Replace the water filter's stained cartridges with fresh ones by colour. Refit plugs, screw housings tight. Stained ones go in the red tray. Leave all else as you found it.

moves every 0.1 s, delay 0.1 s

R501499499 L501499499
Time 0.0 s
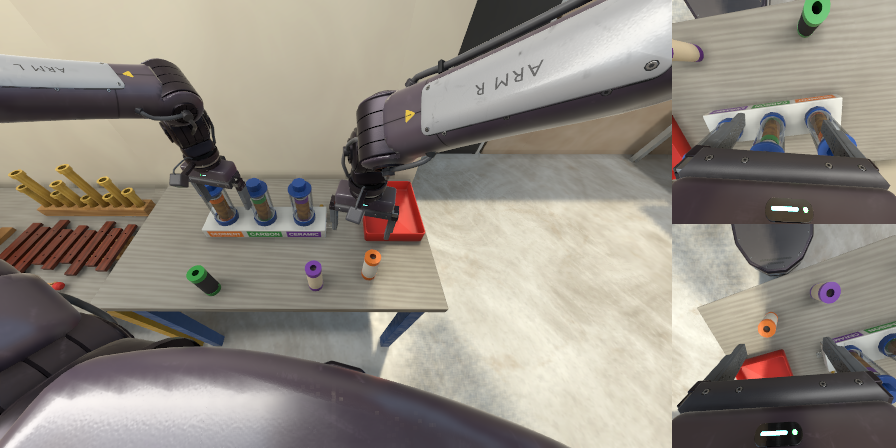C552 R513609326500600500403500524110e554497270 L426614354500600500403500524110e395517291

R501498499 L501497498
R501493498e499495502 L500492498e502494502
R500486498e499488502 L500486499e502487503
R500481498e498483502 L501481499e502482503
R501477498e499481501 L501476498e502479502
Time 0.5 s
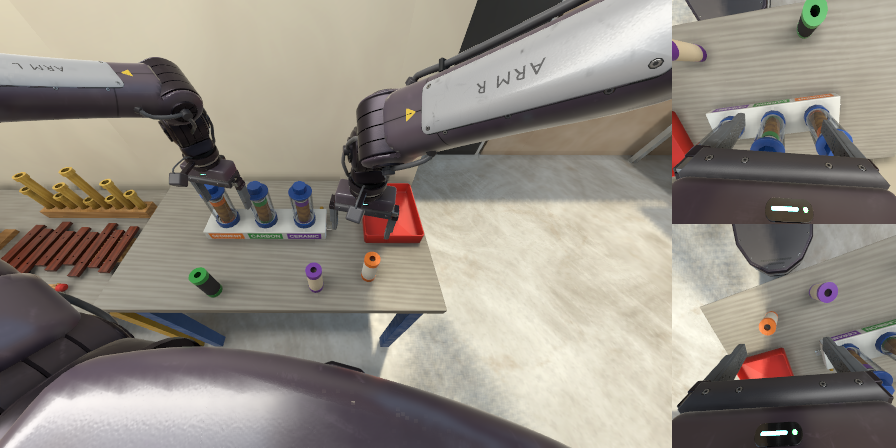C552 R513608326500600500403500524110e554498270 L426613354500600500403500524110e395518290

R501474499e499479500 L501473498e502478501
R501476499e499480501 L501476498e502479502
R501479499e499482502 L501480499e502480503
R501480499e499482502 L500480499e503480503
R501480499e499482502 L500479499e502480502
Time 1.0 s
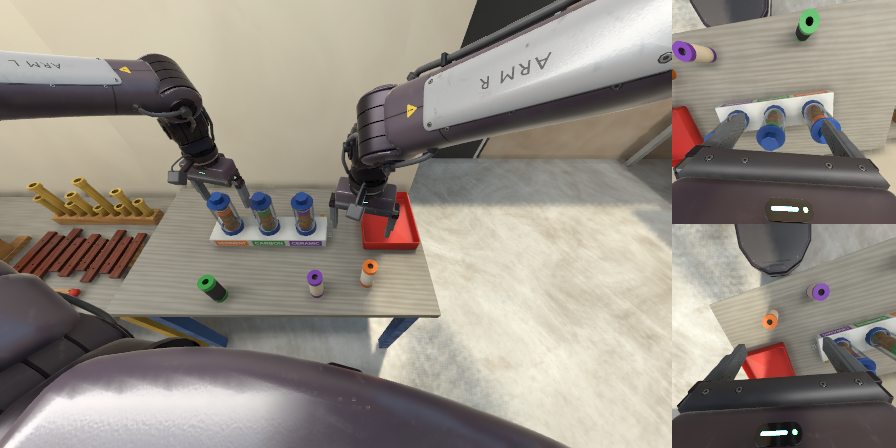C552 R513607326500600500403500524110e554497270 L426612354500600500403500524110e395517290

R501480498e499482502 L501479498e502480502
R501480498e499482502 L501479498e502480503
R501480498e498482502 L501479498e502480503
R501479499e498482502 L501479498e502480503
R501479499e498482502 L501480498e502481503
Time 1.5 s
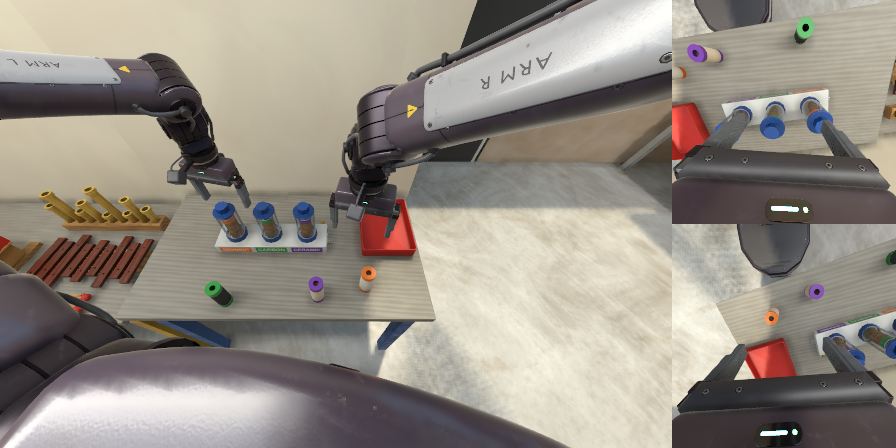C552 R513607326500600500403500524110e554497269 L426612354500600500403500524110e395517290

R501480498e499482502 L501480499e502481503
R501481498e499482503 L500480499e502481503
R501482498e498483504 L500482498e502481503
R501487499e497486505 L501486498e502483504
R501493498e498493505 L501492498e503490504
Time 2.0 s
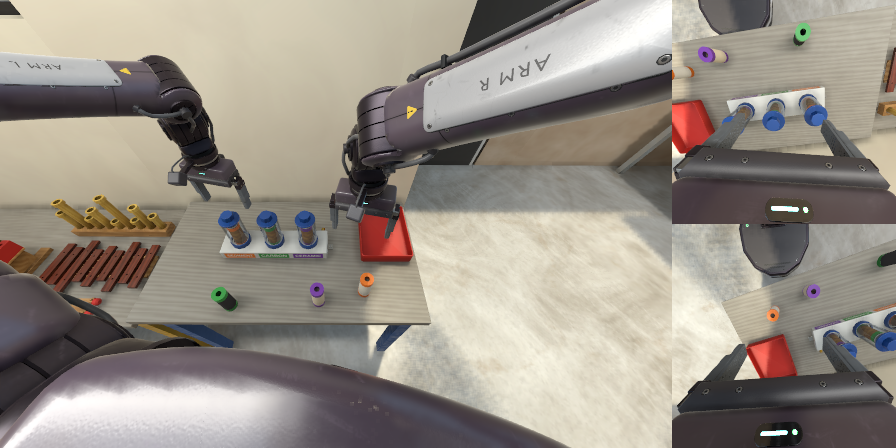C552 R513608326500600500403500524110e554497270 L426613354500600500403500524110e395517290

Re499499503
R500499499
hold
hold
hold
B503496503
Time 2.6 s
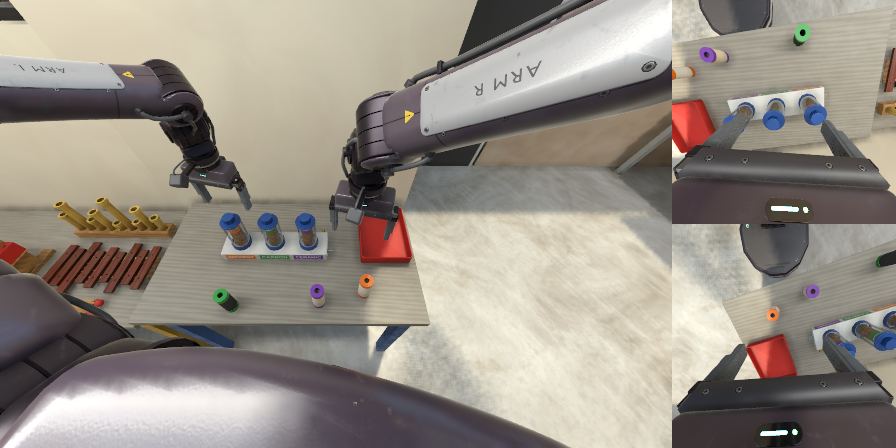C552 R513609326500600500403500524110e554497270 L426614354500600500403500524110e395517290

B511485509
B521473516
B527466520
L508499502 B527466520
R504500500 B520473516
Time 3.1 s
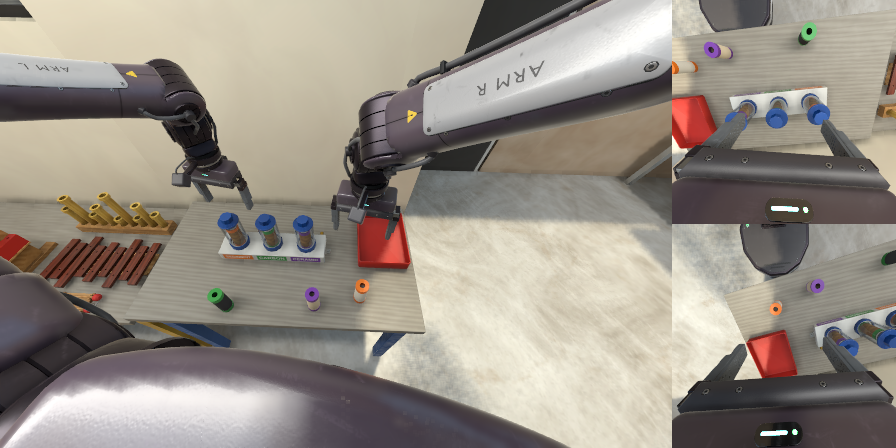C552 R515609327500600500403501524110e556497272 L428614355500600500403500524110e398516292

B510486508
hold
hold
hold
hold
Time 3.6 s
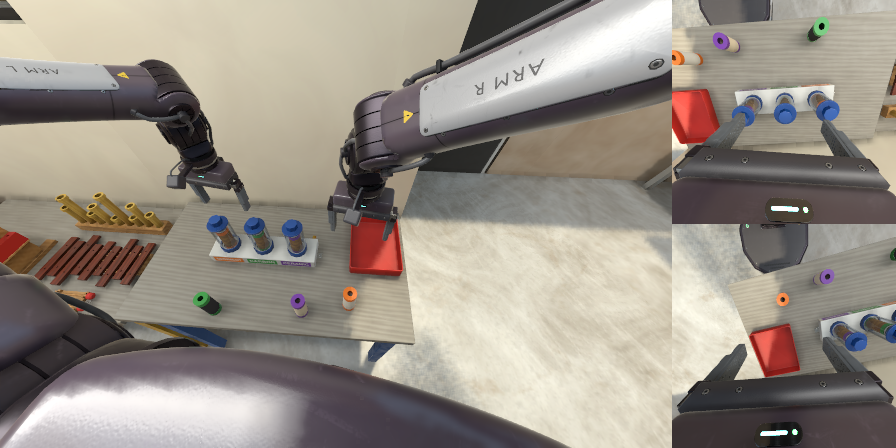C552 R512608325500600500403500523110e553496270 L425614353500600500403500524110e393517289

hold
hold
hold
hold
hold
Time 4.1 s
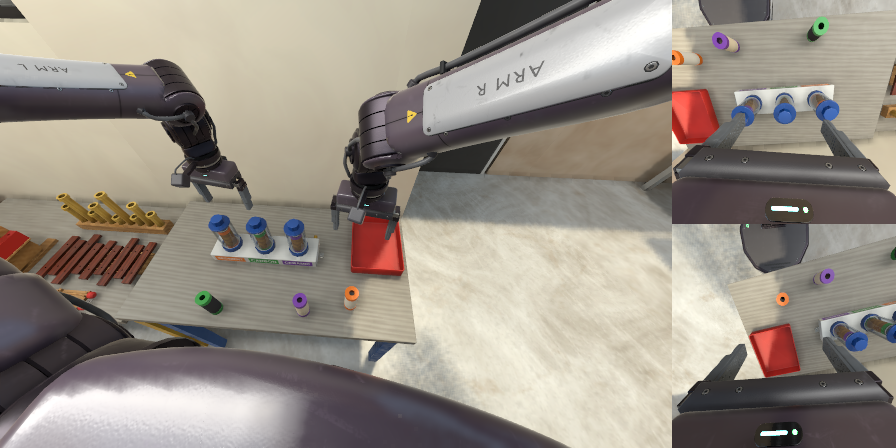C552 R513609326500600499403500524110e553497270 L426614354500600500403500524110e394516290

R498499497 L498499497
R501500499
R501501500500501501500
R497502498500502503500
R490502496499504504500
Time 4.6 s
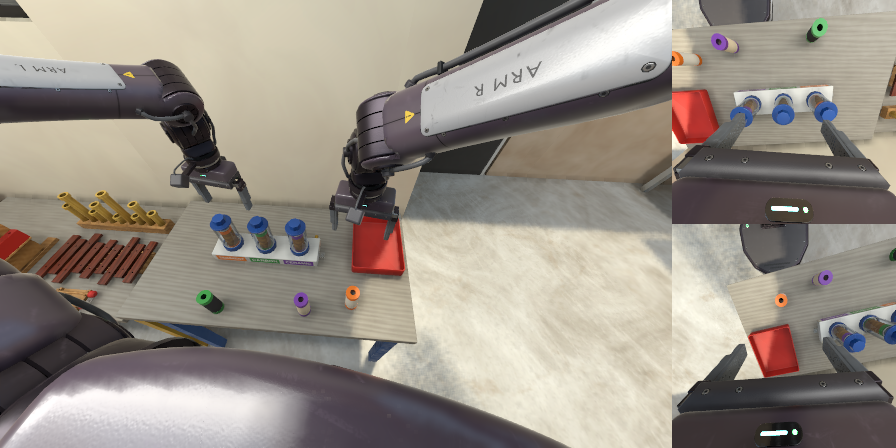C552 R513609326500600500403500524110e554497271 L427614354500600500403500524110e396517291

R484503494499505505500
R479504493499506506500
R476503492498508508500
R474503493497510509500e512515514
R471502493496512511500e513518515
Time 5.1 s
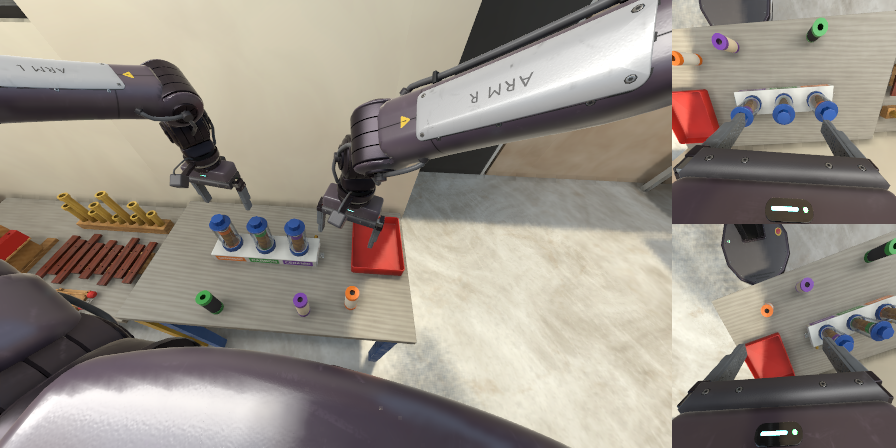C552 R503611324489599498407490535110e557501274 L427614354500600500403500524110e396517290

R468500492496514512500e513519515
R465497491495515513500e514521515
R463493492493517514500e515524515
R463490494491519515500e516527515
R464486496489521516500e517530514
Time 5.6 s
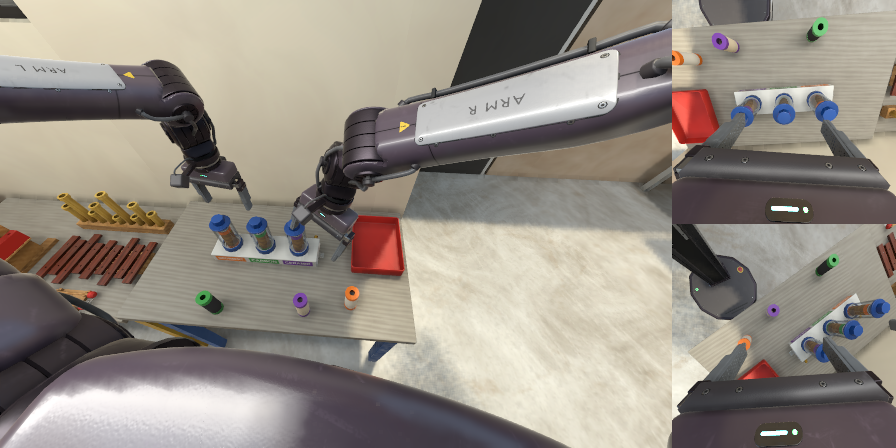C552 R484611320465594495424475561110e565511282 L427614354500600500403500524110e395517290

R466482499488524517500e518532513
R469478503486526517500e519536512
R473475508483527518500e519538510
R479472514480529519500e519539507
R486470519478530519500e521541504
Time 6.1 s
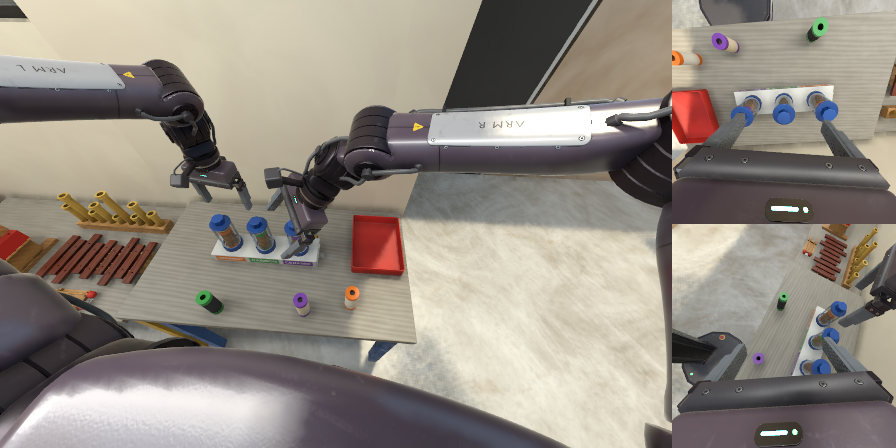C552 R465600322435576497470478593110e576529288 L427614354500600500403500524110e395517290

R494471525476532519500e521543501
R503472531474533520500e520545498
R511475534472532521500e519546496
R516480532470529521500e515548492
R514484523471525521500e510547491
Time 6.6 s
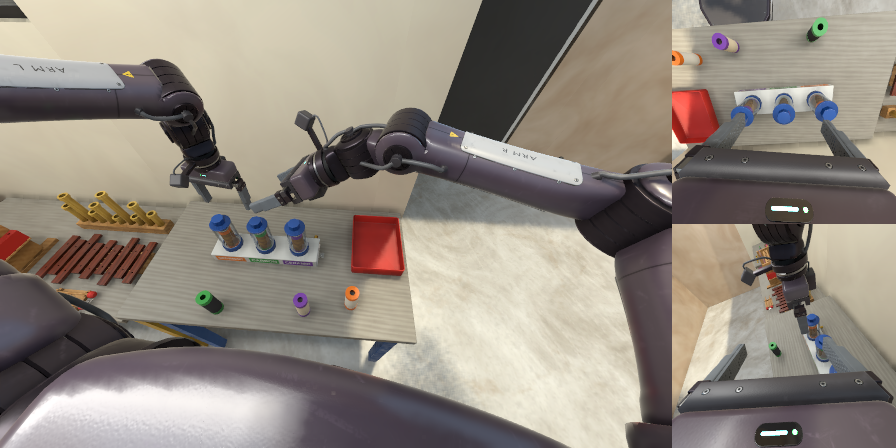C552 R463585338414549515530526592110e588552287 L427614354500600500403500524110e395517290

R510484514473521521500e506546489
R508484508474518521500e502547487
R511486507474516522500e500545485
R517489509474516522500e499544482
R524492512473517522500e498542479
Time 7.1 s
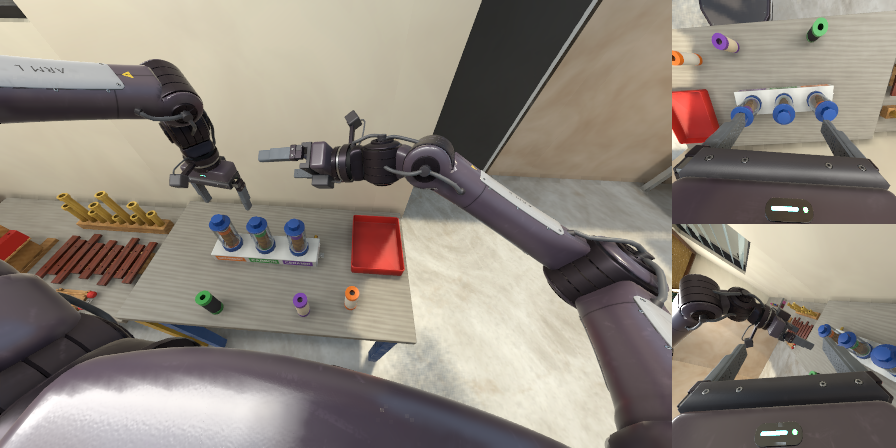C552 R470577348408523531536581546110e592578280 L426614354500600500403500524110e395517290

R531496515473517522500e497541475
R538502517474517521500e496539473
R543508516474518521500e496536470
R548514516473518521500e495534468
R552519514474518521500e495530466
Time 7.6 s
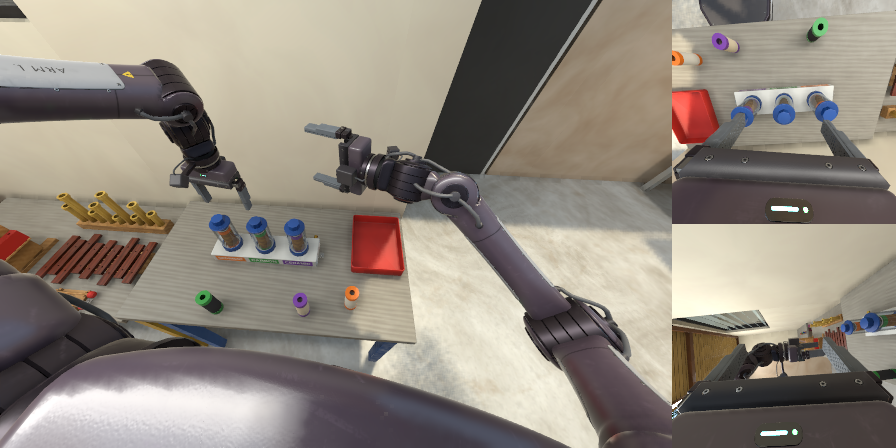C552 R488577357416508554503599490110e591601265 L426614354500600500403500524110e395517290

R556525511475519520500e495527465
R559530508476519519500e495524464
R560534504477519519500e495520463
R561537499478520518500e494517463
R561539494479520517500e494514463
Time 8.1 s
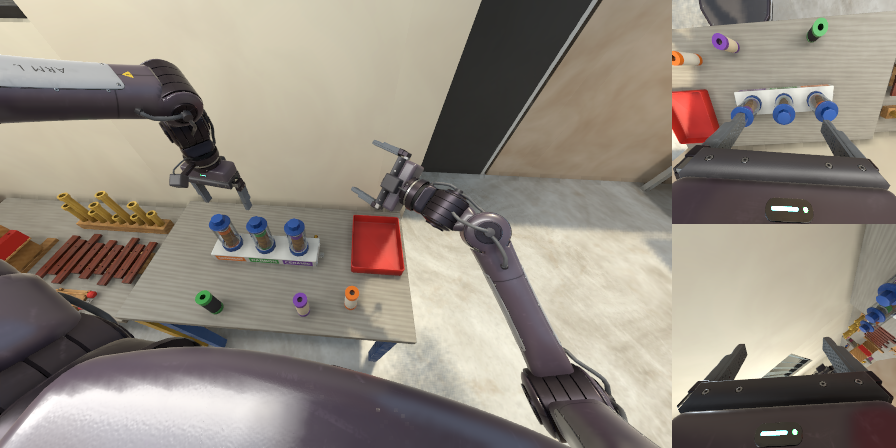C552 R520592363437511577456576453110e588615244 L426614354500600500403500524110e395517290

R561541490480519516500e495511464
R560541485481519514500e495508465
R557540481482519513500e495505466
R555538477484519512500e495503467
R552536474485518511500e496501469
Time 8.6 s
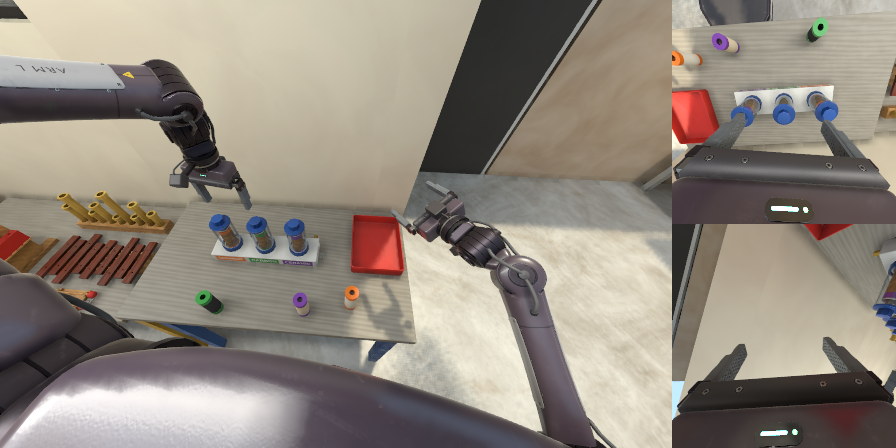C552 R553615356464528589420539455110e585621222 L426614354500600500403500524110e395517291

R549534472486518510500
R545531471488517509500
R542528471489516508500
R539525471490515506500
R534521471491513505500
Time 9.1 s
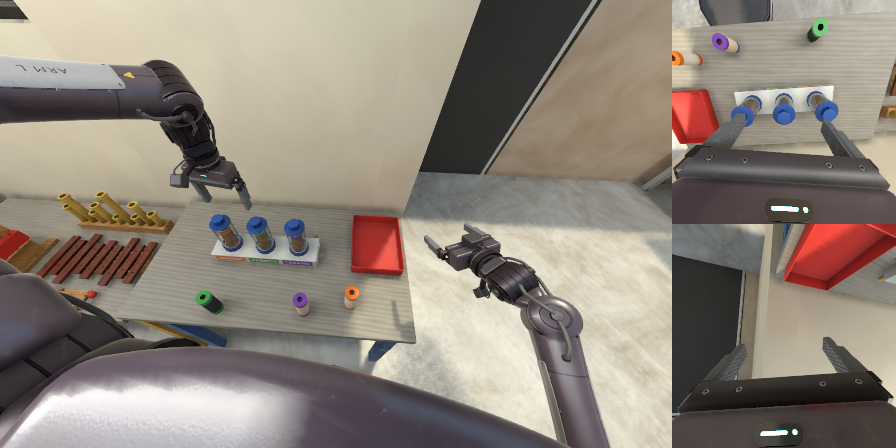C552 R580634341487546588403512479110e583620205 L426614354500600500403500524110e395517291

R530518472492512505500
R527515475493511504500
R523512478494510503500
R519510481496508502500
R515508483497506502500e501496491
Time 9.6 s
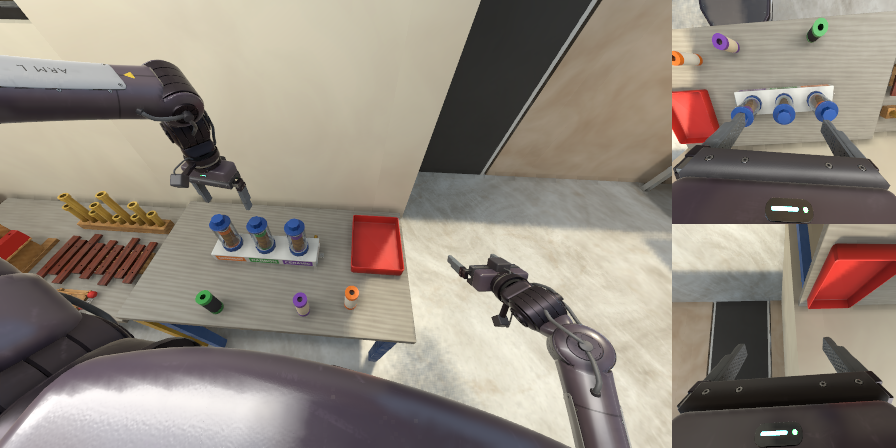C552 R596644327502558582400502501110e581618195 L426614354500600500403500524110e395517291

R511505487497505501500e503496494
R508503491498504500500
R505502495499502500500
hold
R500499499
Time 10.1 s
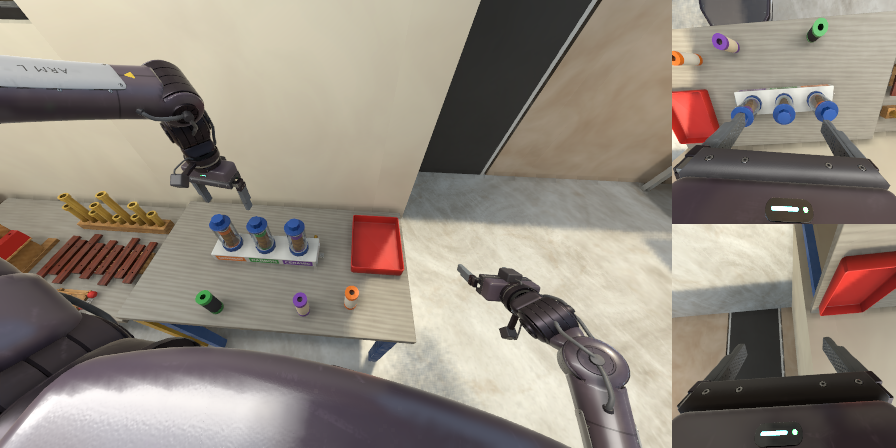C552 R602647321507561579400500509110e581616191 L426614354500600500403500524110e395517291

hold
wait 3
R501499498
hold
hold
hold
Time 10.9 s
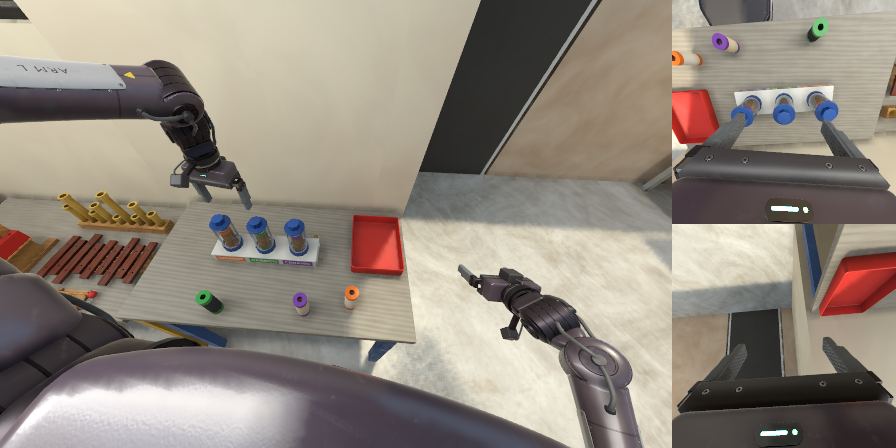C552 R602646320507561579400500509110e581616191 L426614354500600500403500524110e395517291

L499499499
L497498500501499500500
L492497501501498500500
R500499498 L486495502502497500500
L480493503503496500500
L475493503503495500500
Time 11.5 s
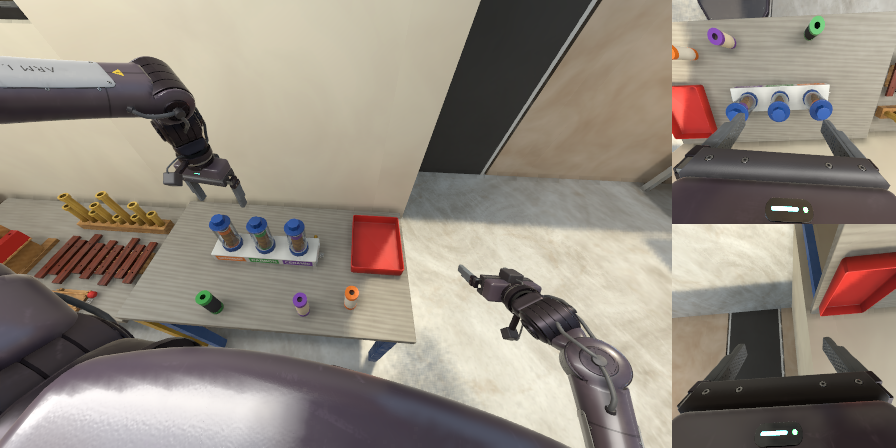C552 R602646320507561579400500509110e581616191 L421612356500600502402500520110e393517290

L470493503503494500500e493500490
R500500499 L466492503504492500500e492500488
L463492501504491499500e489504486
L460494499504491499500e487507485
L458497497504491499500e486510484
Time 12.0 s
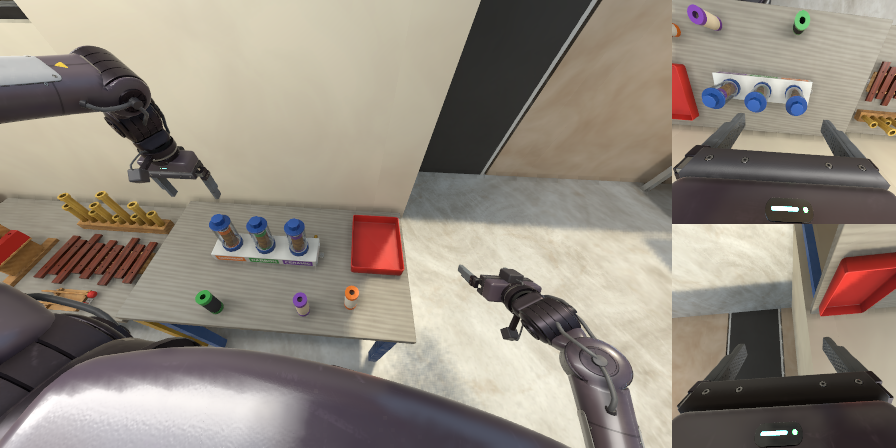C552 R602646320507561579400500509110e581616191 L403609358501600509400500506110e387518282

L457500494503491498500e486512484
L458505491503490497500
L461509489502490497500
L464514487501491497500
L469519486501493496500e488523488
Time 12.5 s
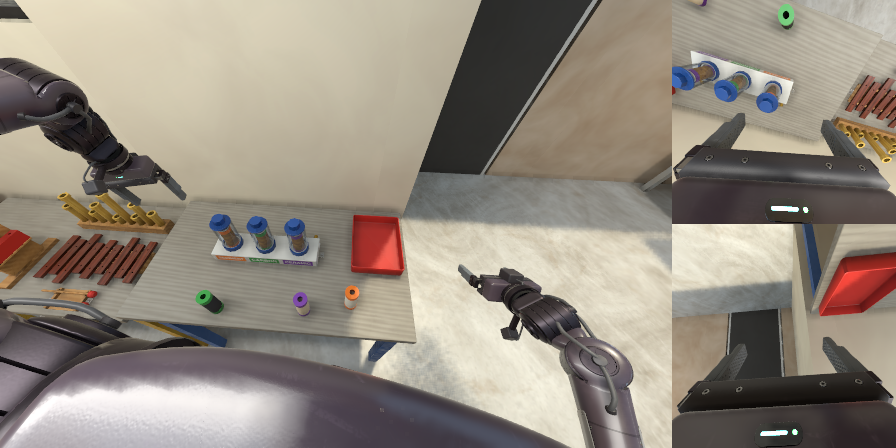C552 R602646320507561579400500509110e582616191 L380612355504599514401506488110e379527272

L476524486500494495500e489527491
L482528486499494495500e491530494
L489531488499496495500e493531496
L497534490498498495500e495532500
L504535493498500495500e497532505
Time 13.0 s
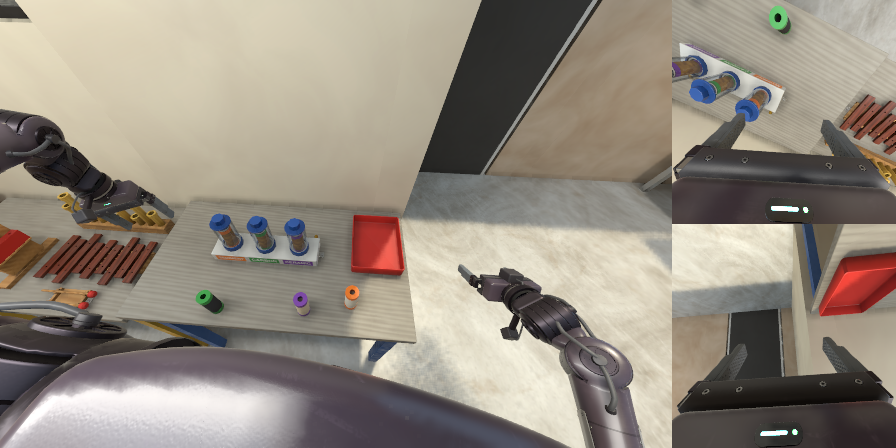C552 R602646320507561579400500509110e582616191 L369627349513598514404516478110e373542267

L511534497498502495500
L517532501497504495500
L521530503497505496500e506529517
L524526507498507498500e508522520
L525520511498508499500e511517524
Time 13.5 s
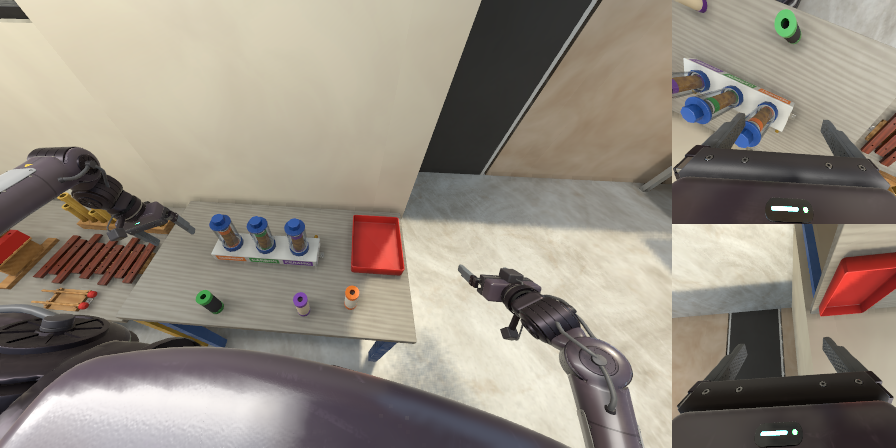C552 R602646320507561579400500509110e582616191 L377646349523597508404524483110e374558273

L526516512498509500500e513515526
L525511515499510501500e514511526
L523507516499510502500e516508526
L521501518500510503500e516504526
L519497518500510504500e517500525
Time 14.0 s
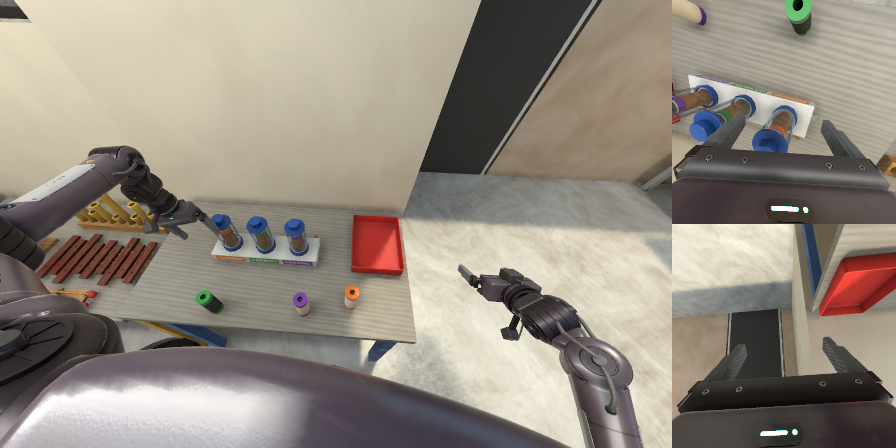C552 R602646320507561579400500509110e581616191 L390654358522598500402522500110e381565286

L516494518500510504500e518499524
L512491517501509505500e516496523
L509489517501508506500e516494521
L506487516501507506500e515490519
L504486515501507506500
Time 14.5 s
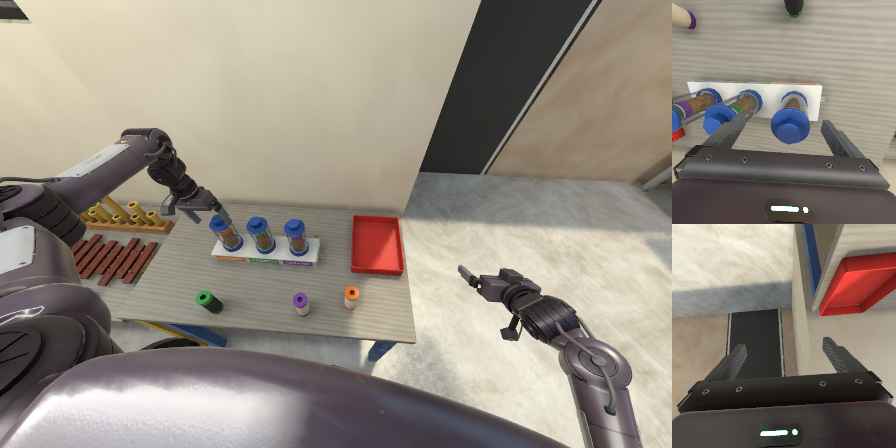C552 R602647320507561579400500509110e581616190 L397650368513599498402513518110e390563298

L502485513501506506500
L502487511501505506500
L501488509502503505500e508491509
L500490507501503504500
L500491504501502503500
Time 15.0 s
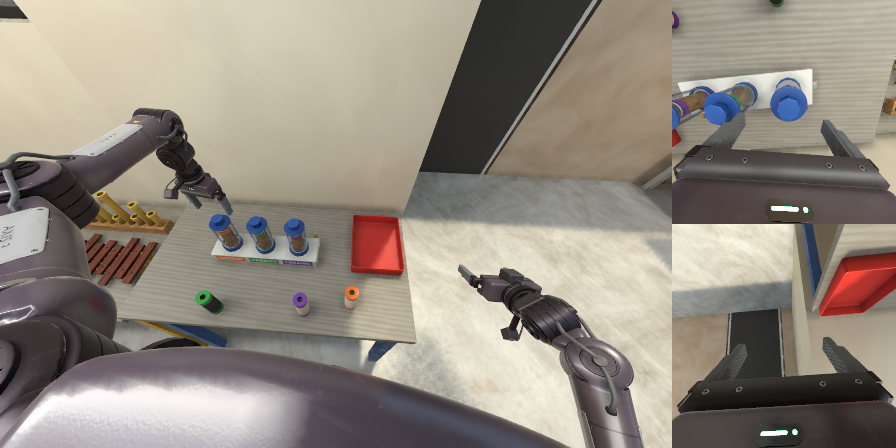C552 R602646320507561579400500509110e581616190 L397643375502600499404502527110e395559304

L501494502
hold
hold
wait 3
L502498497
hold
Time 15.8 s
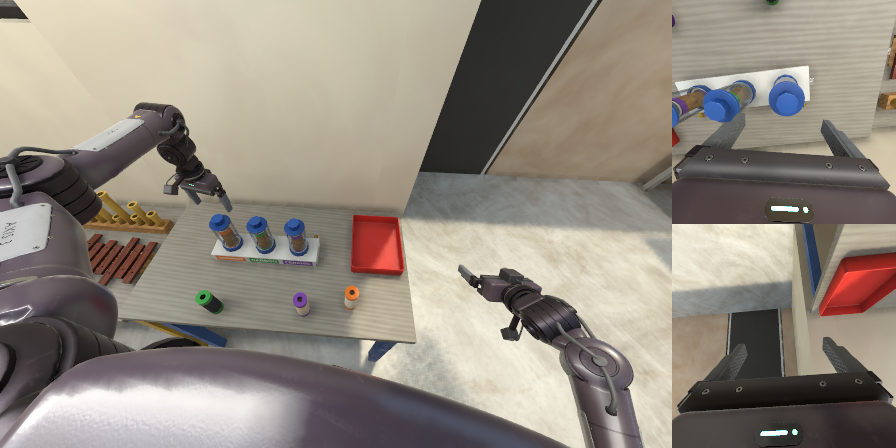C552 R602646320507561579400500509110e581616190 L397641377500600500404500529110e396557305

hold
hold
L497509494500501500482e500499500
L493521490e497501496
L495531492e501506499
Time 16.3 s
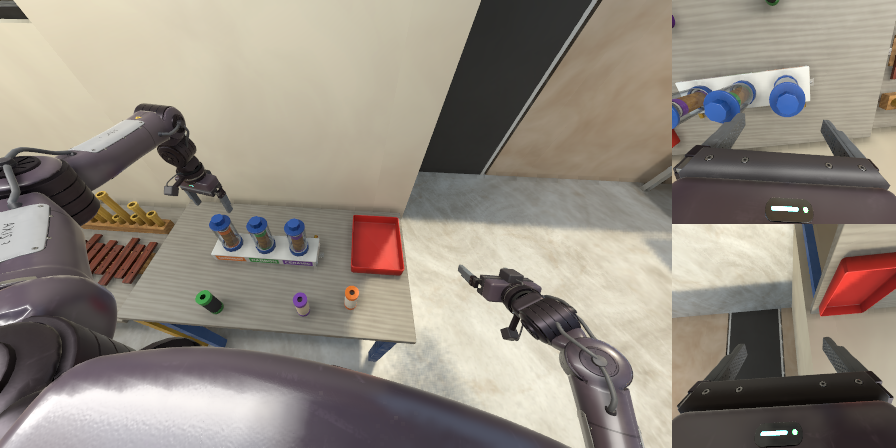C552 R602647320507561579400500509110e581616190 L397643376500600500404500529110e395557304

L498536496e508512506
L500538499e513515507
L502537499
L501531498
L500523498501503501494
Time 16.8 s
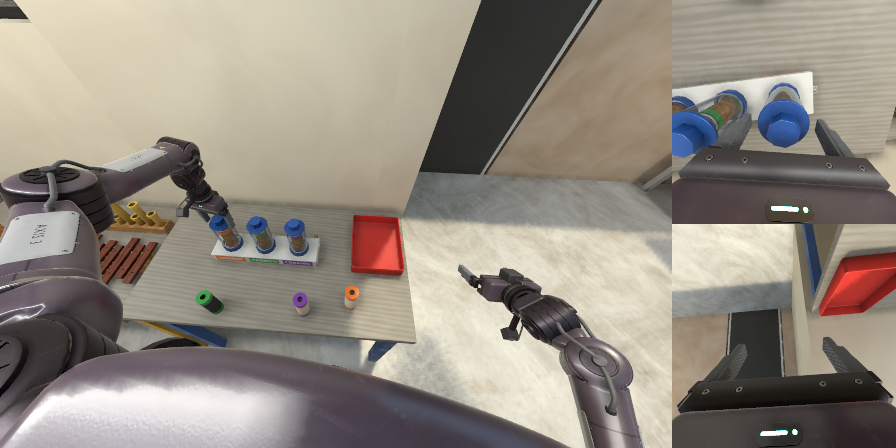C552 R602646320507561579400500509110e581616190 L395663374500600500404500529092e399564306

L500512498501521500500
L501503498500540500500
L502498499500548500500
L502498499500549500500
L501499499501549500500
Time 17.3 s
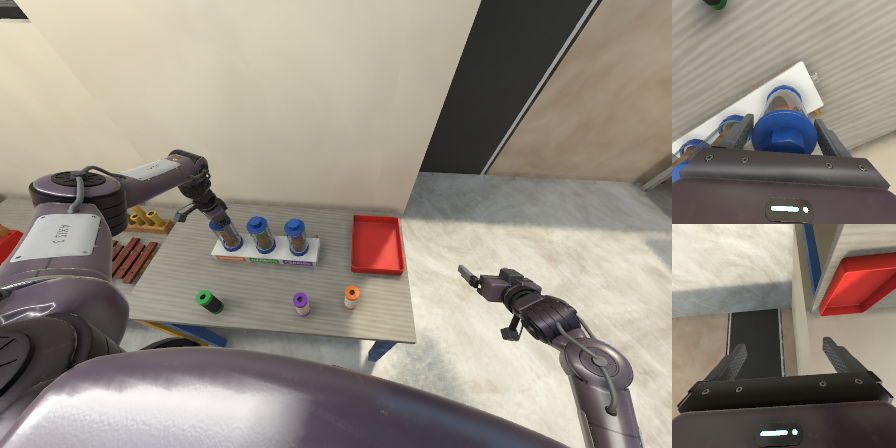C552 R602646320507561579400500509110e581616190 L395670374500600500431500572086e402566308

L500499498501549500500
L499498498500550500500
L500498499500550500500
L501499499500549500500
L501499498500549500500e504499502
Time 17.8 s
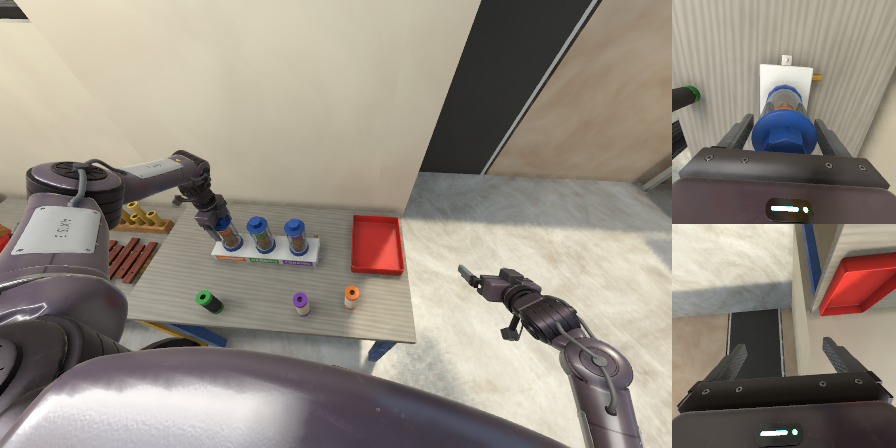C552 R602646320507561579400500509110e581616190 L395670374500600500520500598086e402562309

L501499498501549500500
L500499498501549500500e500503501
L500498499500550500500
L500499498500550500500e504502502
L502498499501550500500e501502501
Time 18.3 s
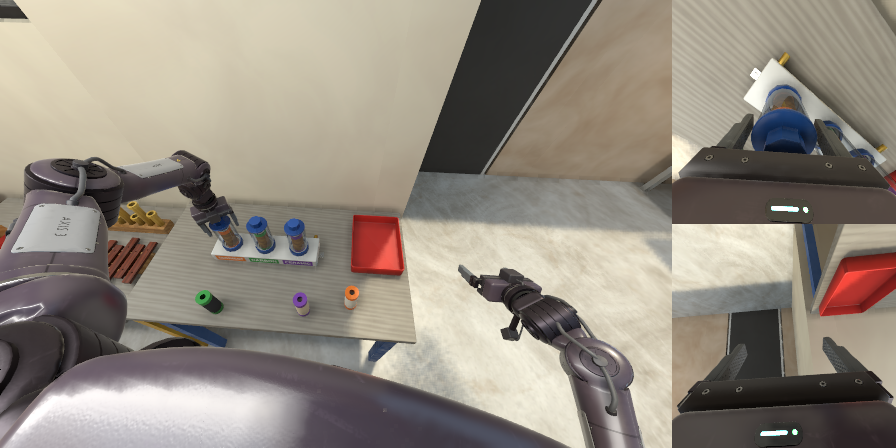C552 R602646320507561579400500509110e581616190 L395670374500600500591500541086e402561309

L501499498500549500500
L500499498500549500500e504502502
L500498499501550500500
L500499498500550500500e503503500
L501499498500549500500
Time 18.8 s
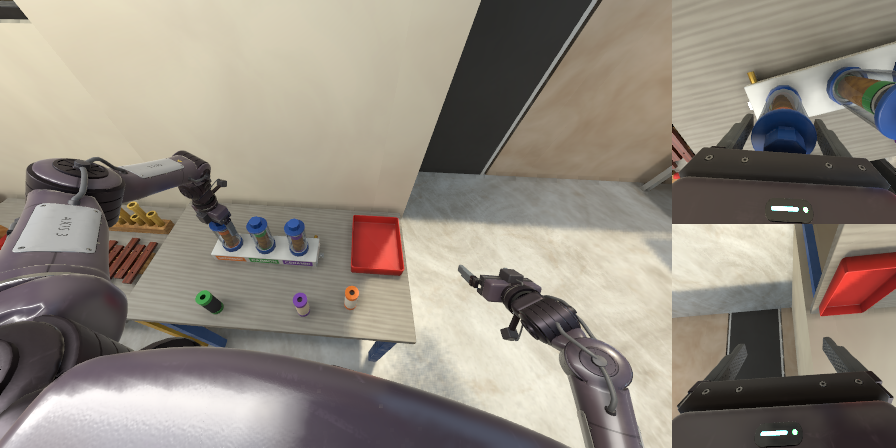C552 R602647320507561579400500509110e581616190 L395670374500600500586500448086e402561309

L501499498500549500500e503502502
L501498499500550500500
L500499498500550500500
L501499499500546500500
L501499498500528500500
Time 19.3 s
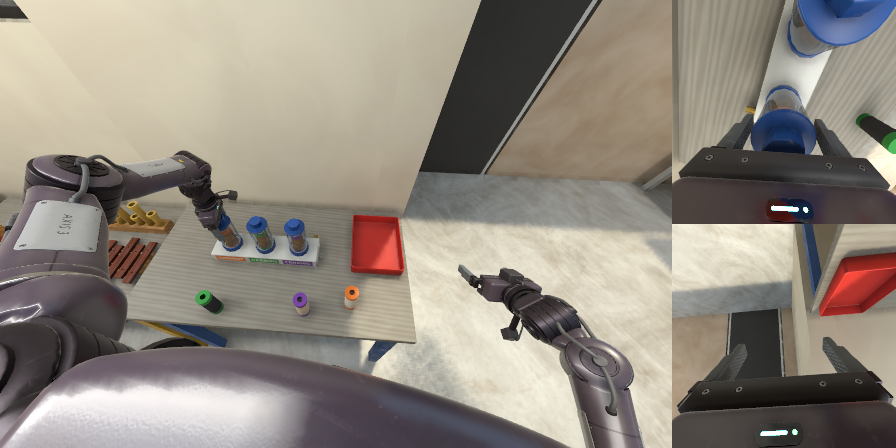C552 R602646320507561579400500509110e581616190 L395670374500600500507500400086e403560309

hold
hold
L500498499501500500474
hold
hold
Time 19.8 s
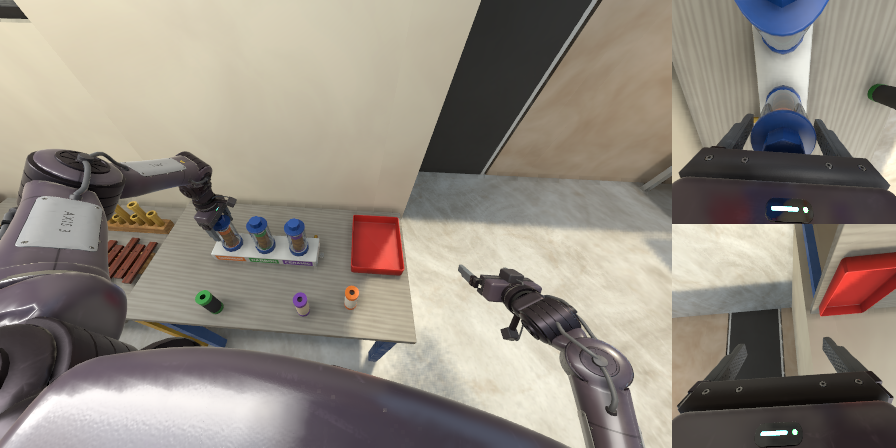C552 R602646320507561579400500509110e581616190 L395670374500600500482500402086e403559310

hold
hold
hold
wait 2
L501499498500478500500
L501499498499456500500
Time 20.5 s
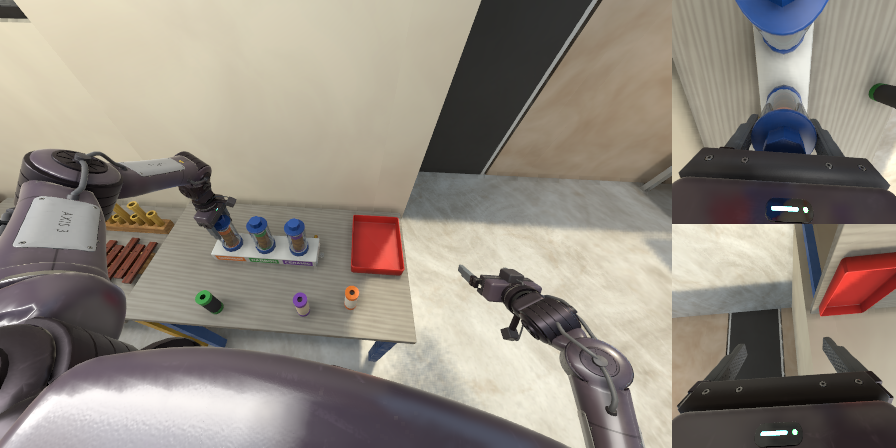C552 R602646320507561579400500509110e581616190 L395669374500600500486500401073e403558309

L501499498499448500500
L501499498499447500500
L501499498499448500500
L501499498500449500500
L501499498500449500500
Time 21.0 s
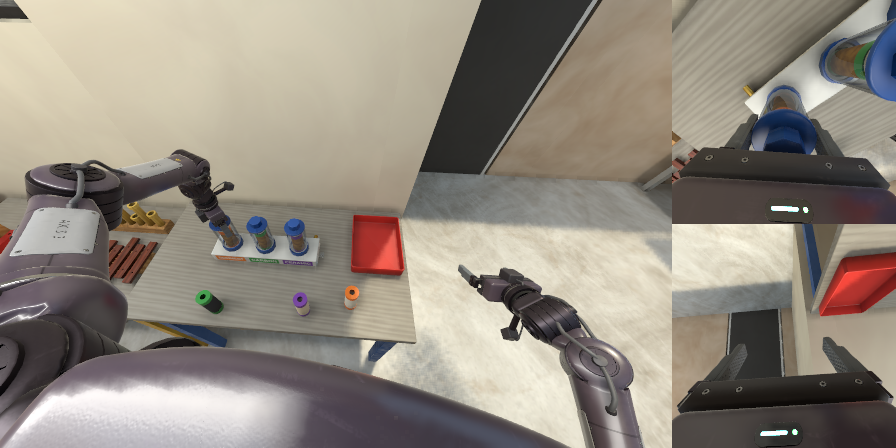C552 R602646320507561579400500509110e581616190 L395669374500600500575500434073e402563308

L501499498500449499500
L501499498500449499500
L501499498500449499500
L501499498500449499500
L501499498500448499500
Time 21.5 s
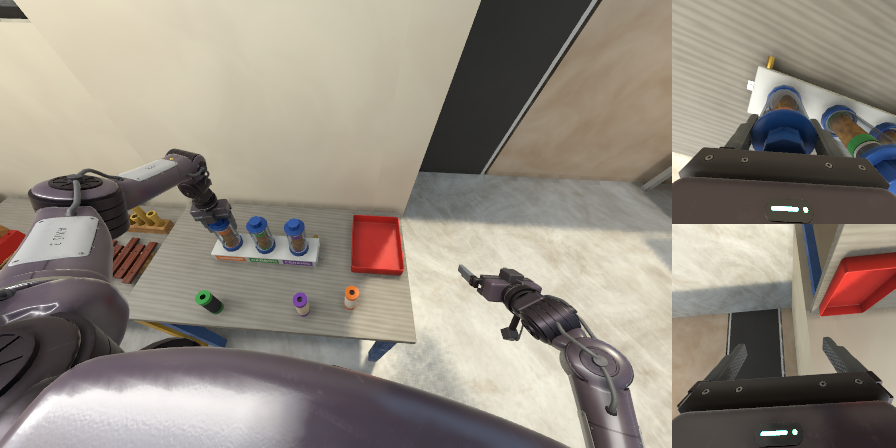C552 R602646320507561579400500509110e581616190 L395669374500600500597500526073e401567307

L501499498500448499500
L501499498500449499500
L501499498500449499500
L501499498500449499500
L501499498500449500500
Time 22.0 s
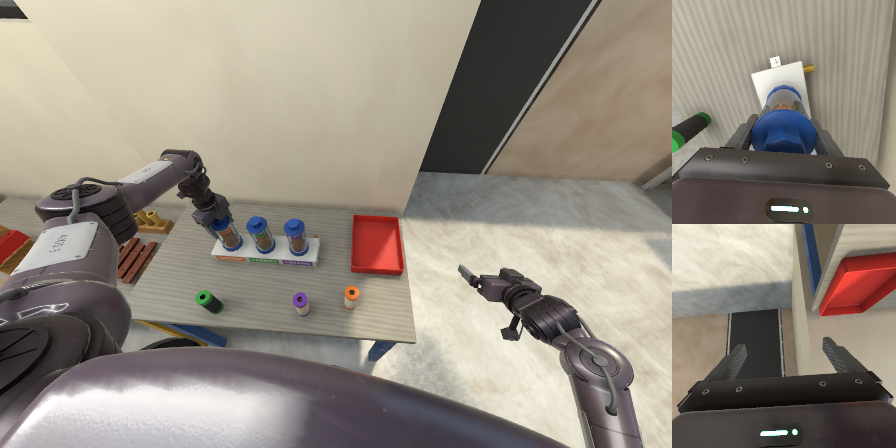C552 R602646320507561579400500509110e581616190 L395669374500600500531500595073e401571306

L501499498501449500500
L501499499501449500500
L501499499501448500500
L501499499501448500500
L501499499501449500500
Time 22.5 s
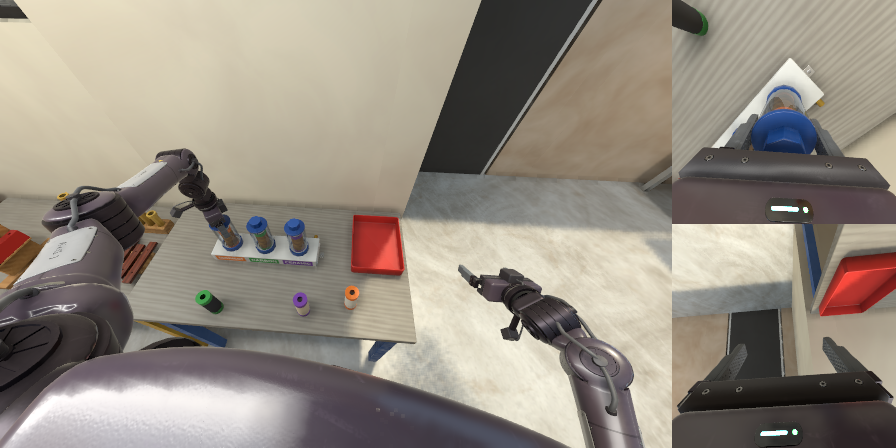C552 R602646320507561579400500509110e581616190 L395669374500600500437500577073e402574305

L501499499500449500500
L501499499500449500500
L501499499500449500500e503501500
L501499499500449500500
L501499499500449500500
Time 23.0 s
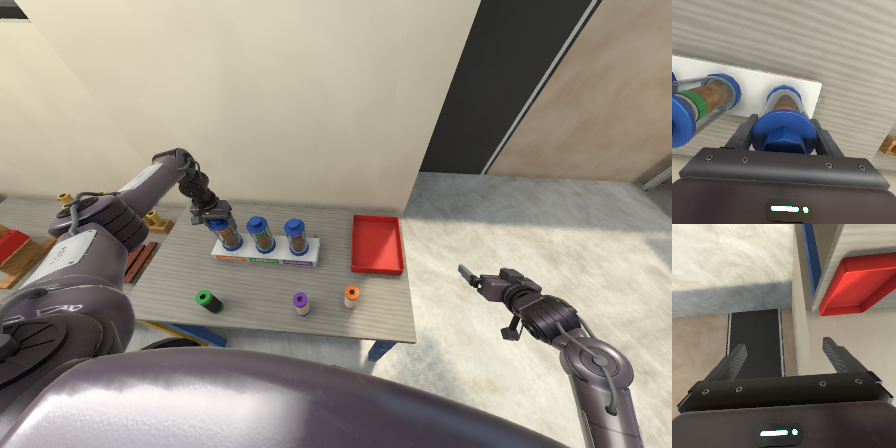C552 R602646320507561579400500509110e581616191 L395669374500600500400500490073e402577305

L501499499500448500500
L500499498500448500500
L500499498500449500500
L500499498500449500500
L501499498500452500514
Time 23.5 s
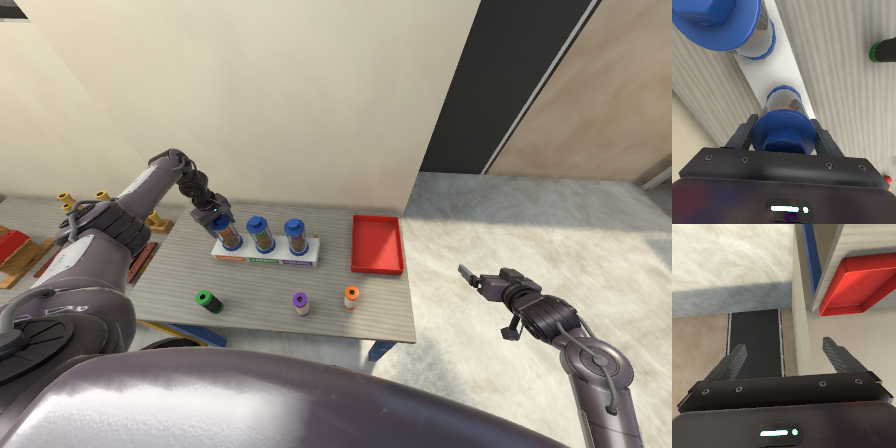C552 R602646320507561579400500509110e581616191 L395669374500600500454500411073e402579304

L501499498500471500500
L501499498500490500500
hold
hold
hold
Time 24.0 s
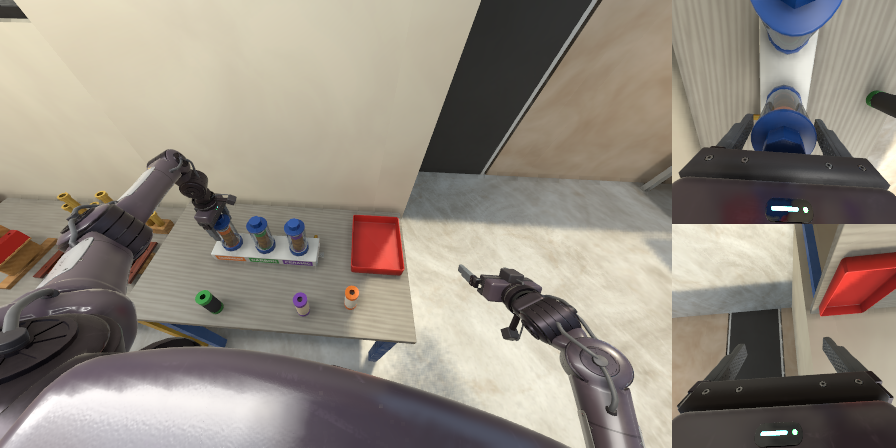C552 R602646320507561579400500509110e581616190 L395669374500600500489500401086e402580303

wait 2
L501498499500523500500
L500498499500546500500
L501499499500553500500
L501499498500554500500
L501498498500554500500
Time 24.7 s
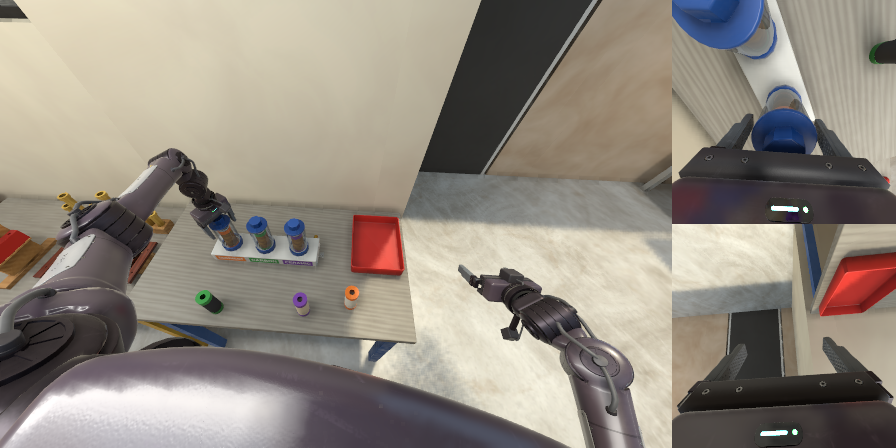C552 R602646320507561579400500509110e581616190 L395669374500600500438500421087e403579304

L500498498501553500500
L500499498501553500500
L500499498500554501500e502492505
L501498499500554500500
L501498499500553500500
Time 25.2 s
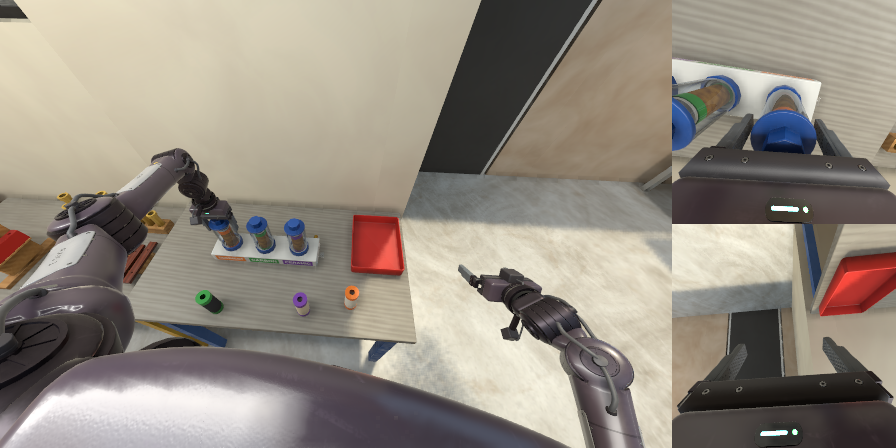C552 R602646320507561579400500509110e581616190 L395669374500600500401500513087e402576305

L501499498500553500500
L501499498500553500500
L501499498501553500500
L501498498501554500500
L500498498500554501500
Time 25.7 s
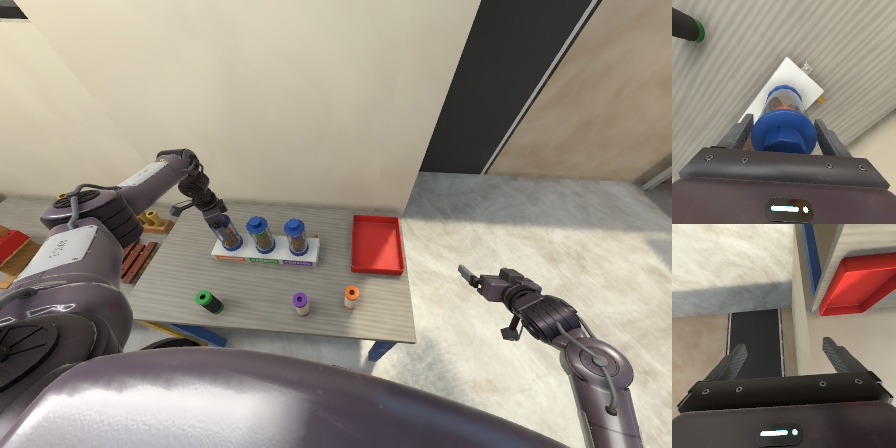C552 R602646320507561579400500509110e581616190 L395669374500600500460500592087e401573305

L501499498500553500500
L502499499500553500500
L500499498500553500500
L500498499500553500500
L501499498501554500500
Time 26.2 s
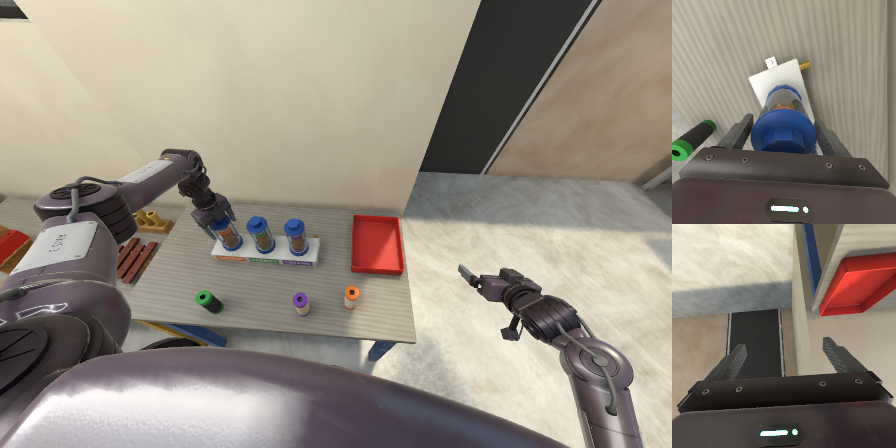C552 R602646320507561579400500509110e581616190 L395669374500600500558500581087e401570306

L501499498501554500500
L500498498500553500500e504491505
L501498499500553500500
L501499499500554500500
L501499498500553500500
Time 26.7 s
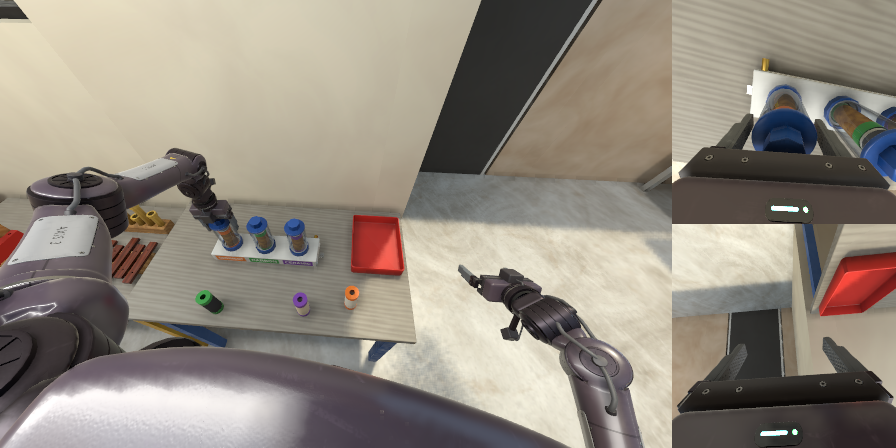C552 R602646320507561579400500509110e581616190 L395669374500600500600500491087e401566307

L501498499500553500500
L500499498500553500500
L501499498501553500500
L501499498501554500500
L500499498500550500500
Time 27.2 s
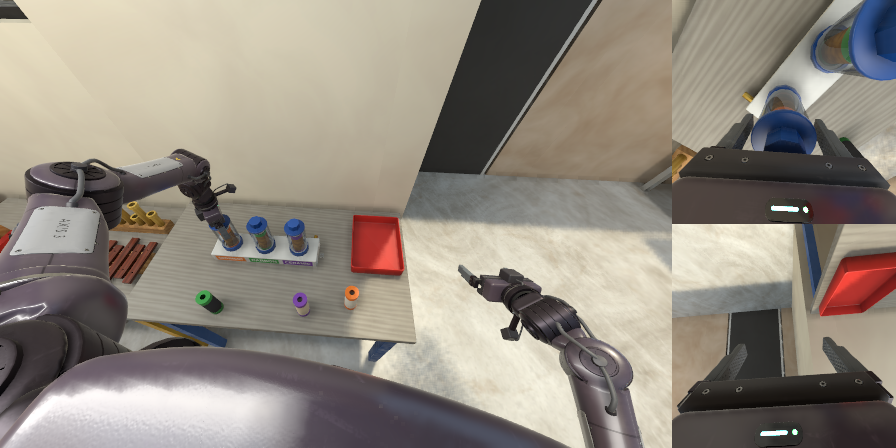C552 R602646320507561579400500509110e581616190 L396669374500600500544500410087e401562308

L500498499500530500500
L501498499500510500500
hold
L501499499500499500474
hold
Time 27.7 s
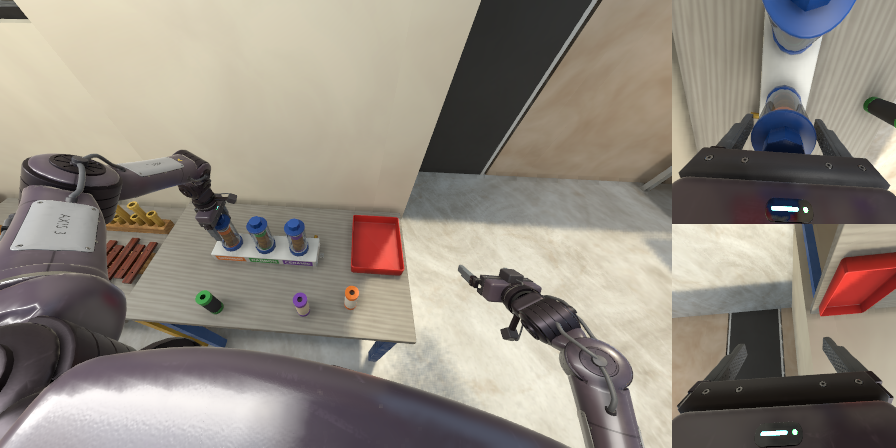C552 R602646320507561579400500509110e581616190 L395669374500600500496500400087e402560309

hold
hold
L500499498
hold
hold
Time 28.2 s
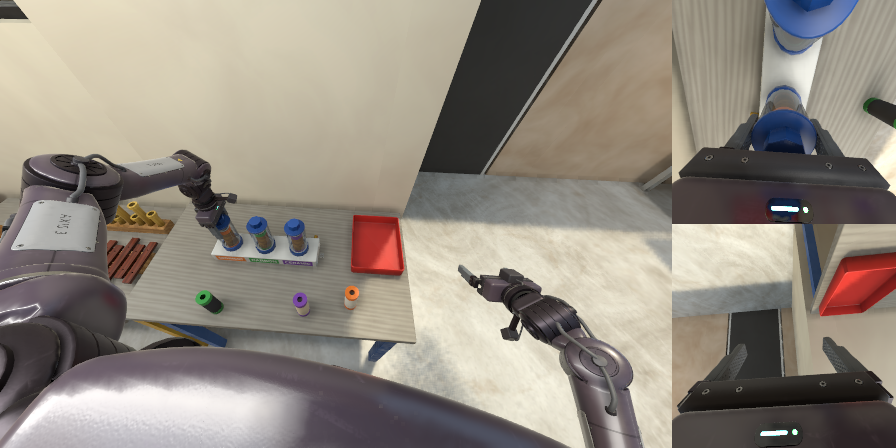C552 R602646320507561579400500509110e581616190 L395669374500600500497500400073e402560309

hold
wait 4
L500499498500478500500
L500498498500456500500
L500498498500449500500
L500498498500449500500
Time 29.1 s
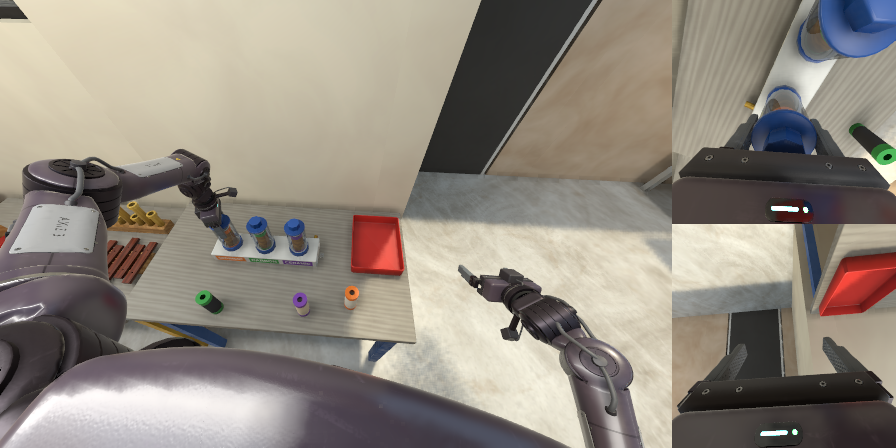C552 R602646320507561579400500509110e581616190 L395669374500600500539500408073e402561308

L500498498500449500500
L500498498500449500500
L500498498500449500500
L500498498500449500500
L500498498500449500500
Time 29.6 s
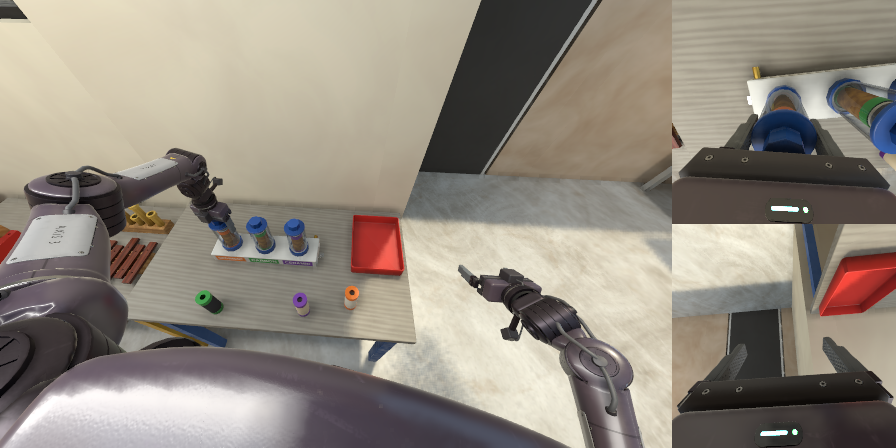C552 R602646320507561579400500509110e581616190 L395669374500600500598500482073e401566307

L500498498500448500500
L500498498500448500500
L500498498500449500500
L501498498500449500500
L501498498500449500500
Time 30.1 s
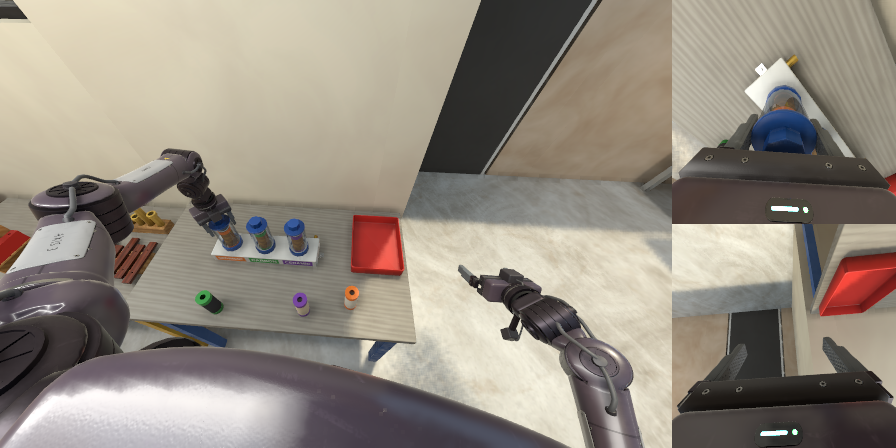C552 R602646320507561579400500509110e581616190 L395669374500600500569500573073e400570306

L501498498500449500500
L501498498500449499500
L501498498500449499500
L501498498500449499500
L501498498500448499500
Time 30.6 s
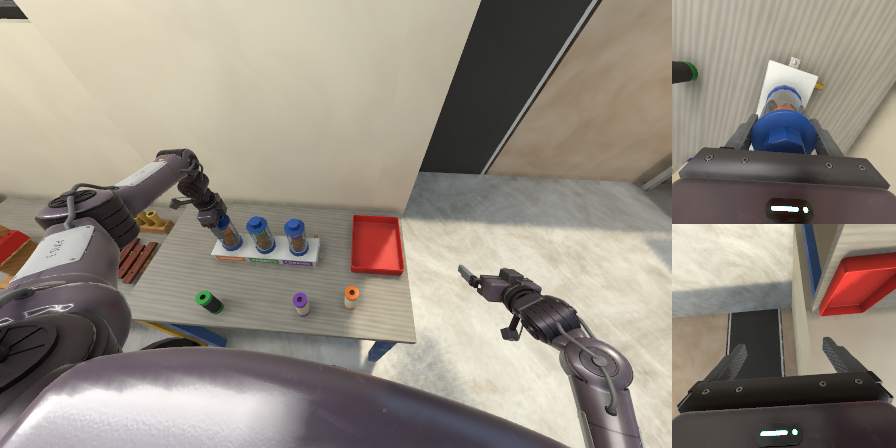C552 R602646320507561579400500509110e581616190 L395669374500600500477500597073e401573305

L501498499500448499500e505502503
L501498499500449499500
L500498499500449500500
L500498499500449500500
L500498499500449500500
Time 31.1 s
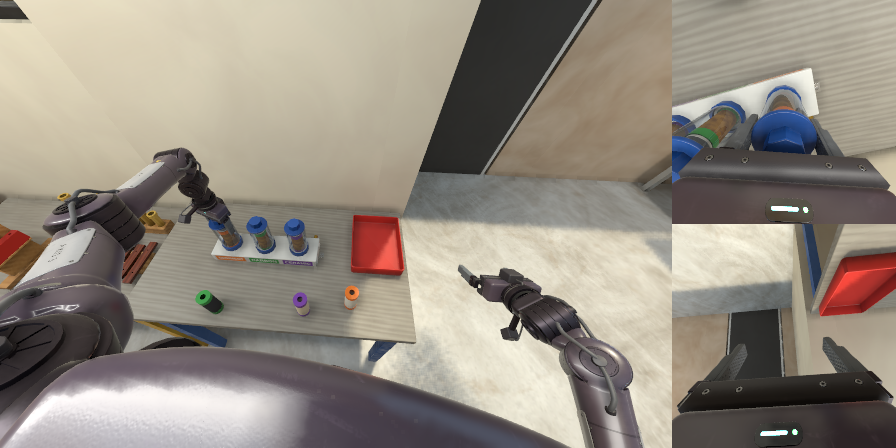C552 R602646320507561579400500509110e581616191 L395669374500600500406500534073e401575305

L500498499500448500500
L500498499500448500500
L500498499500449500500
L500498499500449500500
L500498499500448500500
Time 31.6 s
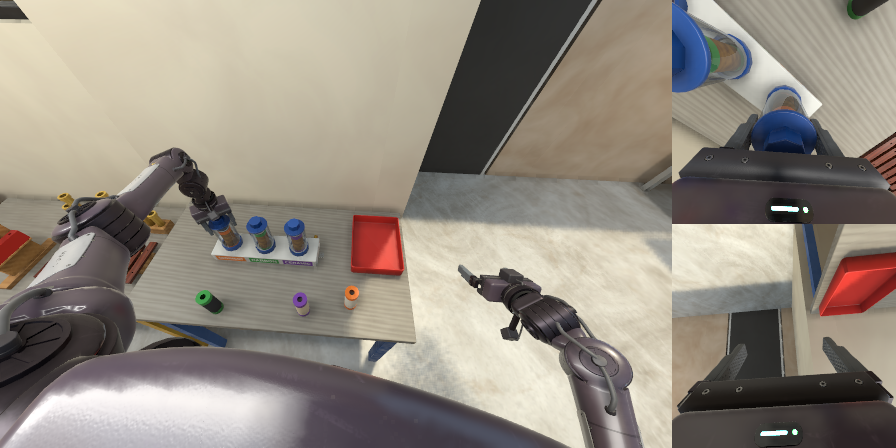C552 R602646320507561579400500509110e581616191 L395668374500600500420500440073e402578304

L500498499500448500500
L500498499500449500500
L500498499500452500513
L499498499500470500500
hold
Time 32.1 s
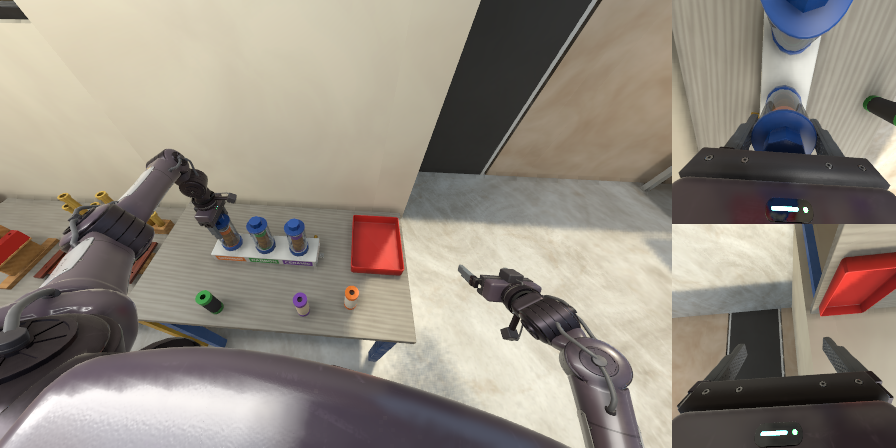C552 R602646320507561579400500509110e581616191 L395668374500600500500500400073e403581303

hold
hold
hold
hold
L501499498
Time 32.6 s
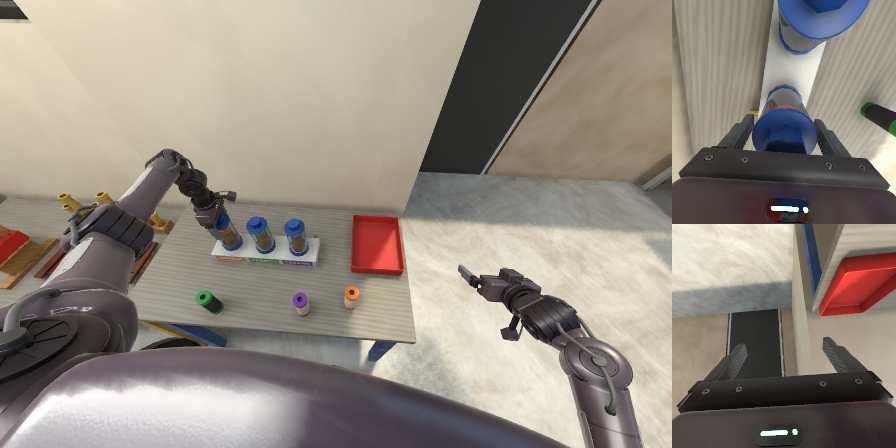C552 R602646320507561579400500509110e581616190 L395668374500600500504500400086e403581303

hold
hold
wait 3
L502498498
hold
hold
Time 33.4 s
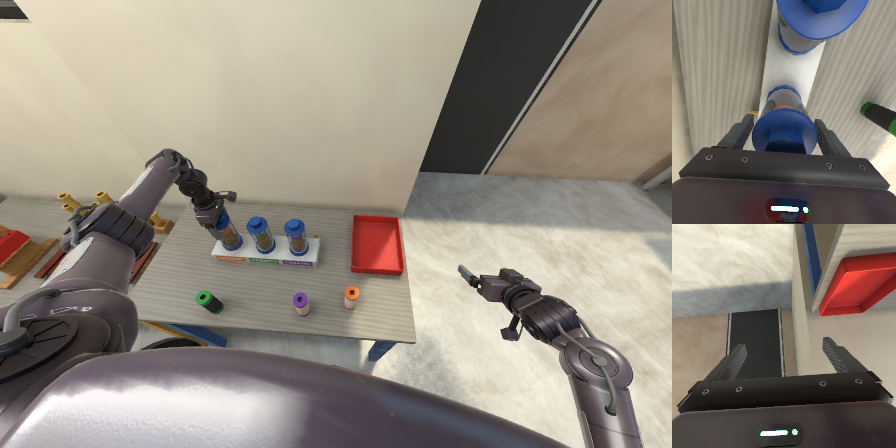C552 R602646320507561579400500509110e581616190 L395668374500600500503499400086e403581303

hold
L500499498500521500500
L500499498500543500500
L501499499501550500500
L501499499501551500500
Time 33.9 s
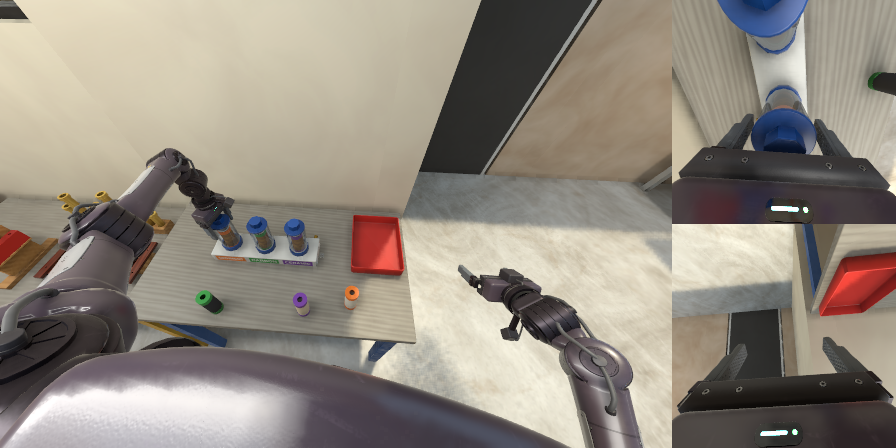C552 R602646320507561579400500509110e581616190 L395668374500600499462500407086e403580304

L501498498500551500500e501492504
L501498498500550500500
L501498498500550500500
L501499498500550500500
L501499499500551500500
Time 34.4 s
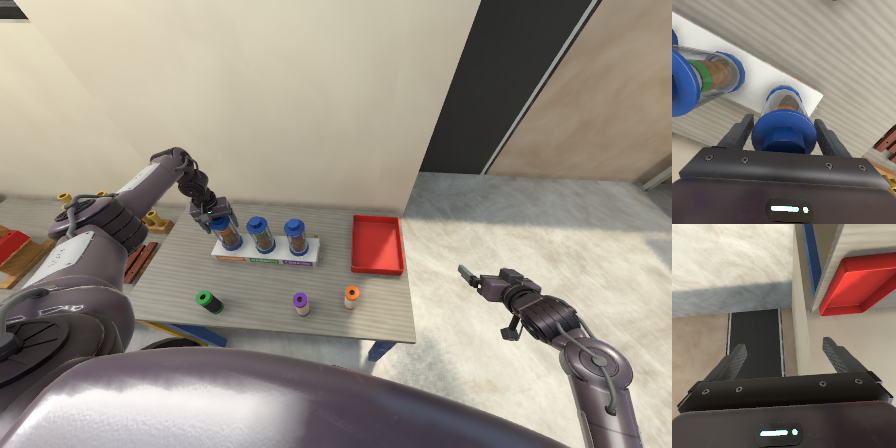C552 R602646320507561579400500509110e581616190 L395668374500600500402500479086e402577304

L501499498500551500500
L501498498501550500500
L501498499501550500500
L500499498500551500500
L500499498500550501500
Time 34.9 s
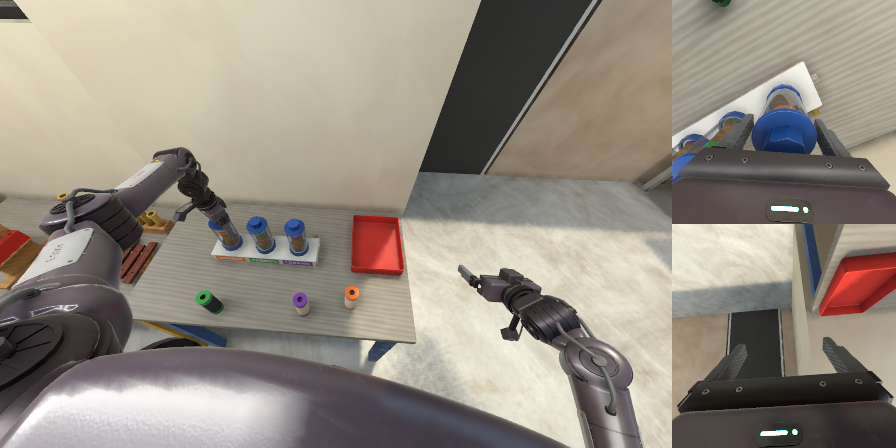C552 R602646320507561579400500509110e581616190 L395668374500600500428500570086e401575305

L501498499500550500500
L501499498500551500500
L501499499501551500500
L500499498500550500500
L501498498500550500500e503492505
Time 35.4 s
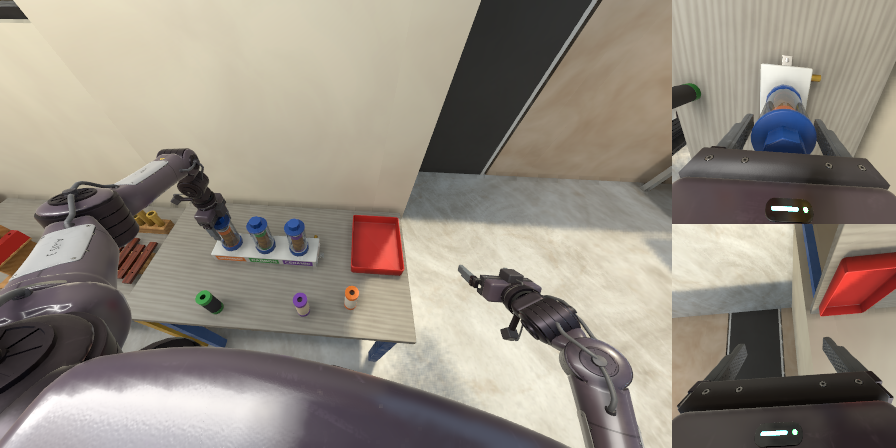C552 R602646320507561579400500509110e581616190 L395668374500600500518500598086e401572305

L501498498501551500500
L501498498501550500500
L501499498500550500500
L500499499500550500500
L501499499500551500500
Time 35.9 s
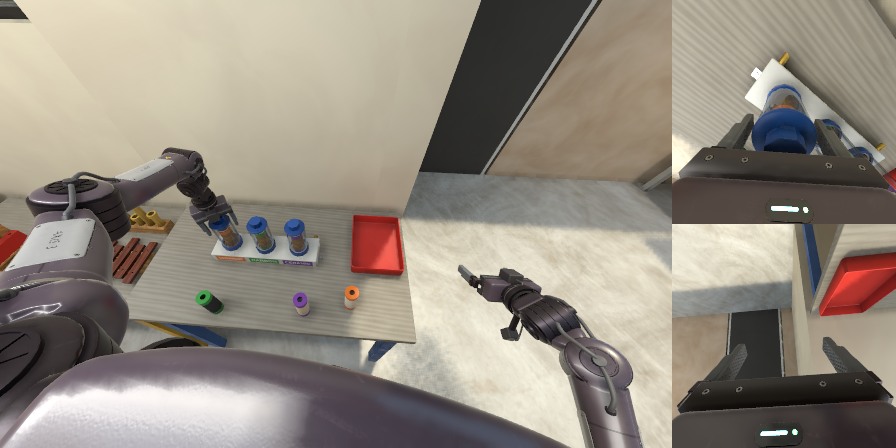C552 R602646320507561579400500509110e581616190 L395668374500600500591500541086e400568306

L501499498500551500500
L501498498501550500500
L501498499501550500500
L501499498500550500500
L501499498500551500500
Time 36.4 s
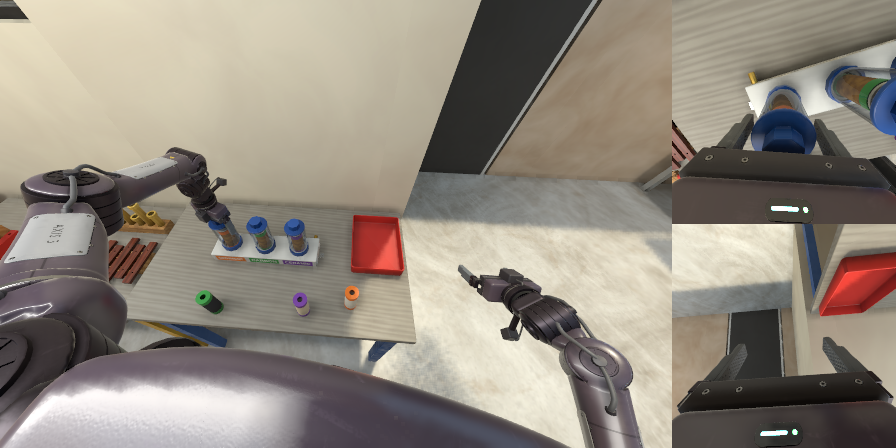C552 R602646320507561579400500509110e581616190 L395668374500600500585500447086e400565307

L501499499500551500500
L500499499500550500500
L500498499500546500500
L500498498500529500500
L501499498
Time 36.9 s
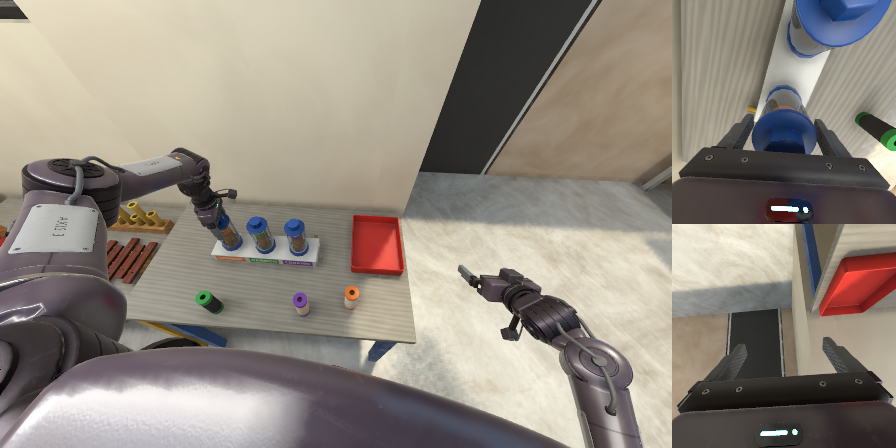C552 R602646320507561579400500509110e581616190 L395668374500600499510499401086e402561309

hold
L500499498500500500474
hold
hold
hold
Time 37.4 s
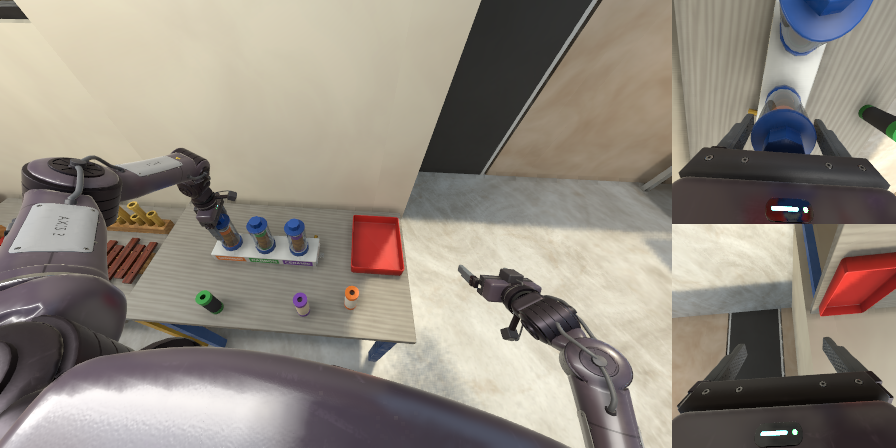C552 R602646320507561579400500509110e581616190 L395668374500600499506499400078e402561309

hold
hold
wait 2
L501498498500477500500
L501498498500454500500
L501498498500447501500
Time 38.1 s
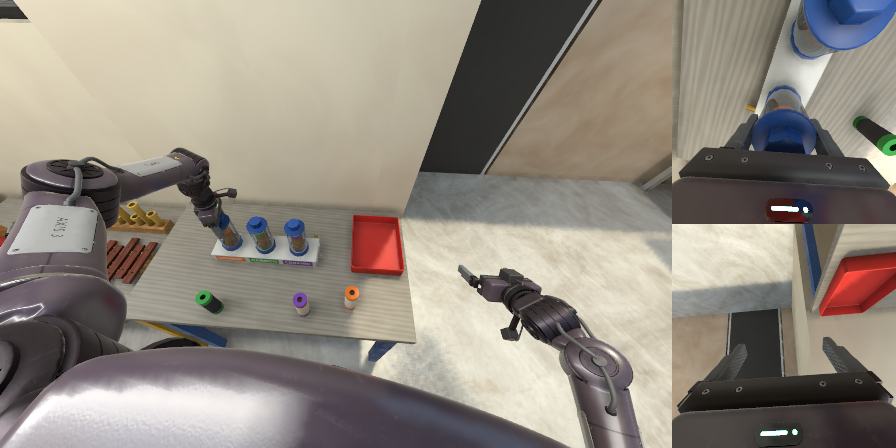C552 R602646320507561579400500509110e581616190 L395668374500600499531499405073e402562308

L501498498500447501500
L501498498500447501500
L501498498500447501500
L501498498500447501500
L501498498500447501500
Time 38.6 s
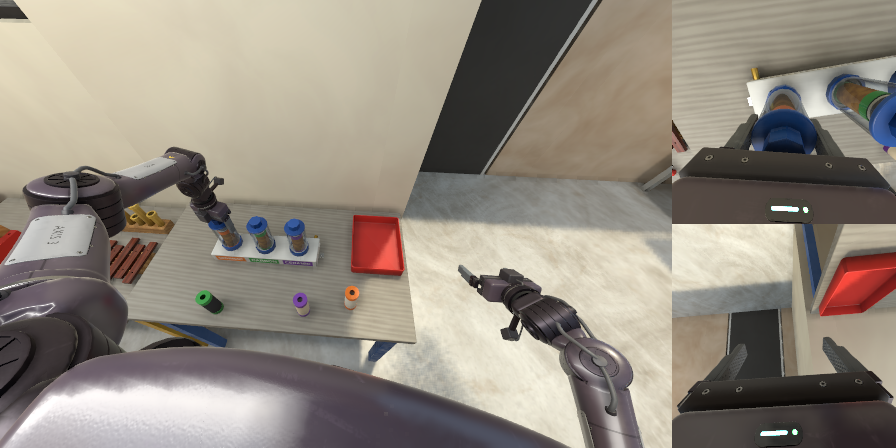C552 R602646320507561579400500509110e581616190 L395668374500600500597500477073e401566307

L501498498499447501500
L501498498499447500500
L501498498500447501500e503504502
L501498498499447501500
L501498498499447500500
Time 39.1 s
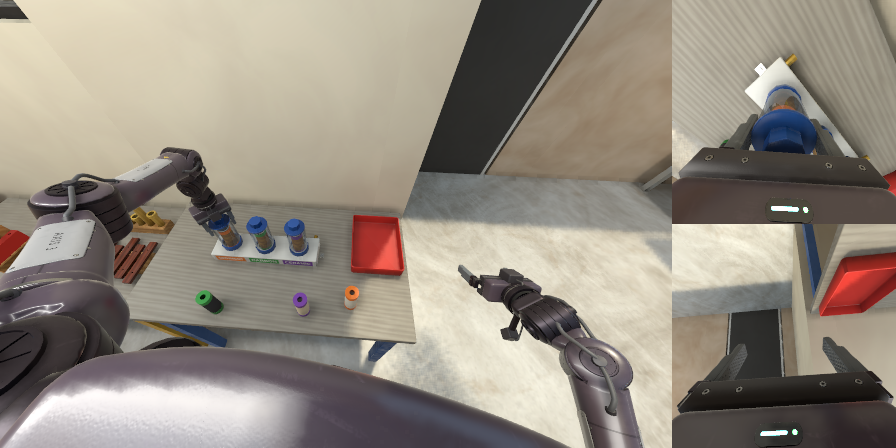C552 R602646320507561579400500509110e581616190 L395668374501600500570500571073e401569306

L501498498499447500500
L501498498499447500500
L501498498499447500500
L501498498499447500500
L501498498499447500500
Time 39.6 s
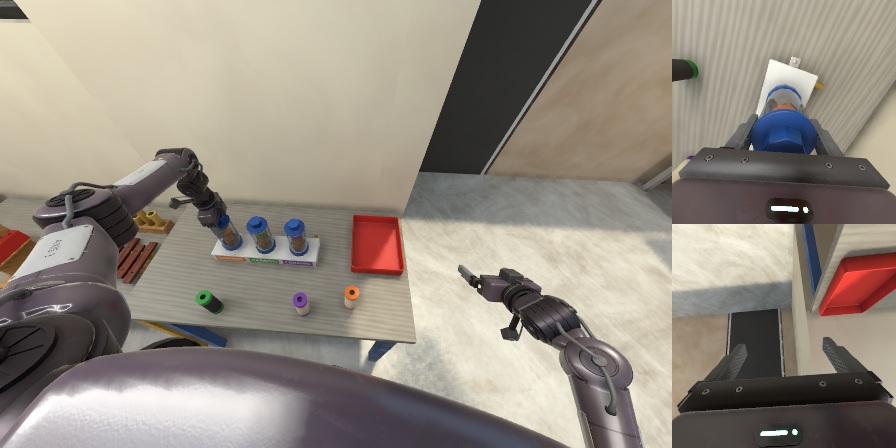C552 R602646320507561579400500509110e581616190 L395668374500600500475500597073e400572305

L501498498499447500500
L501498498499447500500
L501498498499447500500
L501498498499447499500
L501498498499447499500
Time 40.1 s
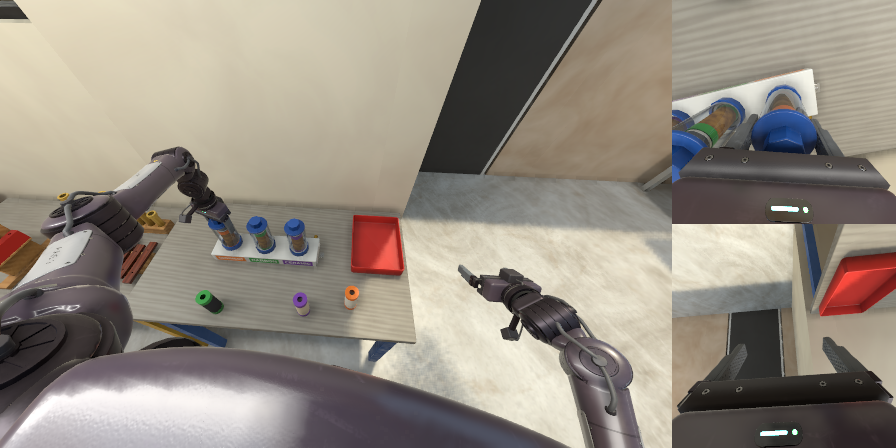C552 R602646320507561579400500509110e581616190 L395668374500600500404500529073e401576304

L501498498499446499500
L501498498500446499500
L501498498500447499500
L501498498500447499500
L501498498500447499500e504500503
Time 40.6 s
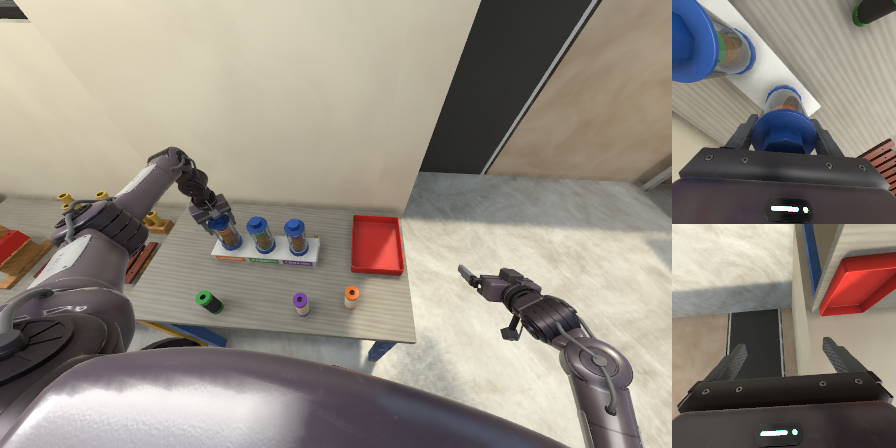C552 R602646320507561579400500509110e581616190 L395668374500600500426500433073e401579303

L501498498500447499500
L501498498500449500500
L501496498500462500500
L501495498500477500500
L501495498500489500500
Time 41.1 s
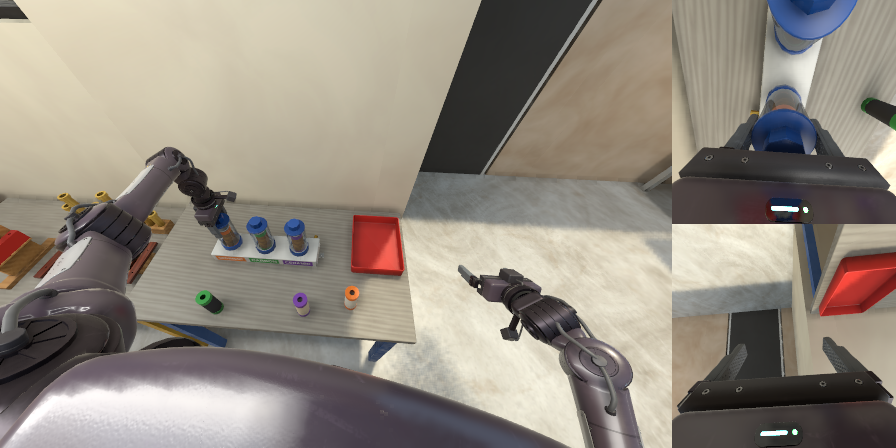C552 R602647320507561579400500509110e581616190 L395667374500600499502499400073e402580303

hold
hold
hold
L501499499501522500500
L501498499501544500500
L500498498500551500500
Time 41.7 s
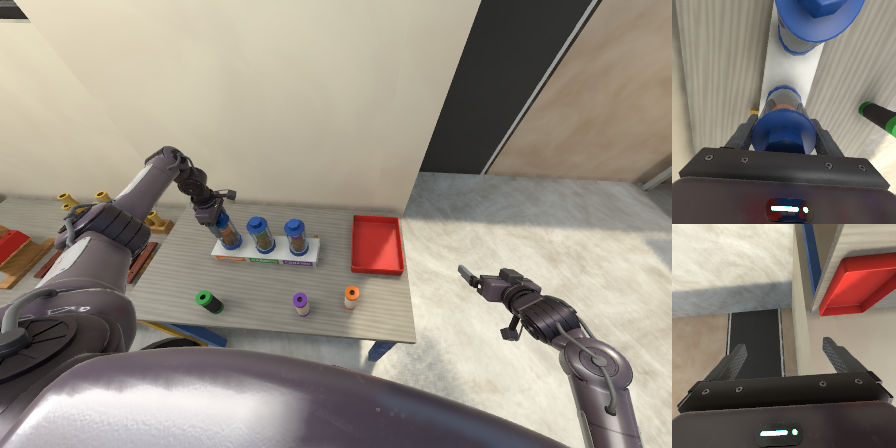C552 R602647320507561579400500509110e581616190 L395667374500600500495500400073e402580303

L501498498500551500500
L502498498500551500500
L501495498500548500500
L501481498500530500500
L501467498500510500500
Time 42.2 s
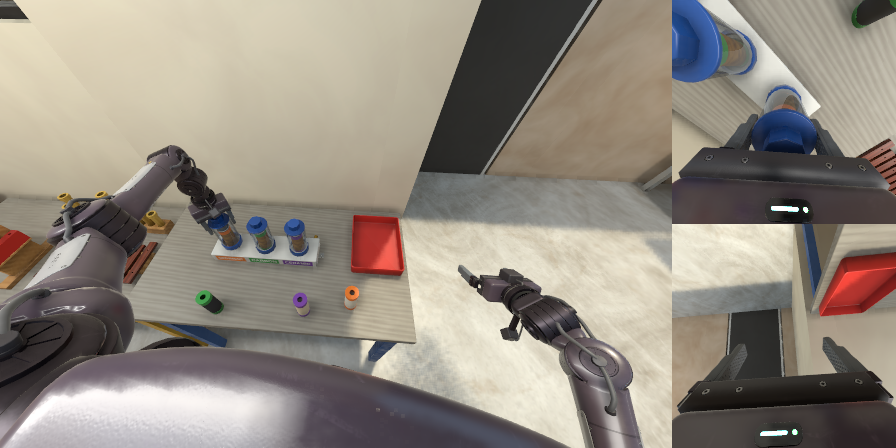C552 R602647320507561579400500509110e581616190 L395666374500600500415500448073e401577303

L500461498e491480500
L501460499e491470501
L501461498500500500500e492467502
L501460496e492464499
L499461491e490464495
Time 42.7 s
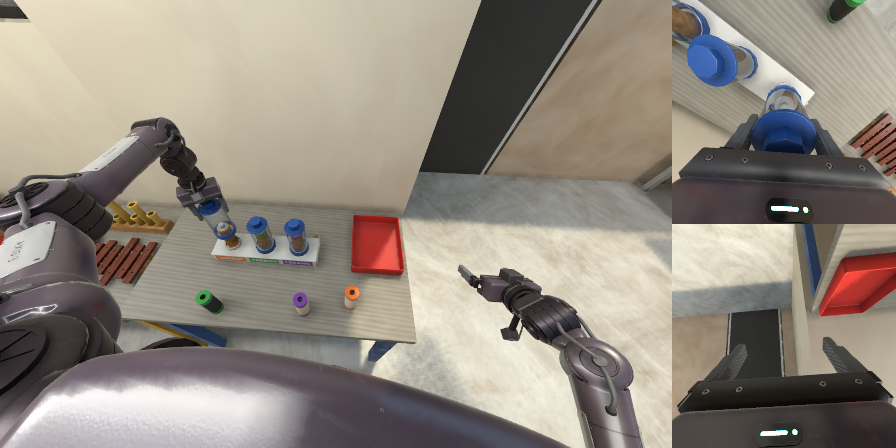C552 R602646320507561579400500509110e581616190 L395647374500600500410500456073e395565302

L496474477e481474482
L494490463e474489470
L491502452e471500461
L490507449e473500458
L491514450
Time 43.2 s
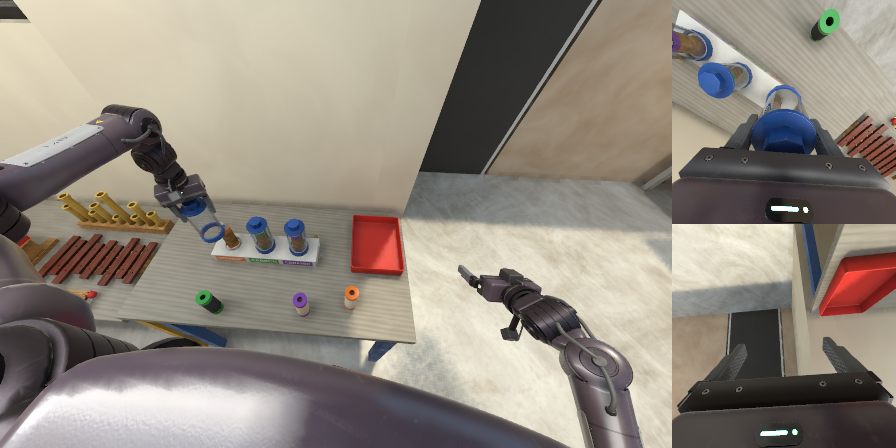C552 R602646320507561579400500509110e581616190 L392636360500600500410500456073e381554288

L493519456
L496530471
L499540487
L501544496
L501545499
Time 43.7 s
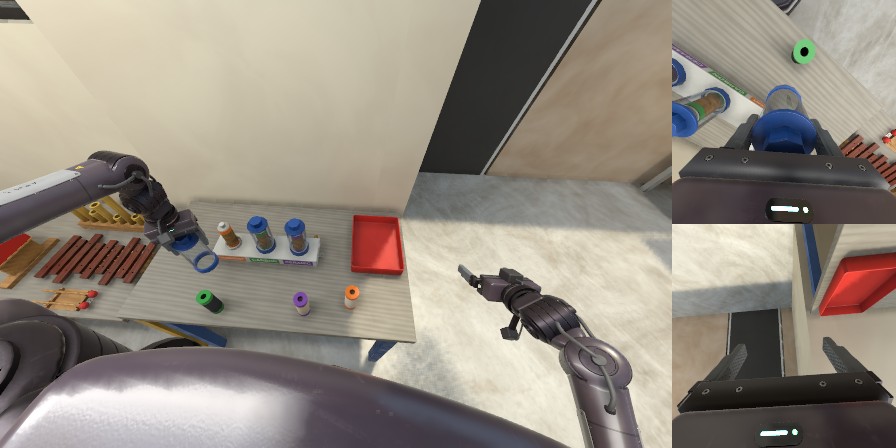C552 R602646321507561579400500509110e581616192 L389652342500600500410500456073e374555275

L500544499
L500541498
L501532498
L501523498
L501516499e506504510
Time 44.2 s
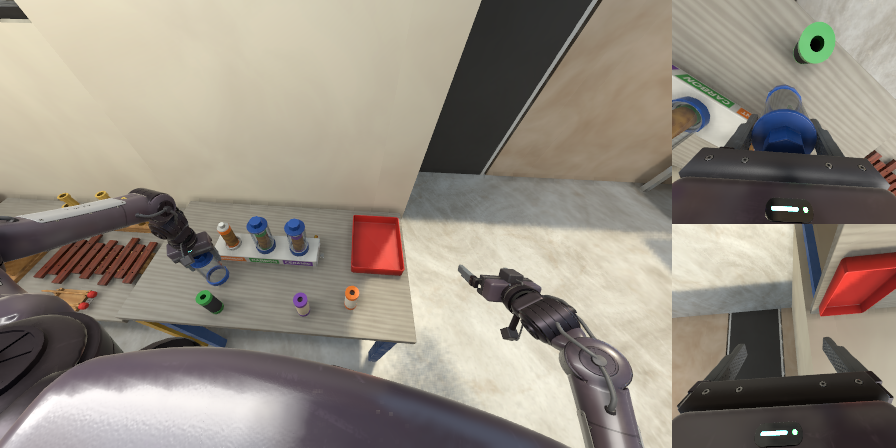C552 R602646320507561579400500509110e581616191 L389675341500600500410500456073e379561282

L501511499500500500517
L500505500
hold
hold
hold
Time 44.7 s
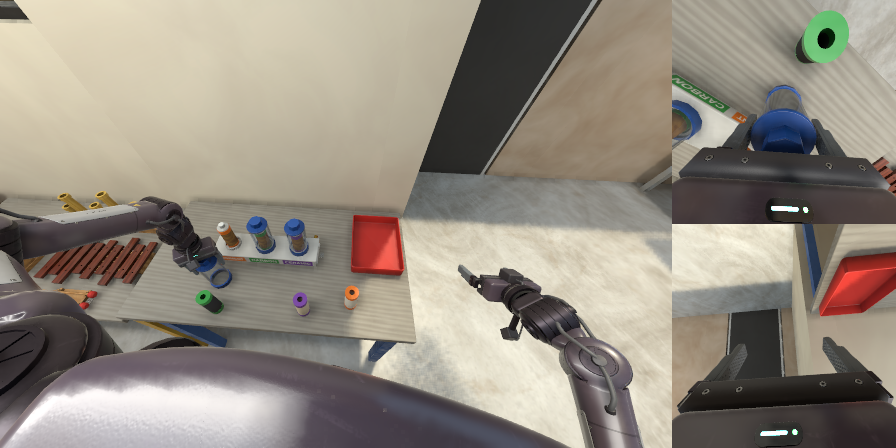C552 R602646320507561579400500509110e581616191 L389681341500600500410500456084e380562285

hold
hold
hold
hold
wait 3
L500485499501508500500
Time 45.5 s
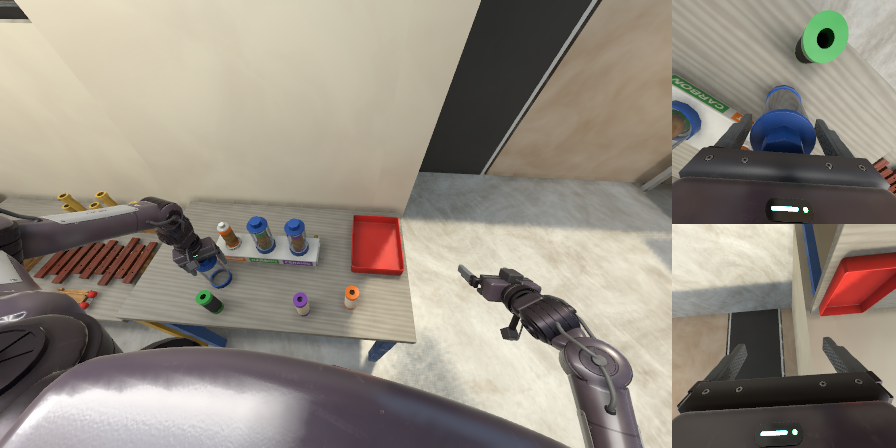C552 R602646320507561579400500509110e581616191 L389681341500600500410500456090e380562285

L501470500501516500500
L501461500500519500500
L502457503500519500460
L504463514500519500460
L506474527500518500460
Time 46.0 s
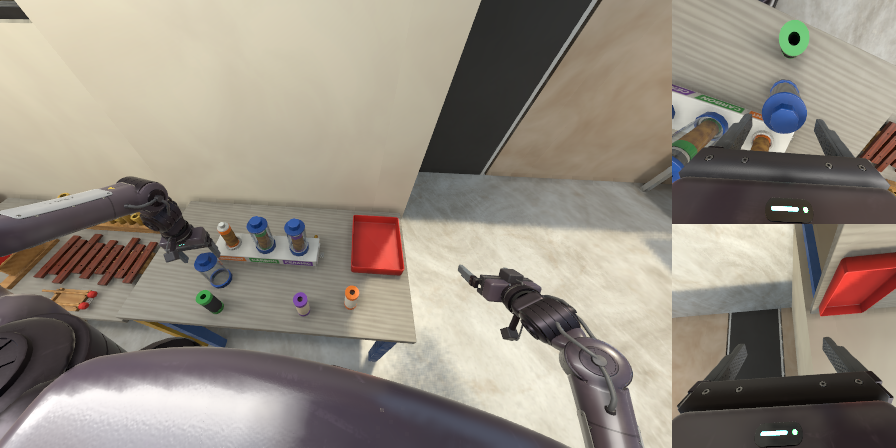C552 R602646320507561579400500509110e581616191 L389663343500600501401501485090e377558279

L508486538499518500500
L509496544499519501465
L510499545500519501500e531504543
L509500542501518500500e534501541
L507498534501518500500e533501533
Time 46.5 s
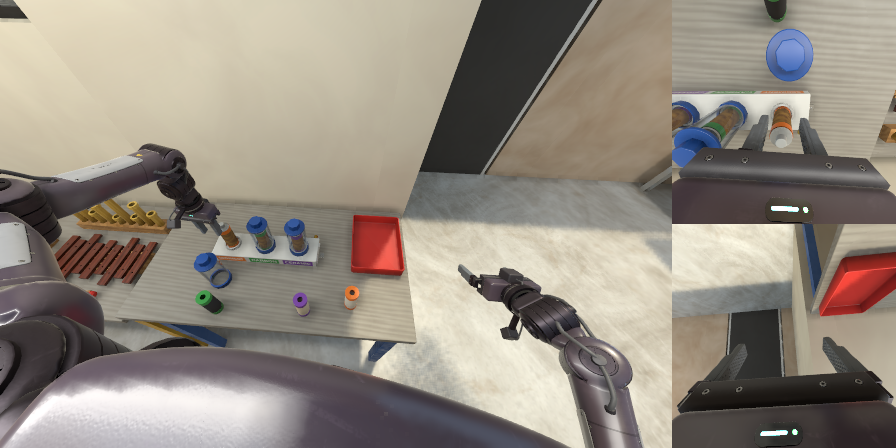C552 R602646320507562578400500509110e581616190 L394659365501600499402501521044e387559295

L505498523501518501500e526505524
L503499510501511501500e514504513
L501499502
hold
hold
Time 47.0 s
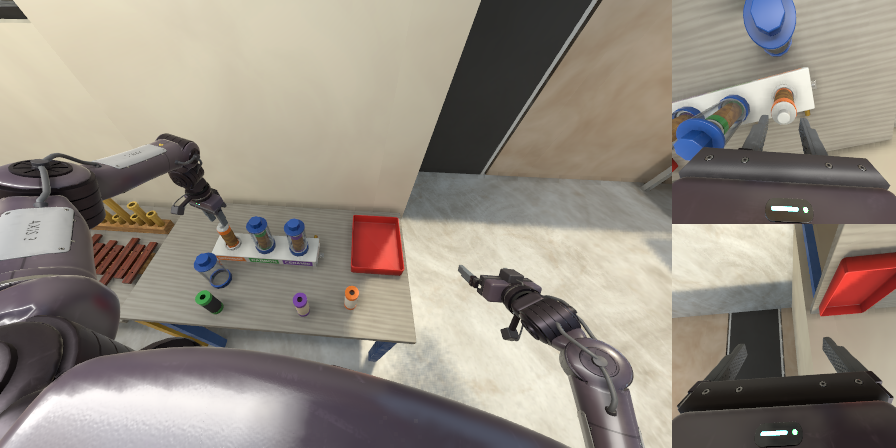C552 R602646320507561579400500509110e581616190 L395659374500600500409500541044e397559306

L501499498500500500500
hold
L501503498
L500509498
L500512499
L501512499
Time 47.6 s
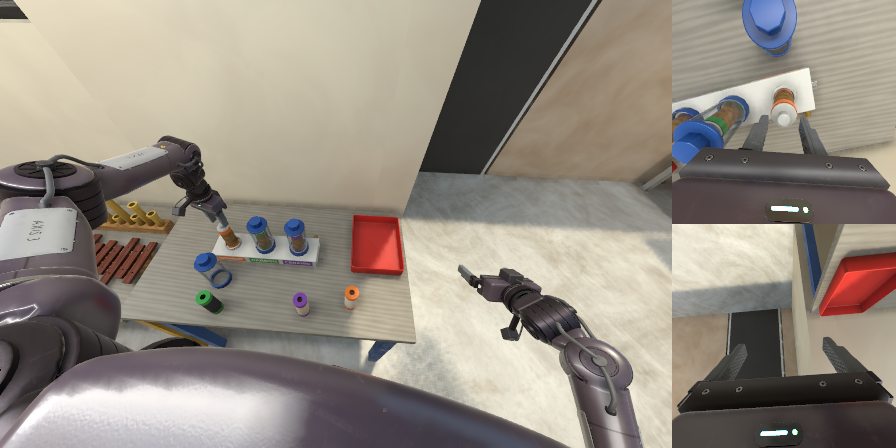C552 R602646320507561579400500509110e581616190 L395661374500600500409500541044e398561306

L501509498
hold
hold
L501498498500500500460
L501498499500500500460
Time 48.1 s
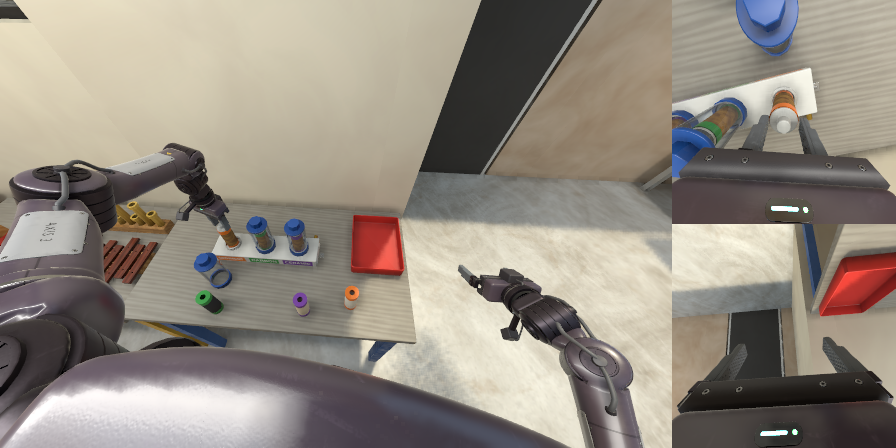C552 R602646320507561579400500509110e581616190 L395665374500600500409500541044e400563307

L501499499500500500460
hold
L500499498500500500464
hold
hold
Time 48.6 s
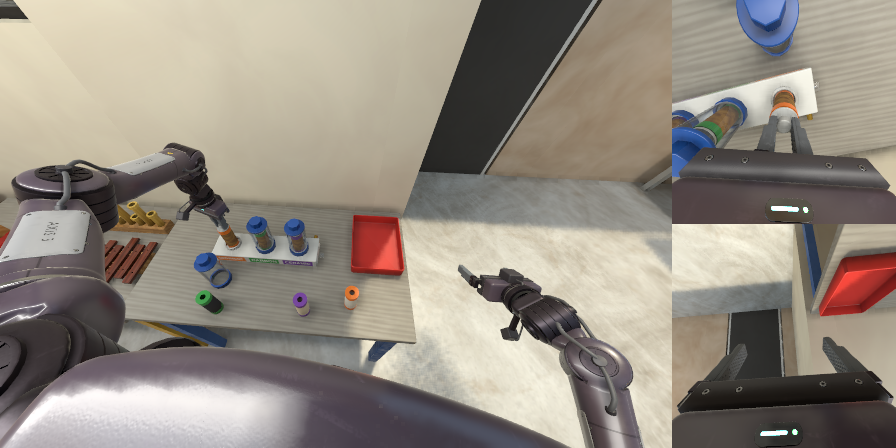C552 R602646320507561579400500509110e581616190 L395665374500600500409500541019e400563307

hold
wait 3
R501499499500500500462 L500483499500503500500
L501467498500505500500
L503458496500506500500
L506458492500507500500
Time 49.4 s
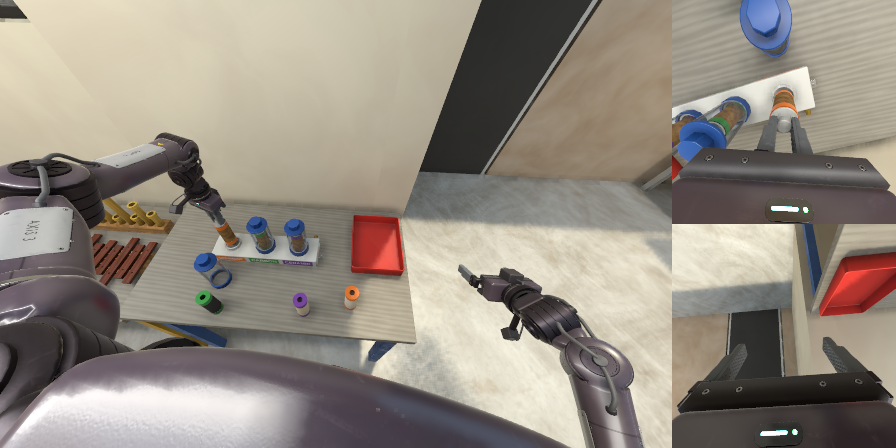C552 R602646320507562579400500509110e581616190 L395656374500600500411500545019e398559305

R500500498 L514468483500507500500
L523482473500506500500
L531492466500506500500e482493479
R499500498 L536497464500507500500
R486500498500498501500 L541499467500507500500
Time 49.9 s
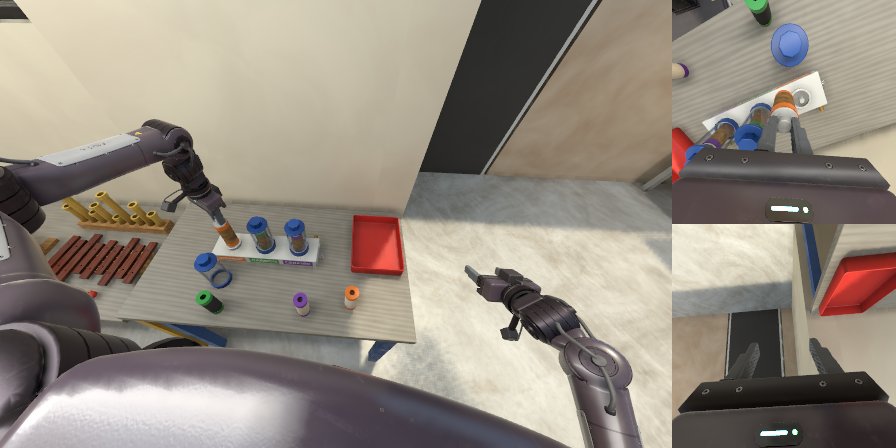C552 R602647320507561579400501509072e581616190 L407645362500600500417500556019e387553296

R471501497499495500500 L545500471499506499500
R459501496499493500500 L548500477499507499500
R451502496499492500500 L549500481500507500500
R448502495498491500500 L549499483500506500500e512499515
R448501495499491500500 L549500482500506500500e515498518
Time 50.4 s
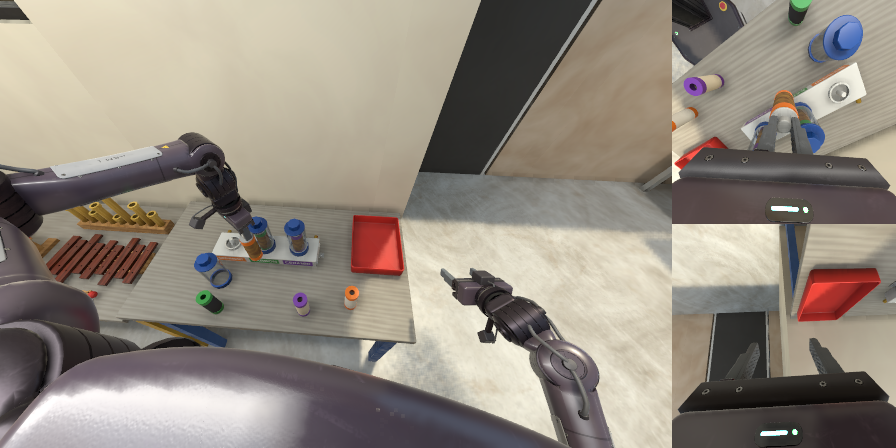C552 R581648319498563578400500497072e577616188 L432645348500600500425500567019e386553295

R449501495500491500500 L550499483500507500500e518498521
R449502495499491501500 L550499483500507500500
R448501495500491501500 L550500483500506499500
R448501495500491500500 L549500483500506499500
R448501495500491500500 L549499482500507500500e533494524
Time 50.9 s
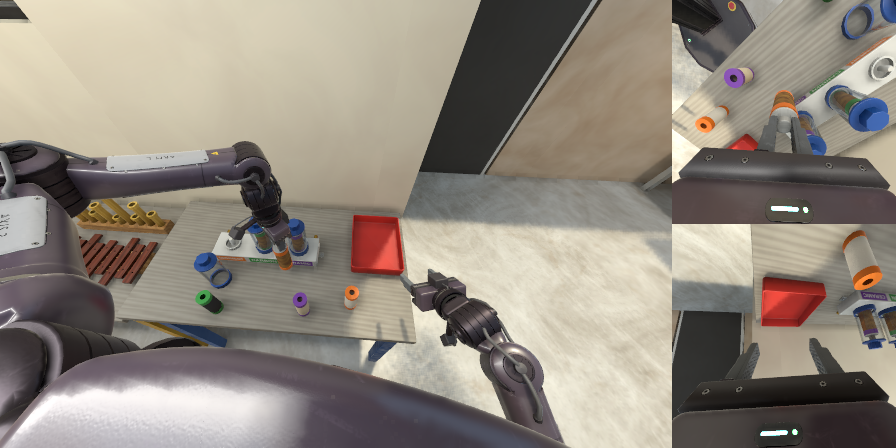C552 R552648317485564575402500480072e572617187 L459645339500600500434500575019e396553305

R448501495501491501500 L549499482500507500500e536490524
R449501495501491501500 L549499483500506500500e539495522
R449501495501491501500 L549500483500506500500e540500520
R449501495502491501500e490508509 L549500483500507499500e544495517
R451502495502492500500 L546500484500507499500e544493513
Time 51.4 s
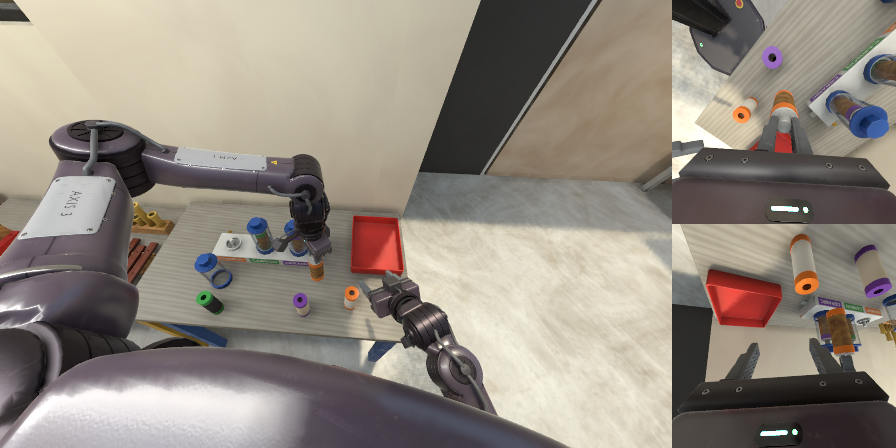C552 R523650315471563572407499464072e567620189 L486647330500600500444500583019e417552317

R460500495501493500500e490508509 L537498487500506500500
R471498496501495501500 L527498490500506500500
R484499497501497501500 L515499494
R494501498
hold
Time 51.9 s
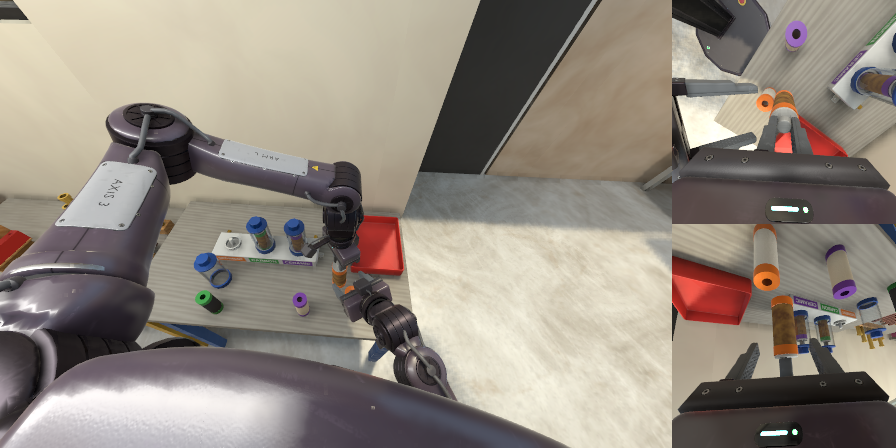C552 R506650314464561570411499455072e562622192 L502646325500600500452500588019e434549322

L499499499
hold
R501499499
hold
L499500499
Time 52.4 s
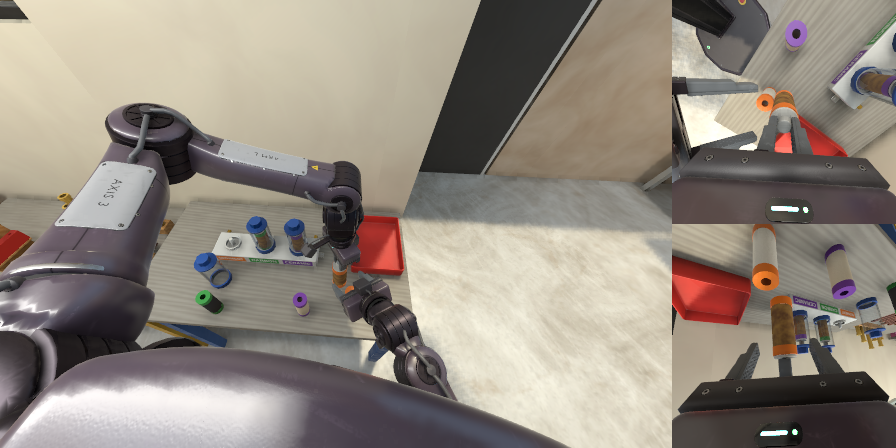C552 R507650314464561570411499455072e562622192 L502646325500600500452500588019e434549322

hold
hold
hold
R495507507
R491514516
R489518520
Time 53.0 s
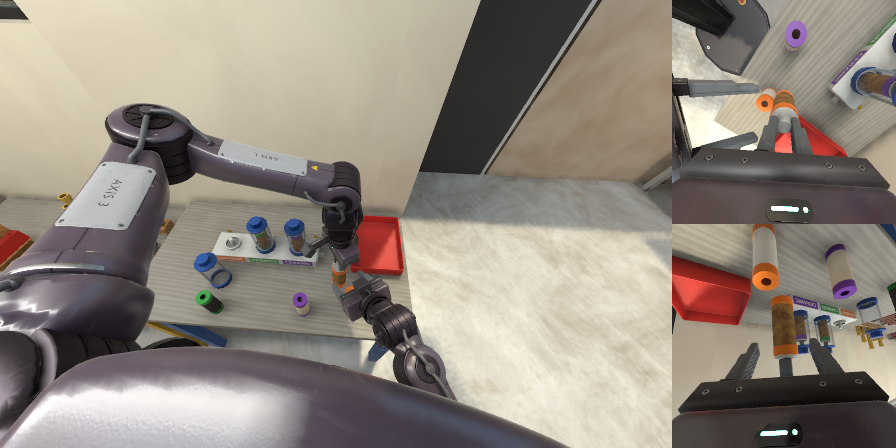C552 R506651316464561570411499455072e562623194 L501646325500600500452500588019e434549322

R489518520
R490516518
R492512513
R495506506
hold
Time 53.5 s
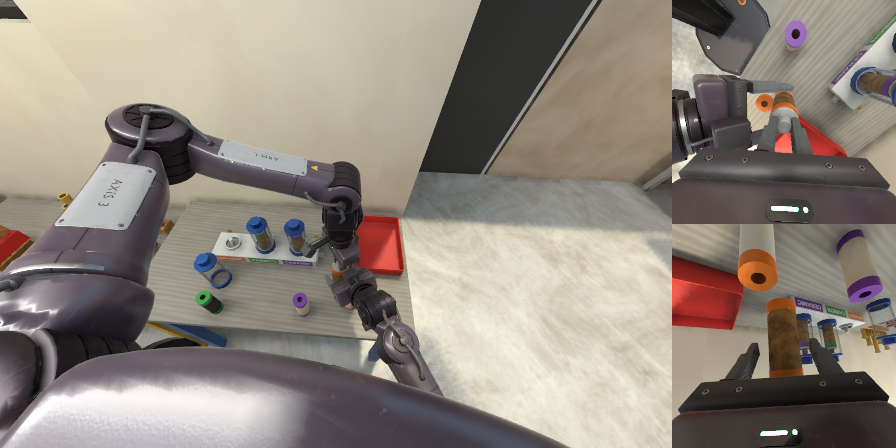C552 R500660326464561570411499455072e557626204 L501646324500600500452500588019e434549321

hold
R501499499500500500460
hold
hold
hold
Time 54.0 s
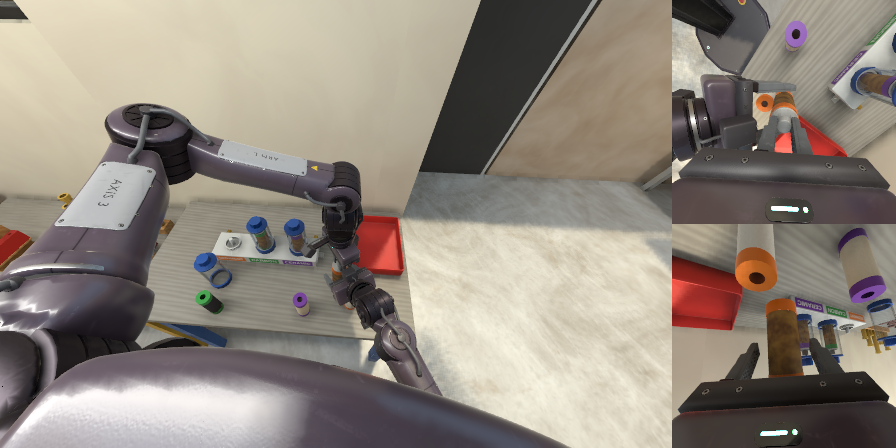C552 R500661327464561570411499455072e556626205 L501646325500600500452500588019e434549322

hold
hold
hold
hold
hold
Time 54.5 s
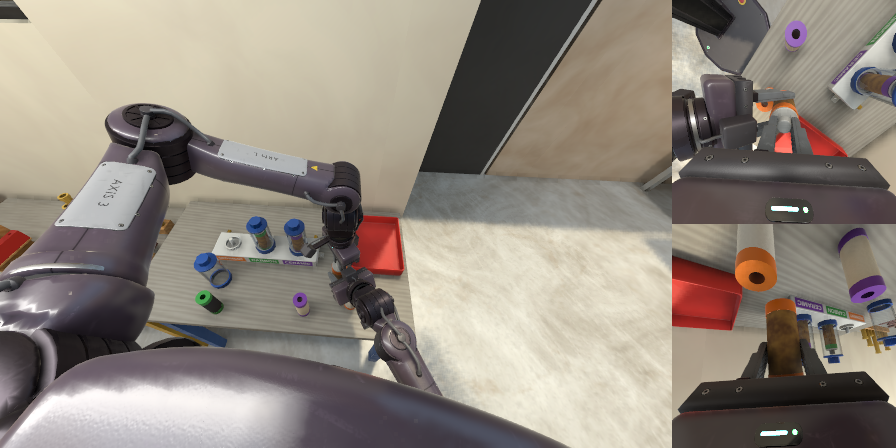C552 R500661327464561570411499455044e556626205 L501646325500600500452500588019e434549322

hold
R500502499 L500495498
R500505499 L500491498e500493500
R501509498e499501501 L501488498e501488499
R501512498 L501487499e501488499
R500511498 L500488499e499492499
R500504499 L500490499e501492499
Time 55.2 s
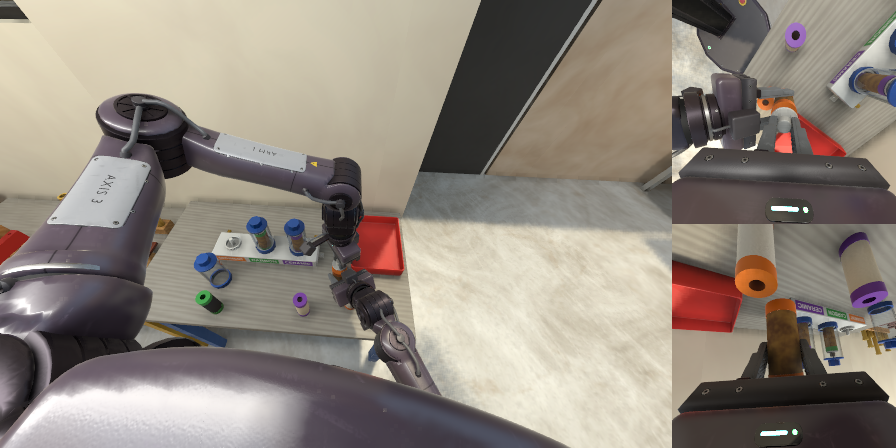C552 R500664327464561570411499455044e556626205 L502642325500600500453500588019e434545321

R500503499 Le500497500
hold
hold
hold
R511496511499502502500
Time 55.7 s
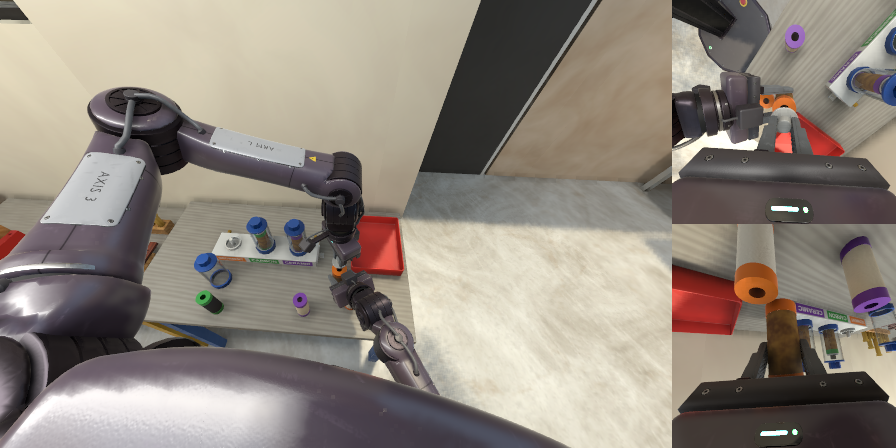C552 R500666327464561570411499455044e556626205 L501640325500600500452500588019e433543321

R523494524498504504500 L500499498
R532495533498506504500 L500499499
R537498538498508503500 L501501499500502500500
R539502540498510501500 L504511495500509500500
R539505540499511498500 L508522490500515500500
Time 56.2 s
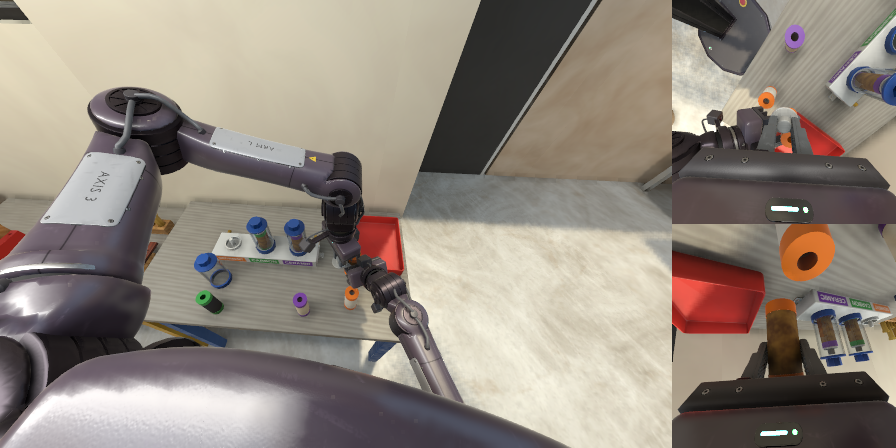C552 R513665341467562571407493463044e555628214 L502641324500600500454500589019e433543321

R540507540501512497500 L511531486500518500500
R540508540501512497500 L513537484500519500500
R540508539501511497500 L514539484501519500500e526518502
R538510538502511497500e502497520 L514537485501518499500e526517500
R533519532502510498500e500493533 L511530488500518499500
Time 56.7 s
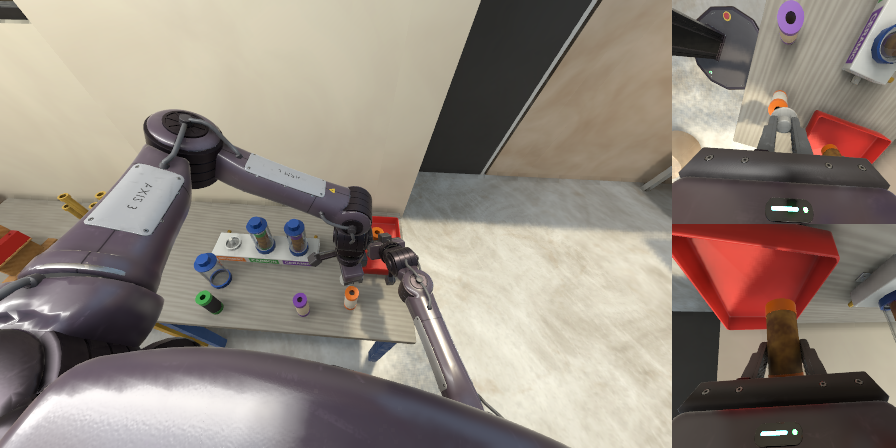C552 R535669364486563576401497484044e556627232 L507658317500600500485500599019e444552322

R526528525501508498500 L506521490500517500500
R515530514501505498500 L503510495500511500500
R505527504
R500515499
R499504498
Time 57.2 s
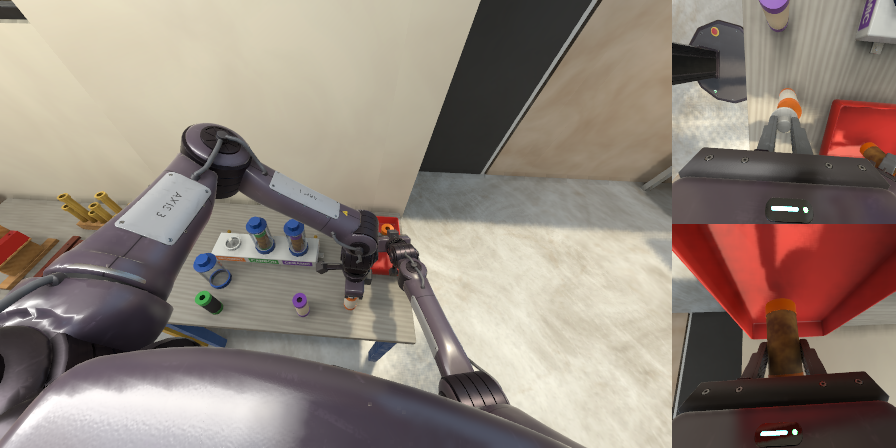C552 R547683376497561579400500496044e556624245 L511669314500600499510501600019e451556321

hold
hold
R500505499 L500505503
R500510499 L501510506501500500500
R500511499 L501512504
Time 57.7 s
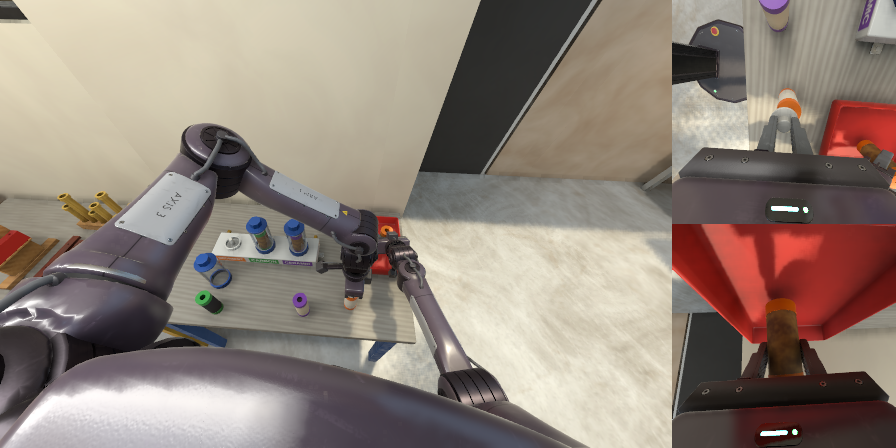C552 R547686376497561579400500496044e556623246 L511669315500600500509500600019e451557322

R499509499 L500511502
R499505498 L500510500
R500500498500500500524 L500510498
R500500498 L499511499
L499513499
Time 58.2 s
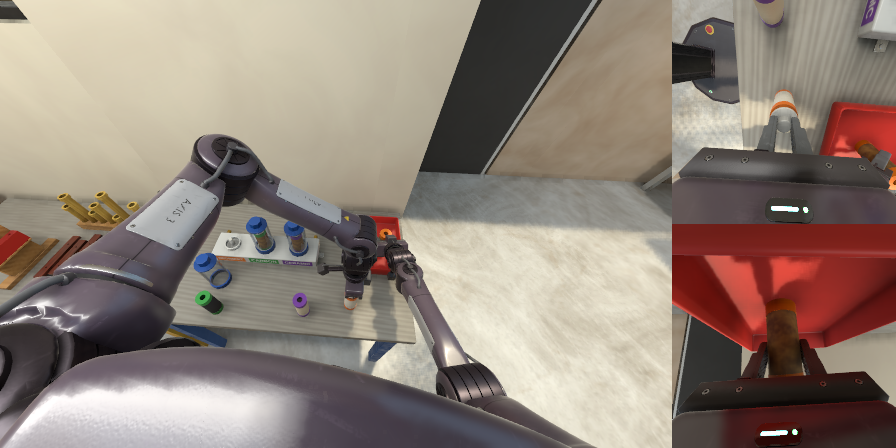C552 R547690376497561579400500496044e555623248 L512675316500600500509500600019e453561321

L499515499
L499517499
L499517499
hold
hold
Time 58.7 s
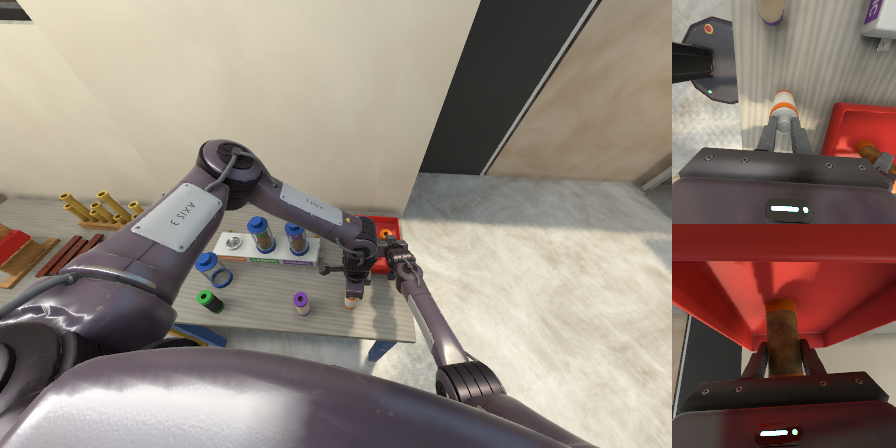C552 R548690377497561579400500496044e556623250 L512677318500600500509500600019e454563323

hold
hold
hold
hold
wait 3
R502501502
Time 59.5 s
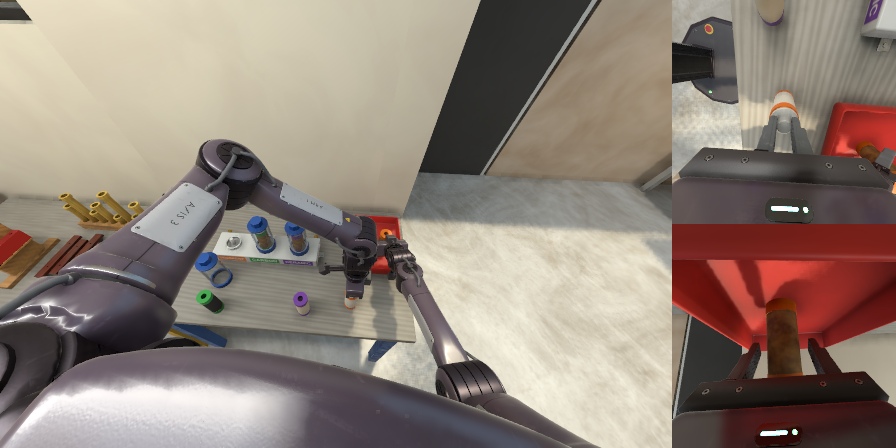C552 R548690377497561579400500496068e556623250 L512677318500600500509500600019e454563323

R502501503
hold
hold
hold
R501489492 L499501499500495500500
R502477483 L499485499500489500500
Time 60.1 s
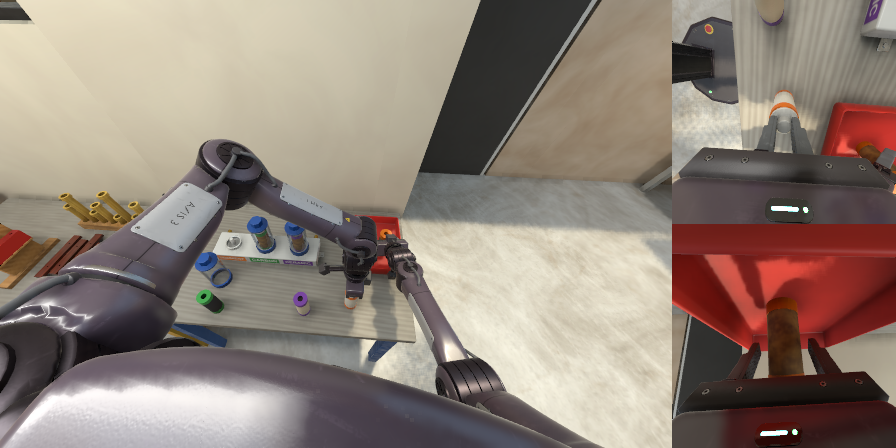C552 R548690378497561579400500496068e556622251 L512677318500600500509500600019e454563323

R502470476 L500463498500487500500e489479503
R503467472 L499448496501488500500e490469503
R509468468501501500500 L498446496501489500500
R516470467501502500500 L497451499500488500500
R521474465500503500500 L486462504499488500500
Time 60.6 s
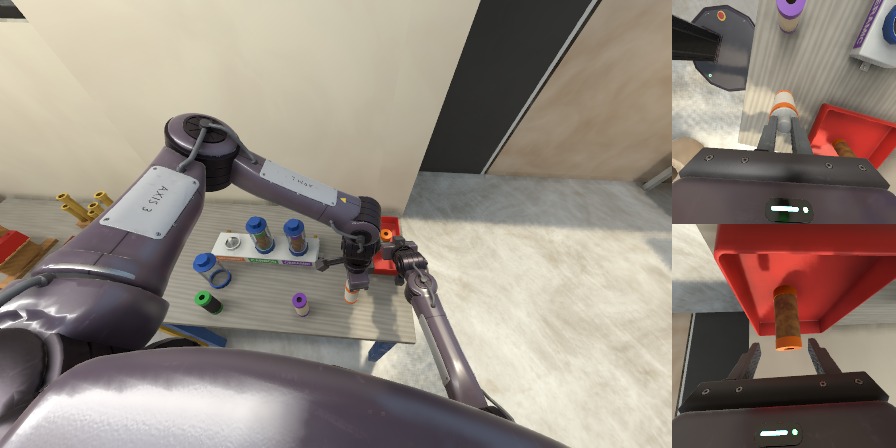C552 R550675363498561579400500497068e558627230 L511657316500600501488499599019e447551322

R525476464500503500500 L474474509499488500500
R526476463500503500500 L463487513500488500500
R525475463500503500500 L455496515500488500500e459495493
R525475462501504500500 L450500515500488500500e456496489
R526475461501504500500 L450500516500489501500e457499487
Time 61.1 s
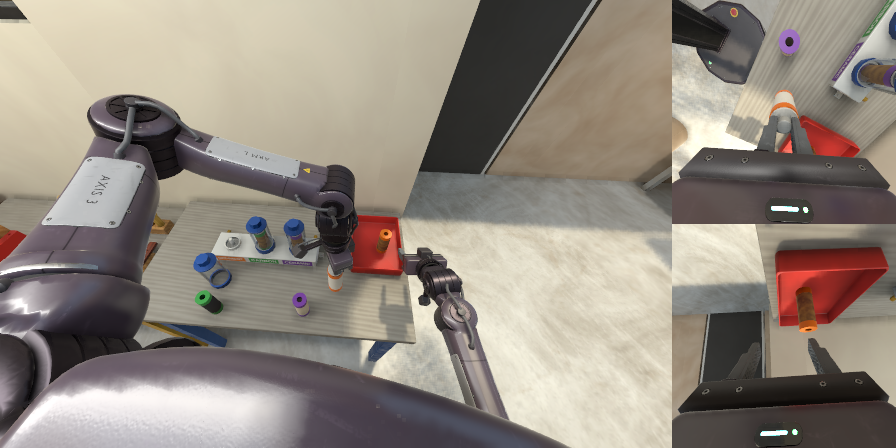C552 R563661343502562579400500502068e563626208 L496645322500600500465500593019e428545320

R526476462500503500500 L450500516500489501500e458500484
R526477465500503500500 L451500516500488500500e459500481
R522482471 L451500516500488500500e464501480
R515486478500502500500 L451499517500488501500e466501479
R508493488 L451500517501488501500e471502479
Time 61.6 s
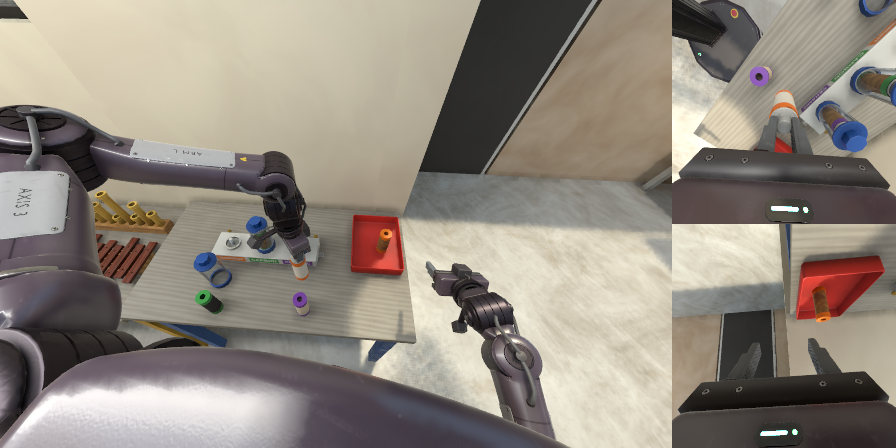C552 R576648323506561579400500508068e566621191 L468645332500600500444500583019e405545311

L451500516501488500500e472501477
L451499516500488500500
L451499516500488500500
L451499516500488501500
L452499517500488501500
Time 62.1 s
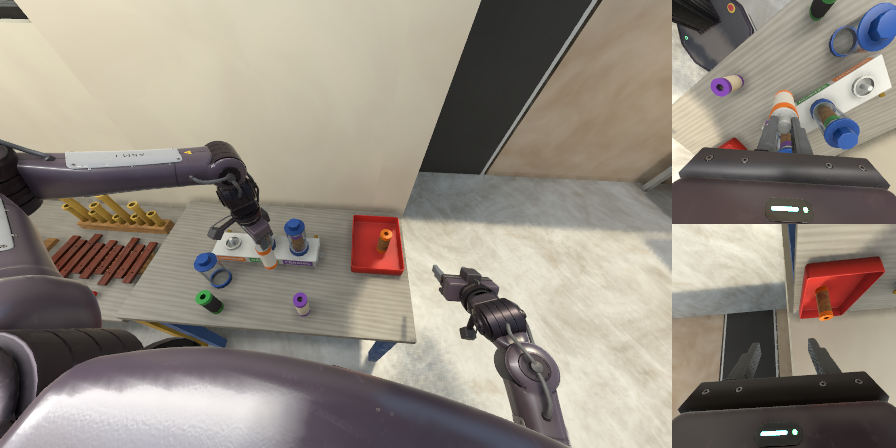C552 R578646321507562578400500509068e566619188 L441645342501600500427500568019e389546298

L454499521500488500500
L456499524500489500500
L459499529501489501500e504498505
L461499532501488501500e510495512
L463498534500488501500
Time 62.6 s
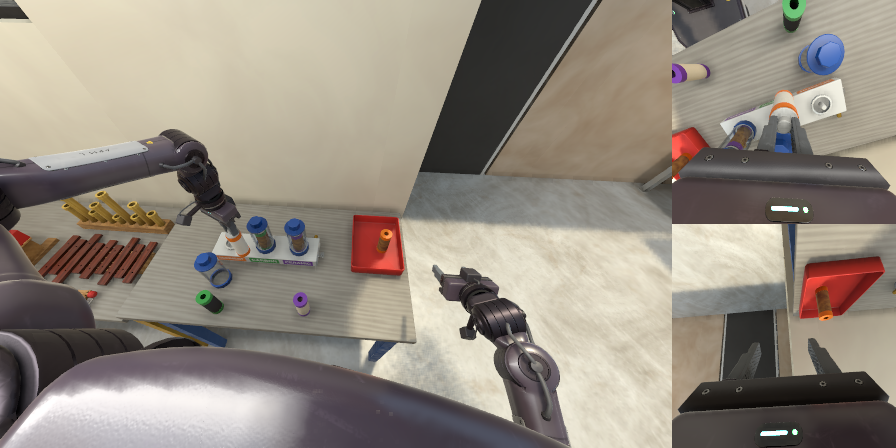C552 R578646321507562578400500509068e566619188 L415645355500600500413500550019e386548294

L465500533500488501500
L469505529501488500500
L475511523501488500500
L485518513501488501500
L495521504501489501500
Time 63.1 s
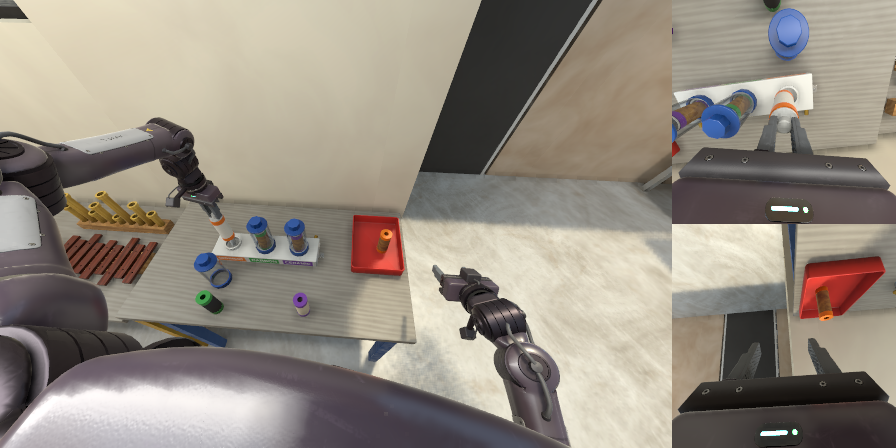C552 R578646321507562578400500509068e566619188 L397648373501600500404501528019e395550304

L500513499501493500500
L501503498500498500500
hold
hold
hold
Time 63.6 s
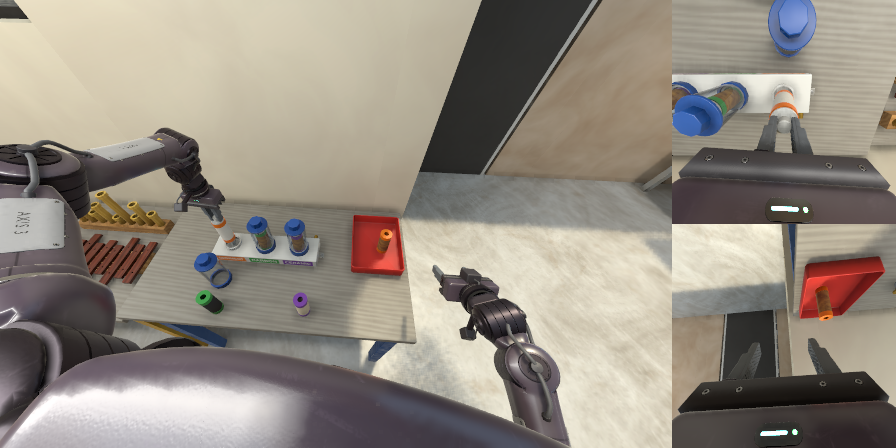C552 R579646320507562578400500509068e566619188 L395655374500600500402500518019e397554306

hold
R501499498
R501499497 L502498498
hold
hold
L501498499
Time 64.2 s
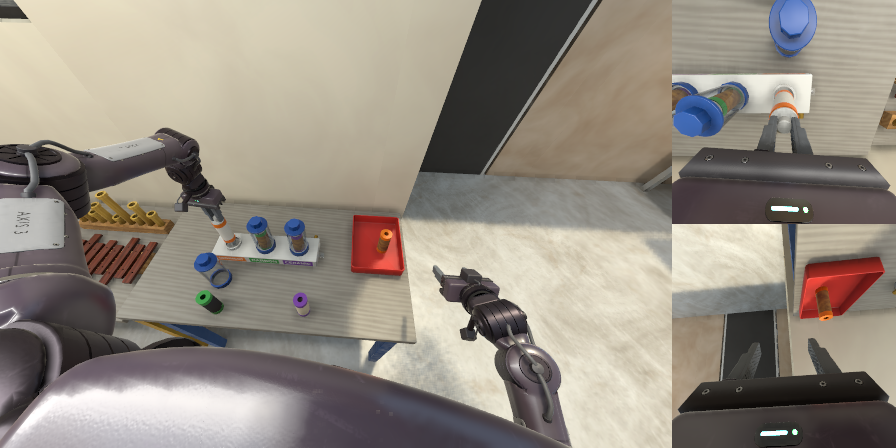C552 R579646320507562578400500509068e566619187 L395655374500600500402500518019e397554306

hold
L501500499
L501502499
L501503500
L501503500
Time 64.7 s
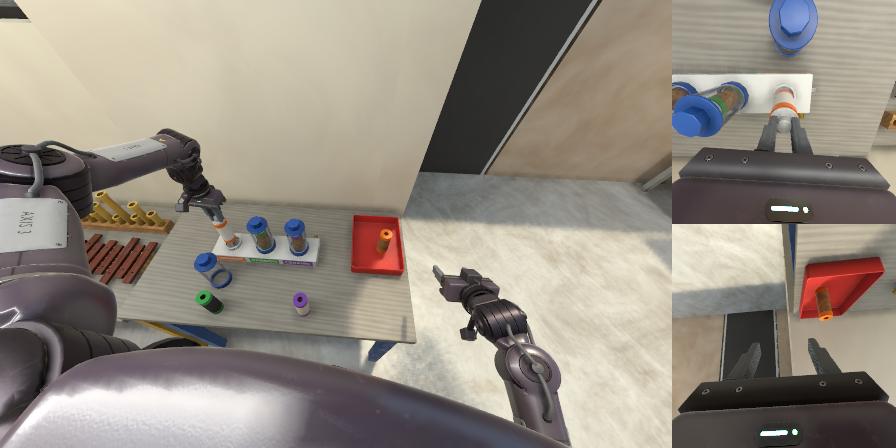C552 R579646320507562578400500509068e566619187 L396656374500600500402500518019e398554306

L500503499
L501504498
L501504498
L501504498
L501504499
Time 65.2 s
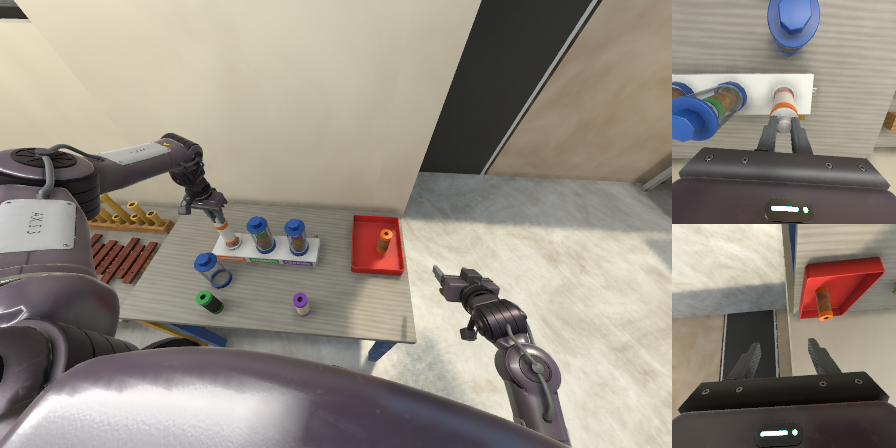C552 R579646320507562578400500509068e566619187 L395659375500600500402500518019e399556307

L501504499
L501504498
L501504498
L500503498
L500503498
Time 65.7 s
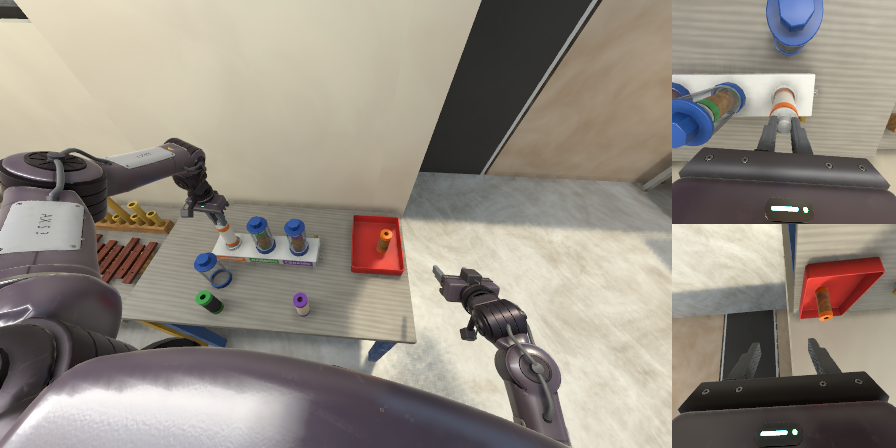C552 R579646320507562578400500509068e566619187 L396662375500600500402500518019e400558308

L501504498
L501504499
L501504499
L501504498
L501503498
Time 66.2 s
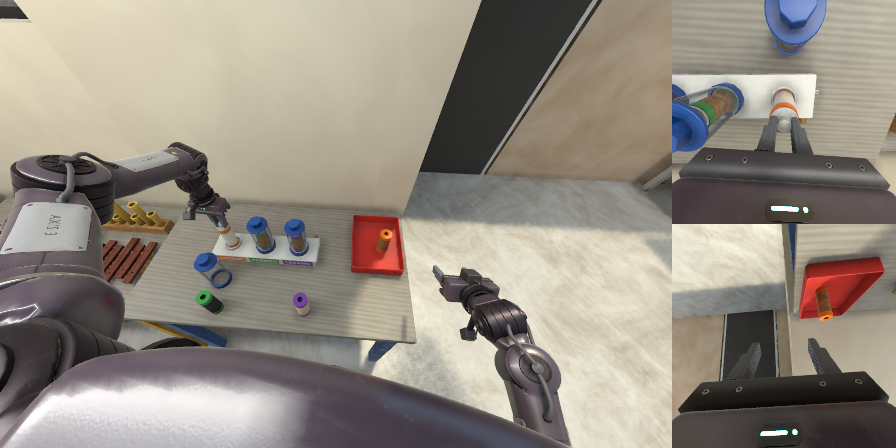C552 R579646320507562578400500509068e566619187 L396665375500600500402500518019e401559308

L501503498
L501505499
L501498499
hold
hold
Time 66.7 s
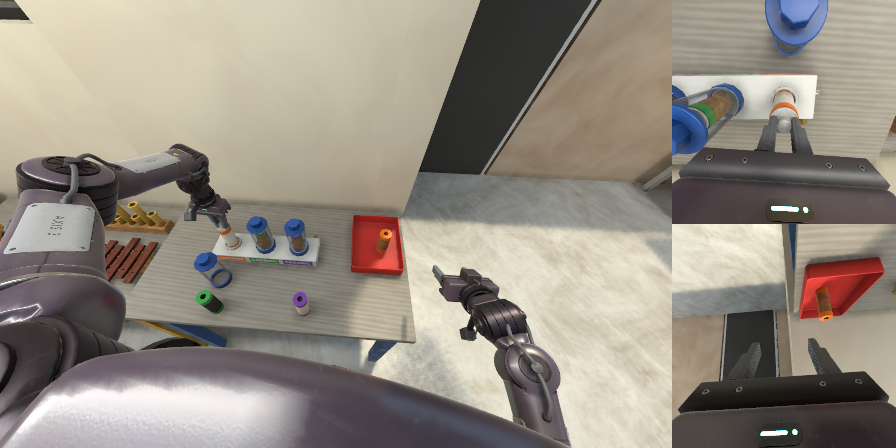C552 R578646320507562578400500509068e566619188 L396665375500600500402500518019e401560309

hold
hold
hold
L501499499500500500531
hold
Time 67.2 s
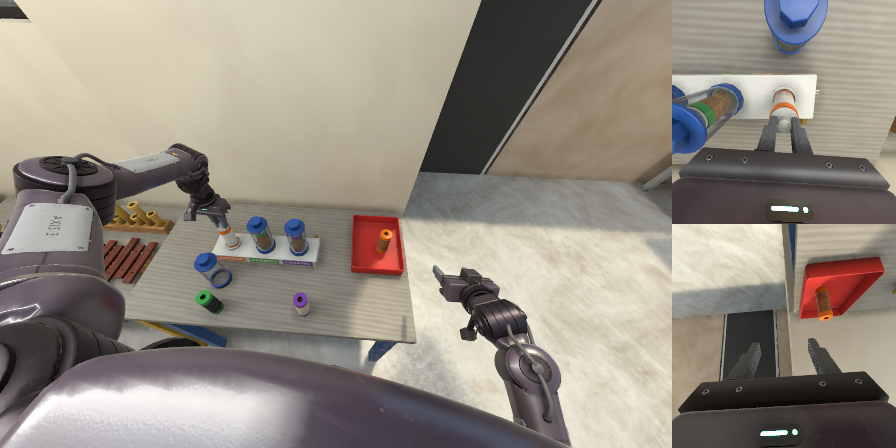C552 R579646320507562578400500509068e566619187 L396665375500600500402500518019e401560308

hold
hold
hold
hold
L501493498501497500500
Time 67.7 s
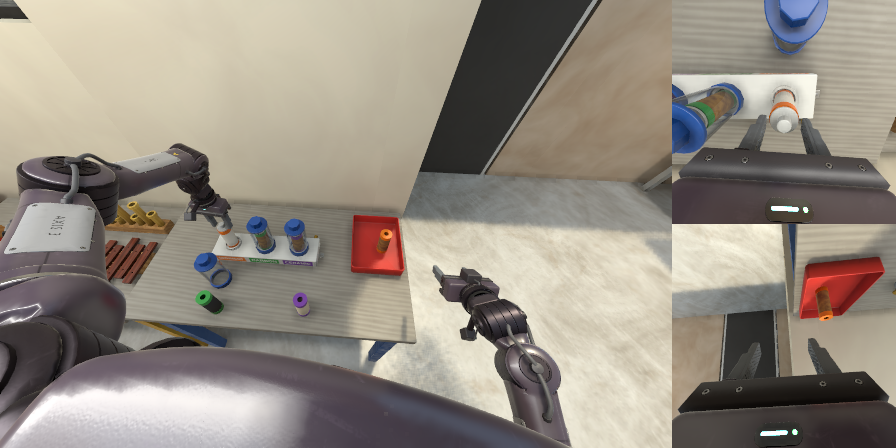C552 R578646320507562578400500509068e566619187 L396666375500600500402500518050e402560309

L501482497501491500500
L500479490500486500540
L497486479500484500540
L494495468500484500540
L492500458500485500539
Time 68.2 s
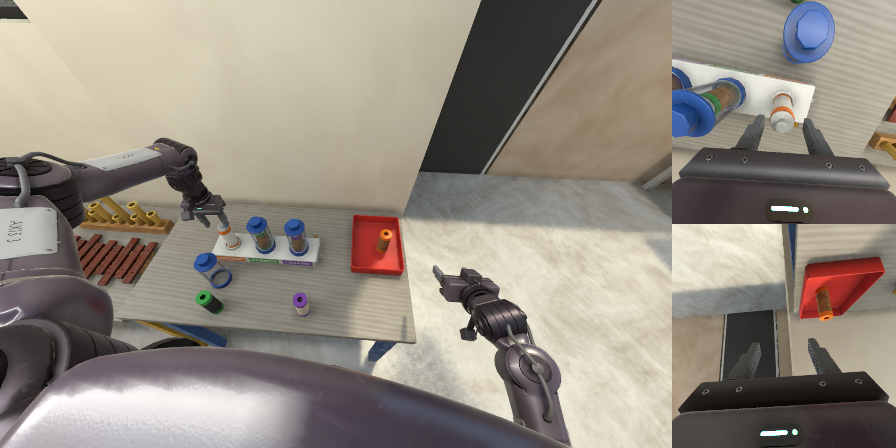C552 R578646320507562578400500509068e566619187 L394659369500600500400500496062e394557303

L492502452500485500500
L492502451500485500500
L493501456500485500500
L495501465500485500500
L497501477500488500500
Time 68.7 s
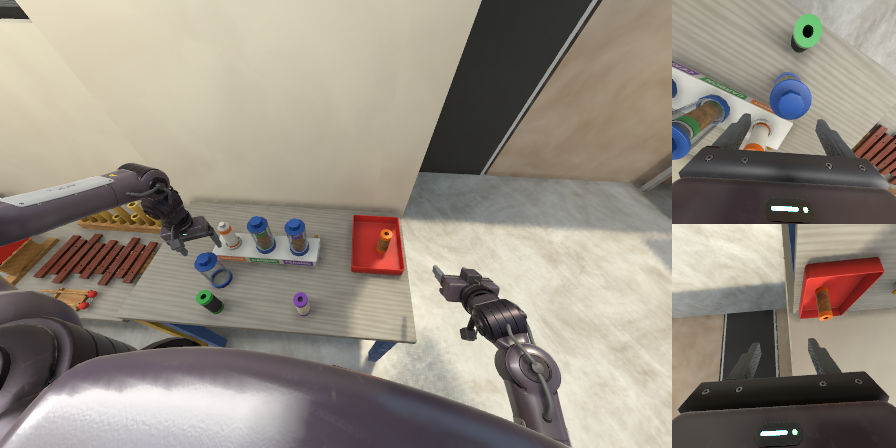C552 R579646320507562578400500509068e566619188 L390660345499600501406500467094e378556282

L499500490500494500500
hold
hold
hold
L501499498
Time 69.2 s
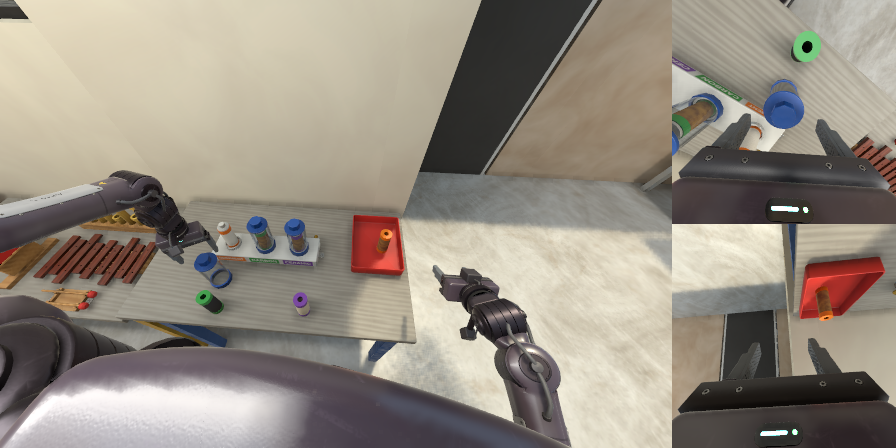C552 R579646320507562578400500509068e566619188 L389661341499600501409500459094e376556277

hold
L499499497
hold
hold
hold
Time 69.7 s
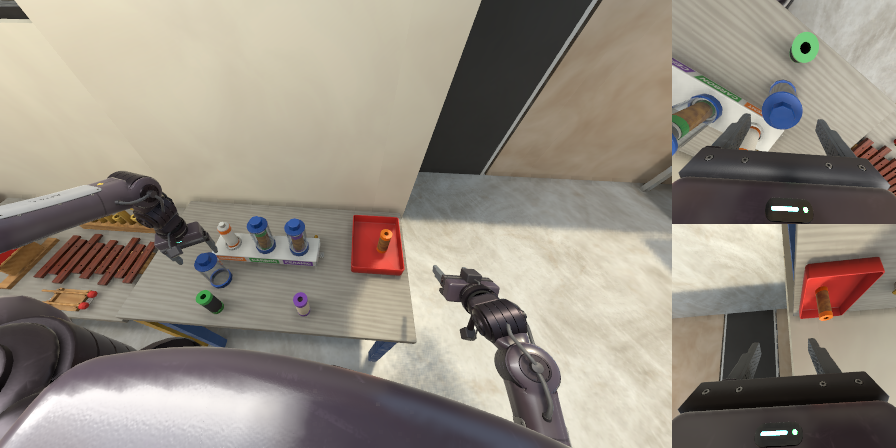C552 R579646320507562578400500509068e566619188 L389661341499600501409500459094e375556277

L501512499
L501526499
L501533499e508505519
L502534500500500500500
L502529501
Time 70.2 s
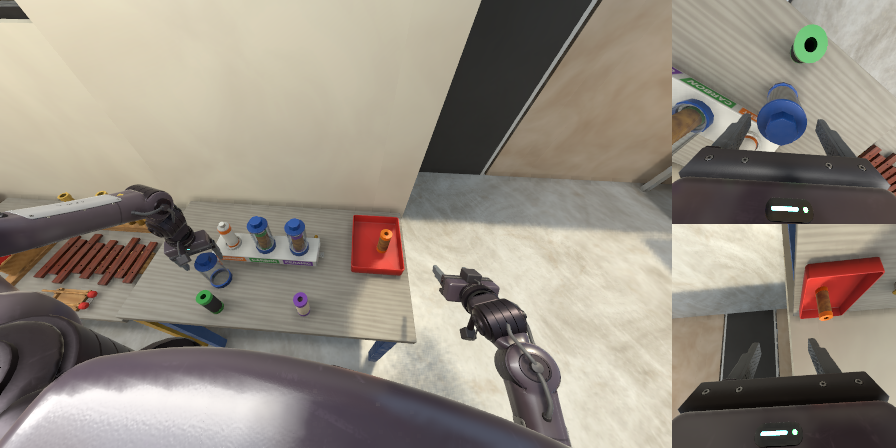C552 R579646320507562578400500509068e566619188 L389673341499600500409500459094e378557282

L501523498
L501511498
hold
L500498499
L500499499500500500466
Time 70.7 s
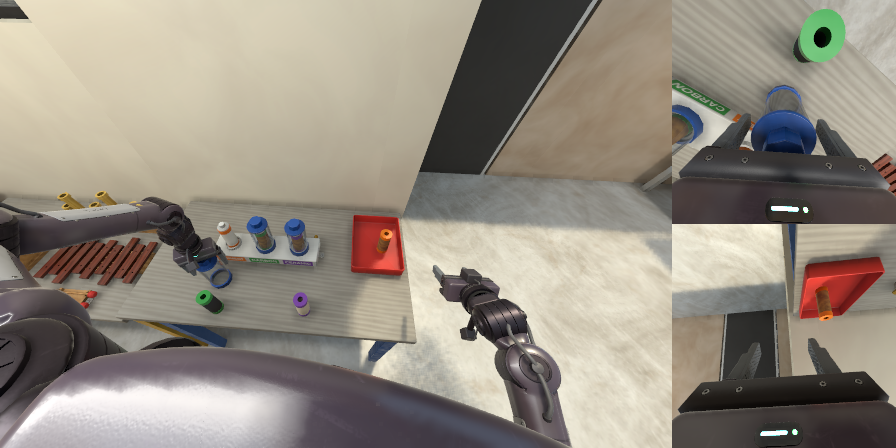C552 R579646320507562578400500509068e566619188 L389681341500600500409500459094e381560287

hold
hold
hold
hold
hold
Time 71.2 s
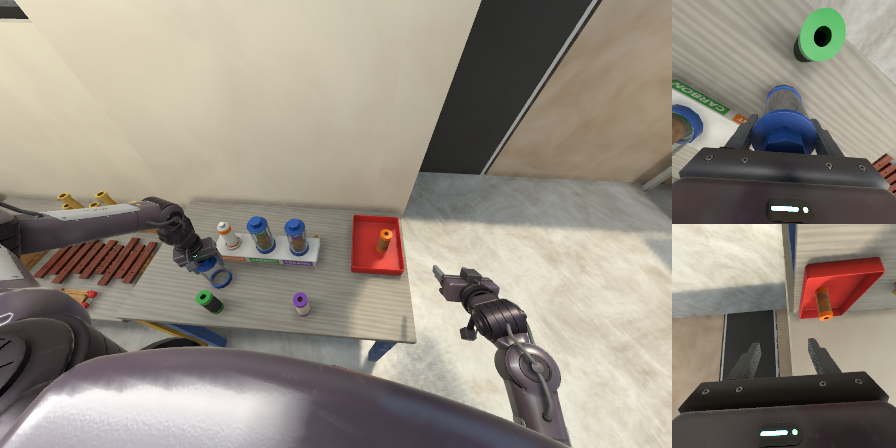C552 R579646320507562578400500509068e566619188 L389681341500600500409500459073e381560287

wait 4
L500498500
hold
hold
hold
L502481499
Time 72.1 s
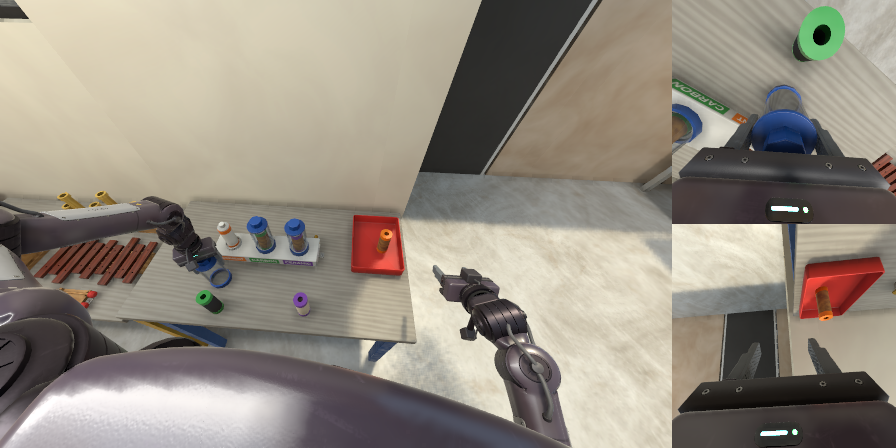C552 R579646320507562578400500509068e566619188 L389681341500600500409500459073e381560287

L501464499
L501451499
L501446498
L501443498
L501445500
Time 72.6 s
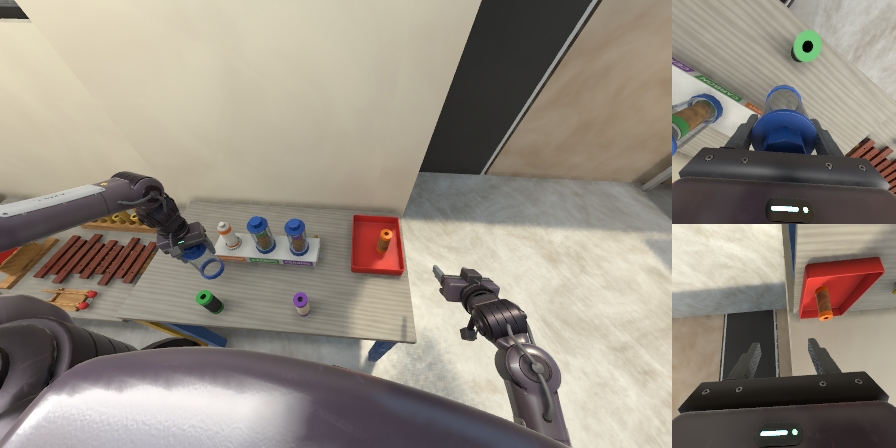C552 R579646320507562578400500509068e566619188 L389659341500600501409500459073e376556278

L503451510
L505459522
L508472537e515492533
L511484547e523491545
L512489550500500500500e530489548
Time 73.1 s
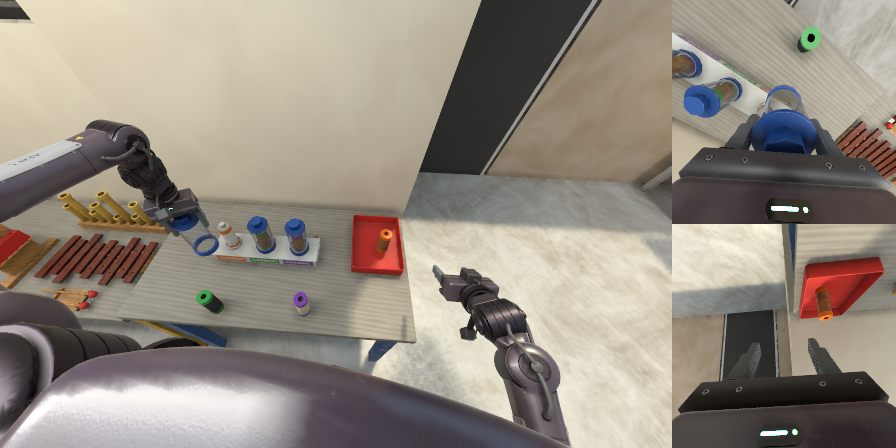C552 R579647321507562578400500509068e567620188 L391638354500600500409500459073e378553282

L510492546e532492544
L507502536e530499536
L505516522
L502529510
L501538502
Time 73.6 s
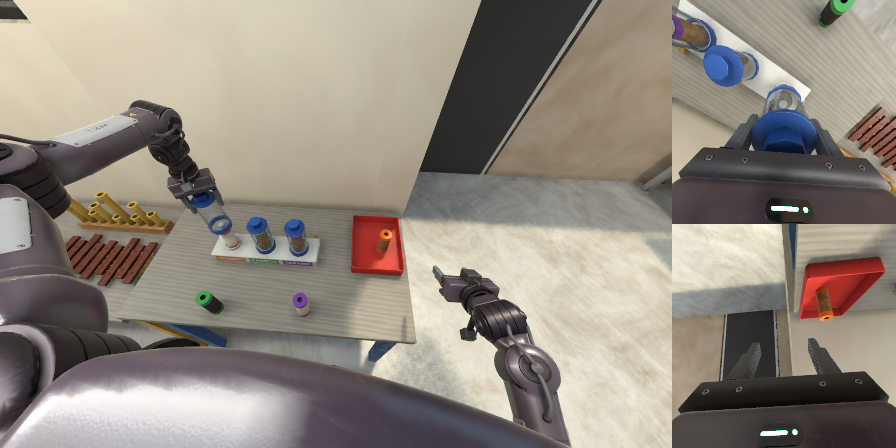C552 R578647320507562578400500509068e566619187 L395641374500600500409500459073e393551302

L501541498
L501540498
L501535498
L501527498500496500500
L501514498501478500500
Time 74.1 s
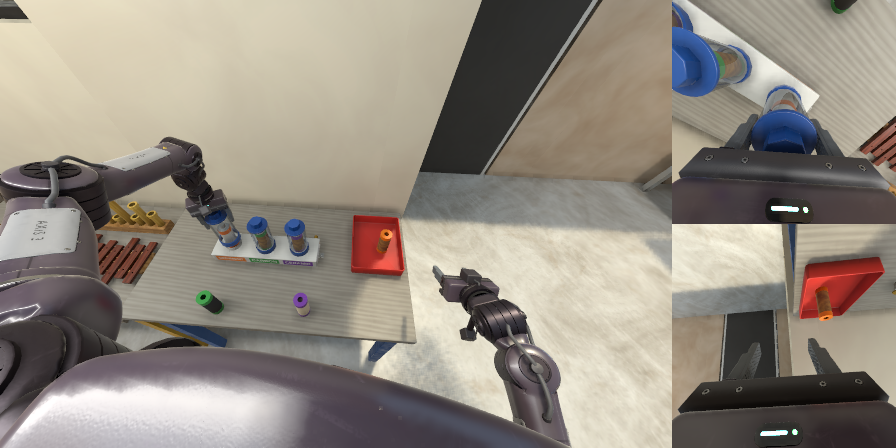C552 R579647320507562578400500509068e566619187 L396663374500600500409500459073e399561306

L501503498501458500500e502507502
L499498498500450500500
L501498498500453500500
L501499497500471500500
L501498498500490500500
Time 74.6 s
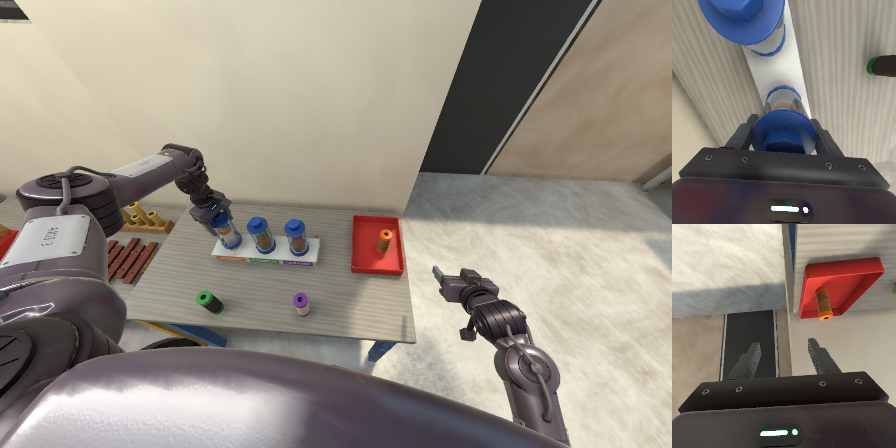C552 R579647320507562578400500509068e566619187 L396666374500600500462500408073e400566306

hold
hold
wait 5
L501500498
L501503498
L501505498
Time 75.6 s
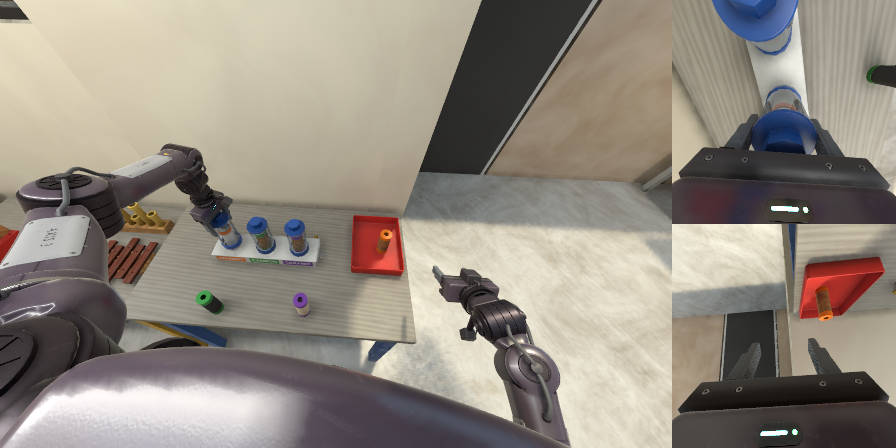C552 R579647320507562578400500509068e566619187 L395666374500600500465500406073e400566306

L501505498
hold
hold
hold
L500498498
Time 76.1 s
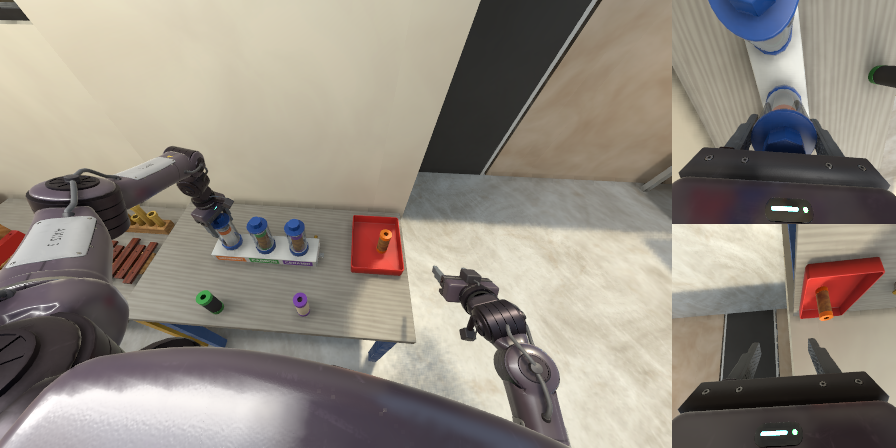C552 R578647320507562578400500509068e566619188 L395667375500600500465500406073e401567307

L500494498
hold
hold
hold
L501497498
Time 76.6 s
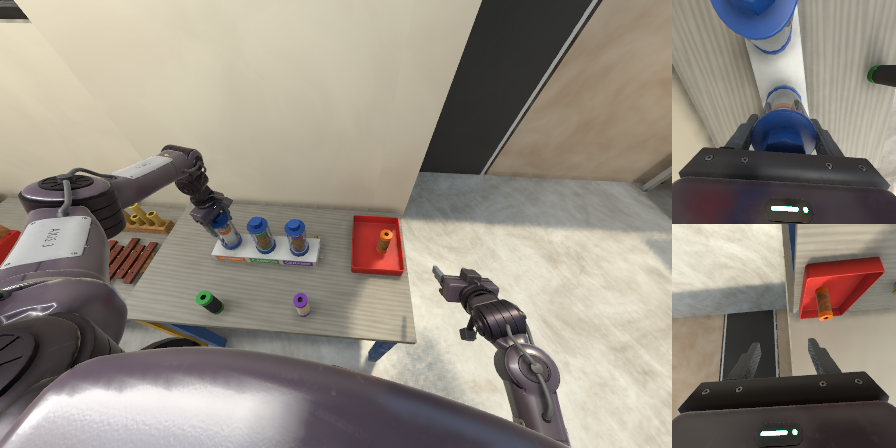C552 R579647320507562578400500509068e566619187 L395666374500600500465500406073e400566306

L501498498
L501500498
L502502498
L502503498
L501503498
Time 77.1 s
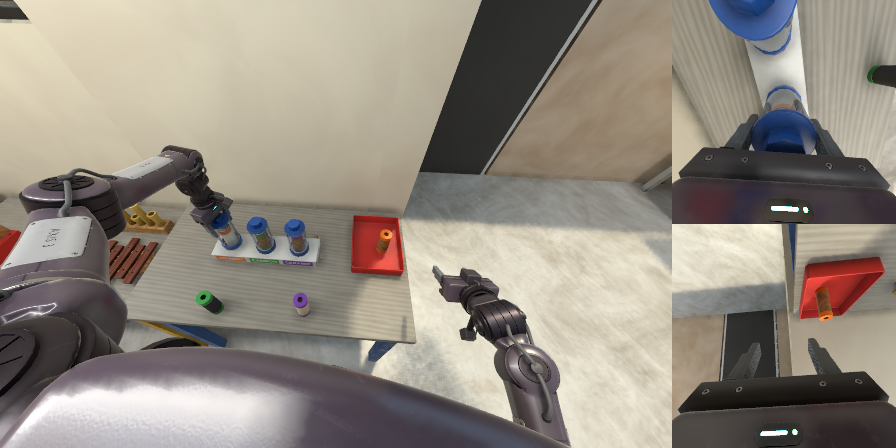C552 R579647320507562578400500509068e566619187 L396667374500600500465500406073e400567306

L501501499
hold
hold
hold
L501500498500523501500
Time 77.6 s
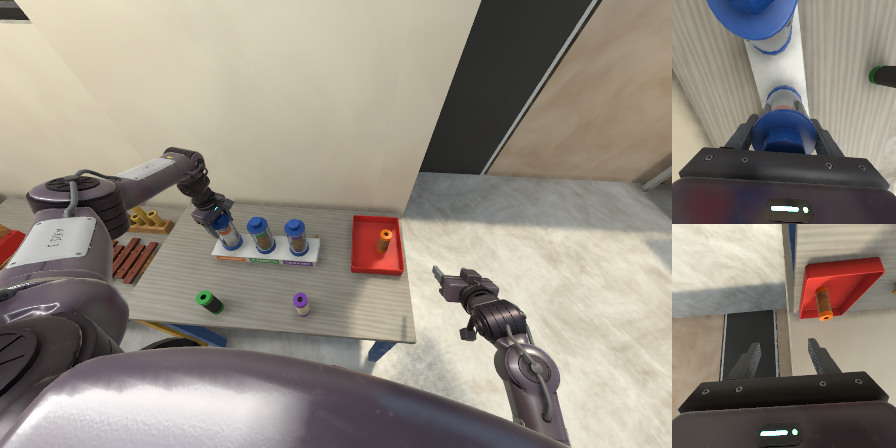C552 R579647320507562578400500509068e566619188 L395668374500600500465500406073e401568307

L501500498500546501500e503493505
L501500498500553501500
L501500498501553500500
L501500498501553500500
L501500499501554500500
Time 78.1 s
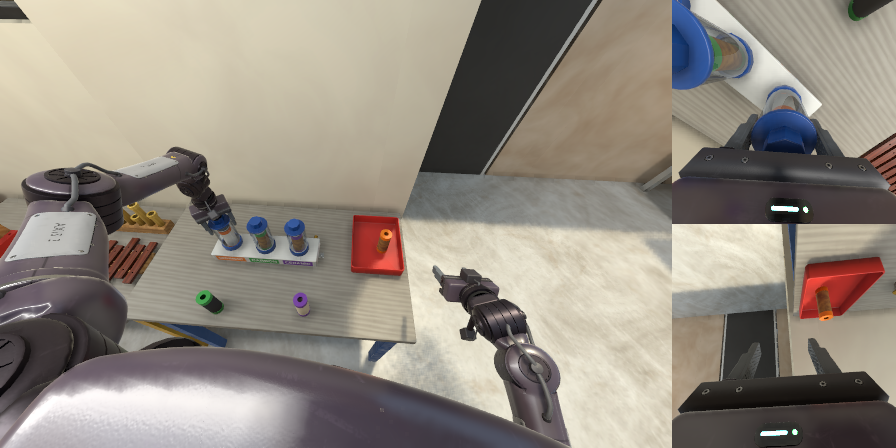C552 R578647320507562578400500509068e566619187 L395668374500600500411500455073e401564307

L501500499501554500500e504490505
L501500499501553500500e503494503
L501500498501553500500
L501500498501554500500e499502500
L501500498501554499500
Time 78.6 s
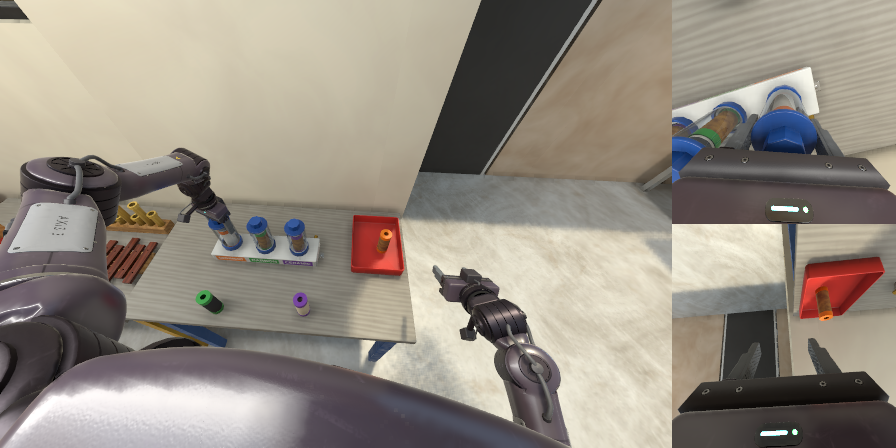C552 R578647320507562578400500509068e566619188 L395668374500600500416500554073e402560309

L501500498501553499500e501502501
L501500498500553499500e503505501
L501500498500553499500
L501500498500553499500e503502502
L501500498500554499500
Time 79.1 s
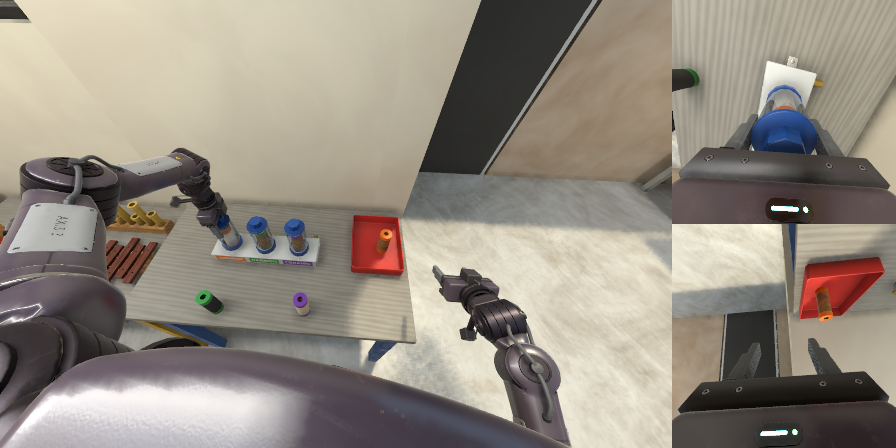C552 R578646320507562578400500509068e566619188 L395668374500600500504500600073e402560309

L501500498500554499500e503502503
L501500498500553499500e502506501
L501500498500553499500
L501500498500553499500e503501502
L501500498500553500500e502503502
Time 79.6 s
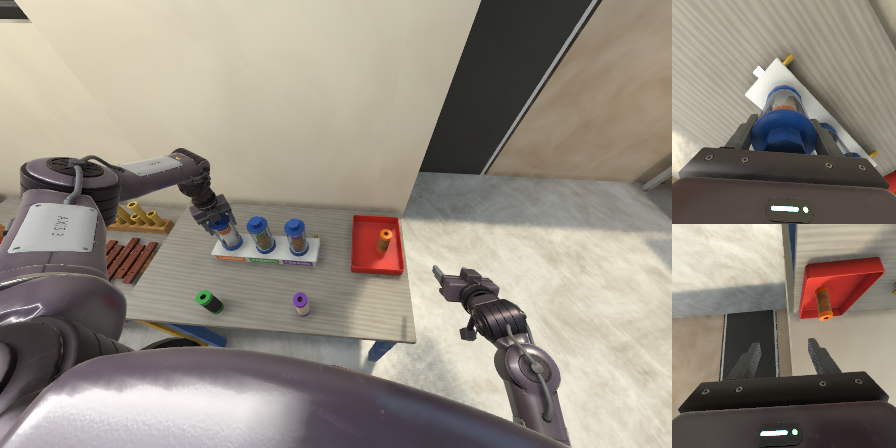C552 R578646320507562578400500509068e566619188 L395668374500600500588500548073e402560309

L501500498500554500500e503503502
L501500498500554500500e503503502
L501500498500553500500e502503502
L501500498500553500500
L501500498500553500500e503501503
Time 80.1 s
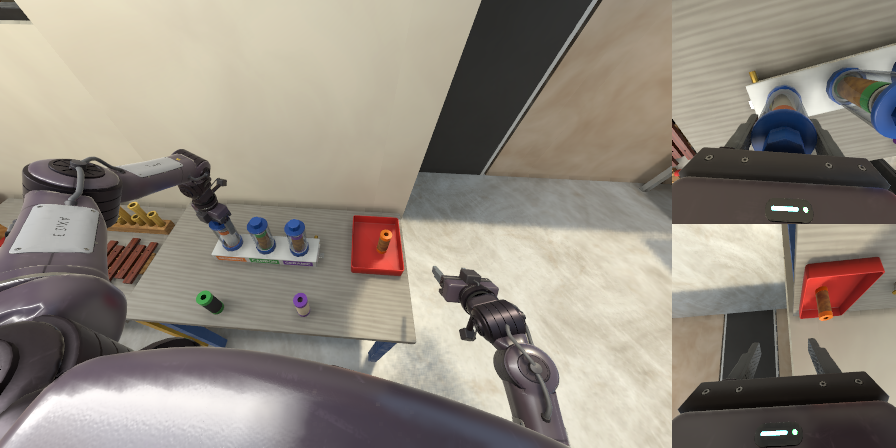C552 R578647320507562578400500509068e566619188 L395669374500600500586500449073e402561309

L501500498500553500500
L501500498500554500500
L501500498500554500500
L501500498500550500513
L501500498500531500500
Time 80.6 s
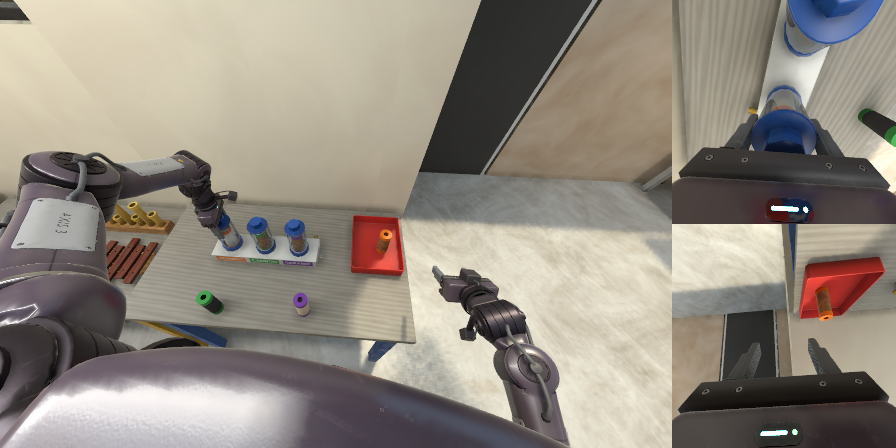C552 R578647320507562578400500509068e566619188 L395669374500600500501500400073e403559310

hold
hold
hold
L501499499
hold
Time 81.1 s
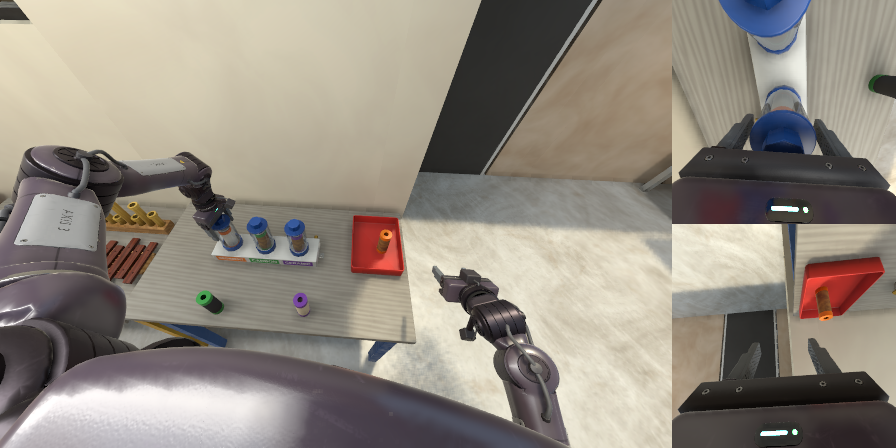C552 R578647320507562578400500509068e566619187 L395669374500600500473500404086e403557310

hold
L501498499500478500500
L501498499500456500500
L500499498500449501500
L500499498500448501500
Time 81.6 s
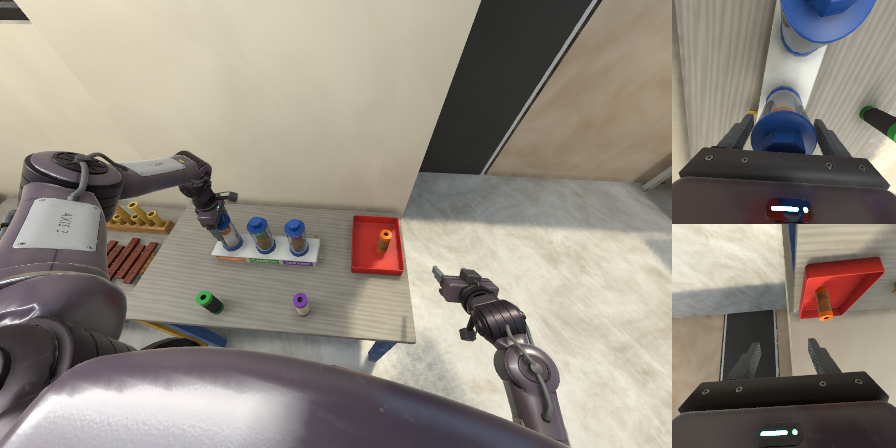C552 R578647320507562578400500509068e566619187 L396669374500600500517500401086e403559309

L501499498500448500500
L501499498500449500500
L501499498500449500500
L500498499500448500500
L501498499500448500500
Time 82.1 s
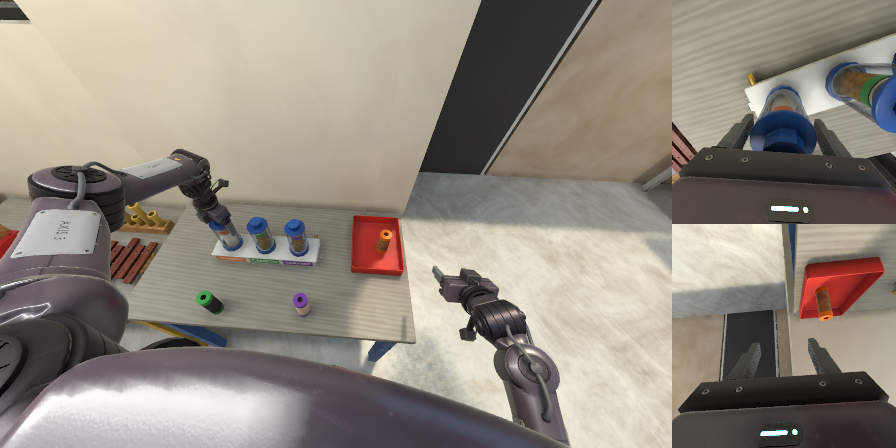C552 R578647320507562578400500509068e566619187 L396669374500600499592500461086e402564308

L501499498500449500500
L501499498500449500500
L501499498500449501500
L501499498500448501500
L501499499500448500500
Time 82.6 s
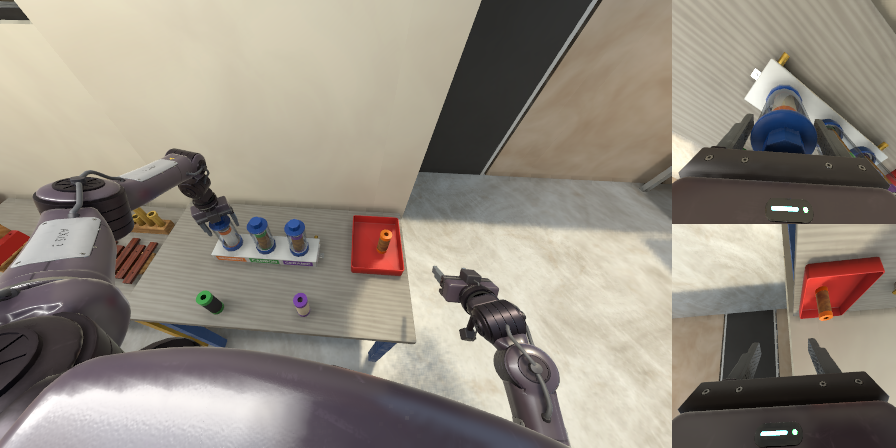C552 R579647320507562578400500509068e566619187 L396669374500600499583500556086e402568307

L501499498500448500500
L501498498500449500500
L501498498500449500500
L501499498500448500500
L501499498500448500500
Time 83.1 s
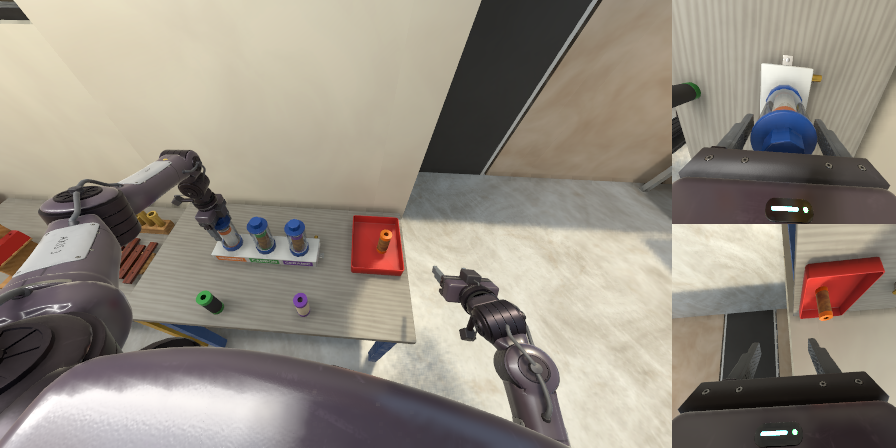C552 R579647320507562578400500509068e566619187 L396669374501600500497500600086e402572306

L501499498500449500500
L501498498500449500500
L501498499500448500500
L501499498500448501500
L502499498500449500500
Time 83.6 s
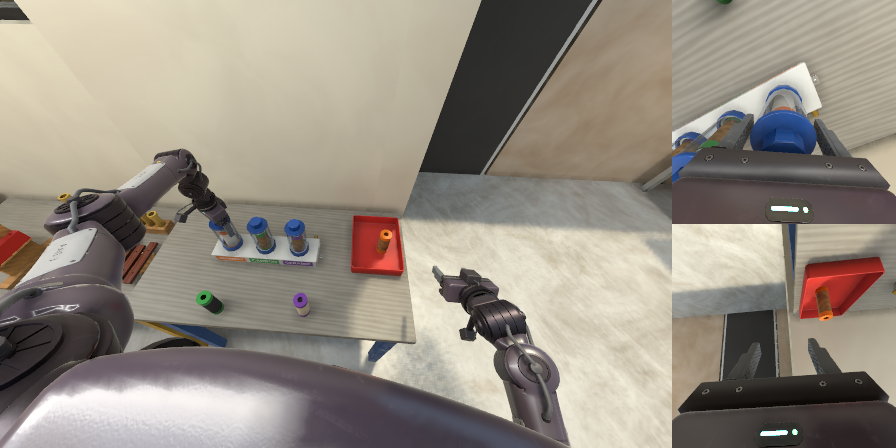C552 R579647320507562578400500509068e566619187 L395669374500600500414500551086e402575305

L501499498500449500500
L501498498500448500500
L501498498500448500500e502502501
L501499499500448500500
L501499499500448500500
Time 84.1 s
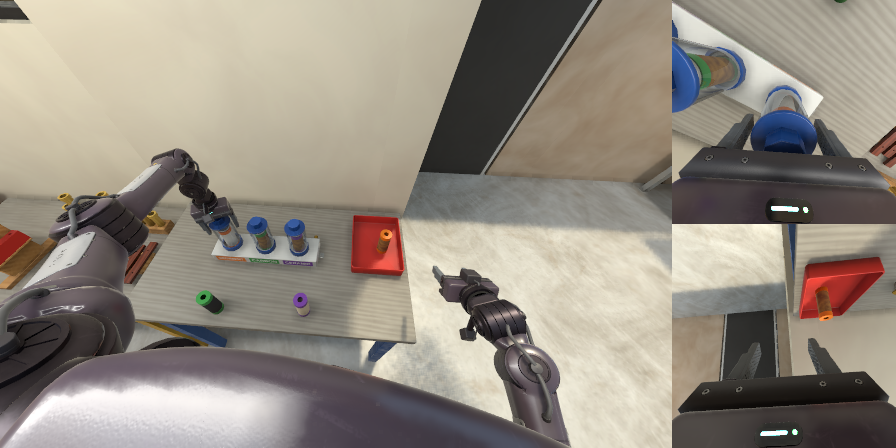C552 R579647320507562578400500509068e566619187 L395669374500600500410500456086e402577304

L502499498500449500500
L501498497500449500500
L501498498500452500500
L500499498500470500500
hold
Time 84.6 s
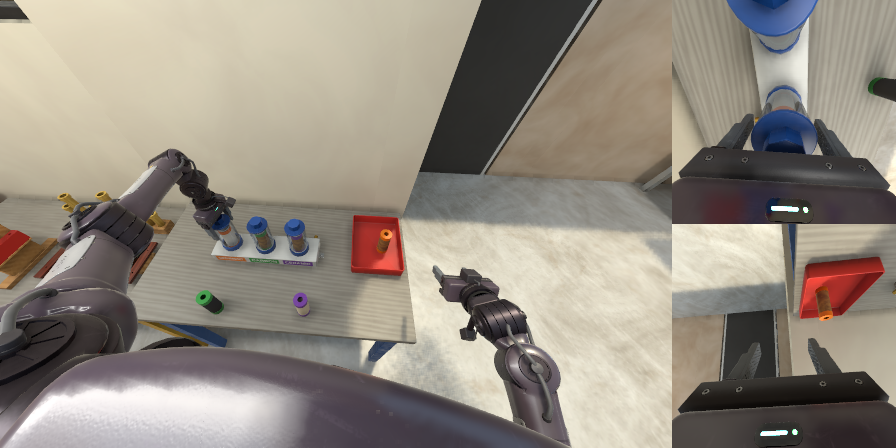C552 R579647320507562578400500509068e566619188 L396669374500600500481500402086e403580304

hold
L501498498501500500474
L501498498
hold
hold
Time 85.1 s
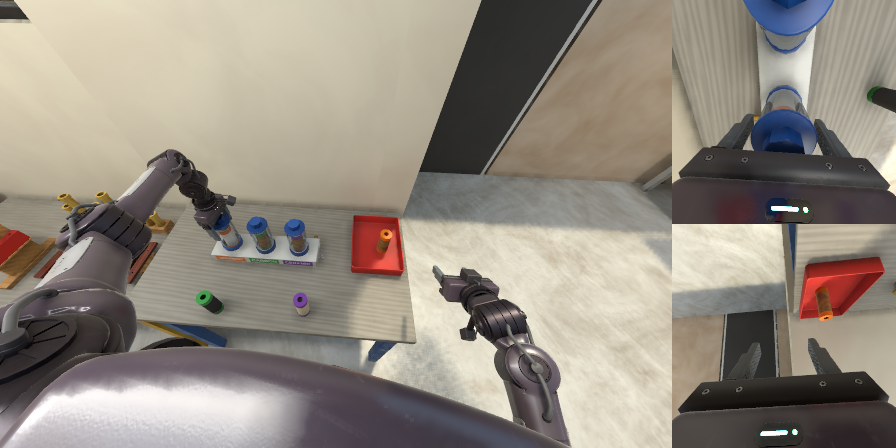C552 R579647320507562578400500509068e566619187 L395669374500600500485500401086e402580303

hold
hold
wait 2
L501499498500522501500
L501499498500545501500
L501499498500551501500
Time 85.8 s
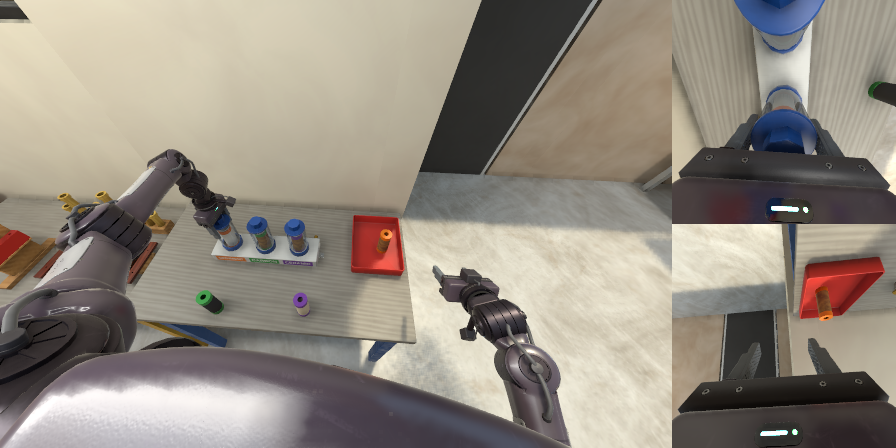C552 R579647320507562578400500509068e566619187 L396669374500600500471500404073e402580303

L501499498500551501500
L501499498500552501500
L501499498501552501500
L501499498501552501500e499493504
L501499498501552500500
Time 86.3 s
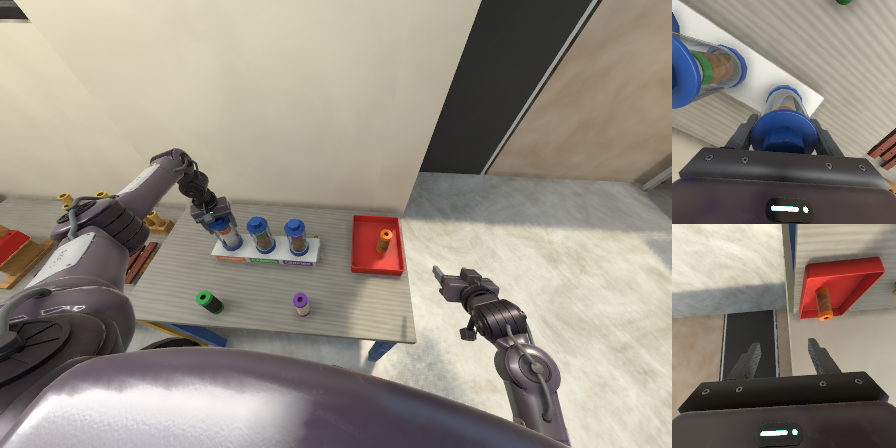C552 R579647320507562578400500509068e566619187 L396669374500600500404500472073e402578304

L501499498501552500500
L501499498501552500500
L501499498501552500500
L501499498501552500500
L501499498501551500500
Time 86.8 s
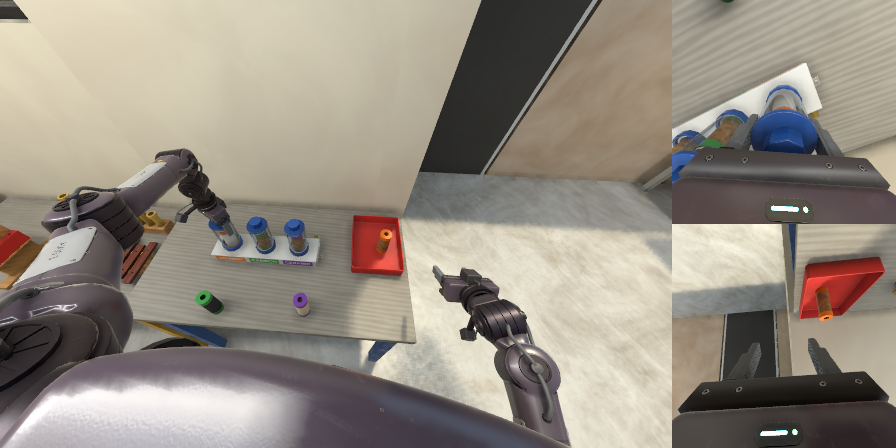C552 R578647320507562578400500509068e566619187 L395669374500600500425500566073e402574305

L501499498501552500500
L501499498501552500500
L501499498501552500500
L501499499501552499500
L501499499501551499500
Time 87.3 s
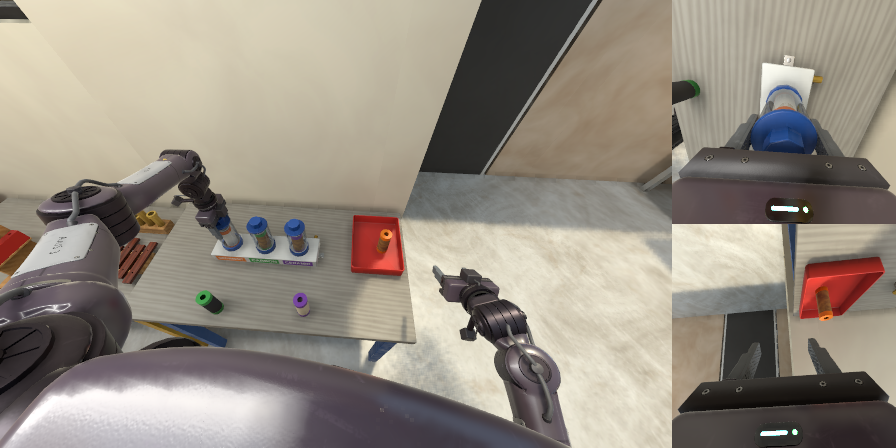C552 R578647320507562578400500509068e566619187 L396669374500600500515500599073e401572306

L501499499501552499500
L501499499501552499500e501492503
L501499499500551499500
L501499499500551499500
L501499499500552499500
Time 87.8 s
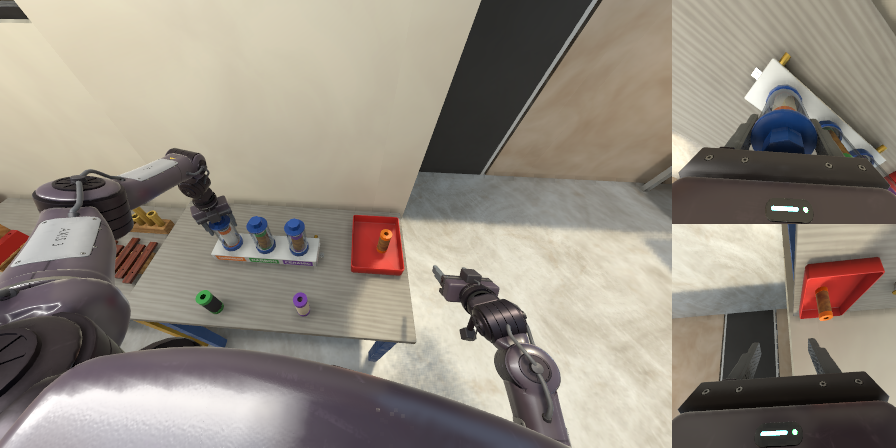C552 R578646320507562578400500509068e566619188 L395669374500600499591500541073e402568308

L501499499500552499500
L501499499500552499500
L501499498500552499500
L501499498500551499500
L501499498500551499500
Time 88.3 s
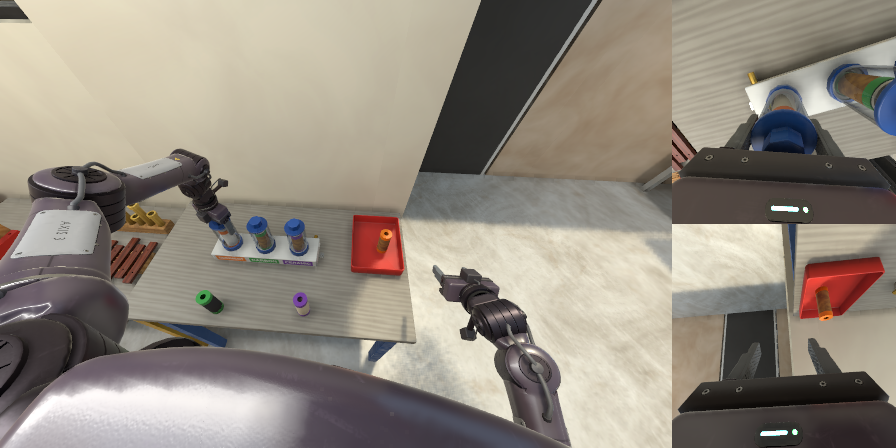C552 R578646320507562578400500509068e566619188 L395669374499600500584500445073e402564308

L502499499500552500500
L502499499500552500500
L502499498500552500500
L502499498500548500514
L501499498500529500500
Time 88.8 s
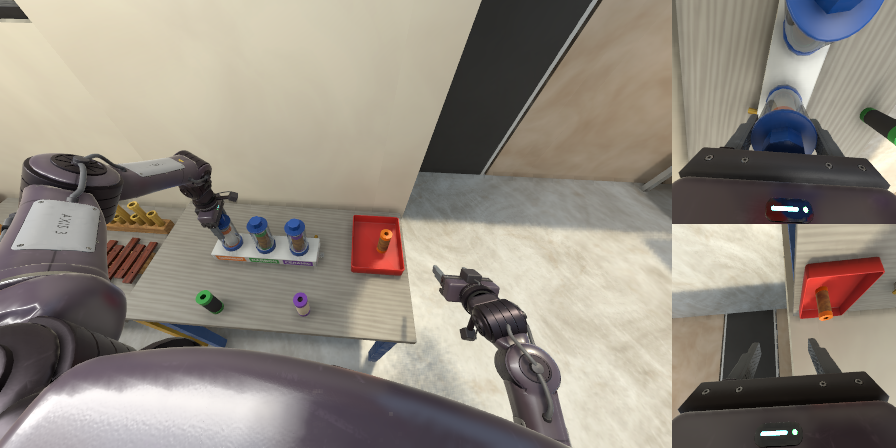C552 R579646320507562578400500509068e566619188 L395669374499600500499500400073e403559309

L501499498500510500500
hold
hold
hold
hold
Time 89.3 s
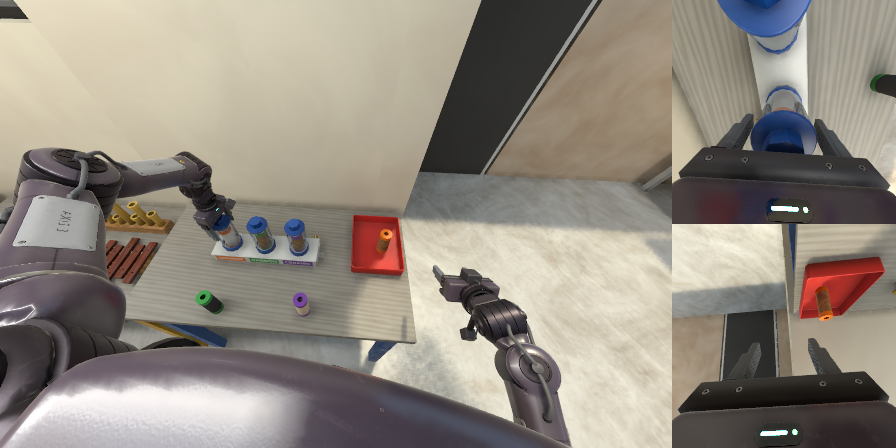C552 R578646320507562578400500509068e566619187 L395669374500600500473500404087e403558310

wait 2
L501499499500477500500
L501499499500455500500
L501499498500449500500
L501498498500449500500
L501498498500448500500
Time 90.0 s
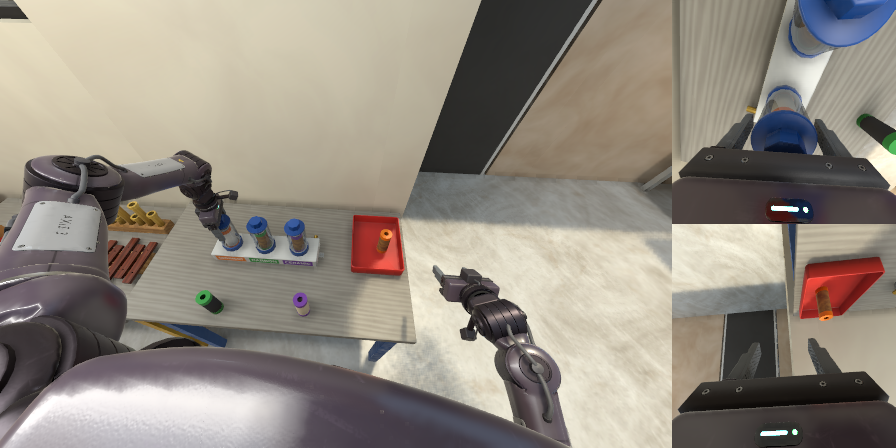C552 R578646320507562578400500509068e566619187 L396670374500600500526500404087e402561309

L500499498500448500500
L500499498500449500500
L501499499500449500500
L501499499500448500500
L501499498500448500500
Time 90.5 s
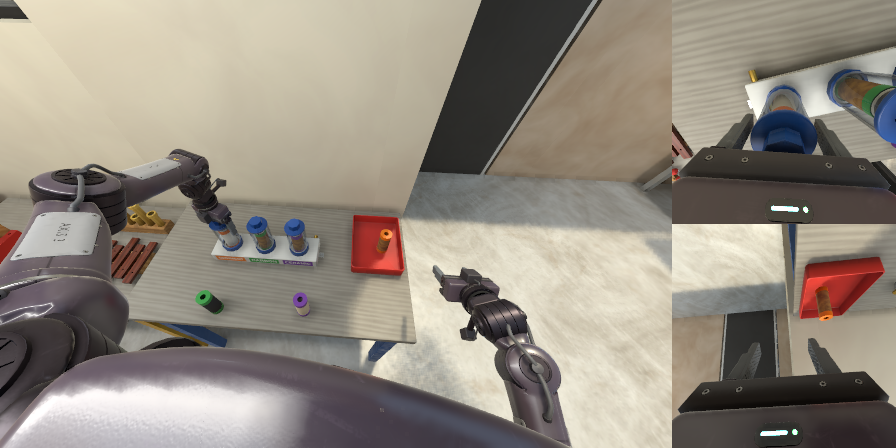C552 R578646320507562578400500509068e566619187 L395670374500600500595500470087e402566308

L501498498500449500500
L501498498500449500500
L501499498500448501500e503504501
L501499498500448501500
L502498499500449500500
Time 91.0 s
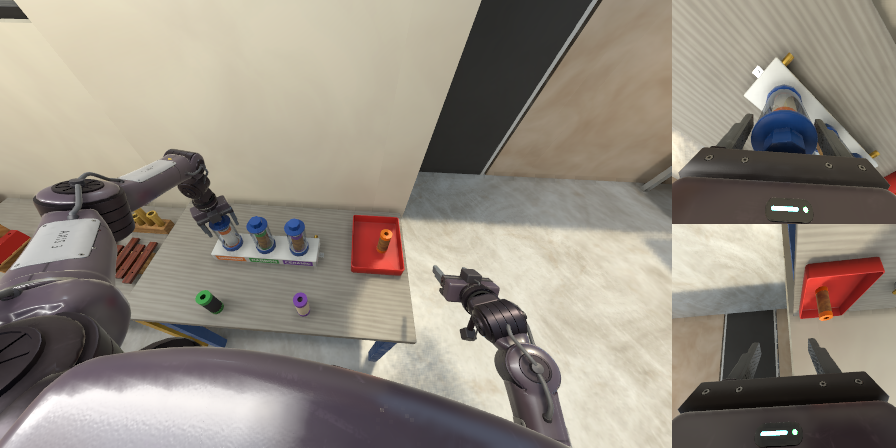C552 R579646320507562578400500509068e566619187 L395670374500600500576500564087e402569307

L500499498500448500500
L501499498500448500500
L501498498500449500500
L501498499500449500500
L501499498500448500500
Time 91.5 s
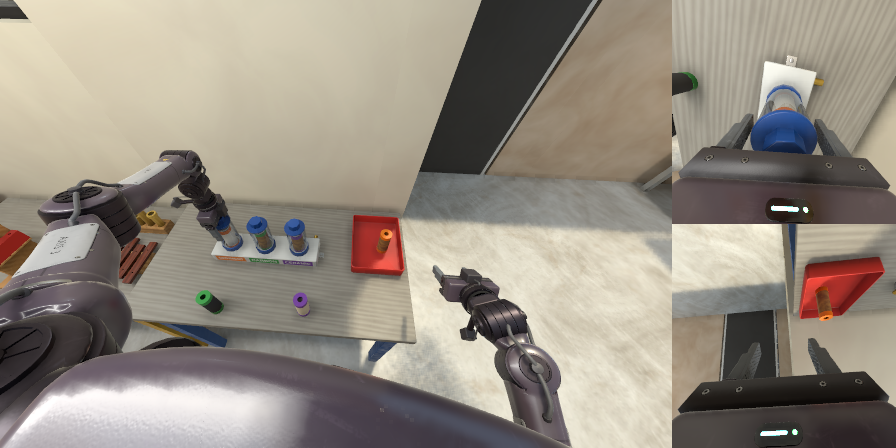C552 R579646320507562578400500509068e566619187 L396669374501600500487500599087e402572306

L501499498500448500500
L501499498500449500500
L501499498500449500500
L501498498500448500500
L501499498500448500500
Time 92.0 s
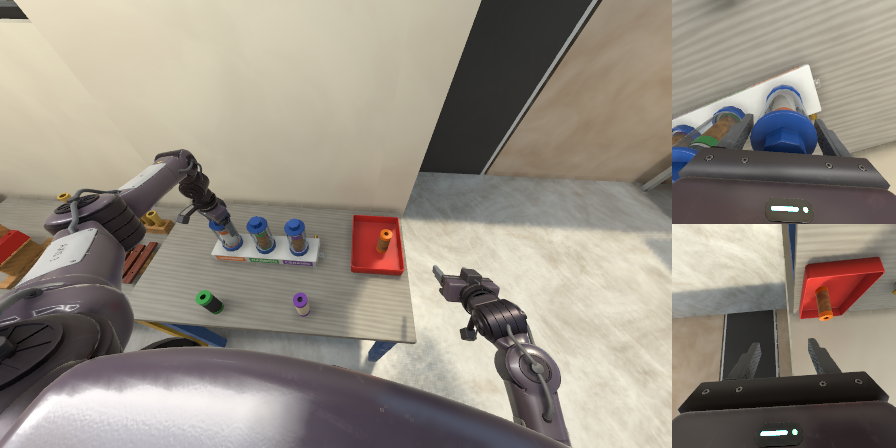C552 R579646320507562578400500509068e566619187 L395670374500600500410500543087e402576305

L501499499500449500500
L501499498500449500500
L502498498500448500500
L501498498500448500500
L501498498500449500500
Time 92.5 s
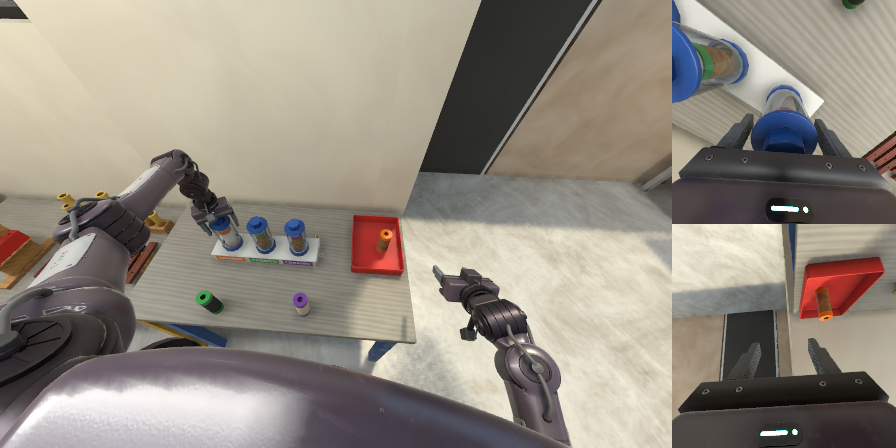C552 R579646320507562578400500509068e566619187 L396670374500600500415500447087e402579304

L500499498500449500500e503501502
L501499498500452500500
L501498499500470500500
L501499498500490500500
hold
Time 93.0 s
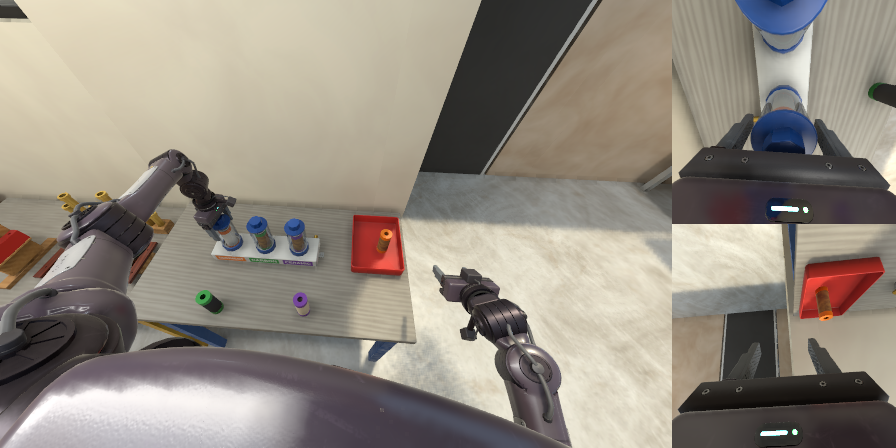C552 R579646320507562578400500509068e566619188 L395669374500600500484500401087e403580304

L501498498500500500473
hold
hold
hold
hold
hold
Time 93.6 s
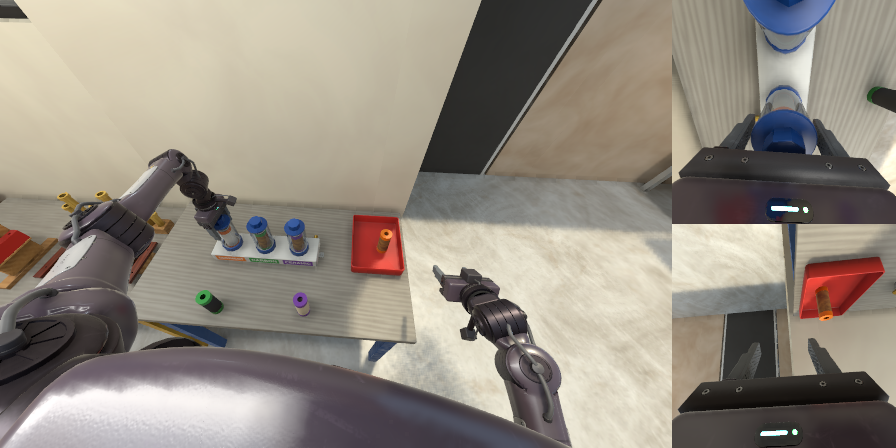C552 R579646320507562578400500509068e566619188 L395669374500600500485500401074e403580304

hold
hold
L501499499501522500500
L501499499501544500500
L501499499501550500500
L501499499501550500500
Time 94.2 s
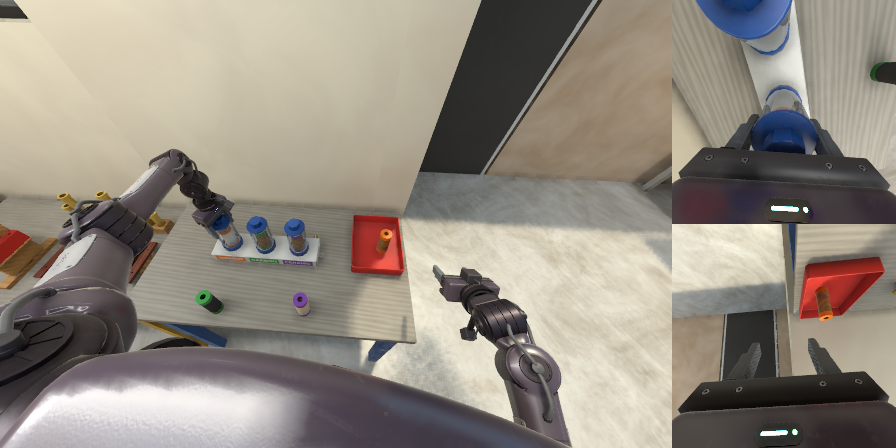C552 R578646320507562578400500509068e566619188 L395669374500600500454500411072e403579304

L501499499501550500500
L501499499501550500500
L501499499501550500500
L501499499501551499500
L501499499501551499500
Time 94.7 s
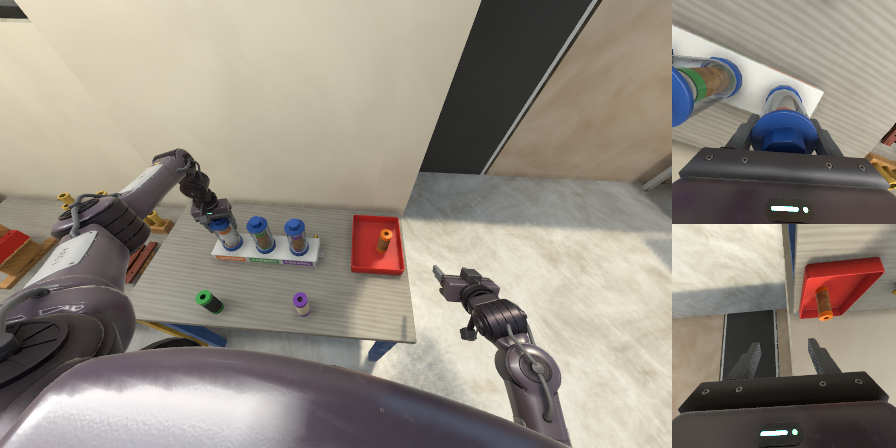C552 R579646320507562578400500509068e566619188 L395669374500600500401500488072e402577305

L501499498501550499500
L501499498500550499500
L501499498500550499500e503493505
L501499498500550499500
L501499498500550499500
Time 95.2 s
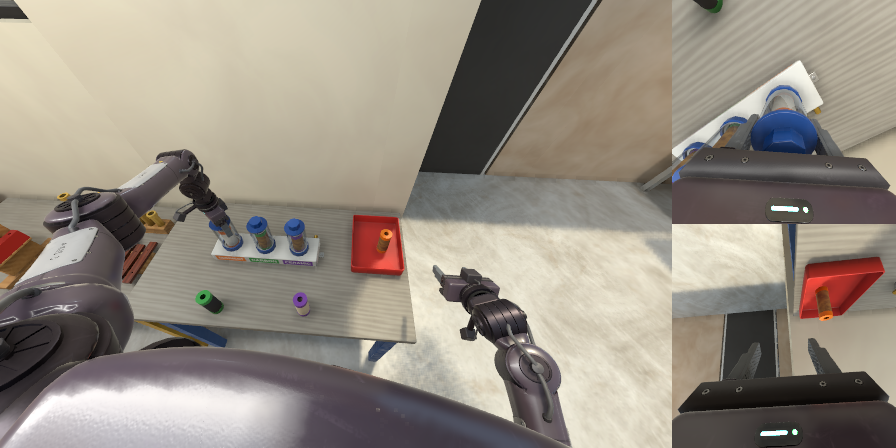C552 R578646320507562578400500509068e566619188 L395670374500600500434500575072e402574306

L501499498500550499500
L501499498500551499500
L501499498499551500500
L501499498499550500500
L501499498499550500500
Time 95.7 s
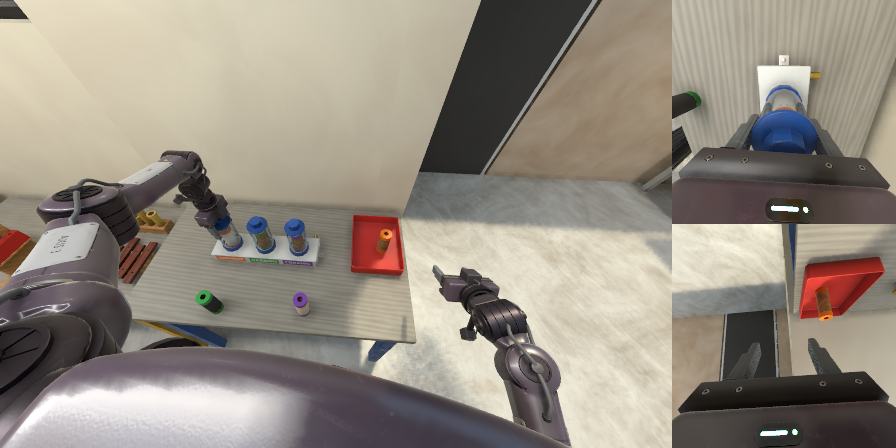C552 R578646320507562578400500509068e566619188 L395670374500600500526500597072e402571306

L501499498499550500500
L501499498500550500500
L501499498500550500500
L501499498500551500500
L501499498500551500500e504492505
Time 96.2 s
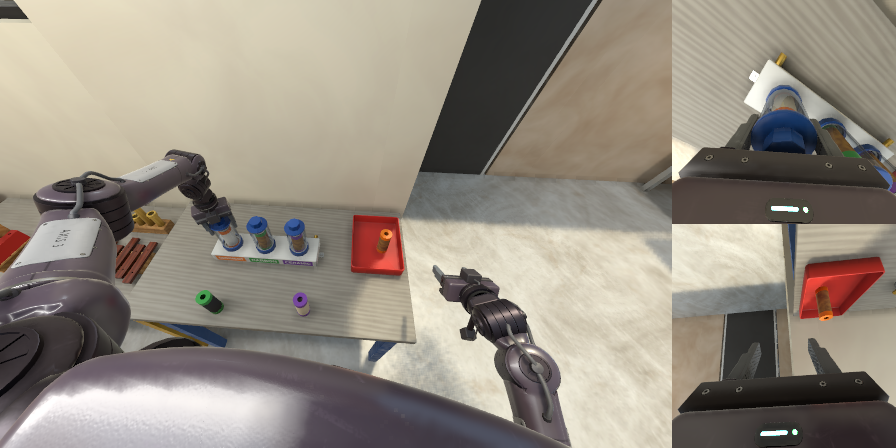C552 R578646320507562578400500509068e566619188 L395670374500600500594500534072e402568307

L501499498500550500500
L501499498500550500500
L501499498500550500500
L501499498500550500500
L501499498500551500500
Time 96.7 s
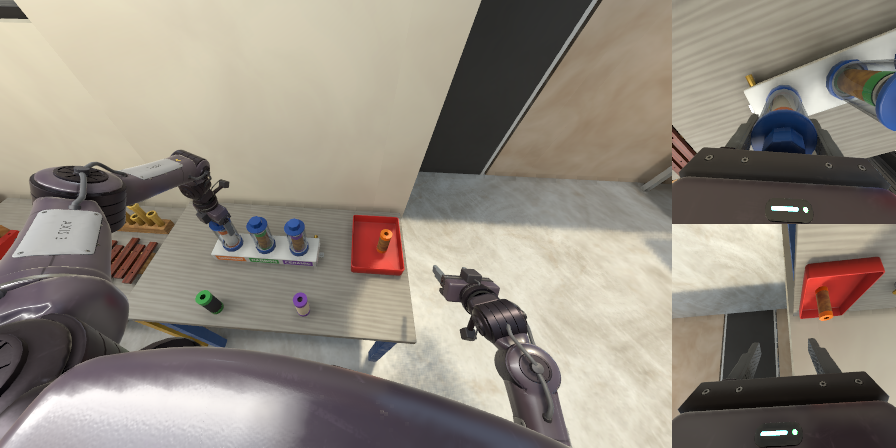C552 R578646320507562578400500509068e566619187 L395670374500600500581500441072e402564308

L501499499500548500500
L501499498500536500500
L501499498500524500500
L501499498500519500500
L501499498500518500500
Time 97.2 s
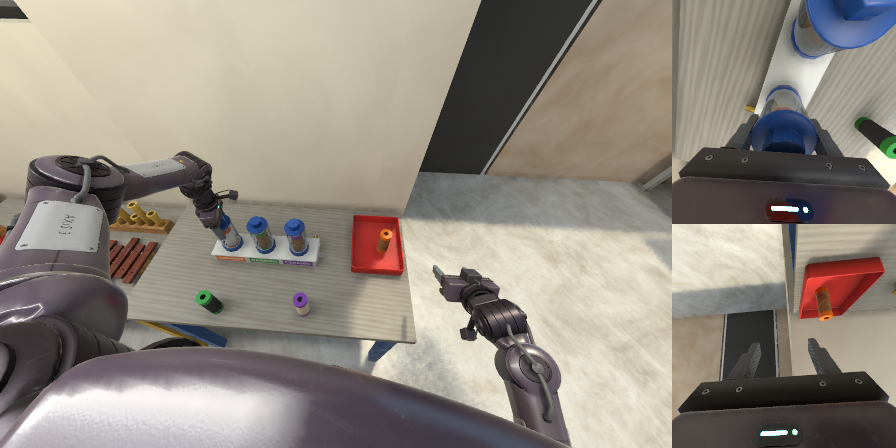C552 R578646320507562578400500509068e566619187 L395670374500600500517500402072e403560309

L501499498500518500500
L501499498500519500500
L501499498500519500500
L501499498500518500500
L502499498500513499500
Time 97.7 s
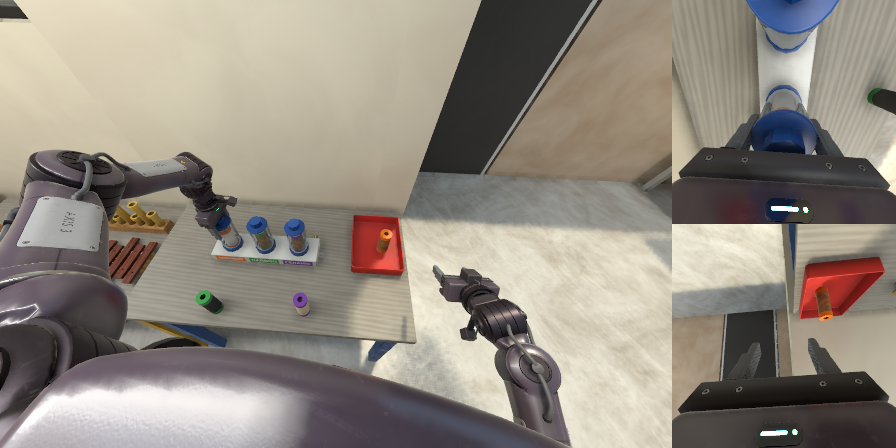C552 R578646320507562578400500509068e566619187 L395670374499600500485500401072e403559310

hold
hold
L502499498500505500522
hold
hold
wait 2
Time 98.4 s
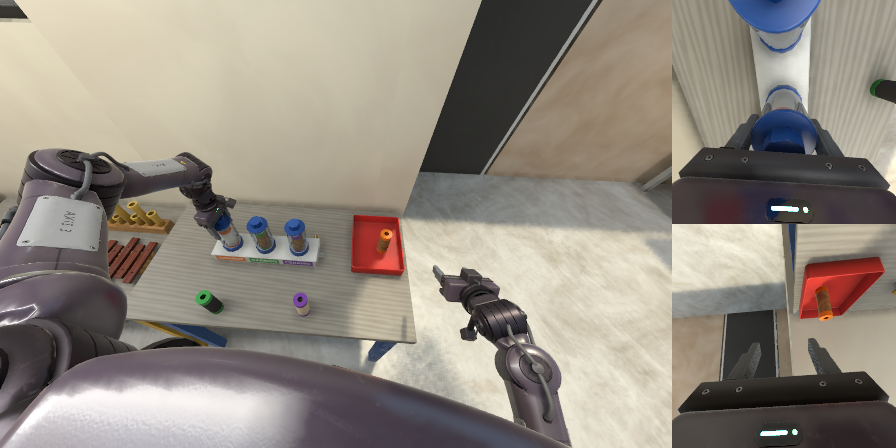C552 R579646320507562578400500509068e566619187 L396670374500600500477500403078e403559310

hold
L500496499
L500486499500497500500
L500475498500492500500
L501464498500490500500
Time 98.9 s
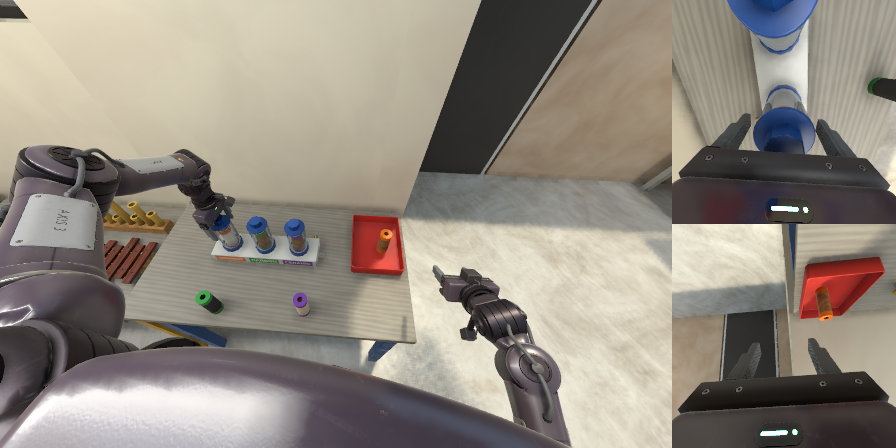C552 R578646320507562578400500509068e566619187 L396666374500600500478500402094e403557309

L501457498500489501500
L501456498500489501500
L501459498500490500500
L500467499500490500500
L501476499500490500500
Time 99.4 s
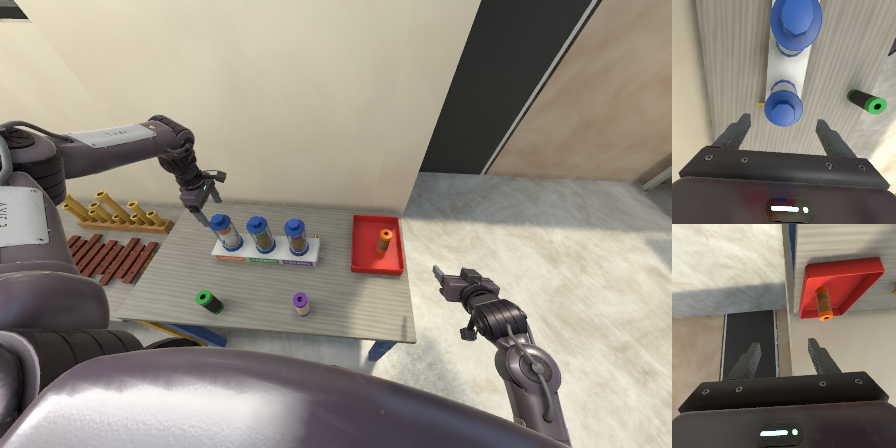C552 R579646320507562578400500509068e566619188 L396645374500600500498500400094e396546305

L501487499500494500500
hold
hold
hold
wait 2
B499497505
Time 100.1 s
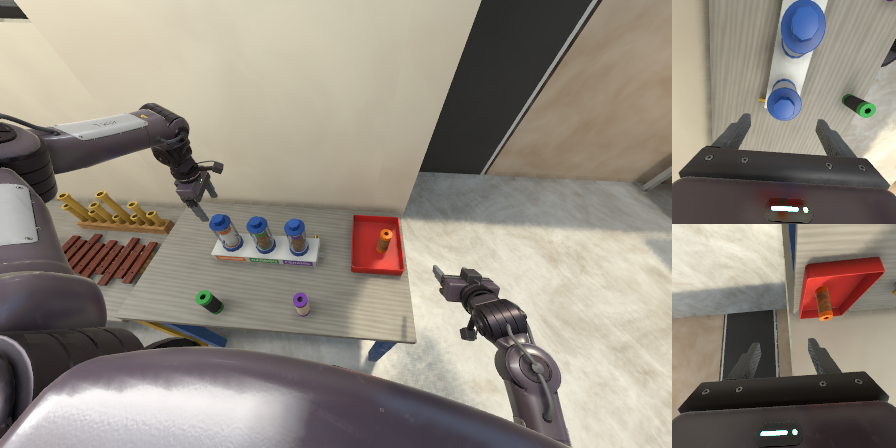C552 R579646320507562578400500509068e566619187 L396640374500600500505500400094e396544304

B497488519
B496477537
B495470548
B494471546
L503498498500500500500 B495478534
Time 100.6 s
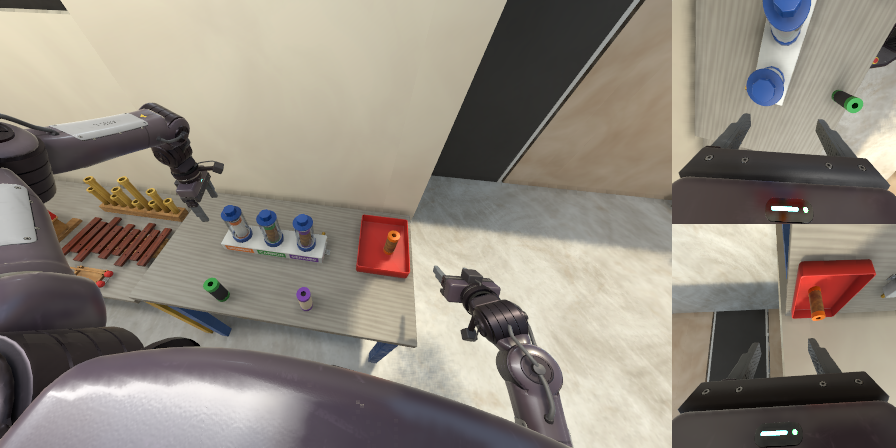C552 R579646320508562578400501509068e567619186 L396640374500600500505500400094e397544303

L499501500 B498490516
hold
hold
hold
hold
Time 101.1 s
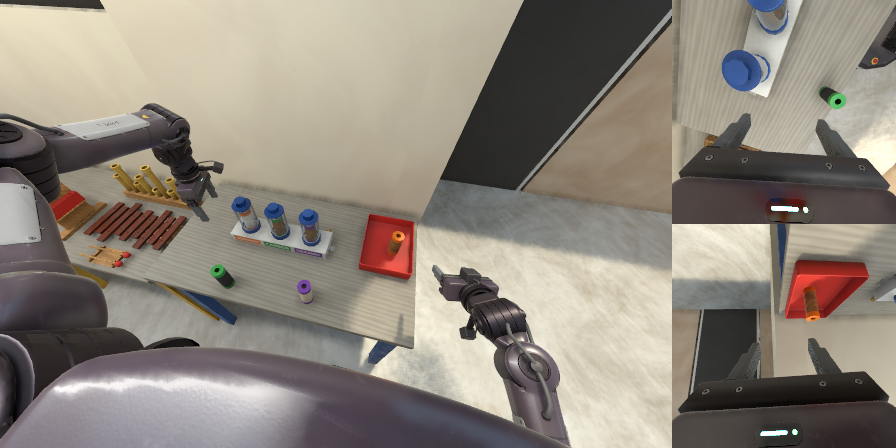C552 R578647321507562578400500509068e566619188 L395641374500600500505500400094e396544304

hold
hold
hold
hold
hold
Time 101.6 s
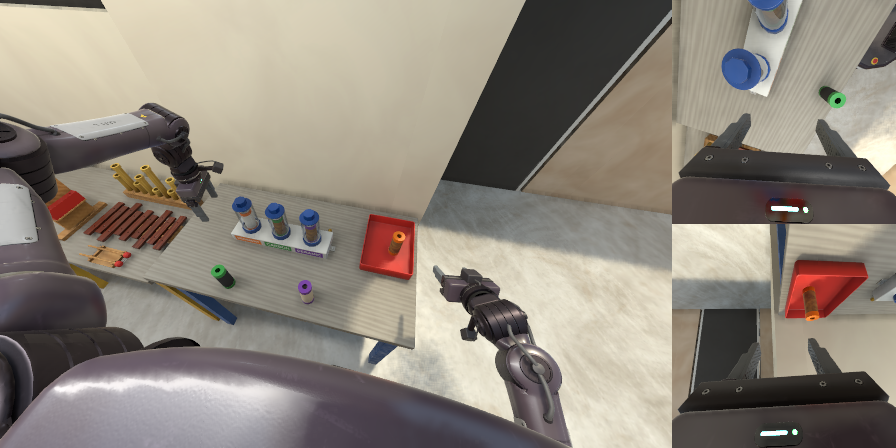C552 R578646320507562578400500509068e566619188 L396640374500600500505500400094e395544304

L515502503500508500500
L531504506500516500500
L543506510500518500500
L549508512500517500500
L550509513500510500500
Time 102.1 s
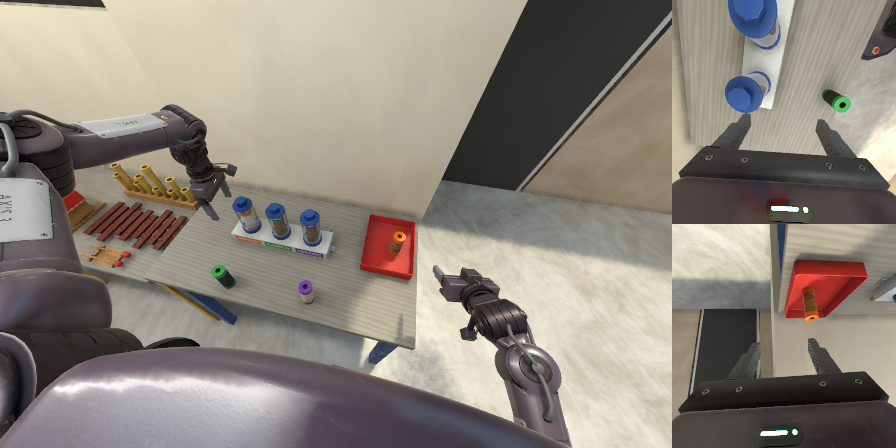C552 R579646320507562578400500509068e566619188 L407642377500600500486500401094e401544308

L549509513501503500500
L549509512
L546508511500500500500
L539506509
L529505506
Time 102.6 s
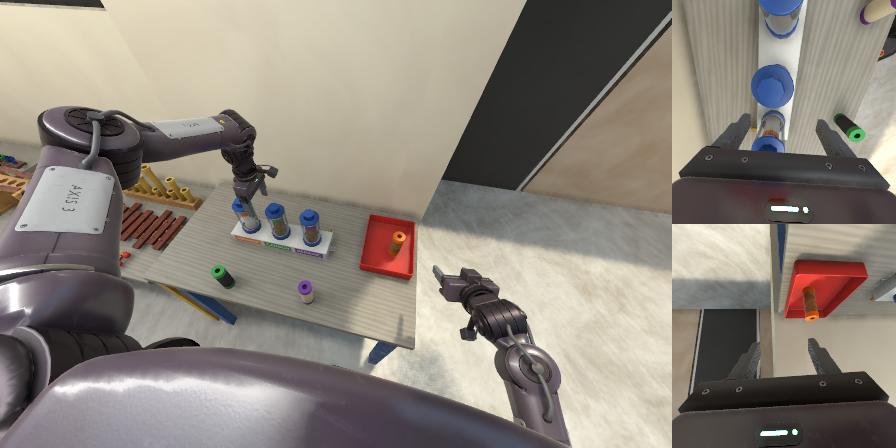C552 R578646320507562578400500509068e566619187 L434648385500600500477500403094e418548317

L515502503
hold
hold
hold
hold
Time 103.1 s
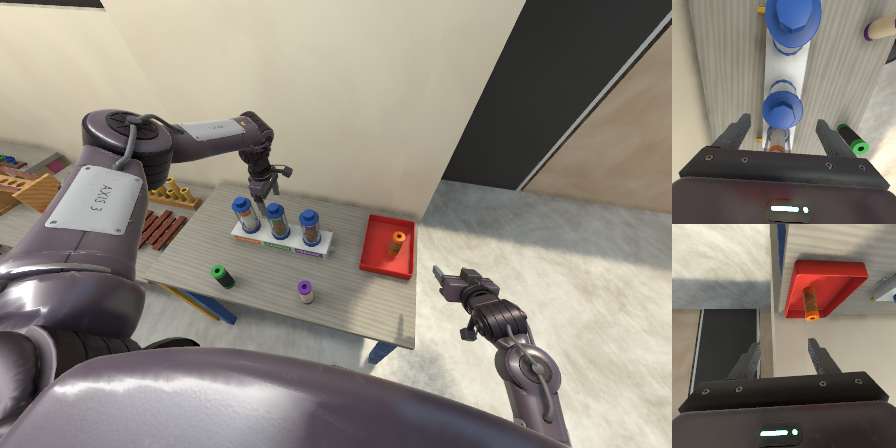C552 R578646320507562578400500509068e566619187 L441650387500600500477500403094e424550319

R501500499
hold
L500499499
hold
hold
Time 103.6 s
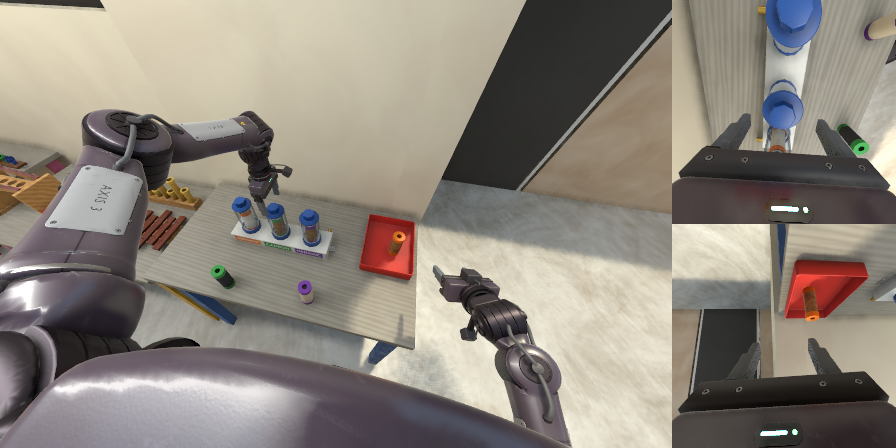C552 R578646320507562578400500509068e566619187 L441650387500600500477500403094e424550320

hold
L500512498500500500497
L501526499
L501533499
L501534500
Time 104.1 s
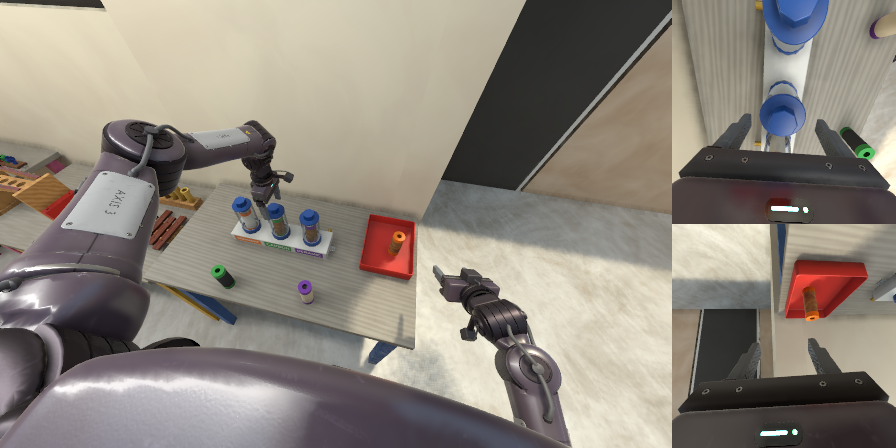C552 R578646320507562578400500509068e566619187 L442657387500600499477499403091e426554320

L500530499
L501522498501501500495
L500511498501508500500
L500502498500515500500
L500498499500511500500
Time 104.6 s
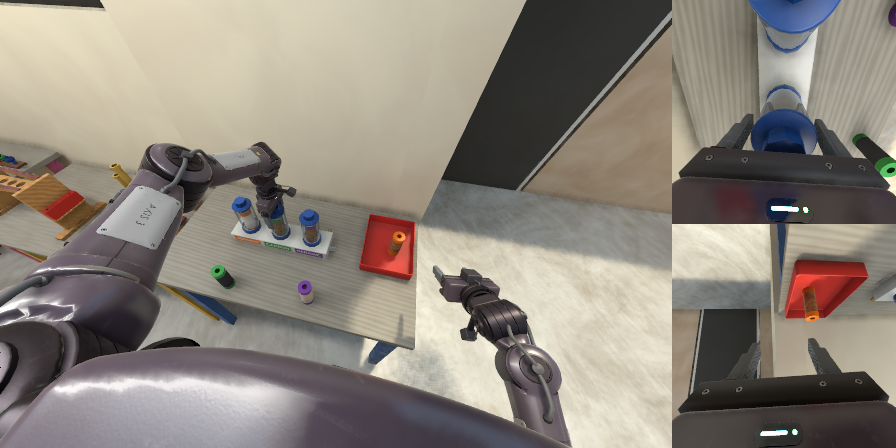C552 R578646320507562578400500509068e566619187 L442670387500600500469500405086e432564320

hold
hold
L500499498500500500474
hold
hold
hold
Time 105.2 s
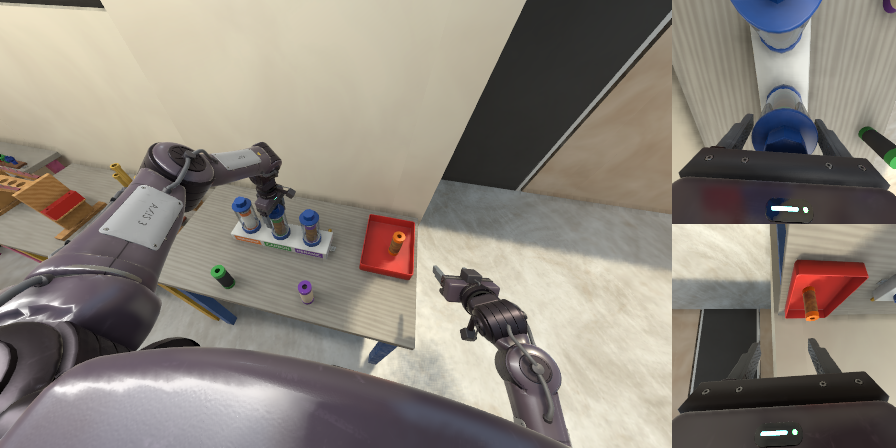C552 R578646320507562578400500509068e566619187 L442670388500600500463500407084e432563321

hold
hold
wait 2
L500499499501477500500
L500498499501455500500
L500498499501448500500
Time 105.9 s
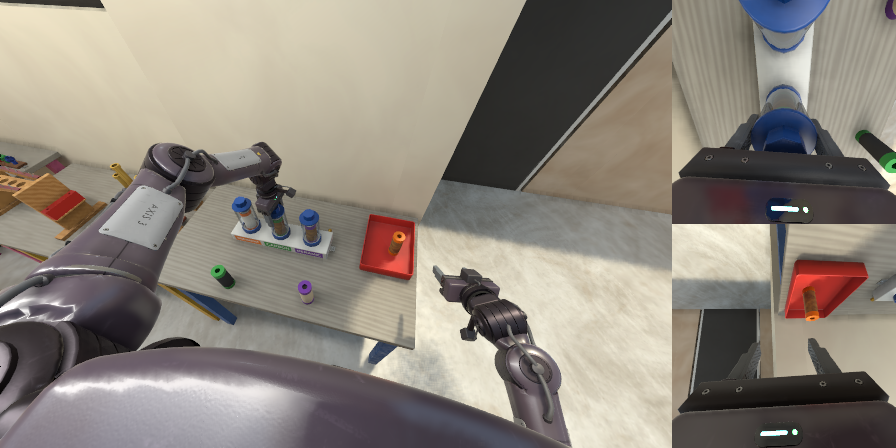C552 R578646320507562578400500509068e566619187 L442670388500600499476499403072e432564321

L500498499501448500500
L500498499501448501500
L500498499500448501500
L500498500500448501500
L500498500501448501500
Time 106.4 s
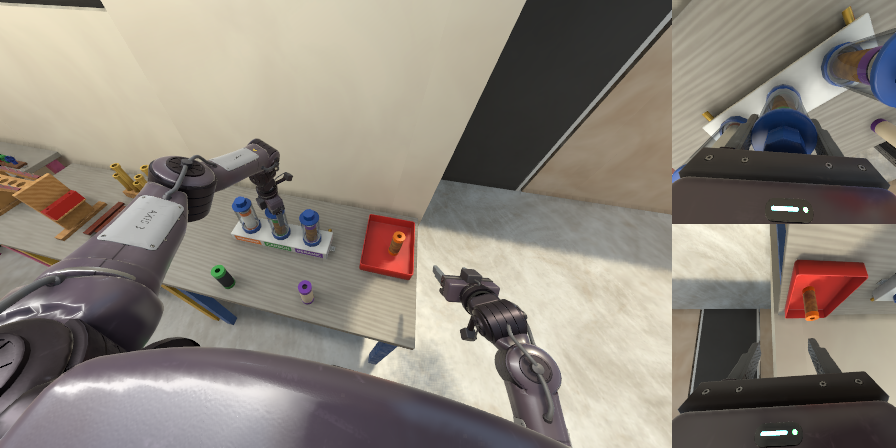C552 R578646320507562578400500509068e566619188 L442670387500600499569500427072e433569320

L500498500501448501500
L499498500501449501500
L499498500500448501500
L499498500500448501500e511502500
L499498500500448501500
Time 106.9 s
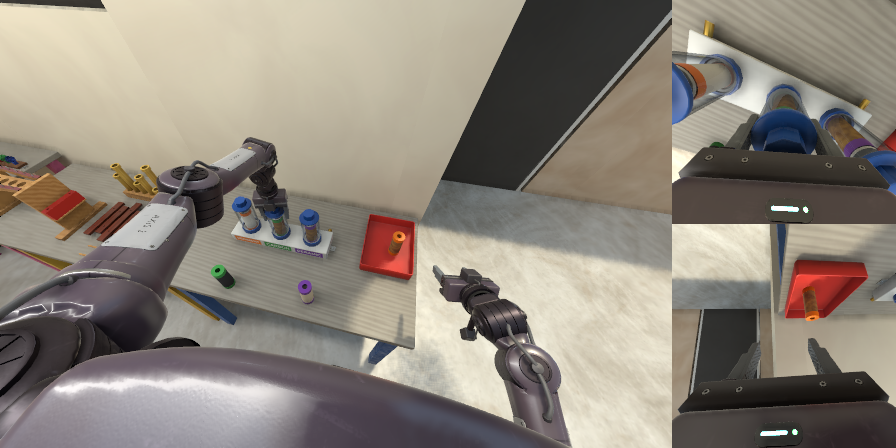C552 R578646320507562578400500509068e566619188 L442670388500600499598500519072e437573320

L498498500500448501500e502499499
L498498499500448501500
L498498499500449501500e503501500
L498498499500449501500e506501501
L498498499499448501500e508498501
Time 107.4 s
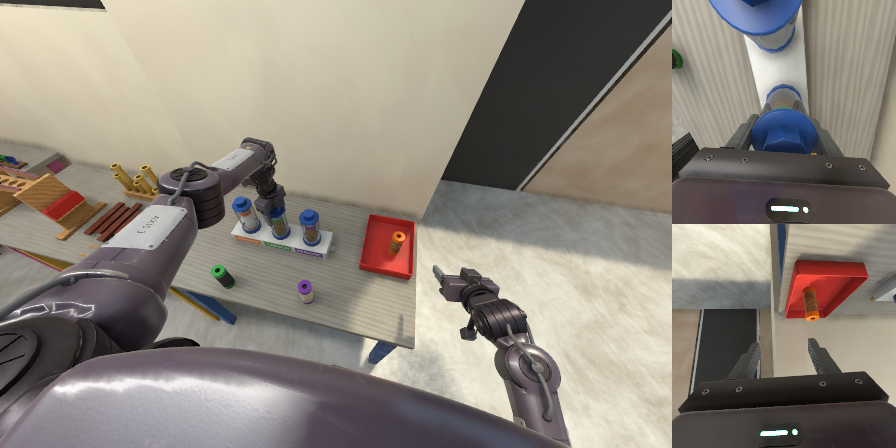C552 R578646321507562578400500509068e566619188 L442670388501600500538500593072e435574320

L498498499499448501500
L498498499499448501500
L498498498499448500500e505501500
L498498498499449500500e499499500
L498498498499449500500
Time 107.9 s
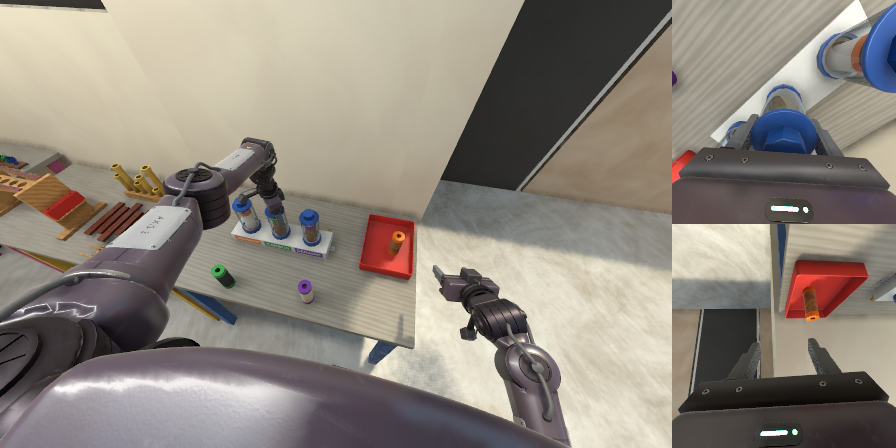C552 R578647321507562578400500509068e565619188 L442670389500600500442500581072e436574320

L498498498500448500500
L499498498500448500500
L499498498500448500500
L499498498500448500500
L499498498500448500500
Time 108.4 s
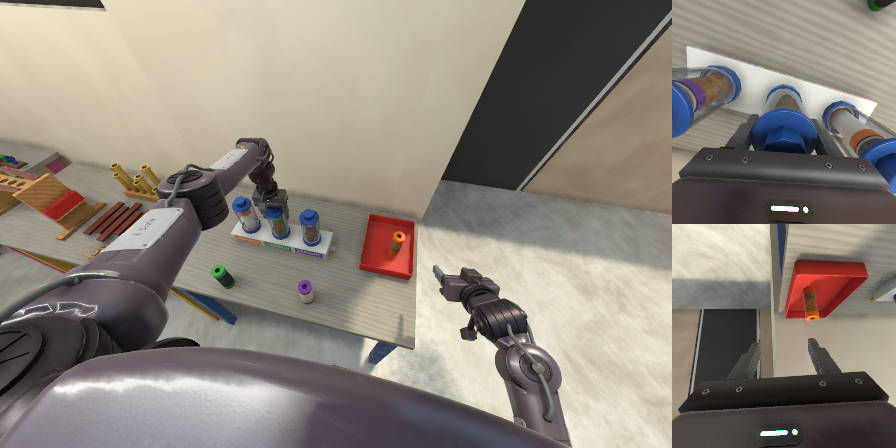C552 R578646320507562578400500509068e566619188 L442669388500600500400500496072e436575319

L499498498500448500500
L499498498500449500500
L500498498500449500500
L500498498500451500514
L500498499500470500500
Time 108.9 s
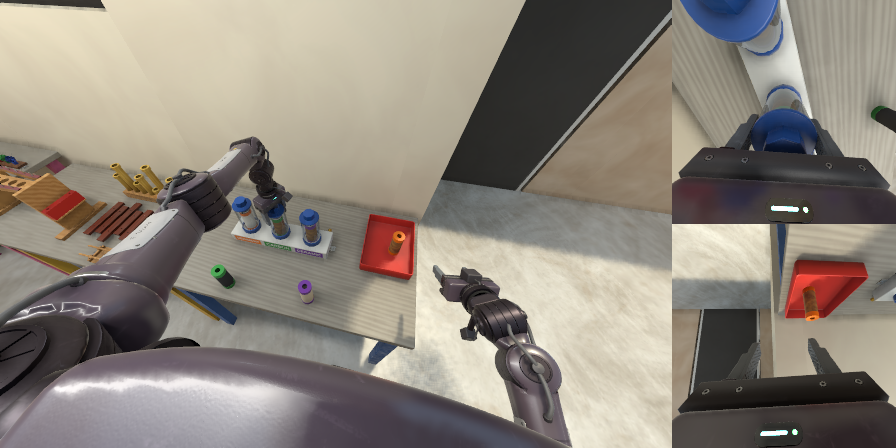C552 R578646320507562578400500509068e566619188 L442669388500600500449500414072e435576319

L500498499500490500500
hold
hold
hold
hold
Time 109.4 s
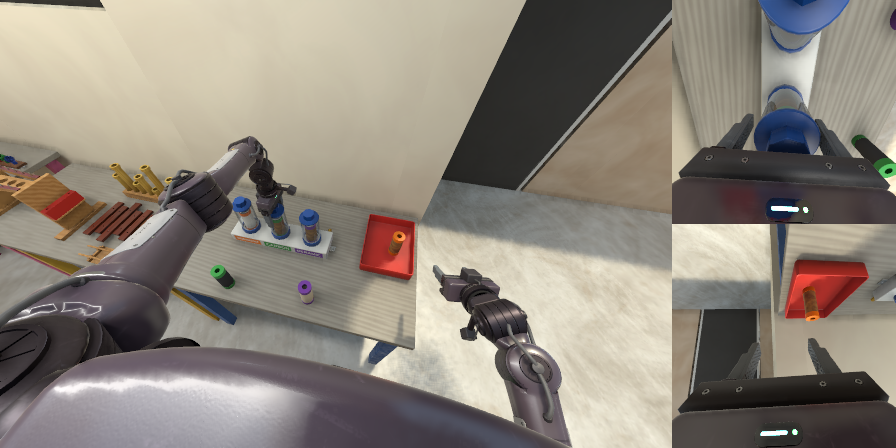C552 R578646320507562578400500509068e566619187 L442669388500600500475500403086e436576318

hold
hold
hold
hold
hold
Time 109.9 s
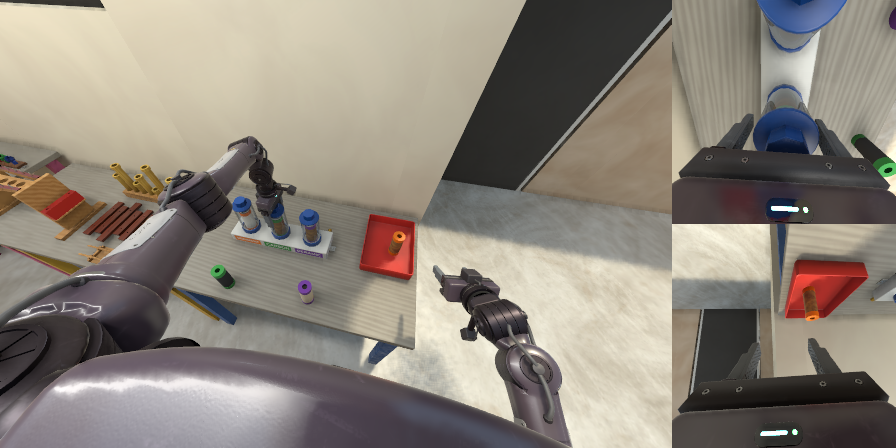C552 R578646320507562578400500509068e566619187 L442669388500600500474500403086e436576318

L500498496500522500500
L500498496500544500500
L500498497501550500500
L501498497501550500500
L500499496500550500500
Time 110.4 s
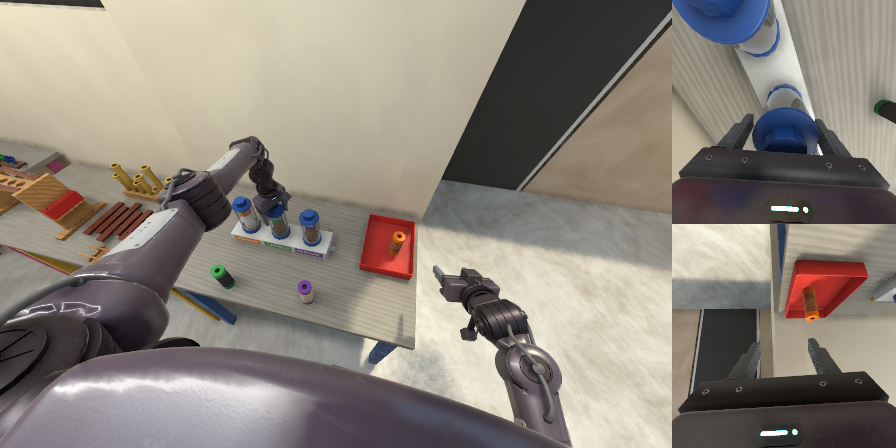C552 R578646320507562578400500509068e566619187 L442669388500600500429500429086e435576318

L500499497500551500500
L501498497500551500500
L501498497500550500500
L500498497500550500500e506494502
L500498497500550500500
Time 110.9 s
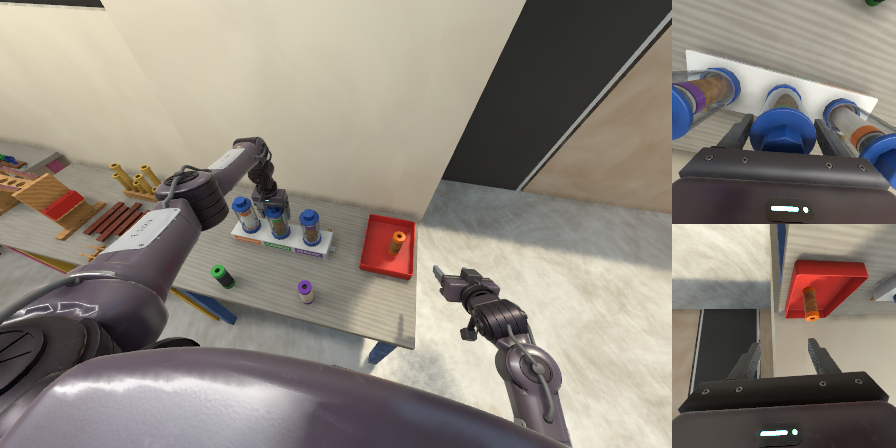C552 R578646320507562578400500509068e566619187 L442669388500600500402500519086e435575319

L500498496500550500500
L501499496500551500500
L500499497501551500500
L500499497501550500500
L499498497500550500500e501492502
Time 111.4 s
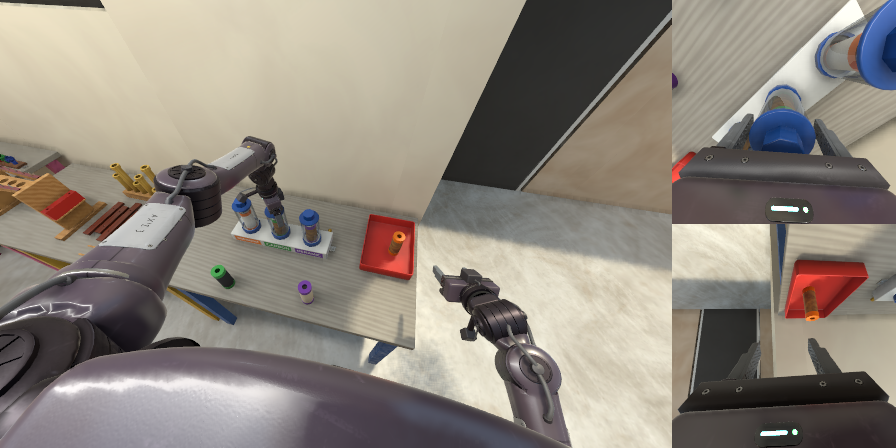C552 R578646320507562578400500509068e566619187 L442669388500600500461500592086e434572319

L500498497500550500500
L501499498500550500500
L500499498500550500500
L501498498501550500500
L500499497501550500500
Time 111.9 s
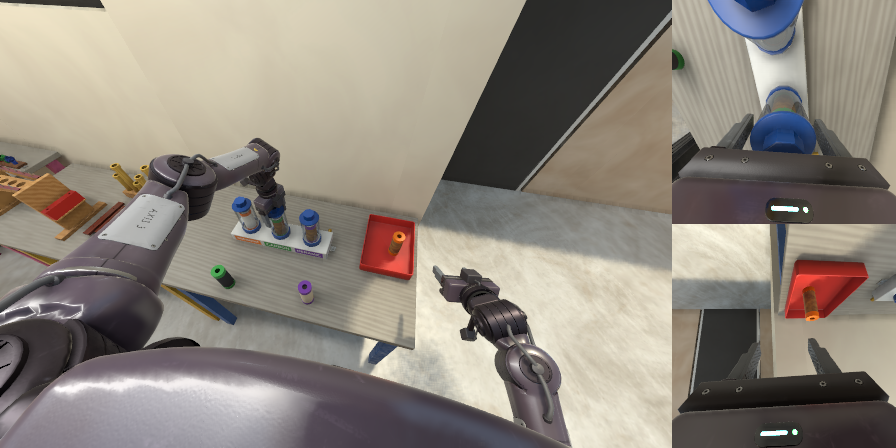C552 R578646320507562578400500509068e566619187 L442669388500600499554500584086e433567320

L499499498500550500500e505498501
L499499498500550500500
L501499498500550500500e505502500
L501498498500551500500e505505500
L500499498500551500500e504504499
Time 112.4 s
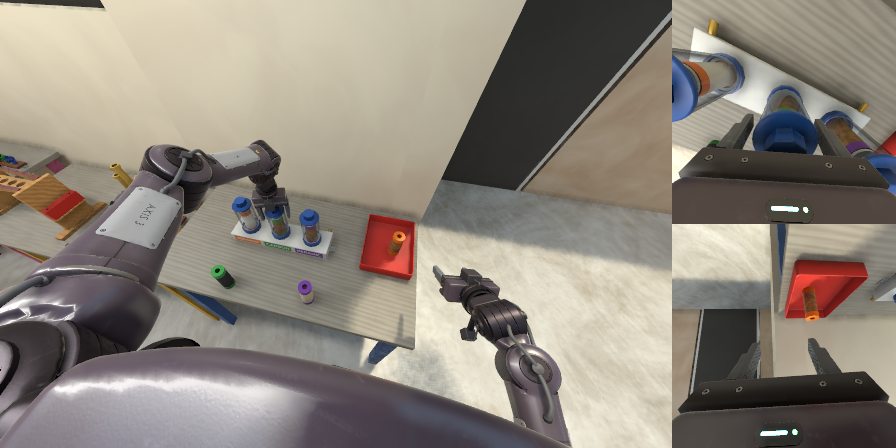C552 R578646320507562578400500509068e566619187 L442669388500600500600500502086e432564320

L499498498501550500500
L500499498500550500500e504501499
L500499498500550500500e506506500
L501499498500551500500e505505500
L499499498500551500500
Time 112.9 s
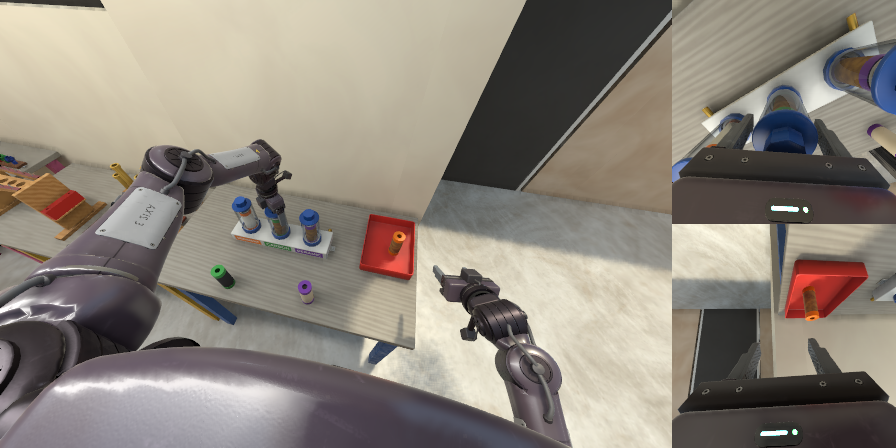C552 R578646320507562578400500509068e566619187 L442669388500600500558500419086e432565320

L500499498500550500500e504498501
L500498498500547500500
L500499497500529500500
hold
L500499498500501500500
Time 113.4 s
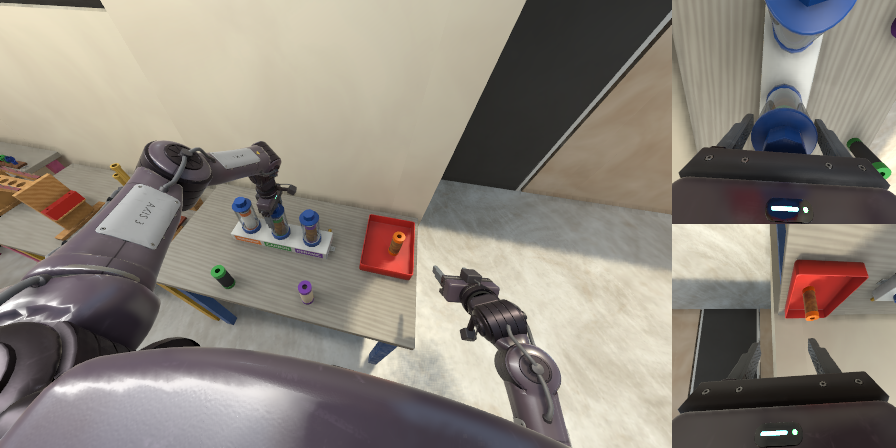C552 R578646320507562578400500509068e566619187 L442669388500600500478500402086e432562321

L500499498500500500474
L500499498
hold
hold
hold
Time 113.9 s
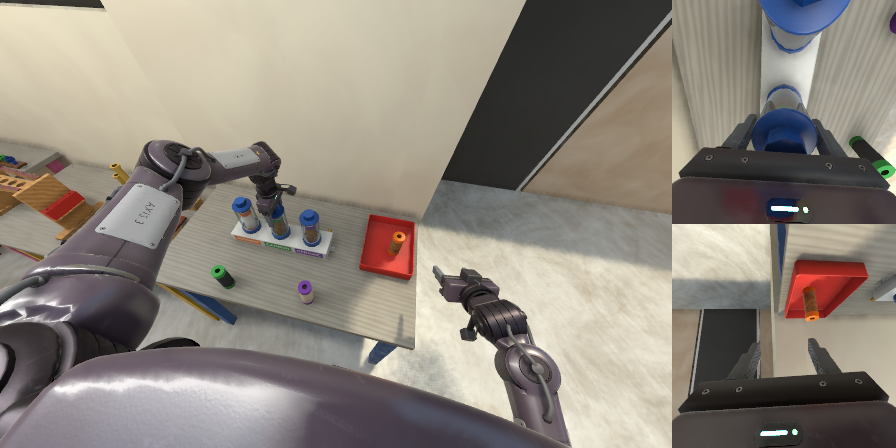C552 R578647320507562578400500509068e566619187 L442669387500600500477500403073e432562321

hold
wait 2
L500499499500477500500
L500499499500454500500
L500499499500447500500
L500499499500446500500
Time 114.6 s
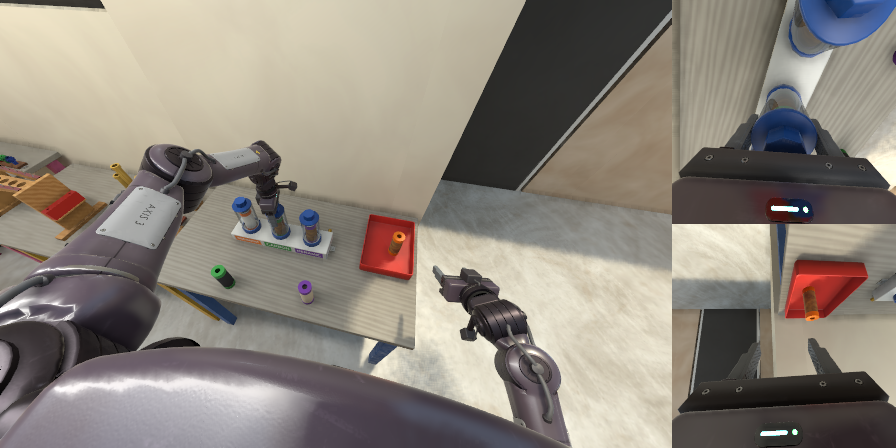C552 R578646320507562578400500509068e566619188 L442669388500600500511500401072e432565321

L500499499500445500500
L500499499500446500500
L500499500500446500500
L500499500500446500500
L499499500500446501500
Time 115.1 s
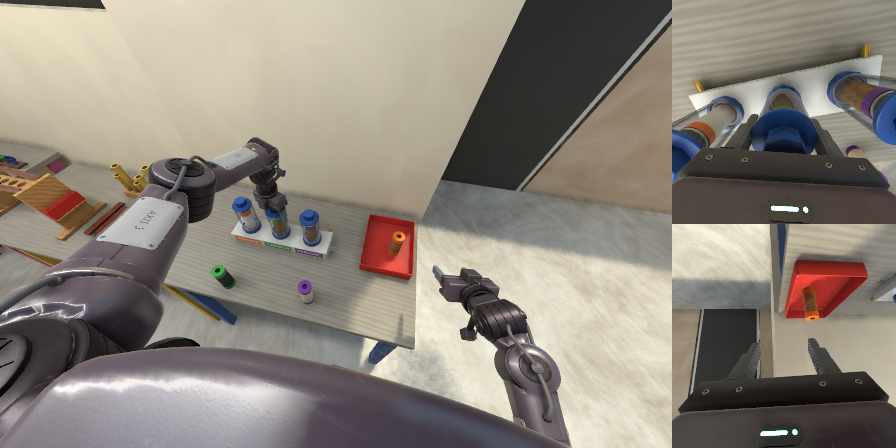C552 R578646320507562578400500509068e566619188 L442669388500600500591500458072e433570320

L499499500500445501500
L499499500500445501500
L499499500500446501500
L498499500500446501500
L498498500500446501500
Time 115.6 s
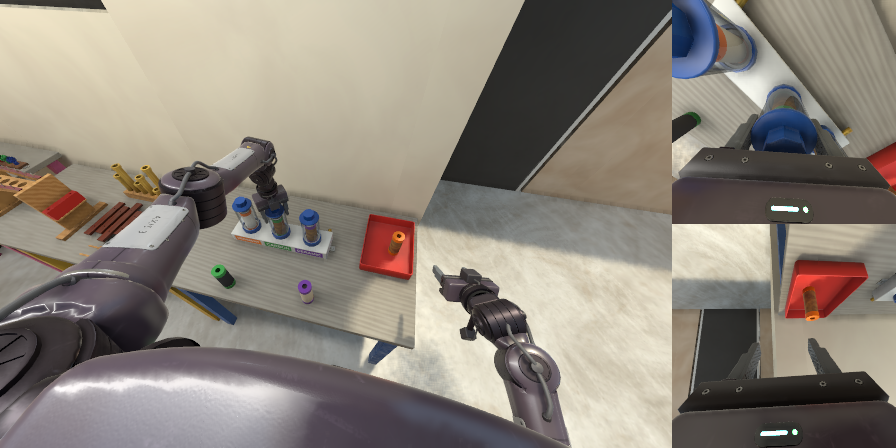C552 R578647321507562578400500509068e566619189 L442669388500600500582500557072e436574320

L498498499500446501500e505503501
L498499499500446501500
L498498499500446500500e505501502
L498498499500445500500e505501502
L498498499500445500500
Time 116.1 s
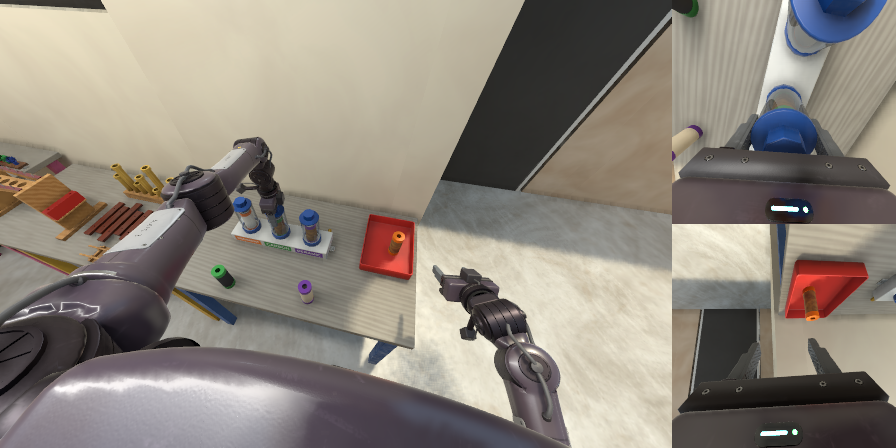C552 R578647321507562578400500509068e566619189 L442669388500600500494500600072e437575320

L498499499500446500500
L498499498500446500500
L498498498500446500500
L499498498500446500500
L499498498500445500500
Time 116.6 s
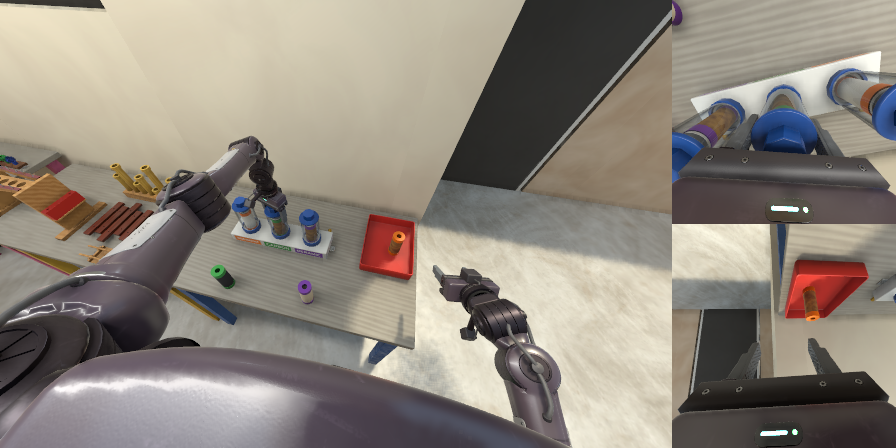C552 R578646320507562578400500509068e566619188 L442669388500600500411500545072e435576318

L499498498500446500500
L499498498500446500500
L499498498500446500500
L499498498500446500500
L500498498500445500500
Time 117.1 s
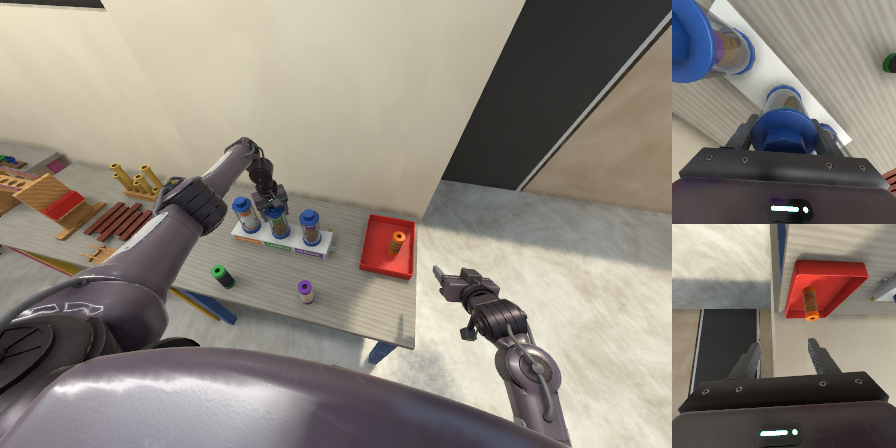C552 R578646320507562578400500509068e566619188 L442668388500600500415500447072e433578317

L500498498500449500514
L500498499500469500500
L500499499500489500500
hold
hold
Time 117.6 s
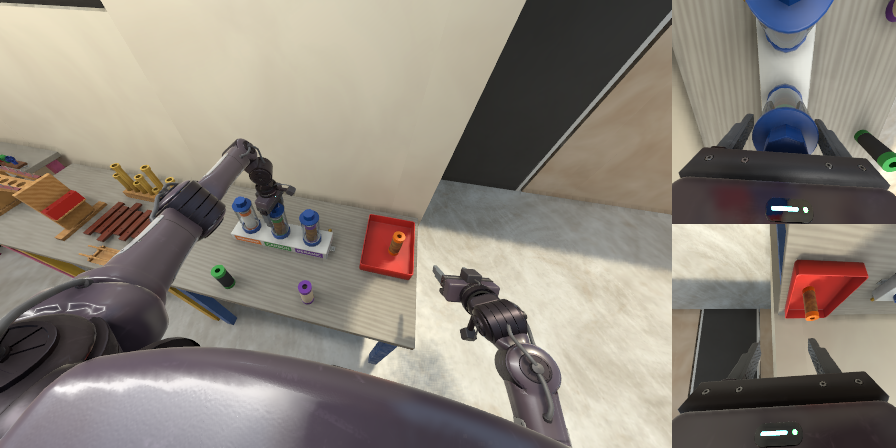C552 R578646320507562578400500509068e566619187 L442668388500600500469500405086e432579317

hold
hold
hold
L500498496
L500498495
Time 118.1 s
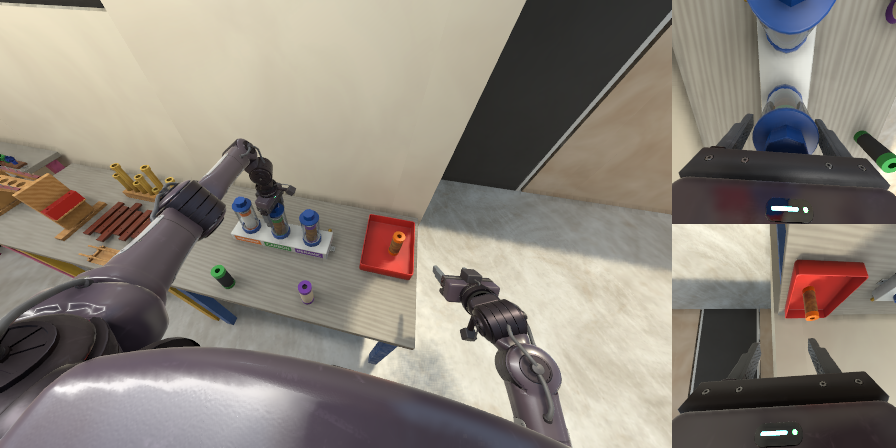C552 R578646320507562578400500509068e566619187 L442668388500600500469500405086e432579317

hold
hold
hold
L501499498500523500500
L501499498500546500500e506494503
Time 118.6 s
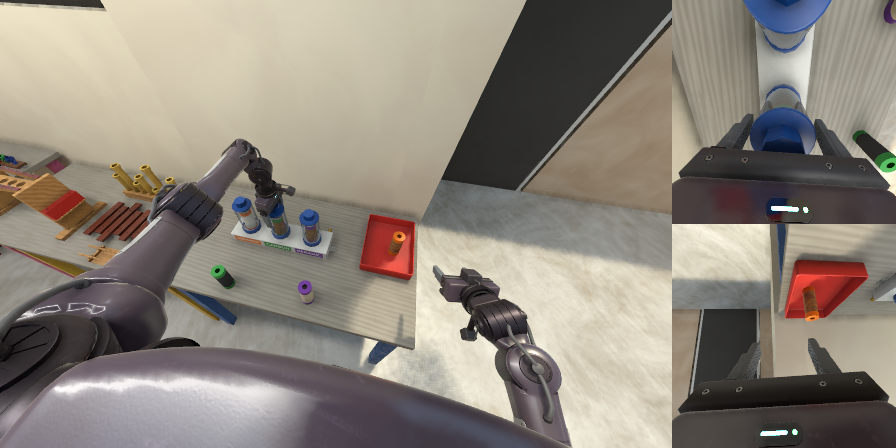C552 R578646320507562578400500509068e566619187 L442668387500600500469500405086e431580316

L500498498501553500500
L500498497501554500500
L500499497500554500500
L500498497500553500500
L500498497500553500500
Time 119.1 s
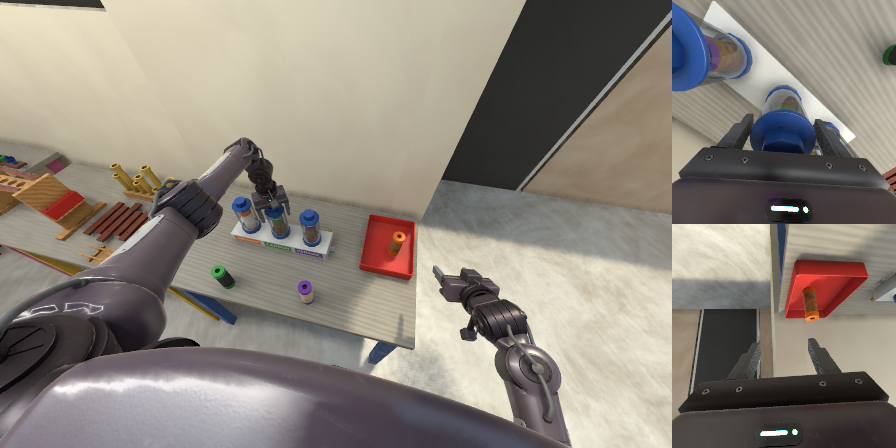C552 R578646320507562578400500509068e566619187 L442669387500600500404500471086e432579317

L500498498500553500500
L501498498500554500500
L501499497501554500500
L500499497501553500500
L499499496500553500500
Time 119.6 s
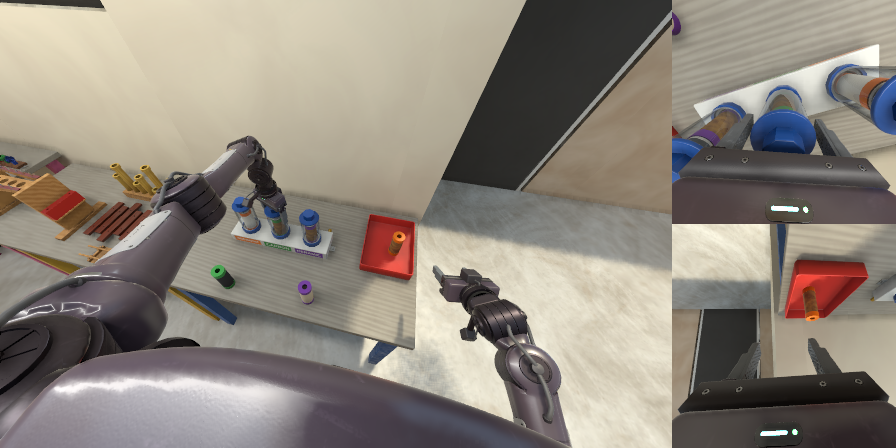C552 R578646320507562578400500509068e566619187 L442668387500600500426500568086e432577317

L501498497500553500500
L501498497500554500500
L501498498501553500500e503493504
L500498498501553500500
L499499496500553501500
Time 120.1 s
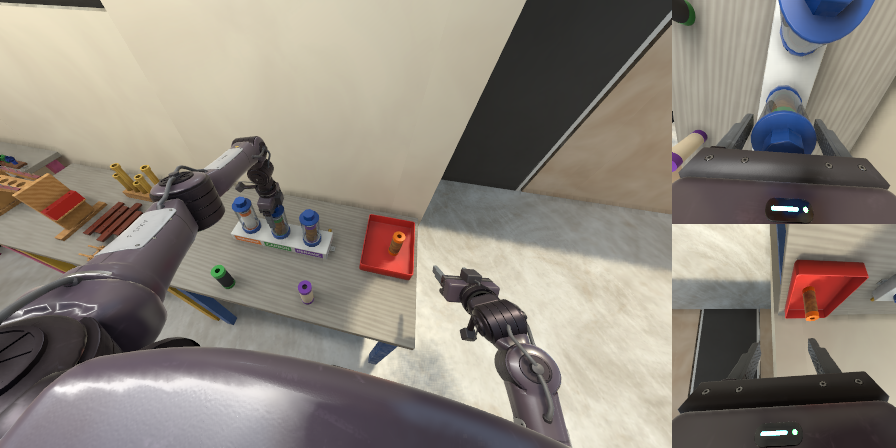C552 R578646320507562578400500509068e566619187 L442668388500600500520500598086e433574318

L500499497500553500500
L500499497500554500500
L500498497500553500500
L500499497500553500500
L500498498501553500500
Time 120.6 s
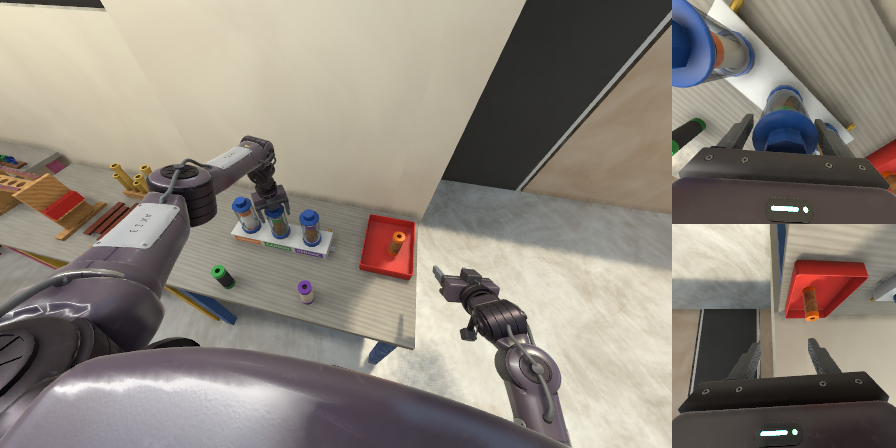C552 R578646320507562578400500509068e566619187 L442668387500600499595500533086e432571319

L500499498501553500500
L500499497500553500500
L501498497500553500500
L501498498500553500500
L500499498500554500500
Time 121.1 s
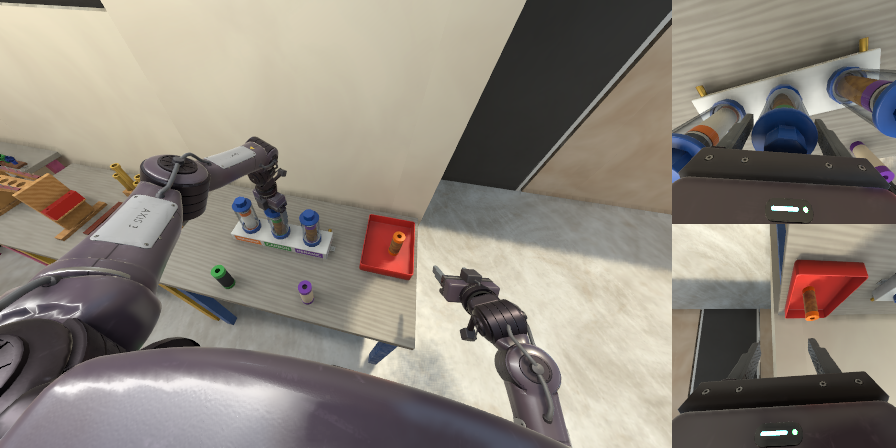C552 R578646320507562578400500509068e566619187 L442668387500600500577500436086e430567320

L500499498500554500500
L500499498500553500500
L501499498500549500500
L500499498500530500500
L500499498500510500500
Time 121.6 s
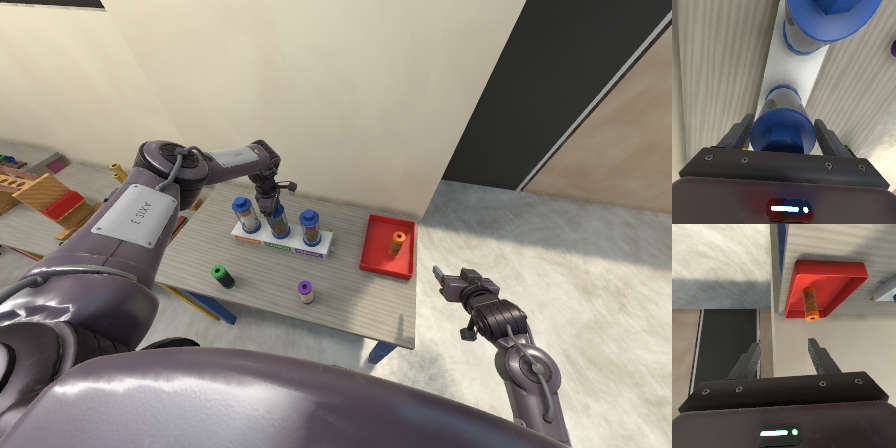C552 R578646320507562578400500509068e566619187 L442668387500600500486500401086e431562321

L500499498
L500498498500500500474
hold
hold
hold
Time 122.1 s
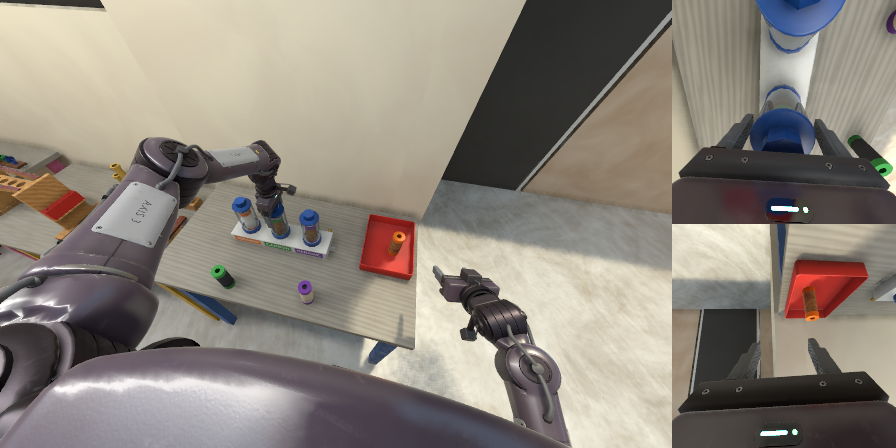C552 R578646320507562578400500509068e566619187 L442668387500600500477500403084e431561321

L500499496500499500500
hold
hold
hold
L500499497500478500500
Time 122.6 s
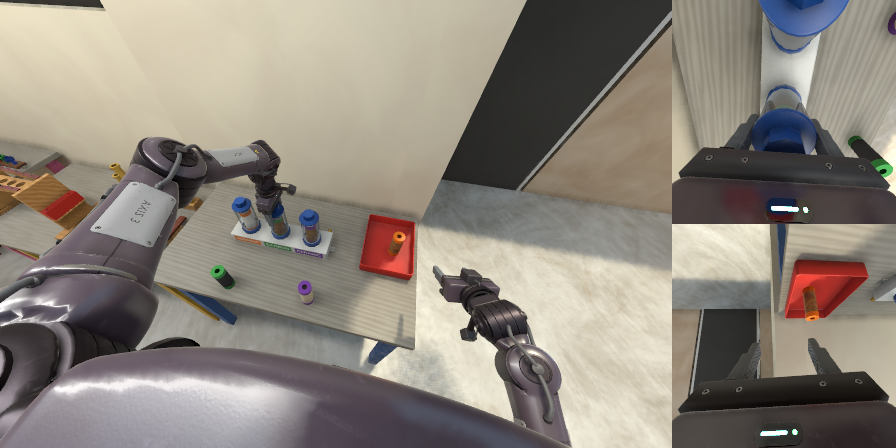C552 R578646320507562578400500509068e566619187 L442668387500600500477500403073e430561320

L500499497500457500500
L500499497500450500500
L500499497500449500500
L499499497500449500500
L499499497500449500500
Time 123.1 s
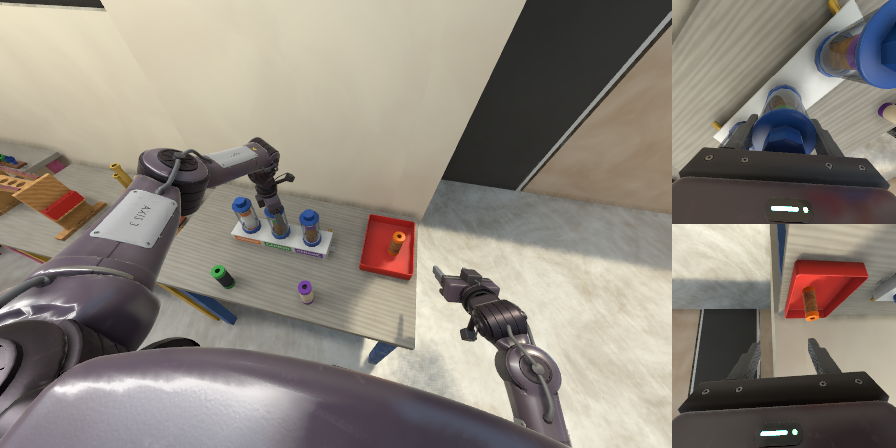C552 R578646320507562578400500509068e566619187 L442668387500600500556500417073e430565320

L499499497500450500500
L499499497500450500500
L499499498500450500500
L499499498500449500500
L499499498500449500500
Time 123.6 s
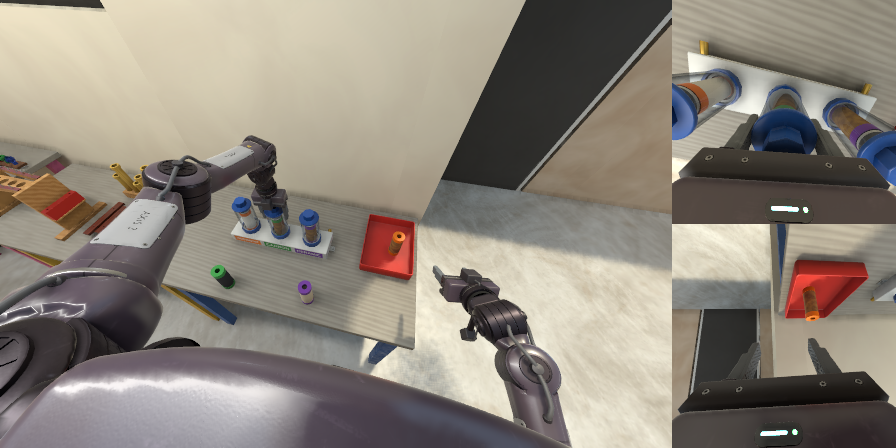C552 R578646320507562578400500509068e566619187 L442668387500600500600500499073e431570319

L499499498500450500500
L499499497500450500500
L499499497500449500500
L498499497500449500500
L498499497500450500500
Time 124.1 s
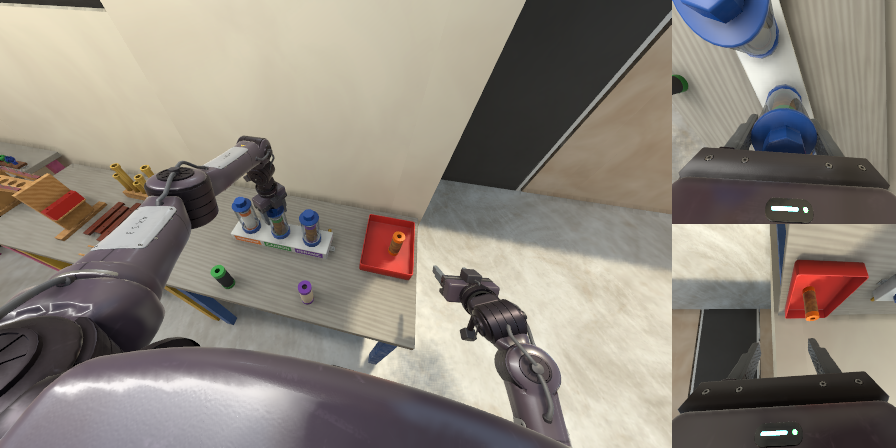C552 R578646320507562578400500509068e566619187 L442668387500600500556500583073e431573319

L498499497500450500500
L498499497499449500500
L498499497499449500500
L498499497500449500500
L498499497500450500500
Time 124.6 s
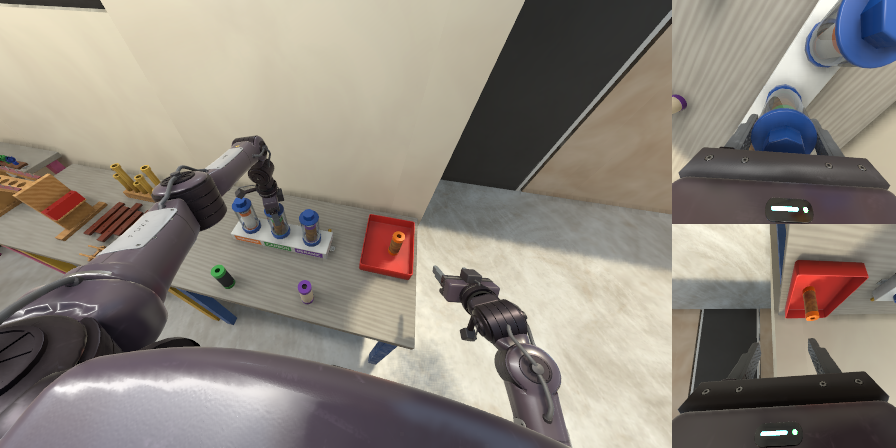C552 R578646320507562578400500509068e565619188 L442668388500600500463500593073e434575319

L498499496499450500500
L498499496500449500500
L498499496500449500500
L499499496500450500500
L499499496500450500500
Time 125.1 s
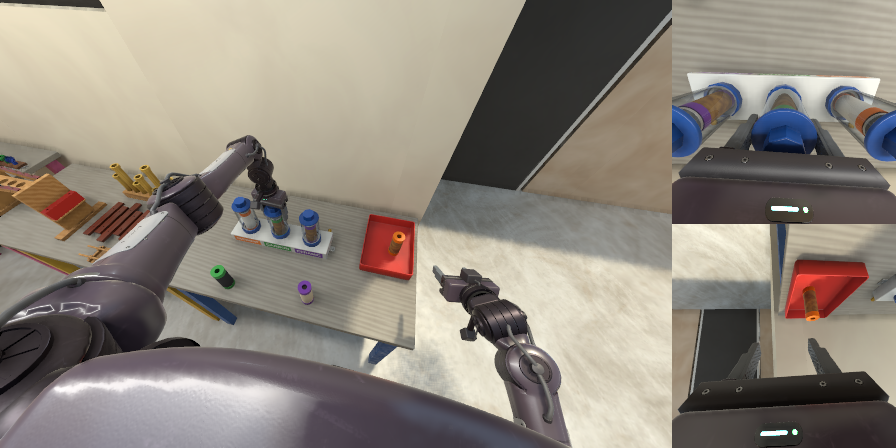C552 R578646320507562578400500509068e565619187 L442668387500600500402500521073e431577317

L499499496500449500500
L499499496500449500500
L499499496500449500500
L499499496500449500500
L499499497500450500500
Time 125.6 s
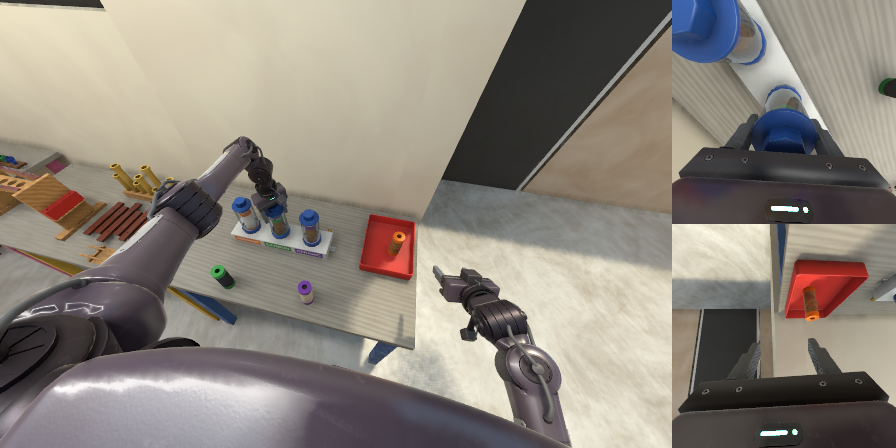C552 R578646320507562578400500509068e566619187 L442668387500600500428500430073e431579316

L499498497500452500500
L499497497500463500500
L499495497500477500500
L500495497500489500500
hold
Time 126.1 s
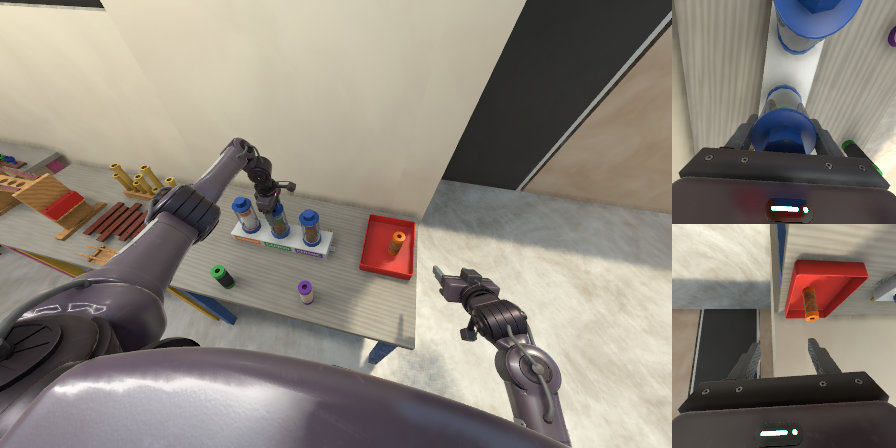C552 R578646320507562578400500509068e566619187 L442667387500600500488500401073e429581315

hold
L501497498500522500500
L500497498500545500500
L501498498501552500500
L501496497501549500500
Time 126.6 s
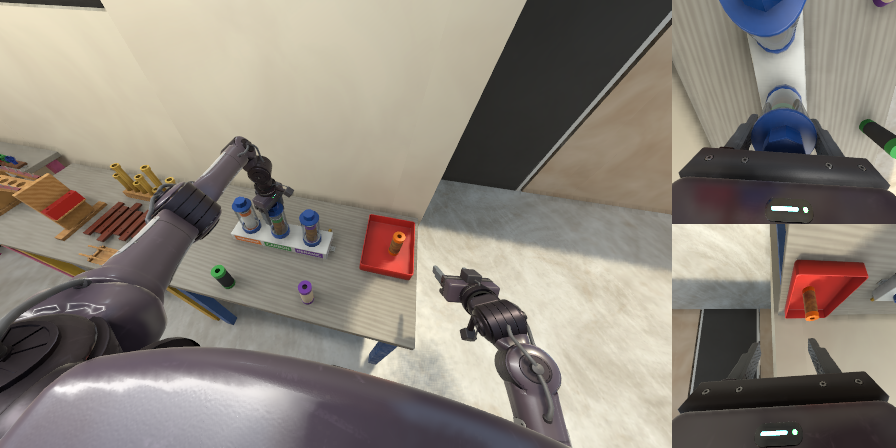C552 R578646320507562578400500509068e566619187 L442667387500600500448500415073e430580316

L500483497500537500500
L500470498500524500500
L500471498500514500500e495486504
L502477499501508500500e497483506
L502480499501506500500e496479506
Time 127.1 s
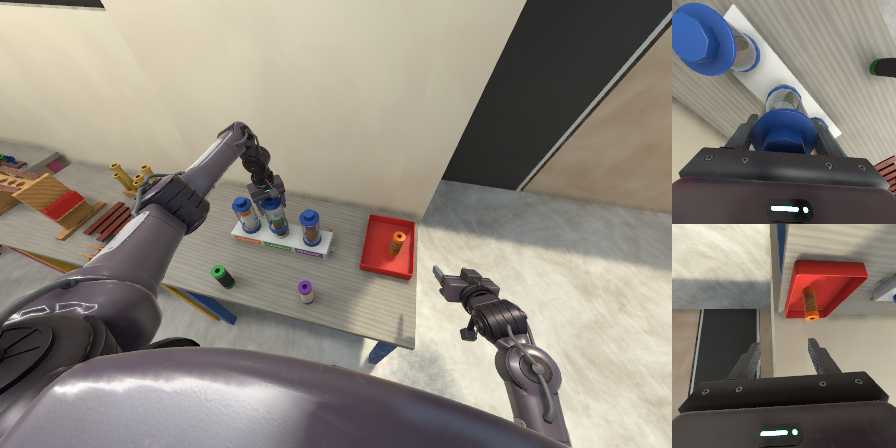C552 R578646320507562578400500509068e566619187 L442656387500600500411500454073e426576316

L500482497500506500500e497478506
L499483496499506500500e499482504
L500482497500506500500e499484504
L501474497500510500500e496476502
L501463496500515500500e494467502
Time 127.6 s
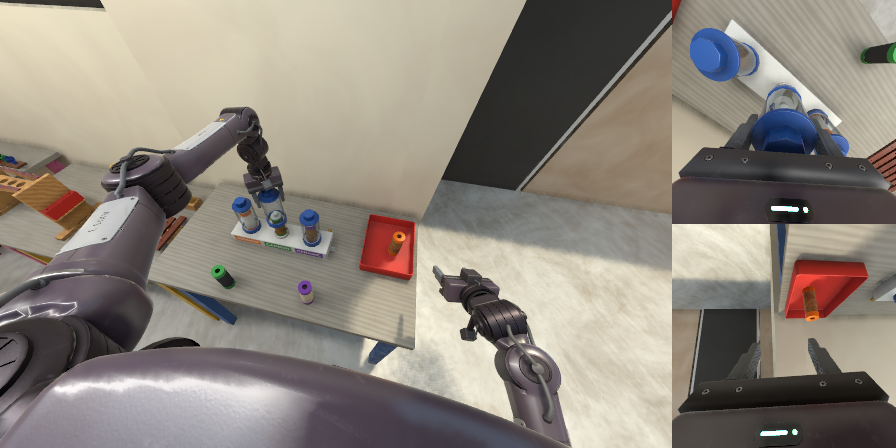C552 R578646320507562578400500509068e566619187 L442647387500600500406500465073e422566317

L500466486500517500500e483470496
L501478472500518501500e472478490
L501492461500519501500e468483484
L502502454500519500500e468488481
L503507449499519499500e468495479
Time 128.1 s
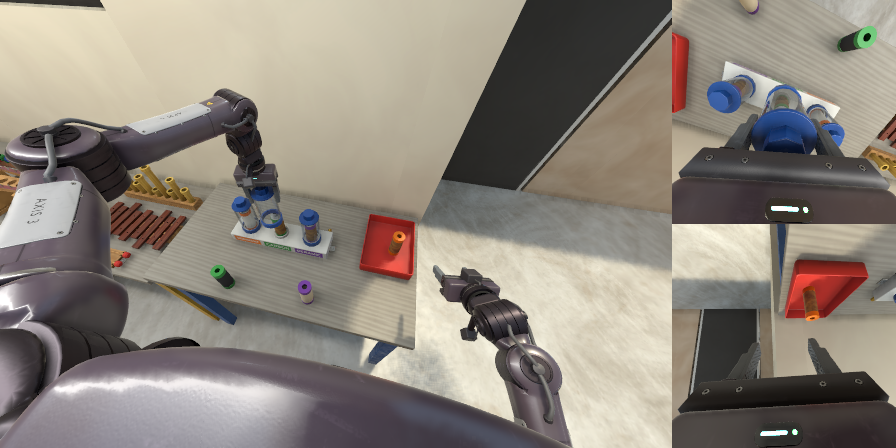C552 R578646320507562578400500509068e566619187 L442635374500600501400500499073e408552313

L504508448499519499500e471502479
L504513453500519500500e478504482
L504521461500519500500
L503531473499519500500
L501538488499518500500
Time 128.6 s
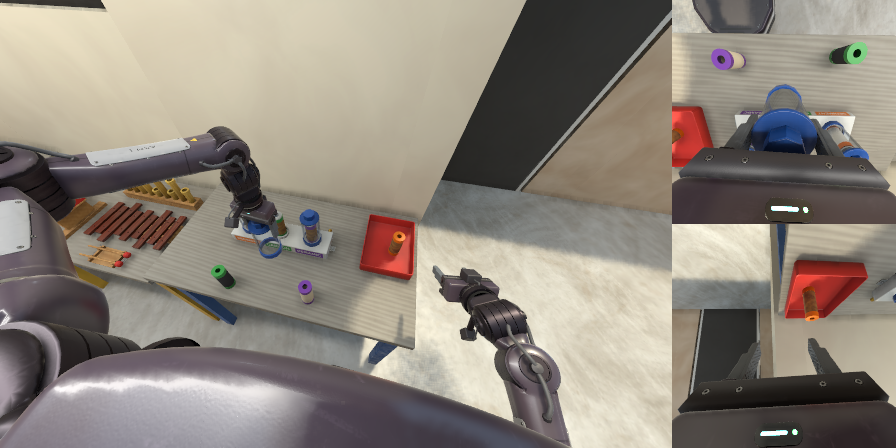C552 R578647320507562578400500509068e566619188 L443645350500600500406500535073e393552303

L501542497500518500500
L501543500501519500500
L500542499501518500500
L500540498500517500500e513514509
L500532498500512500500e513511509
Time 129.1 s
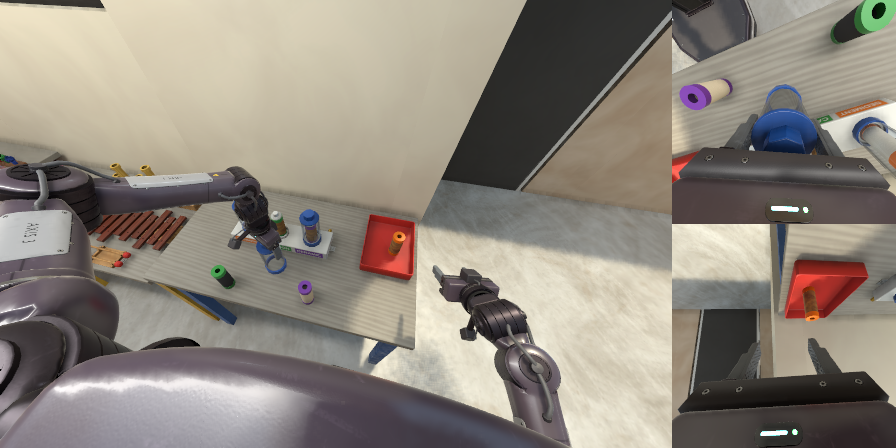C552 R578647320507562578400500509068e566619187 L443669348500600499425501566073e396560305

L501523499e510510506
L501516499e507508504
L501511499501500500517e505504503
L500506499e504504502
hold
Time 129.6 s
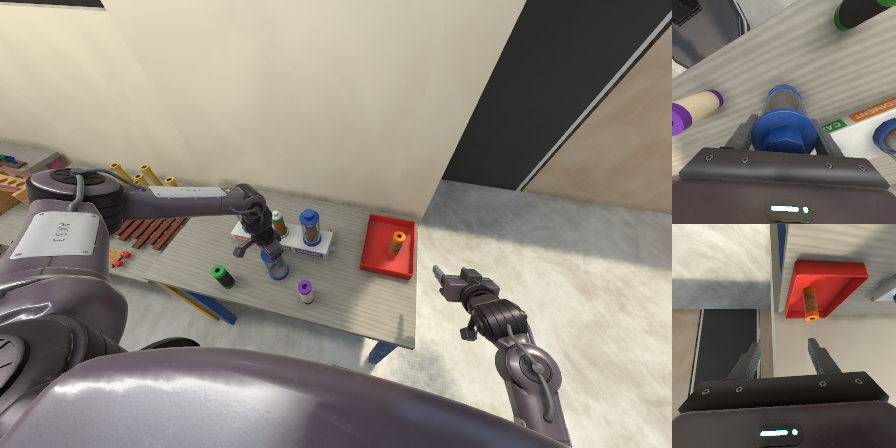C552 R578646320507562578400500509068e566619187 L443681348500600500430500571073e401565307

hold
hold
hold
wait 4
L500500500
L501500501
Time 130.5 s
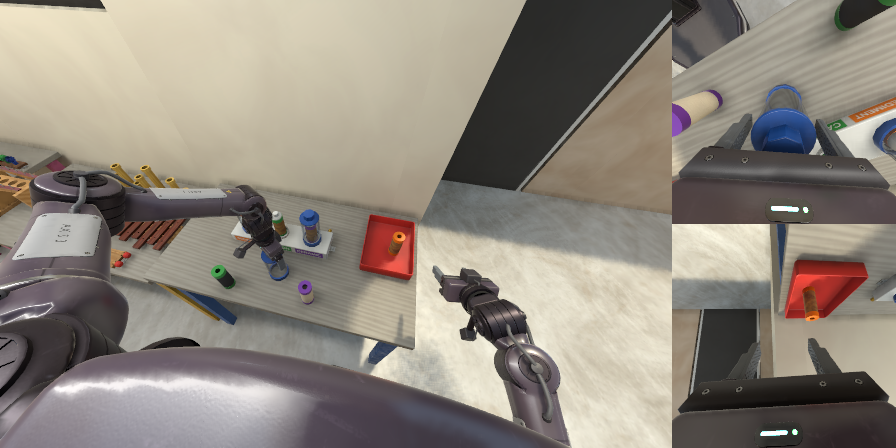C552 R578647320507562578400500509068e566619188 L443681349500600500430500571090e401566308

L501499500
hold
hold
L500484499
L500468499
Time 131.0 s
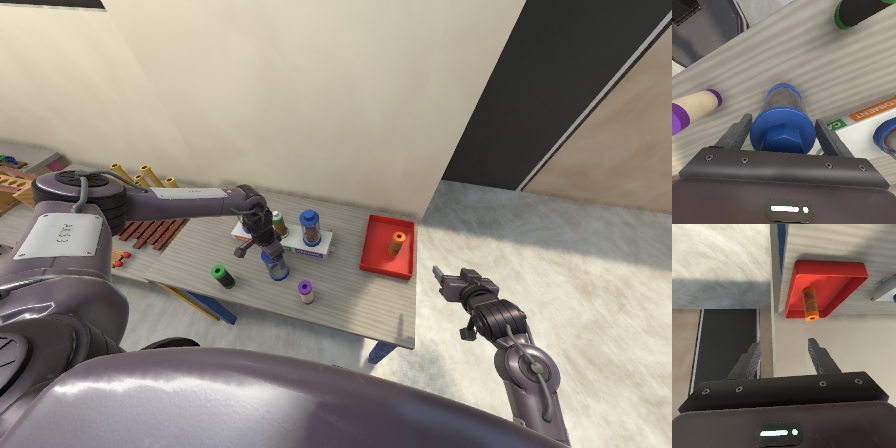C552 R578647320507562578400500509068e566619187 L443681349500600500430500571090e401566308

L500459501
L500456505500500500460
L500464520500500500460e505485506
L499478534499500500460
L499490544499500500461
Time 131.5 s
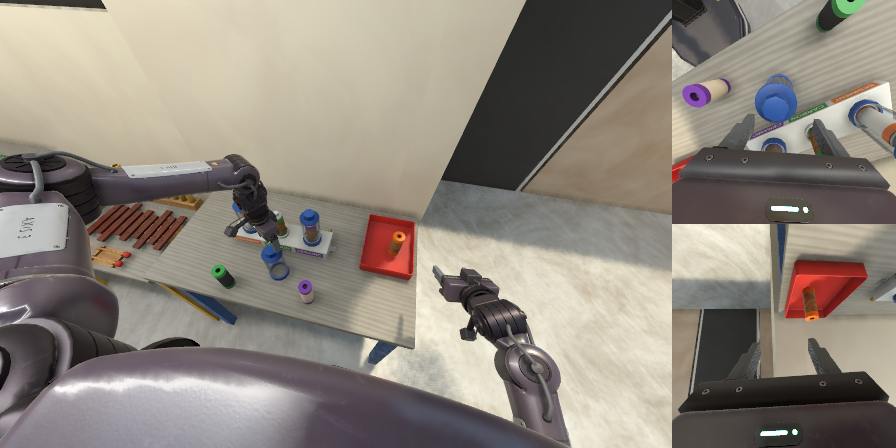C552 R579646320507562578400500509068e566619188 L443660356501600500430500571076e398557307

L499497549
L499500549
L498500546
L497500536501500501500
L498499526
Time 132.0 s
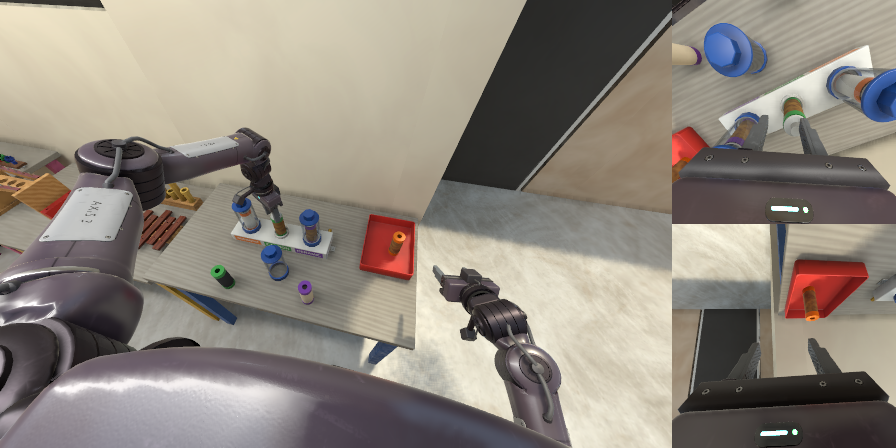C552 R578646320507562578400500509068e566619187 L442659382501600499430501571044e417559317

L499498514
hold
hold
hold
hold
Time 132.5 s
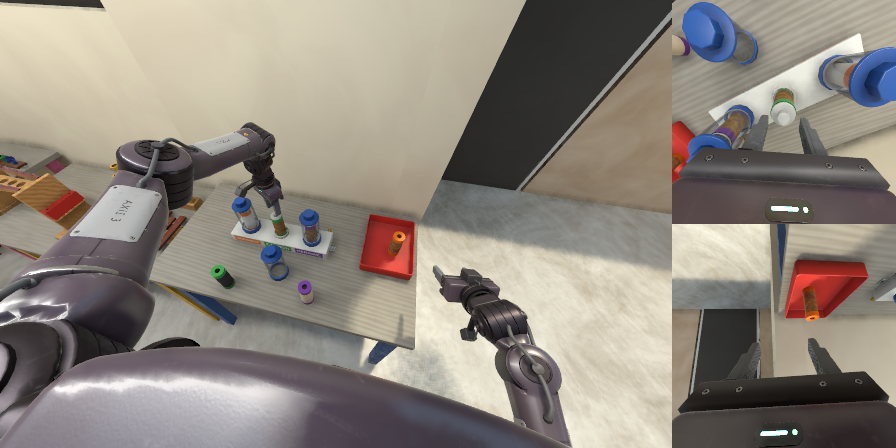C552 R578646320507562578400500509068e566619187 L442659388500600500430500571044e427561320

hold
L501506498
L501512498
L501513498
L500510498
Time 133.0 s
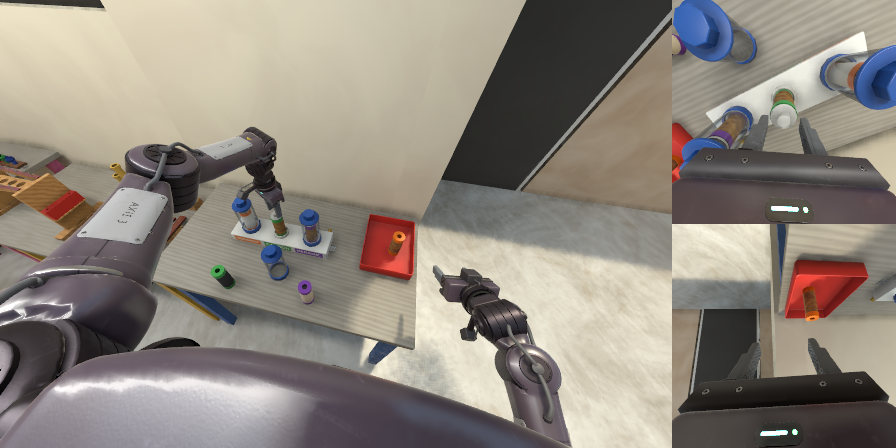C552 R578646320507562578400500509068e566619187 L442662388500600500430500571044e428563320

L500505498
L500501497
hold
L500499498500500500460
L500499498500500500460
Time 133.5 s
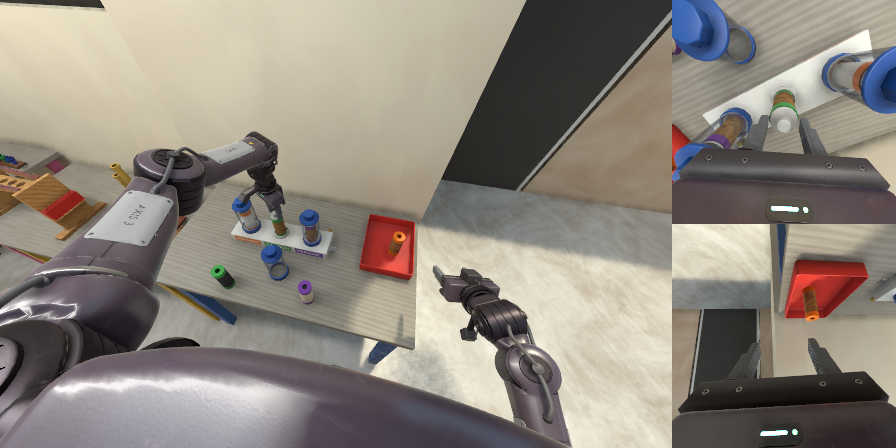C552 R578646320507562578400500509068e566619187 L442665388500600500430500571044e430565320

L500499498500500500460
L500499498501500500461
hold
L500498497500500500500
hold
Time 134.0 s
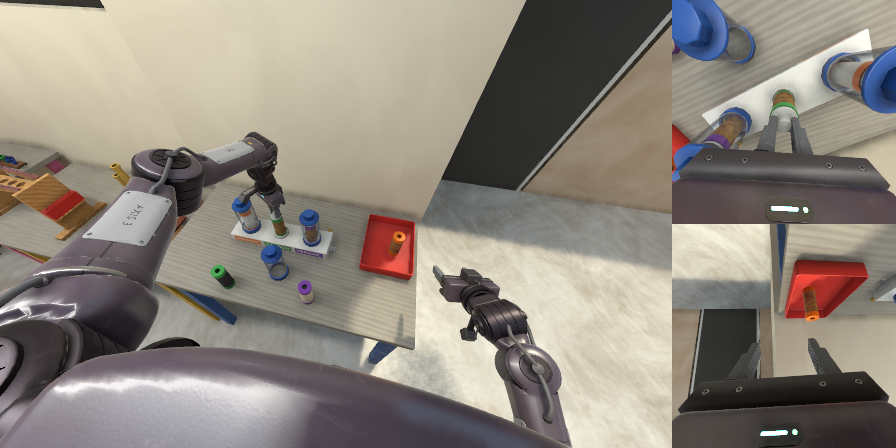C552 R578646320507562578400500509068e566619187 L442665388500600500430500571019e429565320

hold
hold
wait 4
L500498497
hold
hold
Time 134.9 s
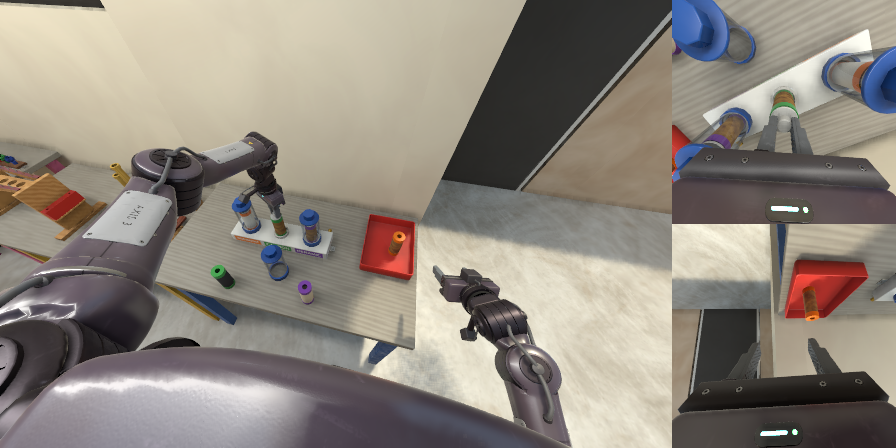C552 R578646320507562578400500509068e566619187 L442665387500600500430500571019e429565320

R500499499500500500504 L500483498500508500500
L500467497500515500500e491475502
R500499498 L501457495500515500500
L505457491500511500500
L514469481500506500500
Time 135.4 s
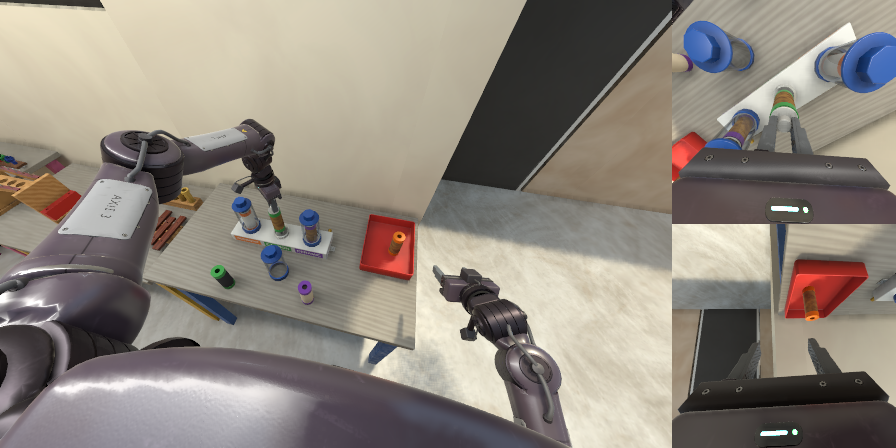C552 R578646320507562578400500509068e566619187 L442653387500600500443500582019e423556319

R498500499 L523483470
R486501498499497500500 L528493463
R471501496499493500500 L531497459
R458502495499491500500 L533499458
R451502494498489500500 L535499459e498499499
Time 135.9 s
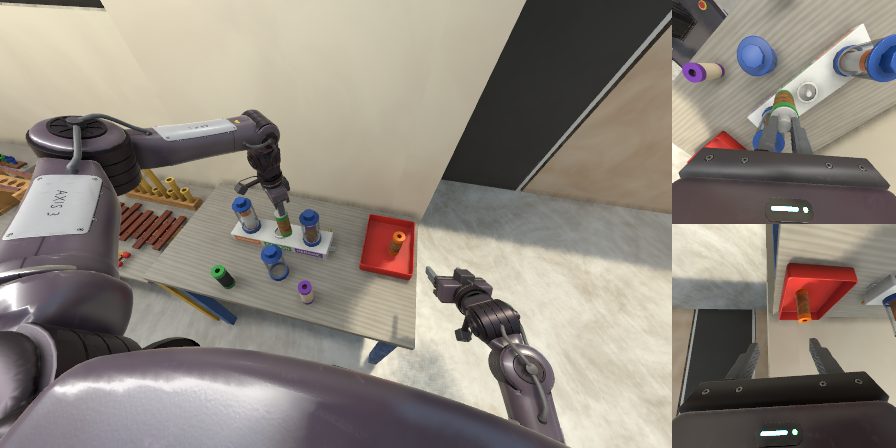C552 R572647320503562578400500504072e565619186 L455644371500600501447499585019e412550315

R448502494498488500500 L536500460e504499502
R448502495499488500500 L538500462e511501505
R449502495500488501500 L539500463e515495507
R449503495500488501500 L539500464e519494508
R448502494501488500500 L539500464e523498509
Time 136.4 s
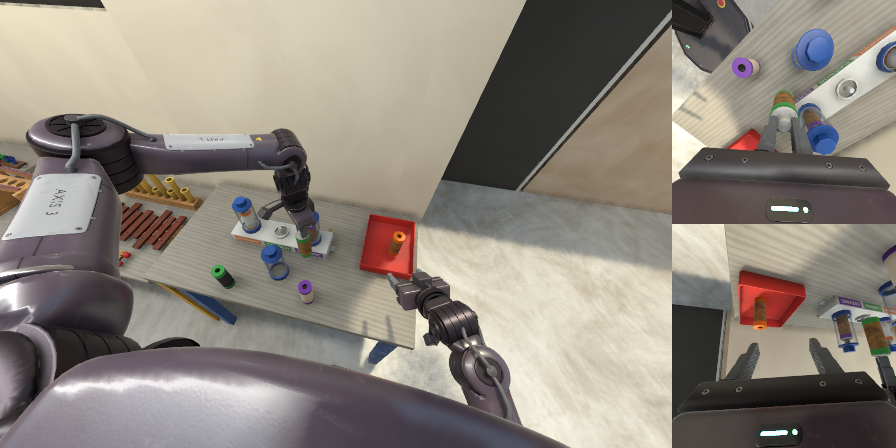C552 R543648318486564575402500482072e564619187 L475645349500600500447500585019e415549316

R447501494501488501500e494504507 L538501463
R449501494502489501500e493508509 L538500464
R451502494502489501500e493508509 L536500466
R460500495502491501500 L530499472
R472500496501493501500 L522500479
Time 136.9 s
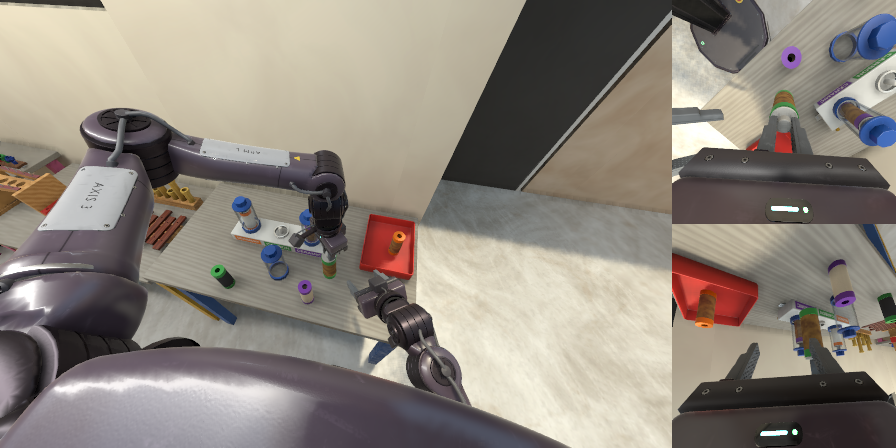C552 R515649315469562572408500461072e561621190 L496645330500600500447500585019e428550321

R485500497 L512500488
hold
hold
hold
hold
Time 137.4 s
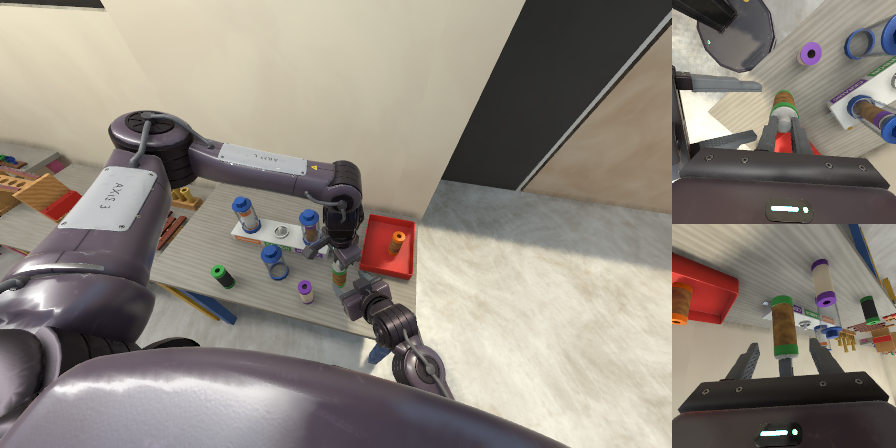C552 R507650315464562570411500455072e559622192 L502646324500600500447500585019e433551322

R500500499
L500499500
L500500501
hold
R500499499
hold
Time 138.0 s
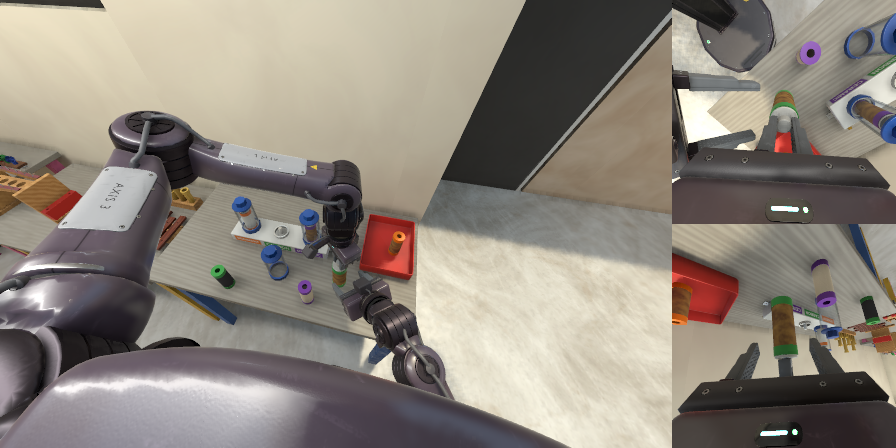C552 R507650315464562570411499455072e559622192 L502646325500600500447500585019e433551322

hold
R495506507
R491514516
R489518520501500500500
R489518520
R490515518
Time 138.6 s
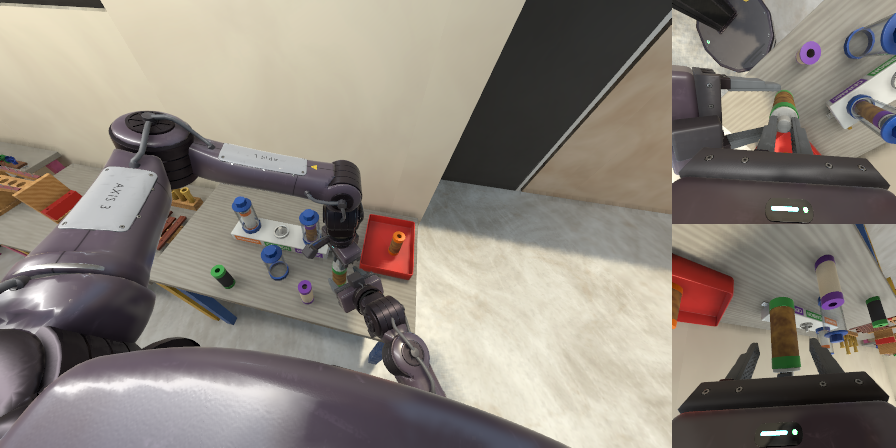C552 R503656322464561571411500455072e557624198 L502646325500600500447500585019e433551322

R492512514
R496506507
R499501500
R500499498
R500499498500500500460
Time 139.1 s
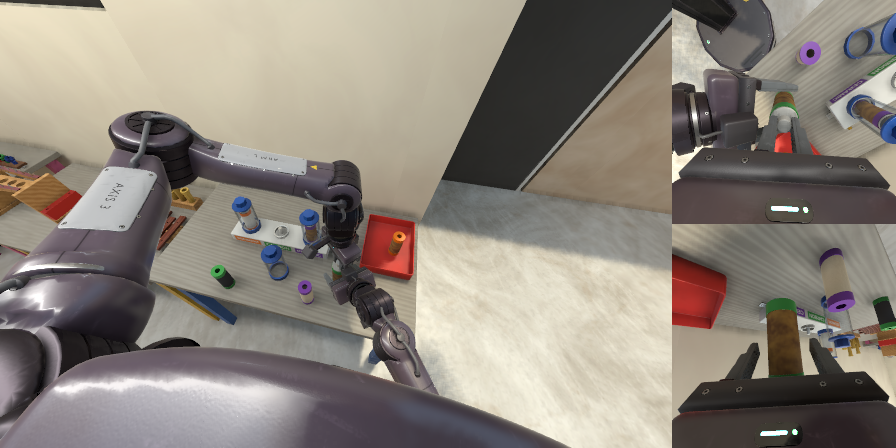C552 R500661327464561571411500455072e554626204 L502646325500600500447500585019e433551322

hold
hold
hold
hold
hold
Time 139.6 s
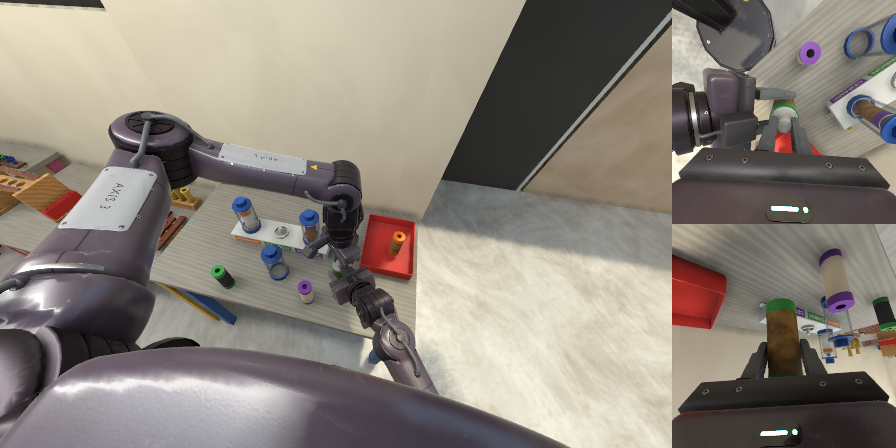C552 R500661327464561571411500455044e554626204 L502646325500600500447500585019e433551322

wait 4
R499499499
hold
hold
hold
R500502499 L501495498e502493500
R500505499 L501491498e502487500
R501509498 L501488498e503487499
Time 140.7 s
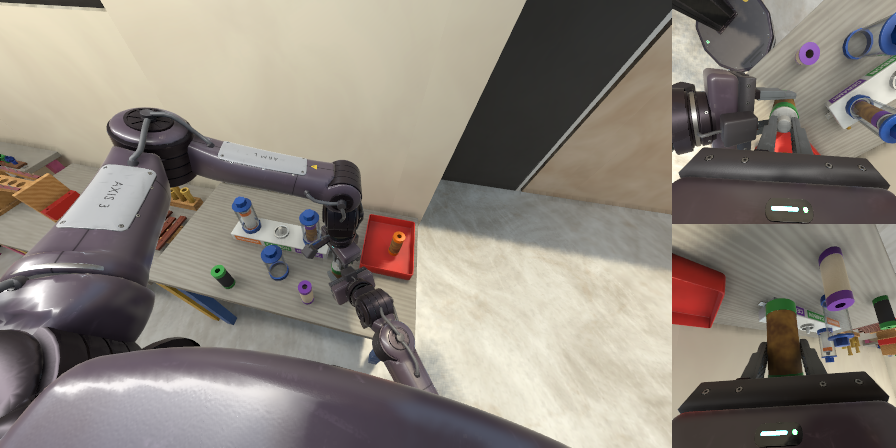C552 R500661327464560571411500455044e554626204 L501645325500600500447500585019e433550322

R501512498 L501487498e502488499
R501511498 L501487499e501488499
R500505500 L500490499e502488499
R500504499 L499495498
hold
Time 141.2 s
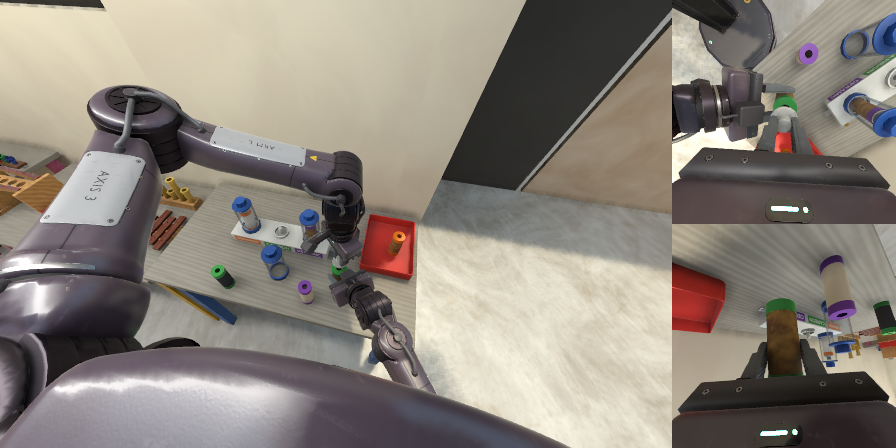C552 R500665327464561571411500455044e554626205 L502640325500600500447500585019e434543321

hold
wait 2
R513500510500503499500
R526502522499507499500 L498500499500499500500
R535504531499509500500 L485503501500497500500
R540506535499511500500 L469506503500495500500
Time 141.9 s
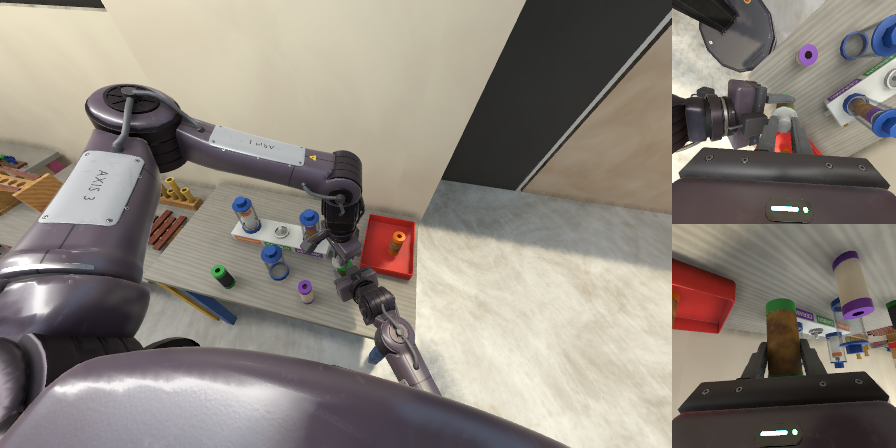C552 R506666333469562572408500460044e554627208 L501640325500600500447500585019e433543321

R541505536500511500500 L455509504500493500500
R541504536500511499500 L448510504500493500500e457503486
R541505536501512499500 L446510504500493500500e456502482
R541507534501512500500 L447510504500493500500e458504479
R536517529501509500500 L448510504500493501500
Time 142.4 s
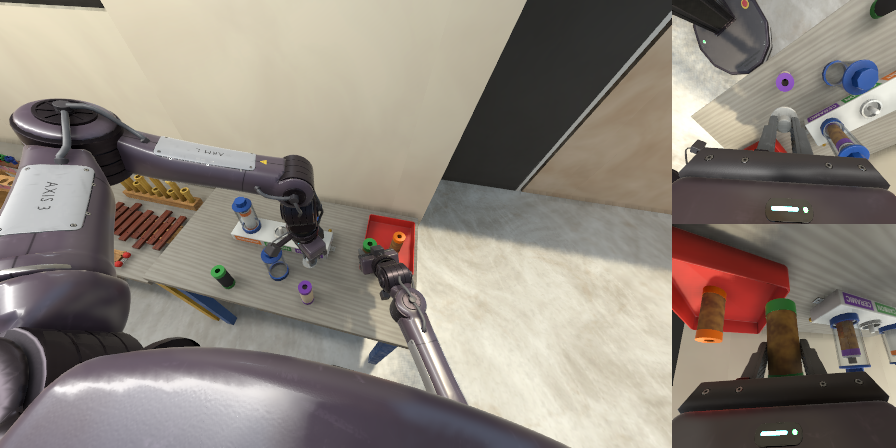C552 R529670353485562577402501480044e554628221 L477645328500600500437500578019e412545314

R529526523501507500500 L448510504500493501500
R517530513501505500500 L448510504500493500500
R507526504 L447510504500494500500
R501515498 L447510504501494501500
L447511504501493501500
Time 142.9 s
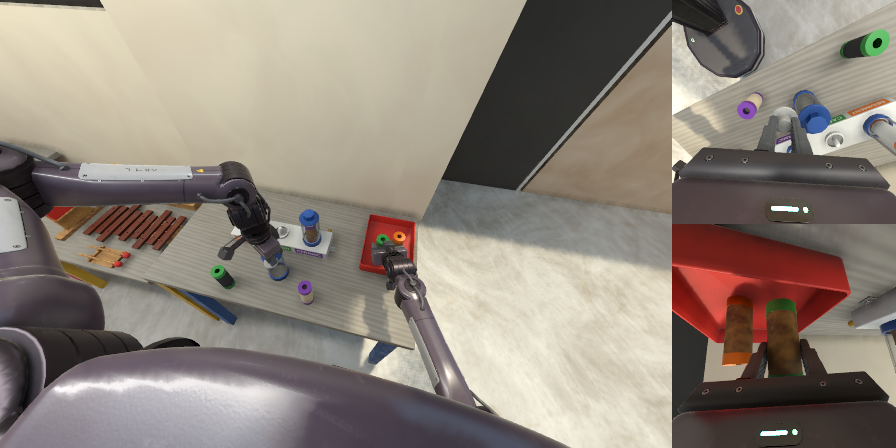C552 R541683364494561579400501492044e554627232 L447651331501600499427501569019e390549298

L448510504500493500500
L448510505500493500500
L448510505500493501500
L449510505500493501500
R501499499 L451511505500493500500
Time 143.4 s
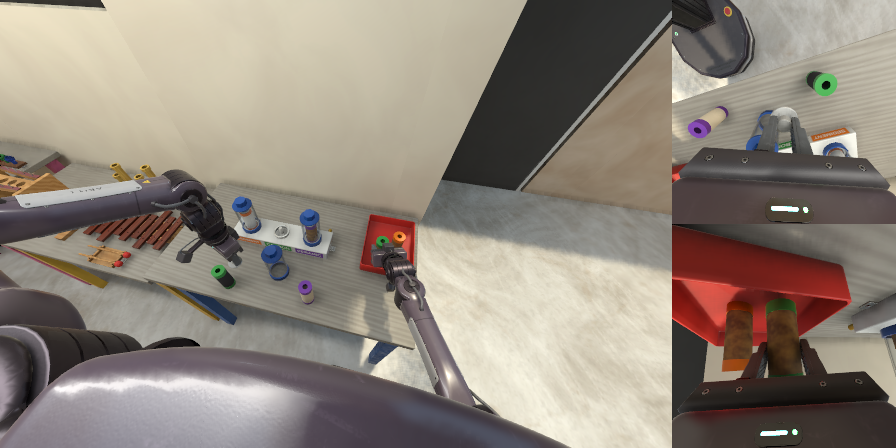C552 R542684364494561579400501492044e555627233 L418658334500600499419501558019e378553283

R501499499 L455513503501493500500
L469518502501493501500
L485521500500494501500
L496513500
hold
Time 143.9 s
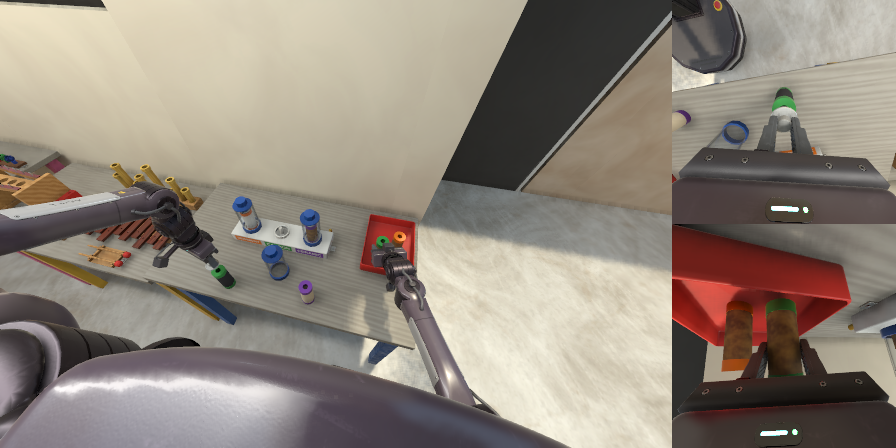C552 R542684364494561579400501492044e555627233 L398667337500600499412500547019e377555279

hold
hold
hold
hold
R501505499 L501505499
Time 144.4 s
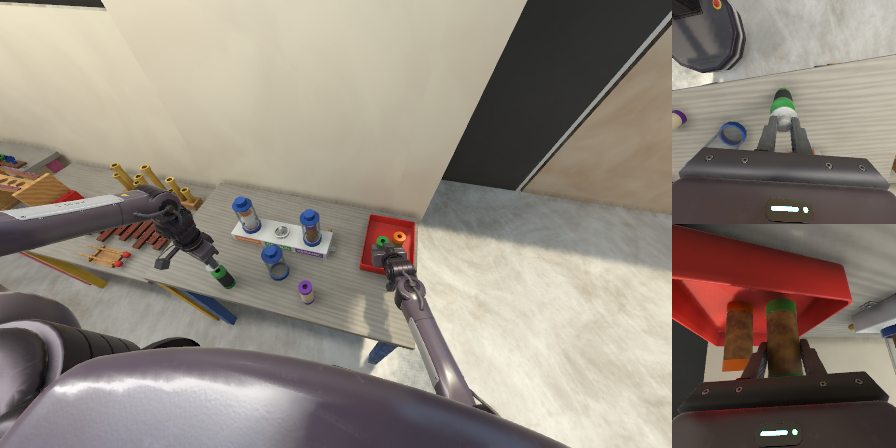C552 R542684364494561579400501492044e555627233 L397668337500600500412500547019e377555280

R501510499 L502511498
R501511499 L502512498
R501510499500500501500 L501510499501499500500
L501509499
R500500499500500500524 L501509498e503507504
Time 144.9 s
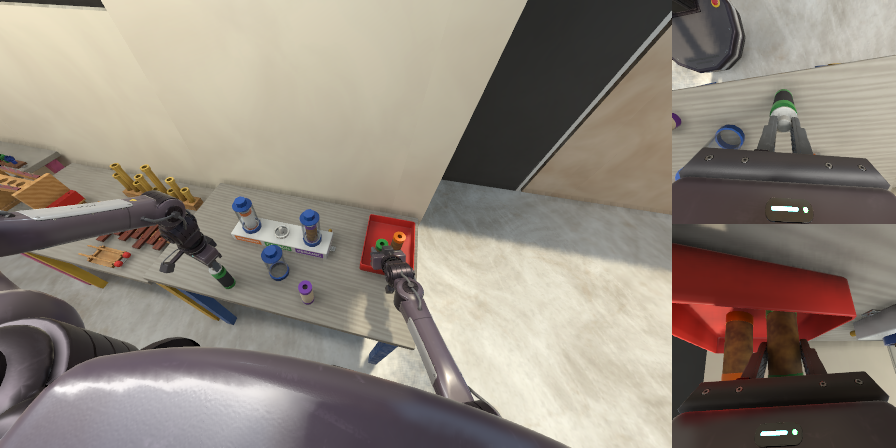C552 R542689364493561579400500492044e554627234 L398674337500600500411500546019e378556282

L501510498
R500500499 L500513498
L500515498
L500516497
hold
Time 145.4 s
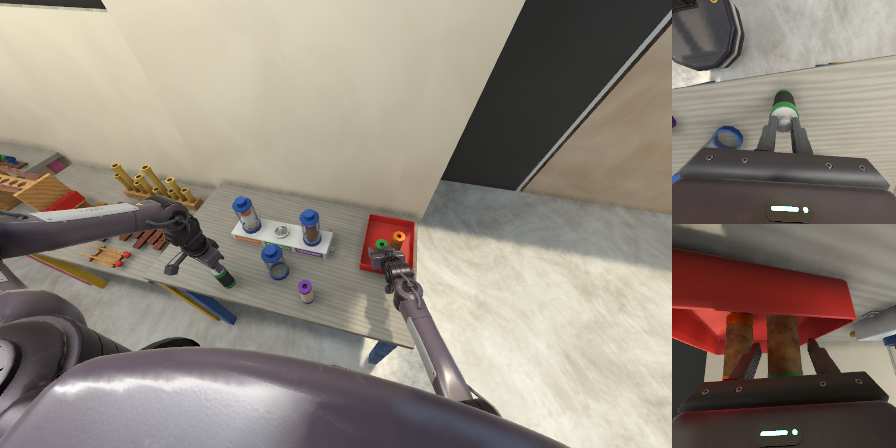C552 R541690364493561579400500492068e554627236 L397677338500600501411499546019e379558285

L499516497
hold
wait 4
R498500502
R498500503
hold
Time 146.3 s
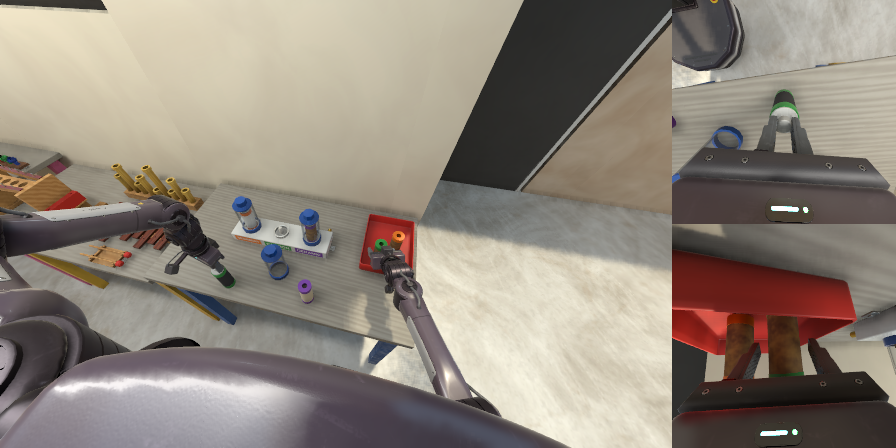C552 R541690365493561579400500492068e553627238 L397677339500600500411500546019e379559286

hold
R499486496 L499499497
R500472491 L499481497
R501464486 L500459499
R503461482 L502445497
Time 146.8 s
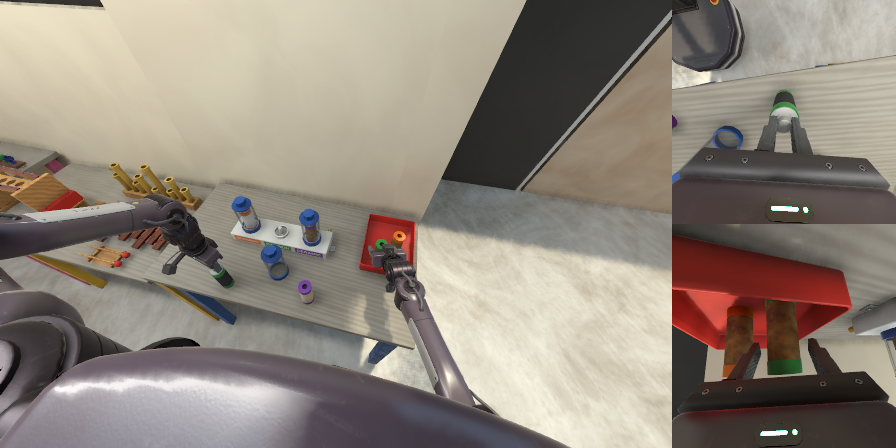C552 R542684362493562578400500492068e555627231 L398674336500600500411500546019e378557280

R504461482 L504443496
R506463483 L505449501
R513467480500502500500 L512465514
R523472475500504500500 L522479527
R532478470500504500500 L531490536e518493541
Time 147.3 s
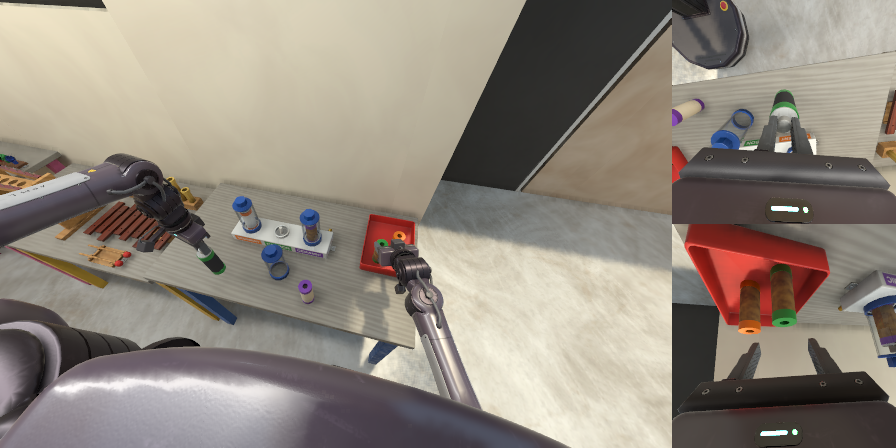C552 R545663353494562579400500493068e557628220 L400647340500600501411500546019e375554275

R537482465500505500500e504495466 L536497539e525493546
R539483463501505500500 L537499539
R538483462501505500500 L536498538
R537483463500505500500 L536498539
R536484465500505500500 L536499540
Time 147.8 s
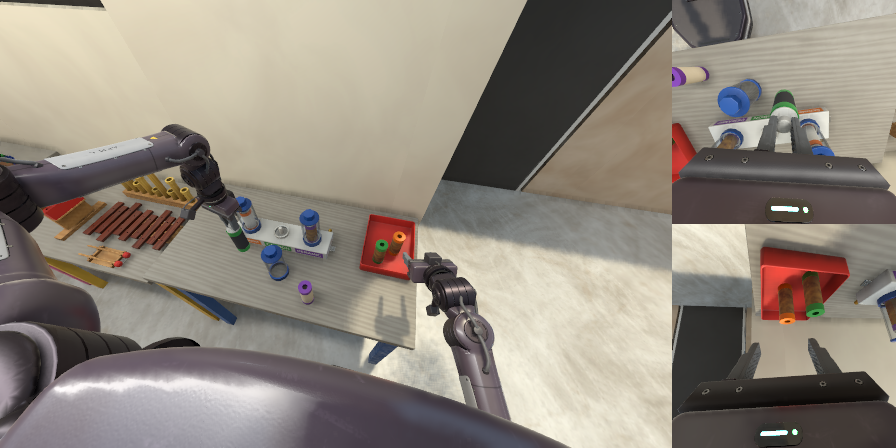C552 R564652334502561579400500502068e559625199 L419645361500600500411500546019e389552298

R530487472500504501500 L536500540
R523491479500503500500 L536500540
R513496489500502500500 L532505535
R504499496 L526510528
L514518516
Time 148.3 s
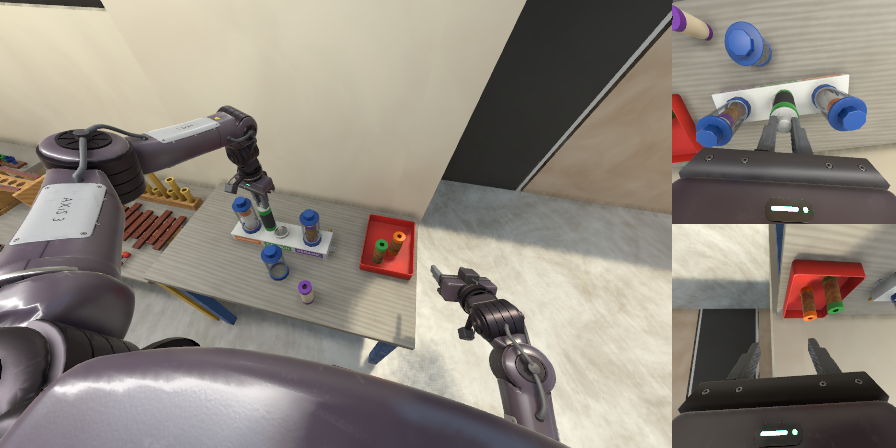C552 R577646320507562578400500509068e560620188 L438646383500600500411500546019e415555316

L505522505
L500515499
hold
hold
hold
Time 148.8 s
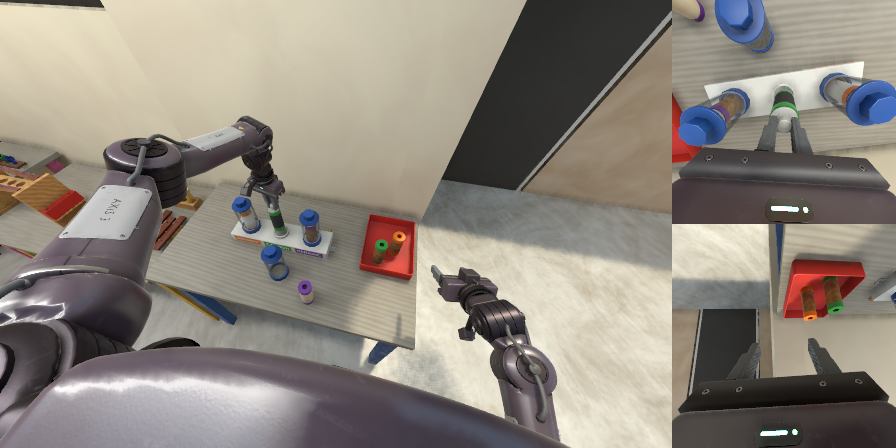C552 R577646320507562578400500509068e560620188 L442655388500600500411500546019e425560319

hold
hold
R501499498
R502499497
L500498497
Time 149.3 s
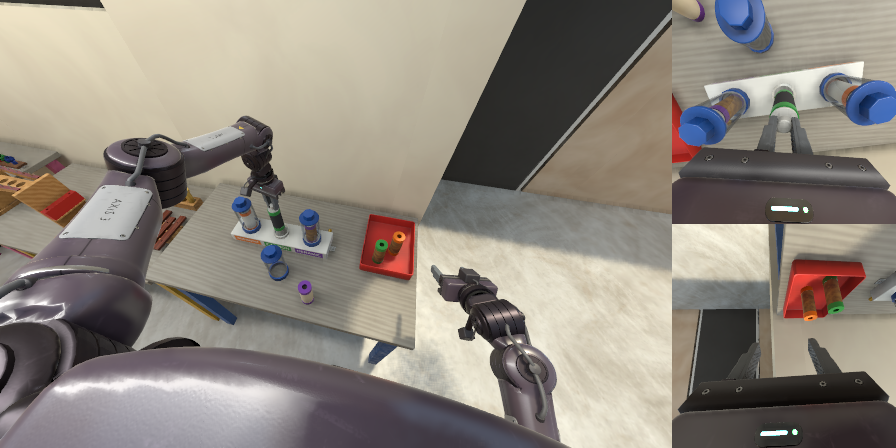C552 R577646320507562578400500509068e560620188 L442655388500600500411500546019e425560319

hold
hold
hold
L501501499
L502503499
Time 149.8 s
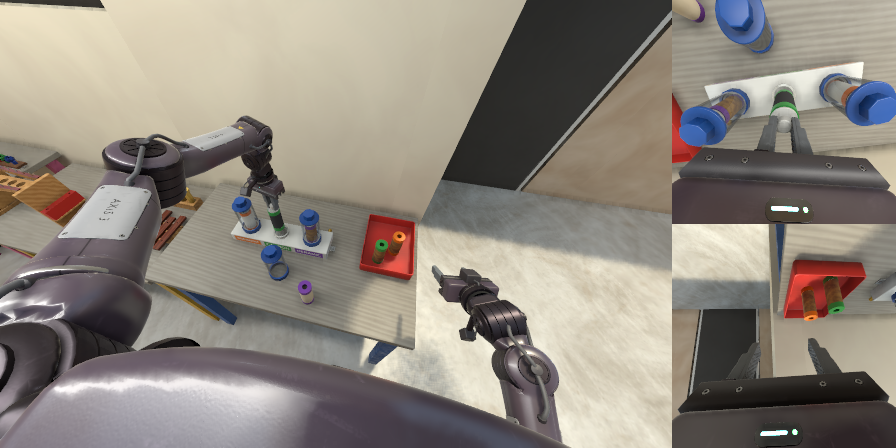C552 R578646320507562578400500509068e560620188 L442655387500600500411500546019e424560319

L502503499
L501504498
L500504498
L500504498
L500504498
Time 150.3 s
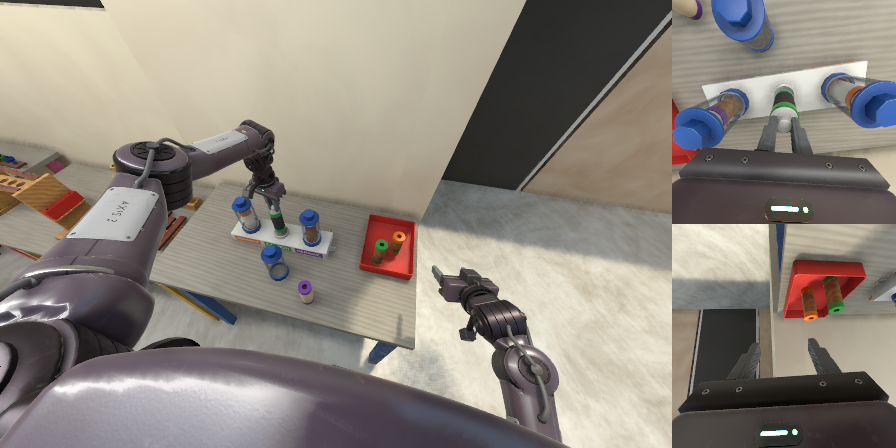C552 R578646320507562578400500509068e560620188 L442657388500600500411500546019e426562320

L500504498
L501504498
L501504498
L500504498
L500504498
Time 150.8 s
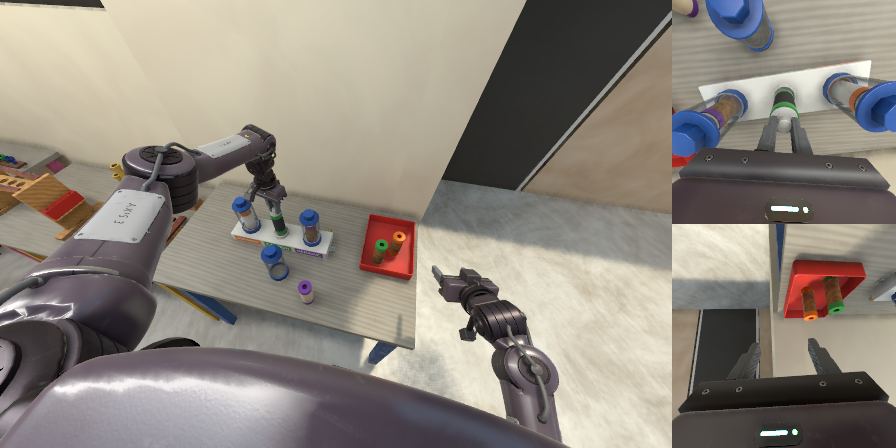C552 R578646320507562578400500509068e560620188 L443661388500600500411500546019e428564320

L500504497
L500504497e508502503
L501504498e509502503
L501503498
L500504498500500500500
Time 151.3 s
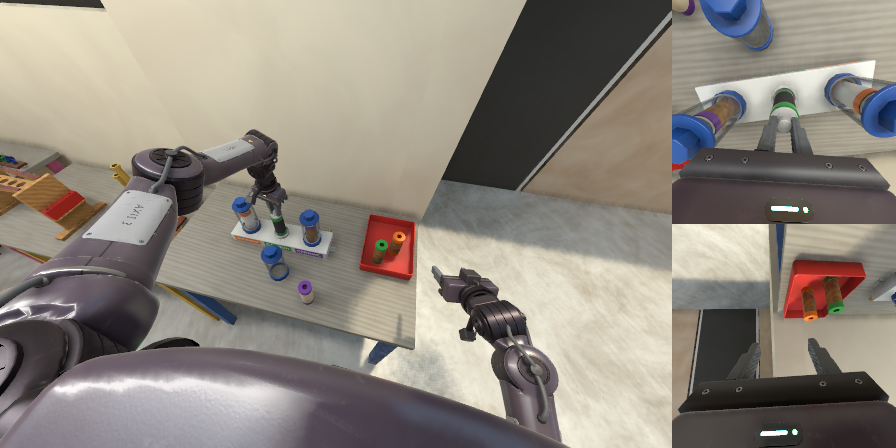C552 R578646320507562578400500509068e560620188 L443664388500600500411500546019e430565320

L500504498
L500504497
L500503498
L500498498
hold
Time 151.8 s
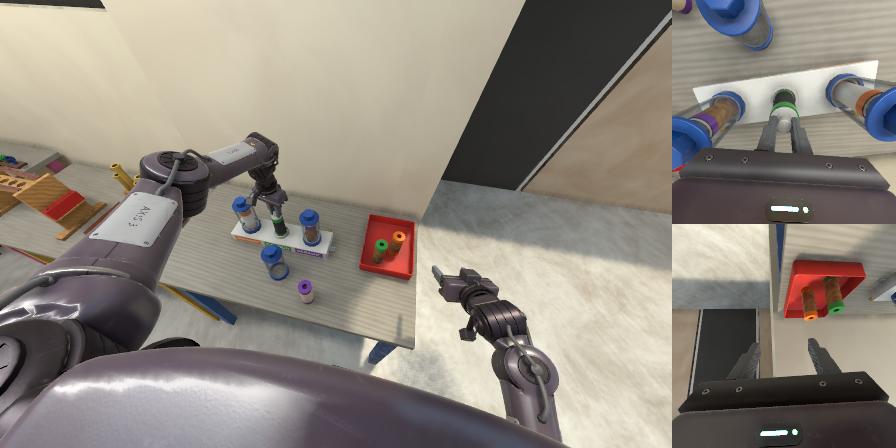C552 R578646320507562579400500509068e560620189 L442665388500600500411500546019e431566321

hold
hold
hold
hold
L501499497500500500531
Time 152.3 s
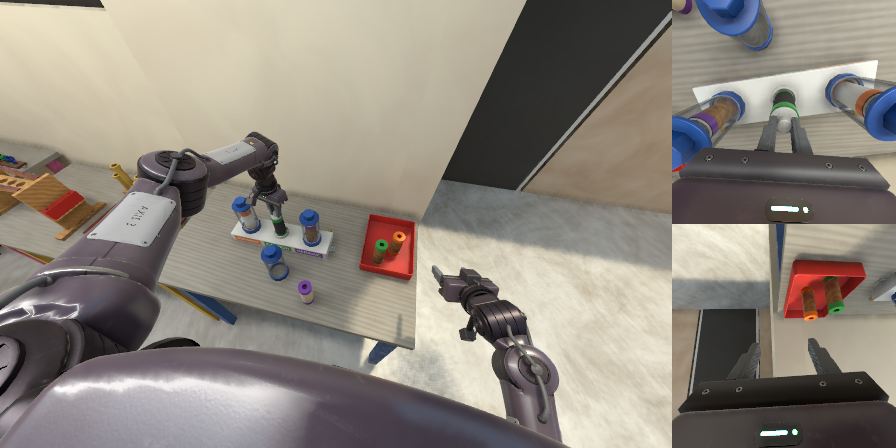C552 R578646320507562578400500509068e560620188 L442665388500600500411500546019e431566320

hold
hold
hold
hold
hold
L500498498
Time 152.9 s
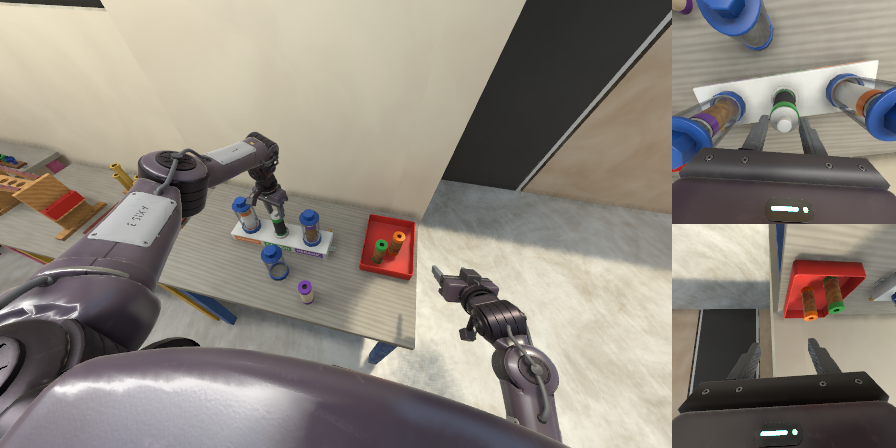C552 R578646320507562578400500509068e560620188 L443665388500600500411500546050e431566320

L500489496
L500478494500500500540
L499481482500500500540
L500491468500500500540
L501498457500500500540
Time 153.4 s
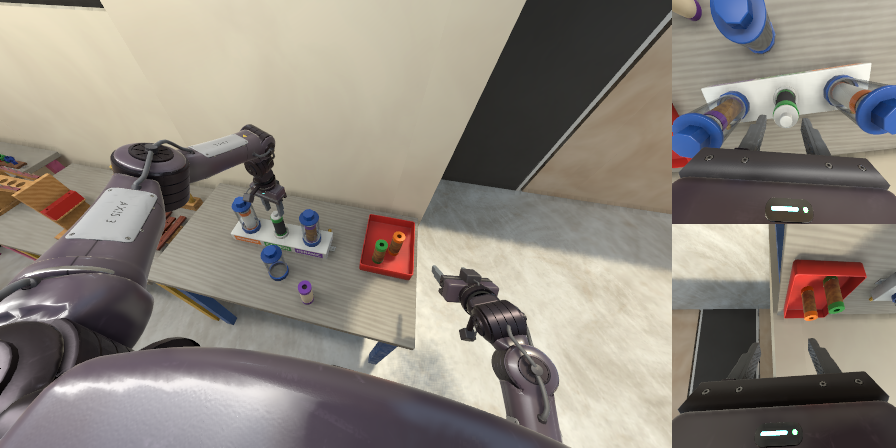C552 R577646320507562578400500509068e560620188 L443659384500600500411500546050e422561318

L502501449500500500535
L503502445e463495478
L503502446
L503502454
L503502465
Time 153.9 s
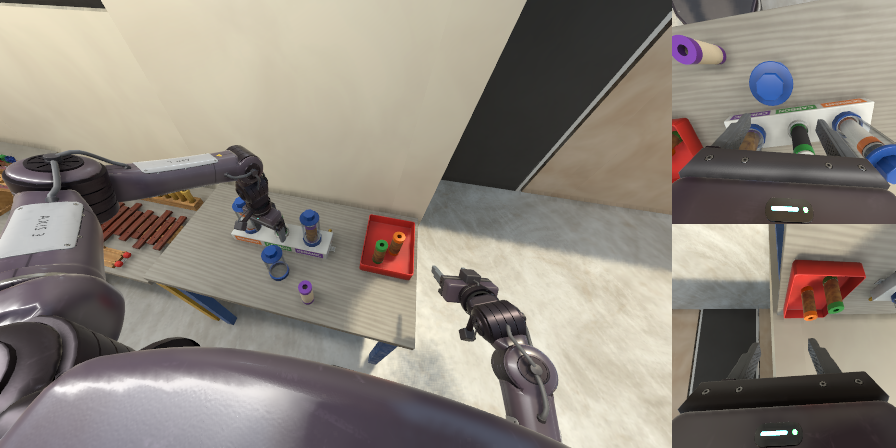C552 R578646320507562578400500509068e560620188 L443660358500600500411499546094e400559307

L502500480
L501500492
hold
hold
L500512499
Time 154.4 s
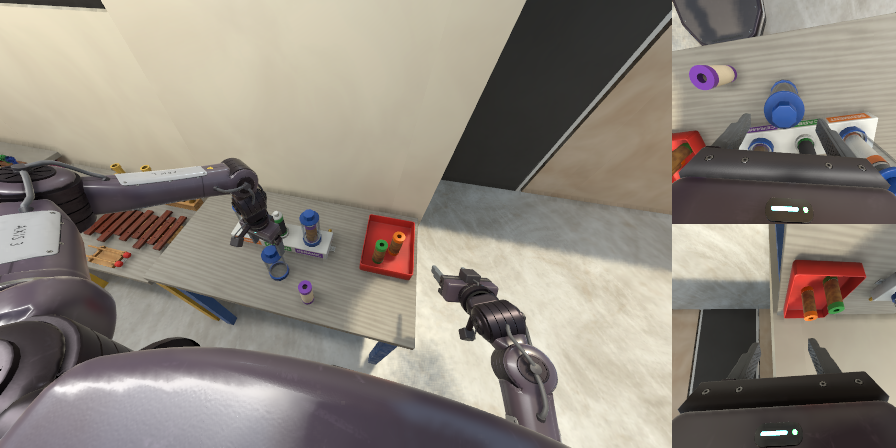C552 R578647320507562578400500509068e560620189 L444661349500600500411500546094e395560303

L500525498
L500533498
L500535499
L500530498e510511506
L500522498
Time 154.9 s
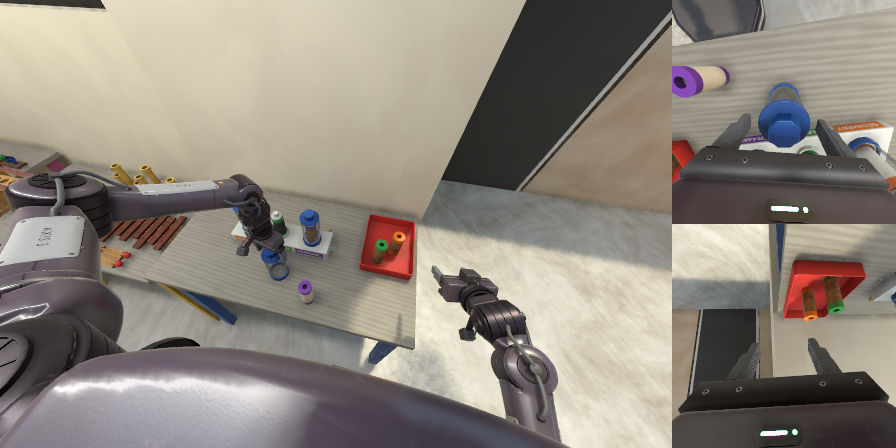C552 R578646320507562578400500509068e560620188 L443675348500600499411500546094e398566305

L501511499
hold
hold
L500499499500500500466
hold
hold
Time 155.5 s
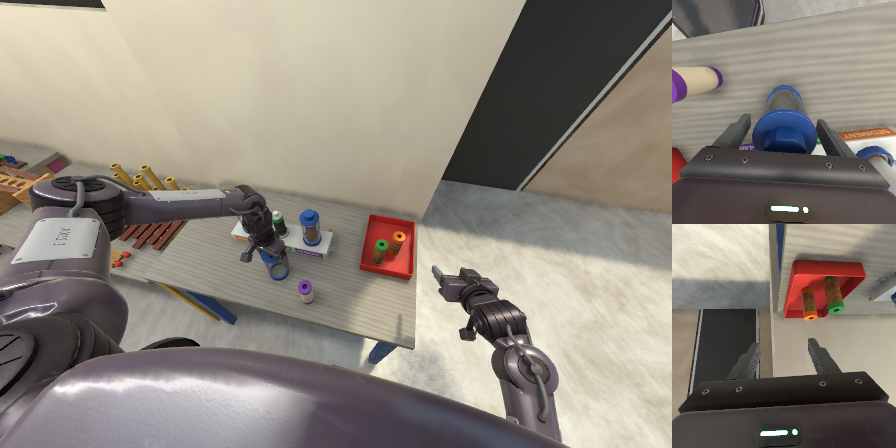C552 R578646320507562578400500509068e560620188 L443681348500600500411500546094e400567307

hold
hold
hold
hold
hold
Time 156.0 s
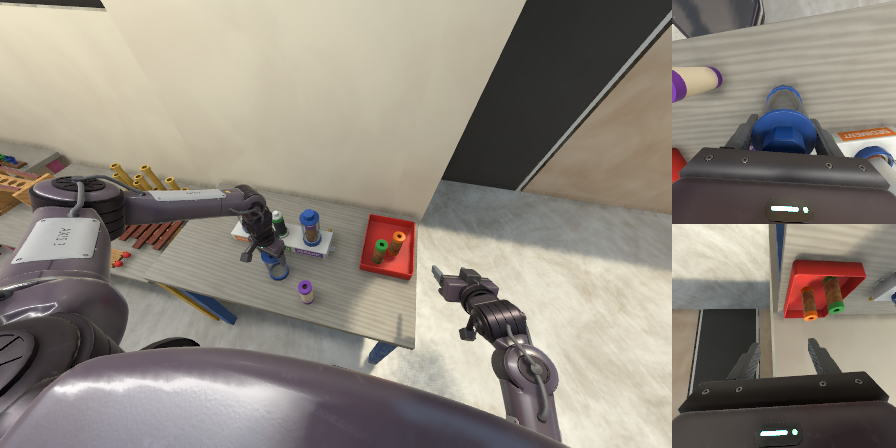C552 R578646320507562578400500509068e560620188 L443681348500600500411500546073e400567307

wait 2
L501483499500496500500
L501467499500492500500
L500455499501490500500
L500448498500490500500
L500446499500491500500e490479494
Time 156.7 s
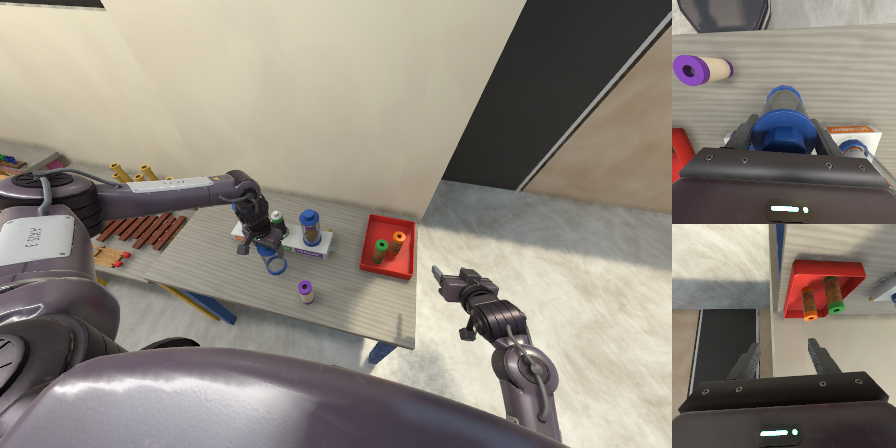C552 R578646320507562578400500509068e560620188 L443666348500600500406500535073e396563304

L501447500500491500500
L501451505500490500500
L501457514499490500500e505480505
L500470529499491500500e517474515
L500483542500491500500e527477522
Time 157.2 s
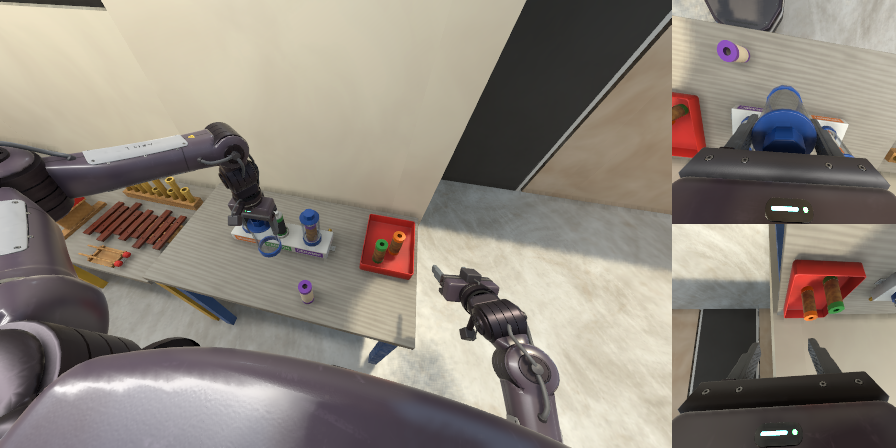C552 R578646320507562579400500509068e560621189 L443640353501600500402501517073e393552302

L499489549501490501500e535480525
L498490550501490501500e538486524
L498491547501491500500
L499494541501491500500
L499508530501490500500
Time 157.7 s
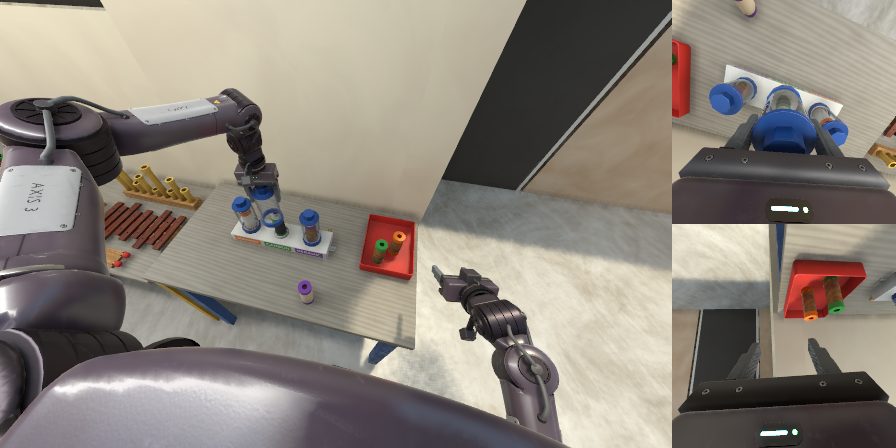C552 R578646320507562578400500509068e560620188 L442635380500600500400500499073e411544314

L499522518501490500500
L499533507501490500500
L499538501500491500500
L500539498500491500500
L501538497501490501500
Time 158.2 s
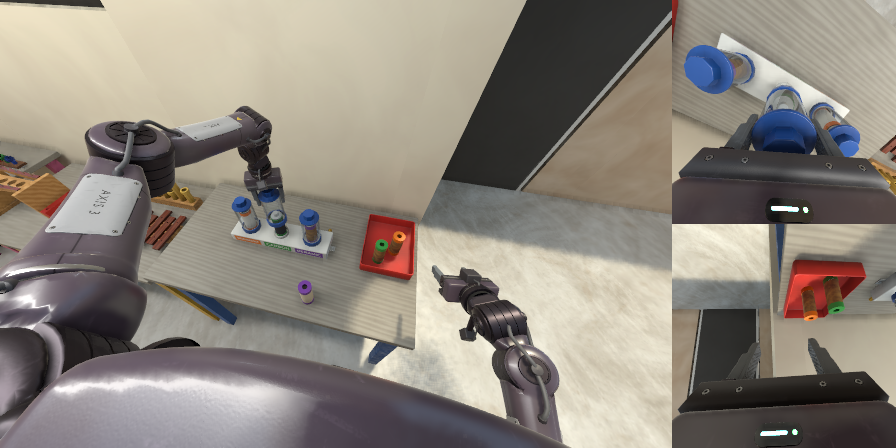C552 R578646320507562578400500509068e560620188 L442650388501600500402500480073e423554319

L500533497501490501500
L500526498500488500500
L500514499500473500500
L500503498500458500500
L500498497500461500500
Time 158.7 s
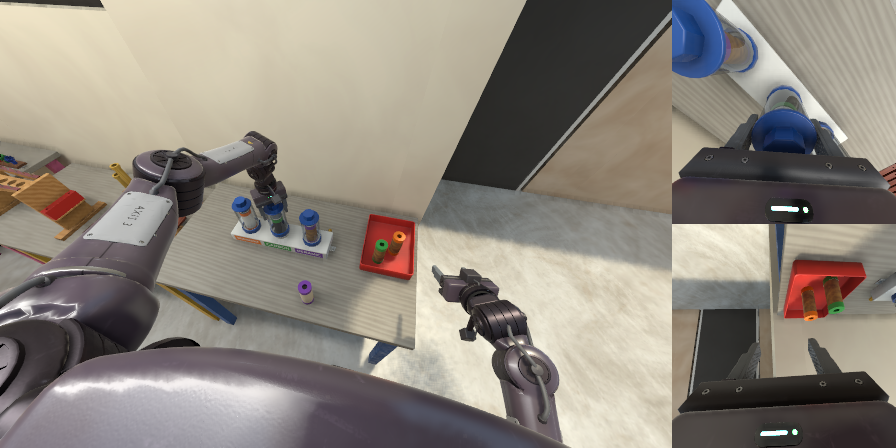C552 R578646320507562578400500509068e560620188 L442665388500600500416500445073e429566320

L500498497500471500500
L500498497500475500500
L501497498501477500500
L500498498501484500500
L500499497500494500500
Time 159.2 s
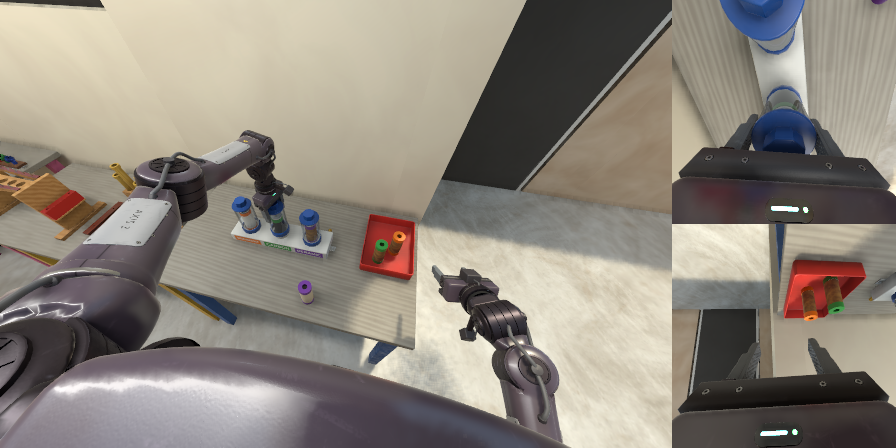C552 R578646320507562578400500509068e560620188 L442665388500600501456500410073e429568319

hold
hold
hold
hold
L500497497
hold
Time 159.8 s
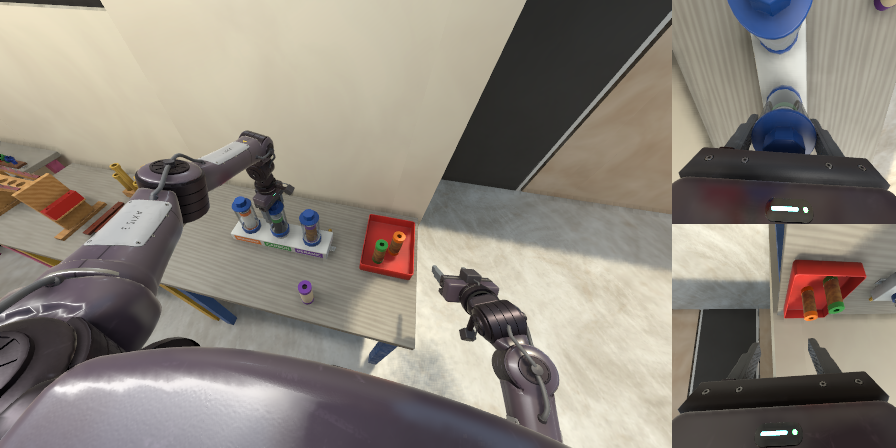C552 R578646320507562578400500509068e560620188 L442665388500600500458500409073e430569319

hold
hold
L501501497
L502504497
L502505497
L501505497
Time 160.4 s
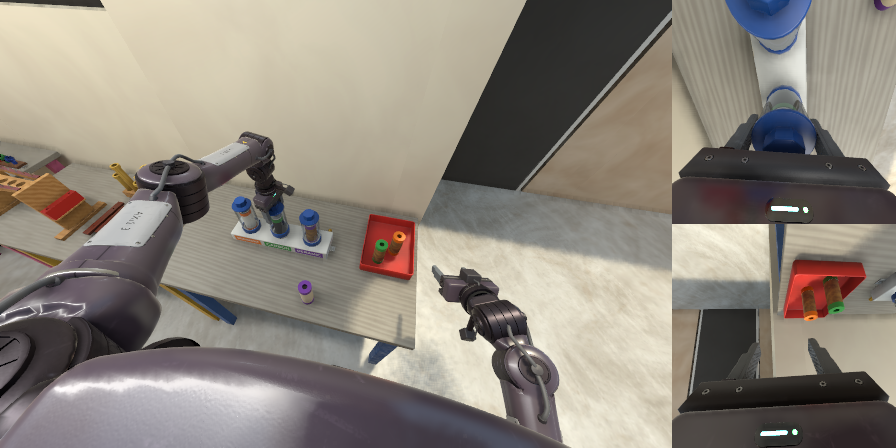C552 R578646320507562578400500509068e560620188 L442666387500600500458500409073e430570319

hold
hold
hold
L501501498500522500500
L501501498500545500500
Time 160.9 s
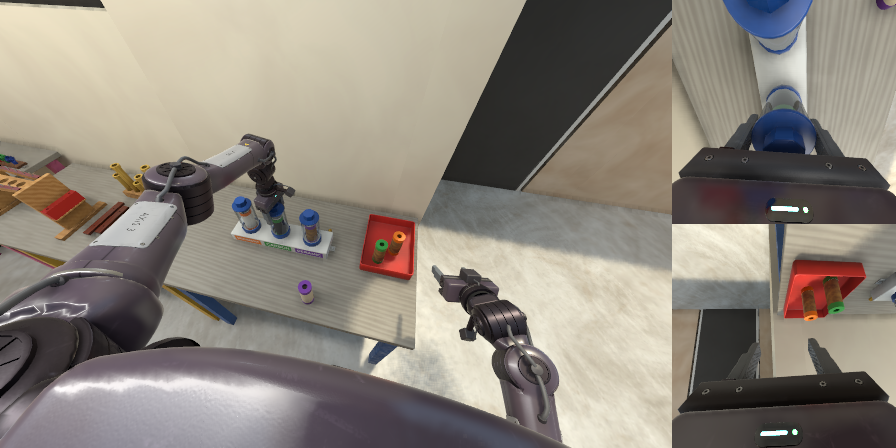C552 R578646320507562578400500509068e560620188 L442667387500600500458500409073e431571319

L501501498500552500500
L501501498500553500500
L501501498500553500500
L501501498500553500500
L501501498500553500500
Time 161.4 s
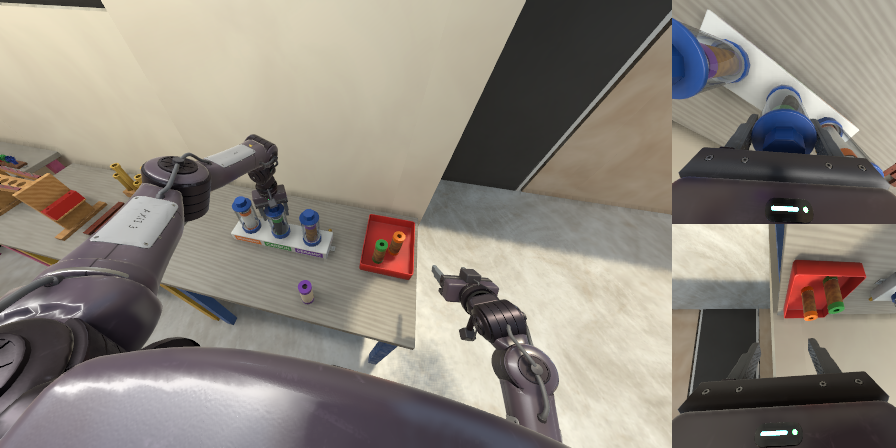C552 R578646320507562578400500509068e560620189 L442667388500600500402500480073e431568320

L501501498500553500500
L501501498500553500500
L501501498500553500500
L501501498500553500500
L501501498500553500500e505502502
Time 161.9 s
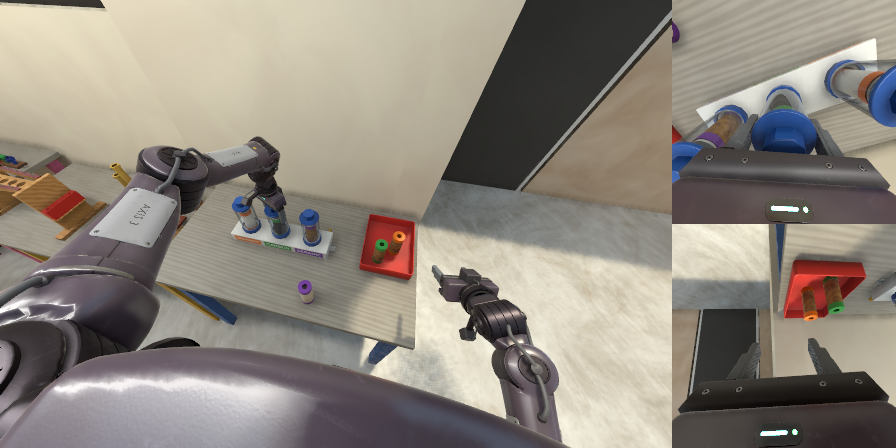C552 R578646320507562579400500509068e560620189 L442667388500600500430500572073e431564321

L501501497500553500500
L501501497500553500500e505504501
L501501497500553500500
L501501497500553500500e505505501
L501501497500553500500
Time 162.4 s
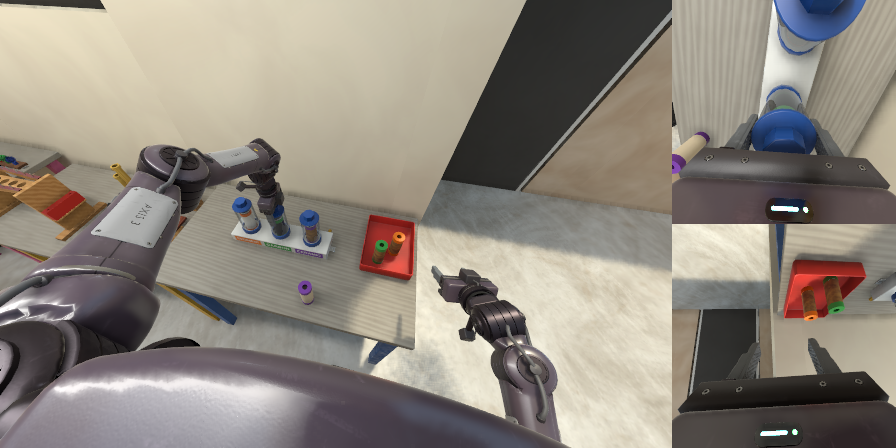C552 R578647320507562578400500509068e560620188 L442668388500600500523500597073e431564320

L501501497500553500500e504505502
L501501497500553500500
L501501497500553500500e504505501
L501501497500553500500
L501501497500552500500e504504500
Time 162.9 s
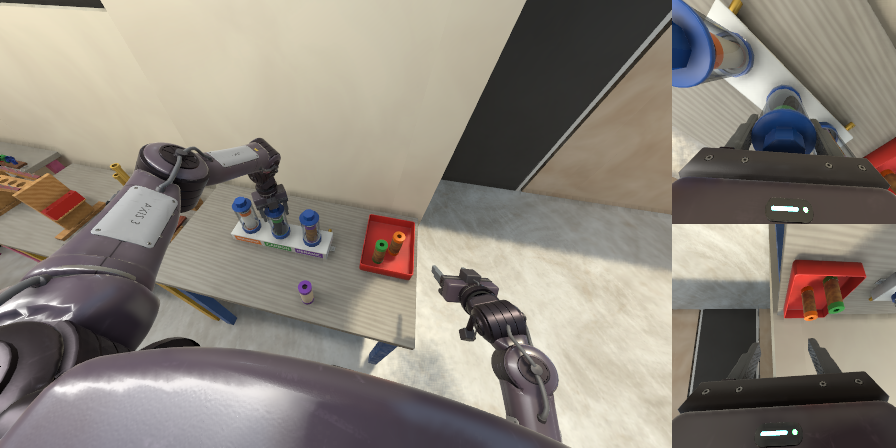C552 R578646320507562578400500509068e560620188 L442668388500600500595500531073e431564320

L501501497500553500500
L501501497500553500500e504504500
L501501497500553500500e504506500
L501501498500552500500
L501501498500552500500e505503499
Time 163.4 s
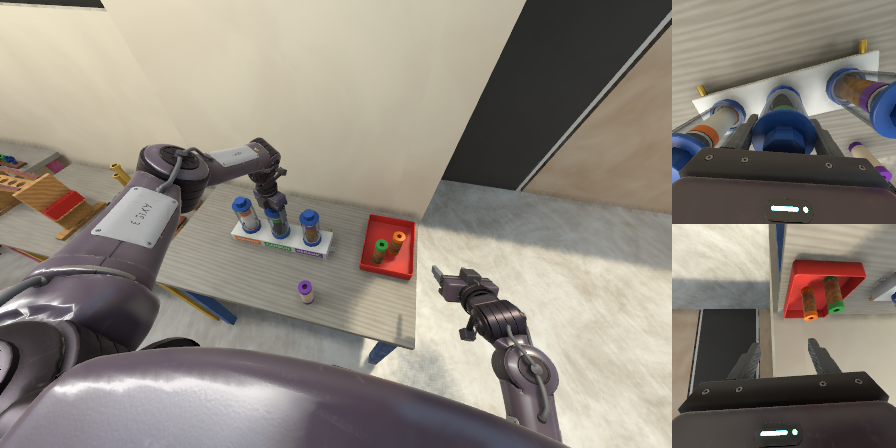C552 R578646320507562578400500509068e560620188 L442668387500600500577500437073e431564320

L501501498500553500500e504505499
L501501498500553500500
L501501498500552500500
L501501498500552500500
L501502498500549500513
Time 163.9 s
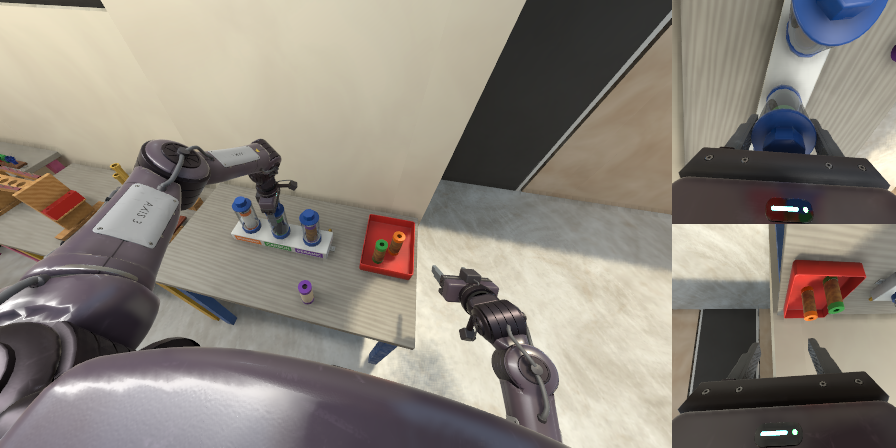C552 R578646320507562579400500509068e560620188 L442668388500600500488500401073e431562321

L501502498500531500500
hold
hold
L500499498
hold
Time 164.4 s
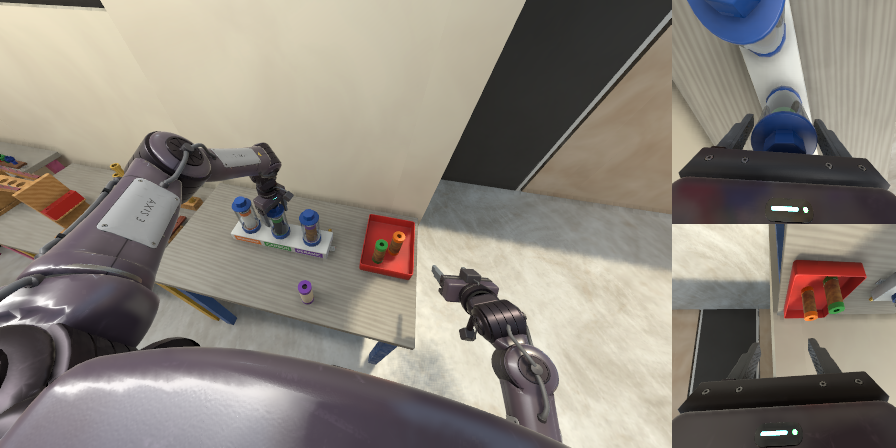C552 R578646320507562578400500509068e560620188 L442669387500600500444500417086e432559321

hold
hold
hold
hold
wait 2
L500500499
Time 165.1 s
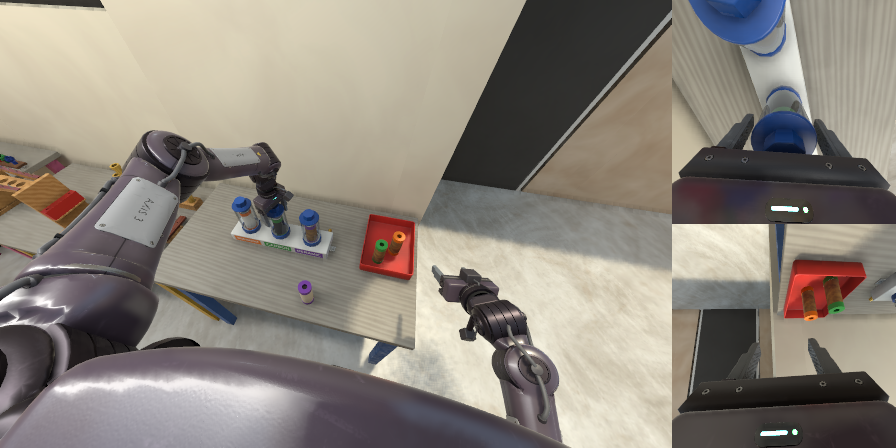C552 R578646320507562578400500509068e560620188 L442668387500600500444500417086e432559321

hold
hold
hold
L500498499500479500500
L500498498500457500500
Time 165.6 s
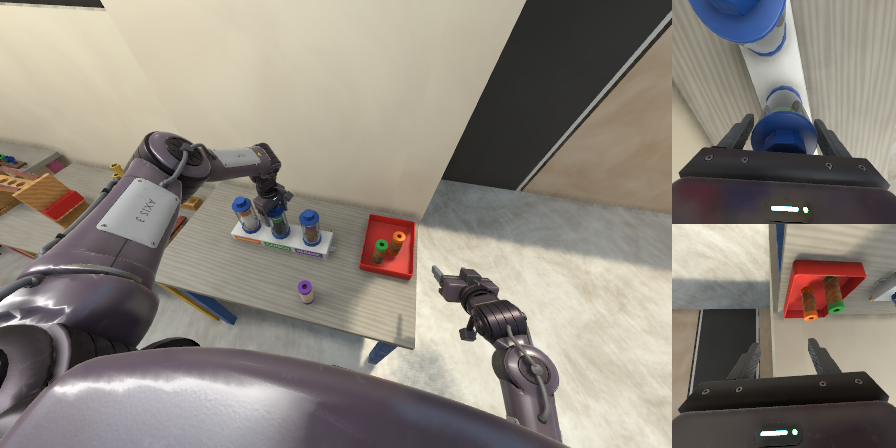C552 R578646320507562578400500509068e560620188 L442669387500600500444500417086e432559321

L500499498500450500500
L499500498500449500500
L499499498500449500500
L500499498500449500500
L500499498500449501500
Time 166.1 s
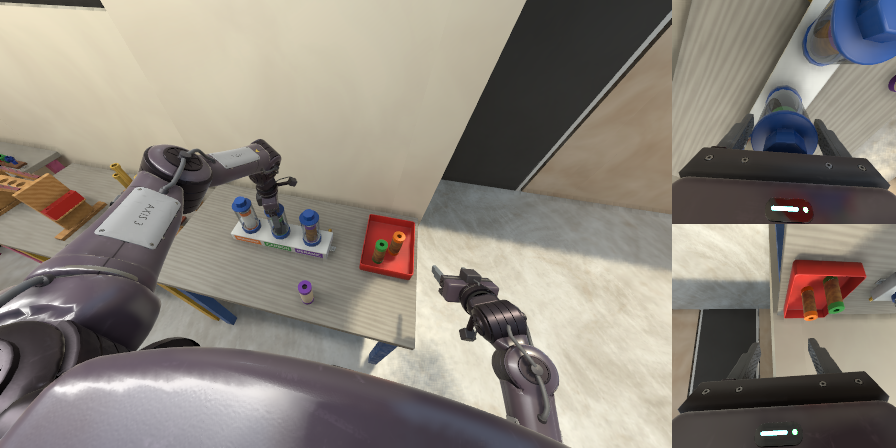C552 R578646320507562578400500509068e560620188 L442669388500600500532500405086e432565320

L500499497500450501500
L501499497501450500500
L500499497500449500500
L499498498500449500500
L501499498500449500500
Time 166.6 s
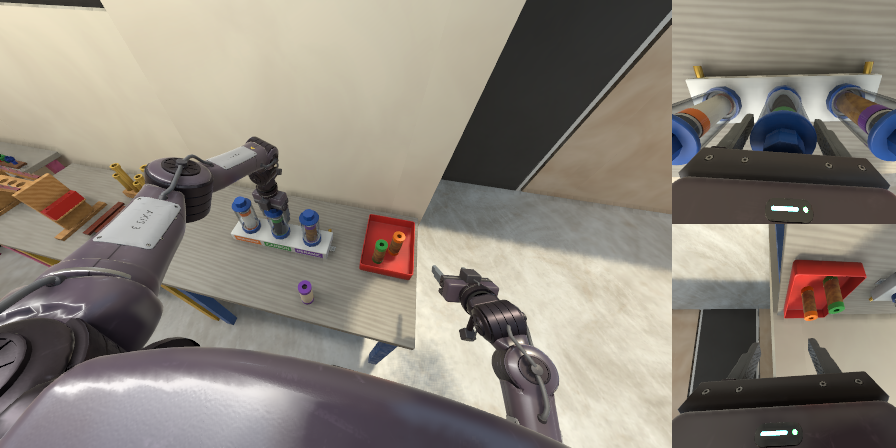C552 R578646320507562578400500509068e560620188 L442669388500600500597500475086e433570320

L501499498500449500500
L501499497500450500500
L500498497500450501500
L500498496500449500500
L501498497500449500500
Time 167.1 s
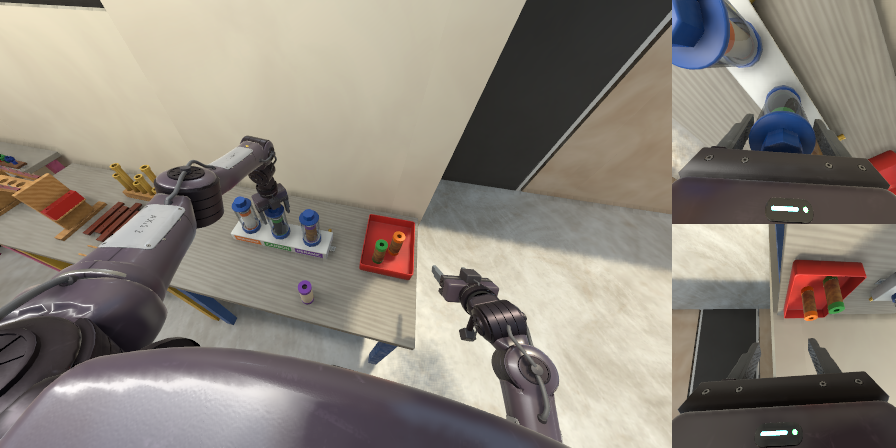C552 R578646320507562578400500509068e560620188 L442669388500600500575500566086e435573319

L499498497500450500500
L501499496500450500500
L500499497500449500500
L501498497500449500500
L500498496500449501500
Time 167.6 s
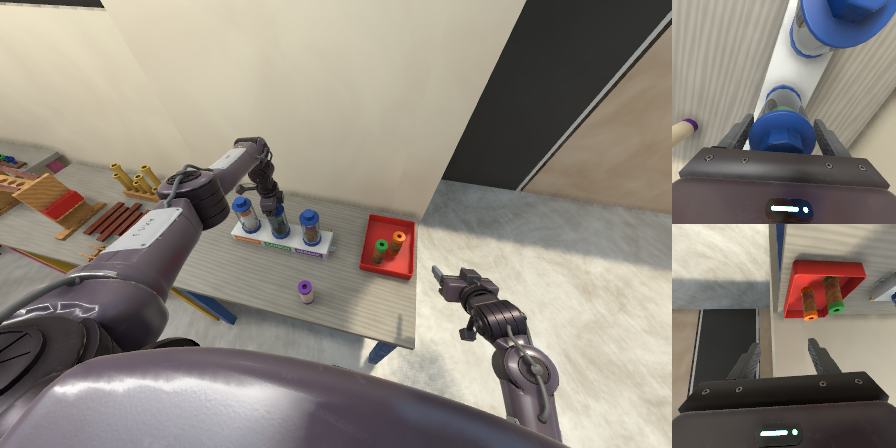C552 R578646320507562578400500509068e560620188 L442669388501600500486500599086e436575319

L500498496500449500500
L501499496500449500500
L500498497500450500500
L501498497500450500500
L500499497500449500500
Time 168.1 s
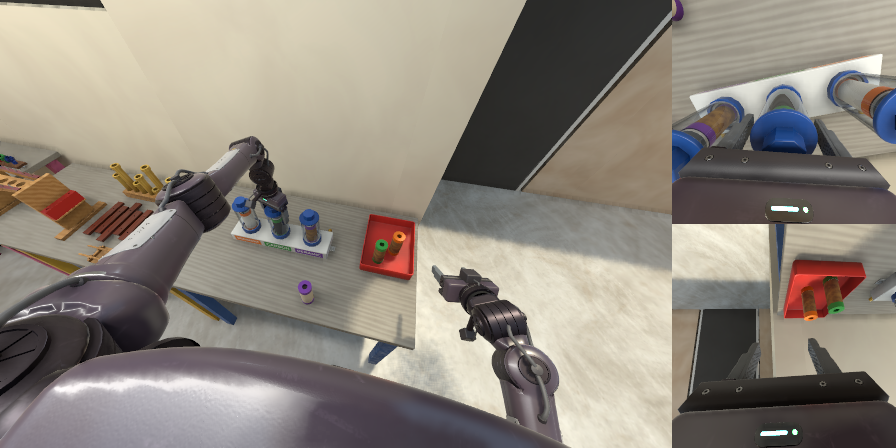C552 R578646320507562578400500509068e560620188 L442669388500600500410500543086e435576318

L500499497500449500500
L500498497500449500500
L500498497500449500500
L500498497500449500500
L500499497500453500500
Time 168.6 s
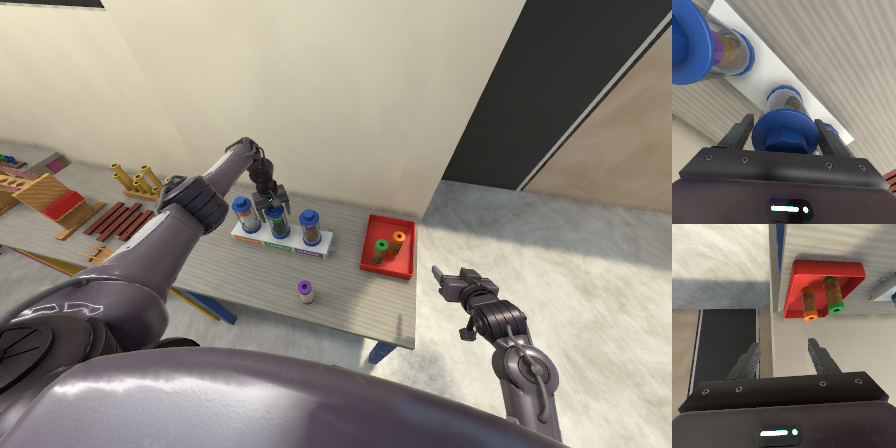C552 R578646320507562578400500509068e560620188 L442669388500600500414500449086e434578317

L500499497501471500500
hold
L500498497500499500500
L501498497500500500474
hold
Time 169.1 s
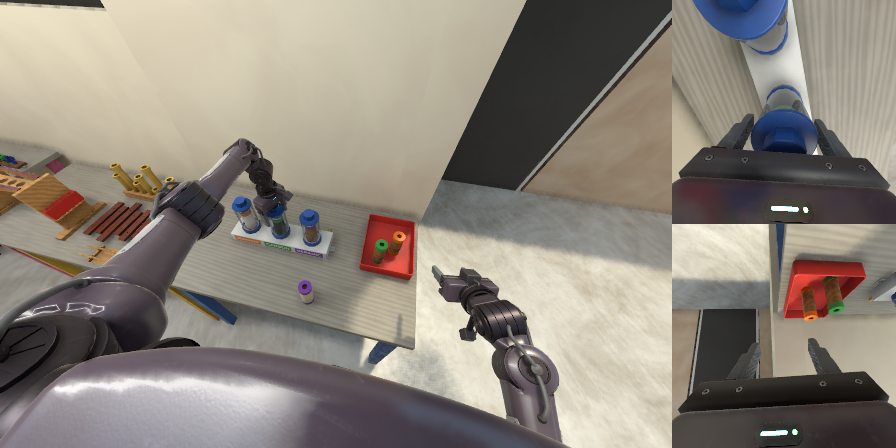C552 R578646320507562578400500509068e560620188 L442669388500600500446500416086e432579317

hold
hold
hold
hold
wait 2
L501499498500523500500
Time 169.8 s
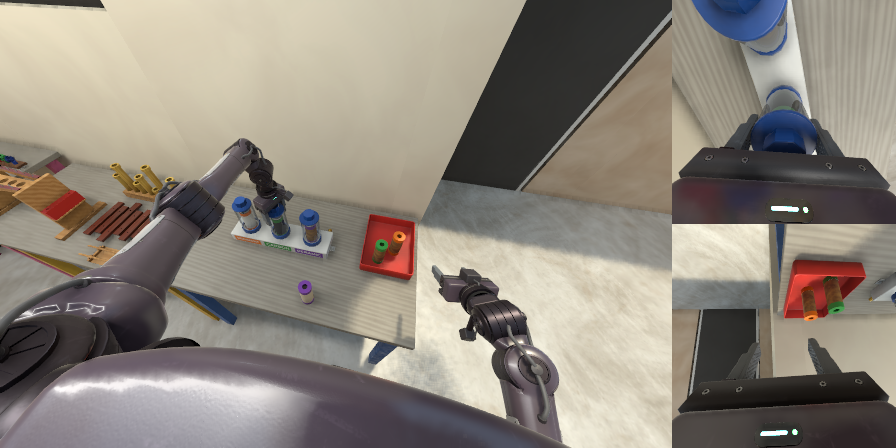C552 R578646320507562578400500509068e560620188 L442669387500600500445500416073e432579316

L501499498500545500500
L501499498500552500500
L501499498500553500500
L501499498500553500500
L501499498500552500500
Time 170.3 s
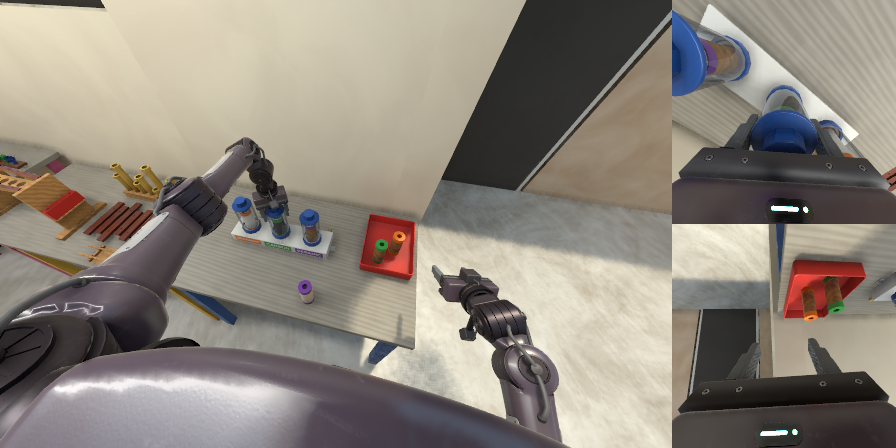C552 R578646320507562579400500509068e560620189 L442669388500600500403500476073e433578318

L501499498500553500500
L501499498500553500500
L501499498500552500500
L501499498500553500500
L501499498500553500500
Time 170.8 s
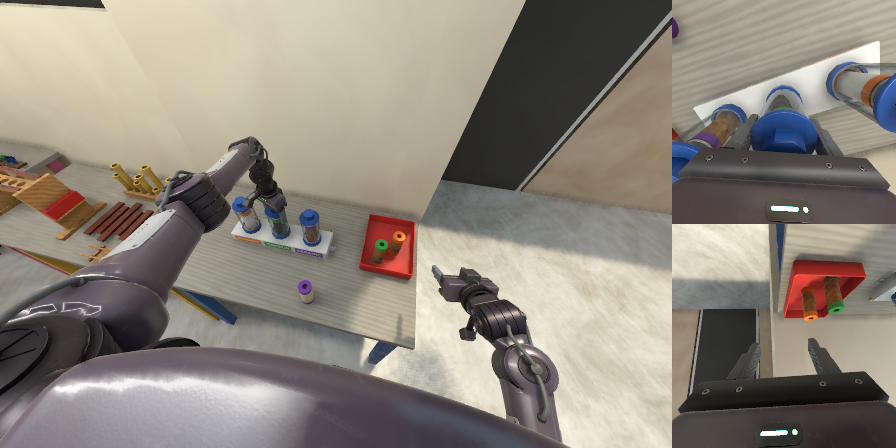C552 R578646320507562579400500509068e560620189 L442669388500600500428500569073e435576319

L501499498500553500500
L501499498500553500500
L501499498500553500500
L501499498500552500500e504494502
L501499498500552500500
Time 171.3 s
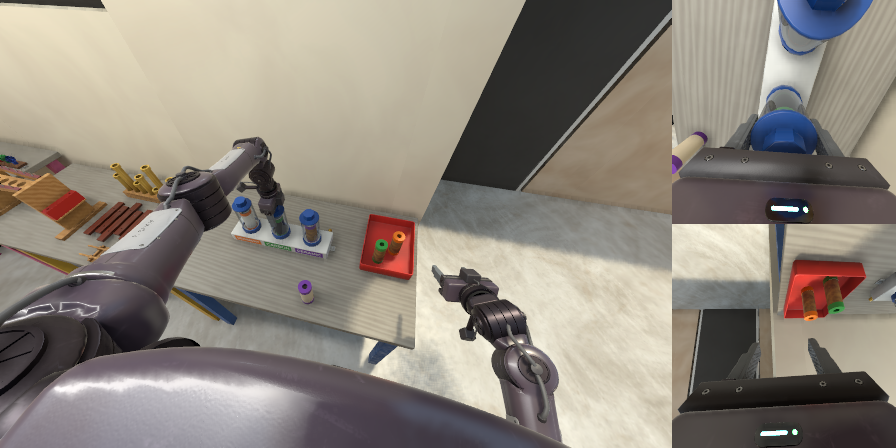C552 R578646320507562579400500509068e560620189 L442669388500600500522500598073e436575319

L501499498500553500500
L501499498500553500500
L501499498500553500500
L501499499500553500500
L501499499500553500500e500491502
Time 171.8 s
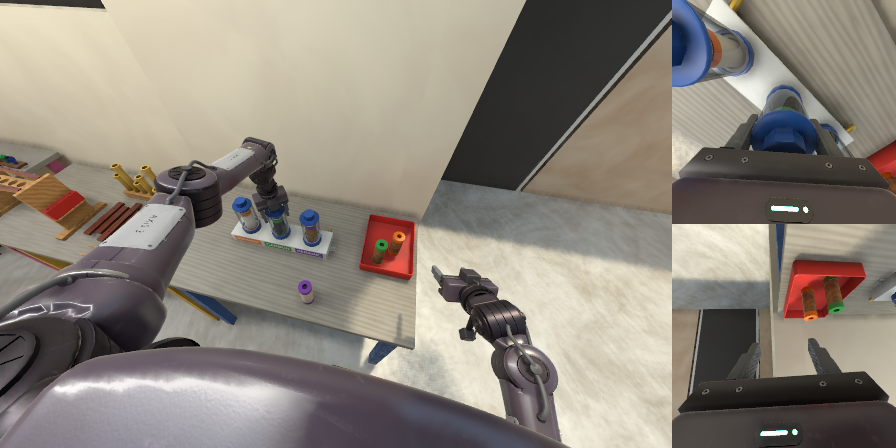C552 R578646320507562578400500509068e560620189 L442669388500600500594500533073e434572320

L501499498500553500500
L501499499500553500500
L501499499500552500500
L501499499500552500500
L501499499500553500500e503496500
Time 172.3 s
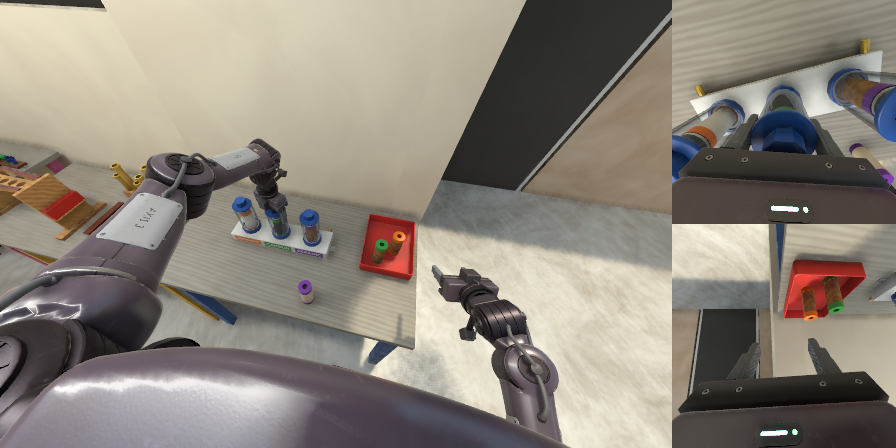C552 R578646320507562579400500509068e560620189 L442669388500600500578500437073e432567320

L501499498500553500500
L501499498500553500500e503497501
L501499498500553500500
L501499498500549500513
L501499498500530500500
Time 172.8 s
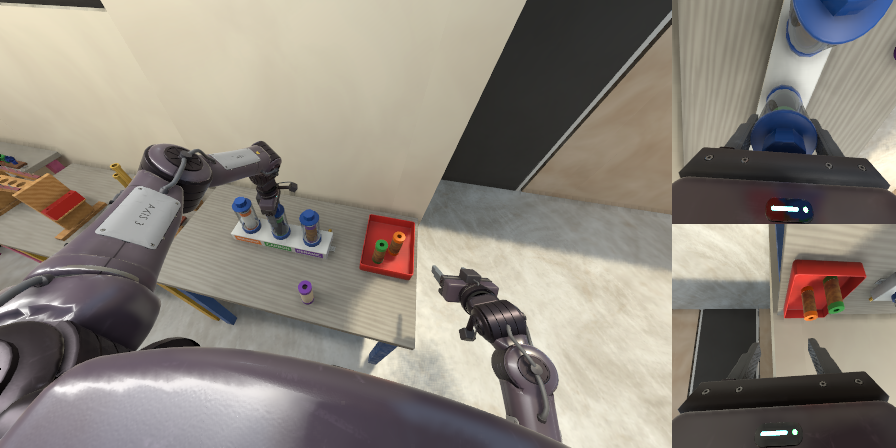C552 R578646320507562578400500509068e560620188 L442670387500600500487500401073e432563321

hold
L501499498500501500500
hold
hold
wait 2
L500499498500478500500
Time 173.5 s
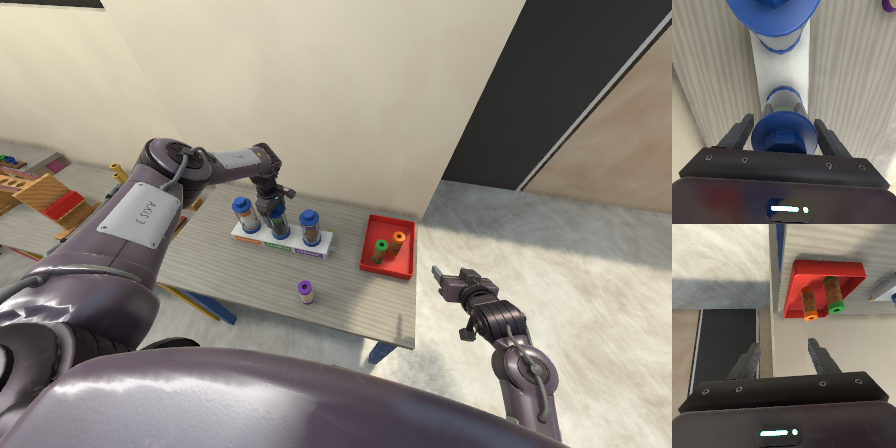C552 R578646320507562578400500509068e560620188 L442670387500600500461500408086e432562321

L500499498500455500500
L500499498500448500500
L500499498500449500500
L499499498500449500500
L500499498500449500500
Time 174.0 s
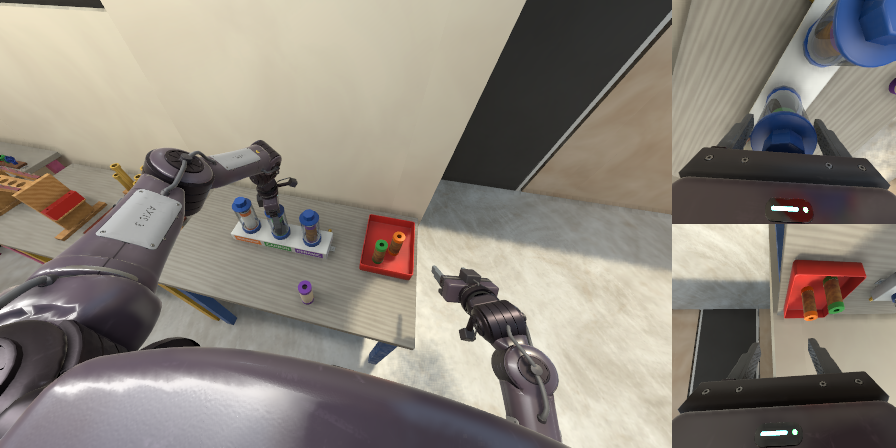C552 R578646320507562578400500509068e560620188 L442670387500600500534500406086e432566320

L500499498500448500500
L500499497500448501500
L501498498500449501500
L501499497500449500500
L500499497500449500500
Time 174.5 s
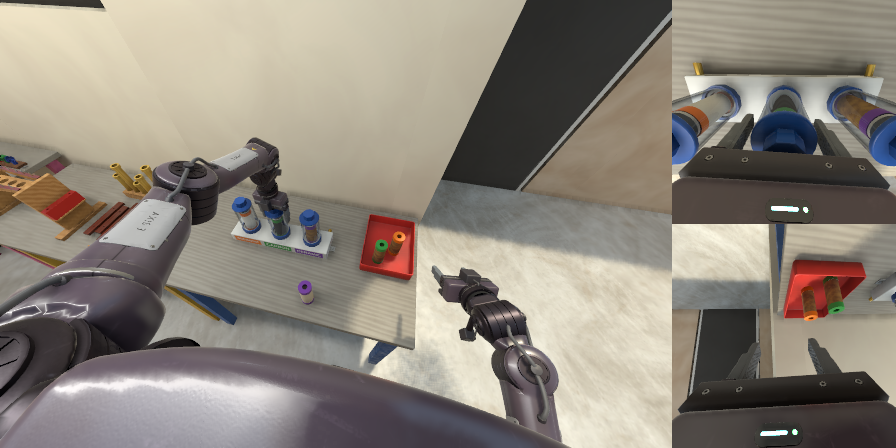C552 R578646320507562578400500509068e560620188 L442670388500600500597500477086e435571319

L500498497500448500500
L501498497501448500500
L500499496500449500500
L500498497500449500500
L501498497500448500500
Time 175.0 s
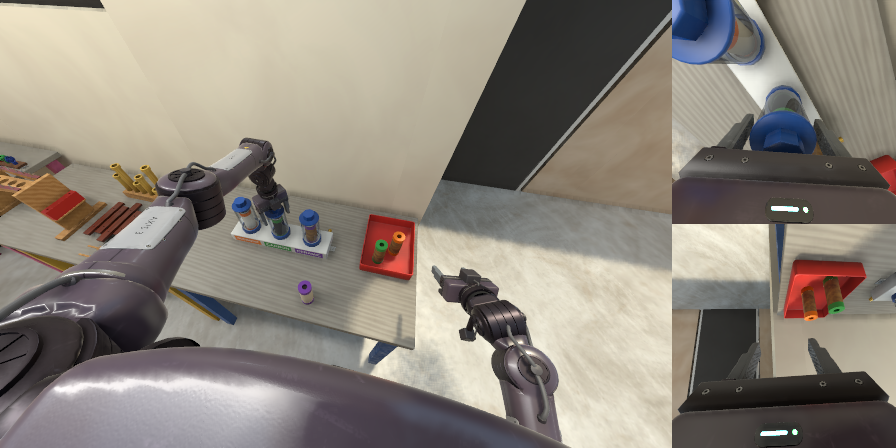C552 R578646320507562578400500509068e560620188 L442670388500600500572500570086e436574319

L500499496500448500500
L500499497500449500500
L500498497500449500500e505502500
L501498496500449500500
L500498496500448500500
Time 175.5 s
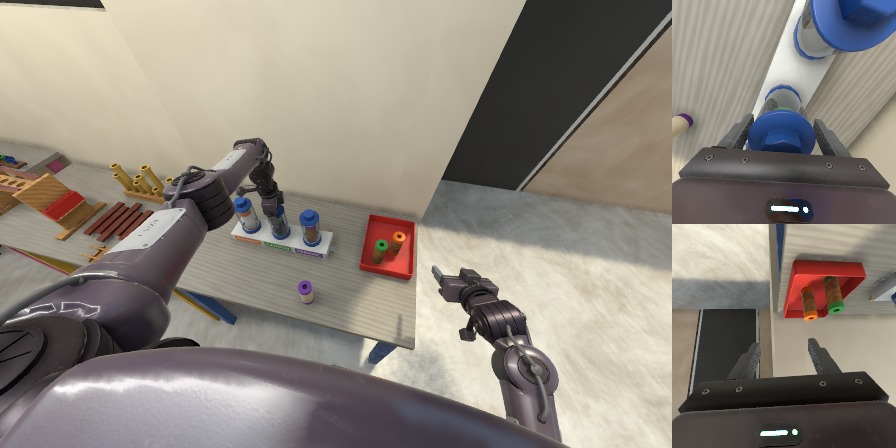C552 R578646320507562578400500509068e560620188 L442670388501600500480500598086e438575319

L500498497500448500500
L500498497500449500500
L501498496500449500500
L500498496500448500500
L500498497500448500500
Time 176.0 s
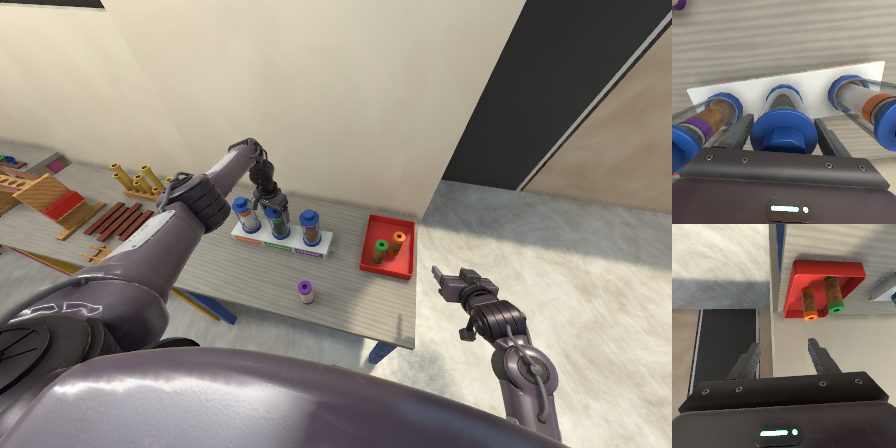C552 R578646320507562578400500509068e560620188 L442670388500600500407500536086e434577318

L500499497500448500500
L501499497500448500500
L500498497500449500500
L500498497500449500500
L500499497500448500500
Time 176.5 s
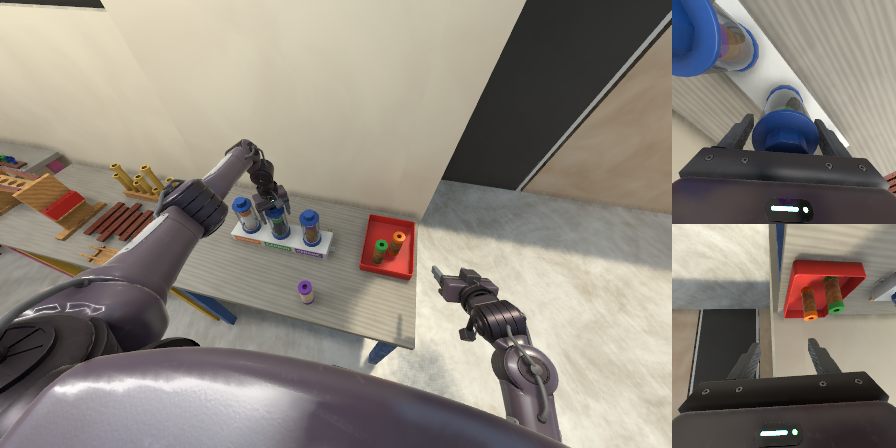C552 R578646320507562578400500509068e560620188 L442670388500600500419500441086e433579317

L500499497500452500500
L500498498500470500500
L500498498
L501498498501499500500
L501499497501500500474
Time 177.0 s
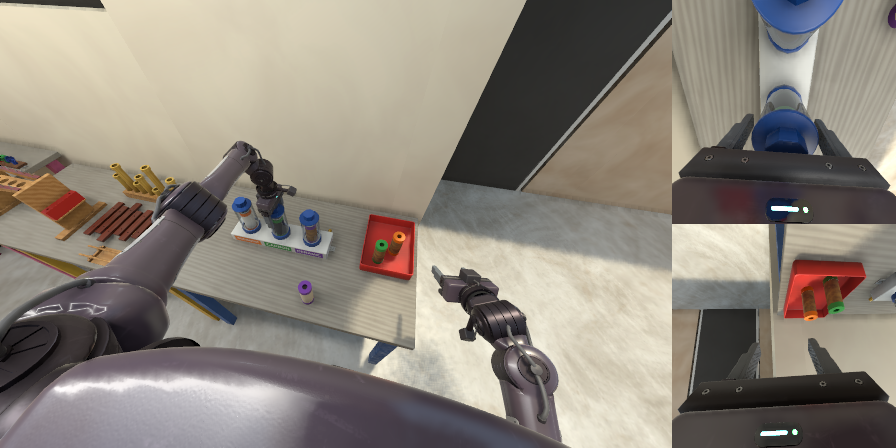C552 R578646320507562578400500509068e560620188 L442670388500600499473500404086e433580316

L500499497
hold
L501498498500501500500
hold
hold
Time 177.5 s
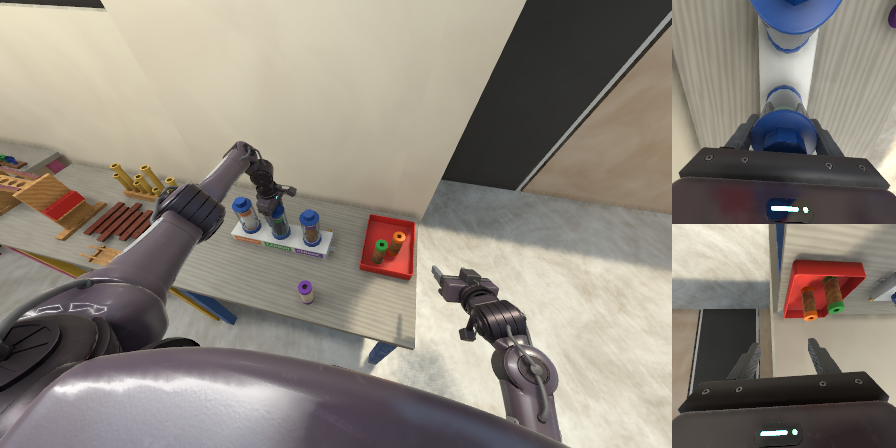C552 R578646320507562578400500509068e560620188 L442670388500600500473500404073e432581316

hold
hold
L501499498500522500500
L501499498500543500500
L501499498500550500500
L501499498500551500500
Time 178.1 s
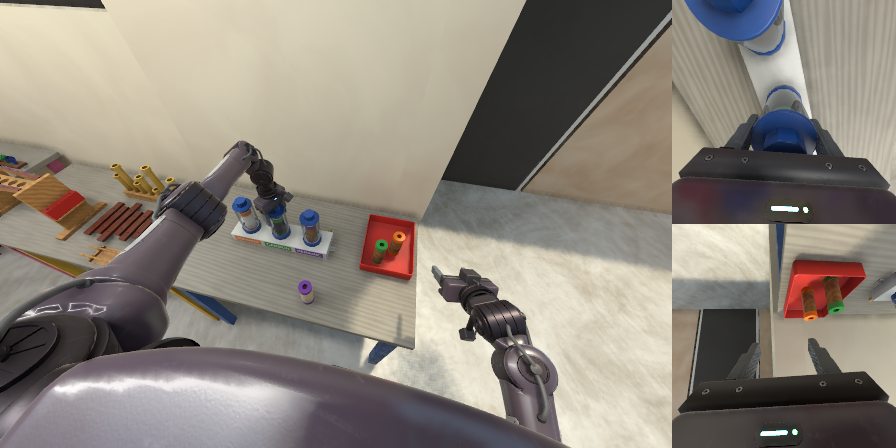C552 R578646320507562578400500509068e560620188 L442670388500600500436500423073e433580317

L501499498500552500500
L501499498500552500500
L501499498500551500500
L501499498500551500500
L501499498500551500500
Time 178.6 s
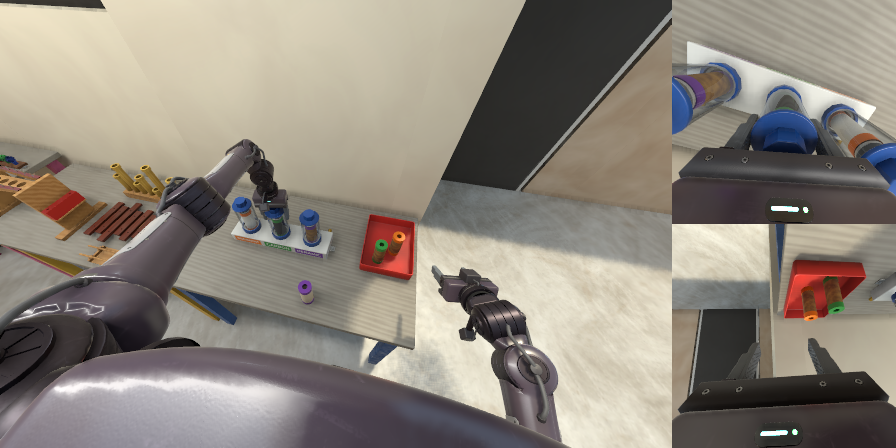C552 R578646320507562579400500509068e560620189 L442670388500600500401500511073e435578318

L501499498500551500500
L501499498500551500500e510495503
L501499498500551500500
L500499498500552500500
L500499498500552500500
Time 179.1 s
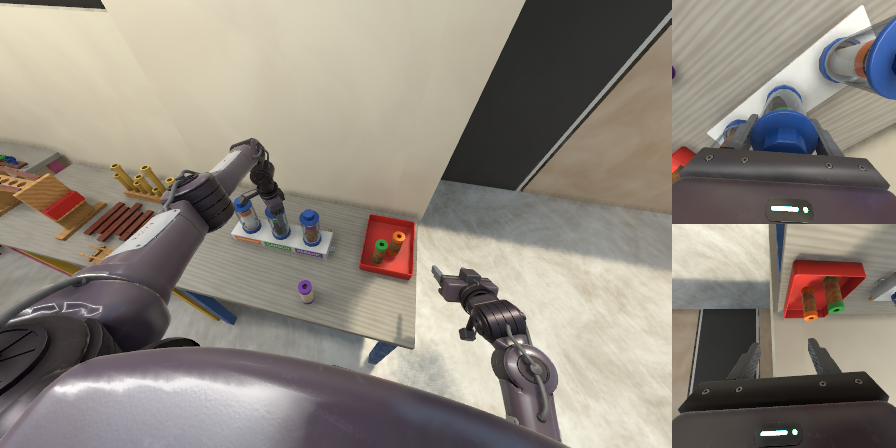C552 R578646320507562579400500509068e560620189 L442670388500600500454500589073e437576319

L500499498500551500500
L501499499500551500500e502494501
L501499499500551500500
L500499498500556500500
L500499498500553500500
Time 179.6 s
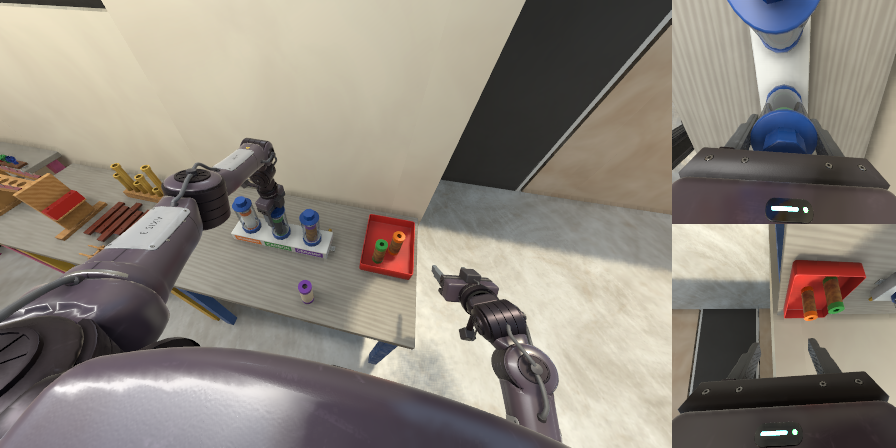C552 R578646320507562579400500509068e560621189 L442670388500600500548500588073e437574320

L500499499500551500500
L500499499500552500500
L500499499500552500500
L501499499500551500500
L501499499500551500500
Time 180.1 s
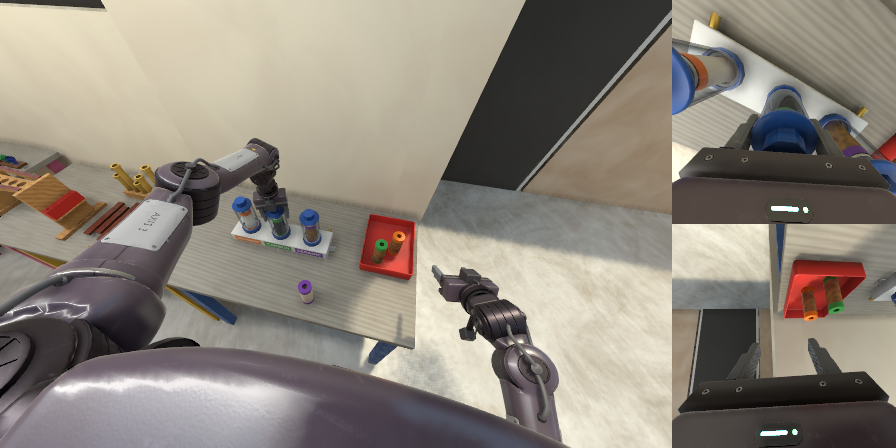C552 R578646320507562579400500509068e560620189 L442670388500600500600500508073e434571320

L501499499500551500500
L501499499500551500500
L501499499500552500500
L501499499500552500500e503496500
L501499499500551500500e504500500
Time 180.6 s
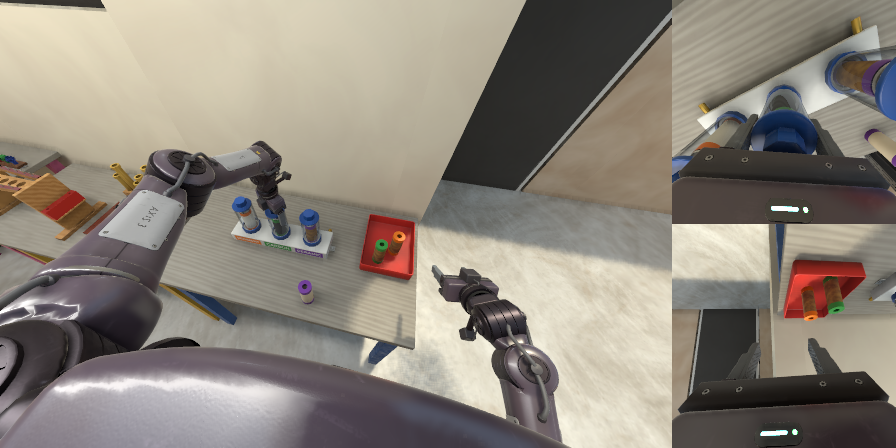C552 R578646320507562578400500509068e560620189 L442670388500600500562500422073e433566321

L501499499500549500500
L501499498500538500500
L501499498500525500500
L501499498500519500500
L501499498500519500500
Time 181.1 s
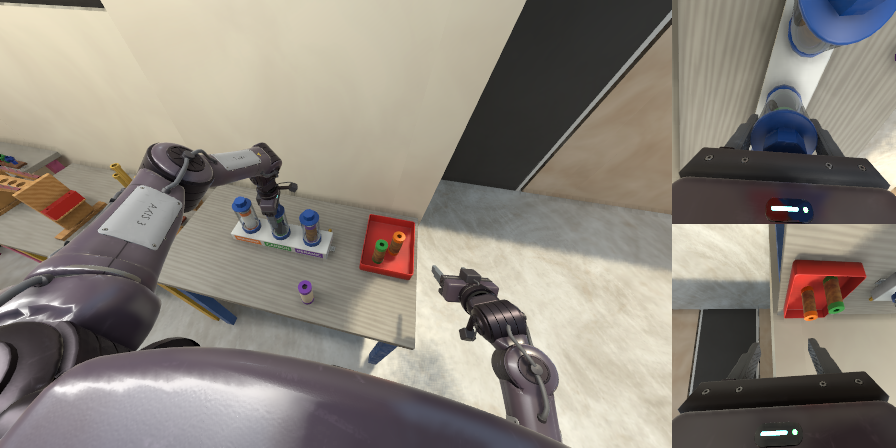C552 R578646320507562578400500509068e560620188 L442670387500600500497500400073e432564321

L501499498500519500500
L501499498500519500500
L501499498500519500500
L501499498500518500500
L501499498500513500500
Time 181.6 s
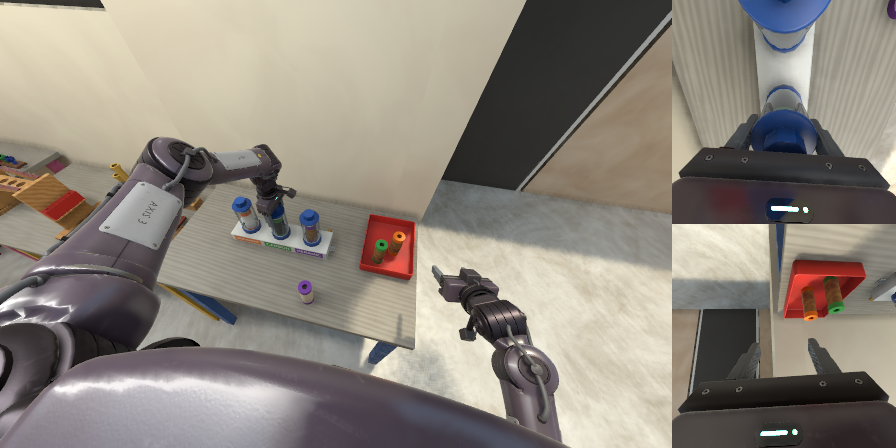C552 R578646320507562578400500509068e560620188 L442670387500600500465500406073e432561321

hold
hold
L501499498500503500521
hold
hold
hold
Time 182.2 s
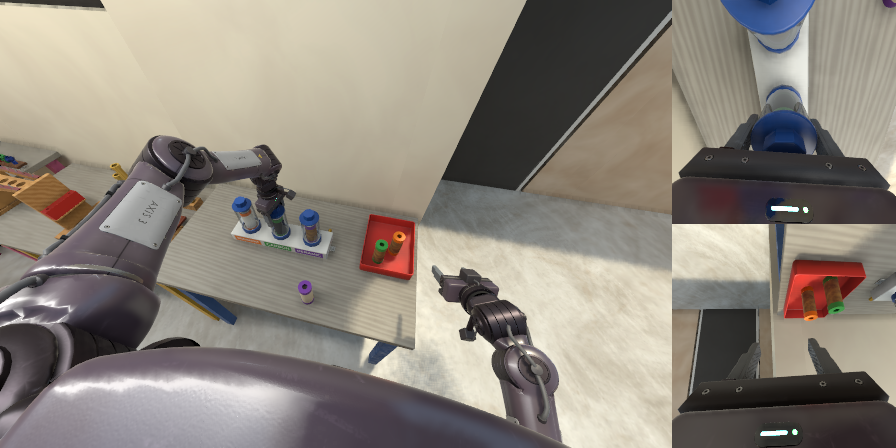C552 R578646320507562578400500509068e560620188 L442670387500600500459500409078e433561321

hold
hold
L499497498500499500500
L499486498500492500500
L500474498500486500500
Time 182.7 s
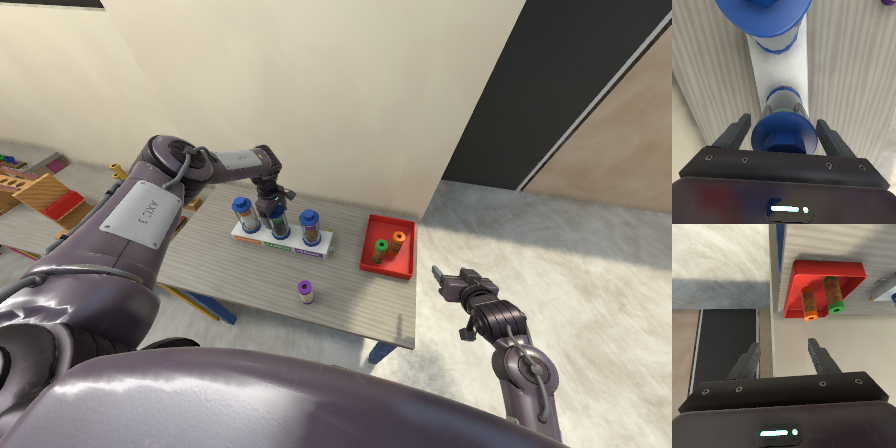C552 R578646320507562578400500509068e560620188 L442670387500600500458500409094e432560321

L500464499500489500500
L500458498500495500500
L500456498
L500459498
L500467498
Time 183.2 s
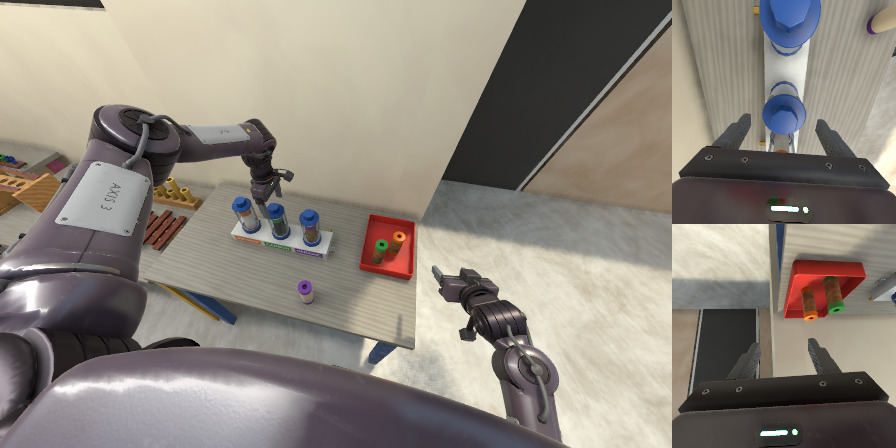C552 R578646320507562579400500509068e560620188 L442651387500600500472500404094e426547320

L501477498
L500488499
L500496499
hold
hold
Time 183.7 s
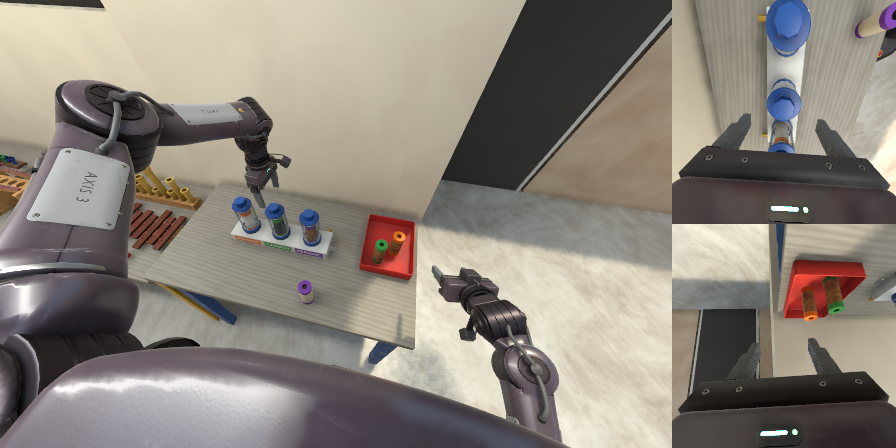C552 R578646320507562578400500509068e560620188 L442640387500600500472500404094e424541319

B500499501
B500491507
B499478518
B499467526
L506496496 B499467526
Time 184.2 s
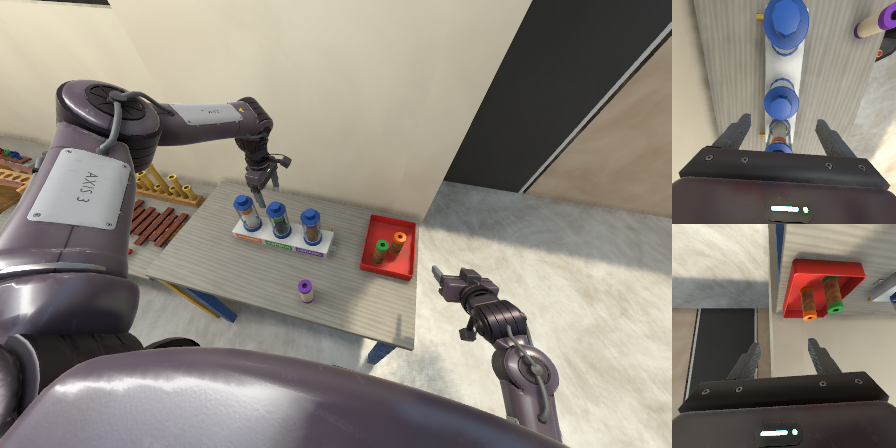C552 R579646320507562578400501509068e562620187 L443641387500600500472500404094e427541318

B499478517
hold
hold
hold
hold
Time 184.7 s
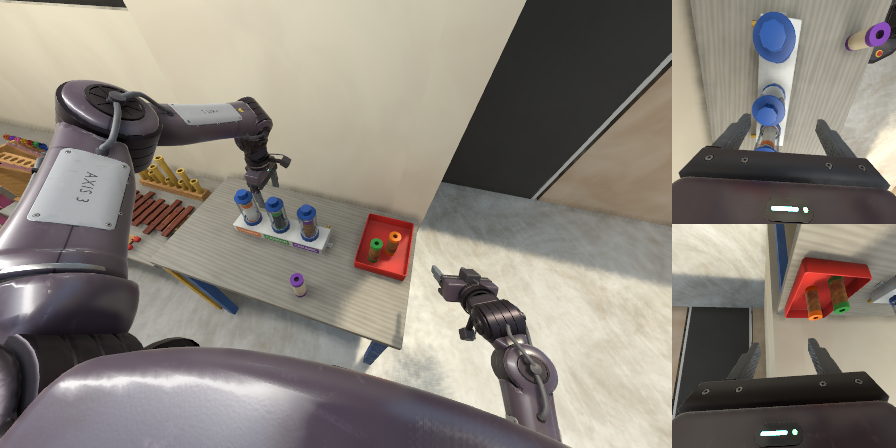C552 R576646321506562579400499509068e558620189 L441640388499600500472500404094e422541320

hold
hold
hold
hold
hold
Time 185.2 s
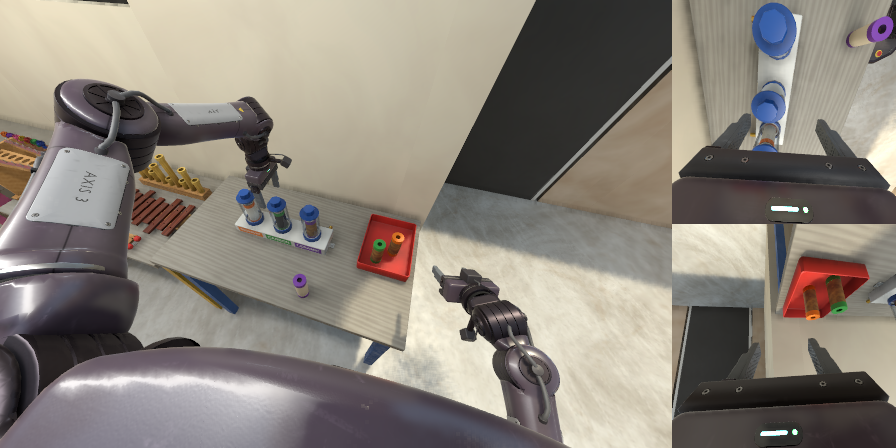C552 R578646320507562579400500509068e559620188 L442640387499600500472500404094e424541319

hold
L515501498500508500500
L533502496500516500500
L546502494500516500500
L551503494500512500500
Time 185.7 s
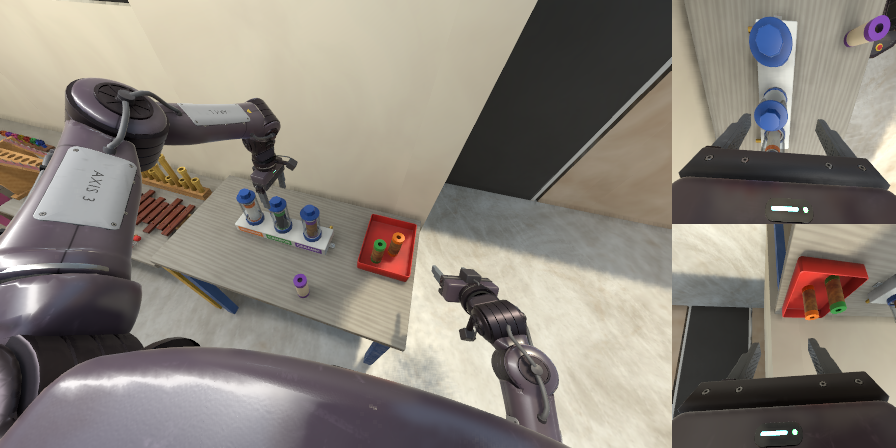C552 R578646320507562578400500509068e561620188 L450641387500600500460500408094e429541319

L550506495500507500500
L544509495
L529515496
L514519498
L504513498
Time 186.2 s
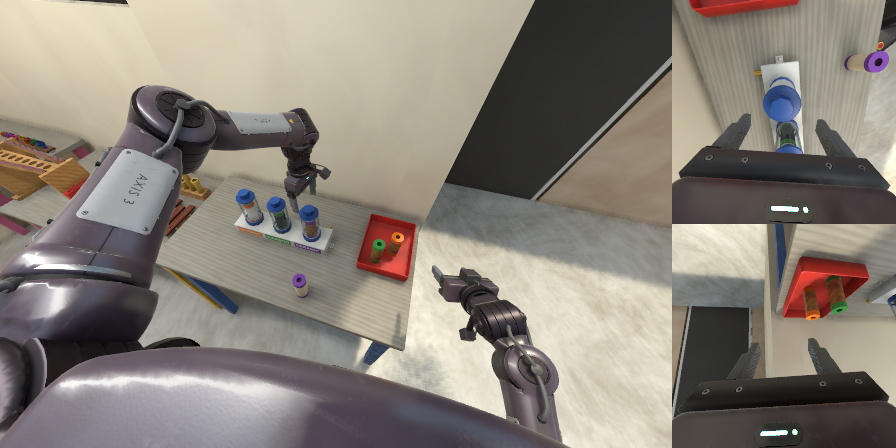C552 R577646320507562578400500509068e559620188 L473646385500600500450499414094e442545322

hold
hold
hold
L500512499500500500497
L499525499500500500497
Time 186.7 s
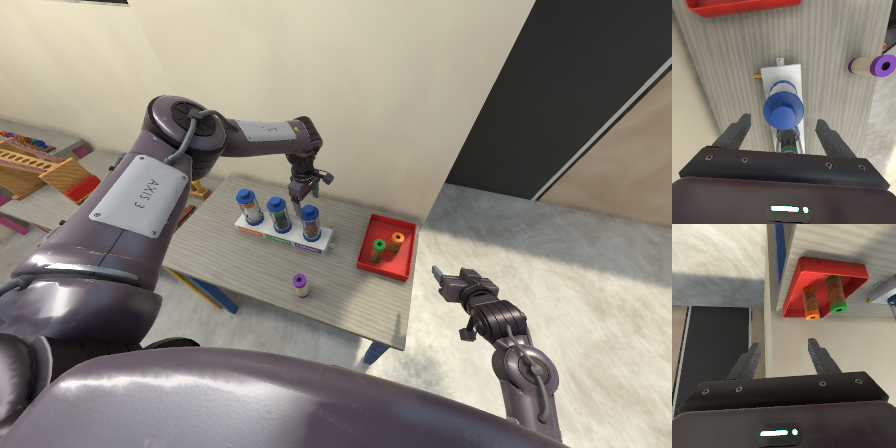C552 R578646320507562579400500509068e560620188 L474650385500600500450500413094e444547322

L499533499
L499534500
L499530498
L498522498501501499495
L499512498501508499500
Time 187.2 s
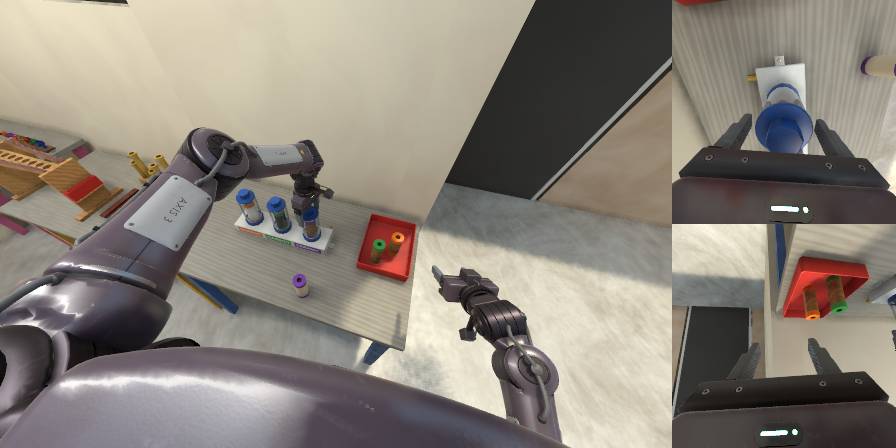C552 R577646320507562578400500509068e560620188 L474666385500600499450499413091e449559322

L499503498500515500500
L500498499500511500500
L500498499
hold
L499499498500500500474
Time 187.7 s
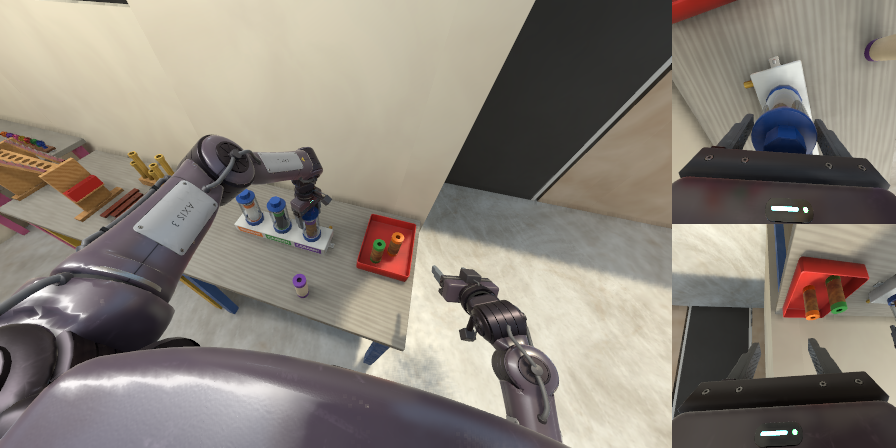C552 R577646320507562578400500509068e560620188 L474670385500600500437500422086e450561322

hold
hold
hold
hold
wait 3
L499499498500478500500
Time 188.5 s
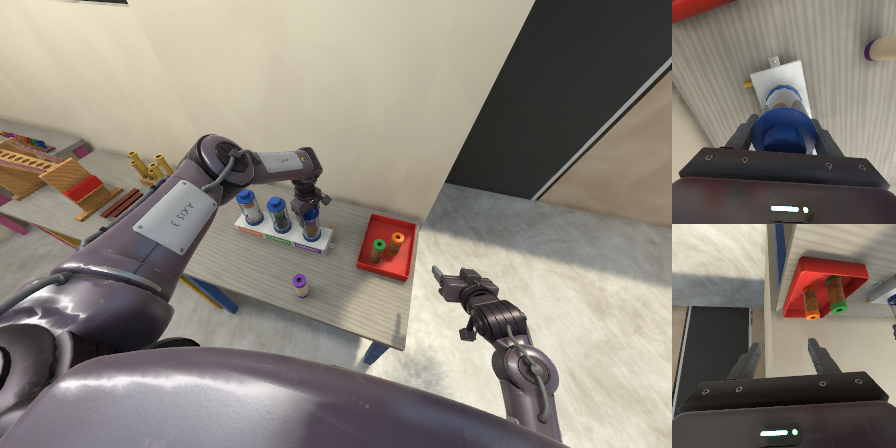C552 R577646320507562578400500509068e560620188 L474670385501600500437500422073e450561322

L499499498500456500500
L499499498500448501500
L499499499500447500500
L499499499500448500500
L499499499500449500500
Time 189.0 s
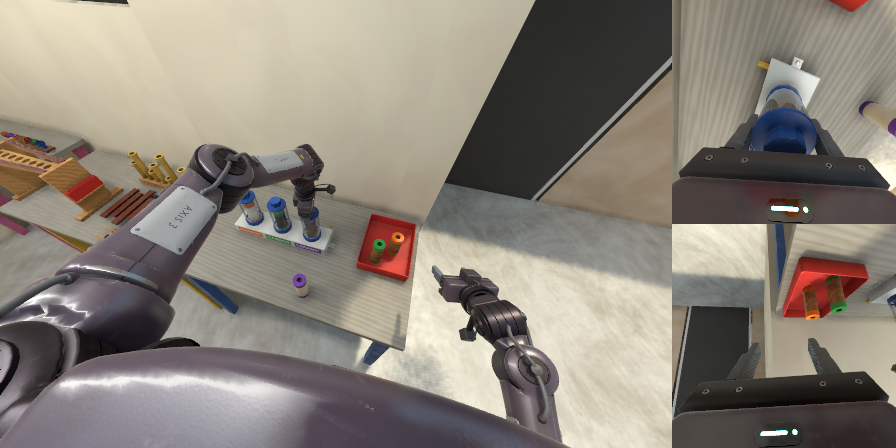C552 R578646320507562579400500509068e560620188 L474670385500600500505500400073e449565321

L499499499500449500500
L499499500500449500500
L499499500499448500500
L499499500499448500500
L499499500500449500500
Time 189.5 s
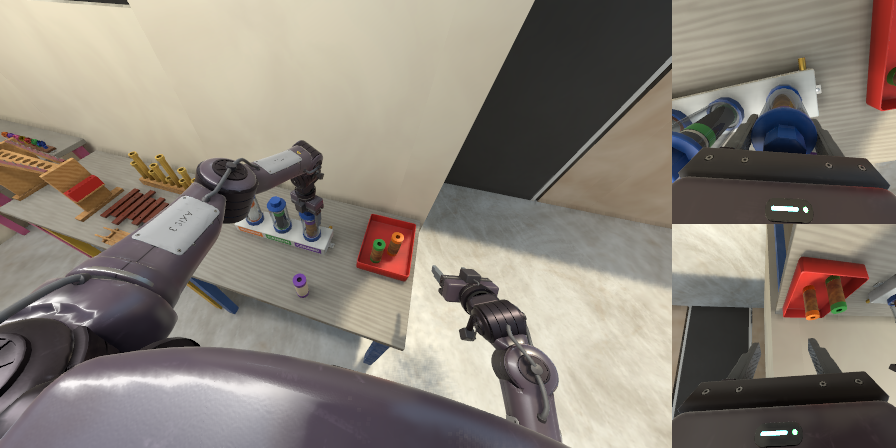C552 R578646320507561579400500509068e560620189 L474669385500600500587500450073e451571321

L498499500500449500500
L498499500500449500500e509503498
L498499500500449500500e508501499
L498499500500448500500e505500500
L497499500500448500500e504500500
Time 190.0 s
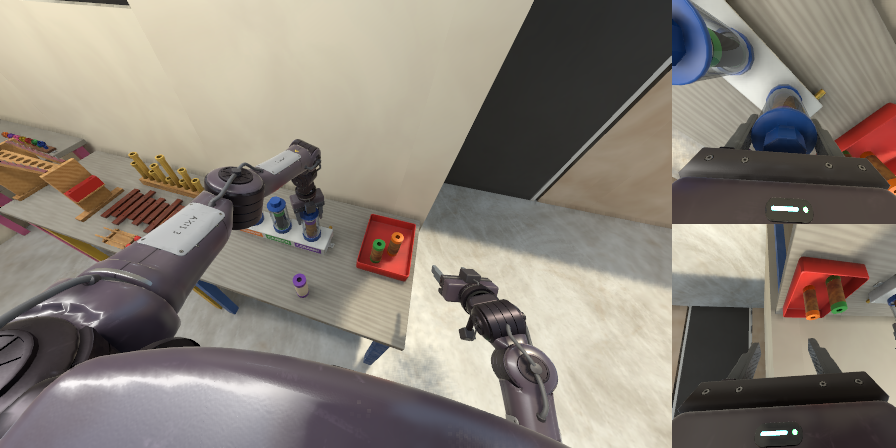C552 R578646321507562579400500509068e560621189 L474670385500600500589500545073e454573320

L497499500500449500500e505501500
L497499500500449500500e504501499
L497499499500449500500e502501500
L497499499500449500500e504501500
L497499499500448500500e505501499
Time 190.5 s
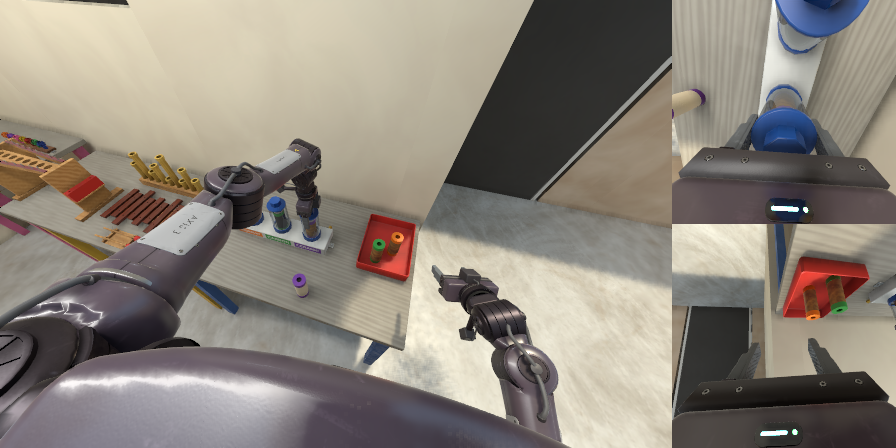C552 R577646320507562579400500509068e559621189 L474669385500600500511500599073e453573320

L497499499500448500500e504500500
L497499498500449500500e503501500
L497499498500449500500e503501500
L497499498500449500500e502500500
L497499498500449500500e502500500
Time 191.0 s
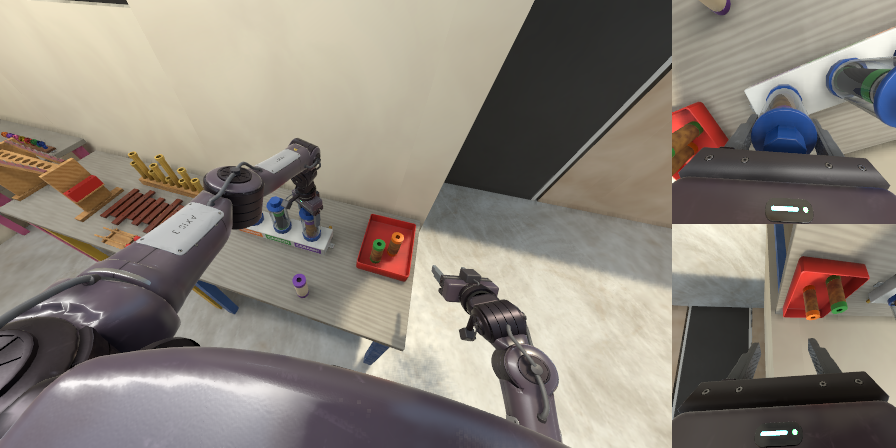C552 R577646320507562579400500509068e560620188 L474669385500600500423500563073e453573319

L497499498500449500500
L498499497500449500500e502500500
L498499497500448500500
L498499498500448500500
L498499498500449500500e510503498
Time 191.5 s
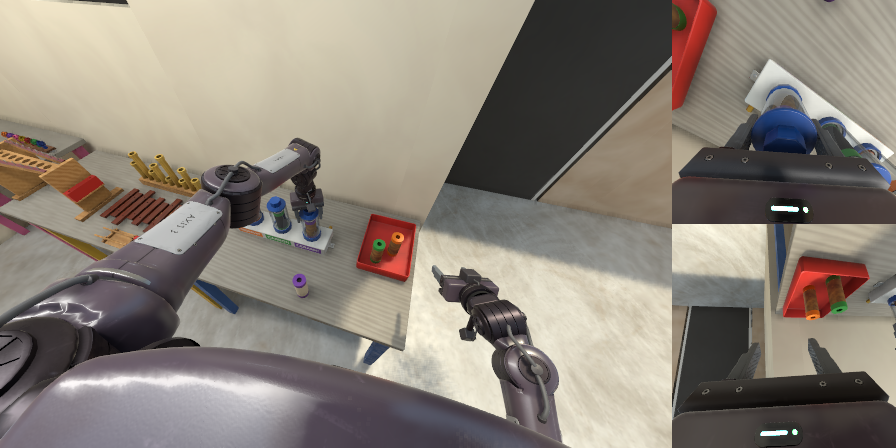C552 R578646320507562578400500509068e560620188 L474669385500600500405500470073e453573319

L499499498500452500513
L499499498500471500500
L499499498500490500500
hold
hold
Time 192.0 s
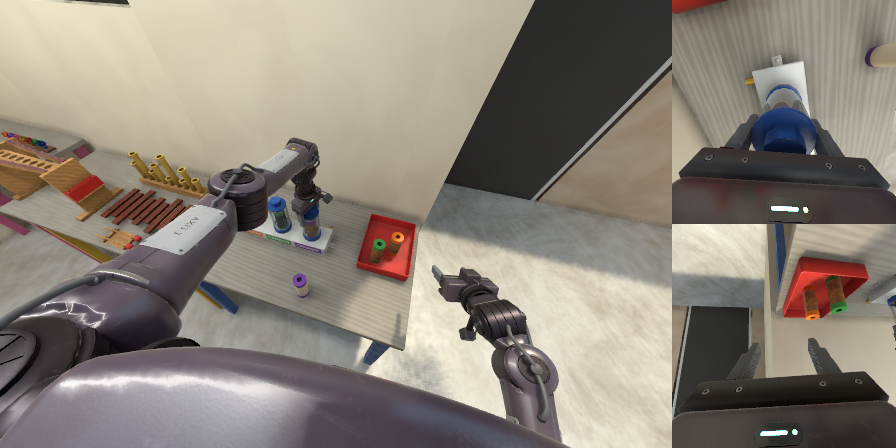C552 R578646320507562579400500509068e560620189 L474669386500600500443500418076e456574319

hold
hold
hold
hold
hold
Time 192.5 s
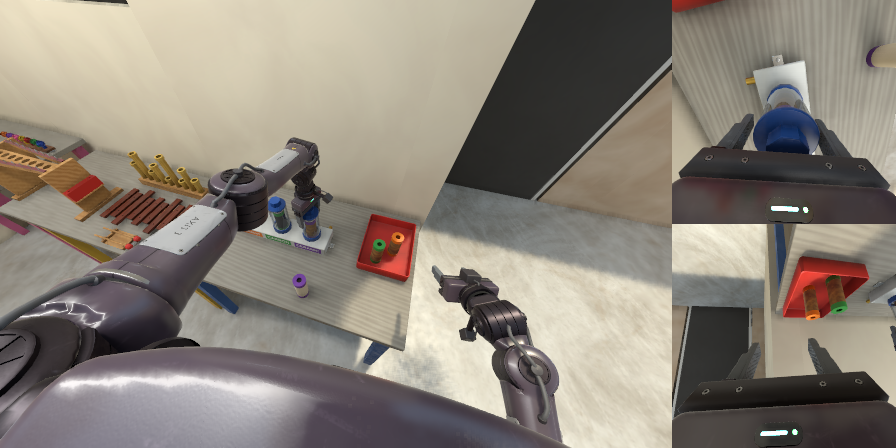C552 R577646320507562579400500509068e560620188 L474669385500600500443500418086e456574318

hold
hold
L499498496500522500500
L499498496500545500500
L499498496500552499500
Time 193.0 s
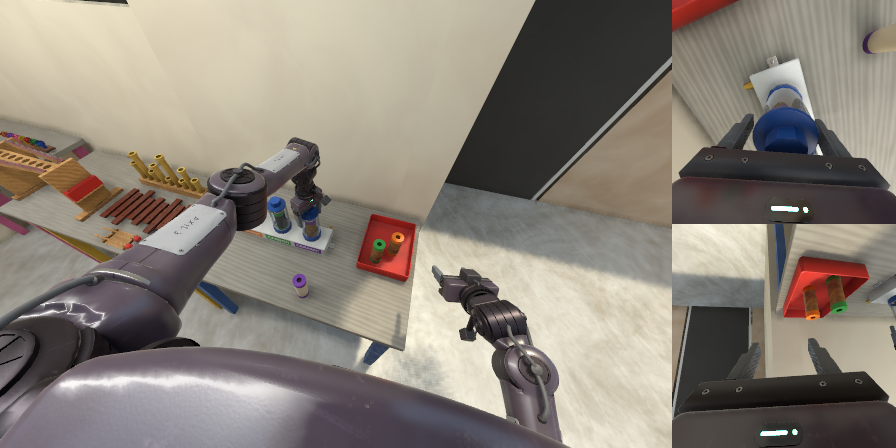C552 R577646320507562578400500509068e560620188 L474669385500600500425500434086e455574319

L499498497500551499500
L499499497500551500500
L499499496501552500500
L500498496501552500500
L498498498500551500500
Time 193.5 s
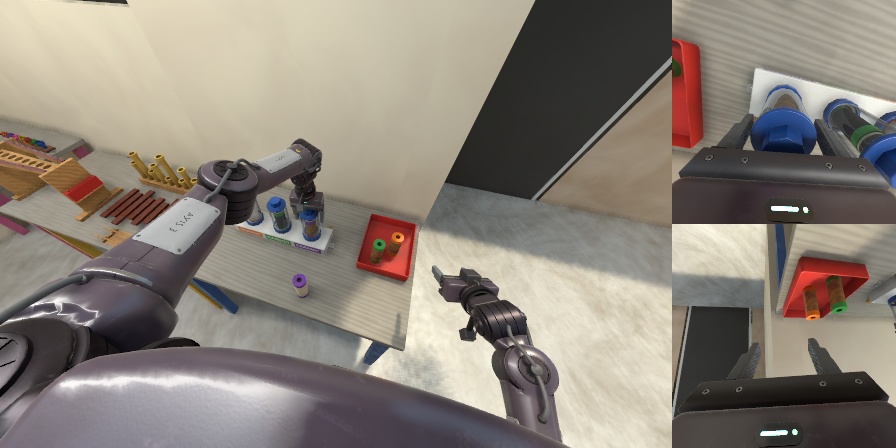C552 R577646320507562578400500509068e559620188 L474669385500600500404500527086e451571320

L499499498500551500500
L500498498500551500500
L499499497500551500500
L500499497500552500500
L499499498500552500500e503497499
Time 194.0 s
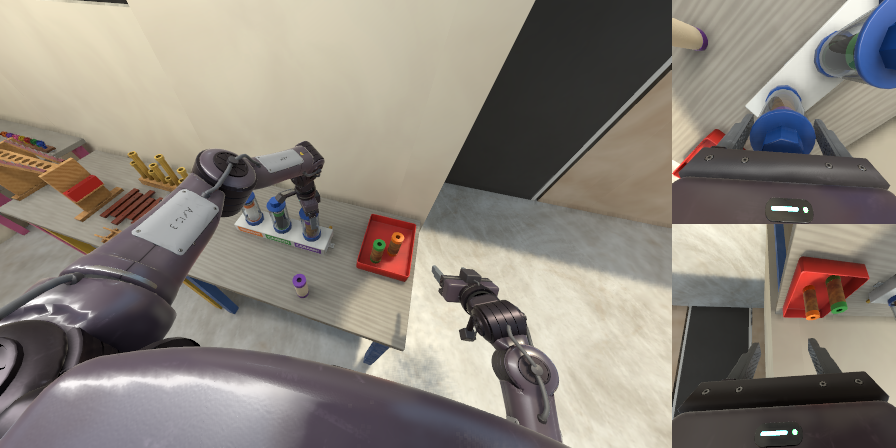C552 R577646320507562578400500509068e560620188 L474669385500600500471500596086e450567321

L500499498501551500500e502502500
L499499498501551500500
L499499498500552500500e504502499
L499499498500552500500e504505499
L500500498500551500500e505504499
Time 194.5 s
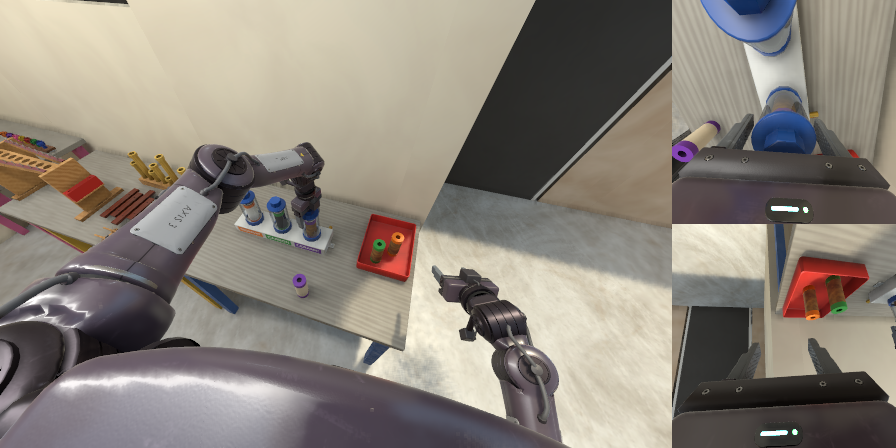C552 R578646320507562578400500509068e560620188 L474669385500600500565500576086e449565321

L499499498500552500500e504503499
L500498498500552500500e504502499
L499499498500552500500e504502499
L499499498500552500500e504503499
L499499498500551500500e503503498
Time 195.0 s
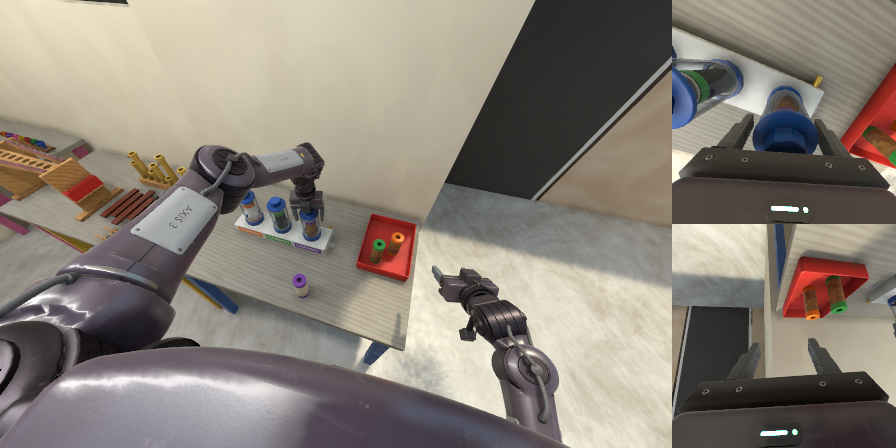C552 R577646320507562578400500509068e560620188 L474669385500600500599500486086e449565321

L499499498500551500500e503503498
L500499498500552500500e504503498
L499499498500552500500e503502499
L499499498500552499500e502503499
L499498498500552499500
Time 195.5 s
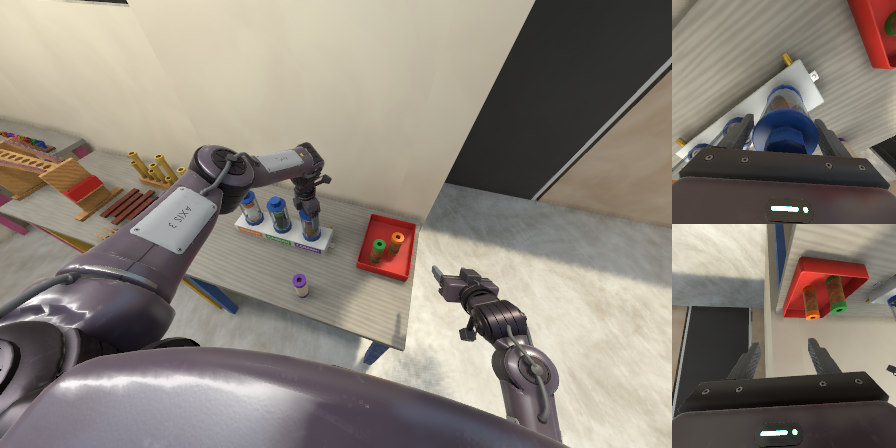C552 R577646320507562578400500509068e560620188 L474669385500600500542500409086e449565321

L500499497500552500500e504500499
L500499498500551500500
L500499498500551500500
L500498498500548500500
L499499498500530500500
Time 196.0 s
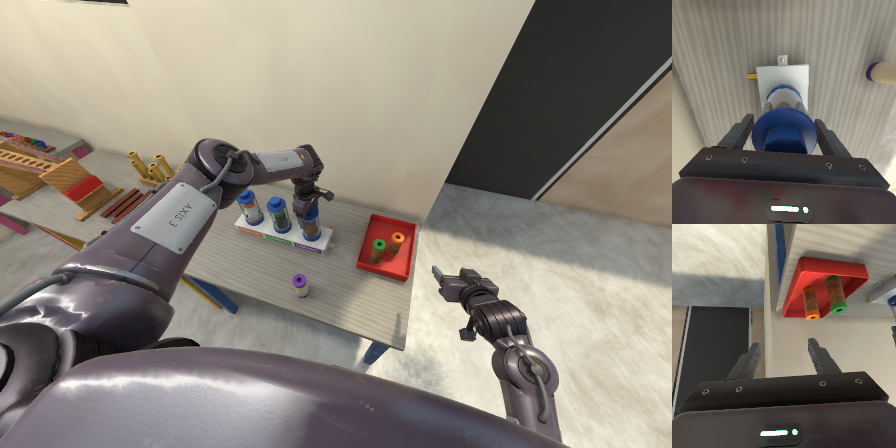C552 R577646320507562578400500509068e560620188 L474669385500600500447500415086e449563322

hold
L499499498
L499499498500499500474
hold
hold
hold
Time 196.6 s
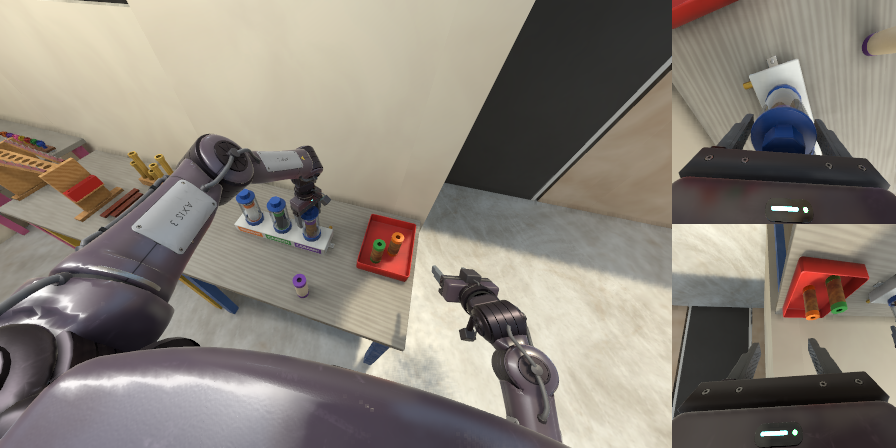C552 R577646320507562578400500509068e560620188 L474669385500600500434500425086e450561322

hold
hold
hold
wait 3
L500499498500478500500
L500499498500456500500
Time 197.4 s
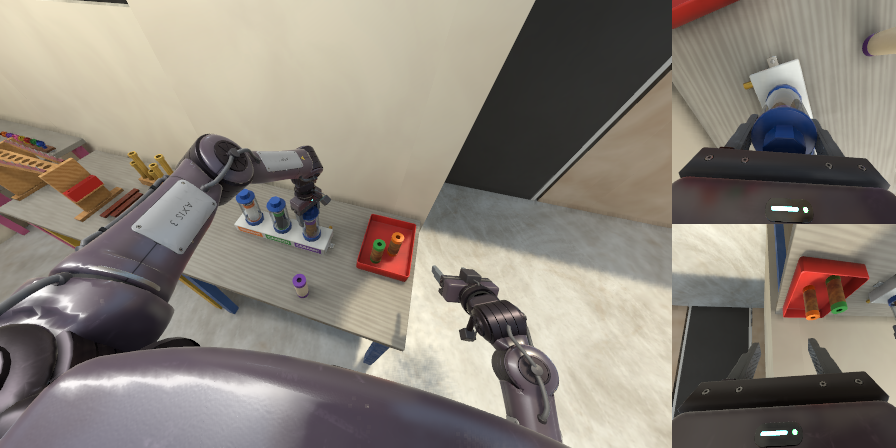C552 R577646320507562578400500509068e560620188 L474669385500600500434500425073e449561322

L500499498500450500500
L500499498500449500500
L500499499500449500500
L500499499500449500500
L500499499500448500500
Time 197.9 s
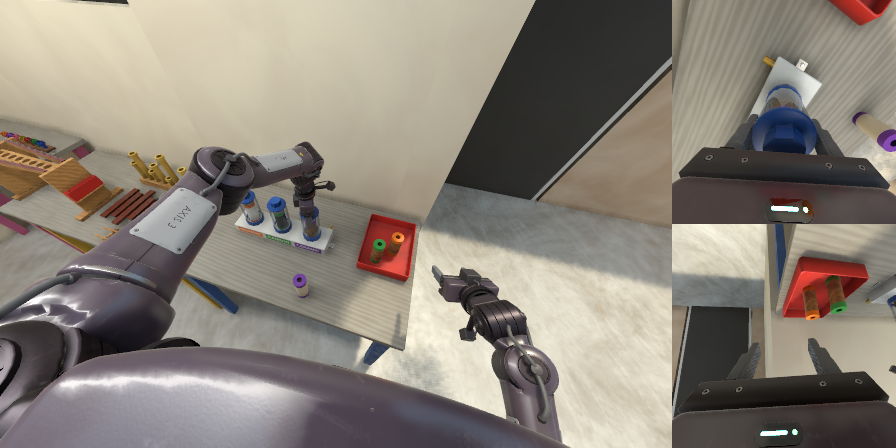C552 R578646320507562579400500509068e560620188 L474669385500600500520500402073e449566321

L500499500500449500500
L499499500500449500500
L499499500500448500500
L499499500500449500500
L498499501500449500500
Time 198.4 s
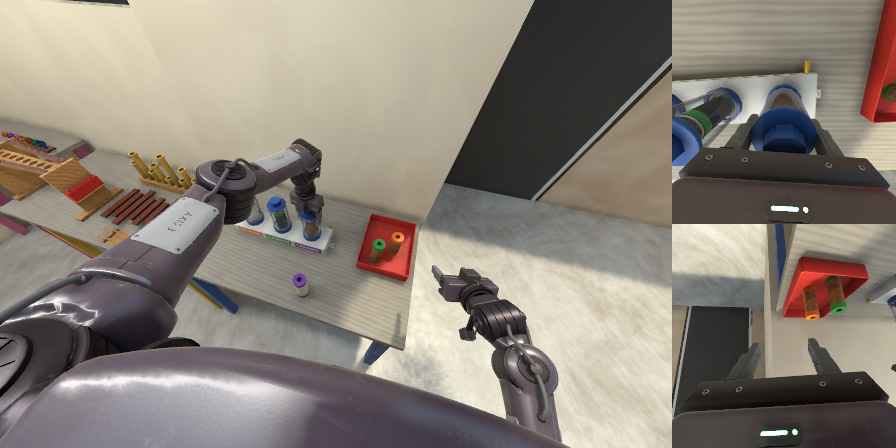C552 R578646320507562579400500509068e560620189 L474669385500600500593500463073e450571321

L498499501500448500500e513504499
L498499501500448500500e510501500
L498499501500449500500e506500501
L497499500500449500500e506501501
L497499500499449500500e506500499
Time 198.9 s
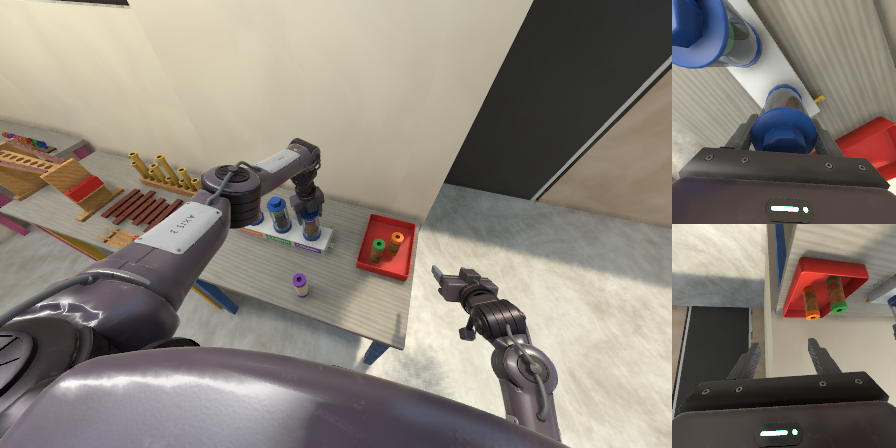C552 R578646321507562579400500509068e560621190 L474669385500600500582500558073e452573320

L496499500499448500500
L496499500499448500500e505500499
L496499499499449500500e502498500
L496499499499449500500e503499499
L496499499499448500500e505500498
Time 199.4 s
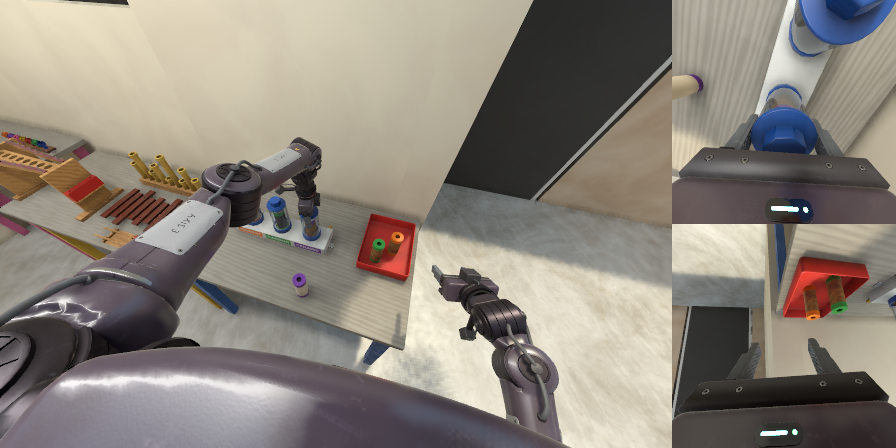C552 R577646321507562579400500509068e559621189 L474668386500600500497500600073e452572320

L496499498499449500500e505502499
L496499498499449500500e505501499
L496499498499448500500e504500498
L497499497499448500500
L497499497499449500500
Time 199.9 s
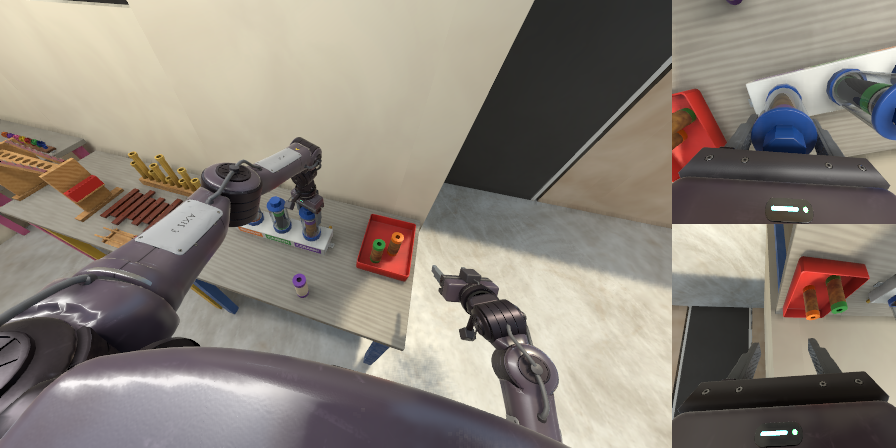C552 R577646320507562579400500509068e560620189 L474668386500600500414500551073e452572320

L497499497500449500500e501502500
L498499497500449500500e495498501
L498499497500449500500
L498499497500449500500
L499499497500452500513
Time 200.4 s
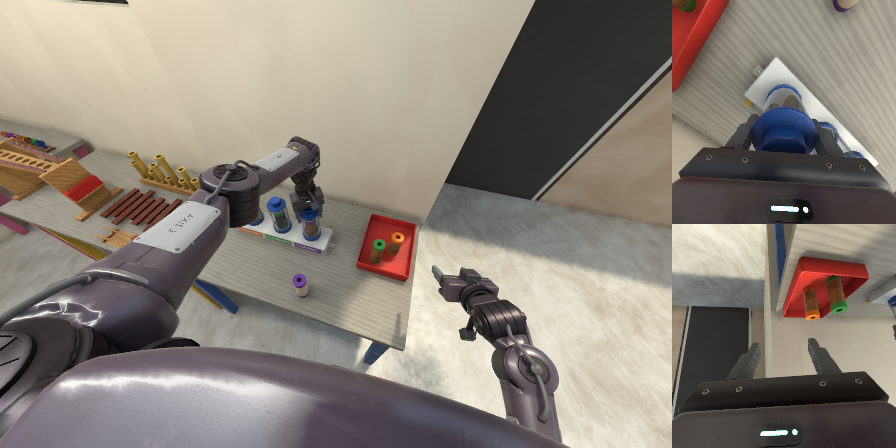C552 R578646320507562578400500509068e560620188 L474668385500600500410500457073e453573319

L499499497500470500500
hold
hold
hold
hold
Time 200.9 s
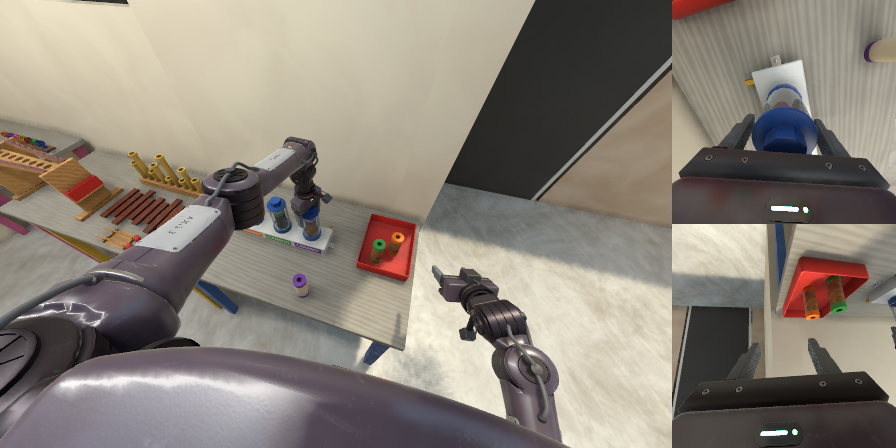C552 R578646320507562578400500509068e560620188 L474668385500600500439500421086e454574319

hold
hold
hold
hold
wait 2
L499498497500522500500
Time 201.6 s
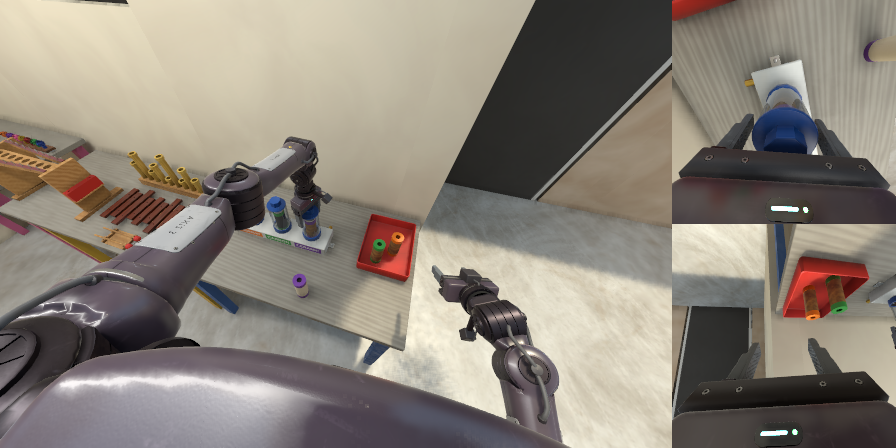C552 R577646320507562578400500509068e560620188 L474668385500600500439500421086e454574319

L499498497500544499500
L500498497500552499500
L499499496500552500500
L499498496501552500500
L499498496501552500500e490491504
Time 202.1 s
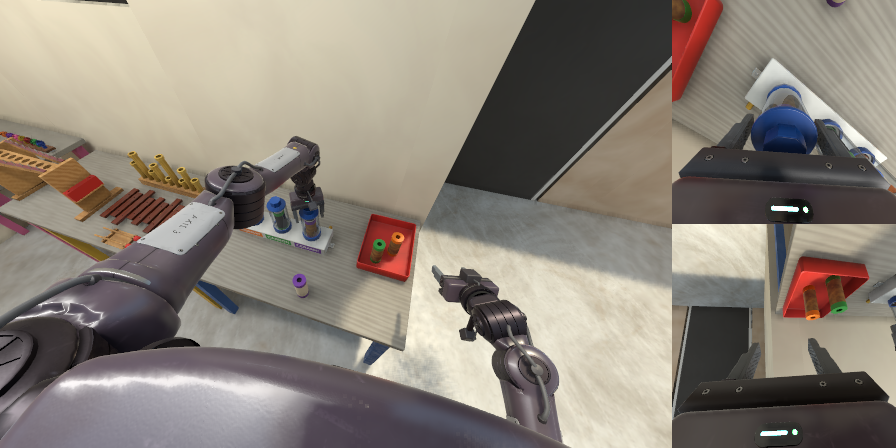C552 R577646320507562578400500509068e560620188 L474668385500600499401500483086e454573319

L498499497500552500500e499491502
L499499497500552500500
L500499497500552500500
L499498498500552500500
L499498498500552500500
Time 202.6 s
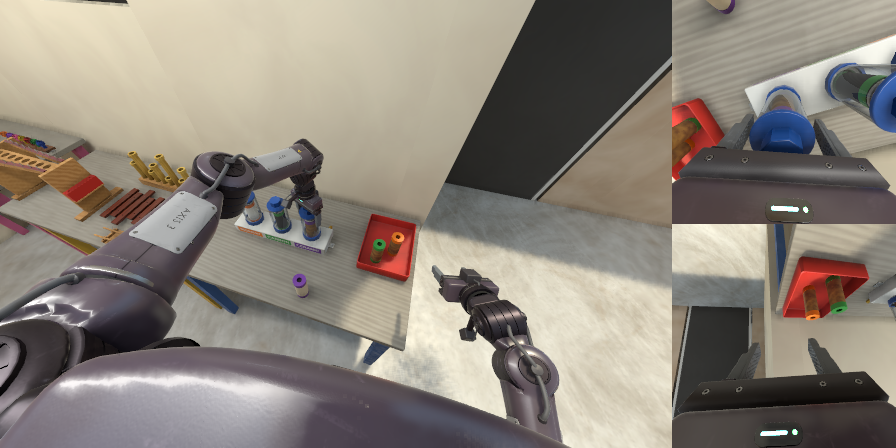C552 R577646320507562578400500509068e560620188 L474668385500600500433500575086e449567321

L499499497500552500500
L500499498500551500500e504500499
L499499498500551500500e504505498
L499499498500552500500e504504498
L500499498501552499500e501503500
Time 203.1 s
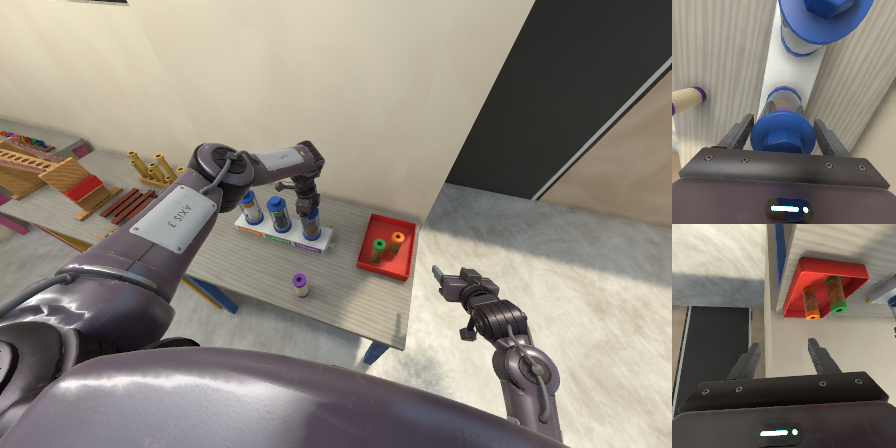C552 R577646320507562578400500509068e560620188 L474668385499600499527501596086e449564321

L500500498500552499500
L499499498500552500500e505501500
L500498498501552500500e502502501
L499499497500552500500e503502500
L499499498500552500500e504503498
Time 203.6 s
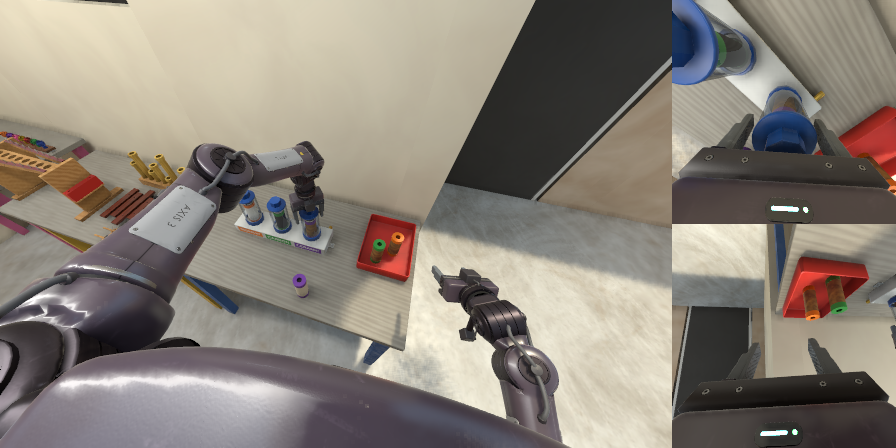C552 R577646320507562578400500509068e560620188 L474668385500600500596500529086e449564321

L499499499501552500500e502503500
L499499498500552500500e504503498
L500499498500552500500e505503499
L500499498500552500500e504502498
L499499497500553500500e502503499
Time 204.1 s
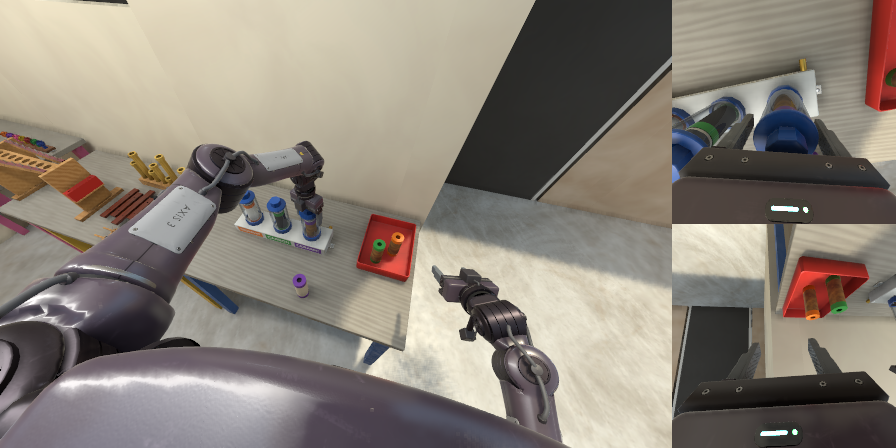C552 R578646320507562578400500509068e560620188 L474668385500600500575500434086e449565321

L499499498500553500500
L499499498500552500500e504503499
L500498498500552500500
L499499498500552500500
L499499498500552500500
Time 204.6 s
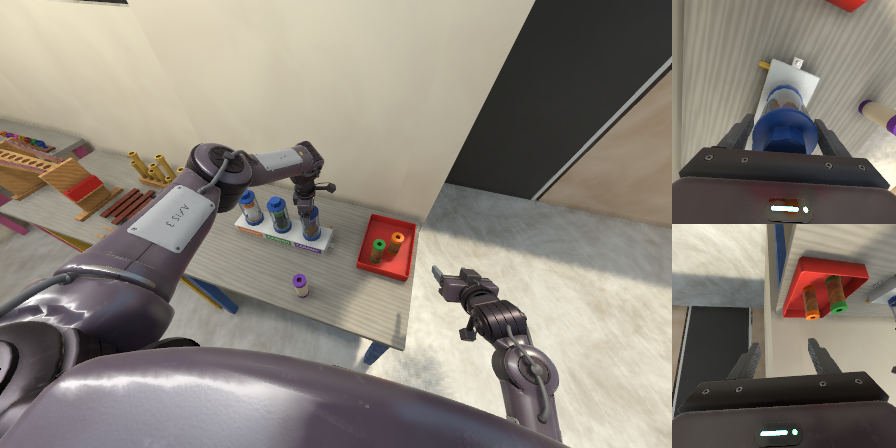C552 R577646320507562578400500509068e560620188 L474668385500600500484500401086e449564321

L499499498500548500500
L500498498500530500500
hold
hold
L499500498500499500474
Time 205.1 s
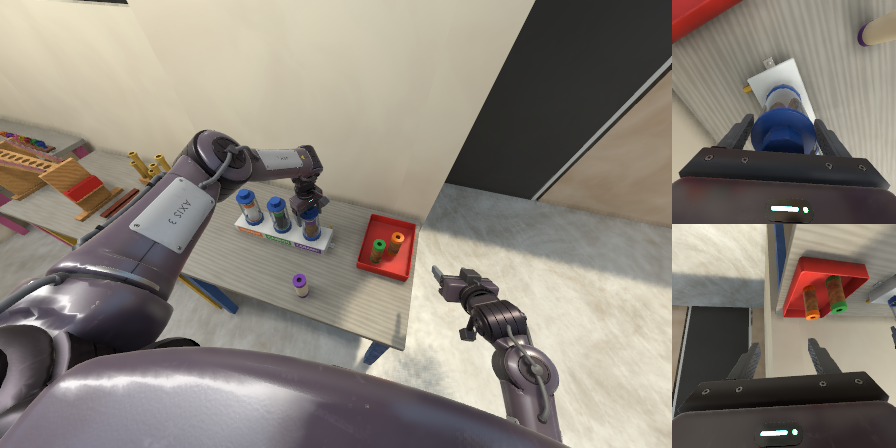C552 R577646320507562578400500509068e560620188 L474668385500600500426500433086e449559322

hold
hold
hold
hold
L498499498500500500500
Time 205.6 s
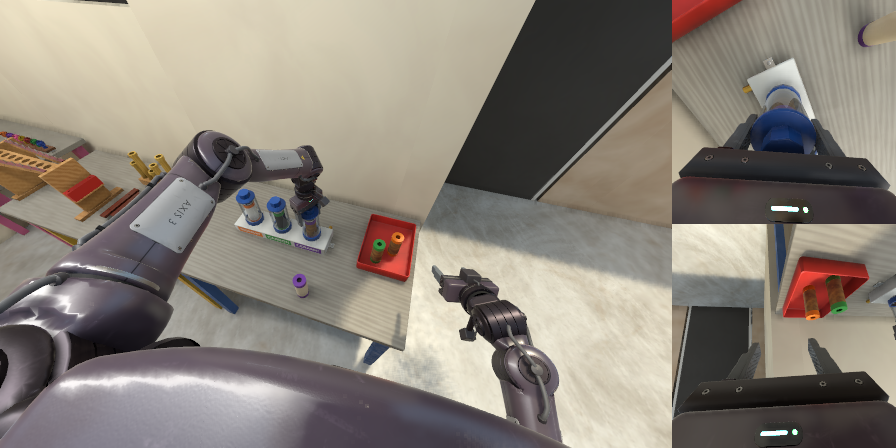C552 R577646320507562578400500509068e560620188 L474668385500600500427500432072e449559322

hold
hold
L499498498500477500500
L499498499500455500500
L499498499500448500500
L499498499500447500500
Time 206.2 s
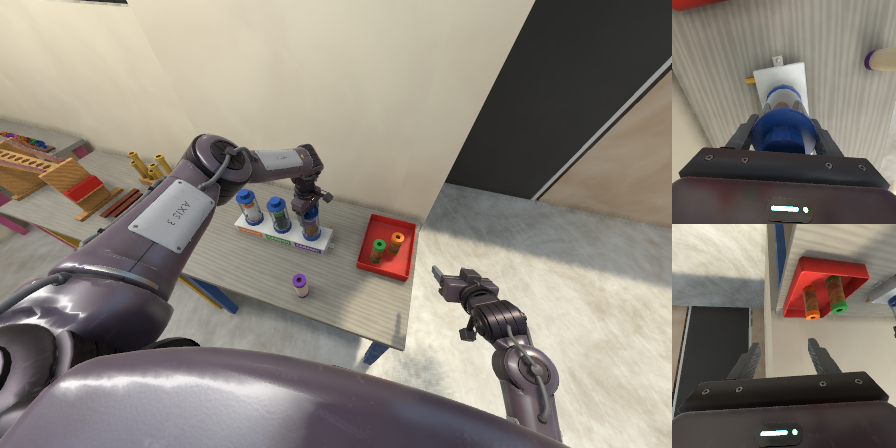C552 R577646320507562578400500509068e560620188 L474668385500600500453500412072e449561322

L499498499500446500500
L499498499500446500500
L499498499500447500500
L499498499500447500500
L498498499500447500500
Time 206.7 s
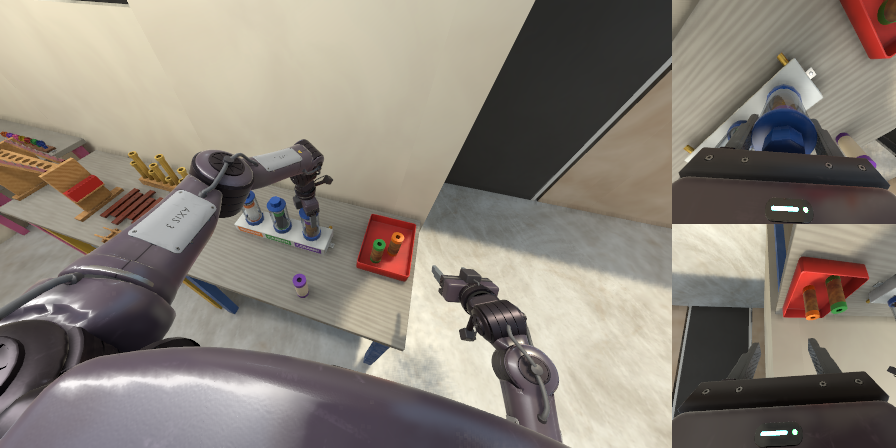C552 R577646320507562579400500509068e560620188 L474668385500600500552500414072e449567321

L498498499500447500500
L498498500500447500500
L498498500500447500500
L498498499500447500500
L498498499500447500500e508503500
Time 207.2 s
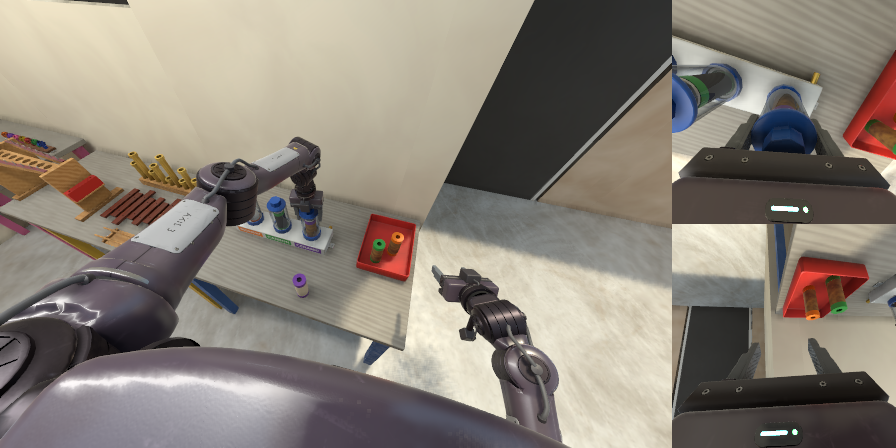C552 R577646320507562579400500509068e560620189 L474668385500600500600500500072e451572320

L498498499500447500500e508501500
L498498499500447500500e507500501
L497498499500446500500e506499501
L497498499500446500500e507500501
L497498499500447500500e506500501
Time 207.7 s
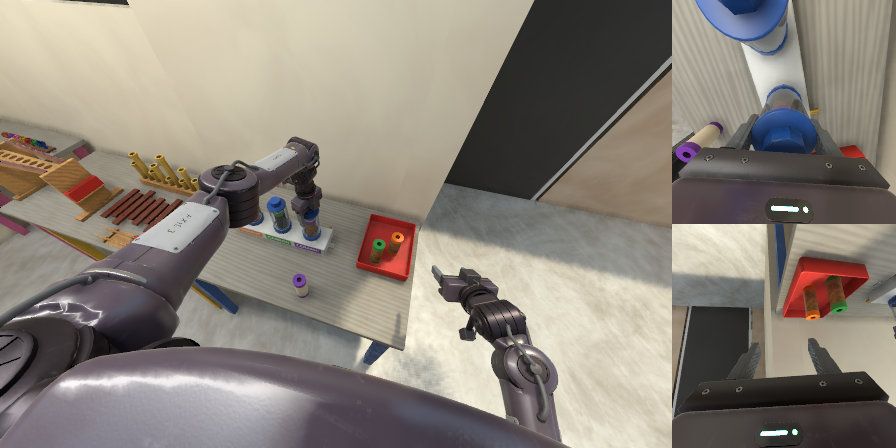C552 R577646320507562579400500509068e560620189 L474668385500600500552500586072e452573320

L497498499500447500500e505500501
L497498499500447500500e505501501
L497498499499447500500e506499499
L497498499499447500500
L497498498500447500500e505502500
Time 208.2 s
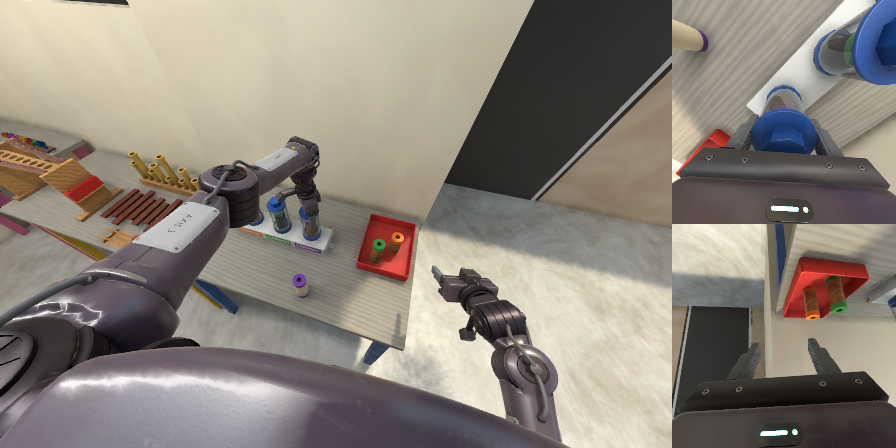C552 R577646320507562579400500509068e560620189 L474668385500600500454500589072e452572320

L497498498500446500500e502501501
L497498498500446500500e504502500
L498498498500447500500e508503499
L498498498500447500500
L498498498500447500500
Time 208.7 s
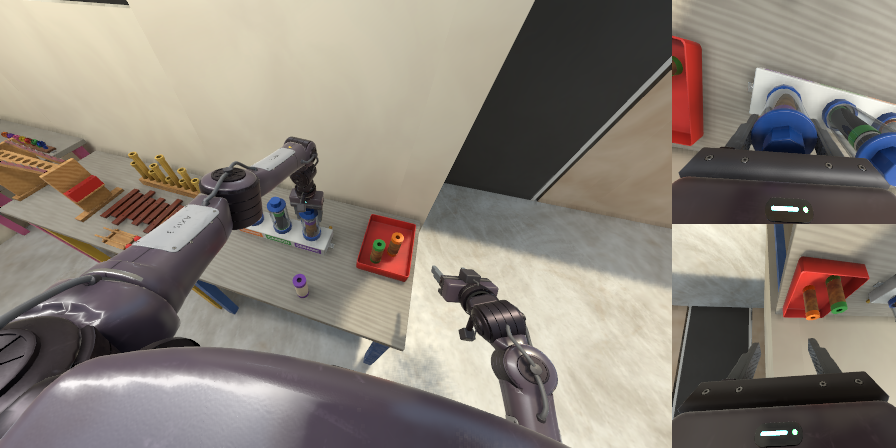C552 R577646320507562579400500509068e560620189 L474668385500600500400500506072e453574319

L498498498500450500500
L498496498500462500500
L498495499500476500500
L499495498500489500500
hold
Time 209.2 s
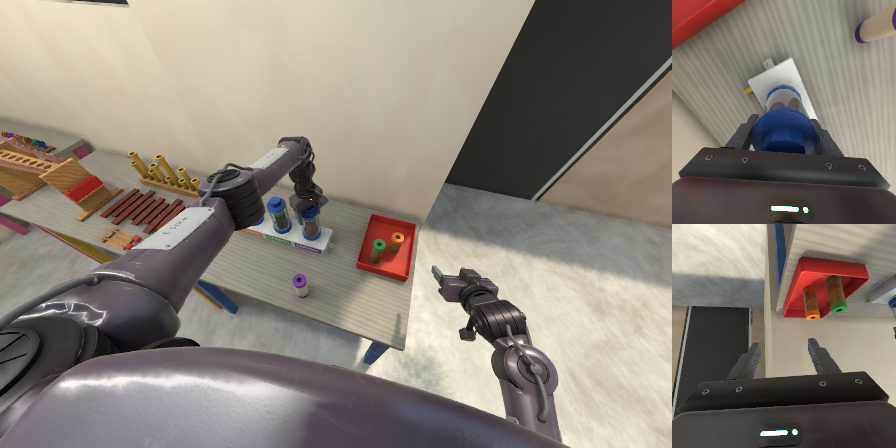C552 R578646320507562578400500509068e560620188 L474667385500600499426500433072e453574319

hold
hold
L500482497500508500500
L500466497500516500500
L498457497500518499500
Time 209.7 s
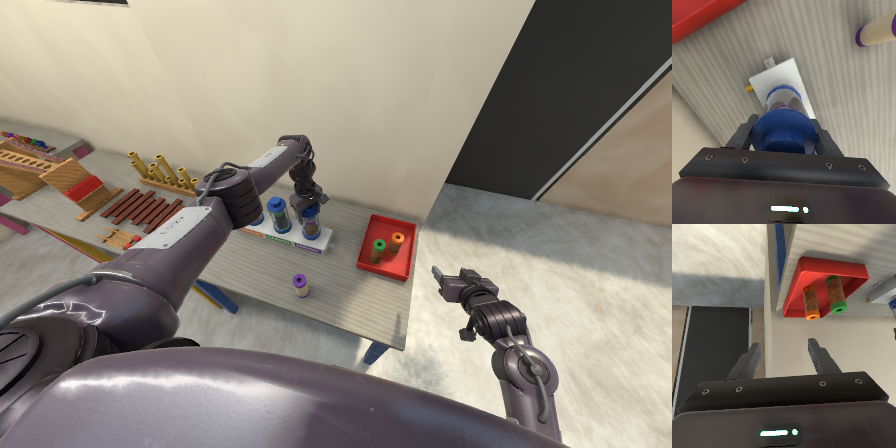C552 R577646320507562578400500509068e560620188 L474664385500600500424500435072e450573319

L499454496500517499500e483478505
L500449498501517500500e488465506
L500448497500518500500e494456506
L498450494499518500500e494456502
L494455491500518500500e488459498
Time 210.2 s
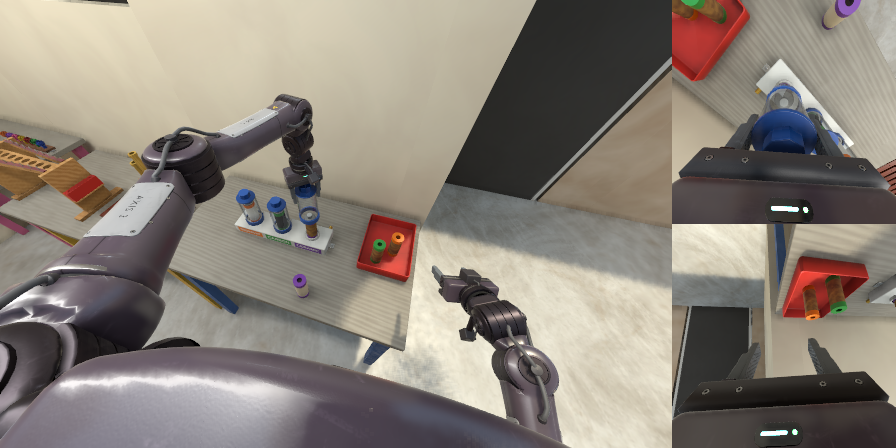C552 R578646320507562578400500509068e560620188 L474638385501600500406501465072e438557322

L484468483500519500500e475467494
L474483472500519500500e462473489
L468494464500518500500e454482484
L466499459500518500500e452491480
L466501459499516500500
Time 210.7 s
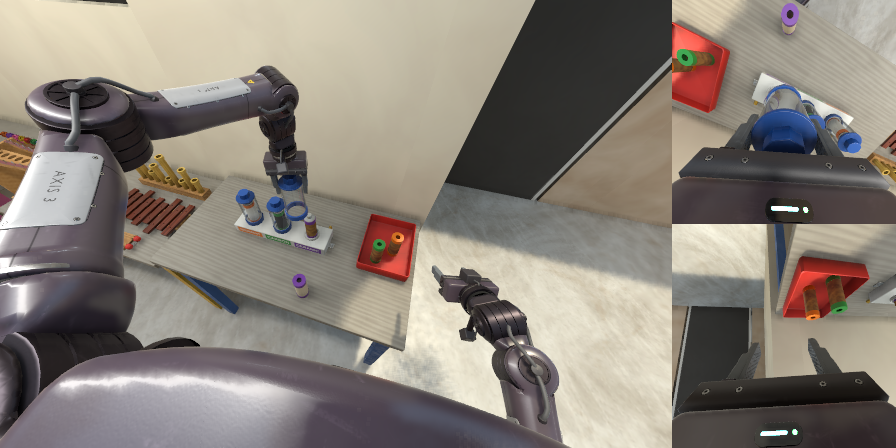C552 R577646320507562579400500509068e560620188 L464624374500600500400500500072e419539317

L469502463499511500500
L476513471500506500500
L485528481
L493538490
L499542497
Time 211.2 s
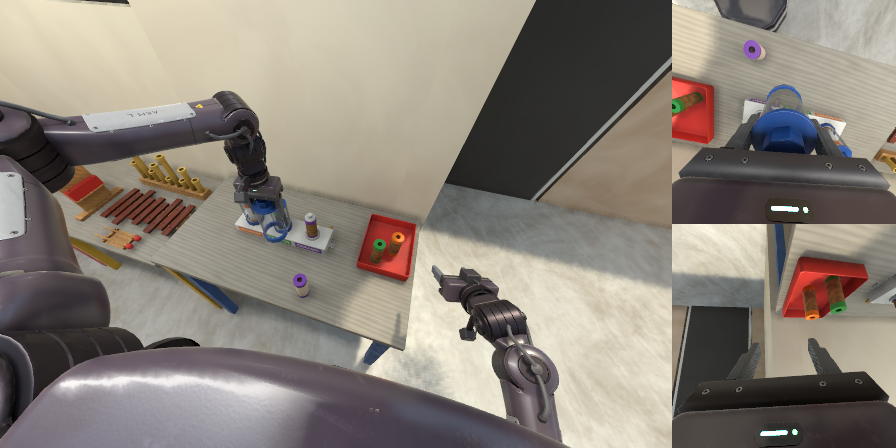C552 R578646320507562579400500509068e560620189 L449631357501600500402501518072e399542307

L501544499e508514508
L501544498
L501542498
L500543498
L500542499
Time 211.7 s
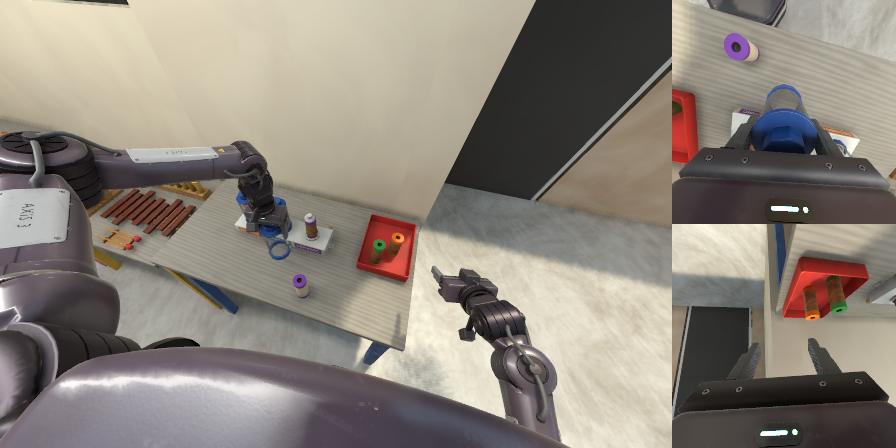C552 R578647320507562578400500509068e560620188 L448657356500600500402501518072e402552309

L501542499500500500500e515518508
L501534499
L500524499
L500516499
L500512498500500500518
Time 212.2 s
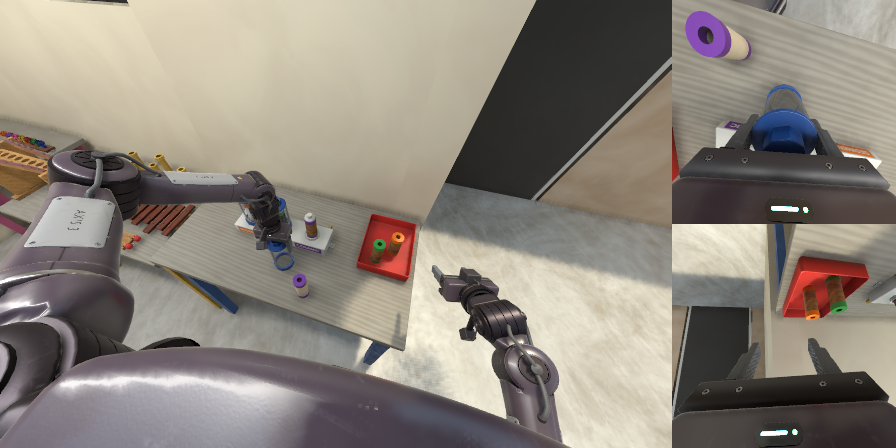C552 R578646320507562578400500509068e560620188 L448677356500600499402501518072e408561312

L501506498
L501501499
L500499499
hold
hold
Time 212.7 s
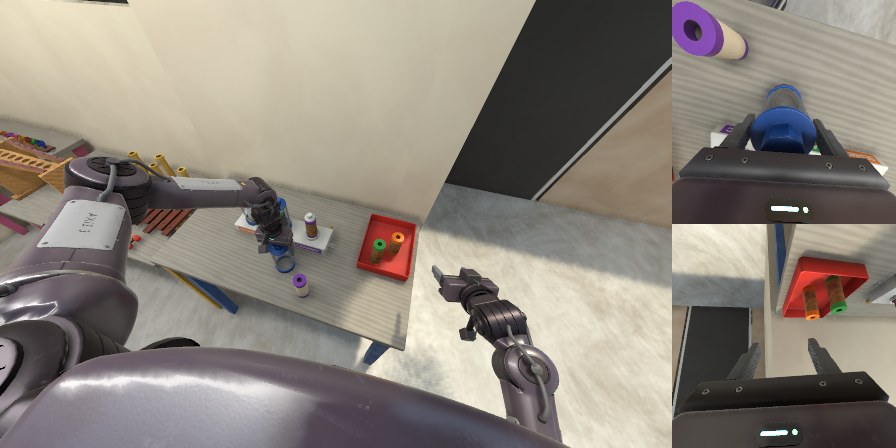C552 R578646320507562578400500509068e560620188 L448681356501600499402501518089e410564313

hold
hold
L500485499501508500500
L500469499501516500500
L502458501500519500500e495474500
L506456504500519500460
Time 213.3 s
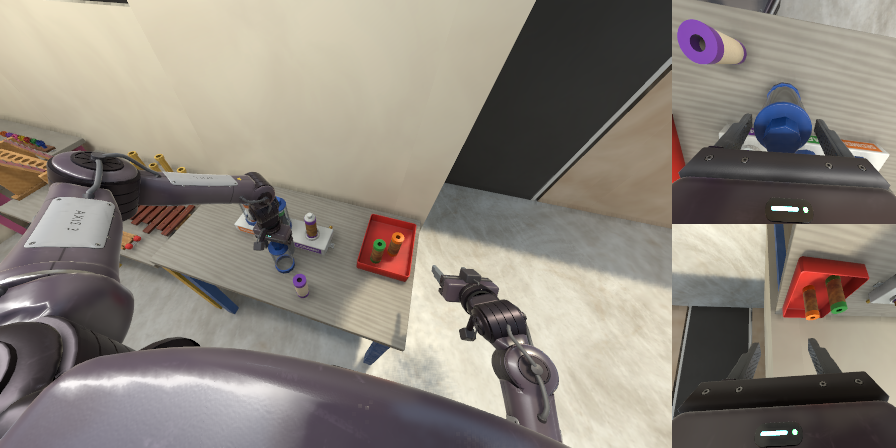C552 R578646320507562578400500509068e560620188 L448674356501600500404500529090e407560312

L515465515500518501460
L524478525500518501460
L532489533500519500500
L534497535500519500460
L534500535500519500472
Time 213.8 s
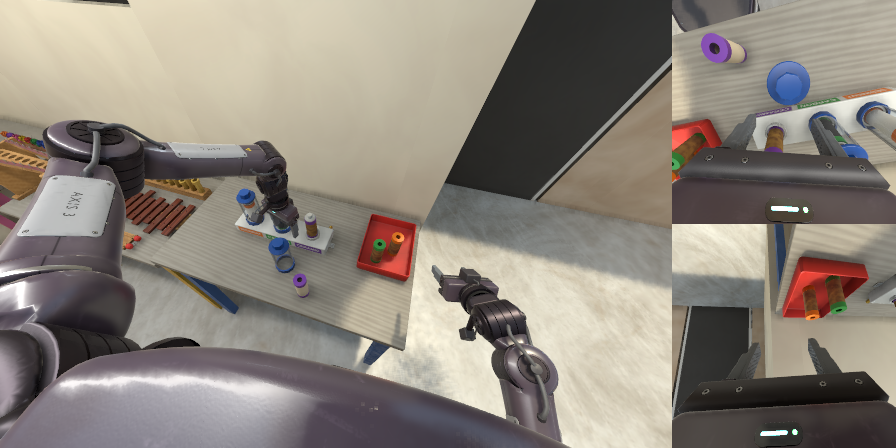C552 R578646320507562578400500509068e560620189 L458659367500600500421500562072e417552317

L532499534500518500500
L526498527501518500500
L519498519501518500500
L509499509501511500500e523511500
L502499502
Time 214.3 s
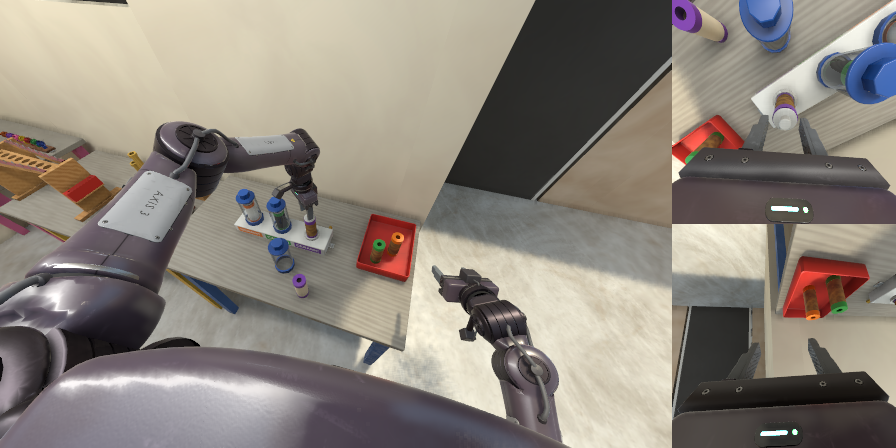C552 R577646320507562578400500509068e560620188 L473659384500600499448501586044e443556322

hold
hold
L499506498
L500512498
L500513499
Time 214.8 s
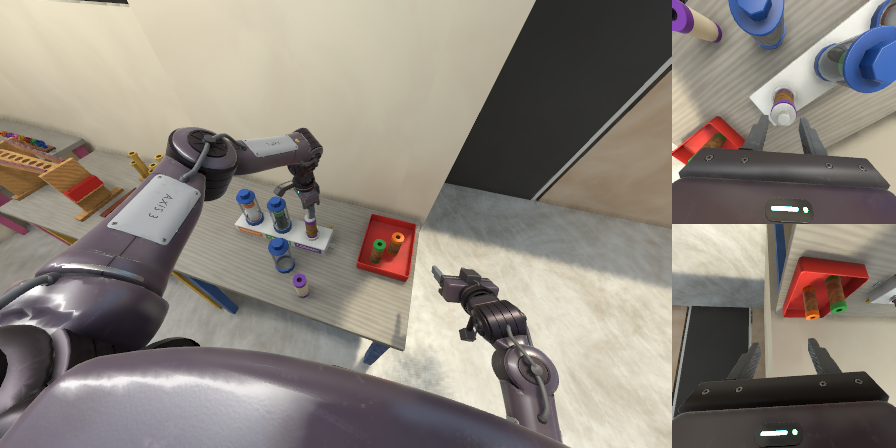C552 R578646320507562578400500509068e560620188 L474660385500600500451500587044e445559322

L499510499
L499505498
L499501498
hold
L499499498500500500460
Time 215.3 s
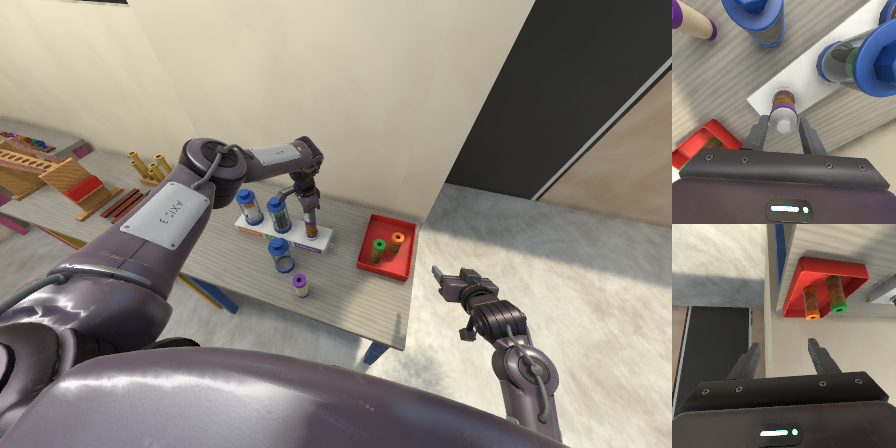C552 R578646320507562578400500509068e560620188 L474665385500600500450500587044e447562322

L500499498500500500460
L500499498500500500460
hold
L499499498500500500467
hold
hold
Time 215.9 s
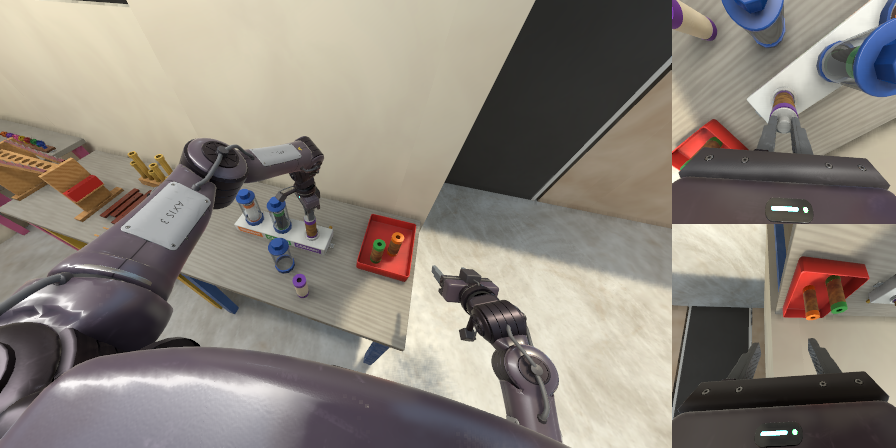C552 R577646320507562578400500509068e560620188 L474665385500600500451500587019e447562322

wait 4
R500499499500500500504 L499483498500503500500
R497500498 L499466497500506500500
R484500497500497500500 L501456495
R470501496499493500500 L504457489500502500500
R459501495498491500500 L509470476
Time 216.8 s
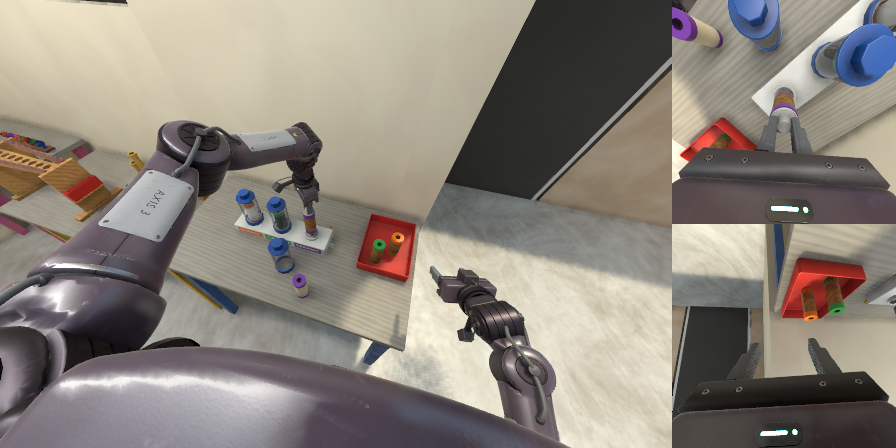C552 R574646319505562578400500507072e559620187 L474653384500600500455500589019e442554322

R451502495498489500500 L515485463e480484497
R447502495499488500500 L520495456e483490497
R447502494499488500500 L522499452e486495497
R448503494500488500500 L523501449
R449502495501488500500 L523500450
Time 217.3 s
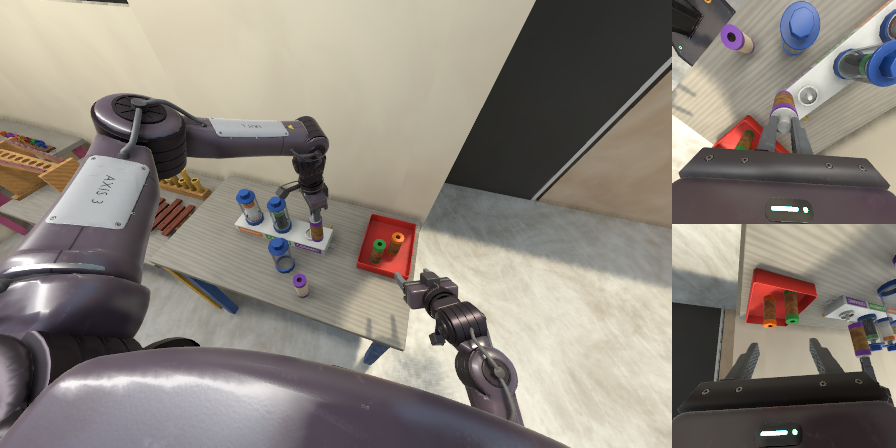C552 R548647318489564576401500486072e558619186 L483645365500600500456500590019e431545321

R449501495501488500500 L523499450
R448502494501488501500 L523500450
R449502494501489501500e493502507 L523501450
R451501495502489501500e492502508 L522501452
R460501495502491501500 L518500461
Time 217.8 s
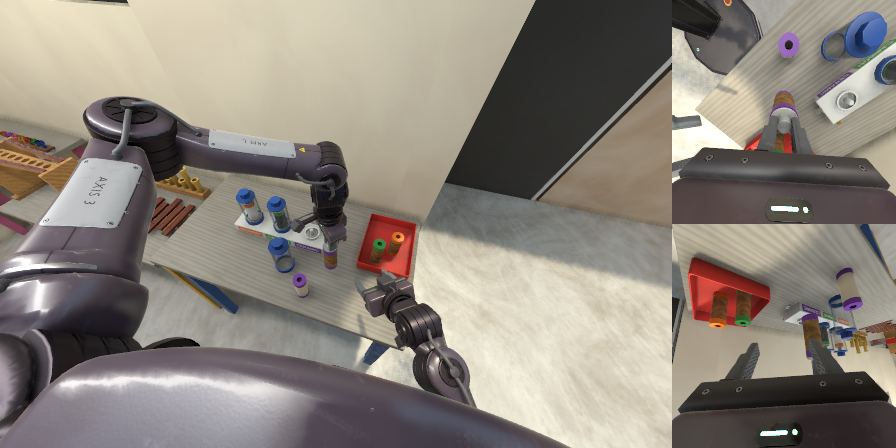C552 R520649316472563573407500464072e557620188 L496645337500600500456500590019e430546321

R472500496501494500500 L514499471
R485500498501497500500 L507499484
hold
L500499499
hold
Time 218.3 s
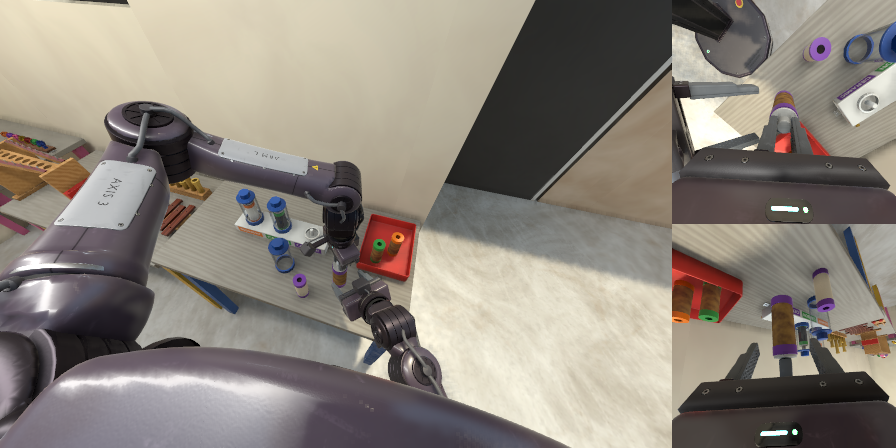C552 R506650315465561571411501455072e555621190 L501646325500600500456500590019e434548322

R500500500
R496506506
R492513514
R490517519
R489518521
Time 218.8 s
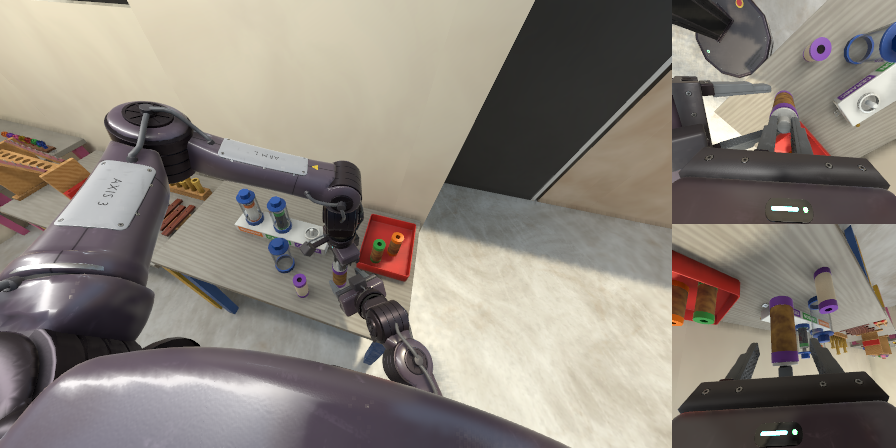C552 R504654320465561571410500455072e553623194 L501646325500600500456500590019e434548322

R491515518
R493512513
R496506506
hold
hold
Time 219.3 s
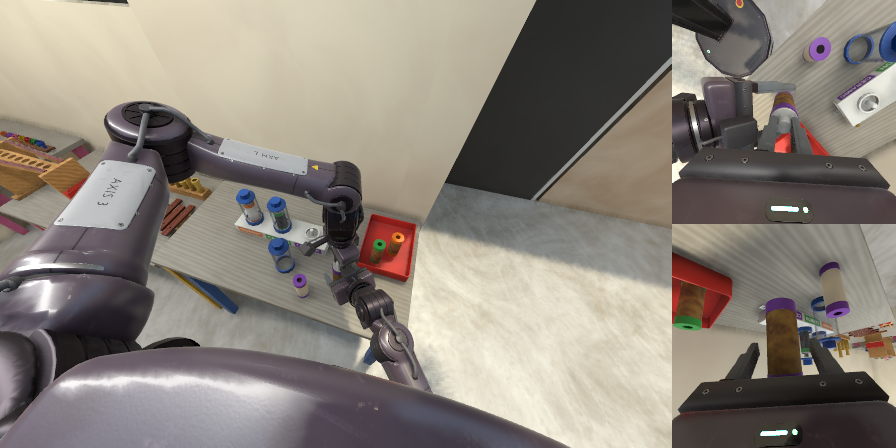C552 R500661327465561571410500455072e550626202 L501646324500600500456500590019e434548321

R501500498500499500460
R500500499
hold
hold
hold
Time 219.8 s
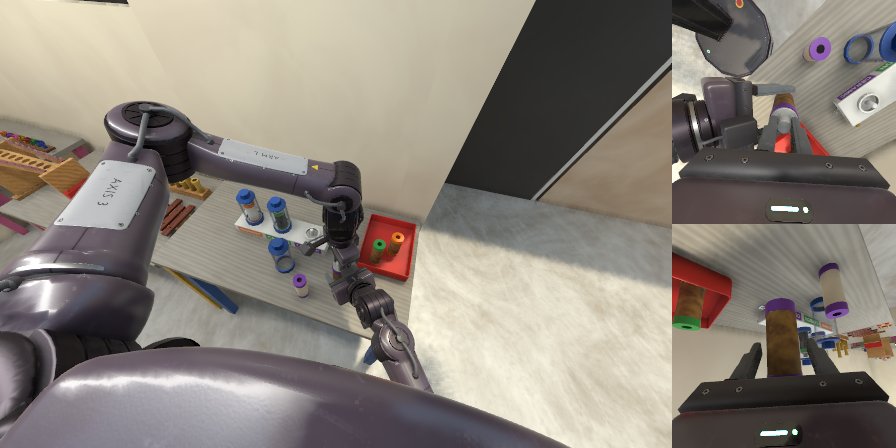C552 R500661327464561571411500455057e550626203 L501646325500600500456500590019e434548322

hold
hold
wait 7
R500501498 L501496499
R500504498 L501492499
R500508498 L501489498
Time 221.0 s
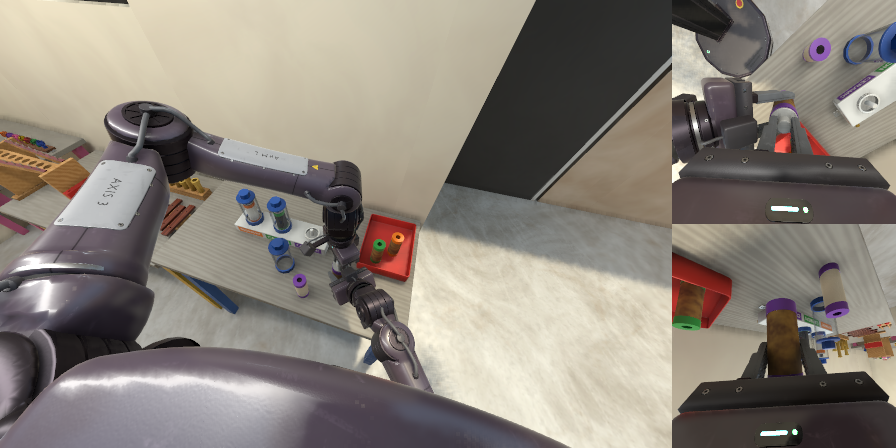C552 R500660327464561571411500455044e550626202 L501645325500600500456500590019e434548322

R501512498 L501486499e499491499
R501513498 L501486499e499488499
R500508499 L500489499e501488499
R500502499 L499495498
hold
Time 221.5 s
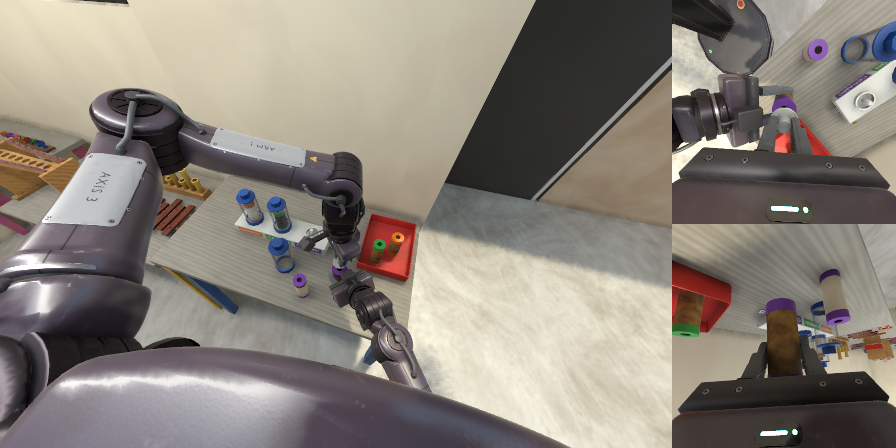C552 R500665327464561571411500455044e550626203 L502640325500600500456500590019e434543321

hold
L500500499
R502499500
R513497505499501501500
R525495512499502502500 L499500499500501500500
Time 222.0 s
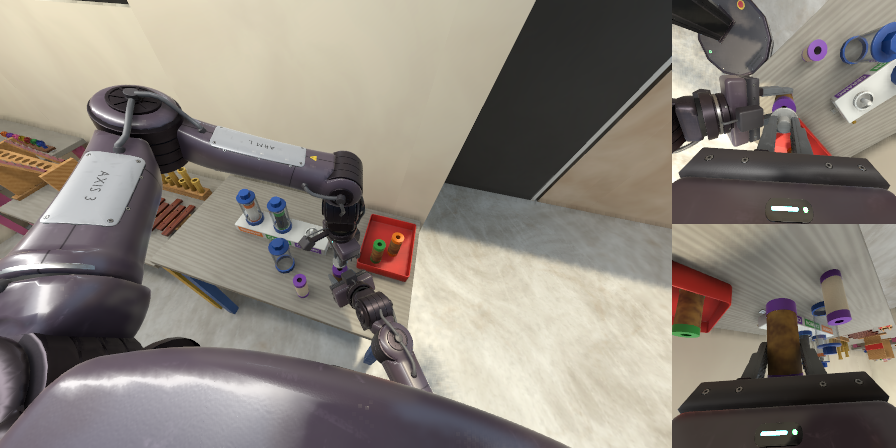C552 R501665327464561570411500455044e550626203 L502640325500600500456500590019e434543321

R536496518499503502500 L490508500500508500500
R542499521499504502500 L480517501500514500500
R544502522500505501500 L471524503500510500500
R543506522500506500500 L465528504
R543508522500506499500e506503519 L463530503e474511493
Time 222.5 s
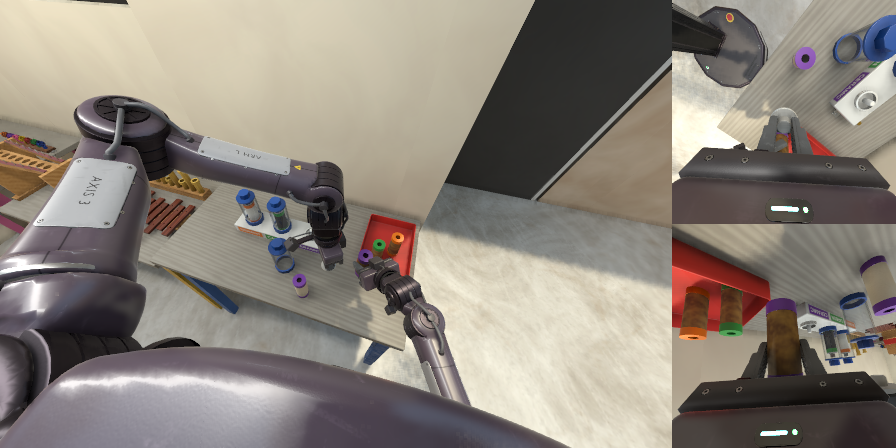C552 R522665339468561572408497462044e553627209 L491649326500600499469500595019e427546320

R544508522501506498500e506503520 L463530503e476510493
R544510522501506498500 L465529503501500500500e477513492
R541514521501505499500 L467527503e479512492
R534522516501504499500e506498513 L473522503e482513492
R525529511500504499500e507498517 L481515502e485515492
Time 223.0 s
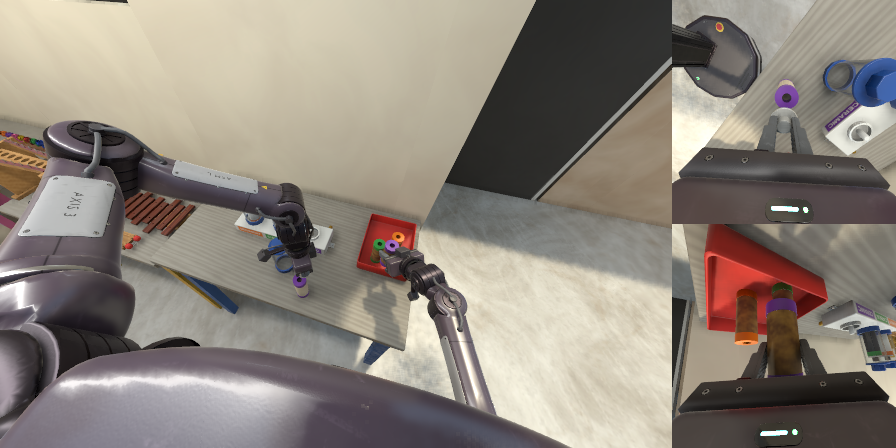C552 R546672351477561576404499472044e558628219 L472665328500600500469500595019e414552316

R514530506e506499514 L490508499
R507523501 L497501499
R502513498
hold
L501499498
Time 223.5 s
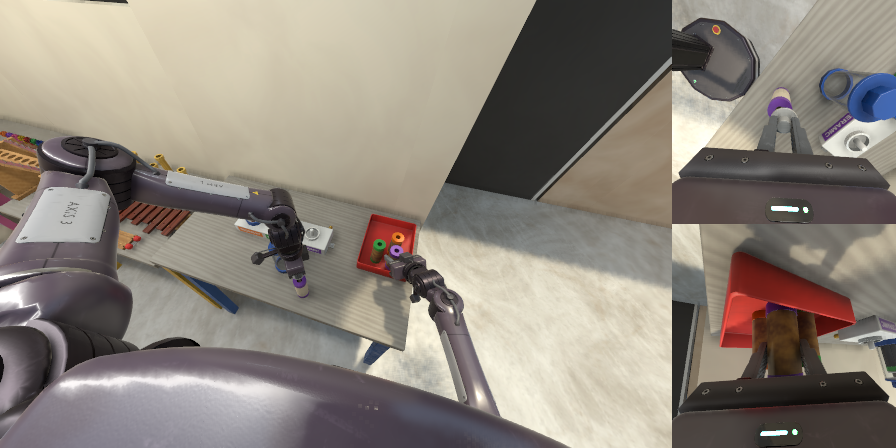C552 R552684353480562576403500474044e560628224 L468668329500600500469500595019e409556313

hold
hold
hold
L501500500
hold
L501499499
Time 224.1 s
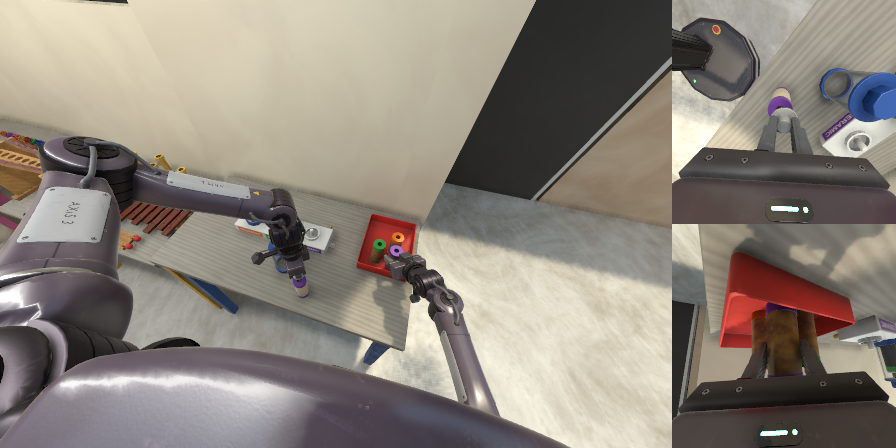C552 R551684353480562576403500474044e560628224 L468668329500600500469500595019e409556314

hold
hold
R500504499 L500505496
R501510499 L500510493
R501512499501500500500 L500512494
R500510499 L500511497
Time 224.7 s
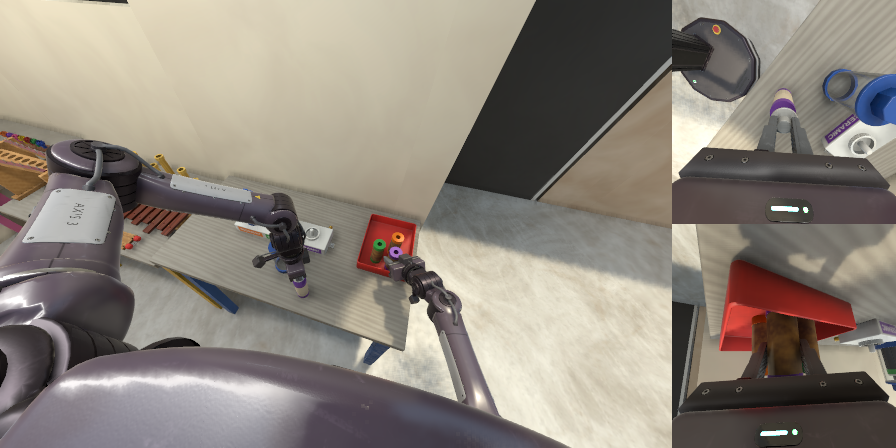C552 R552687353480562576403500474044e560628225 L468671327500600500469500595019e410557314

R500505499 L500510498
R501501499500500500524 L500510498
L500511498
L500513499
L500514499
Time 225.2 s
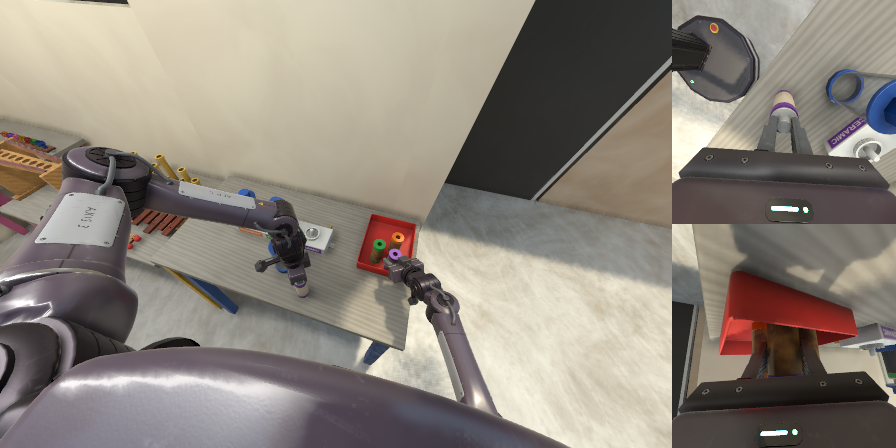C552 R551690354479561576403500474045e560628226 L468676328500600500469500595019e411561315

L499516499
L499516498
hold
hold
hold
hold
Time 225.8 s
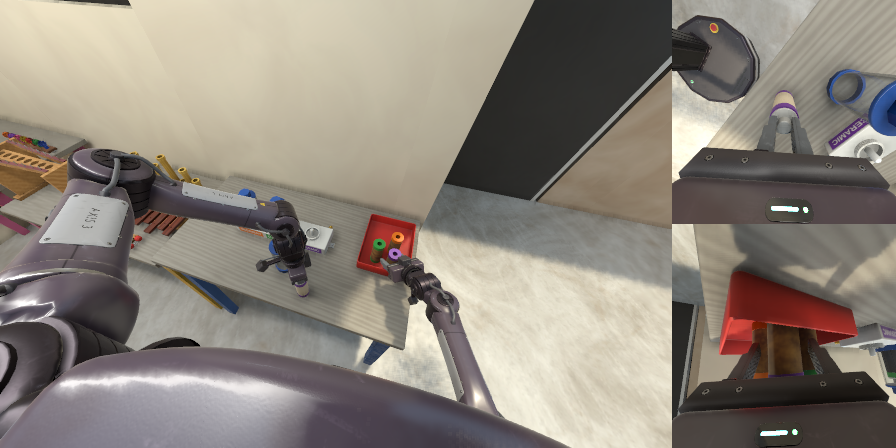C552 R552690355479561576403500474068e561628228 L469677329500600500469500595019e412562316

hold
hold
R500500502
hold
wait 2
R501486496 L499499499500492500500
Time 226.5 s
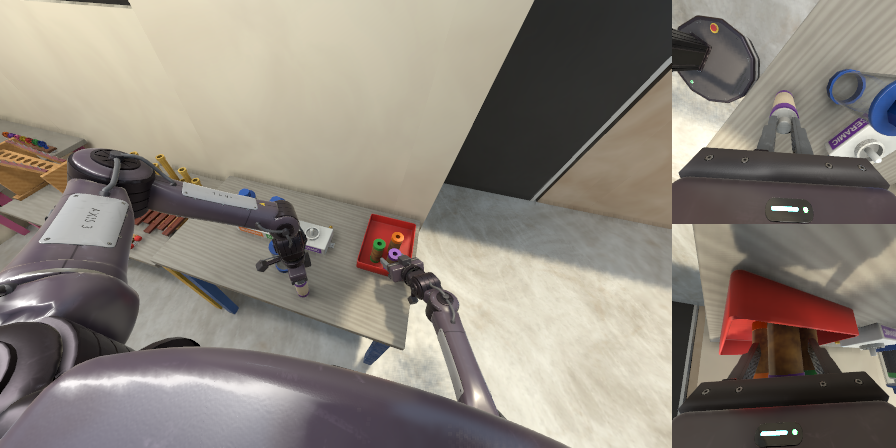C552 R552690355479561576403500474068e561628229 L469677329500600500469500595019e412562316

R502472491 L499481499500484500500e492491497
R503463487 L500459499501481500500e488482495
R503461483 L501448498501481500500e486478494
R505460483e501499492 L501454507500482500500e494481497
R508462485500501500500e501499487 L502466521499483500500e502486502
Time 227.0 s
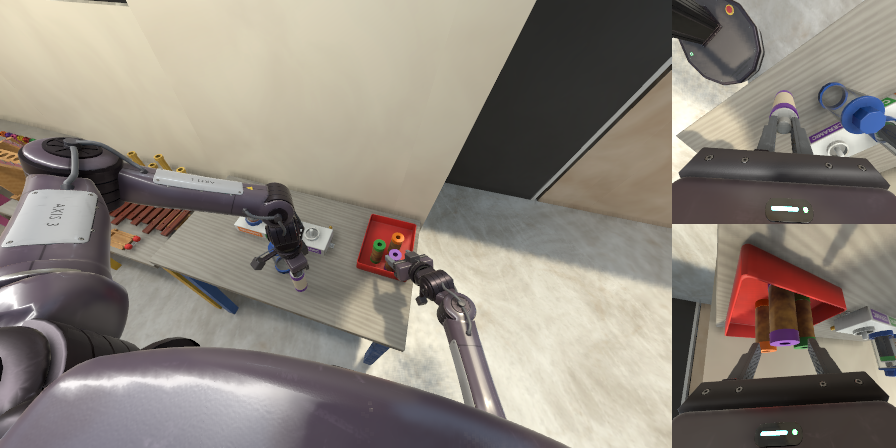C552 R553673348480561576403500474068e561628218 L468660328500600501442499582019e406555312

R519466485500505500500 L504481538500490500500e512493506
R530470484499508500500 L506494549500497500500e521498511
R540474483499511500500 L507499552e526499514
R546476481500513500500 L506499553e530501513
R547478480500514500500 L505500552e534501514
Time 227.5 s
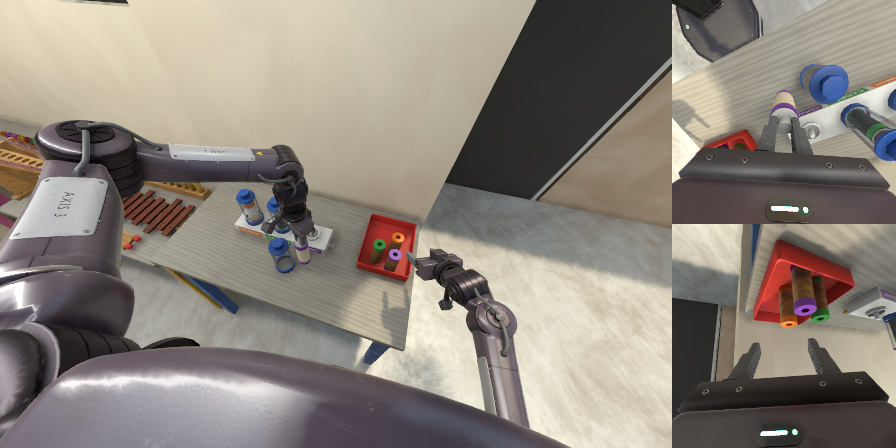C552 R568656339491562578401500488068e562627208 L471654352500600499432501573019e413552315

R545479480501513500500 L505499552
R537481485502511500500 L506498553
R527488489501508500500 L504500548
R515494494500505500500 L503502536
R504498497 L502504522
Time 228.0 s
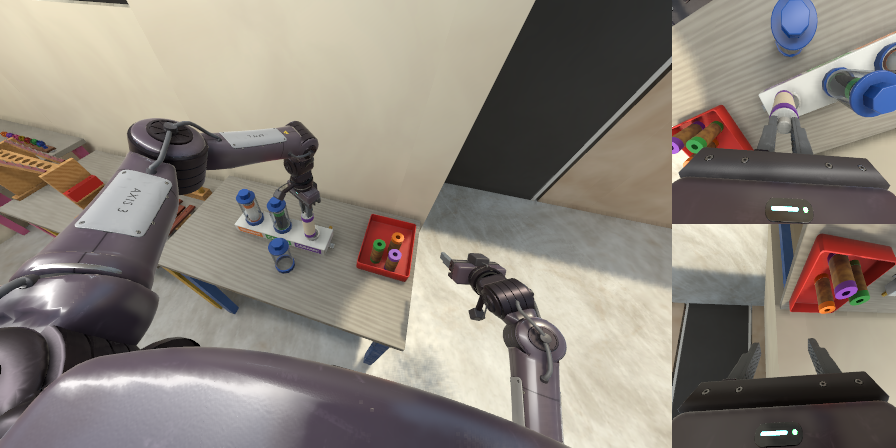C552 R588646331507561579400500509068e562625202 L474653381500600499432501574019e435554322

L500503509
hold
hold
hold
hold
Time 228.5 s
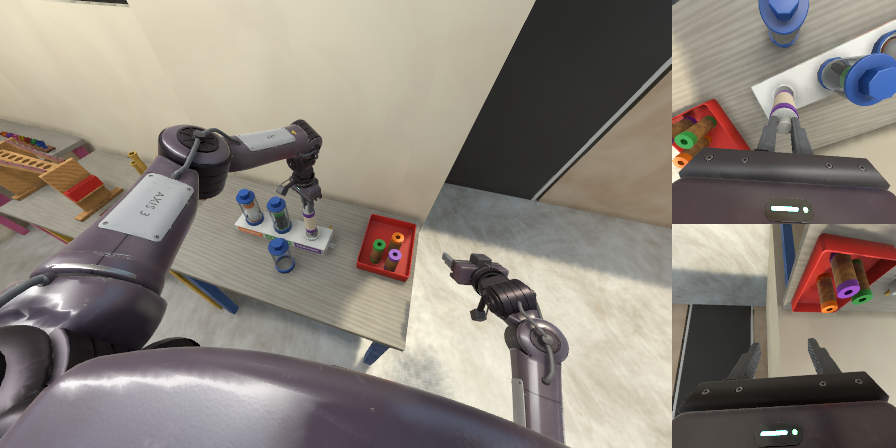C552 R588646330507561579400500509068e562625202 L474655385500600500432500574019e443557322

hold
R500500499
R500500498 L499499497
hold
hold
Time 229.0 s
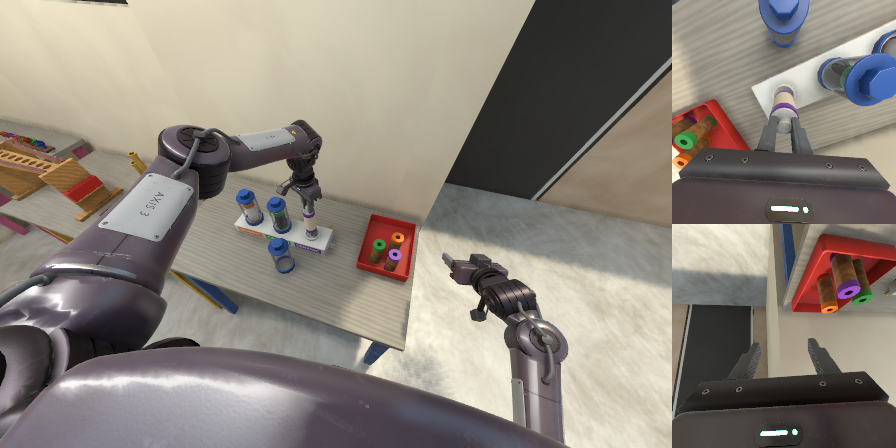C552 R588647330507561579400500509068e562625201 L474655385500600500432500574019e443557322

hold
L499500498
L500502498
L500503498
L500504498
L499504498
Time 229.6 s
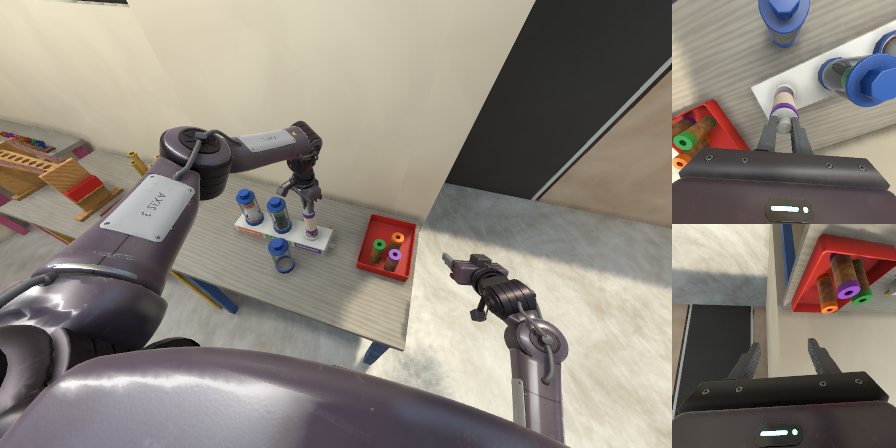C552 R588647330507561579400500509068e562625201 L474656385500600500432500574019e443558322

L499504498
L499504499
L499505498
L499505497
L500504498
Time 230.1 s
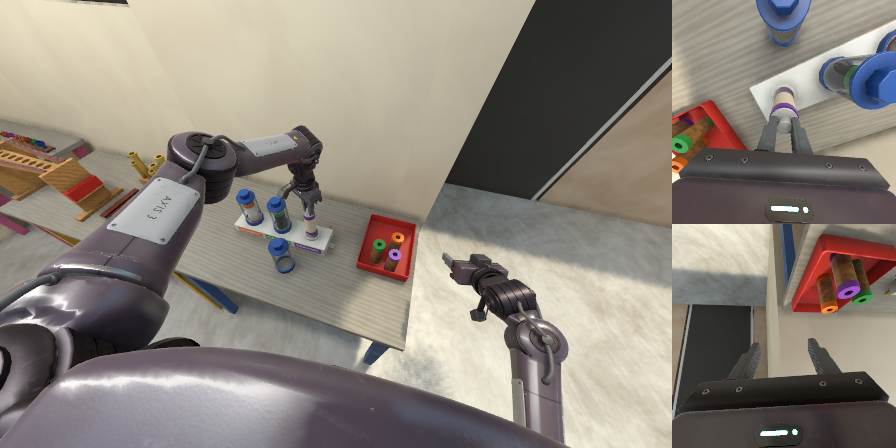C552 R588646330507561579400500509068e562625201 L474659385500600500432500574019e444560322

L500504498
L499504498
L499504498
L500504498
L499505498
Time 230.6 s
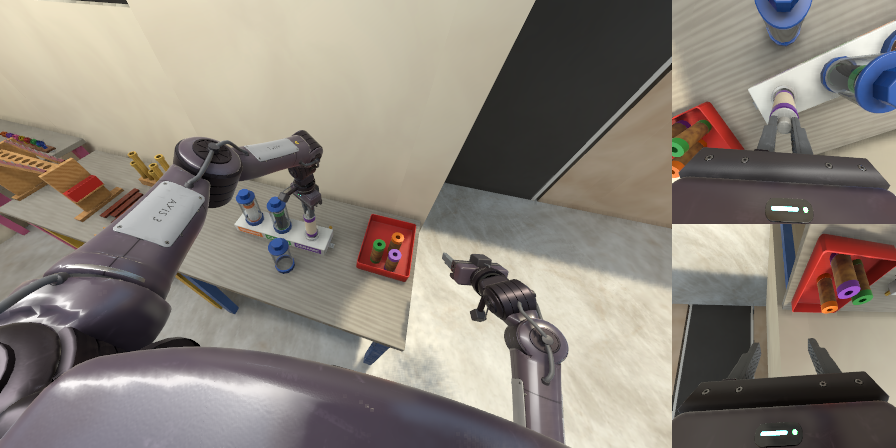C552 R588647330507561579400500509068e562625201 L474662385500600500432500574019e446562322

L499504498
L499504497
L499504497
L499504498
L500504498
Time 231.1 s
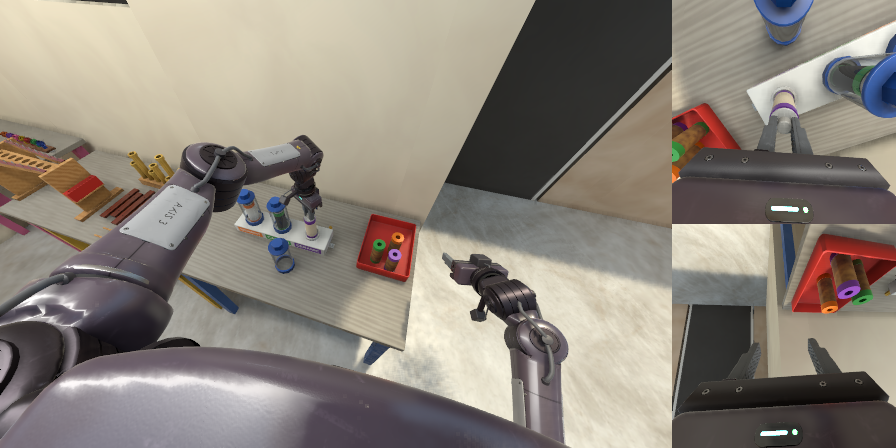C552 R588647330507561579400500509068e562625201 L474665385500600500432500574019e447564321

L500505497
L499499498
L500499498
hold
hold
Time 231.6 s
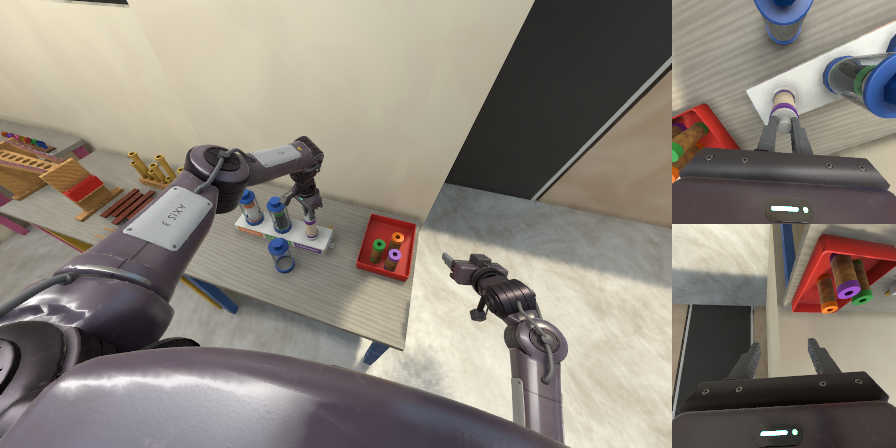C552 R588647330507561579400500509068e562625202 L474666385500600500432500574019e448565321

hold
hold
L499499498500500500531
hold
L499499497
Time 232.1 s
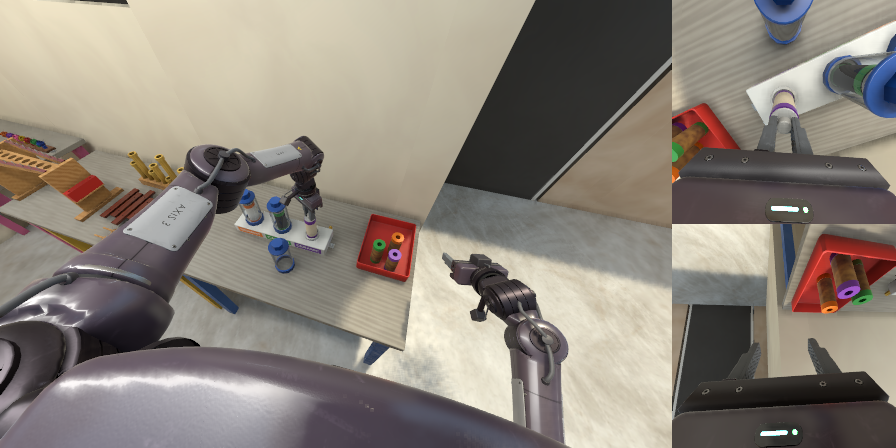C552 R588647330507561579400500509068e562625202 L474666385500600500432500574019e448565321

hold
hold
hold
L500498498
L499489497500494500500
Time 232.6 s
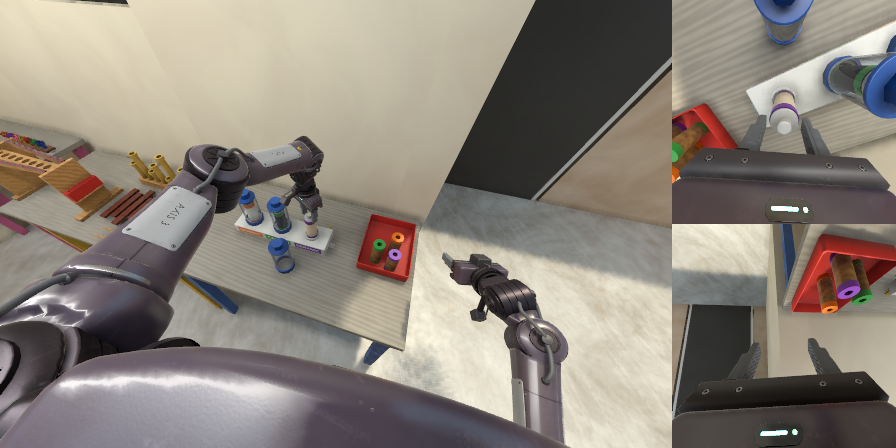C552 R588647330507561579400500509068e562625202 L474666385500600500432500574050e447565321

L497478495500486500540
L488482486500481500540
L479492476500481500540
L470499468500481500539
L466500463500481500500
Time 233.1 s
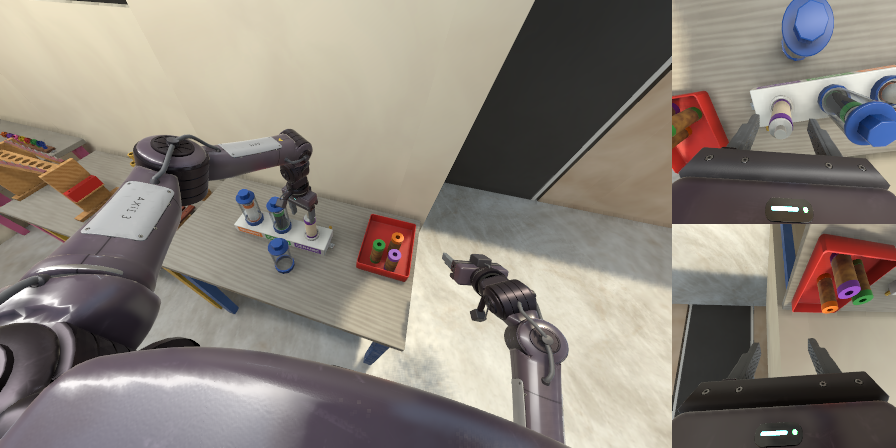C552 R588647330507561579400500509068e562625201 L468659378500600500414500551076e433560321

L465502460500482500500e449497482
L466503460499482500500
L471502466499481499500
L478501474500482500500
L488501485500488500500
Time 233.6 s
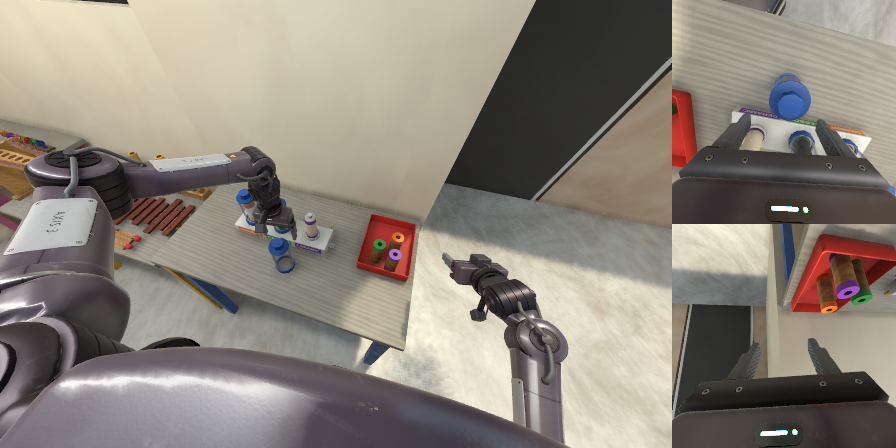C552 R588646330507561579400500509068e562625202 L450661359500600500401500517094e405559311

L497499495
hold
hold
hold
hold
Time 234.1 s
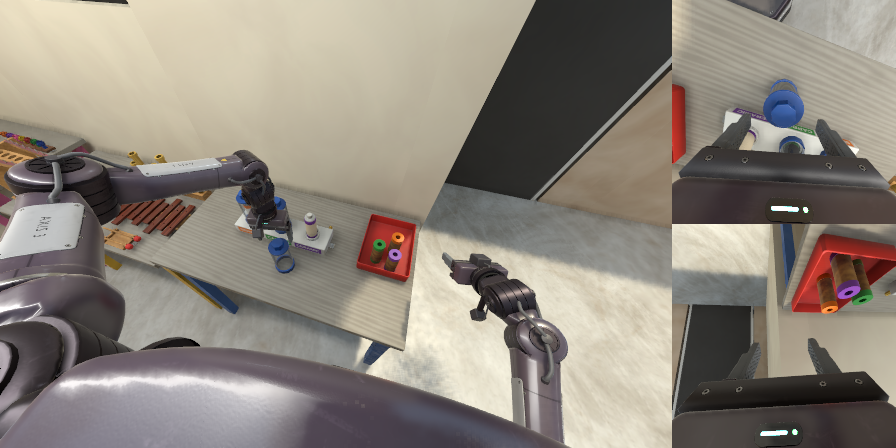C552 R588647330507561579400500509068e562625202 L448661356500600500400500510094e401560308

hold
hold
L500499499
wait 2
L500512498
L500525498
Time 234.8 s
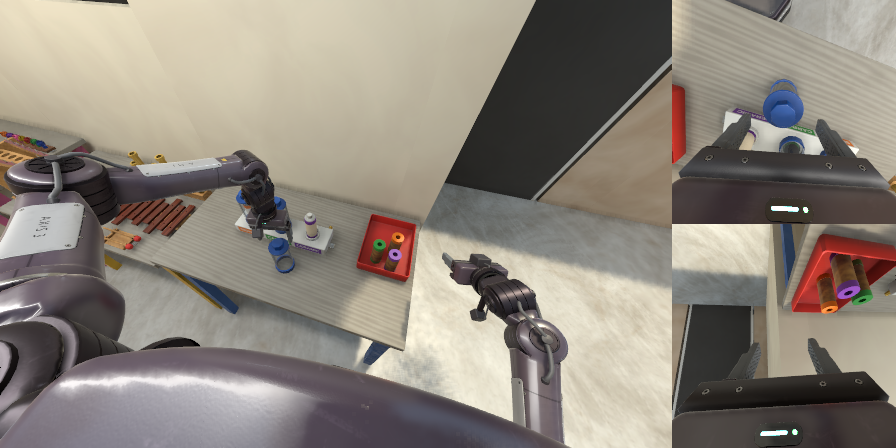C552 R588647330507561579400500509068e562625202 L448661357500600500400500510094e401560308

L501533497
L501535498e514515507
L501531498
L500522498
L499511498
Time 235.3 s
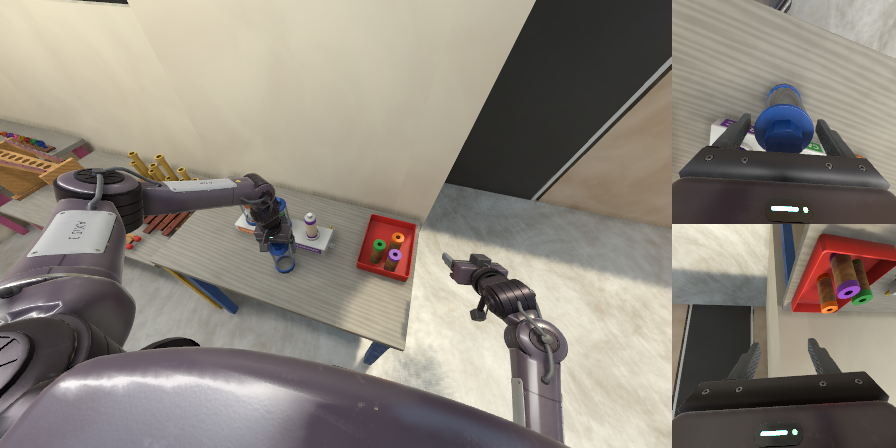C552 R588647330507561579400500509068e562625202 L448679356500600500400500510094e406567310

L500503498
hold
L501499499500500500466
hold
hold
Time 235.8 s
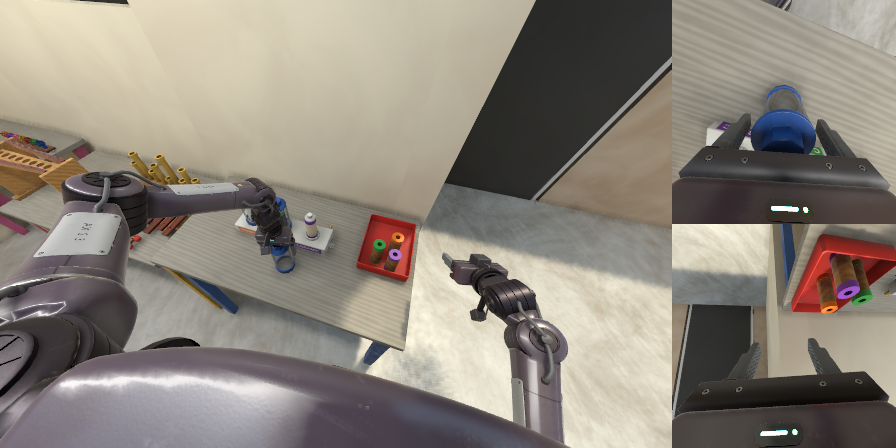C552 R588647330507561579400500509068e562625202 L448681356500600500400500510094e407569311

hold
hold
hold
hold
hold
L500483499
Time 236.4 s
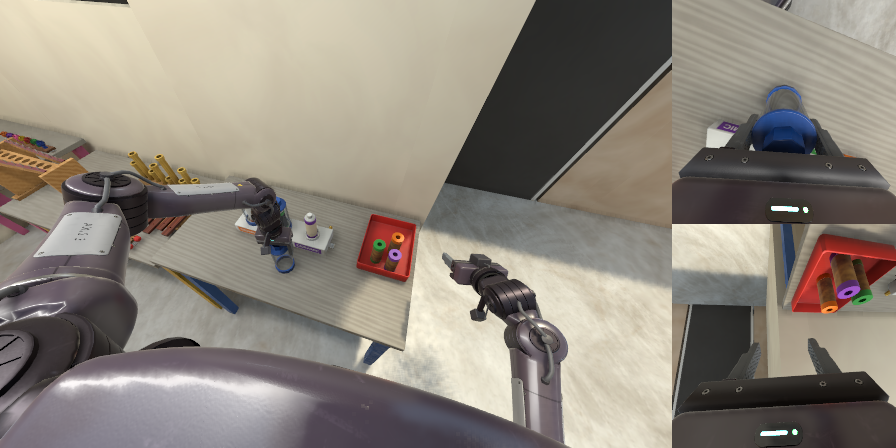C552 R588647330507561579400500509068e562625202 L448681356500600500400500510072e407569310

L500466499
L500454499
L500449498e490477497
L501446499
L501447500
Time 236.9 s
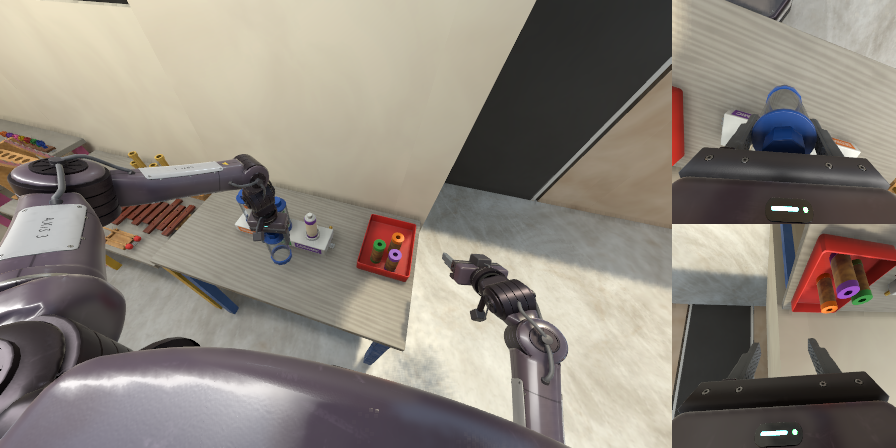C552 R588647330507561579400500509068e562625202 L448660356500600500400500510072e401561308

Re501501502 L505451504e503474503
L511457510e513468509
L521470521e530470518
L529483531e542484524
L533488537e547496524
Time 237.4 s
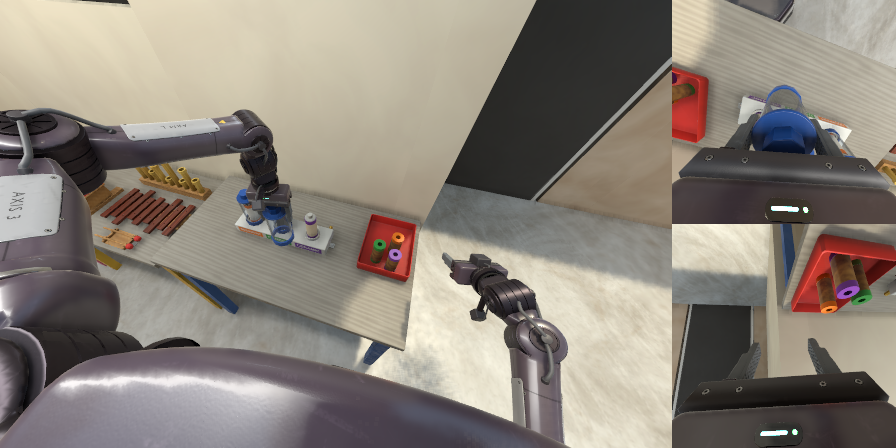C552 R588646331507561579400500509068e563625202 L455638363500600500400500510072e405545311

L534491536e552500522
L533492534e554501518
L529495530
L520507521
L512522512
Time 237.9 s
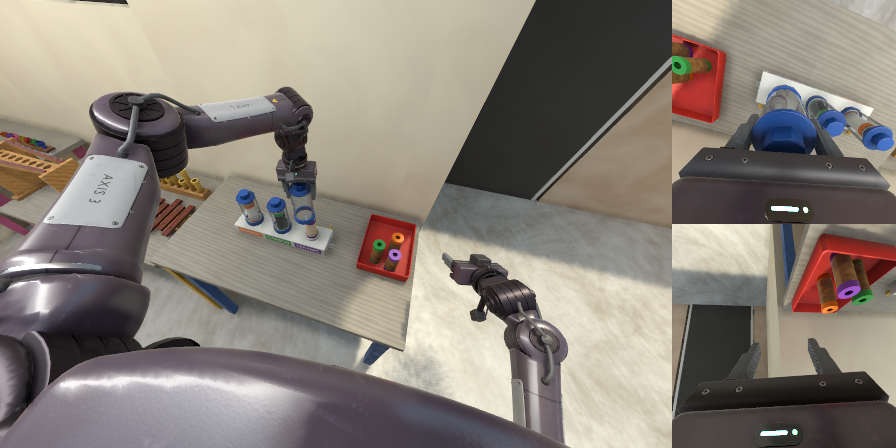C552 R588647330507561579400500509068e562625201 L472636382500600499400500510072e432545321

L504533505
L500538501
L498539499
L499538498
L500533498
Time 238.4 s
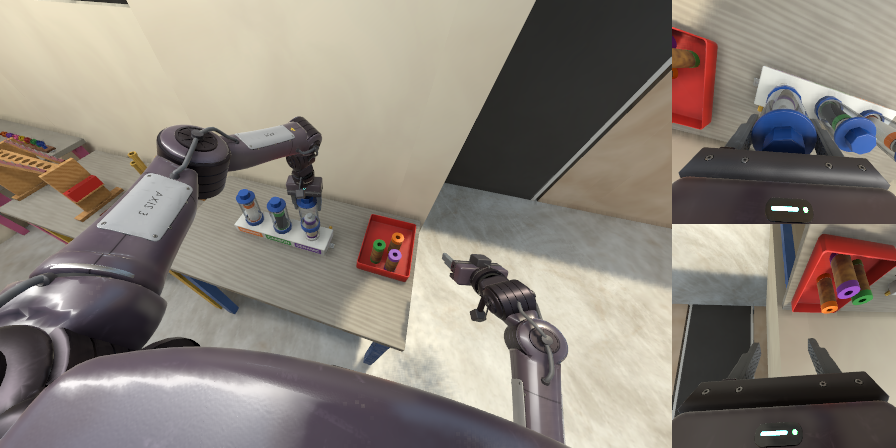C552 R588647330507561579400500509068e562625201 L474655385500600500400500510072e443557322

L500525498500496500500
L500513498500478500500
L499503497500458501500
L498498497501450500500
L499498497501453500500
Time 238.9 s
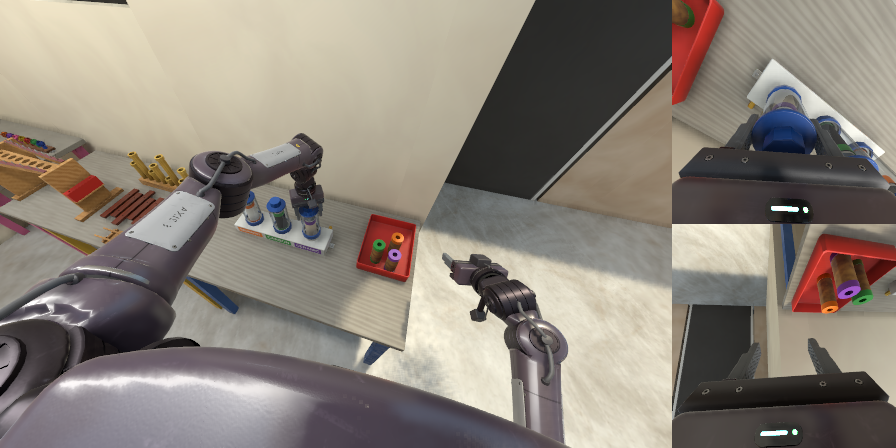C552 R588647330507561579400500509068e562625201 L474665385500600500406499467072e449567321

L498499497500471500500
L500499497500490500500
hold
hold
hold
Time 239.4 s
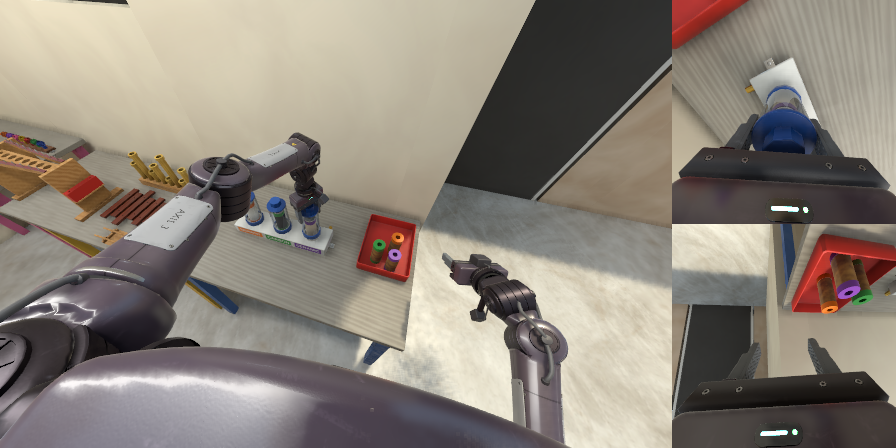C552 R588647330507561579400500509068e562625201 L474665385500600500424500435072e449569320

hold
L498497496
hold
L498498496
hold
hold
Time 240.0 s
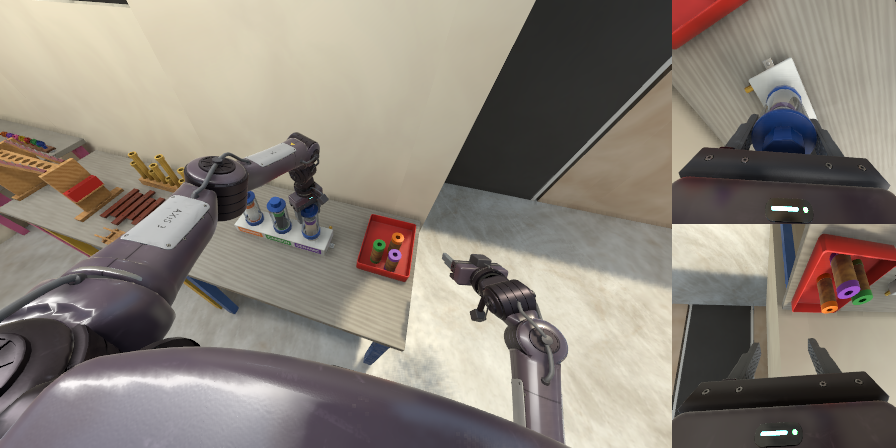C552 R588647330507561579400500509068e562625201 L474665385500600500424500435072e447569320

hold
L501501497
L502504497
L502506497
L500505497
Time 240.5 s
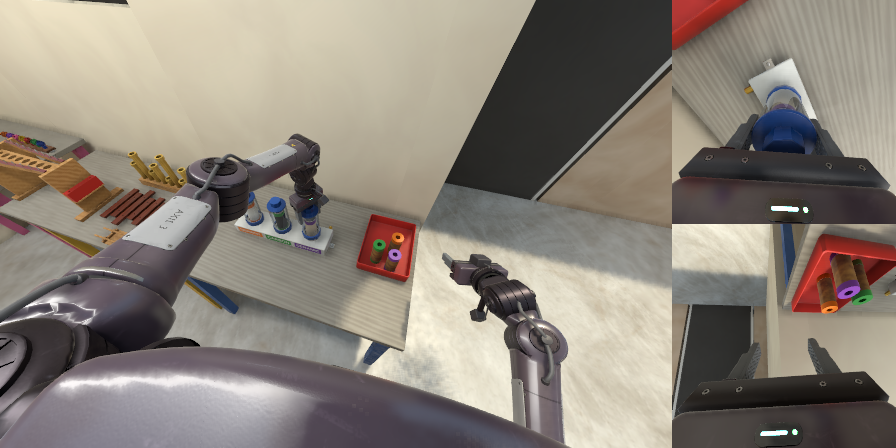C552 R588647330507561579400500509068e562625201 L474666385500600500424500435072e448570320

L499502497
hold
hold
L500501497500522500500e506498501
L500501497500544500500
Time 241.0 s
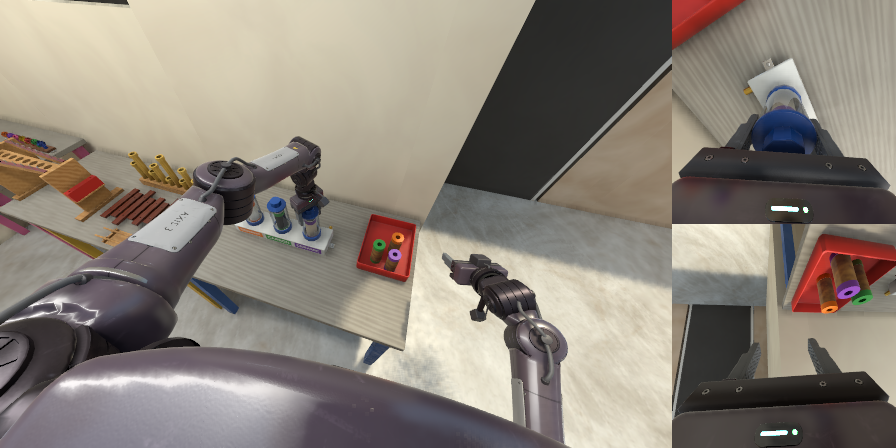C552 R588647330507561579400500509068e562625202 L474668385500600500424500435072e450571320

L500501497500551500500e503494502
L500501498500552500500
L501501498500552500500
L500501497500552500500
L500501497500552500500
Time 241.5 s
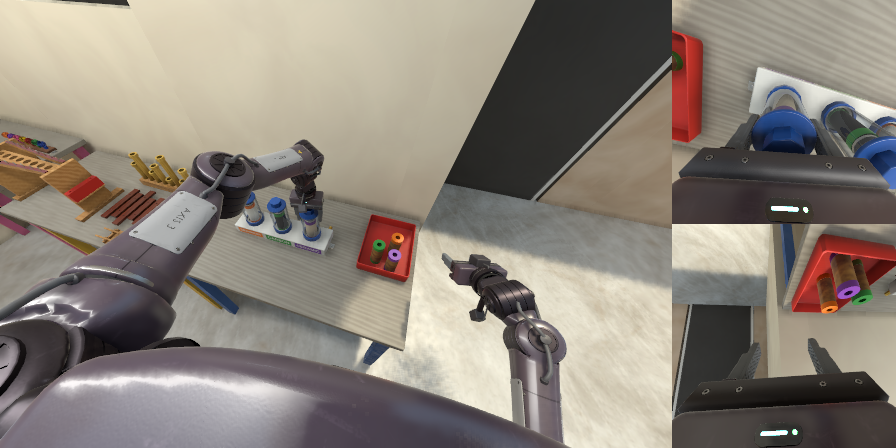C552 R588647331507561579400500509068e562625202 L474668385500600500402500522072e449567321

L500501497500552500500e503500501
L501501497500552500500
L501501497500552500500e505504500
L501501497500552500500
L500501497500552500500e504504500
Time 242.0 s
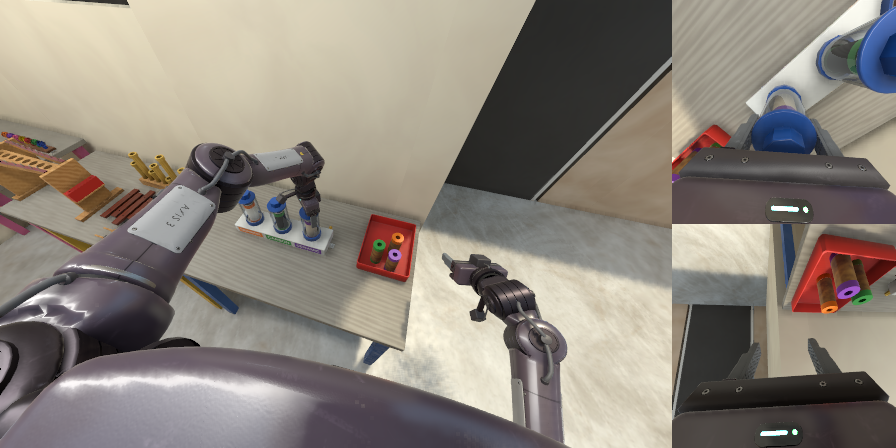C552 R588647330507561579400500509068e562625202 L474668385500600500465500594072e449565321

L501501497500552500500
L501501497500551500500e505505499
L501501497500551500500e505507499
L501501497500552500500e504505498
L501501497500552500500
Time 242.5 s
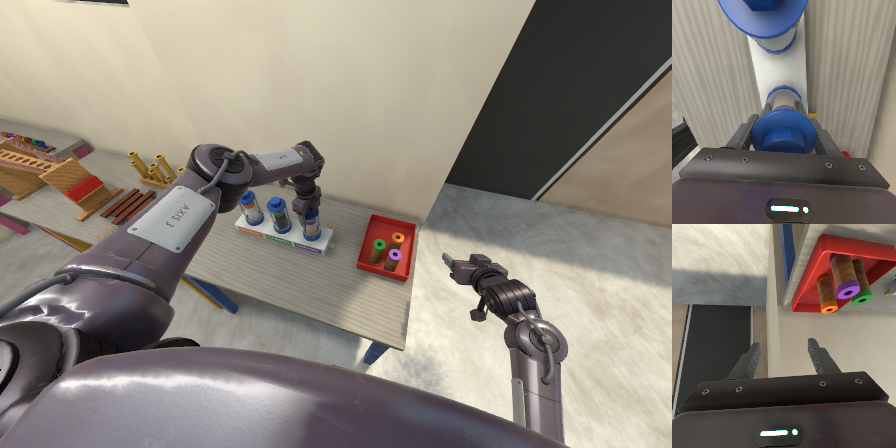C552 R588647330507561579400500509068e562625202 L474668385500600500559500581072e449564321

L501501497500552500500e505503499
L501501497500552500500e505505499
L501501497500552500500e504505498
L501501497500552500500
L500501497500551500500e504504499
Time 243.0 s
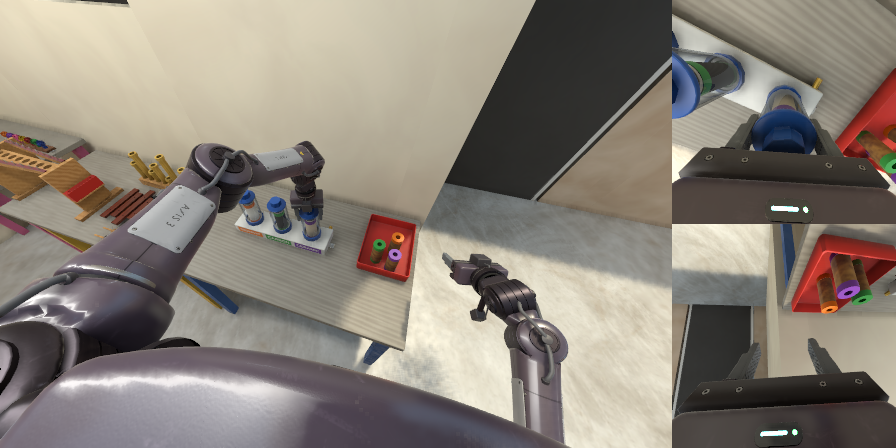C552 R588647330507561579400500509068e562625202 L474668385500600500600500494072e449564321

L501501497500552500500e505507499
L500501497500552500500
L500501497500552500500e504503499
L500501497500551500500
L500501497500551500500e505505500
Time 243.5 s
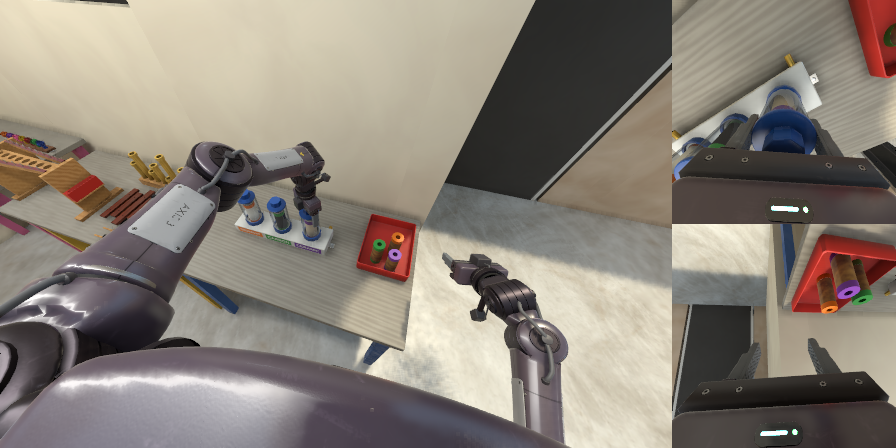C552 R588647330507561579400500509068e562625202 L474668385500600500549500413072e449564321

L500501497500552500500
L501501497500552500500
L501501497500552500500
L501501497500551500500e506498501
L500502497500548500514
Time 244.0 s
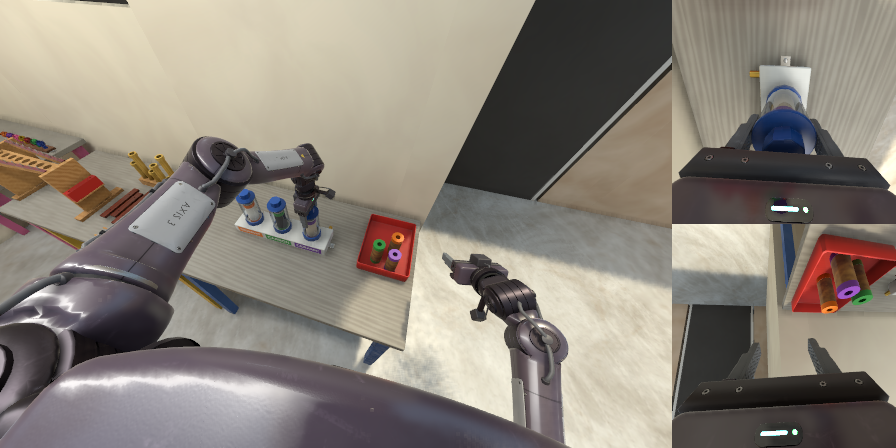C552 R588646330507561579400500509068e562625202 L474668385500600500454500411072e449561322

L500502497500530500500
hold
hold
hold
L499498499500500500500
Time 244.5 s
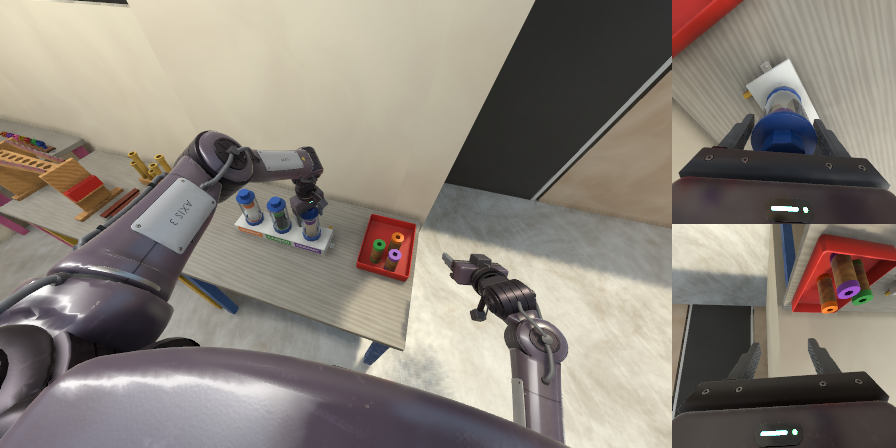C552 R588647330507561579400500509068e562625202 L474669384500600500419500441086e450560322

hold
hold
hold
hold
hold
hold
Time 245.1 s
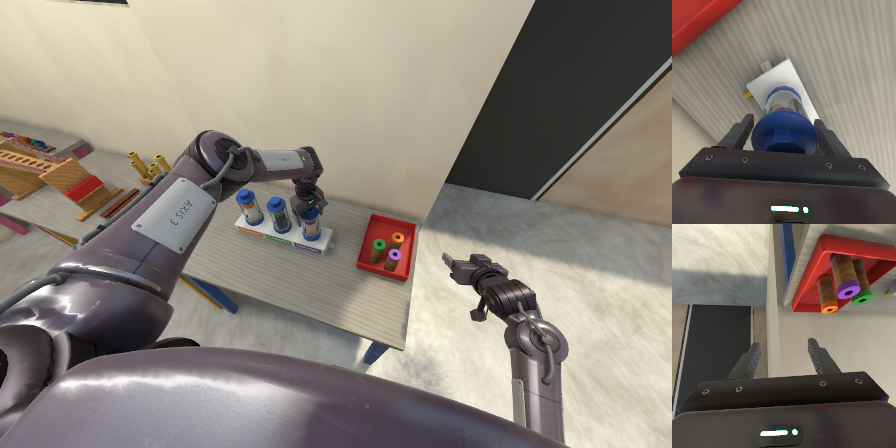C552 R588647330507561579400500509068e562625202 L474669384500600500419500441086e450559322

L500500499
hold
hold
hold
L500499499500478500500
L500499499500456500500
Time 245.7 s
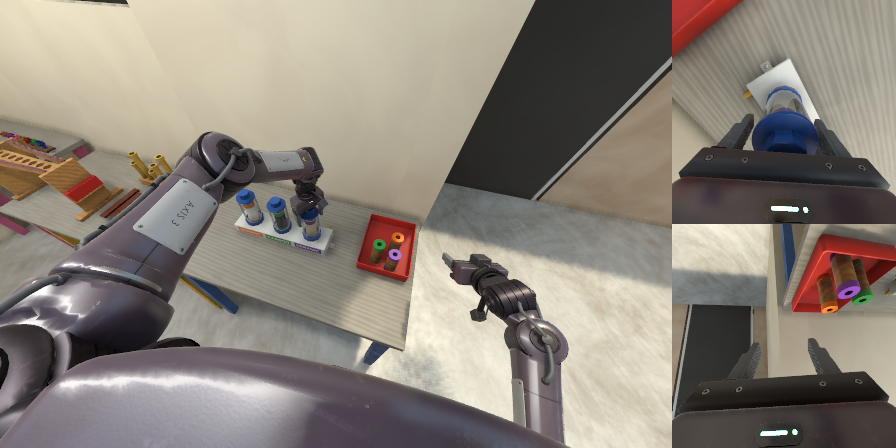C552 R588646330507561579400500509068e562625202 L475669385500600500419500441086e450560322

L499500498500449500500
L499499498500449500500
L499499497500449500500
L499499497500449500500
L498499497500449500500
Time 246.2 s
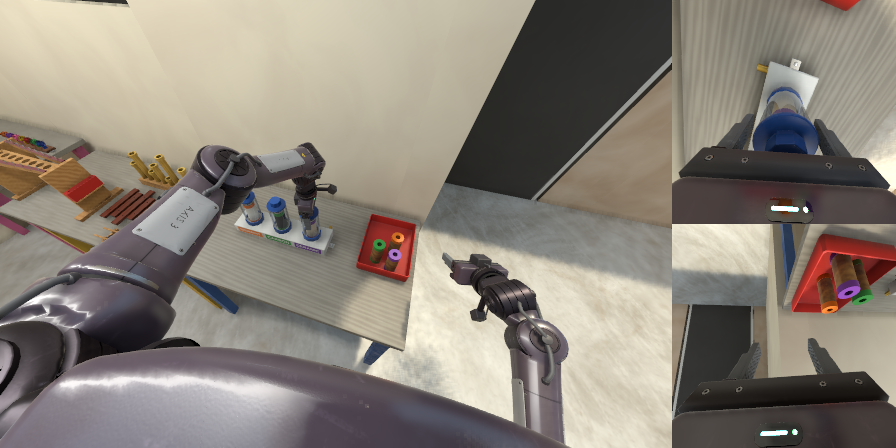C552 R588647330507561579400500509068e562625201 L475669385500600500499500400086e450566321

L499499498500449500500
L499499498500449500500
L500499497500449500500
L499499497500449500500
L499499496500449500500
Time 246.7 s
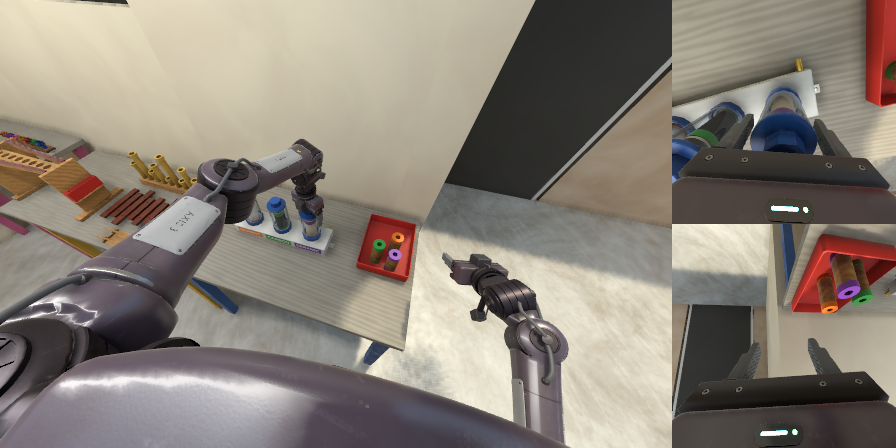C552 R588647330507561579400500509068e562625202 L475669385501600500583499445086e451571320

L499498497500449501500
L499499497500449500500e509504498
L500499496500449500500e503500500
L499498497500449500500e503499500
L499498497500449500500
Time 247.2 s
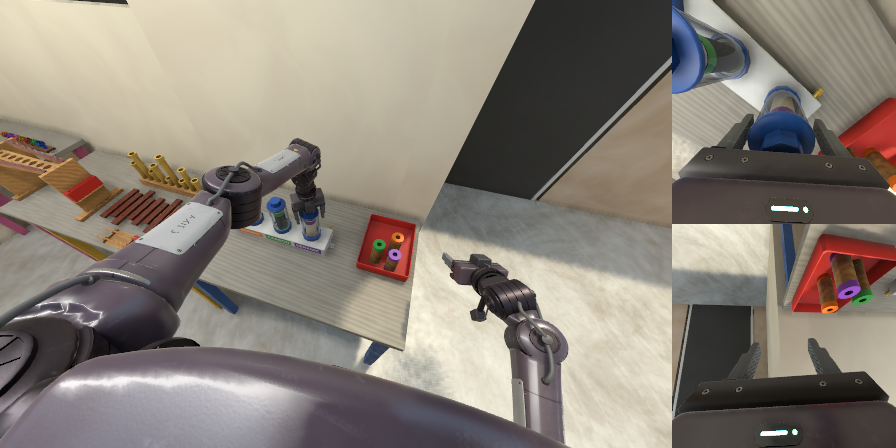C552 R588647330507561579400500509068e562625202 L475669385500600500592500540086e453573319

L498498496500448500500e504501499
L499499495500448500500e501500501
L499498497500449500500e504500500
L499498497500449500500
L499498497500449500500e506501499
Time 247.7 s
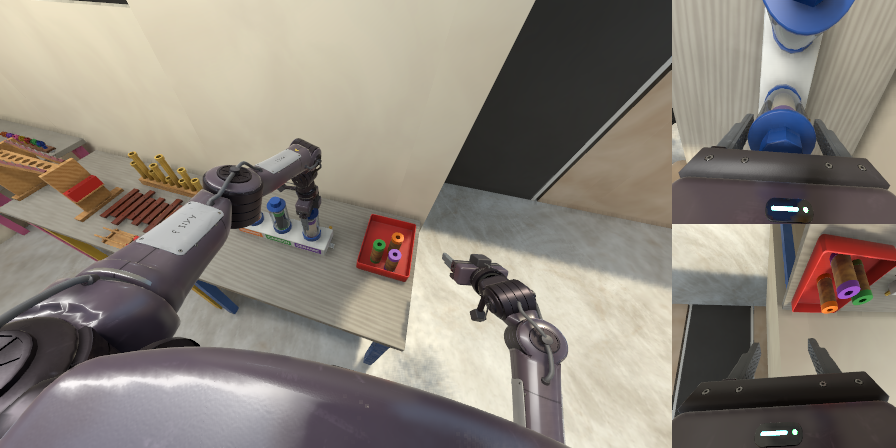C552 R588647330507561579400500509068e562625202 L475669385500600500517500599086e453572319

L499499495500449500500e504501500
L499498496500449501500e505500498
L499499495500449500500e505502500
L500498497500449500500e504500498
L498499496500448500500
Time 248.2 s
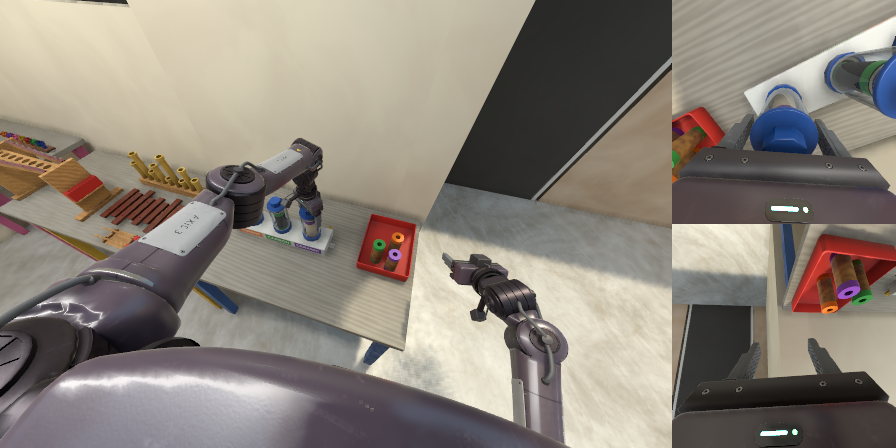C552 R588647330507561579400500509068e562625202 L475669385500600500427500569086e454573319

L499498496500448500500e504501499
L498499496500448500500e506501499
L499499497500449500500e505500498
L499498497500449500500
L499498496500452500500
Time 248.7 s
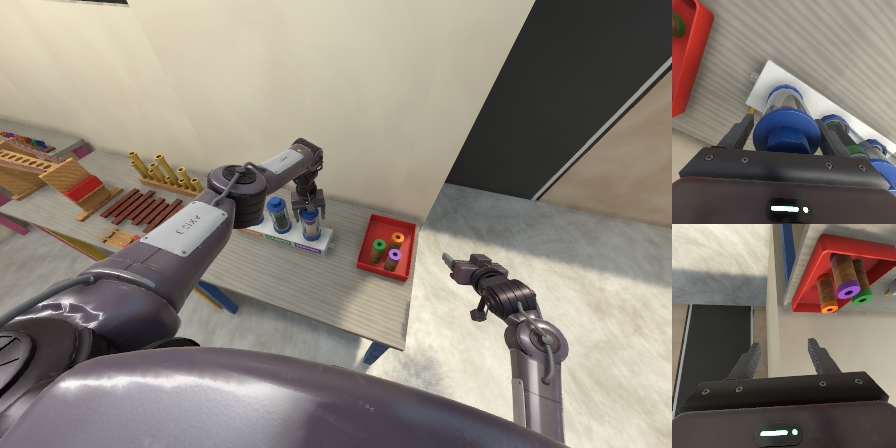C552 R588646330507561579400500509068e562625202 L475669385500600499403500476086e455572319

L499499495500471500500e502502498
L499499496501491500500e496500501
Le500501500
L498499495500500500474
hold
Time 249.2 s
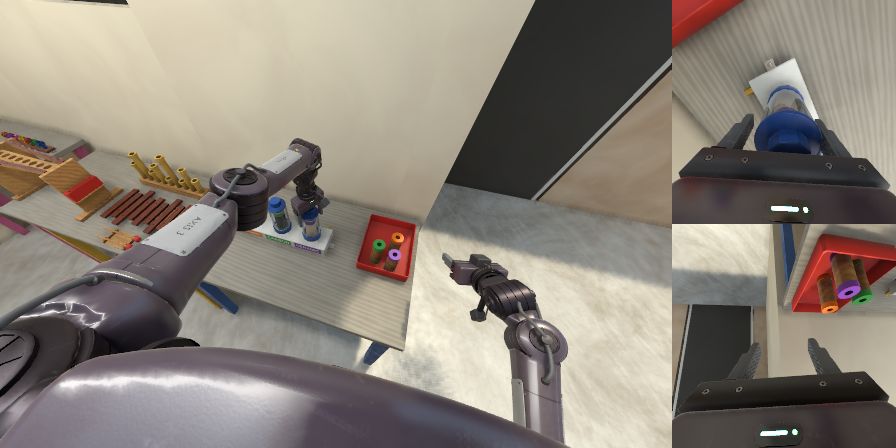C552 R588647330507561579400500509068e562625201 L475670385500600500424500435086e456574318

hold
hold
hold
L501498498
hold
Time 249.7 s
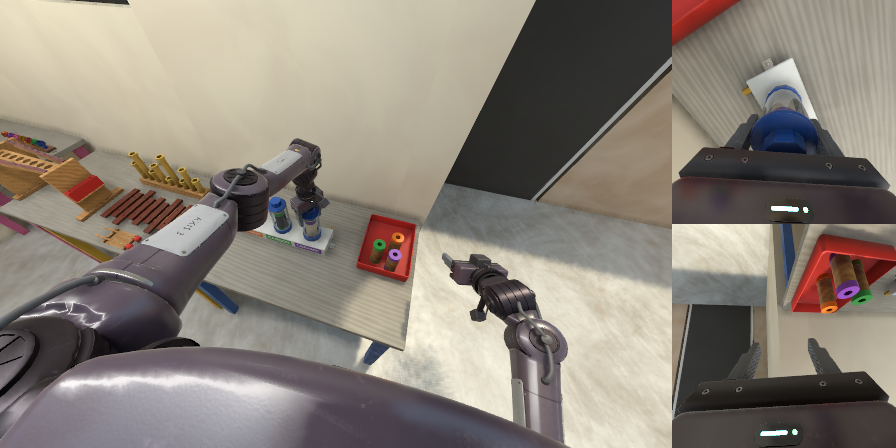C552 R588647330507561579400500509068e562625202 L474670385500600500424499435073e456574319

hold
L501498498500522499500
L501498498500544499500
L501498498500551500500
L501498498500551500500
L501498498500551499500
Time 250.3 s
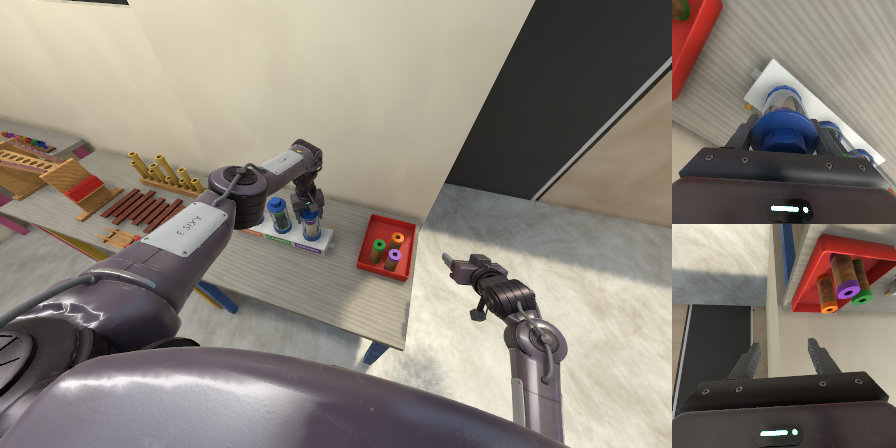C552 R588647331507561579400500509068e562625202 L474670385500600499402499481073e455573319

L501498498500551499500
L501498498500552499500e495490503
L501498498500552499500
L501498498500551499500
L501498498500551499500
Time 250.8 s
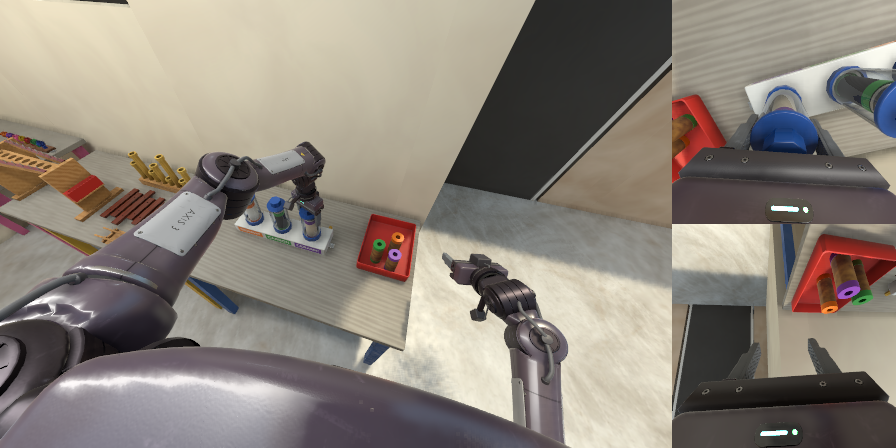C552 R588646330507561579400500509068e562625202 L474669385499600500430500571072e451567321

L501498498500552499500e504500500
L501498498500552499500
L501498498499551499500e506504499
L501498499499551500500e507507498
L501498499499551500500e507505498
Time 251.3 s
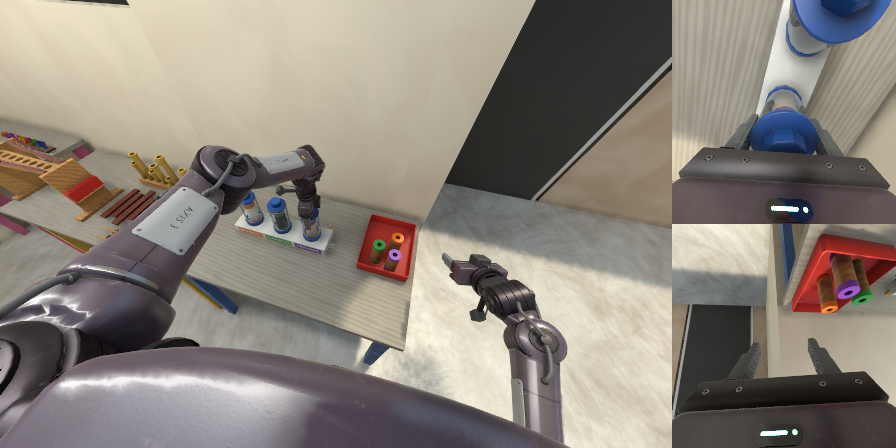C552 R588647330507561579400500509068e562625202 L475670385500600500520500598073e450565321

L501498499499551500500e508503497
L500498499499551500500e508504497
L501498499499551500500
L501498499499551500500e508502498
L501498499500551500500e506504499
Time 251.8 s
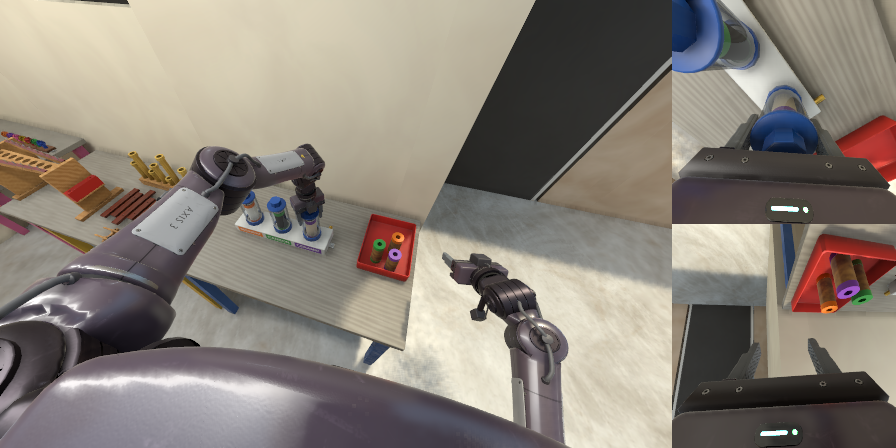C552 R588646331507561579400500509068e562625202 L475670385500600500592500538072e450565322

L501498499500551500500e506504499
L501498499500550500500e506504499
L501498499500550500500
L501498499500551500500e507503500
L502498499500551500500e508506498
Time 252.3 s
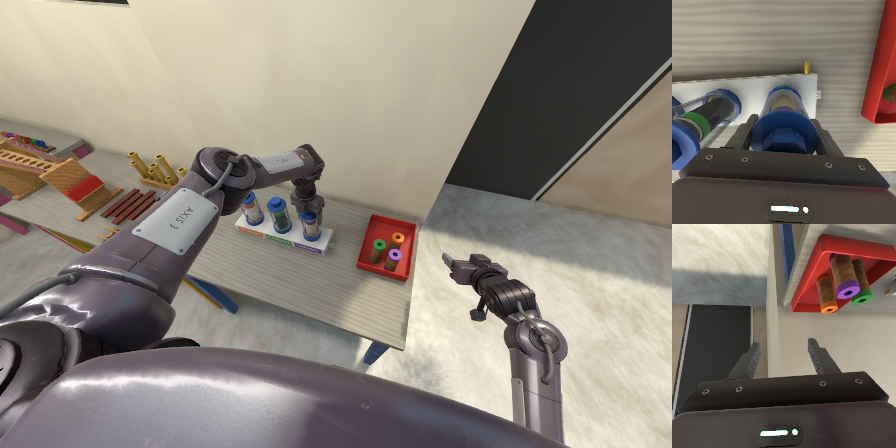C552 R588647330507561579400500509068e562625202 L474670385500600500584500445072e450565321

L502498499500551500500e507504499
L502498499500551500500e507503499
L502498499500551500500
L502498499500551500500e507499500
L502498499500552500500
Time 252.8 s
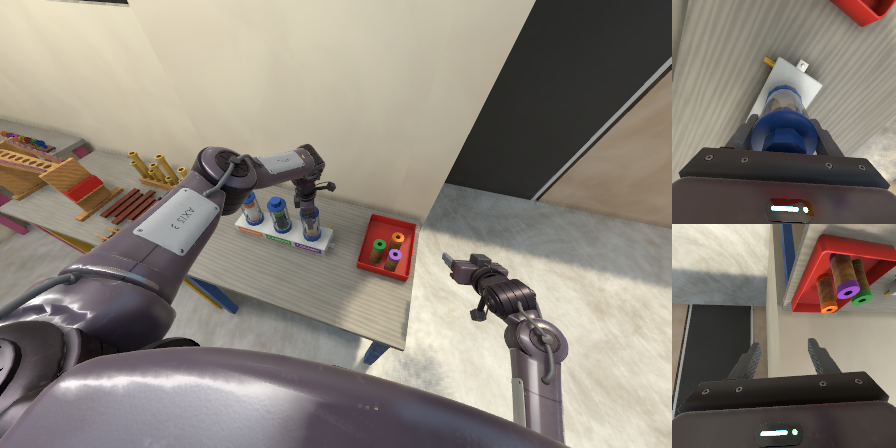C552 R588646330507561579400500509068e562625202 L474670385500600500502500400072e450565321

L502498499500551500500
L502498498500547500514
L502498498500530500500
hold
hold
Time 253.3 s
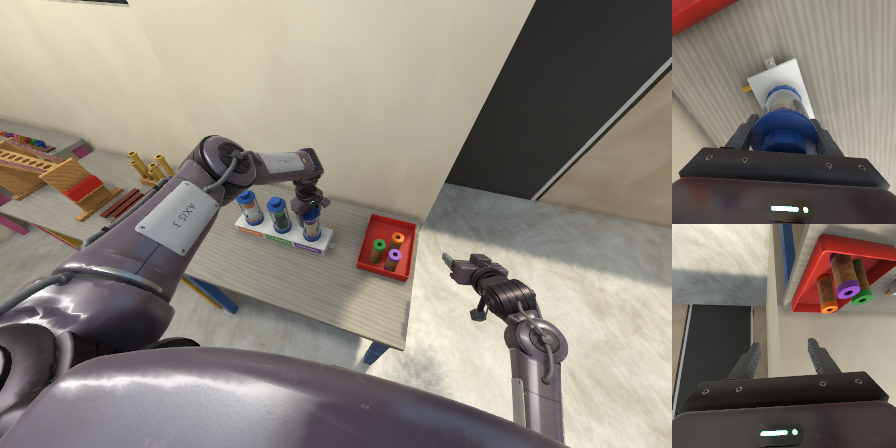C552 R588647330507561579400500509068e562625202 L474670385500600500427500432072e451561322

hold
L500499498500500500500
L499499498
hold
hold
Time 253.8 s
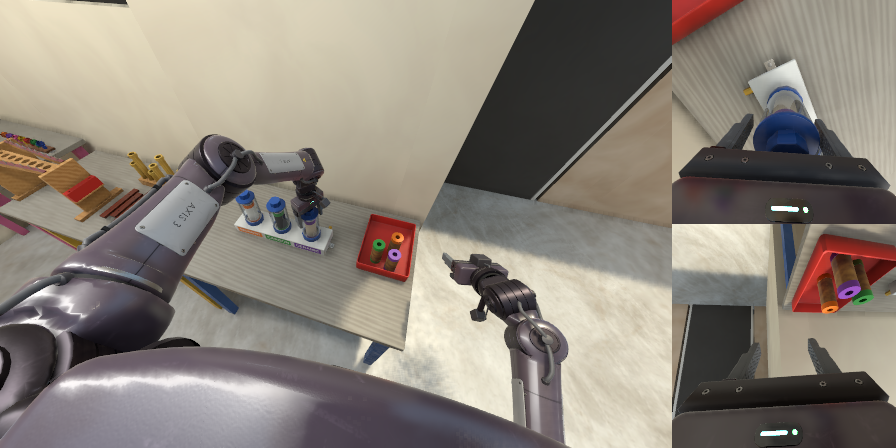C552 R588647330507561579400500509068e562625202 L475670385500600500426500433086e450561322

hold
hold
L499499498
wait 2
L499499498500478500500
L499499498500456500500
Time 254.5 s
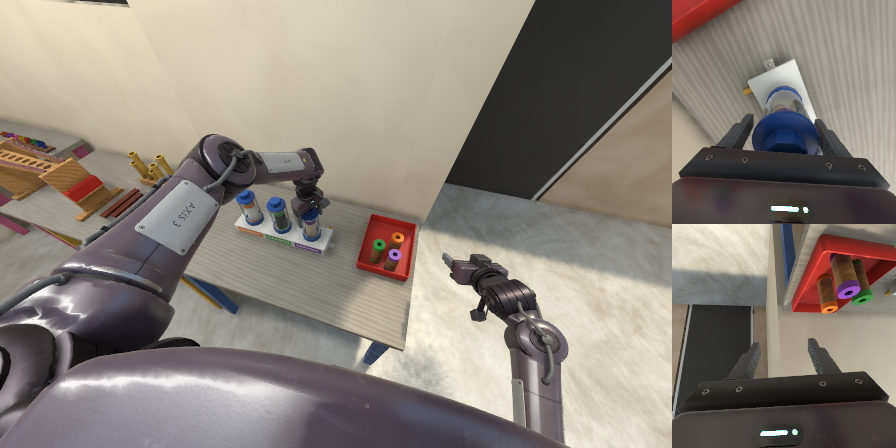C552 R588647330507561579400500509068e562625202 L475670385500600500429500429086e450561322

L499499498500448500500
L499499498500448500500
L499499498500449500500
L499499497500449500500
L499499497500448500500
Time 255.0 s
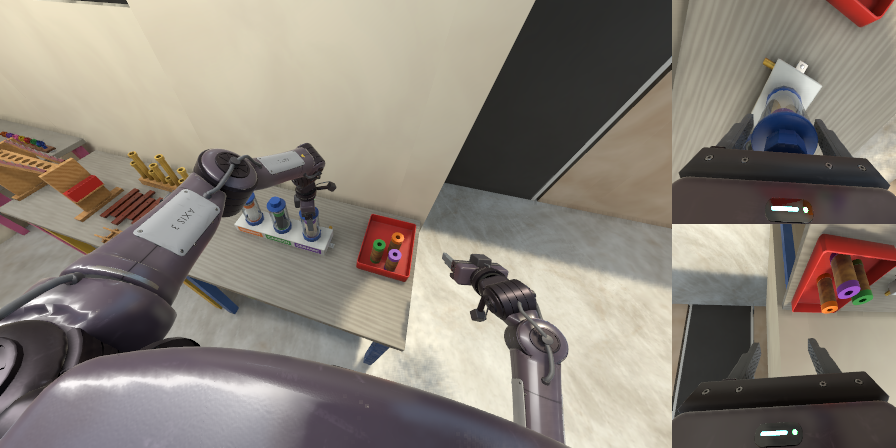C552 R588647330507561579400500509068e562625202 L475670385500600500520500402086e450567321

L498499498500448500500
L499499498500449500500
L500499497500449500500
L500499496500449500500
L499498497500449500500
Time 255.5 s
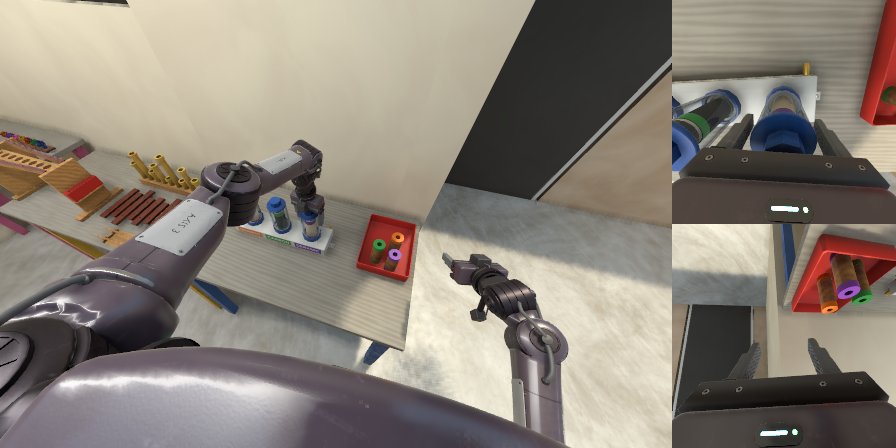C552 R588647330507561579400500509068e562625202 L475670385501600500593499464086e452572319

L499499497500449500500e509504498
L499499496500448501500e505500499
L500498497500448501500e503499499
L499498497500448500500
L499498496500449500500
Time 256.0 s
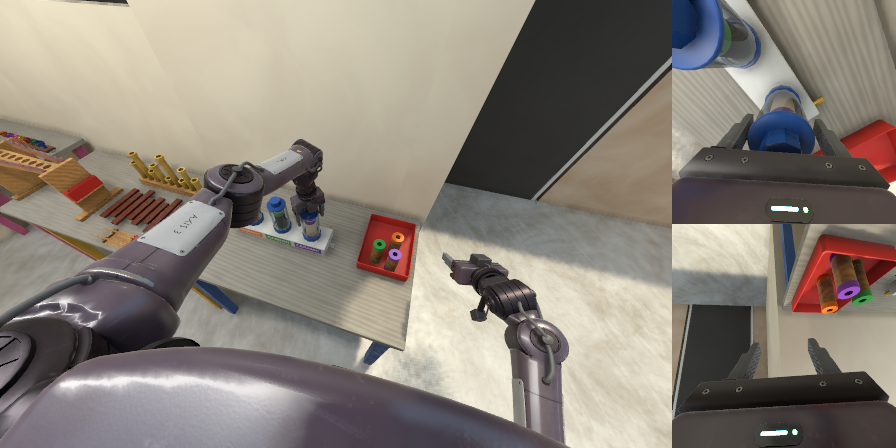C552 R588646330507561579400500509068e562625202 L475669385500600500581500559086e453572319

L499499496500449500500e505499499
L499499496500448500500e501497499
L498498496500448500500
L498499496500448500500e505503498
L499498496500449500500e503501499
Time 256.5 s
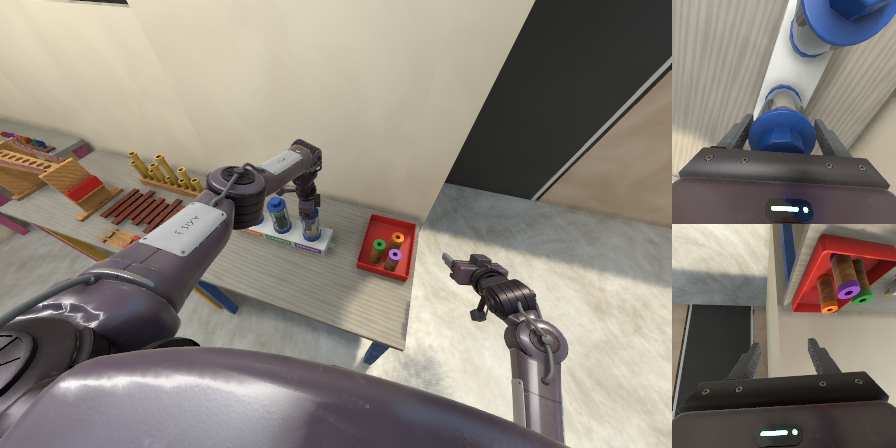C552 R588647330507561579400500509068e562625202 L475670385500600500494500600086e454573319

L499497497500448500500e504501499
L499499496500448500500e505501499
L499499496500449500500e503501499
L499498496500448500500e504501499
L499498496500448500500e505502500
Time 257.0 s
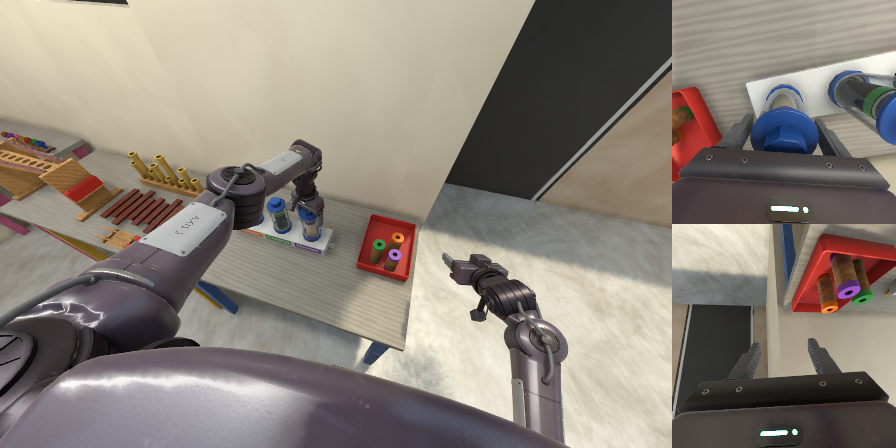C552 R588647330507561579400500509068e562625202 L474670385500600500413500549086e454573319

L500498496500448500500e504501499
L499499496500448500500e504501499
L499498497500448500500e506501499
L499498497500448500500
L499498497500452500500e506502498
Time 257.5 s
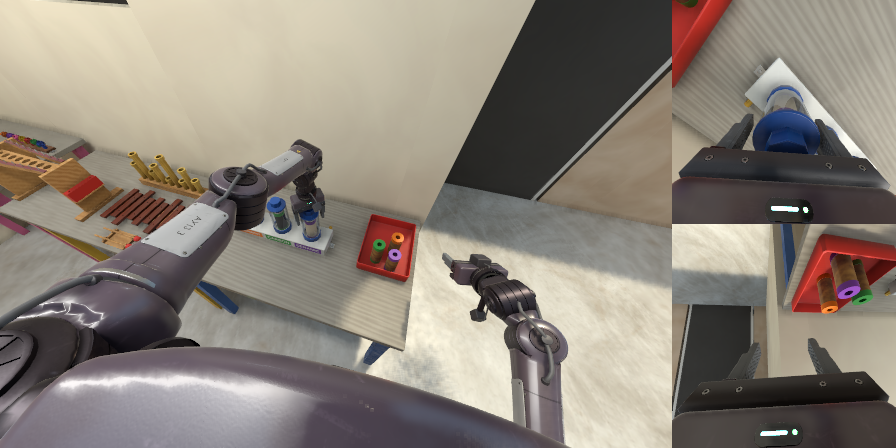C552 R588647330507561579400500509068e562625201 L475670385500600500412500453086e455573319

L499499495500471500500
hold
L498499496500499500500
L498499496500500500474
hold
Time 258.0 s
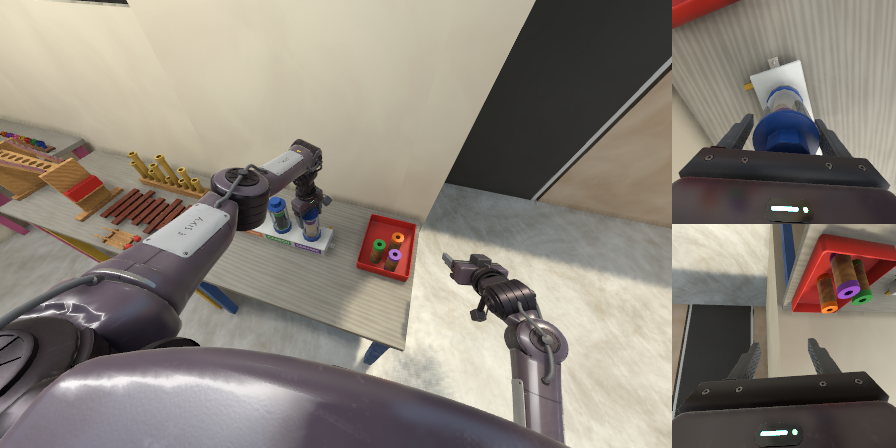C552 R588647330507561579400500509068e562625202 L475670385500600499434500425086e456574318

hold
hold
hold
hold
hold
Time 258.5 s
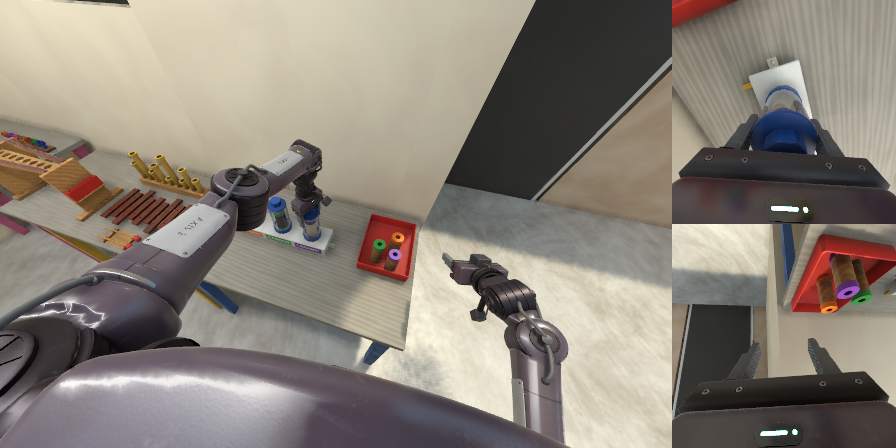C552 R588646330507561579400500509068e562625202 L474670385500600499434499425073e456574319

hold
L501498498501522500500
L501498498501543500500
L501498498500550500500
L501498498500551500500
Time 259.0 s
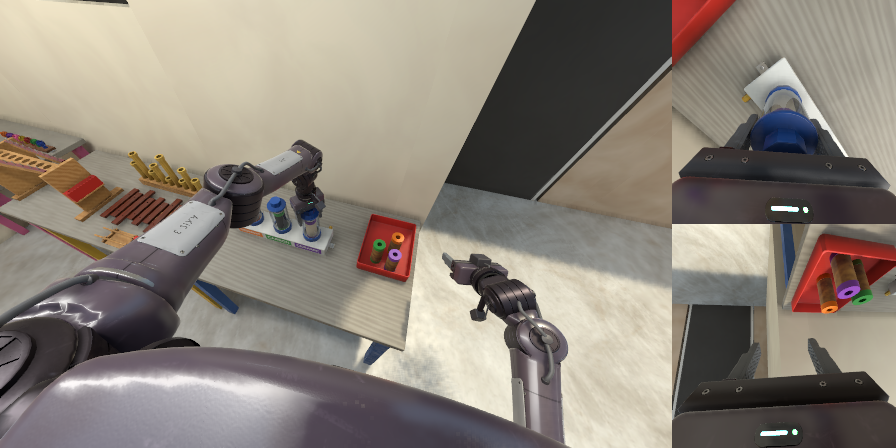C552 R588647330507561579400500509068e562625202 L474670385500600499409499458073e453572319

L501498498501551499500
L501498498500551499500
L501498498500551499500
L501498498500551499500
L501498498500551499500
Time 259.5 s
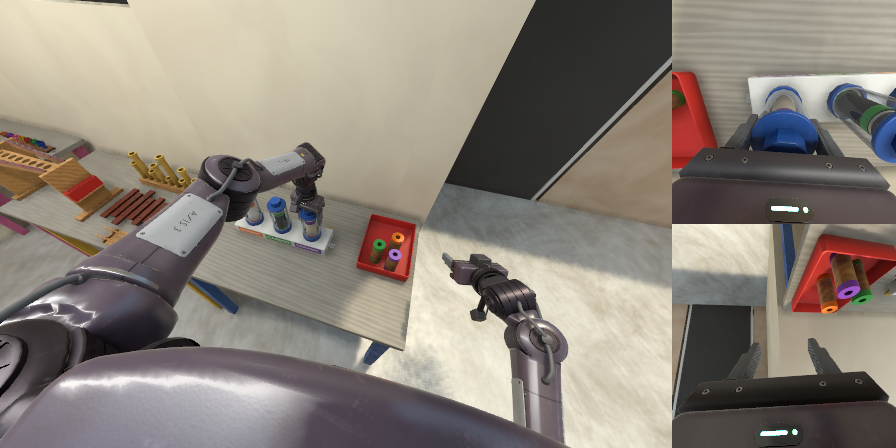C552 R588646330507561579400500509068e562625202 L474670385499600500414500552073e452569320

L501498498500551499500
L501498498500550499500e503501500
L501498498500550499500
L500498498500550499500e503504500
L500498498500550499500
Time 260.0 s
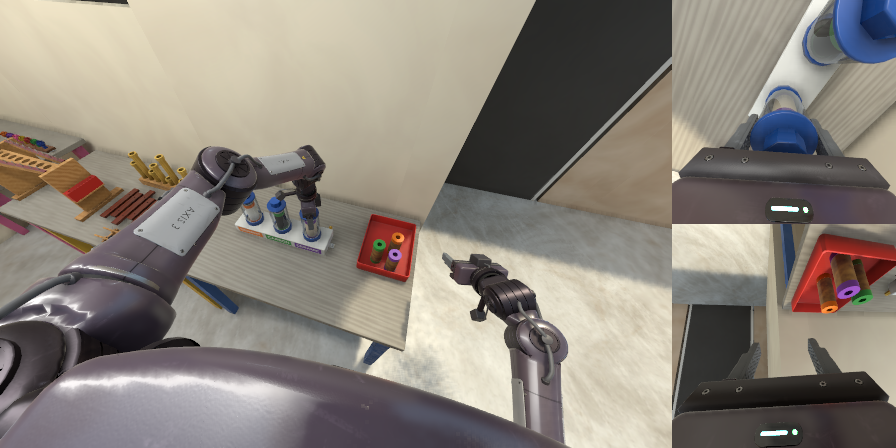C552 R588647330507561579400500509068e562625202 L474670385499600500495500600073e450566321

L500498498499550499500e506504499
L500498498499550500500e507505497
L500498498499550500500e507504498
L500498498499550500500e507503498
L500498498500550500500e505503500
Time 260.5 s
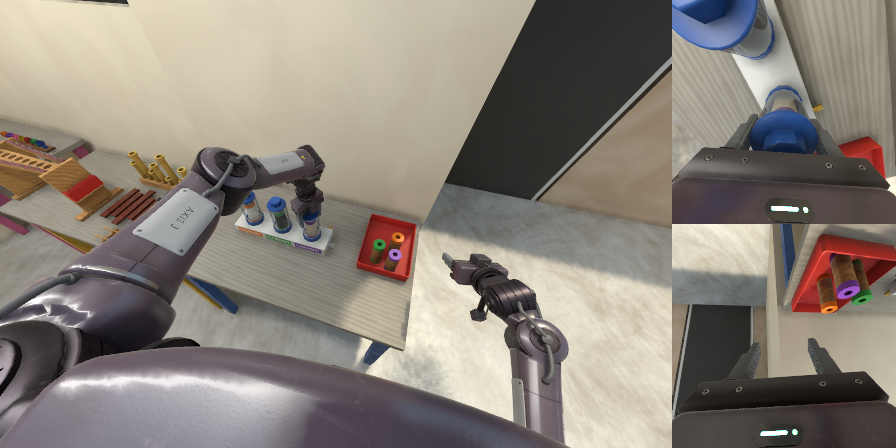C552 R588646330507561579400500509068e562625202 L475670385500600500580500561073e450566321

L500498498500550500500e505505499
L500498498500550500500
L500498498500551500500e506502500
L501498498500551500500e507505499
L501498498500550500500e508506500
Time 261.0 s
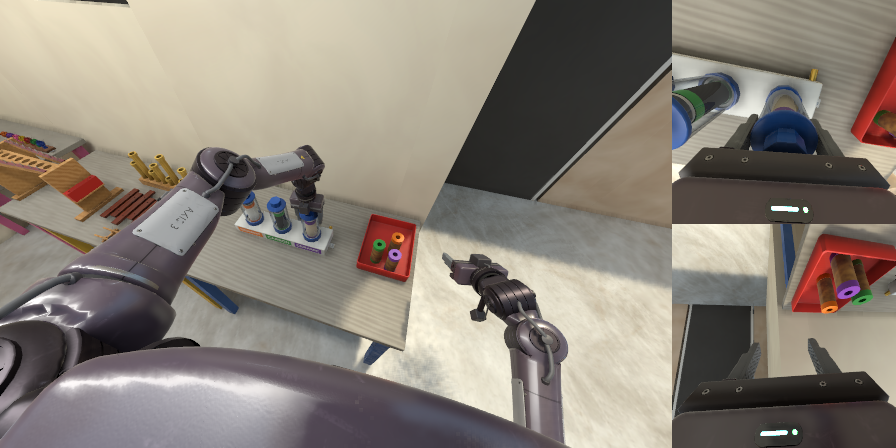C552 R588647330507561579400500509068e562625202 L474671385500600500595500468073e450566321

L501498498500550500500
L501498498500550500500e507503500
L501498498500550500500e506506498
L501498498500550500500
L501498498500550500500e506501499
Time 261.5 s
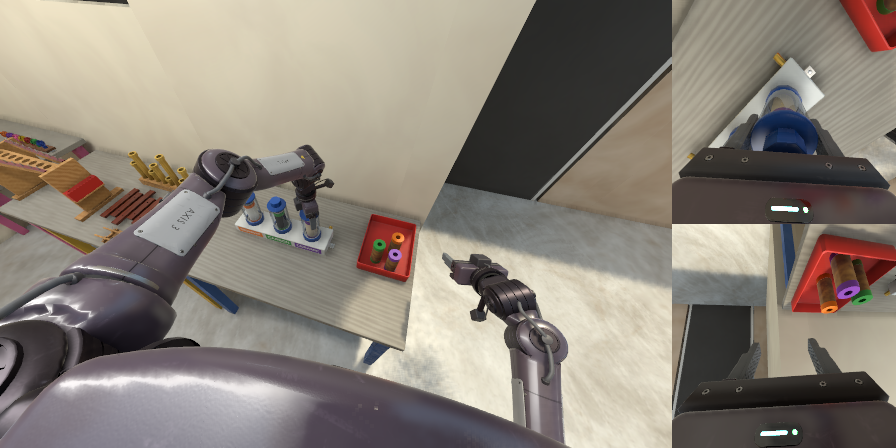C552 R588647330507561579400500509068e562625202 L474671385500600500527500404073e450567321

L501498498500548500500
L501498498500537500500
L501498498500524500500
L501498498500519500500
L501498498500518500500
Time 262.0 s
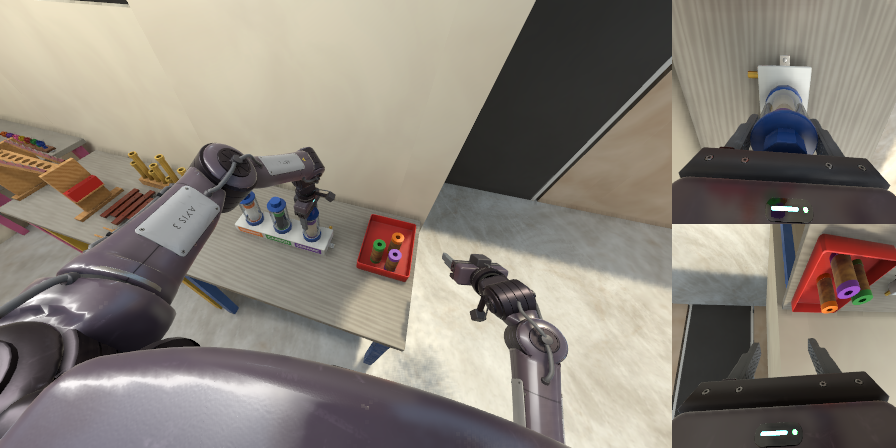C552 R588647330507561579400500509068e562625202 L474671385500600500459500409073e450564321

L501498498500518500500
L501498498500519500500
L501498498500519500500
L501498498500517500500
L500498498500512500500
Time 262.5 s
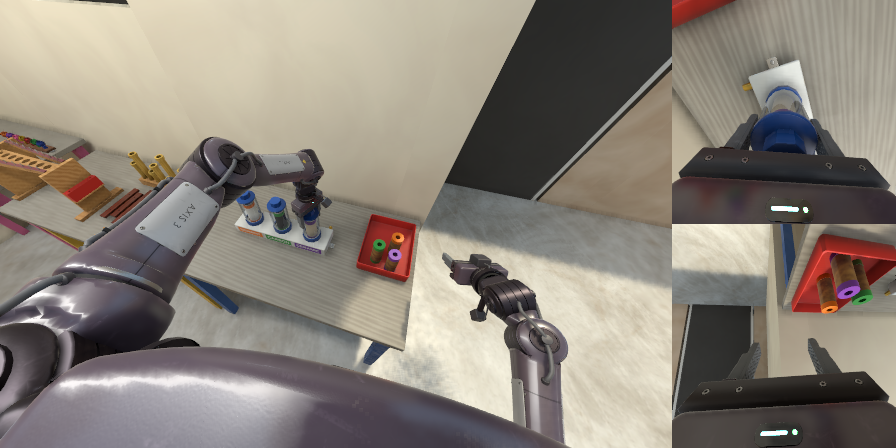C552 R588647330507561579400500509068e562625202 L474671385500600500432500427073e450562322

hold
hold
hold
L500498499499503500522
hold
hold
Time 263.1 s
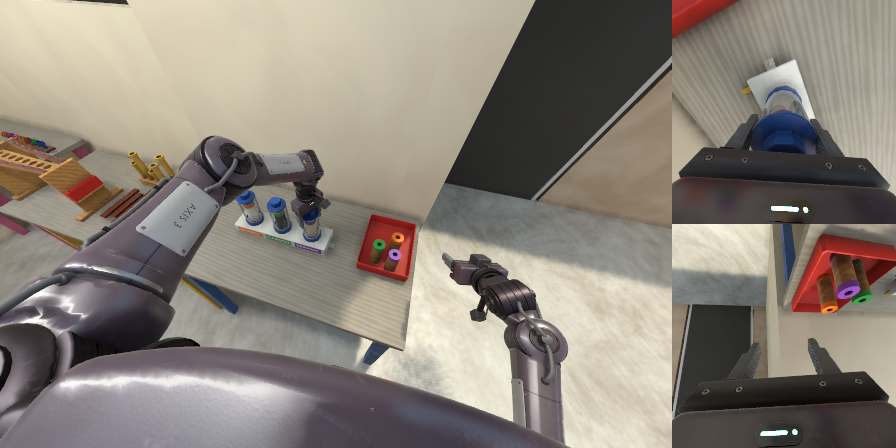C552 R588647330507561579400500509068e562625202 L475671385500600500428500431073e451561322

L499498499500503500500
hold
hold
hold
L499499497
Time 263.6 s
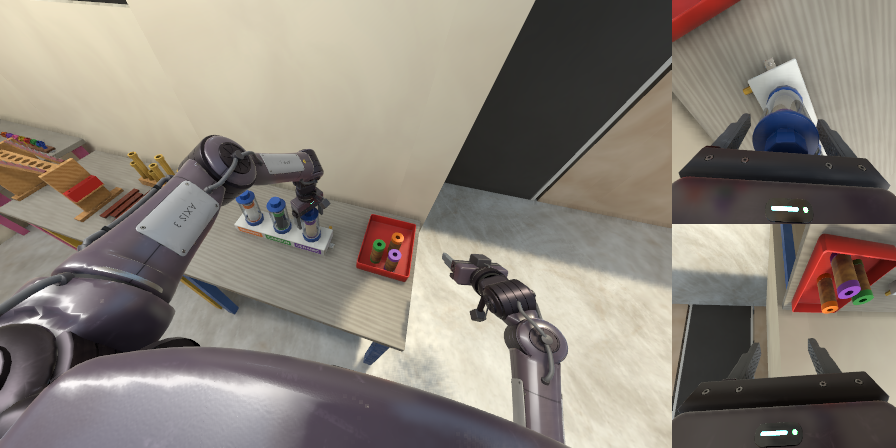C552 R588647330507561579400500509068e562625201 L474671385500600500426500433095e450561321

L499492497500496500500
L499479498500488500500
L499466499500483500500
L499458498500481500500
L498459491500481500500
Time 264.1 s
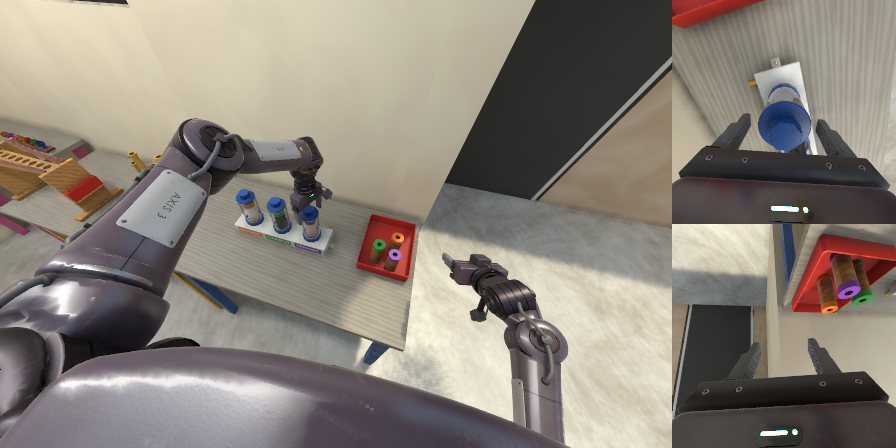C552 R588647330507561579400500509068e562625201 L475660384500600500440500420095e447555322

L495467479499481500500
L492478468499484500500
L491488459500489500500
L490494454500493500500
L490496453
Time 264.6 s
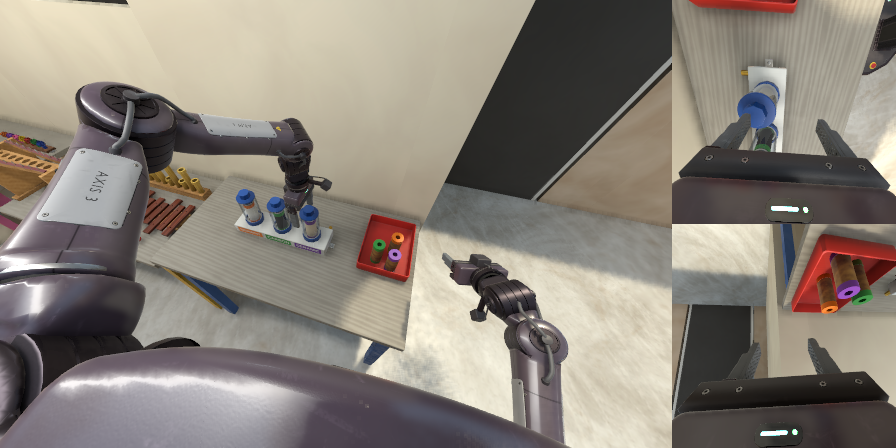C552 R588647330507561579400500509068e562625201 L471647369500600500466500406095e429542320

L492497459
L494497468
L497498480
L499499491
hold
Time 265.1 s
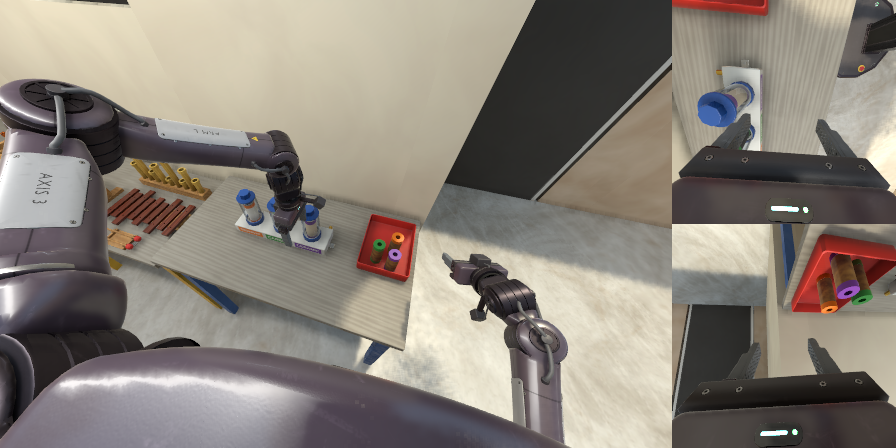C552 R588647331507561579400500509068e562625202 L468646353500600500467500406095e415539315

hold
hold
hold
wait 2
L501500500
hold
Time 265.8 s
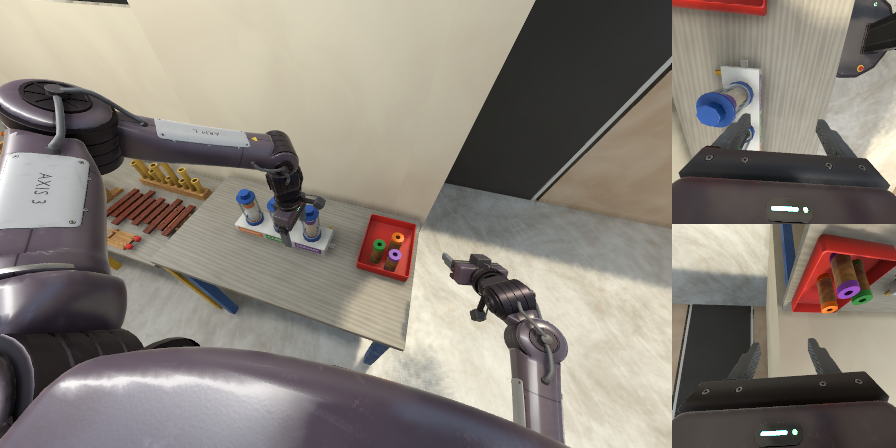C552 R588647330507561579400500509068e562625202 L468645353500600500467500406095e415539315

L500499499
hold
hold
hold
hold
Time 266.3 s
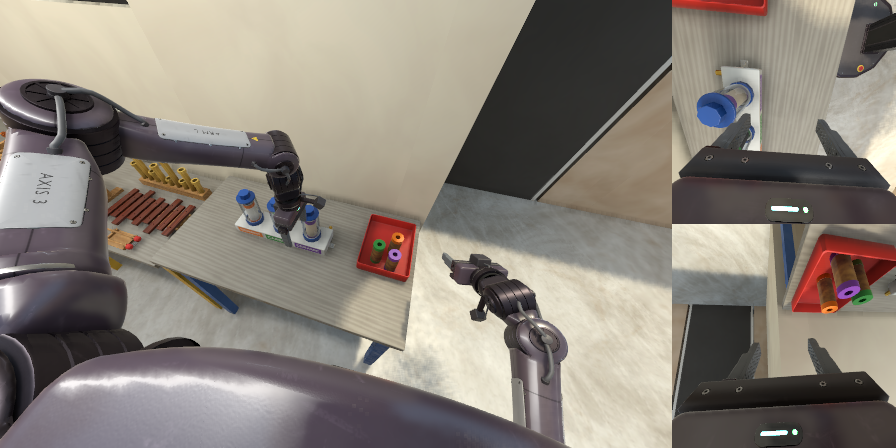C552 R588647330507561579400500509068e562625202 L468646353500600500467500406095e415539315

hold
hold
hold
hold
hold
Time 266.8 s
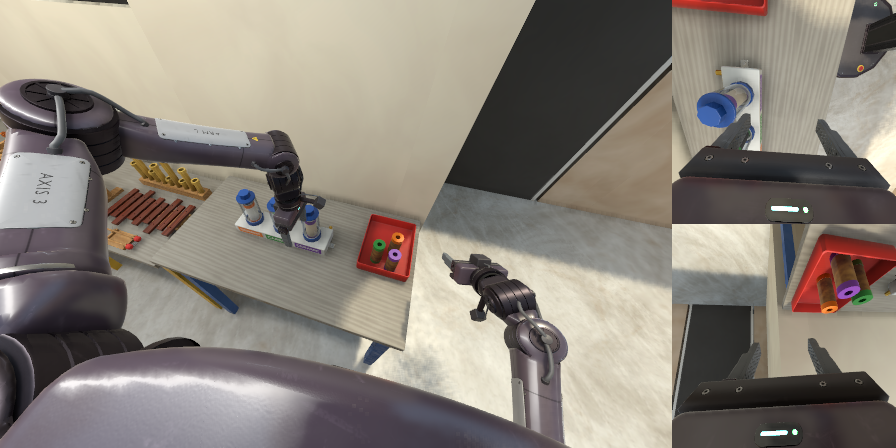C552 R588647330507561579400500509068e562625202 L468646353500600500467500406095e415539315

done
